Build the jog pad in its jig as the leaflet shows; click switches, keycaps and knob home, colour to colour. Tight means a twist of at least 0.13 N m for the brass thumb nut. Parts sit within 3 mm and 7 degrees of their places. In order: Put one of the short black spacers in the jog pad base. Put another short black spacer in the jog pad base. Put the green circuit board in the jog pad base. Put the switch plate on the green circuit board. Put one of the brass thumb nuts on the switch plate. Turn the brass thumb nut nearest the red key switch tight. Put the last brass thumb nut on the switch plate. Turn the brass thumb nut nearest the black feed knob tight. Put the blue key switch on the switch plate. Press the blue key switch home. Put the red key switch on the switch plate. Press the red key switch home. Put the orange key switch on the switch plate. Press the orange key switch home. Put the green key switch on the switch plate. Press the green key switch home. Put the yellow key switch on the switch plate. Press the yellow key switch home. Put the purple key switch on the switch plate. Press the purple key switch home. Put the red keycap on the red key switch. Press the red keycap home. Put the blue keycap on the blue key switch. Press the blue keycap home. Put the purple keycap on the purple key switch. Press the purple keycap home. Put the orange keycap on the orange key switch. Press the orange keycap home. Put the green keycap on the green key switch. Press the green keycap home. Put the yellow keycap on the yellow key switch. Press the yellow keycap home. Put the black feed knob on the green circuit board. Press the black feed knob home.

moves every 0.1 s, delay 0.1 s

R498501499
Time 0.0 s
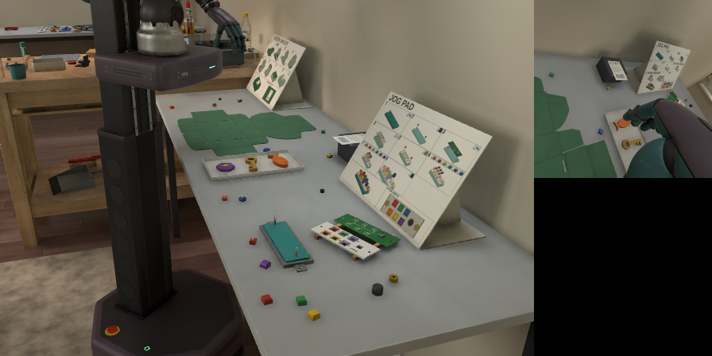C524 R467575694500600500586500448096t515488623i521606624m504606625r487607622l472604602e452466640

Rm500498500
Ri498500500m500481499r500489501l500498501
Ri496500500m500456485r500458494l502476507
Ri495500500m502445462r502437467l506446496
Rm502460457r503451448l507440468
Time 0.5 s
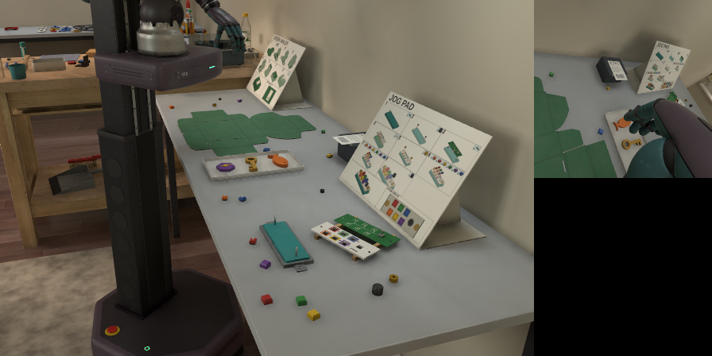C524 R467575694500600500585500448091t515488623i519605624m504583622r487589622l472597606e452466640

Ri498500500m502484470l505463455
Rl501490466
Rm500499494l500500486
Rt500501500i500499500m500500495r500500495l500501494
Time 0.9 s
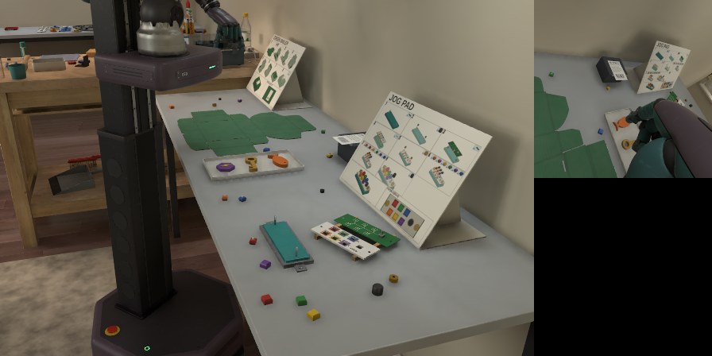C524 R466575694500600500585500448072t515488623i515605624m506544578r490540571l478538564e452466640

R502498498500498500500t500512501i500489501
R509494495500495500500t500515501i500487501
R523491488500488500500t500513499i500485495
R537490481500481500500t500511493i500486487
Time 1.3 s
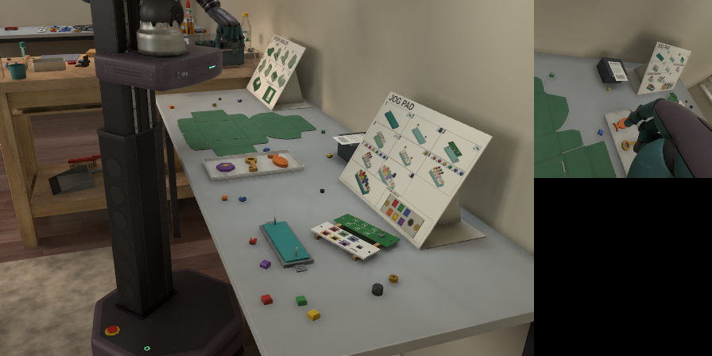C524 R468574693500600500587500450053t515501624i515593625m506544574r490540566l479539560e452464637

R553491473500473499500t501513484i501487483
R565491468500467499500t501510485i501490489
R572493463500463499500t501510489i501490495
R574495459500462499500t501511496
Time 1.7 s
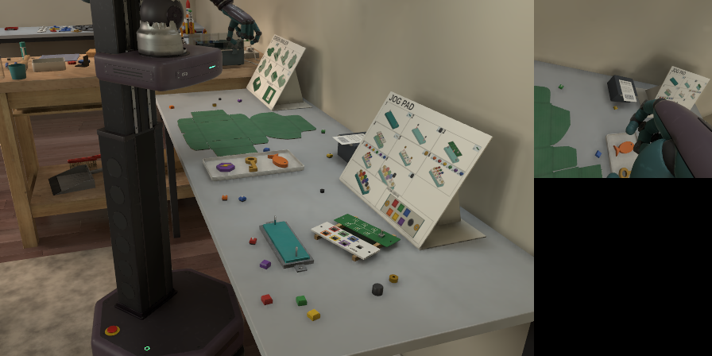C524 R485571685500600500597500477029t517515609i516575608m506544574r490540566l479539560e451458621

R573499454500463499500t500507499i500495500
R570502449500465499500t500502500i501496500
R565506443501468499500
R559511437501472500500t500500499i500498500
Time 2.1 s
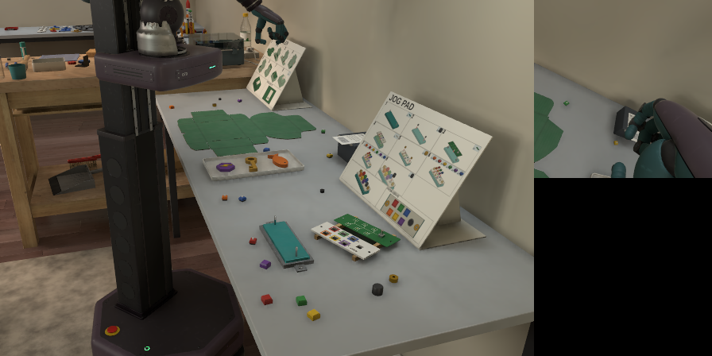C524 R508570671500600499599501516018t517523607i517568608m506544574r490540566l479539560e449454608

R552517432501476500500t500503500
R546521428500480500500t501504500
R538525428500484500500t500501500i500498499
R531525431501488499500t500504499i501494498m500500498r500501498l500500498
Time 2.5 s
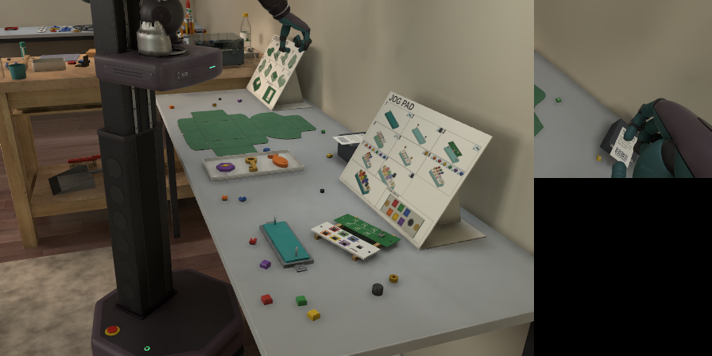C524 R525575651498600499591502541014t517526607i517567608m506544574r490540566l479539560e453455599

R526527434501491499500t500501499i501498499m500499500r500500499l500500499e548526440
R523531433501493499500t500504499i500497499m500500499r500500498l500500498e548534428
R520538430500494499500t500500501i499503501m500500502r500500501l500500501e547544415
R517545428t500499501
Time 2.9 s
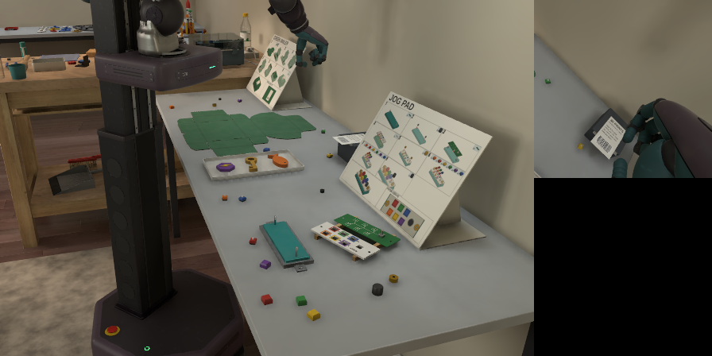C524 R534583630498600500587501550009t517529606i518563607m506543573r490540565l478539558e464461582

R514550430m500500501
R509556432500500499500
R506560436500502499500
R502565438500504499500
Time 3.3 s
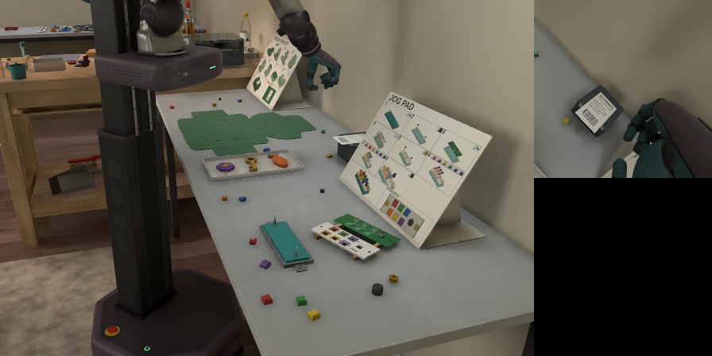C524 R540597607499600501586501552012t517527606i517566608m506543574r490540566l478539560e473471569

R499567441500506499500
R497569443499508499500
R495571446499509499500
R495571451499510499500
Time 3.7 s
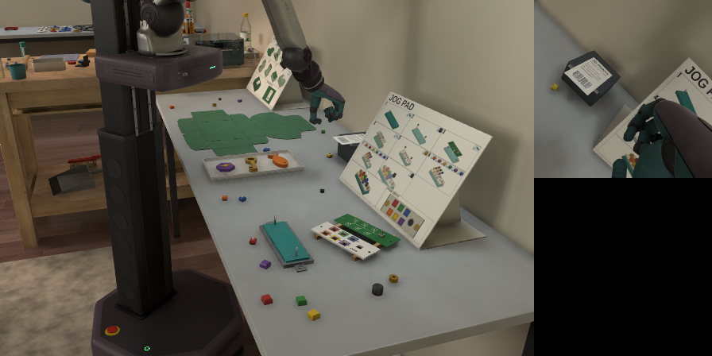C524 R541617589499600501589500546012t517527607i517566608m506543574r490540566l478539560e485485564

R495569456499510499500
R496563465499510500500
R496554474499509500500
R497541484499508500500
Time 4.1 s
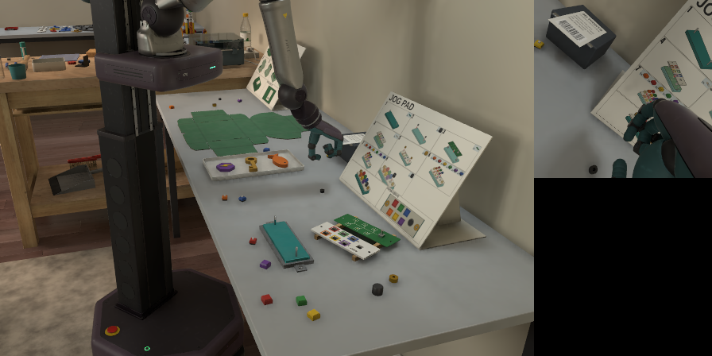C524 R540638575500600501593500536012t517527607i517566608m506543574r490540566l478539560e494502560

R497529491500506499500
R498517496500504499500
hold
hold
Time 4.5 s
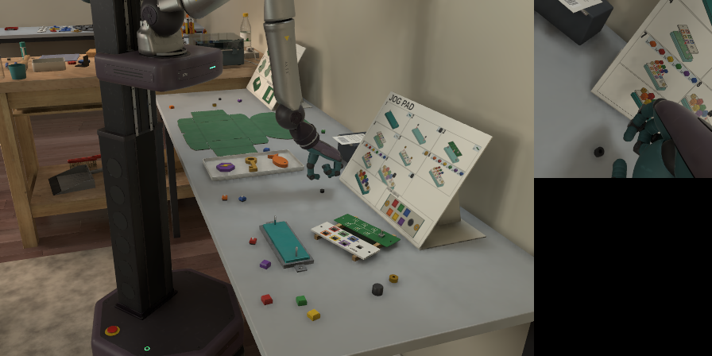C524 R540647572500600501595500530012t517527607i517566608m506543574r490540566l478539560e497509560

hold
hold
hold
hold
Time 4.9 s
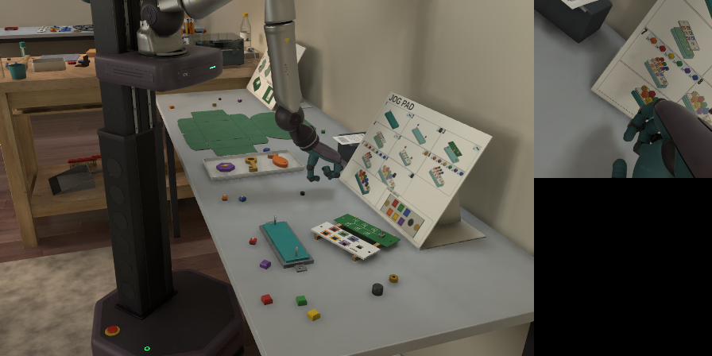C524 R540648572500600500596500530012t517527607i517566608m506543574r490540566l478539560e497509560

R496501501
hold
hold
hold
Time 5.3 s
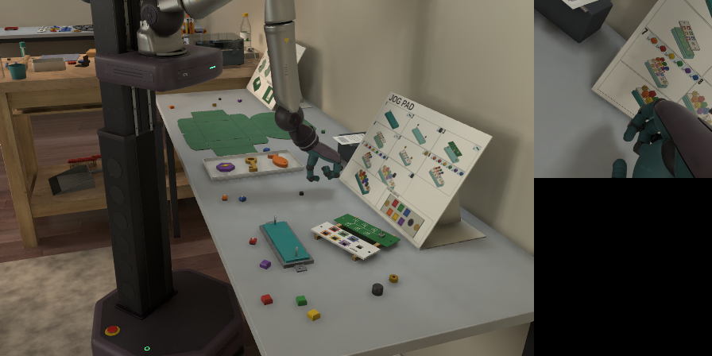C524 R539648572500600500595500530012t517527607i517566608m506543574r490540566l478539560e497509560

R497499500
R495493500
R490487499
R481483498
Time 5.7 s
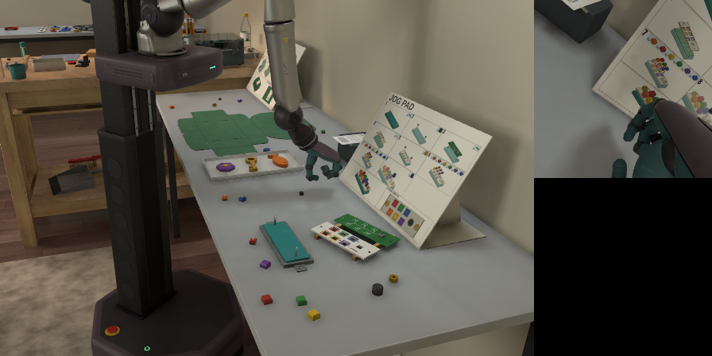C524 R539646572500600500595500530012t517527607i517566608m506543574r490540566l478539560e497507560

R471484497
R467490495
R467497494500500500500
R473507493
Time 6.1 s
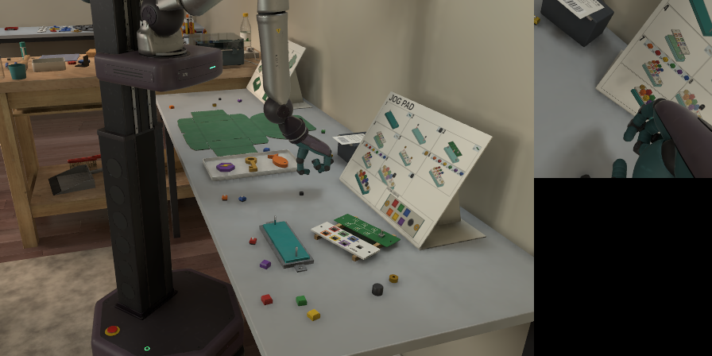C524 R530642571500600500596500530012t517527607i517566608m506543574r490540566l478539560e494503559

R479513494
R486517495
R491518497
hold
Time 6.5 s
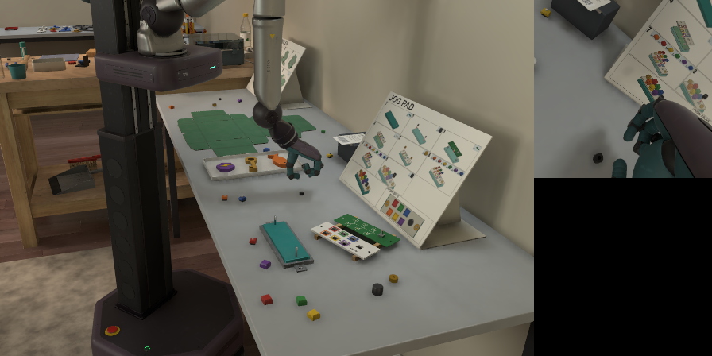C524 R525646569500600500596500530012t517527607i517566608m506543574r490540566l478539560e494507557

R497508500
hold
hold
hold
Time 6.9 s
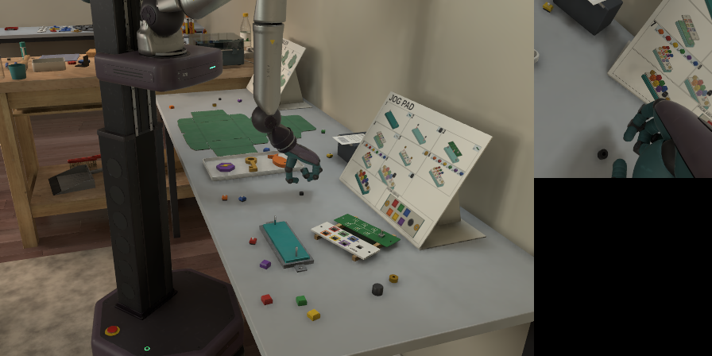C524 R525648569500600500595500530012t517527607i517566608m506543574r490540566l478539560e495509556

R498506501499500500500
R497512503
R497518505
R497521505
R498520504
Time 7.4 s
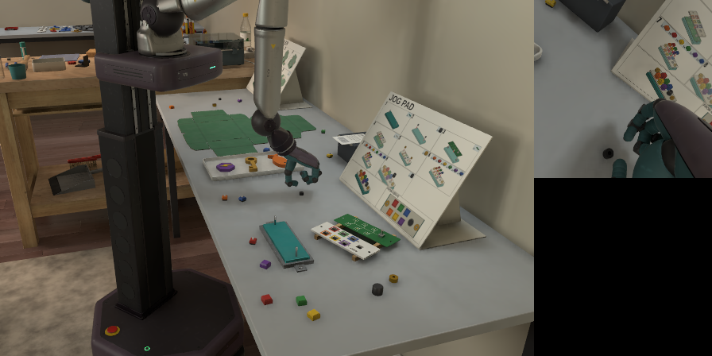C524 R524652571500600499595500530012t517527607i517566608m506543574r490540566l478539560e497513557

R497517503
R498512501
R498508500
hold
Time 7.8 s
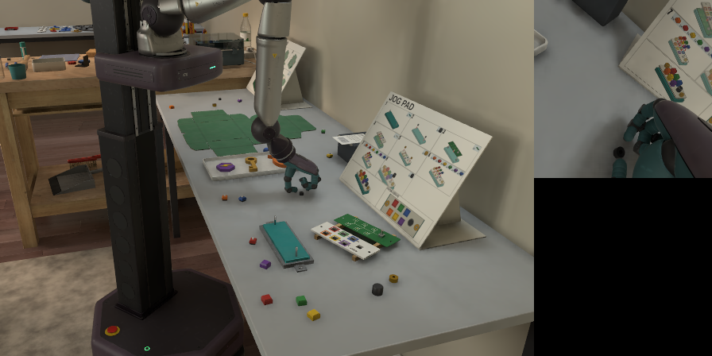C524 R524657571500600499596500530012t517527607i517566608m506543574r490540566l478539560e499517558

hold
hold
R498501500
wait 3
R498501500
hold
R498502500
hold
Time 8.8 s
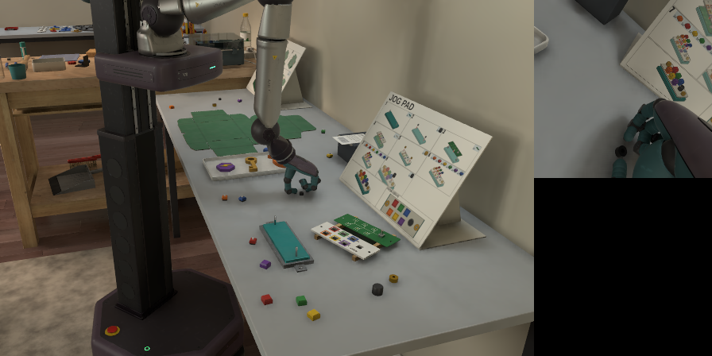C524 R524657571500600499596500530012t517527607i517566608m506543574r490540566l478539560e499518558

R499502500
R499502500
hold
hold
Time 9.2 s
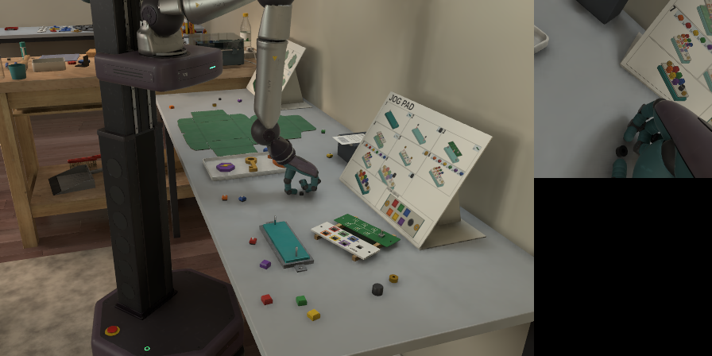C524 R524658571500600499596500530012t517527607i517566608m506543574r490540566l478539560e499518558

hold
hold
R498502500
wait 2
R499502499
hold
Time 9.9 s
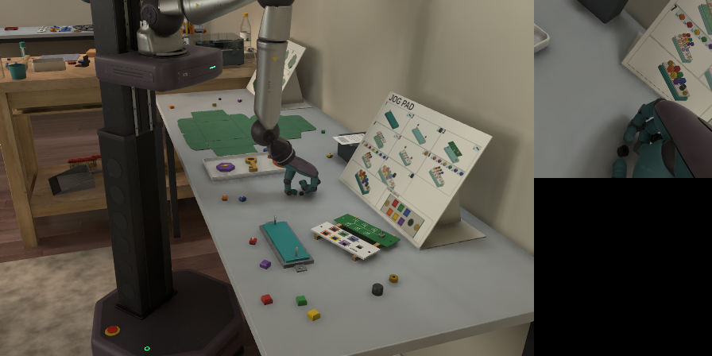C524 R524658571500600499596500530012t517527607i517566608m506543574r490540566l478539560e499519558

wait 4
R498501500
R498502500
hold
hold
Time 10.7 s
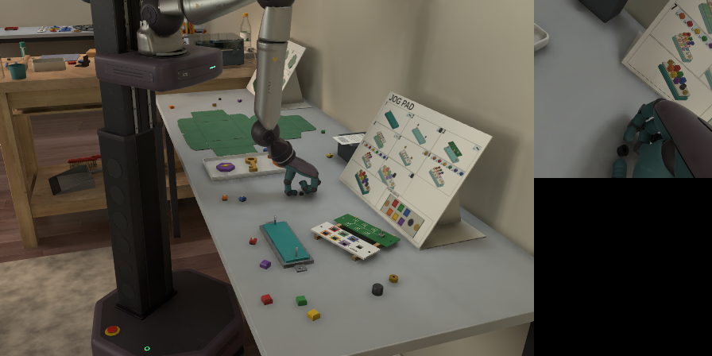C524 R524659571500600499596500530012t517527607i517566608m506543574r490540566l478539560e499519557

R498502500
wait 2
R498501500t500505500i500495501
R498500500501500500500
hold
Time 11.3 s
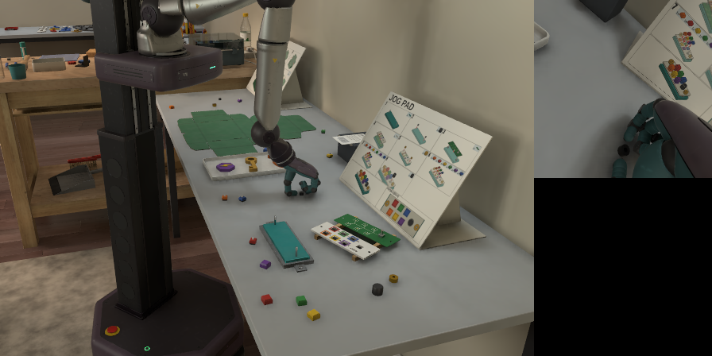C524 R524659571500600499596500530009t517530607i518564608m506543574r490540566l478539560e499519557

R498501500i501495500
Rt500501500i501495500
Rt501502500i501495500
Rt500503500i500495500
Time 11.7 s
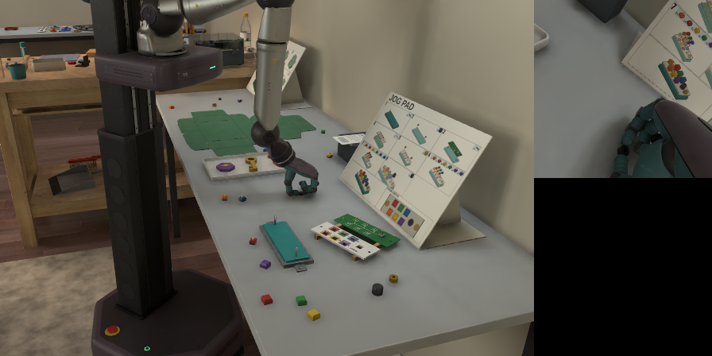C524 R524659571500600500596500529003t517533607i518559608m506543574r490540566l478539560e499519557

Rt500500499i500498499
Rt500501498i500498498m500500497r500500497l501500497
hold
Rt500503499i500497499m500500497r500500497
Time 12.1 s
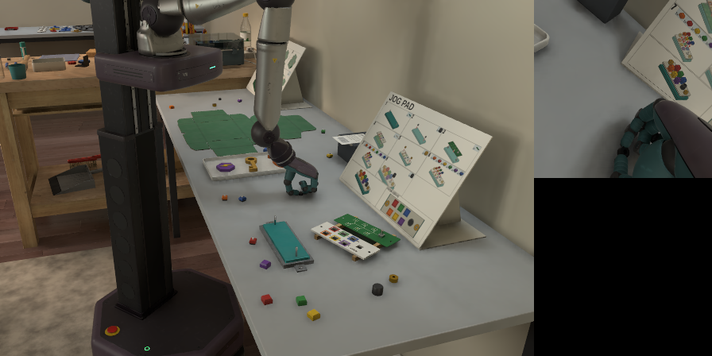C524 R524659571500600500596500530002t517533606i518557608m506543572r490540564l479539558e499519557

Rm500500497r500500497l500501498
R499499500r500501498
R499492500m500500498
R498483498l500500499
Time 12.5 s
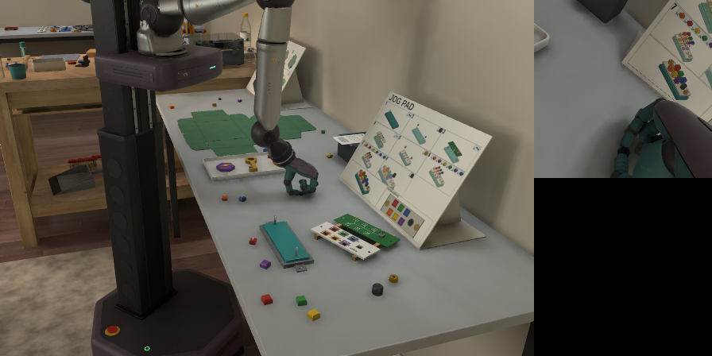C524 R524659571500600500596500530001t517534606i518557608m506543569r490541561l479540555e499519557

R497469491
R494458481
R490454462
R484456445500499500500
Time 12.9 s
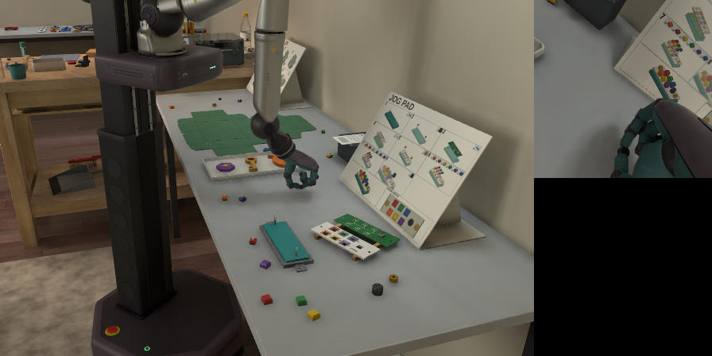C524 R524649568500600500596500530001t517534606i518557608m506543568r490541561l478540555e493508554

R478463431e459468468
R472471424e461477470
R466481422500499500500e468489473
R462491424
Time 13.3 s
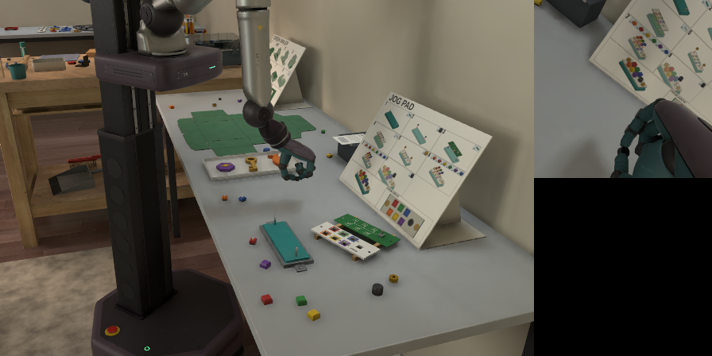C524 R518637548500600500595500530001t517534606i518557608m506543568r490541561l478540555e479498544

R462501432
R467510442500500500500
R475521457
R482529469500501500500
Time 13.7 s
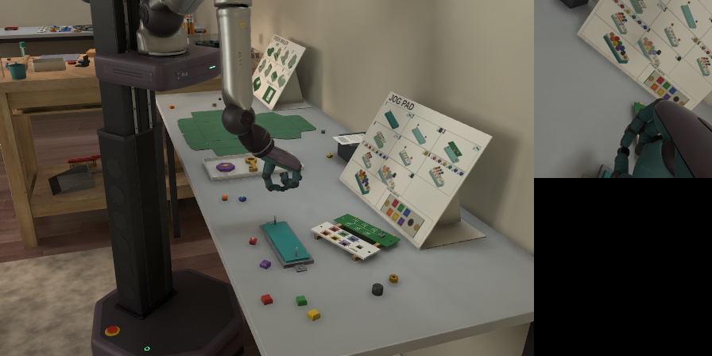C524 R507637527500600500595500531001t517534606i518557608m506543568r490541561l478540555e473502535

R489530482
R493526491
R496517497
R498510499
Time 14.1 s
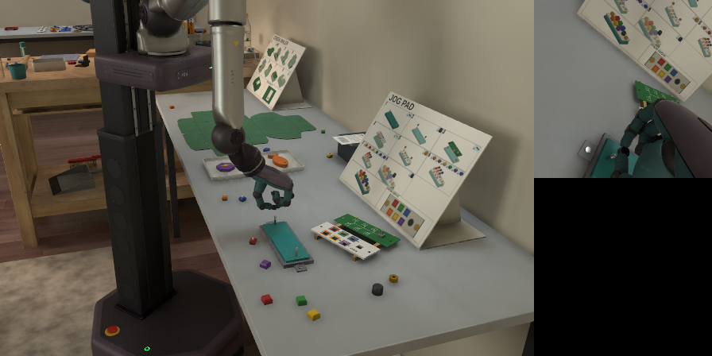C524 R504645521500600500595500530001t517534606i518557608m506543568r490541561l478540555e472510531

hold
hold
hold
hold
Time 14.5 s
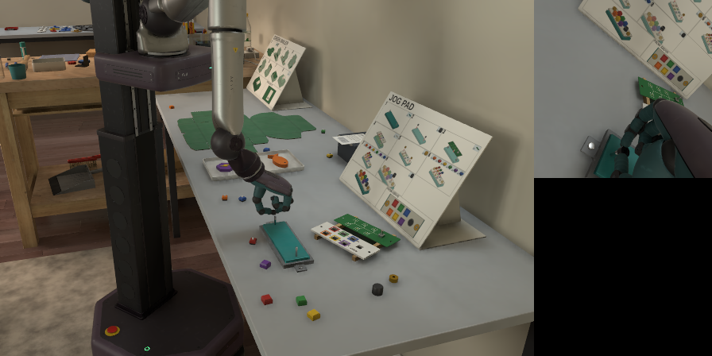C524 R504647521500600500595500530001t517534606i518557608m506543568r490541561l478540555e472511531

hold
hold
hold
R499501499
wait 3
R499501501
R500502501
R500504502
R500504501
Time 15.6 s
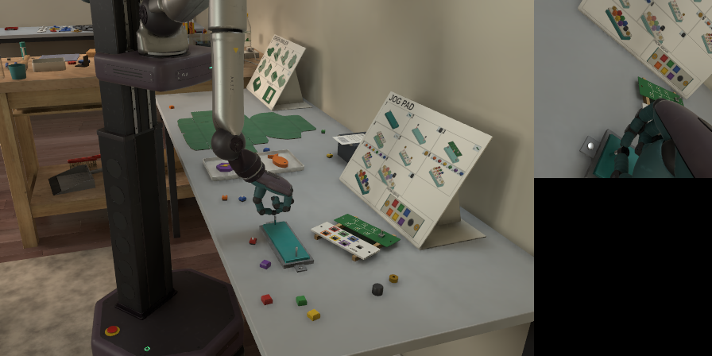C524 R504647521500600500595500530001t517534606i518557608m506543568r490541561l478540555e473511531

R499505501
R499505500
R499505500
R499505500
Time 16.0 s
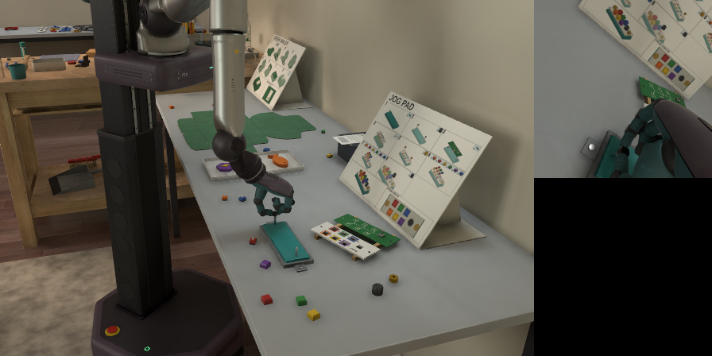C524 R504649521500600500595500530001t517534606i518557608m506543568r490541561l478540555e473513531

hold
R498503500
hold
hold
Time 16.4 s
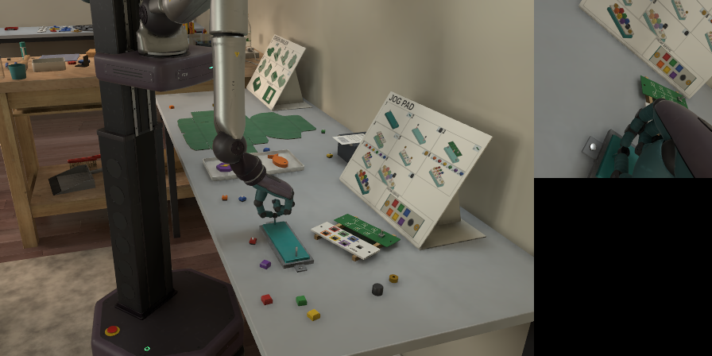C524 R505650521500600500595500530001t517534606i518557608m506543568r490541561l478540555e473513531

R498505500
R498509500
R498512500
R498513500
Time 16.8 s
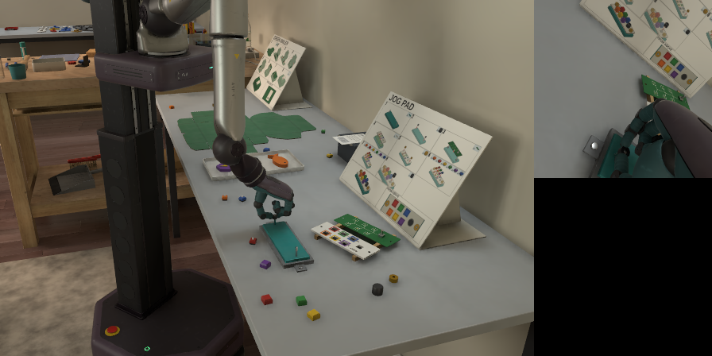C524 R504651521500600500595500530001t517534606i518557608m506543568r490541561l478540555e473515530

R498512500
R499509500
hold
R498503500
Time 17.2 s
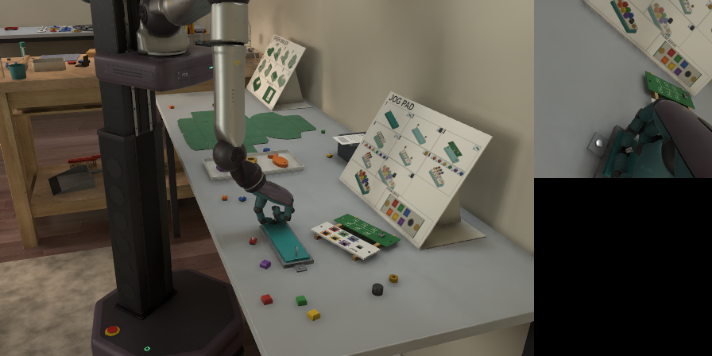C524 R504654521500600500595500530001t517534606i518557608m506543568r490541561l478540555e473518529

hold
hold
Rt500501500
R498499500t500501500i500499499
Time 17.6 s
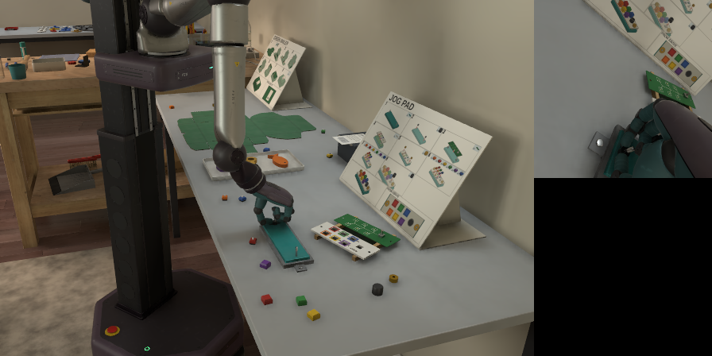C524 R504654521500600500595500530001t517534606i518557608m506543568r490541561l478540555e473518529

R498491500t500499500i500501500
R499482501t500497500i500503500
R499472506500501500500t500495500i499505500
R500465515500502500500t500492501i499509499m500500503r500500502l500500502
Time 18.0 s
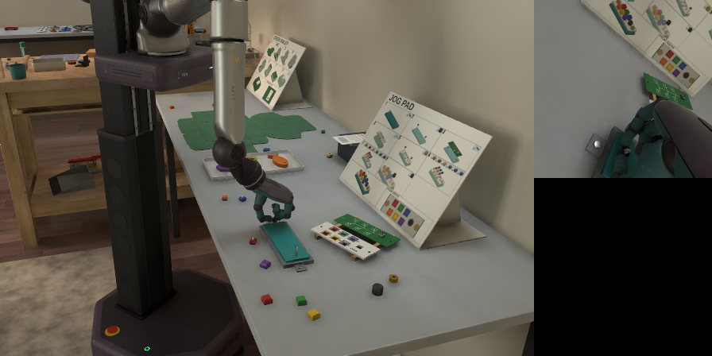C524 R504650522500600500595500530006t517531607i518561608m506543568r490541561l478540555e473514531

R501462532500505500500t500496500i499506500m500500504r500499503
R503461551500507500500t500499500i500503500m500500504r500499503
R504464567501509500500m500500503l500500502
R505468578501510500500r500500502
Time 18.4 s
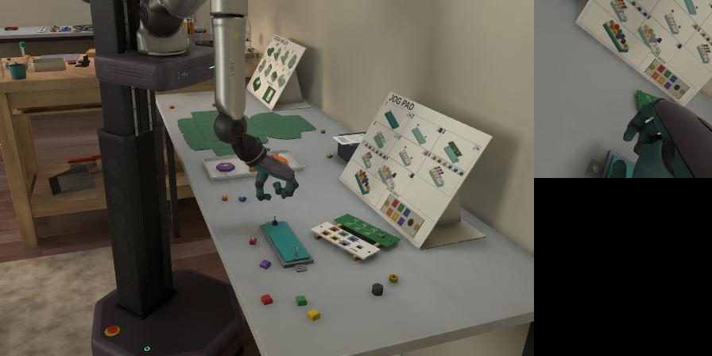C524 R506638534501600499597499523013t517527607i517567608m506543573r490540564l478540557e473500537

R505473583501511500500
R506477585500511500500m500500501l500500501
R507481586500511500500l501499501
R509484586500511501500l501499501
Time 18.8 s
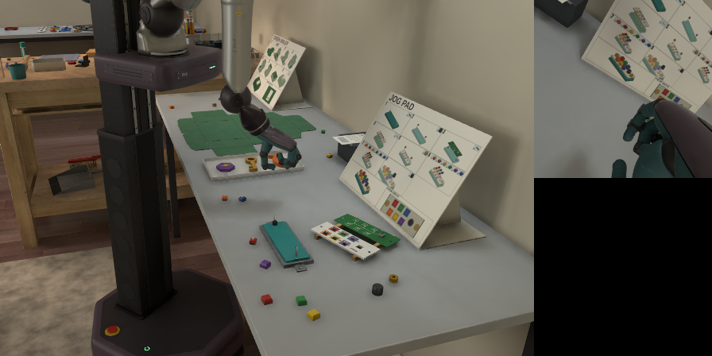C524 R509630560501600500599499512013t517527607i518567608m506543574r490540566l478540559e481491551

R513488585500511501500
R516492585500511500500
R521496584500510500500
R524500584500509500500
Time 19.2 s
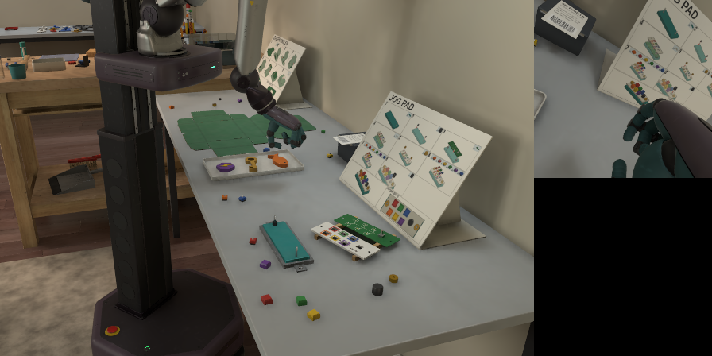C524 R515626587500600500600500500013t517527607i518567608m506543574r491540566l479539559e492488575

R528504582500508500500
R530507582500508500500
R532509582500507500500
R534510581500506500500
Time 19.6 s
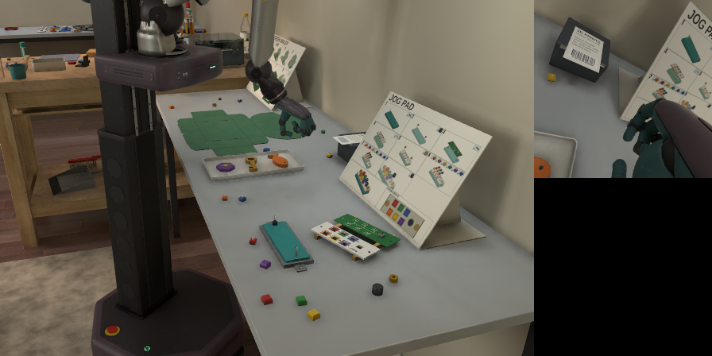C524 R524628612500600500600500492013t517527607i518567608m506543574r491540566l479539559e497489601

R535508582500505500500
R534505582500504500500
R533500582500504499500
R532496581
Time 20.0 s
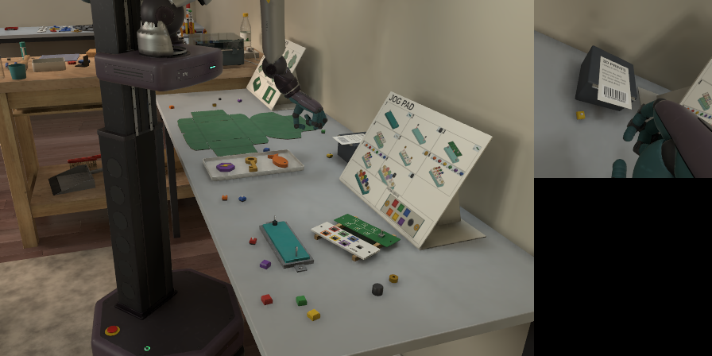C524 R536630637500600499599500487013t517527607i518567608m506543574r491540566l479539559e494491625

R530490582
R528486582501500500500
R526480582501498500500
R524476581501497500500
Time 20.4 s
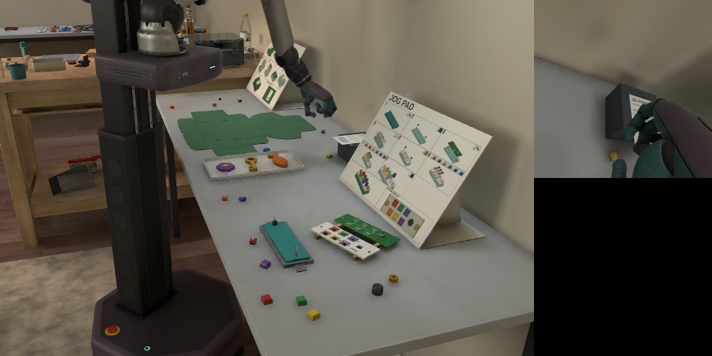C524 R546626663500600499599500486013t517527607i518567608m506543574r491540566l479539559e485493643

R522474577500496500500
R520474573500496500500
R517476563500496500500
R514480552500496500500
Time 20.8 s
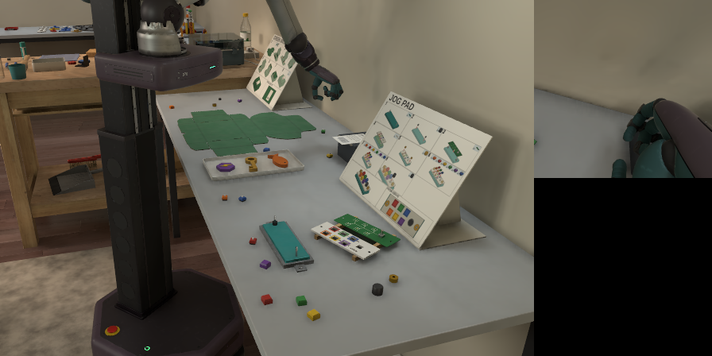C524 R554618687500600500600500491013t517527607i518567608m506543574r491540566l479539559e485496645

R510484538500496500500
R506489526500496500500
R502494515
R500497507
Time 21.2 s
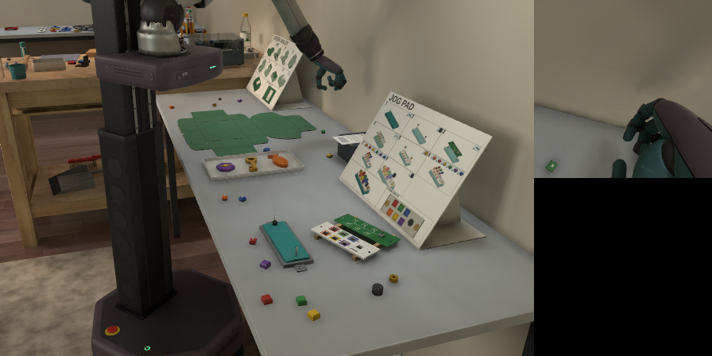C524 R558613697500600499600500495013t517527607i518567608m506543574r491540566l479539559e487498645

hold
hold
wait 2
B500502506
B500504515
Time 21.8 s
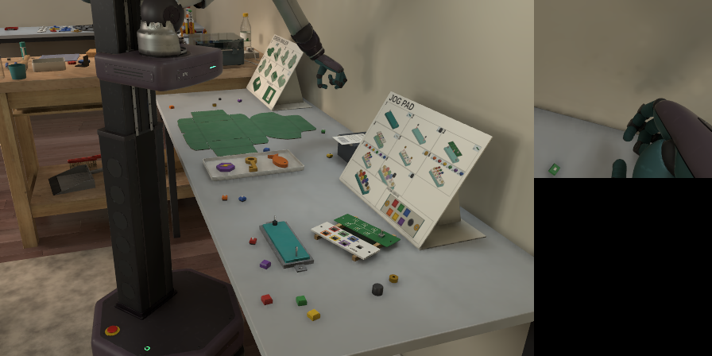C524 R558613698500600499600500495013t517527607i518567608m506543574r491540566l479539559e487499645

B499508527
B499511538
B498514549
B498516558
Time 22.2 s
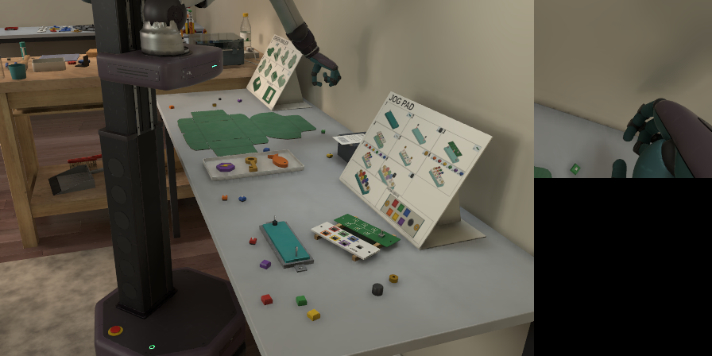C524 R552613710500600500600500502013t517527607i518567608m506543574r491540566l479539559e486499653

B497518566
B497519572
B497521577
B497522581
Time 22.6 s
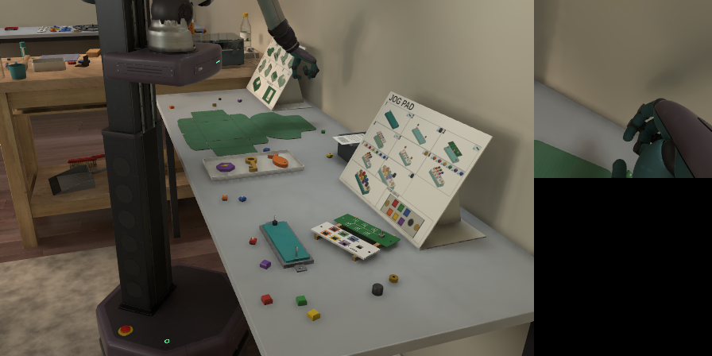C524 R534613741500600499598500520013t517527607i518567608m506543574r491540566l479539559e479499672

B497523583
B497522582
B497521579
B496521578
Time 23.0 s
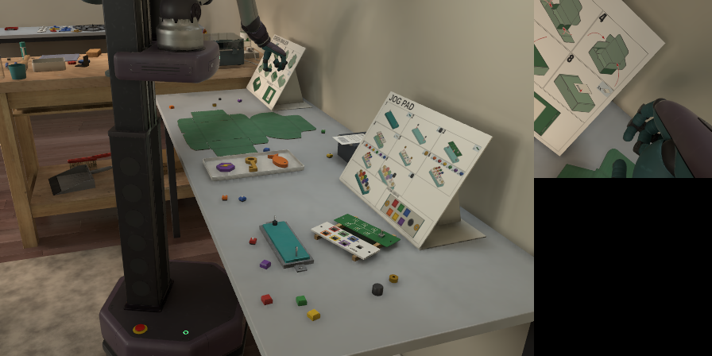C524 R500613777500600500589500545013t517527607i518567608m506543574r491540566l479539559e460500701

B496521574
B497519567
B498516558
B499513549
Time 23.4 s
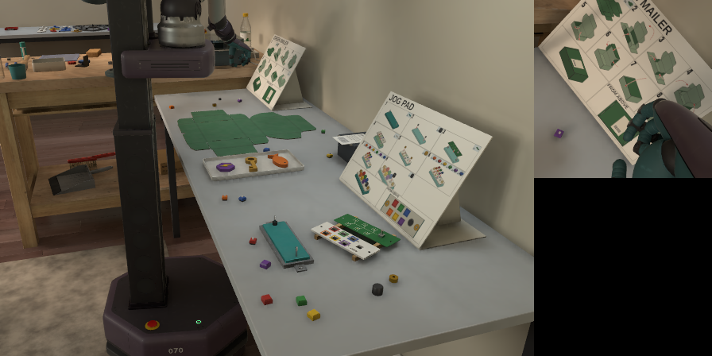C524 R466613798501600500579500561013t517527607i518567608m506543574r491540566l479539559e446500714

B499510540
B500508529
B500505517
hold
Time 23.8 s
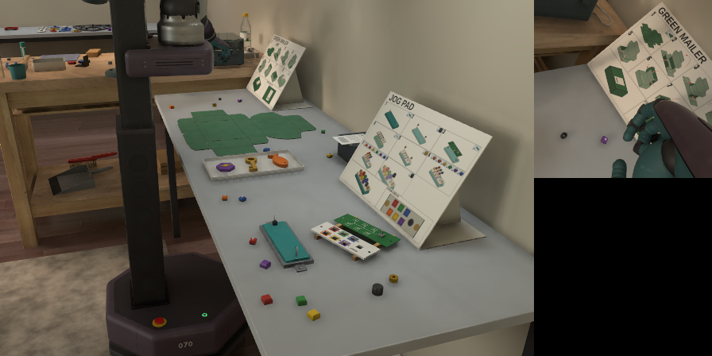C524 R444613808501600500571500571013t517527607i518567608m506543574r491540566l479539559e434500722

hold
hold
hold
hold
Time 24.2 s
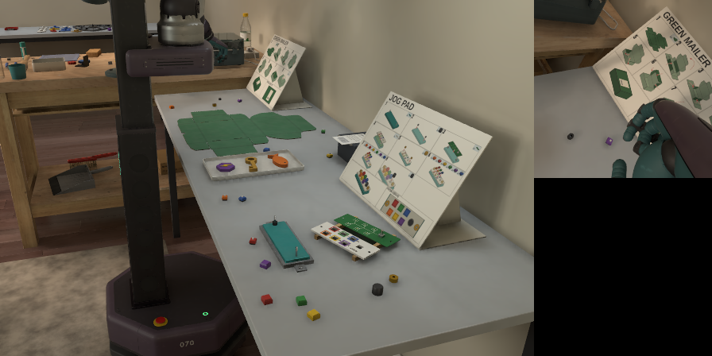C524 R444613808500600500571500571013t517527607i518567608m506543574r491540566l479539559e434500722

R499501498
R500506498e514512502
R500514498e514521502
R499525498e513531503
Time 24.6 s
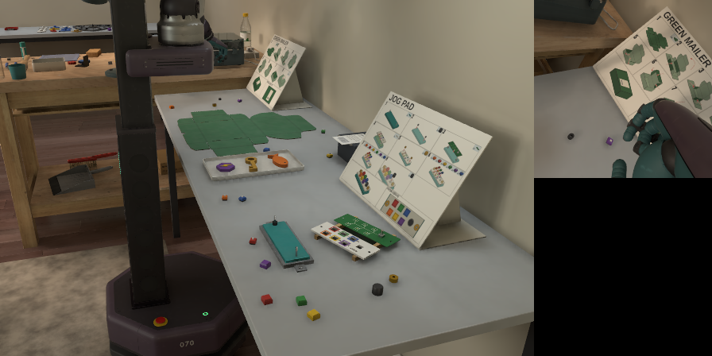C524 R444614809500600500570500571013t517527607i518567608m506543574r491540566l479539559e434501722

R499533498e513538503
R499534498e513539503
R499532498e513538502
R499530498e513537502
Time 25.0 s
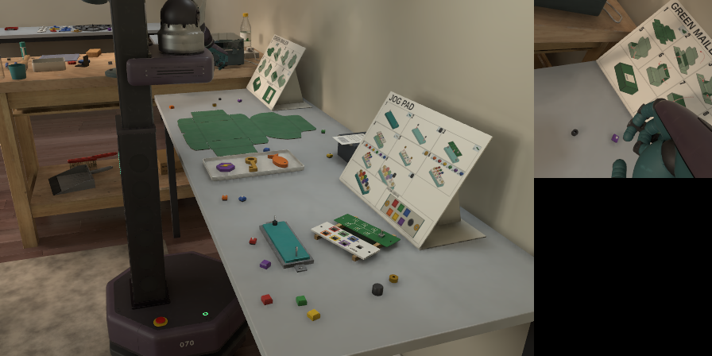C524 R444623809500600500570500571013t517527607i518567608m506543574r491540566l479539559e434511722

R499526498e514534501
R498519498e514528500
hold
hold
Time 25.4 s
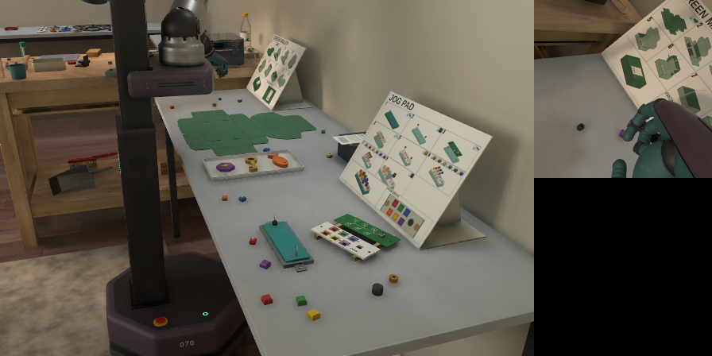C524 R444631809500600500570500571013t517527607i518567608m506543574r491540566l479539559e434518722

R499502498
hold
hold
R499499500
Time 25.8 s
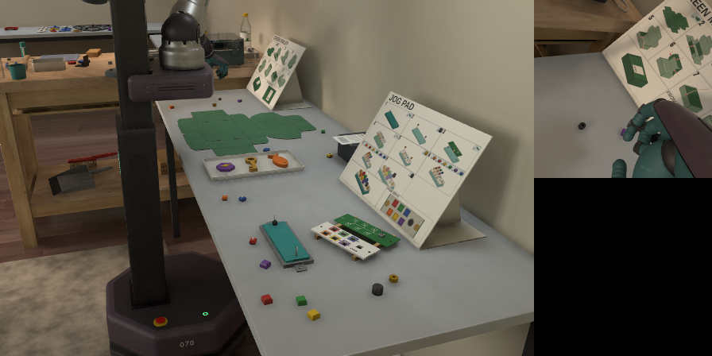C524 R444631809500600500570500571013t517527607i518567608m506543574r491540566l479539559e434518722

R499498502
R500504506
R501513511
R502521519500499500500
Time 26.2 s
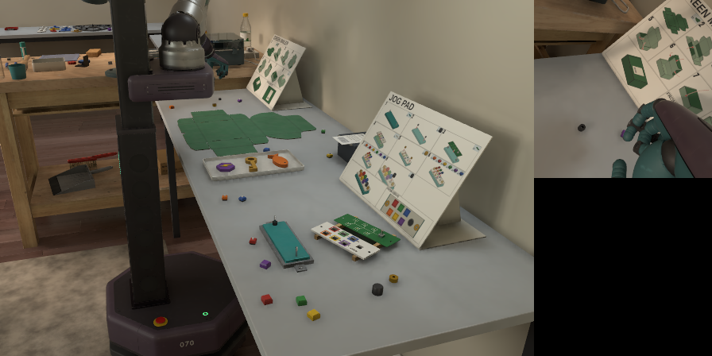C524 R444631810500600500571500571013t517527607i518567608m506543574r491540566l479539559e435520723

R503526527500498500500
R504527531
R504528529
R503530522
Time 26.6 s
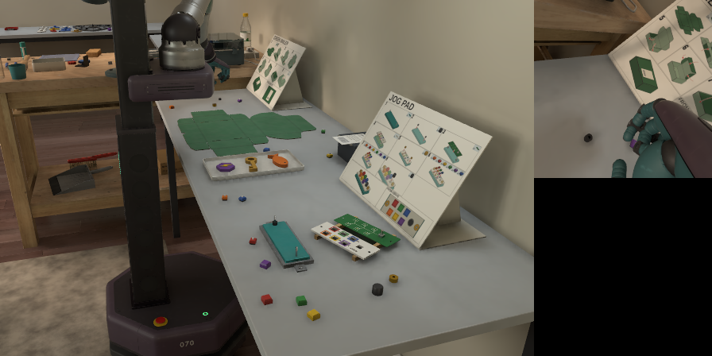C524 R445639819500600499569500572013t517527607i518567608m506543574r491540566l479539559e436533727

R502532514501500500500
R500529507
R499523502
hold
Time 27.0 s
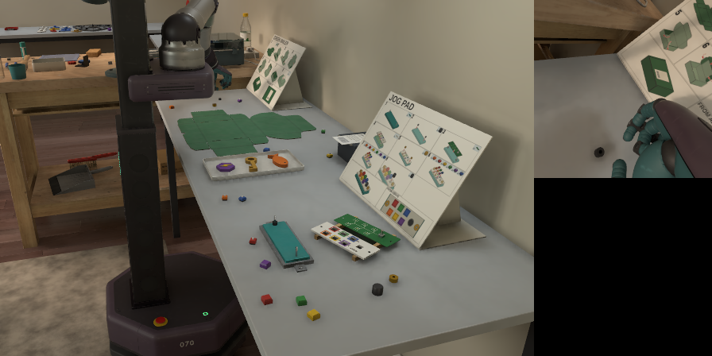C524 R446648824500600500569500572013t517527607i518567608m506543574r491540566l479539559e436544730

R498507498
hold
hold
hold
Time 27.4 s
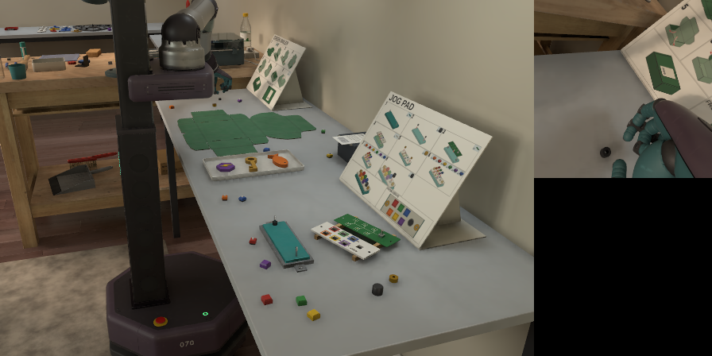C524 R446651824500600500569500572013t517527607i518567608m506543574r491540566l479539559e436546730

hold
hold
hold
R498500496
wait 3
R499499498
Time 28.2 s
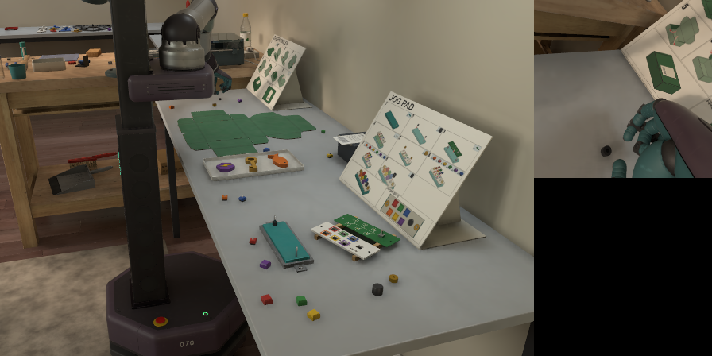C524 R446651824500600500569500572013t517527607i518567608m506543574r491540566l479539559e436545730

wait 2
R498505499
R497509501
hold
R497506499
hold
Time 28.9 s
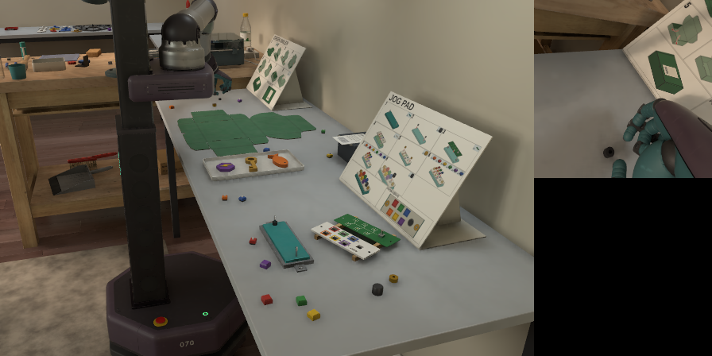C524 R446653825500600500569500572013t517527607i518567608m506543574r491540566l479539559e435548730

hold
hold
R497506499t500505500i500494500
R497512500
R496515500i500494500
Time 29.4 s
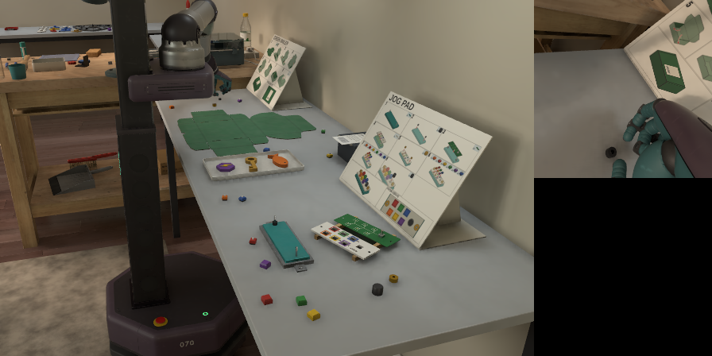C524 R446653825500600500569500572011t517528607i518565608m506543574r491540566l479539559e435549730

R497515500i501494499
R498511499t500501499i501494499
Rt501502500i501495500
R499503498t500503500
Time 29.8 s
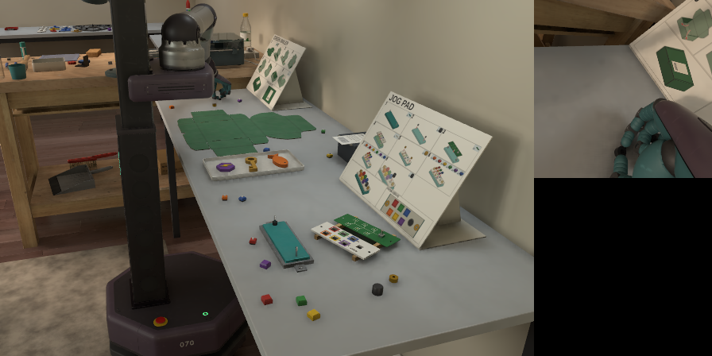C524 R445658826500600500569500572002t517532606i519557608m506543574r491540566l479539559e435555731

Rt500501499i500499499m500500499
Rt500502498i500498497m500500497r500500497l500500498
Ri500497498
Rt501503499i501496498m500500497r500500497l500500497
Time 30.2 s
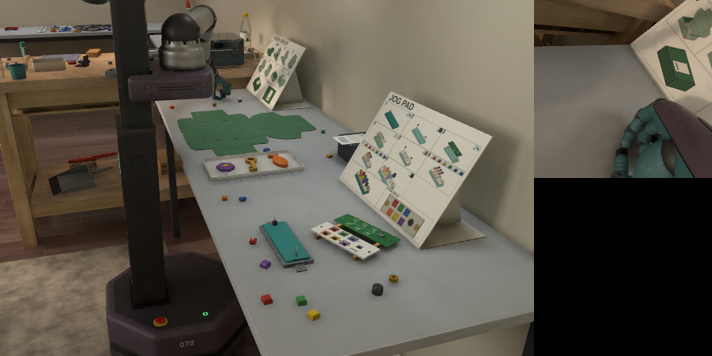C524 R445658826500600500569500572002t517533606i518557608m506543572r491540564l479539558e434555731

Rt500502500i501495499m500500497r500500497
Rm500500497l501501498
hold
R498501496m500501498r499501498l500501498
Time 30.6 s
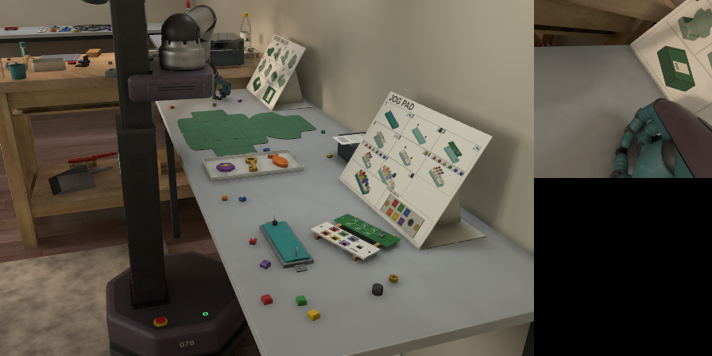C524 R445658826500600500569499572001t518534606i519557608m506543569r491540561l479540555e434555731

R498494496
R499485494
R500471487e513471497
R502459477m500500499r500501500e516451493
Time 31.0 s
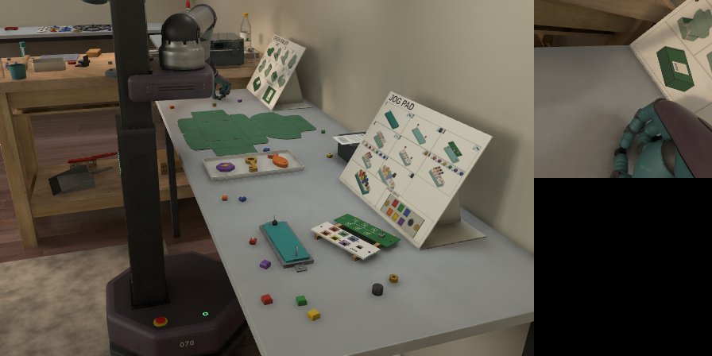C524 R445656826500600500569500572002t518533607i519556609m506544567r490541559l479540554e435550730

R504454459i500497498e514433488
R507456442m500500501l500500501e514424480
R510461427499501500500t500501499r500500501e511424475
R512467419499502500500e508429471
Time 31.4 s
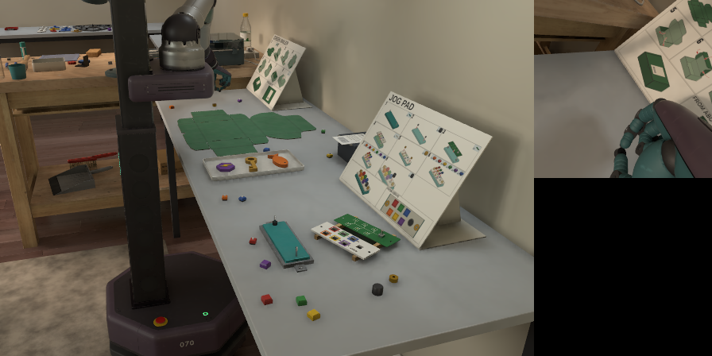C524 R447642814500600501569499572002t518533607i518556608m506544567r490542559l478540554e435526725

R512472415499503500500e504437469
R513476413499504501500e501445468
R514481412499505501500t500502499i501496498e501453469
R515485412499505500500t500502498
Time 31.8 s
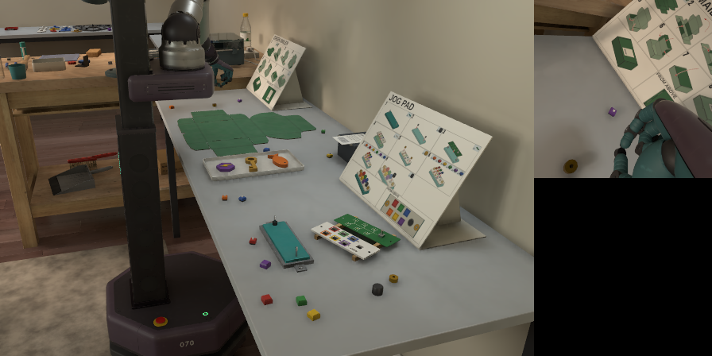C524 R451633789500600501571499570002t518533607i518556608m506544568r490541560l478540555e432506715

R514490411499505500500i501496497m500500499r500500499l501500499
R513496411499505500500
R512502413499505500500
R510506418
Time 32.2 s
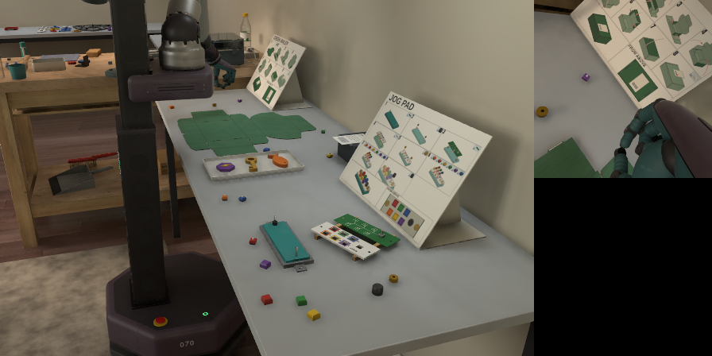C524 R456629762500600501575499566002t518533607i519556608m507544567r490541560l479540554e432495706

R507508428499503500500
R505508440
R502508456t500501499i501496498
R501506469500501501500
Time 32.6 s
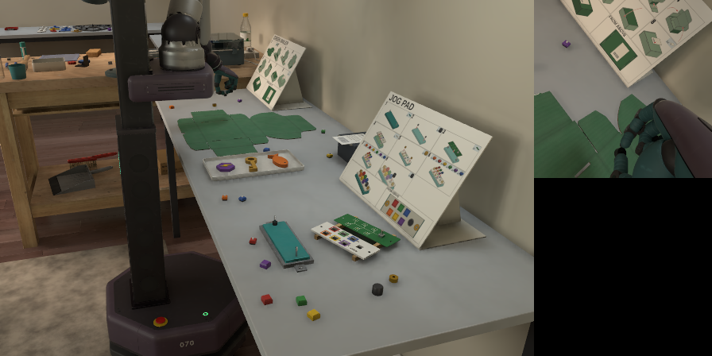C524 R459631740500600500577500564002t518533607i519556608m507544567r490541559l479540554e437493703

R500504482m500500501r500500501l500500501
R499502491
R499501497500501500500
hold
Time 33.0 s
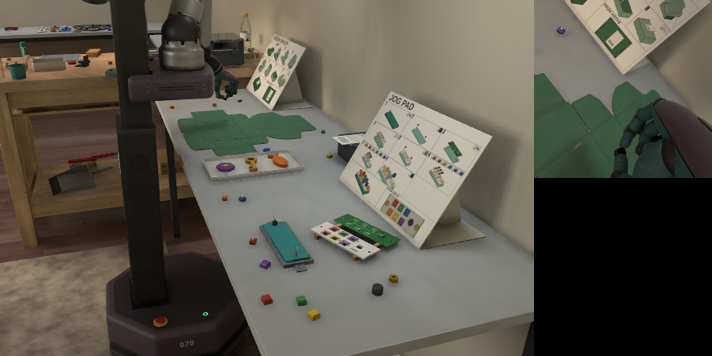C524 R459632734499600500577500563002t518533607i519556608m506544568r490541560l478540555e439493703

hold
hold
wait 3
R498501501
hold
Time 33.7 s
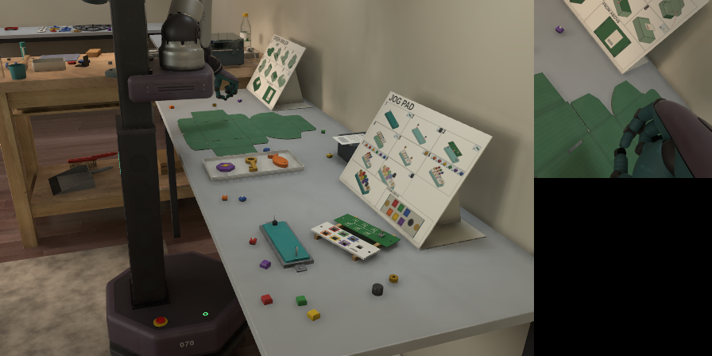C524 R459632735500600500578500563002t518533607i519556608m506544568r490541560l478540555e439493703

hold
hold
hold
B499496500
B495486500
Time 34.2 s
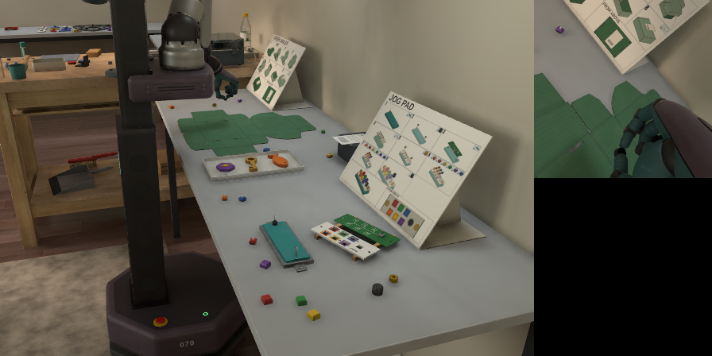C524 R459633735500600500578500563002t518533607i519556608m506544568r490541560l478540555e439494703

B489472500
B483459500
B479449500
B477444500
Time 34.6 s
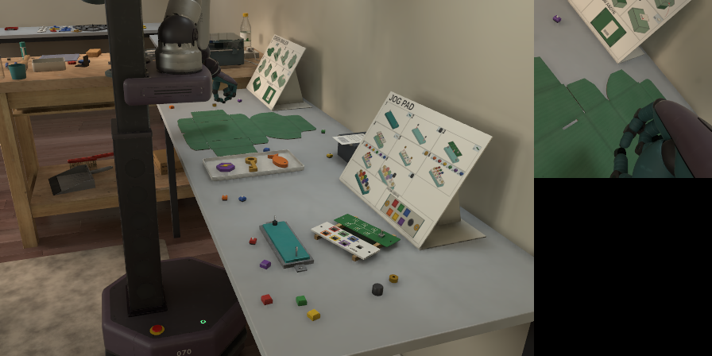C524 R458632718500600500578500563002t518533607i519556608m506544568r490541560l478540555e438493687

B478445501
B481451501
B485462500
B490475500
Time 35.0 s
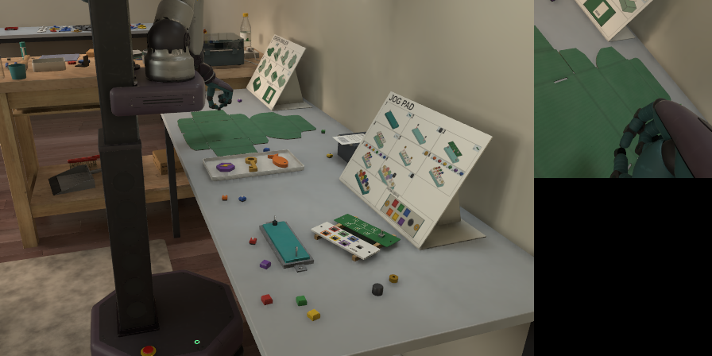C524 R456632696500600500578500563002t518533607i519556608m506544568r490541560l478540555e436494665

hold
hold
hold
hold
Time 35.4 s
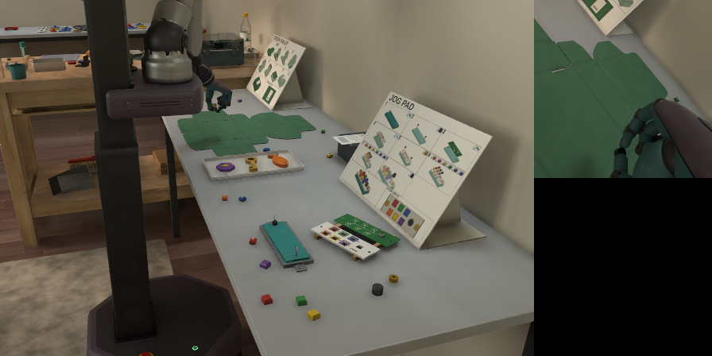C524 R456633694500600500578500563002t518533607i519556608m506544568r490541560l478540555e436494662

hold
hold
hold
hold
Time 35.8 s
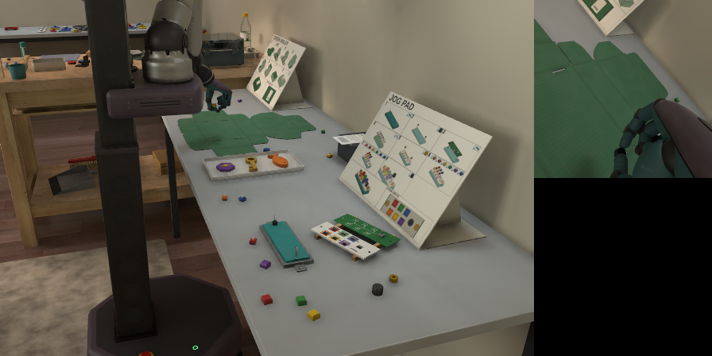C524 R456633693500600500578500563002t518533607i519556608m506544568r490541560l478540555e435494662

R504495494
R511489489
R523482480
R535478472
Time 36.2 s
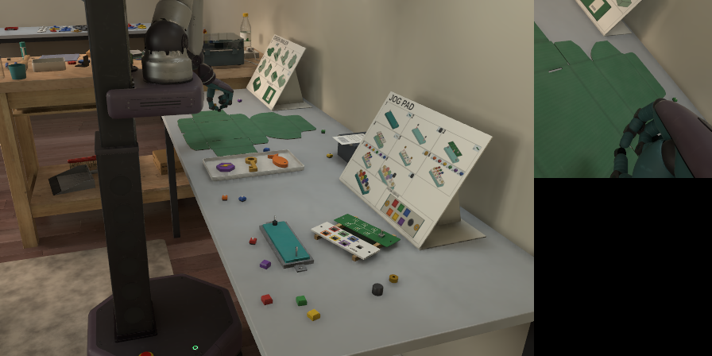C524 R459630691500600500578500563002t518533607i519556608m506544568r490541560l478540555e437491659

R547475463
R555473456500499500500
R560473450
R561474447
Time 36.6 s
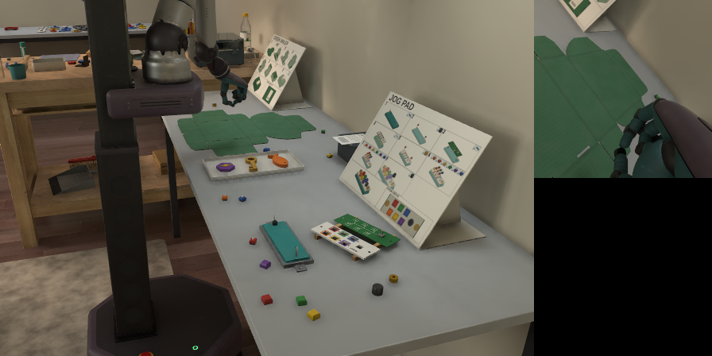C524 R475622679499600500577500564002t518533607i519556608m506544568r490541560l478540555e447483644

R559477443
R556480438500501499500i500497499
R551483432500503499500
R547486428t500502498
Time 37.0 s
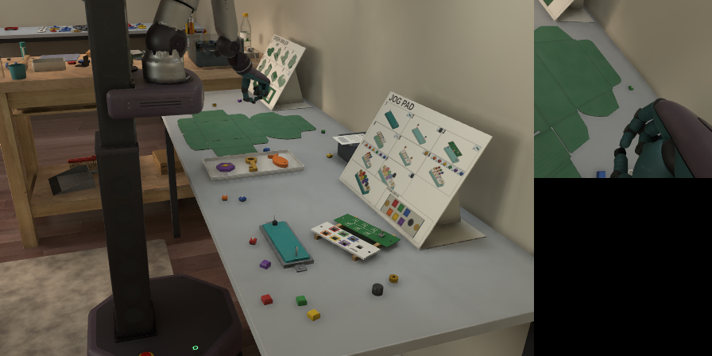C524 R493615661500600500578500563002t518533607i519556608m507544568r490541560l478540555e455477624

R541489424500504500500
R536492420499505500500
R531496416499506500500
R526498415499506499500
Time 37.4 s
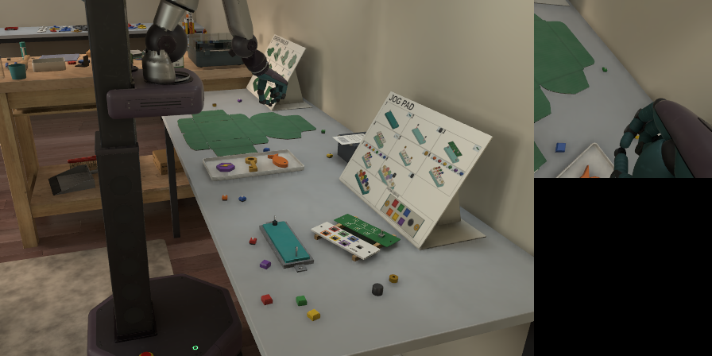C524 R505612637500600500580500559002t518534607i519556609m507544568r490541560l478540555e457475603

R522502413500506499500
R519504412500506500500
R515506411500506500500
R513507410499506500500
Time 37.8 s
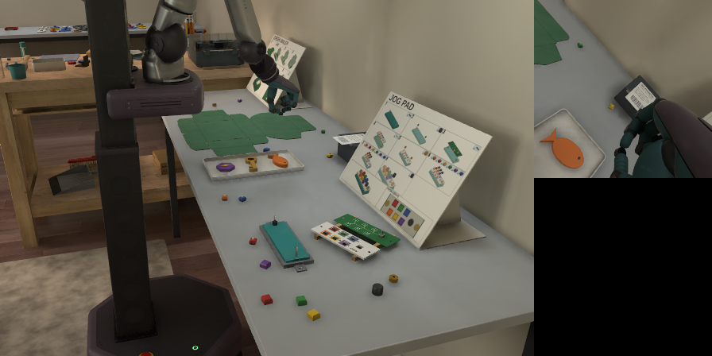C524 R511612615500600500584500555002t518534607i519556609m507544568r490541560l478540555e458476589

R510509410499506500500
R509511411499505500500
R506513412500505500500
R505515412500505500500
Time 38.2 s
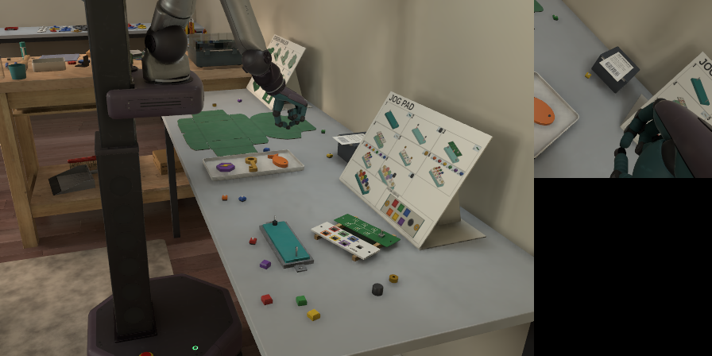C524 R516615584500600500587500549002t518534607i519556609m507544568r490541560l478540555e455481569

R503516413500504500500
R502517414499504500500
R500517414499504500500
R499518414499504500500
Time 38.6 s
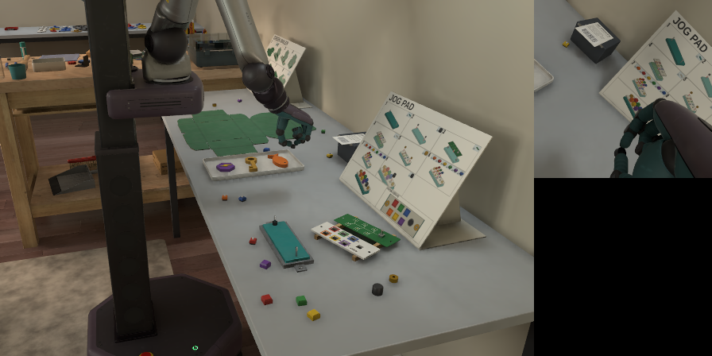C524 R518620557500600500589500545002t518534607i519556609m507544568r490541560l478540555e458488559

R499519415e522535470
R499520415500503500500e521538469
R498521416500503500500e520541468
R498522416500504500500e520544469
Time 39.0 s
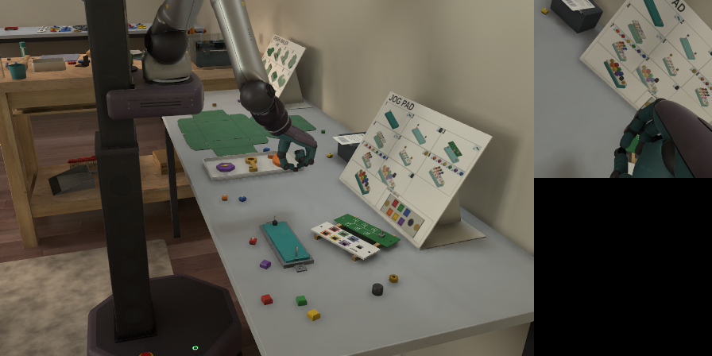C524 R518625530500600501591500541002t518534607i519556609m507544568r490541560l478540555e461498548

R498524417499504500500e520548469
R498526417499504500500e518553469
R498528421499505500500t500501499i501496497e517556471
R498530426499505500500i501495497e515559473
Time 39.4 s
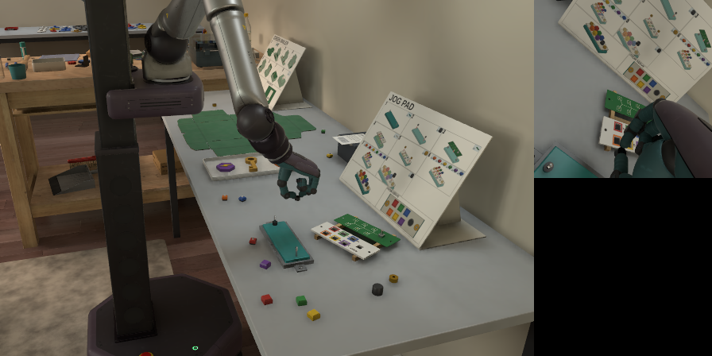C524 R518633504500600501593500537002t518534607i519556609m507544568r490541560l478540555e463512537

R498531438499505500500m500500499r500500499l500500499e513556477
R499530451499505500500t500502499
R498527468499505500500
R499522482
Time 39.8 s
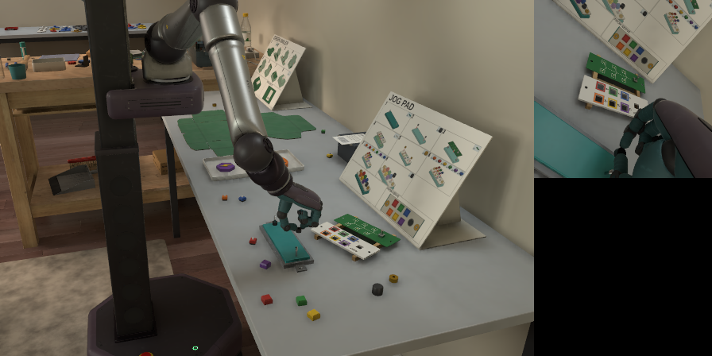C524 R517642487500600501595500532002t518533607i519556608m507544567r490541560l478540554e464527530

R499515492
Rt500501499i500497498
R498503499500501499500m500500501l501500501
Rr500500501
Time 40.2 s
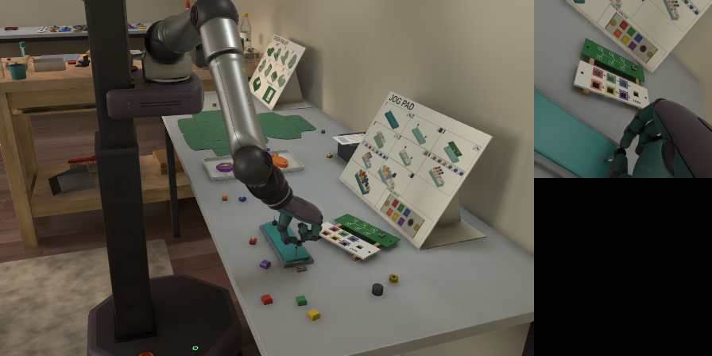C524 R518646485500600500595500531002t518533607i519556608m507544567r490541560l478540554e464531528

hold
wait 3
R498500501
R498500502
hold
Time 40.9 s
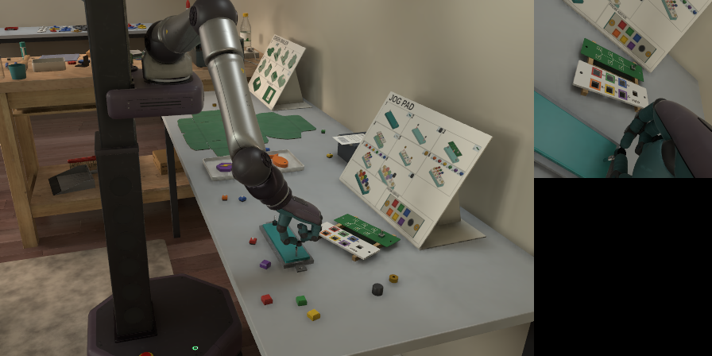C524 R517646485500600500595500530002t518533607i519556608m507544568r490541560l479540555e464531528

hold
hold
R497502501
R495503501
R495504501
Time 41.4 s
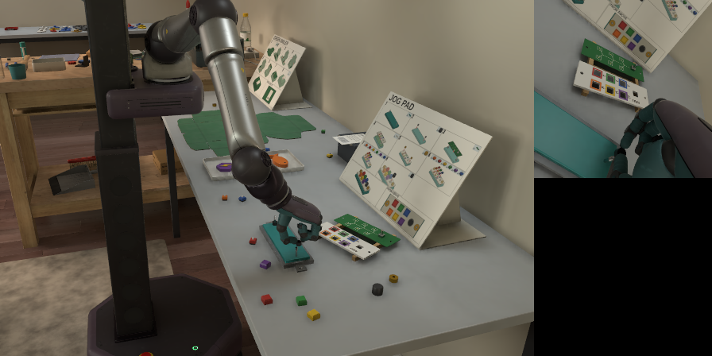C524 R517646485500600500595500530002t518533607i519556608m507544568r490541560l479540555e464531528

R496504501
R497505501
R498505500
R498505500
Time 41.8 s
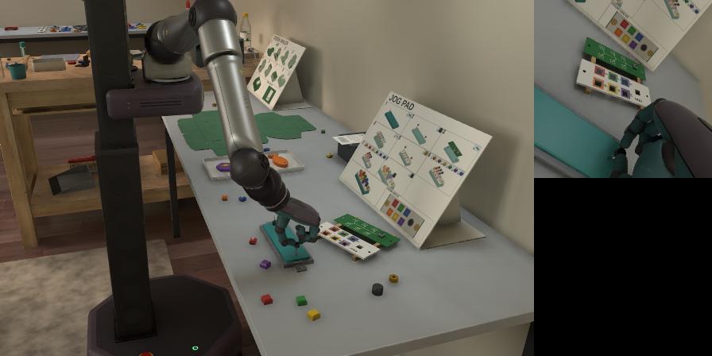C524 R516647485500600500595500530002t518533607i519556608m507544568r490541560l479540555e464532528

R498505500
hold
hold
hold
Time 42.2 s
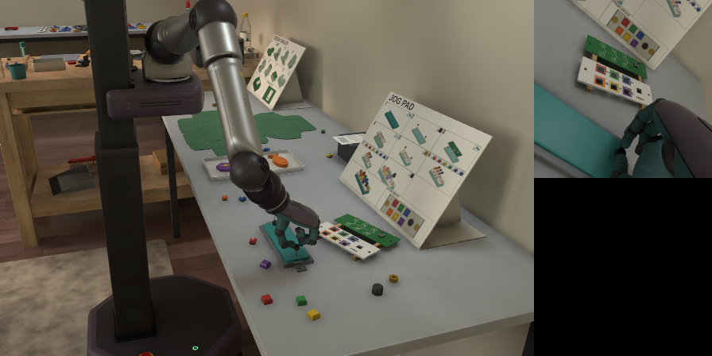C524 R516649485500600500595500530002t518533607i519556608m507544568r490541560l479540555e464533527

hold
R499504501
R499508501
R499512501
R498513501
R498511501
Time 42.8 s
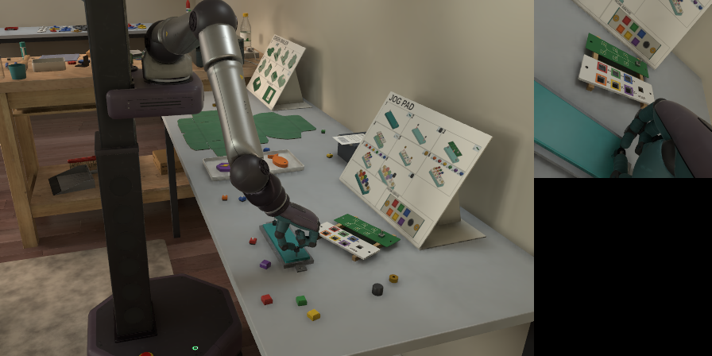C524 R517651485500600500595500530002t518533607i519556608m507544568r490541560l479540555e464535527

R498509501
hold
Rt499502498
hold
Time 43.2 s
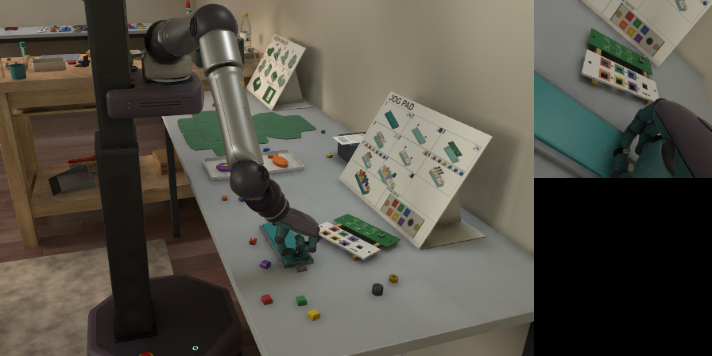C524 R516653485500600500595500530002t518533607i519556608m507544568r490541560l479540555e464537527

hold
Rt500501499
Ri500498499
R499499501t500499500i500501500
R498494501t500497501i500502500
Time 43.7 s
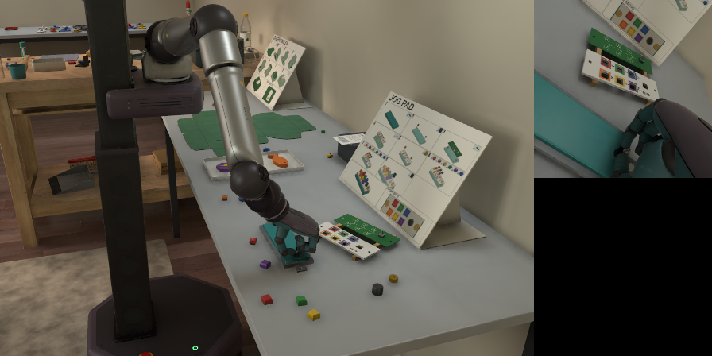C524 R516653485500600500595500530002t517533606i519556608m507544568r490541560l479540555e464537527

R499487501t500495502i499505500
R498476500t500497500i499507500m500500502r500500502l500500502
R498468500i499506500r500499503e507479511
R498465500m500500502e507477512
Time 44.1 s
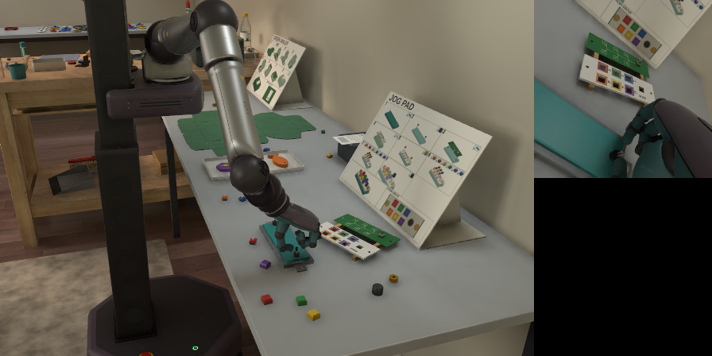C524 R517648485500600500595500530009t517529607i518563608m507544569r490541562l479540556e464532528

R498466501m500499504r500499503l500500502e507479512
R498473501m500499504e509484512
R499480501r500500502e510490510
Rm500500502l500499501e510496508
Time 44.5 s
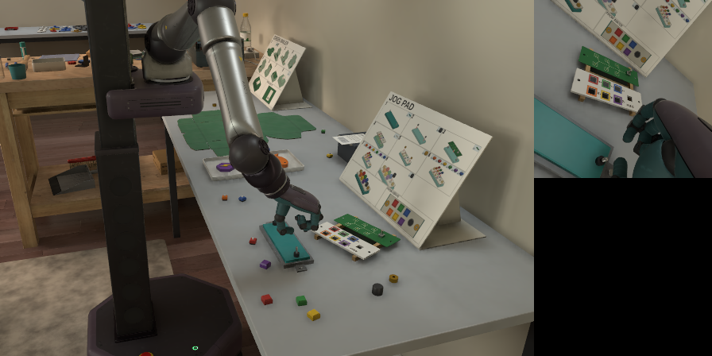C524 R516638485500600500595500530009t517529607i517565608m507543573r490540565l478540558e463525530

hold
hold
R498499500l501500501
hold
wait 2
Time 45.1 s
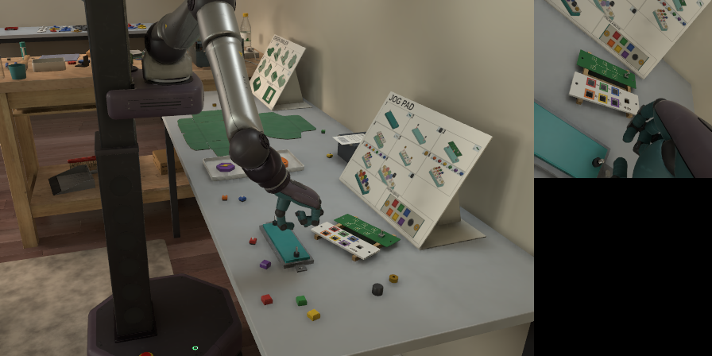C524 R516637485500600500595500530009t517529607i517565608m507543574r490540566l479539560e463524530

Rt501497504i500503505m499500504
Rt501487513i500516515m498505522
Rt501475517i502530516m498528543
Rt499466512i506534509m501552543
Rt499473504i504521502m502552526
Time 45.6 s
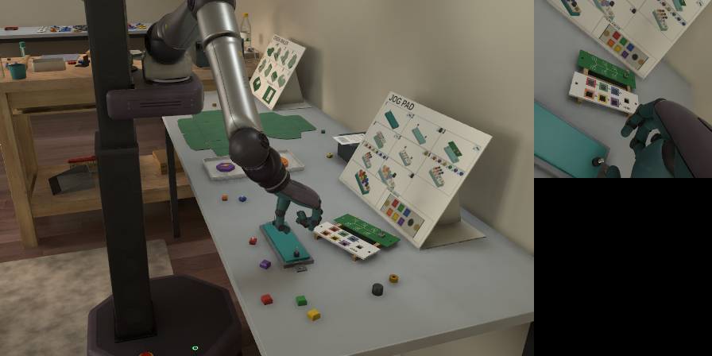C524 R516637485500600500595500530049t518510623i519591625m505557610r490540566l479539560e463524530

Rt497485499i504506500m501536507
Rt498494498i502503499m500517500
hold
R499500501t499506501i500494501m500494500
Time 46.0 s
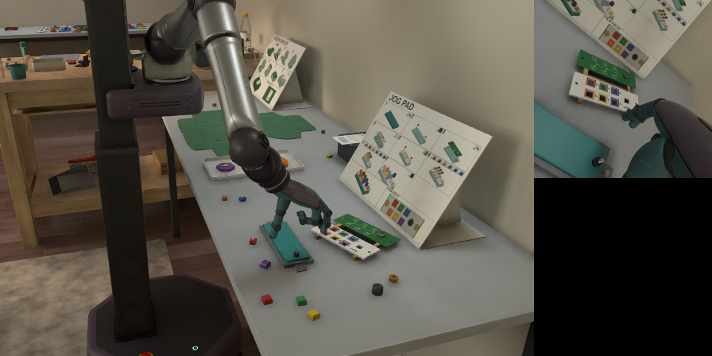C524 R516637485500600500595500530096t516489623i523604625m506604626r490540566l479539560e463524530

R502497503500499500500t500516501i500488500m500488500
R507493507500498500500t500516501m500488500
R516492513500495500500t500512500i500495498m500488500
R525494520500492500500t500512500i500491499m500488500
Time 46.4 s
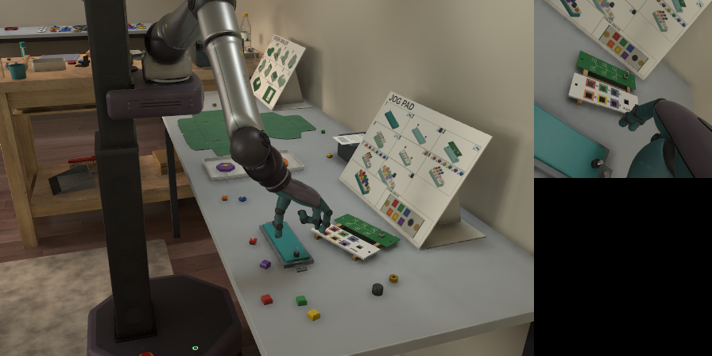C524 R518636486500600500595500531073t515504624i523591626m506593625r490540566l479539560e464523532

R535499527500489500500t500512500i500487500m500488500
R541502532500488500500t500505500i500488500m500490500e532511517
R545504535500487500500t500503500i500495500m500495500
R546503537500487500500m500499500
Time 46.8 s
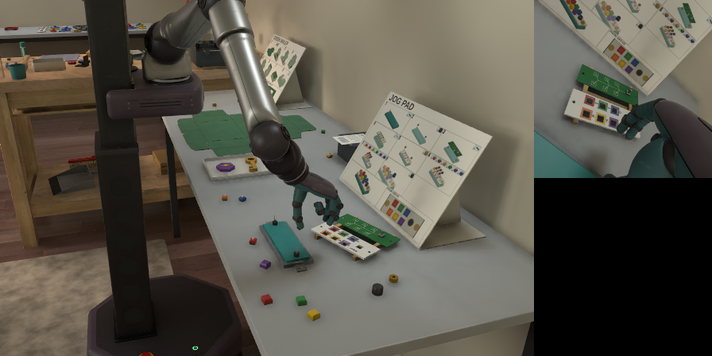C524 R529635494500600500591500542049t515514624i523579625m506579625r490540566l479539560e470524535

R546502537499487500500t501512499i500495500m500495499r500500498l500500498
R546500537500488500500t500502500i500498500m500497500r499500500l500499500
R545498536500490500500t500511498i500493499m500493498r500500498l500500498
R544498535500491500500t499496500i500501500m500502500r500500501l500500501e532521521
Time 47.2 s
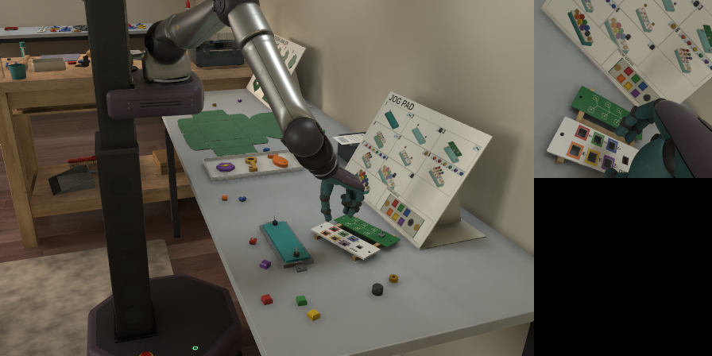C524 R544635505500600500584500554039t516520624i523575625m506575625r490540565l479539559e479527541

R540501531500493500500
R534507526500493499500
R524516519500494499500
R516521514500495499500
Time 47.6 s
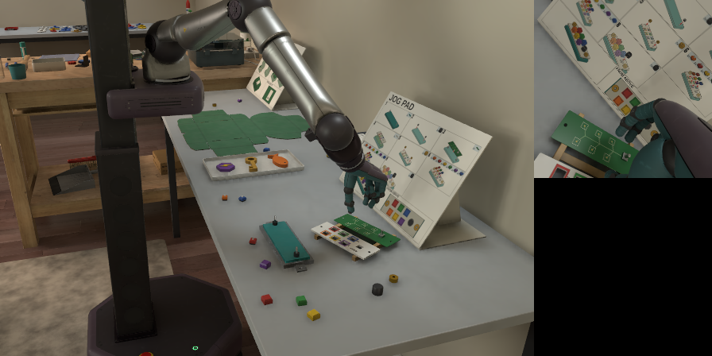C524 R557636514500600500580500561043t515518624i523576625m506577625r490540566l479539560e485531544

R508522509
R503518505500498500500
R500512502
hold
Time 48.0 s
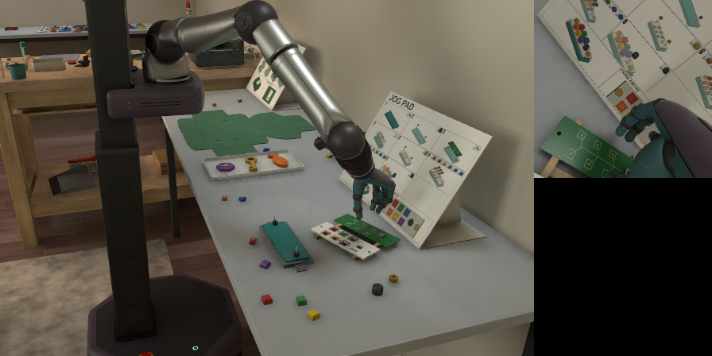C524 R560642517500600500577500563044t515517624i523576625m506577625r490540566l479539560e487537545

hold
hold
hold
R497505501
R497511501500499499500
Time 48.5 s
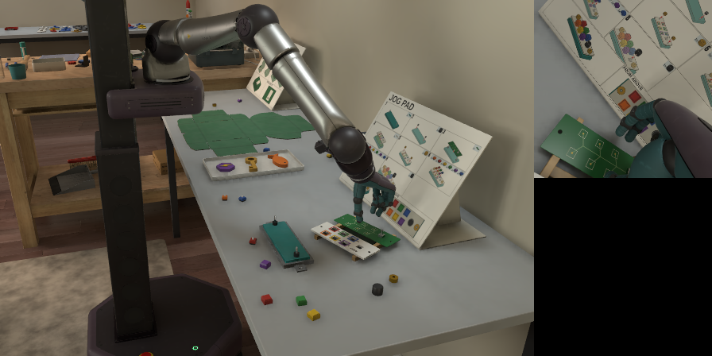C524 R560644516500600500577500564044t515517624i523576625m506577625r490540566l479539560e487538545

R497517501
R497520501
R497518501
R498514501
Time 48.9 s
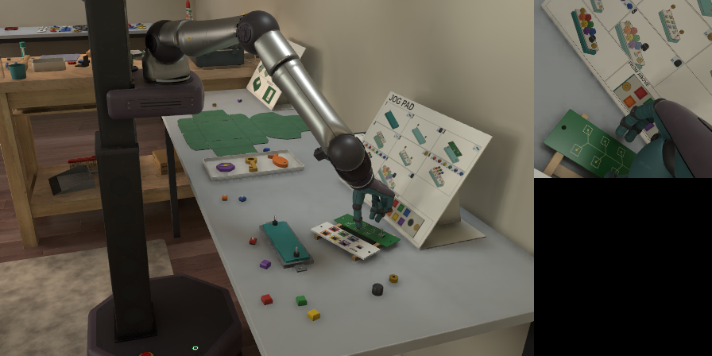C524 R560649517500600500576500564044t515517624i523576625m506577625r490540566l479539560e488542544

R498509501
hold
hold
hold
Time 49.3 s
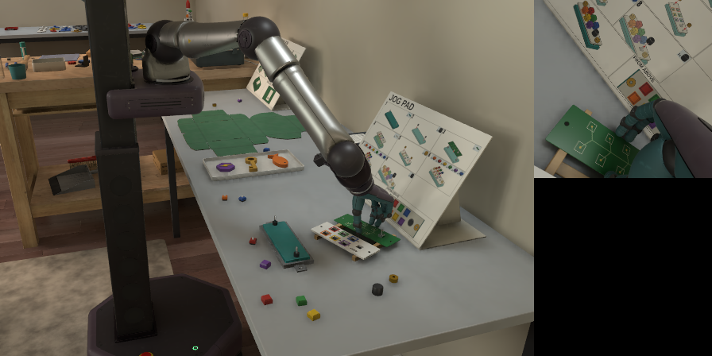C524 R561651517500600500576500564044t515517624i523576625m506577625r490540566l479539560e488544544

Rt500505500i500495500m500496500
R497501501
Rm500496500
Rt500504500i500495500m501500500
Rt500499500
Ri500498500
Rt501504500m499498500
Rt501509499i500497499m499496499r500500497l500500497
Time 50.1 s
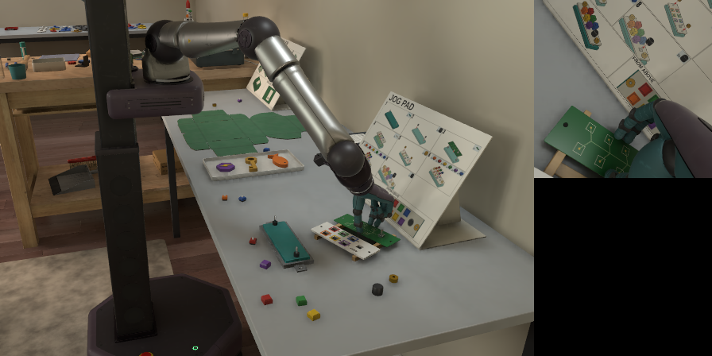C524 R561651517501600500576499564038t514519624i524571626m507574625r490540566l479539560e488544544

R496501501t501510498i500496499l501500497
Rm500496499r500500497
R497501501r500500497l501501497
Rt501509499
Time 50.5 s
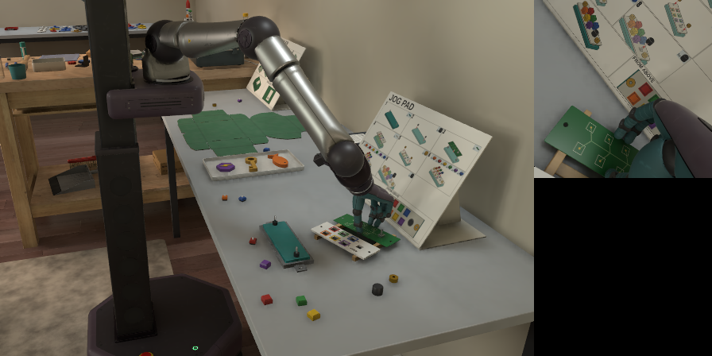C524 R561651517501600500577499564037t515520624i524572625m506574625r490540562l479539556e488544544

Rr500500497l500500498
Rr500500497l500500498
hold
R497500501r500501498l500501498
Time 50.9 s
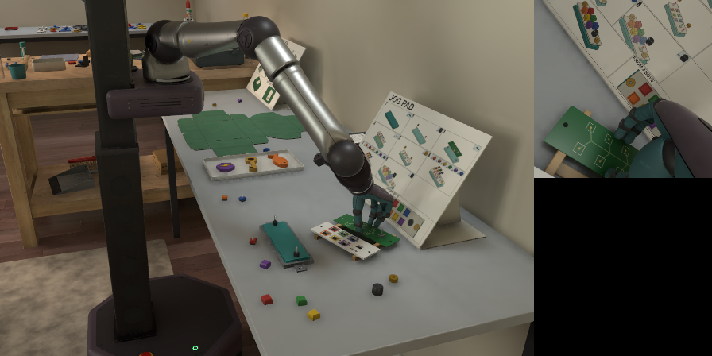C524 R561651517501600500577500564037t515520624i524572625m506574625r491540559l479540553e488544544

R497494501
R496485501
R494473500499501500500r499501499l500501499
R490465498499502500500
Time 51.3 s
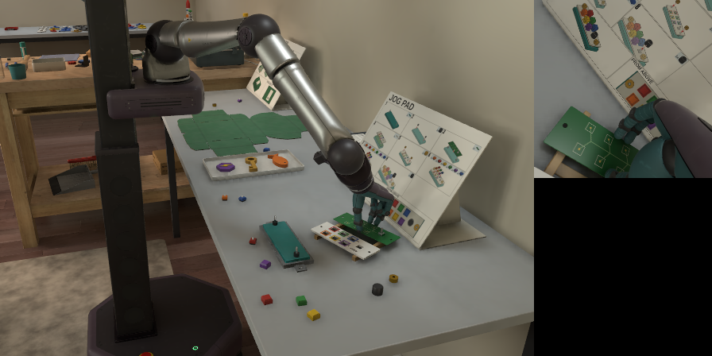C524 R560648517500600500577500564037t514520625i524572625m506574625r490541557l479541552e488541544

R480465495500505500500
R467472491500508500500r500501499
R450482486500512500500e484469497
R437491483500515500500e477470492
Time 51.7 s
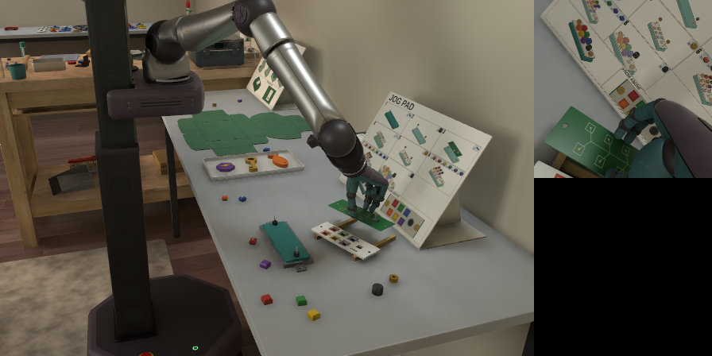C524 R552638514500600499581500559037t514520625i524572625m506574625r490542556l478542551e484528544

R428497482500517500500e473472489
R423499483501517500500e471475489
R425496484500515501500e473477491
R430493485500512501500
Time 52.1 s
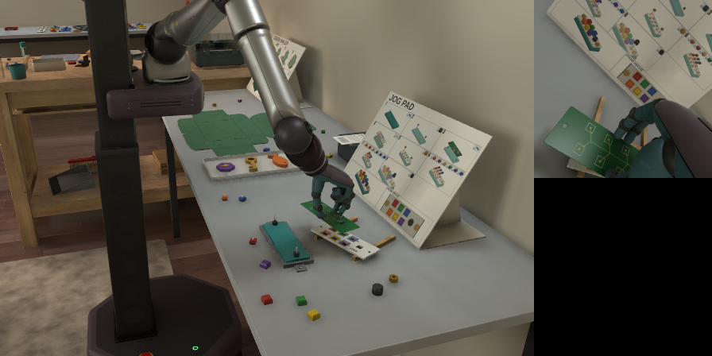C524 R530637509501600500590500543037t514520625i524572625m506574625r490542556l478542551e471517539

R440492486500510501500
R450496487500508501500
R462507490500506500500
R473517493501505500500
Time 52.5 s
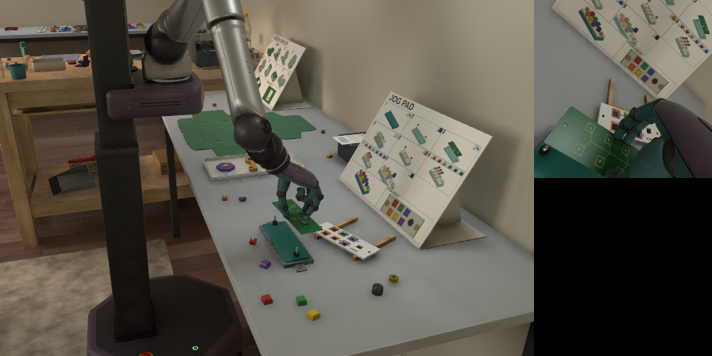C524 R515635505500600499594500535037t514520625i524572625m506574625r490542556l478542551e464513538

R483521496500504500500
R491520498
R496513500
hold
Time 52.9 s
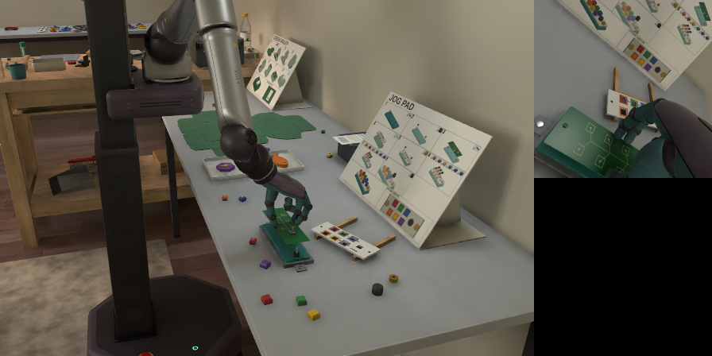C524 R510642503500600499595500531037t514520625i524572625m506574625r490542556l478542551e462516534

hold
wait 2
R499501500500501500500
R500502499500502500500
R500503499
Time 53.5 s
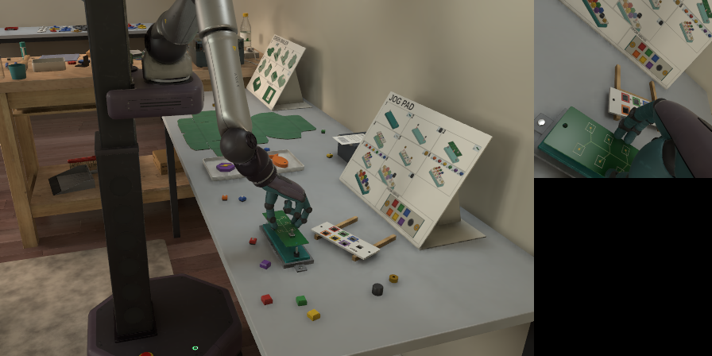C524 R510642503500600499595501530037t514520625i524572625m506574625r490542556l478542551e462516534

R500504499500502500500
R499504500
Re508505502
hold
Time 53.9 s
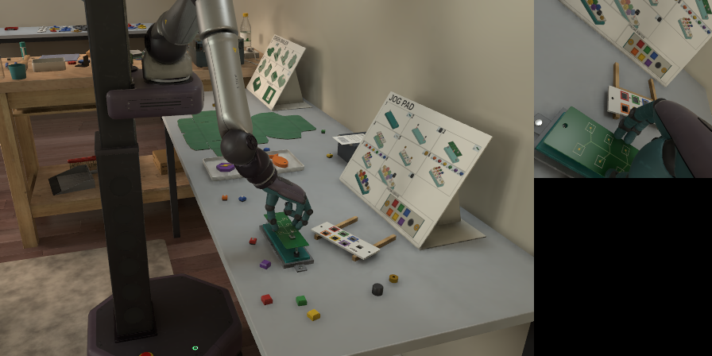C524 R510643503500600499596501528037t514520625i524572625m506574625r490542556l478542551e462517534

hold
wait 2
R499501501
R499502502
R499504502
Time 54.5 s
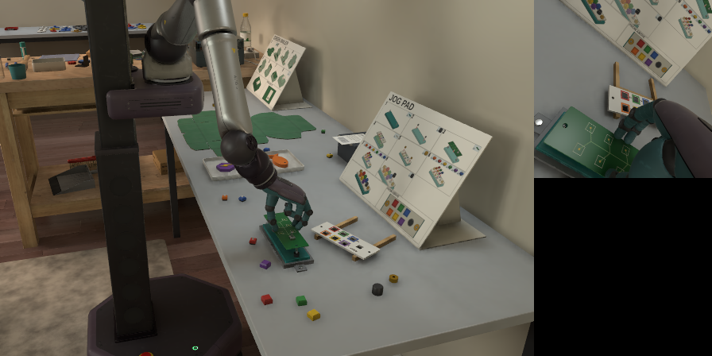C524 R510644503500600499596501528037t514520625i524572625m506574625r490542556l478542551e461517533

R499505502
hold
R498503501
hold
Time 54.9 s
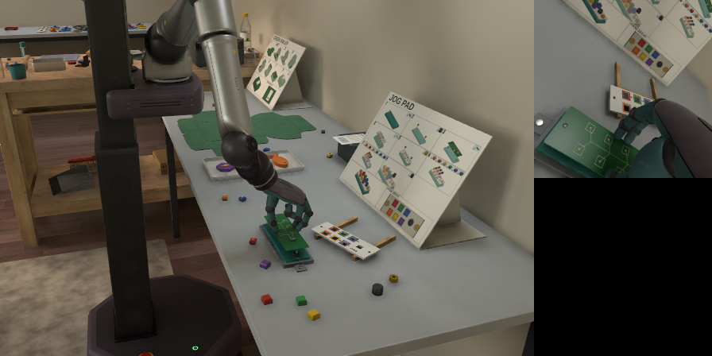C524 R511645503500600499596501528037t514520625i524572625m506574625r490542556l478542551e461518533

hold
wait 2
R498503500
R498505500
R499507500
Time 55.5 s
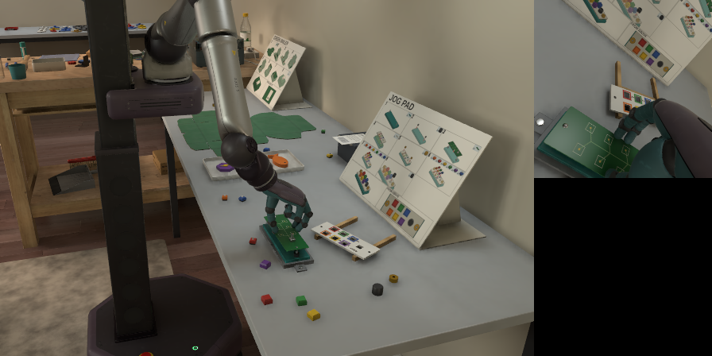C524 R510645503500600499596501528037t514520624i524571625m506574625r490542556l478542551e461518532

R499508500
R499508500
hold
hold
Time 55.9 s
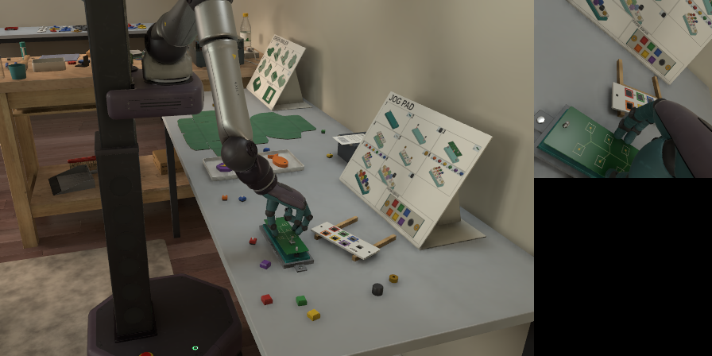C524 R511647503500600499596501528037t514520624i524571625m506574625r490542556l478542551e462520532

R498502501
hold
hold
hold
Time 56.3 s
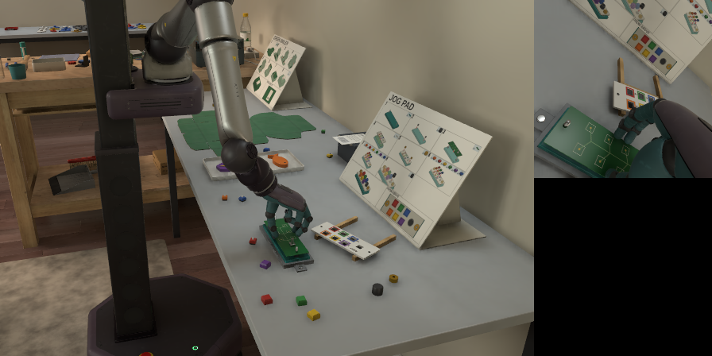C524 R511648503500600499596501528037t514520624i524572625m506574625r490542556l478542551e462520532

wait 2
R498500500t501508498i499497499m500496499r500501500
R498498500t501503500i499501500m500500499r500499502l500499501
R498492500t501497500i500506500m500503500r500498506l501498506
R499484501t501494500i500507500m500505500r500499505l501498505
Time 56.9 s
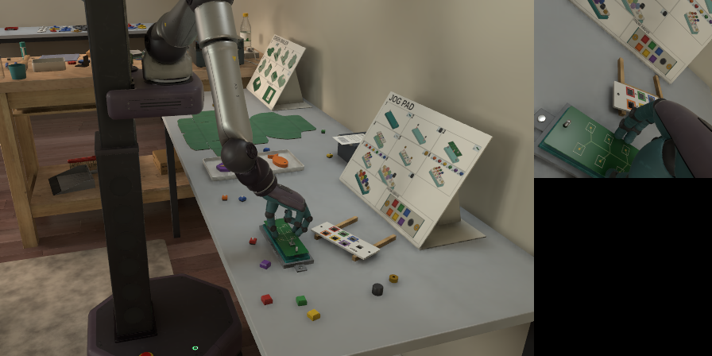C524 R510647503500600499596501528038t515521624i523573625m506575625r490541559l478540553e462520532

R503475501500499500500t500493500i500506500r500499504l500499503
R508470501500497500500t500496500r500500502l500500502
R518474501500494500500i500501500r500500502
R529482501501490500500r500500502l500500502e525504513
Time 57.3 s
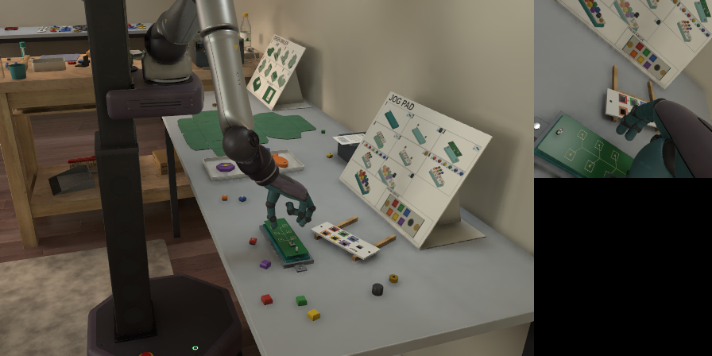C524 R513639503500600499595501531049t515514624i523579625m507579625r490540563l479539557e463515536

R541490501501485500500r500500502l500500502
R551494502501481499500r500500502
R555494502500480500500
R556492503500481500500r500500501
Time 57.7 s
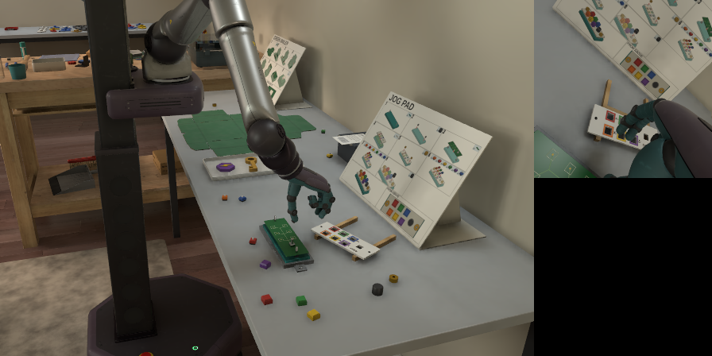C524 R527636503500600500588500547050t515514624i523579625m507579625r490540565l478539559e470520537

R550494503500484500500
R542499503500488499500
R530510502500491499500
R520520502500493499500e520543500
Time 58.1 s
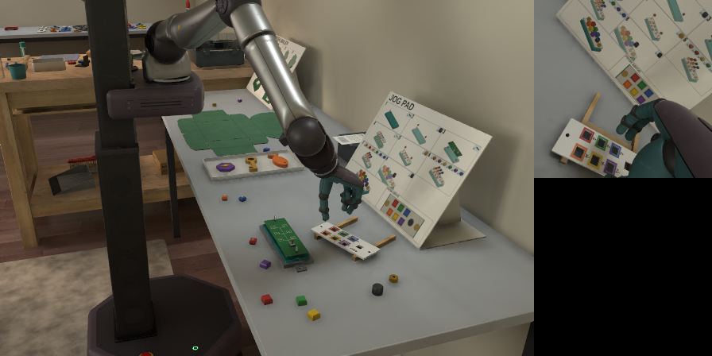C524 R542636504500600500580500560050t515514624i523579625m507579625r490540566l478539559e478528539

R511523501500494500500
R505521501
hold
R499507501
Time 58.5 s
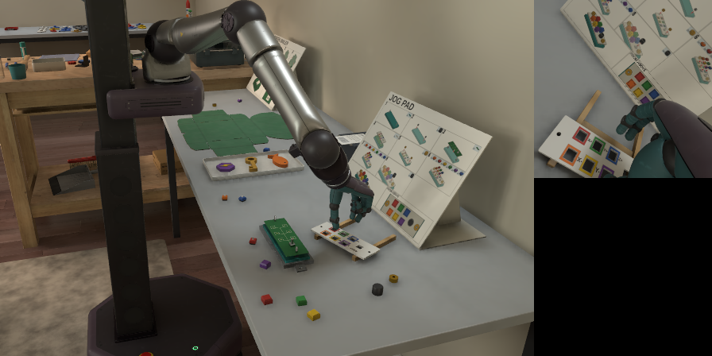C524 R545642504500600501577500564050t515514624i523579625m507579625r490540566l478539559e480536538

hold
hold
hold
R497505500
R497511500
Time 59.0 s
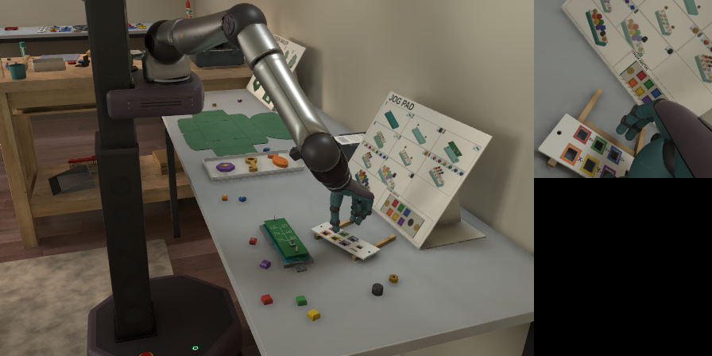C524 R545643504500600500577500564050t515514624i523579625m507579625r490540566l478539559e480537538

R497517500499500499500
R497520501
R497518501
R497514501
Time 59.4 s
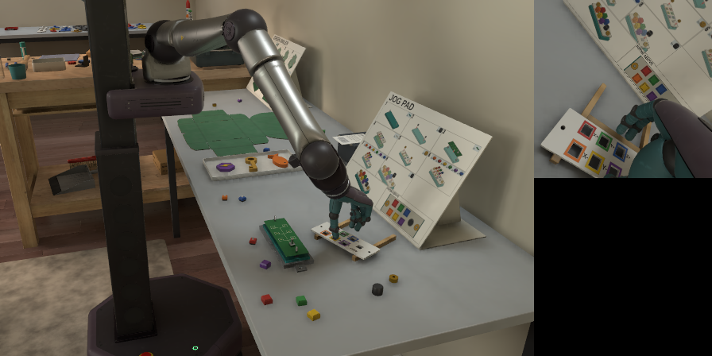C524 R545648504501600500577500564050t515514624i523579625m507579625r490540566l478539559e481541537

R498508501
R498505501
hold
hold
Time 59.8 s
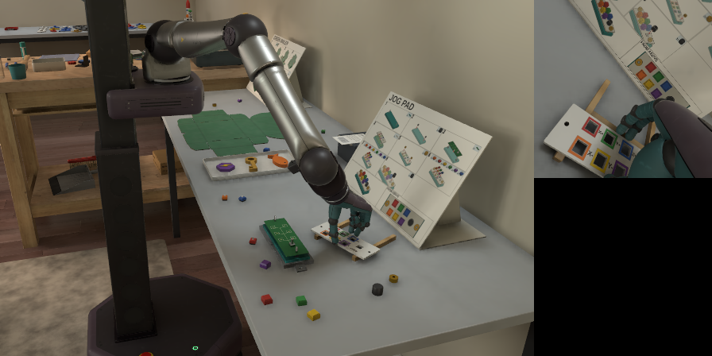C524 R545650504501600500577500564050t515514624i523579625m507579625r490540566l478539559e481542537

hold
Rt500505500i500495500m500495500
hold
R498501501t500505500i500495500m500495500
R497502501t500505500i500495500m500495500
Ri500495500m499500500
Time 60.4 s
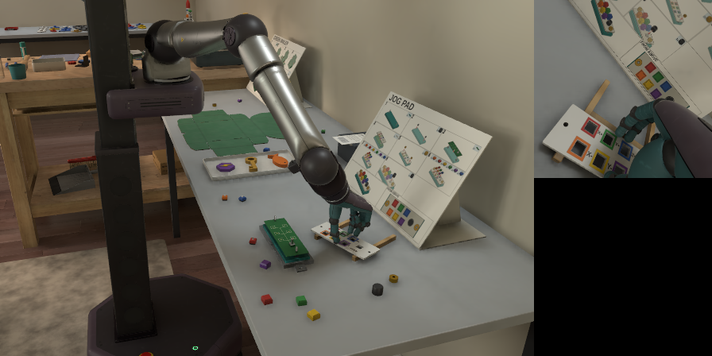C524 R545650504501600500577500564041t515518625i524573625m507576626r490540566l478539559e481542537

Rt500500499i500495500m500501500
R497502500t500503500i500499500m500498500
R497501501t500507499i500497499m500496499r500500499l501500499
Rt501512499i499495499m500494499r500500497l501500497
Rt501513498m500493498
R497502501r500500497l501500497
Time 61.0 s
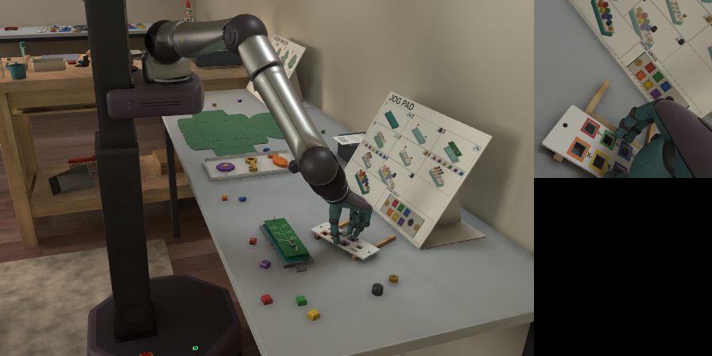C524 R545650504501600500577500564041t515518625i524573625m506576626r490540563l479539557e481542537

Rr500500497l500500498
Ri500494499l500500498
Rr500500497l500500498
hold
Rr500501497l500501498
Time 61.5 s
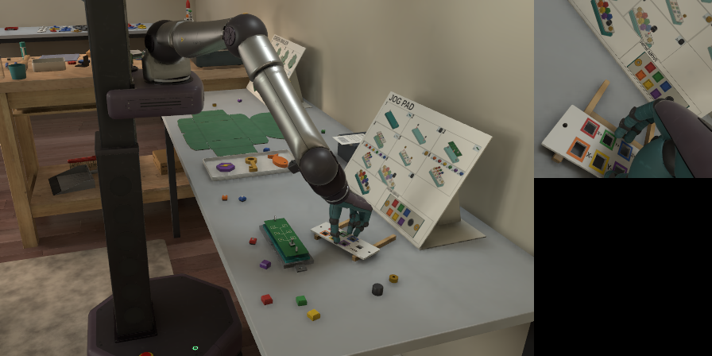C524 R545650504501600500577500564041t515518625i524573625m507576626r490540559l479540554e481542537

hold
R497500501
R497494501r499501499l500501499
R497485501
R495472500
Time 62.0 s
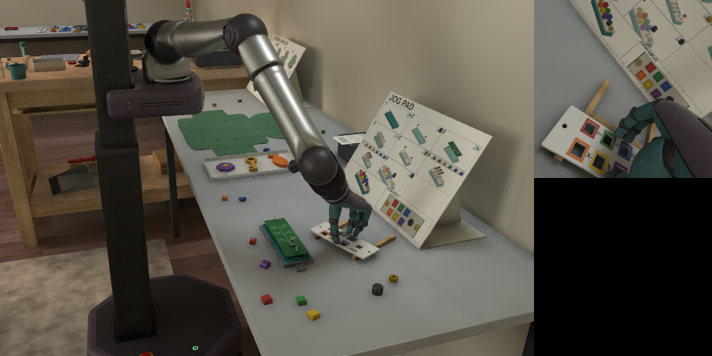C524 R545649504501600500577500564041t514518625i524573625m507575626r490541557l478541552e481541537

R491464500500502500500r500501499l500501499
R482466498500506500500
R472474497501511500500
R458485497501516500500e487469502
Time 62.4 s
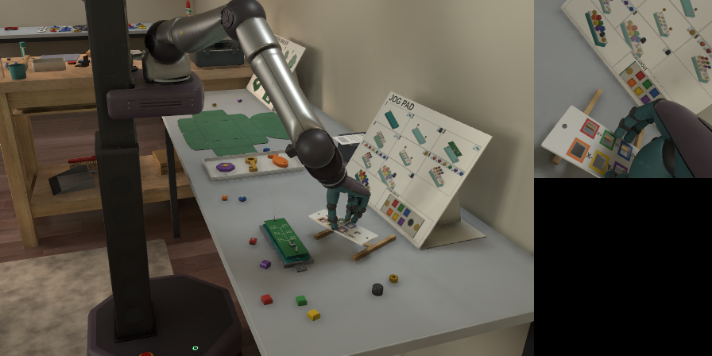C524 R541639503501600500580500560041t514518625i524573625m507575626r490542556l478542551e479530539

R446491498501520501500e481466501
R439491501500520501500
R437489503500518501500
R443490503500514501500
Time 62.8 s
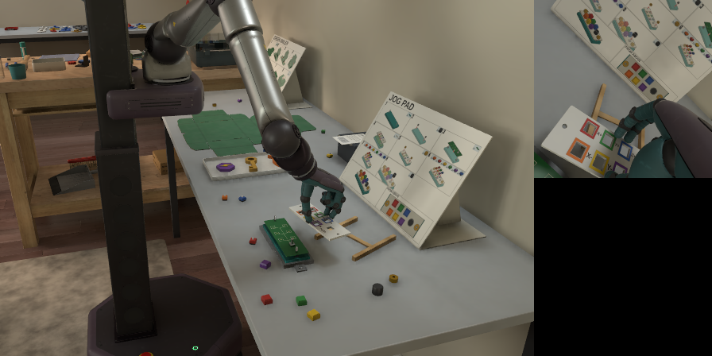C524 R525636503500600500591500542041t514518625i524573625m507575626r490542556l478542551e469517538

R451494501500511501500
R463506500501508500500
R473516500501506500500e497506494
R483522500501504500500
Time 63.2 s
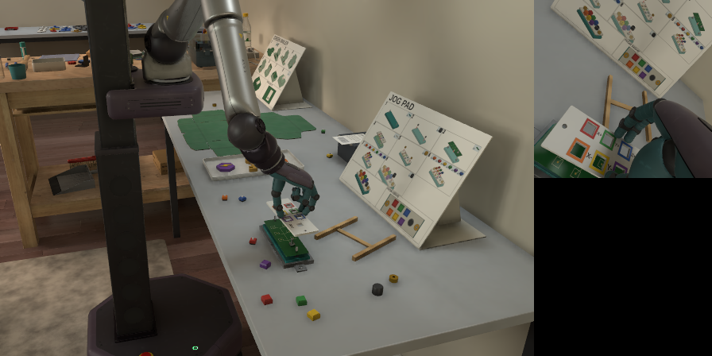C524 R512636503500600500595500533041t514518625i524573625m507575626r490542556l478542551e463513537

R491520501500503500500
R495514501
hold
hold
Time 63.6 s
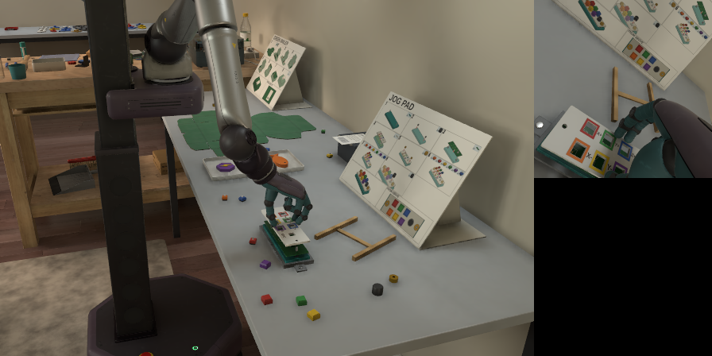C524 R510641503500600500595500530041t514518625i524573625m507575626r490542556l478542551e462515534

hold
hold
R500502500500501500500
R501503499500503500500
R501505499
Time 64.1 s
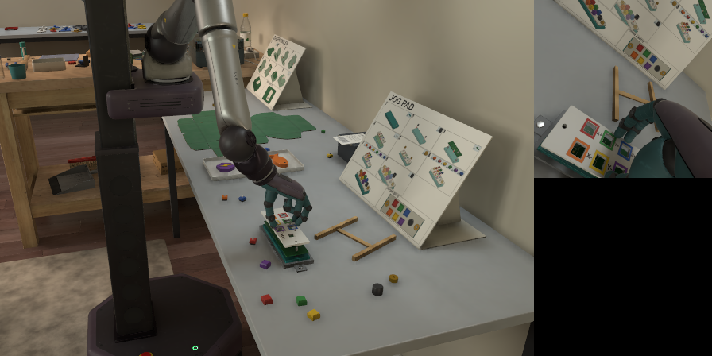C524 R510641503500600500596500529041t514518625i524573625m507575626r490542556l478542551e462516534

R500506500
hold
R499503501
hold
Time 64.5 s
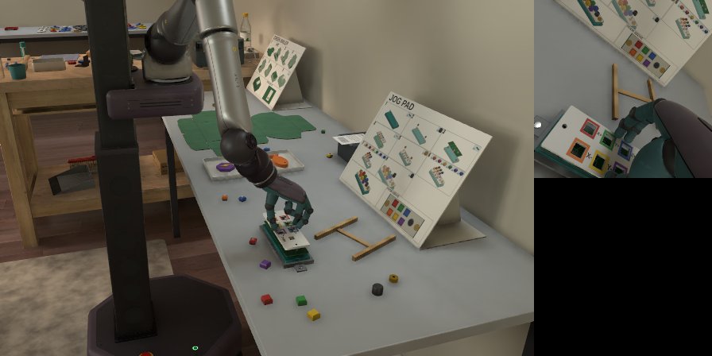C524 R511643503500600500596500527041t514518625i524573625m507575626r490542556l478542551e462517534

R499501500
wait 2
R498502501
R498503501
R498505501
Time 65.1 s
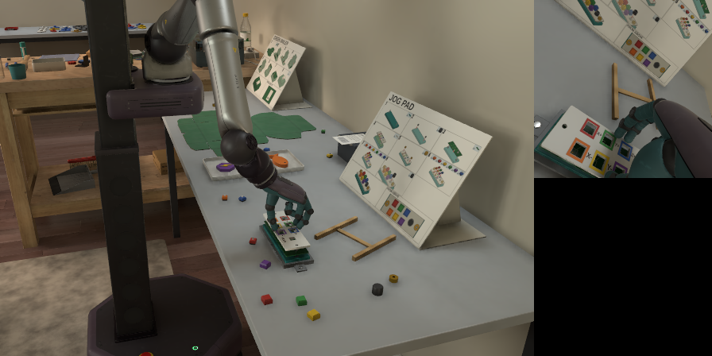C524 R511643503500600500596500527041t514518625i524573625m507575626r490542556l478542551e462517534

R498506500
R498505500
hold
hold
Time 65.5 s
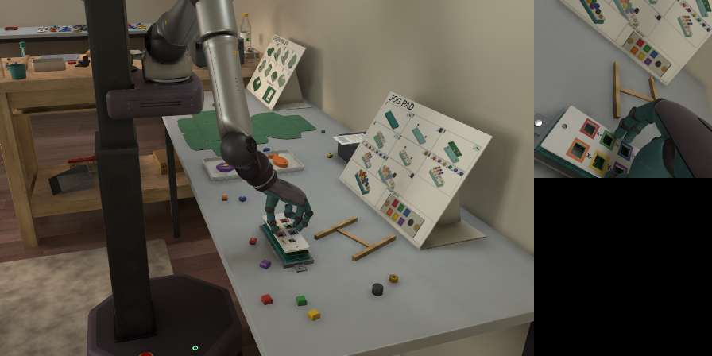C524 R511644503500600500596500527041t514518625i524573625m507575626r490542556l478542551e462518533

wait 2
R498503501
R498505501
R499507501
R499508500
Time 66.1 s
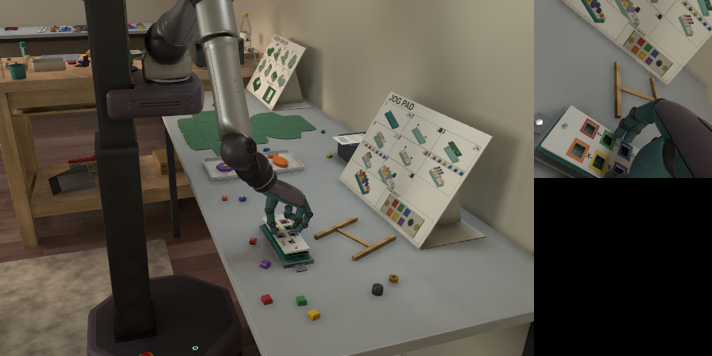C524 R510646503500600500596500527041t514518625i524573625m507575626r490542556l478542551e462519533

R499506500
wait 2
Rr500501500
R498499501t501510498i499496499m499495498r500500501l501499501
R498492501t501503499i499502500m499500499r500498503l501498503
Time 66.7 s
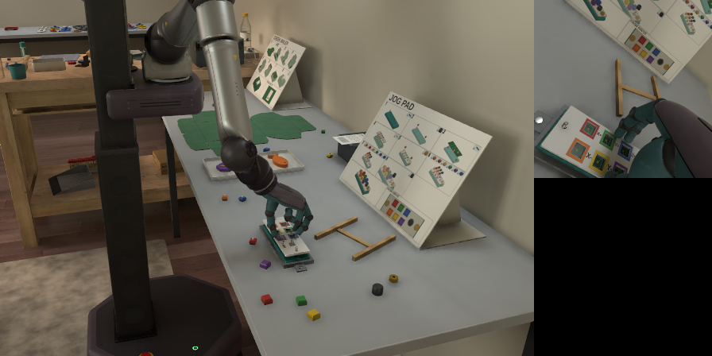C524 R511647503500600500596500527041t514518625i524573625m507575625r490543556l478542551e463520532

R498482502t501497500i500506500m500504500r500499505l500499505
R497470509t501495500i500507500m500505500r500499508l501498507e506476517
R494462520r500499506l500499505e503466523
R490462539r500499504l501499503e499458529
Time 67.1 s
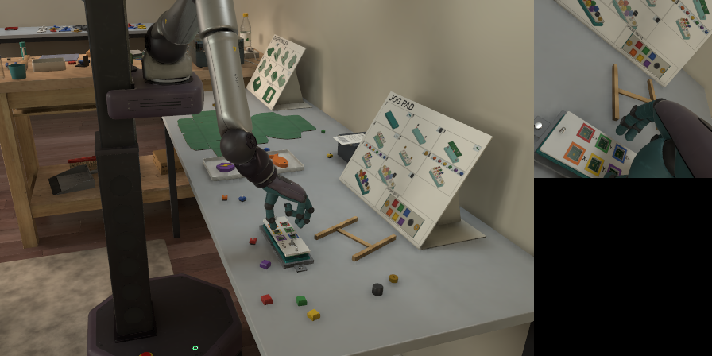C524 R510639505500600500596500527050t515514624i524579625m506580625r490540564l479539558e461513535

R485466556e496455533
R482471571e494456535
R480474579e492458536
R479476583e491461537
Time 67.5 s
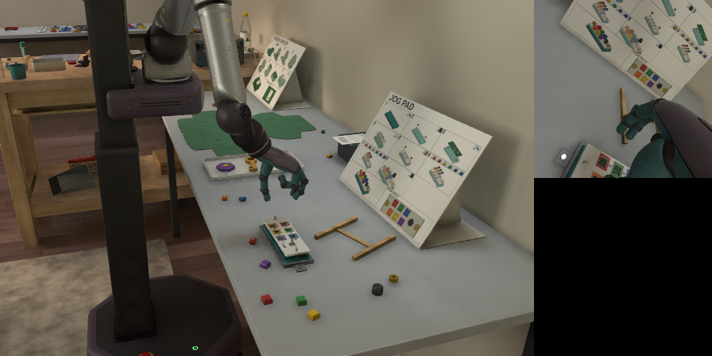C524 R506629524500600500596500527052t515513624i523580625m506581625r490540566l479539559e456498545

R479477584e490464537
R479479582
R479480578
R481483569
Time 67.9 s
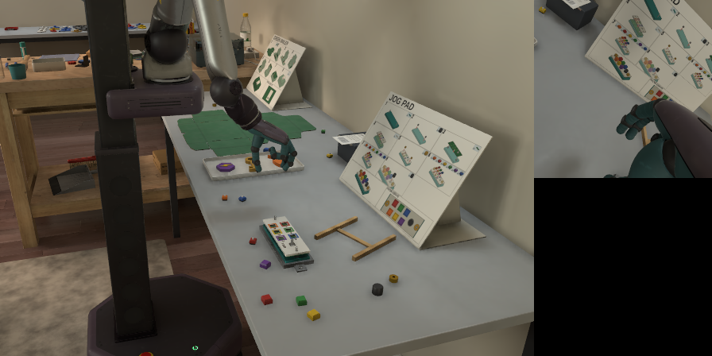C524 R501623546500600500596500527052t515513624i524580625m506581625r490540566l479539559e452489553

R484485558
R487489543
R491493530
R494496517
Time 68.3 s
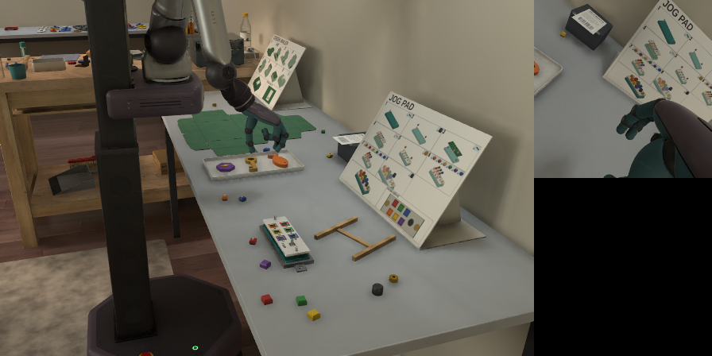C524 R497618565500600500596500527052t515513624i524580625m506581625r490540566l479539559e448481564

hold
R497500502
hold
hold
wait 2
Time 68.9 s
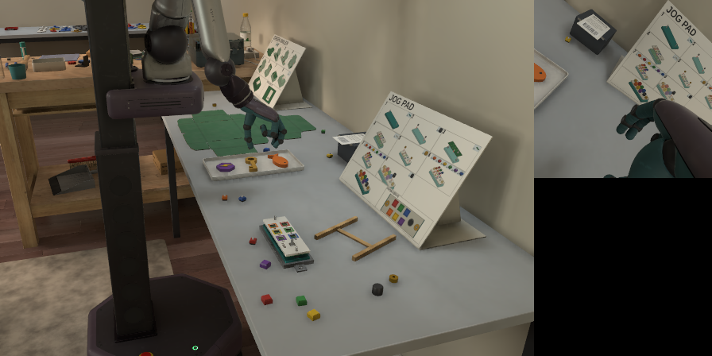C524 R496617567500600500596500527052t515513624i524580625m506581625r490540566l479539559e447480565

hold
R499501497
hold
hold
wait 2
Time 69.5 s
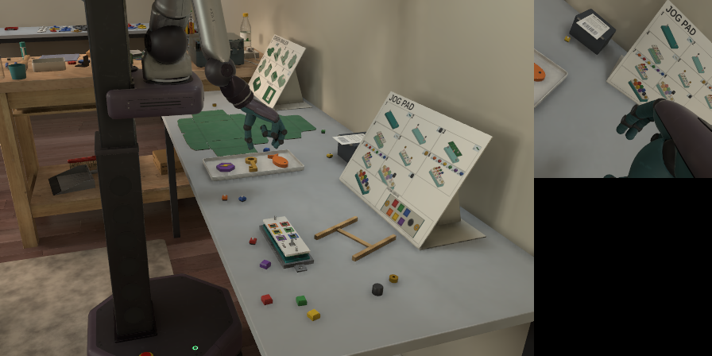C524 R497617567500600500596500527052t515513624i523580625m506581625r490540566l479539559e447480565

B500501500
B500509500
B499522500
B498538500
B497551499
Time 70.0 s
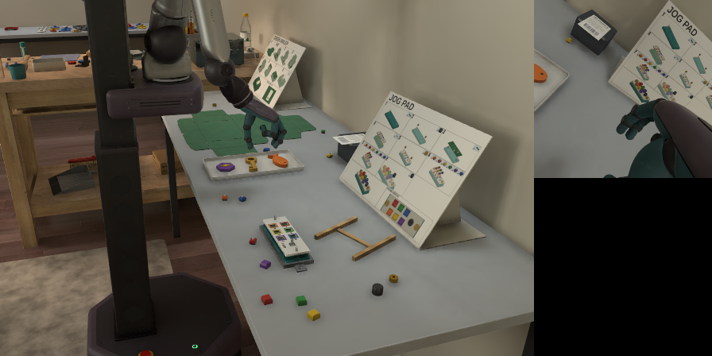C524 R495617572500600501596500527052t515513624i523580625m506581625r490540566l479539559e445480573

B497558499
B497559499
B497554500
B498545500
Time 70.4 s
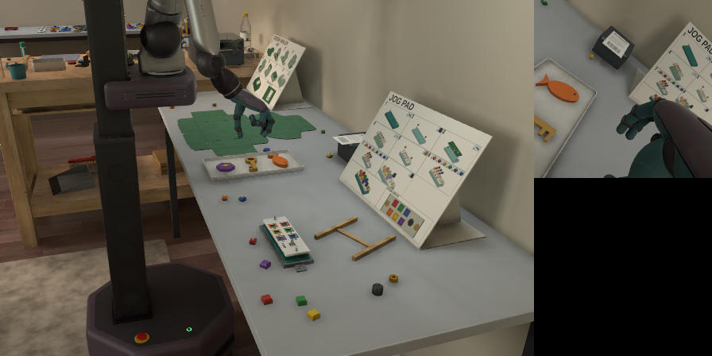C524 R487617595500600500596500527052t515513624i523580625m506581625r490540566l479539559e437480595

B498532500
B499516500
hold
hold
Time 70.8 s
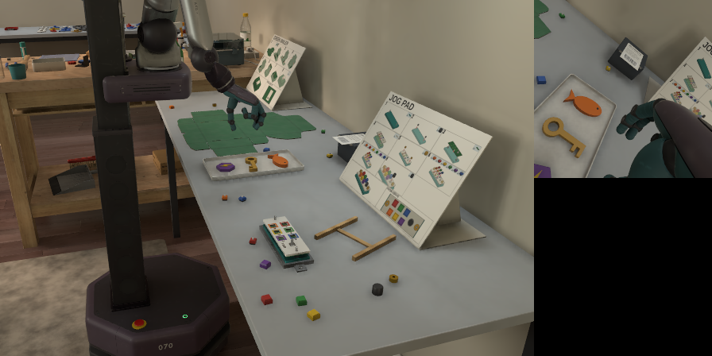C524 R482617606500600500596500527052t515513624i523580625m506581625r490540566l479539559e434480603

hold
hold
hold
hold
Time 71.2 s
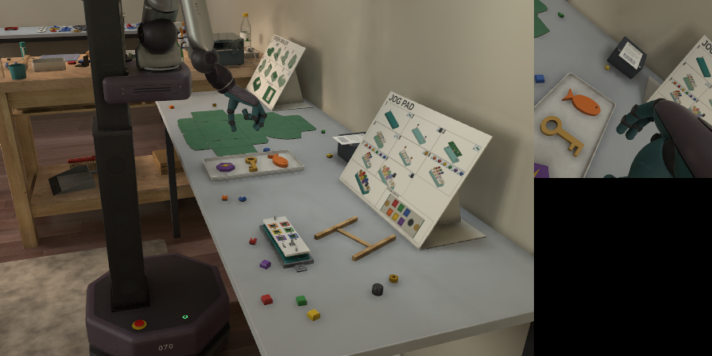C524 R483617605500600500596500527052t515513624i523580625m506581625r490540566l479539559e434480603

hold
hold
R498500501i500501500m500499500
Rt500496501i499506501m500492497
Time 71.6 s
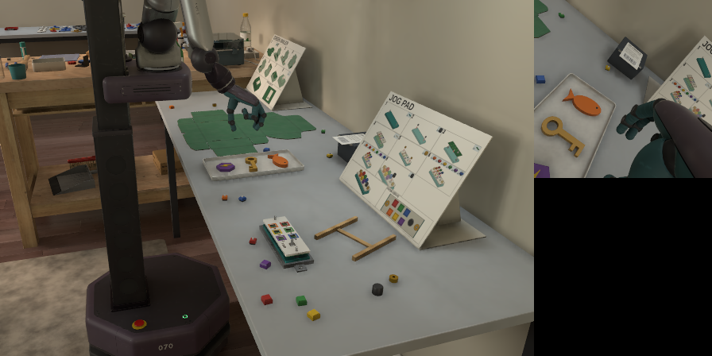C524 R483617605500600500596500527052t515513624i524580625m506581625r490540566l479539559e434480603

Rt500488501i496514501m499475485
Rt500480500i495520500m499466466
Rt500480498i494518498m500475459
Rt500487497i495511497m501489468
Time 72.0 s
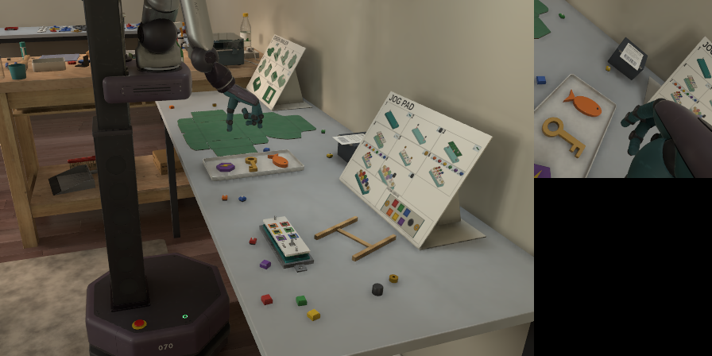C524 R483617605500600500596500527065t515494625i518602625m505546591r490540566l479539559e434480604

Rt500494498m501497487
Rm500499494
Rm500500497
hold
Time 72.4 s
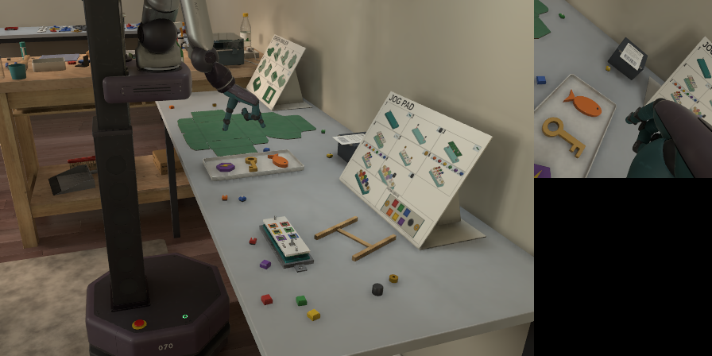C524 R483617605500600500596500527070t515488623i515604624m506543575r490540566l479539559e434480604

R499499501t500515502i500491501
R500497508500499500500t500517499i500488501
R501496519500497500500t500515496i500490500
R503496535500495500500t500511490i500495498
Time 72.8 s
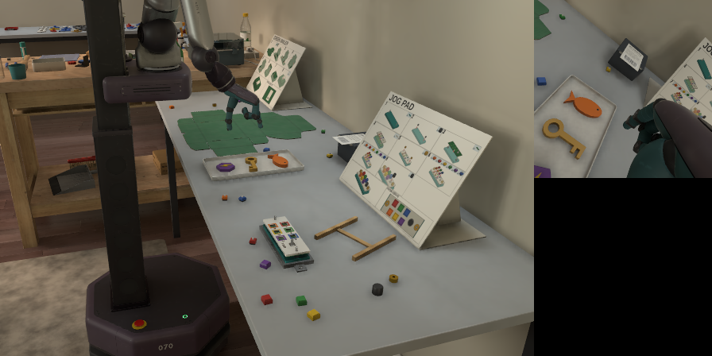C524 R483616608500600501596500528047t515505622i515591626m506544575r490540566l479539559e434479605

R505498550500493500500t501511485i500492489
R507501566500491500500t501511487i500489482
R509503575500490500500t500506492i501490484
R509505581500489500500t500503497i500498492
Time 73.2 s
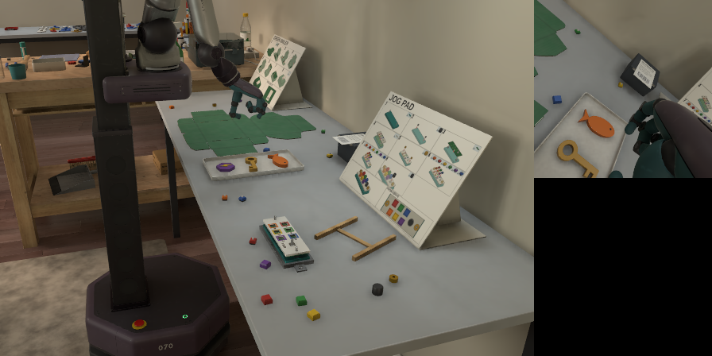C524 R486616625500600500593500536028t516518607i516578609m506544575r490540566l479539559e438478611

R508506583500489500500i500497498
R506508584500490500500t500504499i500498499m500500499
R503509584500491499500t500501500i500498500
R500509585500492499500t500502500i500498500
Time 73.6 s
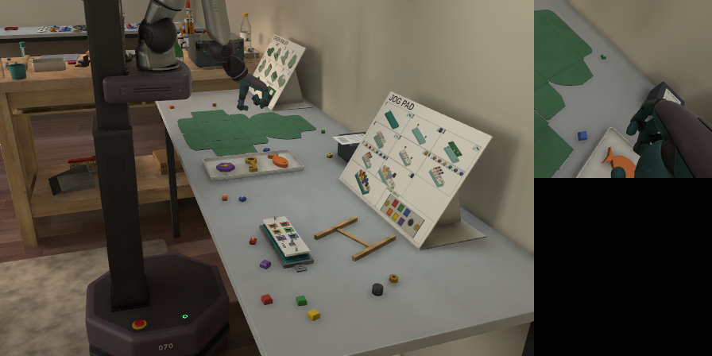C524 R489618651500600500589500546024t516520606i516576607m506544574r490540566l479539559e449479625

R496510585500493499500t500499500i500499500
R493510585501494500500t500499500
R489511585501496500500m500500501
R485511585501497500500
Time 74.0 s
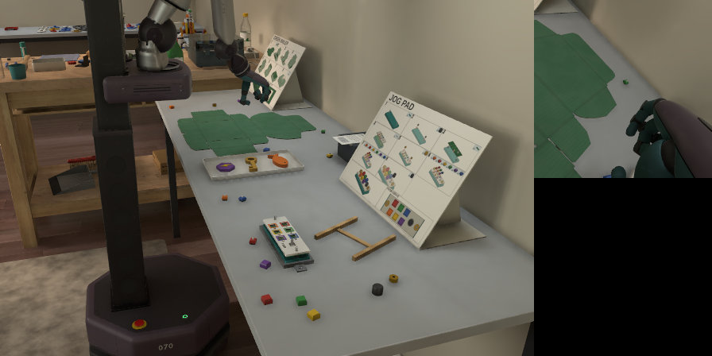C524 R489621677500600500585500552024t516519606i516575607m506544574r490540566l479539559e456482646

R481511585
R477511584
R474512583
R471512582
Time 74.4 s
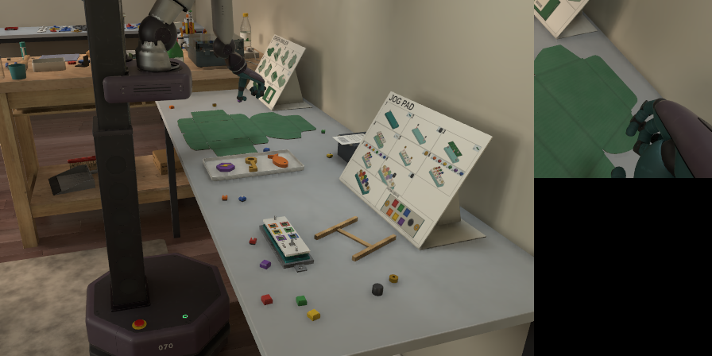C524 R484624703500600500585500553025t516519606i516575607m506544575r490540566l479539559e453485668

R469512582500501500500
R467512581500502500500e472523562
R466512580500503500500e469525559
R465512579500503500500e467527554
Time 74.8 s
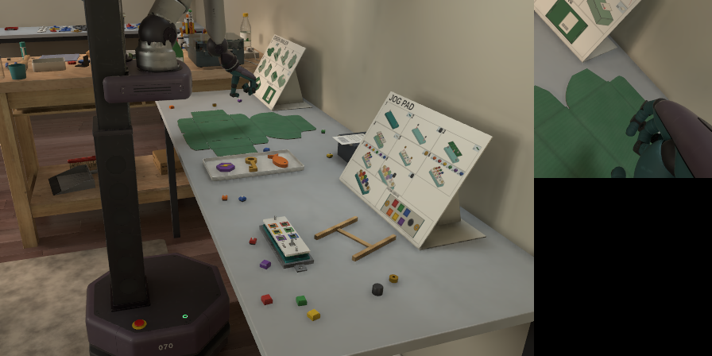C524 R475628729500600500585500552025t516519606i516575607m506544575r490540566l479539559e443490688

R464512578501504500500e467529550
R463512577501504500500e470532546
R461512576501505500500e478535541
R461513575500506500500
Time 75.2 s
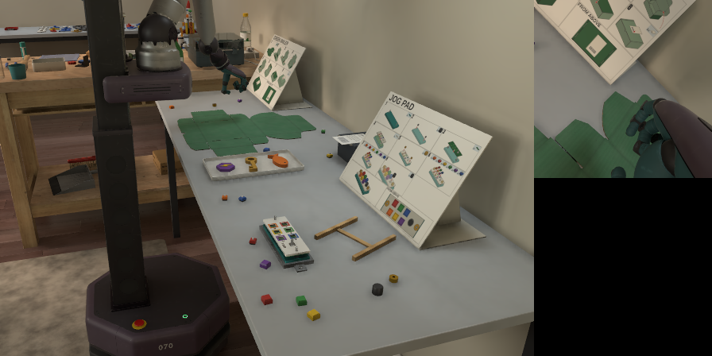C524 R465631753500600500588500548025t516519606i516575607m506544575r490540566l479539559e431498702

R459514574500506500500
R458515572500507500500
R458517570500507500500
R460520566500508500500
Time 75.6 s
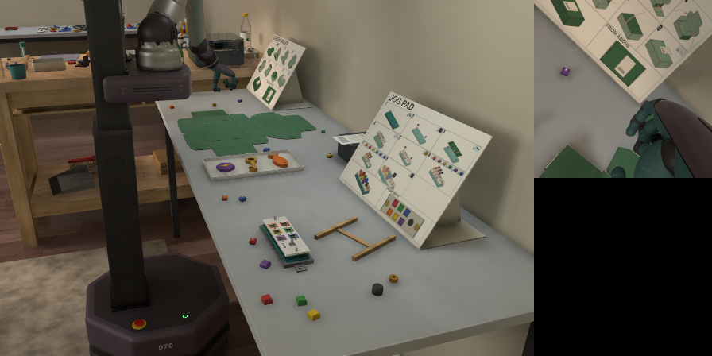C524 R452636777501600500591500542025t516519606i516575607m506544575r490540566l479539559e426510712

R464524559500509500500
R471528548501509500500e497561528
R478529535501508500500e497556522
R486526521501507500500e500546516
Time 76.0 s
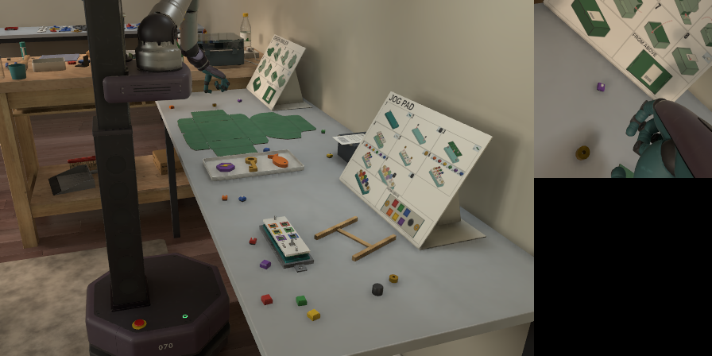C524 R444642793500600500594500535025t516519606i516575607m506544575r490540566l479539559e423522720

R492520510e505534510
R497512503e507521505
Re511515503
hold
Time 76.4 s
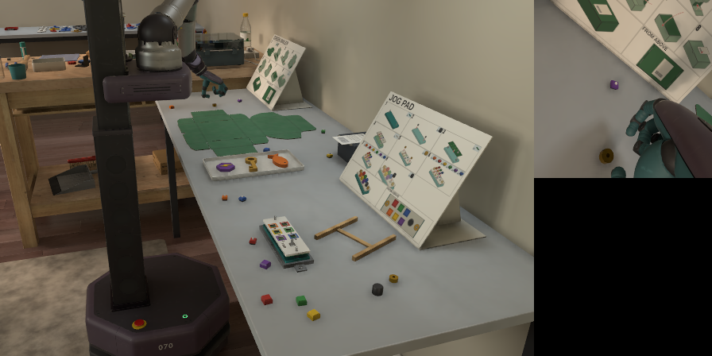C524 R441649797500600500595500530025t516519606i516575607m506544575r490540566l479539559e420532724

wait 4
R498500498
hold
hold
R499507498t501504500i501495500
R499515499
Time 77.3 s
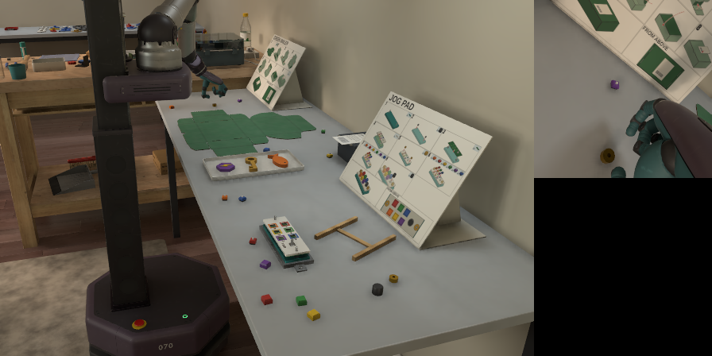C524 R441649797501600500595499530024t516519606i516574607m506544575r490540566l479539559e421533724

R499521499
R498522499500500501500i500496500
R498517499i500496500
R498512498t500503500i500496500
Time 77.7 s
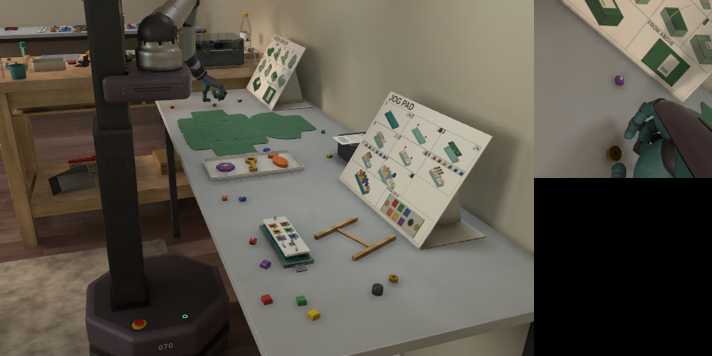C524 R441655797500600500595500530017t517523606i517568607m506544575r490540566l479539559e421538725

R499507498t500504500i500496500
Ri500496500
Rt501504500i501496500
Ri501495500
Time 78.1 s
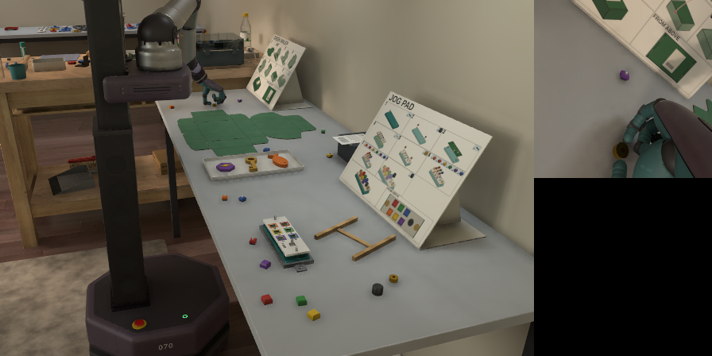C524 R441657797500600500595500530012t517527606i518564607m506543575r490540566l479539559e421539725

Rt500503500i500495500
Rt500503500i500495500
Rt500499500i500499500
Rt500501499i500498499m500500499r500500499
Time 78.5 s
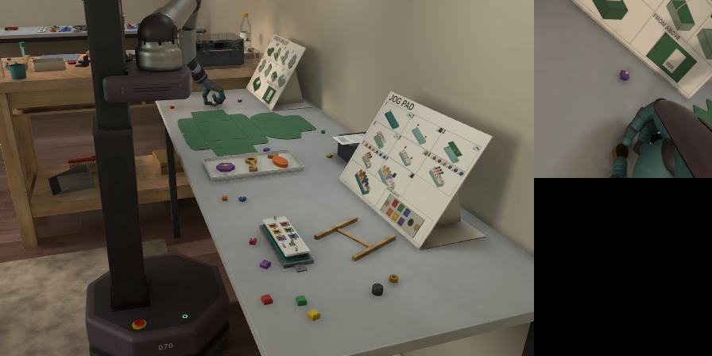C524 R441657797500600500595500530007t517530607i518560608m506543575r490540566l479539559e421539725

Rt500503498i500497498m500500497r500500497l500500498
Rt501505498i501496498
Rm500500497r500500497l500500497
Rt500503499m500500497r500501498
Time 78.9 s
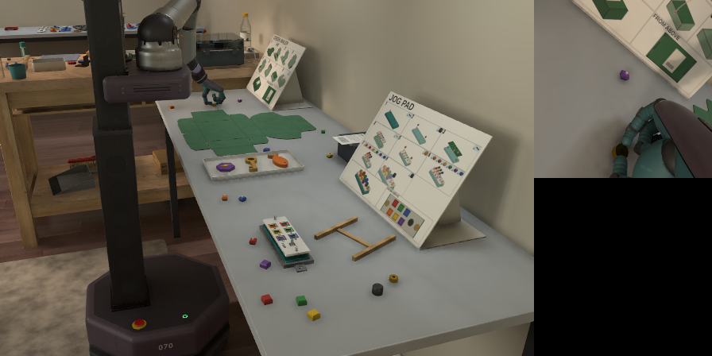C524 R441657797500600500595500530005t518531606i518560608m506544571r490540563l479539557e421539725

R499499498i501495498m500500497r500501498l500501498
R499492498m500500497r500501498
R499483497
R503470490e512477493
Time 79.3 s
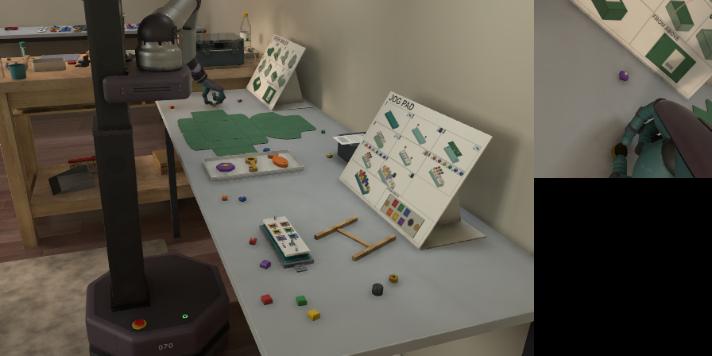C524 R441655797500600500595500530005t518531607i519560608m506544568r490541560l478540555e421537725

R508460480t500503498i501494497m500501499r500501498l500500499
R517456464t500504497i501493496m500501498l500501498
R524457449499499499500
R531462436t500505497m500500497r499501498l501501498
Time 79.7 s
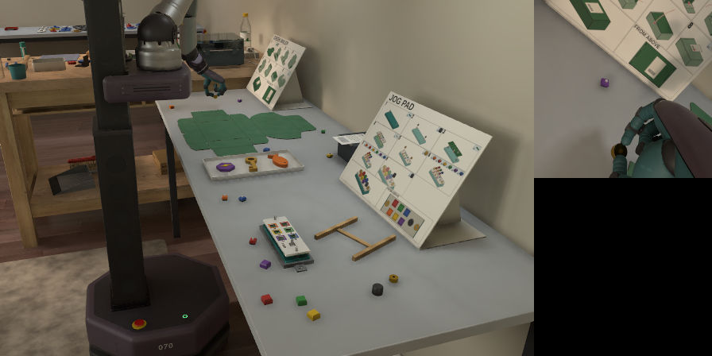C524 R444644791500600501595500530006t518531607i518560608m506545566r490542559l478541553e422527722

R533467429499499500500e524448467
R536472425e522453466
R537476424e520458466
R537481423m500501499r500501499l500500499
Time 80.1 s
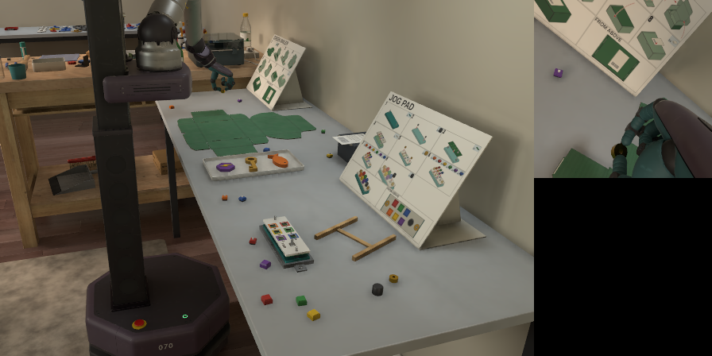C524 R455634770500600500595500531005t518531607i518560608m506544564r490543557l479541552e426508711

R536487422
R533495422499501500500
R530502425
R524507433
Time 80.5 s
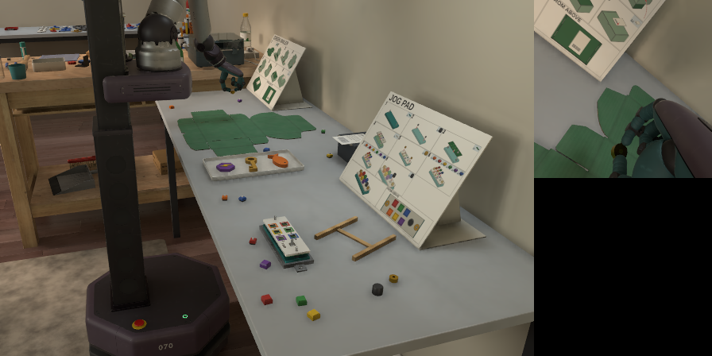C524 R467629747500600500595500531006t518531607i518560608m506545563r490543556l478541551e428496701

R520509443
R513508457500502500500
R509506470
R504504482
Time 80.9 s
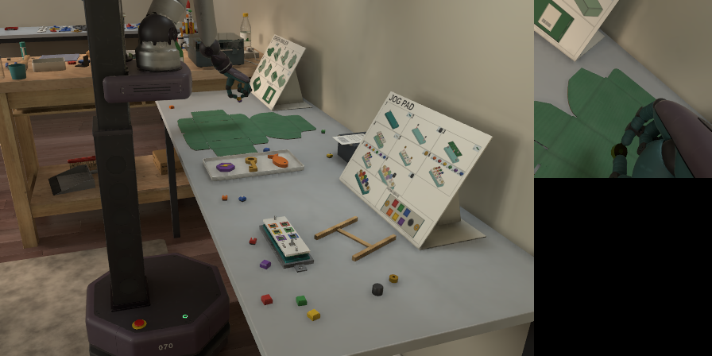C524 R473631729500600500595500530006t518531607i518560608m506545563r490543556l478541551e434494696

hold
hold
hold
hold
hold
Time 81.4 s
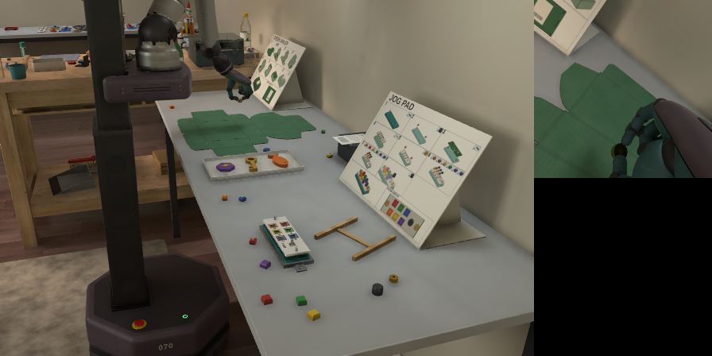C524 R474632727500600500596500529006t518531607i518560608m506545563r490543556l478541551e435494696

hold
hold
R499501499
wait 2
B500498500
B499494500
B498488500
R499500498500500500500 B496481500
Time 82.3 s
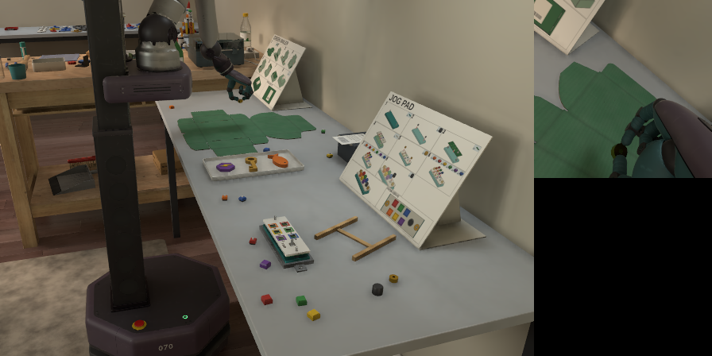C524 R474632725500600500596500529006t518531607i518560608m506545563r490543556l478541551e436494694

B495475500
B494469500
B493463499
R500502498 B491457499
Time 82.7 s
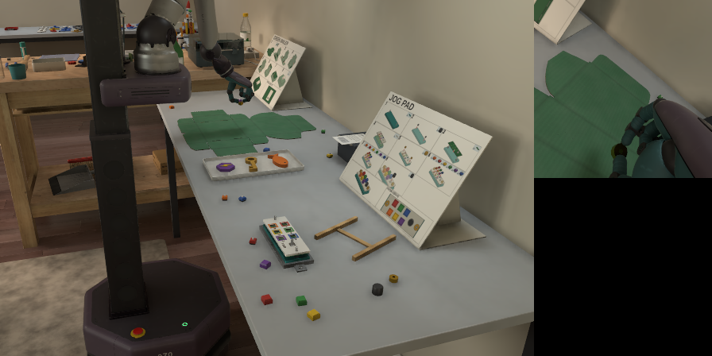C524 R475632715500600500596500530006t518531607i518560608m506545563r490543556l478541551e437494686

B489452499
B487447499
Rt499505497i501493497r500500499 B485443499
B484439501
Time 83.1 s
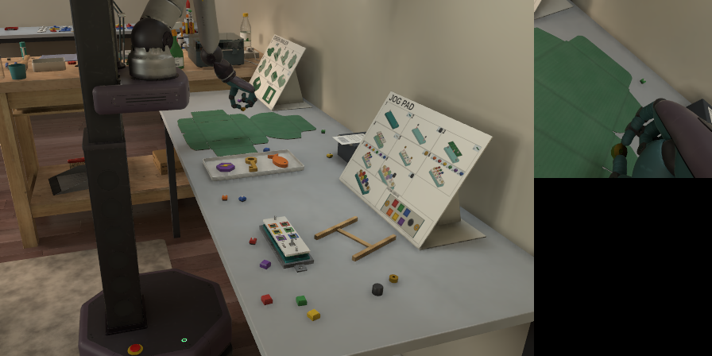C524 R478631690500600500596500529006t518531607i518560608m506545563r490543556l478541551e442495660

B485436501
B488432501
B490429499
B491427499
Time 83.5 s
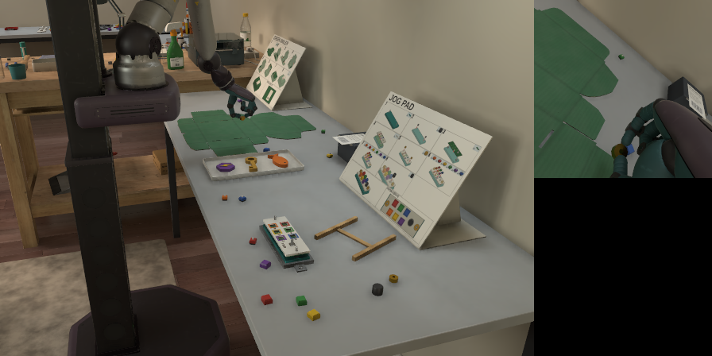C524 R480632662500600499596500529006t517532607i518560608m506545563r490543556l478541551e445496632

B491426499
B489424499
B488425500
B487426499
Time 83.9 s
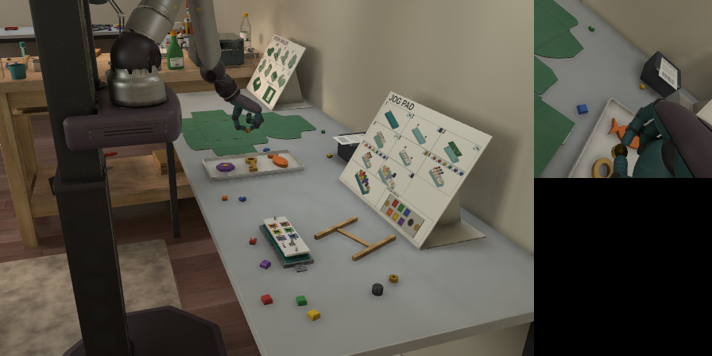C524 R485632630500600500596500529006t517532607i518560608m506545563r490543556l478541551e447497603

B487426499
B487426499
B487428500
B487431500
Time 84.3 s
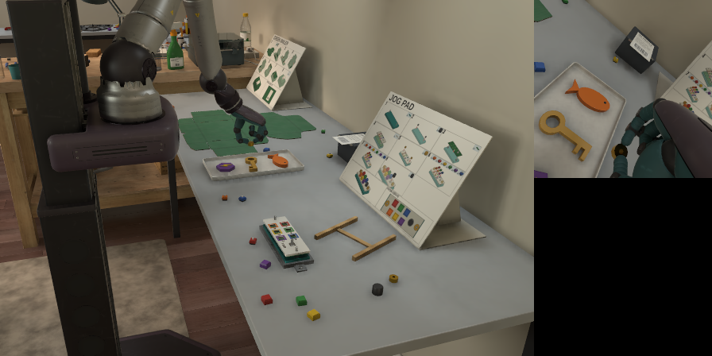C524 R489632598500600500596500529006t517532607i518560608m506545563r490543556l478541551e450497572

B488434500
B489437499
B489442499
B489447499
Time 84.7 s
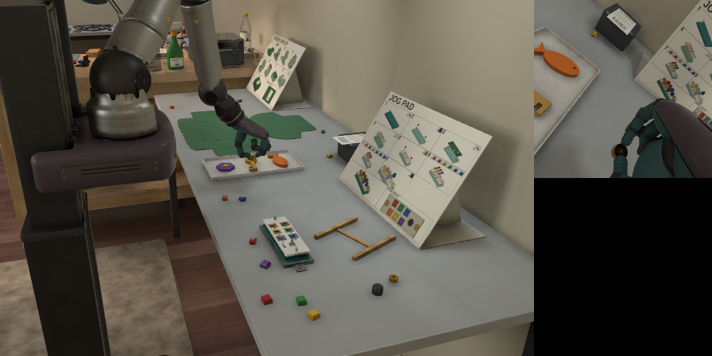C524 R491633574500600499596500529006t517532607i518560608m506545563r490543556l478541551e454496544

B491450500
B492454500
B493460500
B494467500
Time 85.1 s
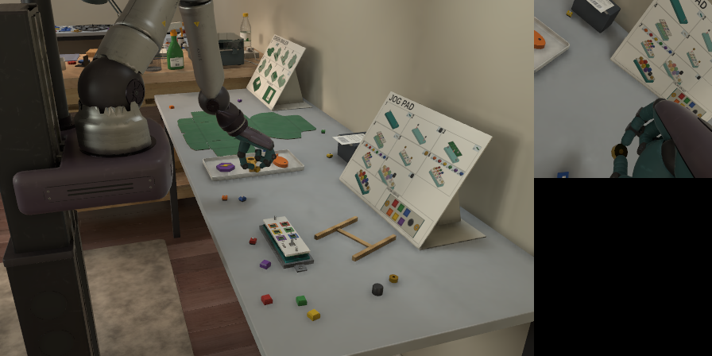C524 R494632553500600500596500528006t517532607i518560608m506545563r490543556l478541551e457495523

B495473500
B496479500
B497485500
B499492500
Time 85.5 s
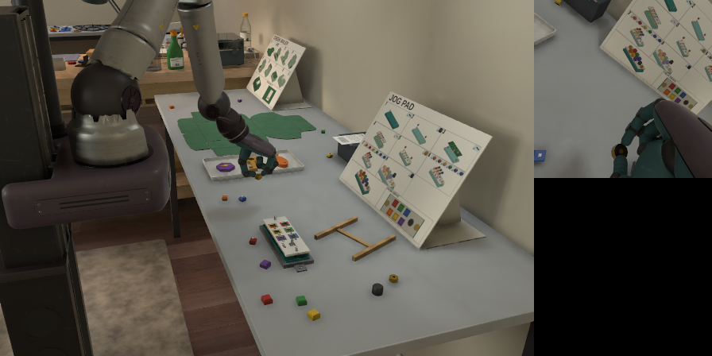C524 R494632543500600500596500528006t517532607i518560608m506545563r490543556l478541551e458495514

hold
hold
hold
hold
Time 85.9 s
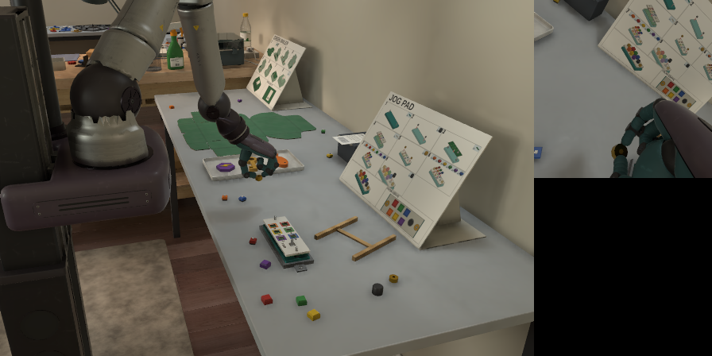C524 R495633543500600499596500528006t517532607i518560608m506545563r490543556l478541551e458496513

hold
hold
hold
R502496495
R505494491
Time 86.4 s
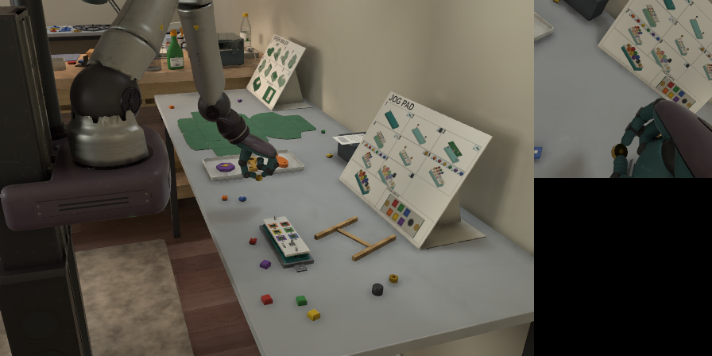C524 R495632543500600500596500528006t517532607i518560608m506545563r490543556l478541551e458495513

R513498481500501500500
R518505471
R518511464
R515513460
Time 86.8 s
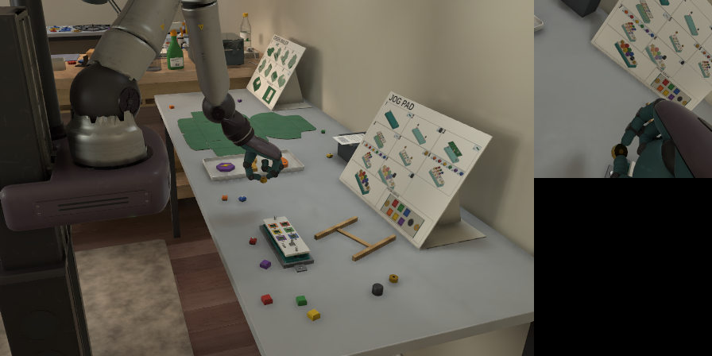C524 R499633536500600499596500528006t517532607i518560608m506545563r490543556l478541551e463495510

R512511459501499500500
R511510460
R509515466501498500500
R507522475
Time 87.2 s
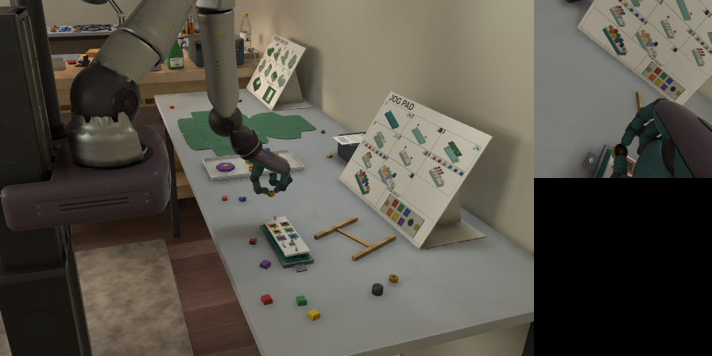C524 R503637524500600500596500529006t517532607i518560608m506545563r490543556l478541551e474498505

R505524484
R503521492
R501513496
hold
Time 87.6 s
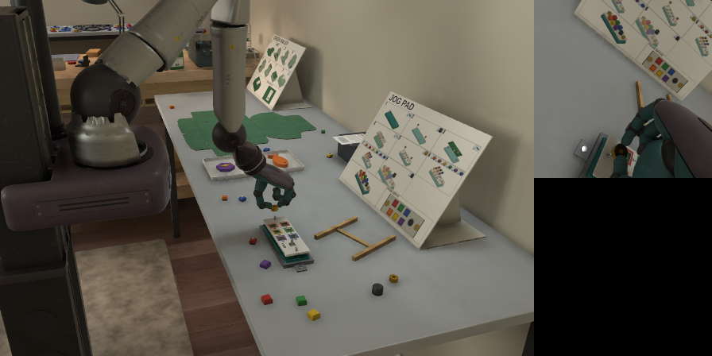C524 R505644520500600500596500530006t517532607i518560608m506545563r490543556l478541551e481504505

R499502498
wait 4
R500499499
R500498500
hold
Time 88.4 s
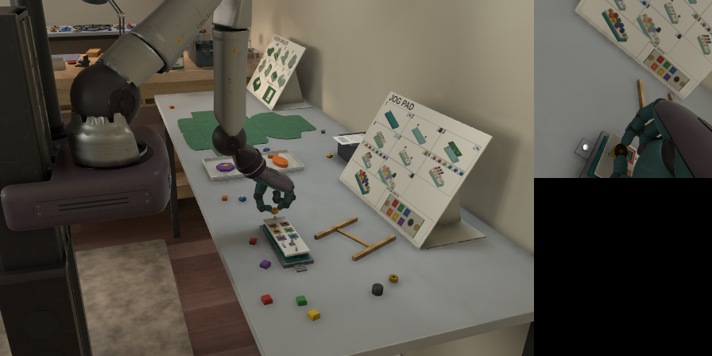C524 R505644520500600500596500529006t517532607i518560608m506545563r490543556l478541551e481505506

hold
hold
R501501499
R501503499
R501505498
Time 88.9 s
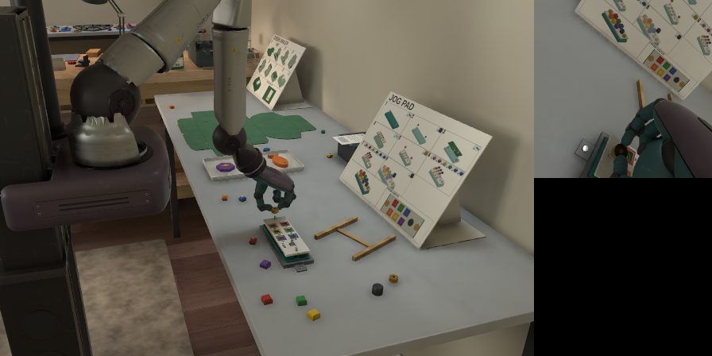C524 R505644520500600500596500529006t517532607i518560608m506545563r490543556l478541551e481505506

R501505498
R500505499
R500504499
R500504499
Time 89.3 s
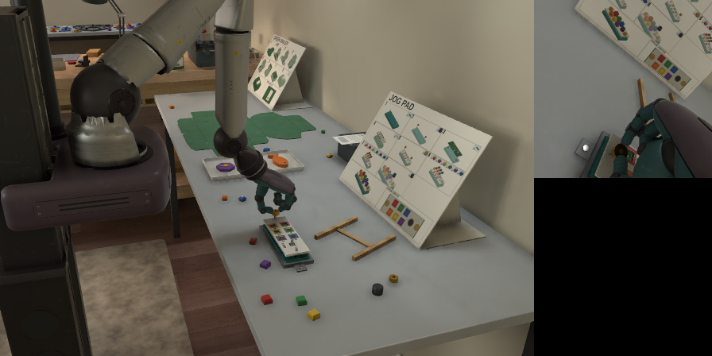C524 R505646520500600500596500529006t517532607i518560608m506545563r490543556l478541551e483507506

R500503499
hold
hold
hold
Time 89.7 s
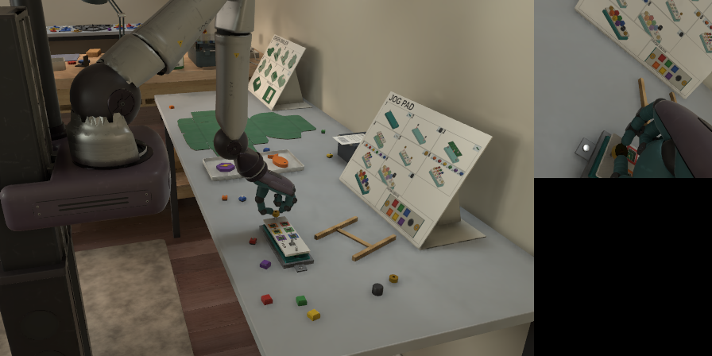C524 R505647520500600500596500529006t517532606i518560608m506545563r490543556l478541551e483507506

R499500499
R499497499
R499496499
R499494499
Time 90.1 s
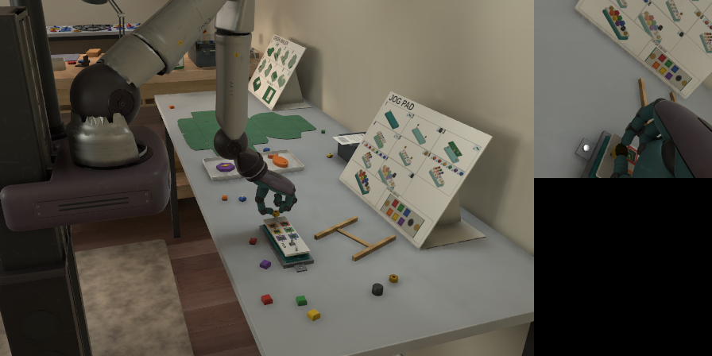C524 R505646520500600500596500529006t517532607i518560608m506545563r490543556l478541551e483507506

hold
hold
hold
hold
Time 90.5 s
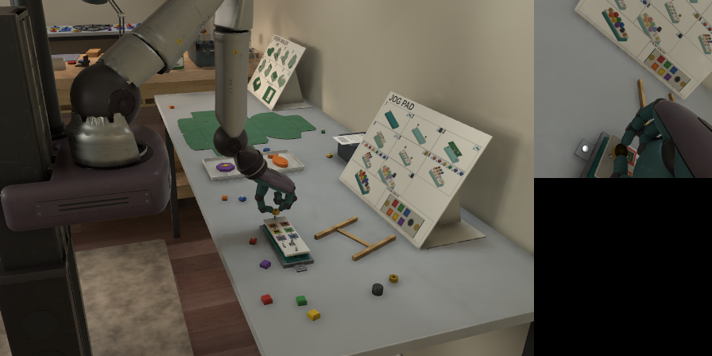C524 R505645520500600500596500529006t517532607i518560608m506545563r490543556l478541551e482506506

R500501499
R499503499
R499504499
R499504499
R500504499
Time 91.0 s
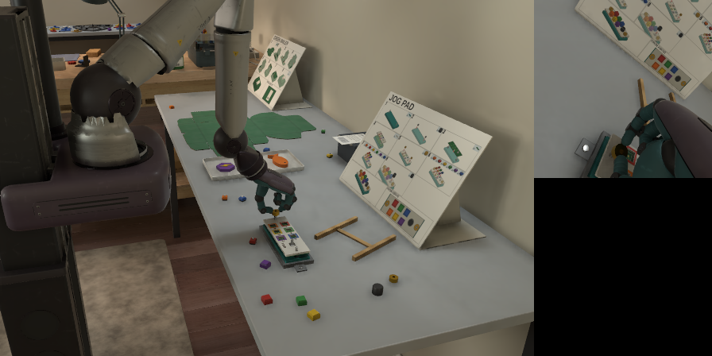C524 R505646520500600500596500529006t517532607i518560608m506545563r490543556l478541551e483507506

R500503499
R500503499
hold
hold
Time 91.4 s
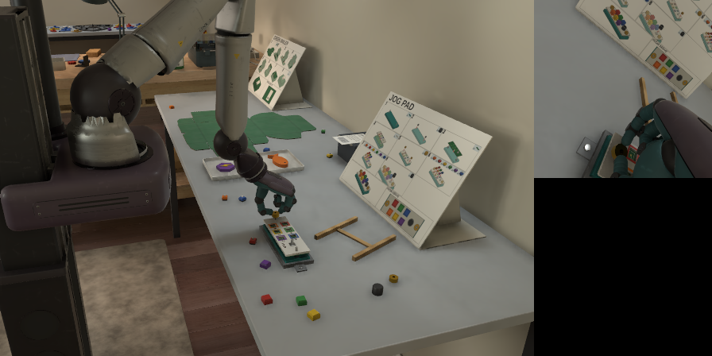C524 R505647520500600500596500529006t517532607i518560608m506545563r490543556l478541551e483508507

hold
hold
R500500499500501500500
R499501499500503500500
R499501499500508500500
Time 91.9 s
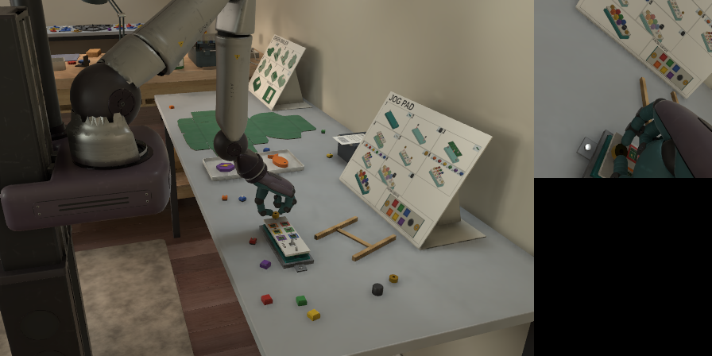C524 R505647520500600500596500529006t517532607i518560608m506545563r490543556l478541551e483508507

R498502499500514500500
R497502499500524500500
R496502499500536500500
R496502499500546500500e483504518
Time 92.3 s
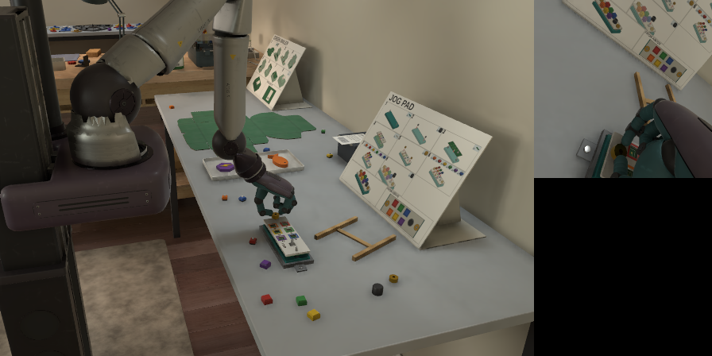C524 R505648520500600500599500513006t517532607i518560608m506545563r490543556l478541551e479509512

R495502499500553500500e507508500
R494502499500557500500e526513488
R495502499500563501500e532517485
R496502499500569502500e532522486
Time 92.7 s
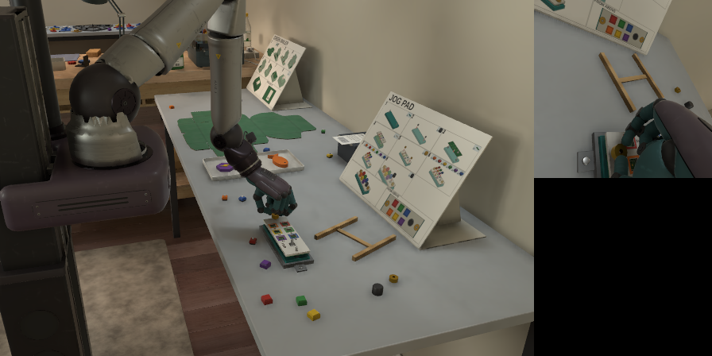C524 R505648520502600501591499459006t517532607i518560608m506545563r490543556l478541551e482511511

R496502500500575502500e535526484
R497502500500578502500
R498502500500576502500
R499502500500571502500
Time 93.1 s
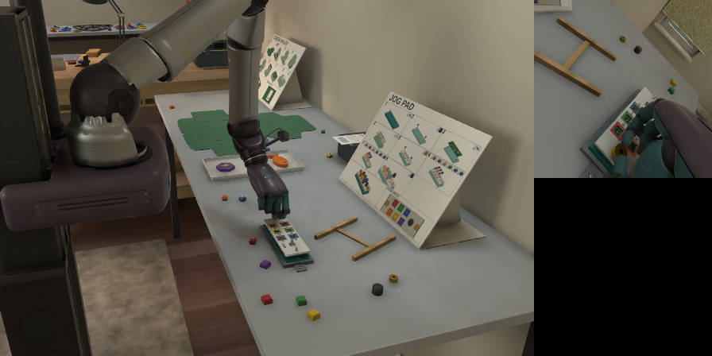C524 R504648520501600500536500407006t517532607i518560608m506545563r490543556l478541551e492518506

R499501500500559501500
R500501500500545501500
R500501499500528500500
R500501499500515500500
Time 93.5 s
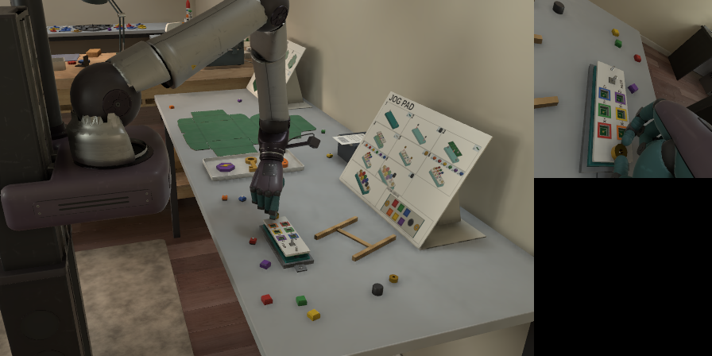C524 R504648521500600499475499403006t517532607i518560608m506545563r490543556l478541551e498524501

hold
hold
hold
R500501498501490500500t501504498i501494497
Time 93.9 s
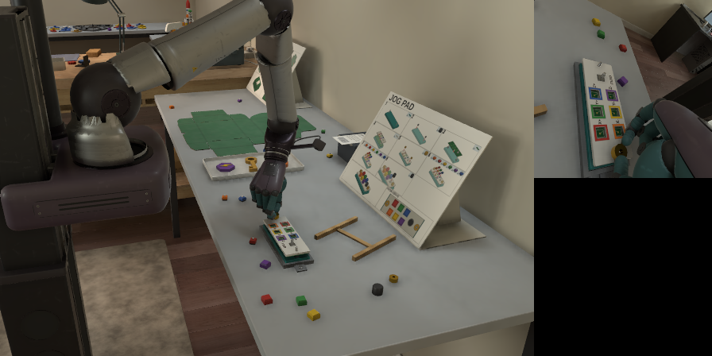C524 R504648521500600499467499406006t517532607i518560608m506545563r490543556l478541551e499524500

R500500498501478500500t500502499i500497499
R500500498500458500500t500499500i500501500
R500500498500443500500t500497501i500503500e477484519
R499500498500431500500t500496501
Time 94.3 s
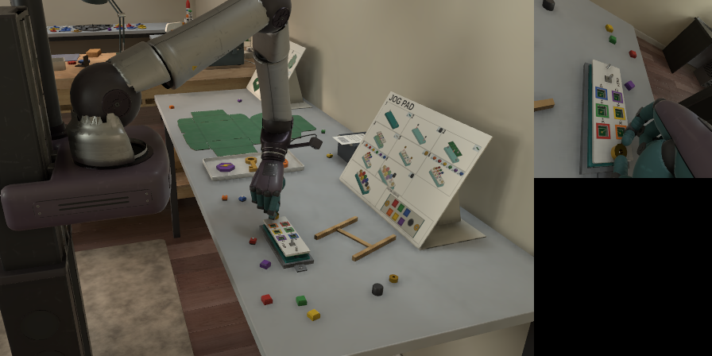C524 R504648520500600500492500400007t517531607i518560608m506545563r490543556l478541551e496521503

R498500498500427500500t500497500
R498499498500425500500t500500499i500502500m500500501r500499501l500500501
R498499498500425499500t500502499m500499505r500498504l500500503
R498499500500428500500m500498507r500499503l500499503
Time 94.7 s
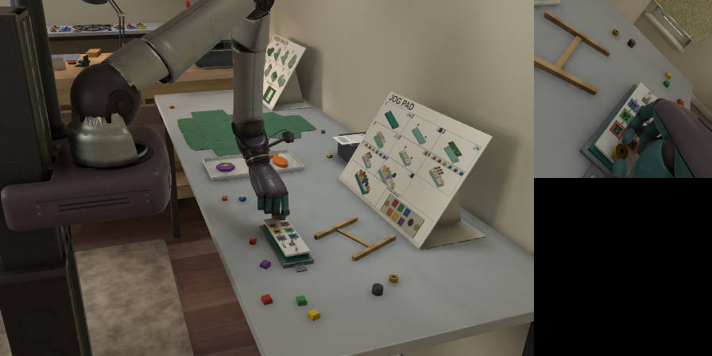C524 R504648520500600500564500423011t517528607i518564608m506545563r490542556l478541551e487514508

R498499501500431500500m500498508r500499506l501498505e480484508
R499499501499435500500m500500506l500499503
R499500499499437500500m500500504l500500503e511494484
R498501497500438501500r500500502l500500502e537501457
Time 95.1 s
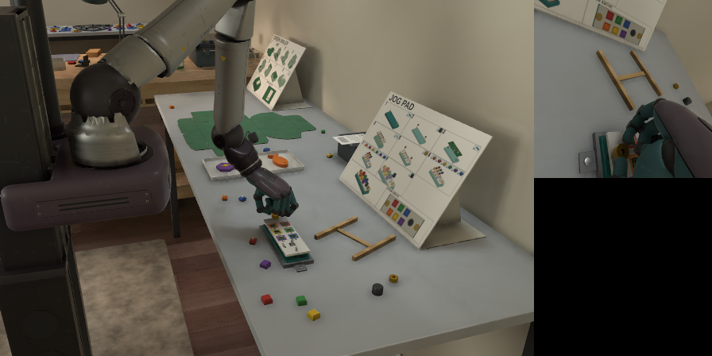C524 R505648521501600500599499486009t517530607i518564608m506543573r490541563l478540556e483510508

R499501496501437501500r500500502e557507427
R501499497502435501500r500500502l501500501e559508411
R502498499502433500500l501500501
R502497501502432500500r500499501
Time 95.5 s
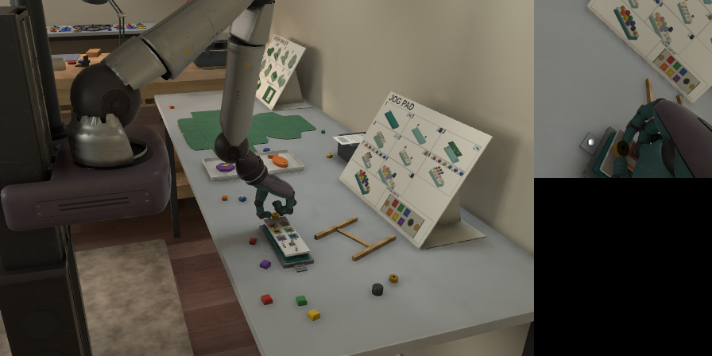C524 R504649520499600499586502552009t517530606i518565608m506543574r490541565l478540558e499511486

R501498501502437499500l500499501
R501499500501446499500
R502499498501463499500
R503499498501479499500
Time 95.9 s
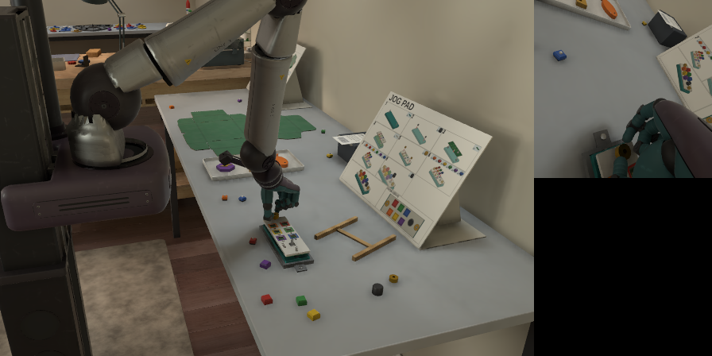C524 R504648521499600499536501593009t517530606i518564608m506543574r490540566l478539559e506514465

hold
hold
hold
hold
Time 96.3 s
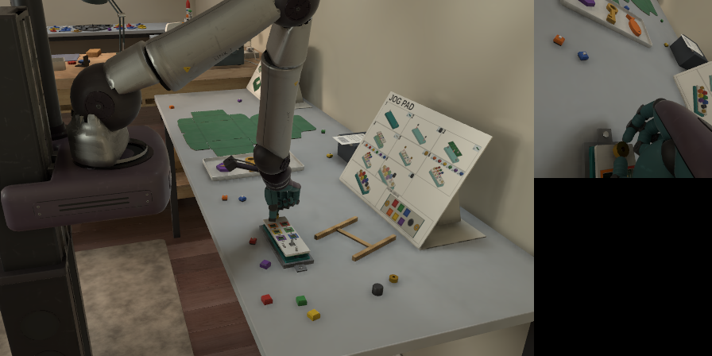C524 R505648520500600500524500597009t517530606i518564608m506543574r490540566l478539560e507515461

Rt500503500i500496500
R500500499500507500500t500505500i500495500
R500501498500516500500i500495500
R499501498500531500500t500499500i500499499e490492542
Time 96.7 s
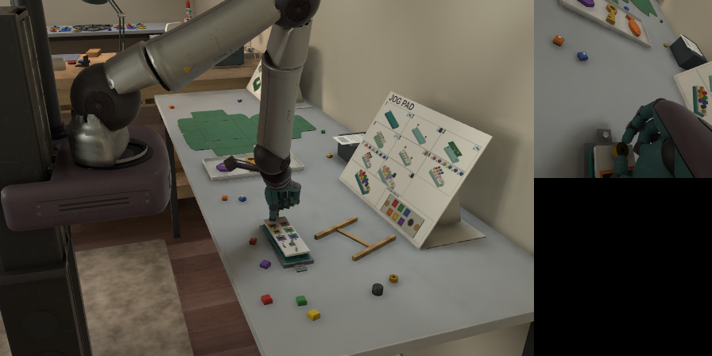C524 R505648520500600500527500596005t517533607i518562609m506543574r490540566l478539560e507514463

R499500497500547500500t501500499i501497498l501500499
R498500497500559500500t502502498i501496497m500500497r500500497l501501498
R497499497499566499500l501500497
R496500498499569499500t501504499i500496499m500500497r500500497
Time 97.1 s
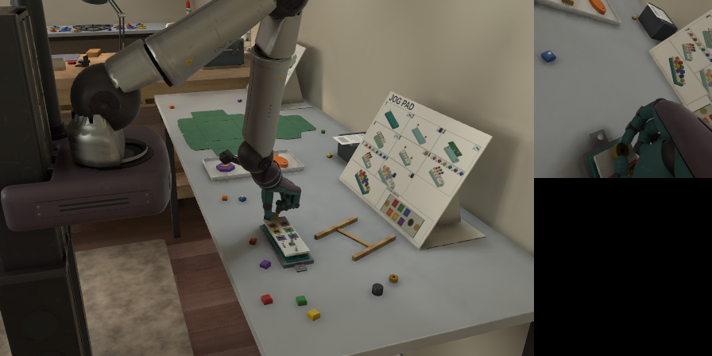C524 R505648521498600501569500573005t517532606i518561607m506543572r490540564l479539558e502512481

R496500499498570499500m500500497r500500497l500500498
R496500500498570499500m500500497r500501498l500501498e475505552
R496500499498573499500r500501498e482509539
R495500498499576500500e492514526
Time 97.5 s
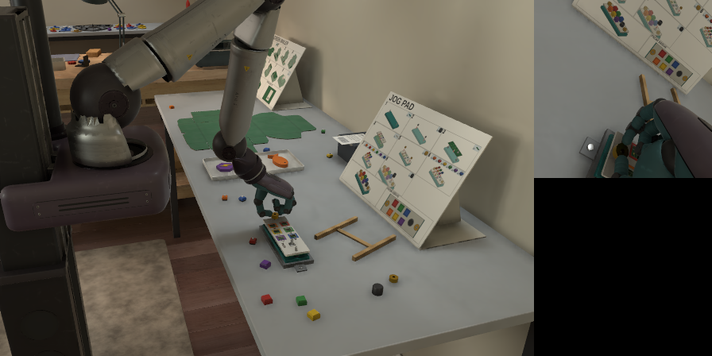C524 R505648520500600501600500508005t516532606i518561608m506543568r490540561l479540555e494513498

R495500498499579500500e501519515
R496500499500581501500
R497501500500582501500
R498501500500581501500
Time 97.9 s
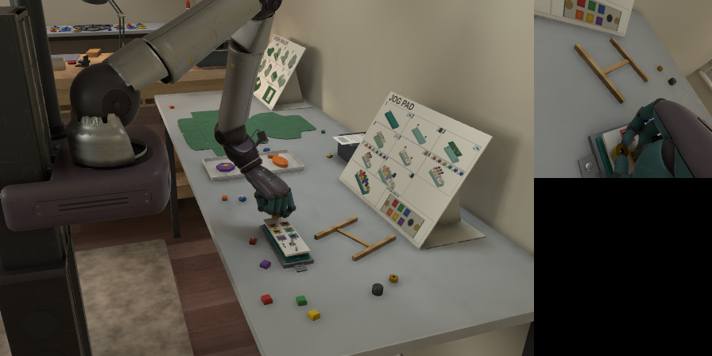C524 R504648520501600501573499432005t516532607i518561608m506543568r490541560l479540555e496519501

R499501500500578502500
R500501500500573502500
R501500499500560502500
R501500499500546501500
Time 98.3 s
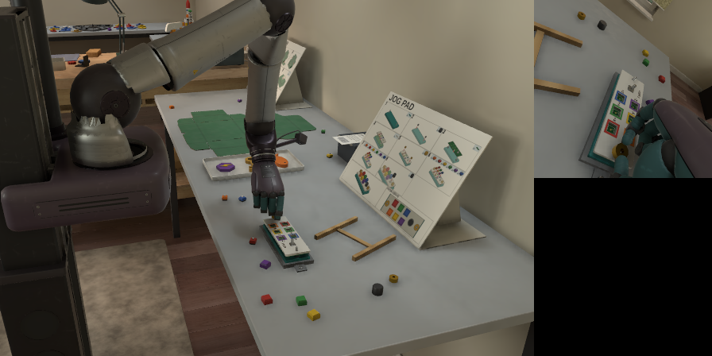C524 R504648521501600500500500400005t516532607i518561608m506543568r490541560l479540555e502526496

R501500499500529501500
R501501499500516500500
hold
R500501498
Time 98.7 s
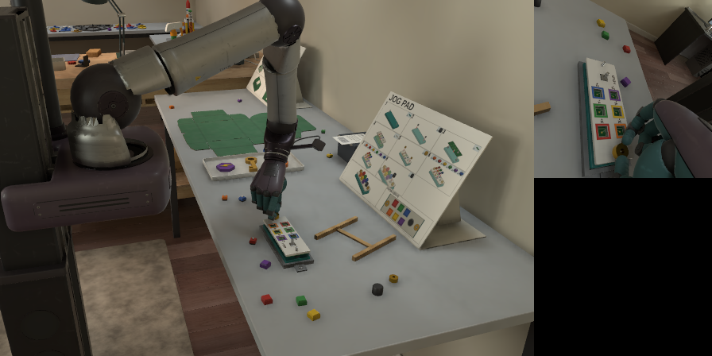C524 R504648521500600500468500405005t516532606i518561608m506543568r490541560l479540555e504528494

hold
Rt503504498m500501499r500501499l500500499
Rt502503498i500497499
R500500498500492500500t501501499i500499499m500499500l501500500
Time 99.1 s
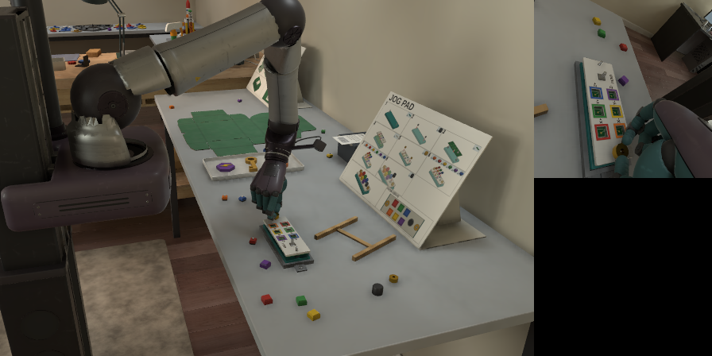C524 R504648521500600500467500406005t516532606i518561608m506544567r490541560l479540554e504528494

R501499498500481500500t499499500i500501500m500499501r500499501l500500501
R500499498500463500500t499497501i499503500
R499499498500446500500i500502500
R498499499500434500500t500498500
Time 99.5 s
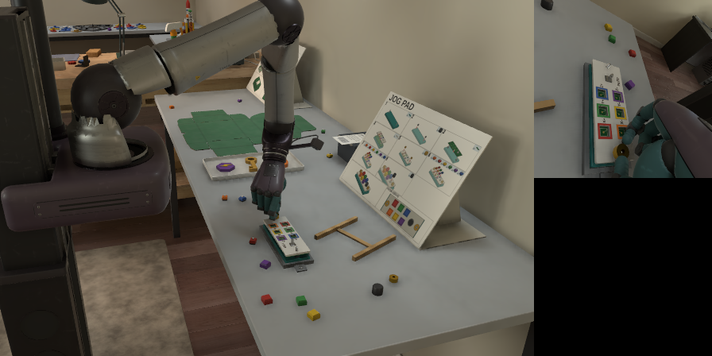C524 R504648520500600500489500401008t516530607i518563608m506543568r490540561l478540555e502526496

R497499499500427500500
R497499499500425500500t501501499i500501500m500500503r500500502l500500502
R497499498500425500500t501501500m500500504
R498499499500425500500m500500504r500500502
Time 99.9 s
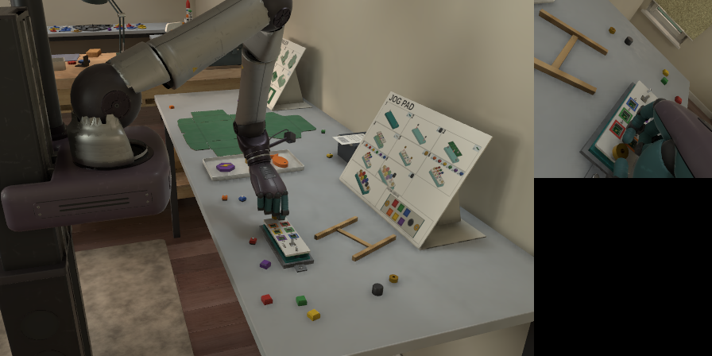C524 R504648520500600500561500421009t516529606i518564608m506543570r490540562l478540556e496519500

R499499500500425500500t501500500m500501503r500500502l500500502
R499499501500426500500r500500502
R499499499500428500500r500500502e507489478
R499500497500429500500m500500501r500500502l501499502e528498450
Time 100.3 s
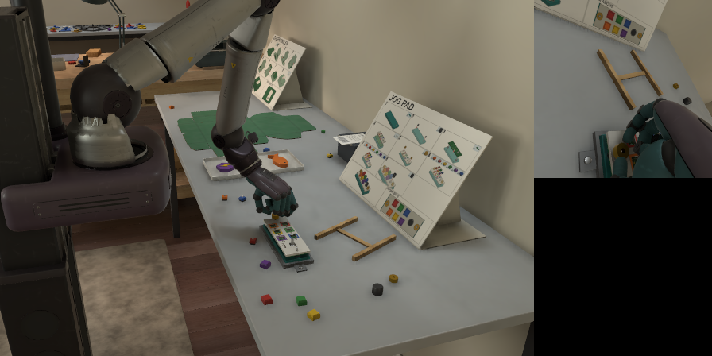C524 R504648521500600500599500489009t517530606i518564608m506544573r490540564l478540558e494513498

R500500496501429500500e538503429
R502499497502429500500e537504418
R503499498502429500500
R502498499502433500500
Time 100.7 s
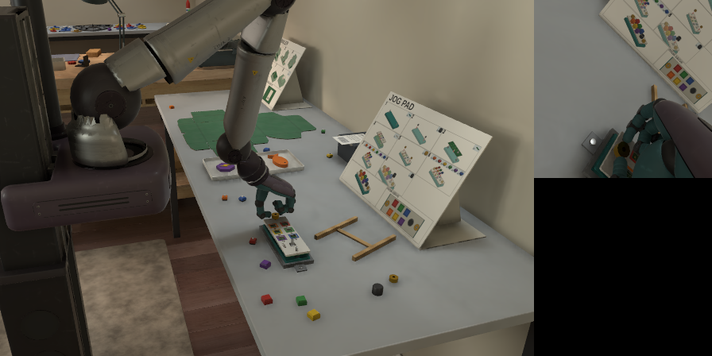C524 R504648520499600499579501561009t517530606i518564608m506544574r490540566l479539560e504513477

R501499499501442499500
R502499498500457499500
R503499498500474499500
hold
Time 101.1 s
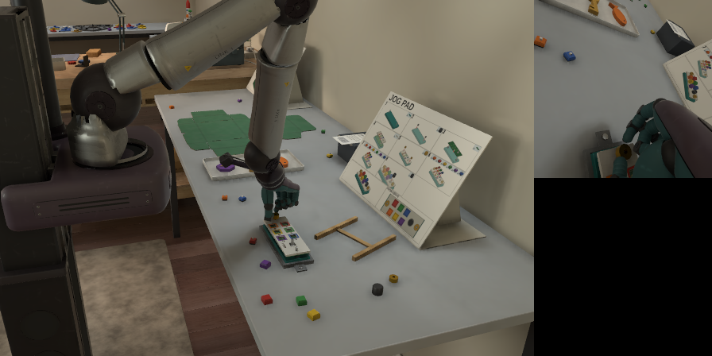C524 R504648521500600500531500595009t517530606i518564608m506544574r490540566l479539560e508516459

hold
hold
hold
hold
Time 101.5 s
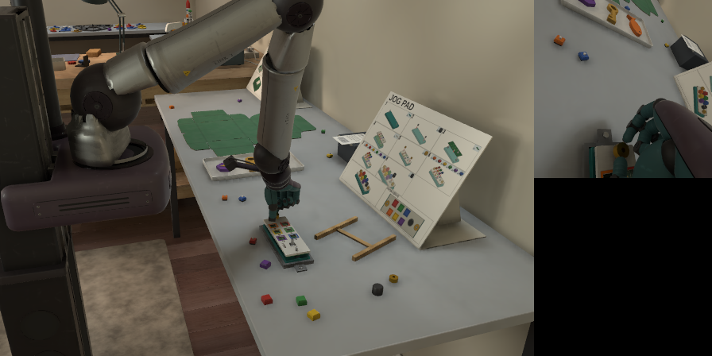C524 R505648520500600500524500597009t517530606i518564608m506544574r490540566l479539560e508516457

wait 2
R499500500
hold
R499500500
hold
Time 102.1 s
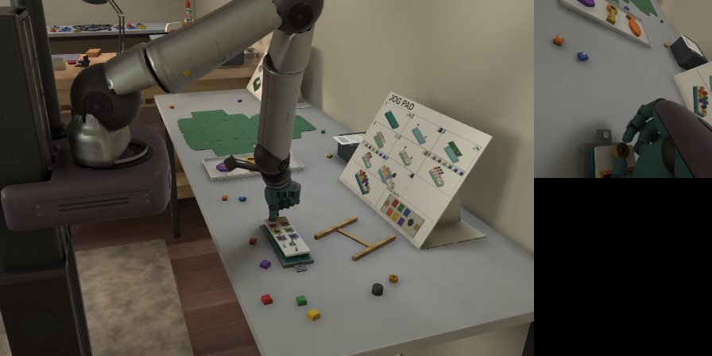C524 R505648521500600500524500597009t517530606i518564608m506544574r490540566l479539560e508517457

hold
R500500499500504500500t500505500i500495500
R500500498500512500500
R500500498501527500500i500495500e493492534
R499500498501545500500t500500499i500499499
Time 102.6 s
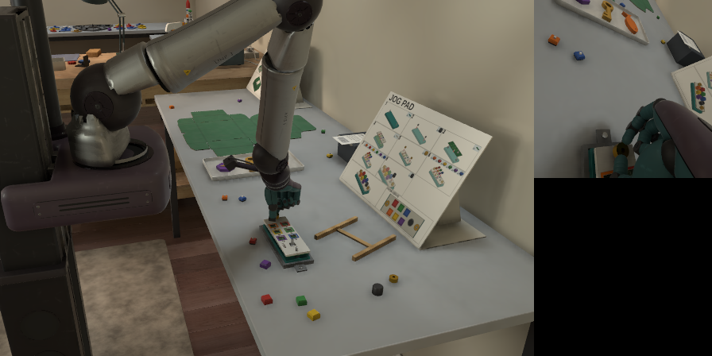C524 R505648521500600500535500594005t517532607i518562609m506544574r490540566l479539560e507515461

R498500497500560500500t501502498i501496498m500500498r500500498l500500498
R497500498499569499500m500500497r500500497e481498574
R496500498498572499500t502504499m500500497l501500497
R496500498498573499500t501505498i500496498m500500497r500500497
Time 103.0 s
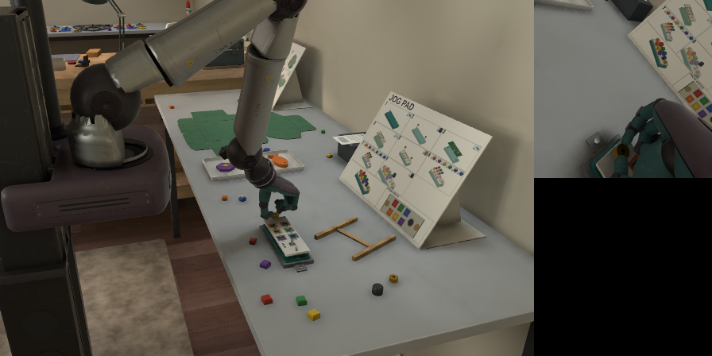C524 R505648521499600501585500552005t517532606i518561608m506544571r490540563l479539558e503514481

R495500499498574499500t501506498i500495498m500500497r500500497l501500497
R495500499499576500500t501506497i501494497m500500497e488513539
R495500498499578500500m500500497r500500497l500500498e496518526
R495500498500579501500t502507497m500500497l500500498e504522514
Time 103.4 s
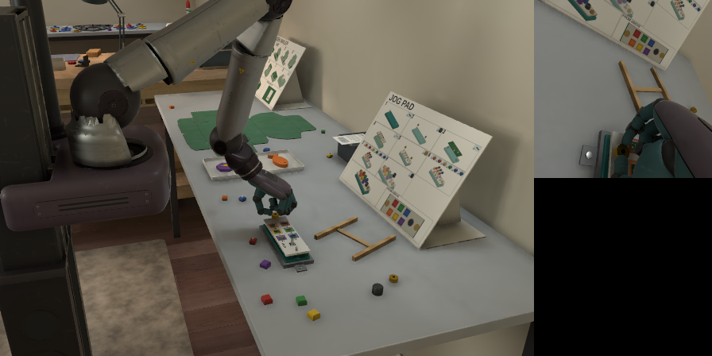C524 R505648521501600501597499476005t517532606i518561608m506544567r491540560l479539555e498517495

R496500499500580501500t502506497m500500497r499500497l500501498e510526506
R497500500500581501500
R498500501500581501500m500501498r500501498l500501498
R499500501500578501500
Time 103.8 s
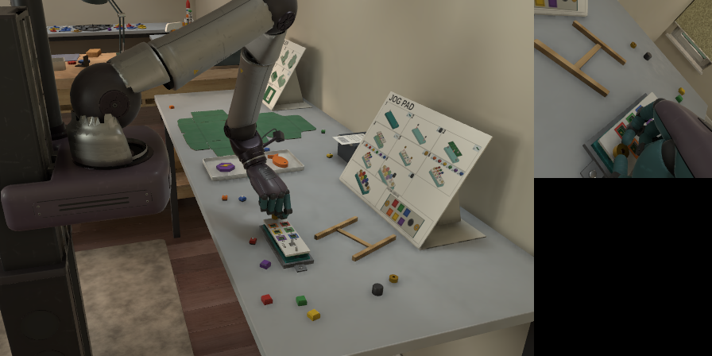C524 R504648521501600500545500411005t518532606i518561608m506544564r490540557l479540552e502525496

R499500500500572501500
R500500500500558501500m500501499r499502499l500501499
R500500500500544501500
R500500499500527501500
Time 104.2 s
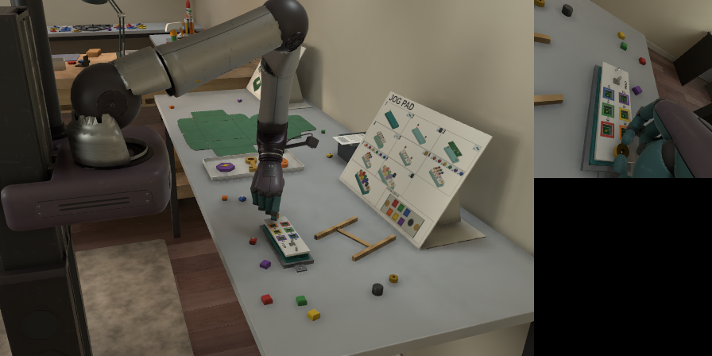C524 R504648521500600499479499402006t518532606i518561608m506545563r490542556l478541551e506531491

R500500499
hold
hold
hold
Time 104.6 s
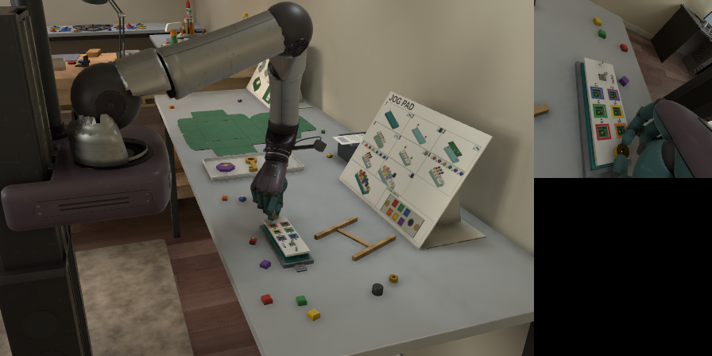C524 R504648521500600499467499405006t518532606i518561608m506546563r490542556l478541551e507532490

R500499499501490500500t501505498i501495498
R500499499501478500500t500502499i500498499
R499499499500459500500t500499500i500501500
R499499499500443500500t500497501i500503500
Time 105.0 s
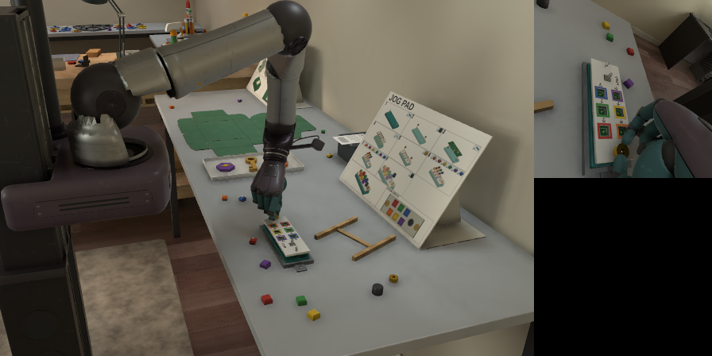C524 R504648521500600500485500401007t518532606i518561608m506546563r490542556l478541551e506531491

R498499499500432500500
R497499499500427500500t500499500m500500501r500500501l500500501
R497499499500425500500m500499505r500500503l500499503
R497499498500425499500m500498507r500499503l501497504
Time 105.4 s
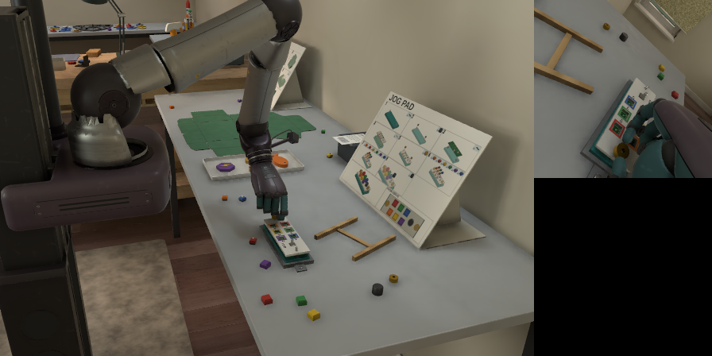C524 R504648520500600500556500417010t518530607i518564608m506545565r490542557l478541552e501524496

R498499499500424500500m500498508r500498507l501498505
R499498500500425500500m500500506
R500498500500425500500m500500504r500500504
R499499499500425500500r500500502l500500502e506485472
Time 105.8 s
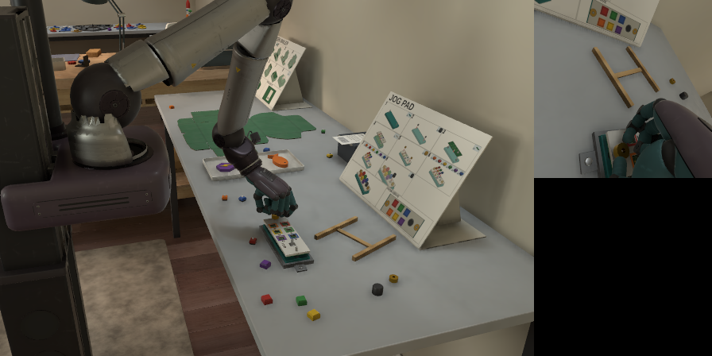C524 R505648521500600500599500484009t518530607i518564608m506544573r490540564l479539557e498516495

R500499497501425500500r500500502
R500500496501426500500l500500502
R501499497501427500500
R501499498501429500500e522502426
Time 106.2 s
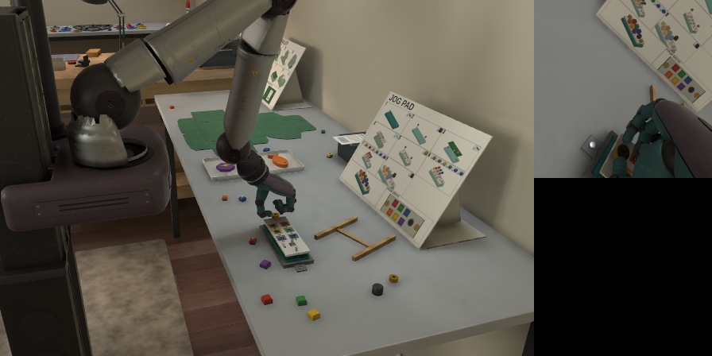C524 R505648521500600500580500559009t518530607i518564608m506543574r490540566l478539559e502513481

R501499498501436500500
R501500498501447500500
R503499498500464499500
hold
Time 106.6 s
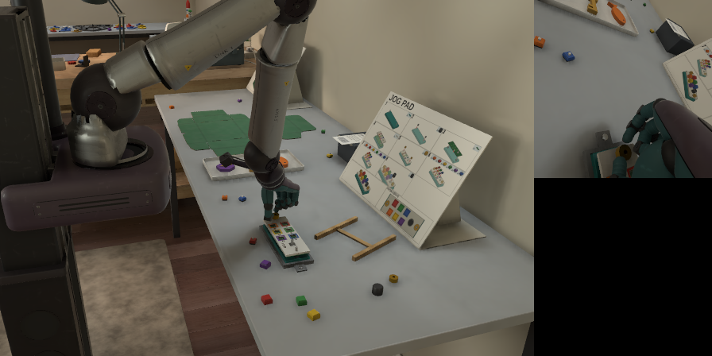C524 R504648521499600500531500595009t518530607i518564608m506543574r490540566l478539559e507515461

R503499499
R501499500501498500500
hold
hold
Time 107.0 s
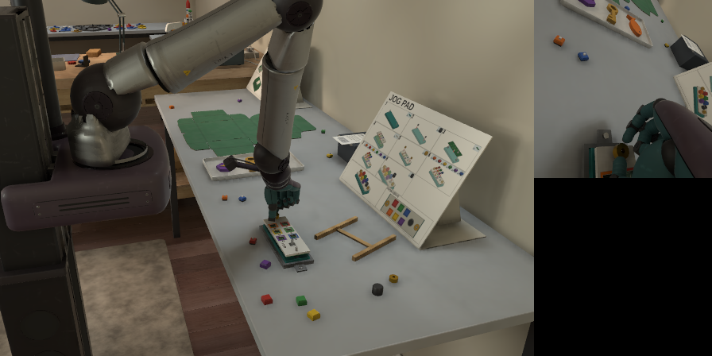C524 R505648521500600500524500597009t518530607i518564608m506543574r490540566l478539559e508516457

hold
R500500499500501500500t499505500i500495500
R500500498500508500500
R500501497500517500500t500504500i501495500
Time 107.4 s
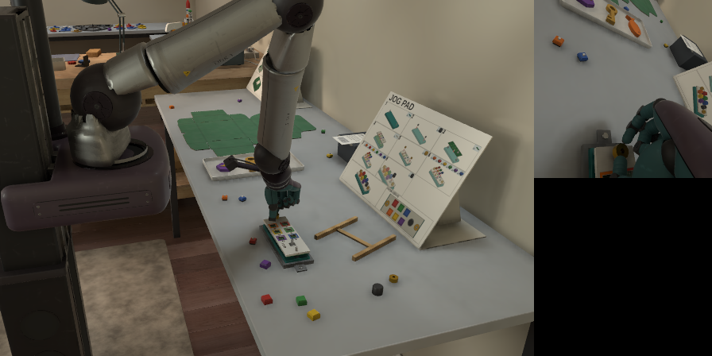C524 R505648521500600500526500597005t517532607i518561608m506543574r490540566l478539559e508516458

R499501498500535500500t500499499i500499499
R499501497500551500500t501501498i501496498m500500499r500500499l501500499e485492564
R498501497500563500500t501502498m500500497r500500497l501500497
R497500497499569499500
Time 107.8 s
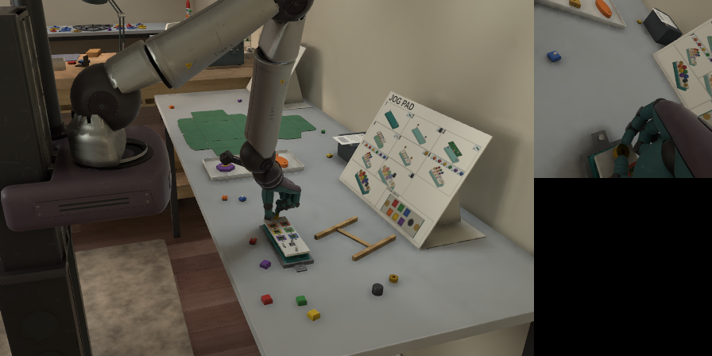C524 R505648521499600501565500576005t517532606i518561608m506543573r490540565l479539558e505513474

R496500498498571499500i500496498m500500497r500500497l501500497e478504567
R496500499498572499500t501503498m500500497r500500497l500501498
R495500499498574499500m500500497
R495500498499576500500t501504498i501495498m500500497r500501497l500501498e489514535
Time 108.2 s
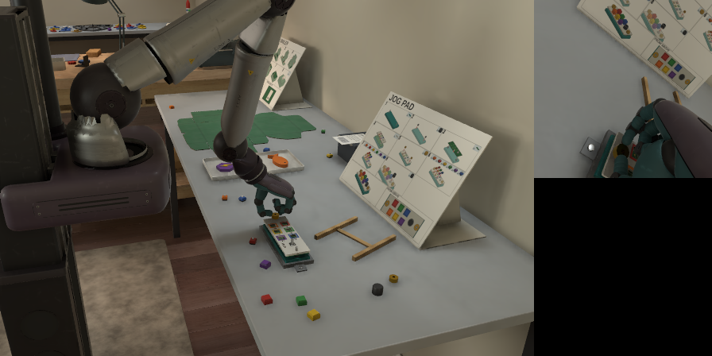C524 R505648521500600501599500510005t517532606i518561608m507543569r490540561l479540555e499515492

R495500498499578500500e497519523
R495501499500580501500t501505498i501494497m500500497r500501497l500501498e506523511
R496501499500581501500
R497501500500582501500
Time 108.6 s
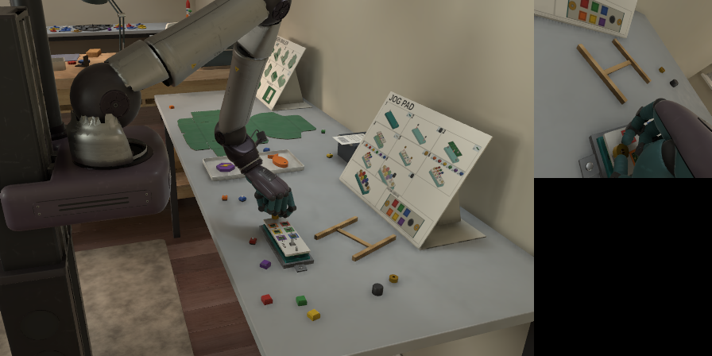C524 R504648521501600501574500433005t518532606i518561608m507544565r490541558l478541553e499520497

R498501500500580501500m500501498r500501498l500501498
R499501500500576501500
R499500500500568502500
R500500500500555501500
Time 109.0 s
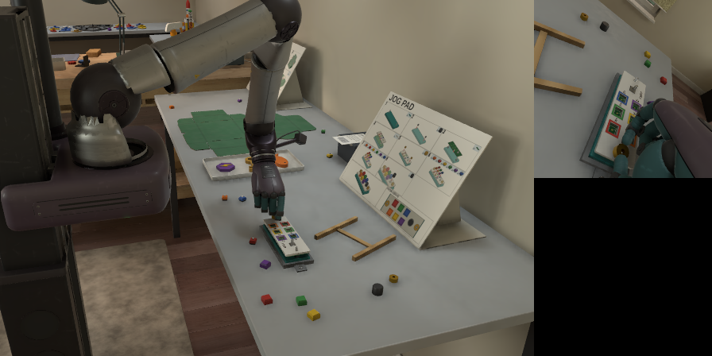C524 R504648521501600500502500400006t518532606i518561608m507544563r490542556l478542551e504528494

R500500500500540501500
hold
hold
hold
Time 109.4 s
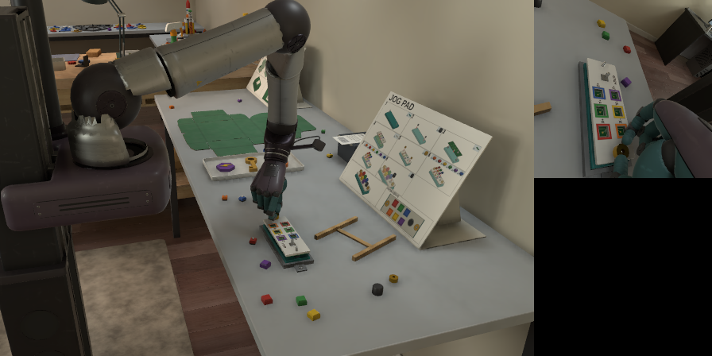C524 R504648521500600500469500405005t517532606i518561608m507544563r490542556l478542551e507531491

R500500499500502500500
hold
hold
R500500499500490500500t501503498i501496498
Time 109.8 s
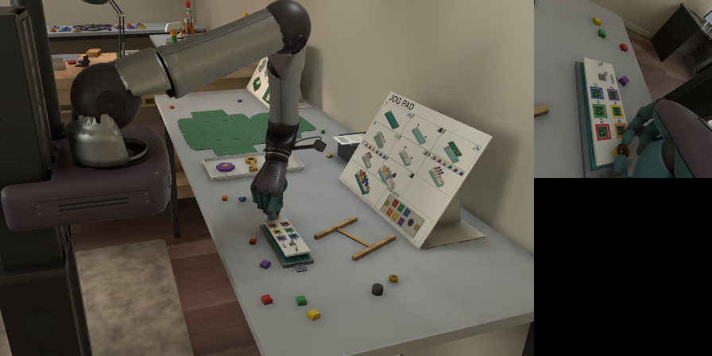C524 R504648521500600499467499406005t517532606i518561608m507544563r490542556l478542551e507531491

R500499499500478500500t500501500i500499500
R499499499500458500500t500498500i500501500
R498499499500443500500t500497501i500503500
R497499499500432500500t500498500i500502500
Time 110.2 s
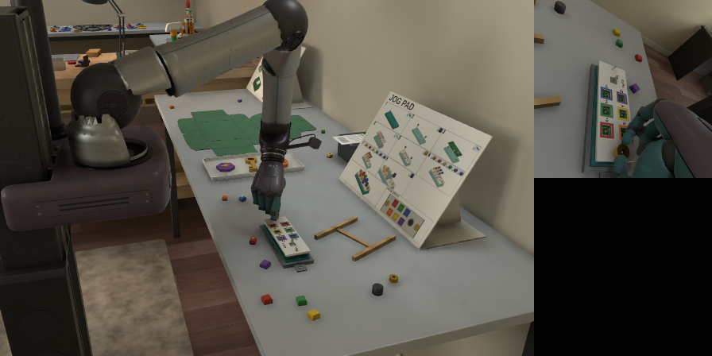C524 R504649521500600500501500400008t518530606i518562608m507544563r490542556l478542551e504529494

R497499498500427500500i500502500m500500501
R497499498500425500500m500499505r500498503l500499501
R497499498500425500500m500500506r500498506l501498505
R498499500500425500500m500500506r500499505l500498504
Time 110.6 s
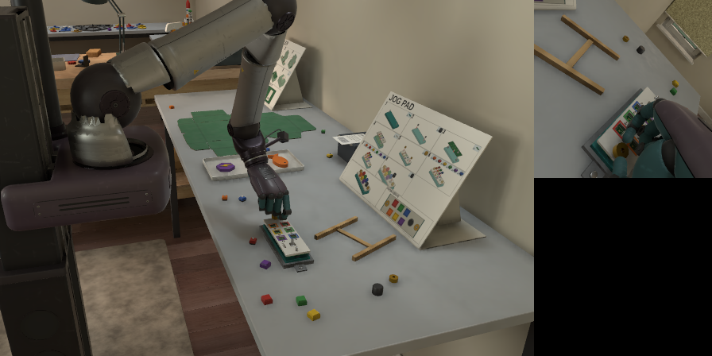C524 R504649520500600500572500430009t518530606i518564608m507544568r490540559l478541553e499521497

R499499501500425500500m500500506r500500503l500500504
R500499500500426500500r500500502l501499504e499483484
R500499499500427500500r500500502l501499504
R500499497500427500500r500500502
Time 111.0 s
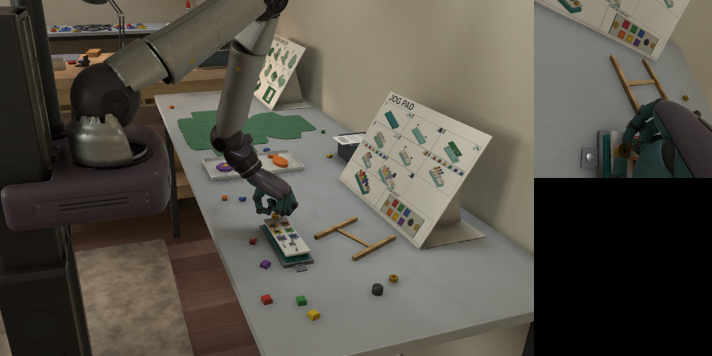C524 R505648521500600500600500503009t518530606i518564608m507544573r490540563l479539558e497515494

R500499496501428500500m500500501r500500502
R501499497501428500500r500500502e523497435
R501500497501429500500
R502500498501435500500
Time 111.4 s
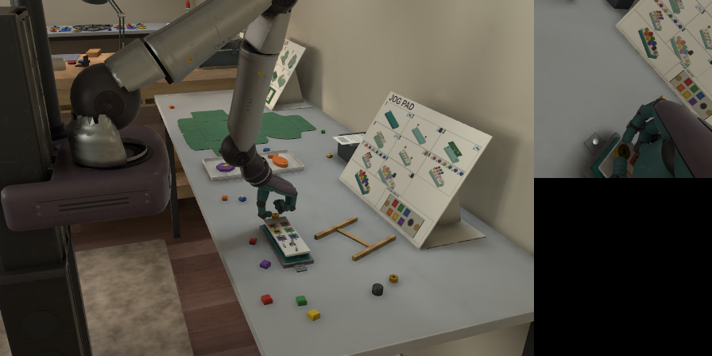C524 R504648521500600500569500572009t518530606i518564608m507544574r490540565l479539559e503513478

R501500498501445500500
R502499498500462499500
R503499498
hold
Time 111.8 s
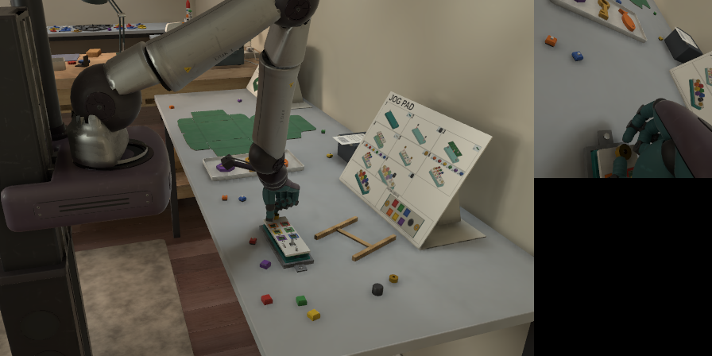C524 R505648521500600499527501596009t518530606i518564608m507544574r490540566l479539559e507515460

hold
hold
R500499500501500500500
hold
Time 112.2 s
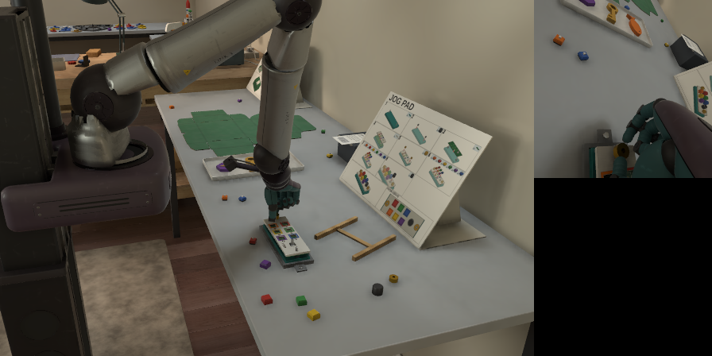C524 R505649521500600500525500597009t518530606i518564608m507544574r490540566l479539559e508516459

hold
Rt500503500i500496500
R500500498500507500500t500505500i500495500
R501501497500516500500i501495500
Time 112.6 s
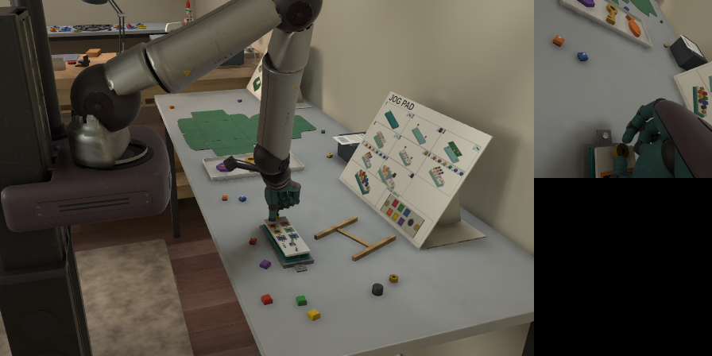C524 R505649521500600500526500597005t518532606i518562608m507544574r490540566l479539559e508516459

R500500497500532501500t500499500i500499499
R499500497500548500500t500501499i500497498m500500499e486491560
R498500497500560500500t501502498i501496497m500500497r500500498l500501498
R497500498499567499500i501496498r500500497
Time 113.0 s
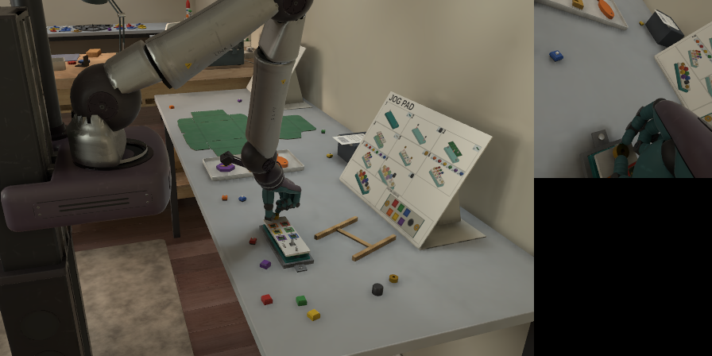C524 R505649521499600501563500578005t517532606i518561608m507544573r490540565l479539559e505513474

R496500498498570499500t501504498m500500497l501500497
R496500499498572499500m500500497r500500497l500500498e475505562
R495500500499573499500m500500497l500500498e479508550
R495500499499575500500m500500497r500501498l500501498e487512536
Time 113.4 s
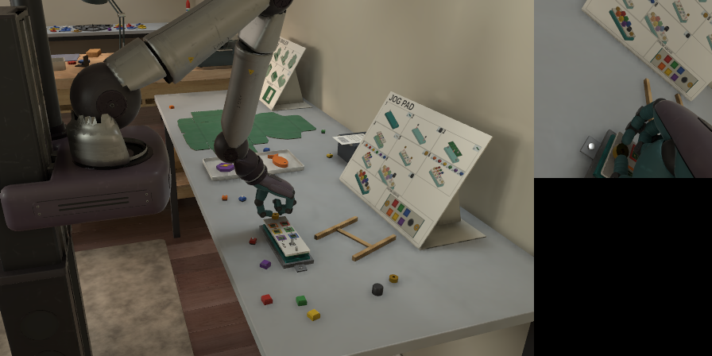C524 R505649521500600501597500523005t517532606i518561608m507544569r490540562l479539556e499513489

R495500498499578500500e495516525
R496500499499580501500e503521514
R496500499500581501500e510525505
R497500500500581501500
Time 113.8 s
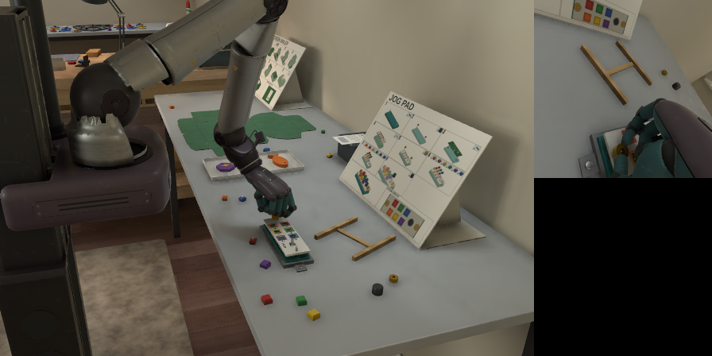C524 R504649520501600500577499436005t517532606i518561608m507544567r491541560l479540554e497519499

R498500501500580501500
R499500501500577501500
R500500501500571501500t501504498i501495498m500500499r499501498l500500499
R500500500500557501500
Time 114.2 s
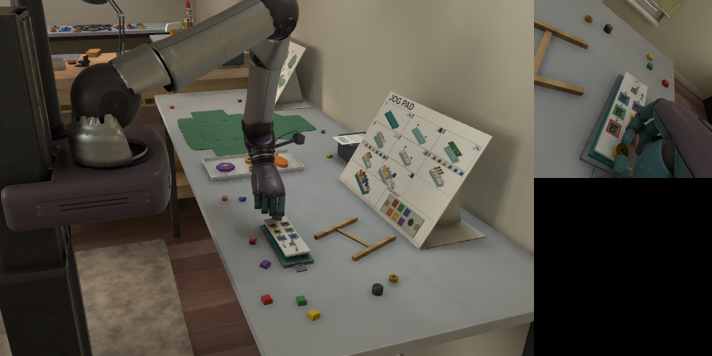C524 R504649521501600500514500401005t518532606i518561608m507544567r490541560l479540554e501525497

R500500500500543501500t501506497i501493497m500501498r500501498l500501498
R501500499501526500500
Rm500501498r500501498l500501498
hold
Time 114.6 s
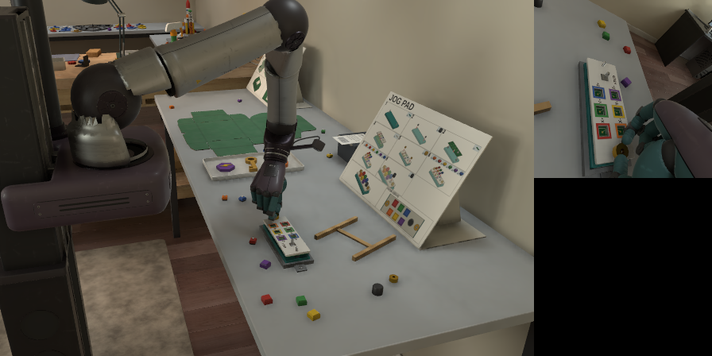C524 R504649521500600500469500405006t518532606i518561608m507545565r490542558l478541552e506530492

R500500499500502500500
hold
hold
R500500499500490500500t501504498i501495498m500500499r500500499
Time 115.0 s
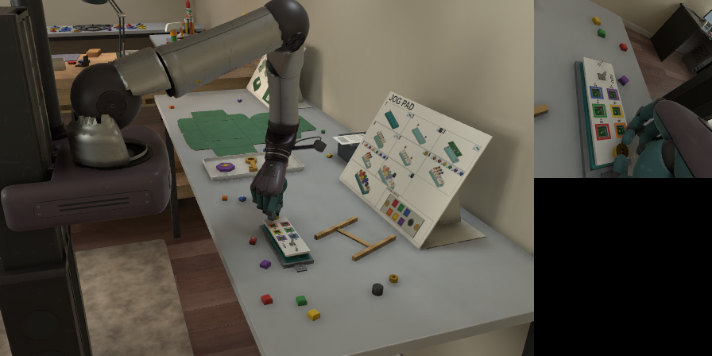C524 R504649521500600499467499406006t518532606i518561608m507545564r490543557l478542551e506530492

R500499499501477500500t500501499i500498499r500500499
R500499499501458500500t500499500i500501500m500500501r500500501
R499499499500443500500t500497501i500503500m500500501r500500501
R498499499500432500500
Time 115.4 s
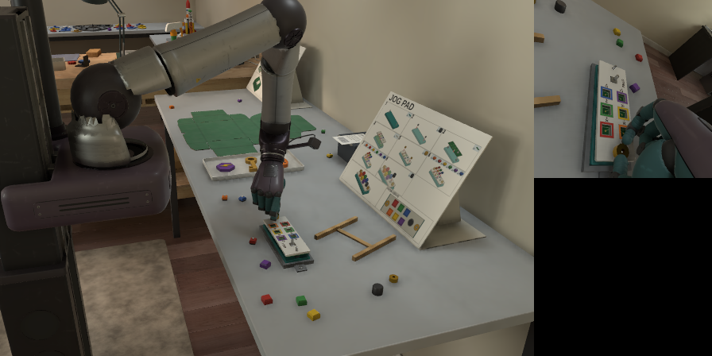C524 R504649521500600500501500400007t518531606i518562608m507545564r490543557l478542551e503528495

R497499499500427500500t500499500m500500501r500500501l500499501
R497499498500425500500m500499505r500500503l500500503
R497499498500425500500m500500506r500500504l500499504
R498499499500425499500m500500506r500498506
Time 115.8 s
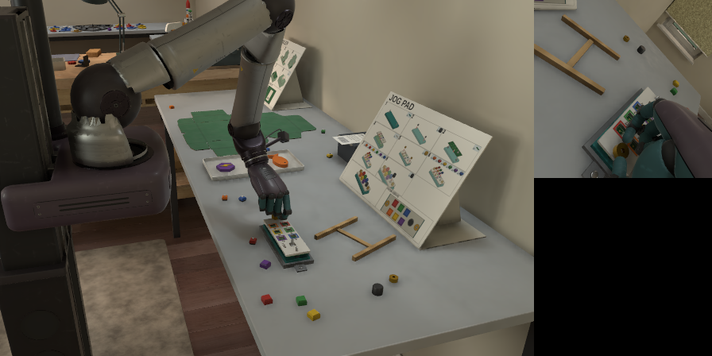C524 R504649520500600500572500430009t518530606i518564608m507544569r490543560l478541554e498520498

R499499501500425499500m500499505r500499503l501498504
R500499501500426500500r500500502
R499499499500426500500r500500502l501499503e509488472
R500499497500427500500e523495450
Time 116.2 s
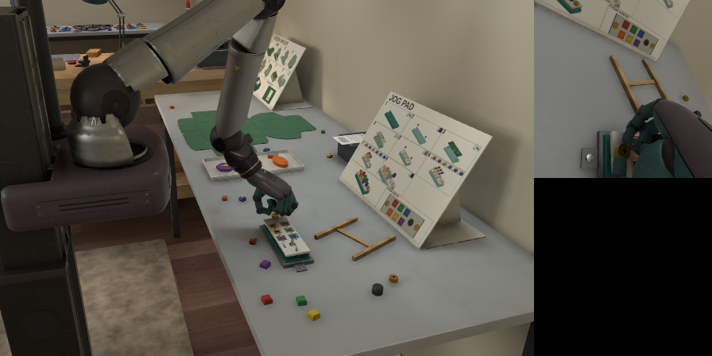C524 R505649521500600500600500503009t518530606i518564608m507543573r490541564l479539558e496514496

R500499496501428500500m499500501l500500502e529499434
R502499497501428500500r500499501l500500501e528500426
R502499498501429500500
R502499498501435500500r500499501
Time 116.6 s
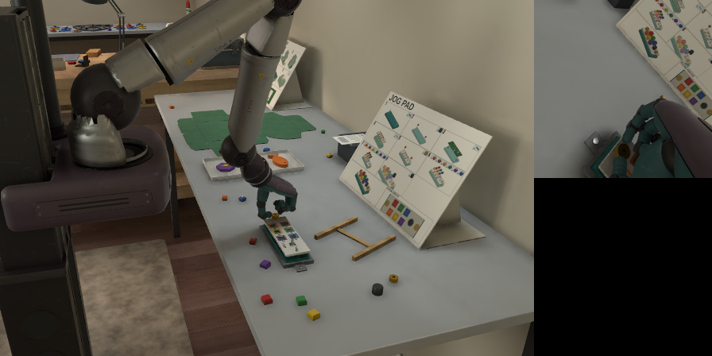C524 R505649521499600500569501572009t518530606i518564608m506543574r490540566l479539560e504513476

R501499498501445499500
R502500498501462499500
hold
hold
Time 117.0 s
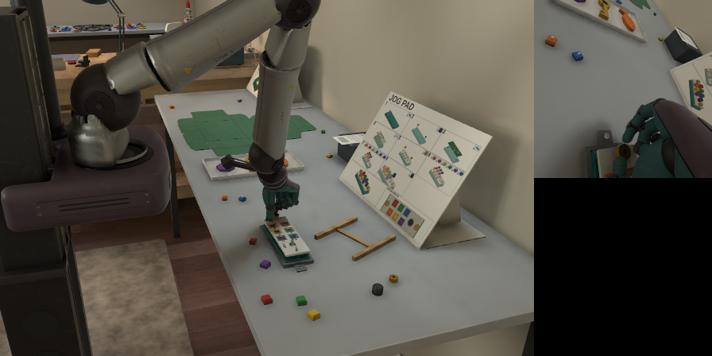C524 R504649521500600500526500596009t518530606i518564608m506543574r490540566l479539560e508516459

R502499500
hold
hold
Rt500503500i500496500
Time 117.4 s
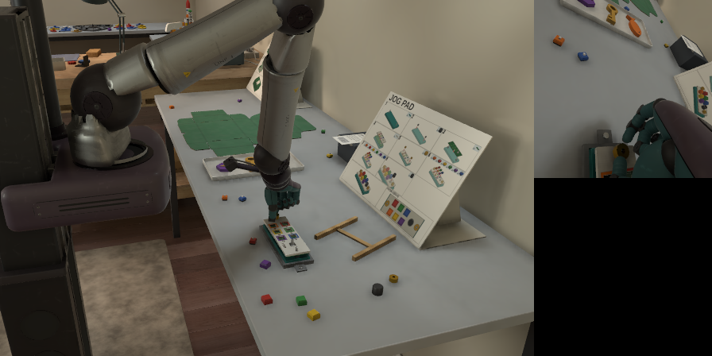C524 R505649521500600500524500597009t518530606i518564608m506543574r490540566l479539560e508517457

R500500498500507500500t499505500i500495500
R500500497500516500500i500495500
R499500498500533500500t500499499i500499499
R499500497500550500500t501501499i501497498m500500499r500500499l500500499e486490562
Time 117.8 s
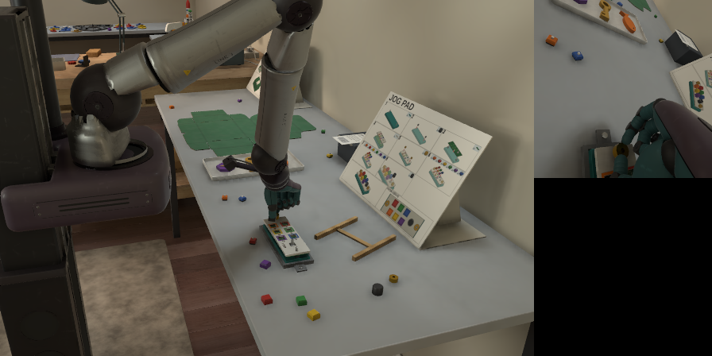C524 R505649521499600501537500593005t517532607i518562609m506543574r490540566l479539560e507515462

R498500497499563500500t501503498i501496497m501500497r500500497l500500498
R498500497499570499500l501500497
R497500498498572499500t501505498i500495498m500500497r500500497e478503569
R496500499498573499500m500500497r500500497l501501497
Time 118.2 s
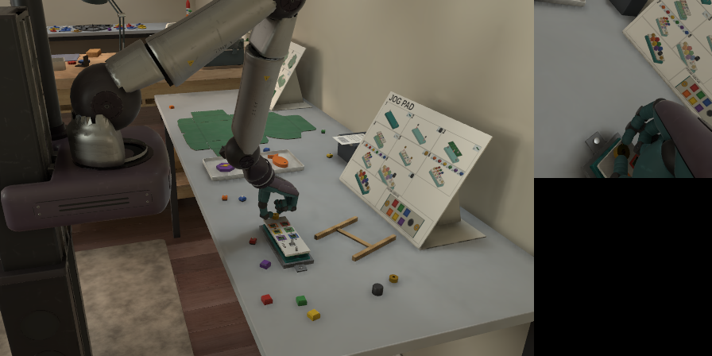C524 R505649521499600501588500547005t517532606i518561607m507543571r490540563l479539557e502514484

R496500499498574499500t501506497i501494498m500500497r500500497e484511547
R495500498499577500500m500500497r500500497l500500498e490515534
R495500497499579500500m500500497r500500497l500500498e498519522
R495500498500580501500e505523512
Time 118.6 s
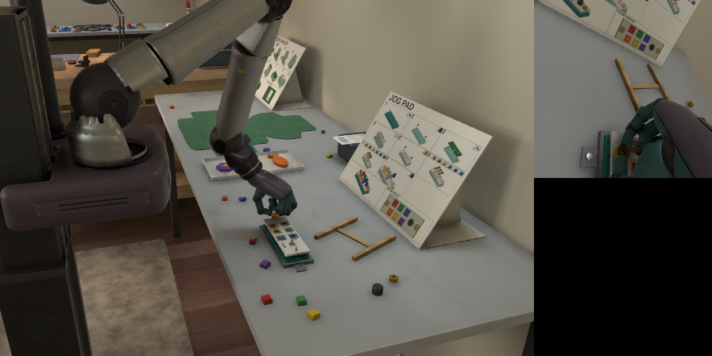C524 R505649521501600501595499469005t517532607i518561608m506543567r491540559l479540554e498518496

R496500499500581501500m500500497r500501498l500501498e511526504
R497500500500581501500
R498500500500580501500
R499500500500576501500m500501499r499501499l500501499
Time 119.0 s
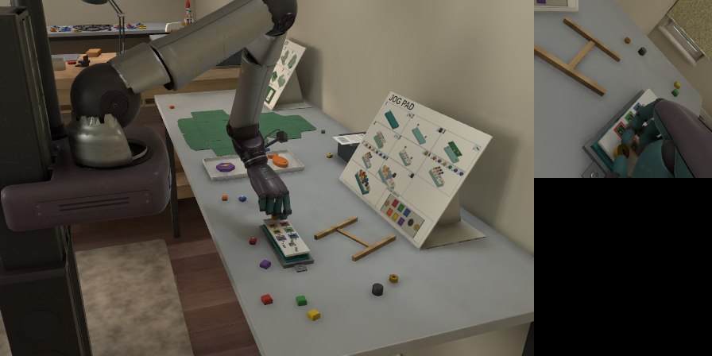C524 R504649520501600500539500408005t517532607i519561608m506543564r491541557l479541552e502525496

R499500500500568501500
R500500500500554501500
R500500500500538501500m500501499r500501499
R500500500501523501500
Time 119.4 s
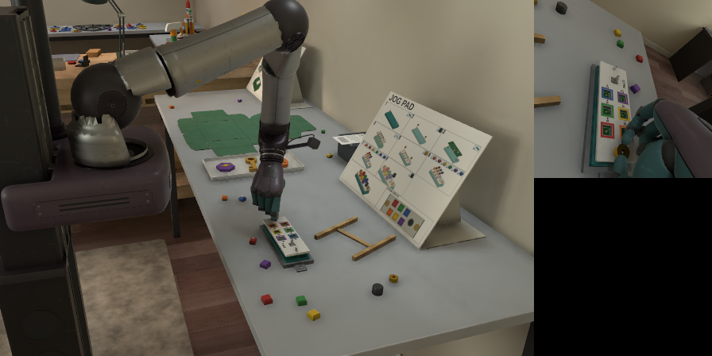C524 R504649521500600499476499403006t517532607i519561608m506544563r490542557l478541551e506531491

R500500500501511500500
hold
hold
hold
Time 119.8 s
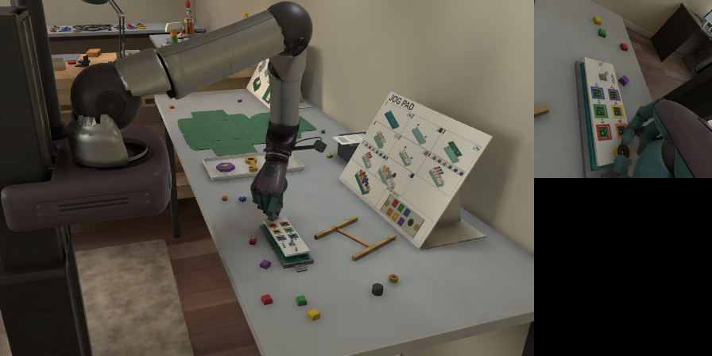C524 R504649521500600500467500406006t517532607i519561608m506545563r490542556l478541551e507532490

R500499499500490500500t502506497r500501500
R499499499500477500500t501503499i500498499
R499499499500458500500t500499500i500501500r500499500
R498499499500443500500t499497500i500503500r500499500
R498499499500432500500
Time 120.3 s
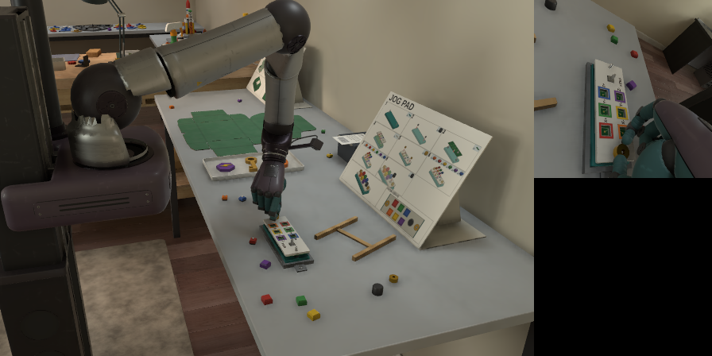C524 R504649521500600500493500400007t518531607i518561608m506545563r490542556l478541551e505529493

R497499498500427500500t500499500m500499502r500500501l500499501
R497499498500425500500m500499505r500498503l500499504
R497499498500425499500i499500500m500498507r500499506l500499503
R498498499500425499500m500499507r500499504l501499506
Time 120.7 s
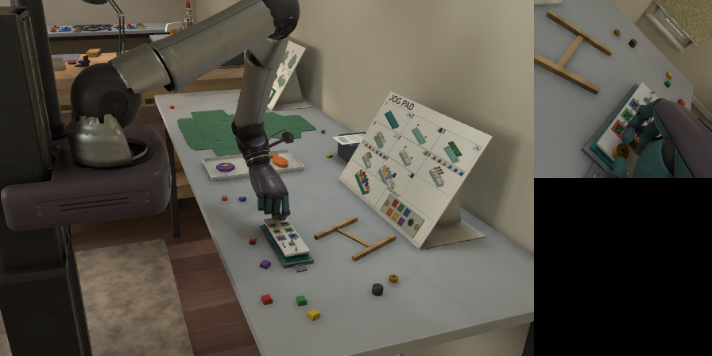C524 R504649520500600500565500424009t518529607i518564608m506544566r490540559l478540554e500522497

R499499501500425500500m500500506r500500503
R500499501500426500500r500500502l501499504e499482484
R500499499500427500500r500500502
R500499497500428500500m500500501r500500502l500500501
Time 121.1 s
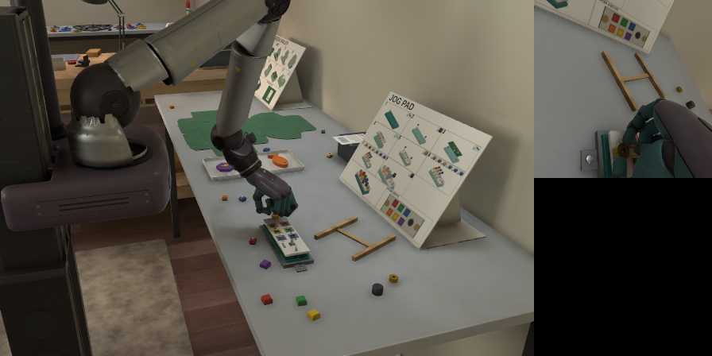C524 R505649521500600500600500493009t518530607i518564608m506543573r490540563l479539559e498515493

R501499496501428500500r500500502e519493448
R501499497501428500500e522496435
R502499497501428500500r500500501
R501499497501435500500
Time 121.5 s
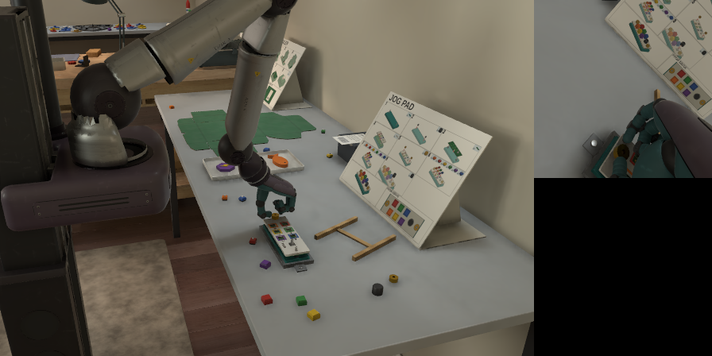C524 R505649521500600500576500565009t518530607i518564608m506543574r490540565l479539560e503513477

R501499498501445499500
R502500498500462499500
hold
hold
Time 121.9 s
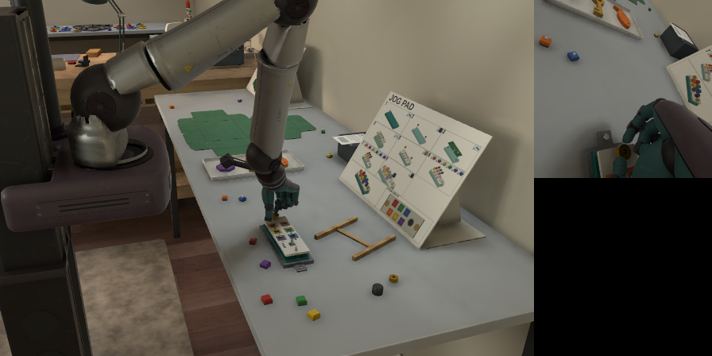C524 R504649521500600500529500596009t518530607i518564608m506543574r490540566l479539560e508516460

hold
hold
hold
Rt500504500i501496500
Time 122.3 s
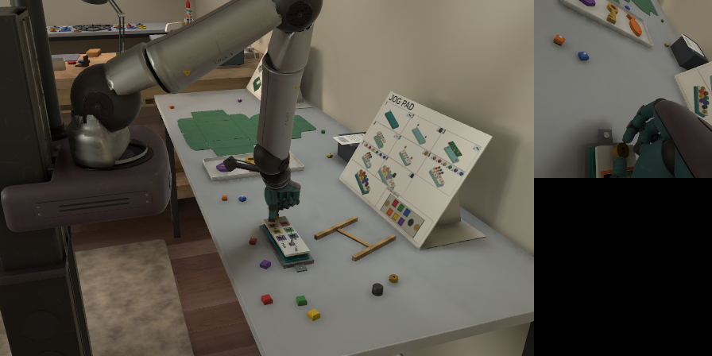C524 R505649521500600500524500597009t518530607i518564608m506543574r490540566l479539560e508516458

R500499499501507500500t500505500i501495500
R501500497501516500500i501495500
R499500497501533500500t500499499i500499499
R499500497500550500500t500502498i500497498m500500499r500500499l500500499e486491562
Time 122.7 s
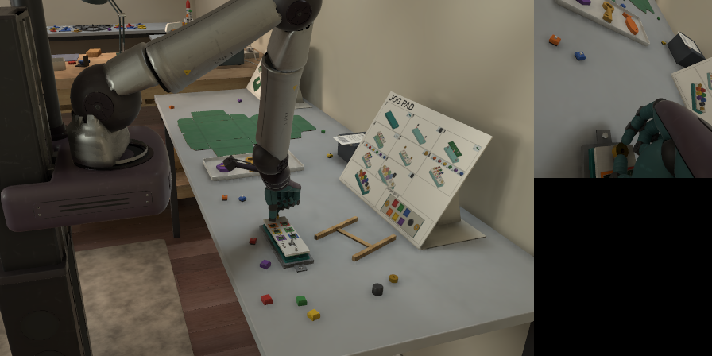C524 R505649521500600501533500594005t517532607i518561609m506543574r490540566l479539560e507515463

R498500497499562500500i500496498m500500497r500500498l500500497
R497500498499568499500t501504499r500500497
R497500498498570499500i501495498m500500497r500500497l501500497
R496500499498572499500t501505498m500500497r500500497e477506559
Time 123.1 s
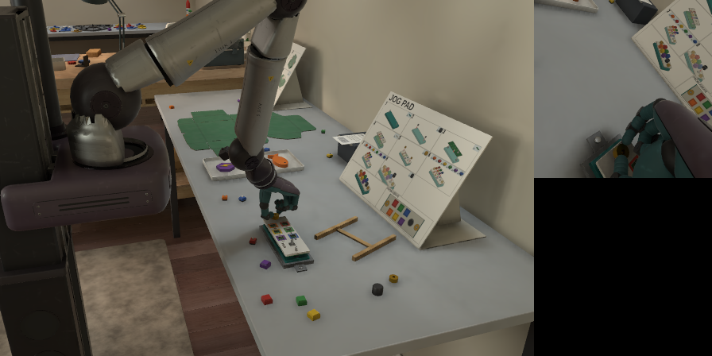C524 R505649521499600501583500556005t517532606i518561608m507543571r490540563l479539557e501514484

R495500499499573500500i501494497m500500497r500500497l501501498e481509547
R495500499499576500500t501506497m500500497r500500497l500500498e489513534
R495500498499578500500e497517523
R495500498499580501500m500500497r500501498l500500498
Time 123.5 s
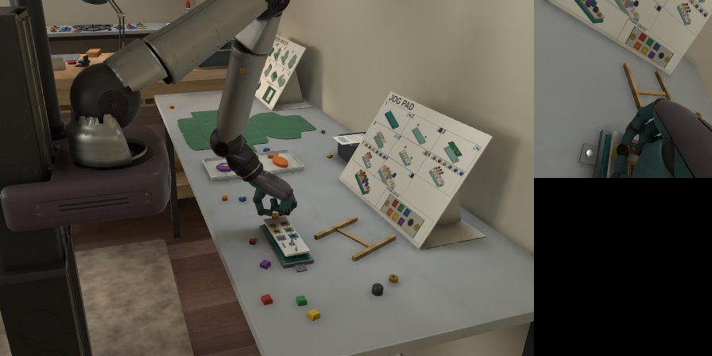C524 R505649521500600501600500492005t517532606i518561608m507543568r491540560l479540554e497515495

R496500499500580501500
R497500500500581501500
R499500501500580501500m500501498r499501498l500501499
R499500501500576501500
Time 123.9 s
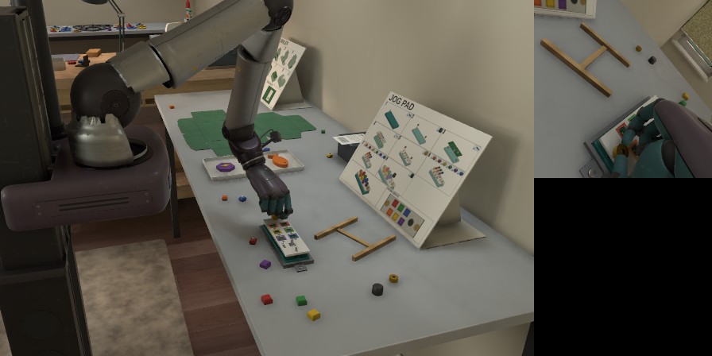C524 R504649520501600500551500414005t518532606i518561608m507543565r491541558l479540553e501524497

R500500501500569501500
R500500500500556501500i501493497m500501499r500501499l500501499
R501500500501541501500
R501500500501525500500
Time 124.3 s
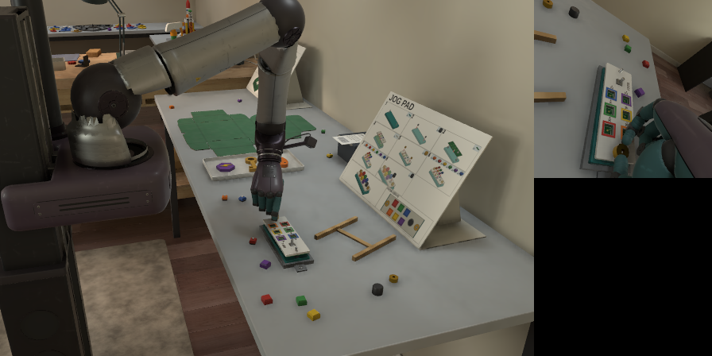C524 R504649521500600499482499402006t517532606i518561608m507545563r490542556l478541551e505530493

hold
R500500499
hold
hold
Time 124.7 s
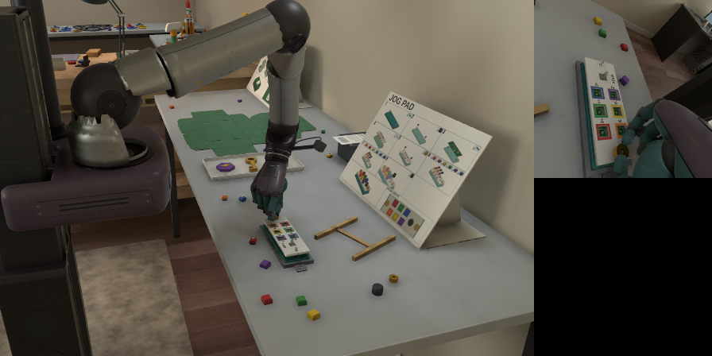C524 R504649521500600500467500406006t517532606i518561608m507545563r490542556l478542551e506531491

R500500499500498500500i501494497r500501500
R500499499500490500500t501503499i501497499
R500499499500478500500t500499500i500501500r500499500
R499499499500459500500t500497501i500502500r500499500
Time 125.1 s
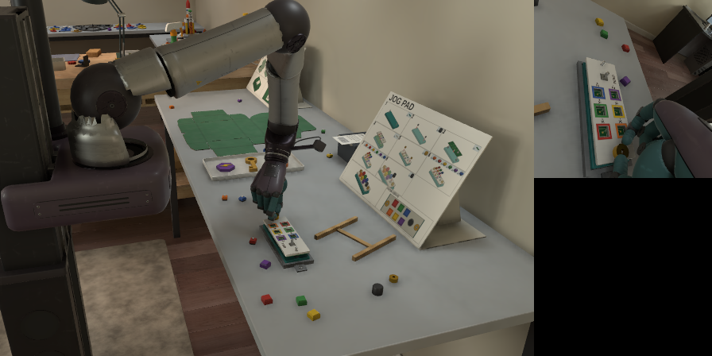C524 R504649521500600500475500403006t518532606i518561608m507545563r490542556l478542551e506530492

R498499499500443500500i500503500
R497499499500432500500t500499500
R497499499500427500500m500499505r500498502l501498502
R497499498500425500500m500499506r500499506l501498505
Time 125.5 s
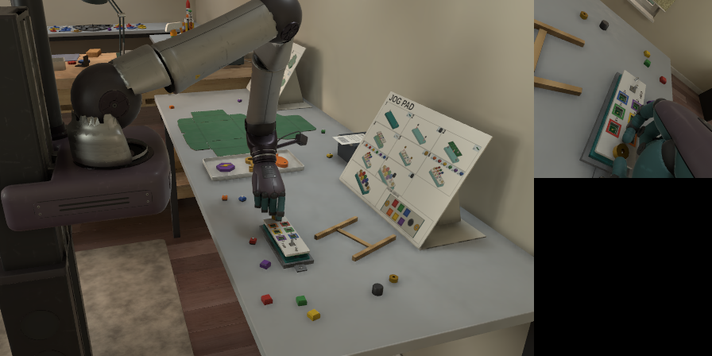C524 R504649521500600500539500408009t518530607i518564608m507545564r490541557l478541551e501525497

R498499498500425500500m500500506r500499505l500498505
R498498500500425500500m500500506
R499498501500425500500m500499505r500500502l500500502
R499499500500426500500m500499504r500500502
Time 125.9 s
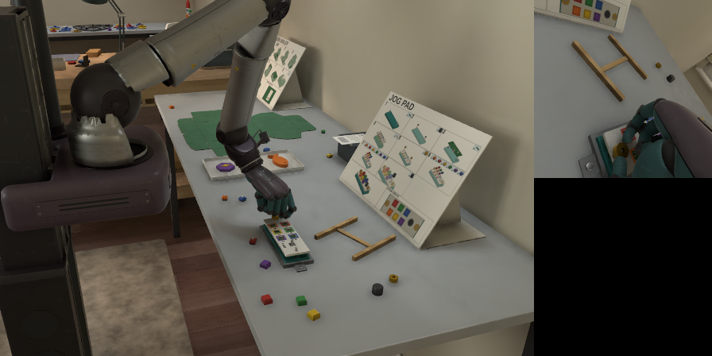C524 R504649521500600500593500464009t518530607i518564608m507544572r490540562l478539556e497517498

R499499499500426500500r500500502l501500502e508488473
R500500497501427500500r500500502e522495451
R501500496501428500500r500500502l500500502e529499434
R502499497502428500500r500500502e528501425
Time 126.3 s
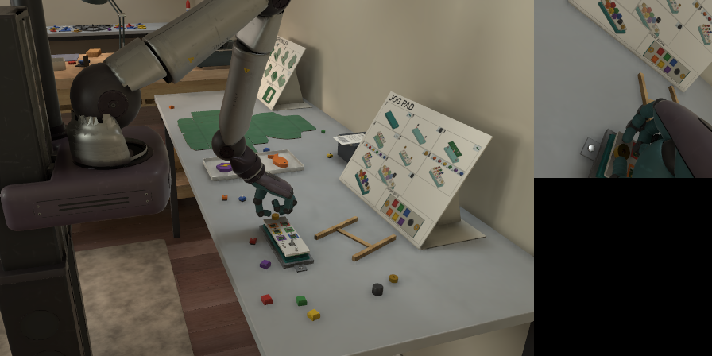C524 R504649521500600499595501532009t518530607i518564608m507543574r490540564l479539558e498514491

R502499498502429500500l500500501
R502499499501435500500
R501499498500445499500
R502499498500462499500
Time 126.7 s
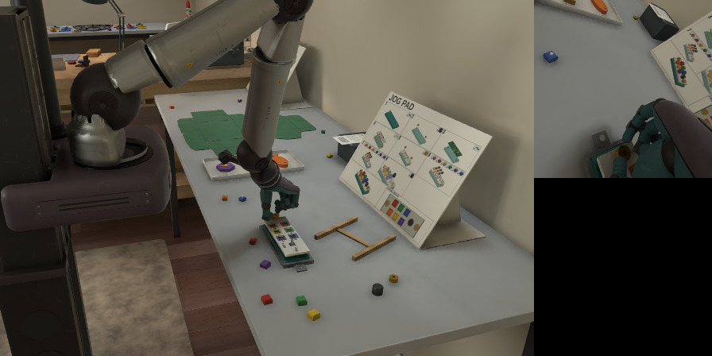C524 R504649521499600500542501591009t518530607i518564608m507543574r490540566l479539560e507515465

R503499498
hold
hold
hold
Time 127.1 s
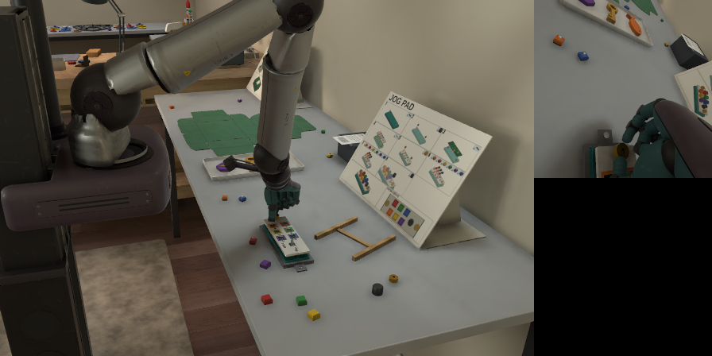C524 R505649521500600500524500597009t518530607i518564608m507543574r490540566l479539560e508517457

hold
Rt500503500i500496500
R500500499501507500500t500505500i500495500
R500501498501516500500i500495500
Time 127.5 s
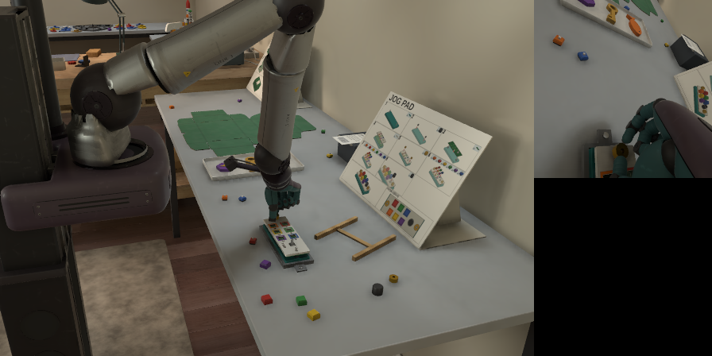C524 R505649521500600500526500597005t518532607i518561608m507543574r490540566l479539560e508517457

R499501497500533500500t500500499i500499499e492491542
R499501497500550500500t501501498i501497498m500500499r500500499l500500499
R498501497499563500500t501504498i501495497m500500497r500500497l501500498
R497500497499570499500t501503499l501500497
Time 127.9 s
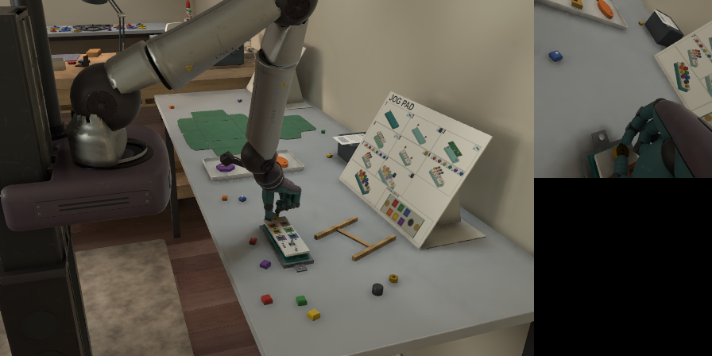C524 R505649521499600501564500577005t517532606i518561608m507543573r490540565l479539559e506514471

R496500498498573499500t501504498m500500497r500500497e479504570
R496500499498575499500m500500497r500500497l500500497e481509559
R495500499498577499500t501505498i501494498m500500497r500500497e485513548
R495500498498579500500i501494497m500500497r500500497l500501498e491516535
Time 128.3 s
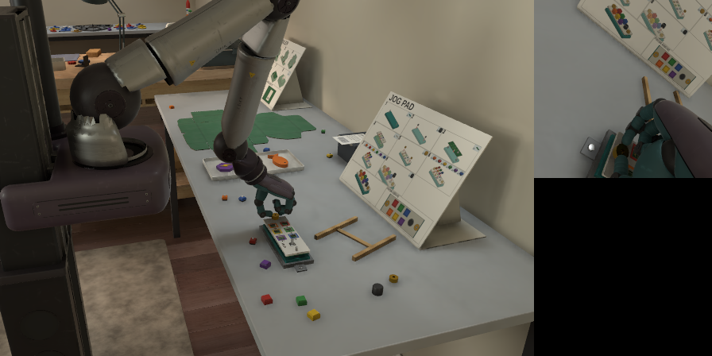C524 R505649521500600501600500509005t517532606i518561608m507543569r491540561l479539555e500516490

R495500498499580500500m500500497r500500497l501501498e497520525
R495501499499581501500e505524514
R496501499499581501500m500500497r499501498l500501498e510528506
R497501500500581501500
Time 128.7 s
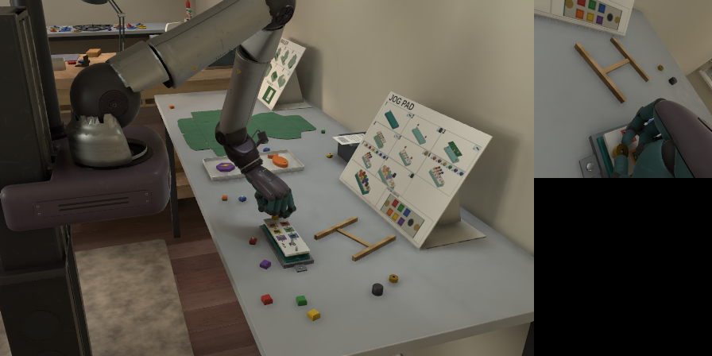C524 R504649521501600501580500439005t517532606i518561608m507543566r491540558l479540553e500520496

R498501500500580501500
R499500500500576501500m500501499r500501499l500501499
R500500500500567501500
R500500499500553501500
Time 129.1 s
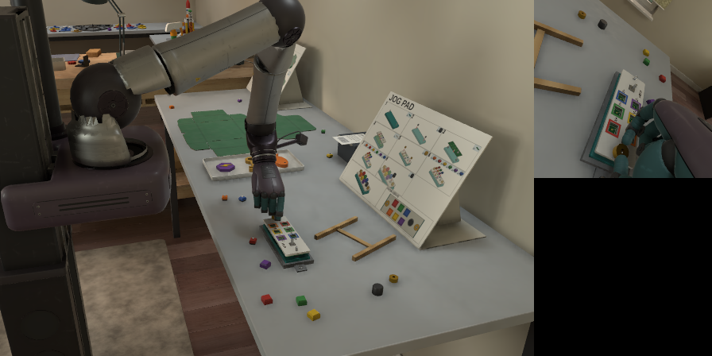C524 R504649521500600500500500400005t517532606i518561608m507544563r490541557l478542551e505530493

R500500499500538501500m500501499r500502499
hold
R500500499500511500500
hold
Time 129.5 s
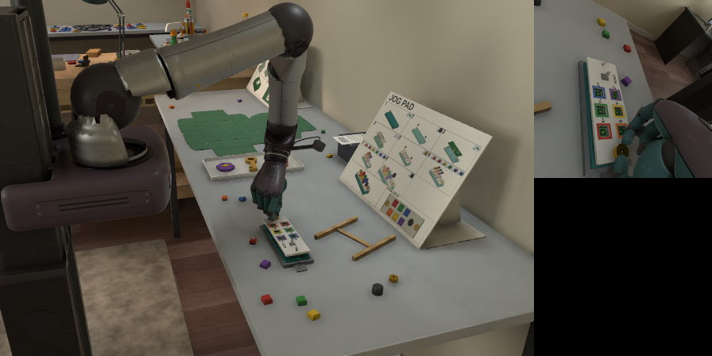C524 R504649521500600500468500405006t517532606i518561608m507545563r490543556l478542551e508533489

hold
hold
R500500499500490500500i501495498
R500499499500478500500t501502499i501498499
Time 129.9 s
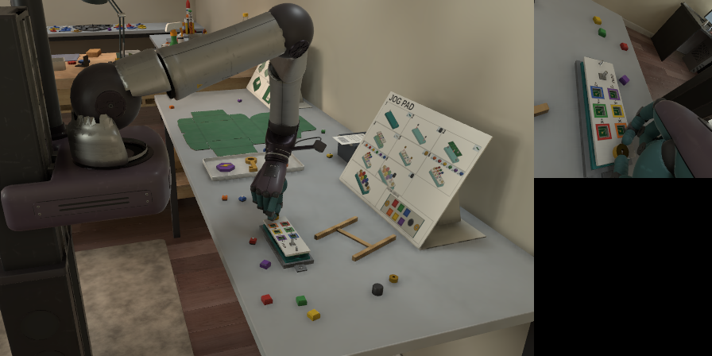C524 R504649521500600500467500406006t517532606i518561608m507545562r490543556l478542551e508533489

R499499499500458500500t500499500i500501500
R499499499500443500500t500497500i500503500
R498499498500432500500
R497499498500427500500t500499500m500499502r500499502l500499501
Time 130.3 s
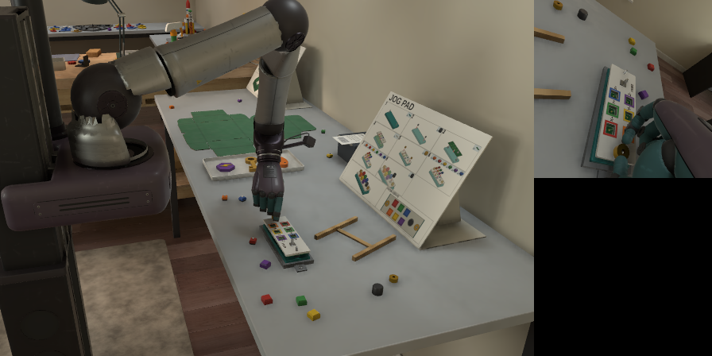C524 R504649521500600500510500400009t517530606i518563608m507545562r490543556l478542551e506530492

R497499498500425500500m500499506r500498504l501498503
R497499498500425500500m500498507r500497505l501498506
R498499500500424499500m500499507r500499506
R499499501500424499500m500500506
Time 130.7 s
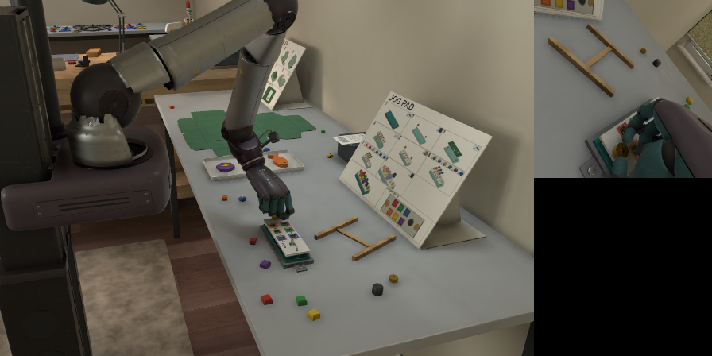C524 R504649520500600500584500446008t517530606i518564608m507543570r490540562l479539556e500520496

R500499500500424499500r500501503l500500502e499482483
R499499499500425500500r500500502l500500502
R500499497500426500500r500500502
R501499496500427500500e518492447
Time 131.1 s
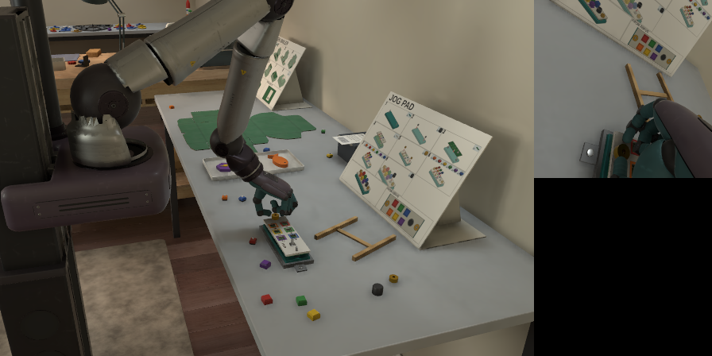C524 R505649521500600500597500524009t517530606i518564608m507544574r490541565l479539559e500515489

R501499497501428500500e521496435
R501499497501429500500r500499501
R501499498501436500500
R501500498500446500500
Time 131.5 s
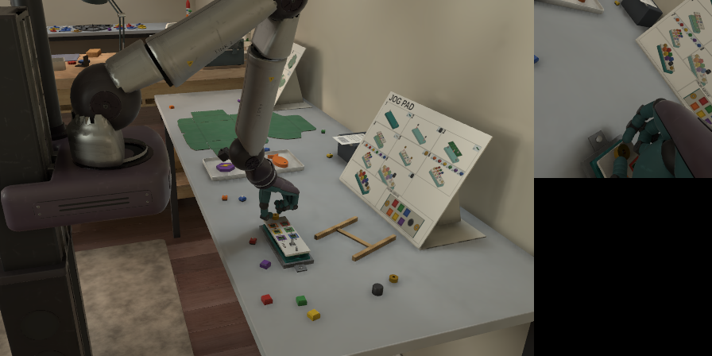C524 R504649521499600500554500584009t517530606i518564608m507544574r490540566l479539559e506514470

R503500498500464499500
hold
hold
R501499500501498500500
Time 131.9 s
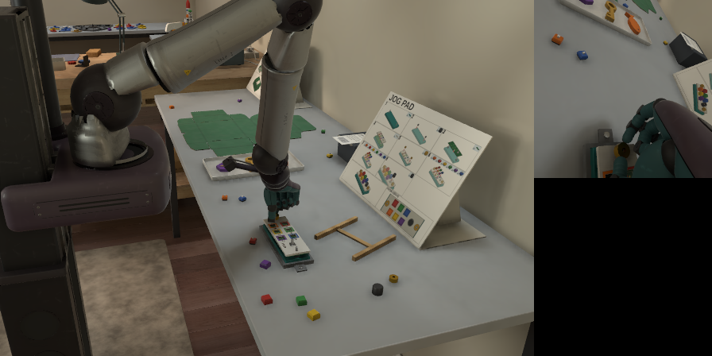C524 R505649521500600499525500597009t517530606i518564608m507544574r490540566l479539559e508517458

hold
hold
R500500498500508500500t500505500i500495500
R500500498500519500500
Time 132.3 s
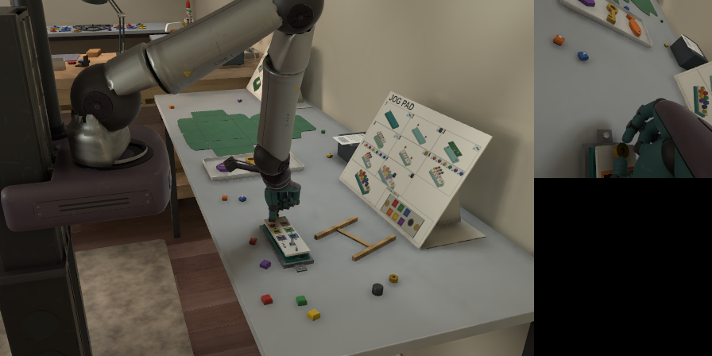C524 R505649521500600500526500597007t517531606i518563608m507544574r490540566l479539559e508517458

R499500498500537500500i500495500e490490548
R499500497500553500500t501501499i501496498r500500499
R498500497500565500500t501503498i501496497m500500499r500501498l500500499
R497500498499571499500m500500498
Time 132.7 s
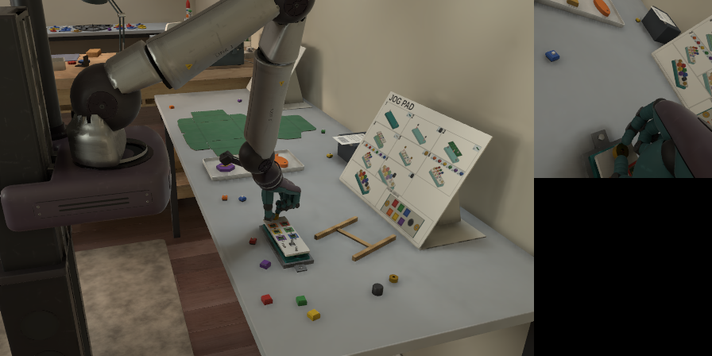C524 R505649521499600501567500575005t517532606i518561608m507544574r490540565l479539559e505514474

R496500499498573499500t501505498i500496498r500500498l500500498e478504568
R496500500498574499500m500500498e479508558
R495500499499575499500e484511545
R495500498499577500500e491515533
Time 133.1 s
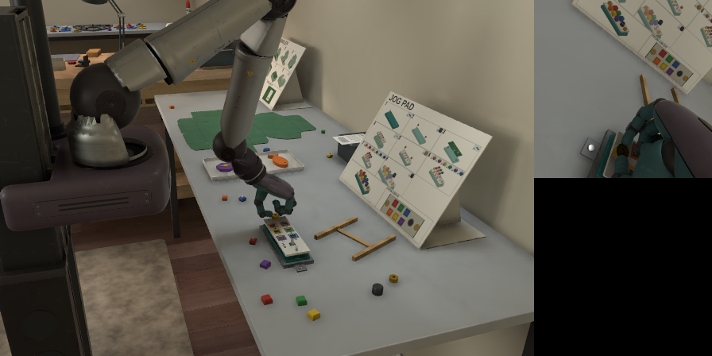C524 R505649521500600501600500506005t516532606i518561608m507544571r490540564l478539557e499516492

R495500498499579500500e499520522
R496500499499580501500
R497501500499581501500
R498501500500581501500
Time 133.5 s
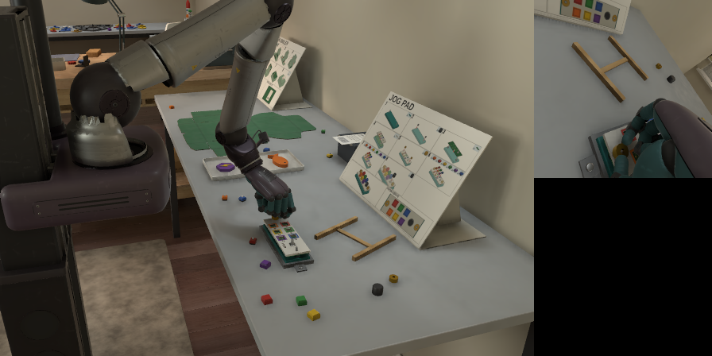C524 R504649520501600500571499430005t517532606i518561608m507544571r490540563l478539557e500522497

R498500501500579501500
R499500500500575501500
R500500500500566501500
R500500500500552501500
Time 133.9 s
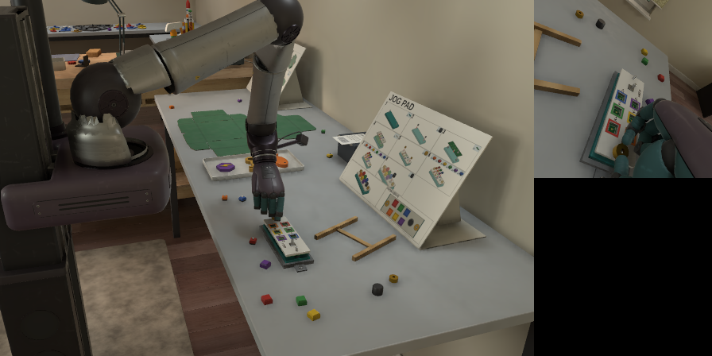C524 R504649521500600500499500400005t516532606i518561608m507544571r490540563l478539557e505529494

R500500500500536501500
R500500499500521500500
hold
hold
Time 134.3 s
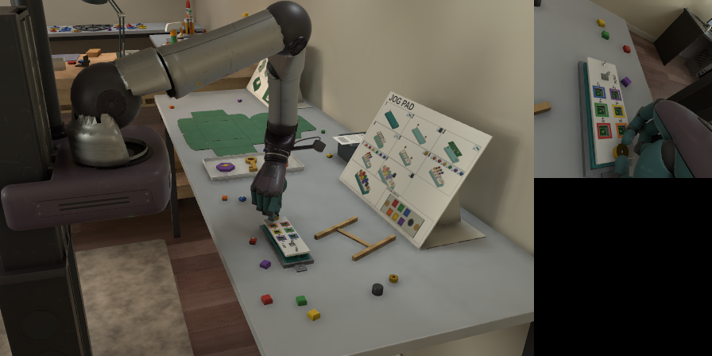C524 R504649521500600499468499405005t516532606i518561608m507544571r490540563l478539557e507532491

hold
hold
R500500499501499500500t502502499i500498499
R500499499501497500500t500501500i500499500
R500499499501488500500t500498500i500502500
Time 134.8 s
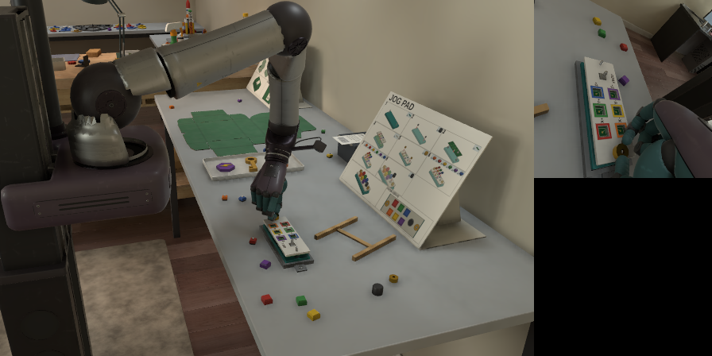C524 R504649521500600499468499405005t516532606i518561608m507544571r490540563l478539557e507532490

R500499499500477500500t500497501i500503500
R499500499500459500500t500497500
R497499499500444500500t501499500m500500501r500500501l500500501
R497499499500432500500m500500502r500500502l500500502
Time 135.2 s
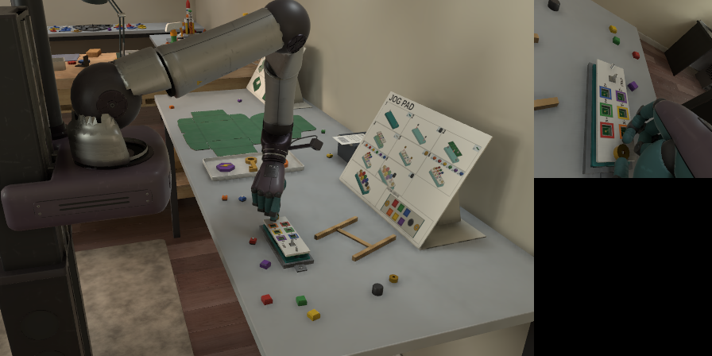C524 R504649521500600500494500400009t516529607i518564608m507544571r490540564l478539557e505529494

R497499499500427500500m500500503
R498499498500426500500t501500500
R497499499500425500500
R498499499500425499500
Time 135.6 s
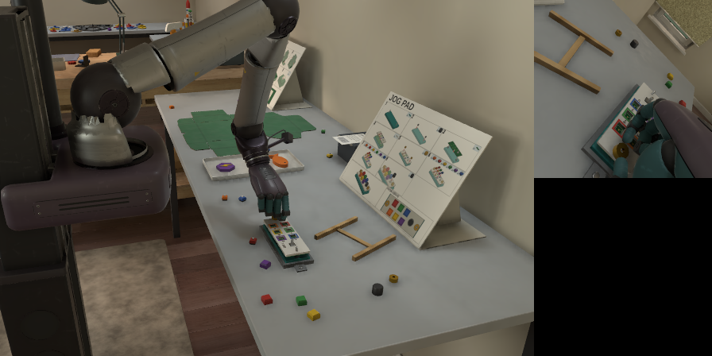C524 R504649521500600500558500418009t517529607i518564608m507544574r490540565l478539559e501523497

R499499501500425499500e493480493
R500499500500426500500
R500499499500428500500
R500499497500428500500
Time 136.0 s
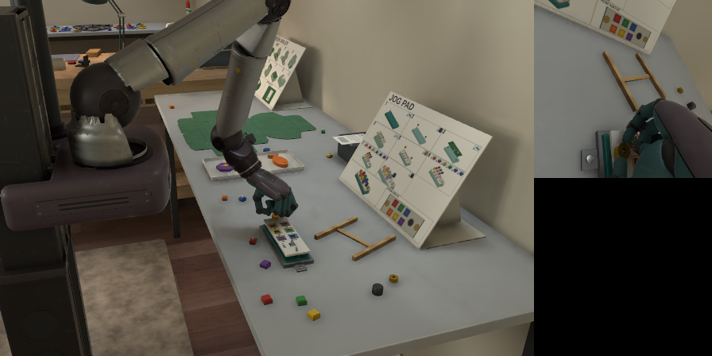C524 R505649521500600500600500495009t517529607i518564608m507544574r490540565l478539559e498515494

R500499496501429500500r500500501e519493448
R501500497501428500500e523497435
R501500497501429500500
R502500498501436500500
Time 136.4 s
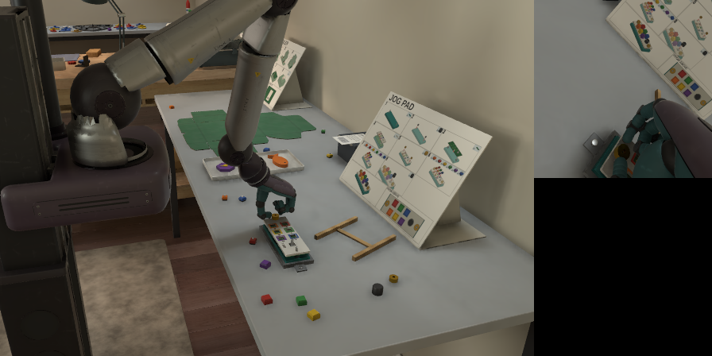C524 R504649521500600500576500566009t517529607i518564608m507544574r490540566l478539559e504513477

R501499498501446500500
R503499498500463499500
R504499498500479499500
hold
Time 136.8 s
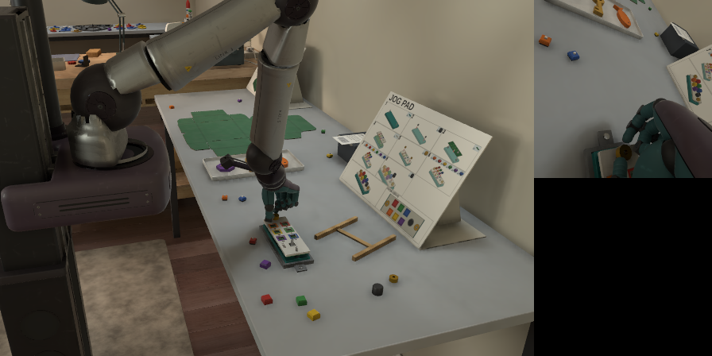C524 R504649521500600500529501596009t517529607i518564608m507544574r490540566l478539559e508516460

hold
hold
R500499500
Rt500504500i500496500
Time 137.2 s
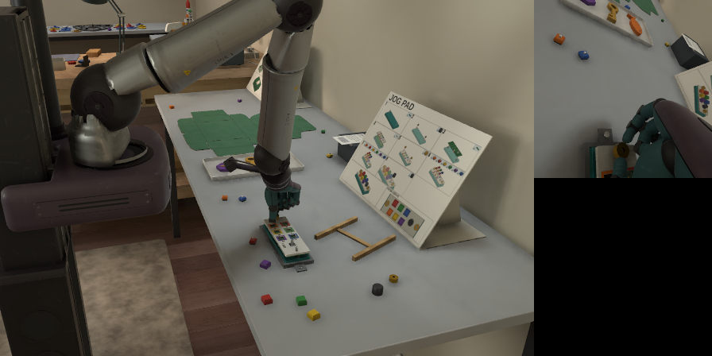C524 R505649521500600500524500597009t517529607i518564608m507544574r490540566l478539559e508517459

R500500499501507500500t500505500i500495500
R500500498501516500500i500495500
R499500498501533500500t501500499i501498499
R499500497500550500500t501503498i501496498m499500499r500500498l501500499e485491562
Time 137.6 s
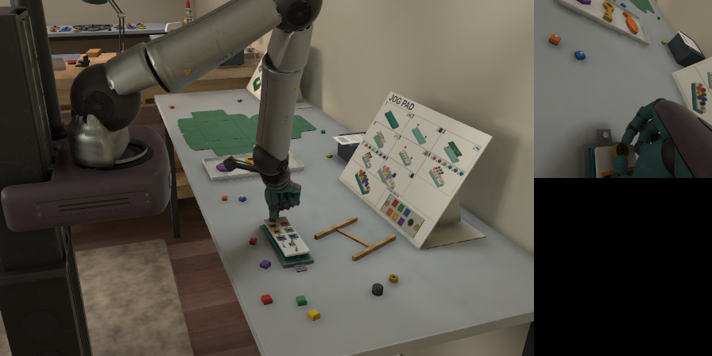C524 R505649521500600501533500594005t517532607i518561609m507544574r490540566l478539559e507515464

R498500497499562500500i501495498m500500498
R497500497499569499500t501504498r500500498l500500498
R497500497498571499500t502505498i501495498m500500498r499501498e477503568
R496500498498572499500m500500498
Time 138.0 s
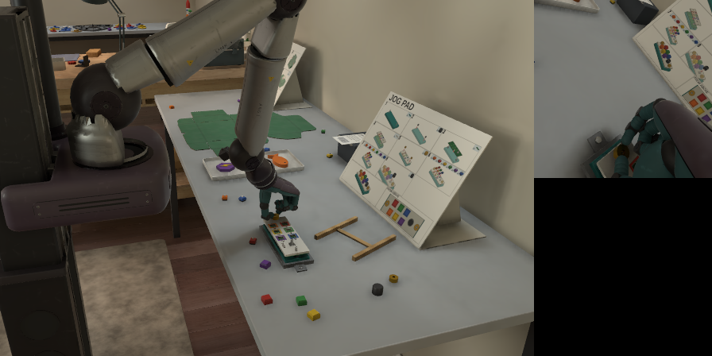C524 R505649521499600502582500557005t516532606i518561608m507544572r491540564l479539557e501514485

R496500498498573499500t503506498i501494497m500500498r500501498l500500499
R495500498499576500500e488513535
R495501496499579500500t503507497i500492496m500500498r500500498l501500499e497518523
R495501496499581501500t503508496e505523512
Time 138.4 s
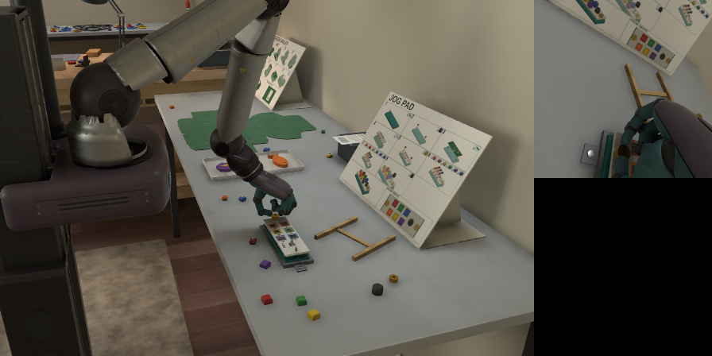C524 R505649521501600501598499483005t516532607i519560608m507544570r490541562l478539556e497517497

R495500497499577501500t502510495i501491495l500501499e510524504
R495500498499563501500
R495500499500548501500t504511495i502489495m500500499r500501499l500501499
R496501499500536501500
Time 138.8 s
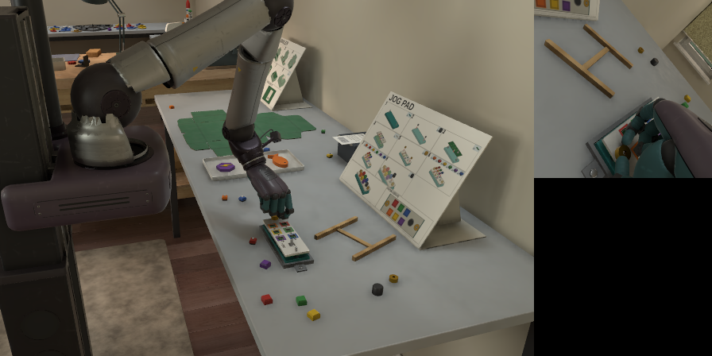C524 R505649521501600500558499418005t514532607i518561608m507544568r490541561l478540555e500523498

R497501499500531501500t506512494i502488495m500500499r500500499
R499499499500493500500
Rt505514493i502488494m500500499r500500499l500500499
hold
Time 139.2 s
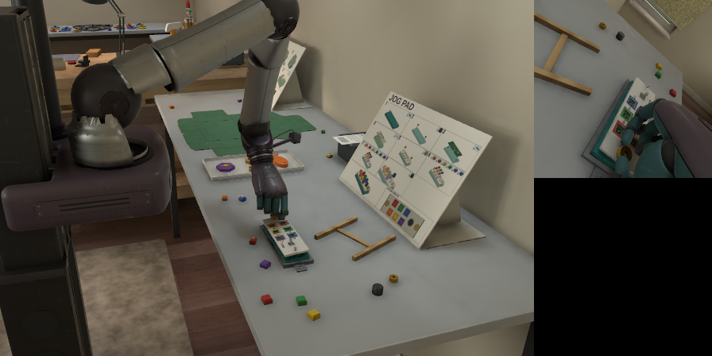C524 R505648521500600500540499409005t516532607i519560608m507544567r490541560l478541554e500524497

Rt503515492i501487493m500501499r500501499
hold
Rt502510495i501491495m500500499
R498500498500498500500t502502499i502498499m500499500r500499500
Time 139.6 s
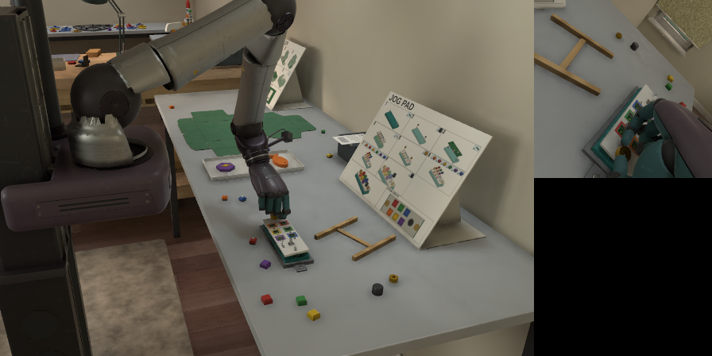C524 R505648521501600500550499414005t517532607i518560608m507545566r490542559l478541554e500523498

R498499498500494500500t501498500i501501500m500499501
R497499498500485500500t500496501i500503500
R497499498500472500500
R497500498501454499500t500499500i500503500m500500502r500500502l500500502
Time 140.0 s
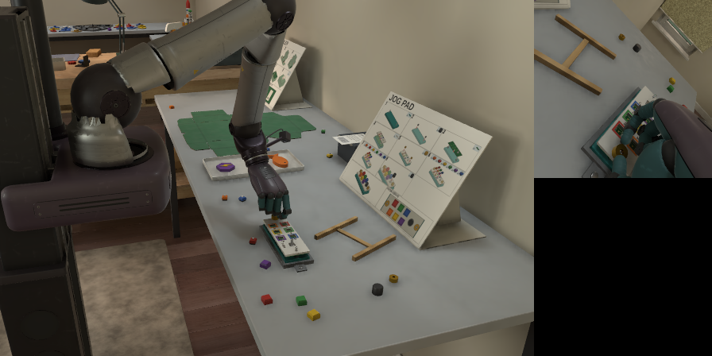C524 R504648521501600500557499418008t518529608i520562608m507543567r490541559l478541554e499522498

R498500498501440499500t500501499i499502500m500500505r500499504l501498503
R498499500500431500500m500500505r500499504
R499499501500428500500t499501499i498500499m500500504r500499504l501499503e498483487
R499500500500428500500m500500503r500500502
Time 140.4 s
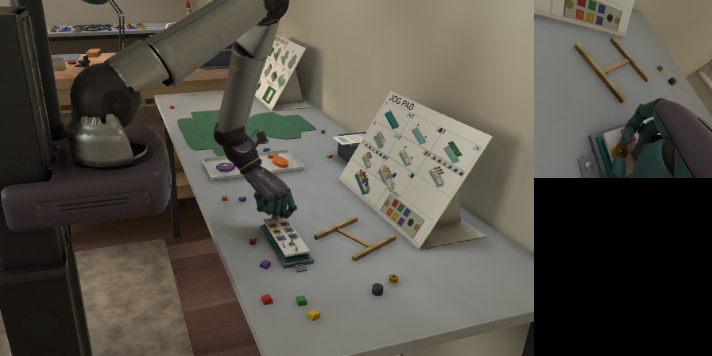C524 R504648521501600500594499466009t518529607i519564608m507543572r490540563l479539557e496516498

R500500498500429500500r500500502
R500500496500430500500l500500502
R500500496500430500500l500500501e523495442
R501500497501429501500
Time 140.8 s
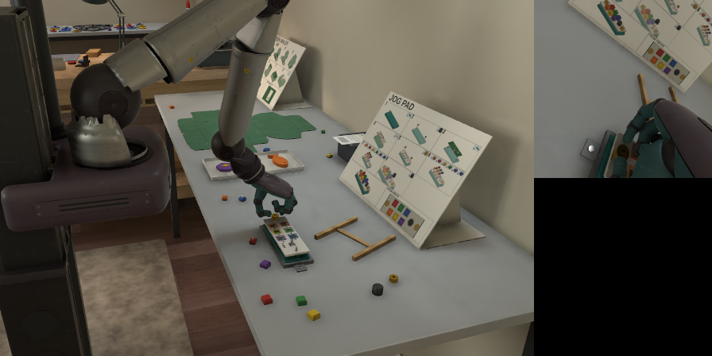C524 R505649521500600501591499541009t517530607i518564608m507543574r490540566l479539559e500513487

R501500497501431500500
R501500498501439500500
R501500498500451499500
R502500498500468499500
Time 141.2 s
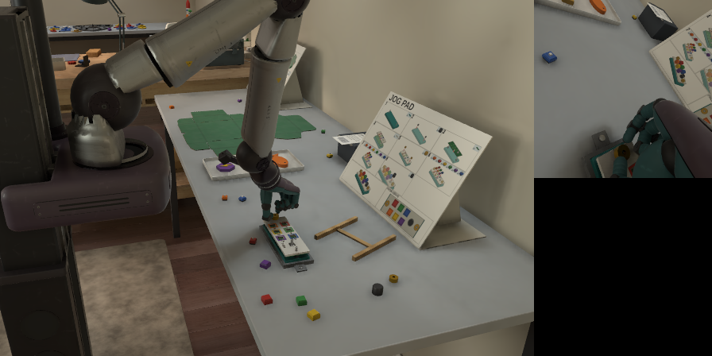C524 R504649521499600501542500591008t517530607i518564608m507543574r490540566l479539559e507515465

hold
hold
hold
hold
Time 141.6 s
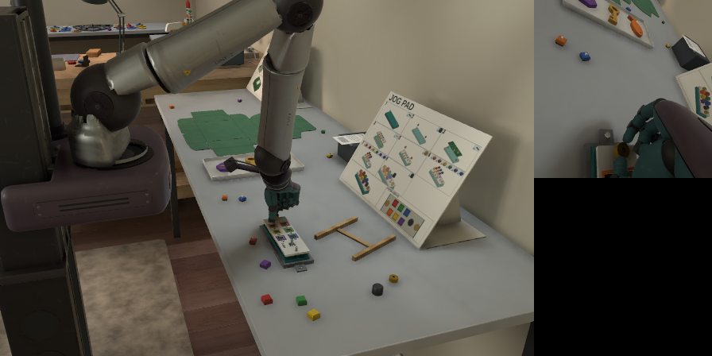C524 R505649521499600500523500597008t517530607i518564608m507543574r490540566l479539559e508517458

hold
R500500498501508500500t500505500i500495500
R500500497501518500500
R499500497500536500500i500495500
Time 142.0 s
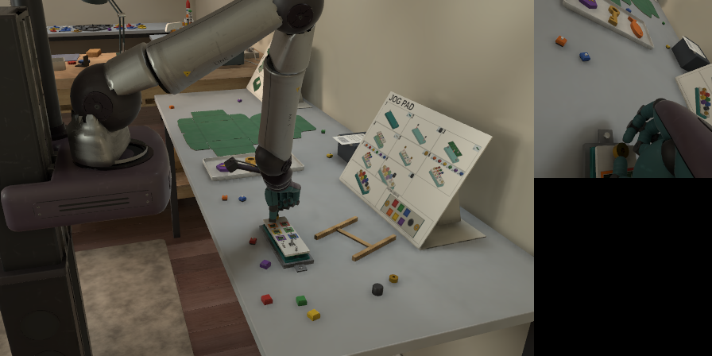C524 R505649521499600501526499597005t517532607i518562608m507543574r490540566l479539559e508516460

R499500497500551500500t501502498i501497498
R498500497499563500500i501496498m500500498r500500499l500500499e478493576
R497500498499568499500r500501498l500500498
R497499498498570499500t502504498m500500497l500501498
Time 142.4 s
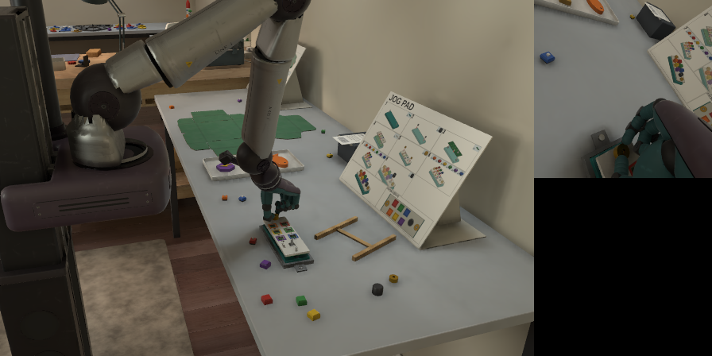C524 R504649521498600502570499571005t516532606i518561608m507543573r490540565l479539559e503513480

R496500498498571499500i500496498r500501498e476505560
R496500498498572499500t502506498i501494498m500500498r500500498l500501498e480508548
R495500497499575500500e487512535
R494500497499577500500t502507497i501493497m500500498r500500498e495516524
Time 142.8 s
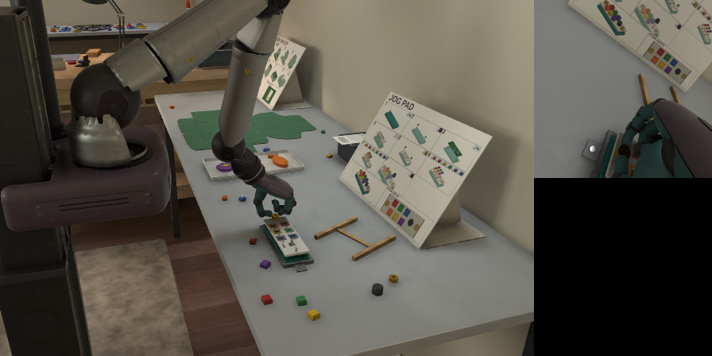C524 R505649521501600502600499504005t516532606i518561608m507543570r490541562l478540556e496515496

R494500498499580501500t503508496i501493496
R495500498499581501500t504509496i501491496l501500499
R497500500500581501500
R498500500500580501500t504511495i501490495m500501499r500500499
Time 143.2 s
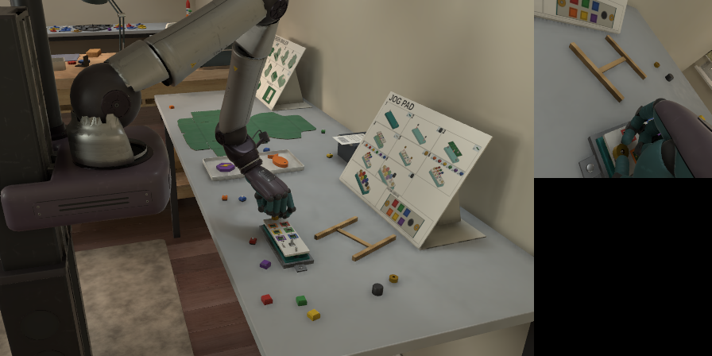C524 R504649521502600501577499436005t516532606i519561608m507543569r490541561l478540555e497519499

R498501500500576502500
R497501499500569502500
R499499499500498500500t505513494i502489495m500500499r499501499l500500499
hold
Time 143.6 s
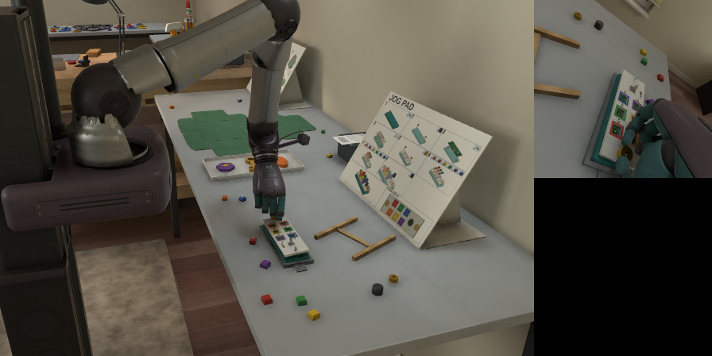C524 R505649520501600499498499400005t516532607i518560607m507544568r490541560l479540555e503528495

Rt504514493m500500498r500501499
Rt501515492i501489495r500500499
Ri501488493l500501499
Ri502488494r500500499
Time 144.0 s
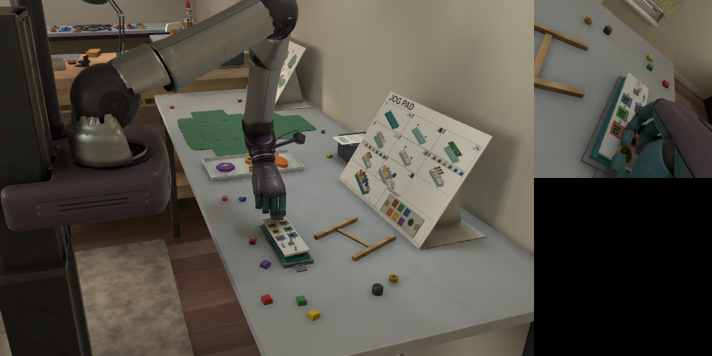C524 R505648521502600500525499403004t520533607i518560608m507544566r490542559l479540554e501525497

R498500499500498500500t500507497i501494498
R496499498500497500500t501499500i501500500r500500501l500499501
R496499498500489500500t500497501i500503500r500500501
R495499499501479500500t500496500
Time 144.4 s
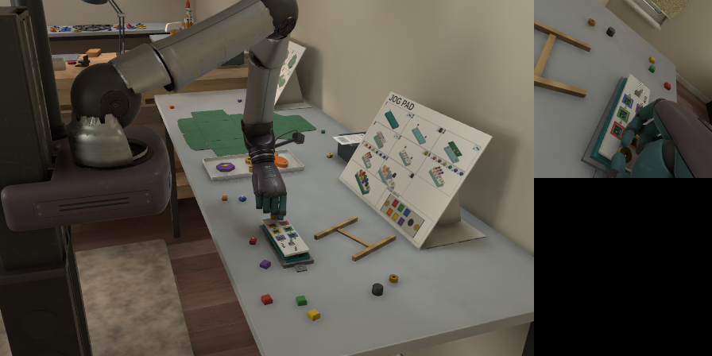C524 R505648520502600499527499404004t521533608i519560608m507544566r490542559l478540554e501525498

R496499499501461499500
R497499498501443499500t498499499i499502500m500500504r500500502l501500502
R497500498500429499500m500500506
R498500499500422500500t497500499m500500506l500500502
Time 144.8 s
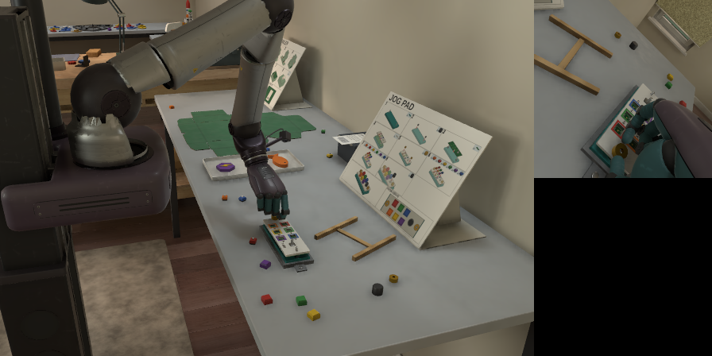C524 R504648520502600501564499423009t520530607i518563608m507544568r490542561l478540555e497519499

R498500500499421500500m500500504r500500502l500500502
R499499500500424500500e502485482
R499500498500426501500m500500502r500500502l500500502e517492462
R500500496500428501500r500500502e528497443
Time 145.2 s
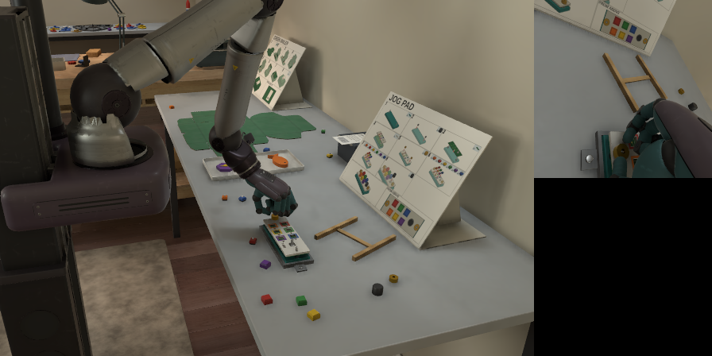C524 R504649521501600502600499496009t518530607i518564608m507544573r490542563l478540557e496514495

R501500495500428500500e530499432
R502499497501428500500r500499501
R502499498502429500500r500499501l501499501
R502499498501436500500
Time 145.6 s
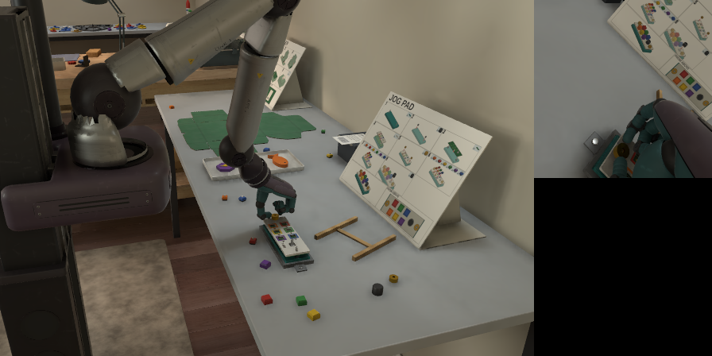C524 R504649521498600502574500567009t517530607i518564608m507544574r490541565l478540559e504514475

R502500498501445499500r500499501
R503500498500462498500
hold
hold
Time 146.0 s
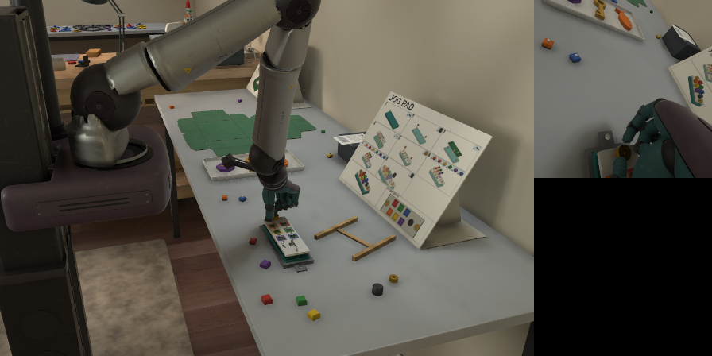C524 R504649521498600501527500596009t517530607i518564608m507544574r490540566l479539559e508517457

R501499499
hold
hold
R500500499501508501500t500505500i500495500
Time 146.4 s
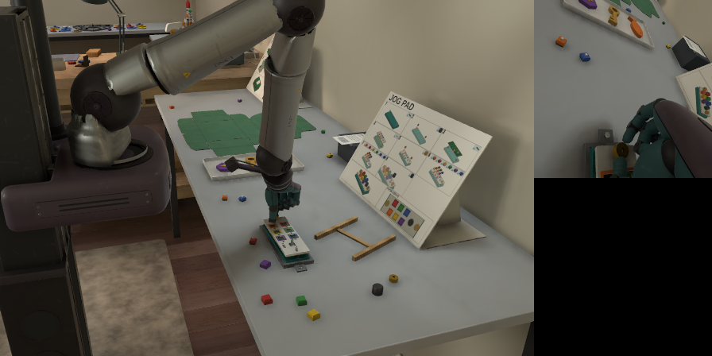C524 R505649521498600501523500597009t517530606i518564608m507544574r490540566l479539559e509518456

R500501498501518501500
R499501498501536501500i501495500
R499500497500551500500t501501499i501497499
R498500497499563499500t502502498i501496498m500500498r500501499l500500499e481493577
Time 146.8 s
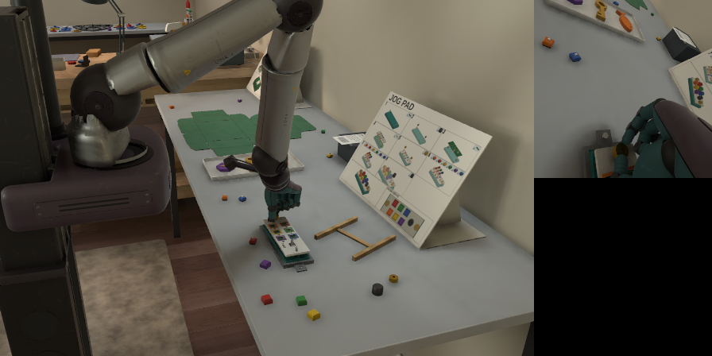C524 R505649521497600502537499593005t516532607i518561608m507544574r490540566l479539559e508516461

R497501497498568499500r500501498l500500498
R497500497498571499500t502505498i500496498m500500497r500500498
R496500497498572499500t502505498i501494498r500500498l500501498
R495500497498569499500e481508549
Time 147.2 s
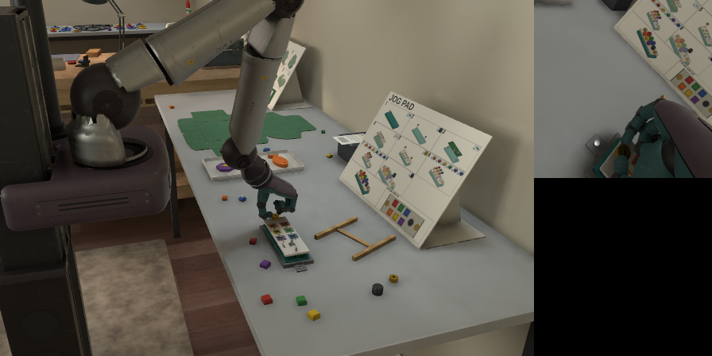C524 R504649521499600504592500540005t517532606i518561608m507544572r490540564l479539558e501515488

R494500497498557499500t502507497i501493497m500500498r500501498e488509533
R494500497499544500500e493509520
R495501495499534501500t502507497i501492496r500500498l500500499
R495501494499530501500t502508496i501491496m500500499
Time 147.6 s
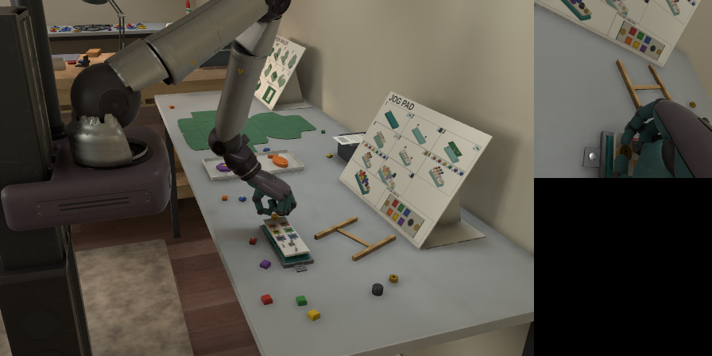C524 R504649522502600503598499481005t517532606i519561608m507544569r490541562l478540557e497517496

R495501494499528501500m500500499l500500498
R496502494499533501500t503510495m500500499
R497503495500547500500i500492497m500500499r499501499
R498503496500562500500t502511494m500500499
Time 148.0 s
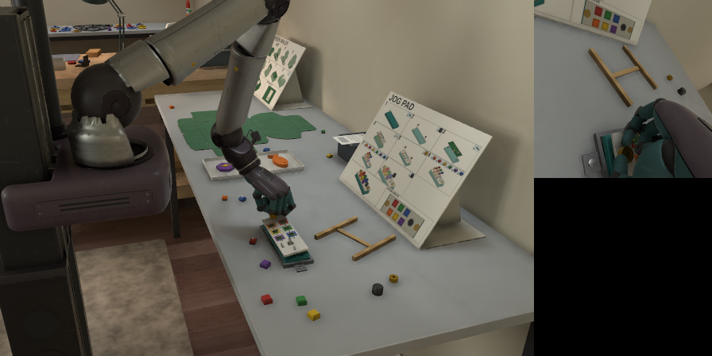C524 R504648521502600502587499451004t517532607i519559606m507544568r490541561l478540555e497519498

R498503496500573500500
R498503497500577501500t501512494i501492498m500500499r500500499l501501499
R498502498500575501500i501493499m500500499
R499501499501568501500t500507498i501494499m500500499r500500499
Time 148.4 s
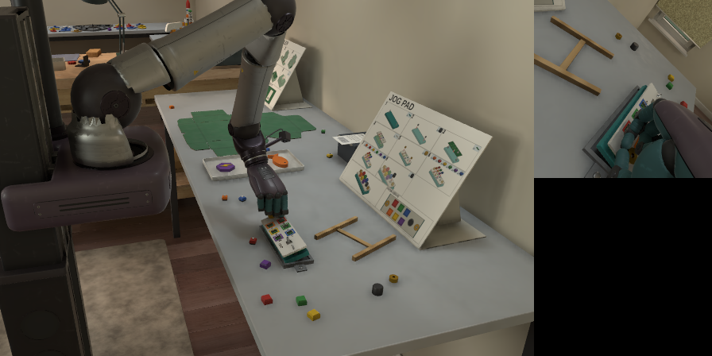C524 R504649521503600500531499405000t519540602i520552603m507544567r490542560l478541554e502527496

R499501499500554501500t500508497i501493498m500500499
R498501500500539501500t498500503i499500504m499500508r500499507l500498506
R498501499500523500500t498501503
R498501499t499502502
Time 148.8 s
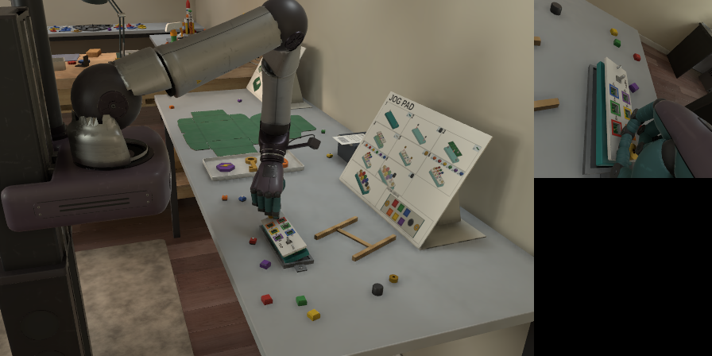C524 R505649520502600498475499403000t518540605i520551606m506543571r490541563l479539557e506531492

Rt500503501
Rt502505497i501495497m500500499r500500499l501500499
Rt503512493i502489493m500500497r500500497l501500497
Rt504517488i504484488
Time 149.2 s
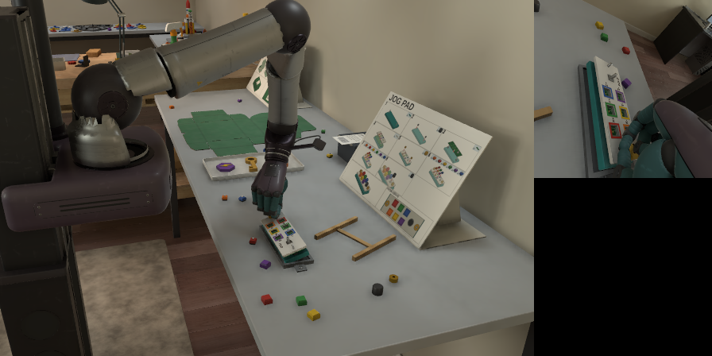C524 R505648520502600498469499405000t517540605i520551607m506544574r490541565l479539559e506531491

Rt503516490i503486490m500500498r500500498
Rt502508495i501494495m500499500r500500501l501500500
R496499500t501496500i499507500m500500502r500500502l500500502
R496494500t500489502i498515502l500500503
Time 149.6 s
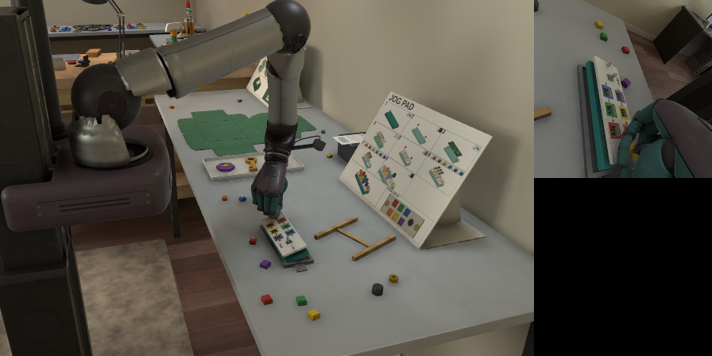C524 R505649520502600498469499405000t518540605i520551606m506543572r490540564l479539557e506531491

R497488500t500488503m500500502r500500502l500500502
R498482499t500487504i498513503
R499478499t500492501i498508501m500500501
R501479499t500498499i499503500
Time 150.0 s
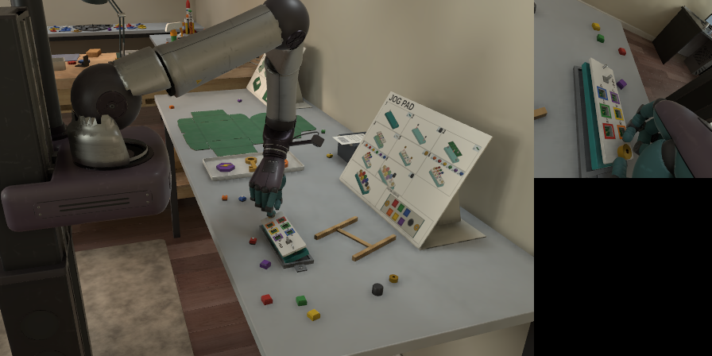C524 R504644521502600498469499405013t518527607i518567608m506543574r490540566l479539559e505528490

R501484499t500501499i500499500
R500490499
Rt500501500i500498500
Rt500501500
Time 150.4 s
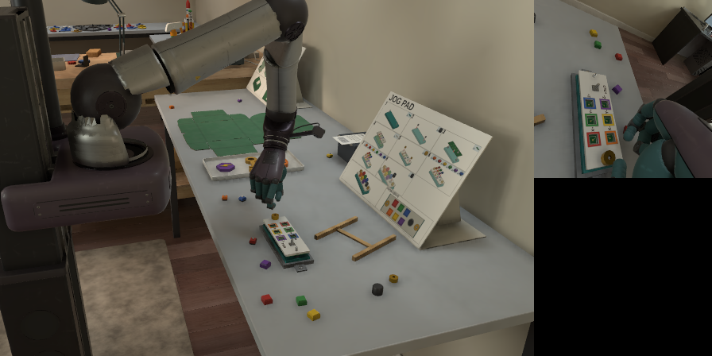C524 R504640521502600498469499405012t518527606i517567608m506543574r490540566l479539559e505525489

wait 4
R500500498
hold
hold
hold
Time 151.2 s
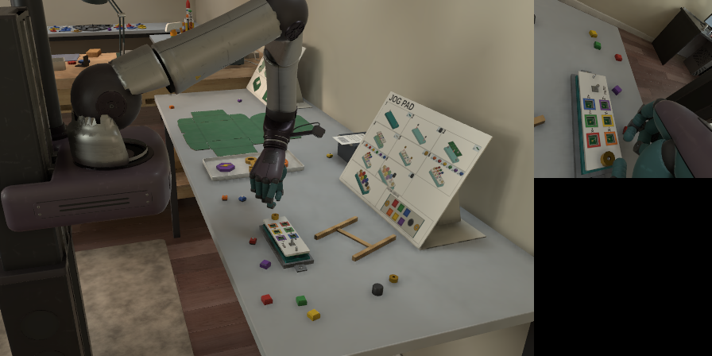C524 R504640521502600498469499405012t518528606i517566608m506543574r490540566l479539559e505525489

R499500498501491502500
R499501498502479503500
R500502498501460503500
R500503498501445501500
R500504498500435500500
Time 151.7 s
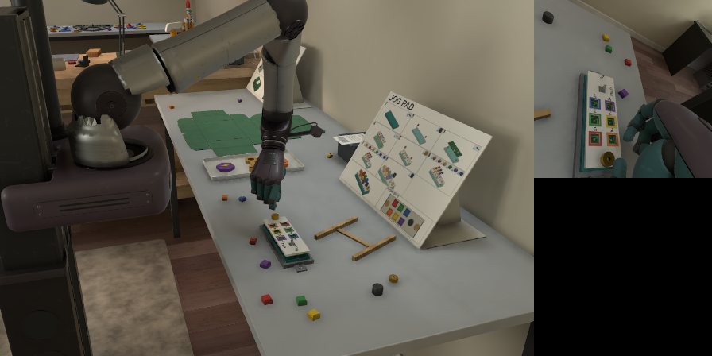C524 R504641520500600500493500400012t518528606i517566608m506543574r490540566l479539559e504523491

R500504499500430500500
R500504499500429500500
R500504499500428500500
R500504499500428500500
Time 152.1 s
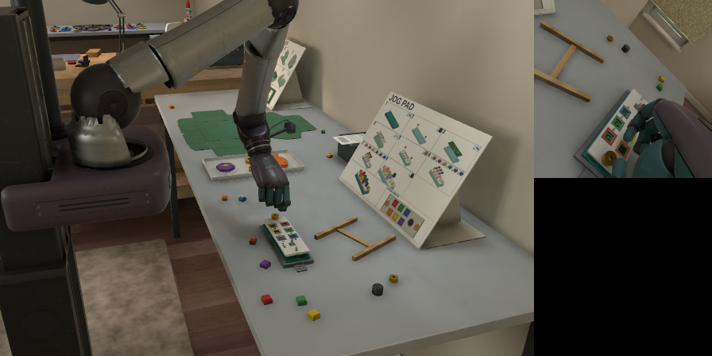C524 R505642520500600500562500422012t518528606i517566608m506543574r490540566l479539559e499517493

R499504499500428500500e495483491
R499504500500428500500e500486483
R498504499500428500500e506490475
R498504499501428500500e511493465
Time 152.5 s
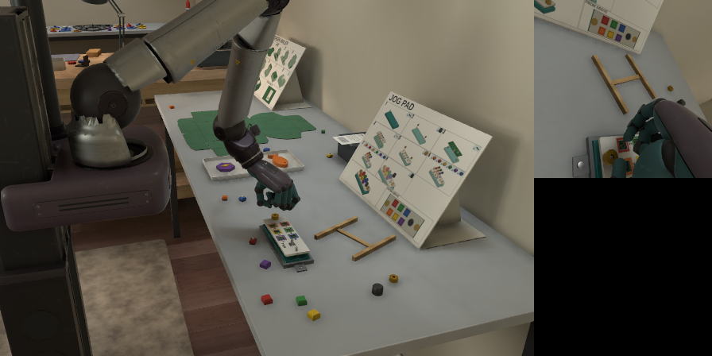C524 R505644520500600499599500487012t518528606i517566608m506543574r490540566l479539559e498512489

R498504499501429500500e515496455
R498504499501432500500e518500447
R499504498501438500500
R499504498501450500500
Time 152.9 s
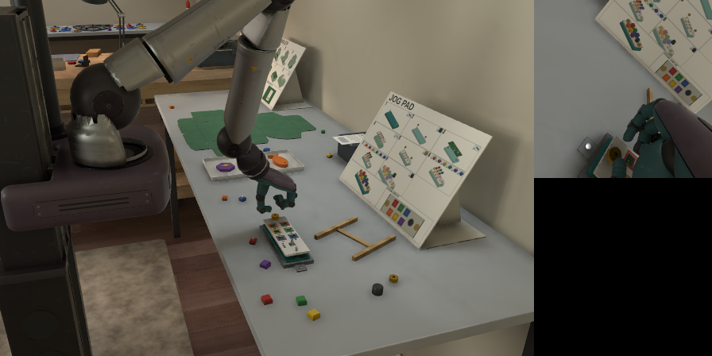C524 R505645521500600499581501559012t518528606i517566608m506543574r490540566l479539559e503511475

R501505497501463500500
R501506498501477499500
R501507498
R500507499
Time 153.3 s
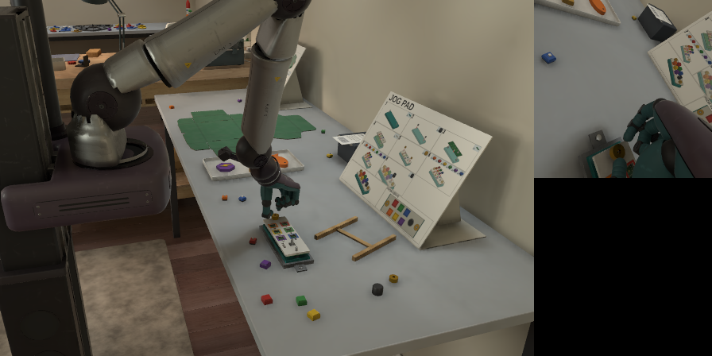C524 R505647520500600499551500586012t518528606i517566608m506543574r490540566l479539559e506514465

R500506500
R500504499
R500502499
hold
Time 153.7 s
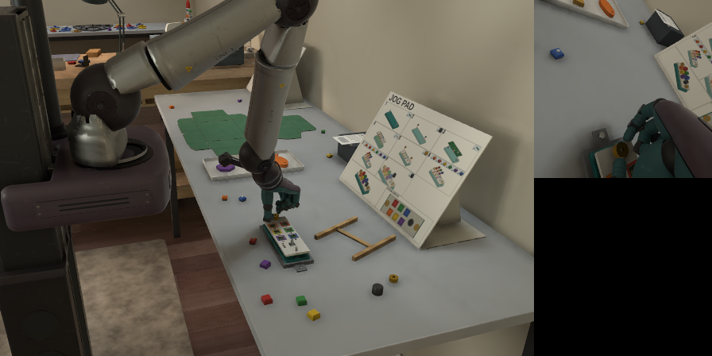C524 R505649520500600500549500587012t518528606i517566608m506543574r490540566l479539559e507516465

hold
Rt500504500i501495500
hold
Ri501494500
R499500499t500502500i500500499
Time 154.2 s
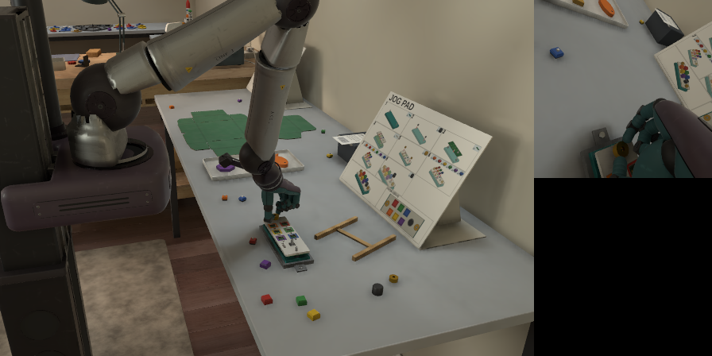C524 R505649520500600500549500587007t518531607i518563608m506543574r490540566l479539559e507516465

R499500499t500502500
Rt500500499i500495498
Rt500500498i501493498m500500498r500500498l500501499
Rl500501498
R499500499500501500500t500502499m500500498r500500498
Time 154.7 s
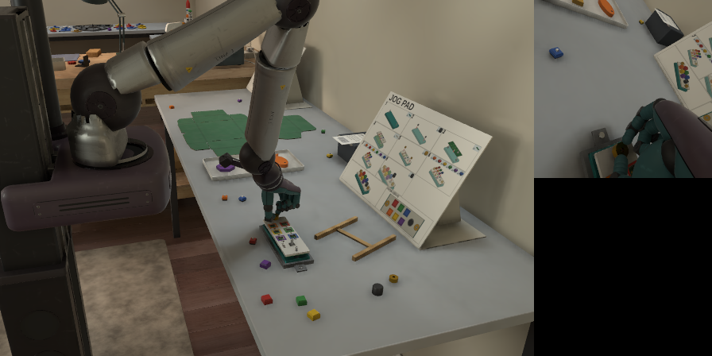C524 R505649521501600500549500587005t518532605i518561608m506543573r490540565l479540558e507516465

Rm500500498r500500498
R498500499500502500500
R499500499500504500500
R499500499500506500500
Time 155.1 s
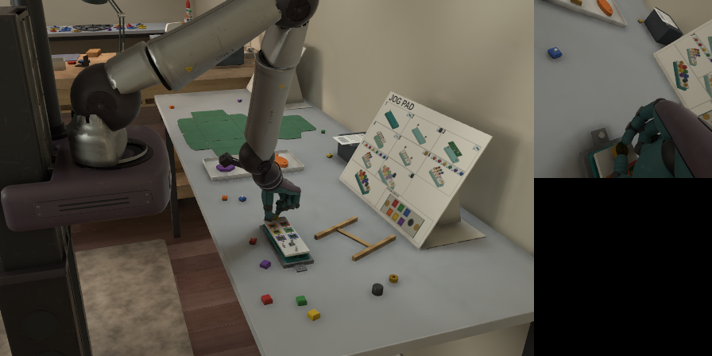C524 R505649520501600500551500586005t518532606i518561608m506543571r490540563l479540557e507516466

R499500499500510500500
R499500499500513500500
R499500499500517500500
R499500499500520500500
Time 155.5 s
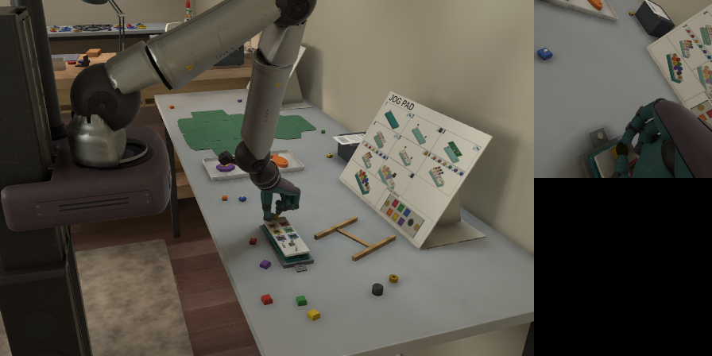C524 R505649520500600500561500579005t516532606i518561608m506543571r490540563l479540557e506515470

R499500498500522500500
R499500498500522500500t502503499i500494498m500500499l500500499
R499500498500516500500
Rt503504498i501493497m500500499r500501499l500500499
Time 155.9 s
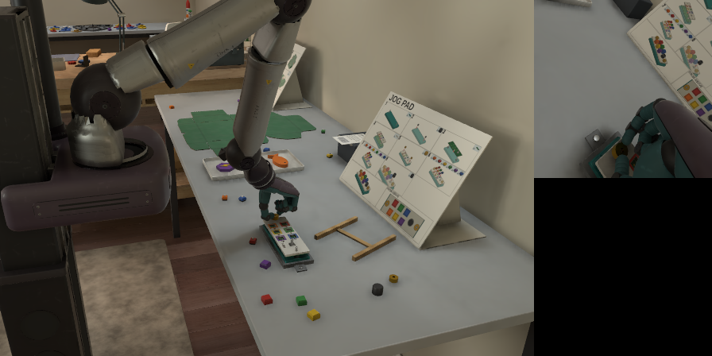C524 R505649520500600500577500564005t516532606i518561608m506543570r490540563l478540557e505515476

hold
Rt503506497i502492496m500500499r500501498l501500499
hold
hold
R497501501500499500500i501493497m500500499l500500499
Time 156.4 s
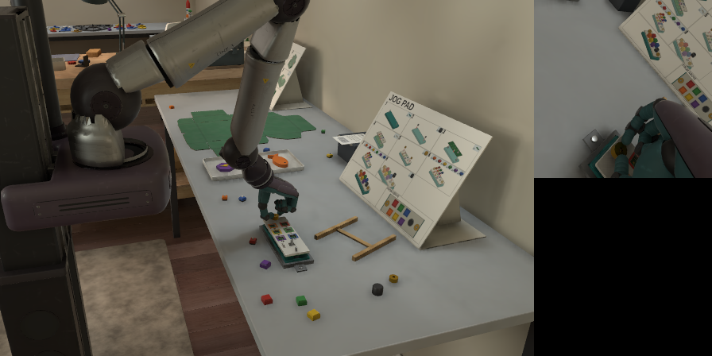C524 R505649520500600500579500561004t517532606i519561608m506543569r490541561l479540556e505515477

R497500503500497500500t500502499i500497499m500500499l499500500
R497501503500494500500t500499500i500501500m500500501l500500501
R497501503500490500500t500496500i500503500m500500501r500500501l500500501
hold
Rt500498500
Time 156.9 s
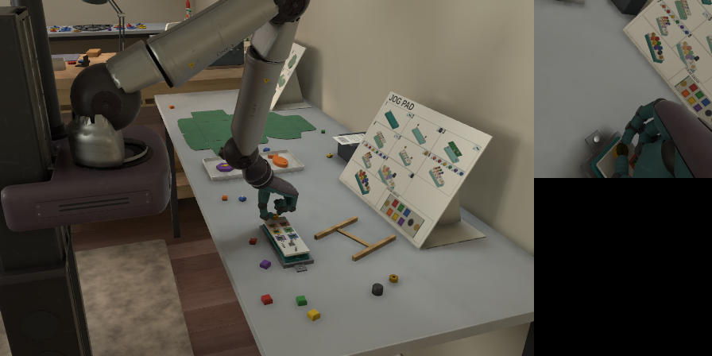C524 R504649521500600500575500566008t517530606i519563608m506543569r490541561l478540556e505515476

Ri499501500m500500502r500500502l501500501
Rt501501500m500500503r500499503l500500502
R499499499500499500500m500500504r500499503l500500502
hold
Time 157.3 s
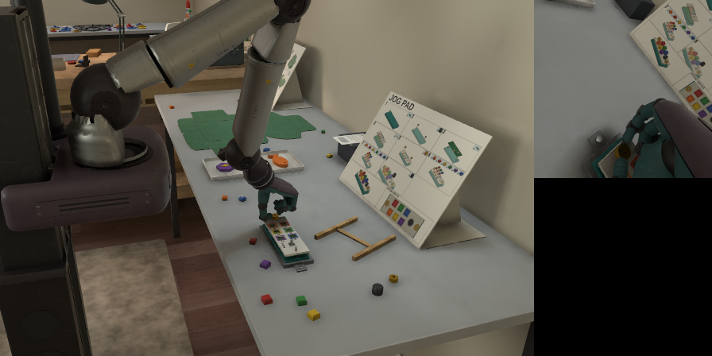C524 R504649521500600500573500568009t517529606i518564608m506543572r490541564l478540558e505515476

Rr500500502l501500501
Rt500505501i500495500m500500501l501499501
R500500499
R500500498t500504500i501495500
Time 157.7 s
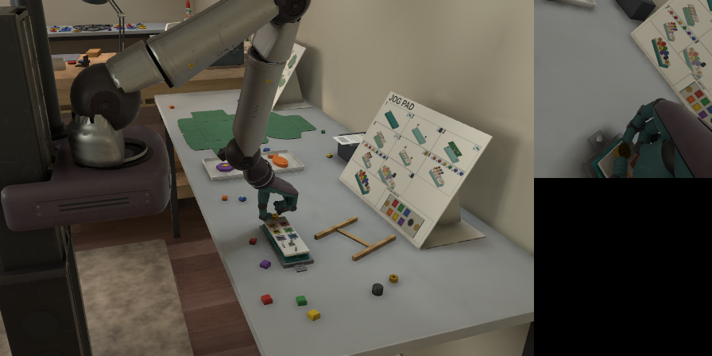C524 R504649521500600500573500568007t517531606i518563608m506543574r490540566l479539559e505515476

Rt501502498i501496498
Rt501509495i502490494m500500498r500500497l500501498
Rt502516491i503484490m500500497l500500497
R500500499t502518490i504482489m500500497r500500497l501500497
Rt502519489i504481488m500500497r500500497l501501498
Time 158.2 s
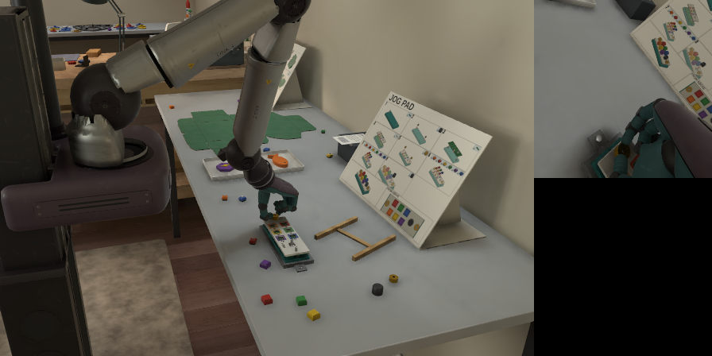C524 R504649521500600500573500568005t518532606i518561608m506543572r490540564l479539557e505515475

Rt502517491i504482490m500500497r500500497l501501498
Rt502519489i504481488m500500497r500500497l500500498
Rm500500497r500500497l500500498
R500500499500501500500m500500497l500500498
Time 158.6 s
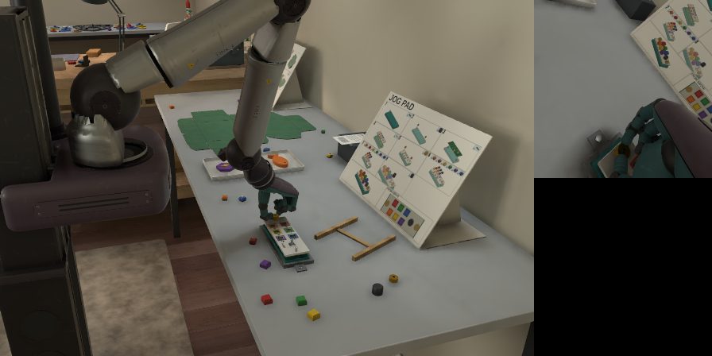C524 R505649521500600500573500569005t518532606i518561609m506543568r491540560l479540554e505515475

R499500499500506500500m500500497r500501497l500501498
R499500500500512500500
R499500500500518500500m500501498r499501498l500501499e497504515
R499501500500522500500
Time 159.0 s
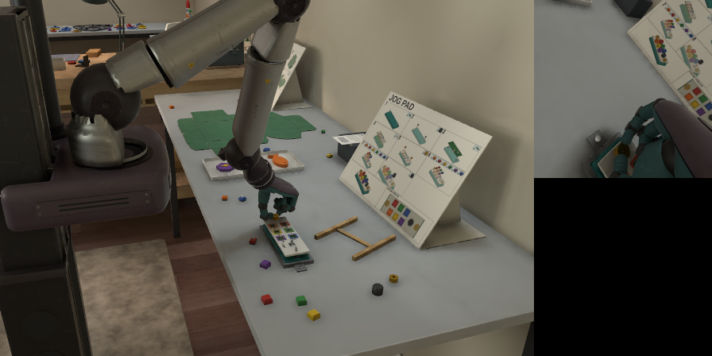C524 R505649521500600500577500563005t517532606i519561609m506543565r491541557l479541552e505515478

R499501499500524500500
R499500499500525499500m500501499r500502499l500501499
R499500498500525499500
R499500498500524500500
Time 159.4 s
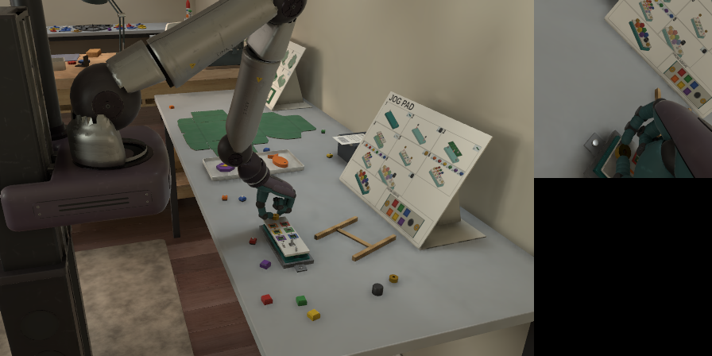C524 R504649521500600500591500543005t514532606i519561609m506545563r490542556l478542551e503516484

R499500498500522500500
R499500498500518500500
R499500497500513500500t509519489
hold
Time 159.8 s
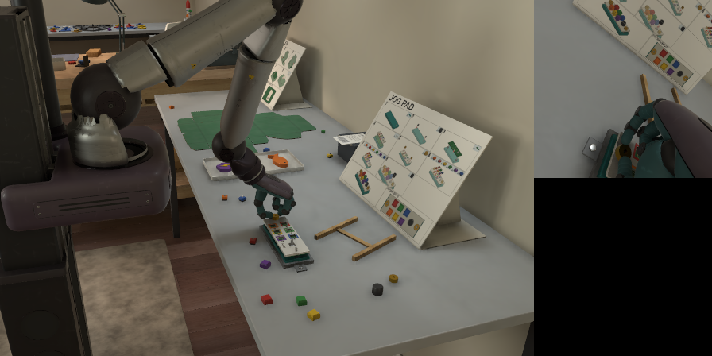C524 R504649521500600500598500522005t512533606i519561608m506545563r490543556l478542551e502517487

hold
hold
hold
hold
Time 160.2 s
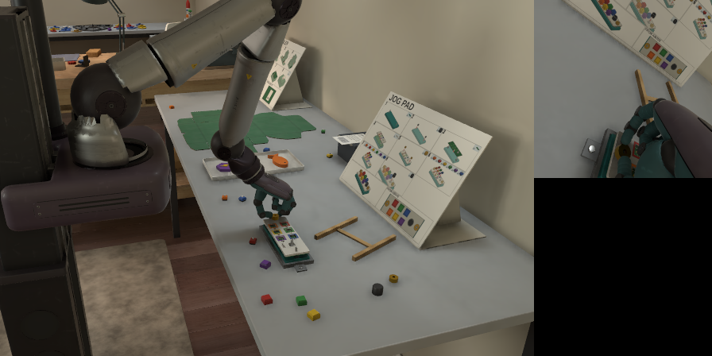C524 R504649521500600500598500517005t513533606i519561608m506545563r490543556l478542551e502517488

Rt505510495i501490494
R499499499t501500500i500499500
Rt500498500i500502500
R499498499t500495501i500504500
R499491499t500489500i499511499m500499503r500499502l500499501
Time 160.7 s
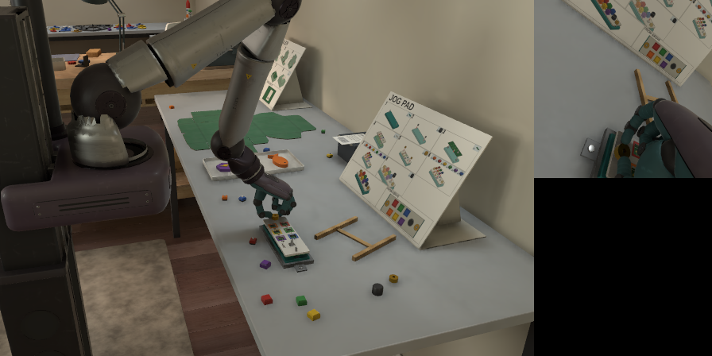C524 R504649521500600500599500517008t513531606i519563608m506545563r490543556l478542551e502517488

R500482498t501488500i498514499m500499507r500497503l501497503
R504472495t502492500i497509499m500498507r500499505l500499504e489472485
R510467489500501500500t502496500m500500506r500499504l500499503e487466478
R523469478500502500500t502499500i499500500m500500505l500499505e489466468
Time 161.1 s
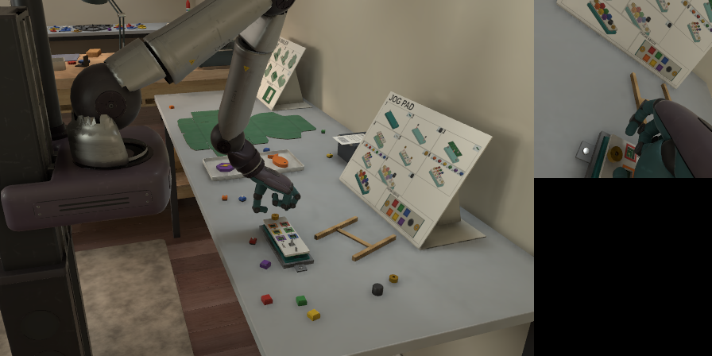C524 R505643520500600500599500517025t515519607i516575607m506543570r490541561l478540555e499510484

R536475466500503500500r500500502e492471461
R548485454500504500500r500500502l501500504e498479456
R556493447500505500500r500500502l501500502e502487454
R562497444500507500500r500500502e504494456
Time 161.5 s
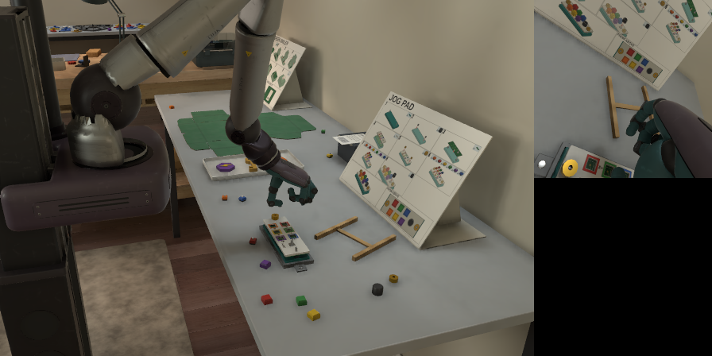C524 R518637508500600500599500513025t516519607i516575608m506544574r490541563l479539559e498502472

R564499443500508500500r500500502
R566500443500509500500r500500502
R566501443500510500500
R565502442500511499500
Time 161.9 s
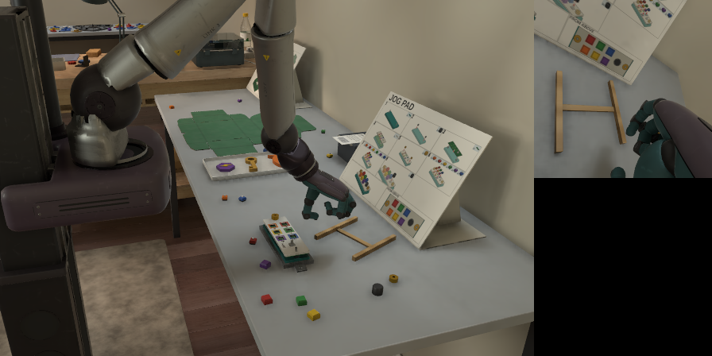C524 R538637491499600500600501504025t516519607i516575608m506544574r490541566l479539560e499502460

R563503442500512499500
R559507443500512499500e510514481
R552512446500512500500e513519484
R541520456500511500500
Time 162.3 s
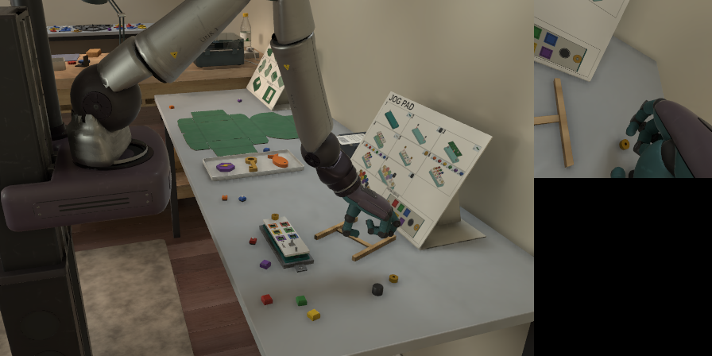C524 R557639473500600500600500491025t516519607i516575608m506544574r490541566l479539560e502506454

R529526468500510500500
R517527481499508499500
R508523490499506499500
R503514495
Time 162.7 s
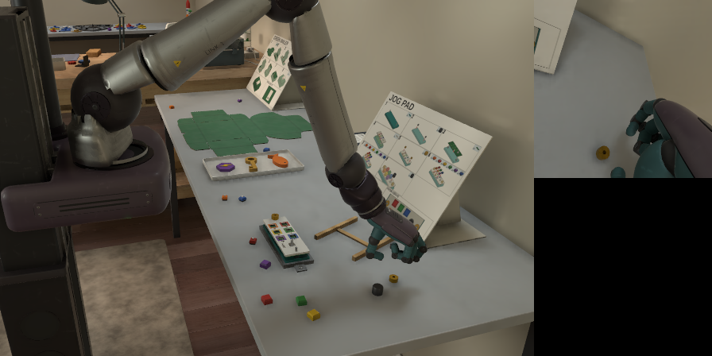C524 R565647465499600500598500482025t516519607i516575608m506544574r490541566l479539560e507514452

R500507498
hold
hold
hold
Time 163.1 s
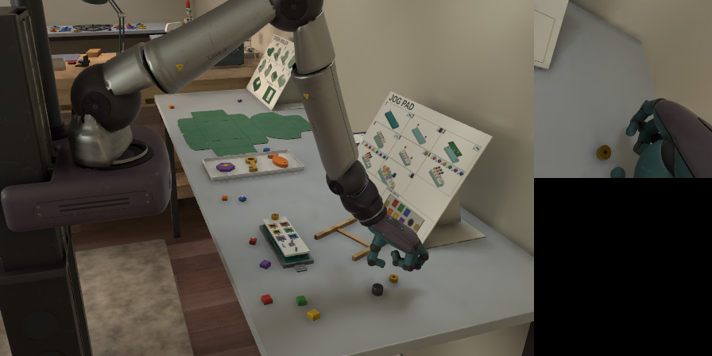C524 R565649465500600499598500481025t516519607i516575608m506544574r490541566l479539560e508515453

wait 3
R499499500
hold
hold
R500507503501500500500t501505500i501495500
R501514505
R501520506i501495500
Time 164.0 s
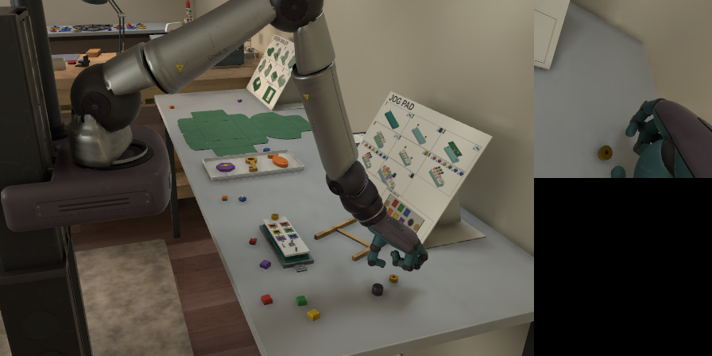C524 R565650465500600500598500481020t517522607i517571608m506544574r490541566l479539560e508517453

R501520505i500495500
R500517503i500495500
R500511501t500502500i500495500
Rt500503500i500495500
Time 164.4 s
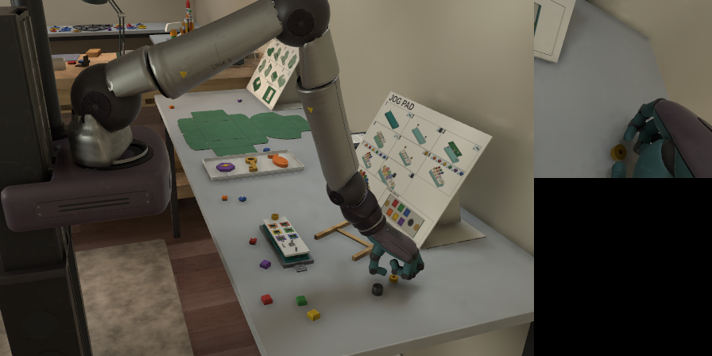C524 R566656467500600500598500481015t517524607i517565608m506544574r490541566l479539560e511522453

Rt501504500i501495500
Rt501504500i501495500
Rt500504500i500495500
Rt500504500i500495500
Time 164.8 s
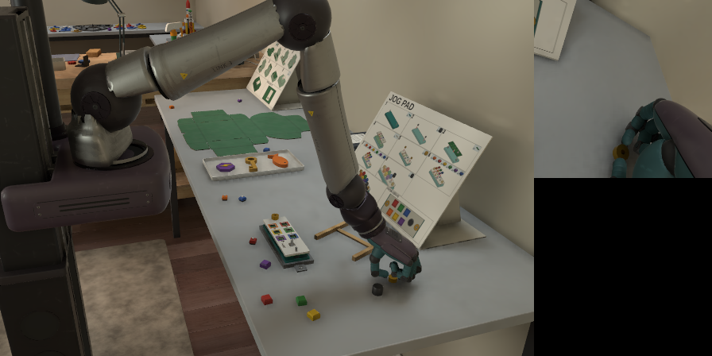C524 R566657467500600500598500481007t518529607i518560608m506544574r490541566l479539560e511523453

Rt500500499i500499500
Rt500501498i500498498l500500499
Rt501503498i501497498m500500497r500500497l500500498
Rl501500497
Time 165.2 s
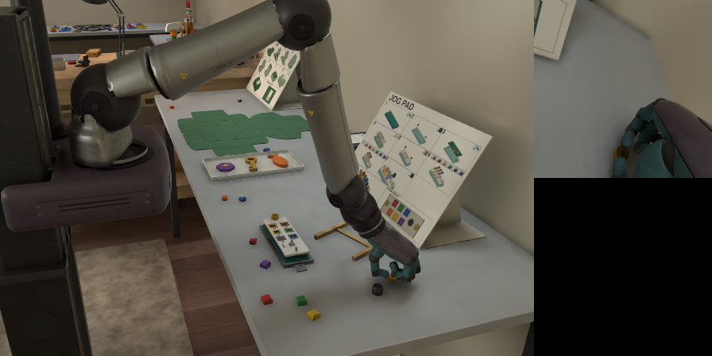C524 R566657467500600500598500481007t518530606i518559608m506544573r490541565l479539559e511523453

Rt500504498i501495498m500500497r500500497
Rt500504498i501494497m500500497r500500497l501500497
Rt499502499i500495498m500500497r500500497
R499499500t499501499i500496498m500500497l500501498
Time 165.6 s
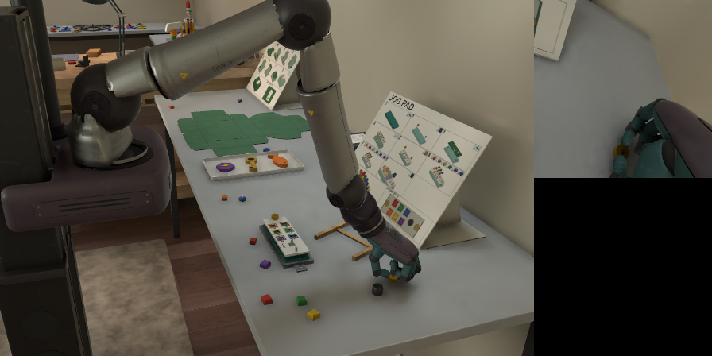C524 R566657467500600500598500481006t518531607i518560608m506544569r490540561l479539555e511523453

R499492500i501495498m500500497r500501498
R498482500l500501499
R492468503500499500500i501496498
R482458507500497500500e480461499
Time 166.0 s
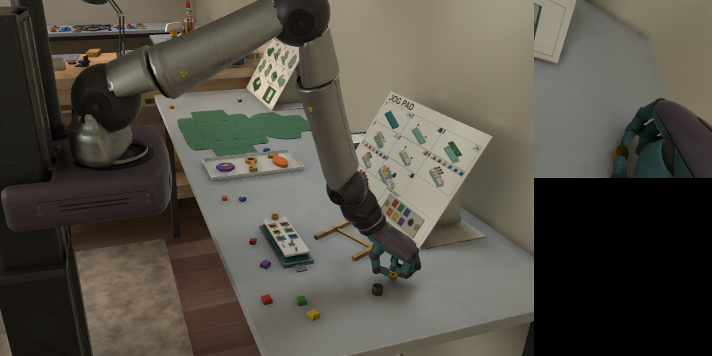C524 R565653467500600500598500481006t517530607i518559608m506544566r491541559l479540554e509519453

R465455515500493500500m500500501e476457495
R449459522500489500500e474458491
R434469527500485500500t500502498e476465489
R425479529500482500500t500503498i500495498m500501500e481475487
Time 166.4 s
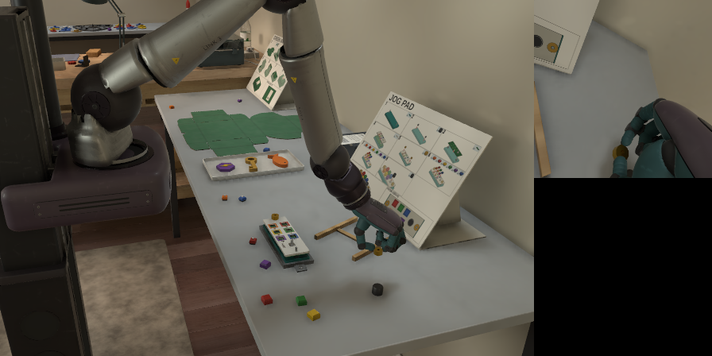C524 R553640473500600500599500490006t517530607i518559608m506544567r491541559l479540554e502506451

R420488528501480500500i501495498m500501498r499501499l500501499e487485486
R421494525501479500500t500504497i501494497r499501498e492492487
R429496521501480500500i501493496m500500497l500501498e496497490
R440498517501482500500t500505497i501492496m500500498r500501498e500501493
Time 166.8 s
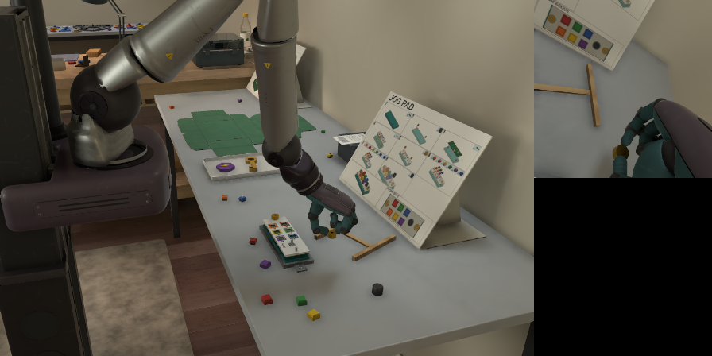C524 R529637481500600500599500511006t518531607i518560608m506545565r490542558l478541552e498502448

R455507513501485500500e508511493
R467518509500487501500t500503497i501494497e516523493
R480523505500490501500t500501498i501496498m500500501e518528493
R489522503500493501500m500500502r500499501l500500501
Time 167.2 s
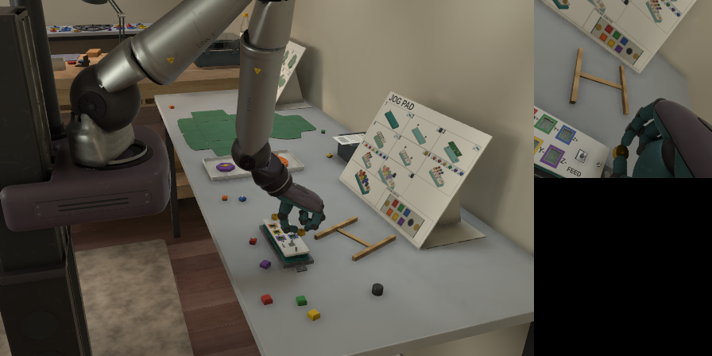C524 R517640485500600500597500525006t518531607i518560608m507545563r490543556l478542551e500504446

R495515501r500499502l500499502
Rm500500502
hold
hold
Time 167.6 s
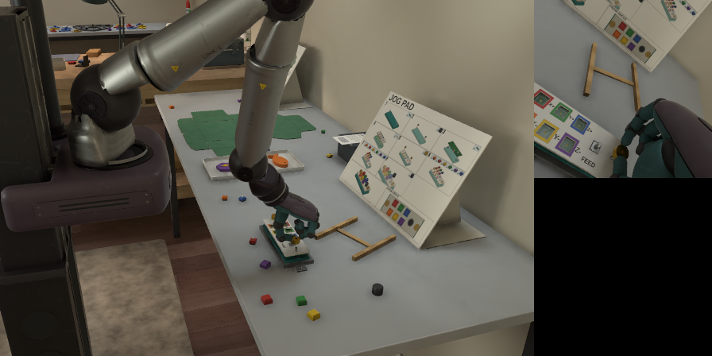C524 R516645485500600500596500530006t518530607i518560608m506545566r490542558l478541553e504511445

hold
R500501498
R501502497
R501503497
R501504498
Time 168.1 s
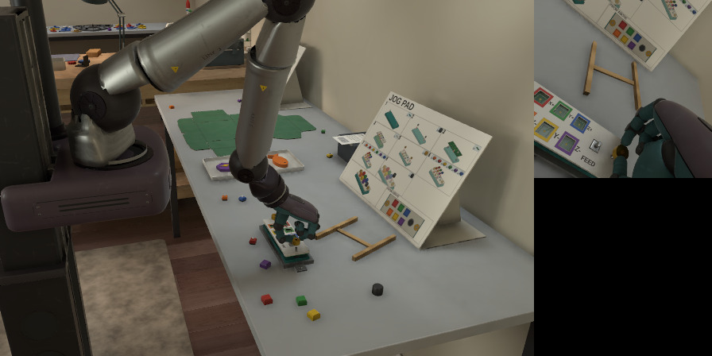C524 R516645485499600500596501529006t518530607i518560608m506545566r490542559l478541553e505512444

R500504499
R500504499
R499504499
R499504500
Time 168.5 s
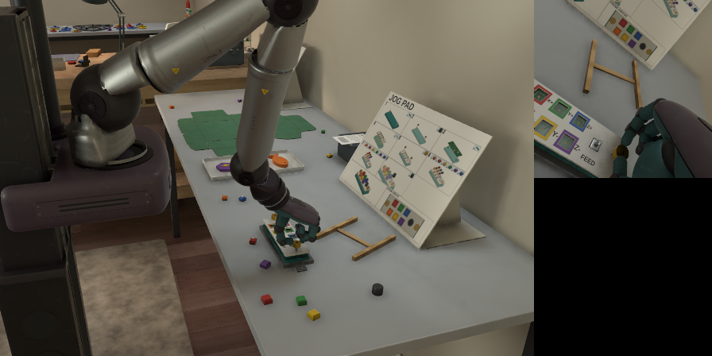C524 R516647484499600500596500529006t518530607i518560608m506545566r490542559l478541553e505513444

hold
Rr500500501
hold
hold
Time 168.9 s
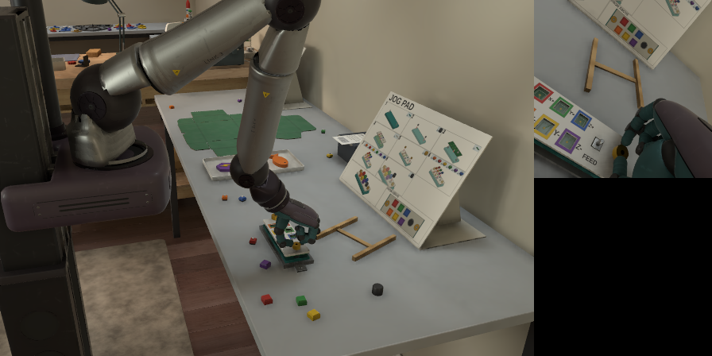C524 R516647485499600500596501529006t518530607i518560608m506545566r490542559l478541553e506514444

R500500499
R500501499
R499502499
R499502499
hold
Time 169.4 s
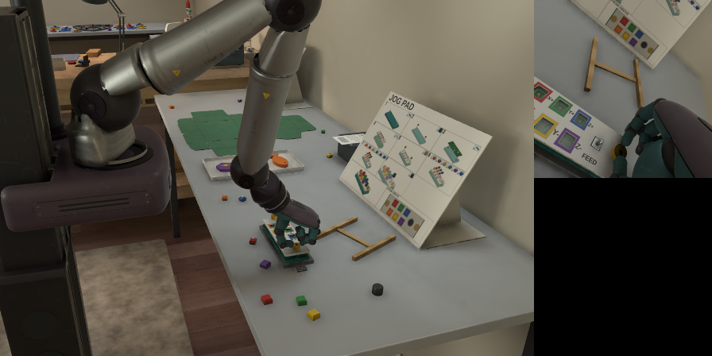C524 R516648484500600500596500529006t518531607i519559608m506545566r490542559l478541553e506515444

Rt500502499i501495498
hold
Rt500503499r500500499
Rt500503498i501494497m500500499l501500499
Rt500504498i501493497m500500498r500501498l501501499
Rt501505498i501495498m500500501r500500501l500500501
Rt500500499i500502499m500500503r500499502
Rt500497500i500505500m500500504r500499503l500499503
Rt497497500i502504500m500500503r500500503
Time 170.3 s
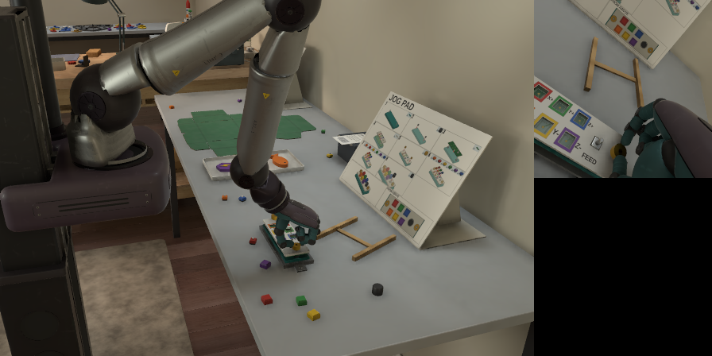C524 R516648484499600500596501529006t518531606i519560607m506544567r490541560l478540554e506515444

Rt494499501i506502501m500500502l500500502
Rt491501500i509498500m500500502r500500502l500500502
Rt491502500i508497500m500500502
Rt496503500i504496500r500500502
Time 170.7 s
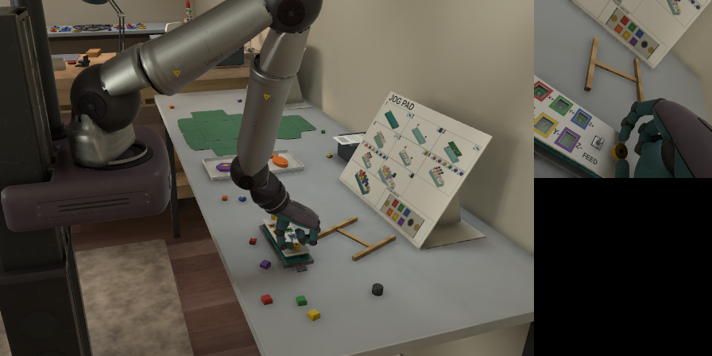C524 R516648484499600500596500529009t510530607i527562608m506544570r490541563l478540557e506515444

Rt501505499i499494499m500500501
Rt504508499i495492498m500500501l500500501
Rt505506499i495493498
Rt505505499m500500501
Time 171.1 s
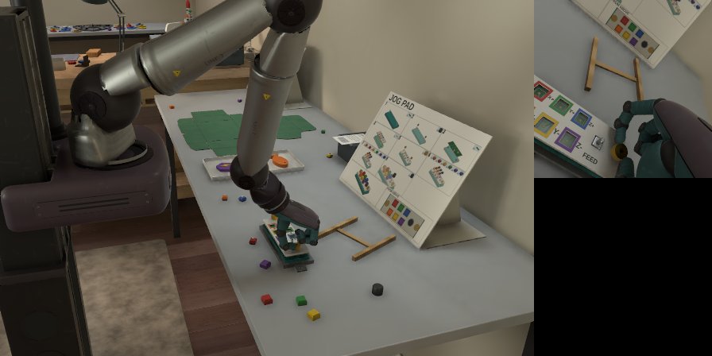C524 R516648484499600500596500530002t509534607i527557608m506544572r490541564l478540558e506515444

Ri497495497r500500501
Rt506504498i497495497
Rt507504498i496495497
Rt507504497i495495497l501500501
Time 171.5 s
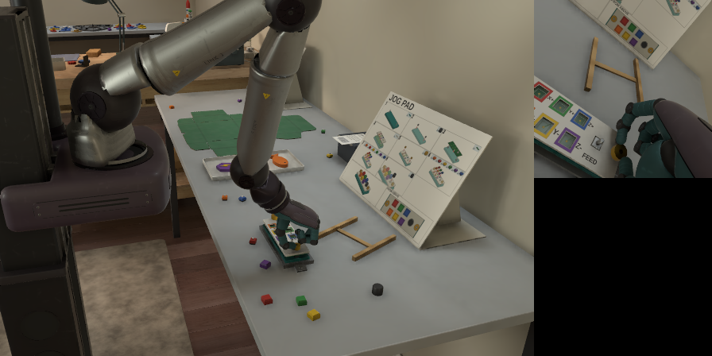C524 R516648484499600500596500530003t511533608i525558609m506544573r490541565l478540558e506515444

Rt507505497
Rt506505497i496494497
Rt505506497m500500501
Rt503499499i499499499
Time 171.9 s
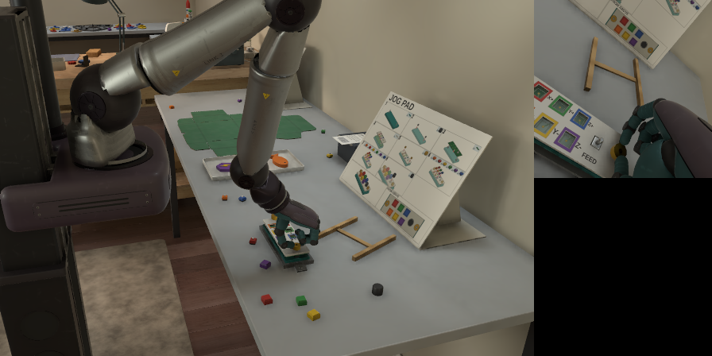C524 R516648484499600500596500530005t517532608i519560609m506544573r490541565l479540559e506515444

Rt502498499i500502499
Rt502497499i500505499
Rt500498500i501504500
Rt495499500i504502500
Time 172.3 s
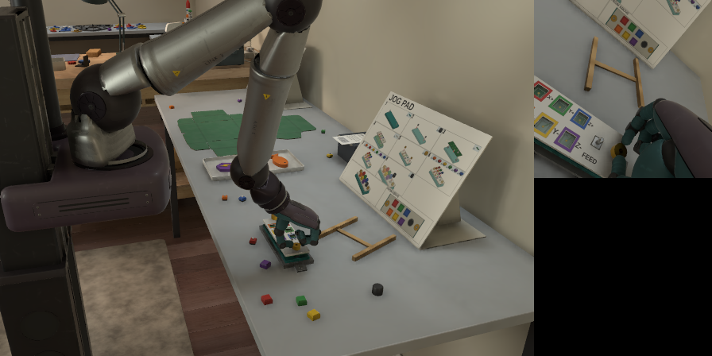C524 R516648484499600500596501530008t520530607i518562608m506544574r490541565l479540559e506515444

Rt490501500i508499500
Rt489502500i510497500
Rt493503500i507496500
Rt498504500i501494499
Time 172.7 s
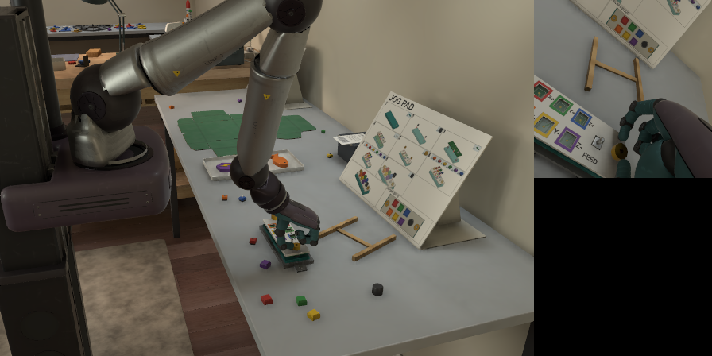C524 R516648484499600500596500529008t509530607i528562608m506544574r490541565l479540559e506515444

Rt503507499i496492498
Rt505508499i495492498
Rt505505499
hold
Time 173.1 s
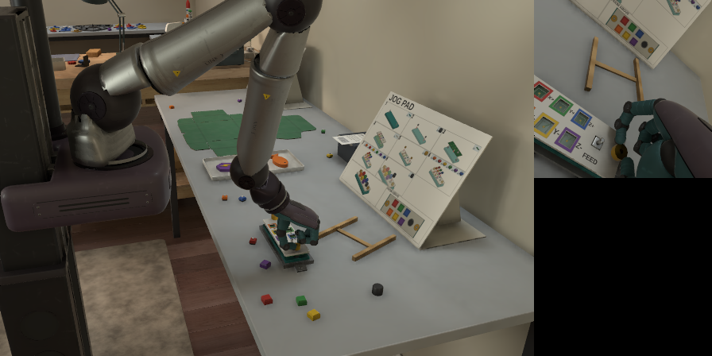C524 R516648484500600500596500530001t509534607i527557608m506544574r490541565l479540559e506515444

Rt506504498i496495497
Rt506504497
Rt507504497i495496497
Rt507505497i495495497
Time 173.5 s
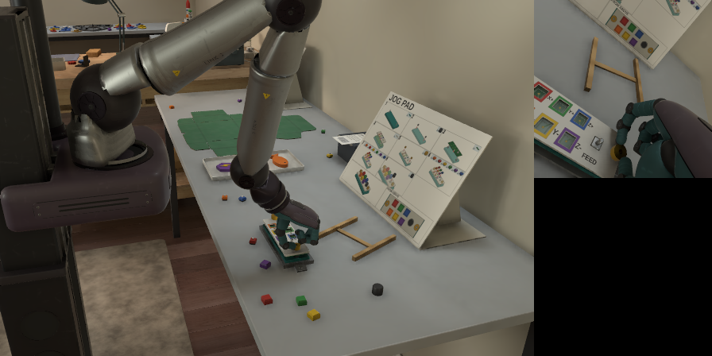C524 R516648484499600500596500529003t512533608i525558609m506544574r490541565l479540559e506515444

Rt507505497
Rt506505497i497494497
hold
Rt503499499i499501500
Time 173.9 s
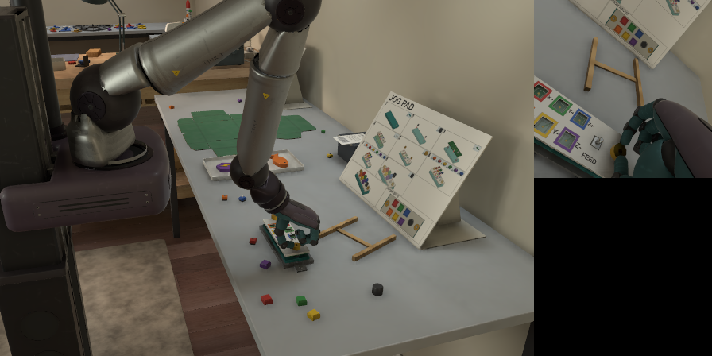C524 R516648484499600500596500529005t518532608i518560609m506544574r490541565l479540559e506515444

Rt502497499i500504500
Rt501497499
Rt497498500i503503500
Rt492500500i507500499
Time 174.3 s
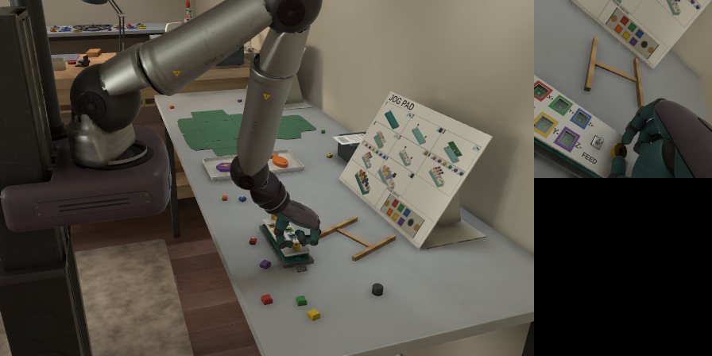C524 R516648484499600500596501530010t519529607i518563609m506544574r490541565l479540559e506515444

Rt489502500i509498499
Rt490502500i508497500
Rt496503500i503495500
Rt502506499i499493499
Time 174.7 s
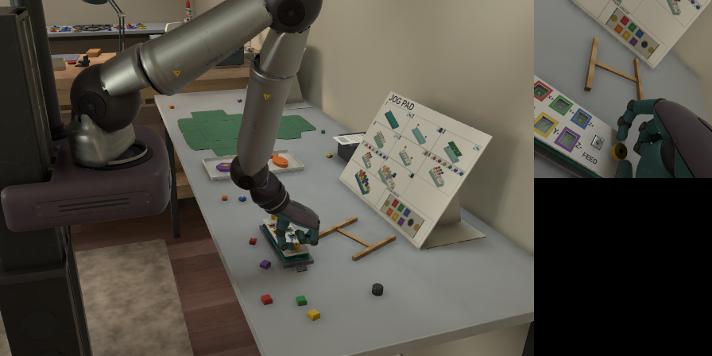C524 R516648484499600500596500529007t507530607i529561608m506544574r490541565l479540559e506515444

Rt505508499i496492498
Rt506506499i496494498
hold
Ri496495497
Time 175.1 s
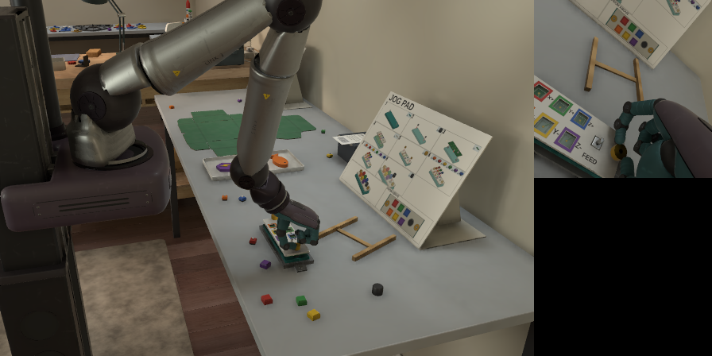C524 R516648484500600500596500530002t510534607i527557609m506544574r490541565l479540559e506515444

Rt506504498i496495497
Rt506504498i495495497
Rt507504497
Rt507505497i496494497
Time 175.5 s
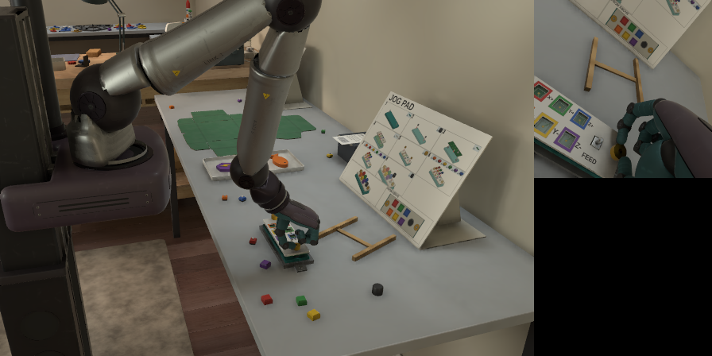C524 R516648484499600500596500530004t513533608i523559609m506544574r490541565l479540559e506515444

Rt506505497i496494497
Rt506505497
Rt503499499i499500499
Rt502498499i500503499
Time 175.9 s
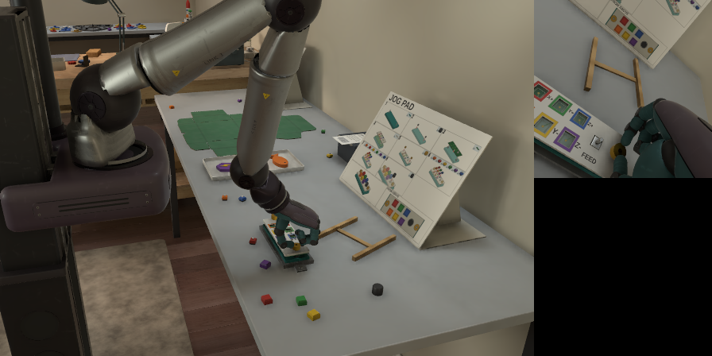C524 R516648484499600500596500529005t518532608i518560609m506544574r490541565l479540559e506515444

Rt501497499i499505499
Rt499498500i501504500
R499500500t494499500i505501500
Rt490501500i509498500
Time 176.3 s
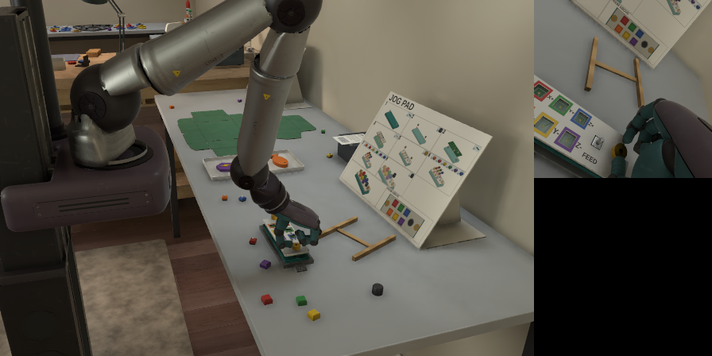C524 R516648484499600500596501530010t519529607i519564608m506544574r490541565l479540559e506515444

Rt490502500i510496500
Rt494503500i506496500
Rt499505499i500494499
Rt503507499i496493498
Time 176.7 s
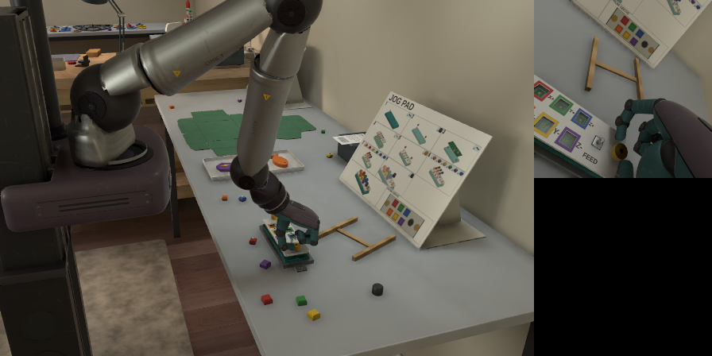C524 R516648484499600500596500530007t508531607i529561608m506544574r490541565l479540559e506515444

Rt504508499i495492498
Rt505505499i496495498
Rt506504498
Rt506504498i496495497
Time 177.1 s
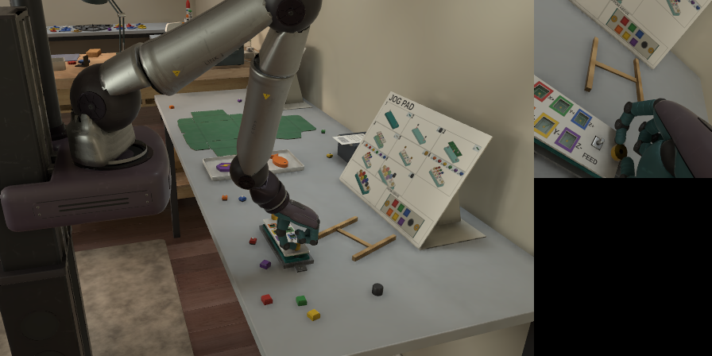C524 R516648485500600500596500530002t509534607i526558609m506544574r490541565l479540559e506515444

Rt506504498i496495497
Rt507504498i496495497
Rt507505497i496494496
Rt506505497i496494497
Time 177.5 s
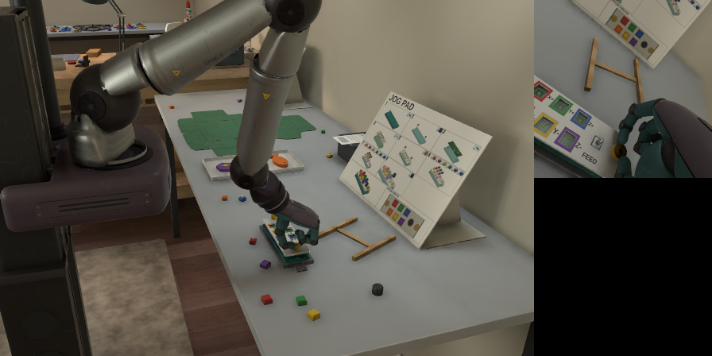C524 R516648484499600500596500530004t513533608i523559609m506544574r490541565l479540559e506515444

Rt506505497
hold
Rt502499499i499501499
Rt502497499i500504499
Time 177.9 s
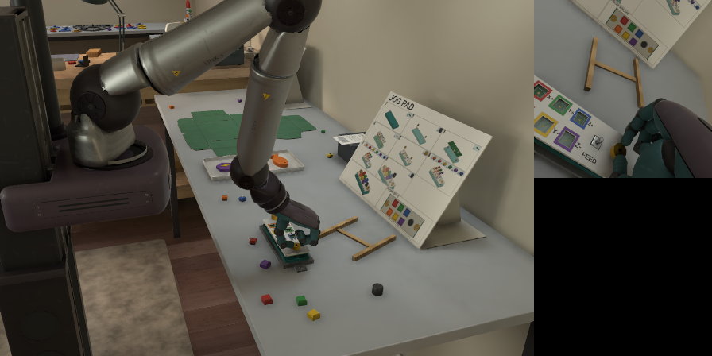C524 R516648484499600500596500529005t518532607i518560609m506544574r490541565l479540559e506515444

Rt500497500
Rt497498500i504503500
Rt492500500i508500500
Rt489502500i510497500
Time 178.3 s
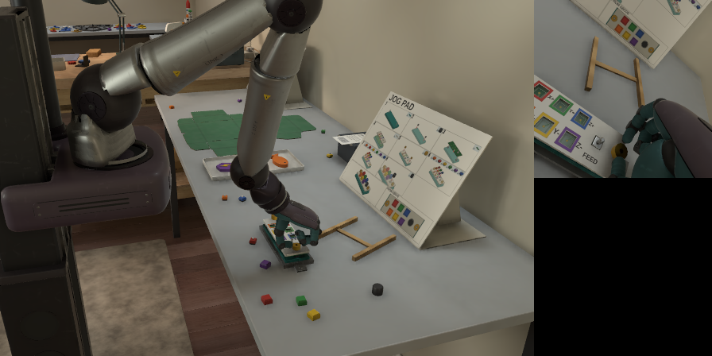C524 R516648484499600500596500530010t517529607i520564608m506544574r490541565l479540559e506515444

Rt491503500i507496500
Rt497504500i502495500
Rt502506499i497493499
Rt505508498i495492498
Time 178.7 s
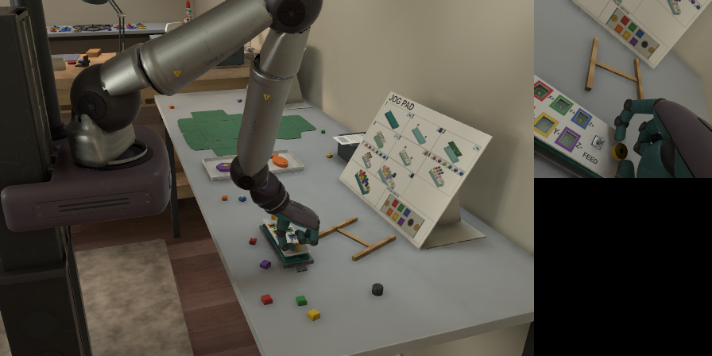C524 R516648484499600500596500530004t508532607i528559608m506544574r490541565l479540559e506515444

Rt505505499
hold
Rt506504498i497495497
Rt506504498i496495497
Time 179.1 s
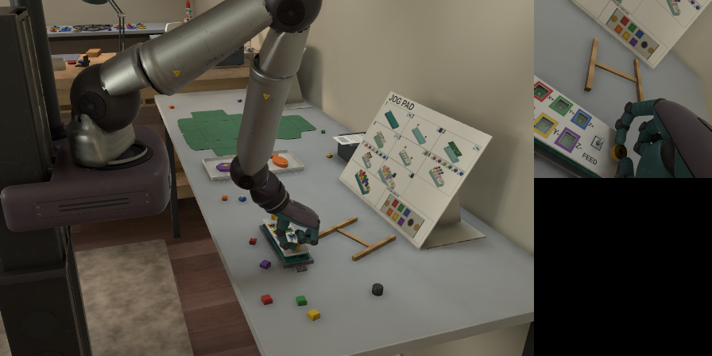C524 R516648484500600500596500530002t510533608i526557609m506544574r490541565l479540559e506515444

Rt507504497i495495496
Rt507505497i495495496
Rt507505497
Ri497494497
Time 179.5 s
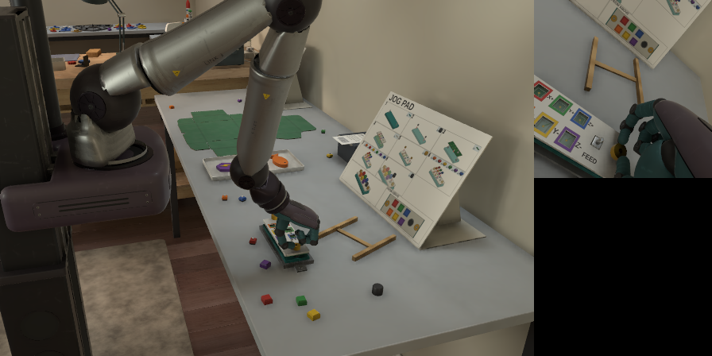C524 R516648484499600500596500529004t515532608i521560609m506544574r490541565l479540559e506515444

Rt505505497
Rt502499499i498500499
Rt502498499i499503499
Rt501497500i499504500
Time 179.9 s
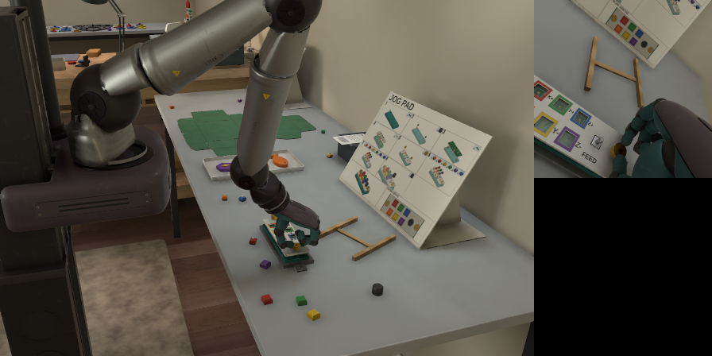C524 R516648484499600500596500529006t519531607i518560608m506544574r490541565l479540559e506515444

Rt498497500i502503500
Rt493499500i506501500
Rt490501500i510498500
Rt490502500i509497500
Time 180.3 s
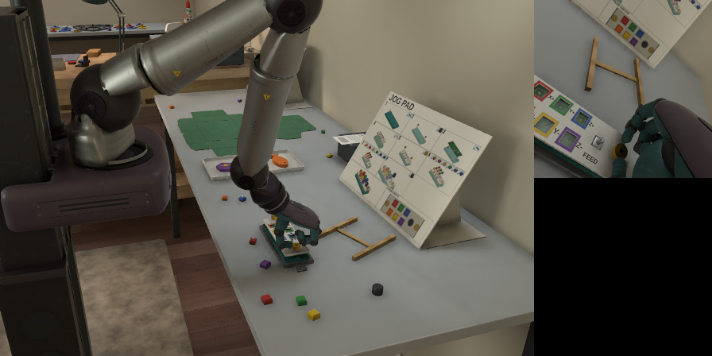C524 R516648484499600500596500530010t515529607i522563608m506544574r490541565l479540559e506515444

Rt495503500i505496500
Rt500506499i499494499
Rt504508499i496492498
Rt506506499i496493498
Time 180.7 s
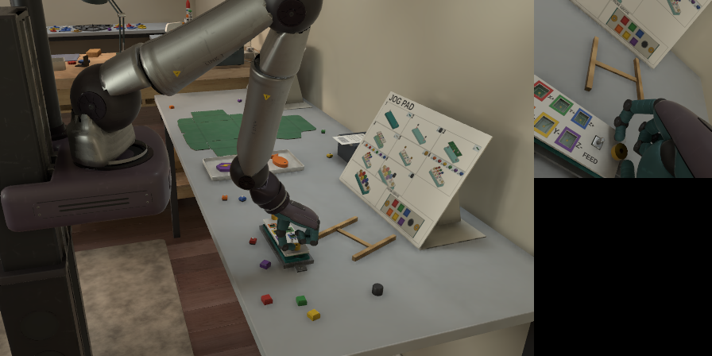C524 R516648484499600500596500529004t508532607i528559608m506544574r490541565l479540559e506515444

Ri496495498
hold
Rt506504498i496495497
Rt506505498i496495497
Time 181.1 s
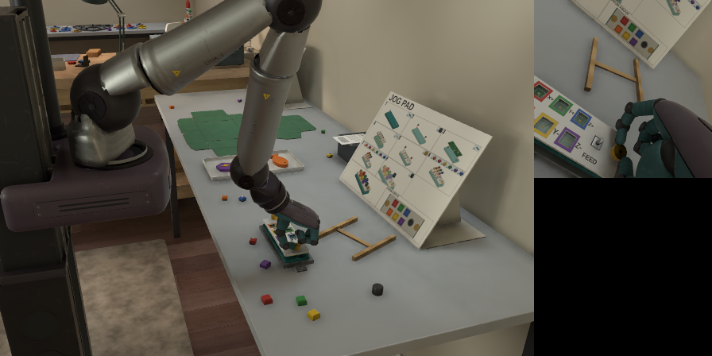C524 R516648484499600500596500530003t510533608i526558609m506544574r490541565l479540559e506515444

Rt507505497i496495496
Rt507505497i496494496
Rt506505497i496494497
Rt505505497
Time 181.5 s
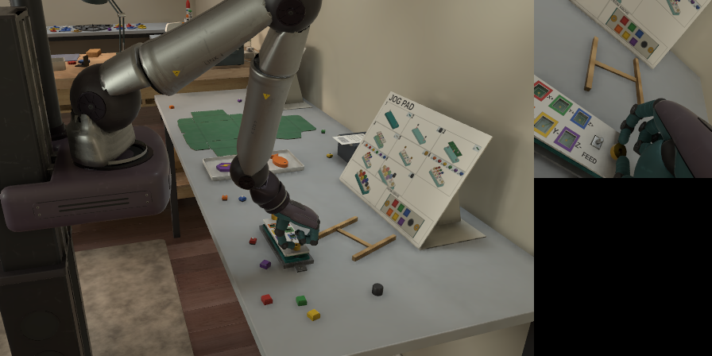C524 R516648484499600500596501529005t516532607i521560609m506544574r490541565l479540559e506515444

Rt503499499i498499499
Rt502498499i499502499
Rt502497499i500504499
Rt500497500i501504500
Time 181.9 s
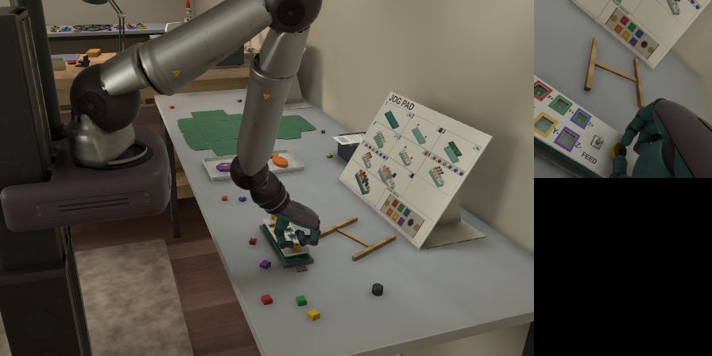C524 R516648484499600500596501529007t519531607i518561608m506544574r490541565l479540559e506515444

Rt495499500i504502500
Rt490501500i508499500
Rt489502500i510497500
Rt493503500i507496500
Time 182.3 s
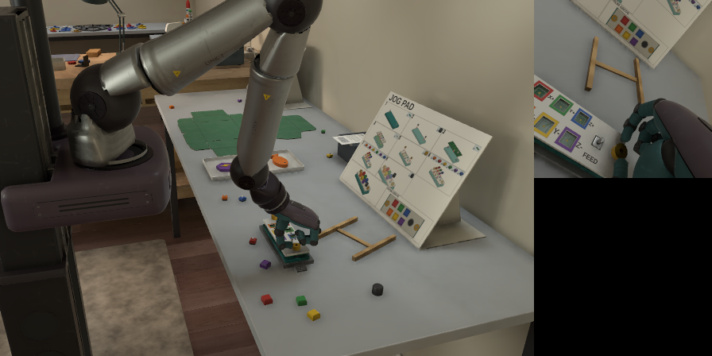C524 R516648484499600500596500530009t512529607i524563608m506544574r490541565l479540559e506515444

Rt498504500i501495499
Rt503507499i496493498
Rt505508499i495492498
Rt505505499
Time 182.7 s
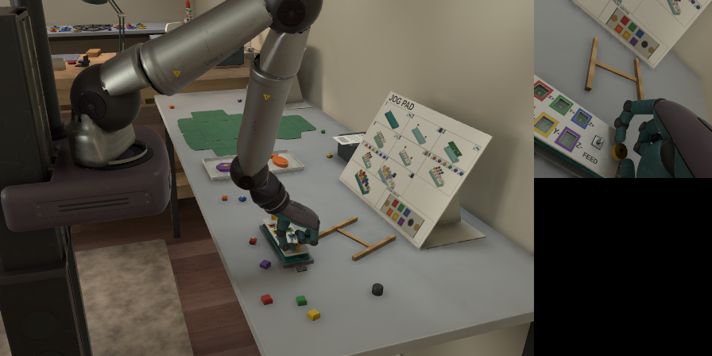C524 R516648484499600500596500529002t508534607i527558607m506544574r490541565l479540559e506515444

Rt506505498i497495498
Ri496495497
Rt507504497
Rt507505497i496495497
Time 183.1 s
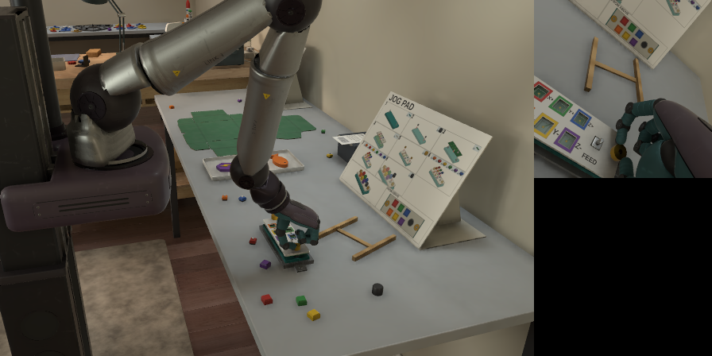C524 R516648484500600500596500530003t510533608i525558609m506544574r490541565l479540559e506515444

Rt507505497i496495497
Rt507505497i496494497
Ri497494497
Rt505506497
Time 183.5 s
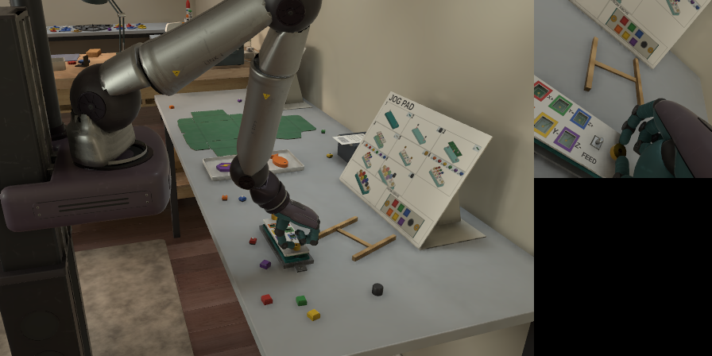C524 R516648484499600500596500529005t516532608i520560609m506544574r490541565l479540559e506515444

Rt502499499i499501499
Rt502497499i499504499
Ri500505500
Rt498498500i503503500
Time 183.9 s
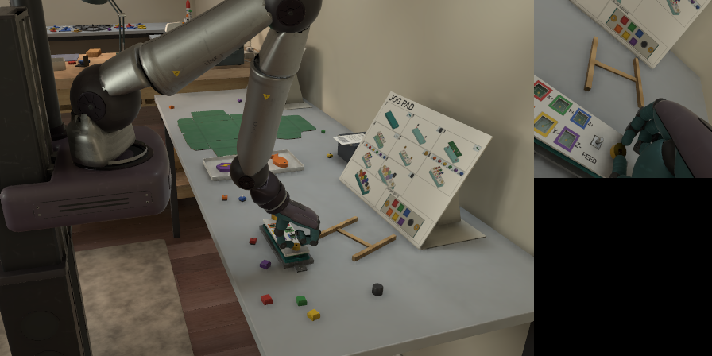C524 R516648484499600500596501530008t519530607i518562608m506544574r490541565l479540559e506515444

Rt492500500i507500500
Rt489501500i510497500
Rt490502500i508496500
Rt496503500i503495500
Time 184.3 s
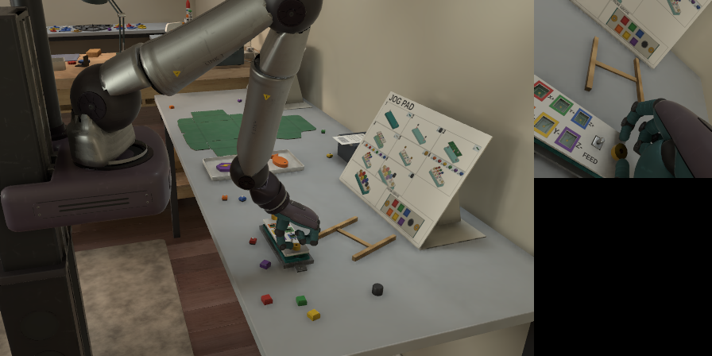C524 R516648484499600500596500530008t510530607i527562608m506544574r490541565l479540559e506515444

Rt501506500i498494499
Rt505508499i496492498
Rt505506499i496494498
Rt505505499
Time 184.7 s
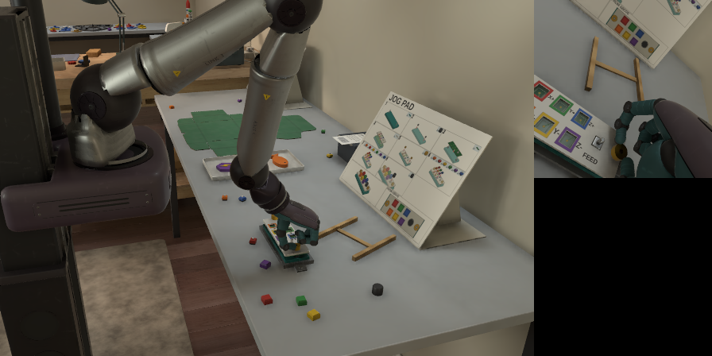C524 R516648484499600500596500529002t509534607i527557608m506544574r490541565l479540559e506515444

Rt506504498i496495497
Rt506504497i496495497
Rt507504497i496495497
Rt507505497i496495497
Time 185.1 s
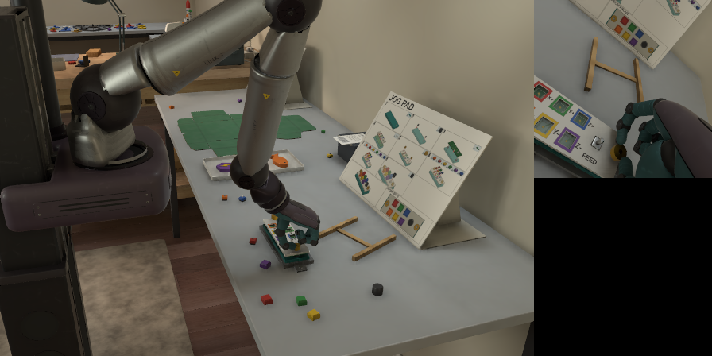C524 R516648484499600500596500530003t511533608i525558609m506544574r490541565l479540559e506515444

Rt507505497i496495497
Rt506505497i496494497
Rt506506497
Rt502499499i498500499
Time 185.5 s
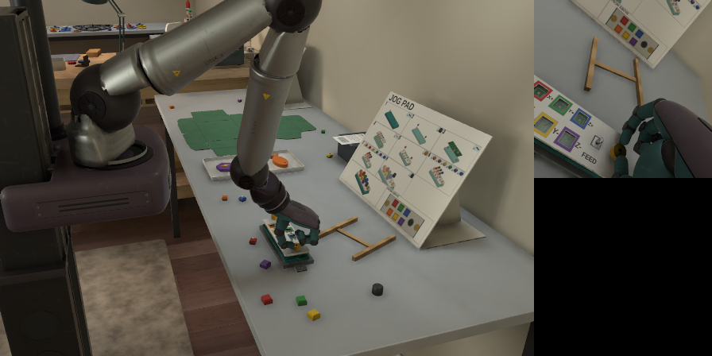C524 R516648484499600500596500529005t517532608i519560609m506544574r490541565l479540559e506515444

Rt502498499i500503499
Rt501497499i499505499
Rt499498500i501504500
Rt494499500i505501500
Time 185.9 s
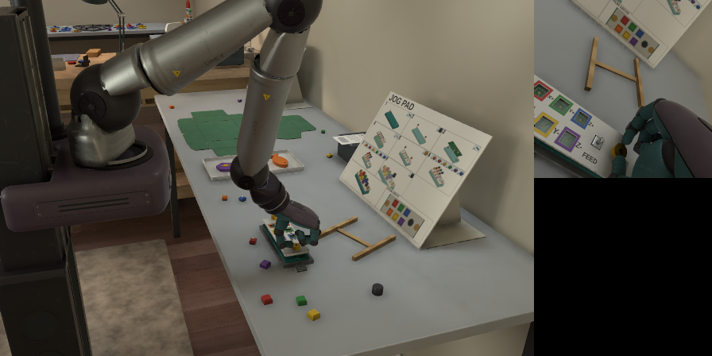C524 R516648484499600500596501530009t519529607i518563608m506544574r490541565l479540559e506515444

Rt490501500i509498500
Rt490502500i510496500
Rt494503500i506496500
Rt499505499i500494499
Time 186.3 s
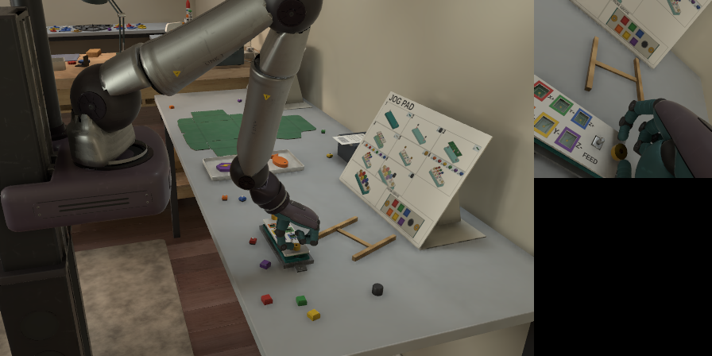C524 R516648484499600500596500530007t509530607i528561608m506544574r490541565l479540559e506515444

Rt504507499i496492498
Rt505508499i496492498
Rt505505499i496495498
hold
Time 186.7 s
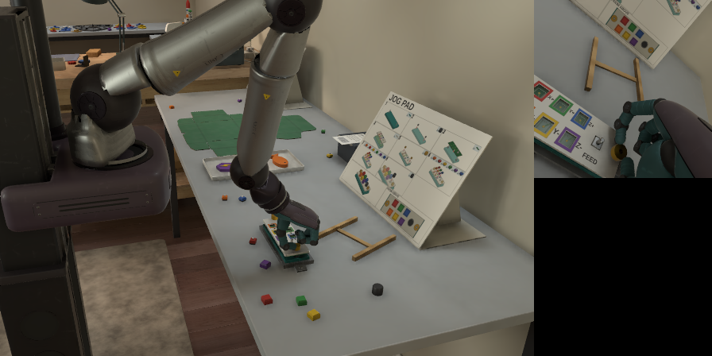C524 R516648484500600500596500529001t509534607i528557608m506544574r490541565l479540559e506515444

Rt506504498i495495497
Rt507504498i496495497
Rt507504497i496495497
Rt507505497i496495497
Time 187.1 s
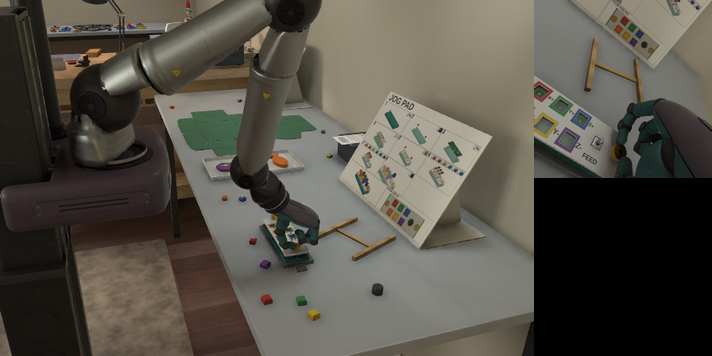C524 R516648484499600500596500530003t511533608i524559609m506544574r490541565l479540559e506515444

Rt507505497i496494497
hold
Rt504506497
Rt502499499i499501499
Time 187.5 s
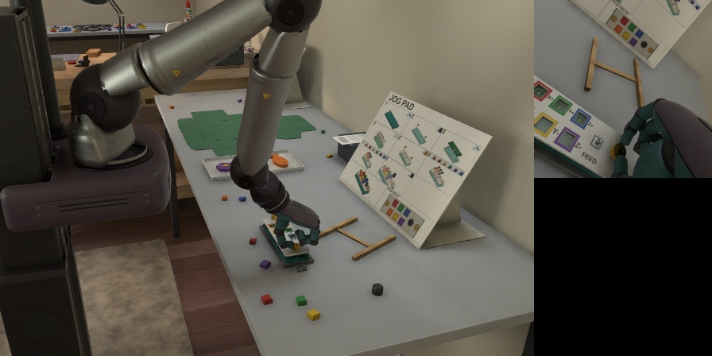C524 R516648484499600500596500529005t518532608i518560609m506544574r490541565l479540559e506515444

Rt502497499i499504499
Rt501497499i500505500
Rt497498500i504503500
R499500500t492500500i508500500
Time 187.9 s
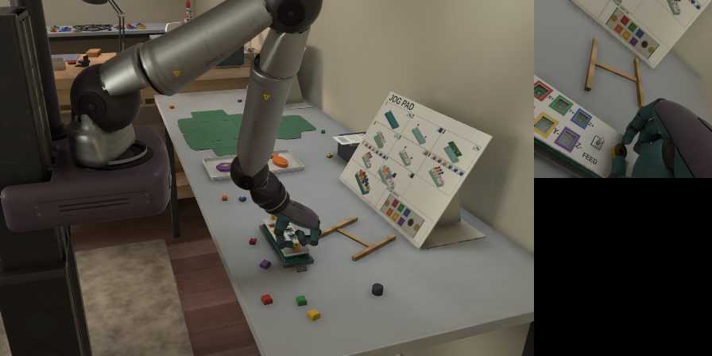C524 R516648484499600500596500530010t519529606i518564608m506544574r490541565l479540559e506515444

Rt489502500i510497500
Rt491503500i507496500
Rt497504500i502495500
Rt502506499i497493498
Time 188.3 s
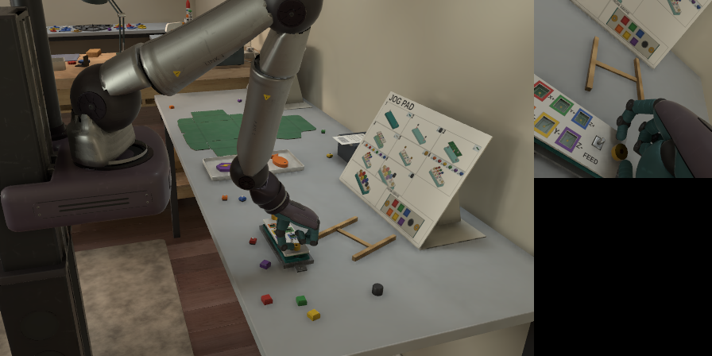C524 R516648485499600500596501530006t508531607i529561608m506544574r490541565l479540559e507515444

Rt505508499i496492498
Rt505505499i496494498
hold
Rt506504498i496495497
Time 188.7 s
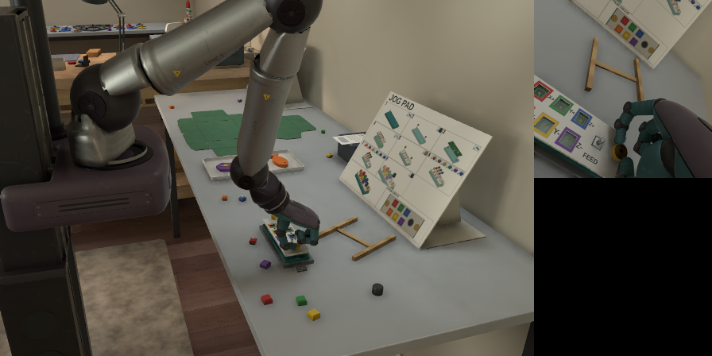C524 R516648485500600500596500530002t510534607i527557609m506544574r490541565l479540559e506515444

Rt506504498i496495497
Rt507504498i496495497
Rt507505497i496495497
Rt507505497i496494497
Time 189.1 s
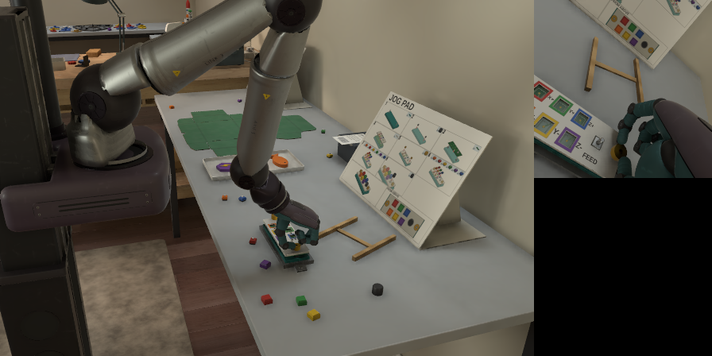C524 R516648484499600500596500529004t513533608i523559609m506544574r490541565l479540559e506515444

Rt506505497
Rt505506497i498494497
Rt503499499i499500499
R499501500t502498499i499503499
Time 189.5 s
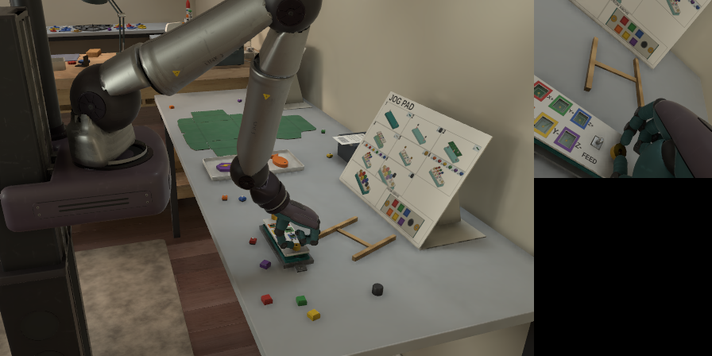C524 R516648484499600500596500529005t518531608i519560609m506544574r490541565l479540559e506515444

Rt501497499i499504499
Rt499498500i502504500
Rt493499500i506501500
Rt490501500i510498500
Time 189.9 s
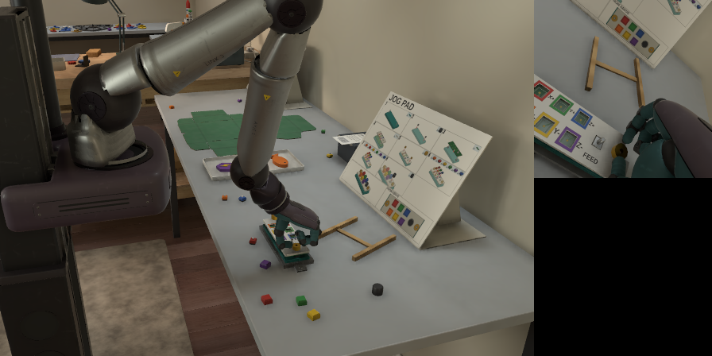C524 R516649485499600500596501530010t518529607i519564608m506544574r490541565l479540559e507515444

Rt490502500i509496500
Rt495503500i504495500
Rt500506499i499494499
Rt504508499i496492498
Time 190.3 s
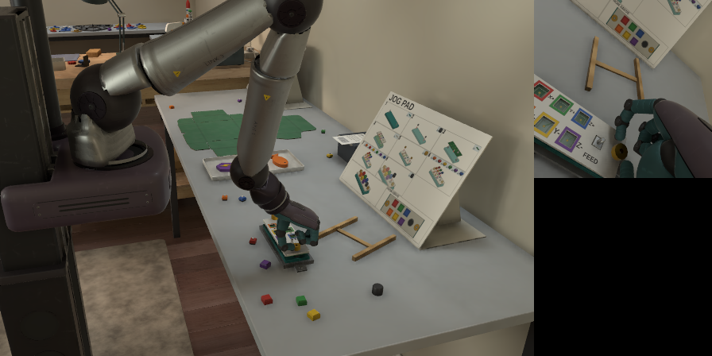C524 R516649484499600500596500530005t508531607i529559608m506544574r490541565l479540559e507515444

Rt506506499i496494498
Ri496495498
hold
Rt506504498i496495497
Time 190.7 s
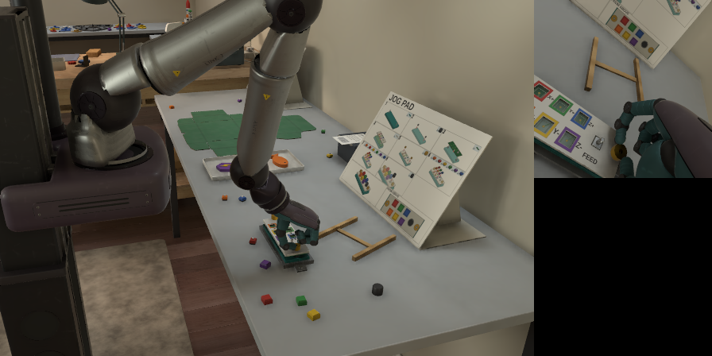C524 R516648484499600500596500530002t510533607i526558609m506544574r490541565l479540559e506515444

Ri495495497
Rt507504497
Rt507505497i496494497
Ri497494497
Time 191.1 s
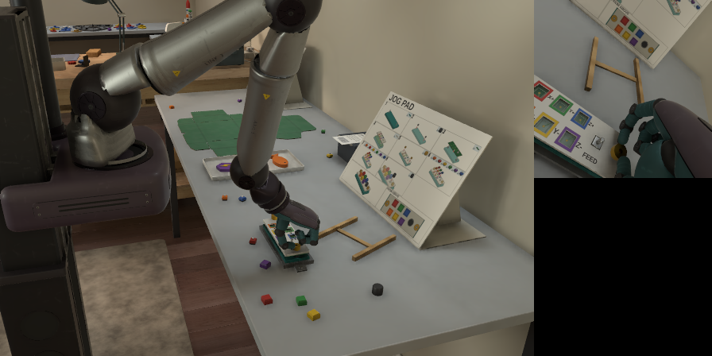C524 R516648484499600500596500530004t514533608i522560609m506544574r490541565l479540559e506515444

Rt506505497
Rt503499499i498499499
Rt502498499i499502499
Rt502497499i499505499
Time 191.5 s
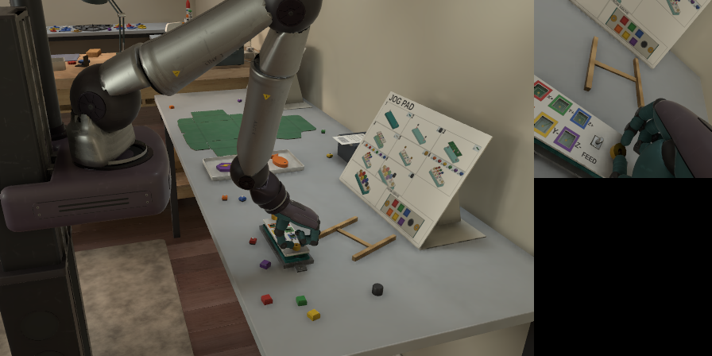C524 R516648484499600500596500529006t518531607i518560608m506544574r490541565l479540559e506515444

Rt500498500i501504500
Rt495499500i504502500
Rt491501500i509499500
Rt489502500i510497500
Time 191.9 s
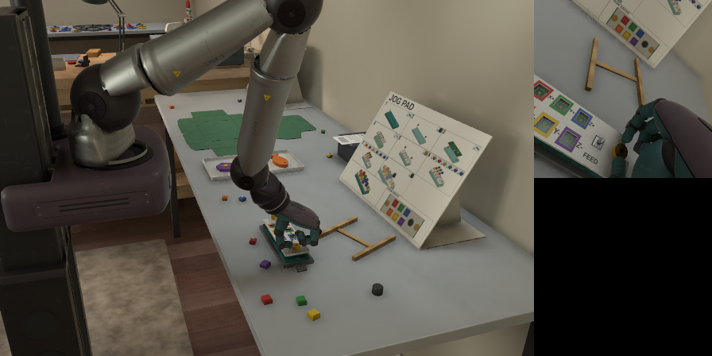C524 R516649485499600500596501530010t516529607i521564608m506544574r490541565l479540559e507515444

Rt493503500i507496500
Rt498504500i501494500
Rt503507499i496492498
Rt505508498i495492497
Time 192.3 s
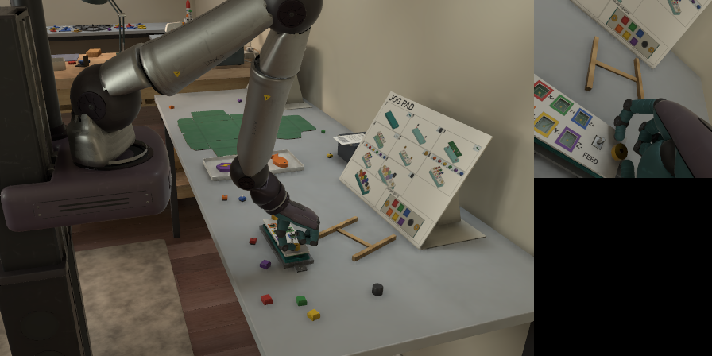C524 R516649484499600500596500529003t508533607i528558608m506544574r490541565l479540559e507515444

Rt505505499i496495498
hold
Rt506504498i496495497
Rt506504498i496495497
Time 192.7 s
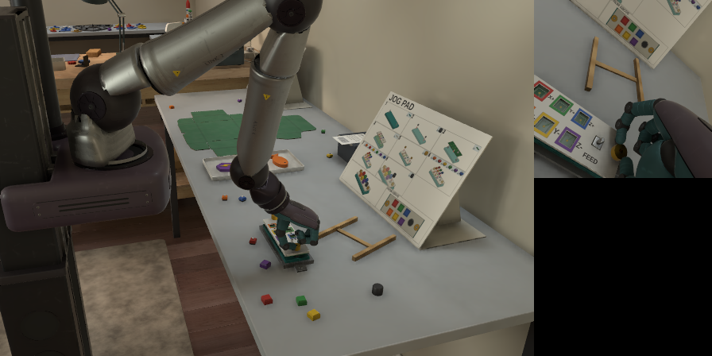C524 R516648484499600500596500530003t510533608i526558609m506544574r490541565l479540559e506515444

Rt507504497i496495496
Rt507505497i496495497
Rt506505497i496494497
Rt506505497
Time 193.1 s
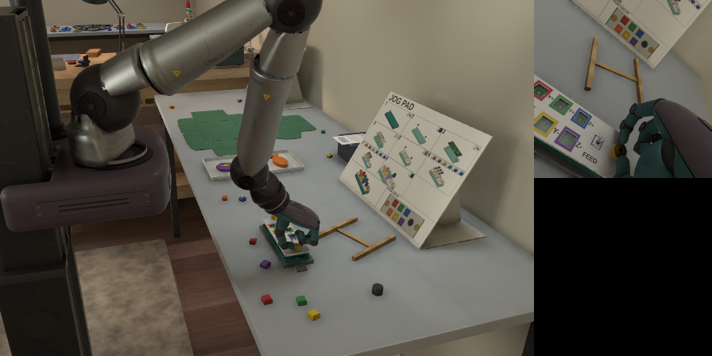C524 R516648484499600500596501530004t515532607i522560609m506544574r490541565l479540559e506515444

hold
Rt502499499i498500499
Rt502497499i499504499
Rt501497499
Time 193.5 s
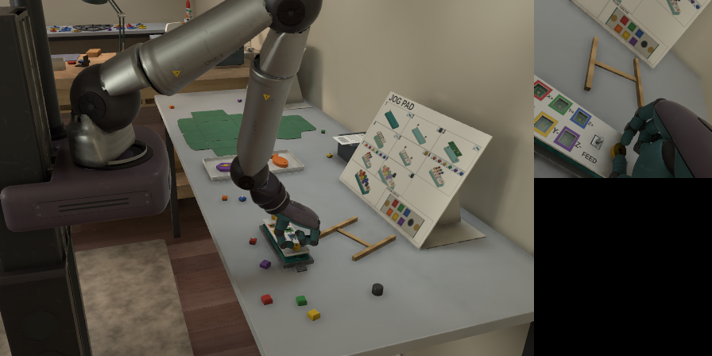C524 R516648484499600500596500529005t519531607i519560609m506544574r490541565l479540559e506515444

Rt497498500i503503500
Rt492500500i507500500
Rt489501500i510498500
Rt491502500i509497500
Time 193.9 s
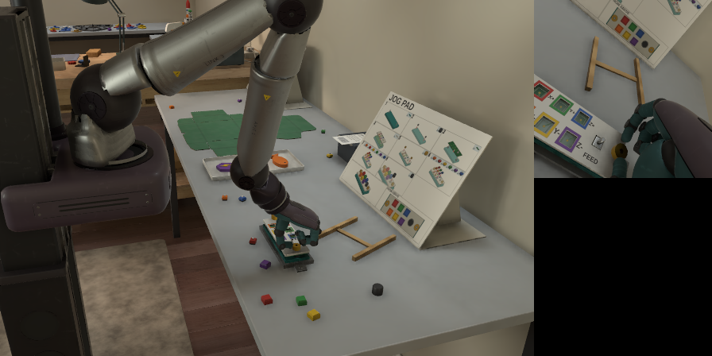C524 R516649485499600500596500530010t514529607i523563608m506544574r490541565l479540559e507515444

Rt496503500i503495499
Rt502506500i498493499
Rt504508499i495492498
Rt505506499i496494498
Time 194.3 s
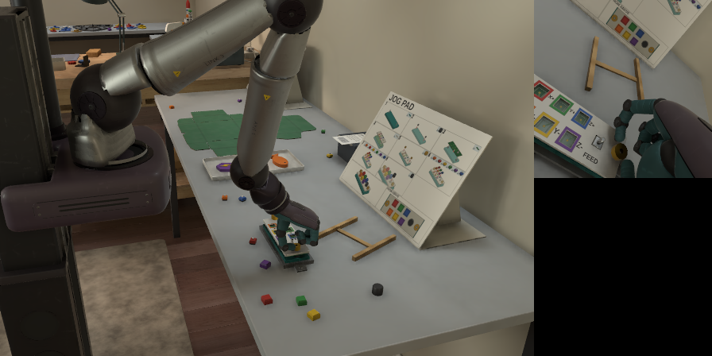C524 R516649484499600500596500529002t509533607i528557607m506544574r490541565l479540559e507515444

hold
Rt505505498i496495497
Rt506504497
Rt506504497i495495497
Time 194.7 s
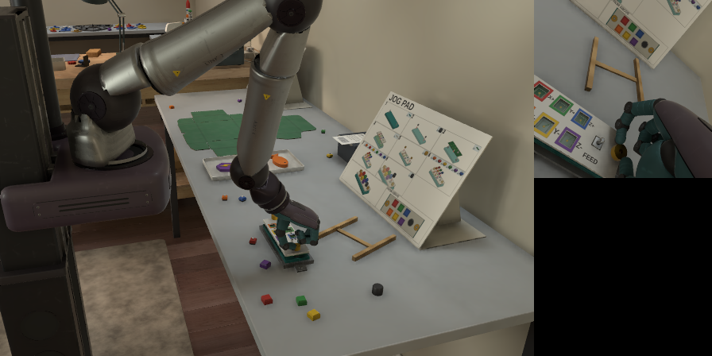C524 R516648485499600500596500530003t511533608i526558609m506544574r490541565l479540559e506515444

Rt507505497i495495497
Rt507505497
Rt506505497i497494497
hold
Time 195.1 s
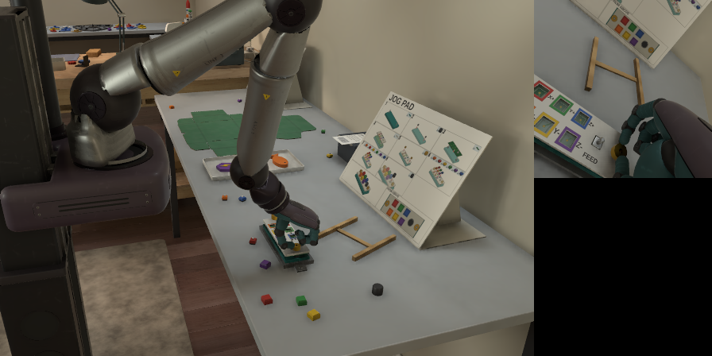C524 R516648484499600500596500530005t516532608i520560609m506544574r490541565l479540559e506515444

Rt502499499i498500499
Rt502498499i499503499
Rt501497500i499504500
Rt499498500i501504500
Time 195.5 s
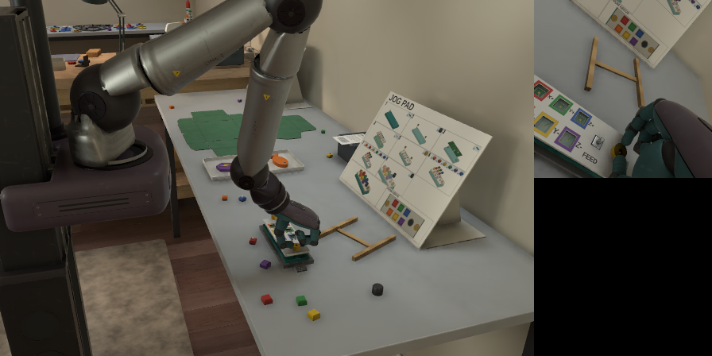C524 R516648484499600500596501530007t519530607i518561608m506544574r490541565l479540559e507515444

Rt494499500i505501500
Rt490501500i509499500
Rt490502500i510497500
Rt494503500i506496500
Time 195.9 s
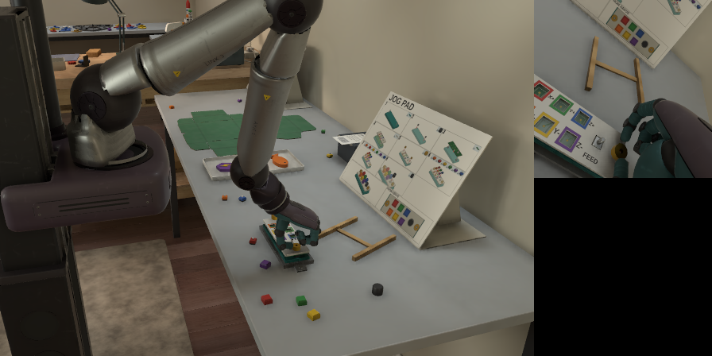C524 R516649484499600500596500529009t512529607i525563608m506544574r490541565l479540559e507515444

Rt499505499i500494499
Rt503507499i496492498
Rt505508499i496492498
Rt505505499
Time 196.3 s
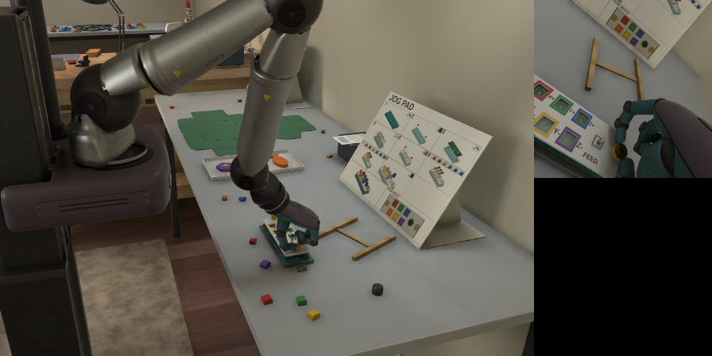C524 R516648484499600500596500529002t509534607i527557608m506544574r490541565l479540559e506515444

Ri496495497
Rt506504498
Rt507504497i495496497
Rt507504497i495495497
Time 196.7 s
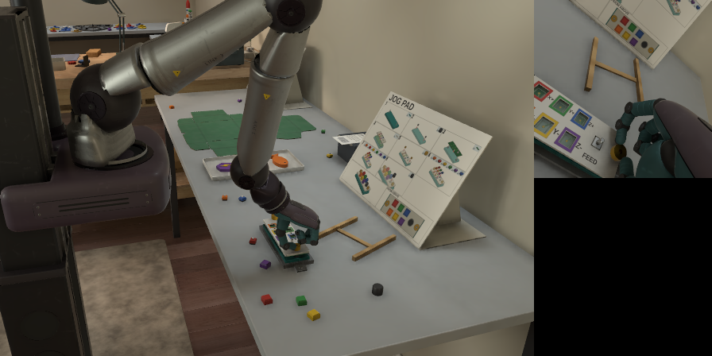C524 R516648484499600500596500529003t510533608i526558609m506544574r490541565l479540559e506515444

Rt507505497i495495497
Rt506505497i496494497
Rt506505497
hold
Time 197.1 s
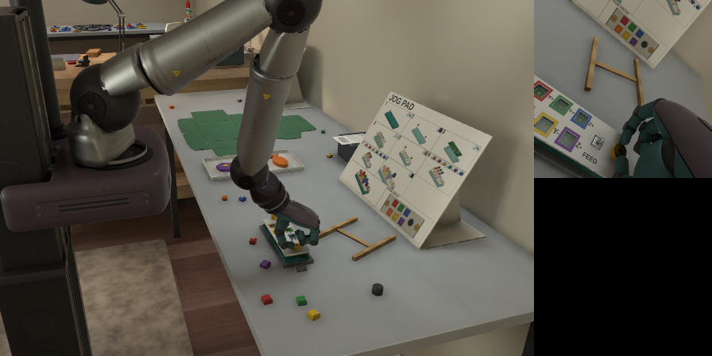C524 R516648484499600500596500530005t517532608i519560609m506544574r490541565l479540559e506515444

Rt502499499i499501499
Rt501497499i499504499
Ri500504500
Rt497498500i504503500
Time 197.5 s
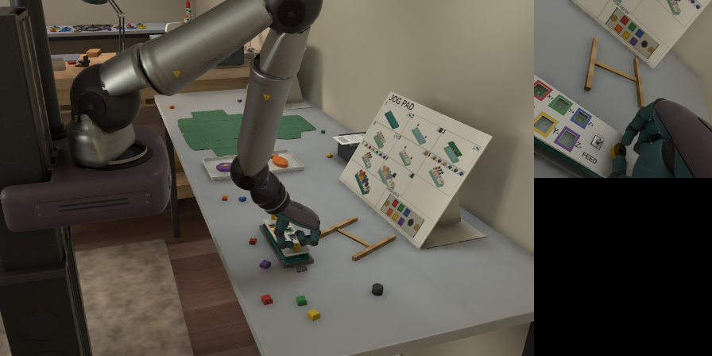C524 R516648484499600500596501530008t519530607i518562608m506544574r490541565l479540559e507515444

Rt492500500i508500500
Rt489502500i510497500
Rt491503500i507496500
Rt497504500i502495500
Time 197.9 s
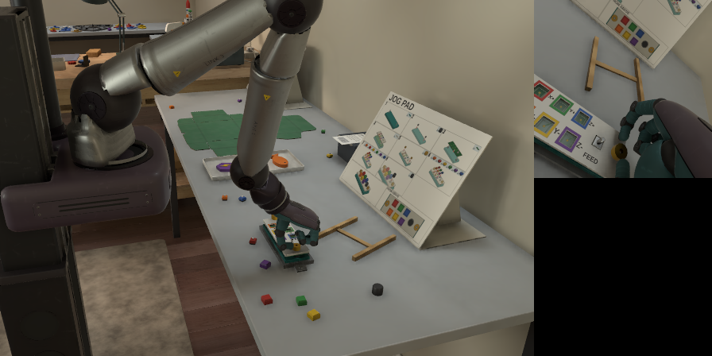C524 R516649484499600500596500530008t510530607i527562608m506544574r490541565l479540559e507515444

Rt502506499i497493498
Rt505508499i496492498
Rt505505499i496494498
hold
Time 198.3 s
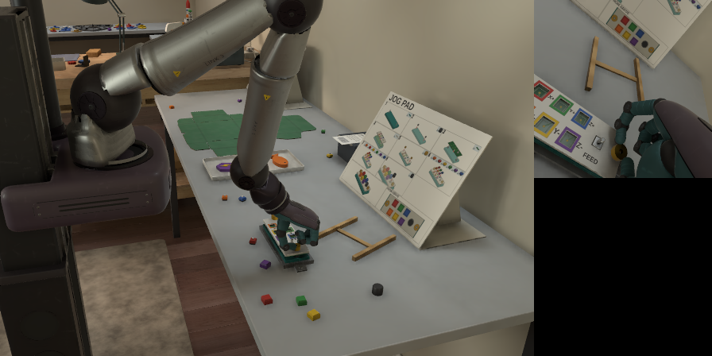C524 R516648484500600500596500529002t509534607i527557608m506544574r490541565l479540559e506515444

Rt506504498i496495497
Rt506504498i496495497
Rt507504497i496495497
Rt507505497i495495497
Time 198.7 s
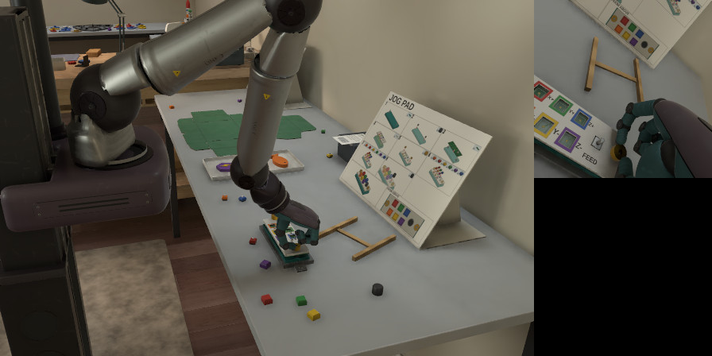C524 R516648484499600500596500530003t511533608i524558609m506544574r490541565l479540559e506515444

Rt507505497
Rt507505497i497494497
hold
Rt503499499i499500499
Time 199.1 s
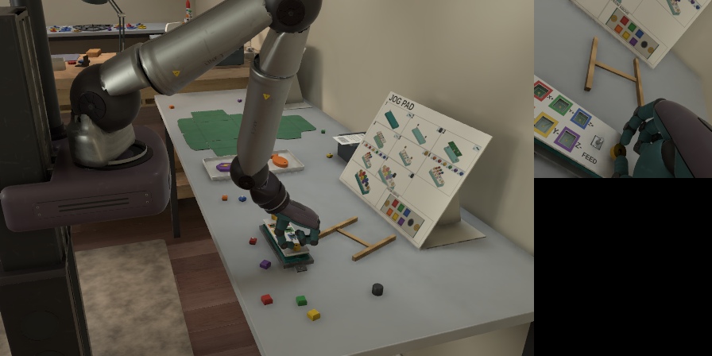C524 R516648484499600500596500529005t518532608i519560609m506544574r490541565l479540559e506515444

Rt502498499i499503499
Rt501497499i499505499
Rt498498500i502504500
Rt493499500i506501500
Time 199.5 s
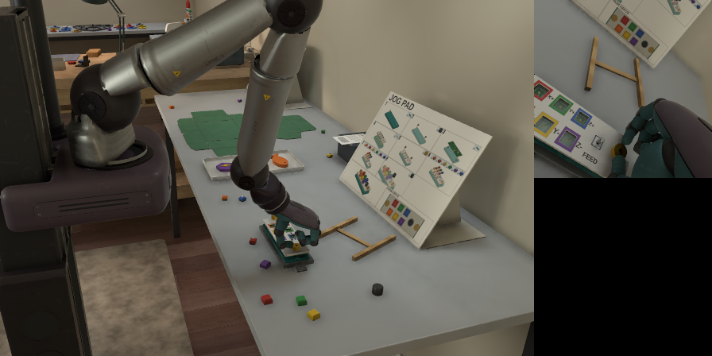C524 R516649484499600500596501530008t520530607i518562608m506544574r490541565l479540559e507515444

R499500499t490501500i510498500
Rt490502500i509496500
Rt495503500i505495500
Rt500505499i499494499
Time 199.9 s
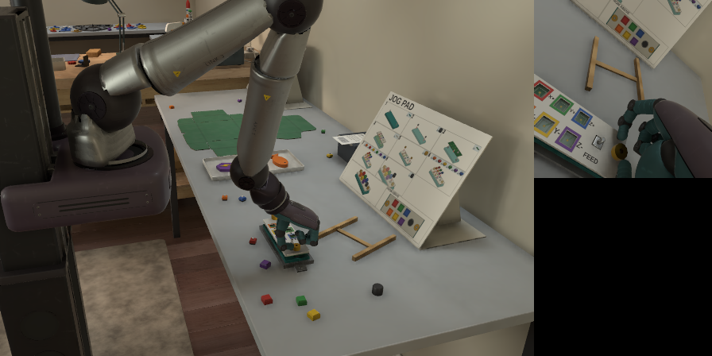C524 R516649484499600500596501530007t508530607i529561608m506544574r490541565l479540559e507515444

Rt504508499i495492498
Rt505506499i495493498
Rt505505499
Ri496495497
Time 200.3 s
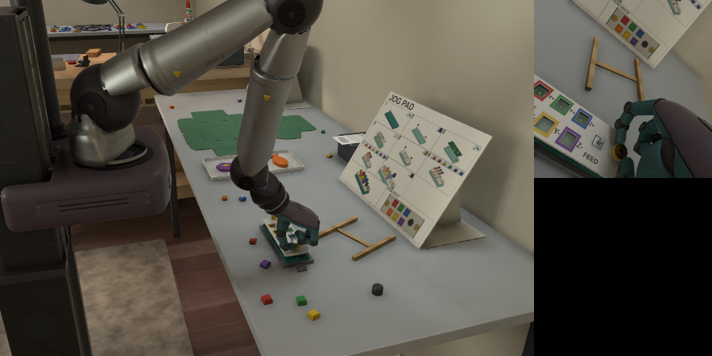C524 R516648484500600500596500530002t509534607i527557609m506544574r490541565l479540559e506515444

Rt506504498
Rt507504498i496495497
Ri496495496
Rt507505497i496495497
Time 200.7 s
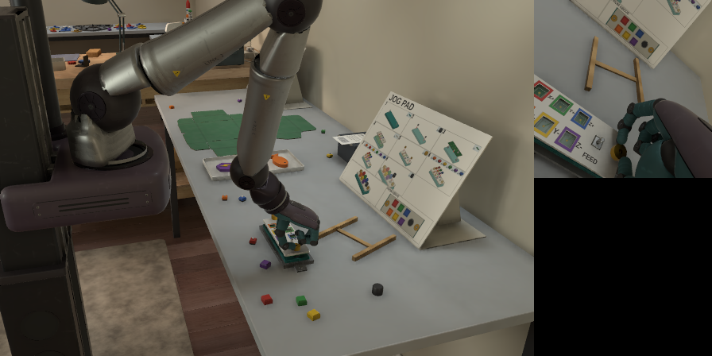C524 R516648484499600500596500530004t513533608i524559609m506544574r490541565l479540559e506515444

Rt506505497i496494497
Rt506505497
Rt503499499i498499499
Rt502498499i500502499
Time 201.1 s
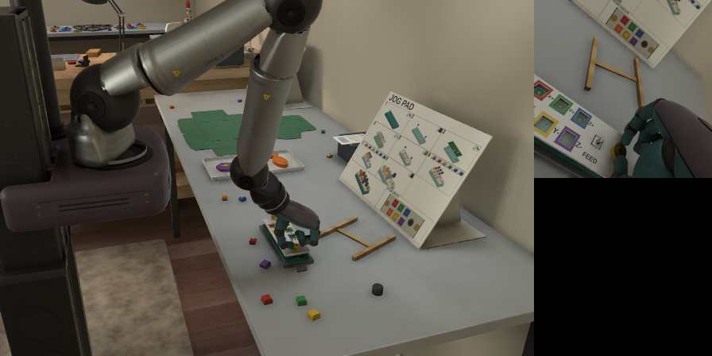C524 R516648484499600500596500529005t518532607i518560609m506544574r490541565l479540559e506515444

Rt501497500i499504500
Rt500497500i501504500
Rt495499500i504502500
Rt491501500i509499500
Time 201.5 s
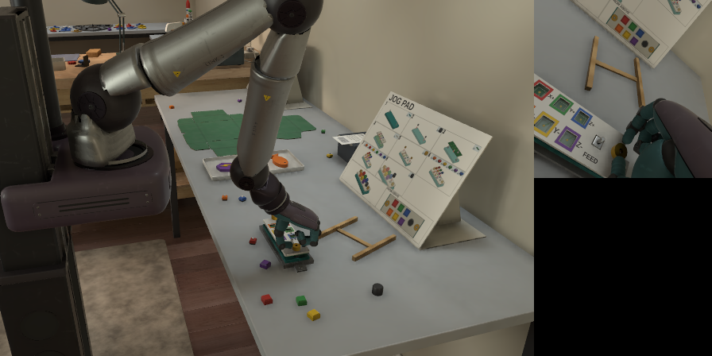C524 R516649484499600500596501530010t519528607i518564608m506544574r490541565l479540559e507515444

Rt489502500i510497500
Rt493503500i507496500
Rt498504499i501495499
Rt503507499i496493498
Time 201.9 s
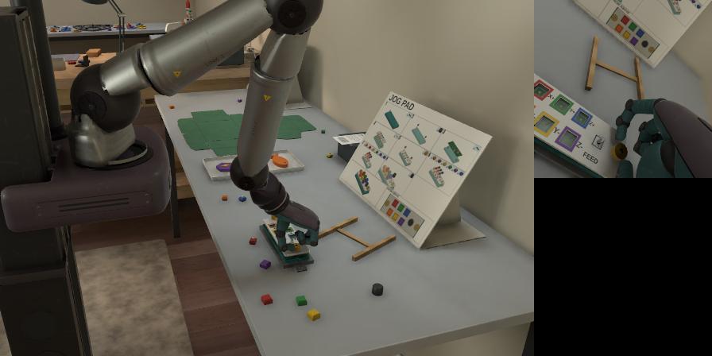C524 R516649484499600500596501529006t508531607i529560608m506544574r490541565l479540559e507515444

Rt505508499i495492498
Rt505505499
Ri497495498
Rt506504498i496495497
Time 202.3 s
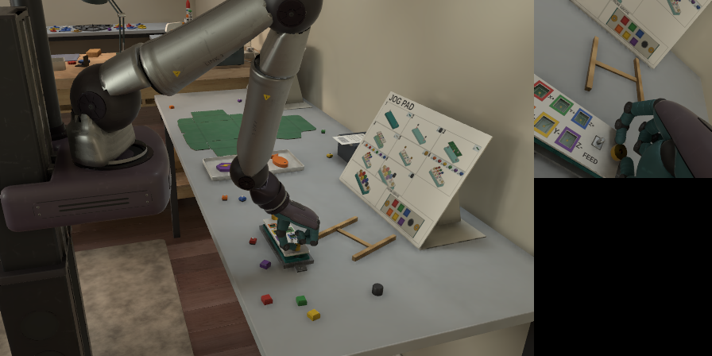C524 R516648484500600500596500530002t510534607i527557609m506544574r490541565l479540559e506515444

Rt506504498i495495497
Rt507504498
Rt507505497i496495497
Rt507505497i497494497
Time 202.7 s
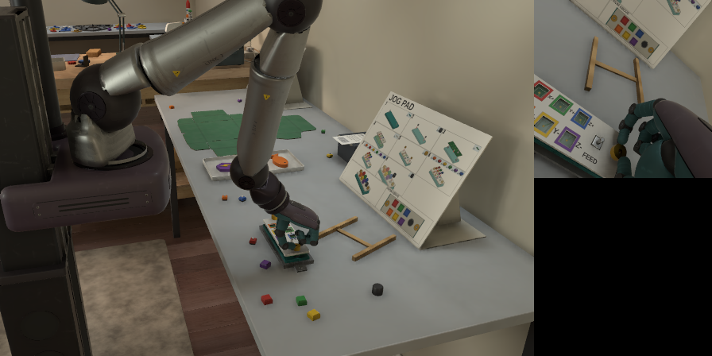C524 R516648484500600500596500530004t513532608i523559609m506544574r490541565l479540559e506515444

Ri497494497
Rt505506497
Rt502499499i498501499
Rt502498499i499504499
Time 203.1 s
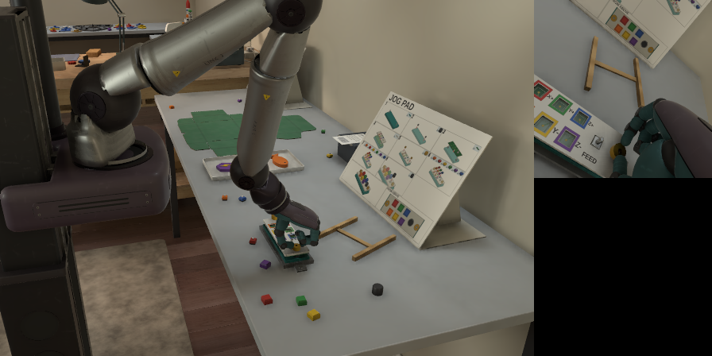C524 R516648484500600500596500529005t518531608i518559609m506544574r490541565l479540559e506515444

Rt501497499
Rt498498500i503503500
Rt492500500i507500500
Rt489501500i510498500
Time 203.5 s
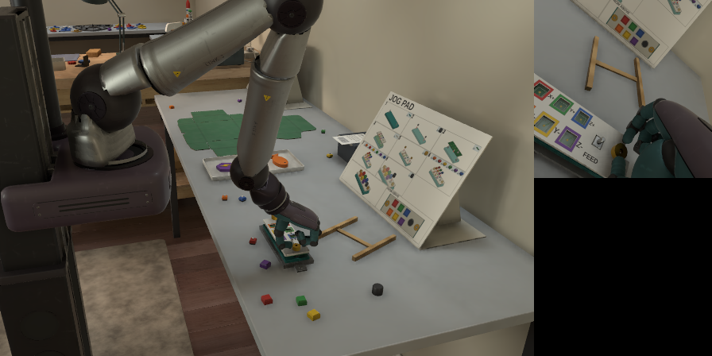C524 R516649484499600500596501530010t518529607i520564608m506544574r490541565l479540559e507515444

Rt490502500i508497500
Rt496503500i504495500
Rt501506499i498493499
Rt505508499i496492498
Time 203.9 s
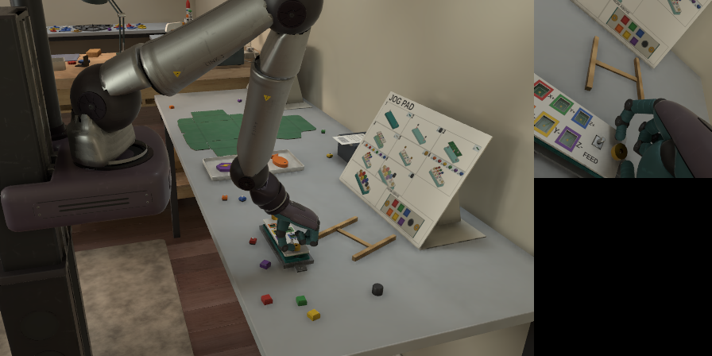C524 R516649484499600500596500530005t508532607i529559608m506544574r490541565l479540559e507515444

Rt506506499i496494498
hold
Rt506504498i496495497
Rt506504498i496495497
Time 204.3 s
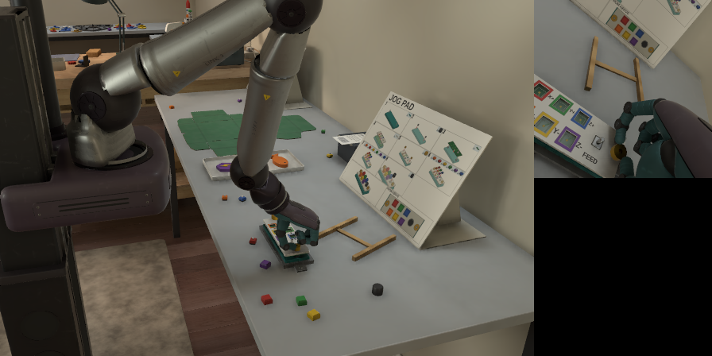C524 R516648484499600500596500529002t510534607i527558609m506544574r490541565l479540559e506515444

Rt506504498i495495497
Rt507504497i495495496
Ri495494496
Rt506505497
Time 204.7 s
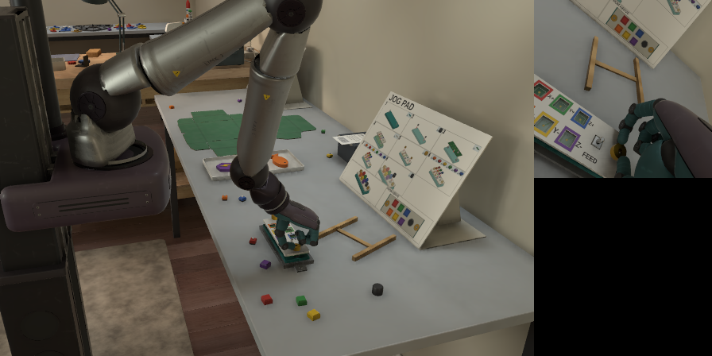C524 R516648484499600500596500530004t515533608i522560609m506544574r490541565l479540559e506515444

Rt505505497i498493497
Rt503499499i499499499
Rt502498499i499502499
Rt501497500i499504500
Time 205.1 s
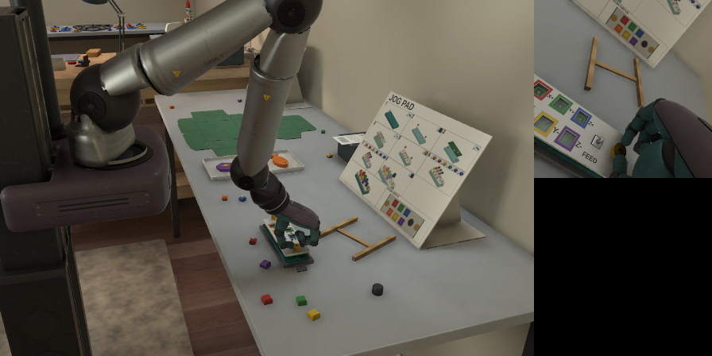C524 R516648484499600500596500529006t519531607i518560608m506544574r490541565l479540559e507515444

Rt499497500i501504500
Rt494499500i505502500
Rt490501500i509499500
Rt490502500i510497500
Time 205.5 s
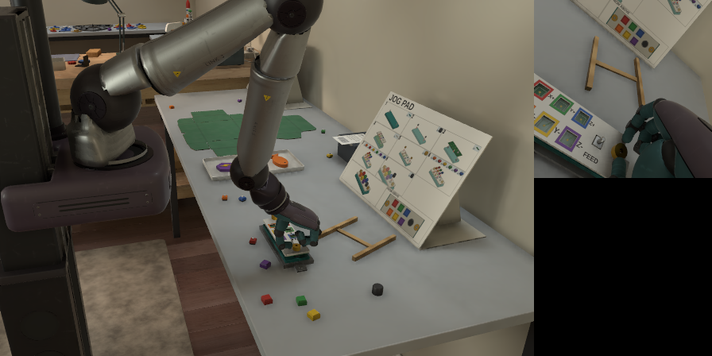C524 R516649484499600500596501530010t515529607i521564608m506544574r490541565l479540559e507515444

Rt494503500i506495500
Rt499505499i500494499
Rt503507499i496492498
Rt505508499i496492498
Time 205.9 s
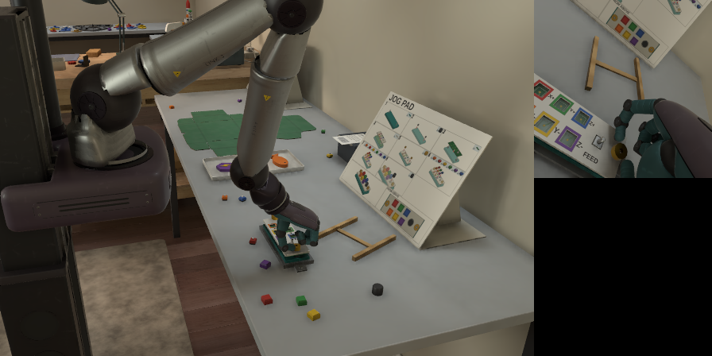C524 R516649484499600500596500529003t508533606i528558608m506544574r490541565l479540559e507515444

Rt505505499i496495498
hold
Rt506504498
Rt506504497i496495496
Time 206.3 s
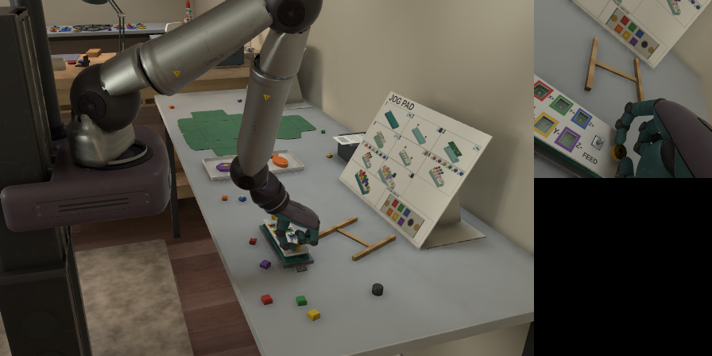C524 R516648484500600500596500530003t510533607i526558609m506544574r490541565l479540559e506515444

Rt507504497i496495496
Rt507505497i495495496
Rt506505497
Rt506505497
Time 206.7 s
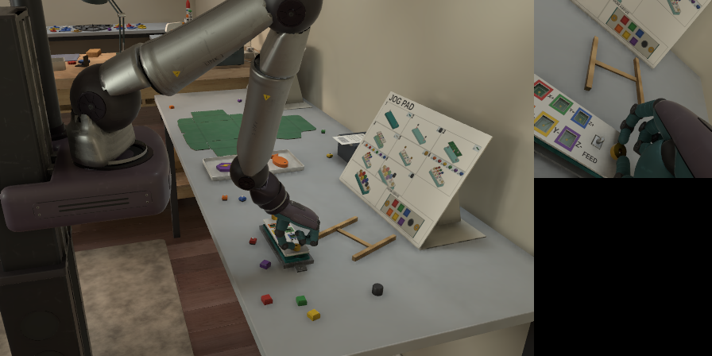C524 R516648484499600500596500530004t515533607i522560609m506544574r490541565l479540559e506515444

Ri499493497
Rt502498500i498501500
Rt502497500i499504500
Rt500497500i500504500
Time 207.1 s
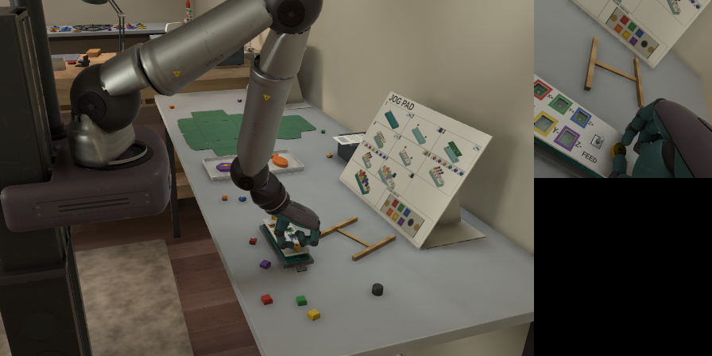C524 R516649484499600500596500529006t519531607i518560608m506544574r490541565l479540559e507515444

Rt496498500i504503500
Rt491500500i508500500
Rt489502500i510497500
Rt492503500i507496500
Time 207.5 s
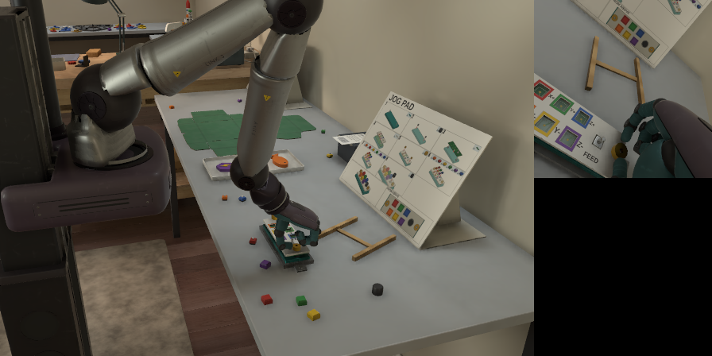C524 R516649484499600500596501530010t513529607i524564609m506544574r490541565l479540559e507515444

Rt497504499i502495499
Rt502506499i497493498
Rt505508498i496492497
Rt505505499i496494498
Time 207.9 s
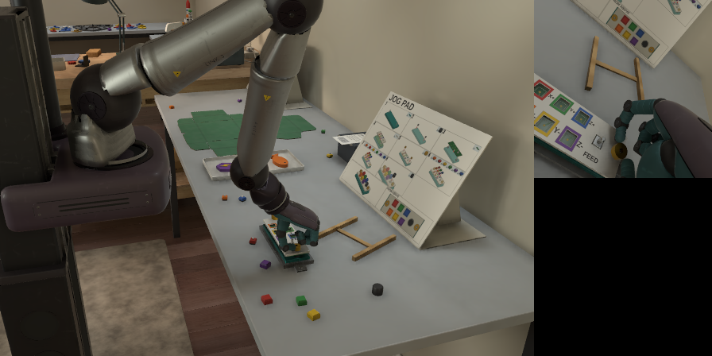C524 R516649484499600500596500529002t508533606i528558608m506544574r490541565l479540559e507515444

Rt505504499
Rt506504498i496495497
R499501500t506504498i496495497
Rt507504498i496495497
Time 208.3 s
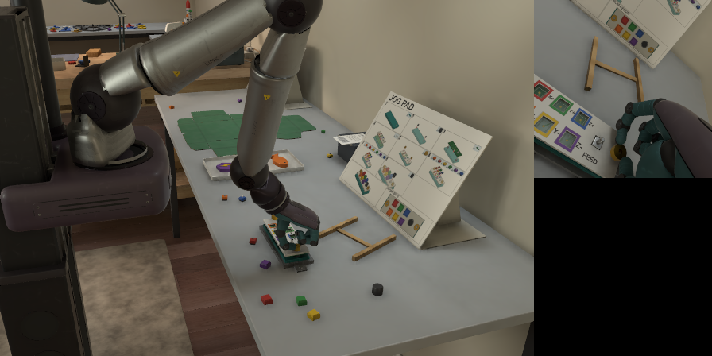C524 R516648484499600500596500530003t511533608i525558609m506544574r490541565l479540559e506515444

Rt507505497i496495497
Rt506505497i496494497
Rt506505497
Ri498494497
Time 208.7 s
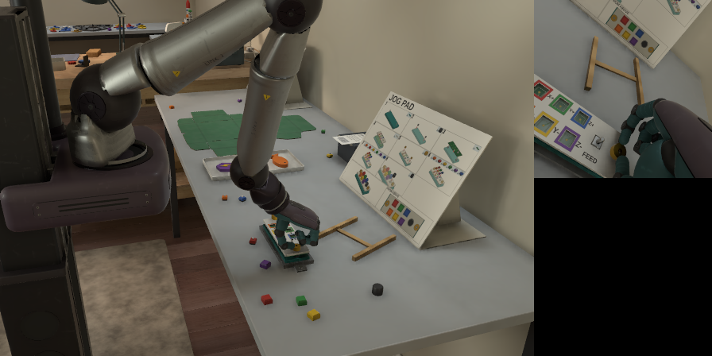C524 R516648484499600500596500529005t515532608i521560609m506544574r490541565l479540559e506515444

Rt503499499i499500499
Rt502498499i499503499
Rt501497499i499504499
Rt499498500i502504500
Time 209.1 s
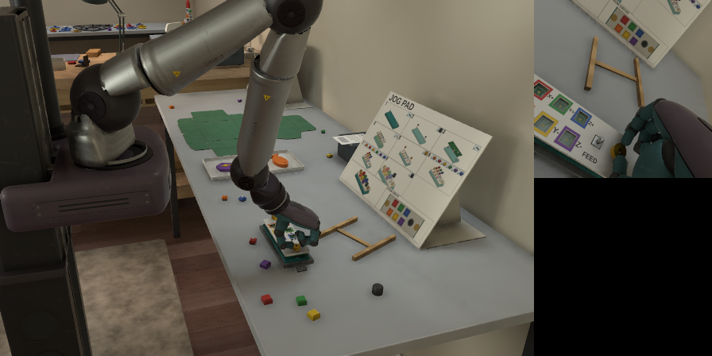C524 R516649484499600500596501530007t519530607i518561608m506544574r490541565l479540559e507516444

Rt494499500i507501500
Rt490501500i510498500
Rt490502500i509496500
Rt495503500i504495500
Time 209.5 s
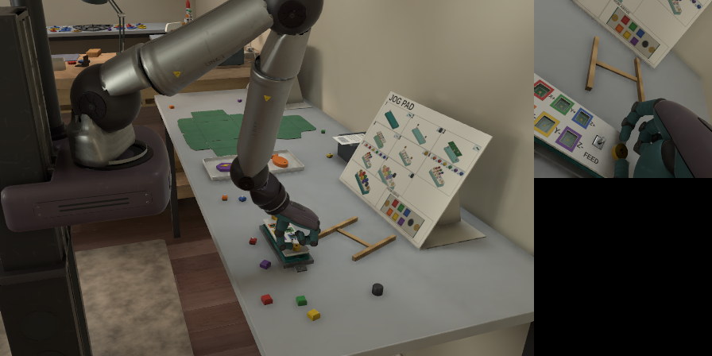C524 R516649485499600500596500530009t513529607i525563608m506544574r490541565l479540559e507516444

Rt500505499i499494499
Rt504508499i496492498
Rt505506499i495494498
Rt505505499
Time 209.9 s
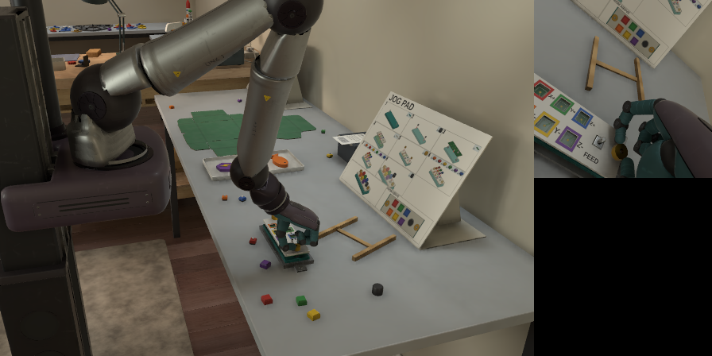C524 R516649484499600500596500529002t509533607i528557608m506544574r490541565l479540559e507515444

Rt505505498
Rt505505498i496495497
Rt506505498i496495497
Rt507505497i496495496
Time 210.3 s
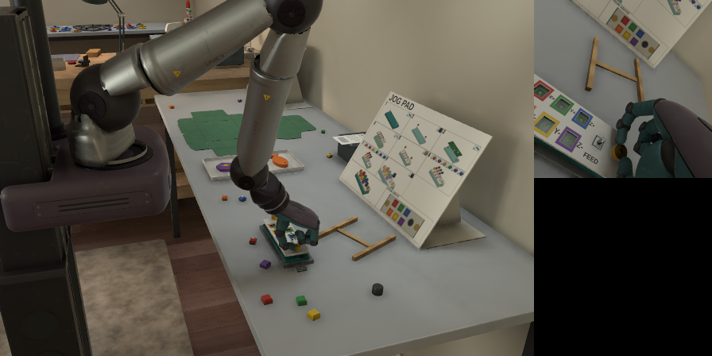C524 R516648485499600500596500530003t512533608i525559609m506544574r490541565l479540559e507515444

Rt507505497i496494497
Rt506505497i496494497
Rt505505497
Rt502499499i498499499
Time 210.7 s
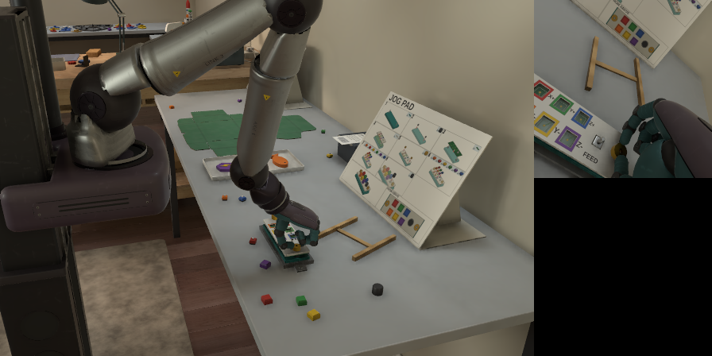C524 R516648484499600500596500530005t517532608i520560609m506544574r490541565l479540559e507515444

Rt502498499i500502499
Rt501497499i499504499
Rt500498500i501504500
Rt495499500i505502500
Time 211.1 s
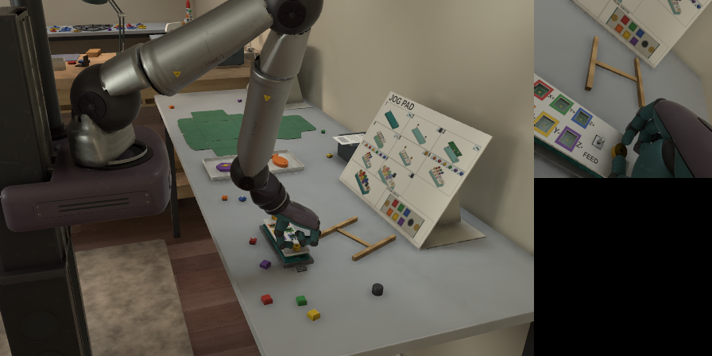C524 R516649484499600500596501530009t520529606i518563608m506544574r490541565l479540559e507516444

Rt491501500i509499500
Rt489502500i510497500
Rt492503500i506496500
Rt498504500i501494499
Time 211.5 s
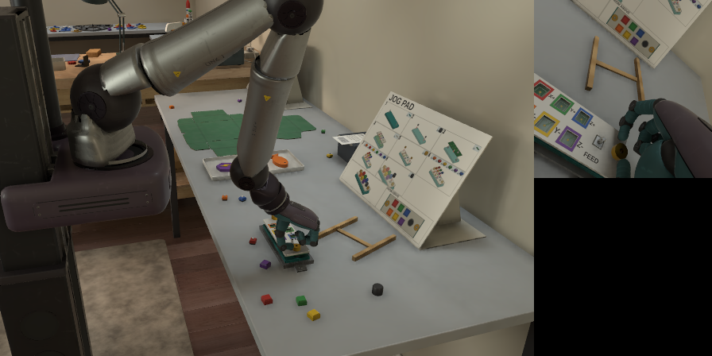C524 R516649484499600500596501529008t509530607i528562608m506544574r490541565l479540559e507516444

Rt503507499i496493498
Rt505508499i495492498
Rt505505499
Ri497495498
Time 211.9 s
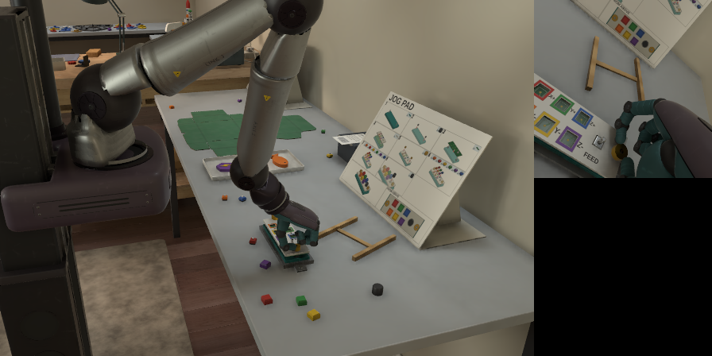C524 R516649485500600500596500530002t509534607i527557608m506544574r490541565l479540559e507515444

Rt506504498i496495497
Rt507504497
Rt507505497i495495497
Rt507505497
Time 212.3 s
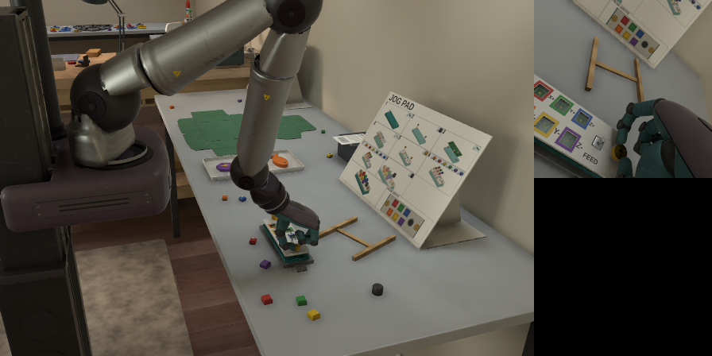C524 R516648484500600500596500529004t512533608i525559609m506544574r490541565l479540559e507515444

Rt506505497i496494497
Rt505505497
Rt505506497
Rt502499499i498501499
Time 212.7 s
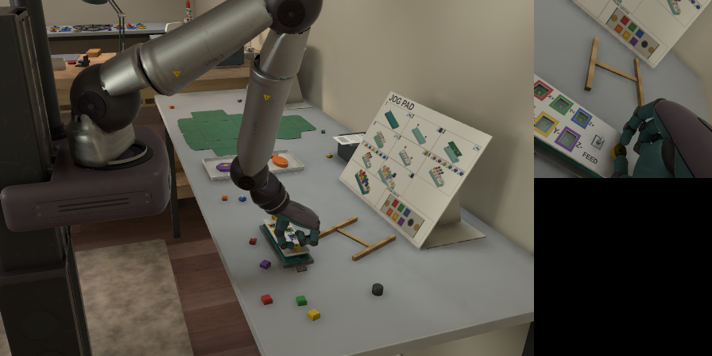C524 R516648484499600500596500529005t517532608i519560609m506544574r490541565l479540559e507515444

R499501500t502498499i498504499
Rt501497499i499505499
Rt498498500i503503500
Rt492500500i507500500
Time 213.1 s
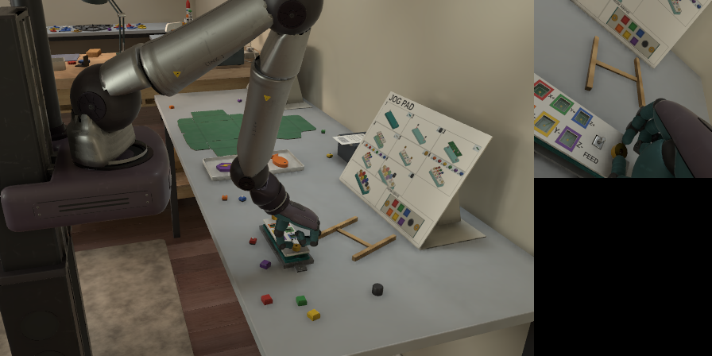C524 R516649484499600500596501530010t519529607i518564608m506544574r490541565l479540559e507516444

Rt489501500i510497500
Rt490502500i508496500
Rt496503500i503495500
Rt501506500i498494499
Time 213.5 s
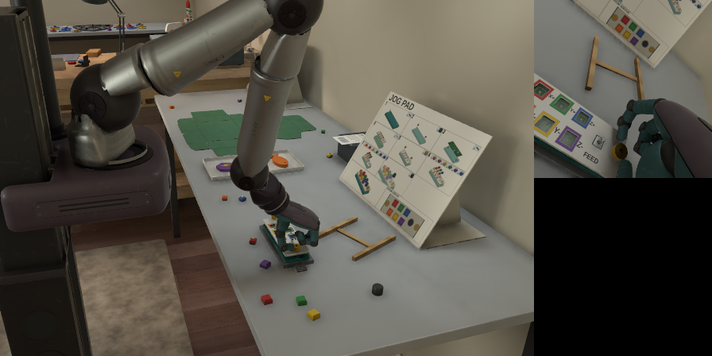C524 R516649484499600500596500529007t508530607i529561608m506544574r490541565l479540559e507516444

Rt505508499i496492498
Rt505506499i496494498
Rt505505498
Rt506504498i496495497
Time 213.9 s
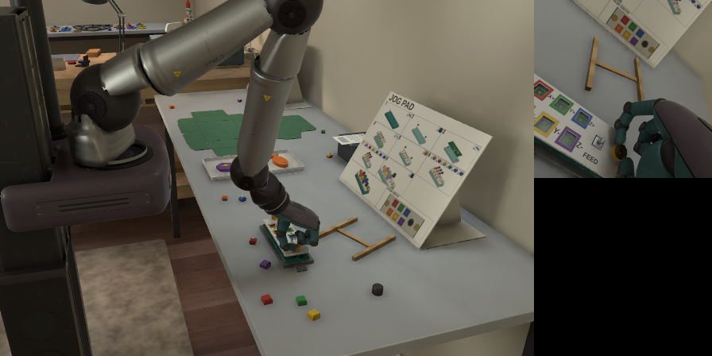C524 R516649484499600500596500530002t509534608i527557608m506544574r490541565l479540559e507515444

Rt506504497i496495497
Rt507505497i496495497
Rt507505497i496495497
Rt507505497i496495497
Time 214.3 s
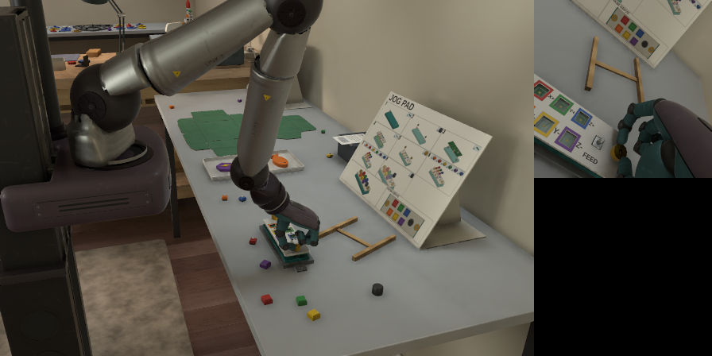C524 R516649484499600500596500530004t512533608i523559609m506544574r490541565l479540559e507515444

Rt507505497i497494497
Ri498494497
Rt503499499i499500499
Rt502498499i499503499
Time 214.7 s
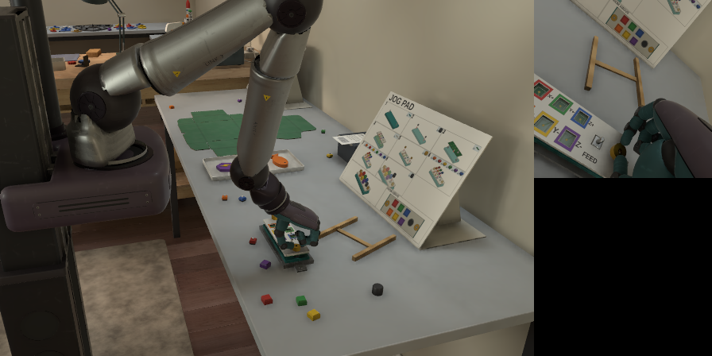C524 R516649484499600500596500529005t518532608i519560609m506544574r490541565l479540559e507515444

Rt502497499i499505499
Rt499498500i501504500
Rt494499500i505501500
Rt490501500i509498500
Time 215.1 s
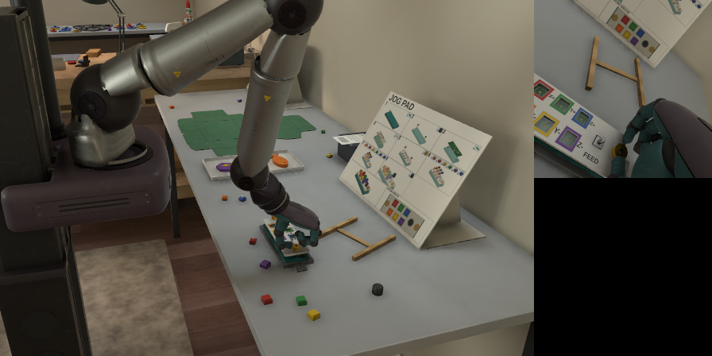C524 R516649484499600500596501530010t519529607i519564608m506544574r490541565l479540559e507516444

Rt490502500i510496500
Rt494503500i506496500
Rt499505499i500494499
Rt503507499i496492498
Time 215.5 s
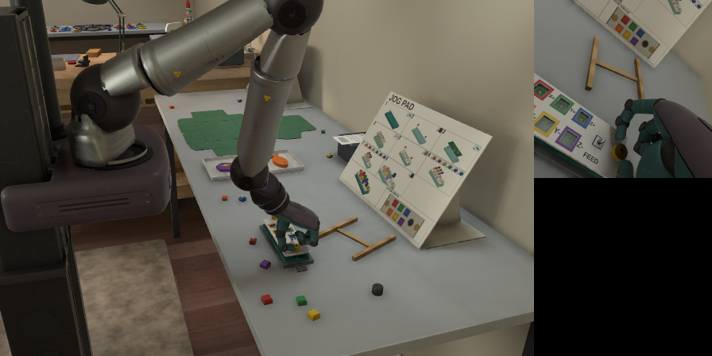C524 R516649484499600500596500530006t508531607i529560608m506544574r490541565l479540559e507516444

Rt504508499i495492498
Rt505505499i496495498
Rt506504498
Rt506504498i496495497
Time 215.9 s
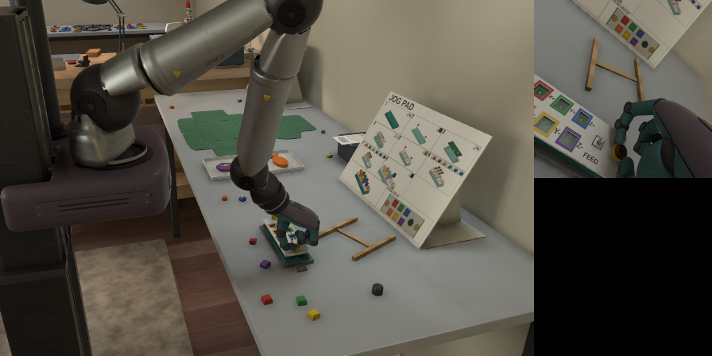C524 R516649485500600500596500530002t509534607i526557609m506544574r490541565l479540559e507515444

Rt506504498i496495497
Rt507504497i496495497
Rt507505497i496495497
Rt507505497i496494497
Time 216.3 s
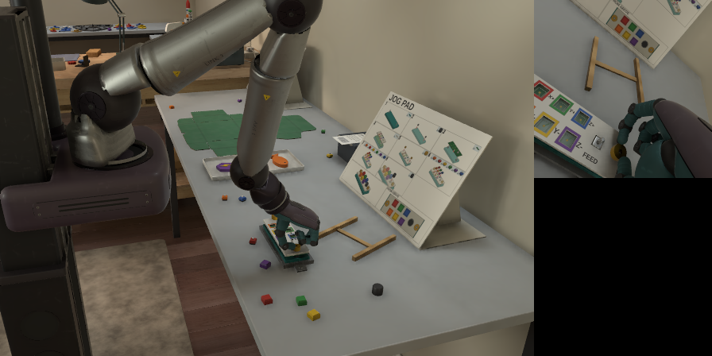C524 R516648484499600500596500530004t513533608i523559609m506544574r490541565l479540559e507515444

Rt506505497
hold
Rt502499499i499501499
Rt502497499i499504499
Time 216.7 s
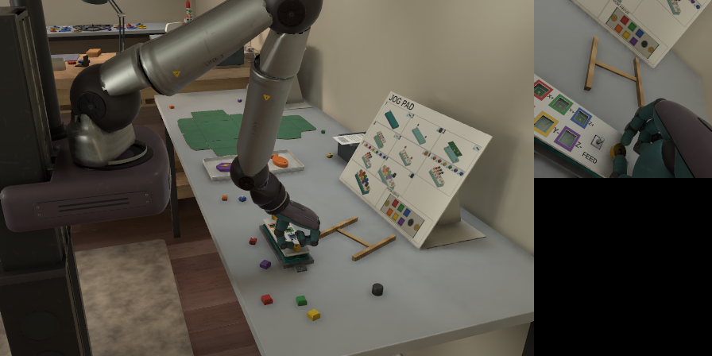C524 R516648484500600500596500529005t518532608i519560609m506544574r490541565l479540559e507515444

Rt501497500
Rt496498500i503503500
Rt491500500i508500500
Rt489502500i510497501
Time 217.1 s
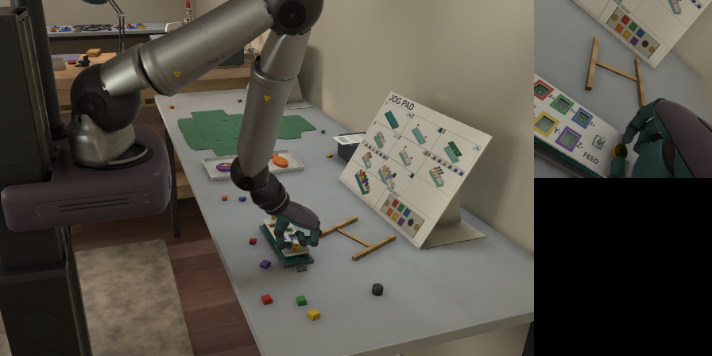C524 R516649484499600500596500530010t517529607i520564608m506544574r490541565l479540559e507516444

Rt492503500i508496500
Rt497504500i502495500
Rt502506499i497493498
Rt505508498i496492497
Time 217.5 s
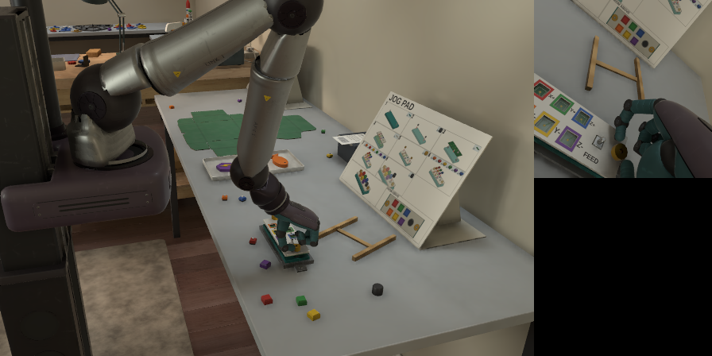C524 R516649484499600500596501529004t508532607i528559608m506544574r490541565l479540559e507516444

Rt505505499i496494498
Ri496495498
Rt506504498
Ri496495497
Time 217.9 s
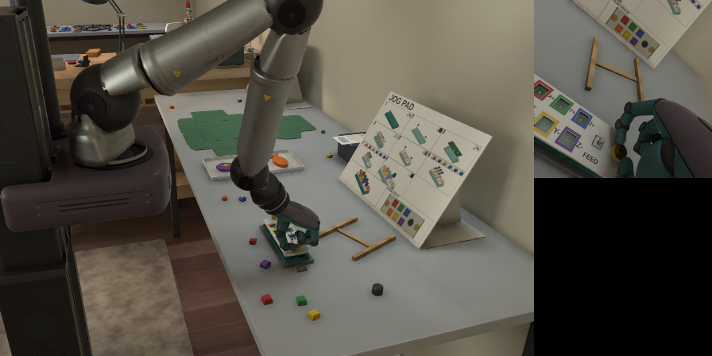C524 R516649484499600500596500530003t510533608i526558609m506544574r490541565l479540559e507515444

Rt507505497i496495497
R499501500t507505497i496495497
Rt507505497i496494497
Rt506505497
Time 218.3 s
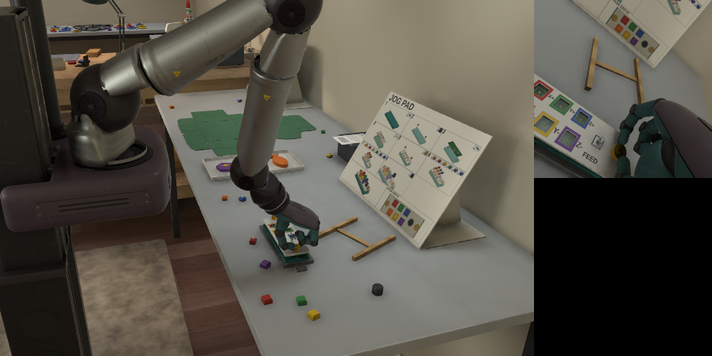C524 R516649484499600500596500530004t514532608i522560609m506544574r490541565l479540559e507515444

Rt505506497i498494497
Rt503499499i499500499
Rt502498499i499503499
Rt501497499i499505500
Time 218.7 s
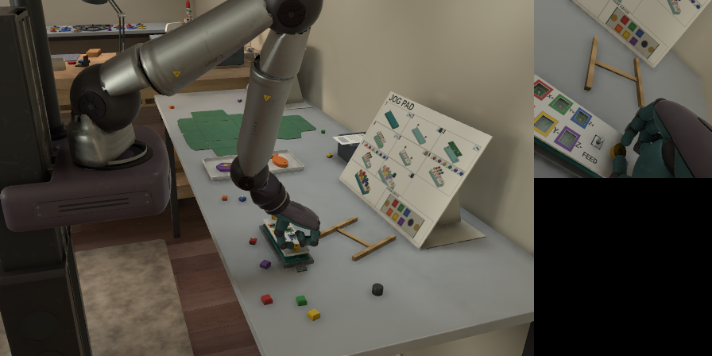C524 R516649484499600500596500529006t518531607i518560608m506544574r490541565l479540559e507516444

Rt498498500i502504500
Rt493499500i506501500
Rt490501500i510498500
Rt490502500i509496500
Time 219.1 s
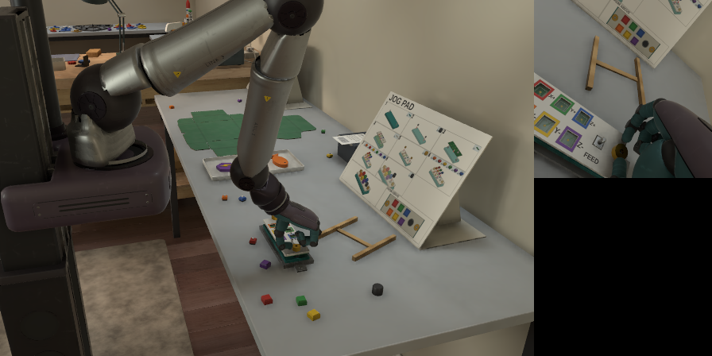C524 R516649485499600500596501530010t514529607i522564608m506544574r490541565l479540559e507516444

Rt495503500i505495500
Rt500506500i499494499
Rt505508499i496492498
Rt506506499i496493498
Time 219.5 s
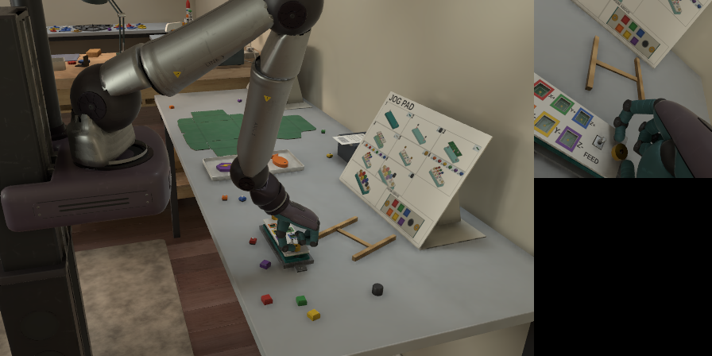C524 R516649485499600500596500529002t508533607i528557608m506544574r490541565l479540559e507516444

Ri496495498
Rt506505498
Ri496495497
Rt506505497i496495497
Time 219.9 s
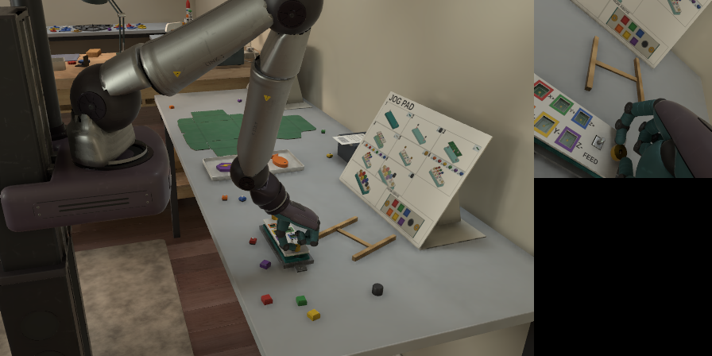C524 R516649484499600500596500529003t511533608i526558609m506544574r490541565l479540559e507516444

Rt506505497i495495497
Rt507505497
Rt506505496i496494496
Rt506505497
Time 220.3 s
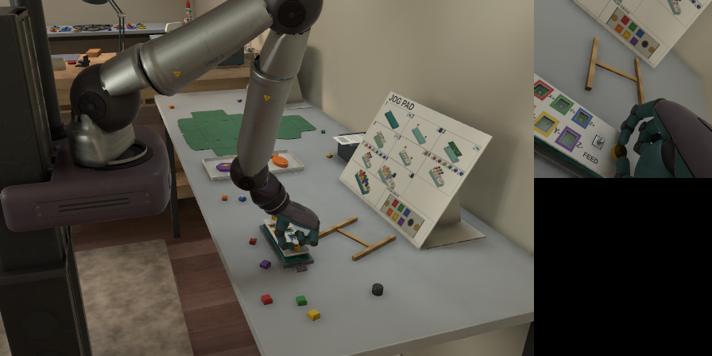C524 R516649484499600500596500530004t514532608i521559609m506544574r490541565l479540559e507515444

Rt503499499i498500499
Rt502498499i499502499
Rt502497499i500504499
Rt500497500i501504500
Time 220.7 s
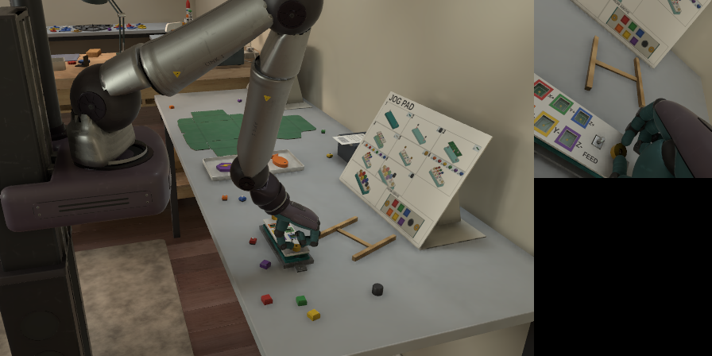C524 R516649484499600500596501530007t519530607i518561608m506544574r490541565l479540559e507516444

Rt496499500i505502500
Rt491501500i508499500
Rt489502500i509497500
Rt492503500i506496500
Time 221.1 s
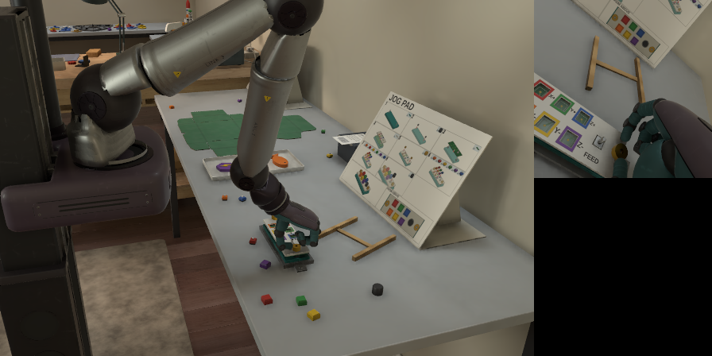C524 R516649485499600500596501530009t513529607i525563608m506544574r490541565l479540559e507516444

Rt498504500i501495500
Rt503507499i497493498
Rt505508498i496492497
Rt505505499i497494498
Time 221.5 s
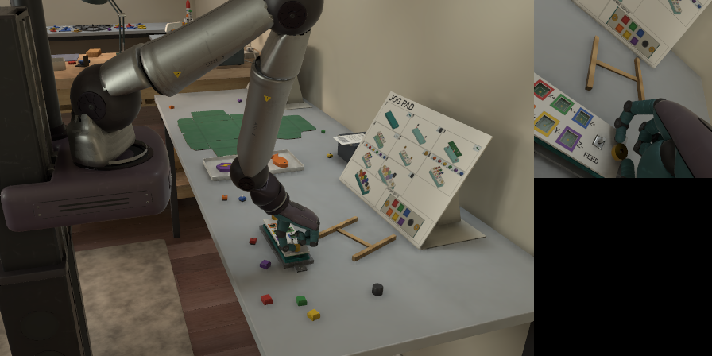C524 R516649485499600500596500529002t509534607i527557608m506544574r490541565l479540559e507516444

hold
Rt506504498i496495497
hold
Rt506505498i495495497
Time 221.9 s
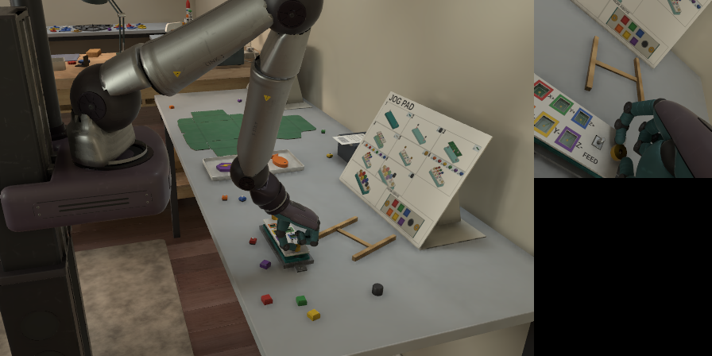C524 R516649484499600500596500530003t510533608i526558609m506544574r490541565l479540559e507516444

Rt506505497
Rt506505497i496495497
Rt506505497
Ri498494497
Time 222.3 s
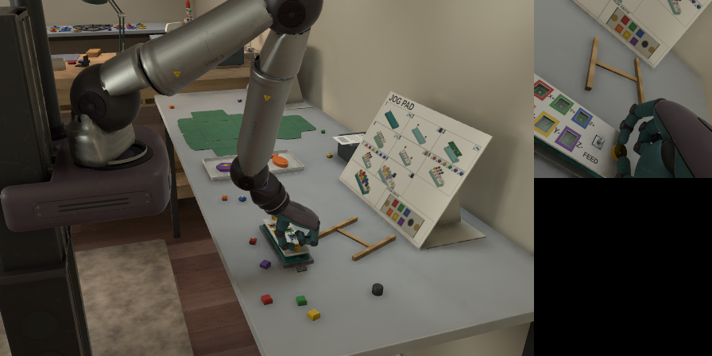C524 R516649484499600500596500530004t514532608i522560609m506544574r490541565l479540559e507516444

Rt502499499i499501499
Rt501497499i500504499
hold
Rt498498500i503503500
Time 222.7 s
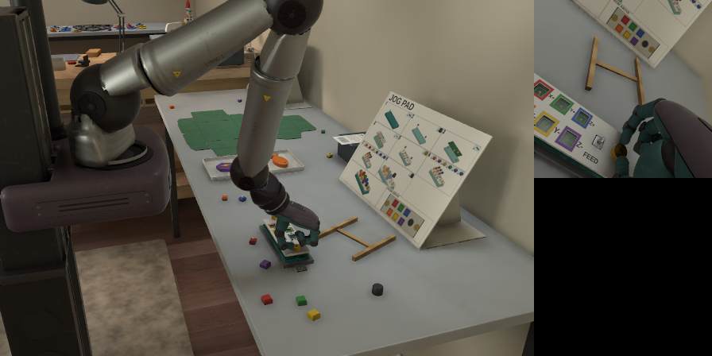C524 R516649484499600500596501530008t516530607i521562608m506544574r490541565l479540559e507516444

Rt494500500i505500500
Rt492501500i507497500
Rt493502500i506497500
Rt498503500i502496500
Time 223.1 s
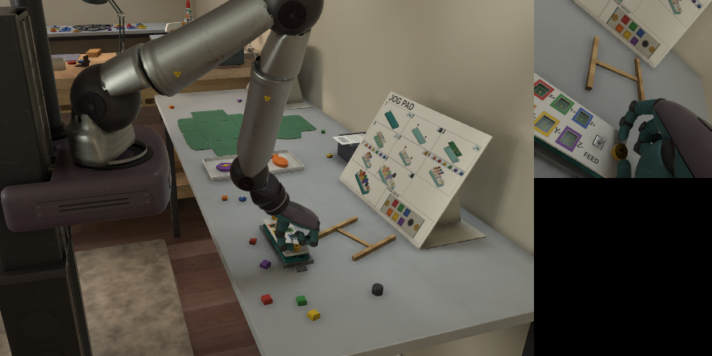C524 R516649485499600500596501529008t509530607i528562608m506544574r490541565l479540559e507516444

Rt502506499i498494498
Rt505508499i495492498
Rt505506499
hold
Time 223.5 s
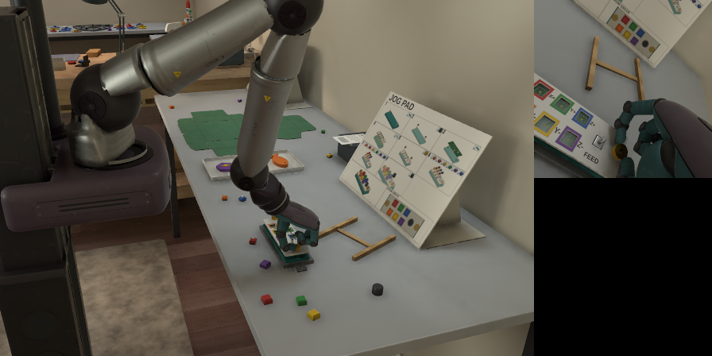C524 R516649485499600500596500530002t509534607i527557608m506544574r490541565l479540559e507516444

hold
Rt505504498
hold
Ri497495497
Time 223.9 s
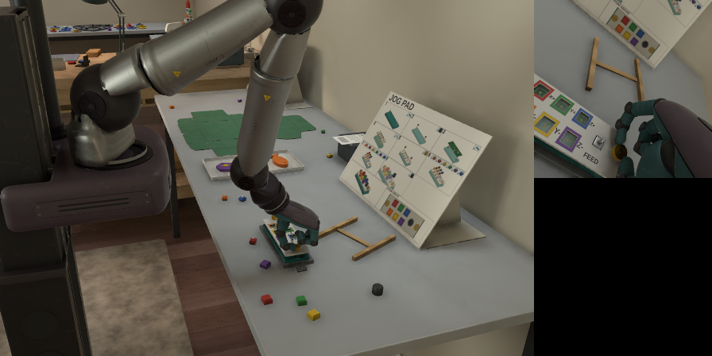C524 R516649485500600500596500530002t509534607i527557609m506544574r490541565l479540559e507516444

R499501499t505505498
Ri497495497
Rt505505498
Rt501499499i499500499
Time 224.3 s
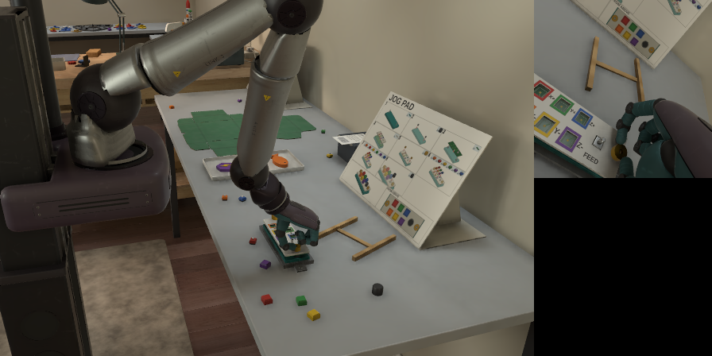C524 R516649485500600500595500530003t510533607i526558609m506544574r490541565l479540559e507516444

Rt500498499i501502499
Rt499497500i502504500
Ri502503500
Rt498499500i502501500
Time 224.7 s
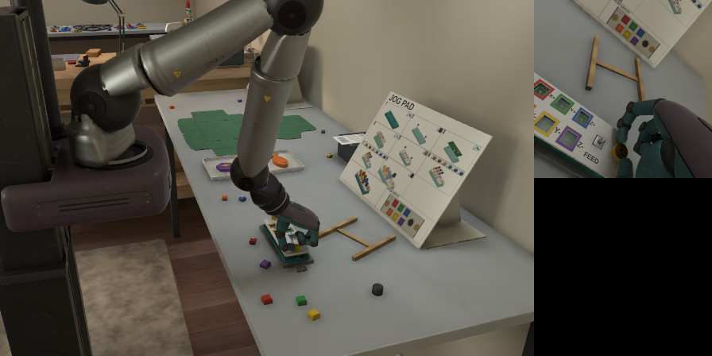C524 R516649484499600500596501530007t510531607i527561608m506544574r490541565l479540559e507516444

R499498500t497500500i502499500
Ri502499500
Rt499502500i500498500
Rt502504499i498495499
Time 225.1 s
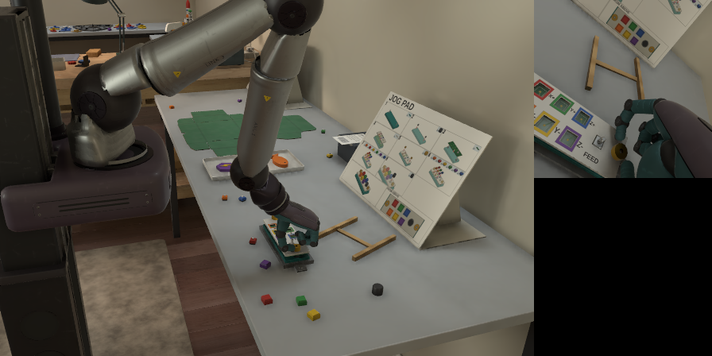C524 R516649484499600500596500529007t507531607i529561608m506544574r490541565l479540559e507516444

Rt505507498i496493498
Rt505507498i496493497
Rt505505499i497495498
hold
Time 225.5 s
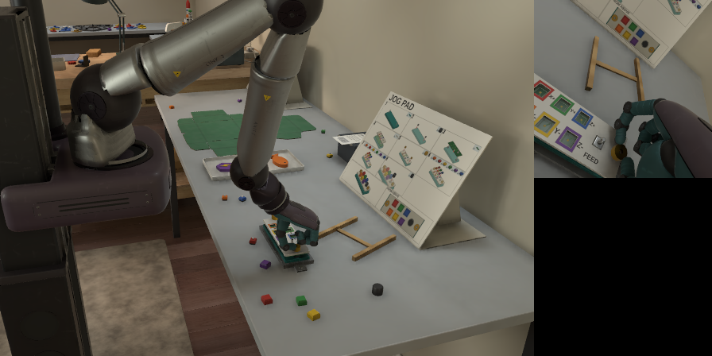C524 R516649485499600500596500530001t509534607i527557608m506544574r490541565l479540559e507515444

hold
hold
Ri497495497
hold
Rt505504498
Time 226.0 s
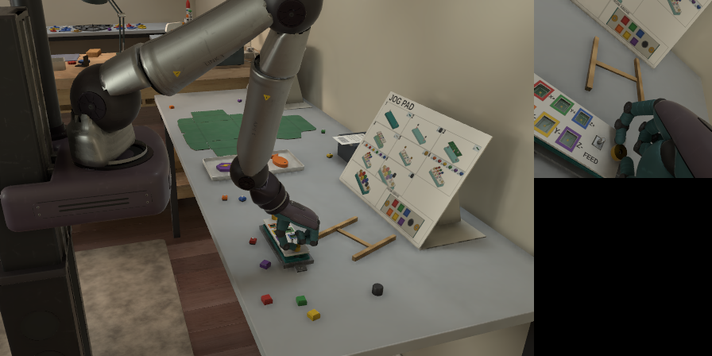C524 R516649484499600500596500530001t509534607i527557608m506544574r490541565l479540559e507515444

hold
Ri497495497
Rt500498500i500501500
Rt499497500i502504500
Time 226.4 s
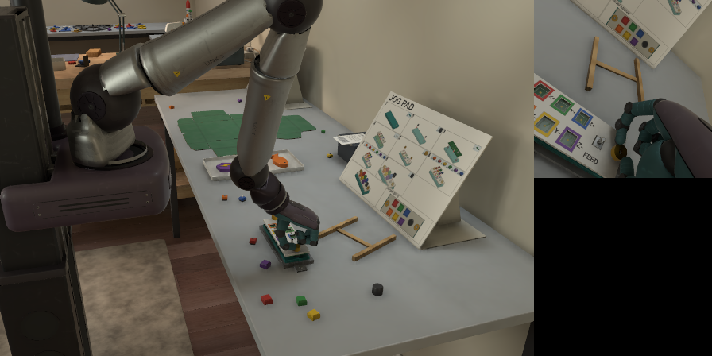C524 R516649485499600500595500530002t509534607i527557608m506544574r490541565l479540559e507515444

Rt498497500
hold
Ri501500500
Rt499500500i501499500
Rt499501500
Rt501503499i499497499
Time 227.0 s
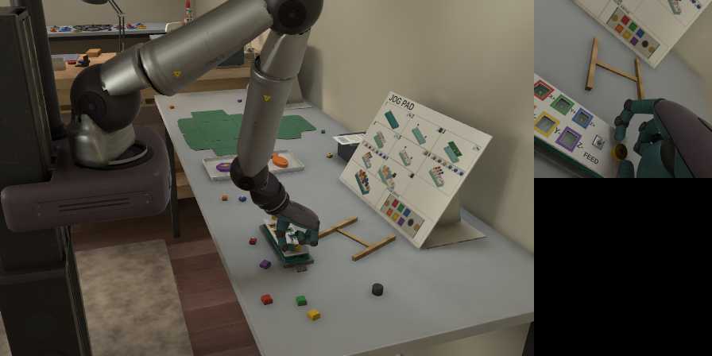C524 R516649485499600500596501529006t507531607i529560608m506544574r490541565l479540559e507516444

Rt503506499i496494498
Rt505508498i495492497
Rt505505499i496494498
hold
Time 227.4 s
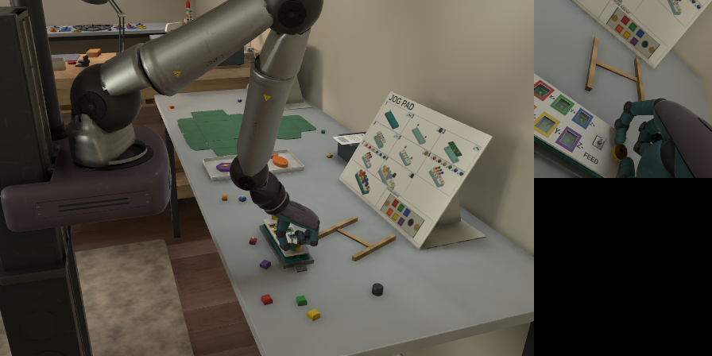C524 R516649485499600500596500530001t509534607i527557608m506544574r490541565l479540559e507515444

hold
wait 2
Ri497495497
hold
Rt505505498
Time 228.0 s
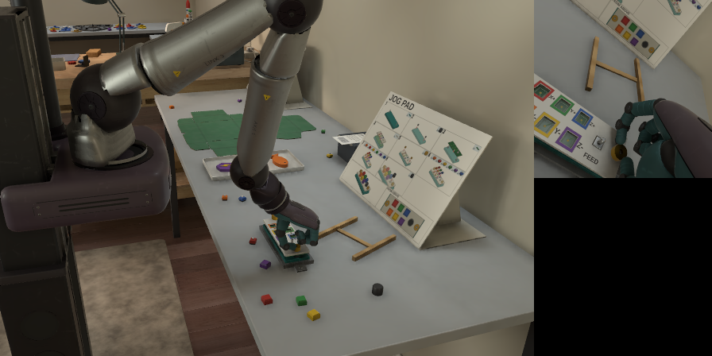C524 R516649485499600500595500530002t509534607i526557609m506544574r490541565l479540559e507515444

hold
Rt503505498
Rt501501499i500498499
Rt499498499i503502499
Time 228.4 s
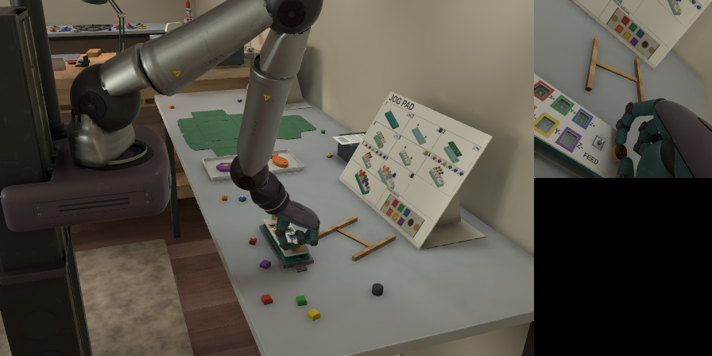C524 R516649485499600500596500530002t509534607i526558608m506544574r490541565l479540559e507515444

Rt499497500i503504500
Rt501497500i500505500
Rt505497500i495504500
Rt508497500i492503500
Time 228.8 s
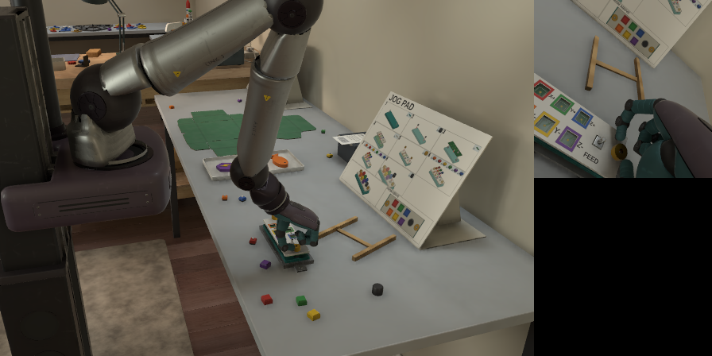C524 R516649484499600500596501529008t511530607i526562608m506544574r490541565l479540559e507516444

Rt508498500i493502500
Rt499500500i501500500
Rt500500499i499502500m500499501r500499501l500499500
Rt501499500i497502500
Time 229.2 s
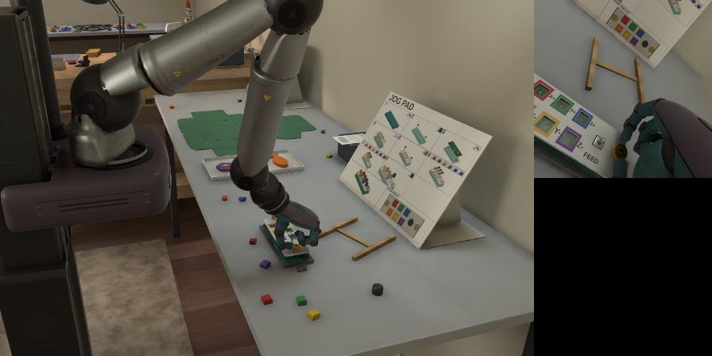C524 R516649484499600500596500529010t515529607i522564608m506544574r490541566l479540559e507516444

R500499499500498499500t503501500i496500500
R499500500500488499500
R499500500500477499500i499499500
R499500500500469499500
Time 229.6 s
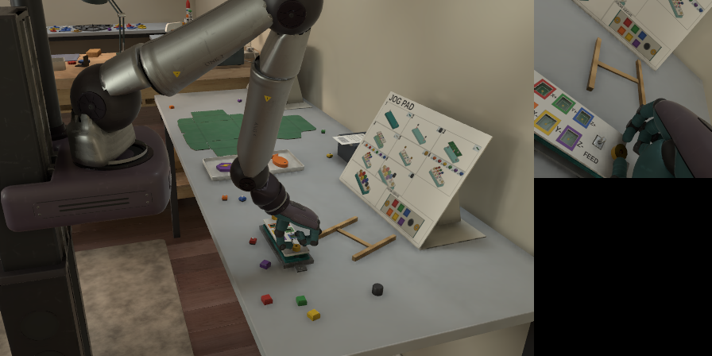C524 R516649485500600500592500538009t518529607i518564608m506543575r490540566l479539559e506515442

R499500499500465499500
R499500499500463500500
R499500499500463500500
R499500499500470500500
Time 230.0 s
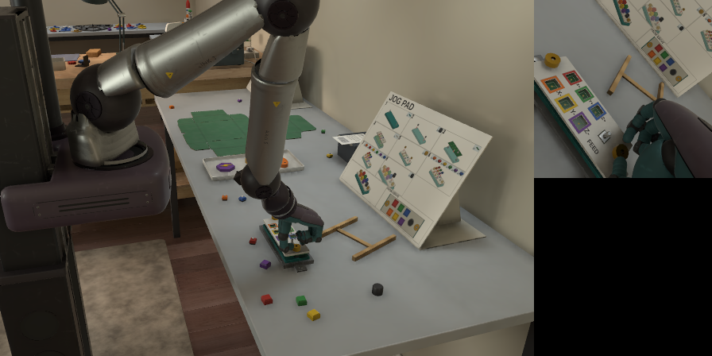C524 R516649485500600500571500570009t518530607i518564608m506543575r490540566l479539559e504515433

R499500498500478500500
R500500498500487500500
hold
hold
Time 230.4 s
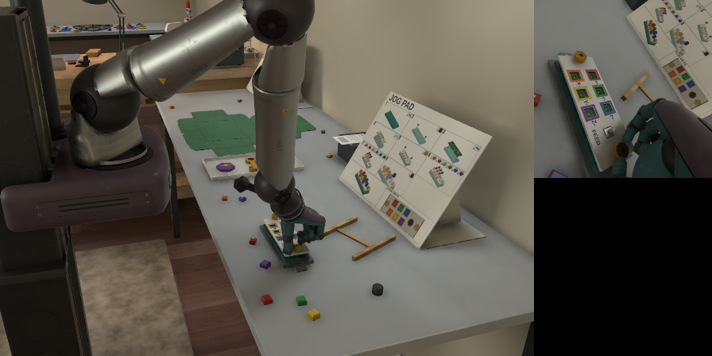C524 R516649485500600500556500583009t518530607i518564608m506543575r490540566l479539559e502517425

hold
R499499501
hold
Rt500504500i501495500
hold
R498500500i501495500
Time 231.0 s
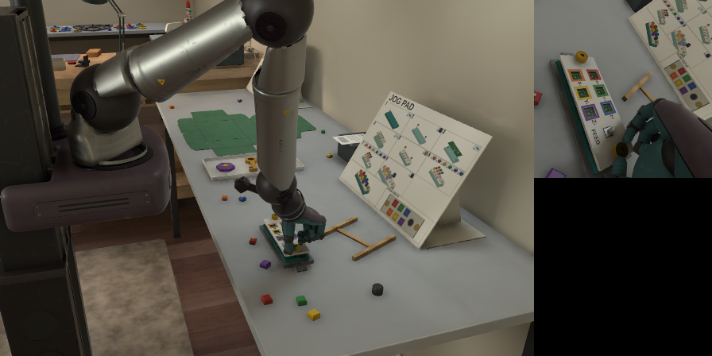C524 R516649485500600500556500583006t518531607i518562608m506543574r490540566l479539559e501517425

Rt500501498i500497498
R498501500t500502497i500496497m500500498r500500498l500500499
Rt500503498i500495497m500500497
Ri501495498r500500497l500500498
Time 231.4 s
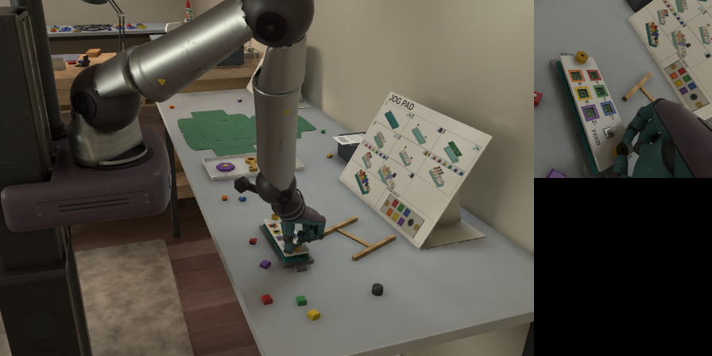C524 R516649485500600500556500583005t517532606i518561608m507543572r490540565l478539558e502517425

Rm500500498
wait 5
Rt500501500i500497499
Rt500500499i500499500
R499501500t500498501i500502500
R499502500t500497501i500503500
Rt500497501
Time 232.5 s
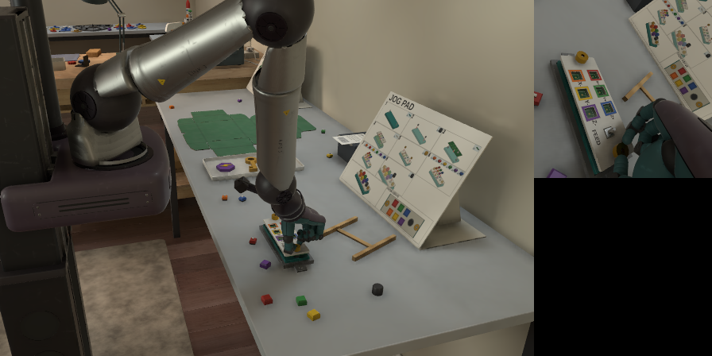C524 R516649485500600500556500583008t517531606i518563608m507543571r490540563l478539557e502517425

Rt500499500
Rm500500501r500500501l500500501
Rm500500502r500500502l500500502
Rm500500503
Rr500500502
Rt500505500i500495500l501500501
hold
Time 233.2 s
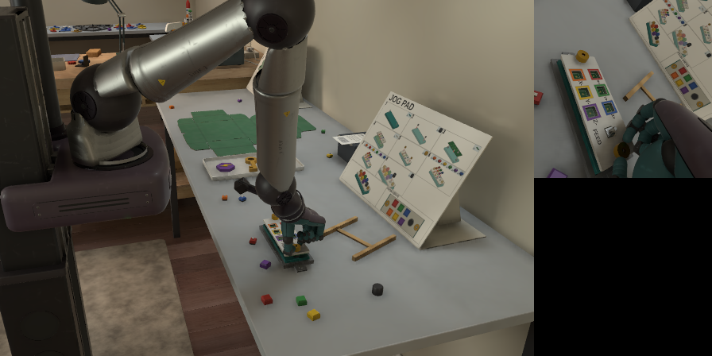C524 R516650485500600500556500583009t517529606i518564608m507543574r490540565l478539559e502517425

Ri500495500
Rt501502498i501496497
Rt501510494i502490493m500500498r500500497l500500498
R499500500t502517490i503484489m500500497
Rt502518490i504483489m500500497r500500497l501500497
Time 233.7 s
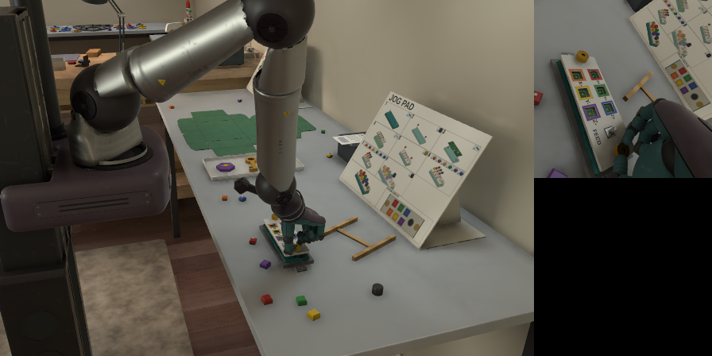C524 R516650485500600500556500583005t518532606i518561608m507543573r490540565l479539559e502517425

Rt502519490i502482489m500500497r500500497
Rm500500497l501501497
Rm500500497r500500497
Rm500500497r500500497l500500498
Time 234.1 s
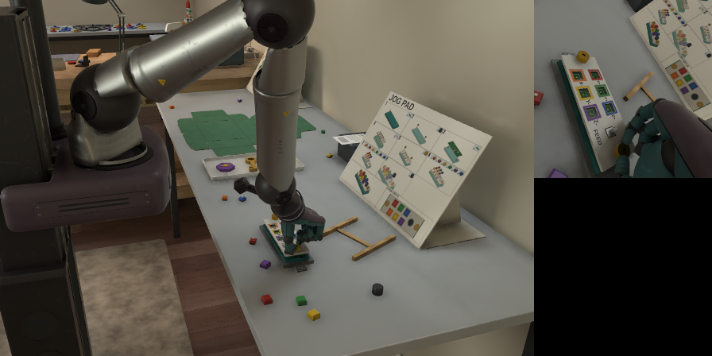C524 R516650485500600500556500583004t515533606i519561608m507544569r491540561l479540555e502517425

Rm500500497l500500498
Rt505519489m500500497r499501497l500500498
hold
Rm500501498l500501499
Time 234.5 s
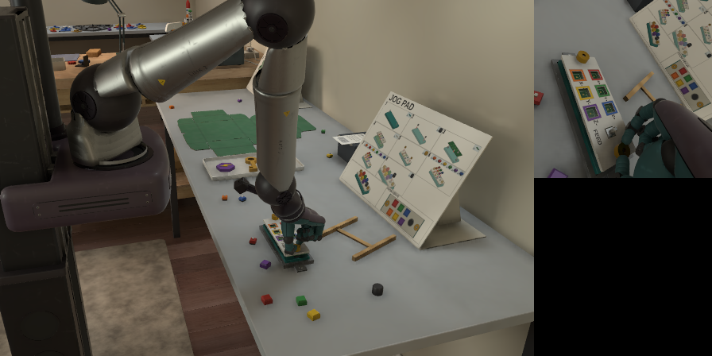C524 R516650485500600500556500583005t515533606i519561608m507544565r490541558l479540552e502517425

R499500500500502500500
R499500500500508500500
R499500500500515500500m500501499r500502499l500501499
R499500500500521500500
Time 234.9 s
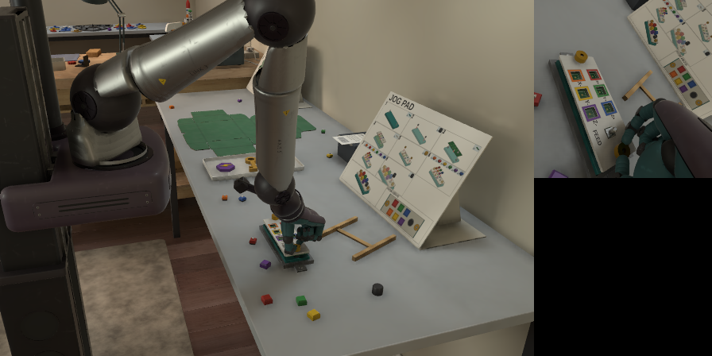C524 R516650485500600500561500579005t515533606i519561608m507545563r490542557l478541552e503517428

R499500500500524500500e508497528
R499500499500525500500
R499500499500526500500
R499500499499526500500
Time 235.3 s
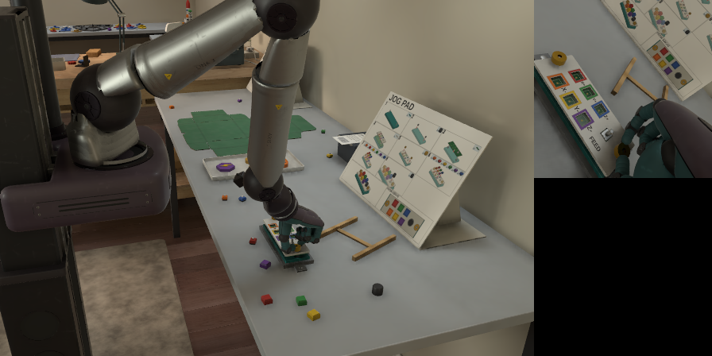C524 R516650485500600501579500561005t515533606i519561608m507545563r490543556l478542551e505516436

R499500499499526500500
R499500499499525500500
R499500499500524499500t506519489i503482489
R499500499500518499500
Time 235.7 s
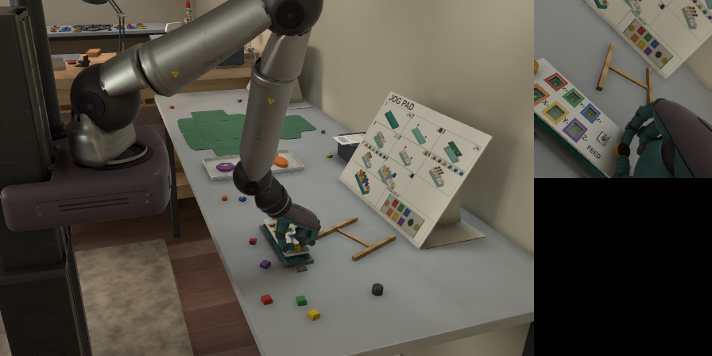C524 R516650485500600500592500538005t515533606i519561608m507545563r490543556l478542551e507516444

hold
hold
hold
hold
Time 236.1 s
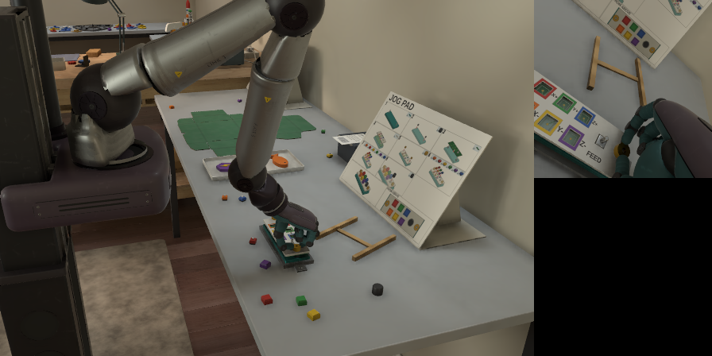C524 R516650485501600500596499530005t515533606i519561608m507545563r490543556l478542551e508517446

hold
R499500499500504500500
R499500499500511500500e502503506
R499500499500517500500
R499500499500521500500
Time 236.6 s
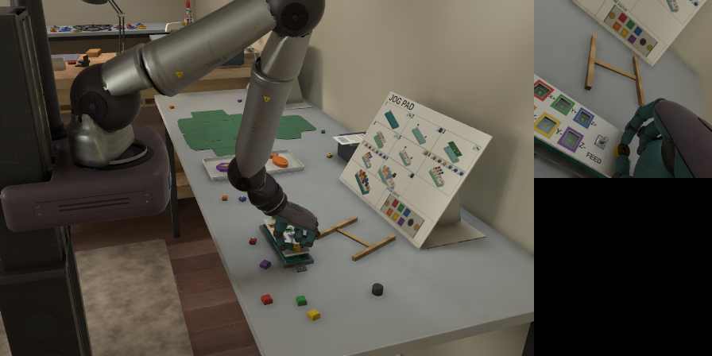C524 R516650485500600500598500522005t516533606i519561608m507545563r490543556l478542551e508517447

R499500499500523500500t507519489
R499500500500523500500
R499500500500524500500
R499500500500524500500
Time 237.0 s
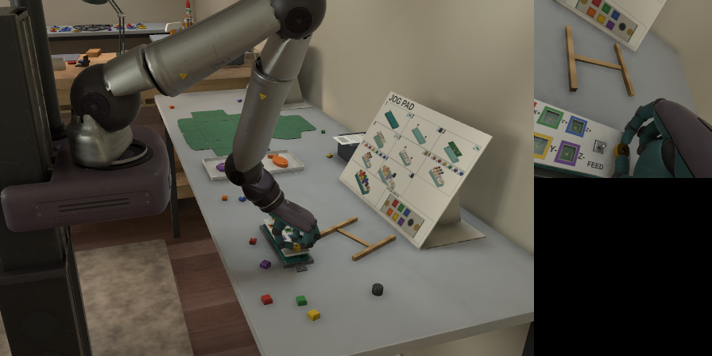C524 R516650485500600500600500498005t516533606i519561608m507545563r490543556l478542551e509518452

R499500500500520500500
R499500500500513500500
hold
hold
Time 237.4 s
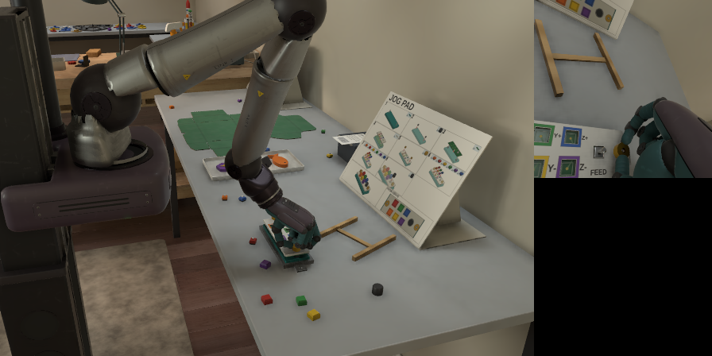C524 R515650485500600500598500481005t516533606i519561608m507545563r490543556l478542551e509519455

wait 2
R499500500500502500500e502502497
R499500500500507500500
R499500500500513500500
R499500500500518500500t508520489i503482490
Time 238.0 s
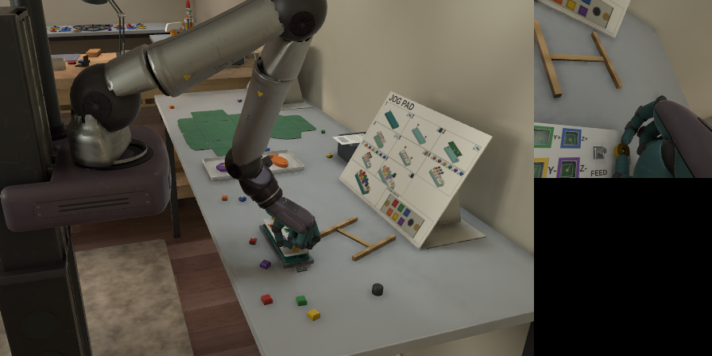C524 R515650485500600500597500478005t516533606i519561608m507545563r490543556l478542551e510520455

R499500500500520500500
R499500500500521500500
R499500499500522500500
R499500499500522500500
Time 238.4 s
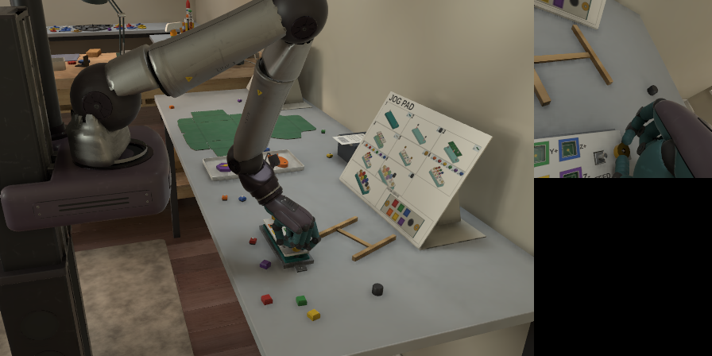C524 R515649485500600500591500458005t516533607i518561608m507545563r490543556l478542551e510521458

R499500499500521500500
R498500499500515500500
hold
hold
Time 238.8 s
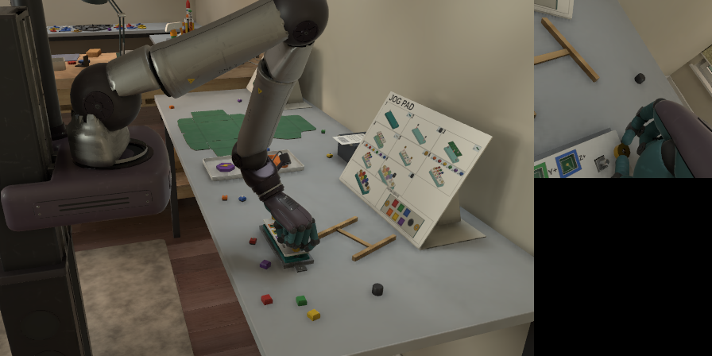C524 R515649485500600500581500441006t515532607i518561608m507545563r490543556l478542551e511522459

hold
hold
R499499499t507516492i502487493
Rt503506498i501495498
Rt500499500i500501500
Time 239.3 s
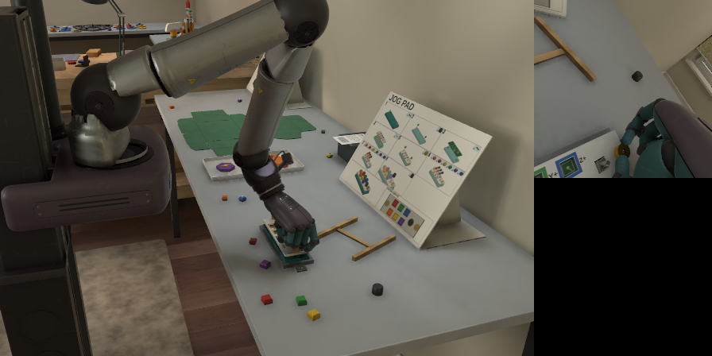C524 R515649485500600500580500440006t515532607i518561608m507545563r490543556l478542551e511522459

R499498499500501500500t500496501i500503500
R499491499t499494502i499505500
R499482500t500490501i499511499m500499505r500499502l500500503
R497471505500497500500t501493500i499508499m500498507r500498506l500499503e488475494
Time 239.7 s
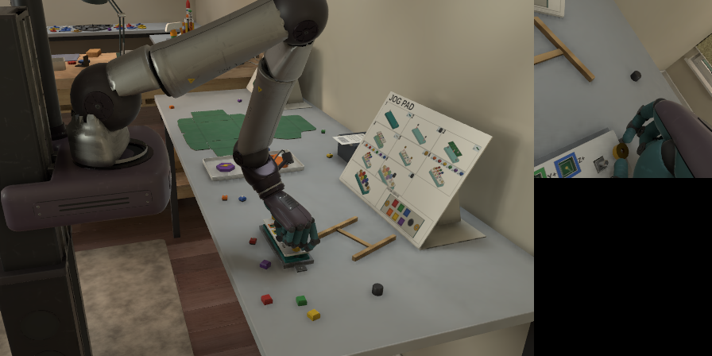C524 R515647485500600500580500439015t515526608i517567608m507545564r490542557l478542552e510520459

R493466512500493500500m500498507r500499504l501498506e485471497
R487469527500484500500t501499498m500500506l500499503e486475507
R479477541500476500500m500500504r500500502l500500503e489483520
R472486557500468500500m500500503l500500502e493494533
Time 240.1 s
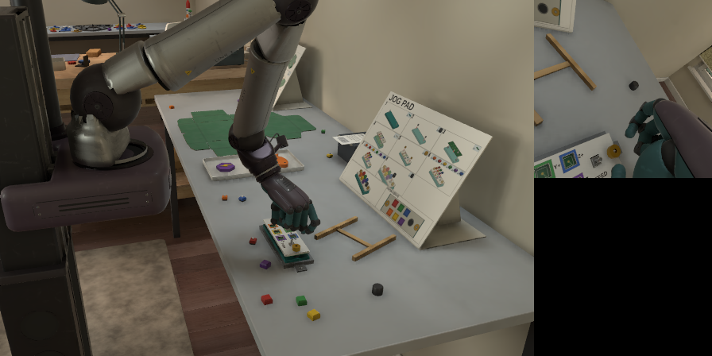C524 R512638491500600500587500450020t516522606i517572608m507543572r490541561l478540557e506512460

R465493566500462500500r500500502e495502541
R460497572500459500500r500500502e496506545
R456498573500458500500r500500502l501500501e494507546
R456498574501458500500r500500502e492507545
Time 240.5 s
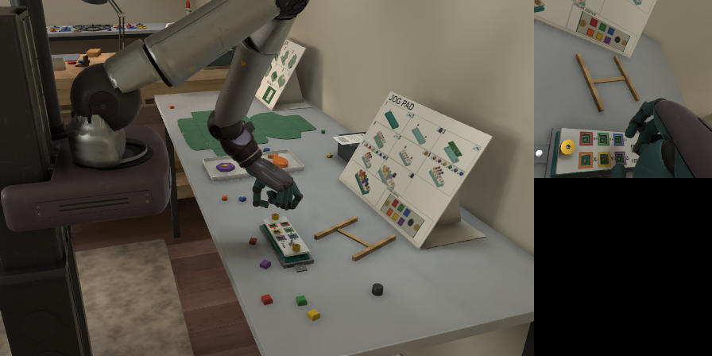C524 R503637510500600499599500484020t517522606i517572608m507543574r490541564l478540558e505512470

R457499575501459500500e490507544
R462500578501460500500r500499501l500499501e490508541
R468503579501462500500r500499501e490511539
R476509577501464500500e492515535
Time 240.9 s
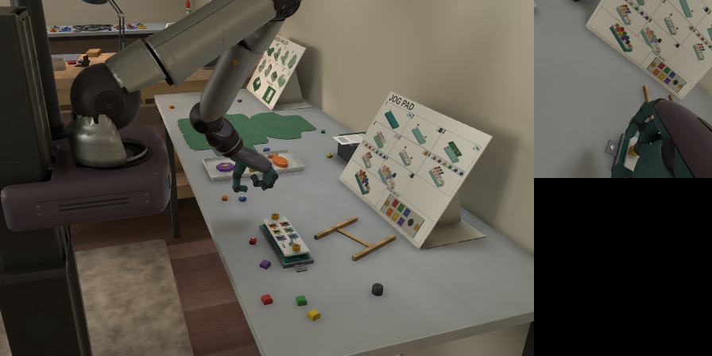C524 R489637537500600499595500533020t517522606i517572608m507543574r490540566l479539560e501515487

R482515570501466500500e495519531
R488522556501469500500e500524524
R493528540501473500500e504527517
R497528523501479500500e506526510
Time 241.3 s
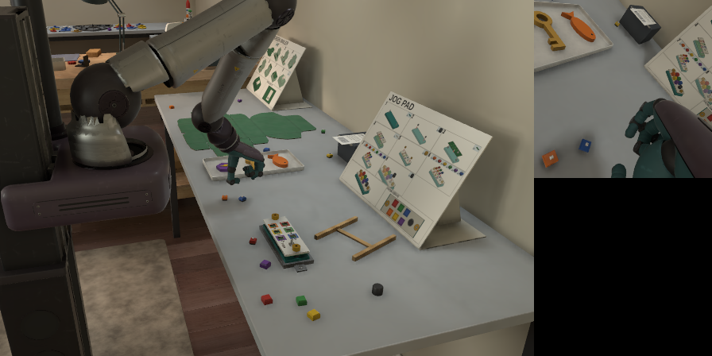C524 R485643557500600499578500563020t517522606i517572608m507543574r490540566l479539560e500522496

R499524511501485500500e507522505
R499515503e505514502
R499507500500496500500e504508500
Re502504499
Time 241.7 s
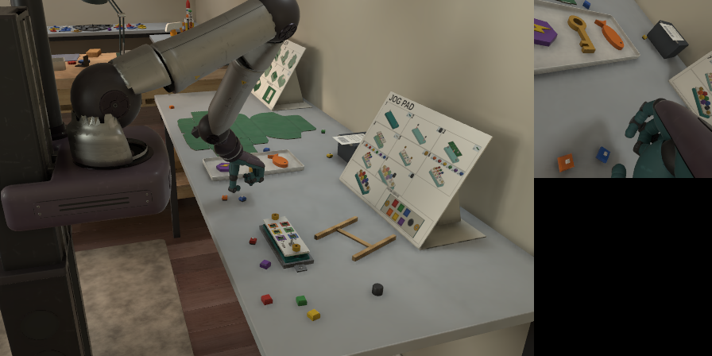C524 R484649560500600500569500573020t517522606i517572608m507543574r490540566l479539560e502527497

hold
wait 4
R500499498
hold
hold
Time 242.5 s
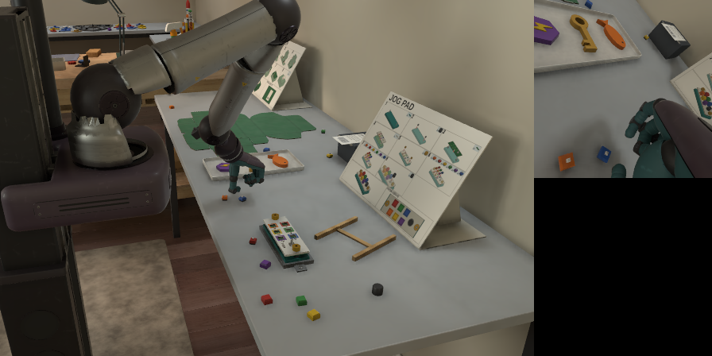C524 R484649560500600500569500573020t517522606i517572608m507543574r490540566l479539560e502527497

R498507500501501500500t501505500i501495500
R497514502501502500500
R496520503500503500500i500495500
R496520502500503500500i500495500
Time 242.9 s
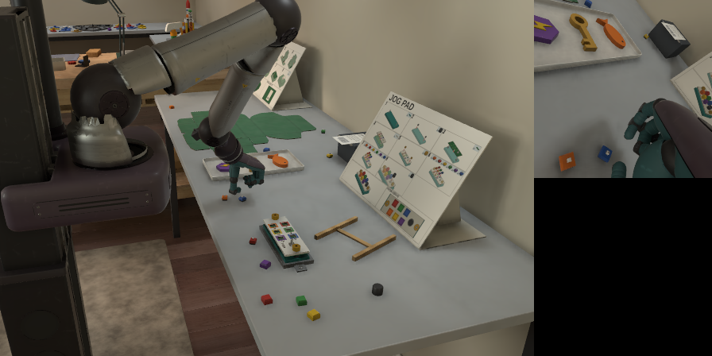C524 R484651560500600500569500572014t517526606i517568608m507543574r490540566l479539560e503531498

R497516501t500501500i500495500
R498511500t500502500i501495500
Rt500503500i501495500
Rt500504500i501495500
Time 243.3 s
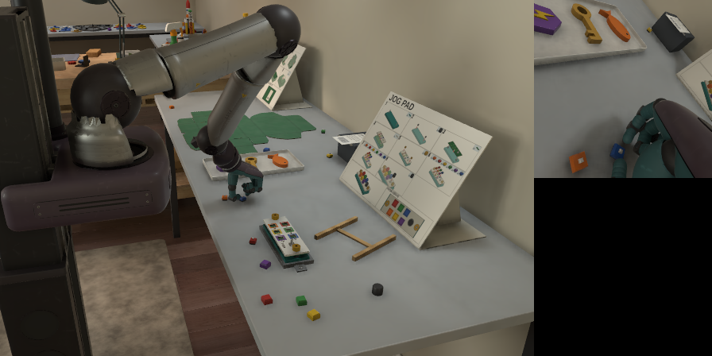C524 R483656561500600500571500570010t517528606i518562608m507543574r490540566l479539560e503535500

Rt500504500i500495500
Rt500504500i500495500
Rt500501500i500499500
Rt501501499i501497498r500500499l500500499
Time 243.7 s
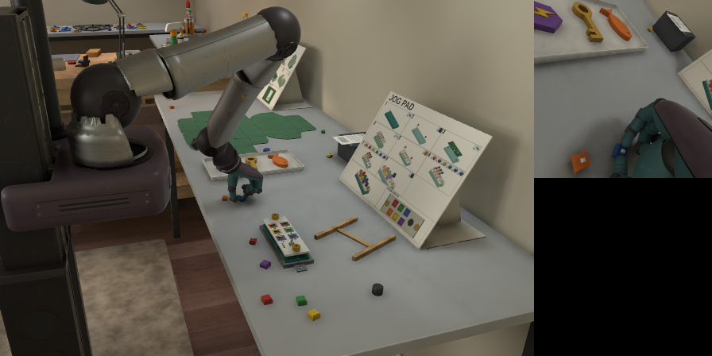C524 R483657561500600500571500570004t517531607i518558609m507543574r490540566l479539560e503535501

Rt501504497i501495496m500500497r500500497l501500497
Rt500505497i501494496
Rt500505497m500500497r500500497l501501497
Rm500500497r500500497l501501497
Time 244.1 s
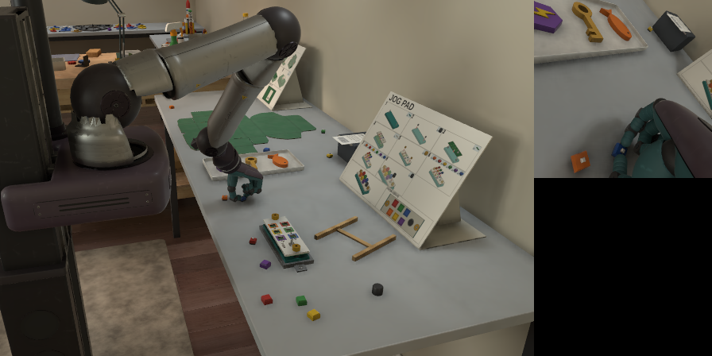C524 R483657561500600500571500570003t518532607i518558608m507543571r490540563l479539557e503535501

Rm500500497
Rm500500497r500500497l500500498
R500499499
R500492499m500500497r500501497l500500498
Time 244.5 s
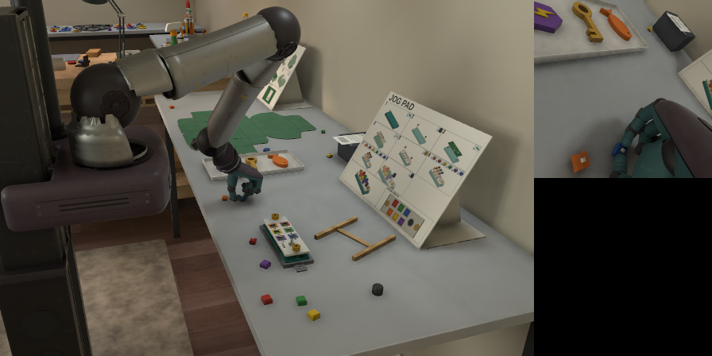C524 R483657561500600500571500570003t518532607i518559608m507543568r490540560l479540554e503535501

R500482498
R503469492500502500500t499504497m500500497l500501498
R508459484500505500500
R517455469500511500500m500501498r499501499l500501499e499456468
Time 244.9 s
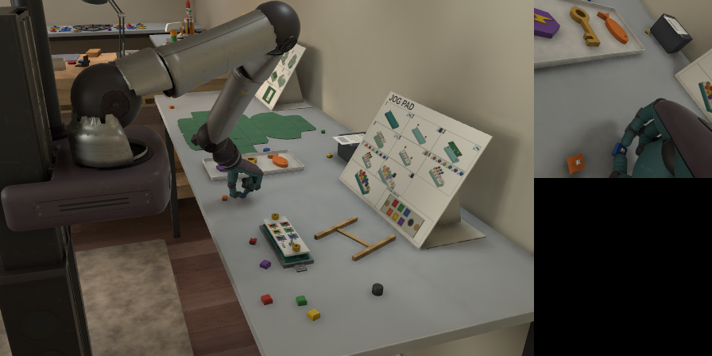C524 R484651560500600500572500570003t518532607i518559608m507543564r490541557l479540552e502528498

R525456454500516500500e501456458
R531465440500520500500e504462451
R534475430500522500500m500501500r500502499l500501499e504469449
R533488425500522500500e507480449
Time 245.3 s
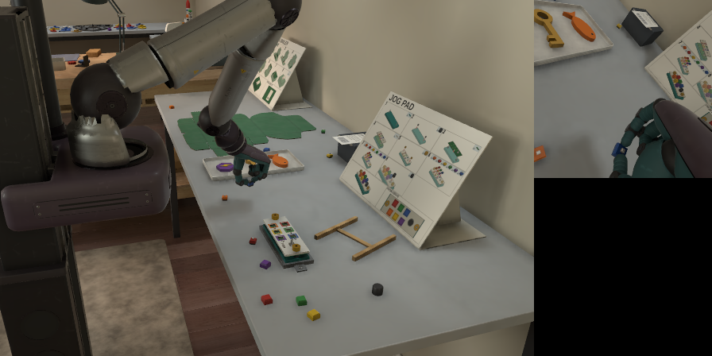C524 R491639546500600500582500557004t518532607i518559608m507544563r490542557l478541551e503515484

R531497422500520500500e508488449
R533502422500517500500e508491445
R536502424500513500500e504490442
R537502429500509500500e501491442
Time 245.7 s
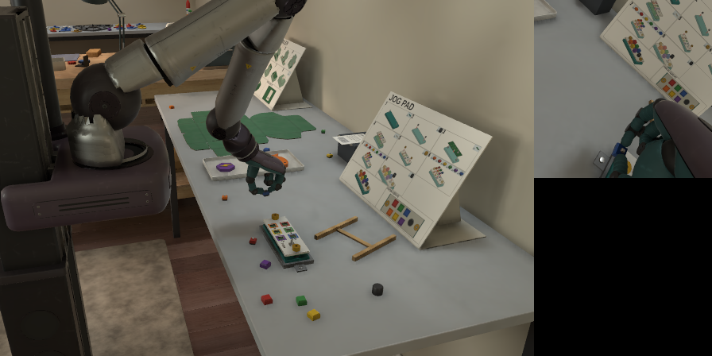C524 R502637523500600501592500538004t518532607i518559608m507545563r490543556l478542550e505512467

R535505437499507500500e500494446
R528513449499505500500e504506457
R521521463499504500500
R513523477500503500500
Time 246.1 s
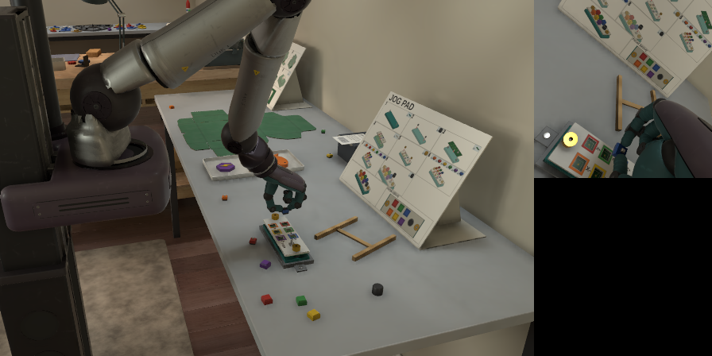C524 R511639506500600500595500532004t518532607i518559608m507545563r490543556l478542550e505511454

R507521488
R502514495
hold
hold
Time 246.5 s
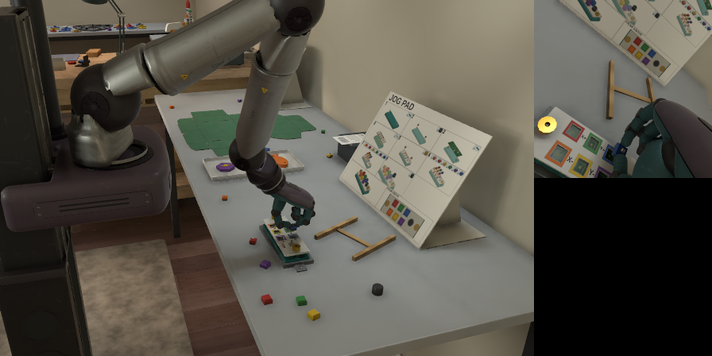C524 R515646500500600500596500529004t518532607i518559608m507545563r490543556l478542550e508518450

hold
hold
R500504500500499500500
R500508500500497500500
R500510500
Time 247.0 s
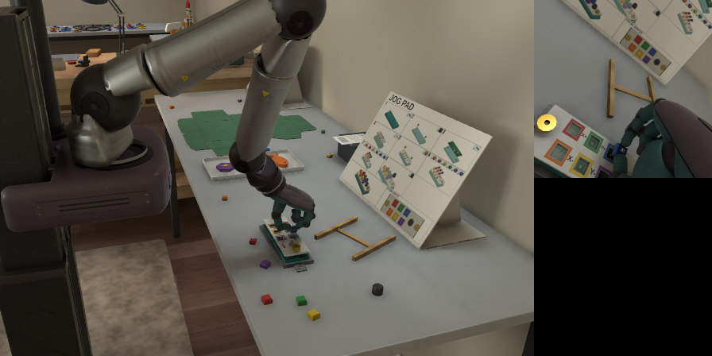C524 R515647500500600500595500530004t518532607i518559608m507545563r490543556l478542550e509519450

R500508500
R499507499
R499506499
hold
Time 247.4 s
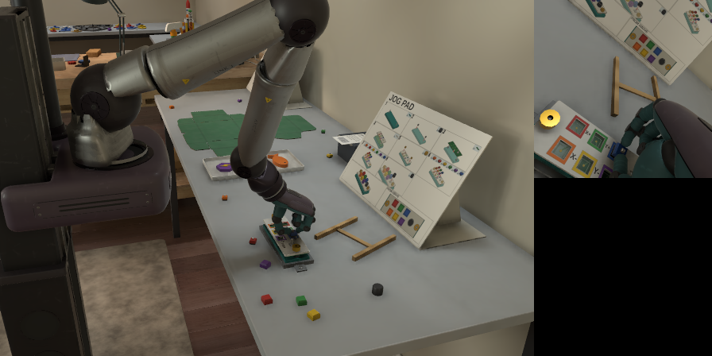C524 R515650500500600500595500532004t518532607i518559608m507545563r490543556l478542550e510522450

hold
hold
Rt499503499i501494497
R499499500t499501499i500498499
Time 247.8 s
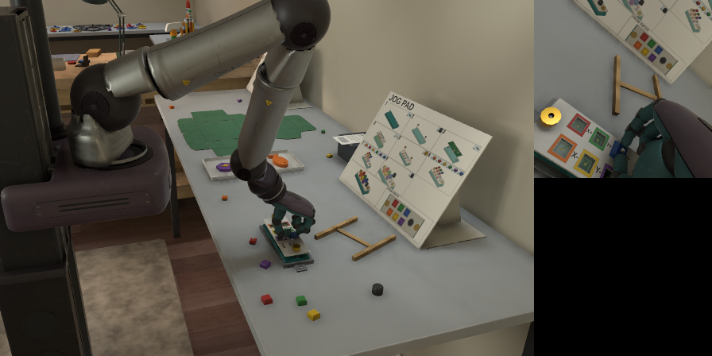C524 R515650500500600500595500532004t518533607i518559608m507545563r490543556l478542550e510522450

R498496499500500499500t500499500i500501500
R496493498501500498500t500496500i499503500
R492491496501500496500t500494501i499506500
R489491494502500494500t499491499i498513499m500499505r500498503l500498504
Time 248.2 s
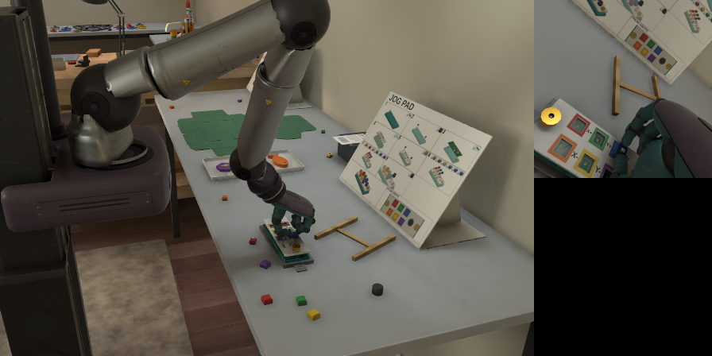C524 R515649500501600500595499532008t518530607i518561608m507545563r490543556l478542550e510521450

R486494492502500492500t499493500m500499506r500499503l500499503
R486497492503500492500i499506500m500500506r500498506l501498505
R489501494i500501500m499500506r500499504l501499503
R494504497m499499505
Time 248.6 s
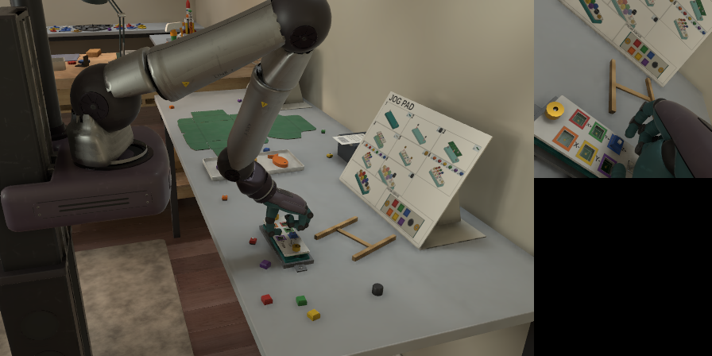C524 R512647498507600502595492532021t517522607i517572608m507544569r490542560l478540554e511524449

R497506499r500500502l500500502
R499507500r500500502
R499507500r500500502l500500502e504509498
R499507500r500500502
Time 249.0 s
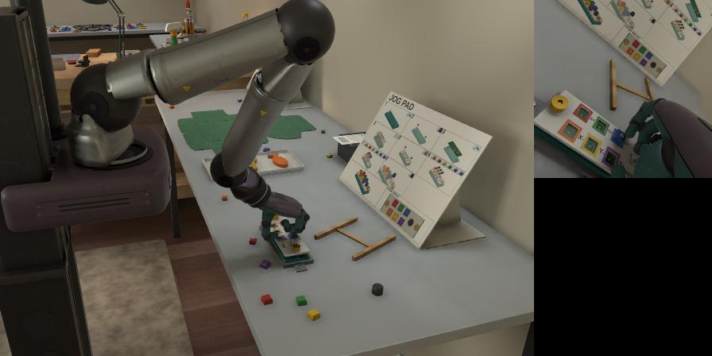C524 R510649498510599503594489531021t517522607i517572608m506543574r490541564l478539557e513528448

R498507499l501500502
R498508499
Rr500499501
R498506500i500500502
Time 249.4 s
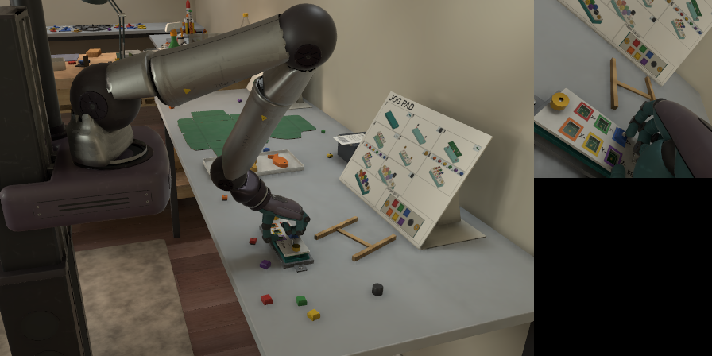C524 R511650497511599504594489531021t517522607i517572606m506543574r490541565l479539559e513530448

Ri500500503
hold
Ri499500504
hold
R498504500
R497500500i499501505
R497495500
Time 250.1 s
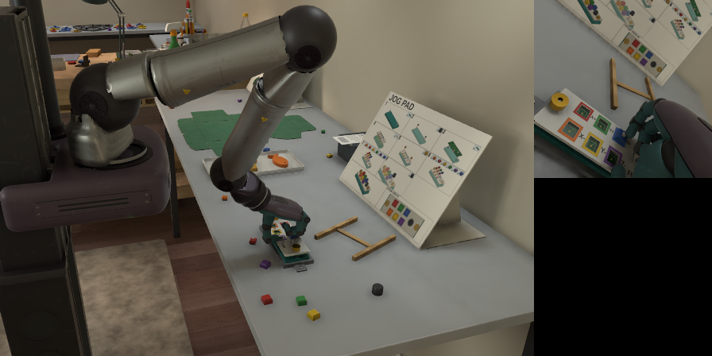C524 R511650497511599504594488531020t517522607i517571607m506543574r490540566l479539560e513530448

R497487500
R497481500499499501500
R495475501499495501500i500501500
R492473501499491501500i500500498
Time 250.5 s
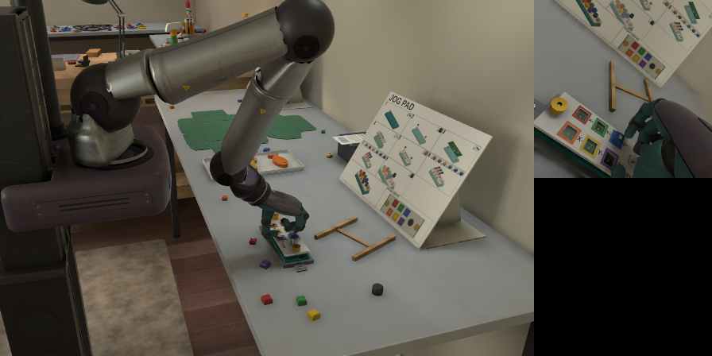C524 R510646498510599503594489533021t517522607i516573611m506543574r490540566l479539560e511524448

R486480502499483501500i501499497e487473489
R482489503499477501500
R477499505499469502500i500500499
R475506506498464503500
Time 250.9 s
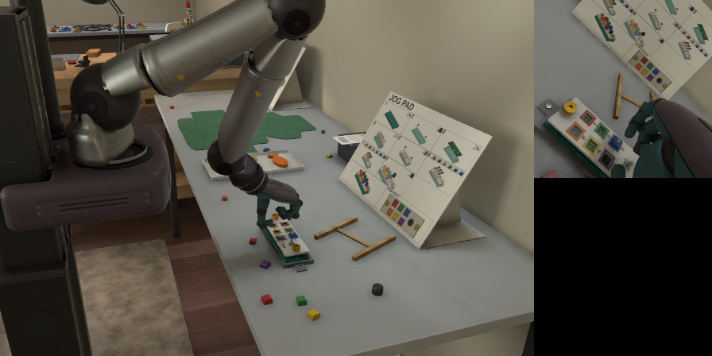C524 R505641499508600504585491552021t517522607i517572608m506543574r490540566l479539560e507517445

R477508506498460503500
R480507506497459503500
R483503507497460503500
R483501509497463502500
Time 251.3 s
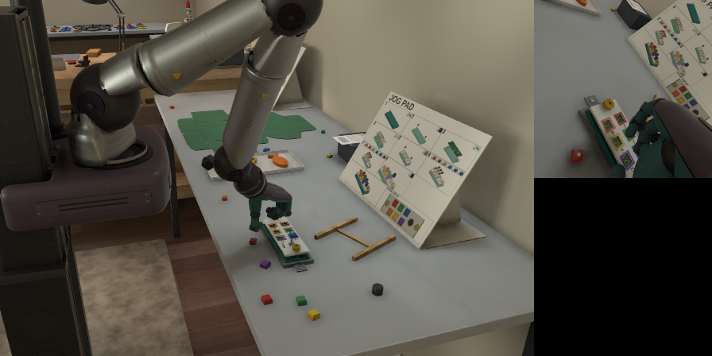C524 R499643501503600504556495583021t517522607i517572608m506543574r490540566l479539560e506515441

R484505509497468502500
R487511508497474501500e504511494
R491515505498480501500e507517495
R495516503499486501500e508519495
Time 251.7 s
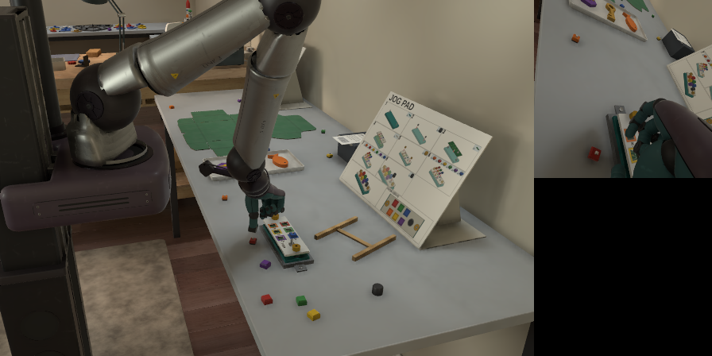C524 R495645504501600501530499595021t517522607i517572608m506543574r490540566l479539560e505515440

R497512501e506514496
R498507500500496500500e504509498
Re502504499
hold
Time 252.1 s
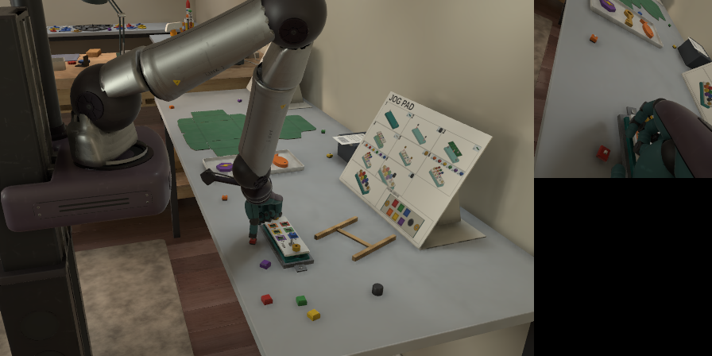C524 R494649504500600500520500598021t517522607i517572608m506543574r490540566l479539560e508520438

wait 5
R499500501
hold
hold
hold
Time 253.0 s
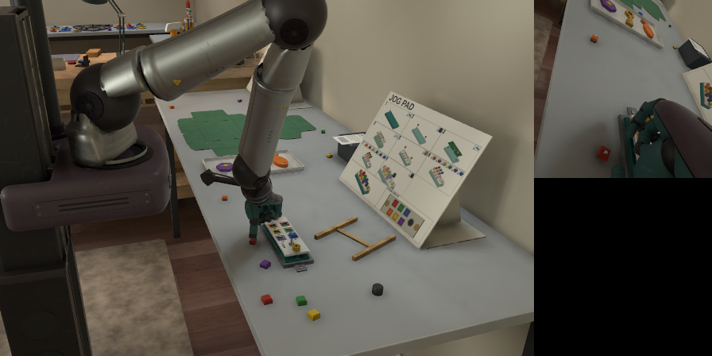C524 R494649505500600500521499598021t517522607i517572608m506543574r490540566l479539560e508520439

R499499499
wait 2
R497507500500501500500t501505500i501495500
R494515500499502500500
R493521501499503500500i500495500
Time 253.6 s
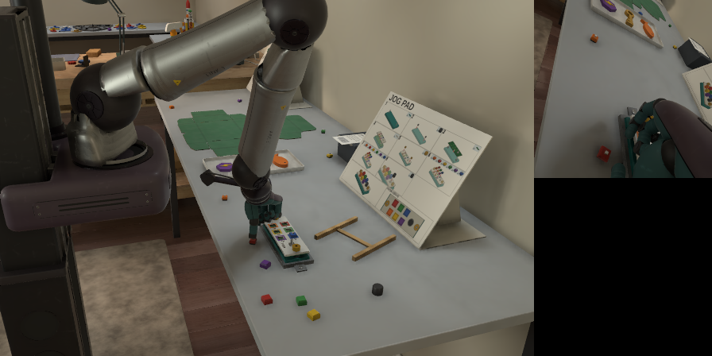C524 R493651505500600500521500598015t517525607i517569608m506543574r490540566l479539560e509521440

R494521501499503500500i500495500
R496516500t500501500i501495500
R498511499t500502500i501495500
R499506499t500503500i501495500
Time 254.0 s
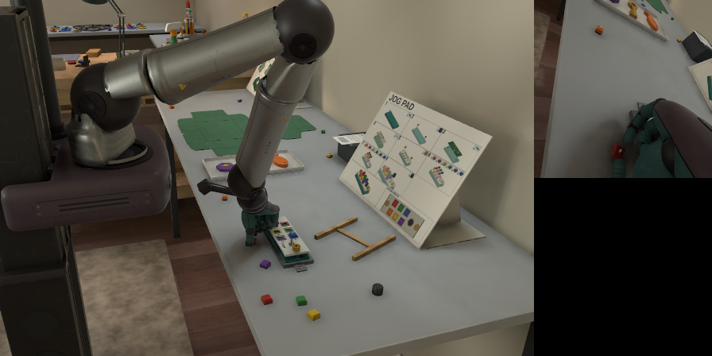C524 R492656505500600499524501597010t518528607i518563608m506543574r490540566l479539560e512527444

Rt500504500i500495500
Rt500504500i500495500
Rt500504500i500495500
Ri501495500
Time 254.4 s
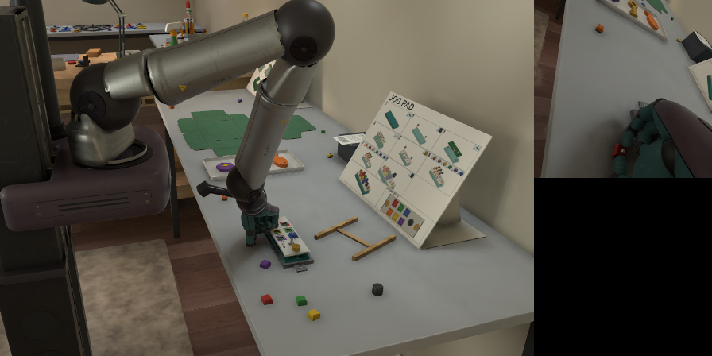C524 R492656505501600500524500597004t517532607i518558608m506543573r490540566l479539560e512527444

Rt500500499i500498499
Rt501503497i501496497m500501499r500501499l500500499
Rt501506496i501495496m501500497r500500497l500500497
Ri501494496
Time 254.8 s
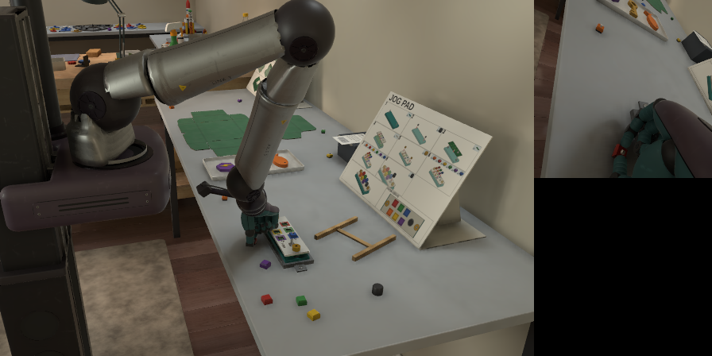C524 R492656505501600500524500597004t518532607i519558608m506544572r490540565l479539558e512527444

Rm500500497r500500497l501500497
R499501498m500500497r500500497
R498494498m500500497l501501498
R499484498500501501500m500500497r500500497l500500498
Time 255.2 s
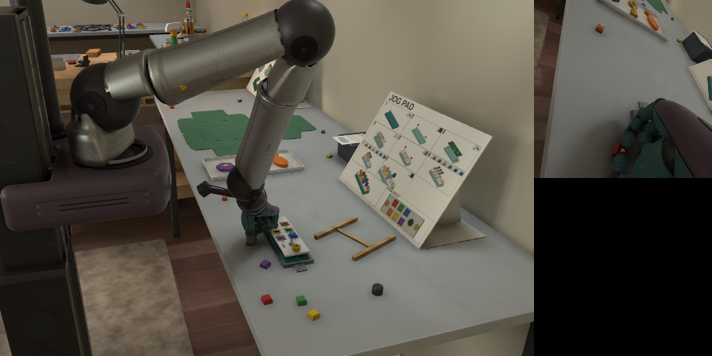C524 R492656505501600499524500597003t518532607i518558608m507543568r490540562l479540555e512527444

R503472501500504501500
R507463503500508500500t499505497m500500497r500500497l500500498
R514465507500515500500
R520471511500521500500
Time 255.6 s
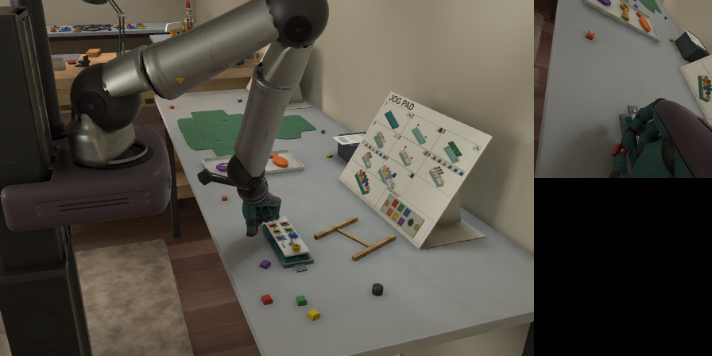C524 R494647506500600499530500595003t518532607i518558608m507543565r490540559l479540553e507516445

R526479513500529501500m500501498r500501498l500501498
R529484515500535501500e490480535
R528487515501540500500
R525489513501541500500m500501499r499501499l500501499
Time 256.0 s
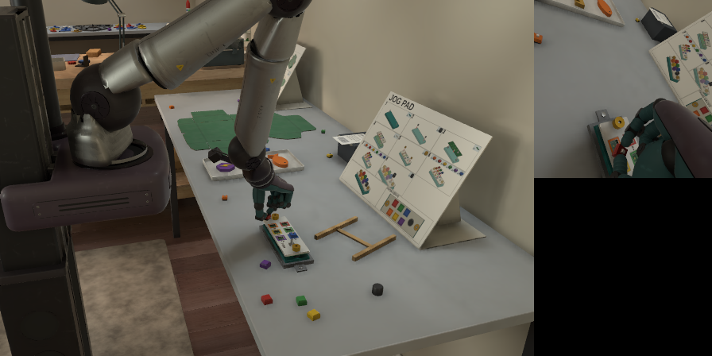C524 R502641510499600500561501580004t518532607i518558608m507544563r490541557l478541551e504509454

R522493511500540499500
R519498509500538500500
R515506506500534500500r500502499
R510514504500529500500
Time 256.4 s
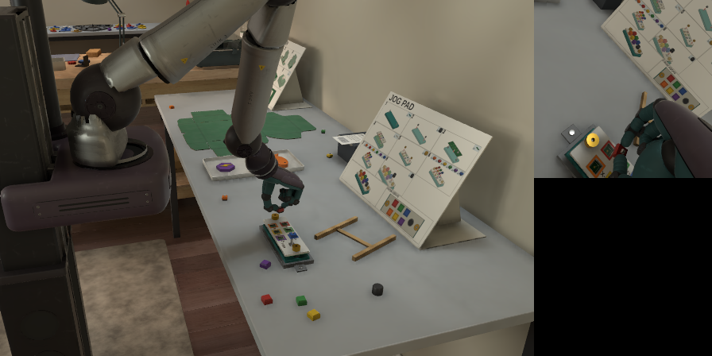C524 R509640514499600501588501548004t518532607i518558608m507545562r490542556l478542551e502507467

R506518501499521500500
R502518499499515500500
R501512499
R500506498500504499500
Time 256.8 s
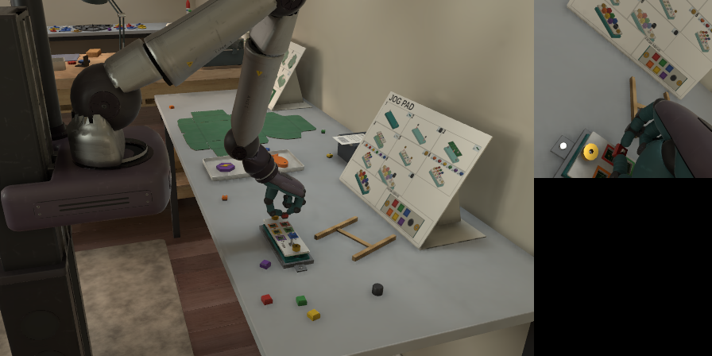C524 R510646514499600501595501530004t518532607i518558608m507545562r490543556l478542550e504513473

R499502499
hold
hold
hold
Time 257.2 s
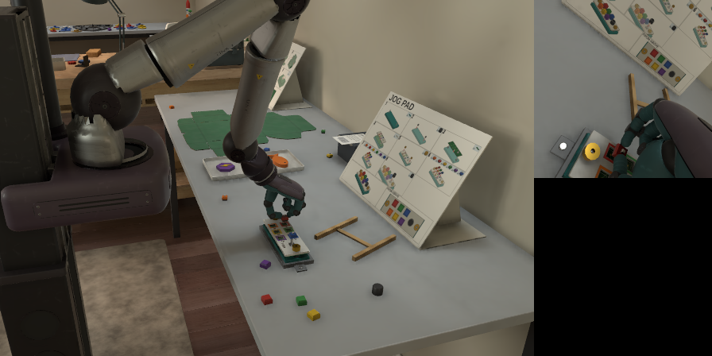C524 R510646514499600501596500529004t518532607i518558608m507545562r490543556l478542550e505514474

R500501500500498500500
R500503501500497500500
R500505501500496500500
R500506501500496500500
R500506500
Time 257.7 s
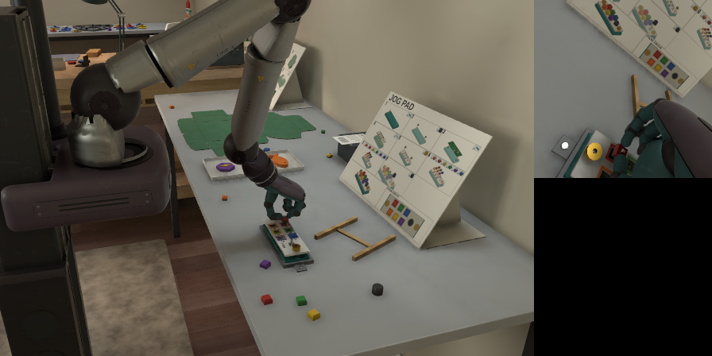C524 R511648515499600501595501532004t518532607i518558608m507545562r490543556l478542550e505515474

R499506499
R499506499
R499505499
hold
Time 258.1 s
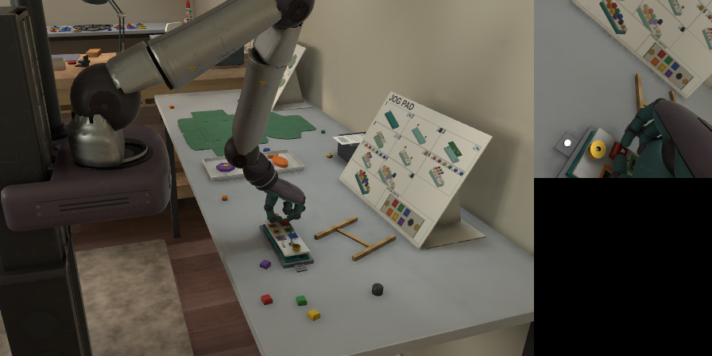C524 R511650515499600500594501533004t518532607i518558608m507545562r490543556l478542550e506517474

hold
hold
hold
Rt500502498i501496498
R499499499t500499500i500499500
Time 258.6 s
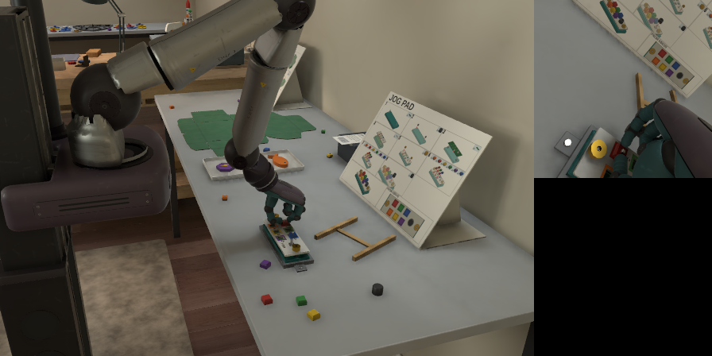C524 R511650515499600501594501533004t518532607i518558608m507545562r490543556l478542550e507518474

R498496499t500498500i500502500
R497494498501500498500t500495502i499505500
R493492495501500496500t499490500i498512500m500499503r500499502l500499501e501501496
R489493492502500493500t499491500i499512499m500499506r500496504l500499503
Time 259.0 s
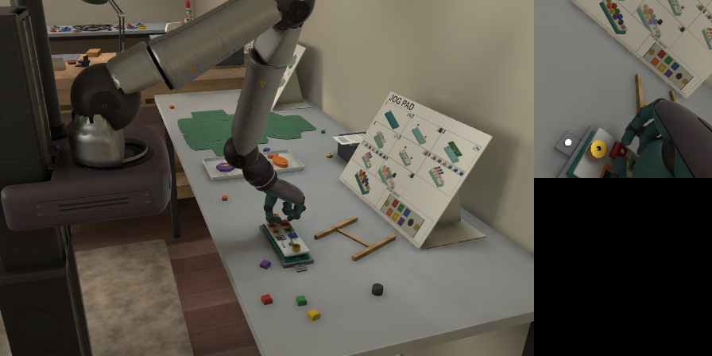C524 R510649514501600501594499533013t518527608i517564608m507545563r490543556l478541551e506517474

R487495491502500492500i499508499r500499505l501497504
R486498491502500492500t500499499m500500506r500499503l501499506
R490501494502500494500t500500499m500500506r500501504l501499503
R493503496r500500504l500500502
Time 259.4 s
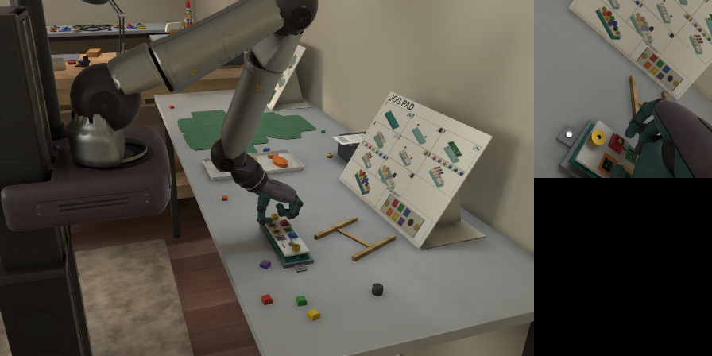C524 R506648512509600503594491533021t517522607i517572608m507544571r490541561l479539556e508521474

R497505498m500500503l500500502
R499506499r500500502
R500507499r500500502
R499507499r500499501l501500502
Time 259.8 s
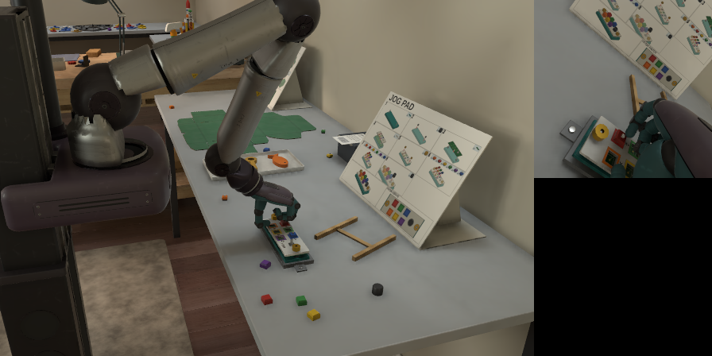C524 R506650512510599504594489533021t517522606i517572607m507544574r490541565l478539558e509523475

R499507499r500499501
R499508499
Ri500499502
R498506499
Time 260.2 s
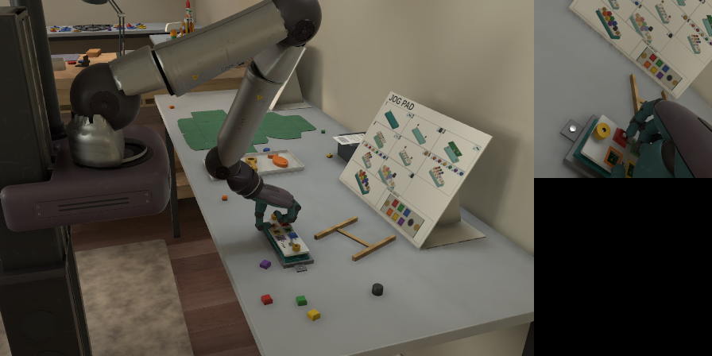C524 R506651512511599504594489533021t517522606i517572605m507544574r490540566l479539560e510525475

Ri500500503
Ri500500504
Ri499500504
hold
Ri499501505
R497501498t499500500
R497495498
R497487499
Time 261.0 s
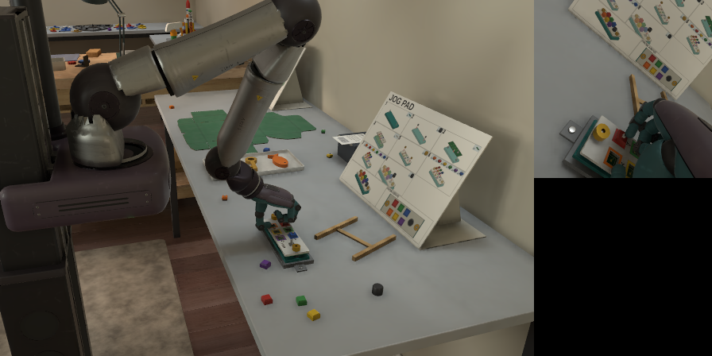C524 R506650512511599504594488533021t516522606i517572608m507544574r490540566l479539560e510524475

R497480501i499501503
R494471510500502500500
R489465521500504500500i500499498
R481468539500507499500t501500500i501499497e478476529
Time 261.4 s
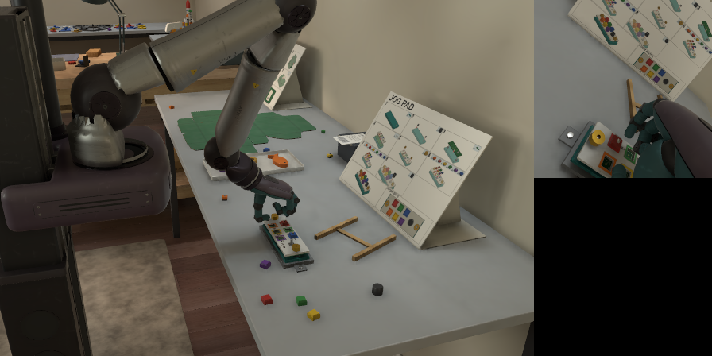C524 R505643514510599504594489532021t516522606i516572610m507544574r490540566l479539560e506516476

R473476555500510499500e478489545
R463486566500513498500i500500499e479506560
R454493570500516498500e477519569
R445499568500516498500
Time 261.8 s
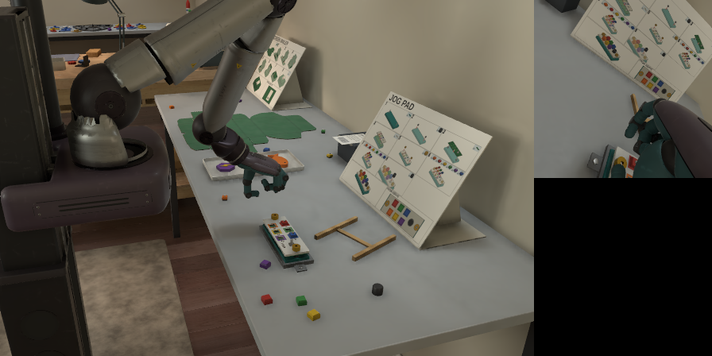C524 R496637533513599503597487520021t517522606i517572608m507544574r490540566l479539560e499515492

R439504564500514498500
R439508557500511499500
R443512550500508499500
R454520539500505499500
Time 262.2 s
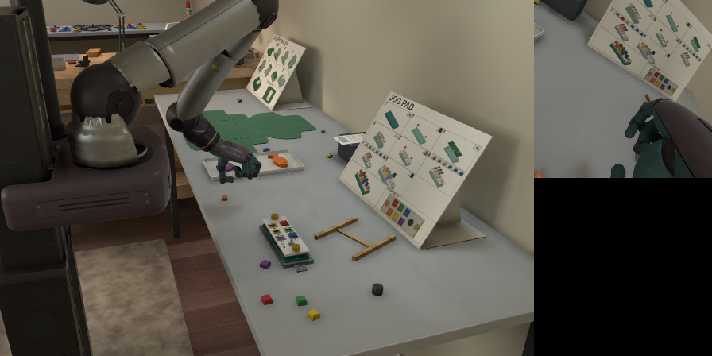C524 R478639552514599501599486507021t517522606i517572608m507544574r490540566l479539560e489525513

R466527528500503499500
R479528516500502499500
R489524507501502499500
R495516502
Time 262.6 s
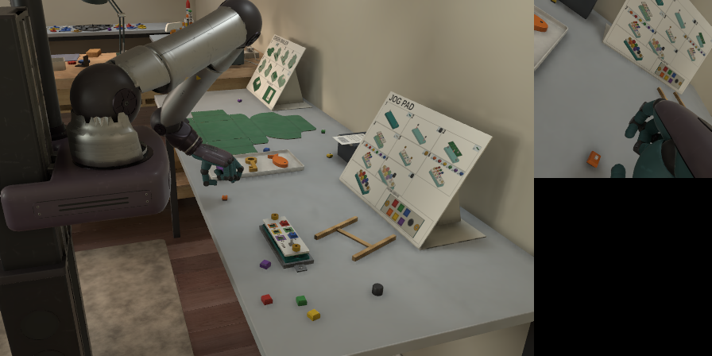C524 R470647560516599500599484503021t517522606i517572608m507544574r490540566l479539560e483535523

hold
hold
hold
hold
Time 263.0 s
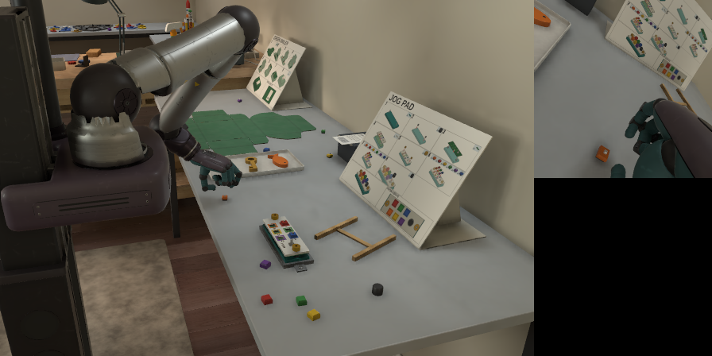C524 R469649560516599500599484503021t517522606i517572608m507544574r490540566l479539560e482537524

R501506502500499500500t500505500i501495500e502508501
R503514505500498500500
R503519506500497500500i500495500
R503520505500497500500t500502500i500495500
R501515503i500495500
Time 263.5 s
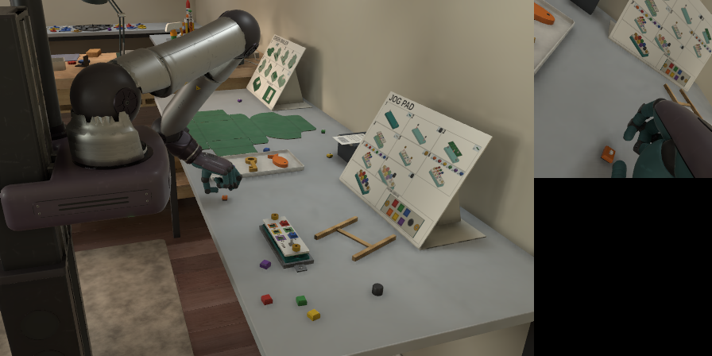C524 R470653562516599501599484505014t517526606i517566608m507544574r490540566l479539560e483541525

R500511501t501502500i501495500
Rt501503500i501495500
Rt500504500i501495500
Rt500504500i501495500
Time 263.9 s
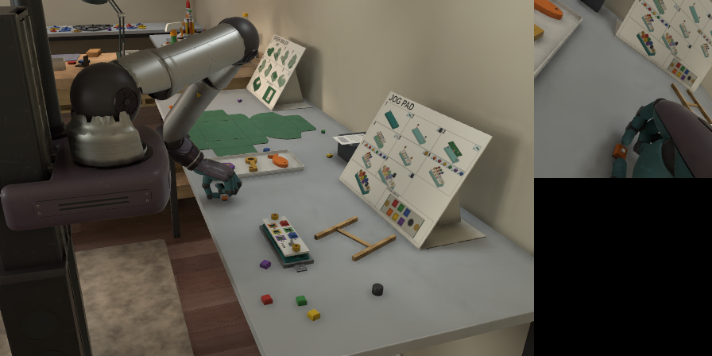C524 R470657562516599501599484506008t518529606i518560608m507544574r490540566l479539560e482543526

Rt500504500i501495500
Rt500501500i500499500
Rt500501499i500497498r500500499l500500499
Rt500504497i500495496m500500497r500500497l500500497
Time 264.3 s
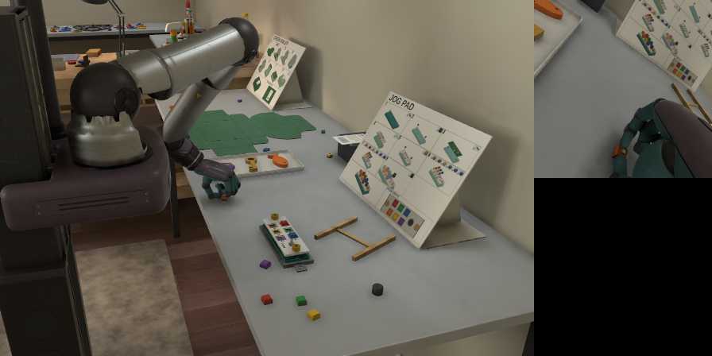C524 R470657562516599501599484506004t518531607i519557609m507544574r490540566l479539560e482543526

Rt501505497i501493496
Rm500500497r500500497l501500497
Rt500504497m500500497r500500497l501501497
R500499499m500500497r500500497
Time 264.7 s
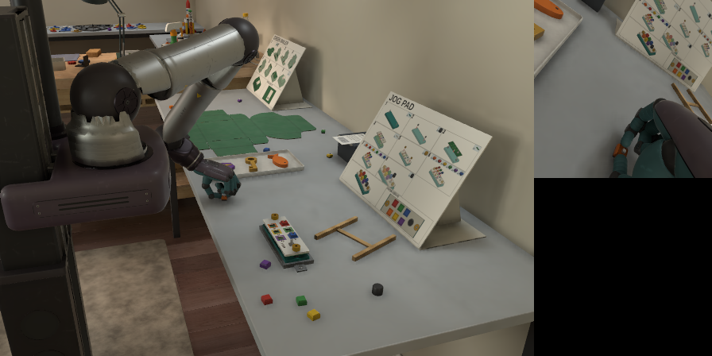C524 R470657562516599501599484506004t518532607i518558609m507544570r490540562l479539556e482543526

R500492499m500500497r500500497l500500498
R500484498m500500497r500500497l500500498
R503471494500499500500
R507462488500498500500m500500497r500501498l500501498
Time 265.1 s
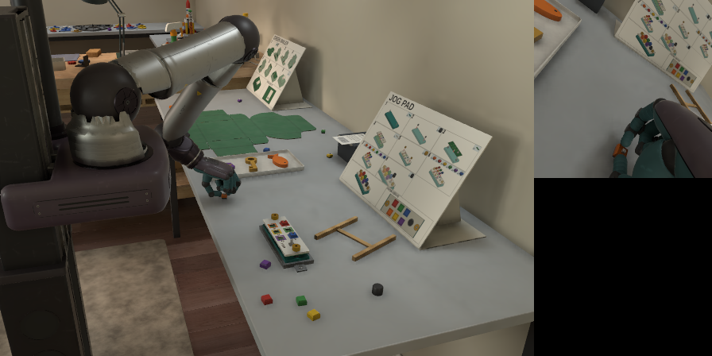C524 R471653562516599501599484506004t518532607i518558609m507544566r490540558l479540553e483540524

R515458475500496500500
R523459461500494500500m500500497
R531465448500492500500m500501498r499501499l500501499e525455454
R537473440500491500500e528459447
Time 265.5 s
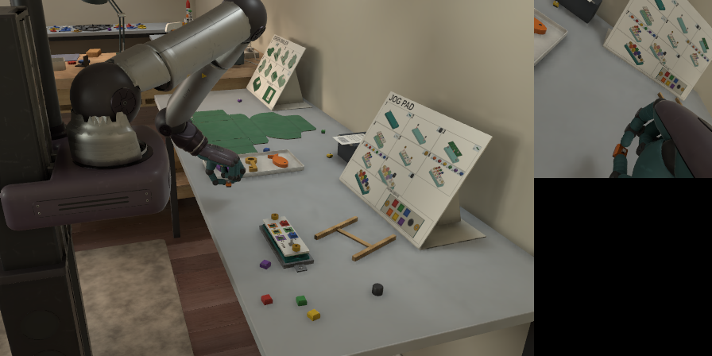C524 R477641553516599502598484512004t518532607i518558609m507544563r490541557l478541552e488526515

R541484436500491500500
R543492435500492500500r500502499
R543497435500493500500
R542499436500493500500
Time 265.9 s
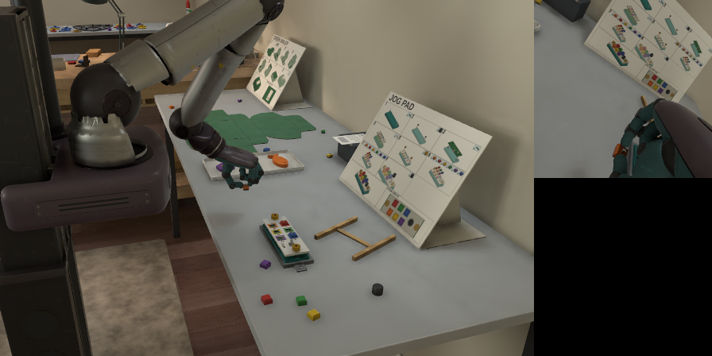C524 R490637533515599503597484521004t518532607i518558609m507545563r490543556l478542551e496516498

R537502441500494500500e519488450
R532507448500495500500e518496456
R524515460500496500500e518509469
R517522472500496500500e517519481
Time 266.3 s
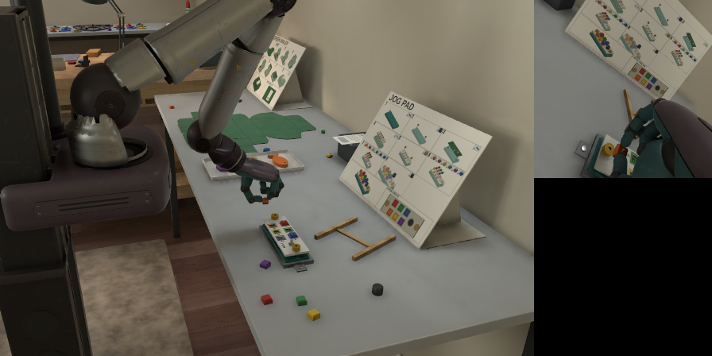C524 R501639517515599504595485526004t518532607i518558609m507545563r490543556l478542551e502514483

R509523483e515523492
R504521491e512522498
R502513496500499499500
hold
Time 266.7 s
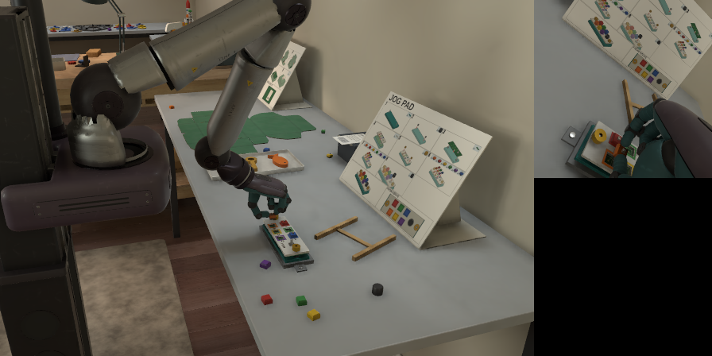C524 R503645513515599505595485529004t518532607i518558609m507545563r490543556l478542551e506521482

hold
R499500499500500500500
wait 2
R499502499500498500500
R499504499500495500500
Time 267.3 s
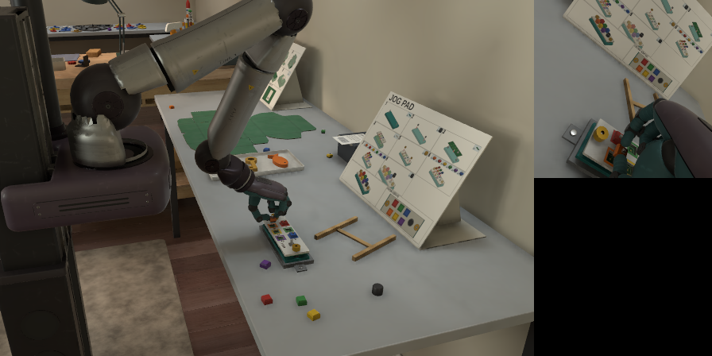C524 R503646513515599504594484529004t518532607i518558609m507545563r490543556l478542551e506521482

R500506499500494500500
R500506499500495500500
R500506499
R499506499500498500500
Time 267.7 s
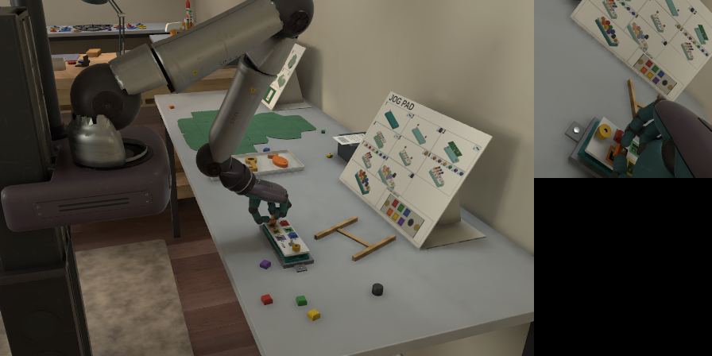C524 R503648513515599505593485534004t518532607i518558609m507545563r490543556l478542551e507523482

R499505499
R499504499
R500503499
hold
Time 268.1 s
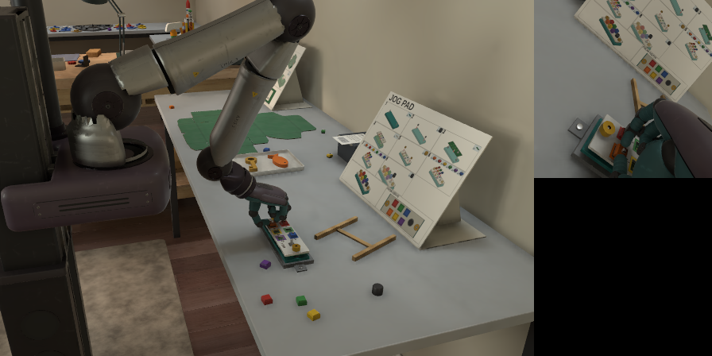C524 R503649513515599505592485536004t518532607i518558609m507545563r490543556l478542551e508525482

hold
hold
Rt498504497
hold
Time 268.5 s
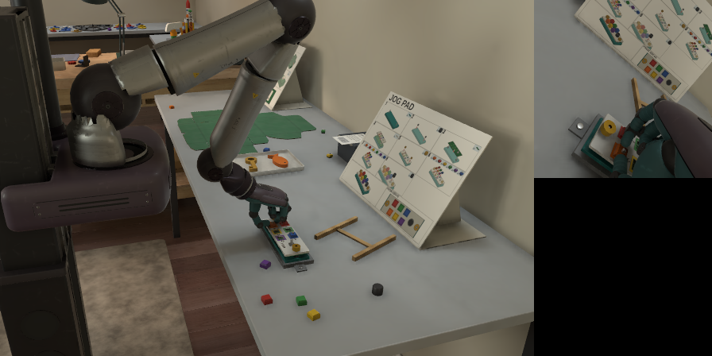C524 R503650513515599505592485536004t518532607i518558609m507545563r490543556l478542551e508525482

Rt500502499i501496498
R499499499t501500500i500499500
R498497498t501497500i500502500
R497495498t500495501i499505500
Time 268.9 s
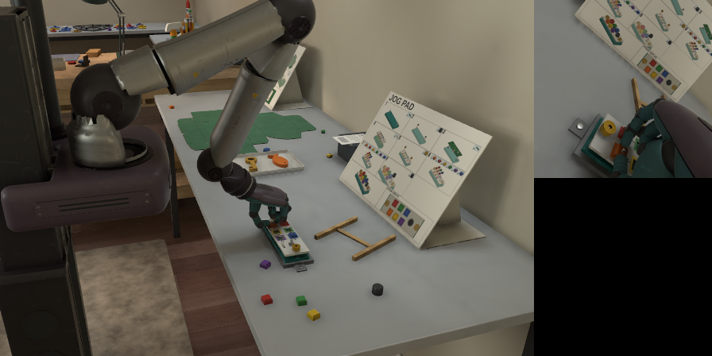C524 R503650513514599505592485536005t518532607i518559609m507545563r490543556l478542551e508525482

R495493496t499490500i499513499m500499503r500499502l500499501
R492493494t499492500i499512499m500499507r500497503l501497503
R489494492i499508499m500498507r500499505l501498505
R487497491t499499499m500500506r500499503
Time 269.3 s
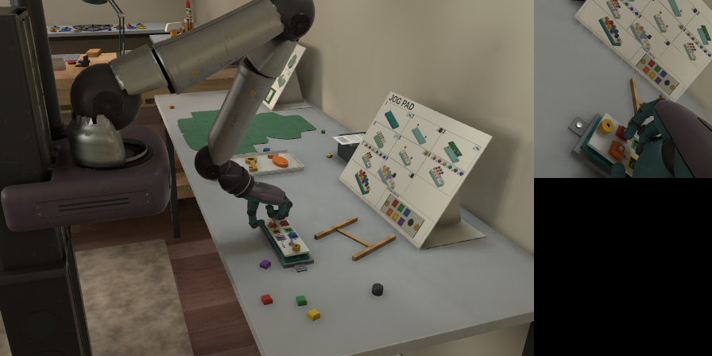C524 R501648511515599505592485536020t517522607i517572608m507544569r490541559l479539554e507524482

R489500492m500500505r500500502l500500502
R492503494r500500502l500500502
R496505497r500500502
R498506498r500500502
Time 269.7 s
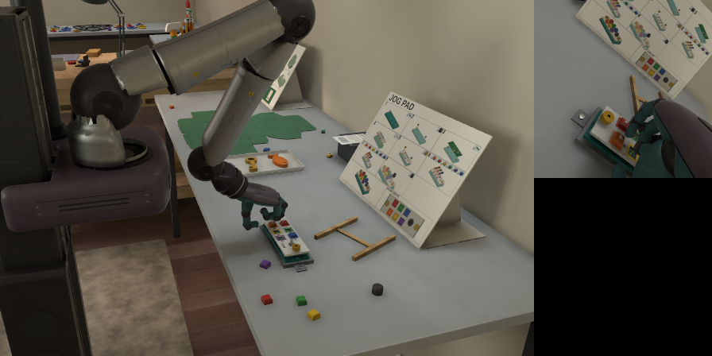C524 R499648509514599505592485536020t516522606i517572608m507543574r490541562l478539557e508525482

R499506499r500500502l500500502
R499507499r500500502
R499508499r500500502
R499510498i500500502l501500501
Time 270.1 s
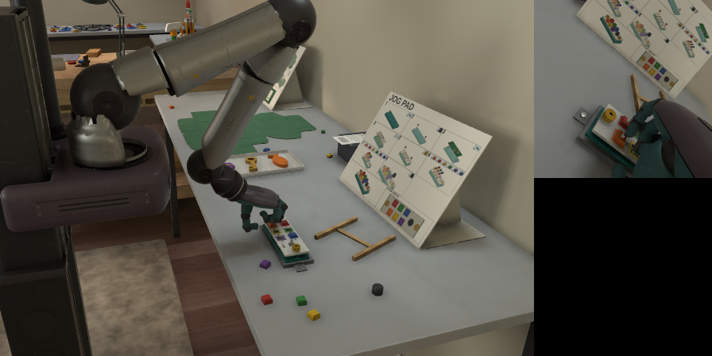C524 R499650510515599506592484535020t516522606i517572606m507544574r490541565l478539559e508527483

Rr500499501
R498509498i499500504
Ri499500505
Ri499500506
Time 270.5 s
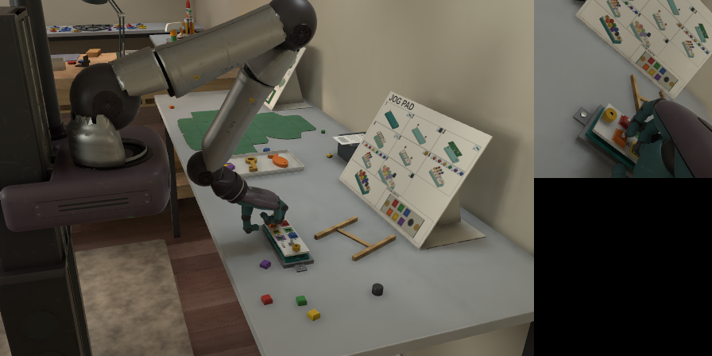C524 R499650510516598506592483535020t516522606i517572604m507544574r490540566l479539560e509528483

hold
Ri499501507
hold
R497505498i499501507
R497501498i499502507
R498494498i499502507
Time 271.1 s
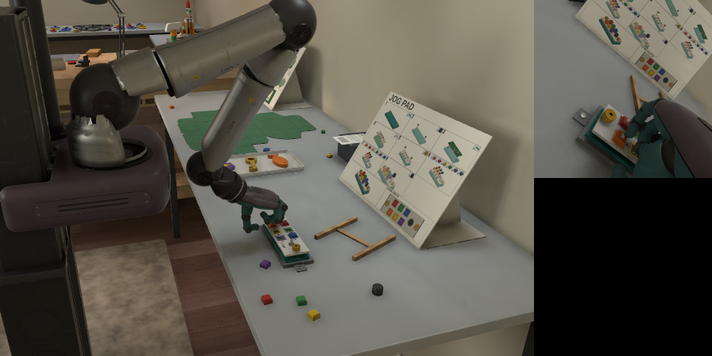C524 R499649510516598507592482535020t516522606i517571607m507544574r490540566l479539560e509528483

R498488498i499502506
R501480500499501502500
R506471502499502501500e487462487
R513467506500503501500i500499496e483456485
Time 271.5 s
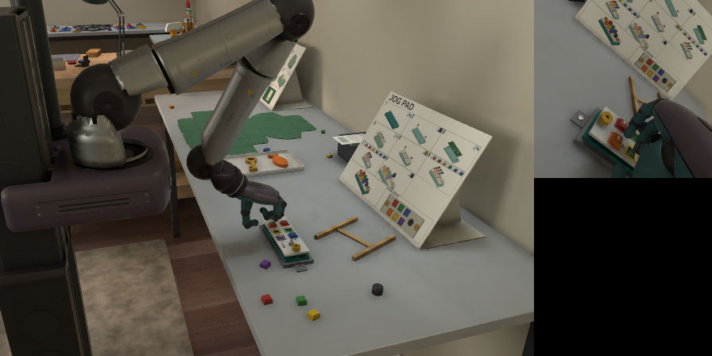C524 R499645510515599505592484535021t516522606i516574613m507544574r490540566l479539560e506521481

R521472510499505502500i501499495e482459486
R531478515499509503500i501499496
R541480520499514504500
R544481523499516504500
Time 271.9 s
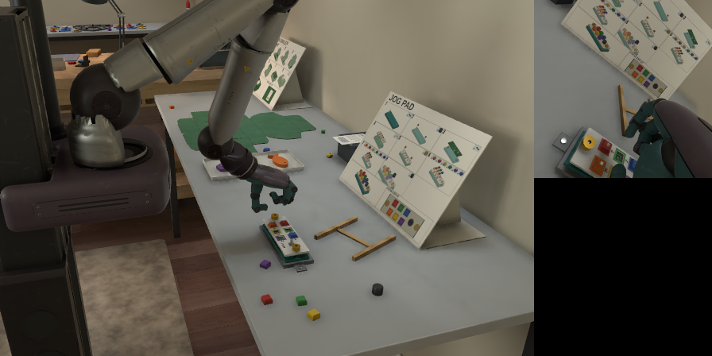C524 R508637514512599503595487527020t516522606i517572608m507544574r490540566l479539560e500509478

R543482523500514504500
R535486520500511503500
R526491514500508503500
R516495509
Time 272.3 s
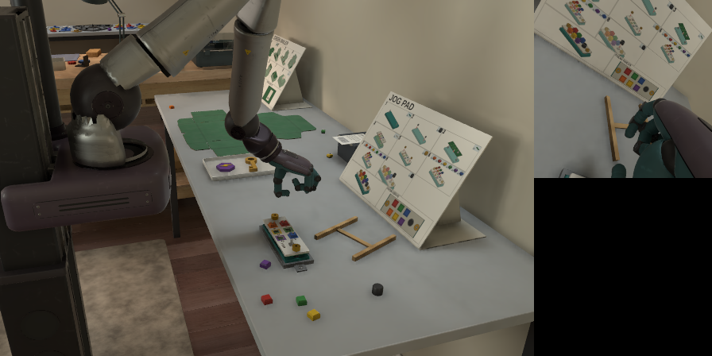C524 R520633520509600501599491514020t516522606i517572608m507544574r490540566l479539560e496503479

R509497504500503501500
hold
hold
hold
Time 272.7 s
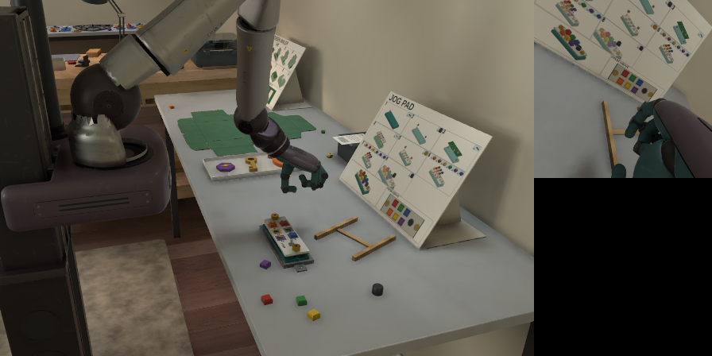C524 R522632521508600501599492511020t516522606i517572608m507544574r490540566l479539560e495502479

hold
hold
hold
R499500498
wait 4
B501503500
B503509500
B505516500
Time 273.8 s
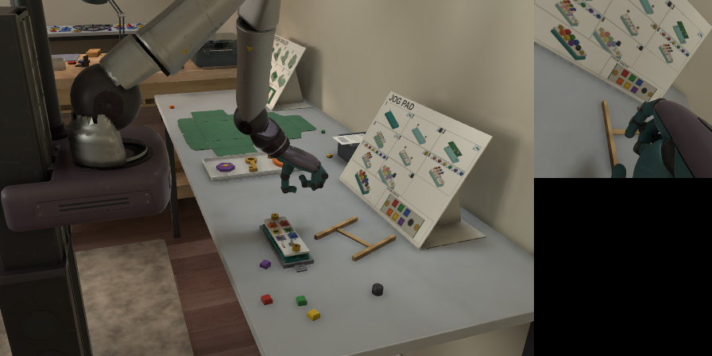C524 R522632522508600501599492511020t516522606i517572608m507544574r490540566l479539560e495502481

B508522500
B510528500
B512534500
B513540499
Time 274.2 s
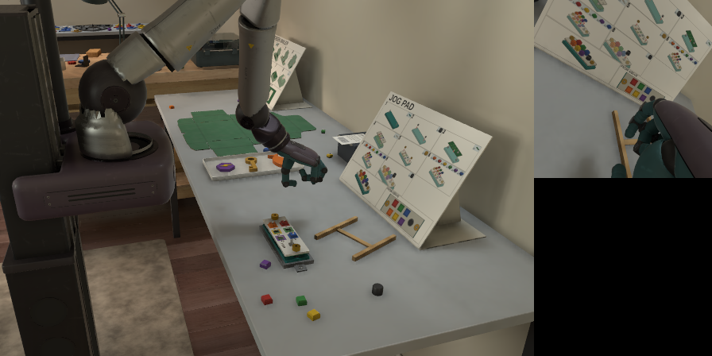C524 R523632534508600501599492511020t516522606i517572608m507544574r490540566l479539560e496502492

B515545499
B517550500
B519554500
B520559500
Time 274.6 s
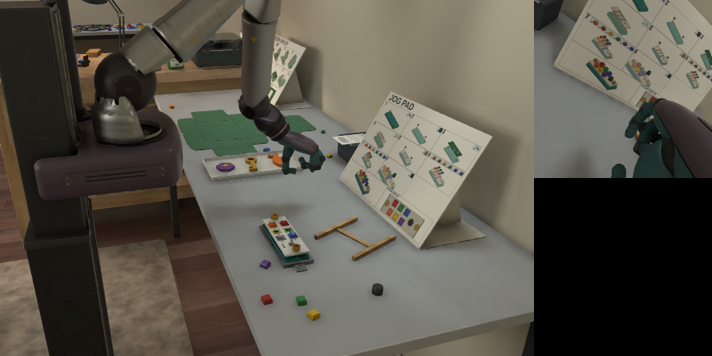C524 R524632555508600501599492511020t516522606i517572608m507544574r490540566l479539560e497502513

B521562499
R499499499 B522566499
B523572499
B523573501
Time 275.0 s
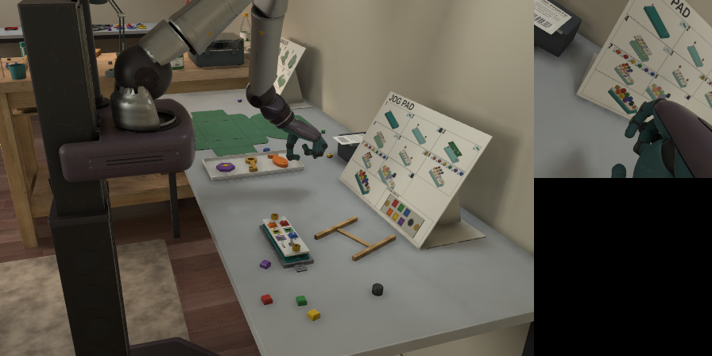C524 R526631574507600502599492510020t516522606i517572608m507544574r490540566l479539560e498503534

B524573500
B524571499
B524570499
B524569500
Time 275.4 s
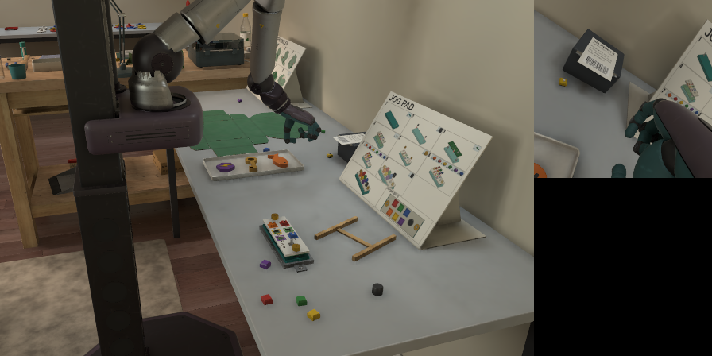C524 R528633616507600500599493511020t516522606i517572608m507544574r490540566l479539560e499503576

B524570500
B524568500
B523567499
B522564499
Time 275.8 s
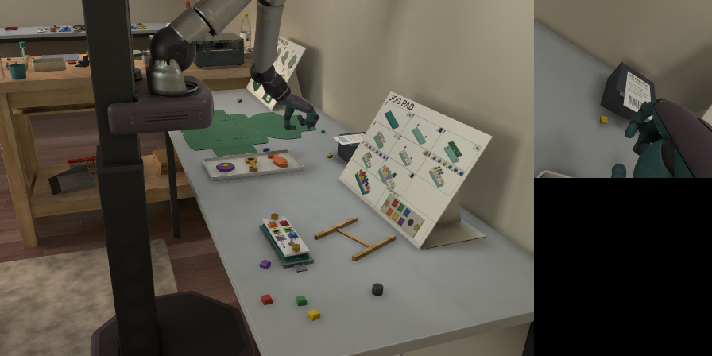C524 R529632646508600500599492511020t516522606i517572608m507544574r490540566l479539560e500502604

B522564497
B520559499
B518553500
B516548501
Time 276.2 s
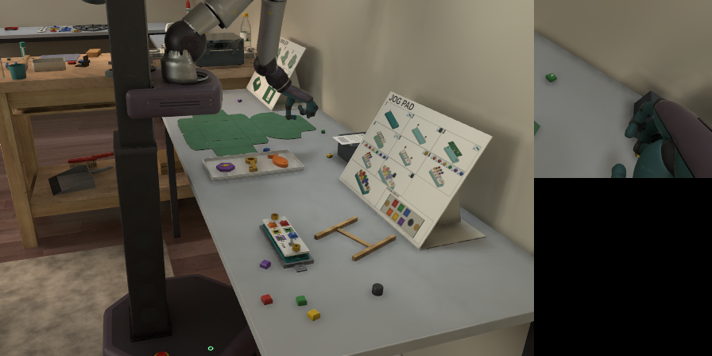C524 R530631671508600501599492511020t516522606i517572608m507544574r490540566l479539560e501500629

B515543501
B513538500
B511532500
B509527500
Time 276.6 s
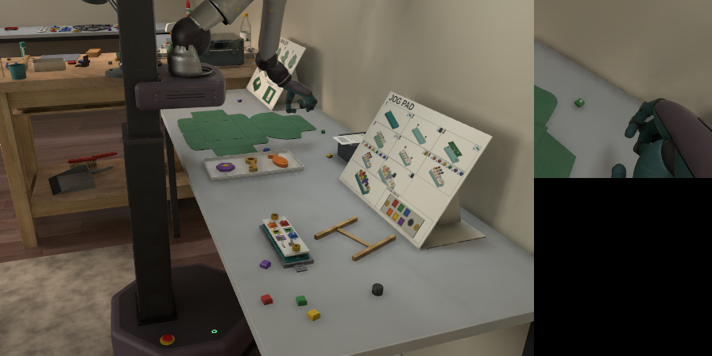C524 R531632689508600501599492511020t516522606i517572608m507544574r490540566l479539560e502501647

B507521500
B505514499
B502507500
hold
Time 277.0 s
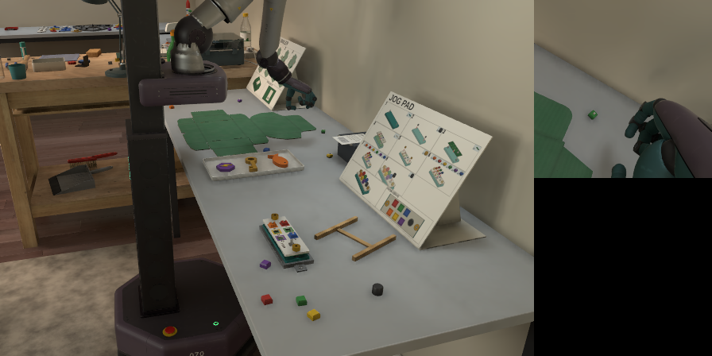C524 R531632696508600501599492511020t516522606i517572608m507544574r490540566l479539560e503501653

hold
hold
hold
R502498500
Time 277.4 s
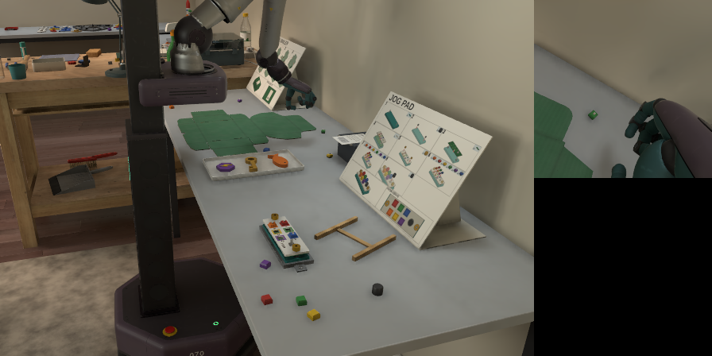C524 R531632695508600501599492511020t516522606i517572608m507544574r490540566l479539560e502501653

R507496501500501500500
R516502504500503501500
R525512508500505502500
R534522513500508504500
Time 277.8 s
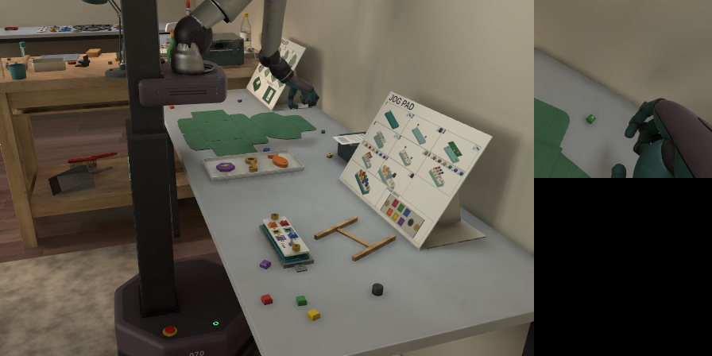C524 R535632697507600500599493508020t516522606i517572608m507544574r490540566l479539560e503501654

R540526516500512505500
R541523517500513505500
R538520516500512504500
R530522513500510502500
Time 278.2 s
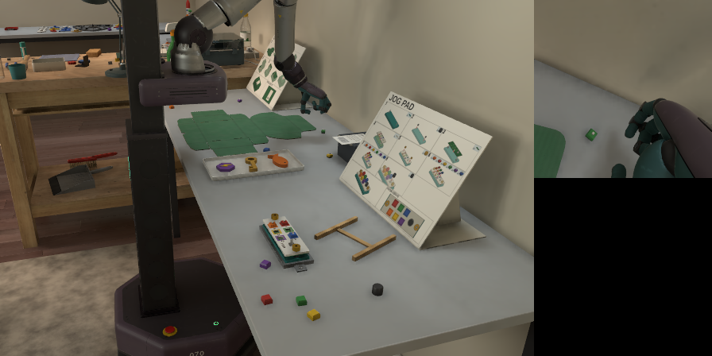C524 R548639702502600500600498496020t516522606i517572608m507544574r490540566l479539560e507508658

R521528509501508501500
R512528505501506501500
R505524502e517535506
R501515500500503500500
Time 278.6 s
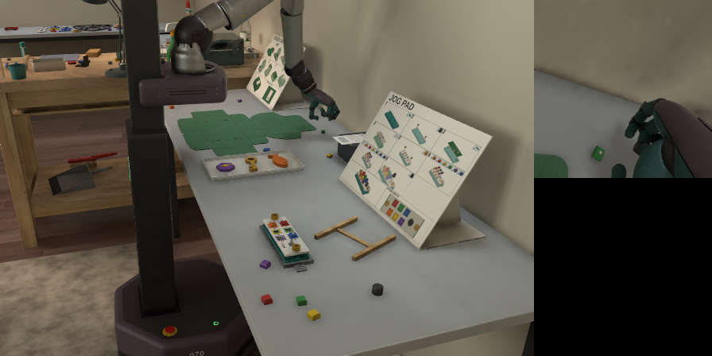C524 R554647705500600500599500489020t516522606i517572608m507544574r490540566l479539560e510516662

hold
hold
R498502499500500500500
hold
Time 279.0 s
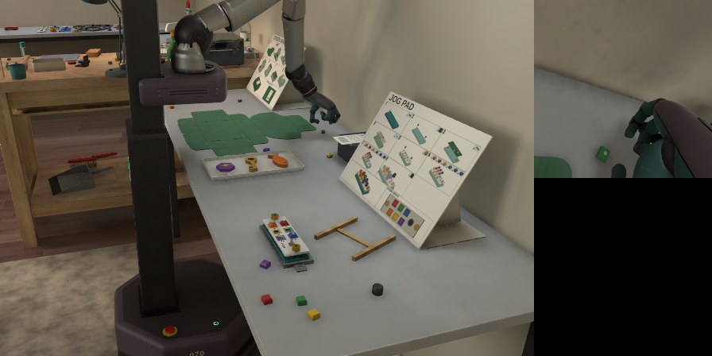C524 R554649705500600500599500488020t516522606i517572608m507544574r490540566l479539560e512518662

hold
hold
R498500498
hold
R497501497
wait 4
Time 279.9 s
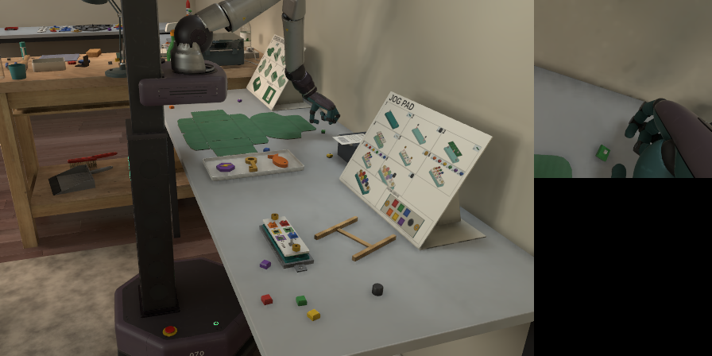C524 R554649704500600500599500488020t516522606i517572608m507544574r490540566l479539560e512519662

R499508502500501500500t501505500i501495500
R499515505
R499521506500502500500i500495500
R499522504i500495500
R499518502t500501500i500495500
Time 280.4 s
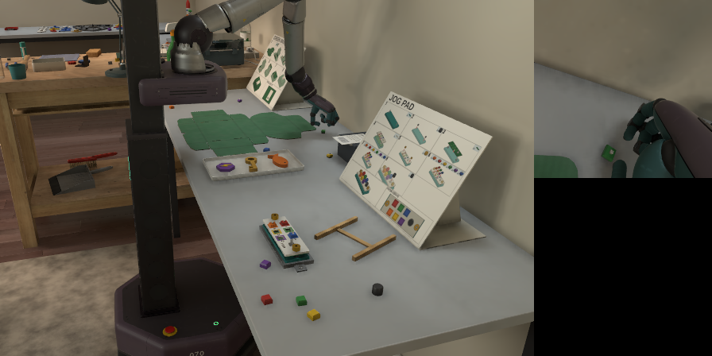C524 R554653706500600500599500486013t517527606i517566608m507544574r490540566l479539560e513523664

R499513500500501499500t500502500i501495500
Rt500503500i501495500
Rt500504500i500495500
Rt500504500i500495500
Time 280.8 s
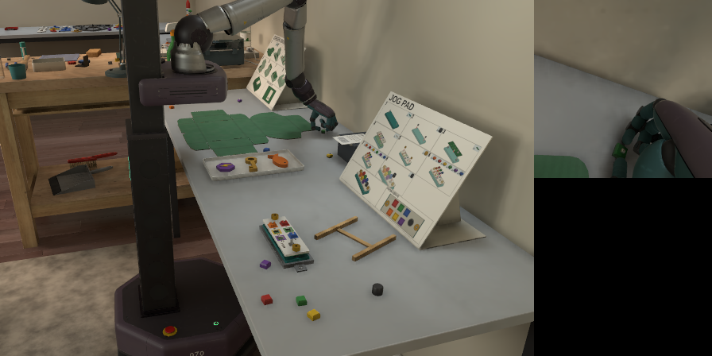C524 R554657707500600500599500485008t517529606i518561608m507544574r490540566l479539560e513526666

Rt500504500i500495500
Rt500499500i500499500
Rt501502498i501497497m500500499r500500499l500500499
Rt501505497i501495496m500500497r500500497l500500497
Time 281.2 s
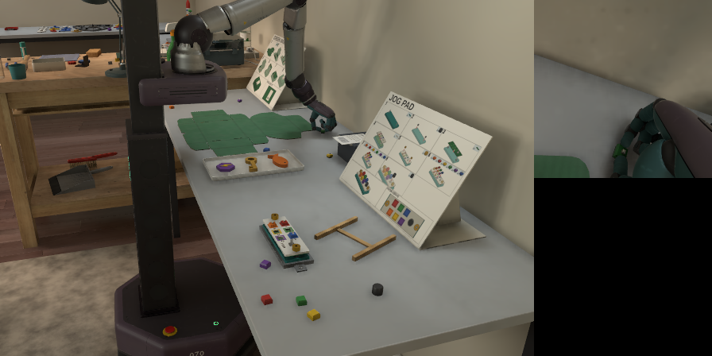C524 R554657707501600500599499485004t517531607i518557609m507544574r490540566l479539560e513526666

Rt501506497i501494497
Rt500505497m500500497r500500497l501500497
Rm500500497r500500497l501501497
R498499498i501493496m500500497r500500497
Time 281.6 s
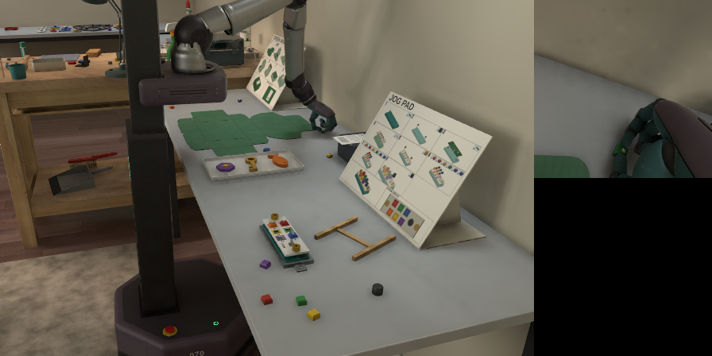C524 R554657707501600500599499485003t518532607i518558608m507544570r490540562l479539556e513526666

R498492498
R498483496m500500497r500501497l500500498
R501470488
R503461476m500500497l500501498
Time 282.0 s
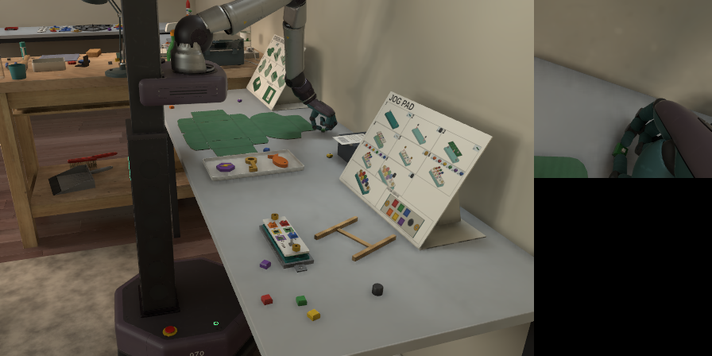C524 R554654707501600500599499485003t518532607i518558608m507544567r490540559l479540553e512522664

R508452460t499504497m500500497r499501498
R510448446499501501500
R513448435
R514449429m500501499r500502499l500501499
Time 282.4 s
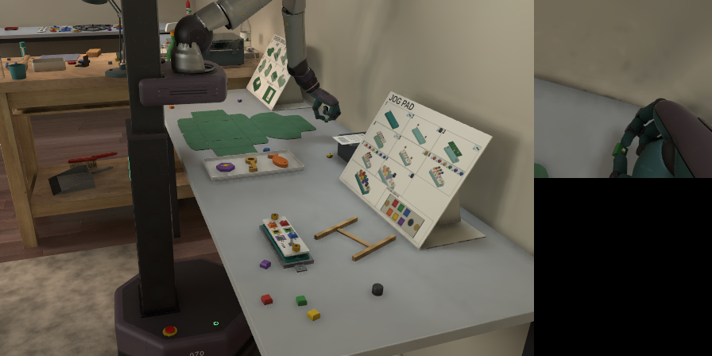C524 R557639695500600500599500485003t518532607i518558608m507544563r490541557l479541552e508507653

R514452426500501500500e484466450
R514453425e481470452
R513456423e479473456
R511458422e478476461
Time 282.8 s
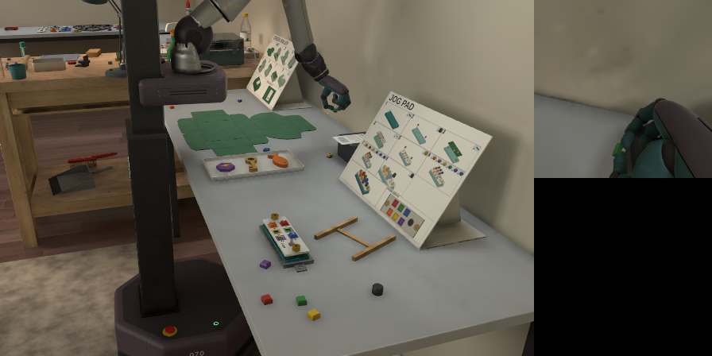C524 R562624673500600500599500484004t518532607i518558608m507545563r490543556l478542551e499493637

R508461420e478480465
R506465419e479484469
R502469417500500501500e480488473
R498474415e483491476
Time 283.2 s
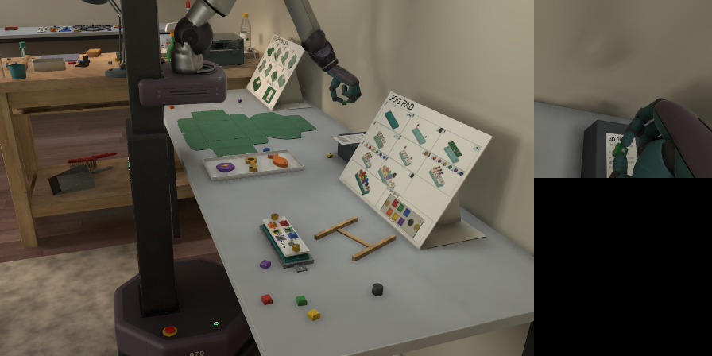C524 R565612649500600500599500484004t518532607i518558608m507545563r490543556l478542551e487484625

R492479414500499501500e487494478
R487485414e493498481
R482492413500498500500
R477498414500497499500e500506469
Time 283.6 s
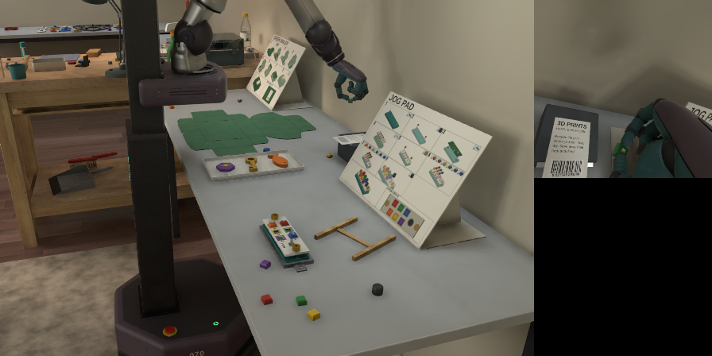C524 R564604626498600500599502485004t518532607i518558608m507545563r490543556l478542551e480480620

R473504416500497499500e499510456
R469510418501496499500e499514450
R466514419500496499500
R464517419500495499500
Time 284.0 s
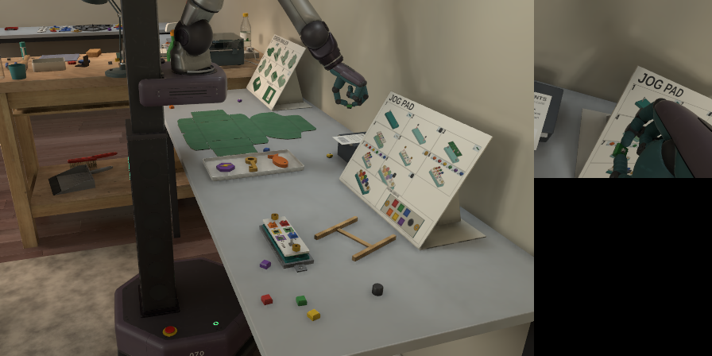C524 R558603596499600500599501489004t518532607i518558608m507545563r490543556l478542551e471480603

R462520419500495499500
R461522420500494499500
R461524422500494500500
R460526423500493500500
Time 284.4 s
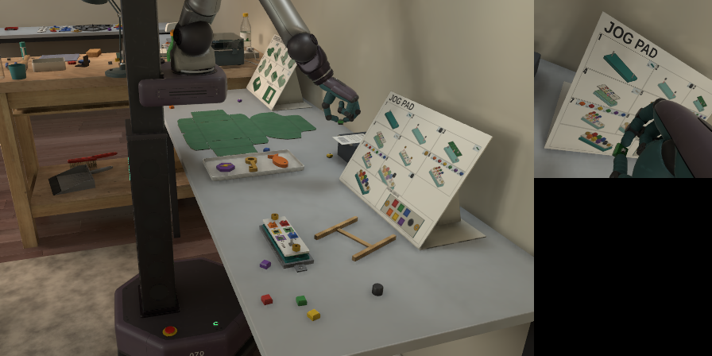C524 R547608571500600500600500494004t518532607i518558608m507545563r490543556l478542551e467485589

R459529425499493500500
R458531426499493500500
R457534428499492500500
R457535429500492500500
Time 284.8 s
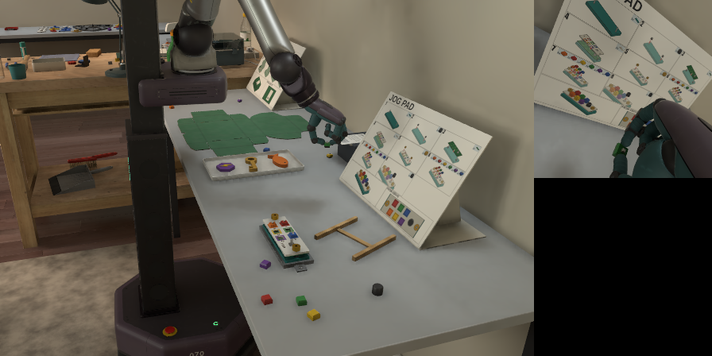C524 R535616548500600500600500502004t518532607i518558608m507545563r490543556l478542551e465494575

R457538430500491500500e508547460
R458539431500491500500e508551462
R460541435500490500500e507555463
R463543440500489500500e506559465
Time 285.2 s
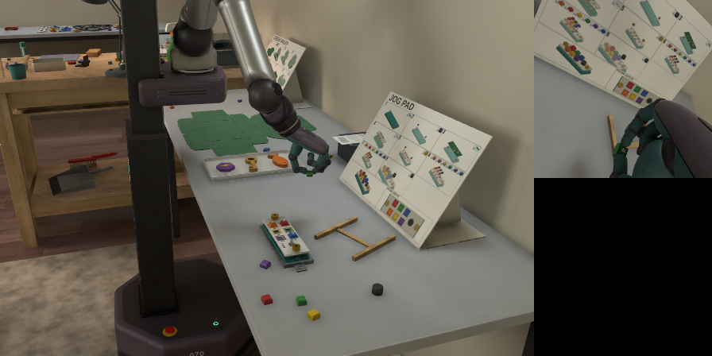C524 R523628526500600500599500512004t518532607i518558608m507545563r490543556l478542551e463509562

R468543450500489500500e507558470
R474541460499489500500
R483534474499491500500
R489527485499492500500
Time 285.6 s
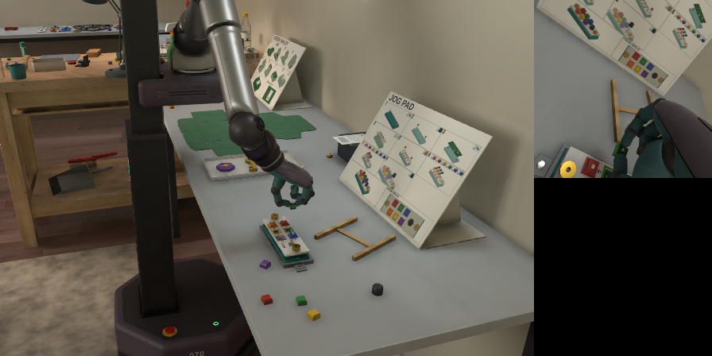C524 R513641510500600500597500524004t518532607i518558608m507545563r490543556l478542551e461525553

R494517493
hold
hold
hold
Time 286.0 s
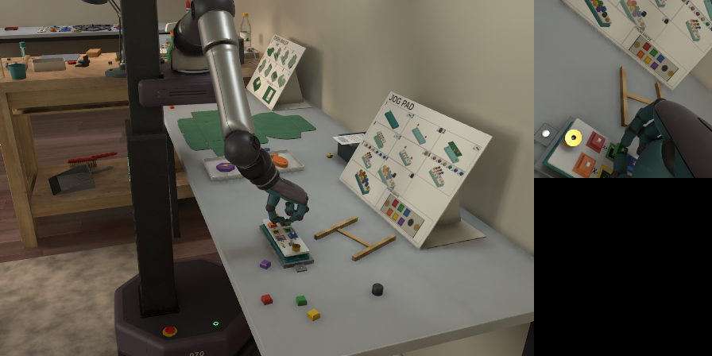C524 R512646507500600500596501529004t518532607i518558608m507545563r490543556l478542551e461530551

hold
hold
Rt498504497
R499501502
hold
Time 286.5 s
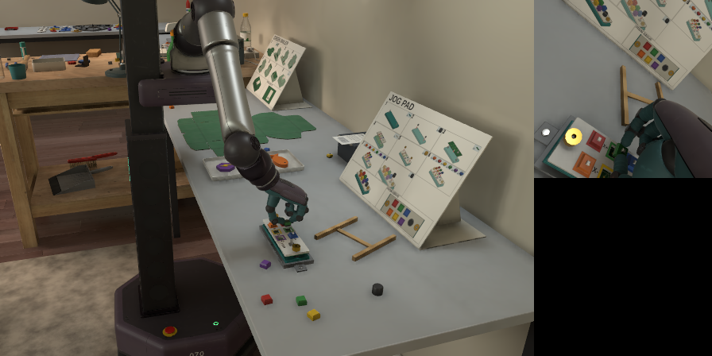C524 R512646507500600500596501529004t517533607i518559609m507545563r490543556l478542551e461530551

hold
R499500502
R499500501
hold
hold
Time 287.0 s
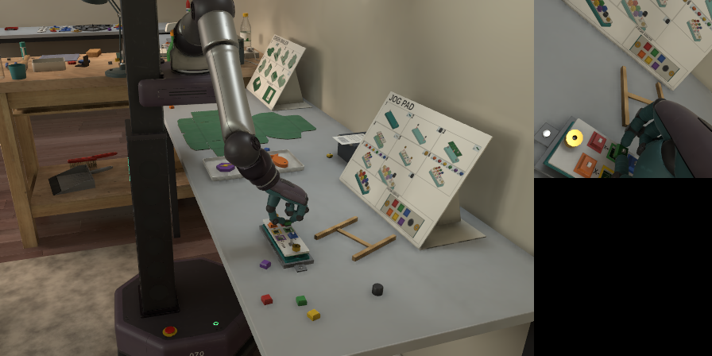C524 R512646508500600500596501529004t516533607i518559609m507545563r490543556l478542551e461530551

R500503500500502500500
R501505500500504500500
R501507500500505500500
R501508501500505499500
R500508501
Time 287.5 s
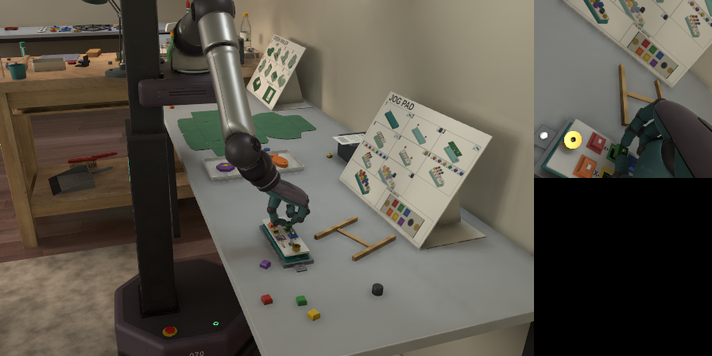C524 R513648508500600500597500525004t516533607i518559609m507545563r490543556l478542551e461531551

R499507501
R499507500
R499506500500500500500
hold
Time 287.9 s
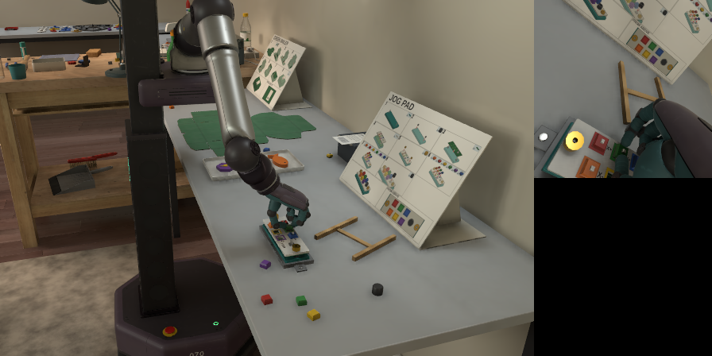C524 R513650508500600500597500523004t516533607i518559609m507545563r490543556l478542551e461532550

hold
hold
hold
hold
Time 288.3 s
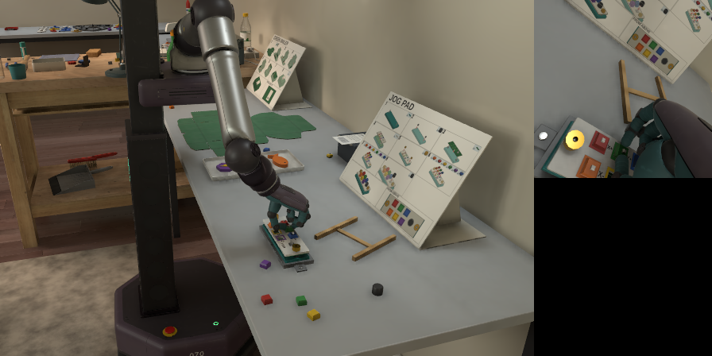C524 R513650508500600500597500523004t516533607i518559609m507545563r490543556l478542551e461532550

Rt501502499i501496498
R498500501t500501500i500499500
R497497500t500498500i500502500
R495493499500500498500t499495500i499505500
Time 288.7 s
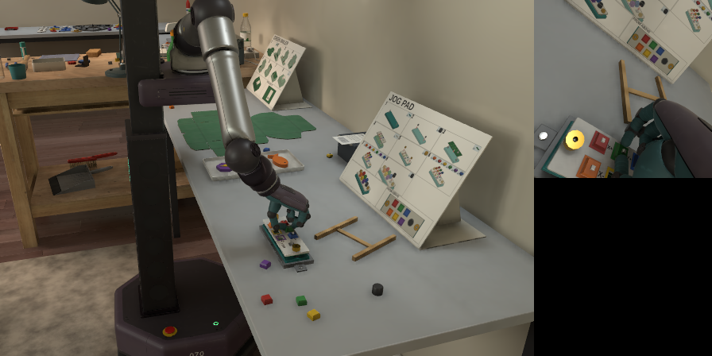C524 R513650508500600500597500523004t516532607i518559609m507545563r490543556l478542551e461532550

R491491497501500496500t499490499i498512499m500499503r500499502l500499501
R487491495501500493500t500491500i499512499m500499506r500497503l501497503
R485494493502500492500m499500507r500498506l500499504
R485498493502500492500t501498500i500503500m499500506r500499504l500499503
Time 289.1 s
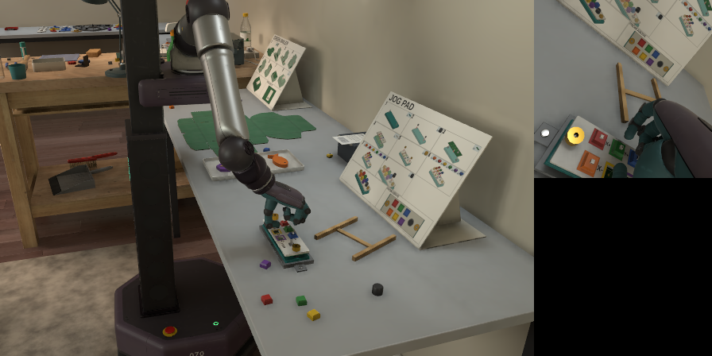C524 R510648507505600501597495523020t516522607i517572608m507544568r490540559l478540554e457532549

R488502495502500494500m500500505l500501504
R493505498m500500504r500500502
R496507499r500500502
R498508500r500500502l500500501
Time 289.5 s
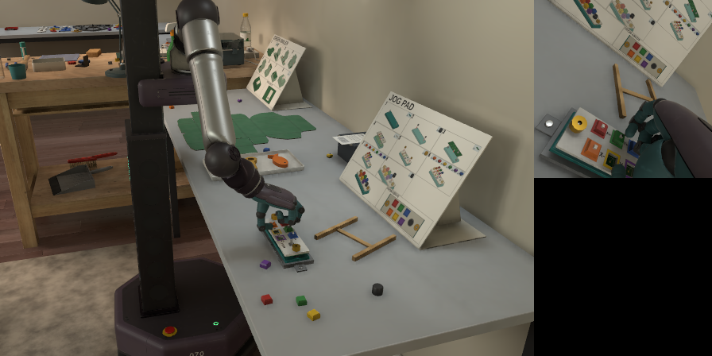C524 R508648505510599502597489523021t517522606i517572608m506544574r490540563l478541558e453534548

R499508500r500500502
R499508501r500500502l500499501
R499508501i500499500r500500502
R498509501
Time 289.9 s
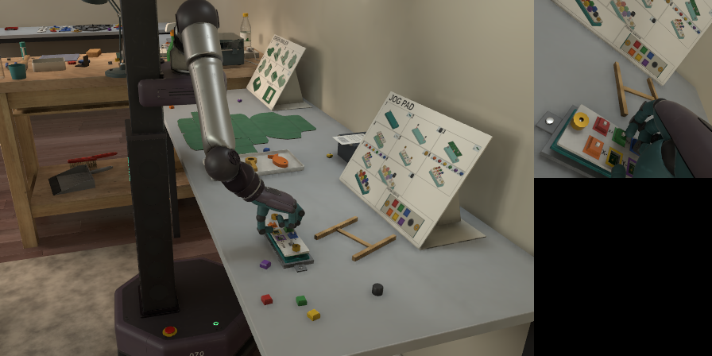C524 R508650505511599502597489523021t517522606i517572607m506544574r490540565l478540559e453536547

Rl501500501
R497508501
hold
Ri499500503l500499500
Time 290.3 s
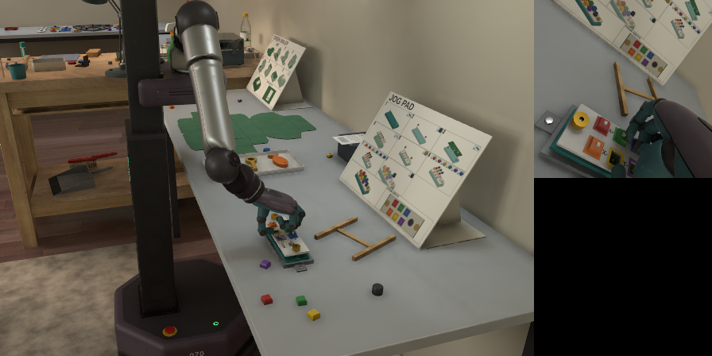C524 R508651505512599503597488523021t517522606i517572606m506544574r490540566l479540559e453537547

hold
hold
R497501501i499501504
R497495502
R497487502i499501504
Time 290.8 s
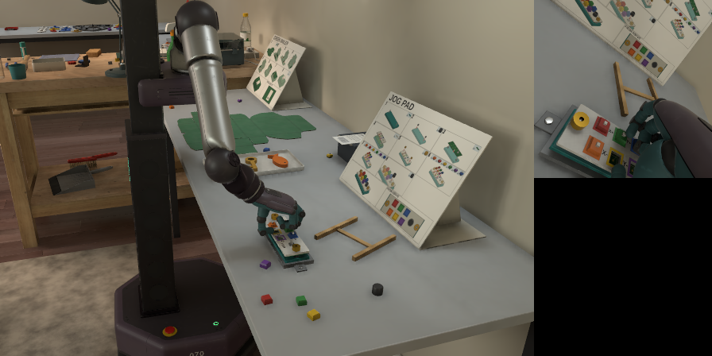C524 R508650505512599503597488523021t517522606i517572607m506544574r490540566l478539559e453536547

R499478503500501501500
R504463507501505500500
R510449513502509500500i500499498e515450521
R517438521503514500500
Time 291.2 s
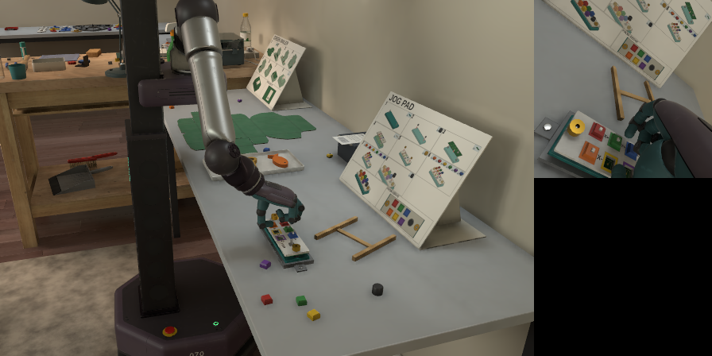C524 R509643506511599503597489520021t517522606i516573610m506544574r490540566l478539559e452527550

R524430527504519500500
R528426532505522500500i500500499
R530425535505524500500
R531426537505525499500
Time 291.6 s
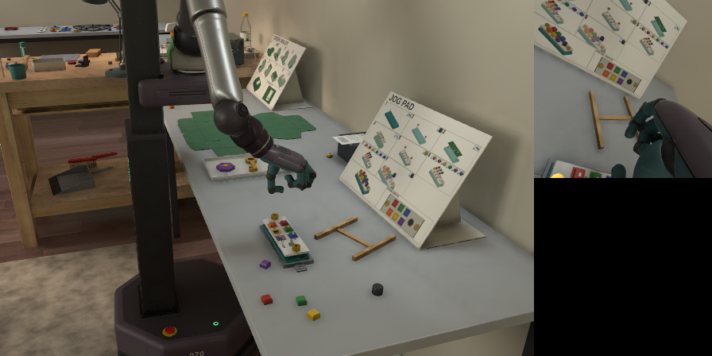C524 R516621514511599504599489500021t517522606i517572608m506544574r490540566l478539559e454505562

R532428539505526498500
R533431543506527498500
R534434546506528497500
R536439551507530497500
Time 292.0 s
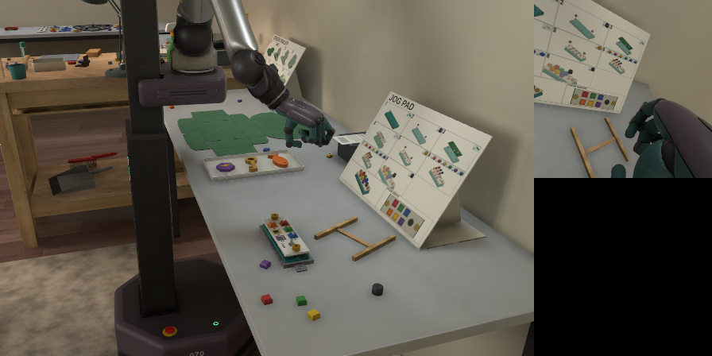C524 R527599526514599506595488472021t517522606i517572608m506544574r490540566l478539559e455487581

R537446556506531496500
R535459560506531496500
R534470563506531495500
R532485567506531495500
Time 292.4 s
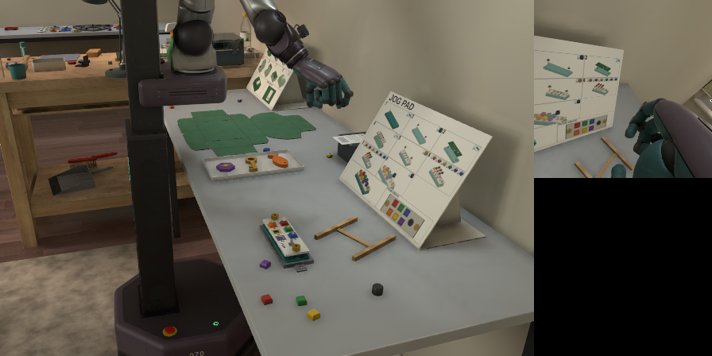C524 R540582543520598507580488442021t517522606i517572608m506544574r490540566l478539559e456475603

R532497572505530494500
R526511577504527493500
R517524580503523493500
R507537579503517493500
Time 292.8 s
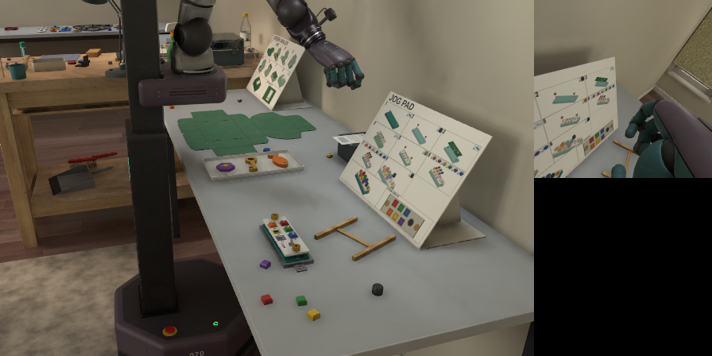C524 R551579565527596504558487420021t517522606i517572608m506544574r490540566l478539559e459472616

R499545577502512493500
R494551573502507493500e551520488
R489554570502504494500e560526486
R484557566502502495500e568533486
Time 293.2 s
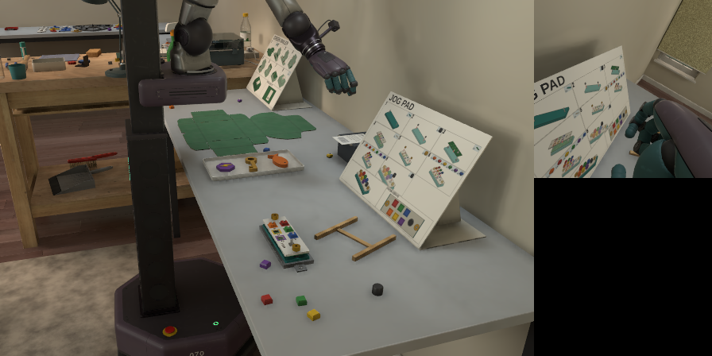C524 R552593589534594502546485412021t517522606i517572608m506544574r490540566l478539559e468475615

R481559564502499496500
R479562562502498496500
R479563561502496496500
R480564559501496496500
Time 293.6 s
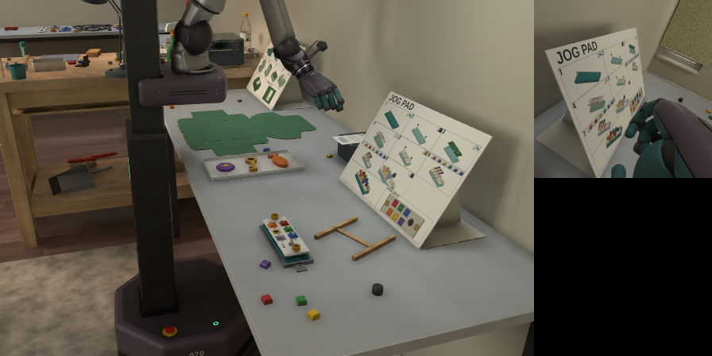C524 R547611610538592504546485412021t517522606i517572608m506544574r490540566l478539559e488487612

R481565559501495496500
R484565557501495496500
R488565554502494496500e564586531
R494561546502494496500e551580529
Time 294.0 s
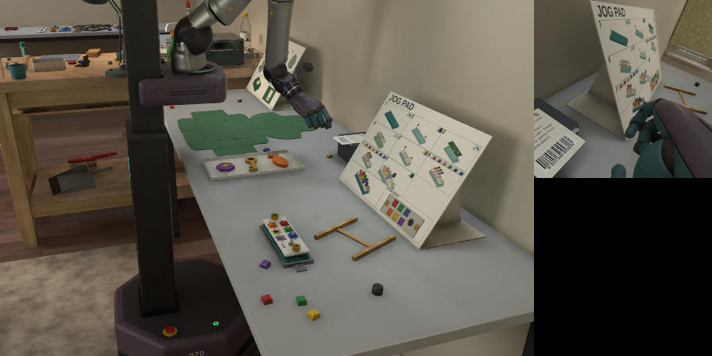C524 R543631628541591507550484415021t517522606i517572608m506544574r490540566l478539559e511509619

R500554537502494496500
R504543526502495496500
R507531517501496497500
R506519509
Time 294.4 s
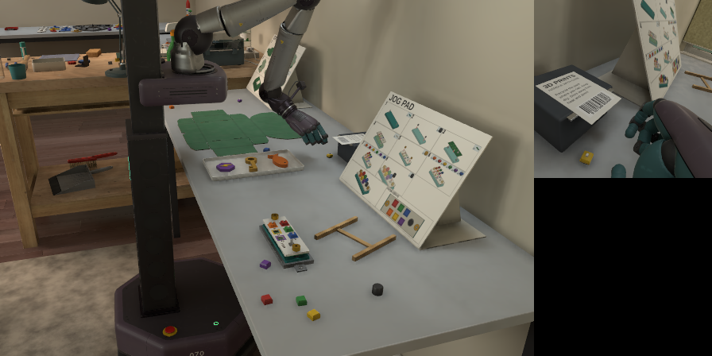C524 R543647640545589512554484417021t517522606i517572608m506544574r490540566l478539559e521528625

hold
hold
hold
hold
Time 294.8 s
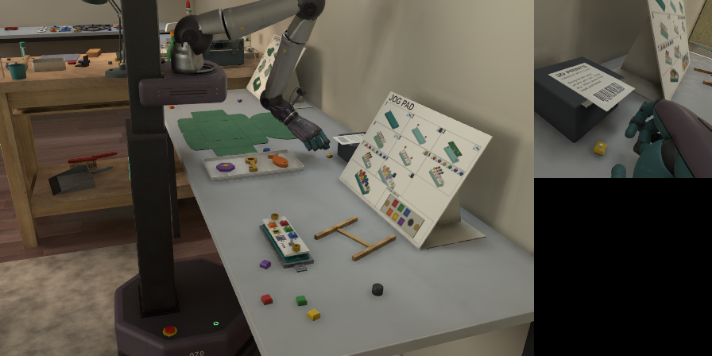C524 R545650642545588513555484418021t517522606i517572608m506544574r490540566l478539559e522530626

hold
hold
R498502498
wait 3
R502505500501502499500t500502500i500498500
R507509501502504498500t501505500i501495500
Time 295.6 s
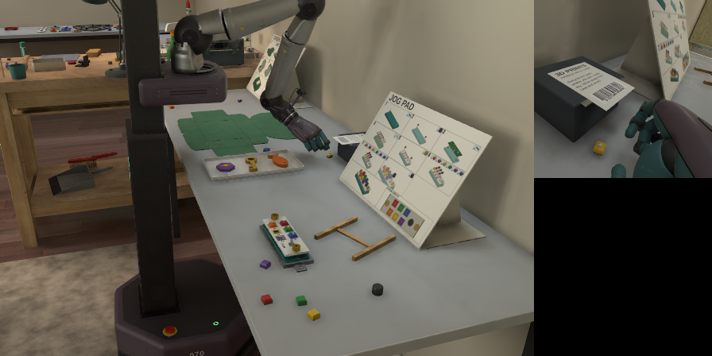C524 R545650642545588513555484418021t517522606i517572608m506544574r490540566l478539559e522531626

R511513503502506497500
R514515504502507497500
R514515504502505497500t500499500
R513513503t500504499i501494498m500500498r500500498l500501499
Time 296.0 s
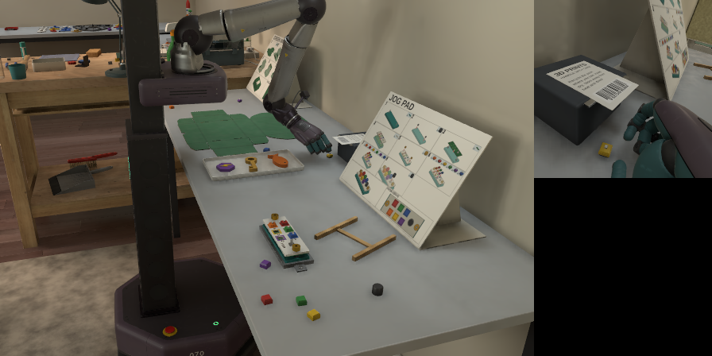C524 R549654642548587512550484415014t517526606i518567608m506544574r490540566l478539559e523535627

R511510502t500499500i500498500m500499500r499500500l501500500
R508507501t500505498i500495498m500500499r500500498l501500499
R504504501t500499500i499503501m500500501r500500501l500500501
Rm500500501
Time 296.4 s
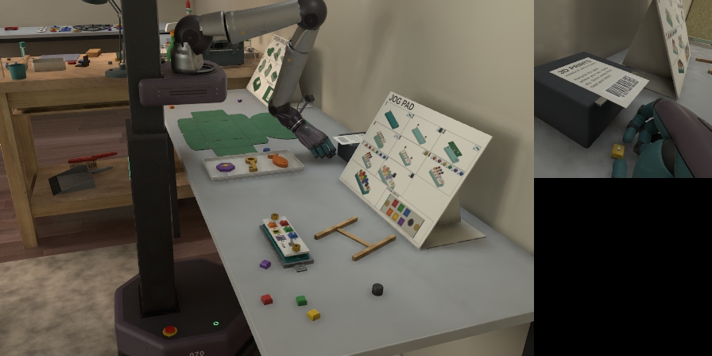C524 R552656643550586512548484414010t517528606i518563607m506543573r490540565l479539559e524537627

Rt500498501l500500501
hold
hold
Rt500505500i500495500
hold
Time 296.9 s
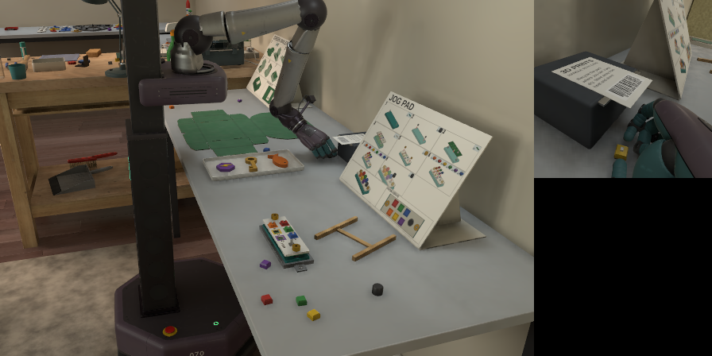C524 R553657644550586512548484414011t517528606i517566608m506543574r490540566l479539560e524537628

Ri501495500
Ri501495500
Rt500501500i501495500
Rt500502500i500495500
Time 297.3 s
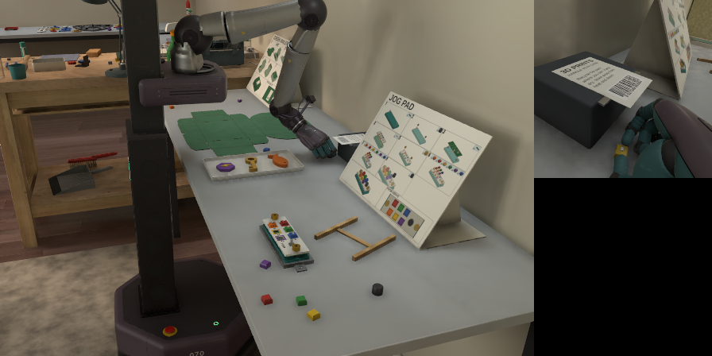C524 R553657644550586512548484414004t517532606i519559608m506543574r490540566l479539560e524537628

Rt500499500i500499499
Rt500502499i500497498m500500499r500500499l500500499
Rt501504498i501495497m500500497r500500497l501500497
Rt501506497i501495497
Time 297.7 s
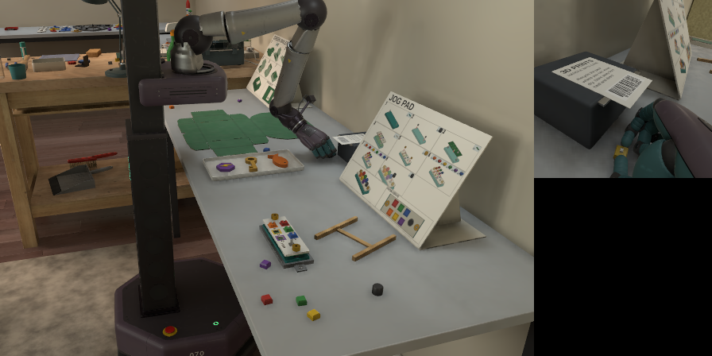C524 R553657644550586512548484414004t518532607i518559608m506543573r490540565l479539558e524537628

Rt500506497i501493497m500500497r500500497l501501497
Rm500500497r500500497l501500497
Rt500506497m500500497r500500497l500500498
Rm500500497r500500497l500500498
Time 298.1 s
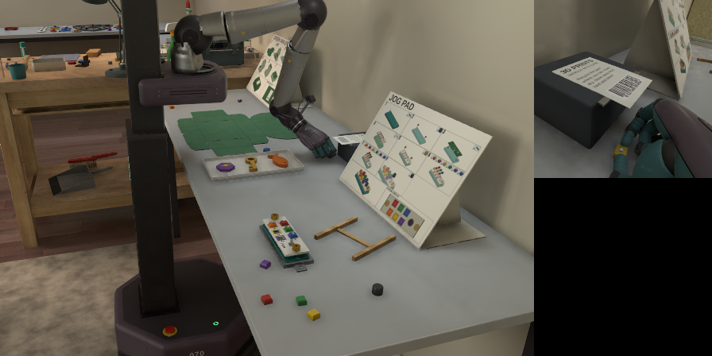C524 R553657644550586512548484414003t518533607i518559608m506543569r490540561l479539555e524537628

hold
Rm500500497r500501497l500501498
hold
Rm500500497l500501498
Rm500501498r500501499
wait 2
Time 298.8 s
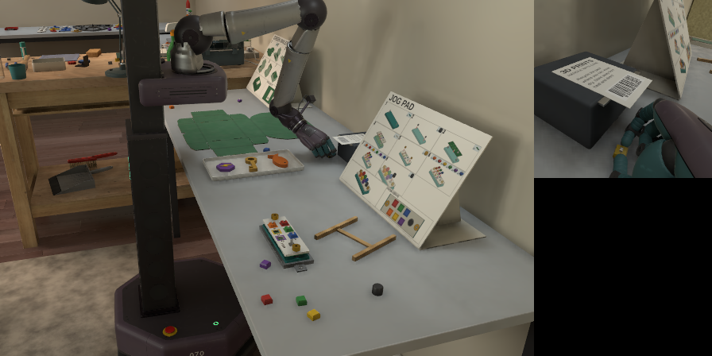C524 R553657644550586512548484414004t518533607i518559608m506544563r490541557l478541551e524537628

R495498498t499506497m500501499r499501499l500501499
R491494497
R484490495
R478486494
R471482493
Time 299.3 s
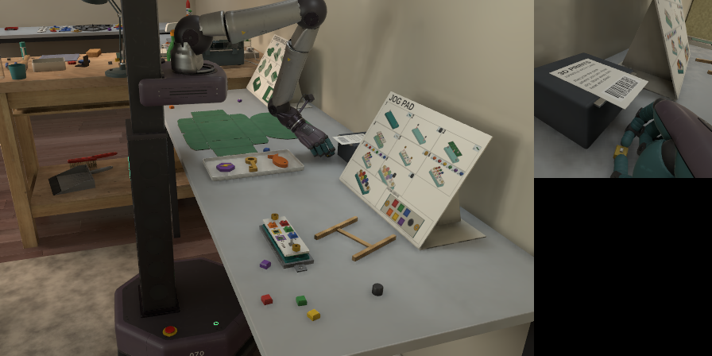C524 R550655643550586512548484414004t517533607i518559608m506545563r490542556l478542551e523535627

R468479492e496487495
R475476493
R484474492500499500500
R492469484500495500500
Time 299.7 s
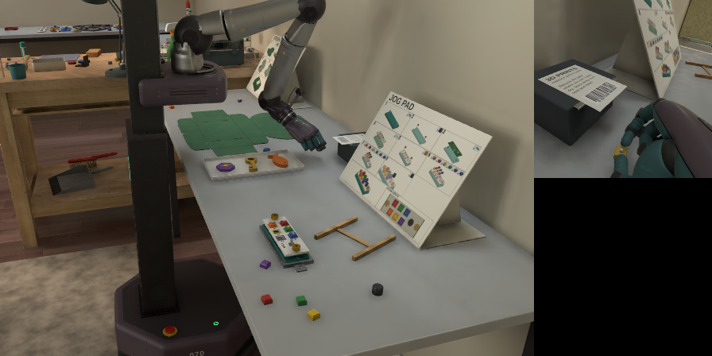C524 R542648641550586512548484414004t517533607i518559608m506545562r490542556l478542551e522530625

R494464472500489500500
R494462452499481500500
R492464437499474500500
R491472428499470500500
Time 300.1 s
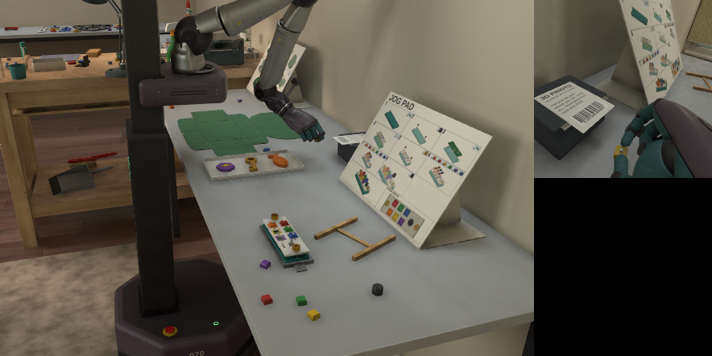C524 R541636632548586519559484421004t517533607i518559608m506545562r490542556l478542551e514515614

R491479425500468500500
R491487425500467500500
R491494424499467500500
R484501428499471501500
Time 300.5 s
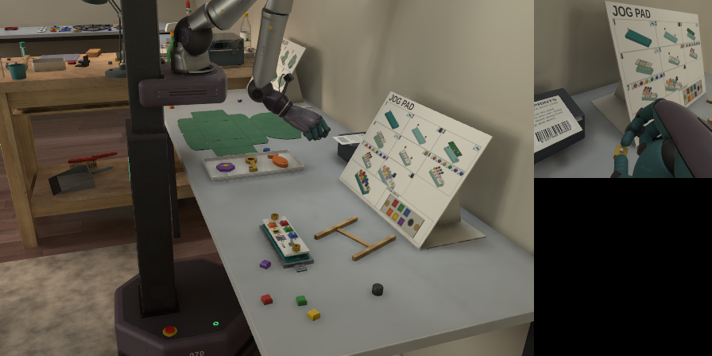C524 R539629611540585534581484444004t517533607i518559608m506545562r490542556l478542551e497504592

R475506435499478501500
R465508448
R461509462
R464507475500499500500
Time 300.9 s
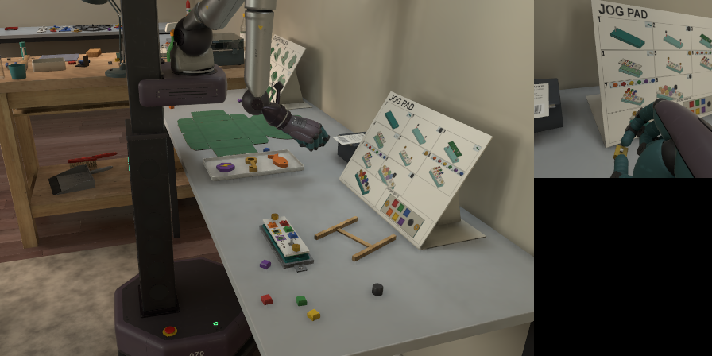C524 R532631591531586541592484464004t517533607i518559608m506545562r490542556l478542551e486505579

R471505484500501500500
R481504491500502500500
R489503495
hold
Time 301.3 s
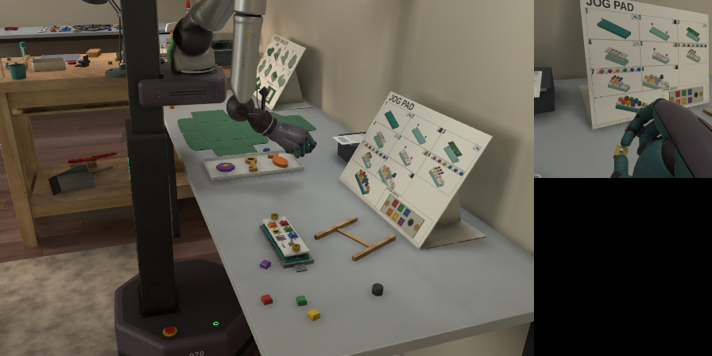C524 R523632586531586541592484463004t517533607i518559608m506545562r490542556l478542551e483507575

hold
R498500500
hold
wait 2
B500498500
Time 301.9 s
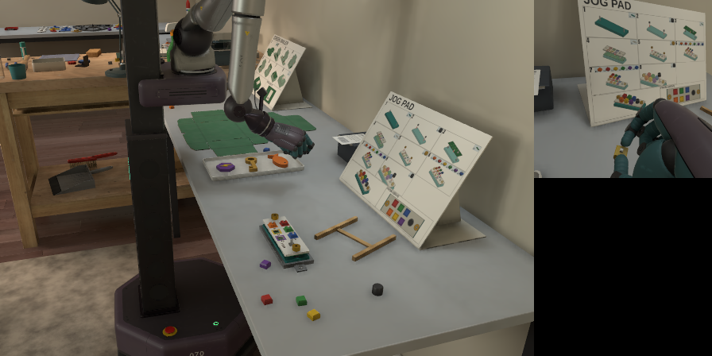C524 R523632586531586540591485463004t517533607i518559608m506545562r490542556l478542551e483507575

B497489500
B493475500
B490460501
B488452501
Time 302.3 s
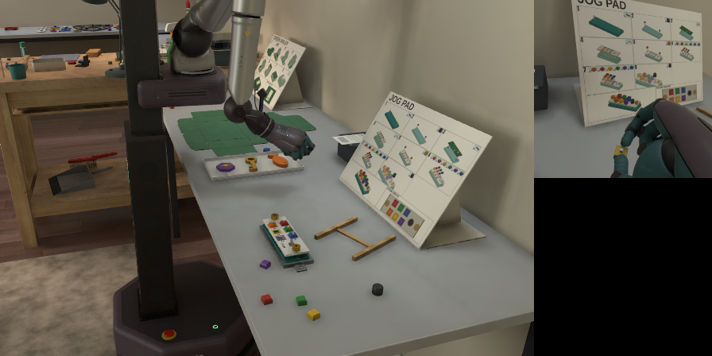C524 R523632577531586540591484463004t517533607i518559608m506545562r490542556l478542551e483507566

B489454501
B491465500
B496482500
hold
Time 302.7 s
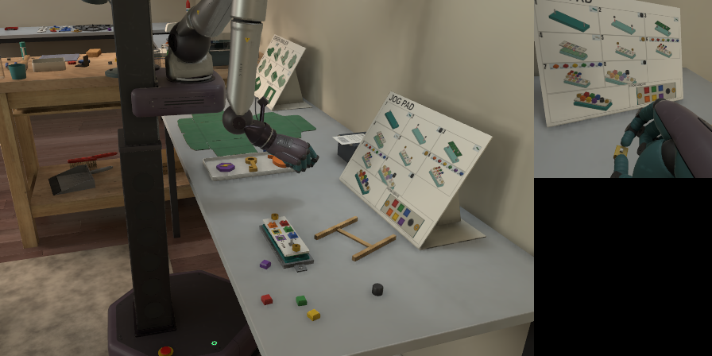C524 R524632560531586541592485463004t517533607i518559608m506545562r490542556l478542551e484507550

R498500503499500500500
hold
hold
hold
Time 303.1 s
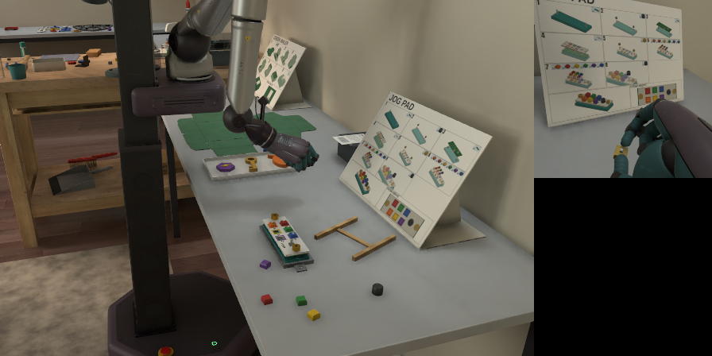C524 R524632562531586540592484463004t517533607i518559608m506545562r490542556l478542551e484506551

hold
hold
hold
R497496496500499500500
R495493489500498500500
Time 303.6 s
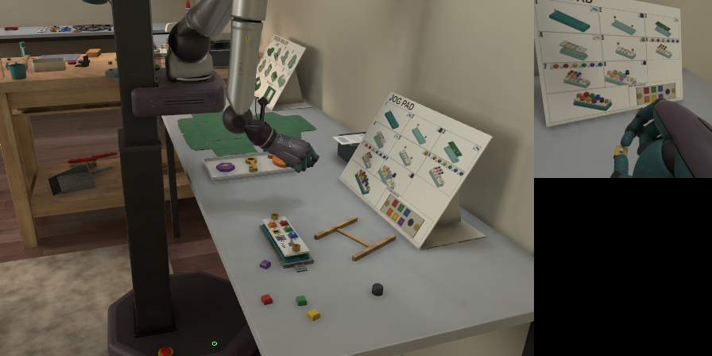C524 R524632562531586540592484463004t517533607i518559608m506545562r490542556l478542551e484506551

R492493475500495500500
R489497461500491500500
R485502445500486499500
R481505435500481499500
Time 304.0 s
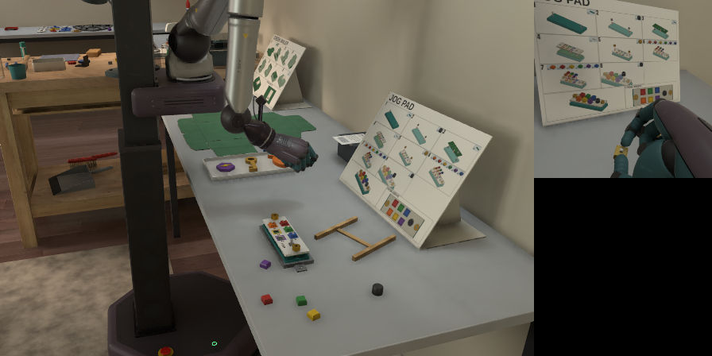C524 R522630554529586542594484468004t517533607i518559608m506545562r490542556l478542551e480506549

R476507430500476500500
R473507430499472500500
R471508430499472501500
R472510430500473501500
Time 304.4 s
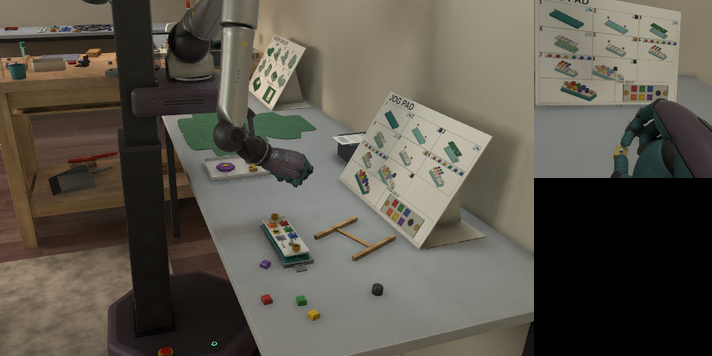C524 R515632533518586548598483493004t517533607i518559608m506545562r490542556l478542551e478516540

R474515433500477501500
R478520440500480501500
R484526455500483500500
R489530469499486500500
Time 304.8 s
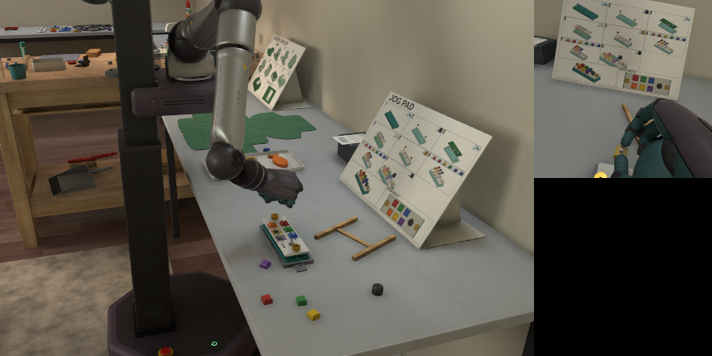C524 R507636513505586551597484517004t517533607i518559608m506545562r490542556l478542551e476532531

R494529482499490500500
R496523491499493500500
R498515496
hold
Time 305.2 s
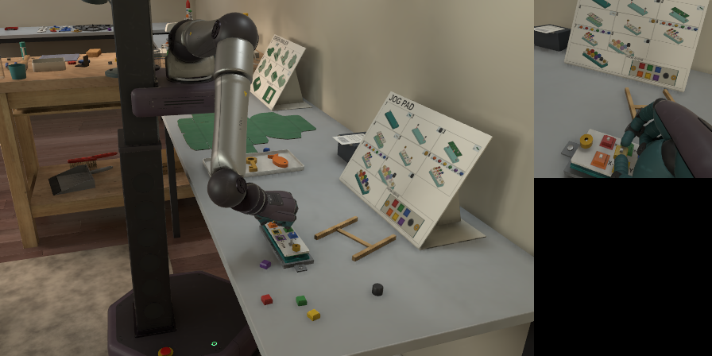C524 R505645507499586551595484528004t517533607i518559608m506545562r490542556l478542551e476543529

hold
hold
hold
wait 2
R499500502
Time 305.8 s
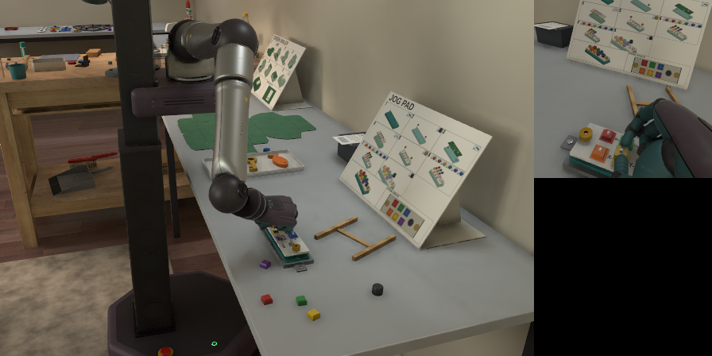C524 R505646506499586551594484529004t517533607i518559608m506545562r490542556l478542551e476544528

hold
hold
hold
Rt500507496r500501500
hold
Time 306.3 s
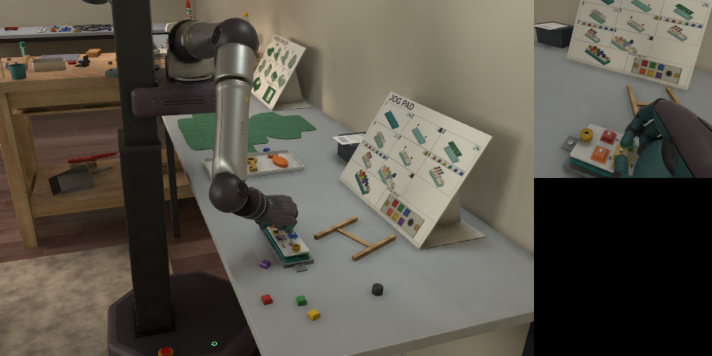C524 R505646507499586551594484529004t517533607i518559608m506545562r490542556l478542551e476544529

hold
R500503499499502504500
R501506498498504509500
R501508498497505511500
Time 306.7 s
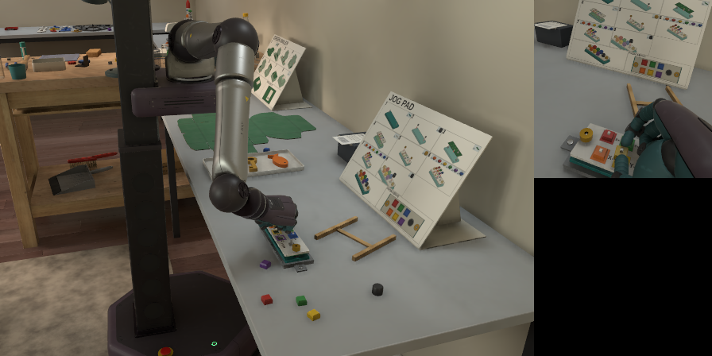C524 R505646506497586550595488528004t517533607i518559609m506545562r490543556l478542551e477544529

R501509499497505510500
R500508500
R499508500499502504500
R498507500
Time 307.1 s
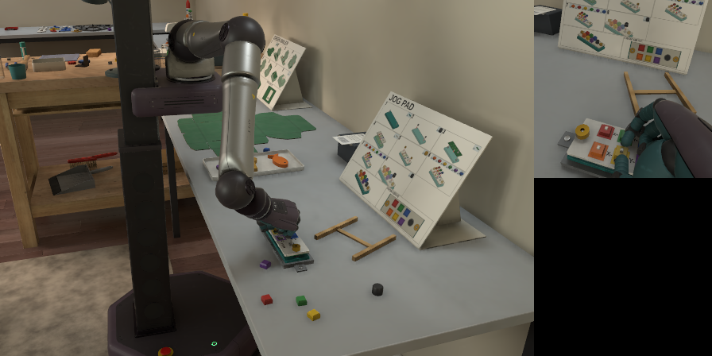C524 R505649506491587548597497524004t517533607i518559609m506545562r490543556l478542551e480543531

R499506500
hold
hold
hold
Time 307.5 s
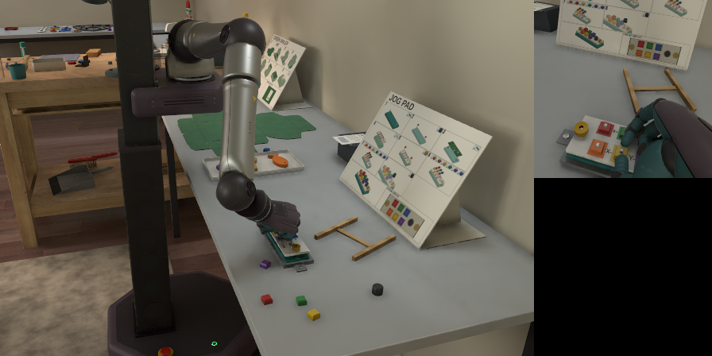C524 R505650506490587548597498523004t517533607i518559608m506545562r490543556l478542550e480544531

Rt501503498i501496498
R498501501t499500500i500499500e505499503
R498497501498500499500t500498500i500502500
R496493501496500498500t499495501i499505500
R495491500491500495500t500490500i499513500m500499503r500499502l500499501
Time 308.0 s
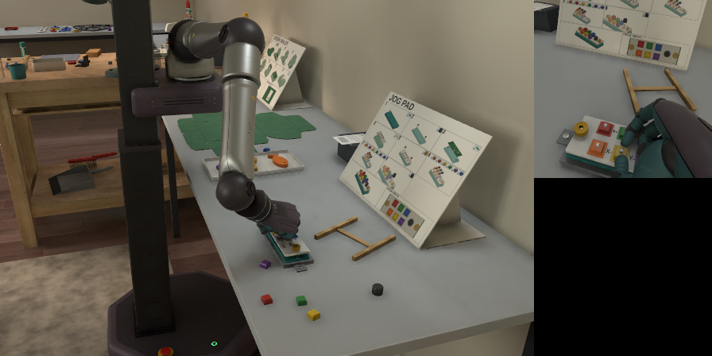C524 R505649506491587548597497523006t516532607i518560608m506545562r490543556l478542550e479542530

R493490499487500493500t500491500i499512499m500499506r500500504l501498505
R491492498483501490500t500494500r500499504l500499504
R489494498480501489500t500498499i499502499m500500506l501498504
R488496498479502488500m500500506r500497504l501499504
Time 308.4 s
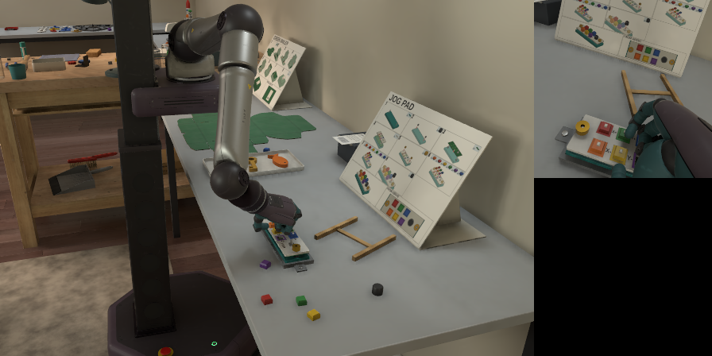C524 R504647505498594535597493524021t516522607i517572608m506544568r490542560l478540555e477533532

R489498499479502489500r500498504l501499504
R490500499481502490500r500499504
R491502499483502492500m500500501
R493504499487502494500l500500501
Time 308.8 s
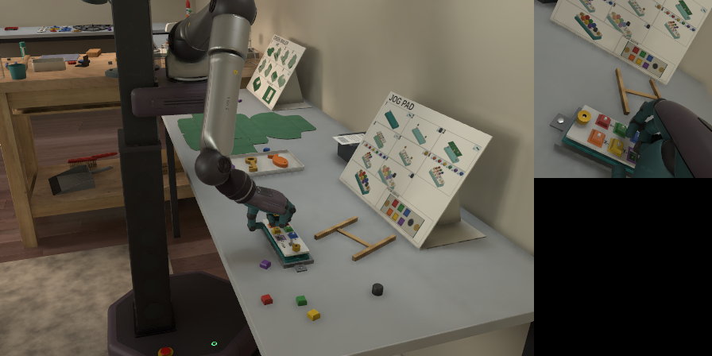C524 R501646504510599514596487524021t516522606i517572607m506544574r490540565l479539559e473526532

R495505499491501495500r500500501
R497507500
R498507500
R498508501
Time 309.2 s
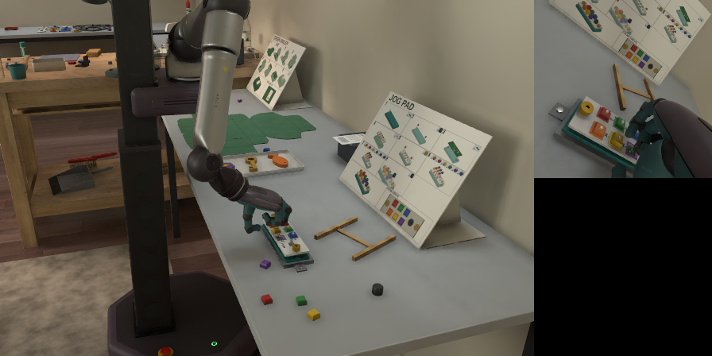C524 R500648503515599504596484524021t516522606i517572607m506544574r490540566l479539560e471525532

R499508500
R499508500
R499508500
R498509500
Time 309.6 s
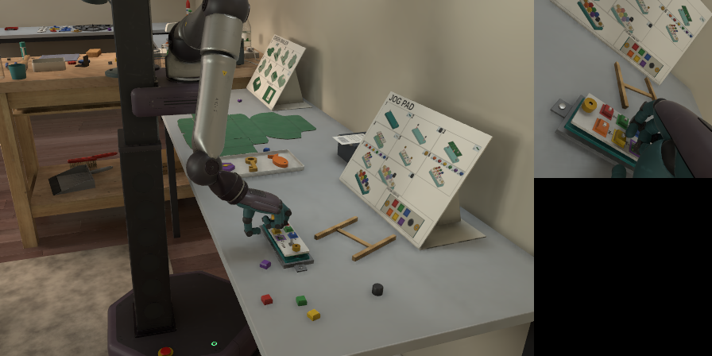C524 R501649503516599504596484524021t516522606i517572606m506544574r490540566l479539560e471527531

R498510501i499501502
R498509501i499501503
hold
Ri499501503
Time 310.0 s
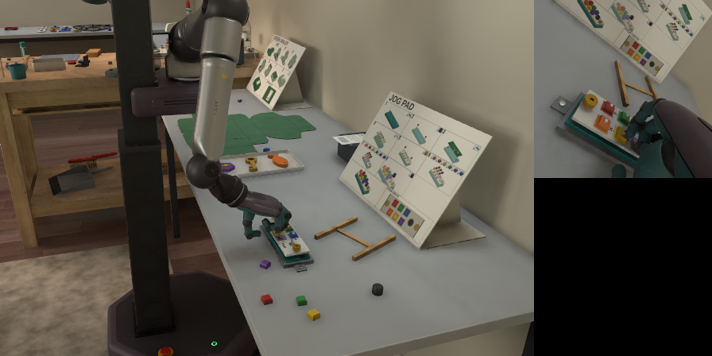C524 R501651503516599504596483524021t516522606i517571606m506544574r490540566l479539560e470528530

R498506502
Ri499501504
Ri499502504
hold
R498501502i499502504
R498496502i499503504e508491507
R498489503i499503504
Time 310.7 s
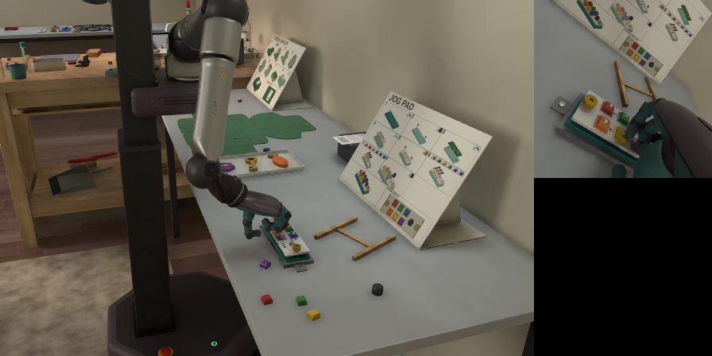C524 R500650503516599504596483524021t516522606i517571608m506544574r490540566l479539560e470528530

R500482507
R504473518500498500500
R508468533500497500500i500499498
R514466551500495500500
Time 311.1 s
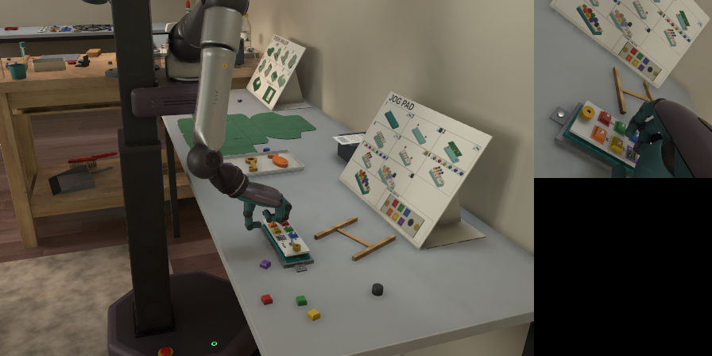C524 R502643507516599504595484525022t516522606i516574610m506544574r490540566l479539560e471520534

R518467565500493500500i500498497
R521470575500492500500e519455542
R522472580500491500500i500499499e518457544
R522475582500491500500e517461545
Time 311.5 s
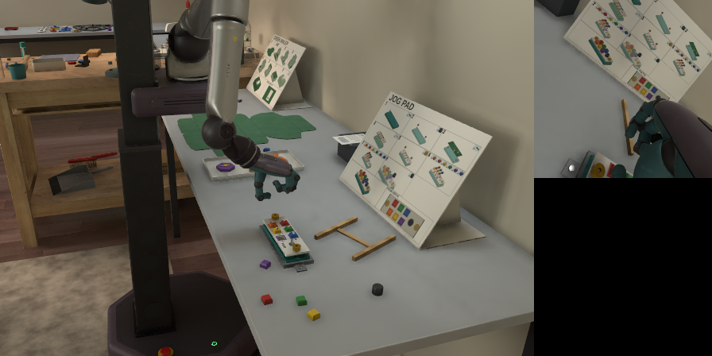C524 R508633528515599505593484532021t516521606i517572607m506544574r490540566l479539560e474506545

R522476583500491500500e517465545
R522478584501491500500e516468545
R522479584501491500500e514471545
R520480585501491500500
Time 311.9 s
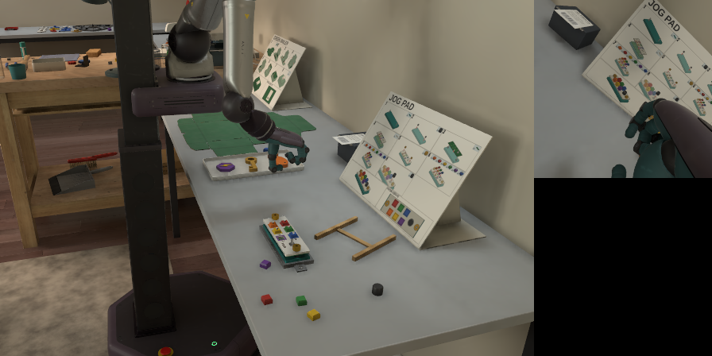C524 R516626554515599506590484541021t516522606i517572607m506544574r490540566l479539560e477495558

R518482585500492500500
R514483587500494500500
R511485587500496500500
R507487588
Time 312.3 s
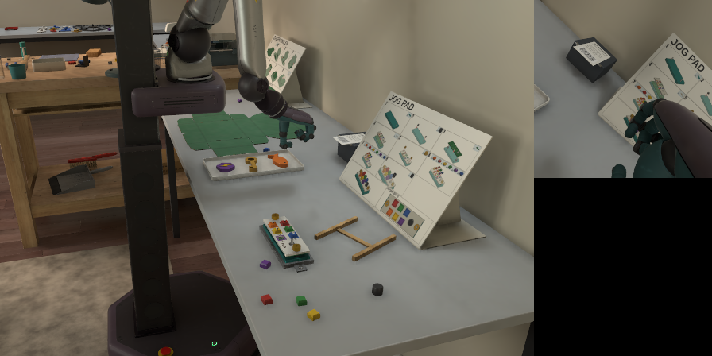C524 R522620581514599507587484547021t516522606i517572607m506544574r490540566l479539560e478487571

R503489588
R499492589501501500500
R494495589501504500500
R488498589501506500500
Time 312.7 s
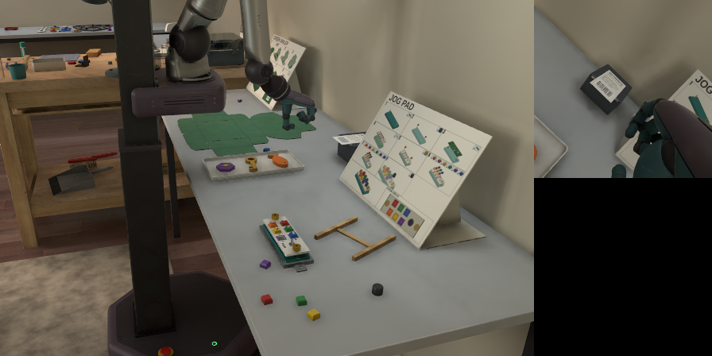C524 R524617609514599508587484547021t516522606i517572607m506544574r490540566l479539560e481482585

R483501587500509500500
R477504584500511500500
R473507582500514500500
R467508580500515500500
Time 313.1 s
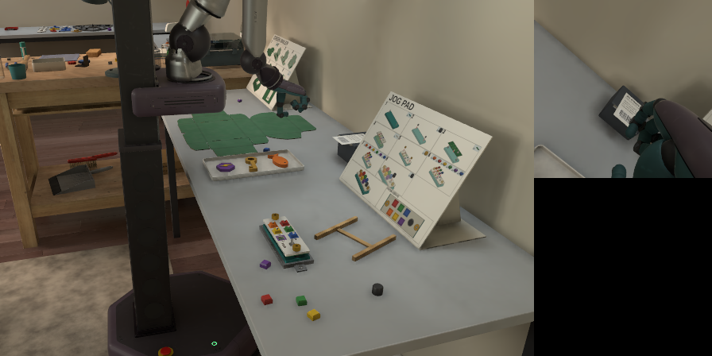C524 R519617635515599507591484537021t516522606i517572607m506544574r490540566l479539560e487483607

R463509580499516500500
R457506579499515500500
R452503578499513500500e482512571
R446496574
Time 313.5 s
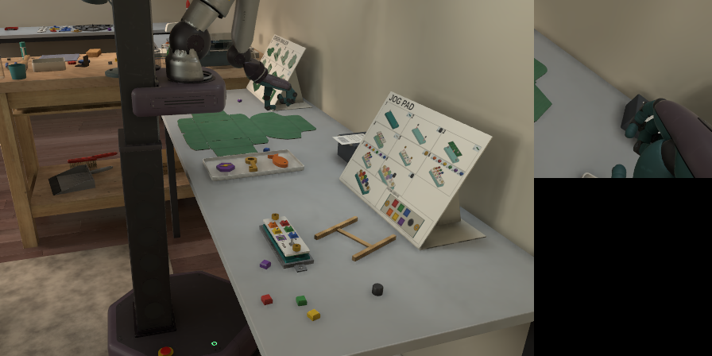C524 R508618660516599504596484523021t516522606i517572607m506544574r490540566l479539560e484486635

R441489568
R437477556500497501500
R434466544500490501500
R433458531500482501500
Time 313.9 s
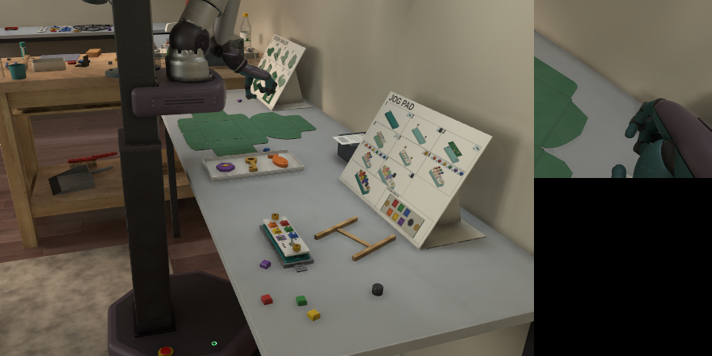C524 R490613680516599503596484523021t516522606i517572607m506544574r490540566l479539560e472484644

R436455521500476501500
R446461514500474500500
R459469509500474500500
R474481505500478500500
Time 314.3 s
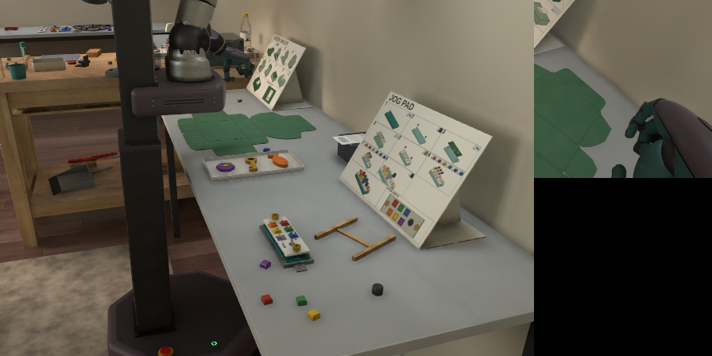C524 R473600686514599507587484547021t516522606i517572607m506544574r490540566l479539560e458474632

R485490502500484501500
R492496500500490501500
hold
R497500500500498500500
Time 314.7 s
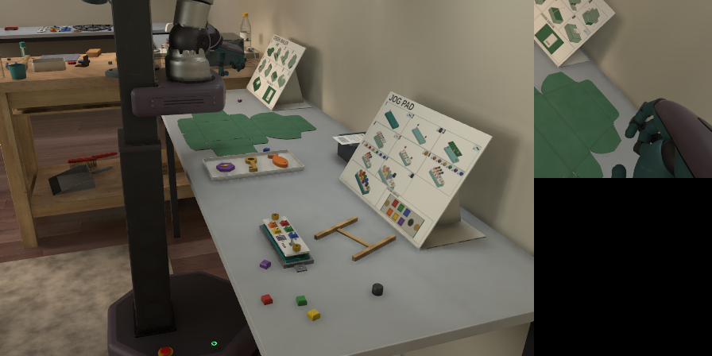C524 R470597687513599509579484559021t516522606i517572607m506544574r490540566l479539560e454472625

hold
hold
B500501500
R497501499 B500508500
B499522500
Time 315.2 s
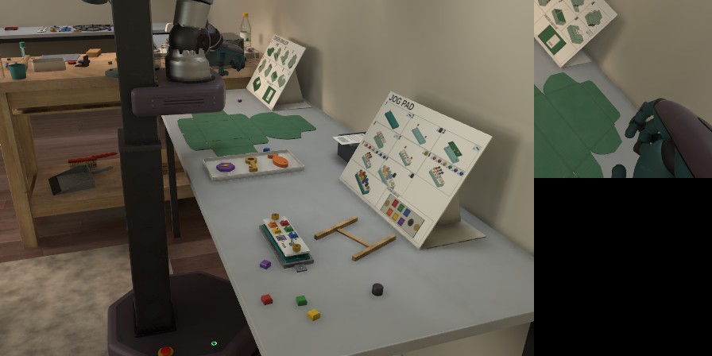C524 R470597687513599509579484559021t516522606i517572607m506544574r490540566l479539560e454472626

B498536501
B497543501
B498539501
B499526500
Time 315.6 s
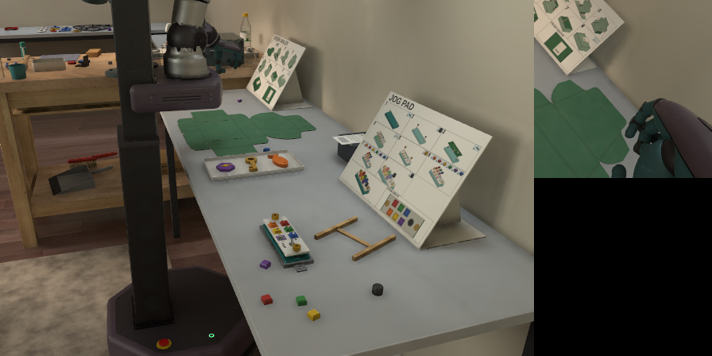C524 R466597698513599509579484559021t516522606i517572607m506544574r490540566l479539560e450472637

hold
hold
hold
hold
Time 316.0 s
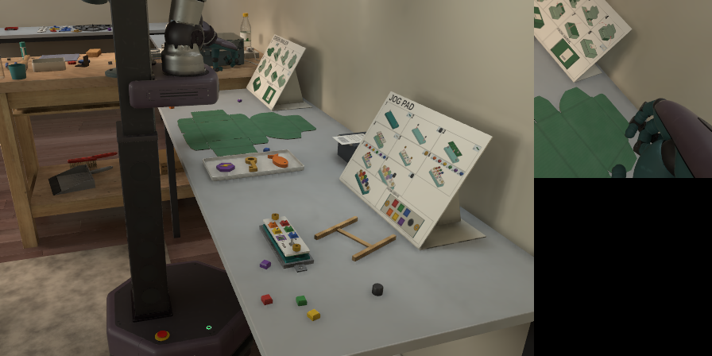C524 R464597704513599509579484559021t516522606i517572607m506544574r490540566l479539560e448472642

hold
hold
hold
hold
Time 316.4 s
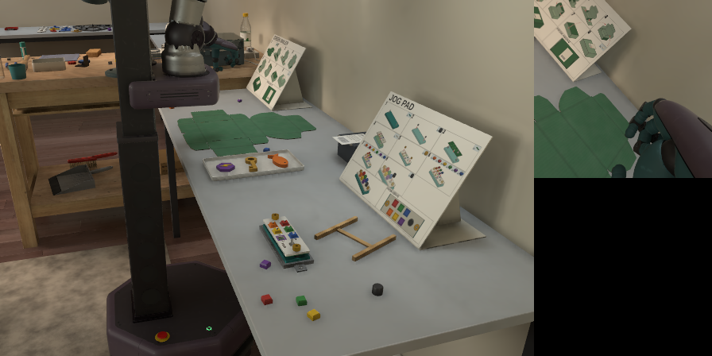C524 R464597705513599509579484559021t516522606i517572607m506544574r490540566l479539560e448472643

R499500503
R499500511t500501500
R500506525
R500513539
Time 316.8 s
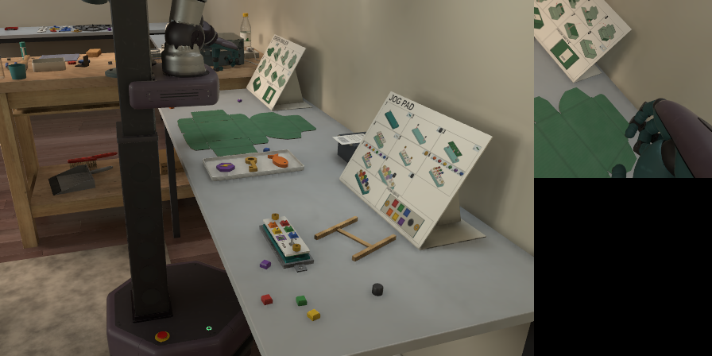C524 R464597707513599509579484559020t516522606i517572607m506544574r490540566l479539560e449473645

R501523553500499500500
R502530564
R502535570
R502538573
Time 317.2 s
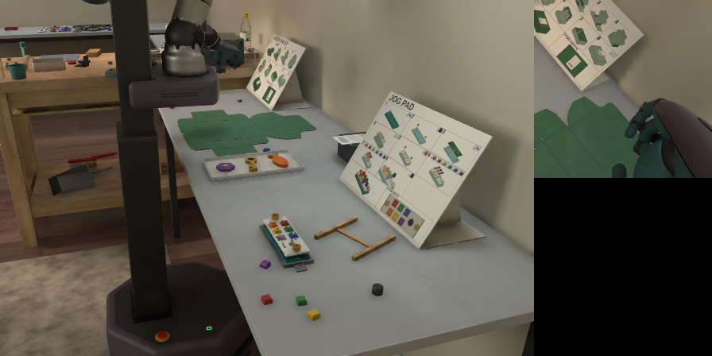C524 R465605726512599509579485560020t516522606i517572607m506544574r490540566l479539560e460482663

R503538574501499499500
R504537575
R504536576501498500500
R505534576
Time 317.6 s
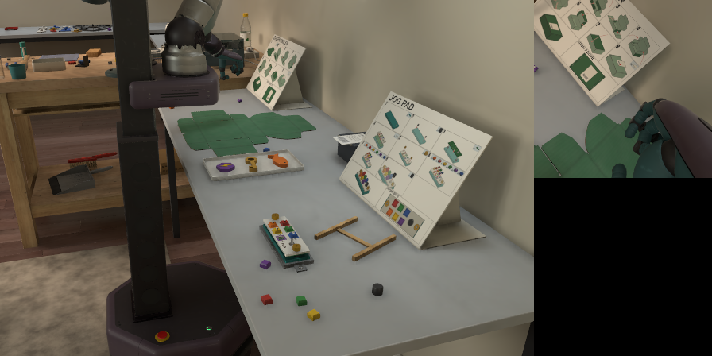C524 R467616749513599509578485561020t516522606i517572607m506544574r490540566l479539560e465497682

R504532577501498500500
R505530577501498500500
R503529578501498500500
R503528579501497500500
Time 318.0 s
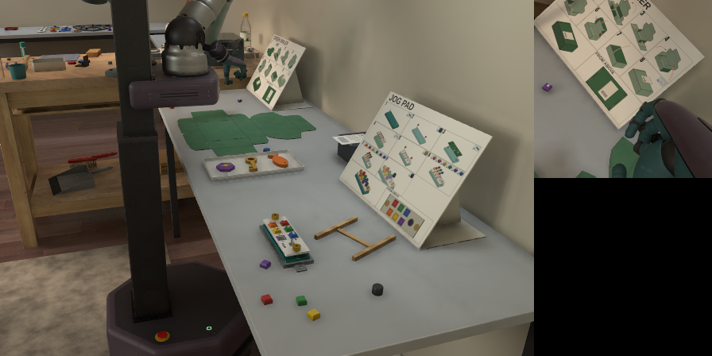C524 R468626773512599509577485562020t516522606i517572607m506544574r490540566l479539560e464513695

R502526580501497500500
R501525579502496500500
R499527575502496500500
R499530567502495500500
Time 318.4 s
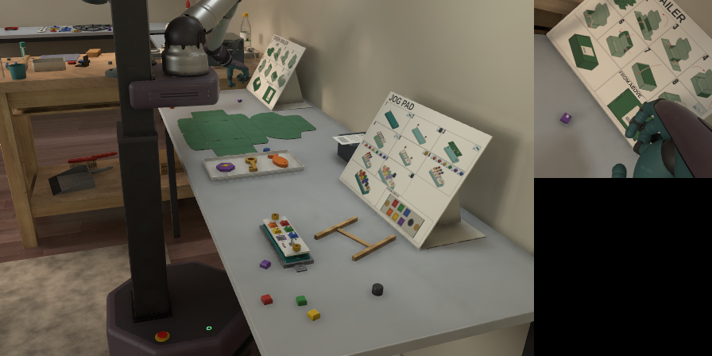C524 R469635798512599509575485565020t516522606i517572607m506544574r490540566l479539560e461532705

R498533552501496500500
R499534536501496500500
R499529521
R499523510
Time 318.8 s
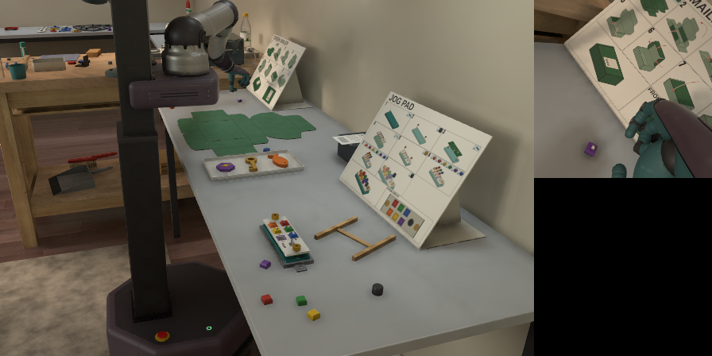C524 R470645812512599510572485568020t516522606i517572607m506544574r490540566l479539560e455552710

R498514503501498500500
hold
hold
hold
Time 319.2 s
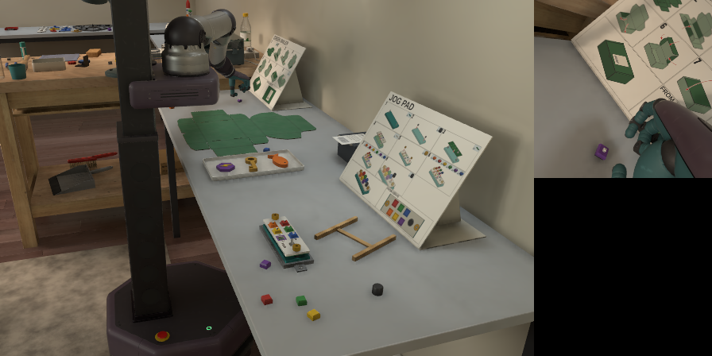C524 R470649814512599510571484569020t516522606i517572607m506544574r490540566l479539560e454556710

hold
R497506501500499501500t501504500i500495500
R496514504500497501500
R495519505500496501500t501504500i501495500
R496521504501495500500i501495500
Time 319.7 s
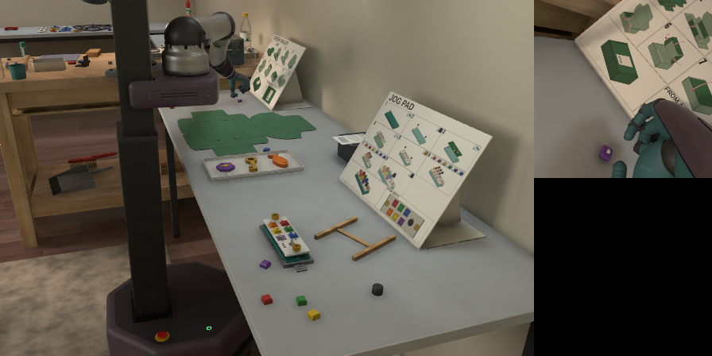C524 R469652816511599510569485571014t517526606i517567608m506544574r490540566l479539560e452561710

R497516501t500502500i500495500
R498511498t500502500i500495500
Rt500503500i500495500
Rt501503500i501495500
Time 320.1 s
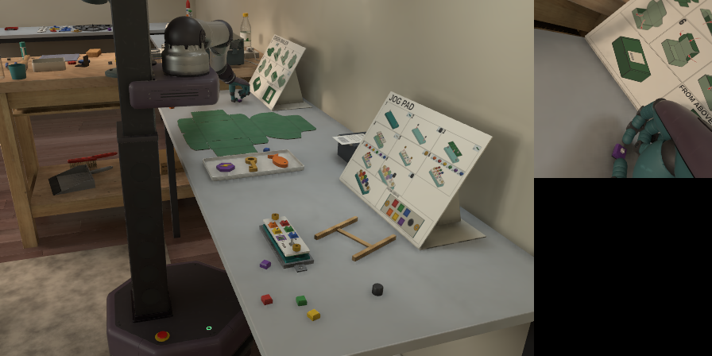C524 R469656817511599512567484572008t517529606i518561608m506544574r490540566l479539560e451566710

Rt500504500i500495500
Rt500504500i500495500
Rt500502500i500497500
Rt500501499i500498498
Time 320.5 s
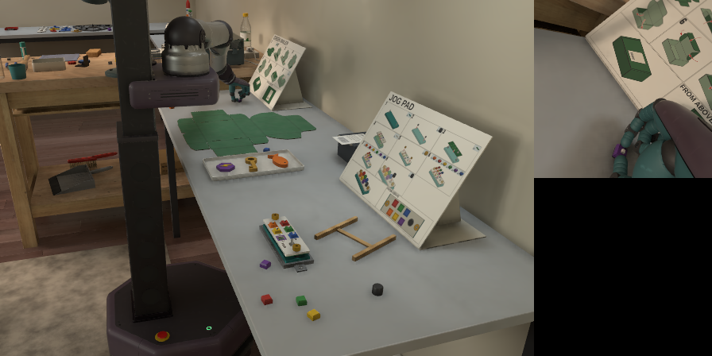C524 R469656817511599512567484572004t517532607i518558609m506544574r490540566l479539560e451566710

Rt500504497i501495496m500500498r500501498l501501498
Rt500505497i501494496m500500497r500500497
Rm500500497r500500497l501500497
Rm500500497r500500497l501500497
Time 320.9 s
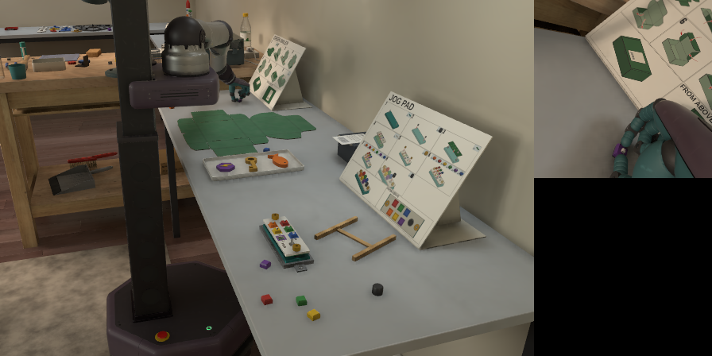C524 R469657817511599512567484572003t518533607i518558608m506544571r490540563l479539557e451566710

R498498496m500500497r500500497
R498491496m500500497r500500497l500500498
R499481494m500500497r500500497l500500498
R503469485500501500500
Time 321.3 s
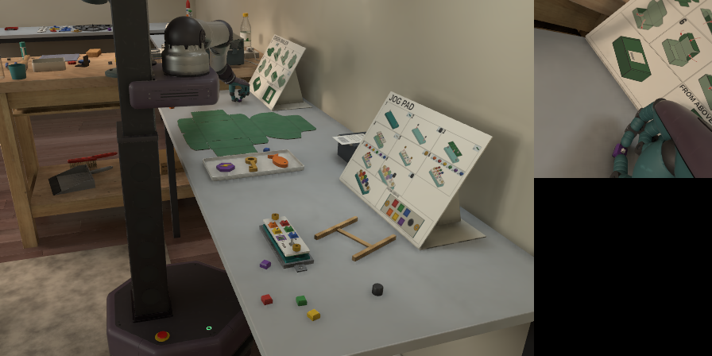C524 R469655817511599512567484572003t518533607i518558608m506544567r490540560l479539554e452564710

R510461472500502500500m500500497r500501497l500501498
R517457453500503500500
R524456437500504500500m500500497l500501498
R528456424500505500500
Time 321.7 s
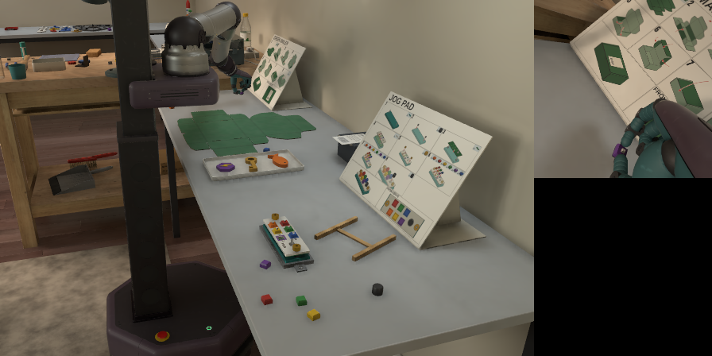C524 R473643807511599512569484571003t518533607i518558608m507544564r490541557l479541552e461543707

R531457416499506500500m500501498r500501499l500501499
R533459411499507500500
R534461408499507500500
R534463407499507500500r499502499
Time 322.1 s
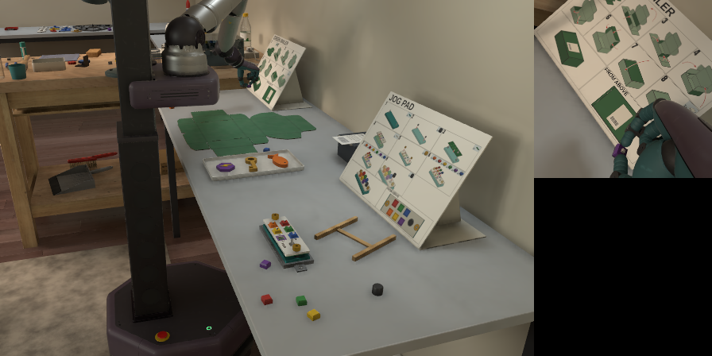C524 R483629781512599512573483566004t518533607i518558608m506545562r490542556l478541551e471518694

R534465406499507501500
R533468405499507501500
R532470404499507500500
R530474402499507500500
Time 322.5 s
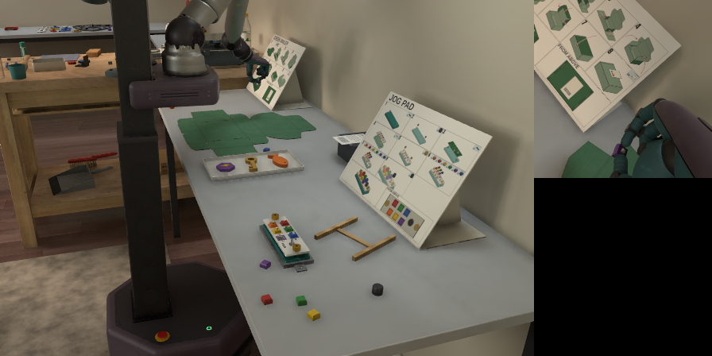C524 R494618752512599511578483561004t518533607i518558608m506545562r490543556l478542551e476499676

R528477401499507500500e511463437
R527481400499507500500e509468437
R525484400499507500500e507473437
R524488399499506500500
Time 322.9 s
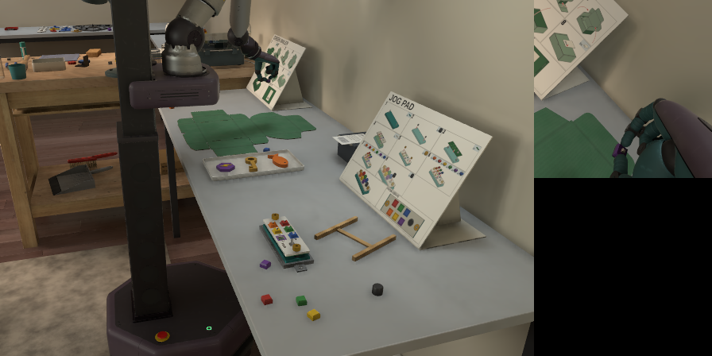C524 R504611722513599510582483555004t518533607i518558608m506545562r490543556l478542551e476487656

R522491399499506501500
R520495398499506501500
R518499398499507500500
R516503397499507500500
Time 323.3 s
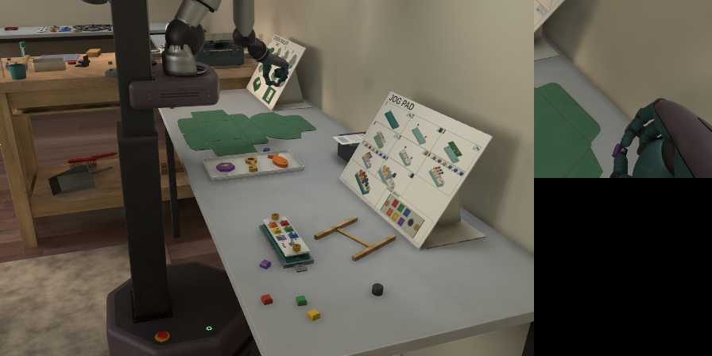C524 R511609691514599509585484550004t518533607i518558608m506545562r490543556l478542551e474480637

R515505397500507500500e510502435
R513508397500506500500e510506430
R512509397500506500500e507510426
R510511396500505500500
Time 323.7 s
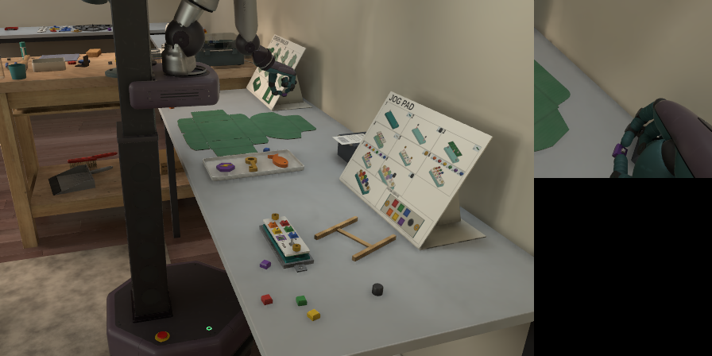C524 R516611659514599508588484544004t518533607i518558608m506545562r490543556l478542551e473479616

R508512395499505500500
R506513394499505500500
R504513394499505500500
R501514393
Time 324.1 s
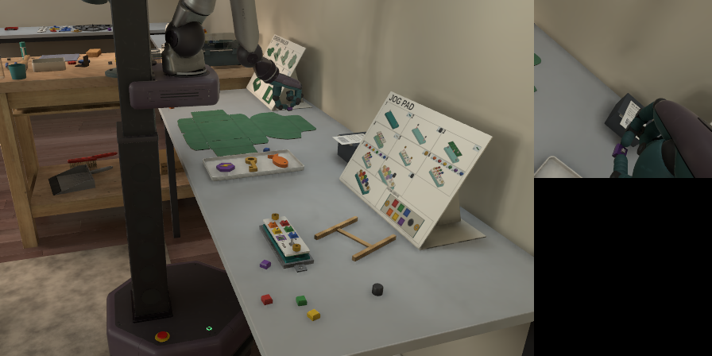C524 R518614628514599507591484539004t518533607i518558608m506545562r490543556l478542551e467482592

R499514393499503500500
R497515393499503500500
R495516394499503500500
R493516395499503500500
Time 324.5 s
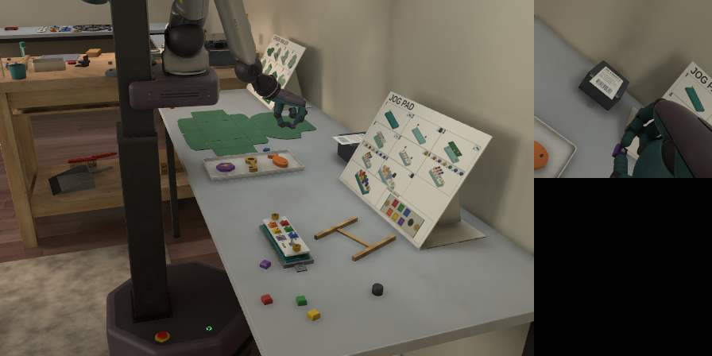C524 R519619596515599507592484536004t518533607i518558608m506545562r490543556l478542551e453489573

R491517396
R489518397499502500500
R487519398e513530474
R486519398e515534473
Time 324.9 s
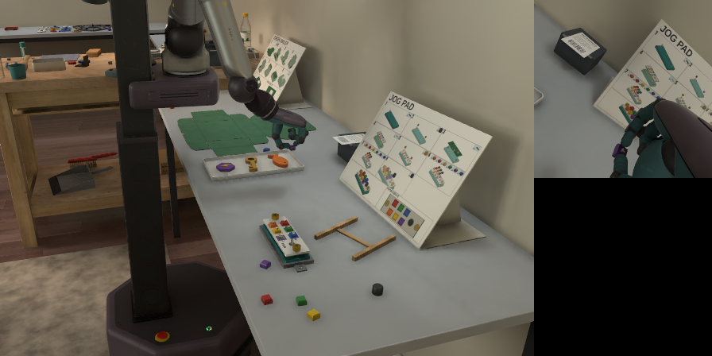C524 R516624564515599506593484533004t518533607i518558608m506545562r490543556l478542551e451496564

R486520399500501500500e516539472
R485521400e517544471
R485523401499502501500e517550470
R486526403e516555470
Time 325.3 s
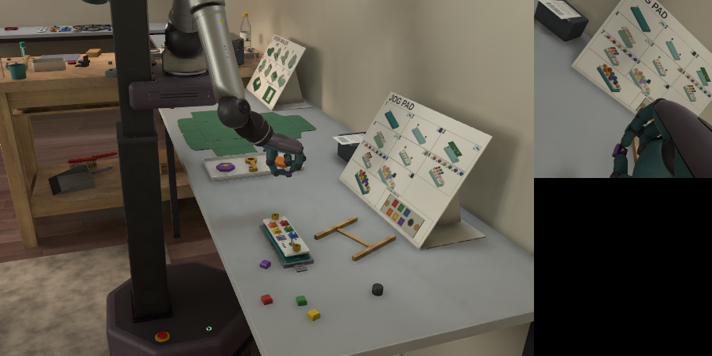C524 R512630532515599506593484532004t518533607i518558608m506545562r490543556l478542551e452508554

R487528407499502500500e515561471
R488530418499502500500e513563474
R490531432
R493529452499502500500
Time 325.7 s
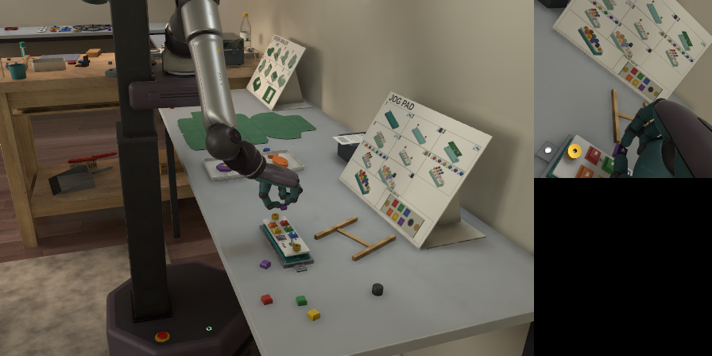C524 R509639506515599506594484531004t518533607i518558608m506545562r490543556l478542551e453527545

R496525470
R497517485
R498510494
hold
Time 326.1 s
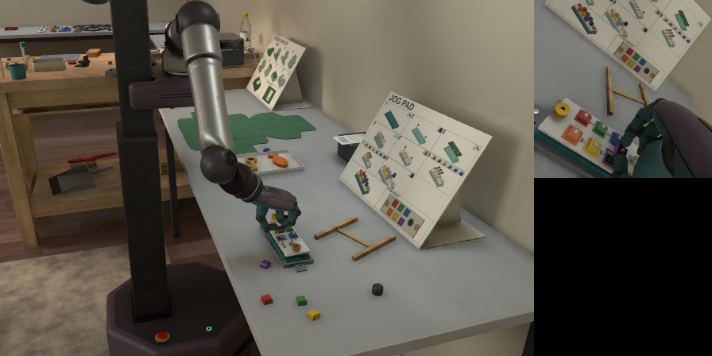C524 R508645498515599506594484529004t518533607i518558608m506545562r490543556l478542551e454537542

hold
hold
R499502501500499500500
R500505502500497500500
R500507502500496500500
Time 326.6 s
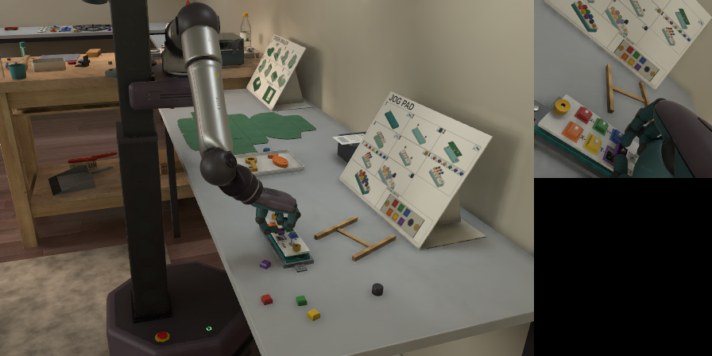C524 R508646498515599505594484530004t518533607i518558608m506545562r490543556l478542551e454538542

R500508502500496500500
R499508501
R498507501
R498506500
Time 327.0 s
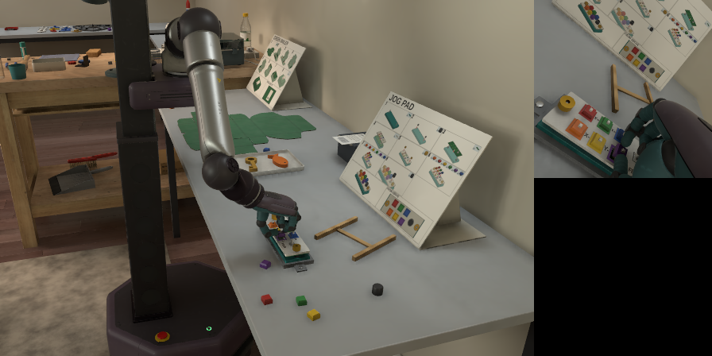C524 R508649498514599506593485533004t518533607i518558608m506545562r490543556l478542551e454541542

R499505501
R499504501
hold
hold
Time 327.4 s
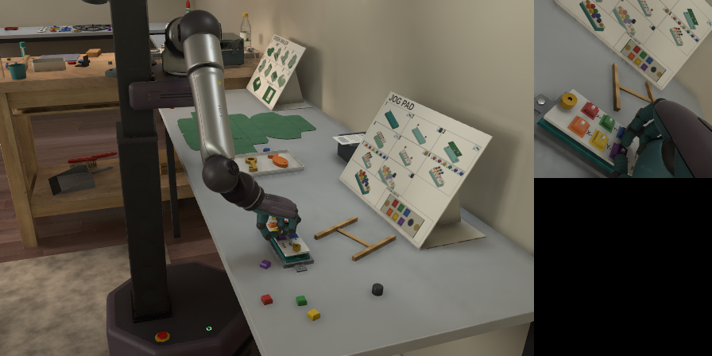C524 R508650498514599506593485533004t518533607i518558608m506545562r490543556l478542551e455542542

hold
Rt500503498i501495497
R498499500t500501499i500498499
R497497500t500499500i500501500
R496495499t500496501i500503500
R492494496t500494502i499506500
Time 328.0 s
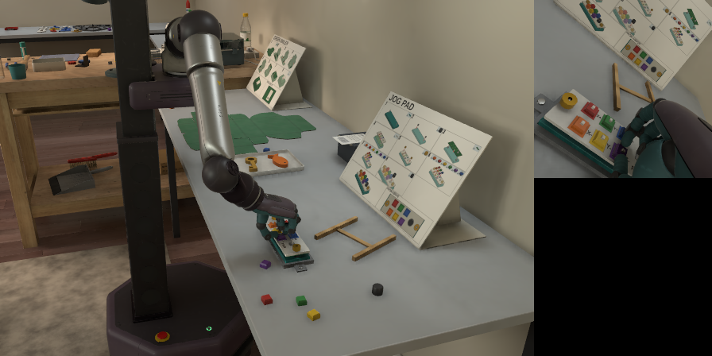C524 R508649498514599506593485533006t518531607i518559608m506545562r490543556l478542551e454541542

R489495494499500499500t499490500i498513500m500499505r500498504l500499504
R487497492m500498507l500499503
R487499493m500499508r500498507l501498506
R490502495t500499499i500502499m500500506r500500504l501500503
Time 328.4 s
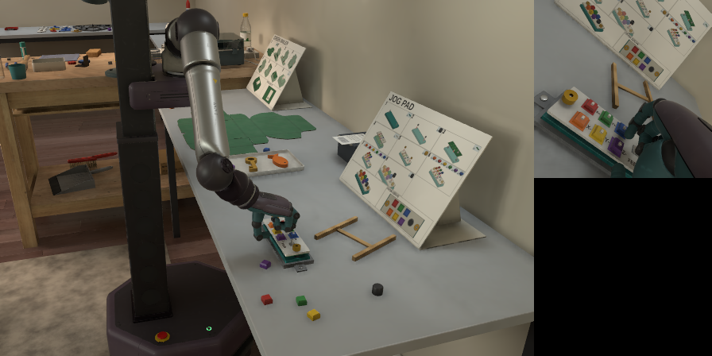C524 R505648496515599505593484533021t517522607i517572608m507543569r490541560l478540555e453541541

R493505497m500500505r500500504l500500503
R496506499l500500502
R498507500r500500502
R499507500e506505501
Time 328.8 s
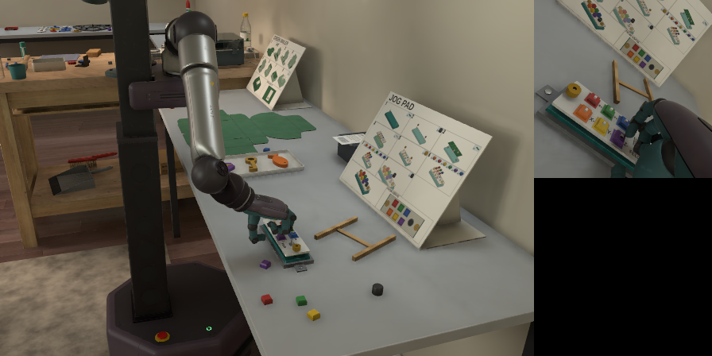C524 R503649495515599505593484533021t517522606i517572607m506543574r490541564l478540558e452542541

R499508500r500499501l501500501e507506501
R499508501r500499501
R499509501l501499501
hold
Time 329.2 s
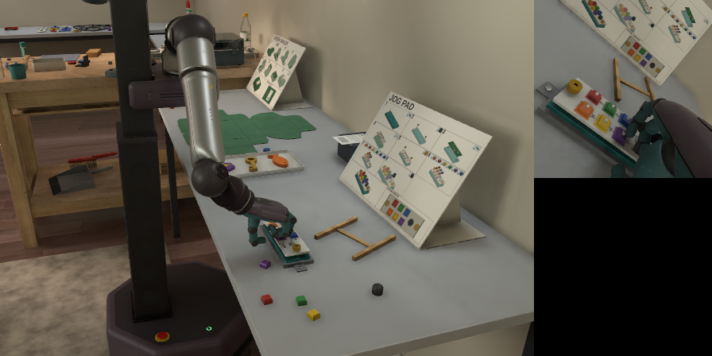C524 R503650495515599505593484533021t517522606i517572606m506543574r490540566l479539559e451544540

Ri500500502
R498506502
Ri500500503
Ri500500504
hold
R497505502t499499500i499502504
R497501502
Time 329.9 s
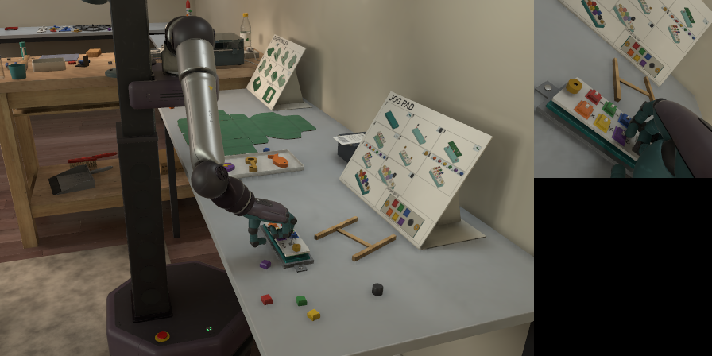C524 R504651495516599505593483533020t517522606i517571606m506543574r490540566l479539560e451545540

R498496502t500499500
R498488502i499502503
R499480503499502501500i499502502
R499474504499507501500i500501500
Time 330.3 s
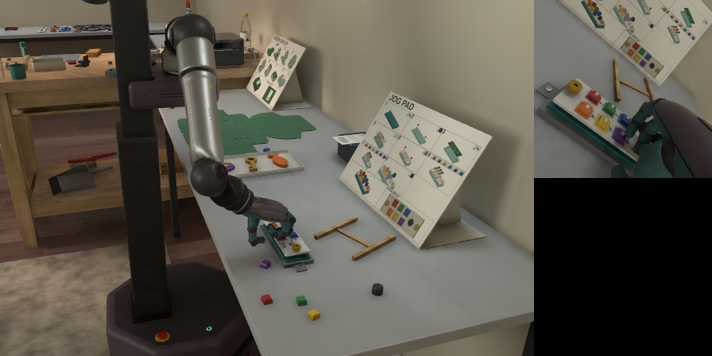C524 R503649495515599505593484533022t517521606i516574610m506543574r490540566l479539560e451541541

R499473505499514501500i500499498
R499477507500524501500e501454514
R499482510500532501500e498453515
R499489512500538502500i500500499e495455516
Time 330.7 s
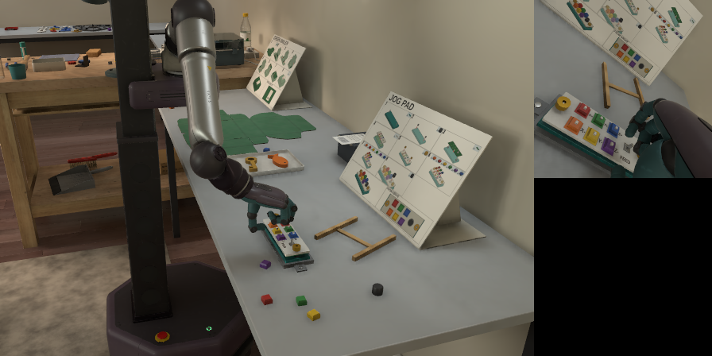C524 R504641497515599502597485518022t517521606i516573608m506543574r490540566l479539560e449528544

R498494512500541502500
R497497510500543502500
R496499506501543502500
R494499501502540503500e497483508
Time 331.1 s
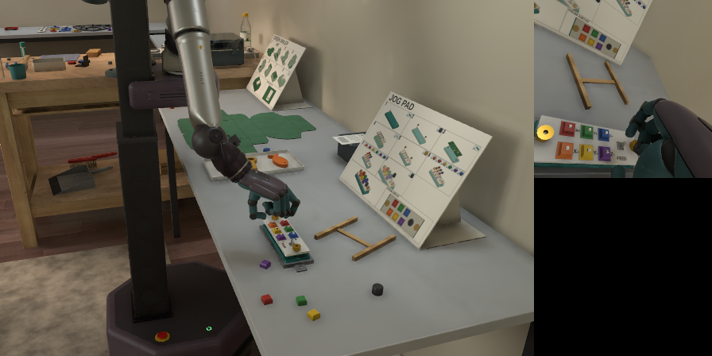C524 R504638499513599495596486475022t517521606i517573607m506543574r490540566l479539560e443517548

R493500497502537503500e516487510
R493500490503535503500e541487515
R492499479503537503500e561490520
R489497464502540503500e572495523
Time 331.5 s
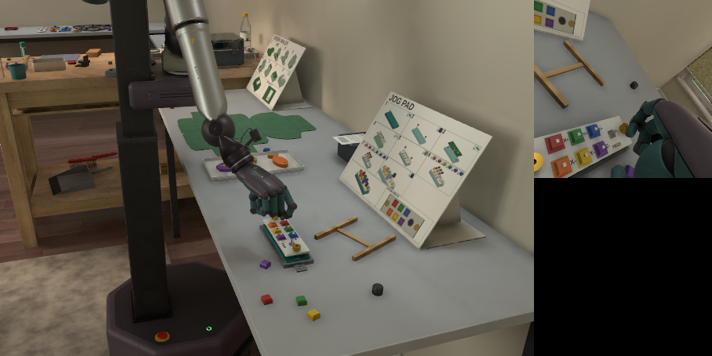C524 R502638498508599494578490438022t517521606i517573607m506543574r490540566l479539560e447513550

R488495448502542503500e572505521
R488495435502539502500
R490496423502532501500
R493501417502523501500
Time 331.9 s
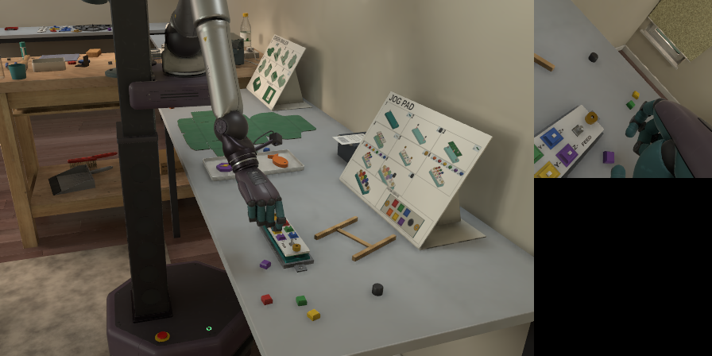C524 R498638483502600495546495411022t517521606i517573607m506543574r490540566l479539560e459515552

R496508415502513501500
R497516422502505501500
R496525436502501501500
R495529454502499501500
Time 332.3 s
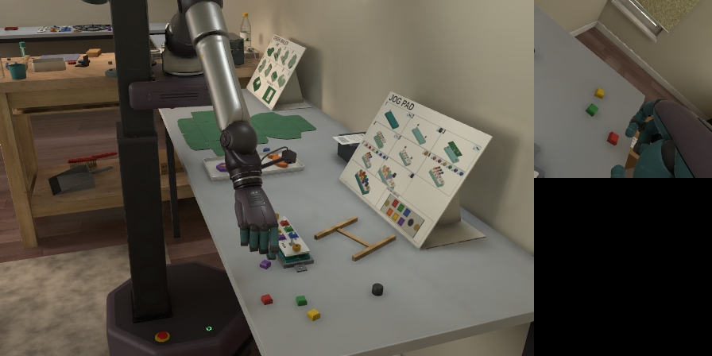C524 R498640458500600498533498405022t517521606i517573607m506543574r490540566l479539560e451534542

R495528472
R496523485
hold
hold
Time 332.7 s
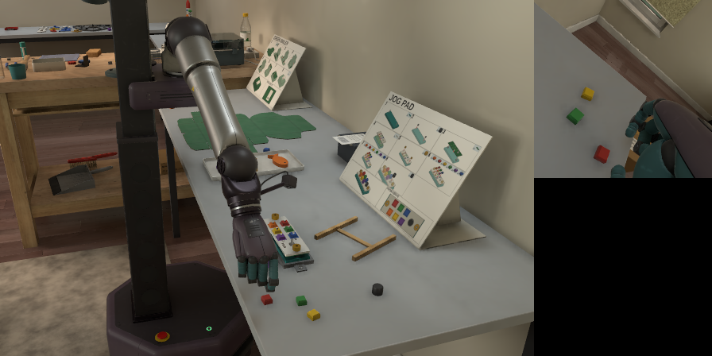C524 R497647450499600500533500406022t517521606i517573607m506543574r490540566l479539560e449546540

hold
hold
R498501500
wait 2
R501508501500498500500t500504500i500497500
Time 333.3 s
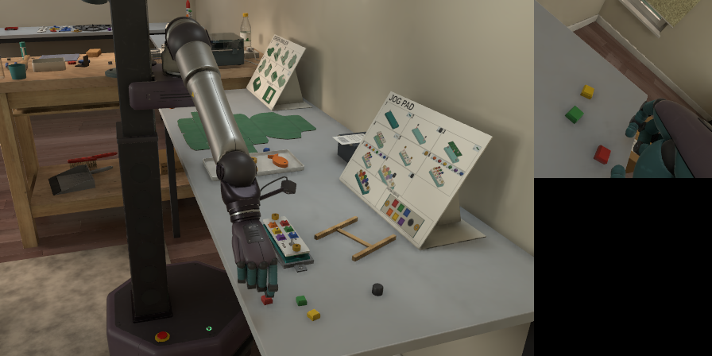C524 R497649449499600499533500406022t517521606i517573607m506543574r490540566l479539560e449548539

R503516502501497500500t500505500i500495500
R504522503501496499500
R503523503501496499500t500503500i500495500
R501518502500497499500i500495500
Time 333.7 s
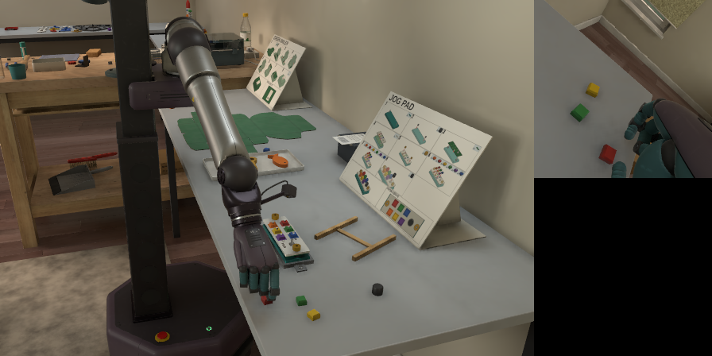C524 R498653449500600500536500407015t517525606i517568608m506543574r490540566l479539560e448553539

R500513501t501502500i501495500
Rt501502500i501495500
Rt501503500i501495500
Rt500503500i500495500
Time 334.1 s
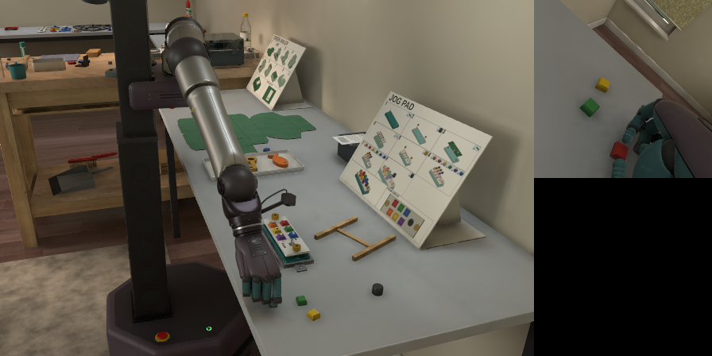C524 R499657450500600500538500408009t518528606i518562608m507543574r490540566l479539560e448556539

Rt500504500i500495500
Rt500504500i501495500
Rt500501499i500499499
Rt500503497i501496497m500500498r500500498l500501498
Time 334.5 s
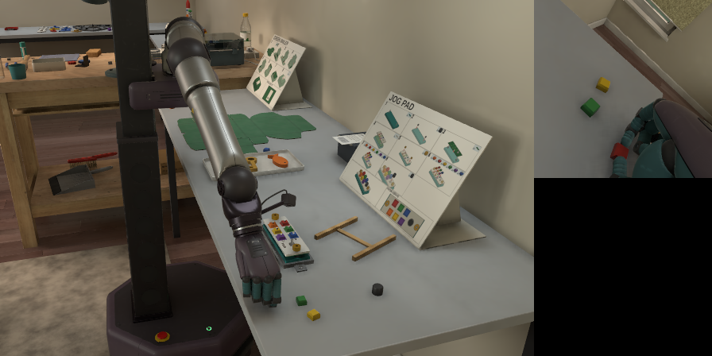C524 R499657450500600500538500408005t518530607i518559609m507543574r490540566l479539560e448556539

Rt500506497i501494496m500500497r500500497l500500497
Rm500500497r500500497l501500497
Rt500505497m500500497r500500497l501500497
R499500500m500500497r500500497
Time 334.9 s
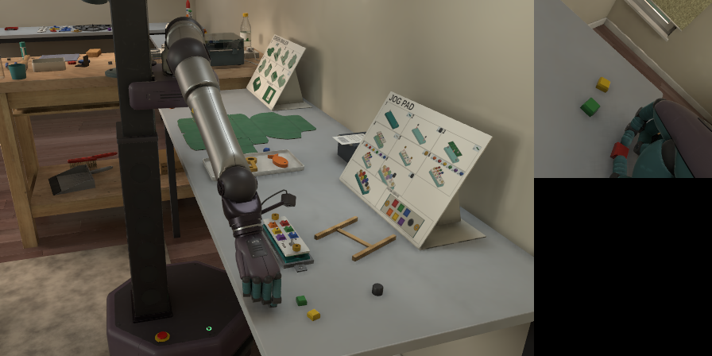C524 R499657450500600500538500408005t518531607i518560608m507543571r490540563l479539557e448556539

R499494500m500500497r500500497l500500498
R498485502m500500497r500501497l500500498
R497473510
R494465521500501500500m500500497r500501497l500501498
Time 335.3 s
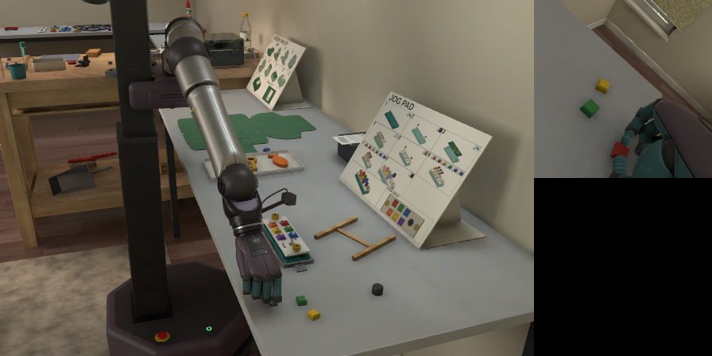C524 R499655450500600500538500408005t518531607i518560608m507543567r490540559l479539554e448552539

R490459537500502500500
R486458552500503500500
R483460564501504500500m500501498r500501499l500501499
R481462571501504500500
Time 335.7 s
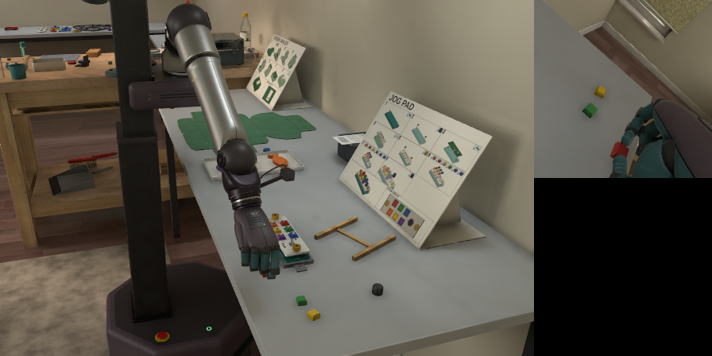C524 R497642461500600499537499407005t518531607i518560608m507543565r490541557l478540552e451528544

R479465574501505500500
R479466576m500501499r499501499l500501499
R479468576501503500500
R479470577
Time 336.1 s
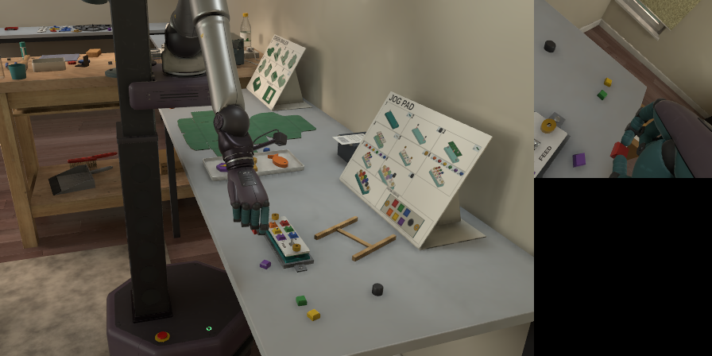C524 R493633481500600499533499406006t518531607i518560608m507545563r490542556l478541551e457510555

R478474576501499500500
R478477574501496501500e525462554
R479483568501491501500e515469544
R481489559501486501500e505476533
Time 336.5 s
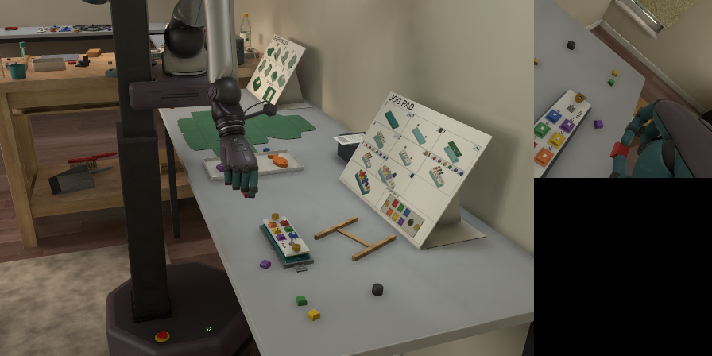C524 R487624505500600499533499406006t518531607i518560608m507545562r490542556l478542551e462495570

R483497548501480500500e494485516
R487504536501475500500e487493502
R497510525501468500500
R509514514501463500500
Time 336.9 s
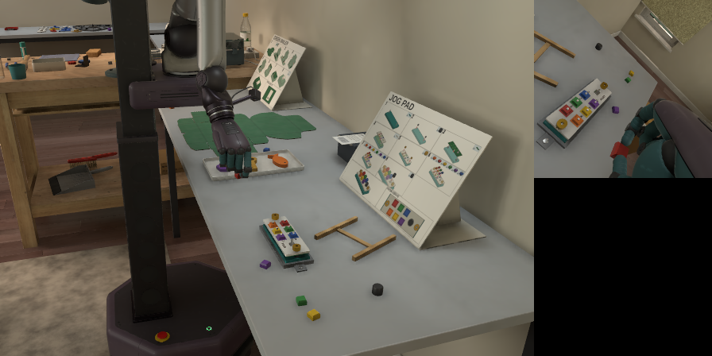C524 R482621523500600500552500415006t518531607i518560608m507545562r490542556l478542551e455488574

R522517503500460500500
R533518494500459499500e490525469
R543519486500458499500e511531472
R548521481500458499500e530536475
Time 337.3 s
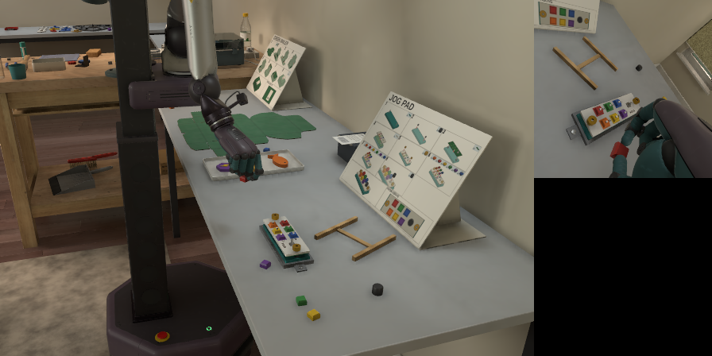C524 R489627524500600500583500444006t518531607i518560608m507545562r490542556l478542551e448495564

R547523479500458500500e542540478
R543526481500458500500
R534528485500460500500
R525529489500462500500
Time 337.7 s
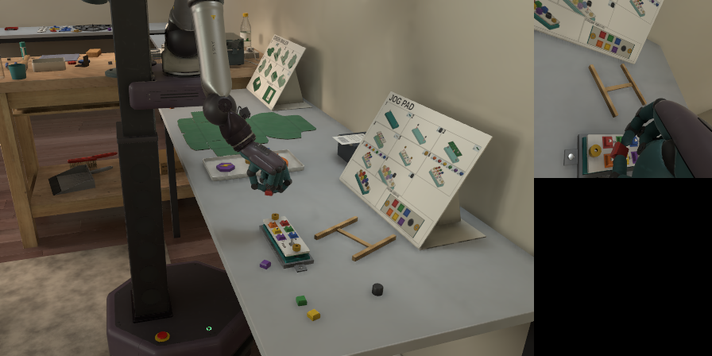C524 R503633518500600500598500480006t518531607i518560608m507545562r490542556l478542551e455504558

R516528493500467501500
R509525496500472500500
R504520499500480500500
R501514500500486500500
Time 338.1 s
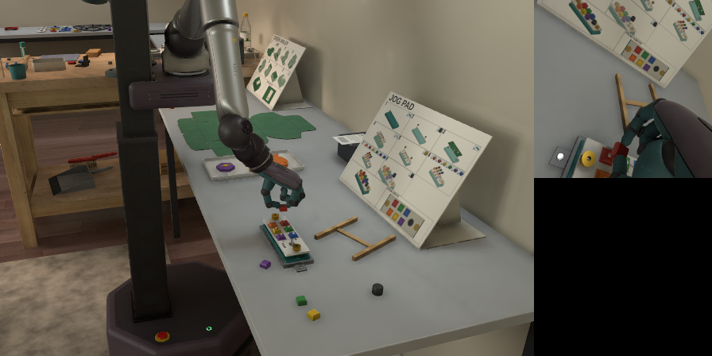C524 R510642515500600500598500521006t518531607i518560608m507545562r490542556l478542551e464519552

R499508500500492500500
hold
hold
hold
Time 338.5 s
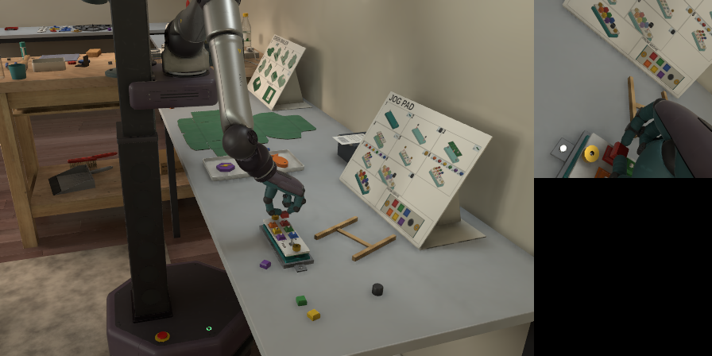C524 R510644515500600500595500530006t518531607i518560608m507545562r490542556l478542551e465522551

R499501501
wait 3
R499502500500499500500
R500503500500498500500
R500504500
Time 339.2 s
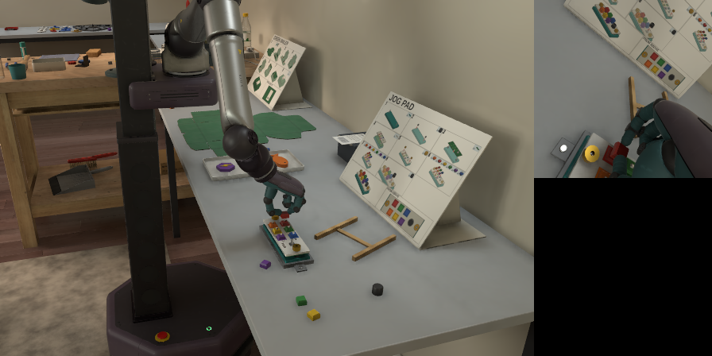C524 R510645515500600500595500530006t518531607i518560608m507545562r490542556l478542551e465522551

R500505500500498500500
R499506500e508507501
R499506500e507507500
R498506500e508506501
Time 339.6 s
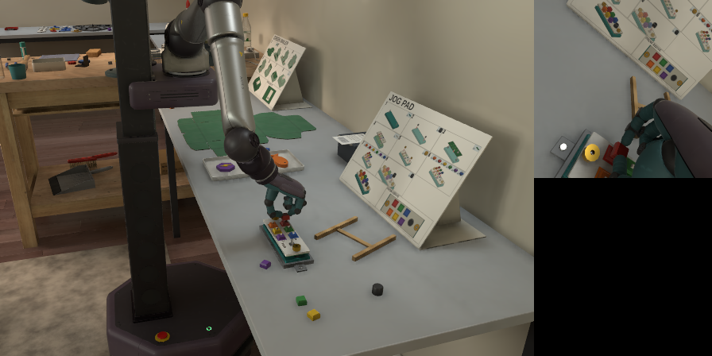C524 R511646515499600500595500532006t518531607i518560608m507545562r490542556l478542551e465524550

R499505500
hold
hold
hold
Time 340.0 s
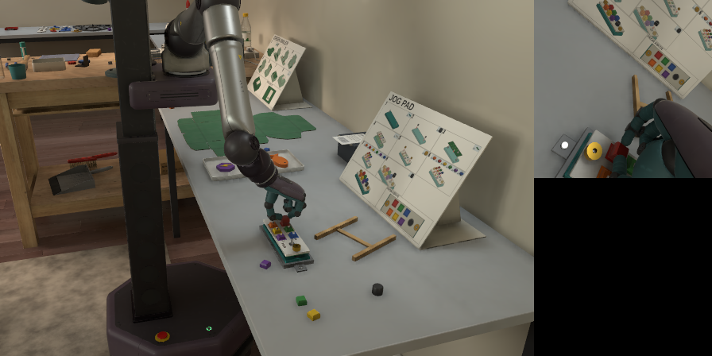C524 R511647515499600500595500532006t518531607i518560608m507545562r490542556l478542551e465525550

Rt499502499i500496498
R498500501t499500500i500499500
R497498500500500499500t500498500i500502500
R495496499500500497500t500495501i500505500
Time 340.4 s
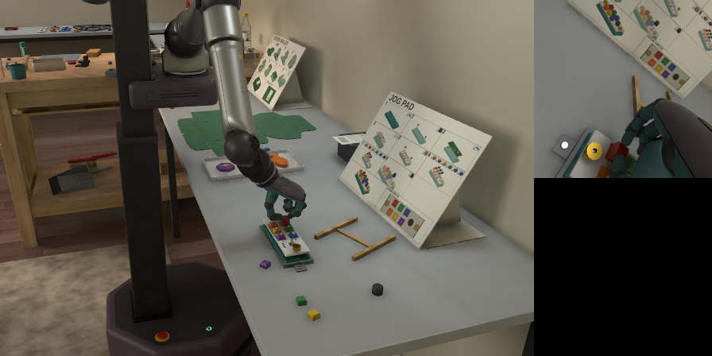C524 R511647515499600500595500532006t518531607i518560609m507545562r490542556l478542551e465525550

R491495497501500494500t499490500i499512500m500499503r500499502l500499501
R487495495502500492500t499492499i499511499m500499506r500498506l501497503
R485497493503500490500t499496499i499507499r500499505l500499504
R485499493503500490500m500500506l501499503
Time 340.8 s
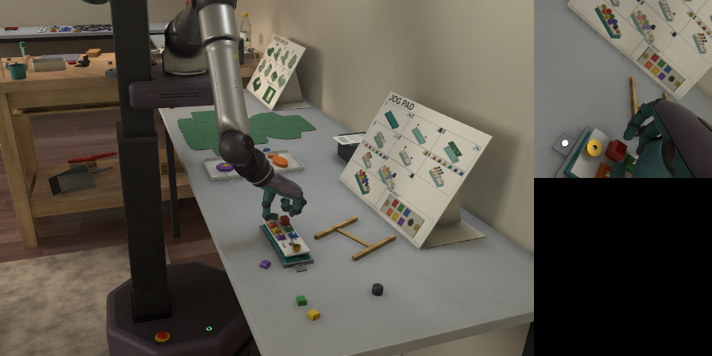C524 R509646514505600501594495532021t517522607i517571608m507544567r490541560l478540553e460525548

R489501495503500492500m500500506r500500502l501499505
R493501497r500500502
Rr500500502l501500504
Rm500500501r500500502
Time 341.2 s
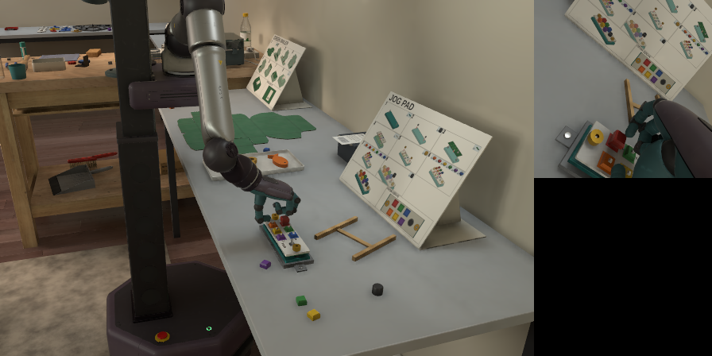C524 R506646512513599504594486532021t517522607i517573608m507544573r490541563l479539558e456527546

Rr500500502l500500501
Rr500500502
hold
R498502501
R498504501
R498507501
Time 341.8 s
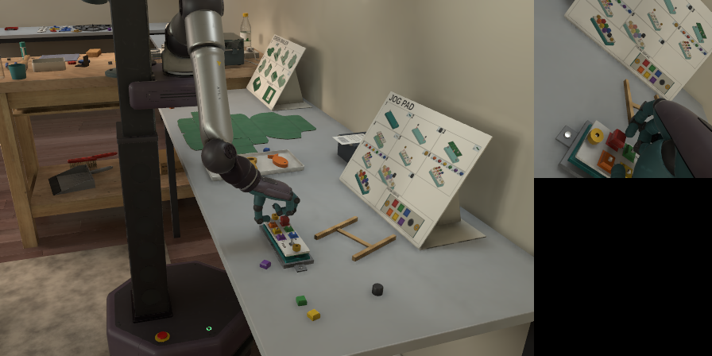C524 R506646512513599504594486532021t517522607i517573608m507544574r490541566l478539560e456528545

R498508500
R498508500
R498509500
R498511500
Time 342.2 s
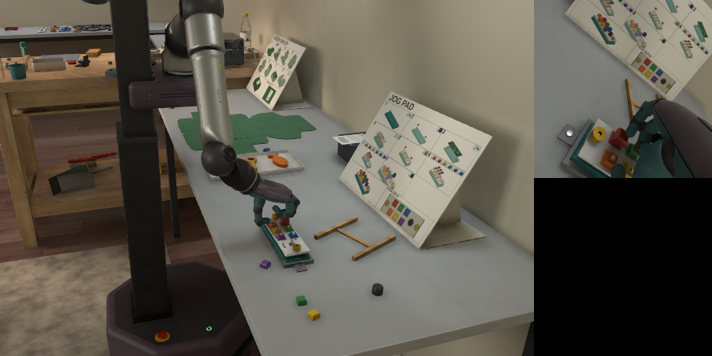C524 R506647512514599504594485532021t517522607i517572606m507544574r490541566l478539560e456529545

R498512500i500499502
R497514500
R497515500i499500505
R496515501
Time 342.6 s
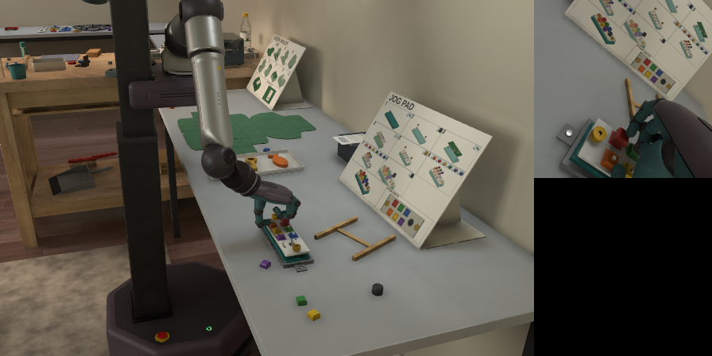C524 R506648512515599505593484532021t517522607i518571604m507544574r490541566l478539560e456531544

R496513501499500502500i498501507
R495513500
Ri498502508
Ri498503509
hold
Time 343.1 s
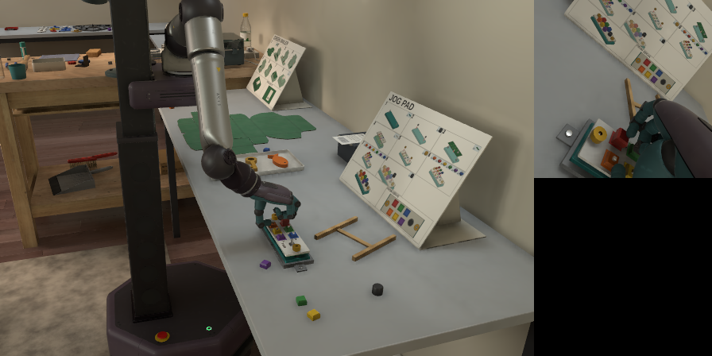C524 R507648512515599505593484532020t517522607i517571604m507544574r490541566l478539560e456531544

R495513500t500499500i498506510
R495506500
R496499500e508493505
R496492501i498506507e509488507
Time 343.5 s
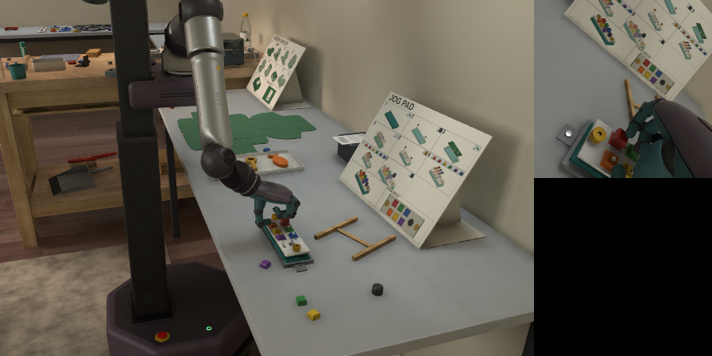C524 R506647512515599505593484532021t517521607i517571607m507544574r490541566l478539560e455530545

R499485503499501502500
R503475511499505502500i498505503
R509466523499509502500i500501499
R516463541499516502500i501497496
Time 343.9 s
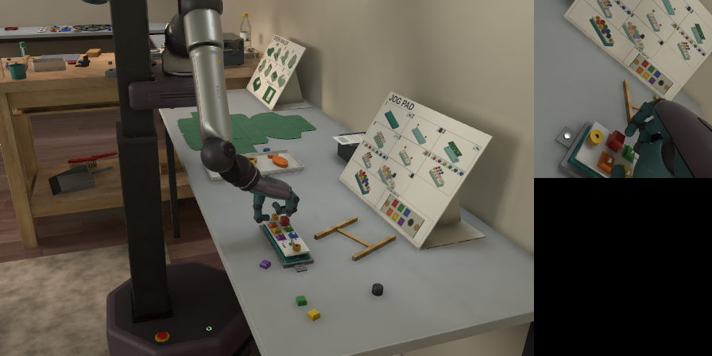C524 R506643513513599504594486530024t517521607i515577613m507544574r490541566l478539560e455522548

R522468557499521502500i501496495e508444534
R525474569500524503500e504448535
R523478576500524503500e502455533
R520481581501520503500
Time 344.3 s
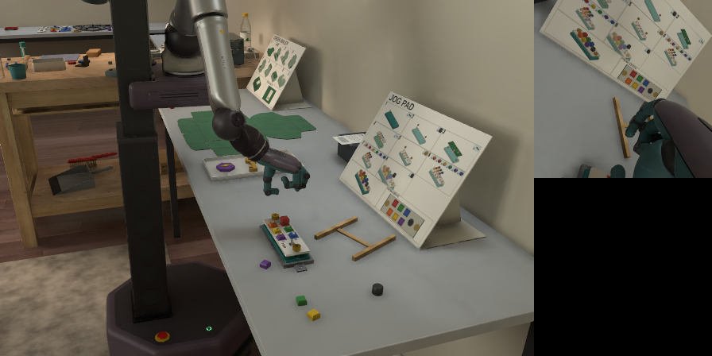C524 R514632530512599500599488509022t517521607i516573608m507544574r490541566l478539560e454505558

R515483584501516504500
R511484585501511504500
R508484584501509504500
R505486584501507503500
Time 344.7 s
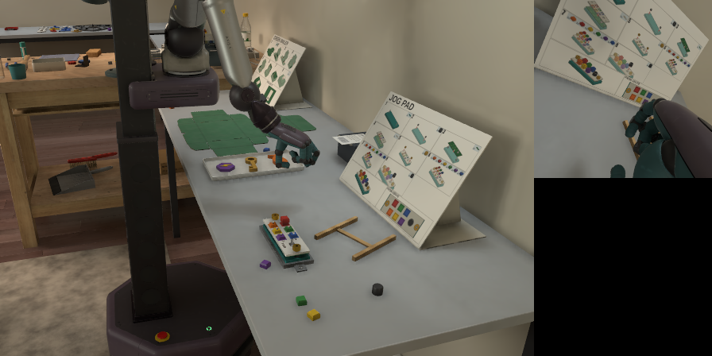C524 R520626555509600498599491491022t517521607i516573608m507544574r490541566l478539560e458493569

R501488582501506503500
R496492582500505502500
R491497582500505502500
R486503581500506502500
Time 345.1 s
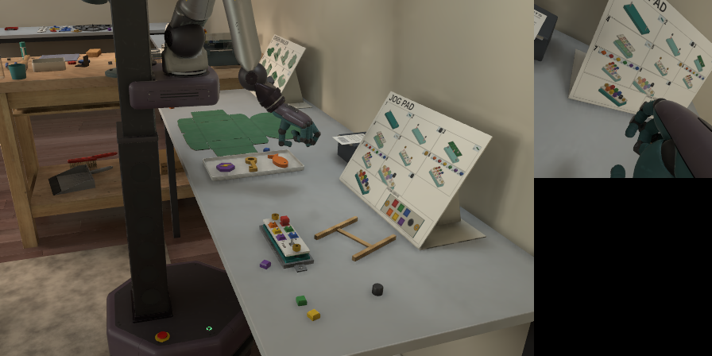C524 R521623582506600499599494485022t517521607i516573608m507544574r490541566l478539560e469486588

R482508580500506502500
R478513578500507501500
R474517577500507501500
R471521575500507501500
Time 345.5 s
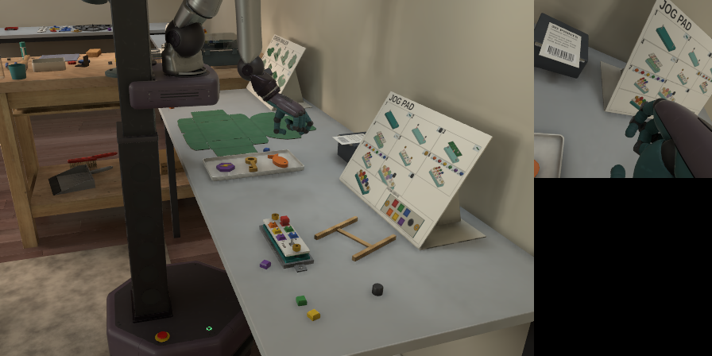C524 R517625607504600499598496479022t517521607i516573608m507544574r490541566l478539560e483487606

R469524574500507502500
R468527573500507502500
R467530572500508502500e539543579
R469533569500509502500e532546576
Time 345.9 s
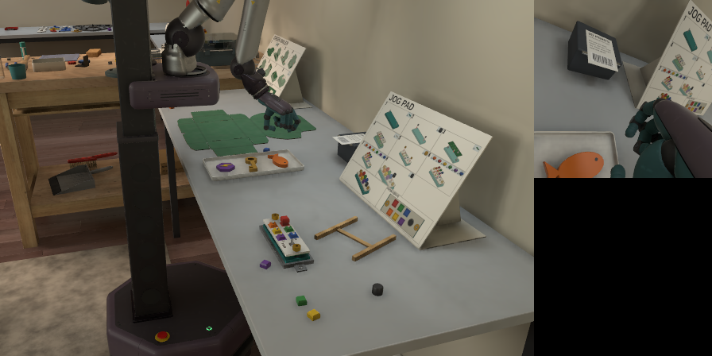C524 R508631631502600500596497471022t517521607i516573608m507544574r490541566l478539560e498498627

R471535563500509502500e524548568
R475536552500509502500
R479536539500509501500
R486531525500508501500
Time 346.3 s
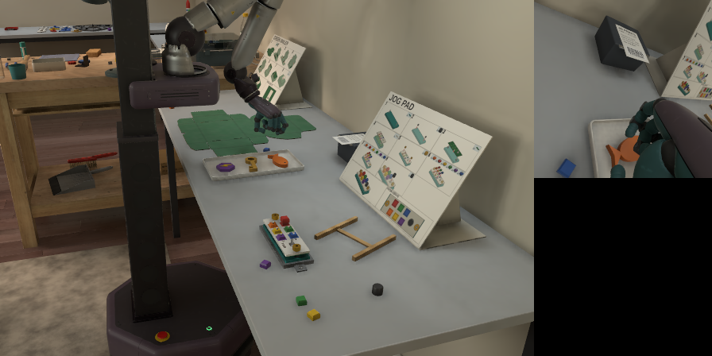C524 R501641650501600500593499463022t517521607i516573608m507544574r490541566l478539560e506513648

R491525513500506501500
R495516505
R497509501
R498504499500501500500
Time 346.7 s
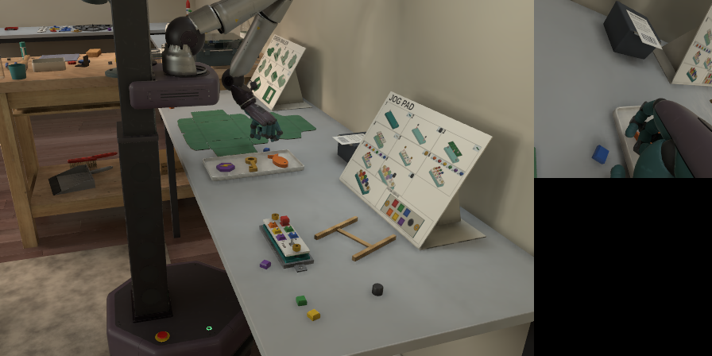C524 R498649655500600499590500457022t517521607i516573608m507544574r490541566l478539560e508520653

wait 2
R498502499
hold
R499506500t500503500i501495500
R500513503
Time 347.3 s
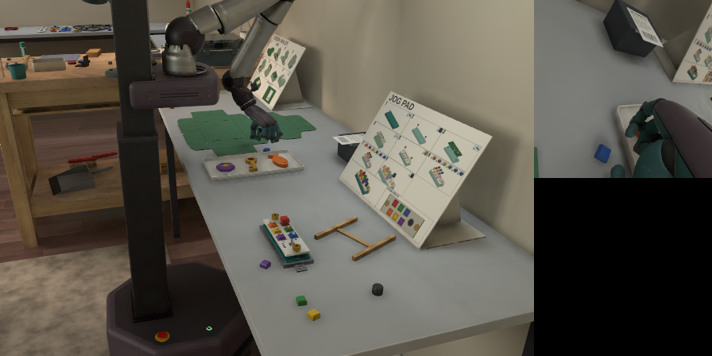C524 R498649655500600500590500456022t517521607i516573608m507544574r490541566l478539560e508521653

R501520504500499500500i501495500
R502523504t500503500i500495500
R501521503t500503500i500495500
R500516501t500503500i500495500
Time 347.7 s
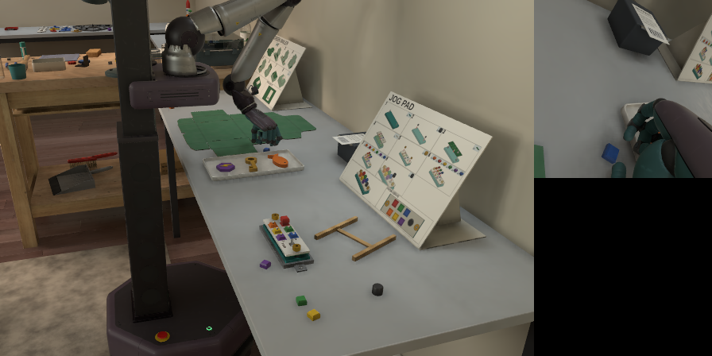C524 R499654657500600500590500457014t517525607i517566608m507544574r490541566l478539560e510527655

R498511500t501503500i501495500
Rt501503500i501495500
Rt501504500i501495500
Rt500504500i500495500
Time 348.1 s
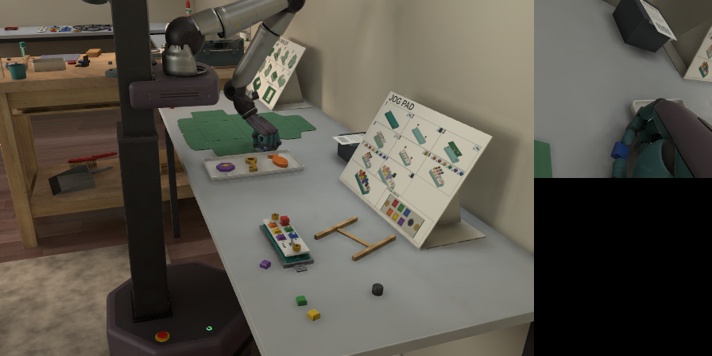C524 R499657657500600500590500457007t518529607i518559608m507544574r490541566l478539560e510529656

Rt500501500i500499500
Rt500502498i500497498
Rt500504497i501495496m500500497r500500497l501501498
Rt500506497i501493496
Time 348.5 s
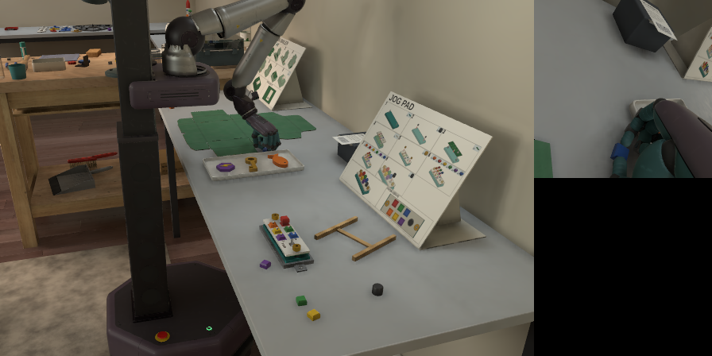C524 R499657657500600500590500457006t518530607i518559609m507544574r490541566l478539559e510529656

Rt500505497m500500497r500500497l501500497
Rm500500497r500500497l501500498
Rm500500497l501500498
Rm500500497r500500497l500500498
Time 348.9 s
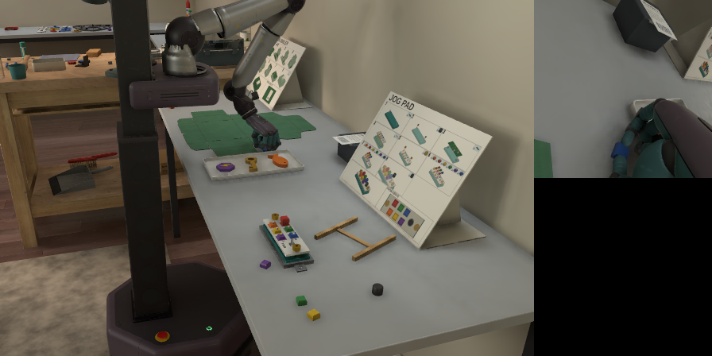C524 R499657657500600500590500457005t518531607i518559609m507544569r490541561l479539556e510529656

hold
Rm500500497r500501497l500500498
hold
R498503497m500500497r500501498l500501498
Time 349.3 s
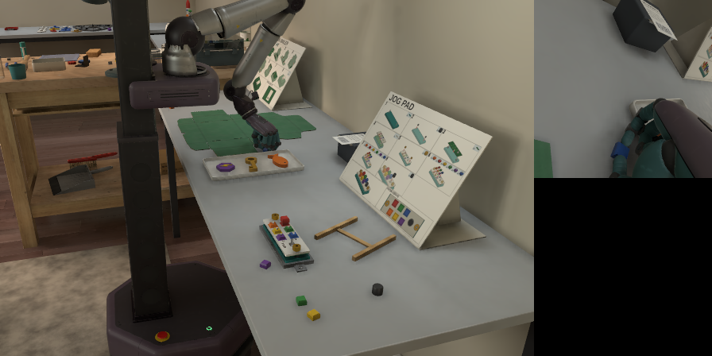C524 R499657657500600500590500457005t518531607i518559609m507544565r490541558l479540553e510529656

hold
hold
Rt499504497m500501499r500501499l500501499
hold
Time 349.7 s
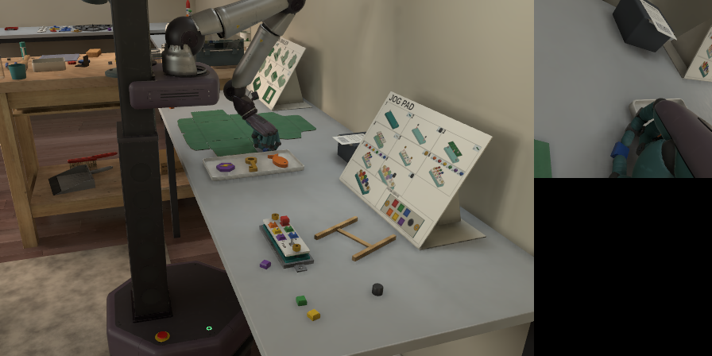C524 R499657657500600500590500457006t518531607i518559609m507545563r490542557l478541552e511529656

hold
R498494498
R499484496500499500500
R503469490500496499500e492460476
R509459481500492499500
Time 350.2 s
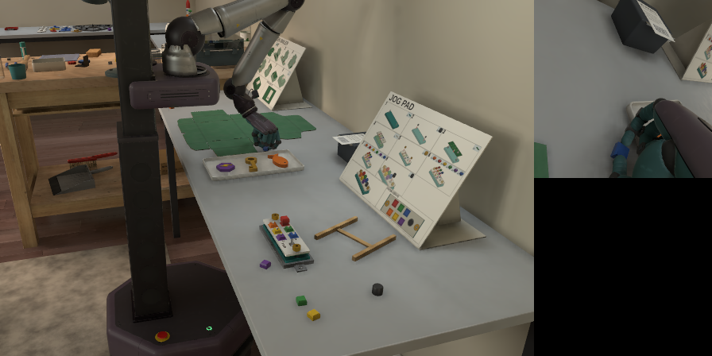C524 R500653656500600500591500458006t518531607i518559609m507545563r490542556l478541551e509525654

R520455465500486500500
R528456449500481500500
R531463434500479500500
R529471424500479500500
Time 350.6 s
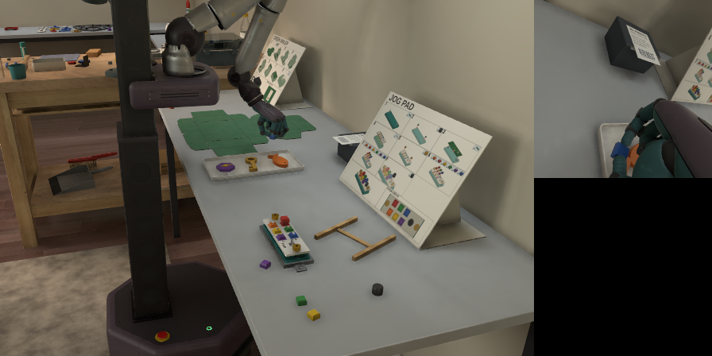C524 R508639644500600500597500474006t518531607i518559609m507545563r490542556l478541551e503505636

R523481417500482500500
R517488413499485500500
R511495410499489500500
R507500409499492499500e470495423
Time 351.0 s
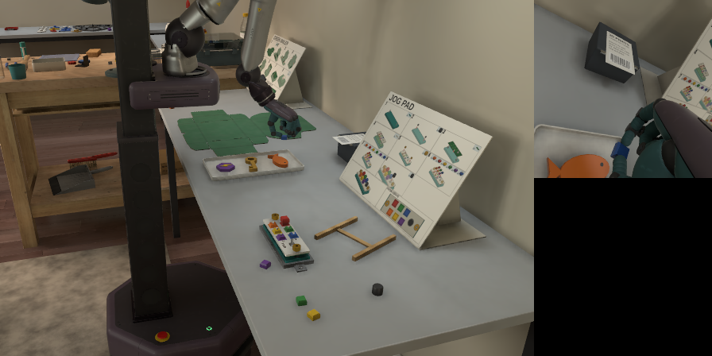C524 R515634619500600500600500492006t518531607i518559609m507545563r490542556l478541551e494495608

R503503408500494499500e469501428
R501504408500495500500e466505433
R499504408500495500500e464507440
R499504409500495500500
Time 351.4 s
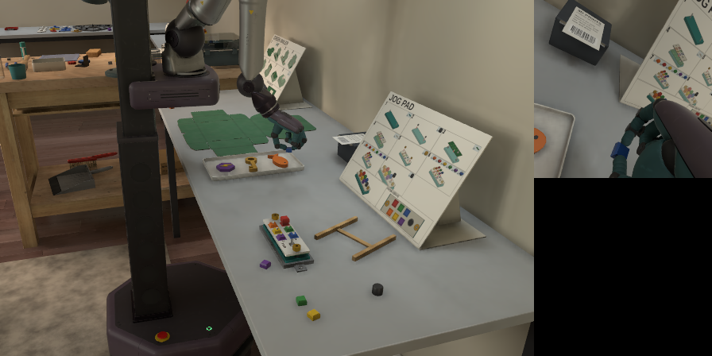C524 R516635591500600500600500498006t518531607i518559609m507545563r490542556l478541551e481495584

R498503409500495500500
R498502408499494500500
R497501408499494500500e469518461
R497501408499494499500e486521472
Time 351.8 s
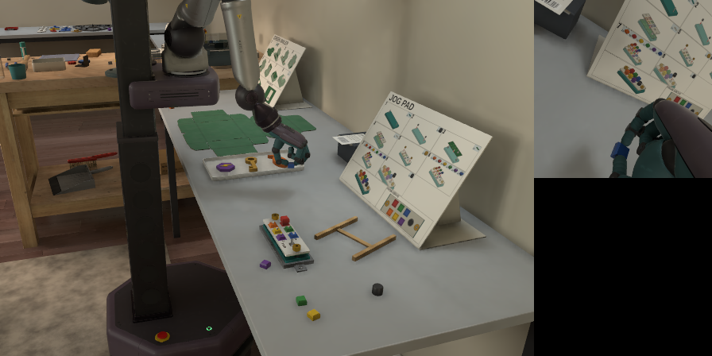C524 R516635563500600501600500504006t518531607i518559609m507545563r490542556l478541551e465499567

R496500409499493500500e504523481
R496501411499493500500e516527485
R495502412500492501500e521532485
R495504413500492501500e522539483
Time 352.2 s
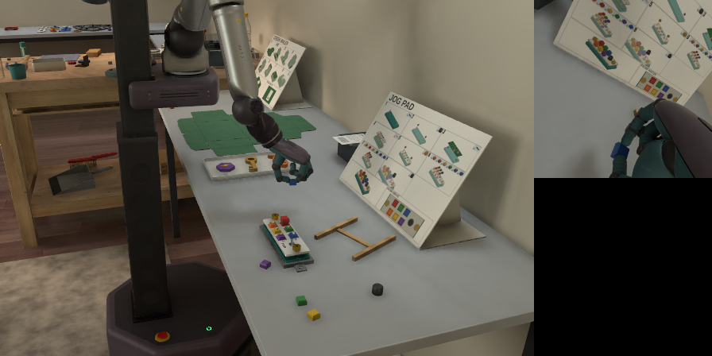C524 R516636535501600500599499511006t518531607i518559609m507545563r490542556l478541551e464505561

R495507415500491501500e521546480
R496511420499490500500
R496516432499490500500
R497521446499490500500
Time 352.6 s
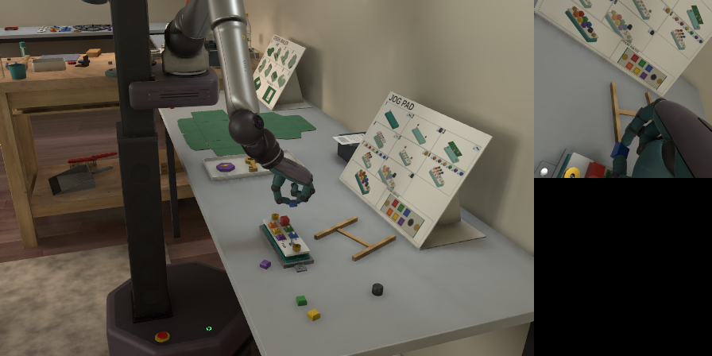C524 R515638509500600501598499521006t518531607i518559609m507545563r490542556l478541551e467520553

R498522464499491500500
R499520479500493500500
R498514490
hold
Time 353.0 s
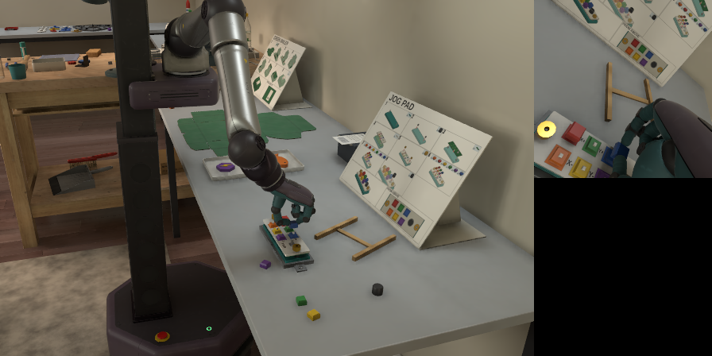C524 R515645500500600501596500529006t518531607i518559609m507545563r490542556l478541551e468532548

R498503499499499499500t498504497i502492495r500501499
hold
hold
R499500501500500500500
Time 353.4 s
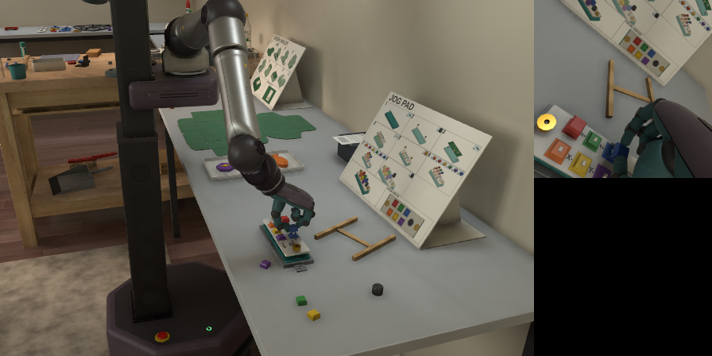C524 R515645500501600500595499530006t517531607i519559609m507545563r490543556l478541551e468533548

hold
hold
R500501502500503500500
R500503504500505500500
R500504504500507500500
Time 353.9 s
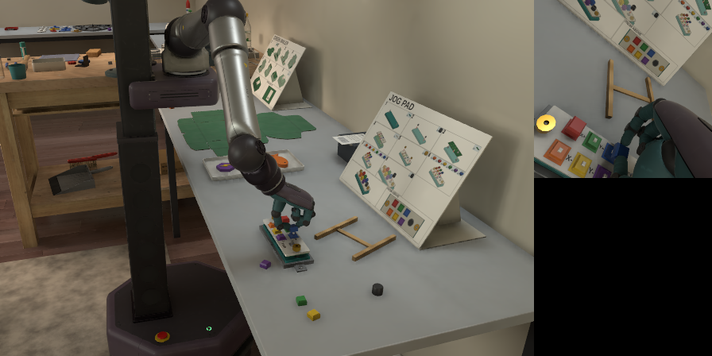C524 R515645500500600500596500528006t517531607i519559609m507545563r490543556l478541551e468533548

R500504503500506500500
R499504502500504500500
R499505501
R499506501
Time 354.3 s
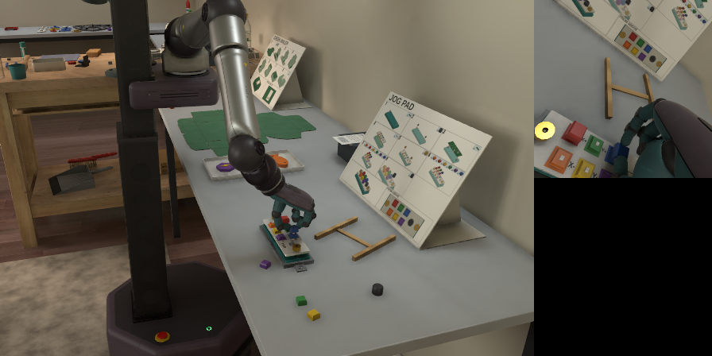C524 R515647501500600500597500523006t517531607i519559609m507545563r490543556l478541551e468532549

R499506501
hold
hold
hold
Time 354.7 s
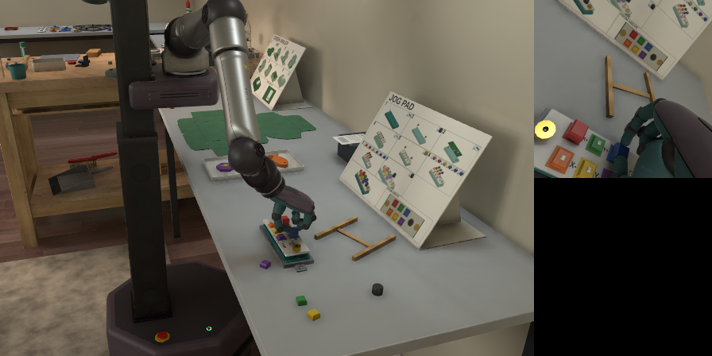C524 R515648501500600500597500522006t517531607i519559609m507545563r490543556l478541551e468533548

Rt500502498i500496498
R498500500t500500501i500499500
R497498500500500499500t500498500i500502500
R495496499500500498500t500495500i500504500
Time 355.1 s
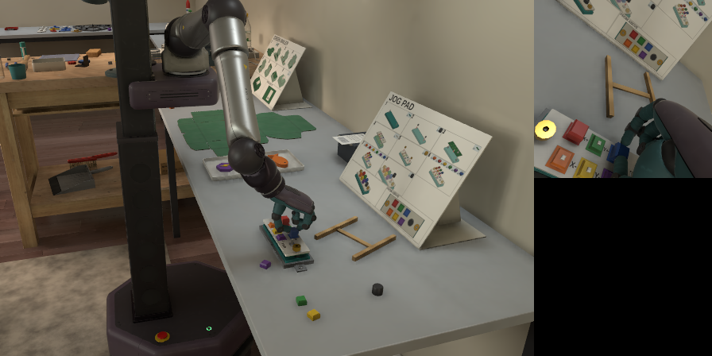C524 R515648501500600500597500523006t517531607i519560609m507545563r490543556l478541551e468533548

R491495497501500495500t499489499i499512499m500499503r500499502l500500502e495501498
R487495495502500492500t500492500m500499507r500496503l500499504
R483497494503500490500i499507499m500498507r500499505l500499503
R484498494502500490500m499500506r500499503l501498503
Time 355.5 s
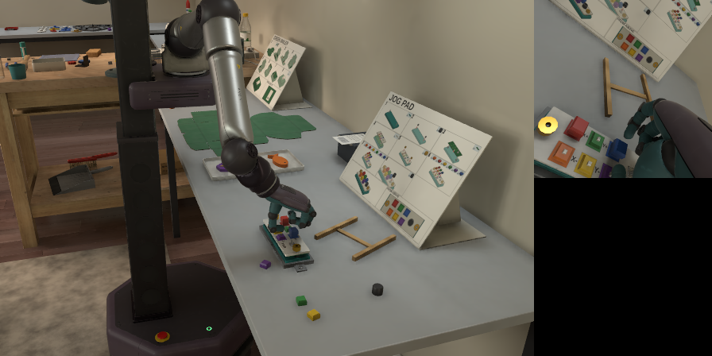C524 R513646499507600502597493522021t517521607i518571608m507544569r490540559l478540555e463533546

R488500496t500500499i499501500m499500504r500501505l501499504
R493500498501500496500m500500503l501499504
Rl500500502
Rm500500501r500500502l500500501
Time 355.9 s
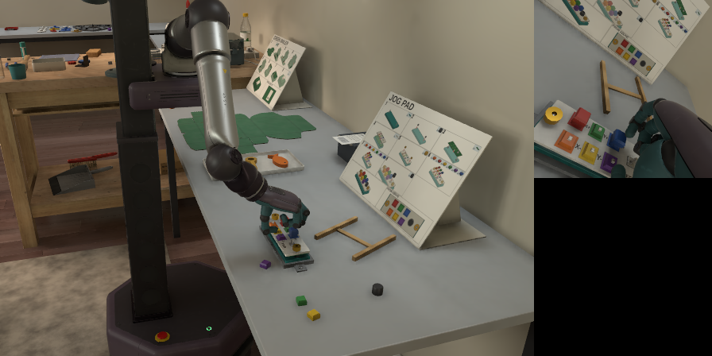C524 R510646498513599503597487522021t517521606i517572608m506543574r490541564l479539559e459535544

hold
hold
Rr500499501
hold
R499500501
R499499502
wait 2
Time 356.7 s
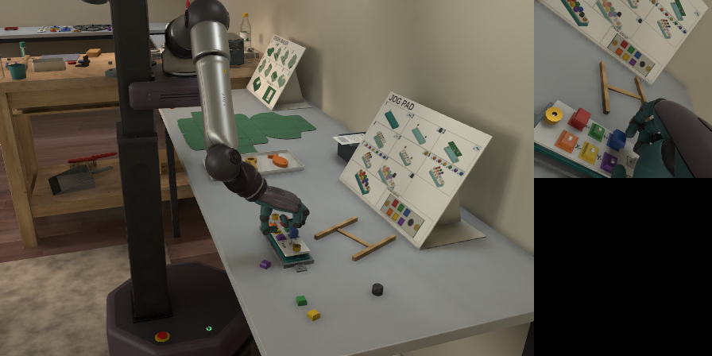C524 R510646499513599503597486522021t517521606i517572608m506543574r490540566l478539559e459534544

hold
hold
R498503499500500499500
R498506499499501499500
R498508499
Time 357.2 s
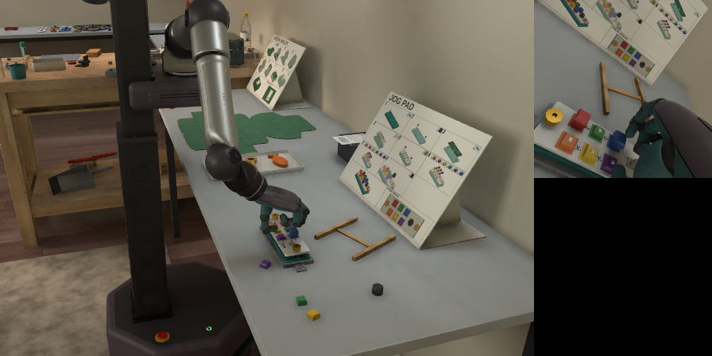C524 R510646498514599503597486522021t517521606i517572608m506543574r490540566l478539559e458535544

R498508499
R498508500
R498509500
R498511501
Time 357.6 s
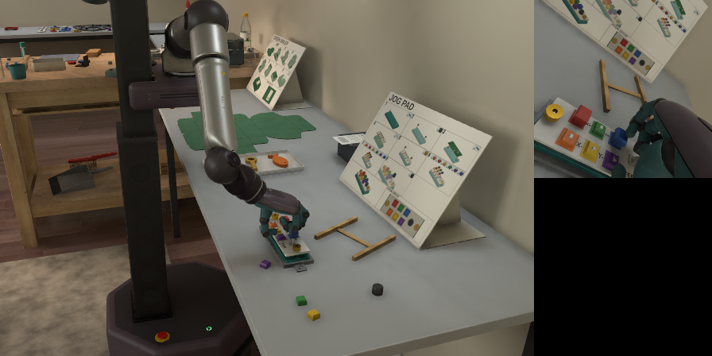C524 R510647498514599502597485522021t517521606i517572606m506543574r490540566l478539559e458536544

R498513501
R498514501i500501503
R497515501i499501504
Ri499501505
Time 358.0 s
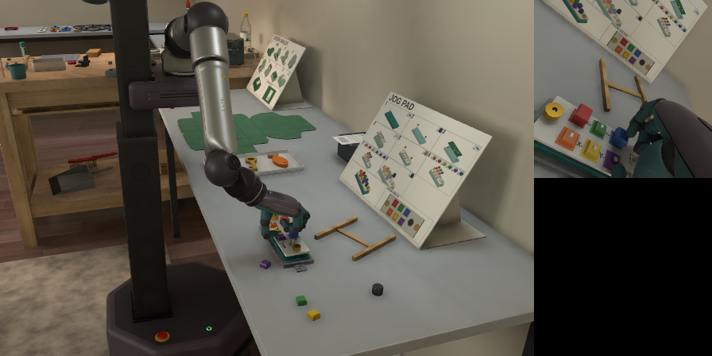C524 R511648498515599502596484522021t517521606i517571604m506543574r490540566l478539559e458538543

Ri499502506
Ri499502507
Ri498503508
Ri498504509
hold
R496513501i498506509
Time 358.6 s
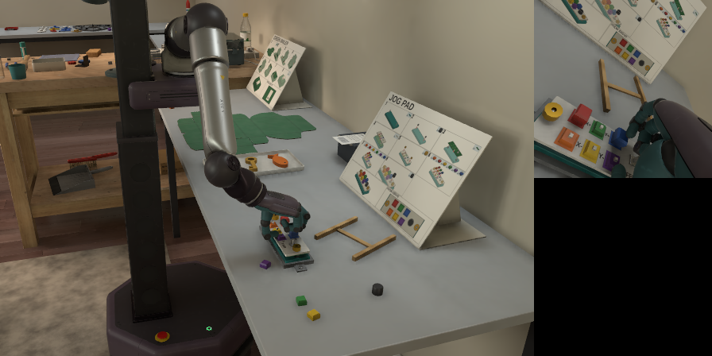C524 R511648498516599503596484522020t517521606i517570605m506543574r490540566l478539559e458538543

R496506501i498507509
R496498501
R496490501i498507508
R497484500500501502500e509483507
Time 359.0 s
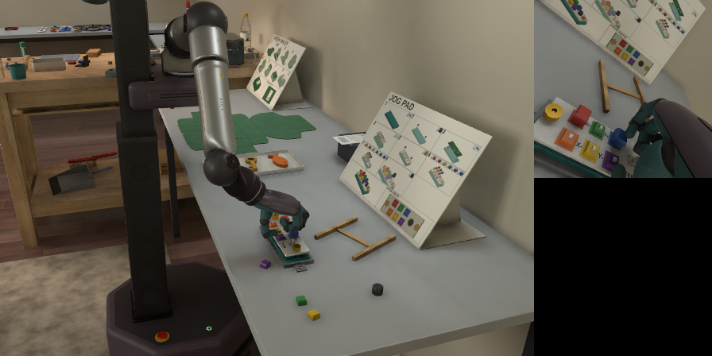C524 R510647498515599503596484522021t517521606i517572609m506543574r490540566l478539559e458536544

R496476498500504501500i498506503
R494471494500508500500i500500497
R488476488500515500500i501496495
R485487483500523500500i501496495
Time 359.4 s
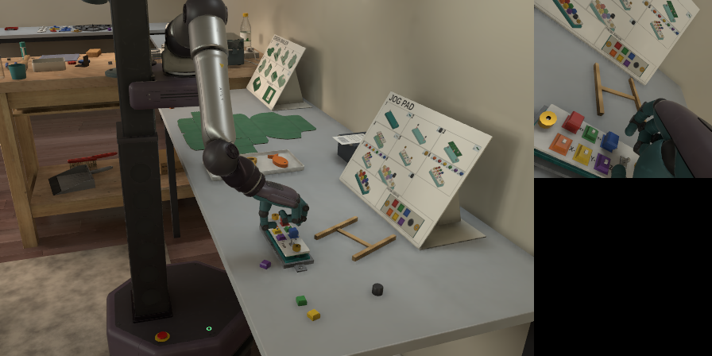C524 R509640497515599502597485517024t517521606i515576612m506543574r490540566l478539559e457528545

R482499477500531500500
R480506475500536499500e493490502
R477509471500536499500e492495500
R475511470500534499500e491500498
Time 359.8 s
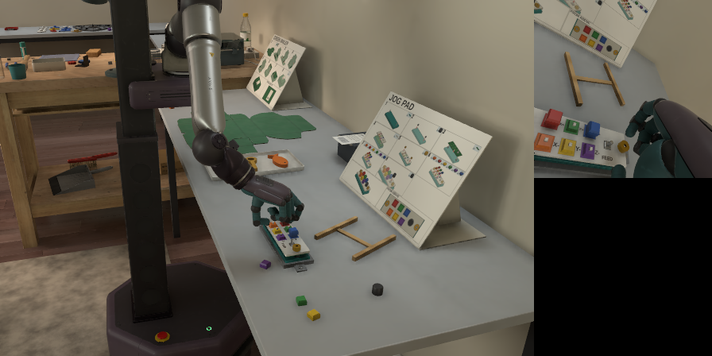C524 R504639490515599497598485485022t517521606i516573608m506543574r490540566l478539559e452525546

R477517472499529499500
R481524477499525500500
R486526485499519500500
R492523492500513500500
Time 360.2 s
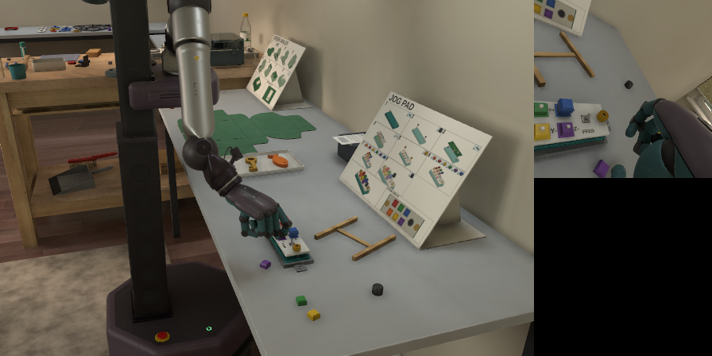C524 R498644481514599493588484456022t517521606i516573608m506543574r490540566l478539559e448528544

R496515497
R498509499
hold
hold
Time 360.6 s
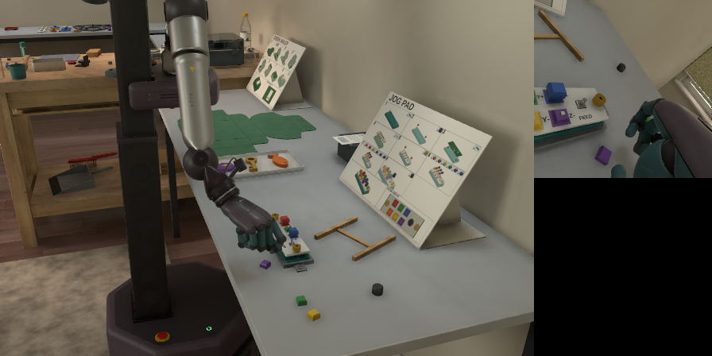C524 R497649480513599492584484449022t517521606i516573608m506543574r490540566l478539559e447530543

hold
hold
R501508501500501500500t500502500i500495500
R503515502500502500500
R504521502i501495500
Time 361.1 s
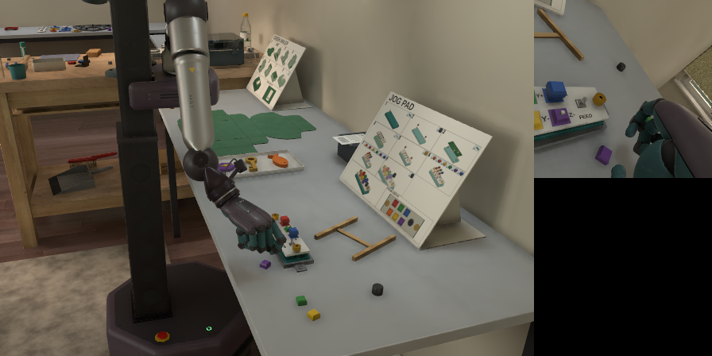C524 R497650480513599491584484448020t516522606i517571608m506543574r490540566l478539559e447532542

R504522502500502500500t501503500i501495500
R502517501t501503500i501495500
R501512501t500503500i500495500
R500506500t500503500i500495500
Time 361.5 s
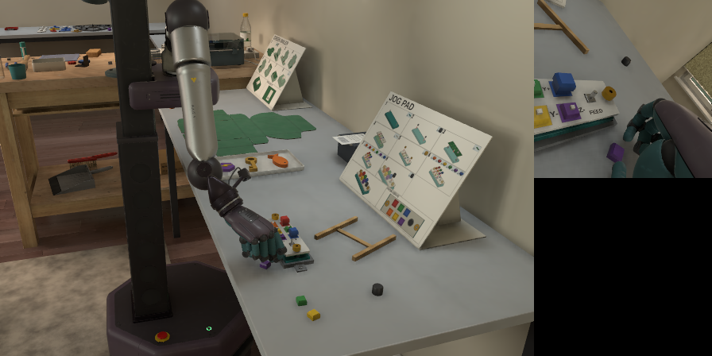C524 R498656481513599491583484446013t517525606i518565608m506543574r490540566l478539559e448536541

R499504500t500503500i500495500
Rt501504500i501495500
Rt501504500i501495500
Rt500504500i501495500
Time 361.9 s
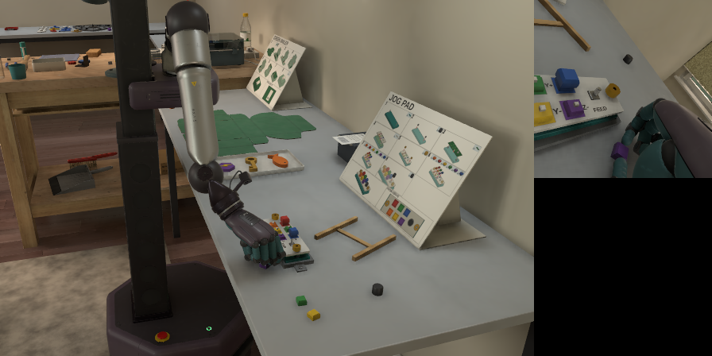C524 R498657481513599491583484446006t518530606i518559608m506543574r490540566l478539559e448537541

Rt500500499i500498499
Rt500503498i501496497m500500499r500500499
Rt500505497i501494495m500500497r500500497l501500497
Ri501493496
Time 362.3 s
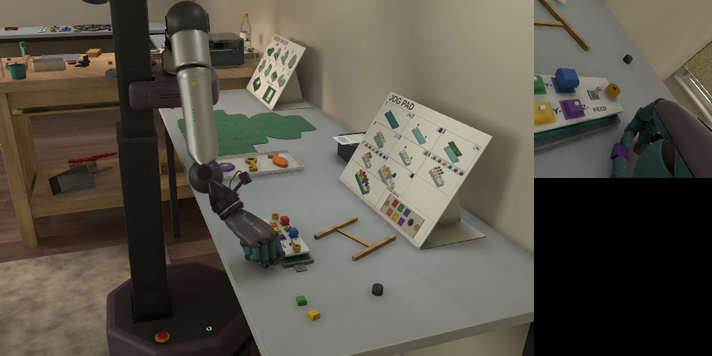C524 R498657480513599491583484446006t518530606i519559609m506543573r490540565l478539559e448537541

Rm500500497r500500497
Rm500500497r500500497l501501498
Rm500500497l501501498
Rm500500497r500500497l500500498
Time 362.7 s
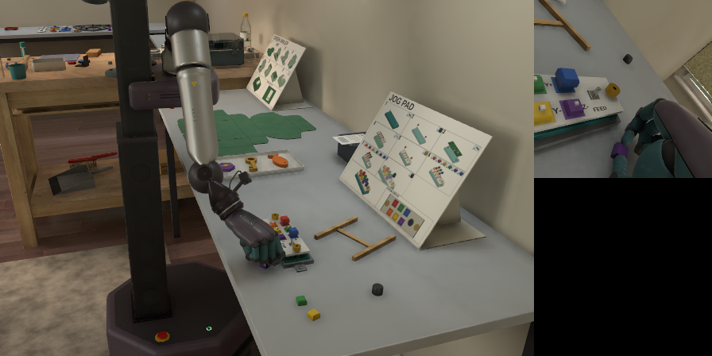C524 R498657481513599491583484446005t518531607i518560609m506543568r491540561l479540555e448537541

Rm500500497l500500498
Rm500500497r499500497l500500498
R499501499
Rm500501498r500501498l500501498
hold
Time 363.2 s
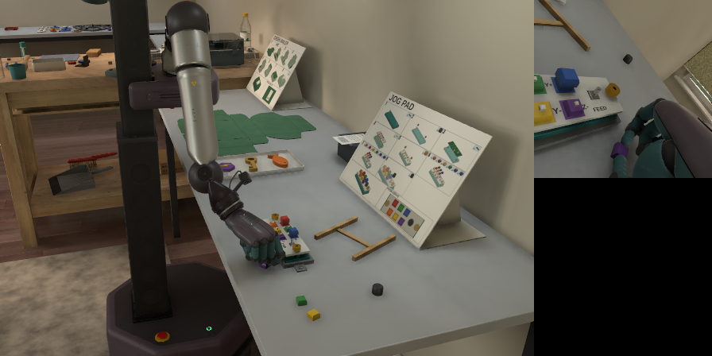C524 R498657480513599491583484446005t518531607i518560609m506544565r490540558l479540552e448537541

hold
R499493500m500501499r499501499l500501499
R500485500
R501474501499498499500e507477508
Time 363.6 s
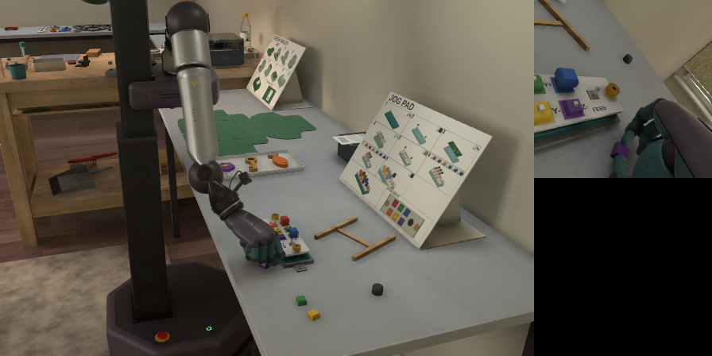C524 R498656480513599491583485446006t518531607i518560609m506545563r490541556l478541551e448535541

R502468503500495499500r500502499e508475509
R504470506500490499500
R506476510500484500500
R510484515500477500500
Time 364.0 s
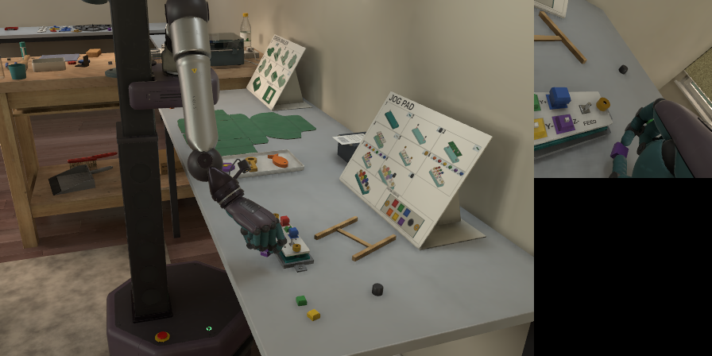C524 R499647481514599492586484451006t518531607i518560609m506545563r490543556l478542550e448529543

R514488520500470500500
R515487527501465500500
R515485532501463500500
R513484532501464500500e522499506
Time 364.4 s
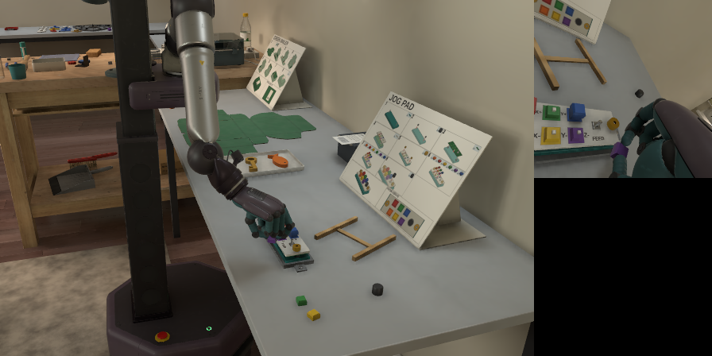C524 R504643488516599496597484480006t518531607i518560609m506545563r490543555l478542550e453528545

R509488529500467500500
R505499522500471500500
R502510515501476500500
R501516509501482500500
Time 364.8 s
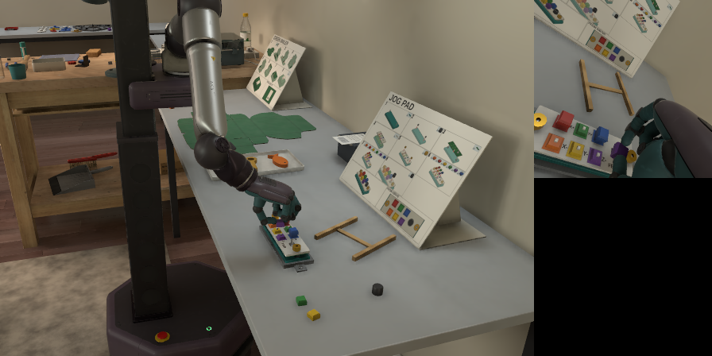C524 R507639496516599502598484515006t518531607i518560609m506545563r490543555l478542550e455530545

R500516505501487500500
R500512503500492500500
hold
hold
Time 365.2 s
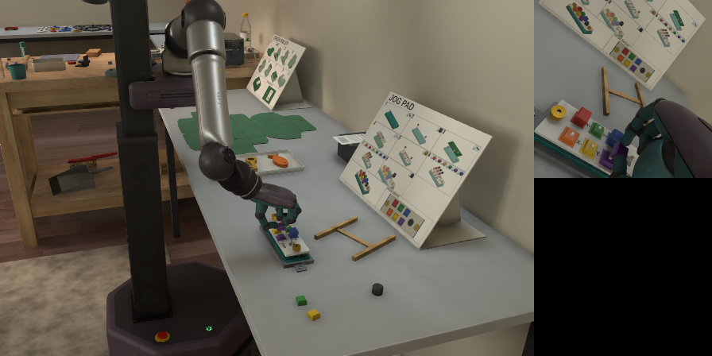C524 R508644498515599505594484529006t518531607i518560609m506545563r490543555l478542550e457536543

hold
hold
R499502500500498500500
R499503500500497500500
R499505500500496500500
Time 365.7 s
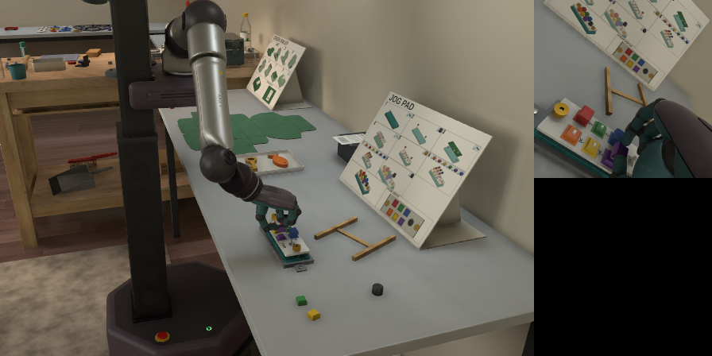C524 R508644498515599505594484530006t518531607i518560609m506545563r490543555l478542550e457537543

R499506500500497500500
R499506500t498504497i502492495
R499506500
R499506500500499500500
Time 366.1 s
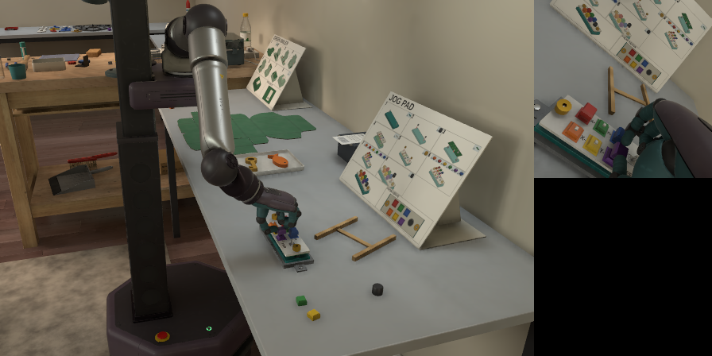C524 R508646498515599505593484533006t518531607i519560609m506545563r490543555l478542550e458539543

R499505500
hold
hold
hold
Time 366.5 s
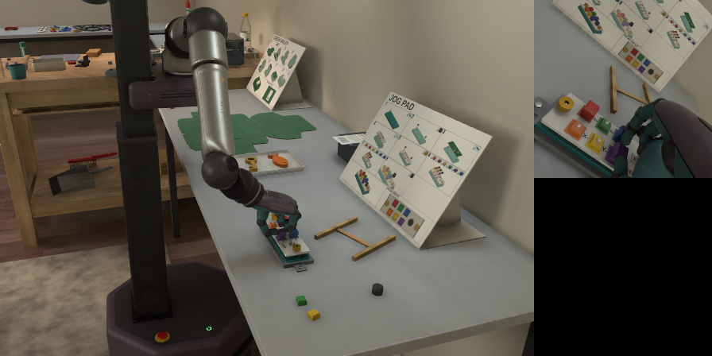C524 R508647498515599506593484534006t517532607i519560608m506545563r490543555l478542550e458540543

R498501500500504500500
R498501501500507500500
R498501501500508500500
hold
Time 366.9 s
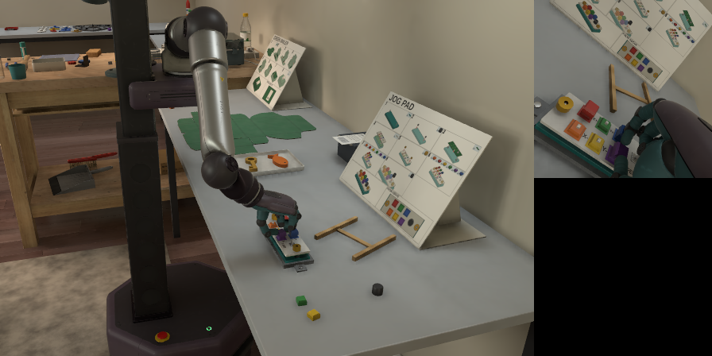C524 R508647498515599505594484530006t517532607i519560609m506545563r490543555l478542550e458538543

hold
hold
hold
R499500500t501502499i501494497
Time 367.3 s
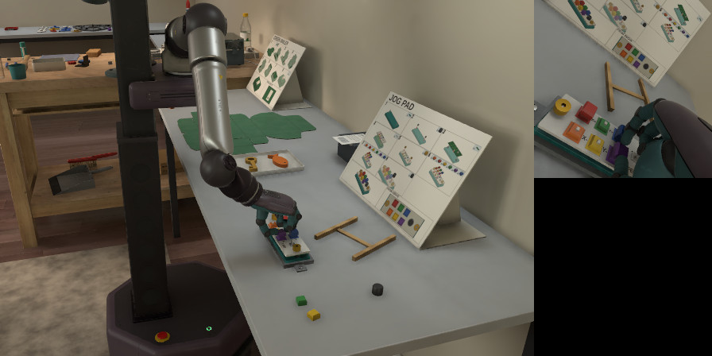C524 R508647498515599504595484527006t516532607i519560609m506545563r490543555l478542550e457538543

Rt500501499i500498499
R498498500t500499500i500501500
R496497499t500496500i500503500
R492496497t499494500i499506500
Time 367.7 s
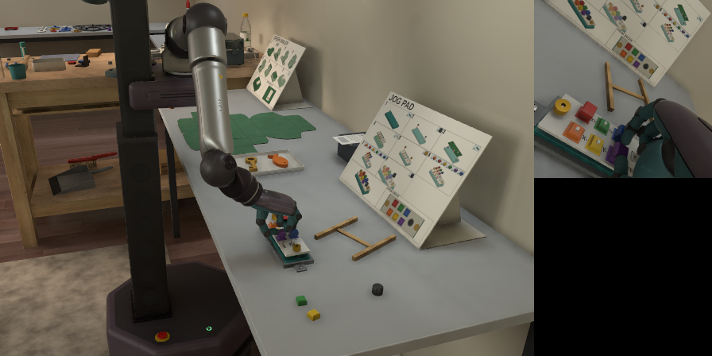C524 R508647498515599504595484527008t517530607i519561608m506545563r490543555l478542550e457537543

R488496495t499491501i498511500m500499505r500498504l501498502e502499501
R486498494t500493501i498509499m500500506r500499503l500498505
R486499494t501496499m500500506r500498506l500499504
R489500496m500500505l500499505
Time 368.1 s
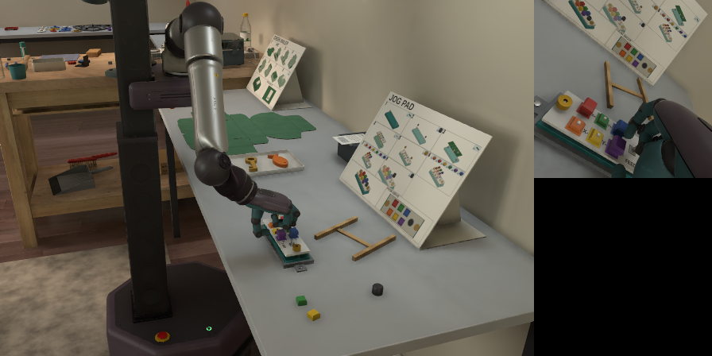C524 R504646496515599504595484527022t516521607i517572608m506545569r490541560l478540554e455537542

Rt500500499m500499504
Rm500499504r500500502l501499504
Rr500500502l501500502
Rr500500502
Rr500500502l500500501
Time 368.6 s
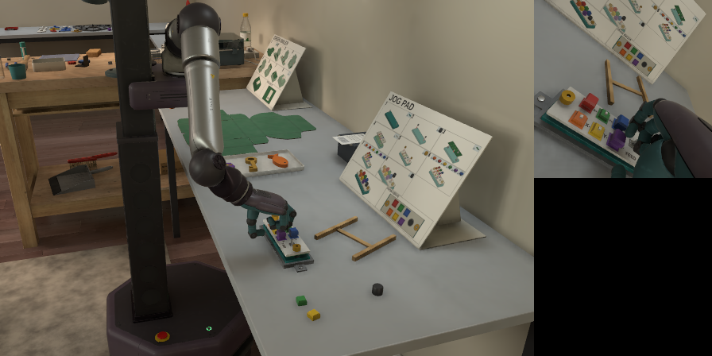C524 R503646496515599504595484527021t516521606i517572608m506544574r490540564l479539559e454538542

Rr500500502
R499502500
R499504500499499500500
R499507500
R499508500
R499509500500500500500
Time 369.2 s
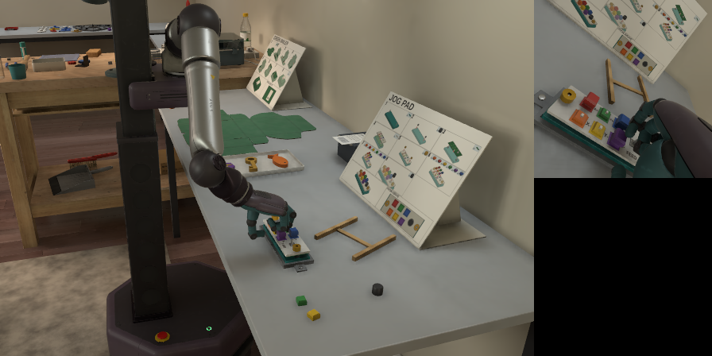C524 R503647495515599504595484527021t516521606i517572607m506544574r490540566l479539560e454539542

R499509500
R499511501
R498513501
R498514501i499501503
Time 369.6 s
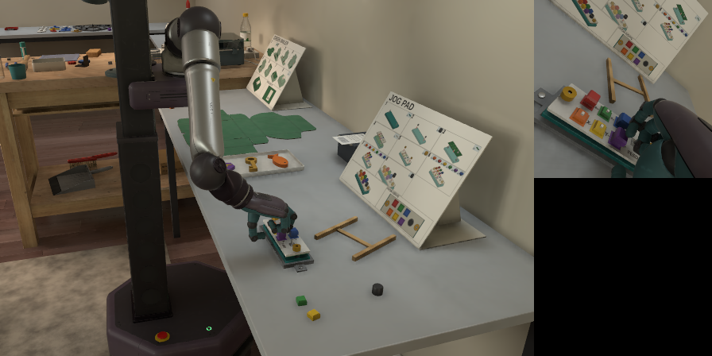C524 R503648495516599504595484527021t516521606i517571605m506544574r490540566l479539560e454540542

R497515501i498501505
Ri498502506
R496514501i498503507
Ri498504508
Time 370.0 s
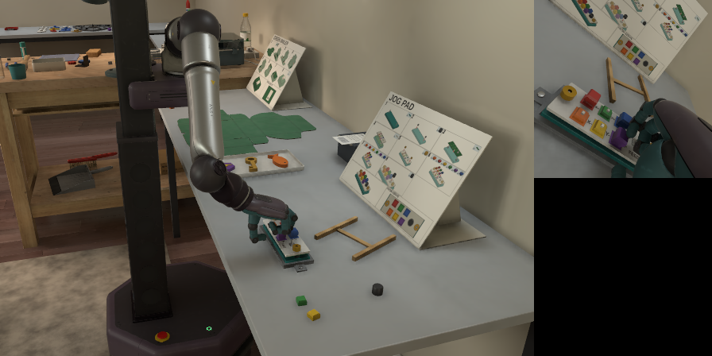C524 R504649495517598504595483527020t516521606i517570603m506544574r490540566l479539560e454541542

hold
Ri498505509
hold
Ri497506509
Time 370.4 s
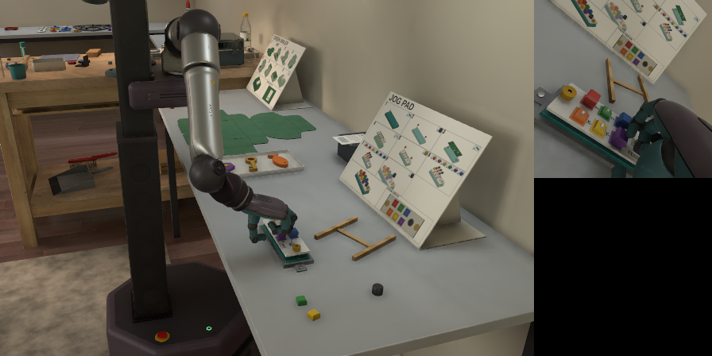C524 R504648495517598504595482527020t516521606i517571604m506544574r490540566l479539560e454541542

R497512501t500499500i497507509
R497505501
R497497502
R498490503i498507507
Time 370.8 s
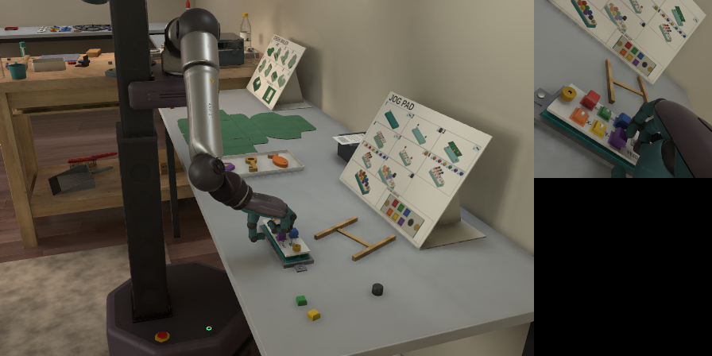C524 R503647495517598504595483527022t516521606i517572608m506544574r490540566l479539560e454540542

R498483508500498502500i498507505e509477508
R498474520500493501500e510467512
R496466536500488500500i500499497e511457516
R494462554500482500500i501496495e514448522
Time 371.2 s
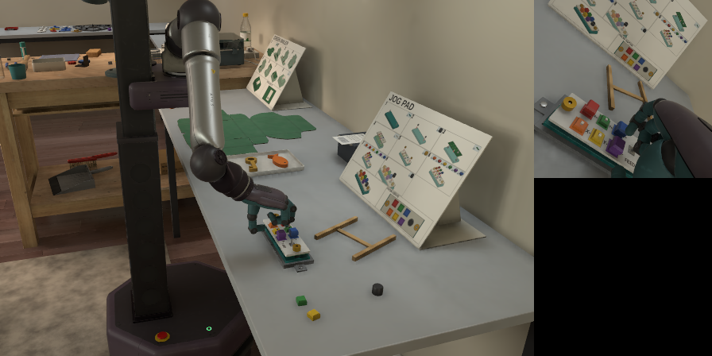C524 R503641500515599505593484532025t516520606i515578613m506544574r490540566l479539560e454531544

R494462568500478500500i501496495e516446527
R494464576500475500500i501497497e517446531
R493466581500473500500e518450533
R493469583501472500500e518453535
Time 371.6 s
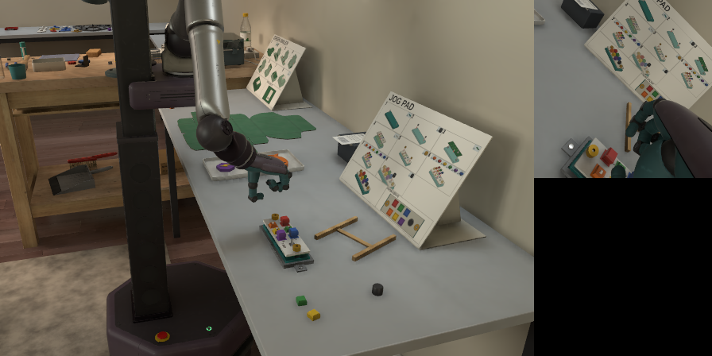C524 R502629522514599507583484554023t516520606i517573607m506544574r490540566l479539560e456514552

R492470584501471500500e518456537
R493472585501471500500e518459539
R492473585501471501500e517462540
R491475585501472501500
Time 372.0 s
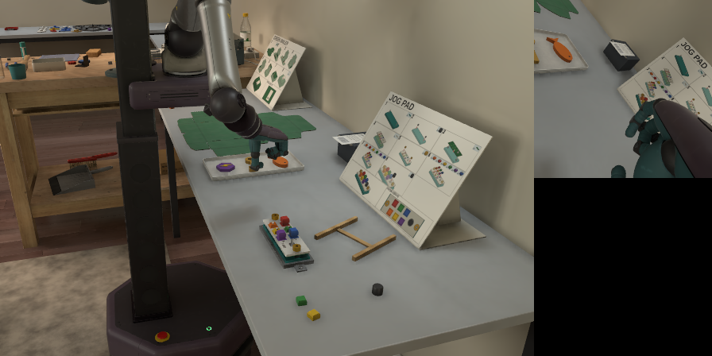C524 R500621544511599511566484574022t516521606i517573607m506544574r490540566l479539560e458504560

R490476585501472501500
R489478586501472500500
R487479586500472500500e512471543
R485481586500473500500e509474543
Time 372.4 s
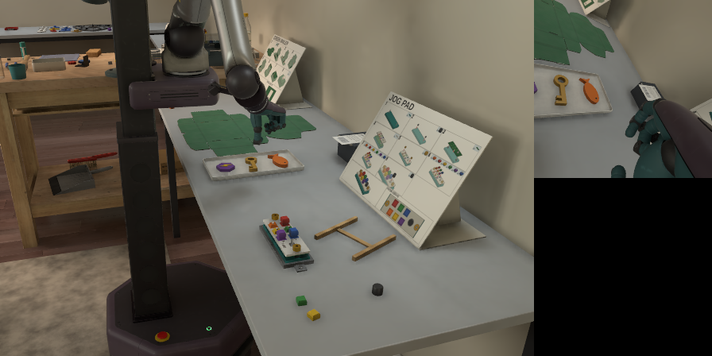C524 R498613574507599514538485591022t516521606i517573607m506544574r490540566l479539560e460489576

R483483586500474500500e507476542
R482485586501474500500e508480541
R481487586501475500500e508483540
R479489585501475500500e508486538
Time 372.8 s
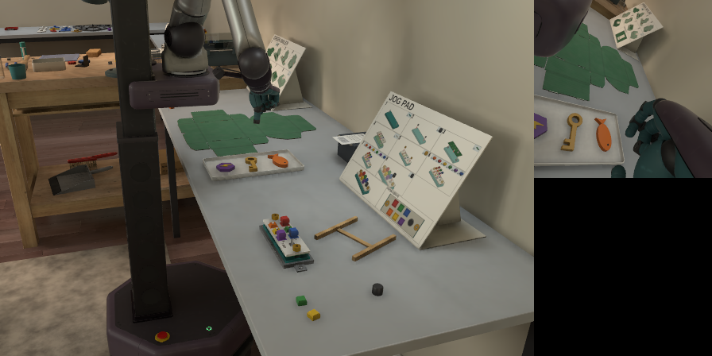C524 R493607601503599515511485598022t516521606i517573607m506544574r490540566l479539560e459481589

R478491582500477500500e508489535
R478493575500479500500e509492529
R480495565500482500500e511496523
R483497551501486500500e512499516
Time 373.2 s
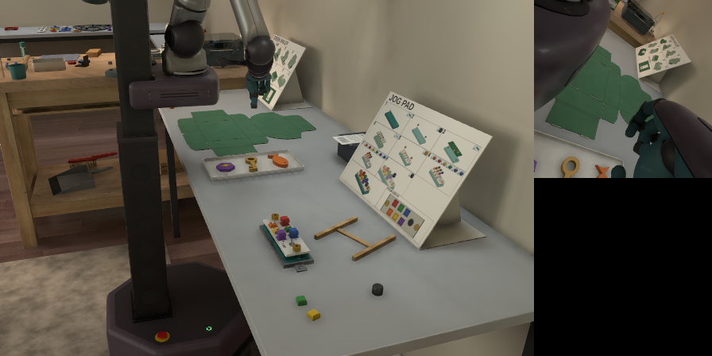C524 R487605626499599515488485598022t516521606i517573607m506544574r490540566l479539560e458476600

R487498537501490500500
R491499522501494500500
hold
hold
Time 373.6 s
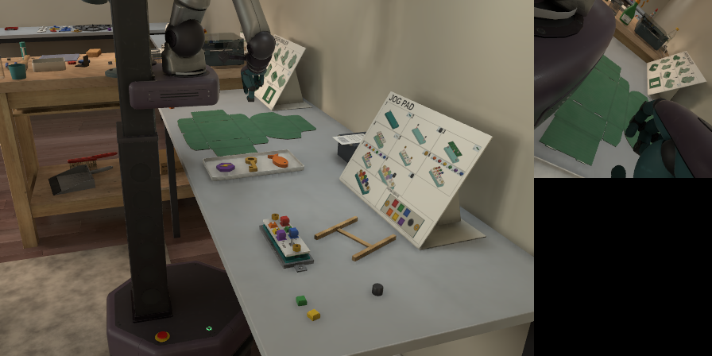C524 R484604635497599515479485597022t516521606i517573607m506544574r490540566l479539560e458475604

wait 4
R498501498
hold
hold
R496501506500498500500
R493501517500495500500
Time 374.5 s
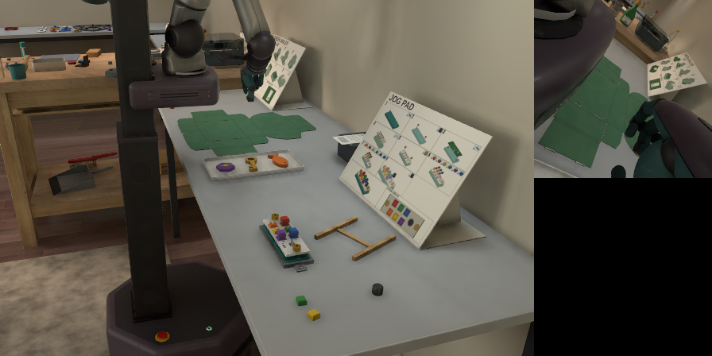C524 R484604636497599516479484596022t516521606i517573607m506544574r490540566l479539560e458475604

R487501533500491500500
R482501548500488500500
R476501562500485500500
R471502572500483500500e531508516
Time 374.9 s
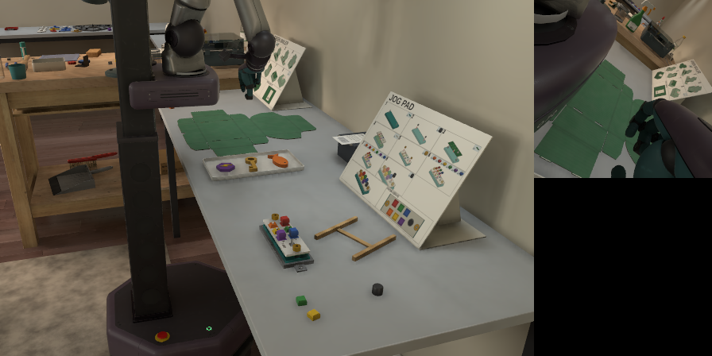C524 R481604646495599515470484594022t516520606i517573607m506544574r490540566l479539560e460475608

R468504577500483500500
R465506580501484500500
R463508581501485500500
R461509581501486500500e558526532
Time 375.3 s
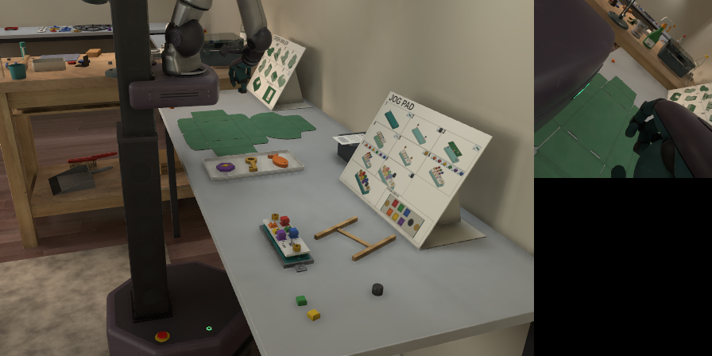C524 R472606669493599513454485587022t516520606i517573607m506544574r490540566l479539560e469477614

R459511580501488500500e560531539
R457512580502489500500e559536547
R455514579502491500500e556540556
R454516578502492500500e548543564
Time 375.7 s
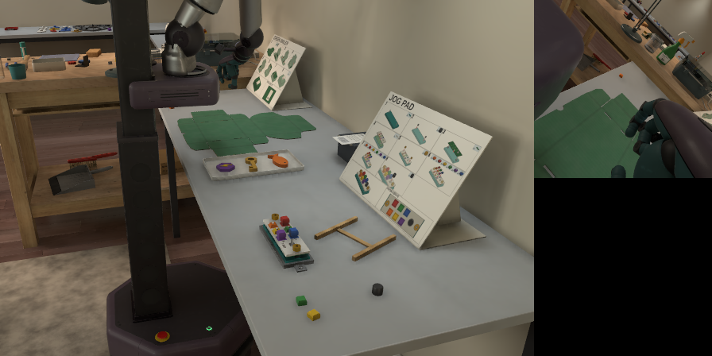C524 R460609694491599512442485580022t516520606i517573607m506544574r490540566l479539560e485485626

R452519577501493500500e539544571
R451521575501494500500e528545575
R450523574501496500500e517545578
R450524572501497500500e505543578
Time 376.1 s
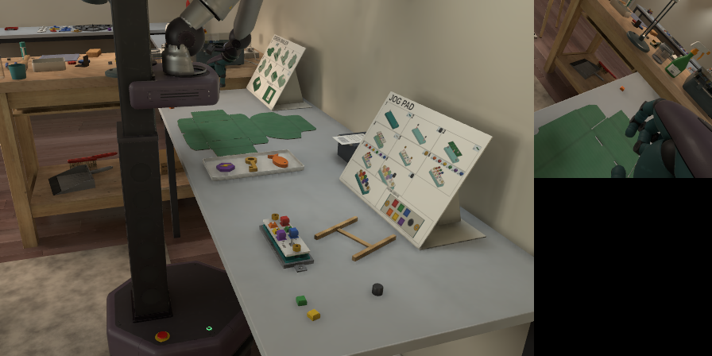C524 R447614717490599511435485575022t516520606i517573607m506544574r490540566l479539560e496499647

R449525570501498500500
R449527569
R449528568
R449529567
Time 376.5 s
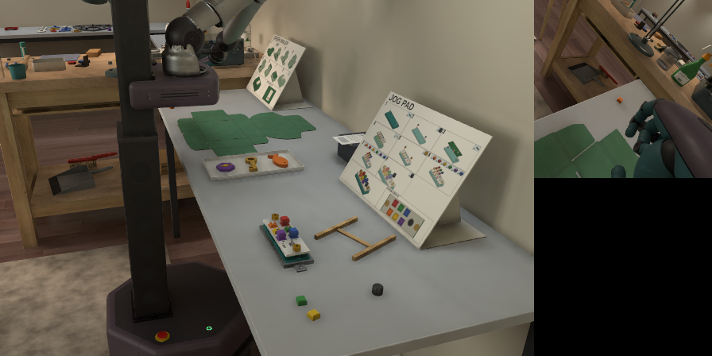C524 R432621739489599510433485573022t516520606i517573607m506544574r490540566l479539560e494513671

R449529567
R450530567e438519565
R451531567
R452532566
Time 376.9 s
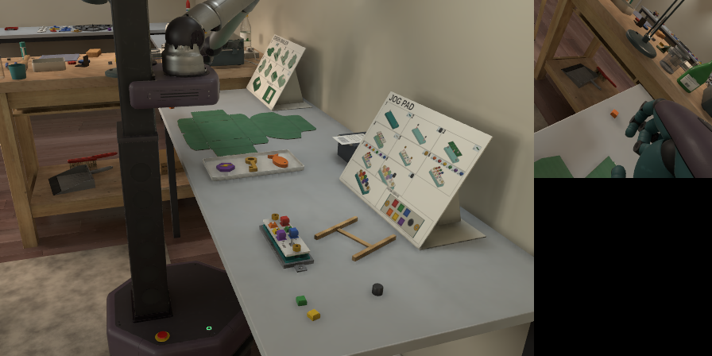C524 R417629761489599510433485573022t516520606i517573607m506544574r490540566l479539560e477520692

R454533564
R457534560
R464534551502500499500
R471532540
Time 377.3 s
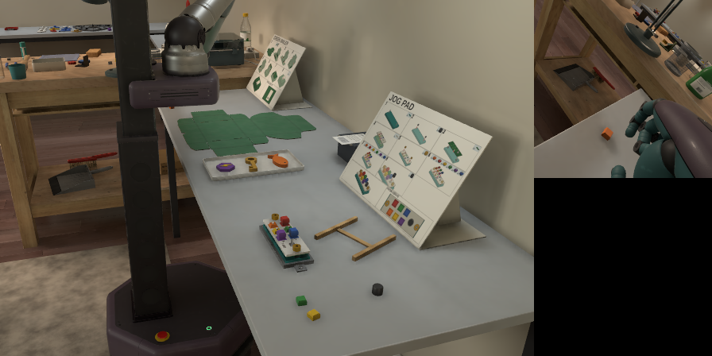C524 R403639780489599510434485573022t516521606i517573607m506544574r490540566l479539560e451527706

R481528526
R489523515
R495515507
hold
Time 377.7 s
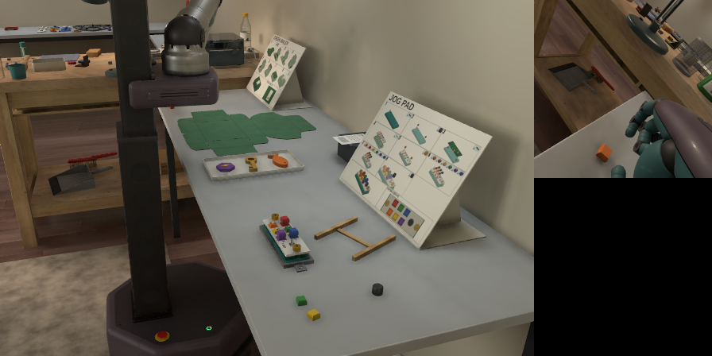C524 R397648789490599511433485573022t516520606i517573607m506544574r490540566l479539560e442536710

R499504500
hold
hold
hold
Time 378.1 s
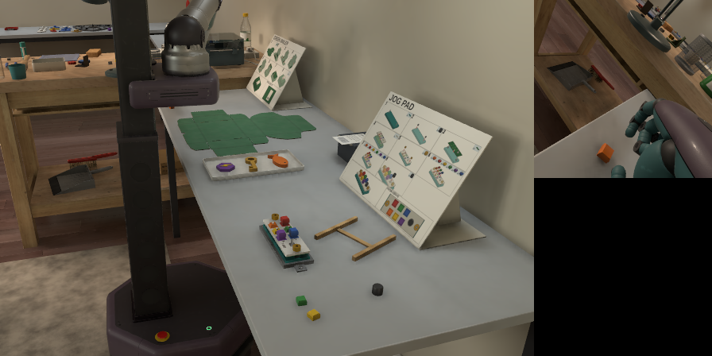C524 R397649790490599511433485573022t516520606i517573607m506544574r490540566l479539560e442537710

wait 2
R497506499501504500500t500503500i500495500e513511501
R495511500501507500500e518517501
R494517500500510501500i501495500e522525502
R493520498500511501500t501503500i501495500
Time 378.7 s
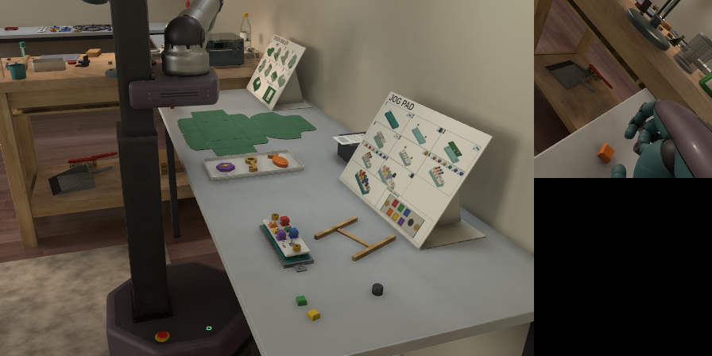C524 R396651790490599512436484575018t516523606i517568607m506544574r490540566l479539560e445540710

R493521496500511500500t501503500
R495517495500510500500t501503500i500495500
R498511496500508500500t500503500i500495500
Rt500503500i500495500
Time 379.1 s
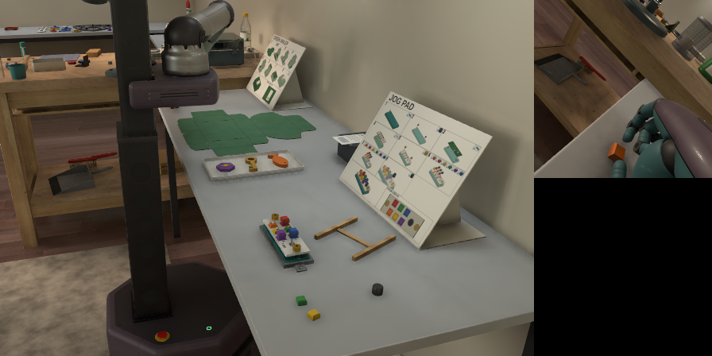C524 R395656791492599513445485582012t517527606i518563608m506544574r490540566l479539560e457554709

Rt500504500i500495500
Rt500504500i500495500
Rt500504500i500495500
R498502495t500501499i500499499
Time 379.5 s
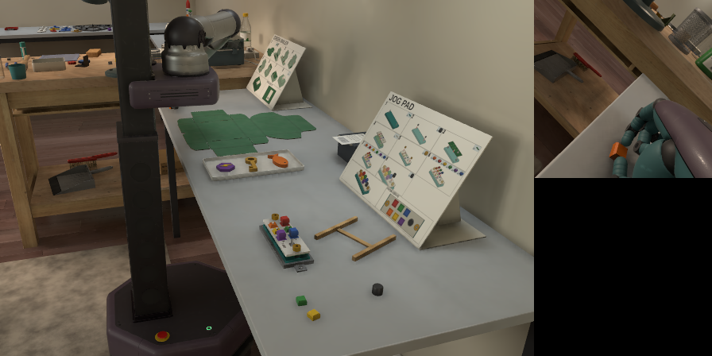C524 R395657791492599513448484584006t517530607i518559608m506544574r490540566l479539560e458556709

Rt501503498i501496497m500500498r500500498l500501498
Rt501505497i501494496m500500497r500500497l501500497
Rm500500497r500500497l501501497
Rm500500497r500500497l501501497
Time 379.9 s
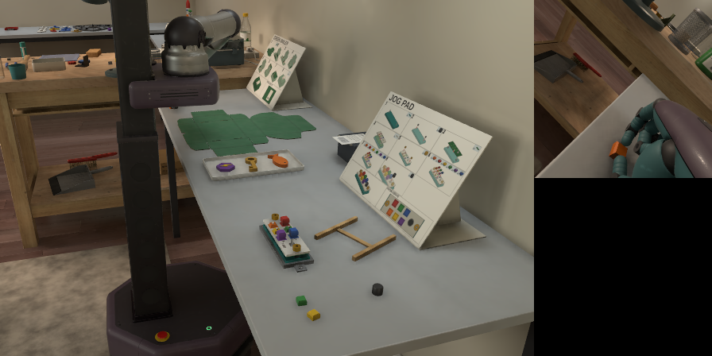C524 R395657791492599513448484584005t518531607i518559608m506544571r490540563l479539557e458556709

Rm500500497r500500497
Rm500500497r500500497l500500498
R498501495m500500497r500500497l500500498
R498494495
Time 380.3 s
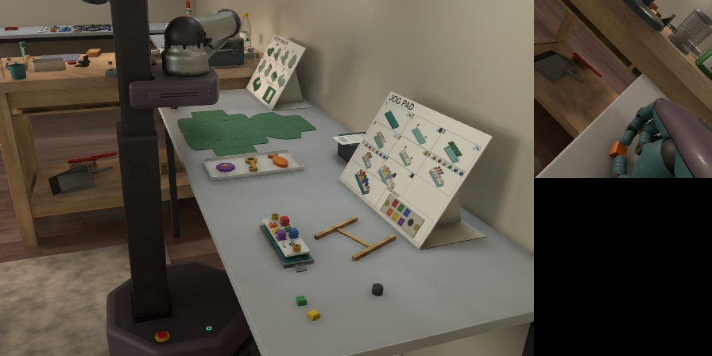C524 R395657791492599513448484584005t518531607i518560608m506544568r490540560l479540554e458556709

R498483495m500500497r500501497l500501498
R501466492500499500500
R503453487500497500500t499504497m500500497l500501498
R507442477500495500500
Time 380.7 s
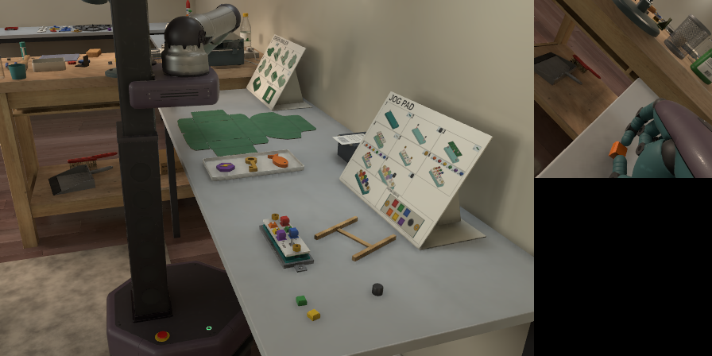C524 R395648790491599513447484583005t518531607i518560608m506544564r490541557l478541552e458547708

R510438467500494500500m500501498r499501499l500501499e473401480
R509445459e475409476
R504455458
R500463460500501500500
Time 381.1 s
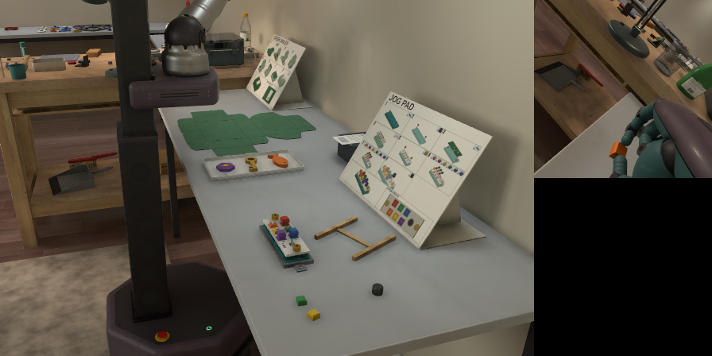C524 R398630782490599512443485581006t518531607i518560608m506545563r490542556l478542551e449519703

R496469465500502499500
R498475471499504499500
R501482480499505499500
R501488487499505500500
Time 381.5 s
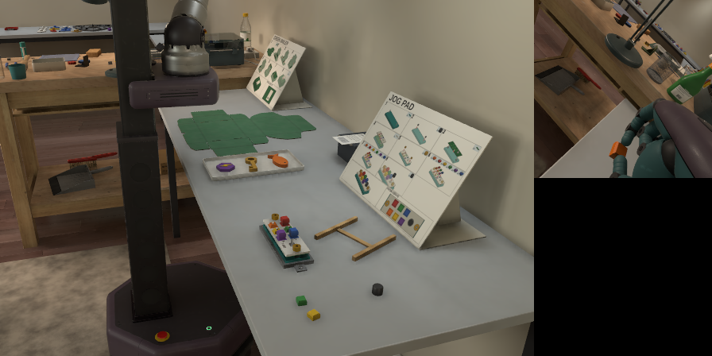C524 R398619775491599513445484582006t518531607i518560608m506545563r490542556l478542551e439504695

R500495492
hold
hold
R497504495
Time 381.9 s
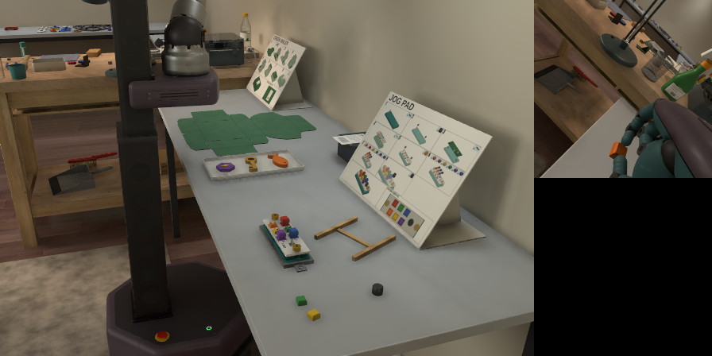C524 R399617774491599512448485584006t518531607i518560608m506545563r490542556l478542551e439502693

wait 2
B499499500
B496494500
B491486500
B486476500
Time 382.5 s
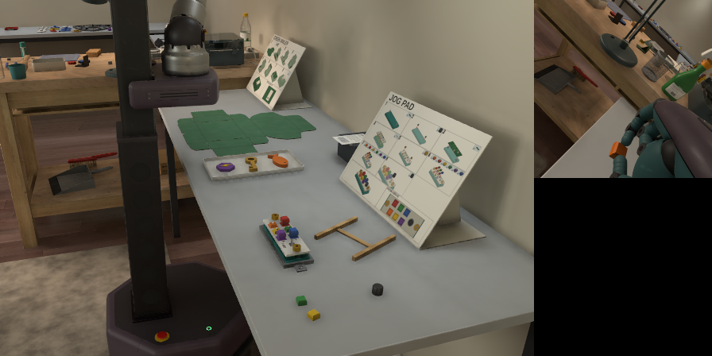C524 R399617773491599512448485584006t518531607i518560608m506545563r490542556l478542551e438502691

B480468500
B475460499
B470454499
R496505494 B467448499
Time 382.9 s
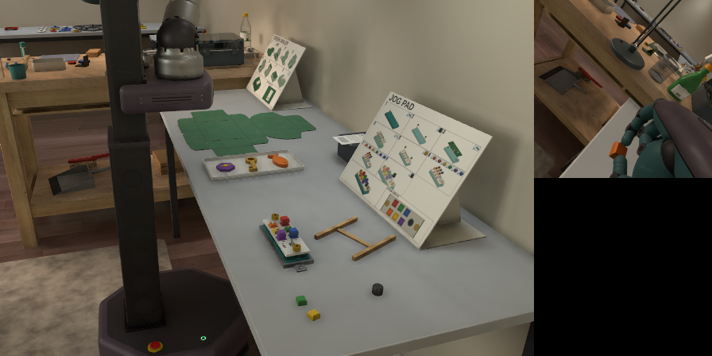C524 R394617757491599512448485584006t518531607i518560608m506545563r490542556l478542551e433502673

B465444500
B463442500
B461441499
B457441499
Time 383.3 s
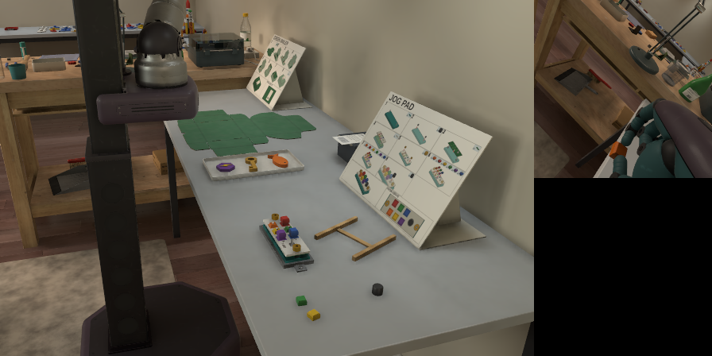C524 R386617730492599513448485584006t518531607i518560608m506545563r490542556l478542551e428502646

B458441500
R502506508500501500500 B464444499
R501510519 B469449499
R502504516 B474456500
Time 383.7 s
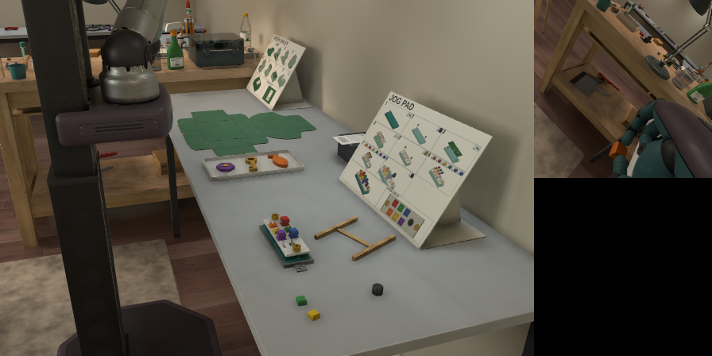C524 R377617699492599514448484584006t518531607i518560608m506545563r490542556l478542551e423507622

R501498508 B478462500
R500498504 B483468500
B487476499
R500501505500499500500 B492485500
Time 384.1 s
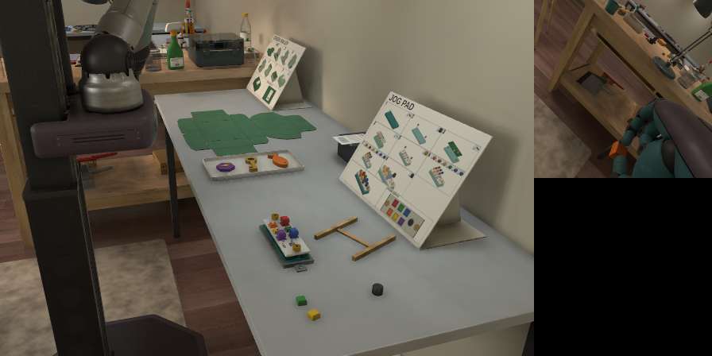C524 R373617684492599514449484585006t518531607i518560608m506545563r490542556l478542551e420508607

R500501506
hold
R500500505
R500500503500500500500
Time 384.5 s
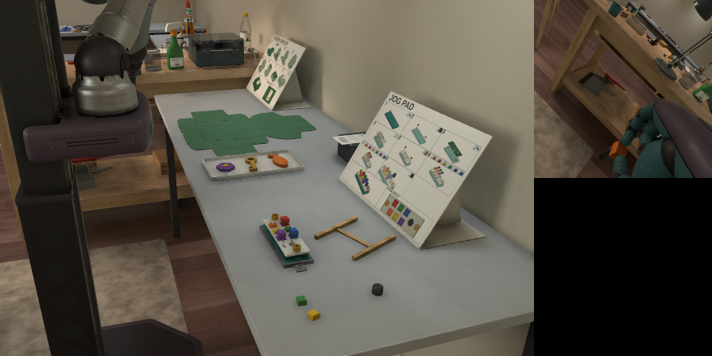C524 R373617682492599514449484584006t518531607i518560608m506545563r490542556l478542551e420508605

R499499502
hold
hold
hold
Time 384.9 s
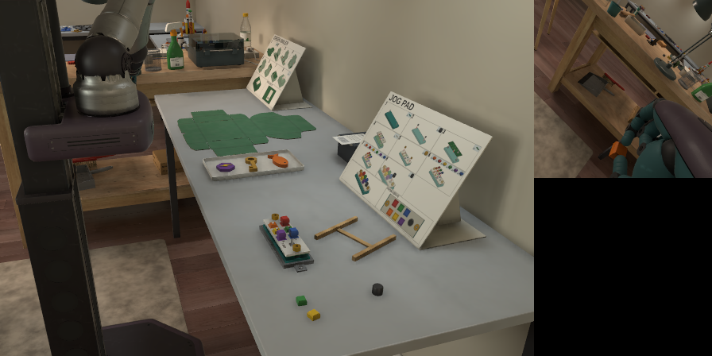C524 R373617682492599515449483584006t518531607i518560608m506545563r490542556l478542551e418507605

R500500503
R505496500
R513492496500499500500
R527488488500498500500
R542486481500497500500
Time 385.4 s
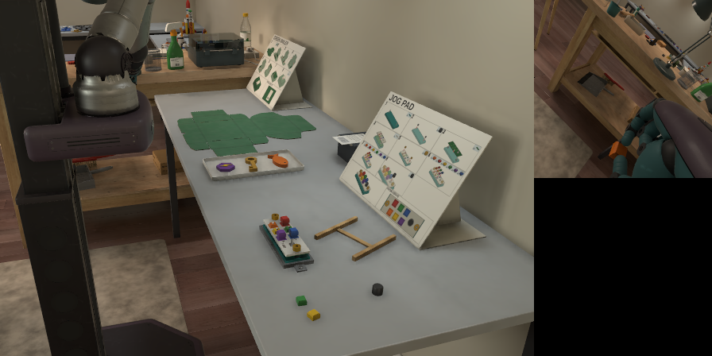C524 R375615681491599515449483584006t518531607i518560608m506545563r490542556l478542551e422505603

R556486474499496500500e543468460
R565486467499495500500e535464455
R569489461
R569492456498497500500
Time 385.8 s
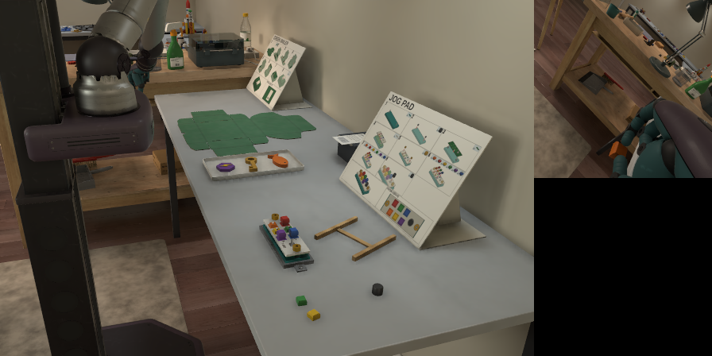C524 R392611672491598515446483582006t518531607i518560608m506545563r490542556l478542551e433498594

R568495451498500500500
R566497447498503500500
R562499443499506500500t498504497i502492496r500501499
R559501440499509500500
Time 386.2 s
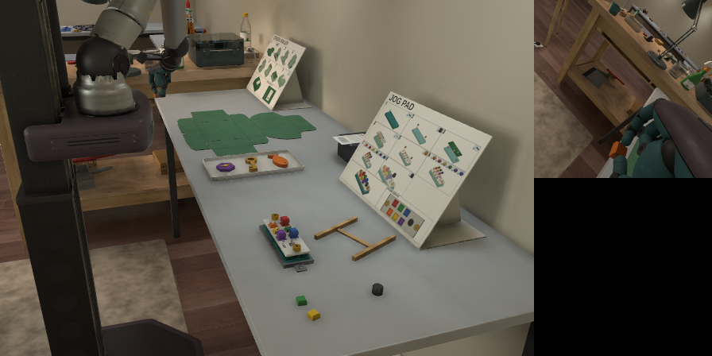C524 R413609656491599514446484582006t518531607i518560608m506545563r490542556l478542551e440491582

R555503437499511500500
R552505435499513500500
R549507432499515500500
R546509430499516500500
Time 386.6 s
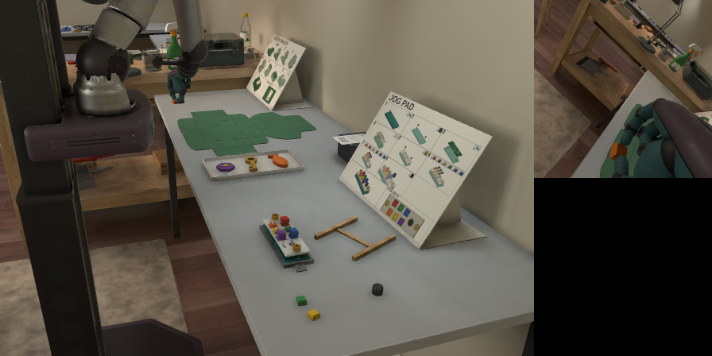C524 R431609636492599514456484588005t516532607i519559608m506545563r490543556l478542551e445486569

R544510429500518500500
R543511429500519499500e511489453
R542513429499519499500e514493454
R542513429499520499500
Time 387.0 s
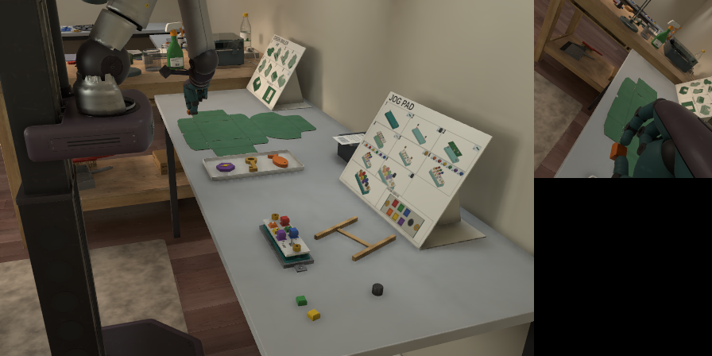C524 R445612614495599516474484595005t516532607i519559608m506545563r490543556l478542551e448483558

R541514428499520500500
R540515428499521500500
R540515428500522500500
R540516428499522500500t501504497i501493496
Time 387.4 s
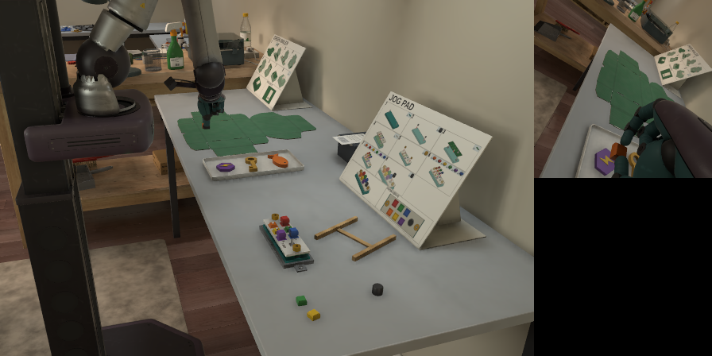C524 R458616591498599516495484599005t516532607i519559608m506545563r490543556l478542551e454484548

R540516428499523500500
R539517428499523500500
R539518428499524499500
R539519428499524499500
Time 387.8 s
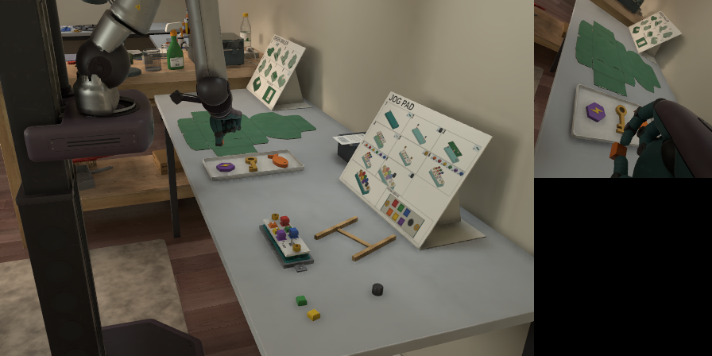C524 R471620568502599515520484597005t517532607i519559608m506545563r490543556l478542551e460487537

R539519428499525499500
R539520428500525500500
R539521428500527500500
R539522429500529500500
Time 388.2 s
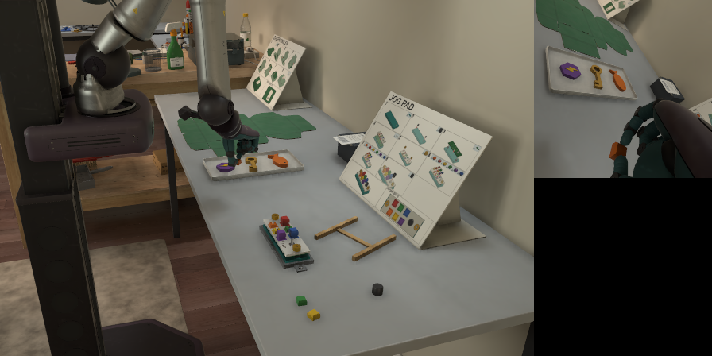C524 R484626545506599514544485588005t517532607i519559608m506545563r490543556l478542551e467493525

R538525429499532499500
R537527432499535499500
R533530440499537499500
R527530451499537499500
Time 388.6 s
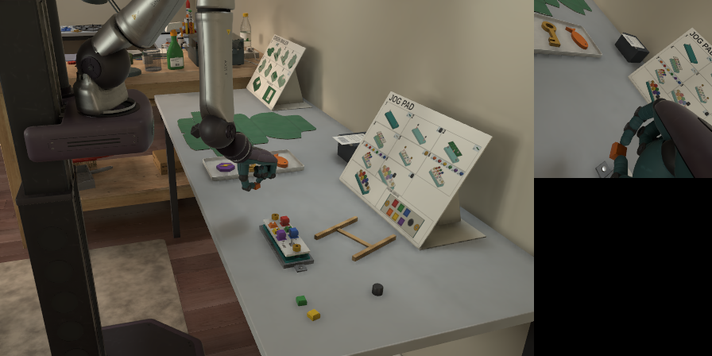C524 R496633523510599511572485568005t517532607i519559608m506545563r490543556l478542551e472501515

R519528466499533500500
R512524479499528500500
R506519490499522500500
R502514496499516499500
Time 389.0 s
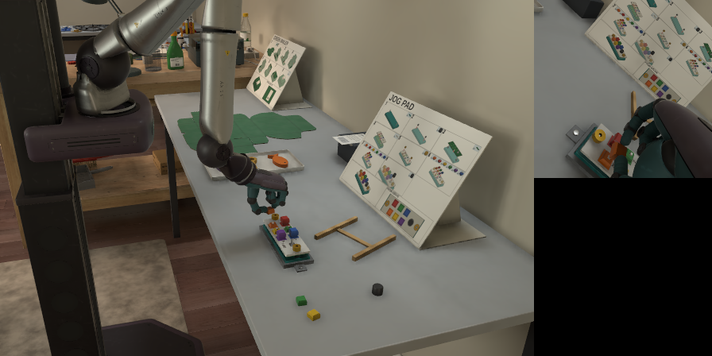C524 R502641511513599507589485543005t517532607i519559608m506545563r490543556l478542551e475507511

hold
hold
hold
hold
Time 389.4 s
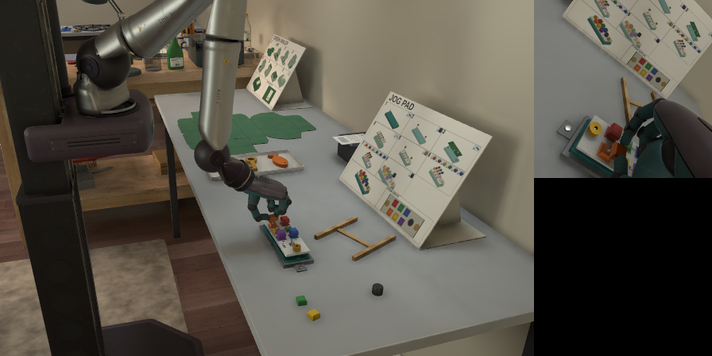C524 R503644510514599505594485530005t517532607i519559608m506545563r490543556l478542551e478511512

R499501503
Rt501504496i500493496
hold
R500501504501502500500
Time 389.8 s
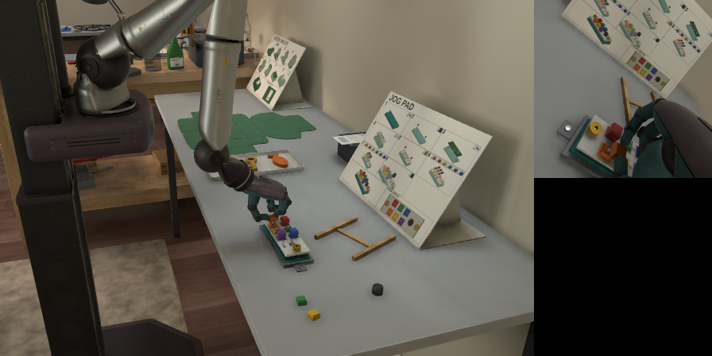C524 R503644510514599504594485530005t518532607i518560608m506545563r490543556l478542551e478511512

R500501505501504500500
R501502507500505500500
R502502508500506500500
R502503507500505500500
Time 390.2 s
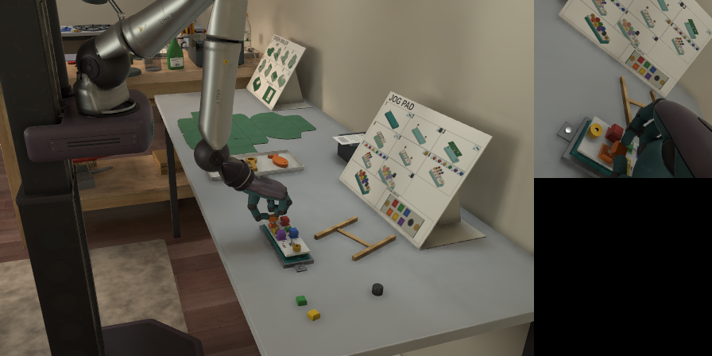C524 R503644511514599504595485526005t518532607i518560608m506545563r490543556l478542551e478511513

R501503506500505499500
R500503504
hold
hold
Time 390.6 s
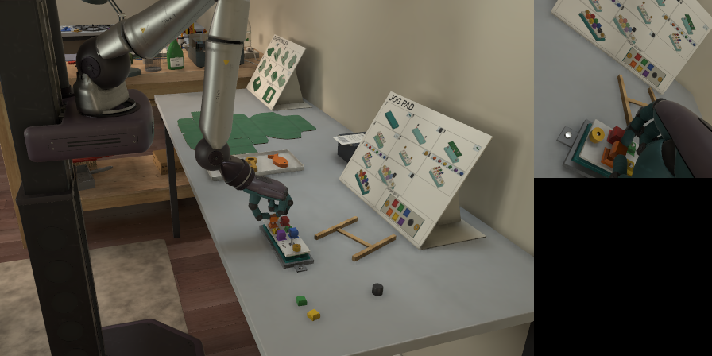C524 R504645512515599504596485522005t518532607i518560608m506545563r490543556l478542551e479512514

R500501502500500500500
hold
hold
R499501502500495500500
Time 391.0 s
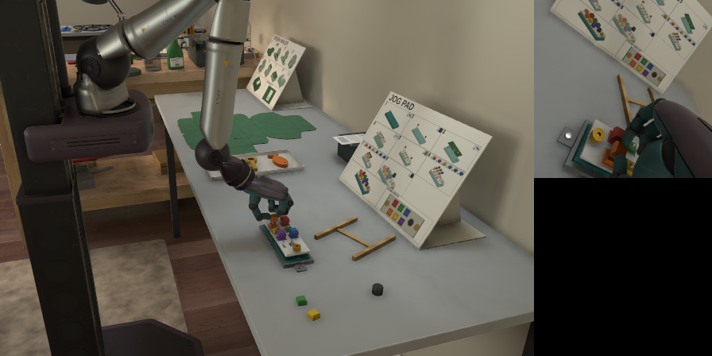C524 R504645512514599504596485522005t518532607i518560608m506545563r490543556l478542551e479512514

R498501502500490500500
R498502501500488500500
R498502501500489500500
R499503501
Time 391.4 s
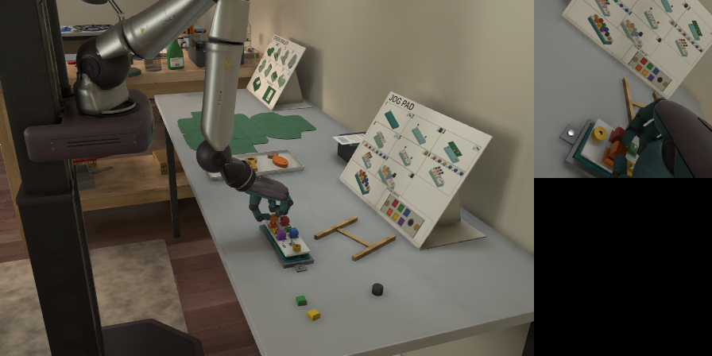C524 R504646512514599505594485532005t518532607i518560608m506545563r490543556l478542551e479512513

R499505502
R500505502
R499505502
hold
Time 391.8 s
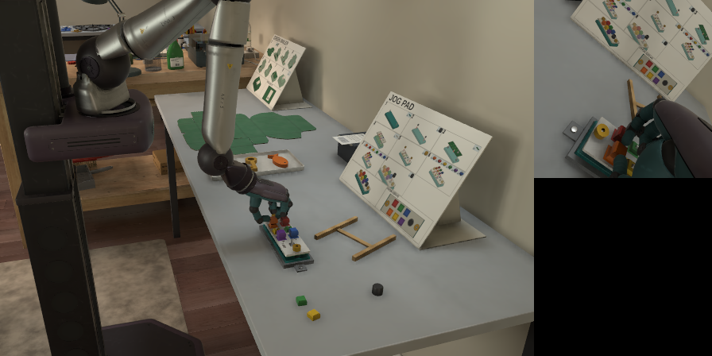C524 R504647512513599505593486534005t518532607i518560608m506545563r490543556l478542551e479513512

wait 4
R499501503
R499501504
R499501506
Rt499503497
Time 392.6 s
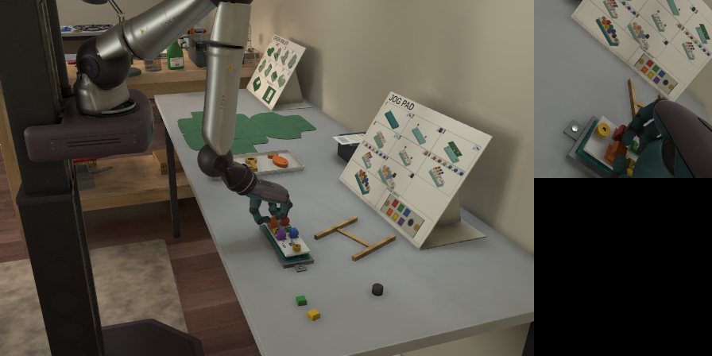C524 R504647512513599505593486534005t518532607i518560608m506545563r490543556l478542551e480513512

R500501505
hold
hold
R499500504t500502499i501494497
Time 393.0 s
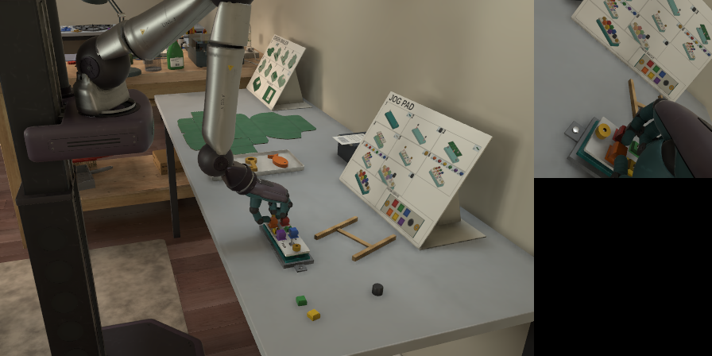C524 R504647512513599505593486534005t517532607i518560608m506545563r490543556l478542551e480513512

Rt500501499i500498499
R498498503t501499500i500501500
R497498501t500497500i499504500
R493497499500500499500t500494500i499506500
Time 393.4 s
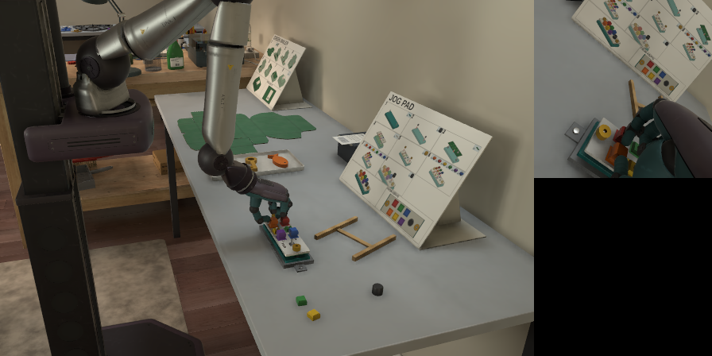C524 R503647513513599505593486535006t517531607i518560608m506545563r490543556l478542551e479513512

R490497496t499491501i498511500m500499505r500498504l501498503
R487498495i499509500m500499506r500499503l500499503
R487500495500500499500t500496499m500500506r500498506l501498505
R490501497t500499499m500500506l500499503
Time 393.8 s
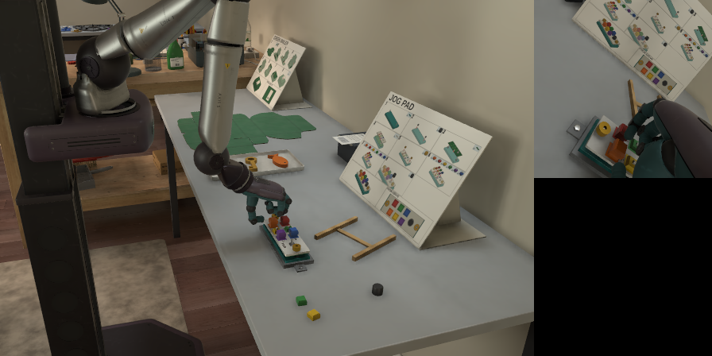C524 R501646511514599505593485535020t516522608i517571608m506544568r490541559l478541554e479512511

Ri500500499m500500505
R497501501m500500504r500500502l500500502
Rm500500502r500500502
Rr500500502
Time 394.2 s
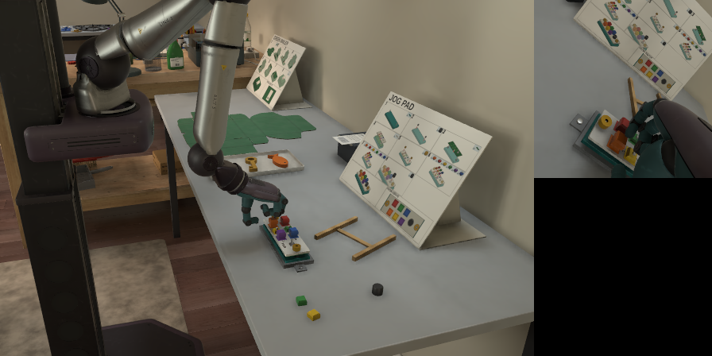C524 R499646510514599505593485535021t516522606i517572607m506544574r490540563l478540557e479513510

Rr500500502l501500502
Rr500500502
R499503500
R499505499500499499500
R499507499
R499508500
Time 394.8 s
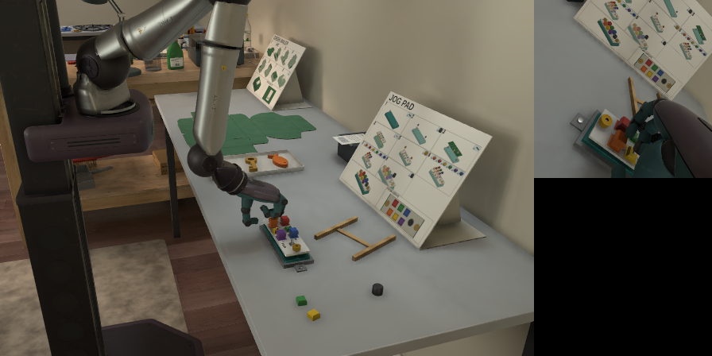C524 R499647510515599505592484535021t516522606i517572607m506544574r490540566l479540559e479514509

R499508501
R499509501
R499511501i500501502
R498512501
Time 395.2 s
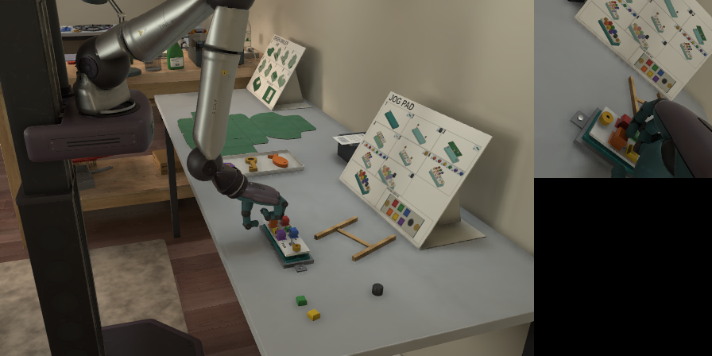C524 R499648510516599506592483535021t516522606i517571605m506544574r490540566l479540559e480516508

R498514502i499501504
R497515502i499502506
R497514502
Ri498503508
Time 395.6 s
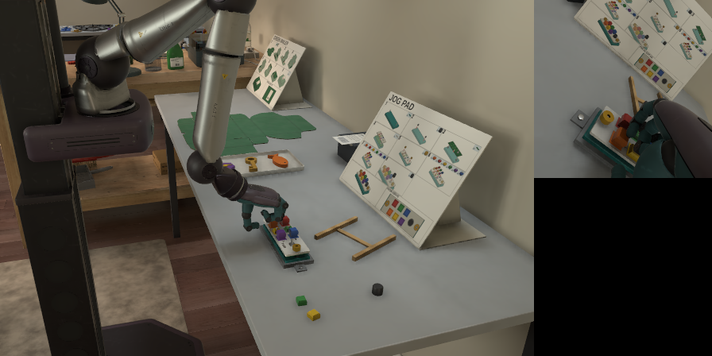C524 R500649510517598507592482535020t516522606i518570603m506544574r490540566l479540559e480517507

Ri498504509
Ri498505510
hold
Ri498506511
R497512501t500499500i498507510
R497506502
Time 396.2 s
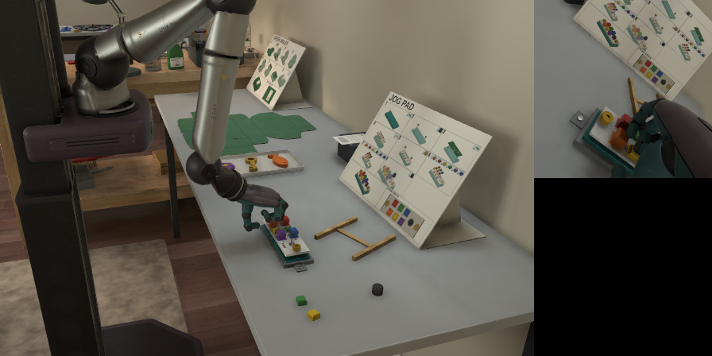C524 R500648510518598507592481535020t516522606i517570604m506544574r490540566l479540559e480517507

R497498501i498508509
R497491501
R499484500498501502500
R504477495499503502500i498507504
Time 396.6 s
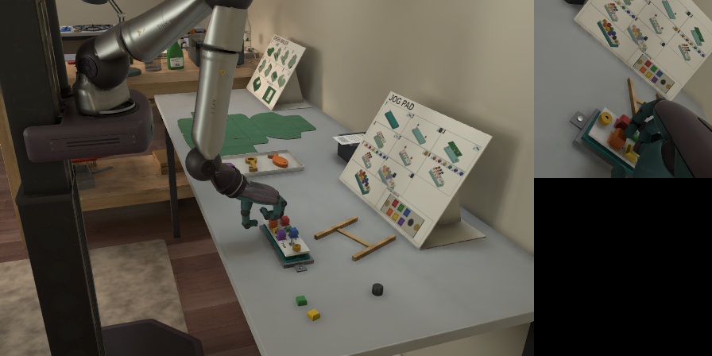C524 R499646509516599506592483535024t516521606i516576613m506544574r490540566l479540559e478514508

R508471489499505502500i500500498
R515475476499509503500i501496495
R521482462499513504500i501495495
R528489447498513505500
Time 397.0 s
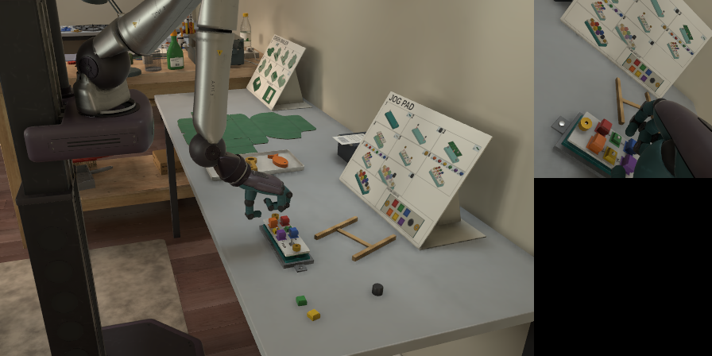C524 R503638503513599504595486528023t516521606i516574609m506544574r490540566l479540559e473504510

R530492436498511505500
R527494428498505505500e493508470
R523496424498501505500
R518500421498499505500
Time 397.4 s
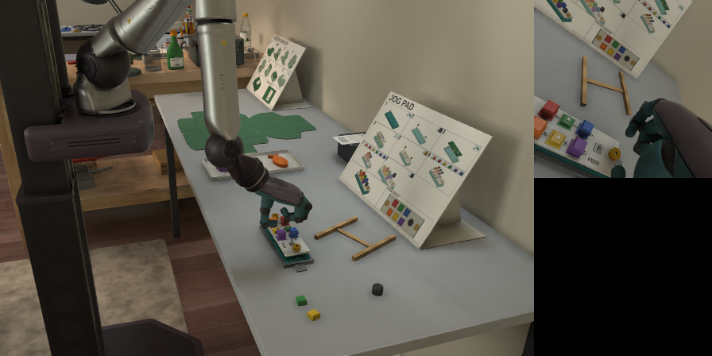C524 R512636482508600502598492520023t516521606i516573608m506544574r490540566l479540559e470503505

R514506421499498504500
R511513424499498504500
R509520432499498503500
R506527446499498503500
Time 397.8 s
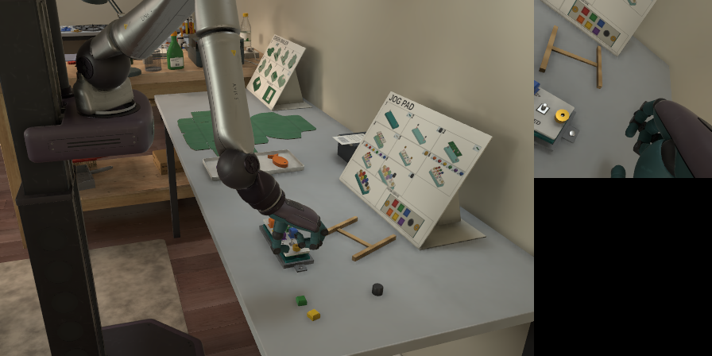C524 R516639457503600501597497522023t516521606i516573608m506544574r490540566l479540559e471512495

R504531462
R502529478499499501500
R501523490
R500515497
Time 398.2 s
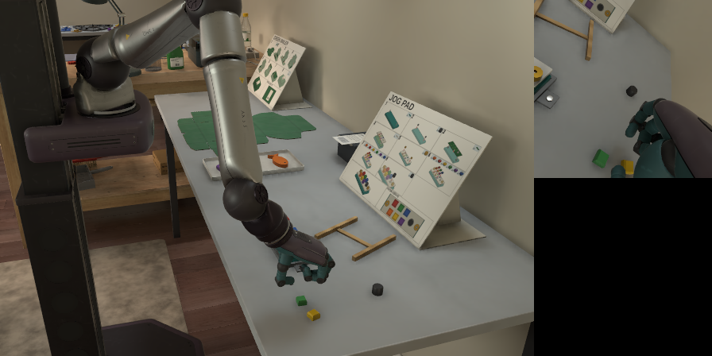C524 R517647447501600501597499524023t516521606i516573608m506544574r490540566l479540559e473522489

hold
hold
hold
hold
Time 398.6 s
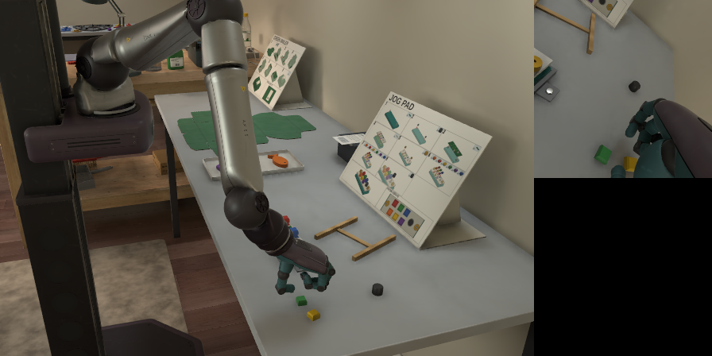C524 R517649447501600500597499524023t516521606i516573608m506544574r490540566l479540559e474524488

R498508504t501503500i501495500
R497515506500501500500
R497521507t500502500i501495500
R497521506499502500500t500503500i500495500
R497517505t500503500i500495500
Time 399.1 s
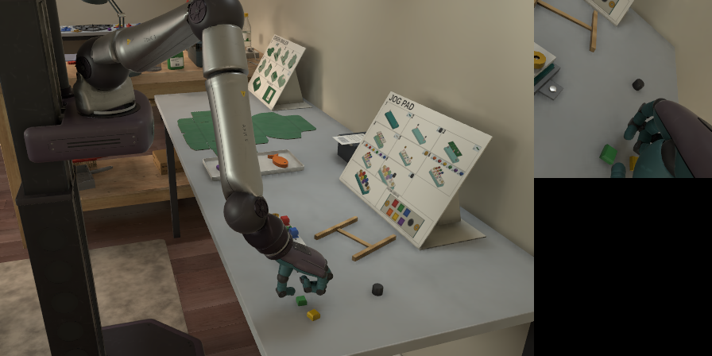C524 R517654448500600500597500523017t517523607i517568608m506544574r490540566l479540559e474527487

R498512503t500503500i500495500
Rt501503500i501495500
R499503502500500500500t501503500i501495500
Rt500504500i500495500
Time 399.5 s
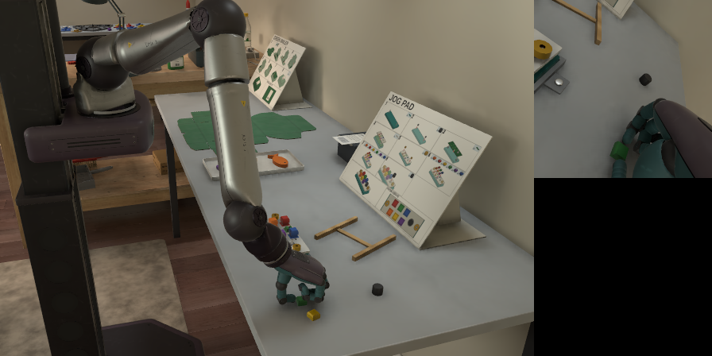C524 R517657449500600499598500522010t518528607i518561608m506544574r490540566l479540559e475529487

Rt500504500i501495500
Rt500504500i501495500
Rt500501498i500498498
Rt500504497i500496496m500500498r500500498l500500498
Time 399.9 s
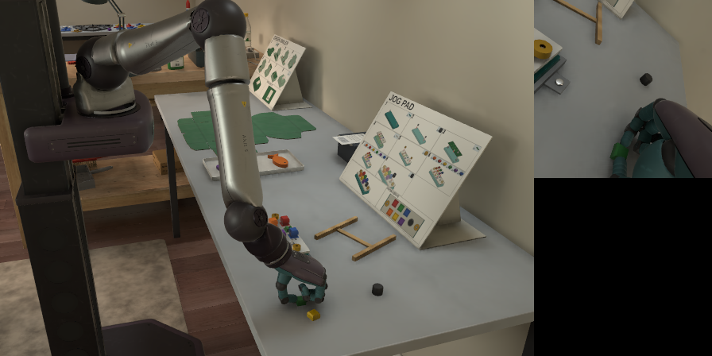C524 R517657449500600500597500522006t517530608i519558609m506544574r490540566l479540559e475529487

Rt501506496i501494495m500500497r500500497
Rm500500497r500500497l501500497
Rt500504497m500500497r500500497
Rm500500497r500500497l501501498
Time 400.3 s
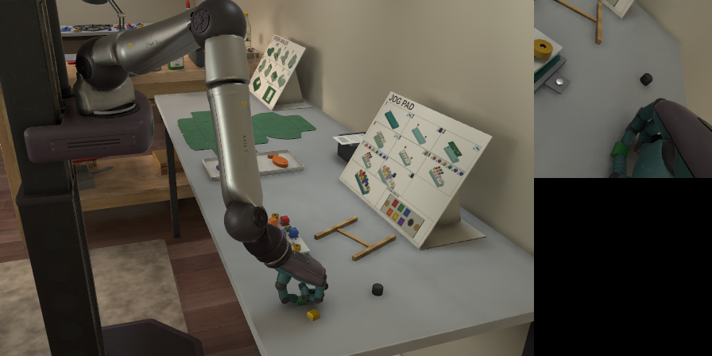C524 R517657449500600500597500522005t519531607i518560608m506544571r490540563l479540557e475529487

Rm500500497r500500497l500500498
hold
Rm500500497r500501497l500500498
R499500500
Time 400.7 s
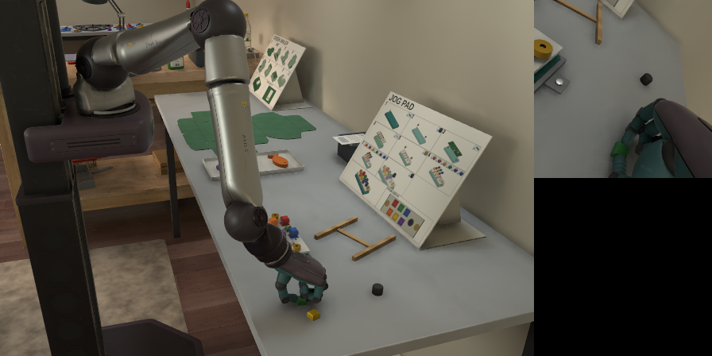C524 R517657449500600500597500522005t519531607i518560608m507544567r490540559l479540554e475529487

Rt499504497m500500497r500501498l500501498
hold
Rm500501498r500501498l500501498
R498500501
hold
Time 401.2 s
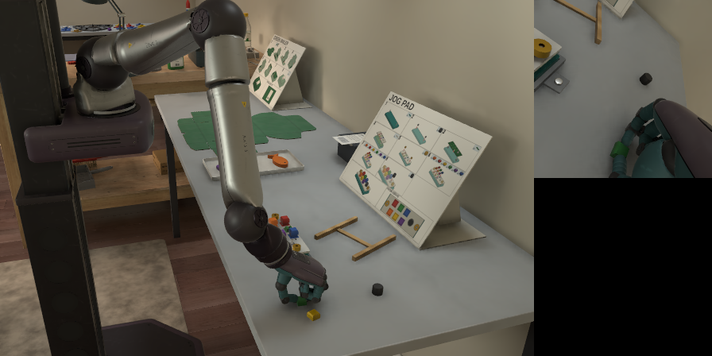C524 R517657448500600500597500522006t519531607i518560608m507545563r490542556l478541551e475529487

Rm500500499r499502499l500501500
hold
R499495501
R499487502
R498474506
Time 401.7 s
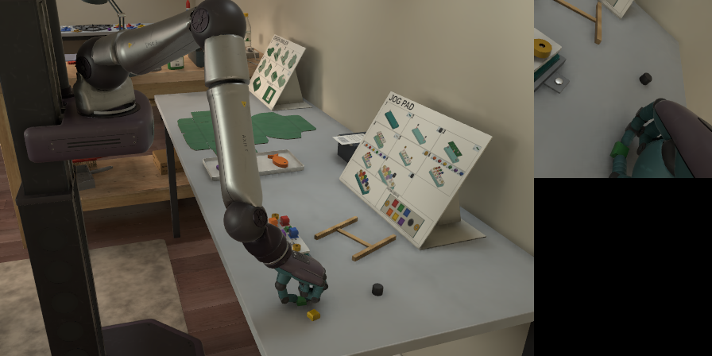C524 R516656448500600500597500522006t519531607i518560608m507545563r490543556l478542551e475528487

R497462514
R495455528500499500500
R493455547500497500500
R491461564500495500500e492462526
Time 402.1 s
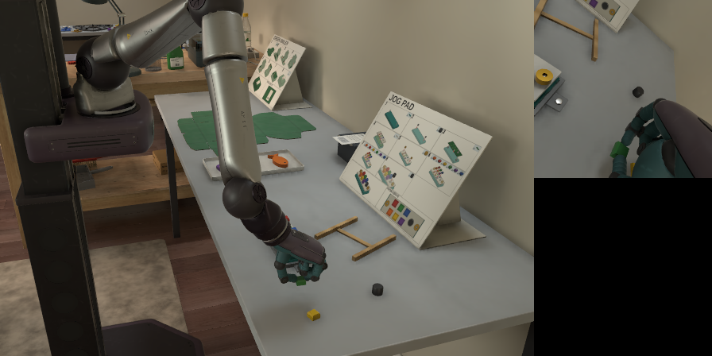C524 R516644455500600499597500523006t518531607i518560608m507545563r490543556l478542551e473516494

R491471577500494500500
R492482584500494499500
R493490588501494500500
R495496587
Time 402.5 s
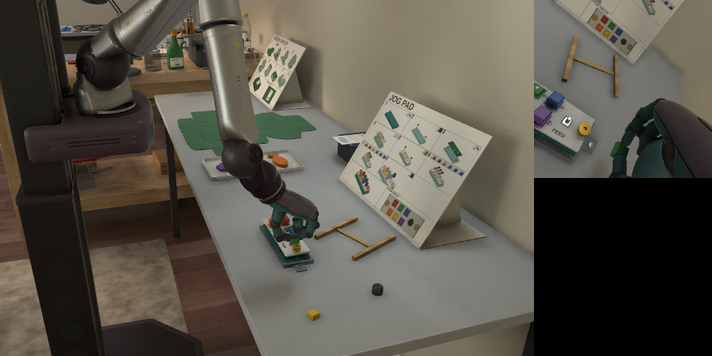C524 R514636479500600499596500529006t518531607i518560608m507545563r490543556l478542551e470504505

R495500583501498500500
R496508571
R496518556
R497525538500501500500
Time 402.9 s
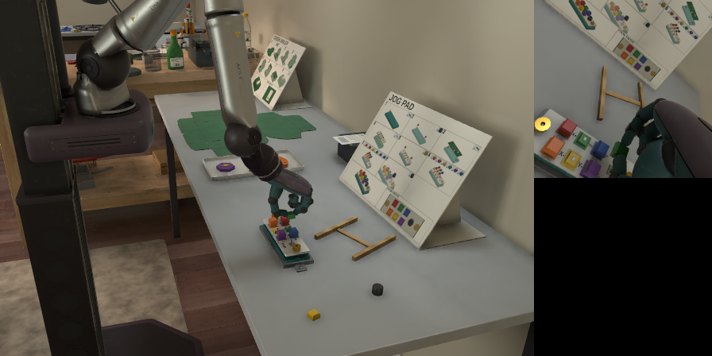C524 R513637502500600500595500531006t518531607i518560608m507545563r490543556l478542551e472501516

R497526522
R498520512
R498512506
R499506503
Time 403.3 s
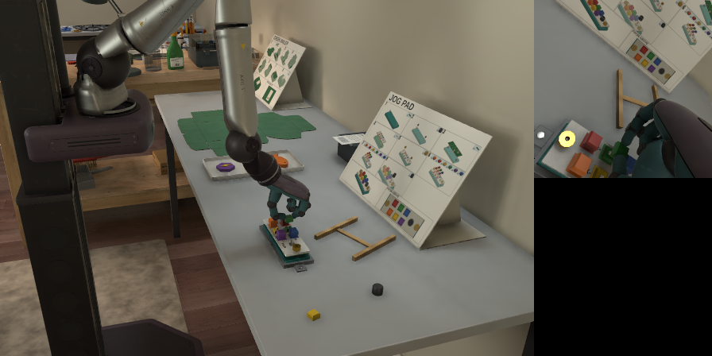C524 R513644507500600500595500530006t518531607i518560608m507545563r490543556l478542551e476506519

hold
hold
hold
R499502503500498499500
R500504504500496499500
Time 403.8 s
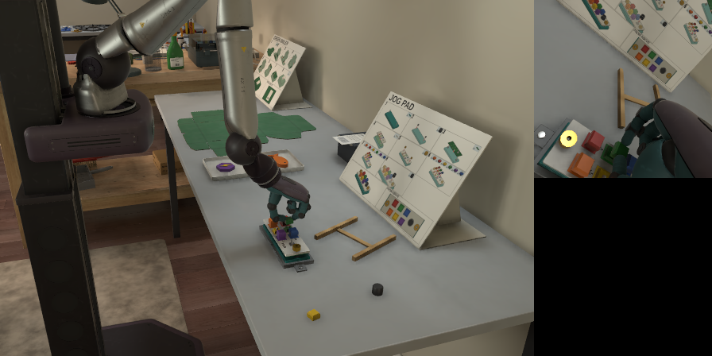C524 R513644507500600500595500530006t518531607i518560608m507545563r490543556l478542551e477507518

R500506504500495500500
R500506503500495500500t498504497
R499507502
R499507502
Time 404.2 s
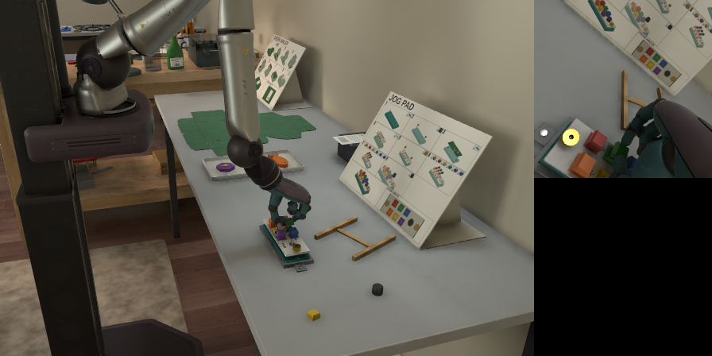C524 R513646507500600500594500535006t518531607i518560608m507545563r490543556l478542551e478509517

R499507502
R499506502
hold
hold
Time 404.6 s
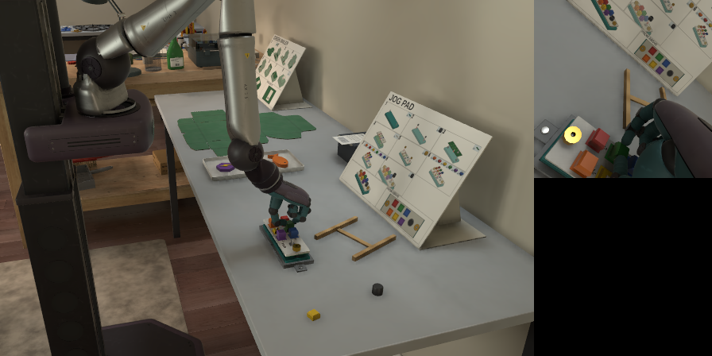C524 R513647507500600500593500535006t517531607i518560608m507545563r490543556l478542551e479510517

hold
hold
R498501502500503500500
R498501502500506500500
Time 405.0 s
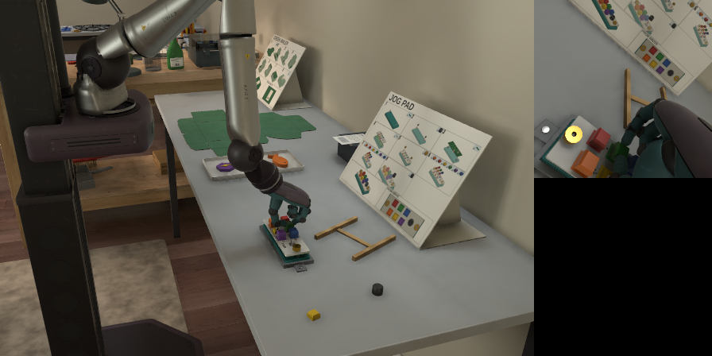C524 R513648507500600500594500535006t517531607i518560608m507545563r490543556l478542551e479510517

R498501502500506500500
hold
hold
hold
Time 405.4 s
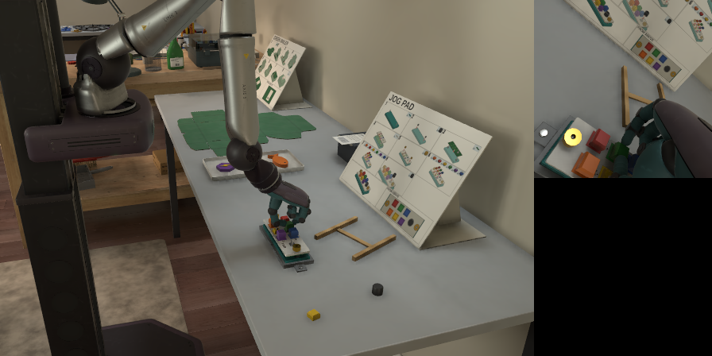C524 R513648507500600500595500530006t517531607i518560608m507545563r490543556l478542551e479510518

hold
hold
hold
R499502503
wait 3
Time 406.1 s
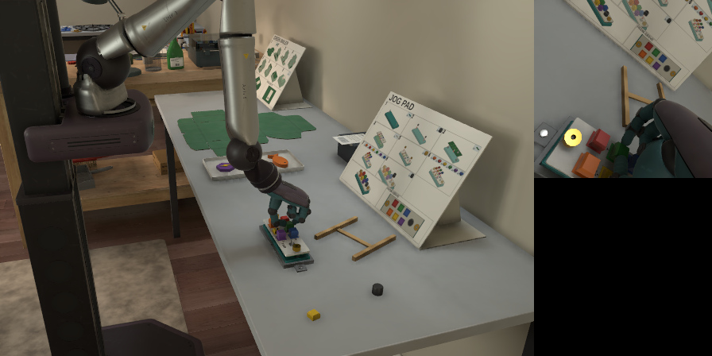C524 R513648508500600500595500530006t517532607i518560608m507545563r490543556l478542551e479510518

Rt500502498i501496498
R499500503t501500500i500499500
R498498502500500498500t500497500i500502500
R496496501501500497500t500495501i500504500
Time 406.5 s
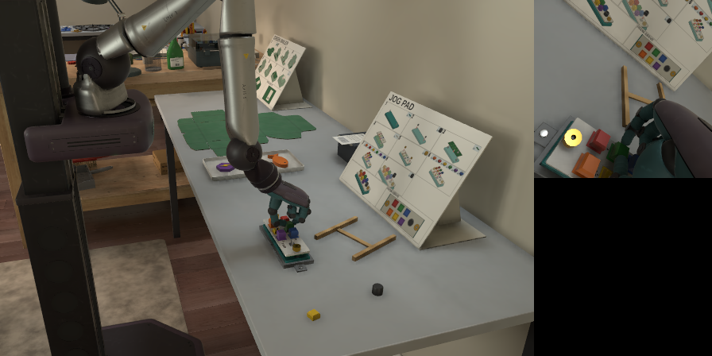C524 R513648508500600500595500530006t517531607i518560608m507545563r490543556l478542551e479510518

R492495499502500494500t499490500i499512500m500499503r500499502l500499501
R488495496502500492500i498511499m500499507r501496504l501498504
R485498495503500490500t500496499i499507499m500499508r500499505l500499503
R485499495503500490500m500500506r500499503l501498505
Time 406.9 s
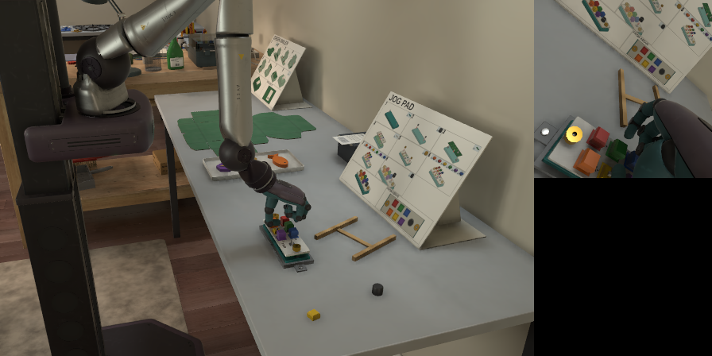C524 R510646506507600502595493530021t516521607i517572608m507543569r490540559l478541554e479510516

R488501497502500492500m500500505r500501504l500500503
Rl500500503
Rr500501503l500500502
Rr500500502
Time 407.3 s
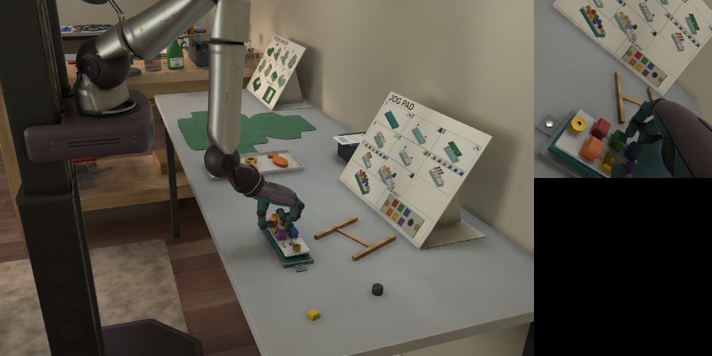C524 R508646505514599504594486530021t517522606i517572608m507543574r490541564l478540558e479512512

hold
Rr500499501l501500501
R499501501r500499501
R499502500501501500500l501499501
R499504500
R499506500
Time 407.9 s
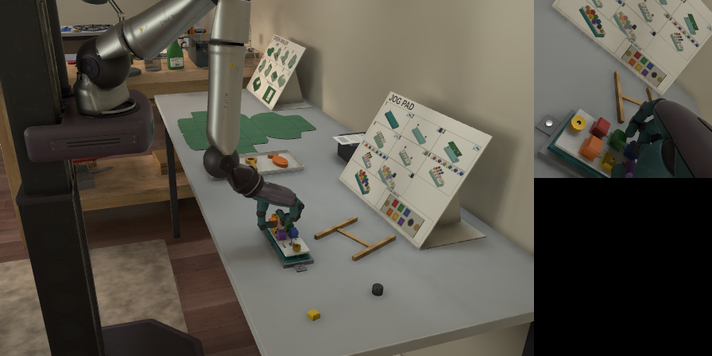C524 R508646505514599504595486529021t517522606i517572608m507543574r490540566l479539560e479513511

R499508501500500500500
R499508502
R499509502
R498511502
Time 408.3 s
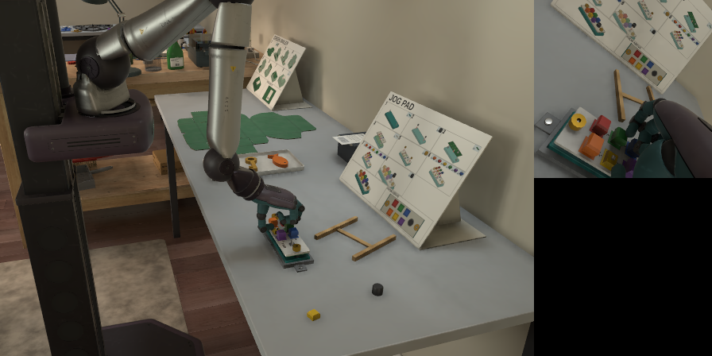C524 R508648505514599504594485529021t517522606i517572606m507543574r490540566l479539560e480514511

R498512502i499500503
R498514502
R497514502i499501505
R497514502i499502506
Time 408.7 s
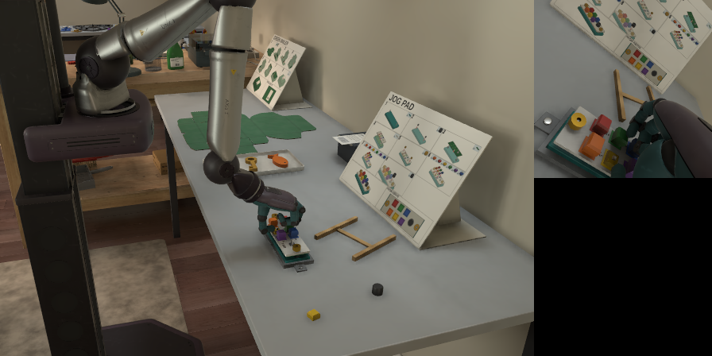C524 R509649505515599505594484529020t517522606i517571603m507543574r490540566l479539560e480516510

hold
Ri498503508
Ri498504509
Ri498504510
Ri498505511
R495512502t500499500i498507510
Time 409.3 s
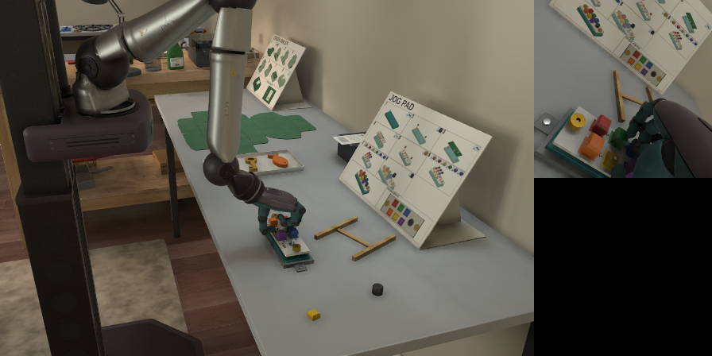C524 R509648505516599505594483529019t517522606i517570604m507543574r490540566l479539560e480516510

R495506502
R495498502
R496490502i498507508
R498484500i498507506
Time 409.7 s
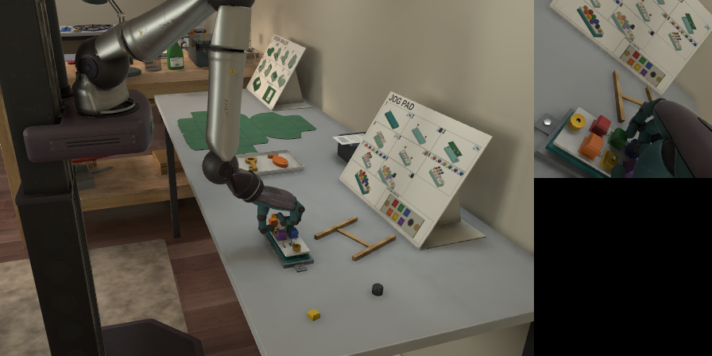C524 R508647505515599505594484529021t517521606i517572608m507543574r490540566l479539560e479514510

R503476493
R506470483i500500498
R512473465i501496495
R518481449500499500500e488497472
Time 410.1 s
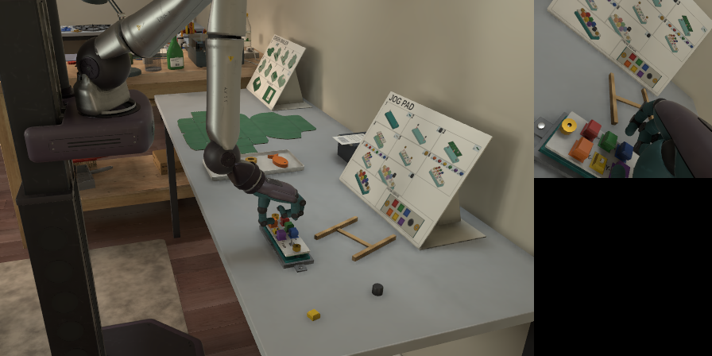C524 R509640502514599504595486529024t517521606i516577611m507543574r490540566l479539560e474506511

R523490435500498499500e494512464
R526496426500496499500i500499499e500523460
R526500422500495499500
R524502420500493499500
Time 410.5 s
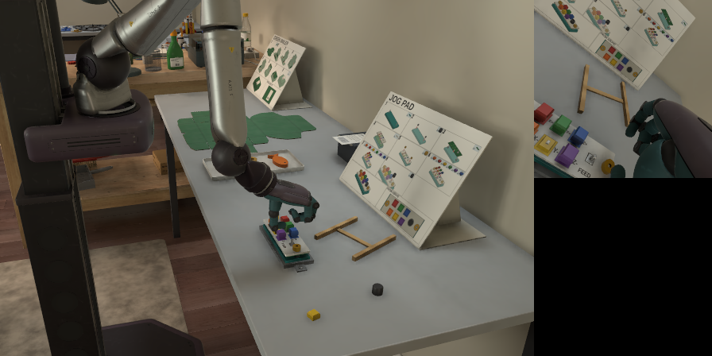C524 R517636482514599505594485532022t517521606i516573608m507543574r490540566l479539560e472508502

R518504419500491500500
R512506418500488500500
R504509422500486500500
R499514429500485499500
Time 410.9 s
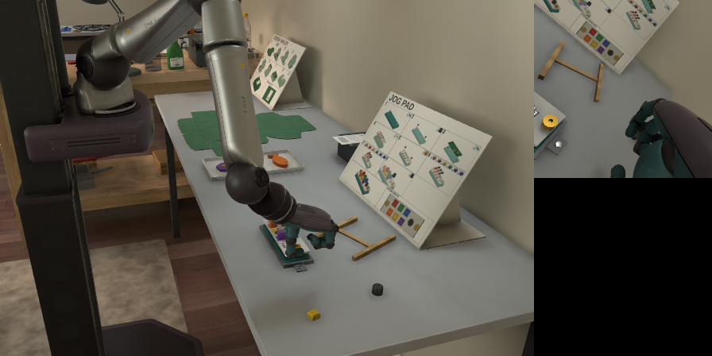C524 R523637459514599506591485539022t517521606i516573608m507543574r490540566l479539560e473517493

R495522444500486499500
R495528461500487499500
R496528478500490500500
R497524490500493500500
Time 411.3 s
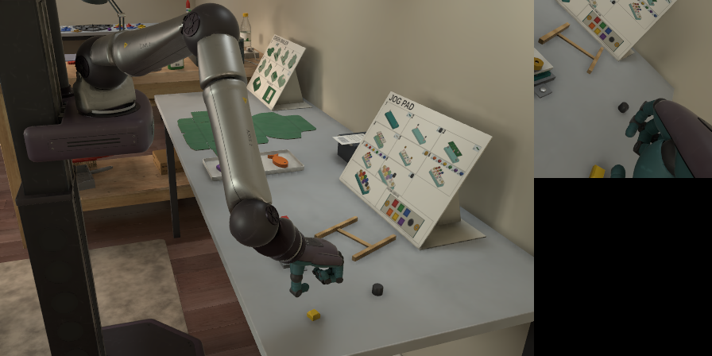C524 R522644438513599509583484554022t517521606i516573608m507543574r490540566l479539560e472536479

R498515497
R498508500499498499500
hold
R499501501
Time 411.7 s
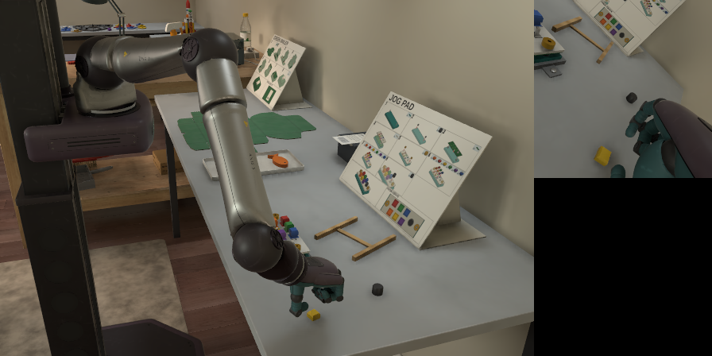C524 R522649436512599510580484558022t517521606i516573608m507543574r490540566l479539560e472541477

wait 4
R498499500
hold
hold
hold
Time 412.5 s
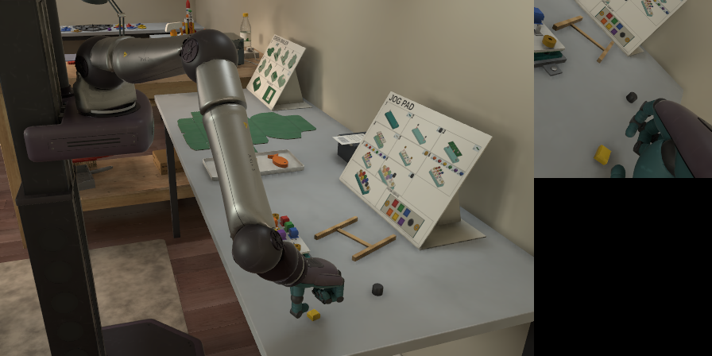C524 R522649436513599509580484558022t517521606i516573608m507543574r490540566l479539560e471541477

R499499501
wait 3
R498507505500502500500t500505500i500495500
R498515508500503500500
R497521510500504500500i500495500
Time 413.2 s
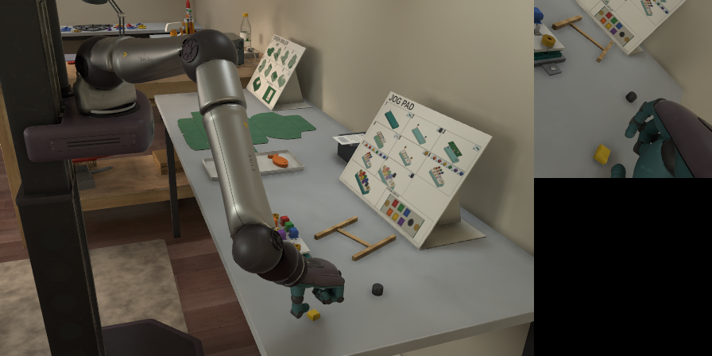C524 R522650436513599509581484557017t517524606i517569608m507543574r490540566l479539560e472542477

R498521508500505500500i500495500
R498517506t500501500i500495500
R498512504t501502500i501495500
Rt501503500i501495500
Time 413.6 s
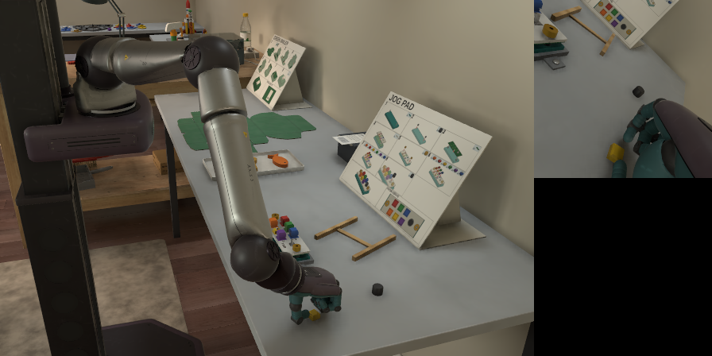C524 R522656438513599509583484554012t517527606i518564608m507543574r490540566l479539560e472545477

Rt501504500i501495500
Rt500504500i500495500
Rt499504500i500495500
Rt499500500i500499500
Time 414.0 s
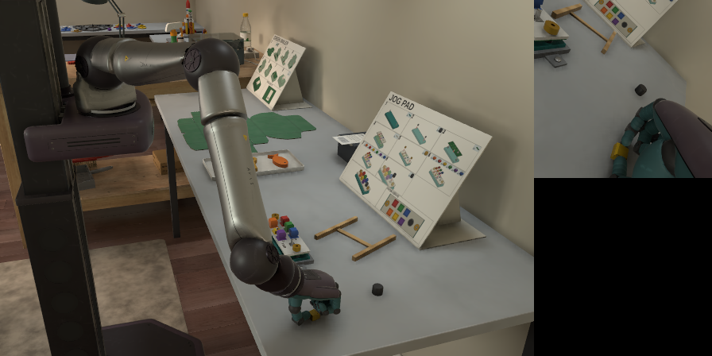C524 R522657438513599509583484554006t518530607i518559609m507543574r490540566l479539560e472545477

Rt500501499i501497498l500500499
Rt501504497i501495496m500500497r500500497l500500498
Rt501506497i501494496l501500497
Rm500500497r500500497
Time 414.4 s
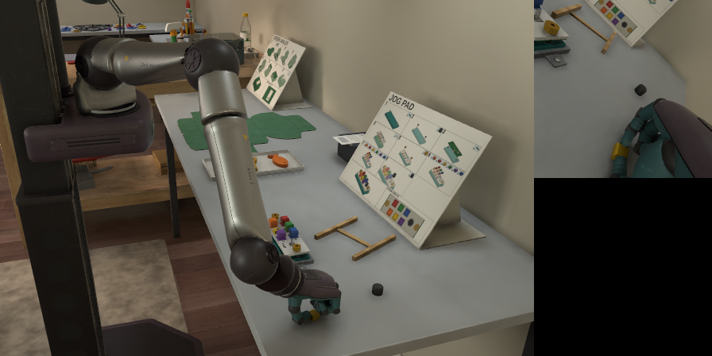C524 R522657438513599509583484554005t518531607i518560608m507543572r490540563l479539558e472545477

Rt500504497m500500497r500500497l501501497
R498499501m500500497r500500497
R498492501m500500497r500500497l500500498
R498482502t499504497m500500497r500500497l500500498
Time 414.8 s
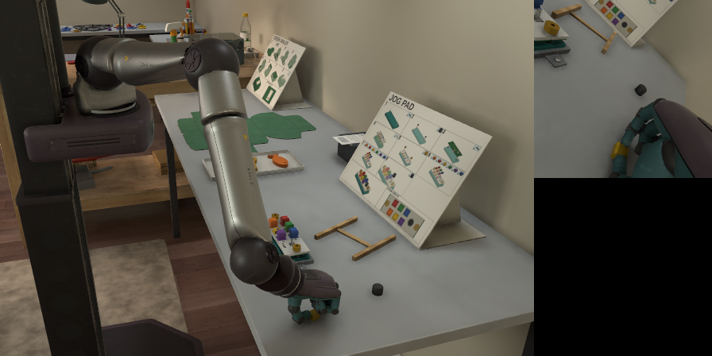C524 R522657438513599509583484554005t519531607i518560608m507543568r490540560l479540555e472545477

R497468508499501499500
R495459518499502499500m500500497r500501498l500501498
R491456535499505500500e499457515
R486458552500507500500
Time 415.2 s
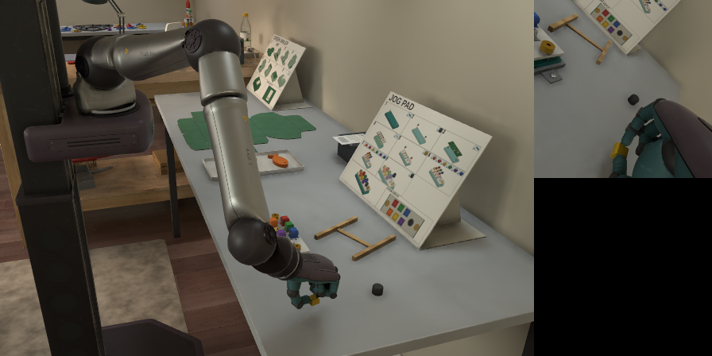C524 R521646442514599508584484552005t518531607i518560608m507544564r491541557l479540552e473533482

R481466567500509500500m500501498r499501499l500501499
R477474576500510500500
R474484581500512500500
R473491583500512500500m500501500r500501499l500501499
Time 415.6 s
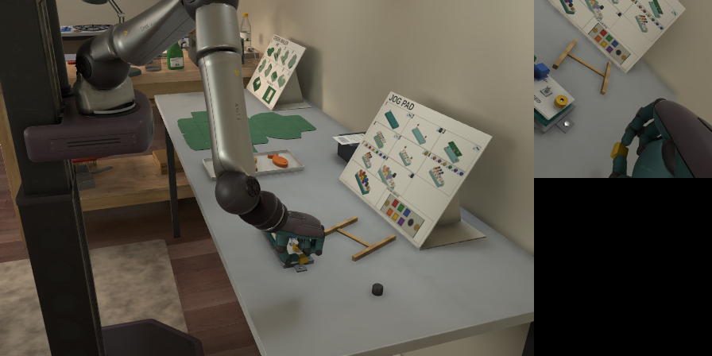C524 R515636463515599506589484543006t518531607i518560608m507545563r490541557l478541551e471513493

R473495585501511500500
R476497585500509500500
R480500580500507500500
R485505572
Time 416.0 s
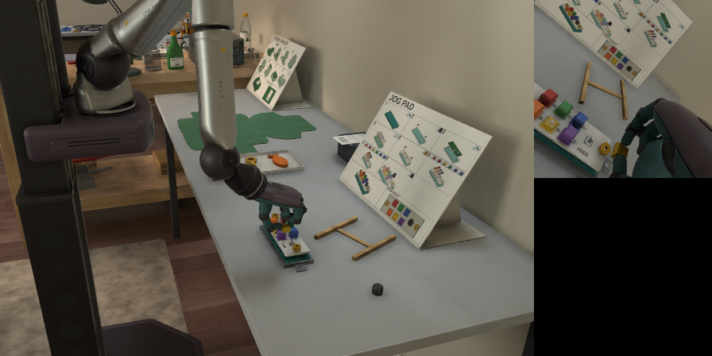C524 R508635489515599504593484533006t518531607i518560608m507545563r490542556l478542551e470504504

R489515556
R492523541501502500500
R495526525
R497523514
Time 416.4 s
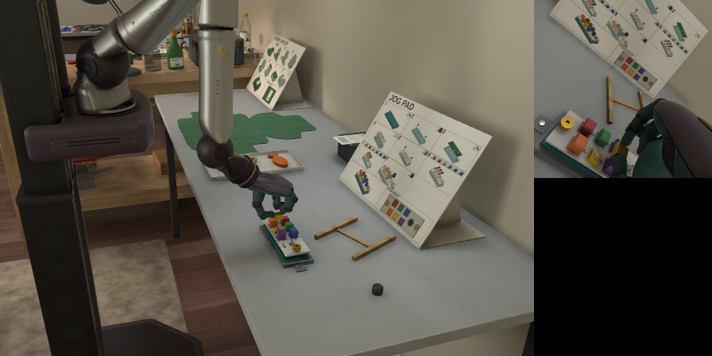C524 R506640504515599504594484530006t518531607i518560608m507545563r490542556l478542551e475507509

R498516507500501500500
hold
hold
hold
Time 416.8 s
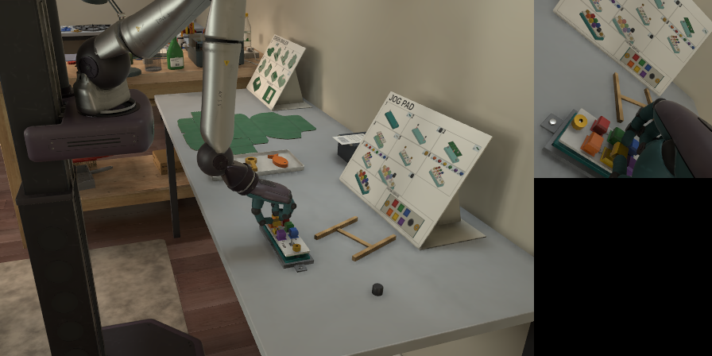C524 R505644505515599504594485530006t518531607i518560608m507545563r490542556l478542551e477511509

hold
hold
hold
R500501503
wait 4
R500502502500499500500
R500503503
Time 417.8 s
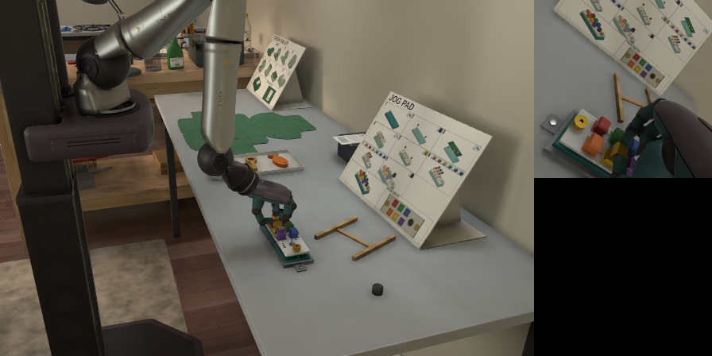C524 R506644505515599504594485530006t518531607i518560608m507545563r490542556l478542551e477511509

R500505503500498500500
R500505503
R499506502
R499506502
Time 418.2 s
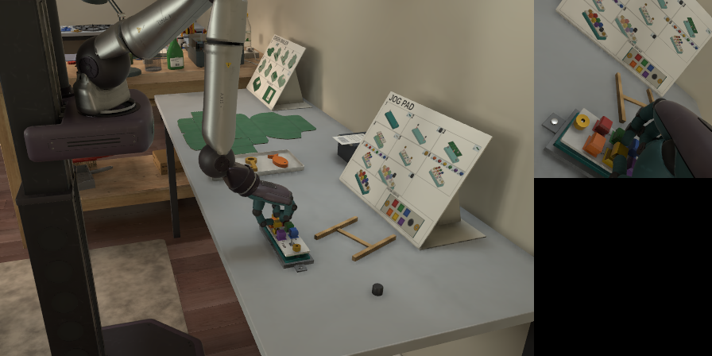C524 R506645505514599504594485531006t518531607i518560608m507545563r490542556l478542551e478512509

R499506502500500499500
R499505502
hold
hold
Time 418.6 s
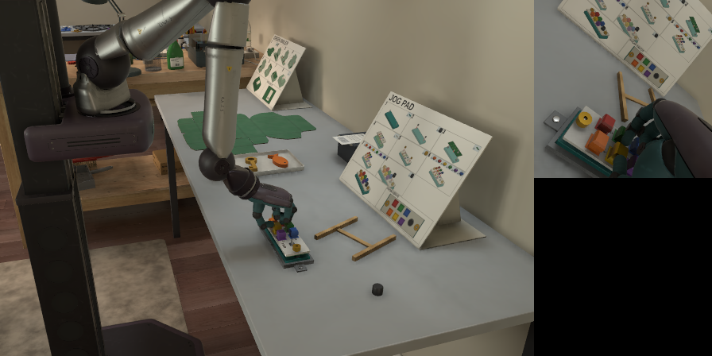C524 R506647505515599504594485531006t518531607i518560608m507545563r490542556l478542551e479514508

hold
Rt498503499i501494497r500501500
R499500502t499501499i500498499
R498498501t500499500i500501500r500499500
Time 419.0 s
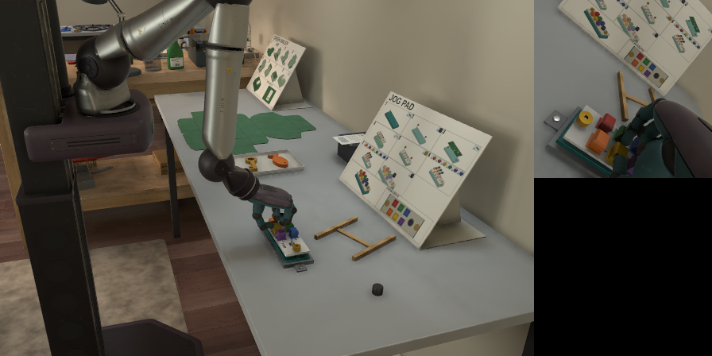C524 R506647505515599504594484531006t518531607i518560608m507545563r490543556l478542551e479514508

R497497500t501496500i500504500r500499500
R493496498t500494501i499506500
R489497496t499491501i498511500m500499505r500499504l500498504
R486498495m500498507l500499503
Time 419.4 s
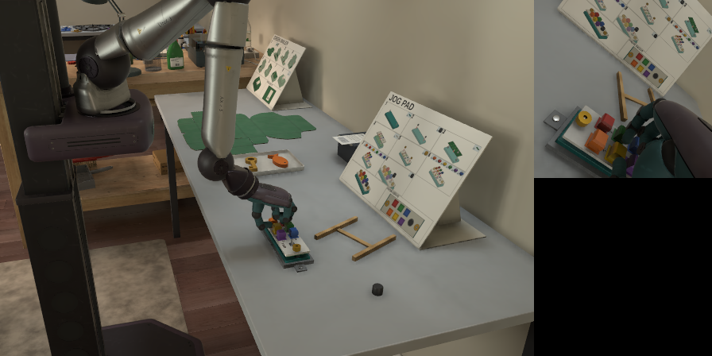C524 R505646505515599504594484531011t518528607i518563608m507545563r490542556l478542551e478513508

R486500495t499497499m500498507r500499507l501498506
Ri500502499m500500506l500500503
R494501499r500500504l500500503
R497501501m499500503l500500502
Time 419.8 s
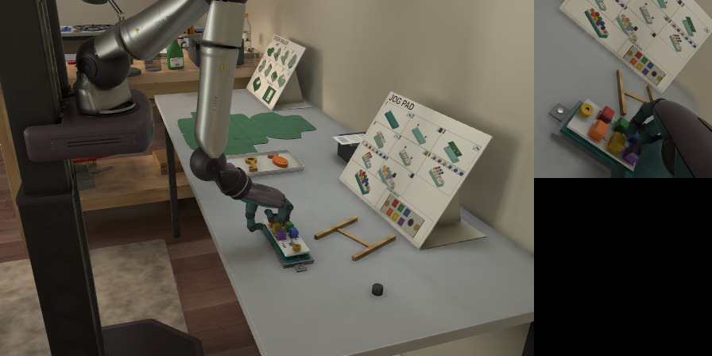C524 R501646503515599504594484531021t517522607i517572608m507543571r490540563l478540556e477513506

Rr500500502
Rm500500501
Rl501500501
hold
R499503501l500499501
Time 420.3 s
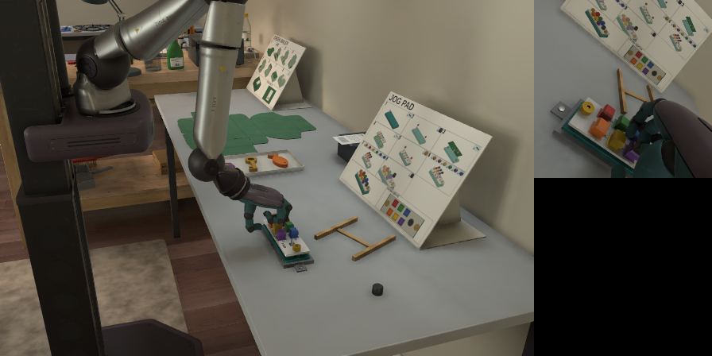C524 R501646503515599504594484531021t517522607i517572607m506544574r490540566l479540559e477513506

R499505501501500500500l500499501
R499507501
R500508501
R500508502
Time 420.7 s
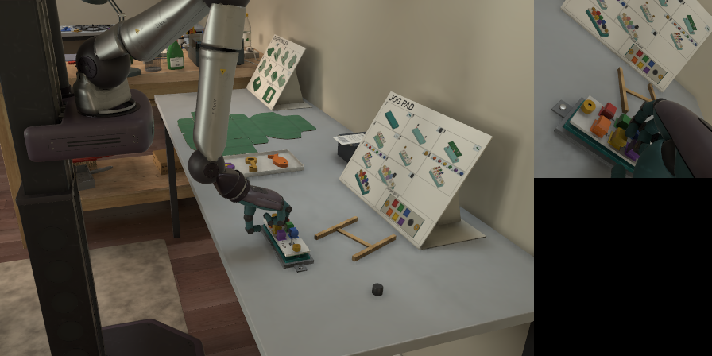C524 R501647502515599505594484531021t517522607i517572607m506544574r490540566l479539560e478514505

R499509502i500500501
R499511502
R498512502
R498513502i499501504
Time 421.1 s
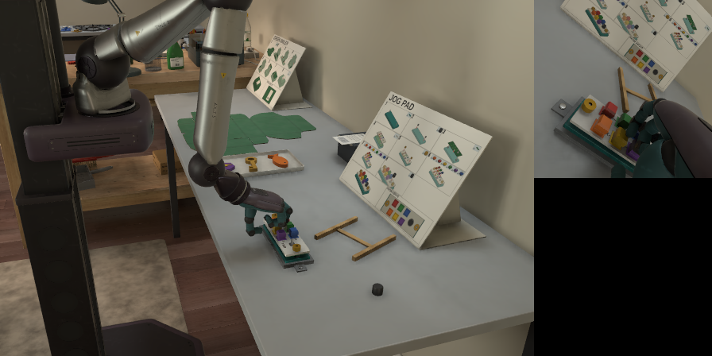C524 R501648503516599506593483531020t517522607i517571604m506544574r490540566l479539560e478516504

R497514502
R497514502i499502507
hold
Ri498503509
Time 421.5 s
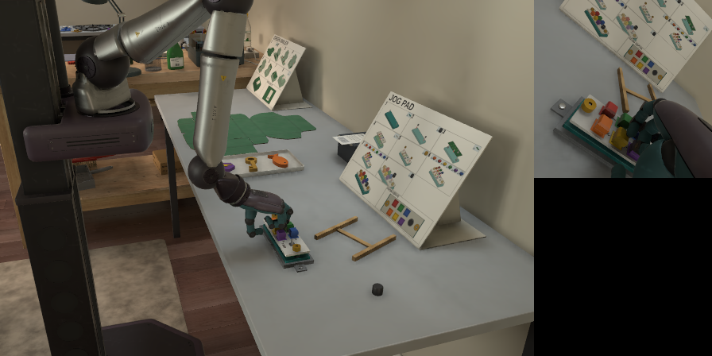C524 R502649503517598506593482531020t517522607i517571603m506544574r490540566l479539560e479517503

hold
Ri498504510
Ri498505511
R496512502t500496500i498509510
R496506502
R497498502i498510509
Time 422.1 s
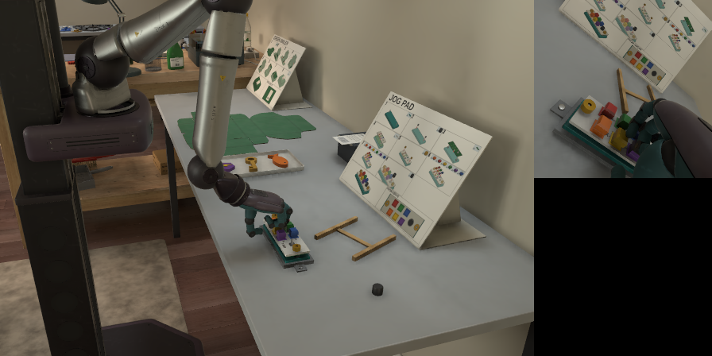C524 R501648503518598507593481531023t516519607i517572605m506544574r490540566l479539560e478517503

R498490502
R501482501498501502500i498509507
R508474497499503502500i498508504
R515468491499506502500i500500498
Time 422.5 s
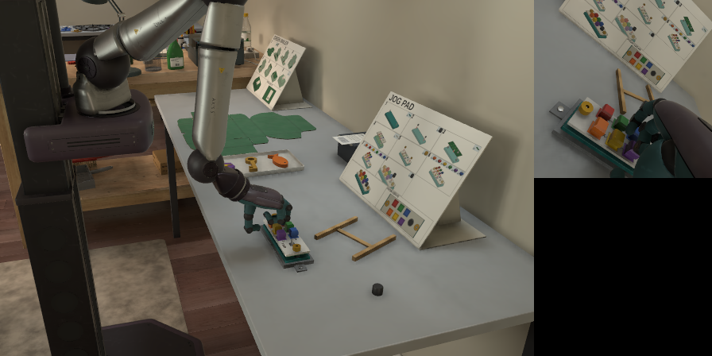C524 R502644502515599505594484530029t517518607i515581614m506544574r490540566l479539560e476511506

R529471481499510503500i501495495
R542479471499513504500i501495495
R556487461499513505500
R564492455498511506500
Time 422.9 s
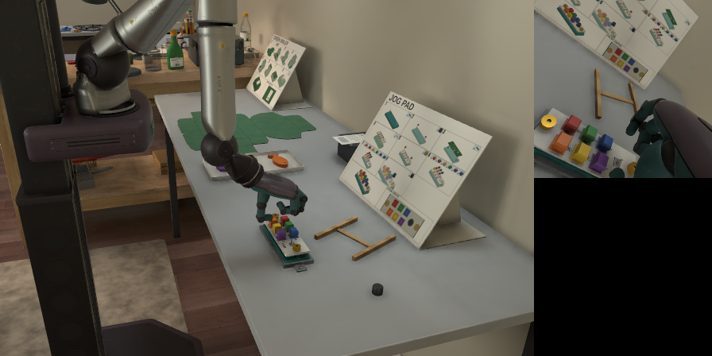C524 R513636494511599503597488520027t517518607i516576608m506544574r490540566l479539560e471503509

R567496450498506505500e507520480
R567499446498502505500e513531476
R566504444499498504500
R564507442499496503500
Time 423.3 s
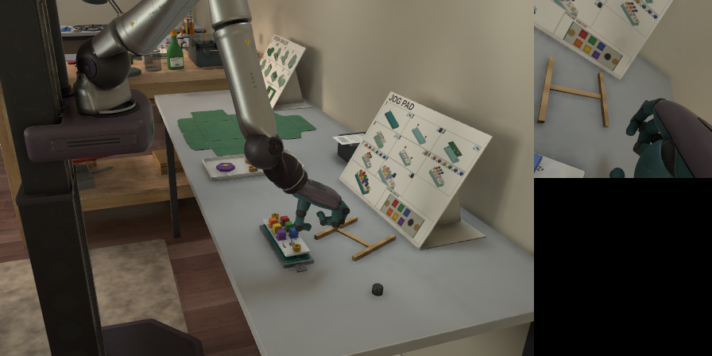C524 R531635480506600502599494516026t517518607i516576608m506544574r490540566l479539560e472505507

R559514443499493502500
R553520447499492502500
R542527458499491503500
R530532471499491503500
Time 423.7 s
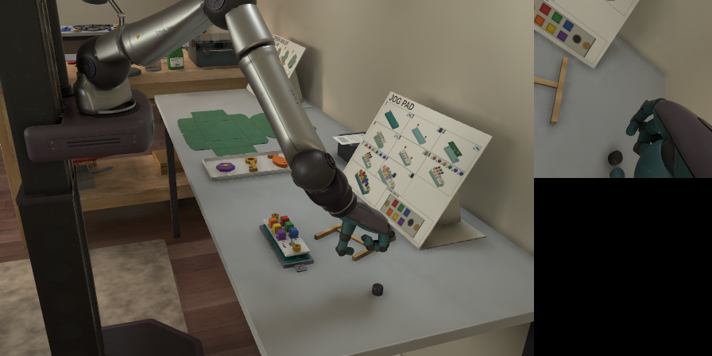C524 R550639461503600501597497522026t517518607i516576608m506544574r490540566l479539560e479520501

R517530484499493502500
R507525493499495501500
R502516498
hold
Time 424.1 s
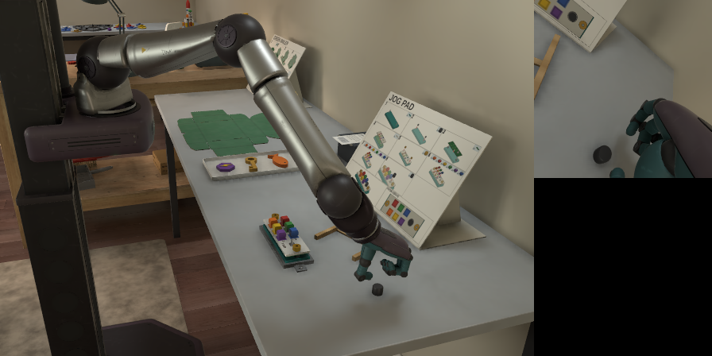C524 R556649455500600500595500530026t517518607i516576608m506544574r490540566l479539560e484538497

hold
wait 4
R497499501
R497499500
hold
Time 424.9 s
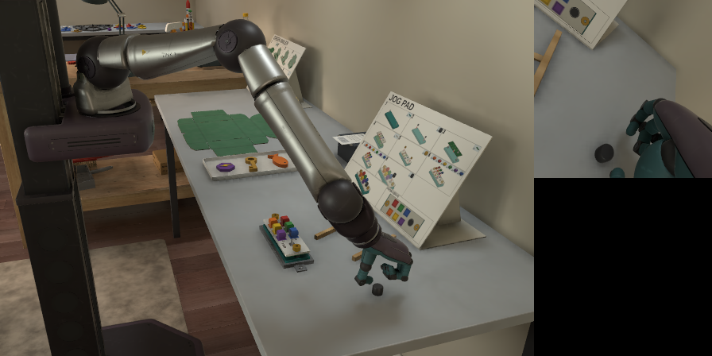C524 R557650455500600500595500530026t517518607i516576608m506544574r490540566l479539560e484539497

hold
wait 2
R498504503
R497508505
R497508506
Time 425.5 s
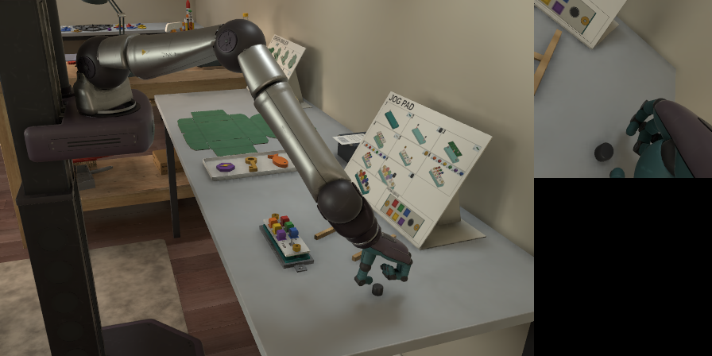C524 R556650455500600500595500530026t517518607i516576608m506544574r490540566l479539560e484540496

hold
hold
hold
R498500501
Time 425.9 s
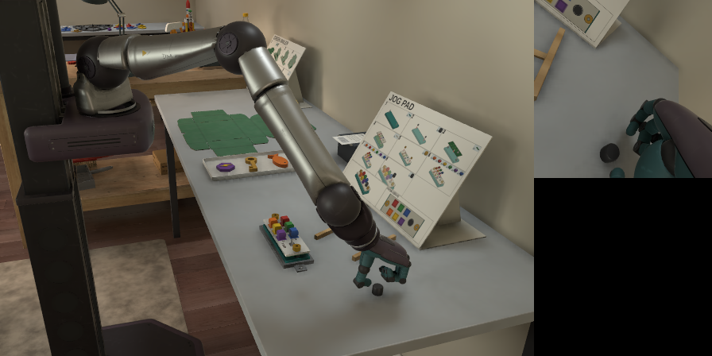C524 R556652456500600500595500530026t517518607i516576608m506544574r490540566l479539560e484540497

hold
R498501501t500505500i501495500
R497506502
R497511504499500499500i500495500
R497514504i500495500
R497514504i501495500
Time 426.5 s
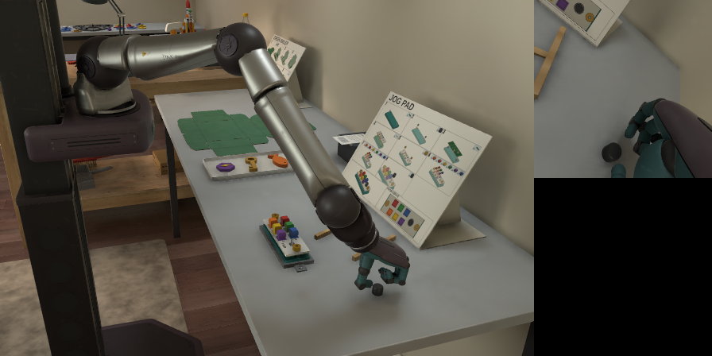C524 R556654456500600500595500530019t516523607i517570608m506544574r490540566l479539560e484542496

R498511503t501502500i501495500
R498507502t501503500i501495500
Rt500504500i500495500
Rt500504500i500495500
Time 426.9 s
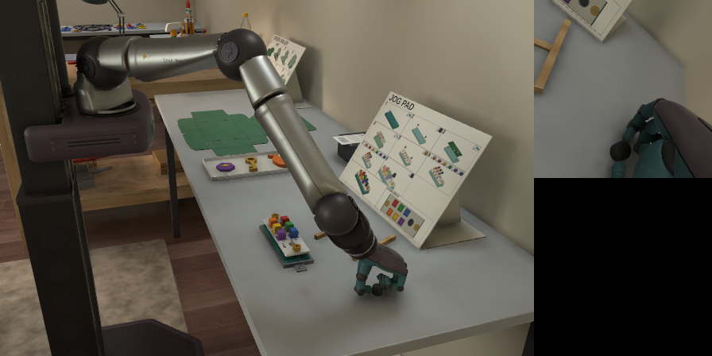C524 R556657457500600500595500530013t517525607i518564608m506544574r490540566l479539560e485544496

Rt500504500i500495500
Rt500500499i500499499
Rt500501498i500497498m500500499l500500499
Rt500504498i501495497m500500497r500500497l501500497
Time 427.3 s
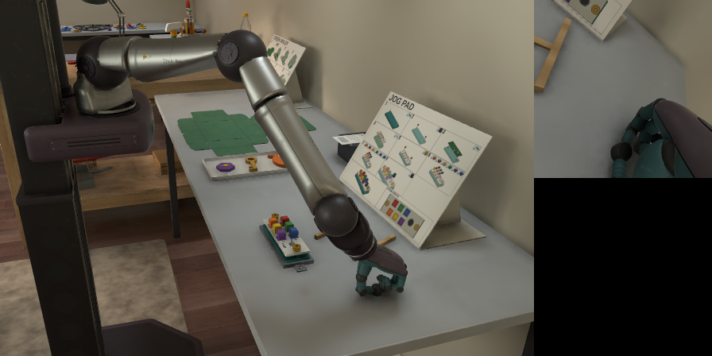C524 R556658457500600500595500530010t517527607i518561609m506544574r490540566l479539560e485544496

Rt501506498i501494497
Rm500500497r500500497l501501497
Rt500505498i501492497m500500497r500500497l501500497
Rm500500497l500500498
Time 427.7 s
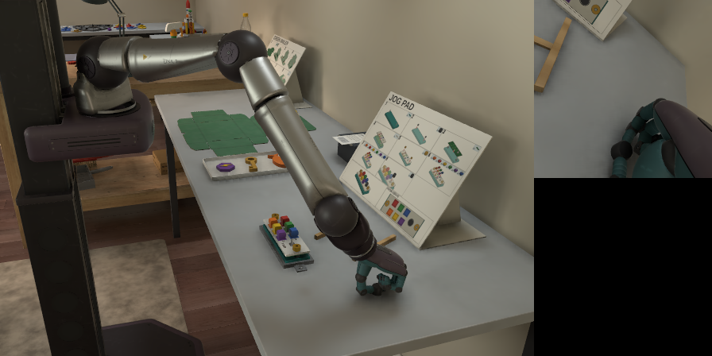C524 R556658457500600500595500530008t518529606i518561608m507544571r490540563l479539557e485544496

R498498501m500500497r500500497l500500498
R498491501
R497482502m500500497r500501497l500501498
R494468506
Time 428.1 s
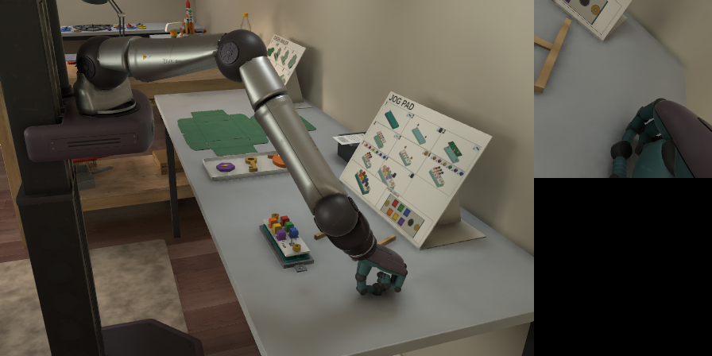C524 R556657457500600500595500530007t518530607i518561609m507544567r491540559l479540554e484543496

R489459511m500500497l500501498e494474500
R479457522m500501498r499501498
R467460532
R453466541
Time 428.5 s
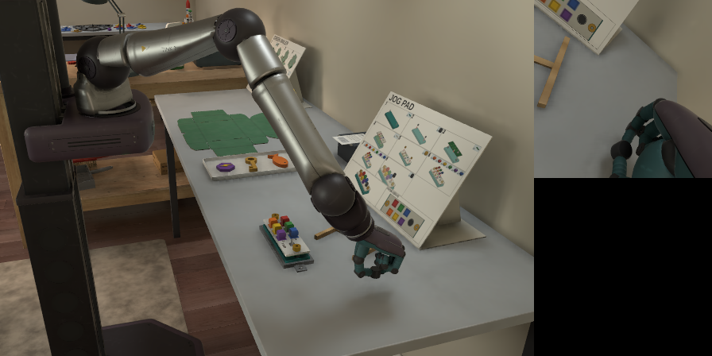C524 R552645460501600499595500530008t518530607i518561609m507544564r490541557l479541552e482528500

R442470546m500501499r500502499l500501499
R435478549
R432485551
R434495551
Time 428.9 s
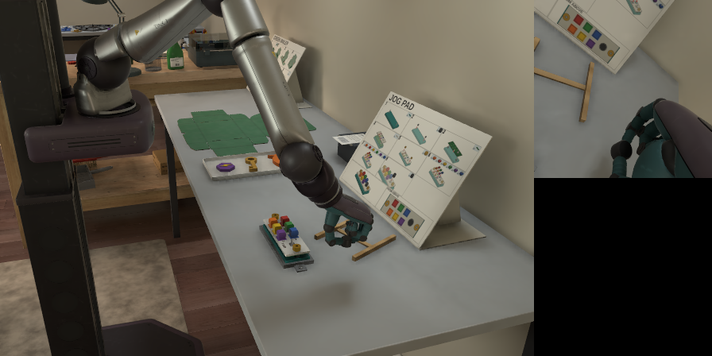C524 R536636474501600499595499530008t518530607i518561609m507545563r490543556l478542551e474509505

R439503548501500501500
R451515540
R464524530
R478527519
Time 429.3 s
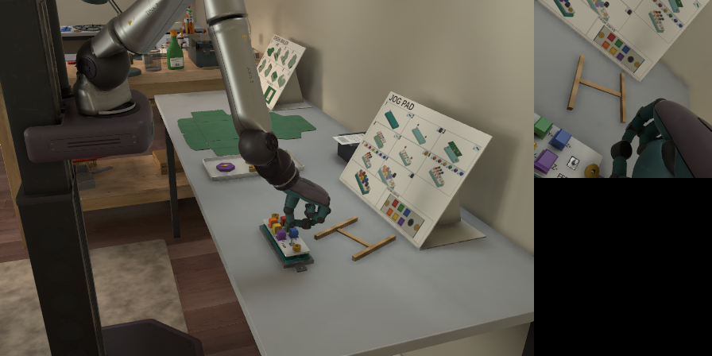C524 R518637488500600500595500530008t518530607i518561609m507545563r490543556l478542550e471504507

R487524511
R494516506
hold
hold
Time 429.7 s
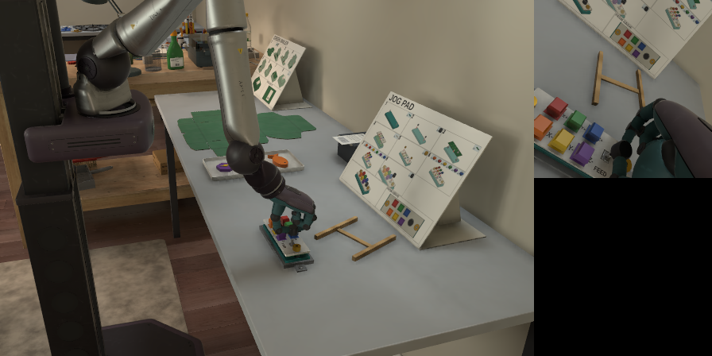C524 R514644491500600500595500530008t518530607i518561609m507545563r490543556l478542550e473508506

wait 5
R499501503
hold
hold
Rt499503498i502491495
hold
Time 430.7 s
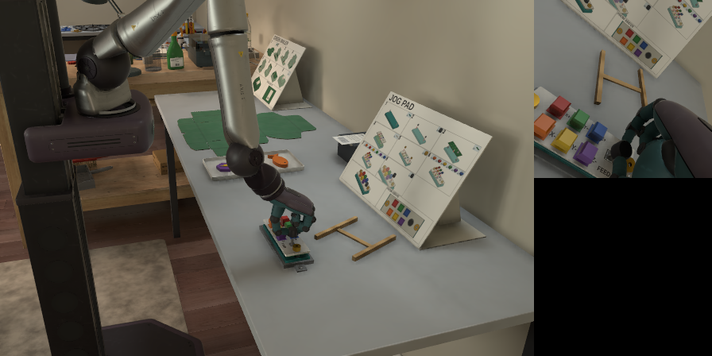C524 R514644491500600500595500530008t518530607i518561609m507545563r490543556l478542550e474508506

hold
R498503502
R498505501
R499507501
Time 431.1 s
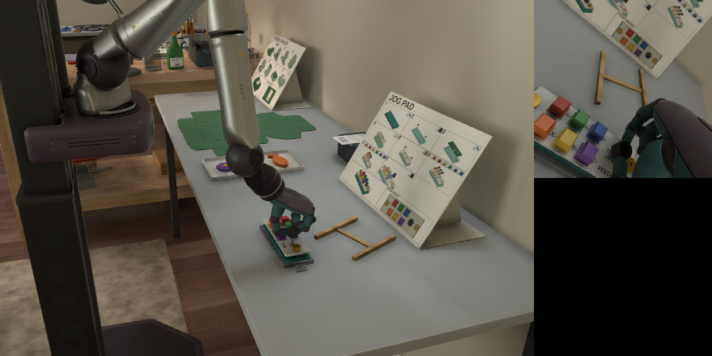C524 R514645491500600500595500530008t518530607i518561608m507545563r490543556l478542550e474508506

R499507501
R499507502
R499506502
hold
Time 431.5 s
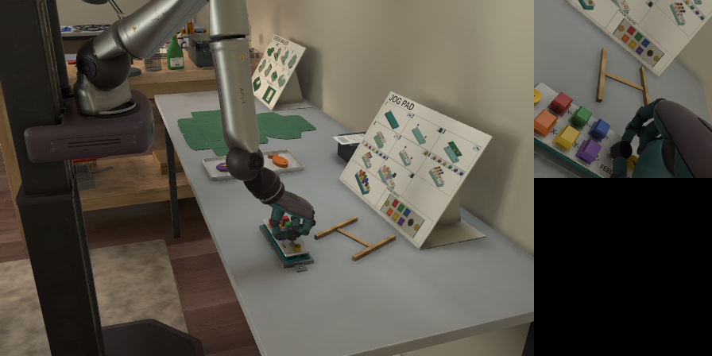C524 R514647491500600500595500530008t518530607i518561608m507545563r490543556l478542550e475510505

hold
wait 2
R498504502
R498506502
R498508502
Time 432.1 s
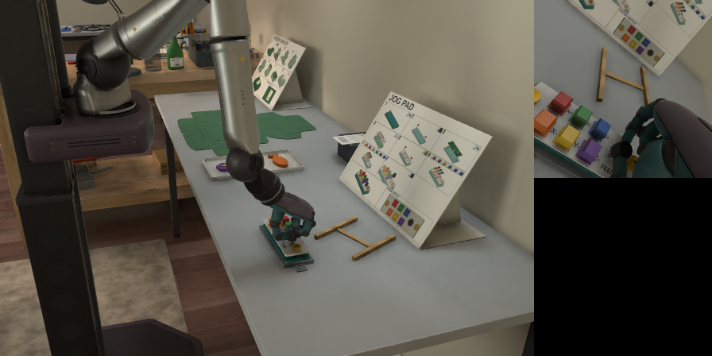C524 R514647491500600500595500530008t518530607i518561608m507545563r490543556l478542550e475510505

R498509502
hold
hold
hold
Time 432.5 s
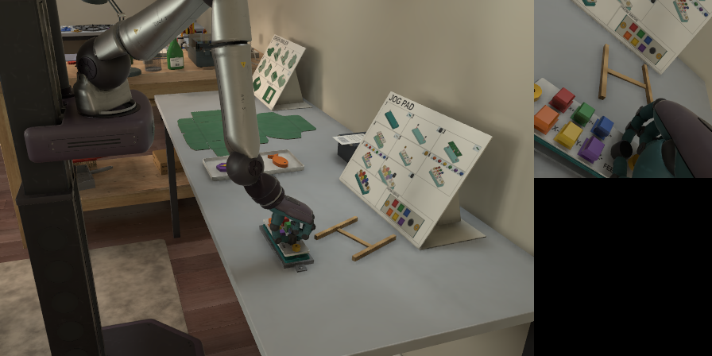C524 R514649491500600500595500530008t518530607i518561608m507545563r490543556l478542550e476512505

hold
Rt499502499i500495498
R499499502500500499500t500501500i500499500
R498496502500500498500t500498500i500502500
R496492501501500497500t500495501i500504500
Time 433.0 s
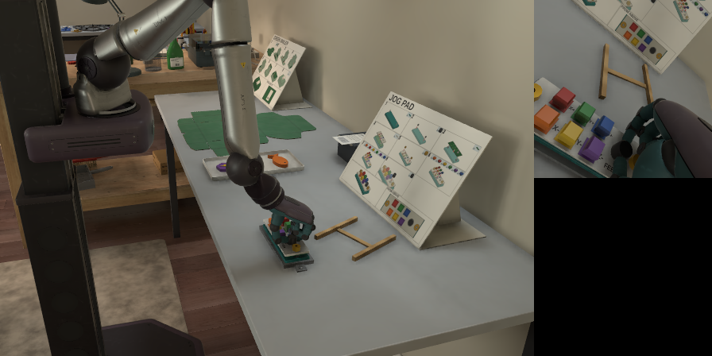C524 R514649491500600500595500530009t518530607i518562609m507545563r490543556l478542550e476512505

R492491499501500495500t499491500i499510499m500499503r500499502l500499501
R488492496502500492500t499491500m500499506r500496504l501498505
R485495495503500490500t499497499r500499505l500499504
R485498494503500489500i500501500m500500506r500499503l501498504
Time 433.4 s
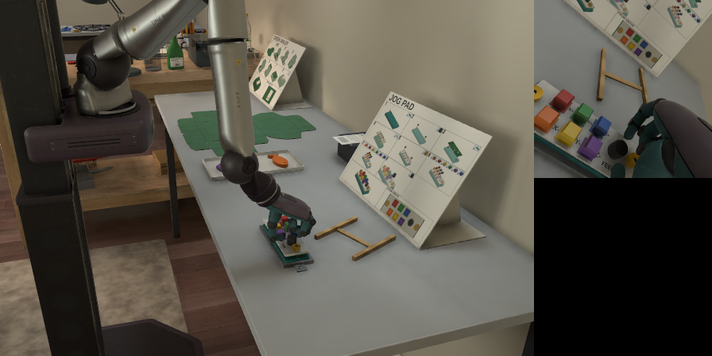C524 R512646490505600501595494530023t517520607i517572608m507544567r490541559l478540553e474511502

R489500496m500499505r500501504l501499504
Rm500499505l501499504
Rr500501503
Rr500500502
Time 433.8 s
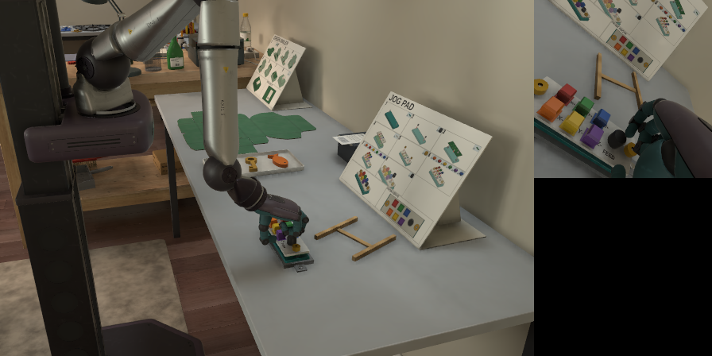C524 R509646489513599504594486530021t516522607i517572608m507543573r490541563l479539558e473512498

Rl500500501
Rr500499501
Rr500499501
R498503502
R498505502
R498506502
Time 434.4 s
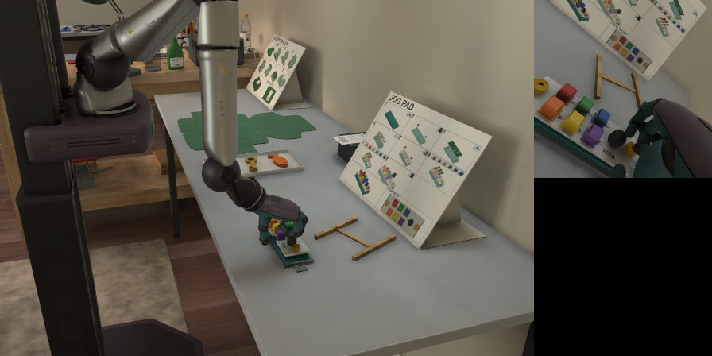C524 R509646489513599504594486530021t516522607i517572608m507543574r490540566l479539560e473513498

R499507502
R499508502
R498509502
R498510502i499501501
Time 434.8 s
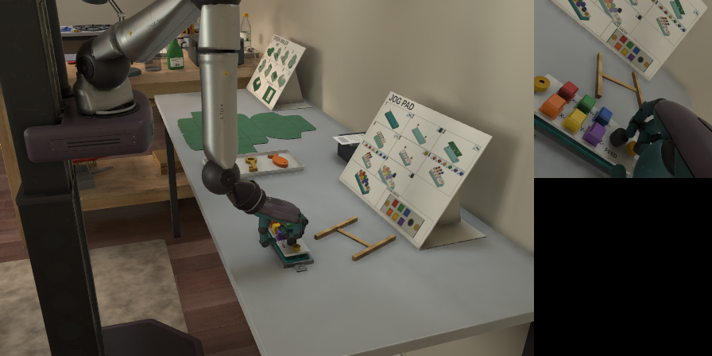C524 R509647489514599504594485530020t516522607i517571606m507543574r490540566l479539560e474514497

R497511502
R497511502i499501503
R497510502500500501500i499501504
Ri499502506
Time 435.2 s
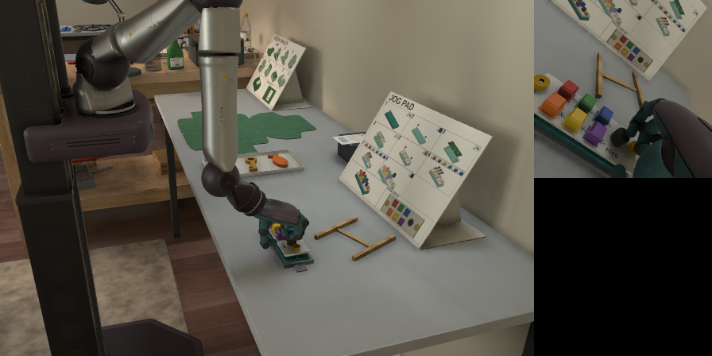C524 R510648489515599504594484530020t516522607i517571604m507543574r490540566l479539560e474515497

hold
Ri498503507
hold
Ri498504508
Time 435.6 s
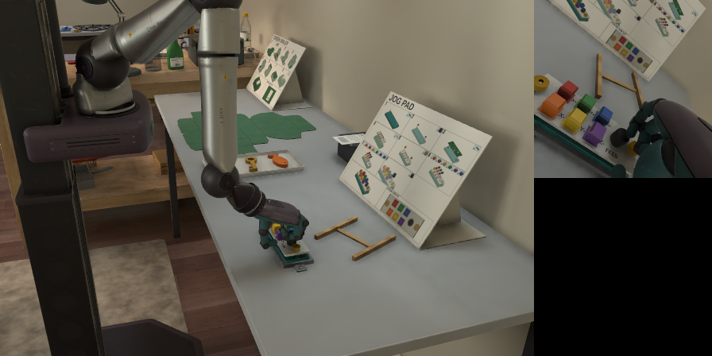C524 R510648489516599505594484530020t516522607i517570605m507543574r490540566l479539560e474515496

R496511502
R496513502i498505508
R496516502
R497517502i498506508
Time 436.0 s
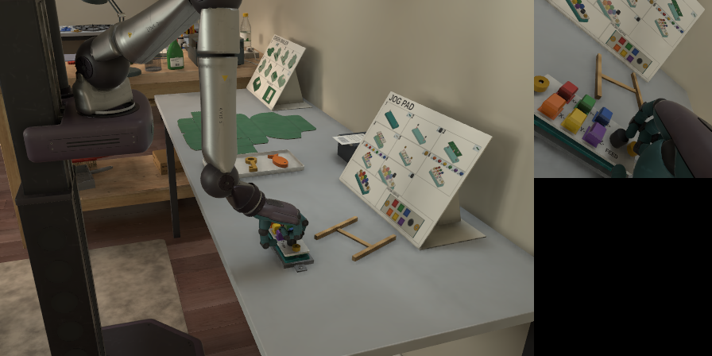C524 R510648489516599505594483530020t516522607i517571606m507543574r490540566l479539560e474515496

hold
Ri498507508
hold
hold
R496507502t500495500i497514508
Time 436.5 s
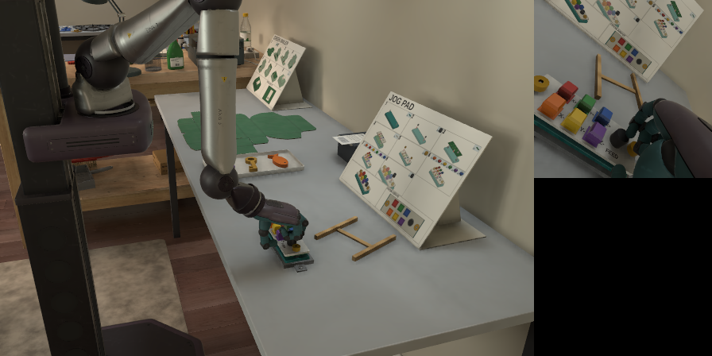C524 R510648489517598505594482530020t516522607i517571605m507543574r490540566l479539560e474516496

R496499502i497515508
R497491502i497515507
R499485502i497514506
R501478503i498510502
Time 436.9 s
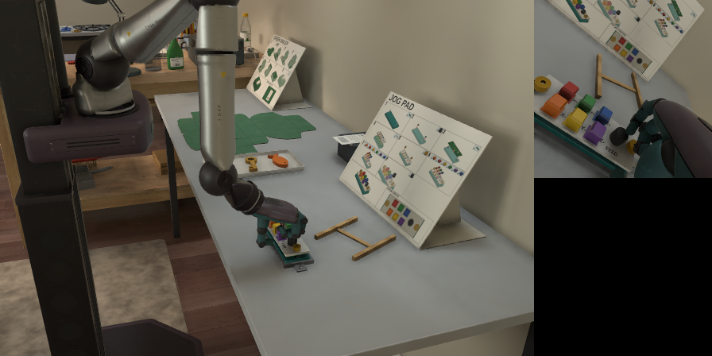C524 R509646488515599505594485530032t516517607i514585612m507543574r490540566l479539560e473513497

R500472503499500502500i501496497
R500476502499500502500i502491496
R501482501499500504500i502492496
R501485498498500505500
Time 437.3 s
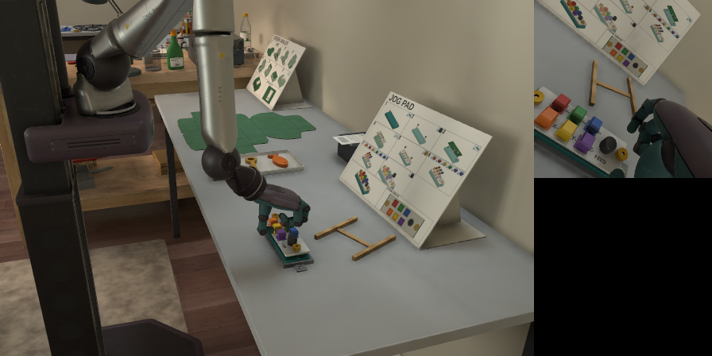C524 R509638489512599504595487530029t516517607i516578608m507543574r490540566l479539560e469505501

R501483495498501506500
R500477491497501506500
R500473488498501506500
R500476489498500506500
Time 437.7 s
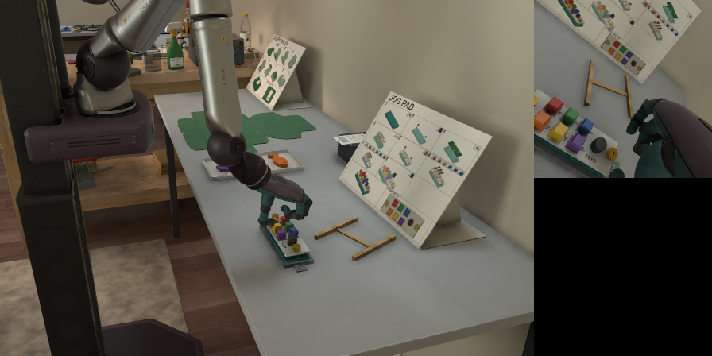C524 R509632486505600501595494530028t516517607i516577607m507543574r490540566l479539560e466499505

R500481491498500505500e492493498
hold
hold
hold
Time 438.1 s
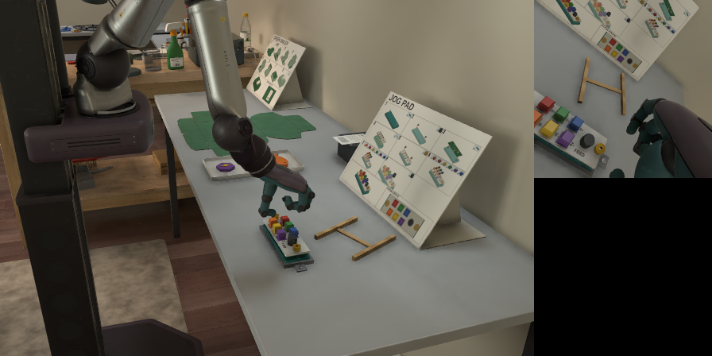C524 R509627483501600500596499530028t516517607i516577607m507543574r490540566l479539560e462495507

hold
R499500502
hold
hold
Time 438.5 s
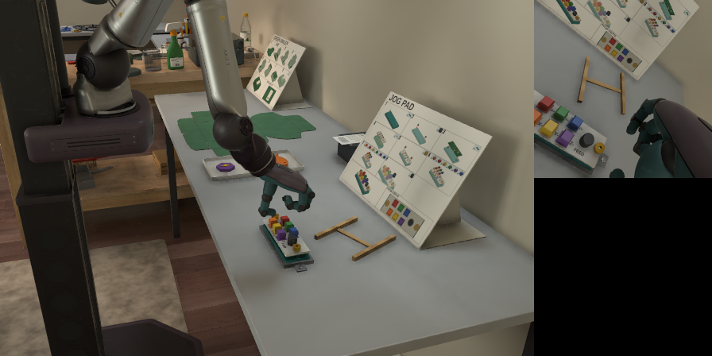C524 R509627483501600500595500530028t516517607i516577607m507543574r490540566l479539560e462495507

hold
hold
hold
hold
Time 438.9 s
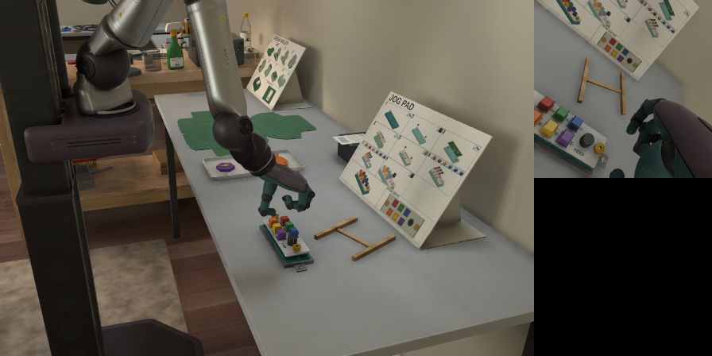C524 R509627483501600500595500530028t516517607i516577607m507543574r490540566l479539560e462494507

done
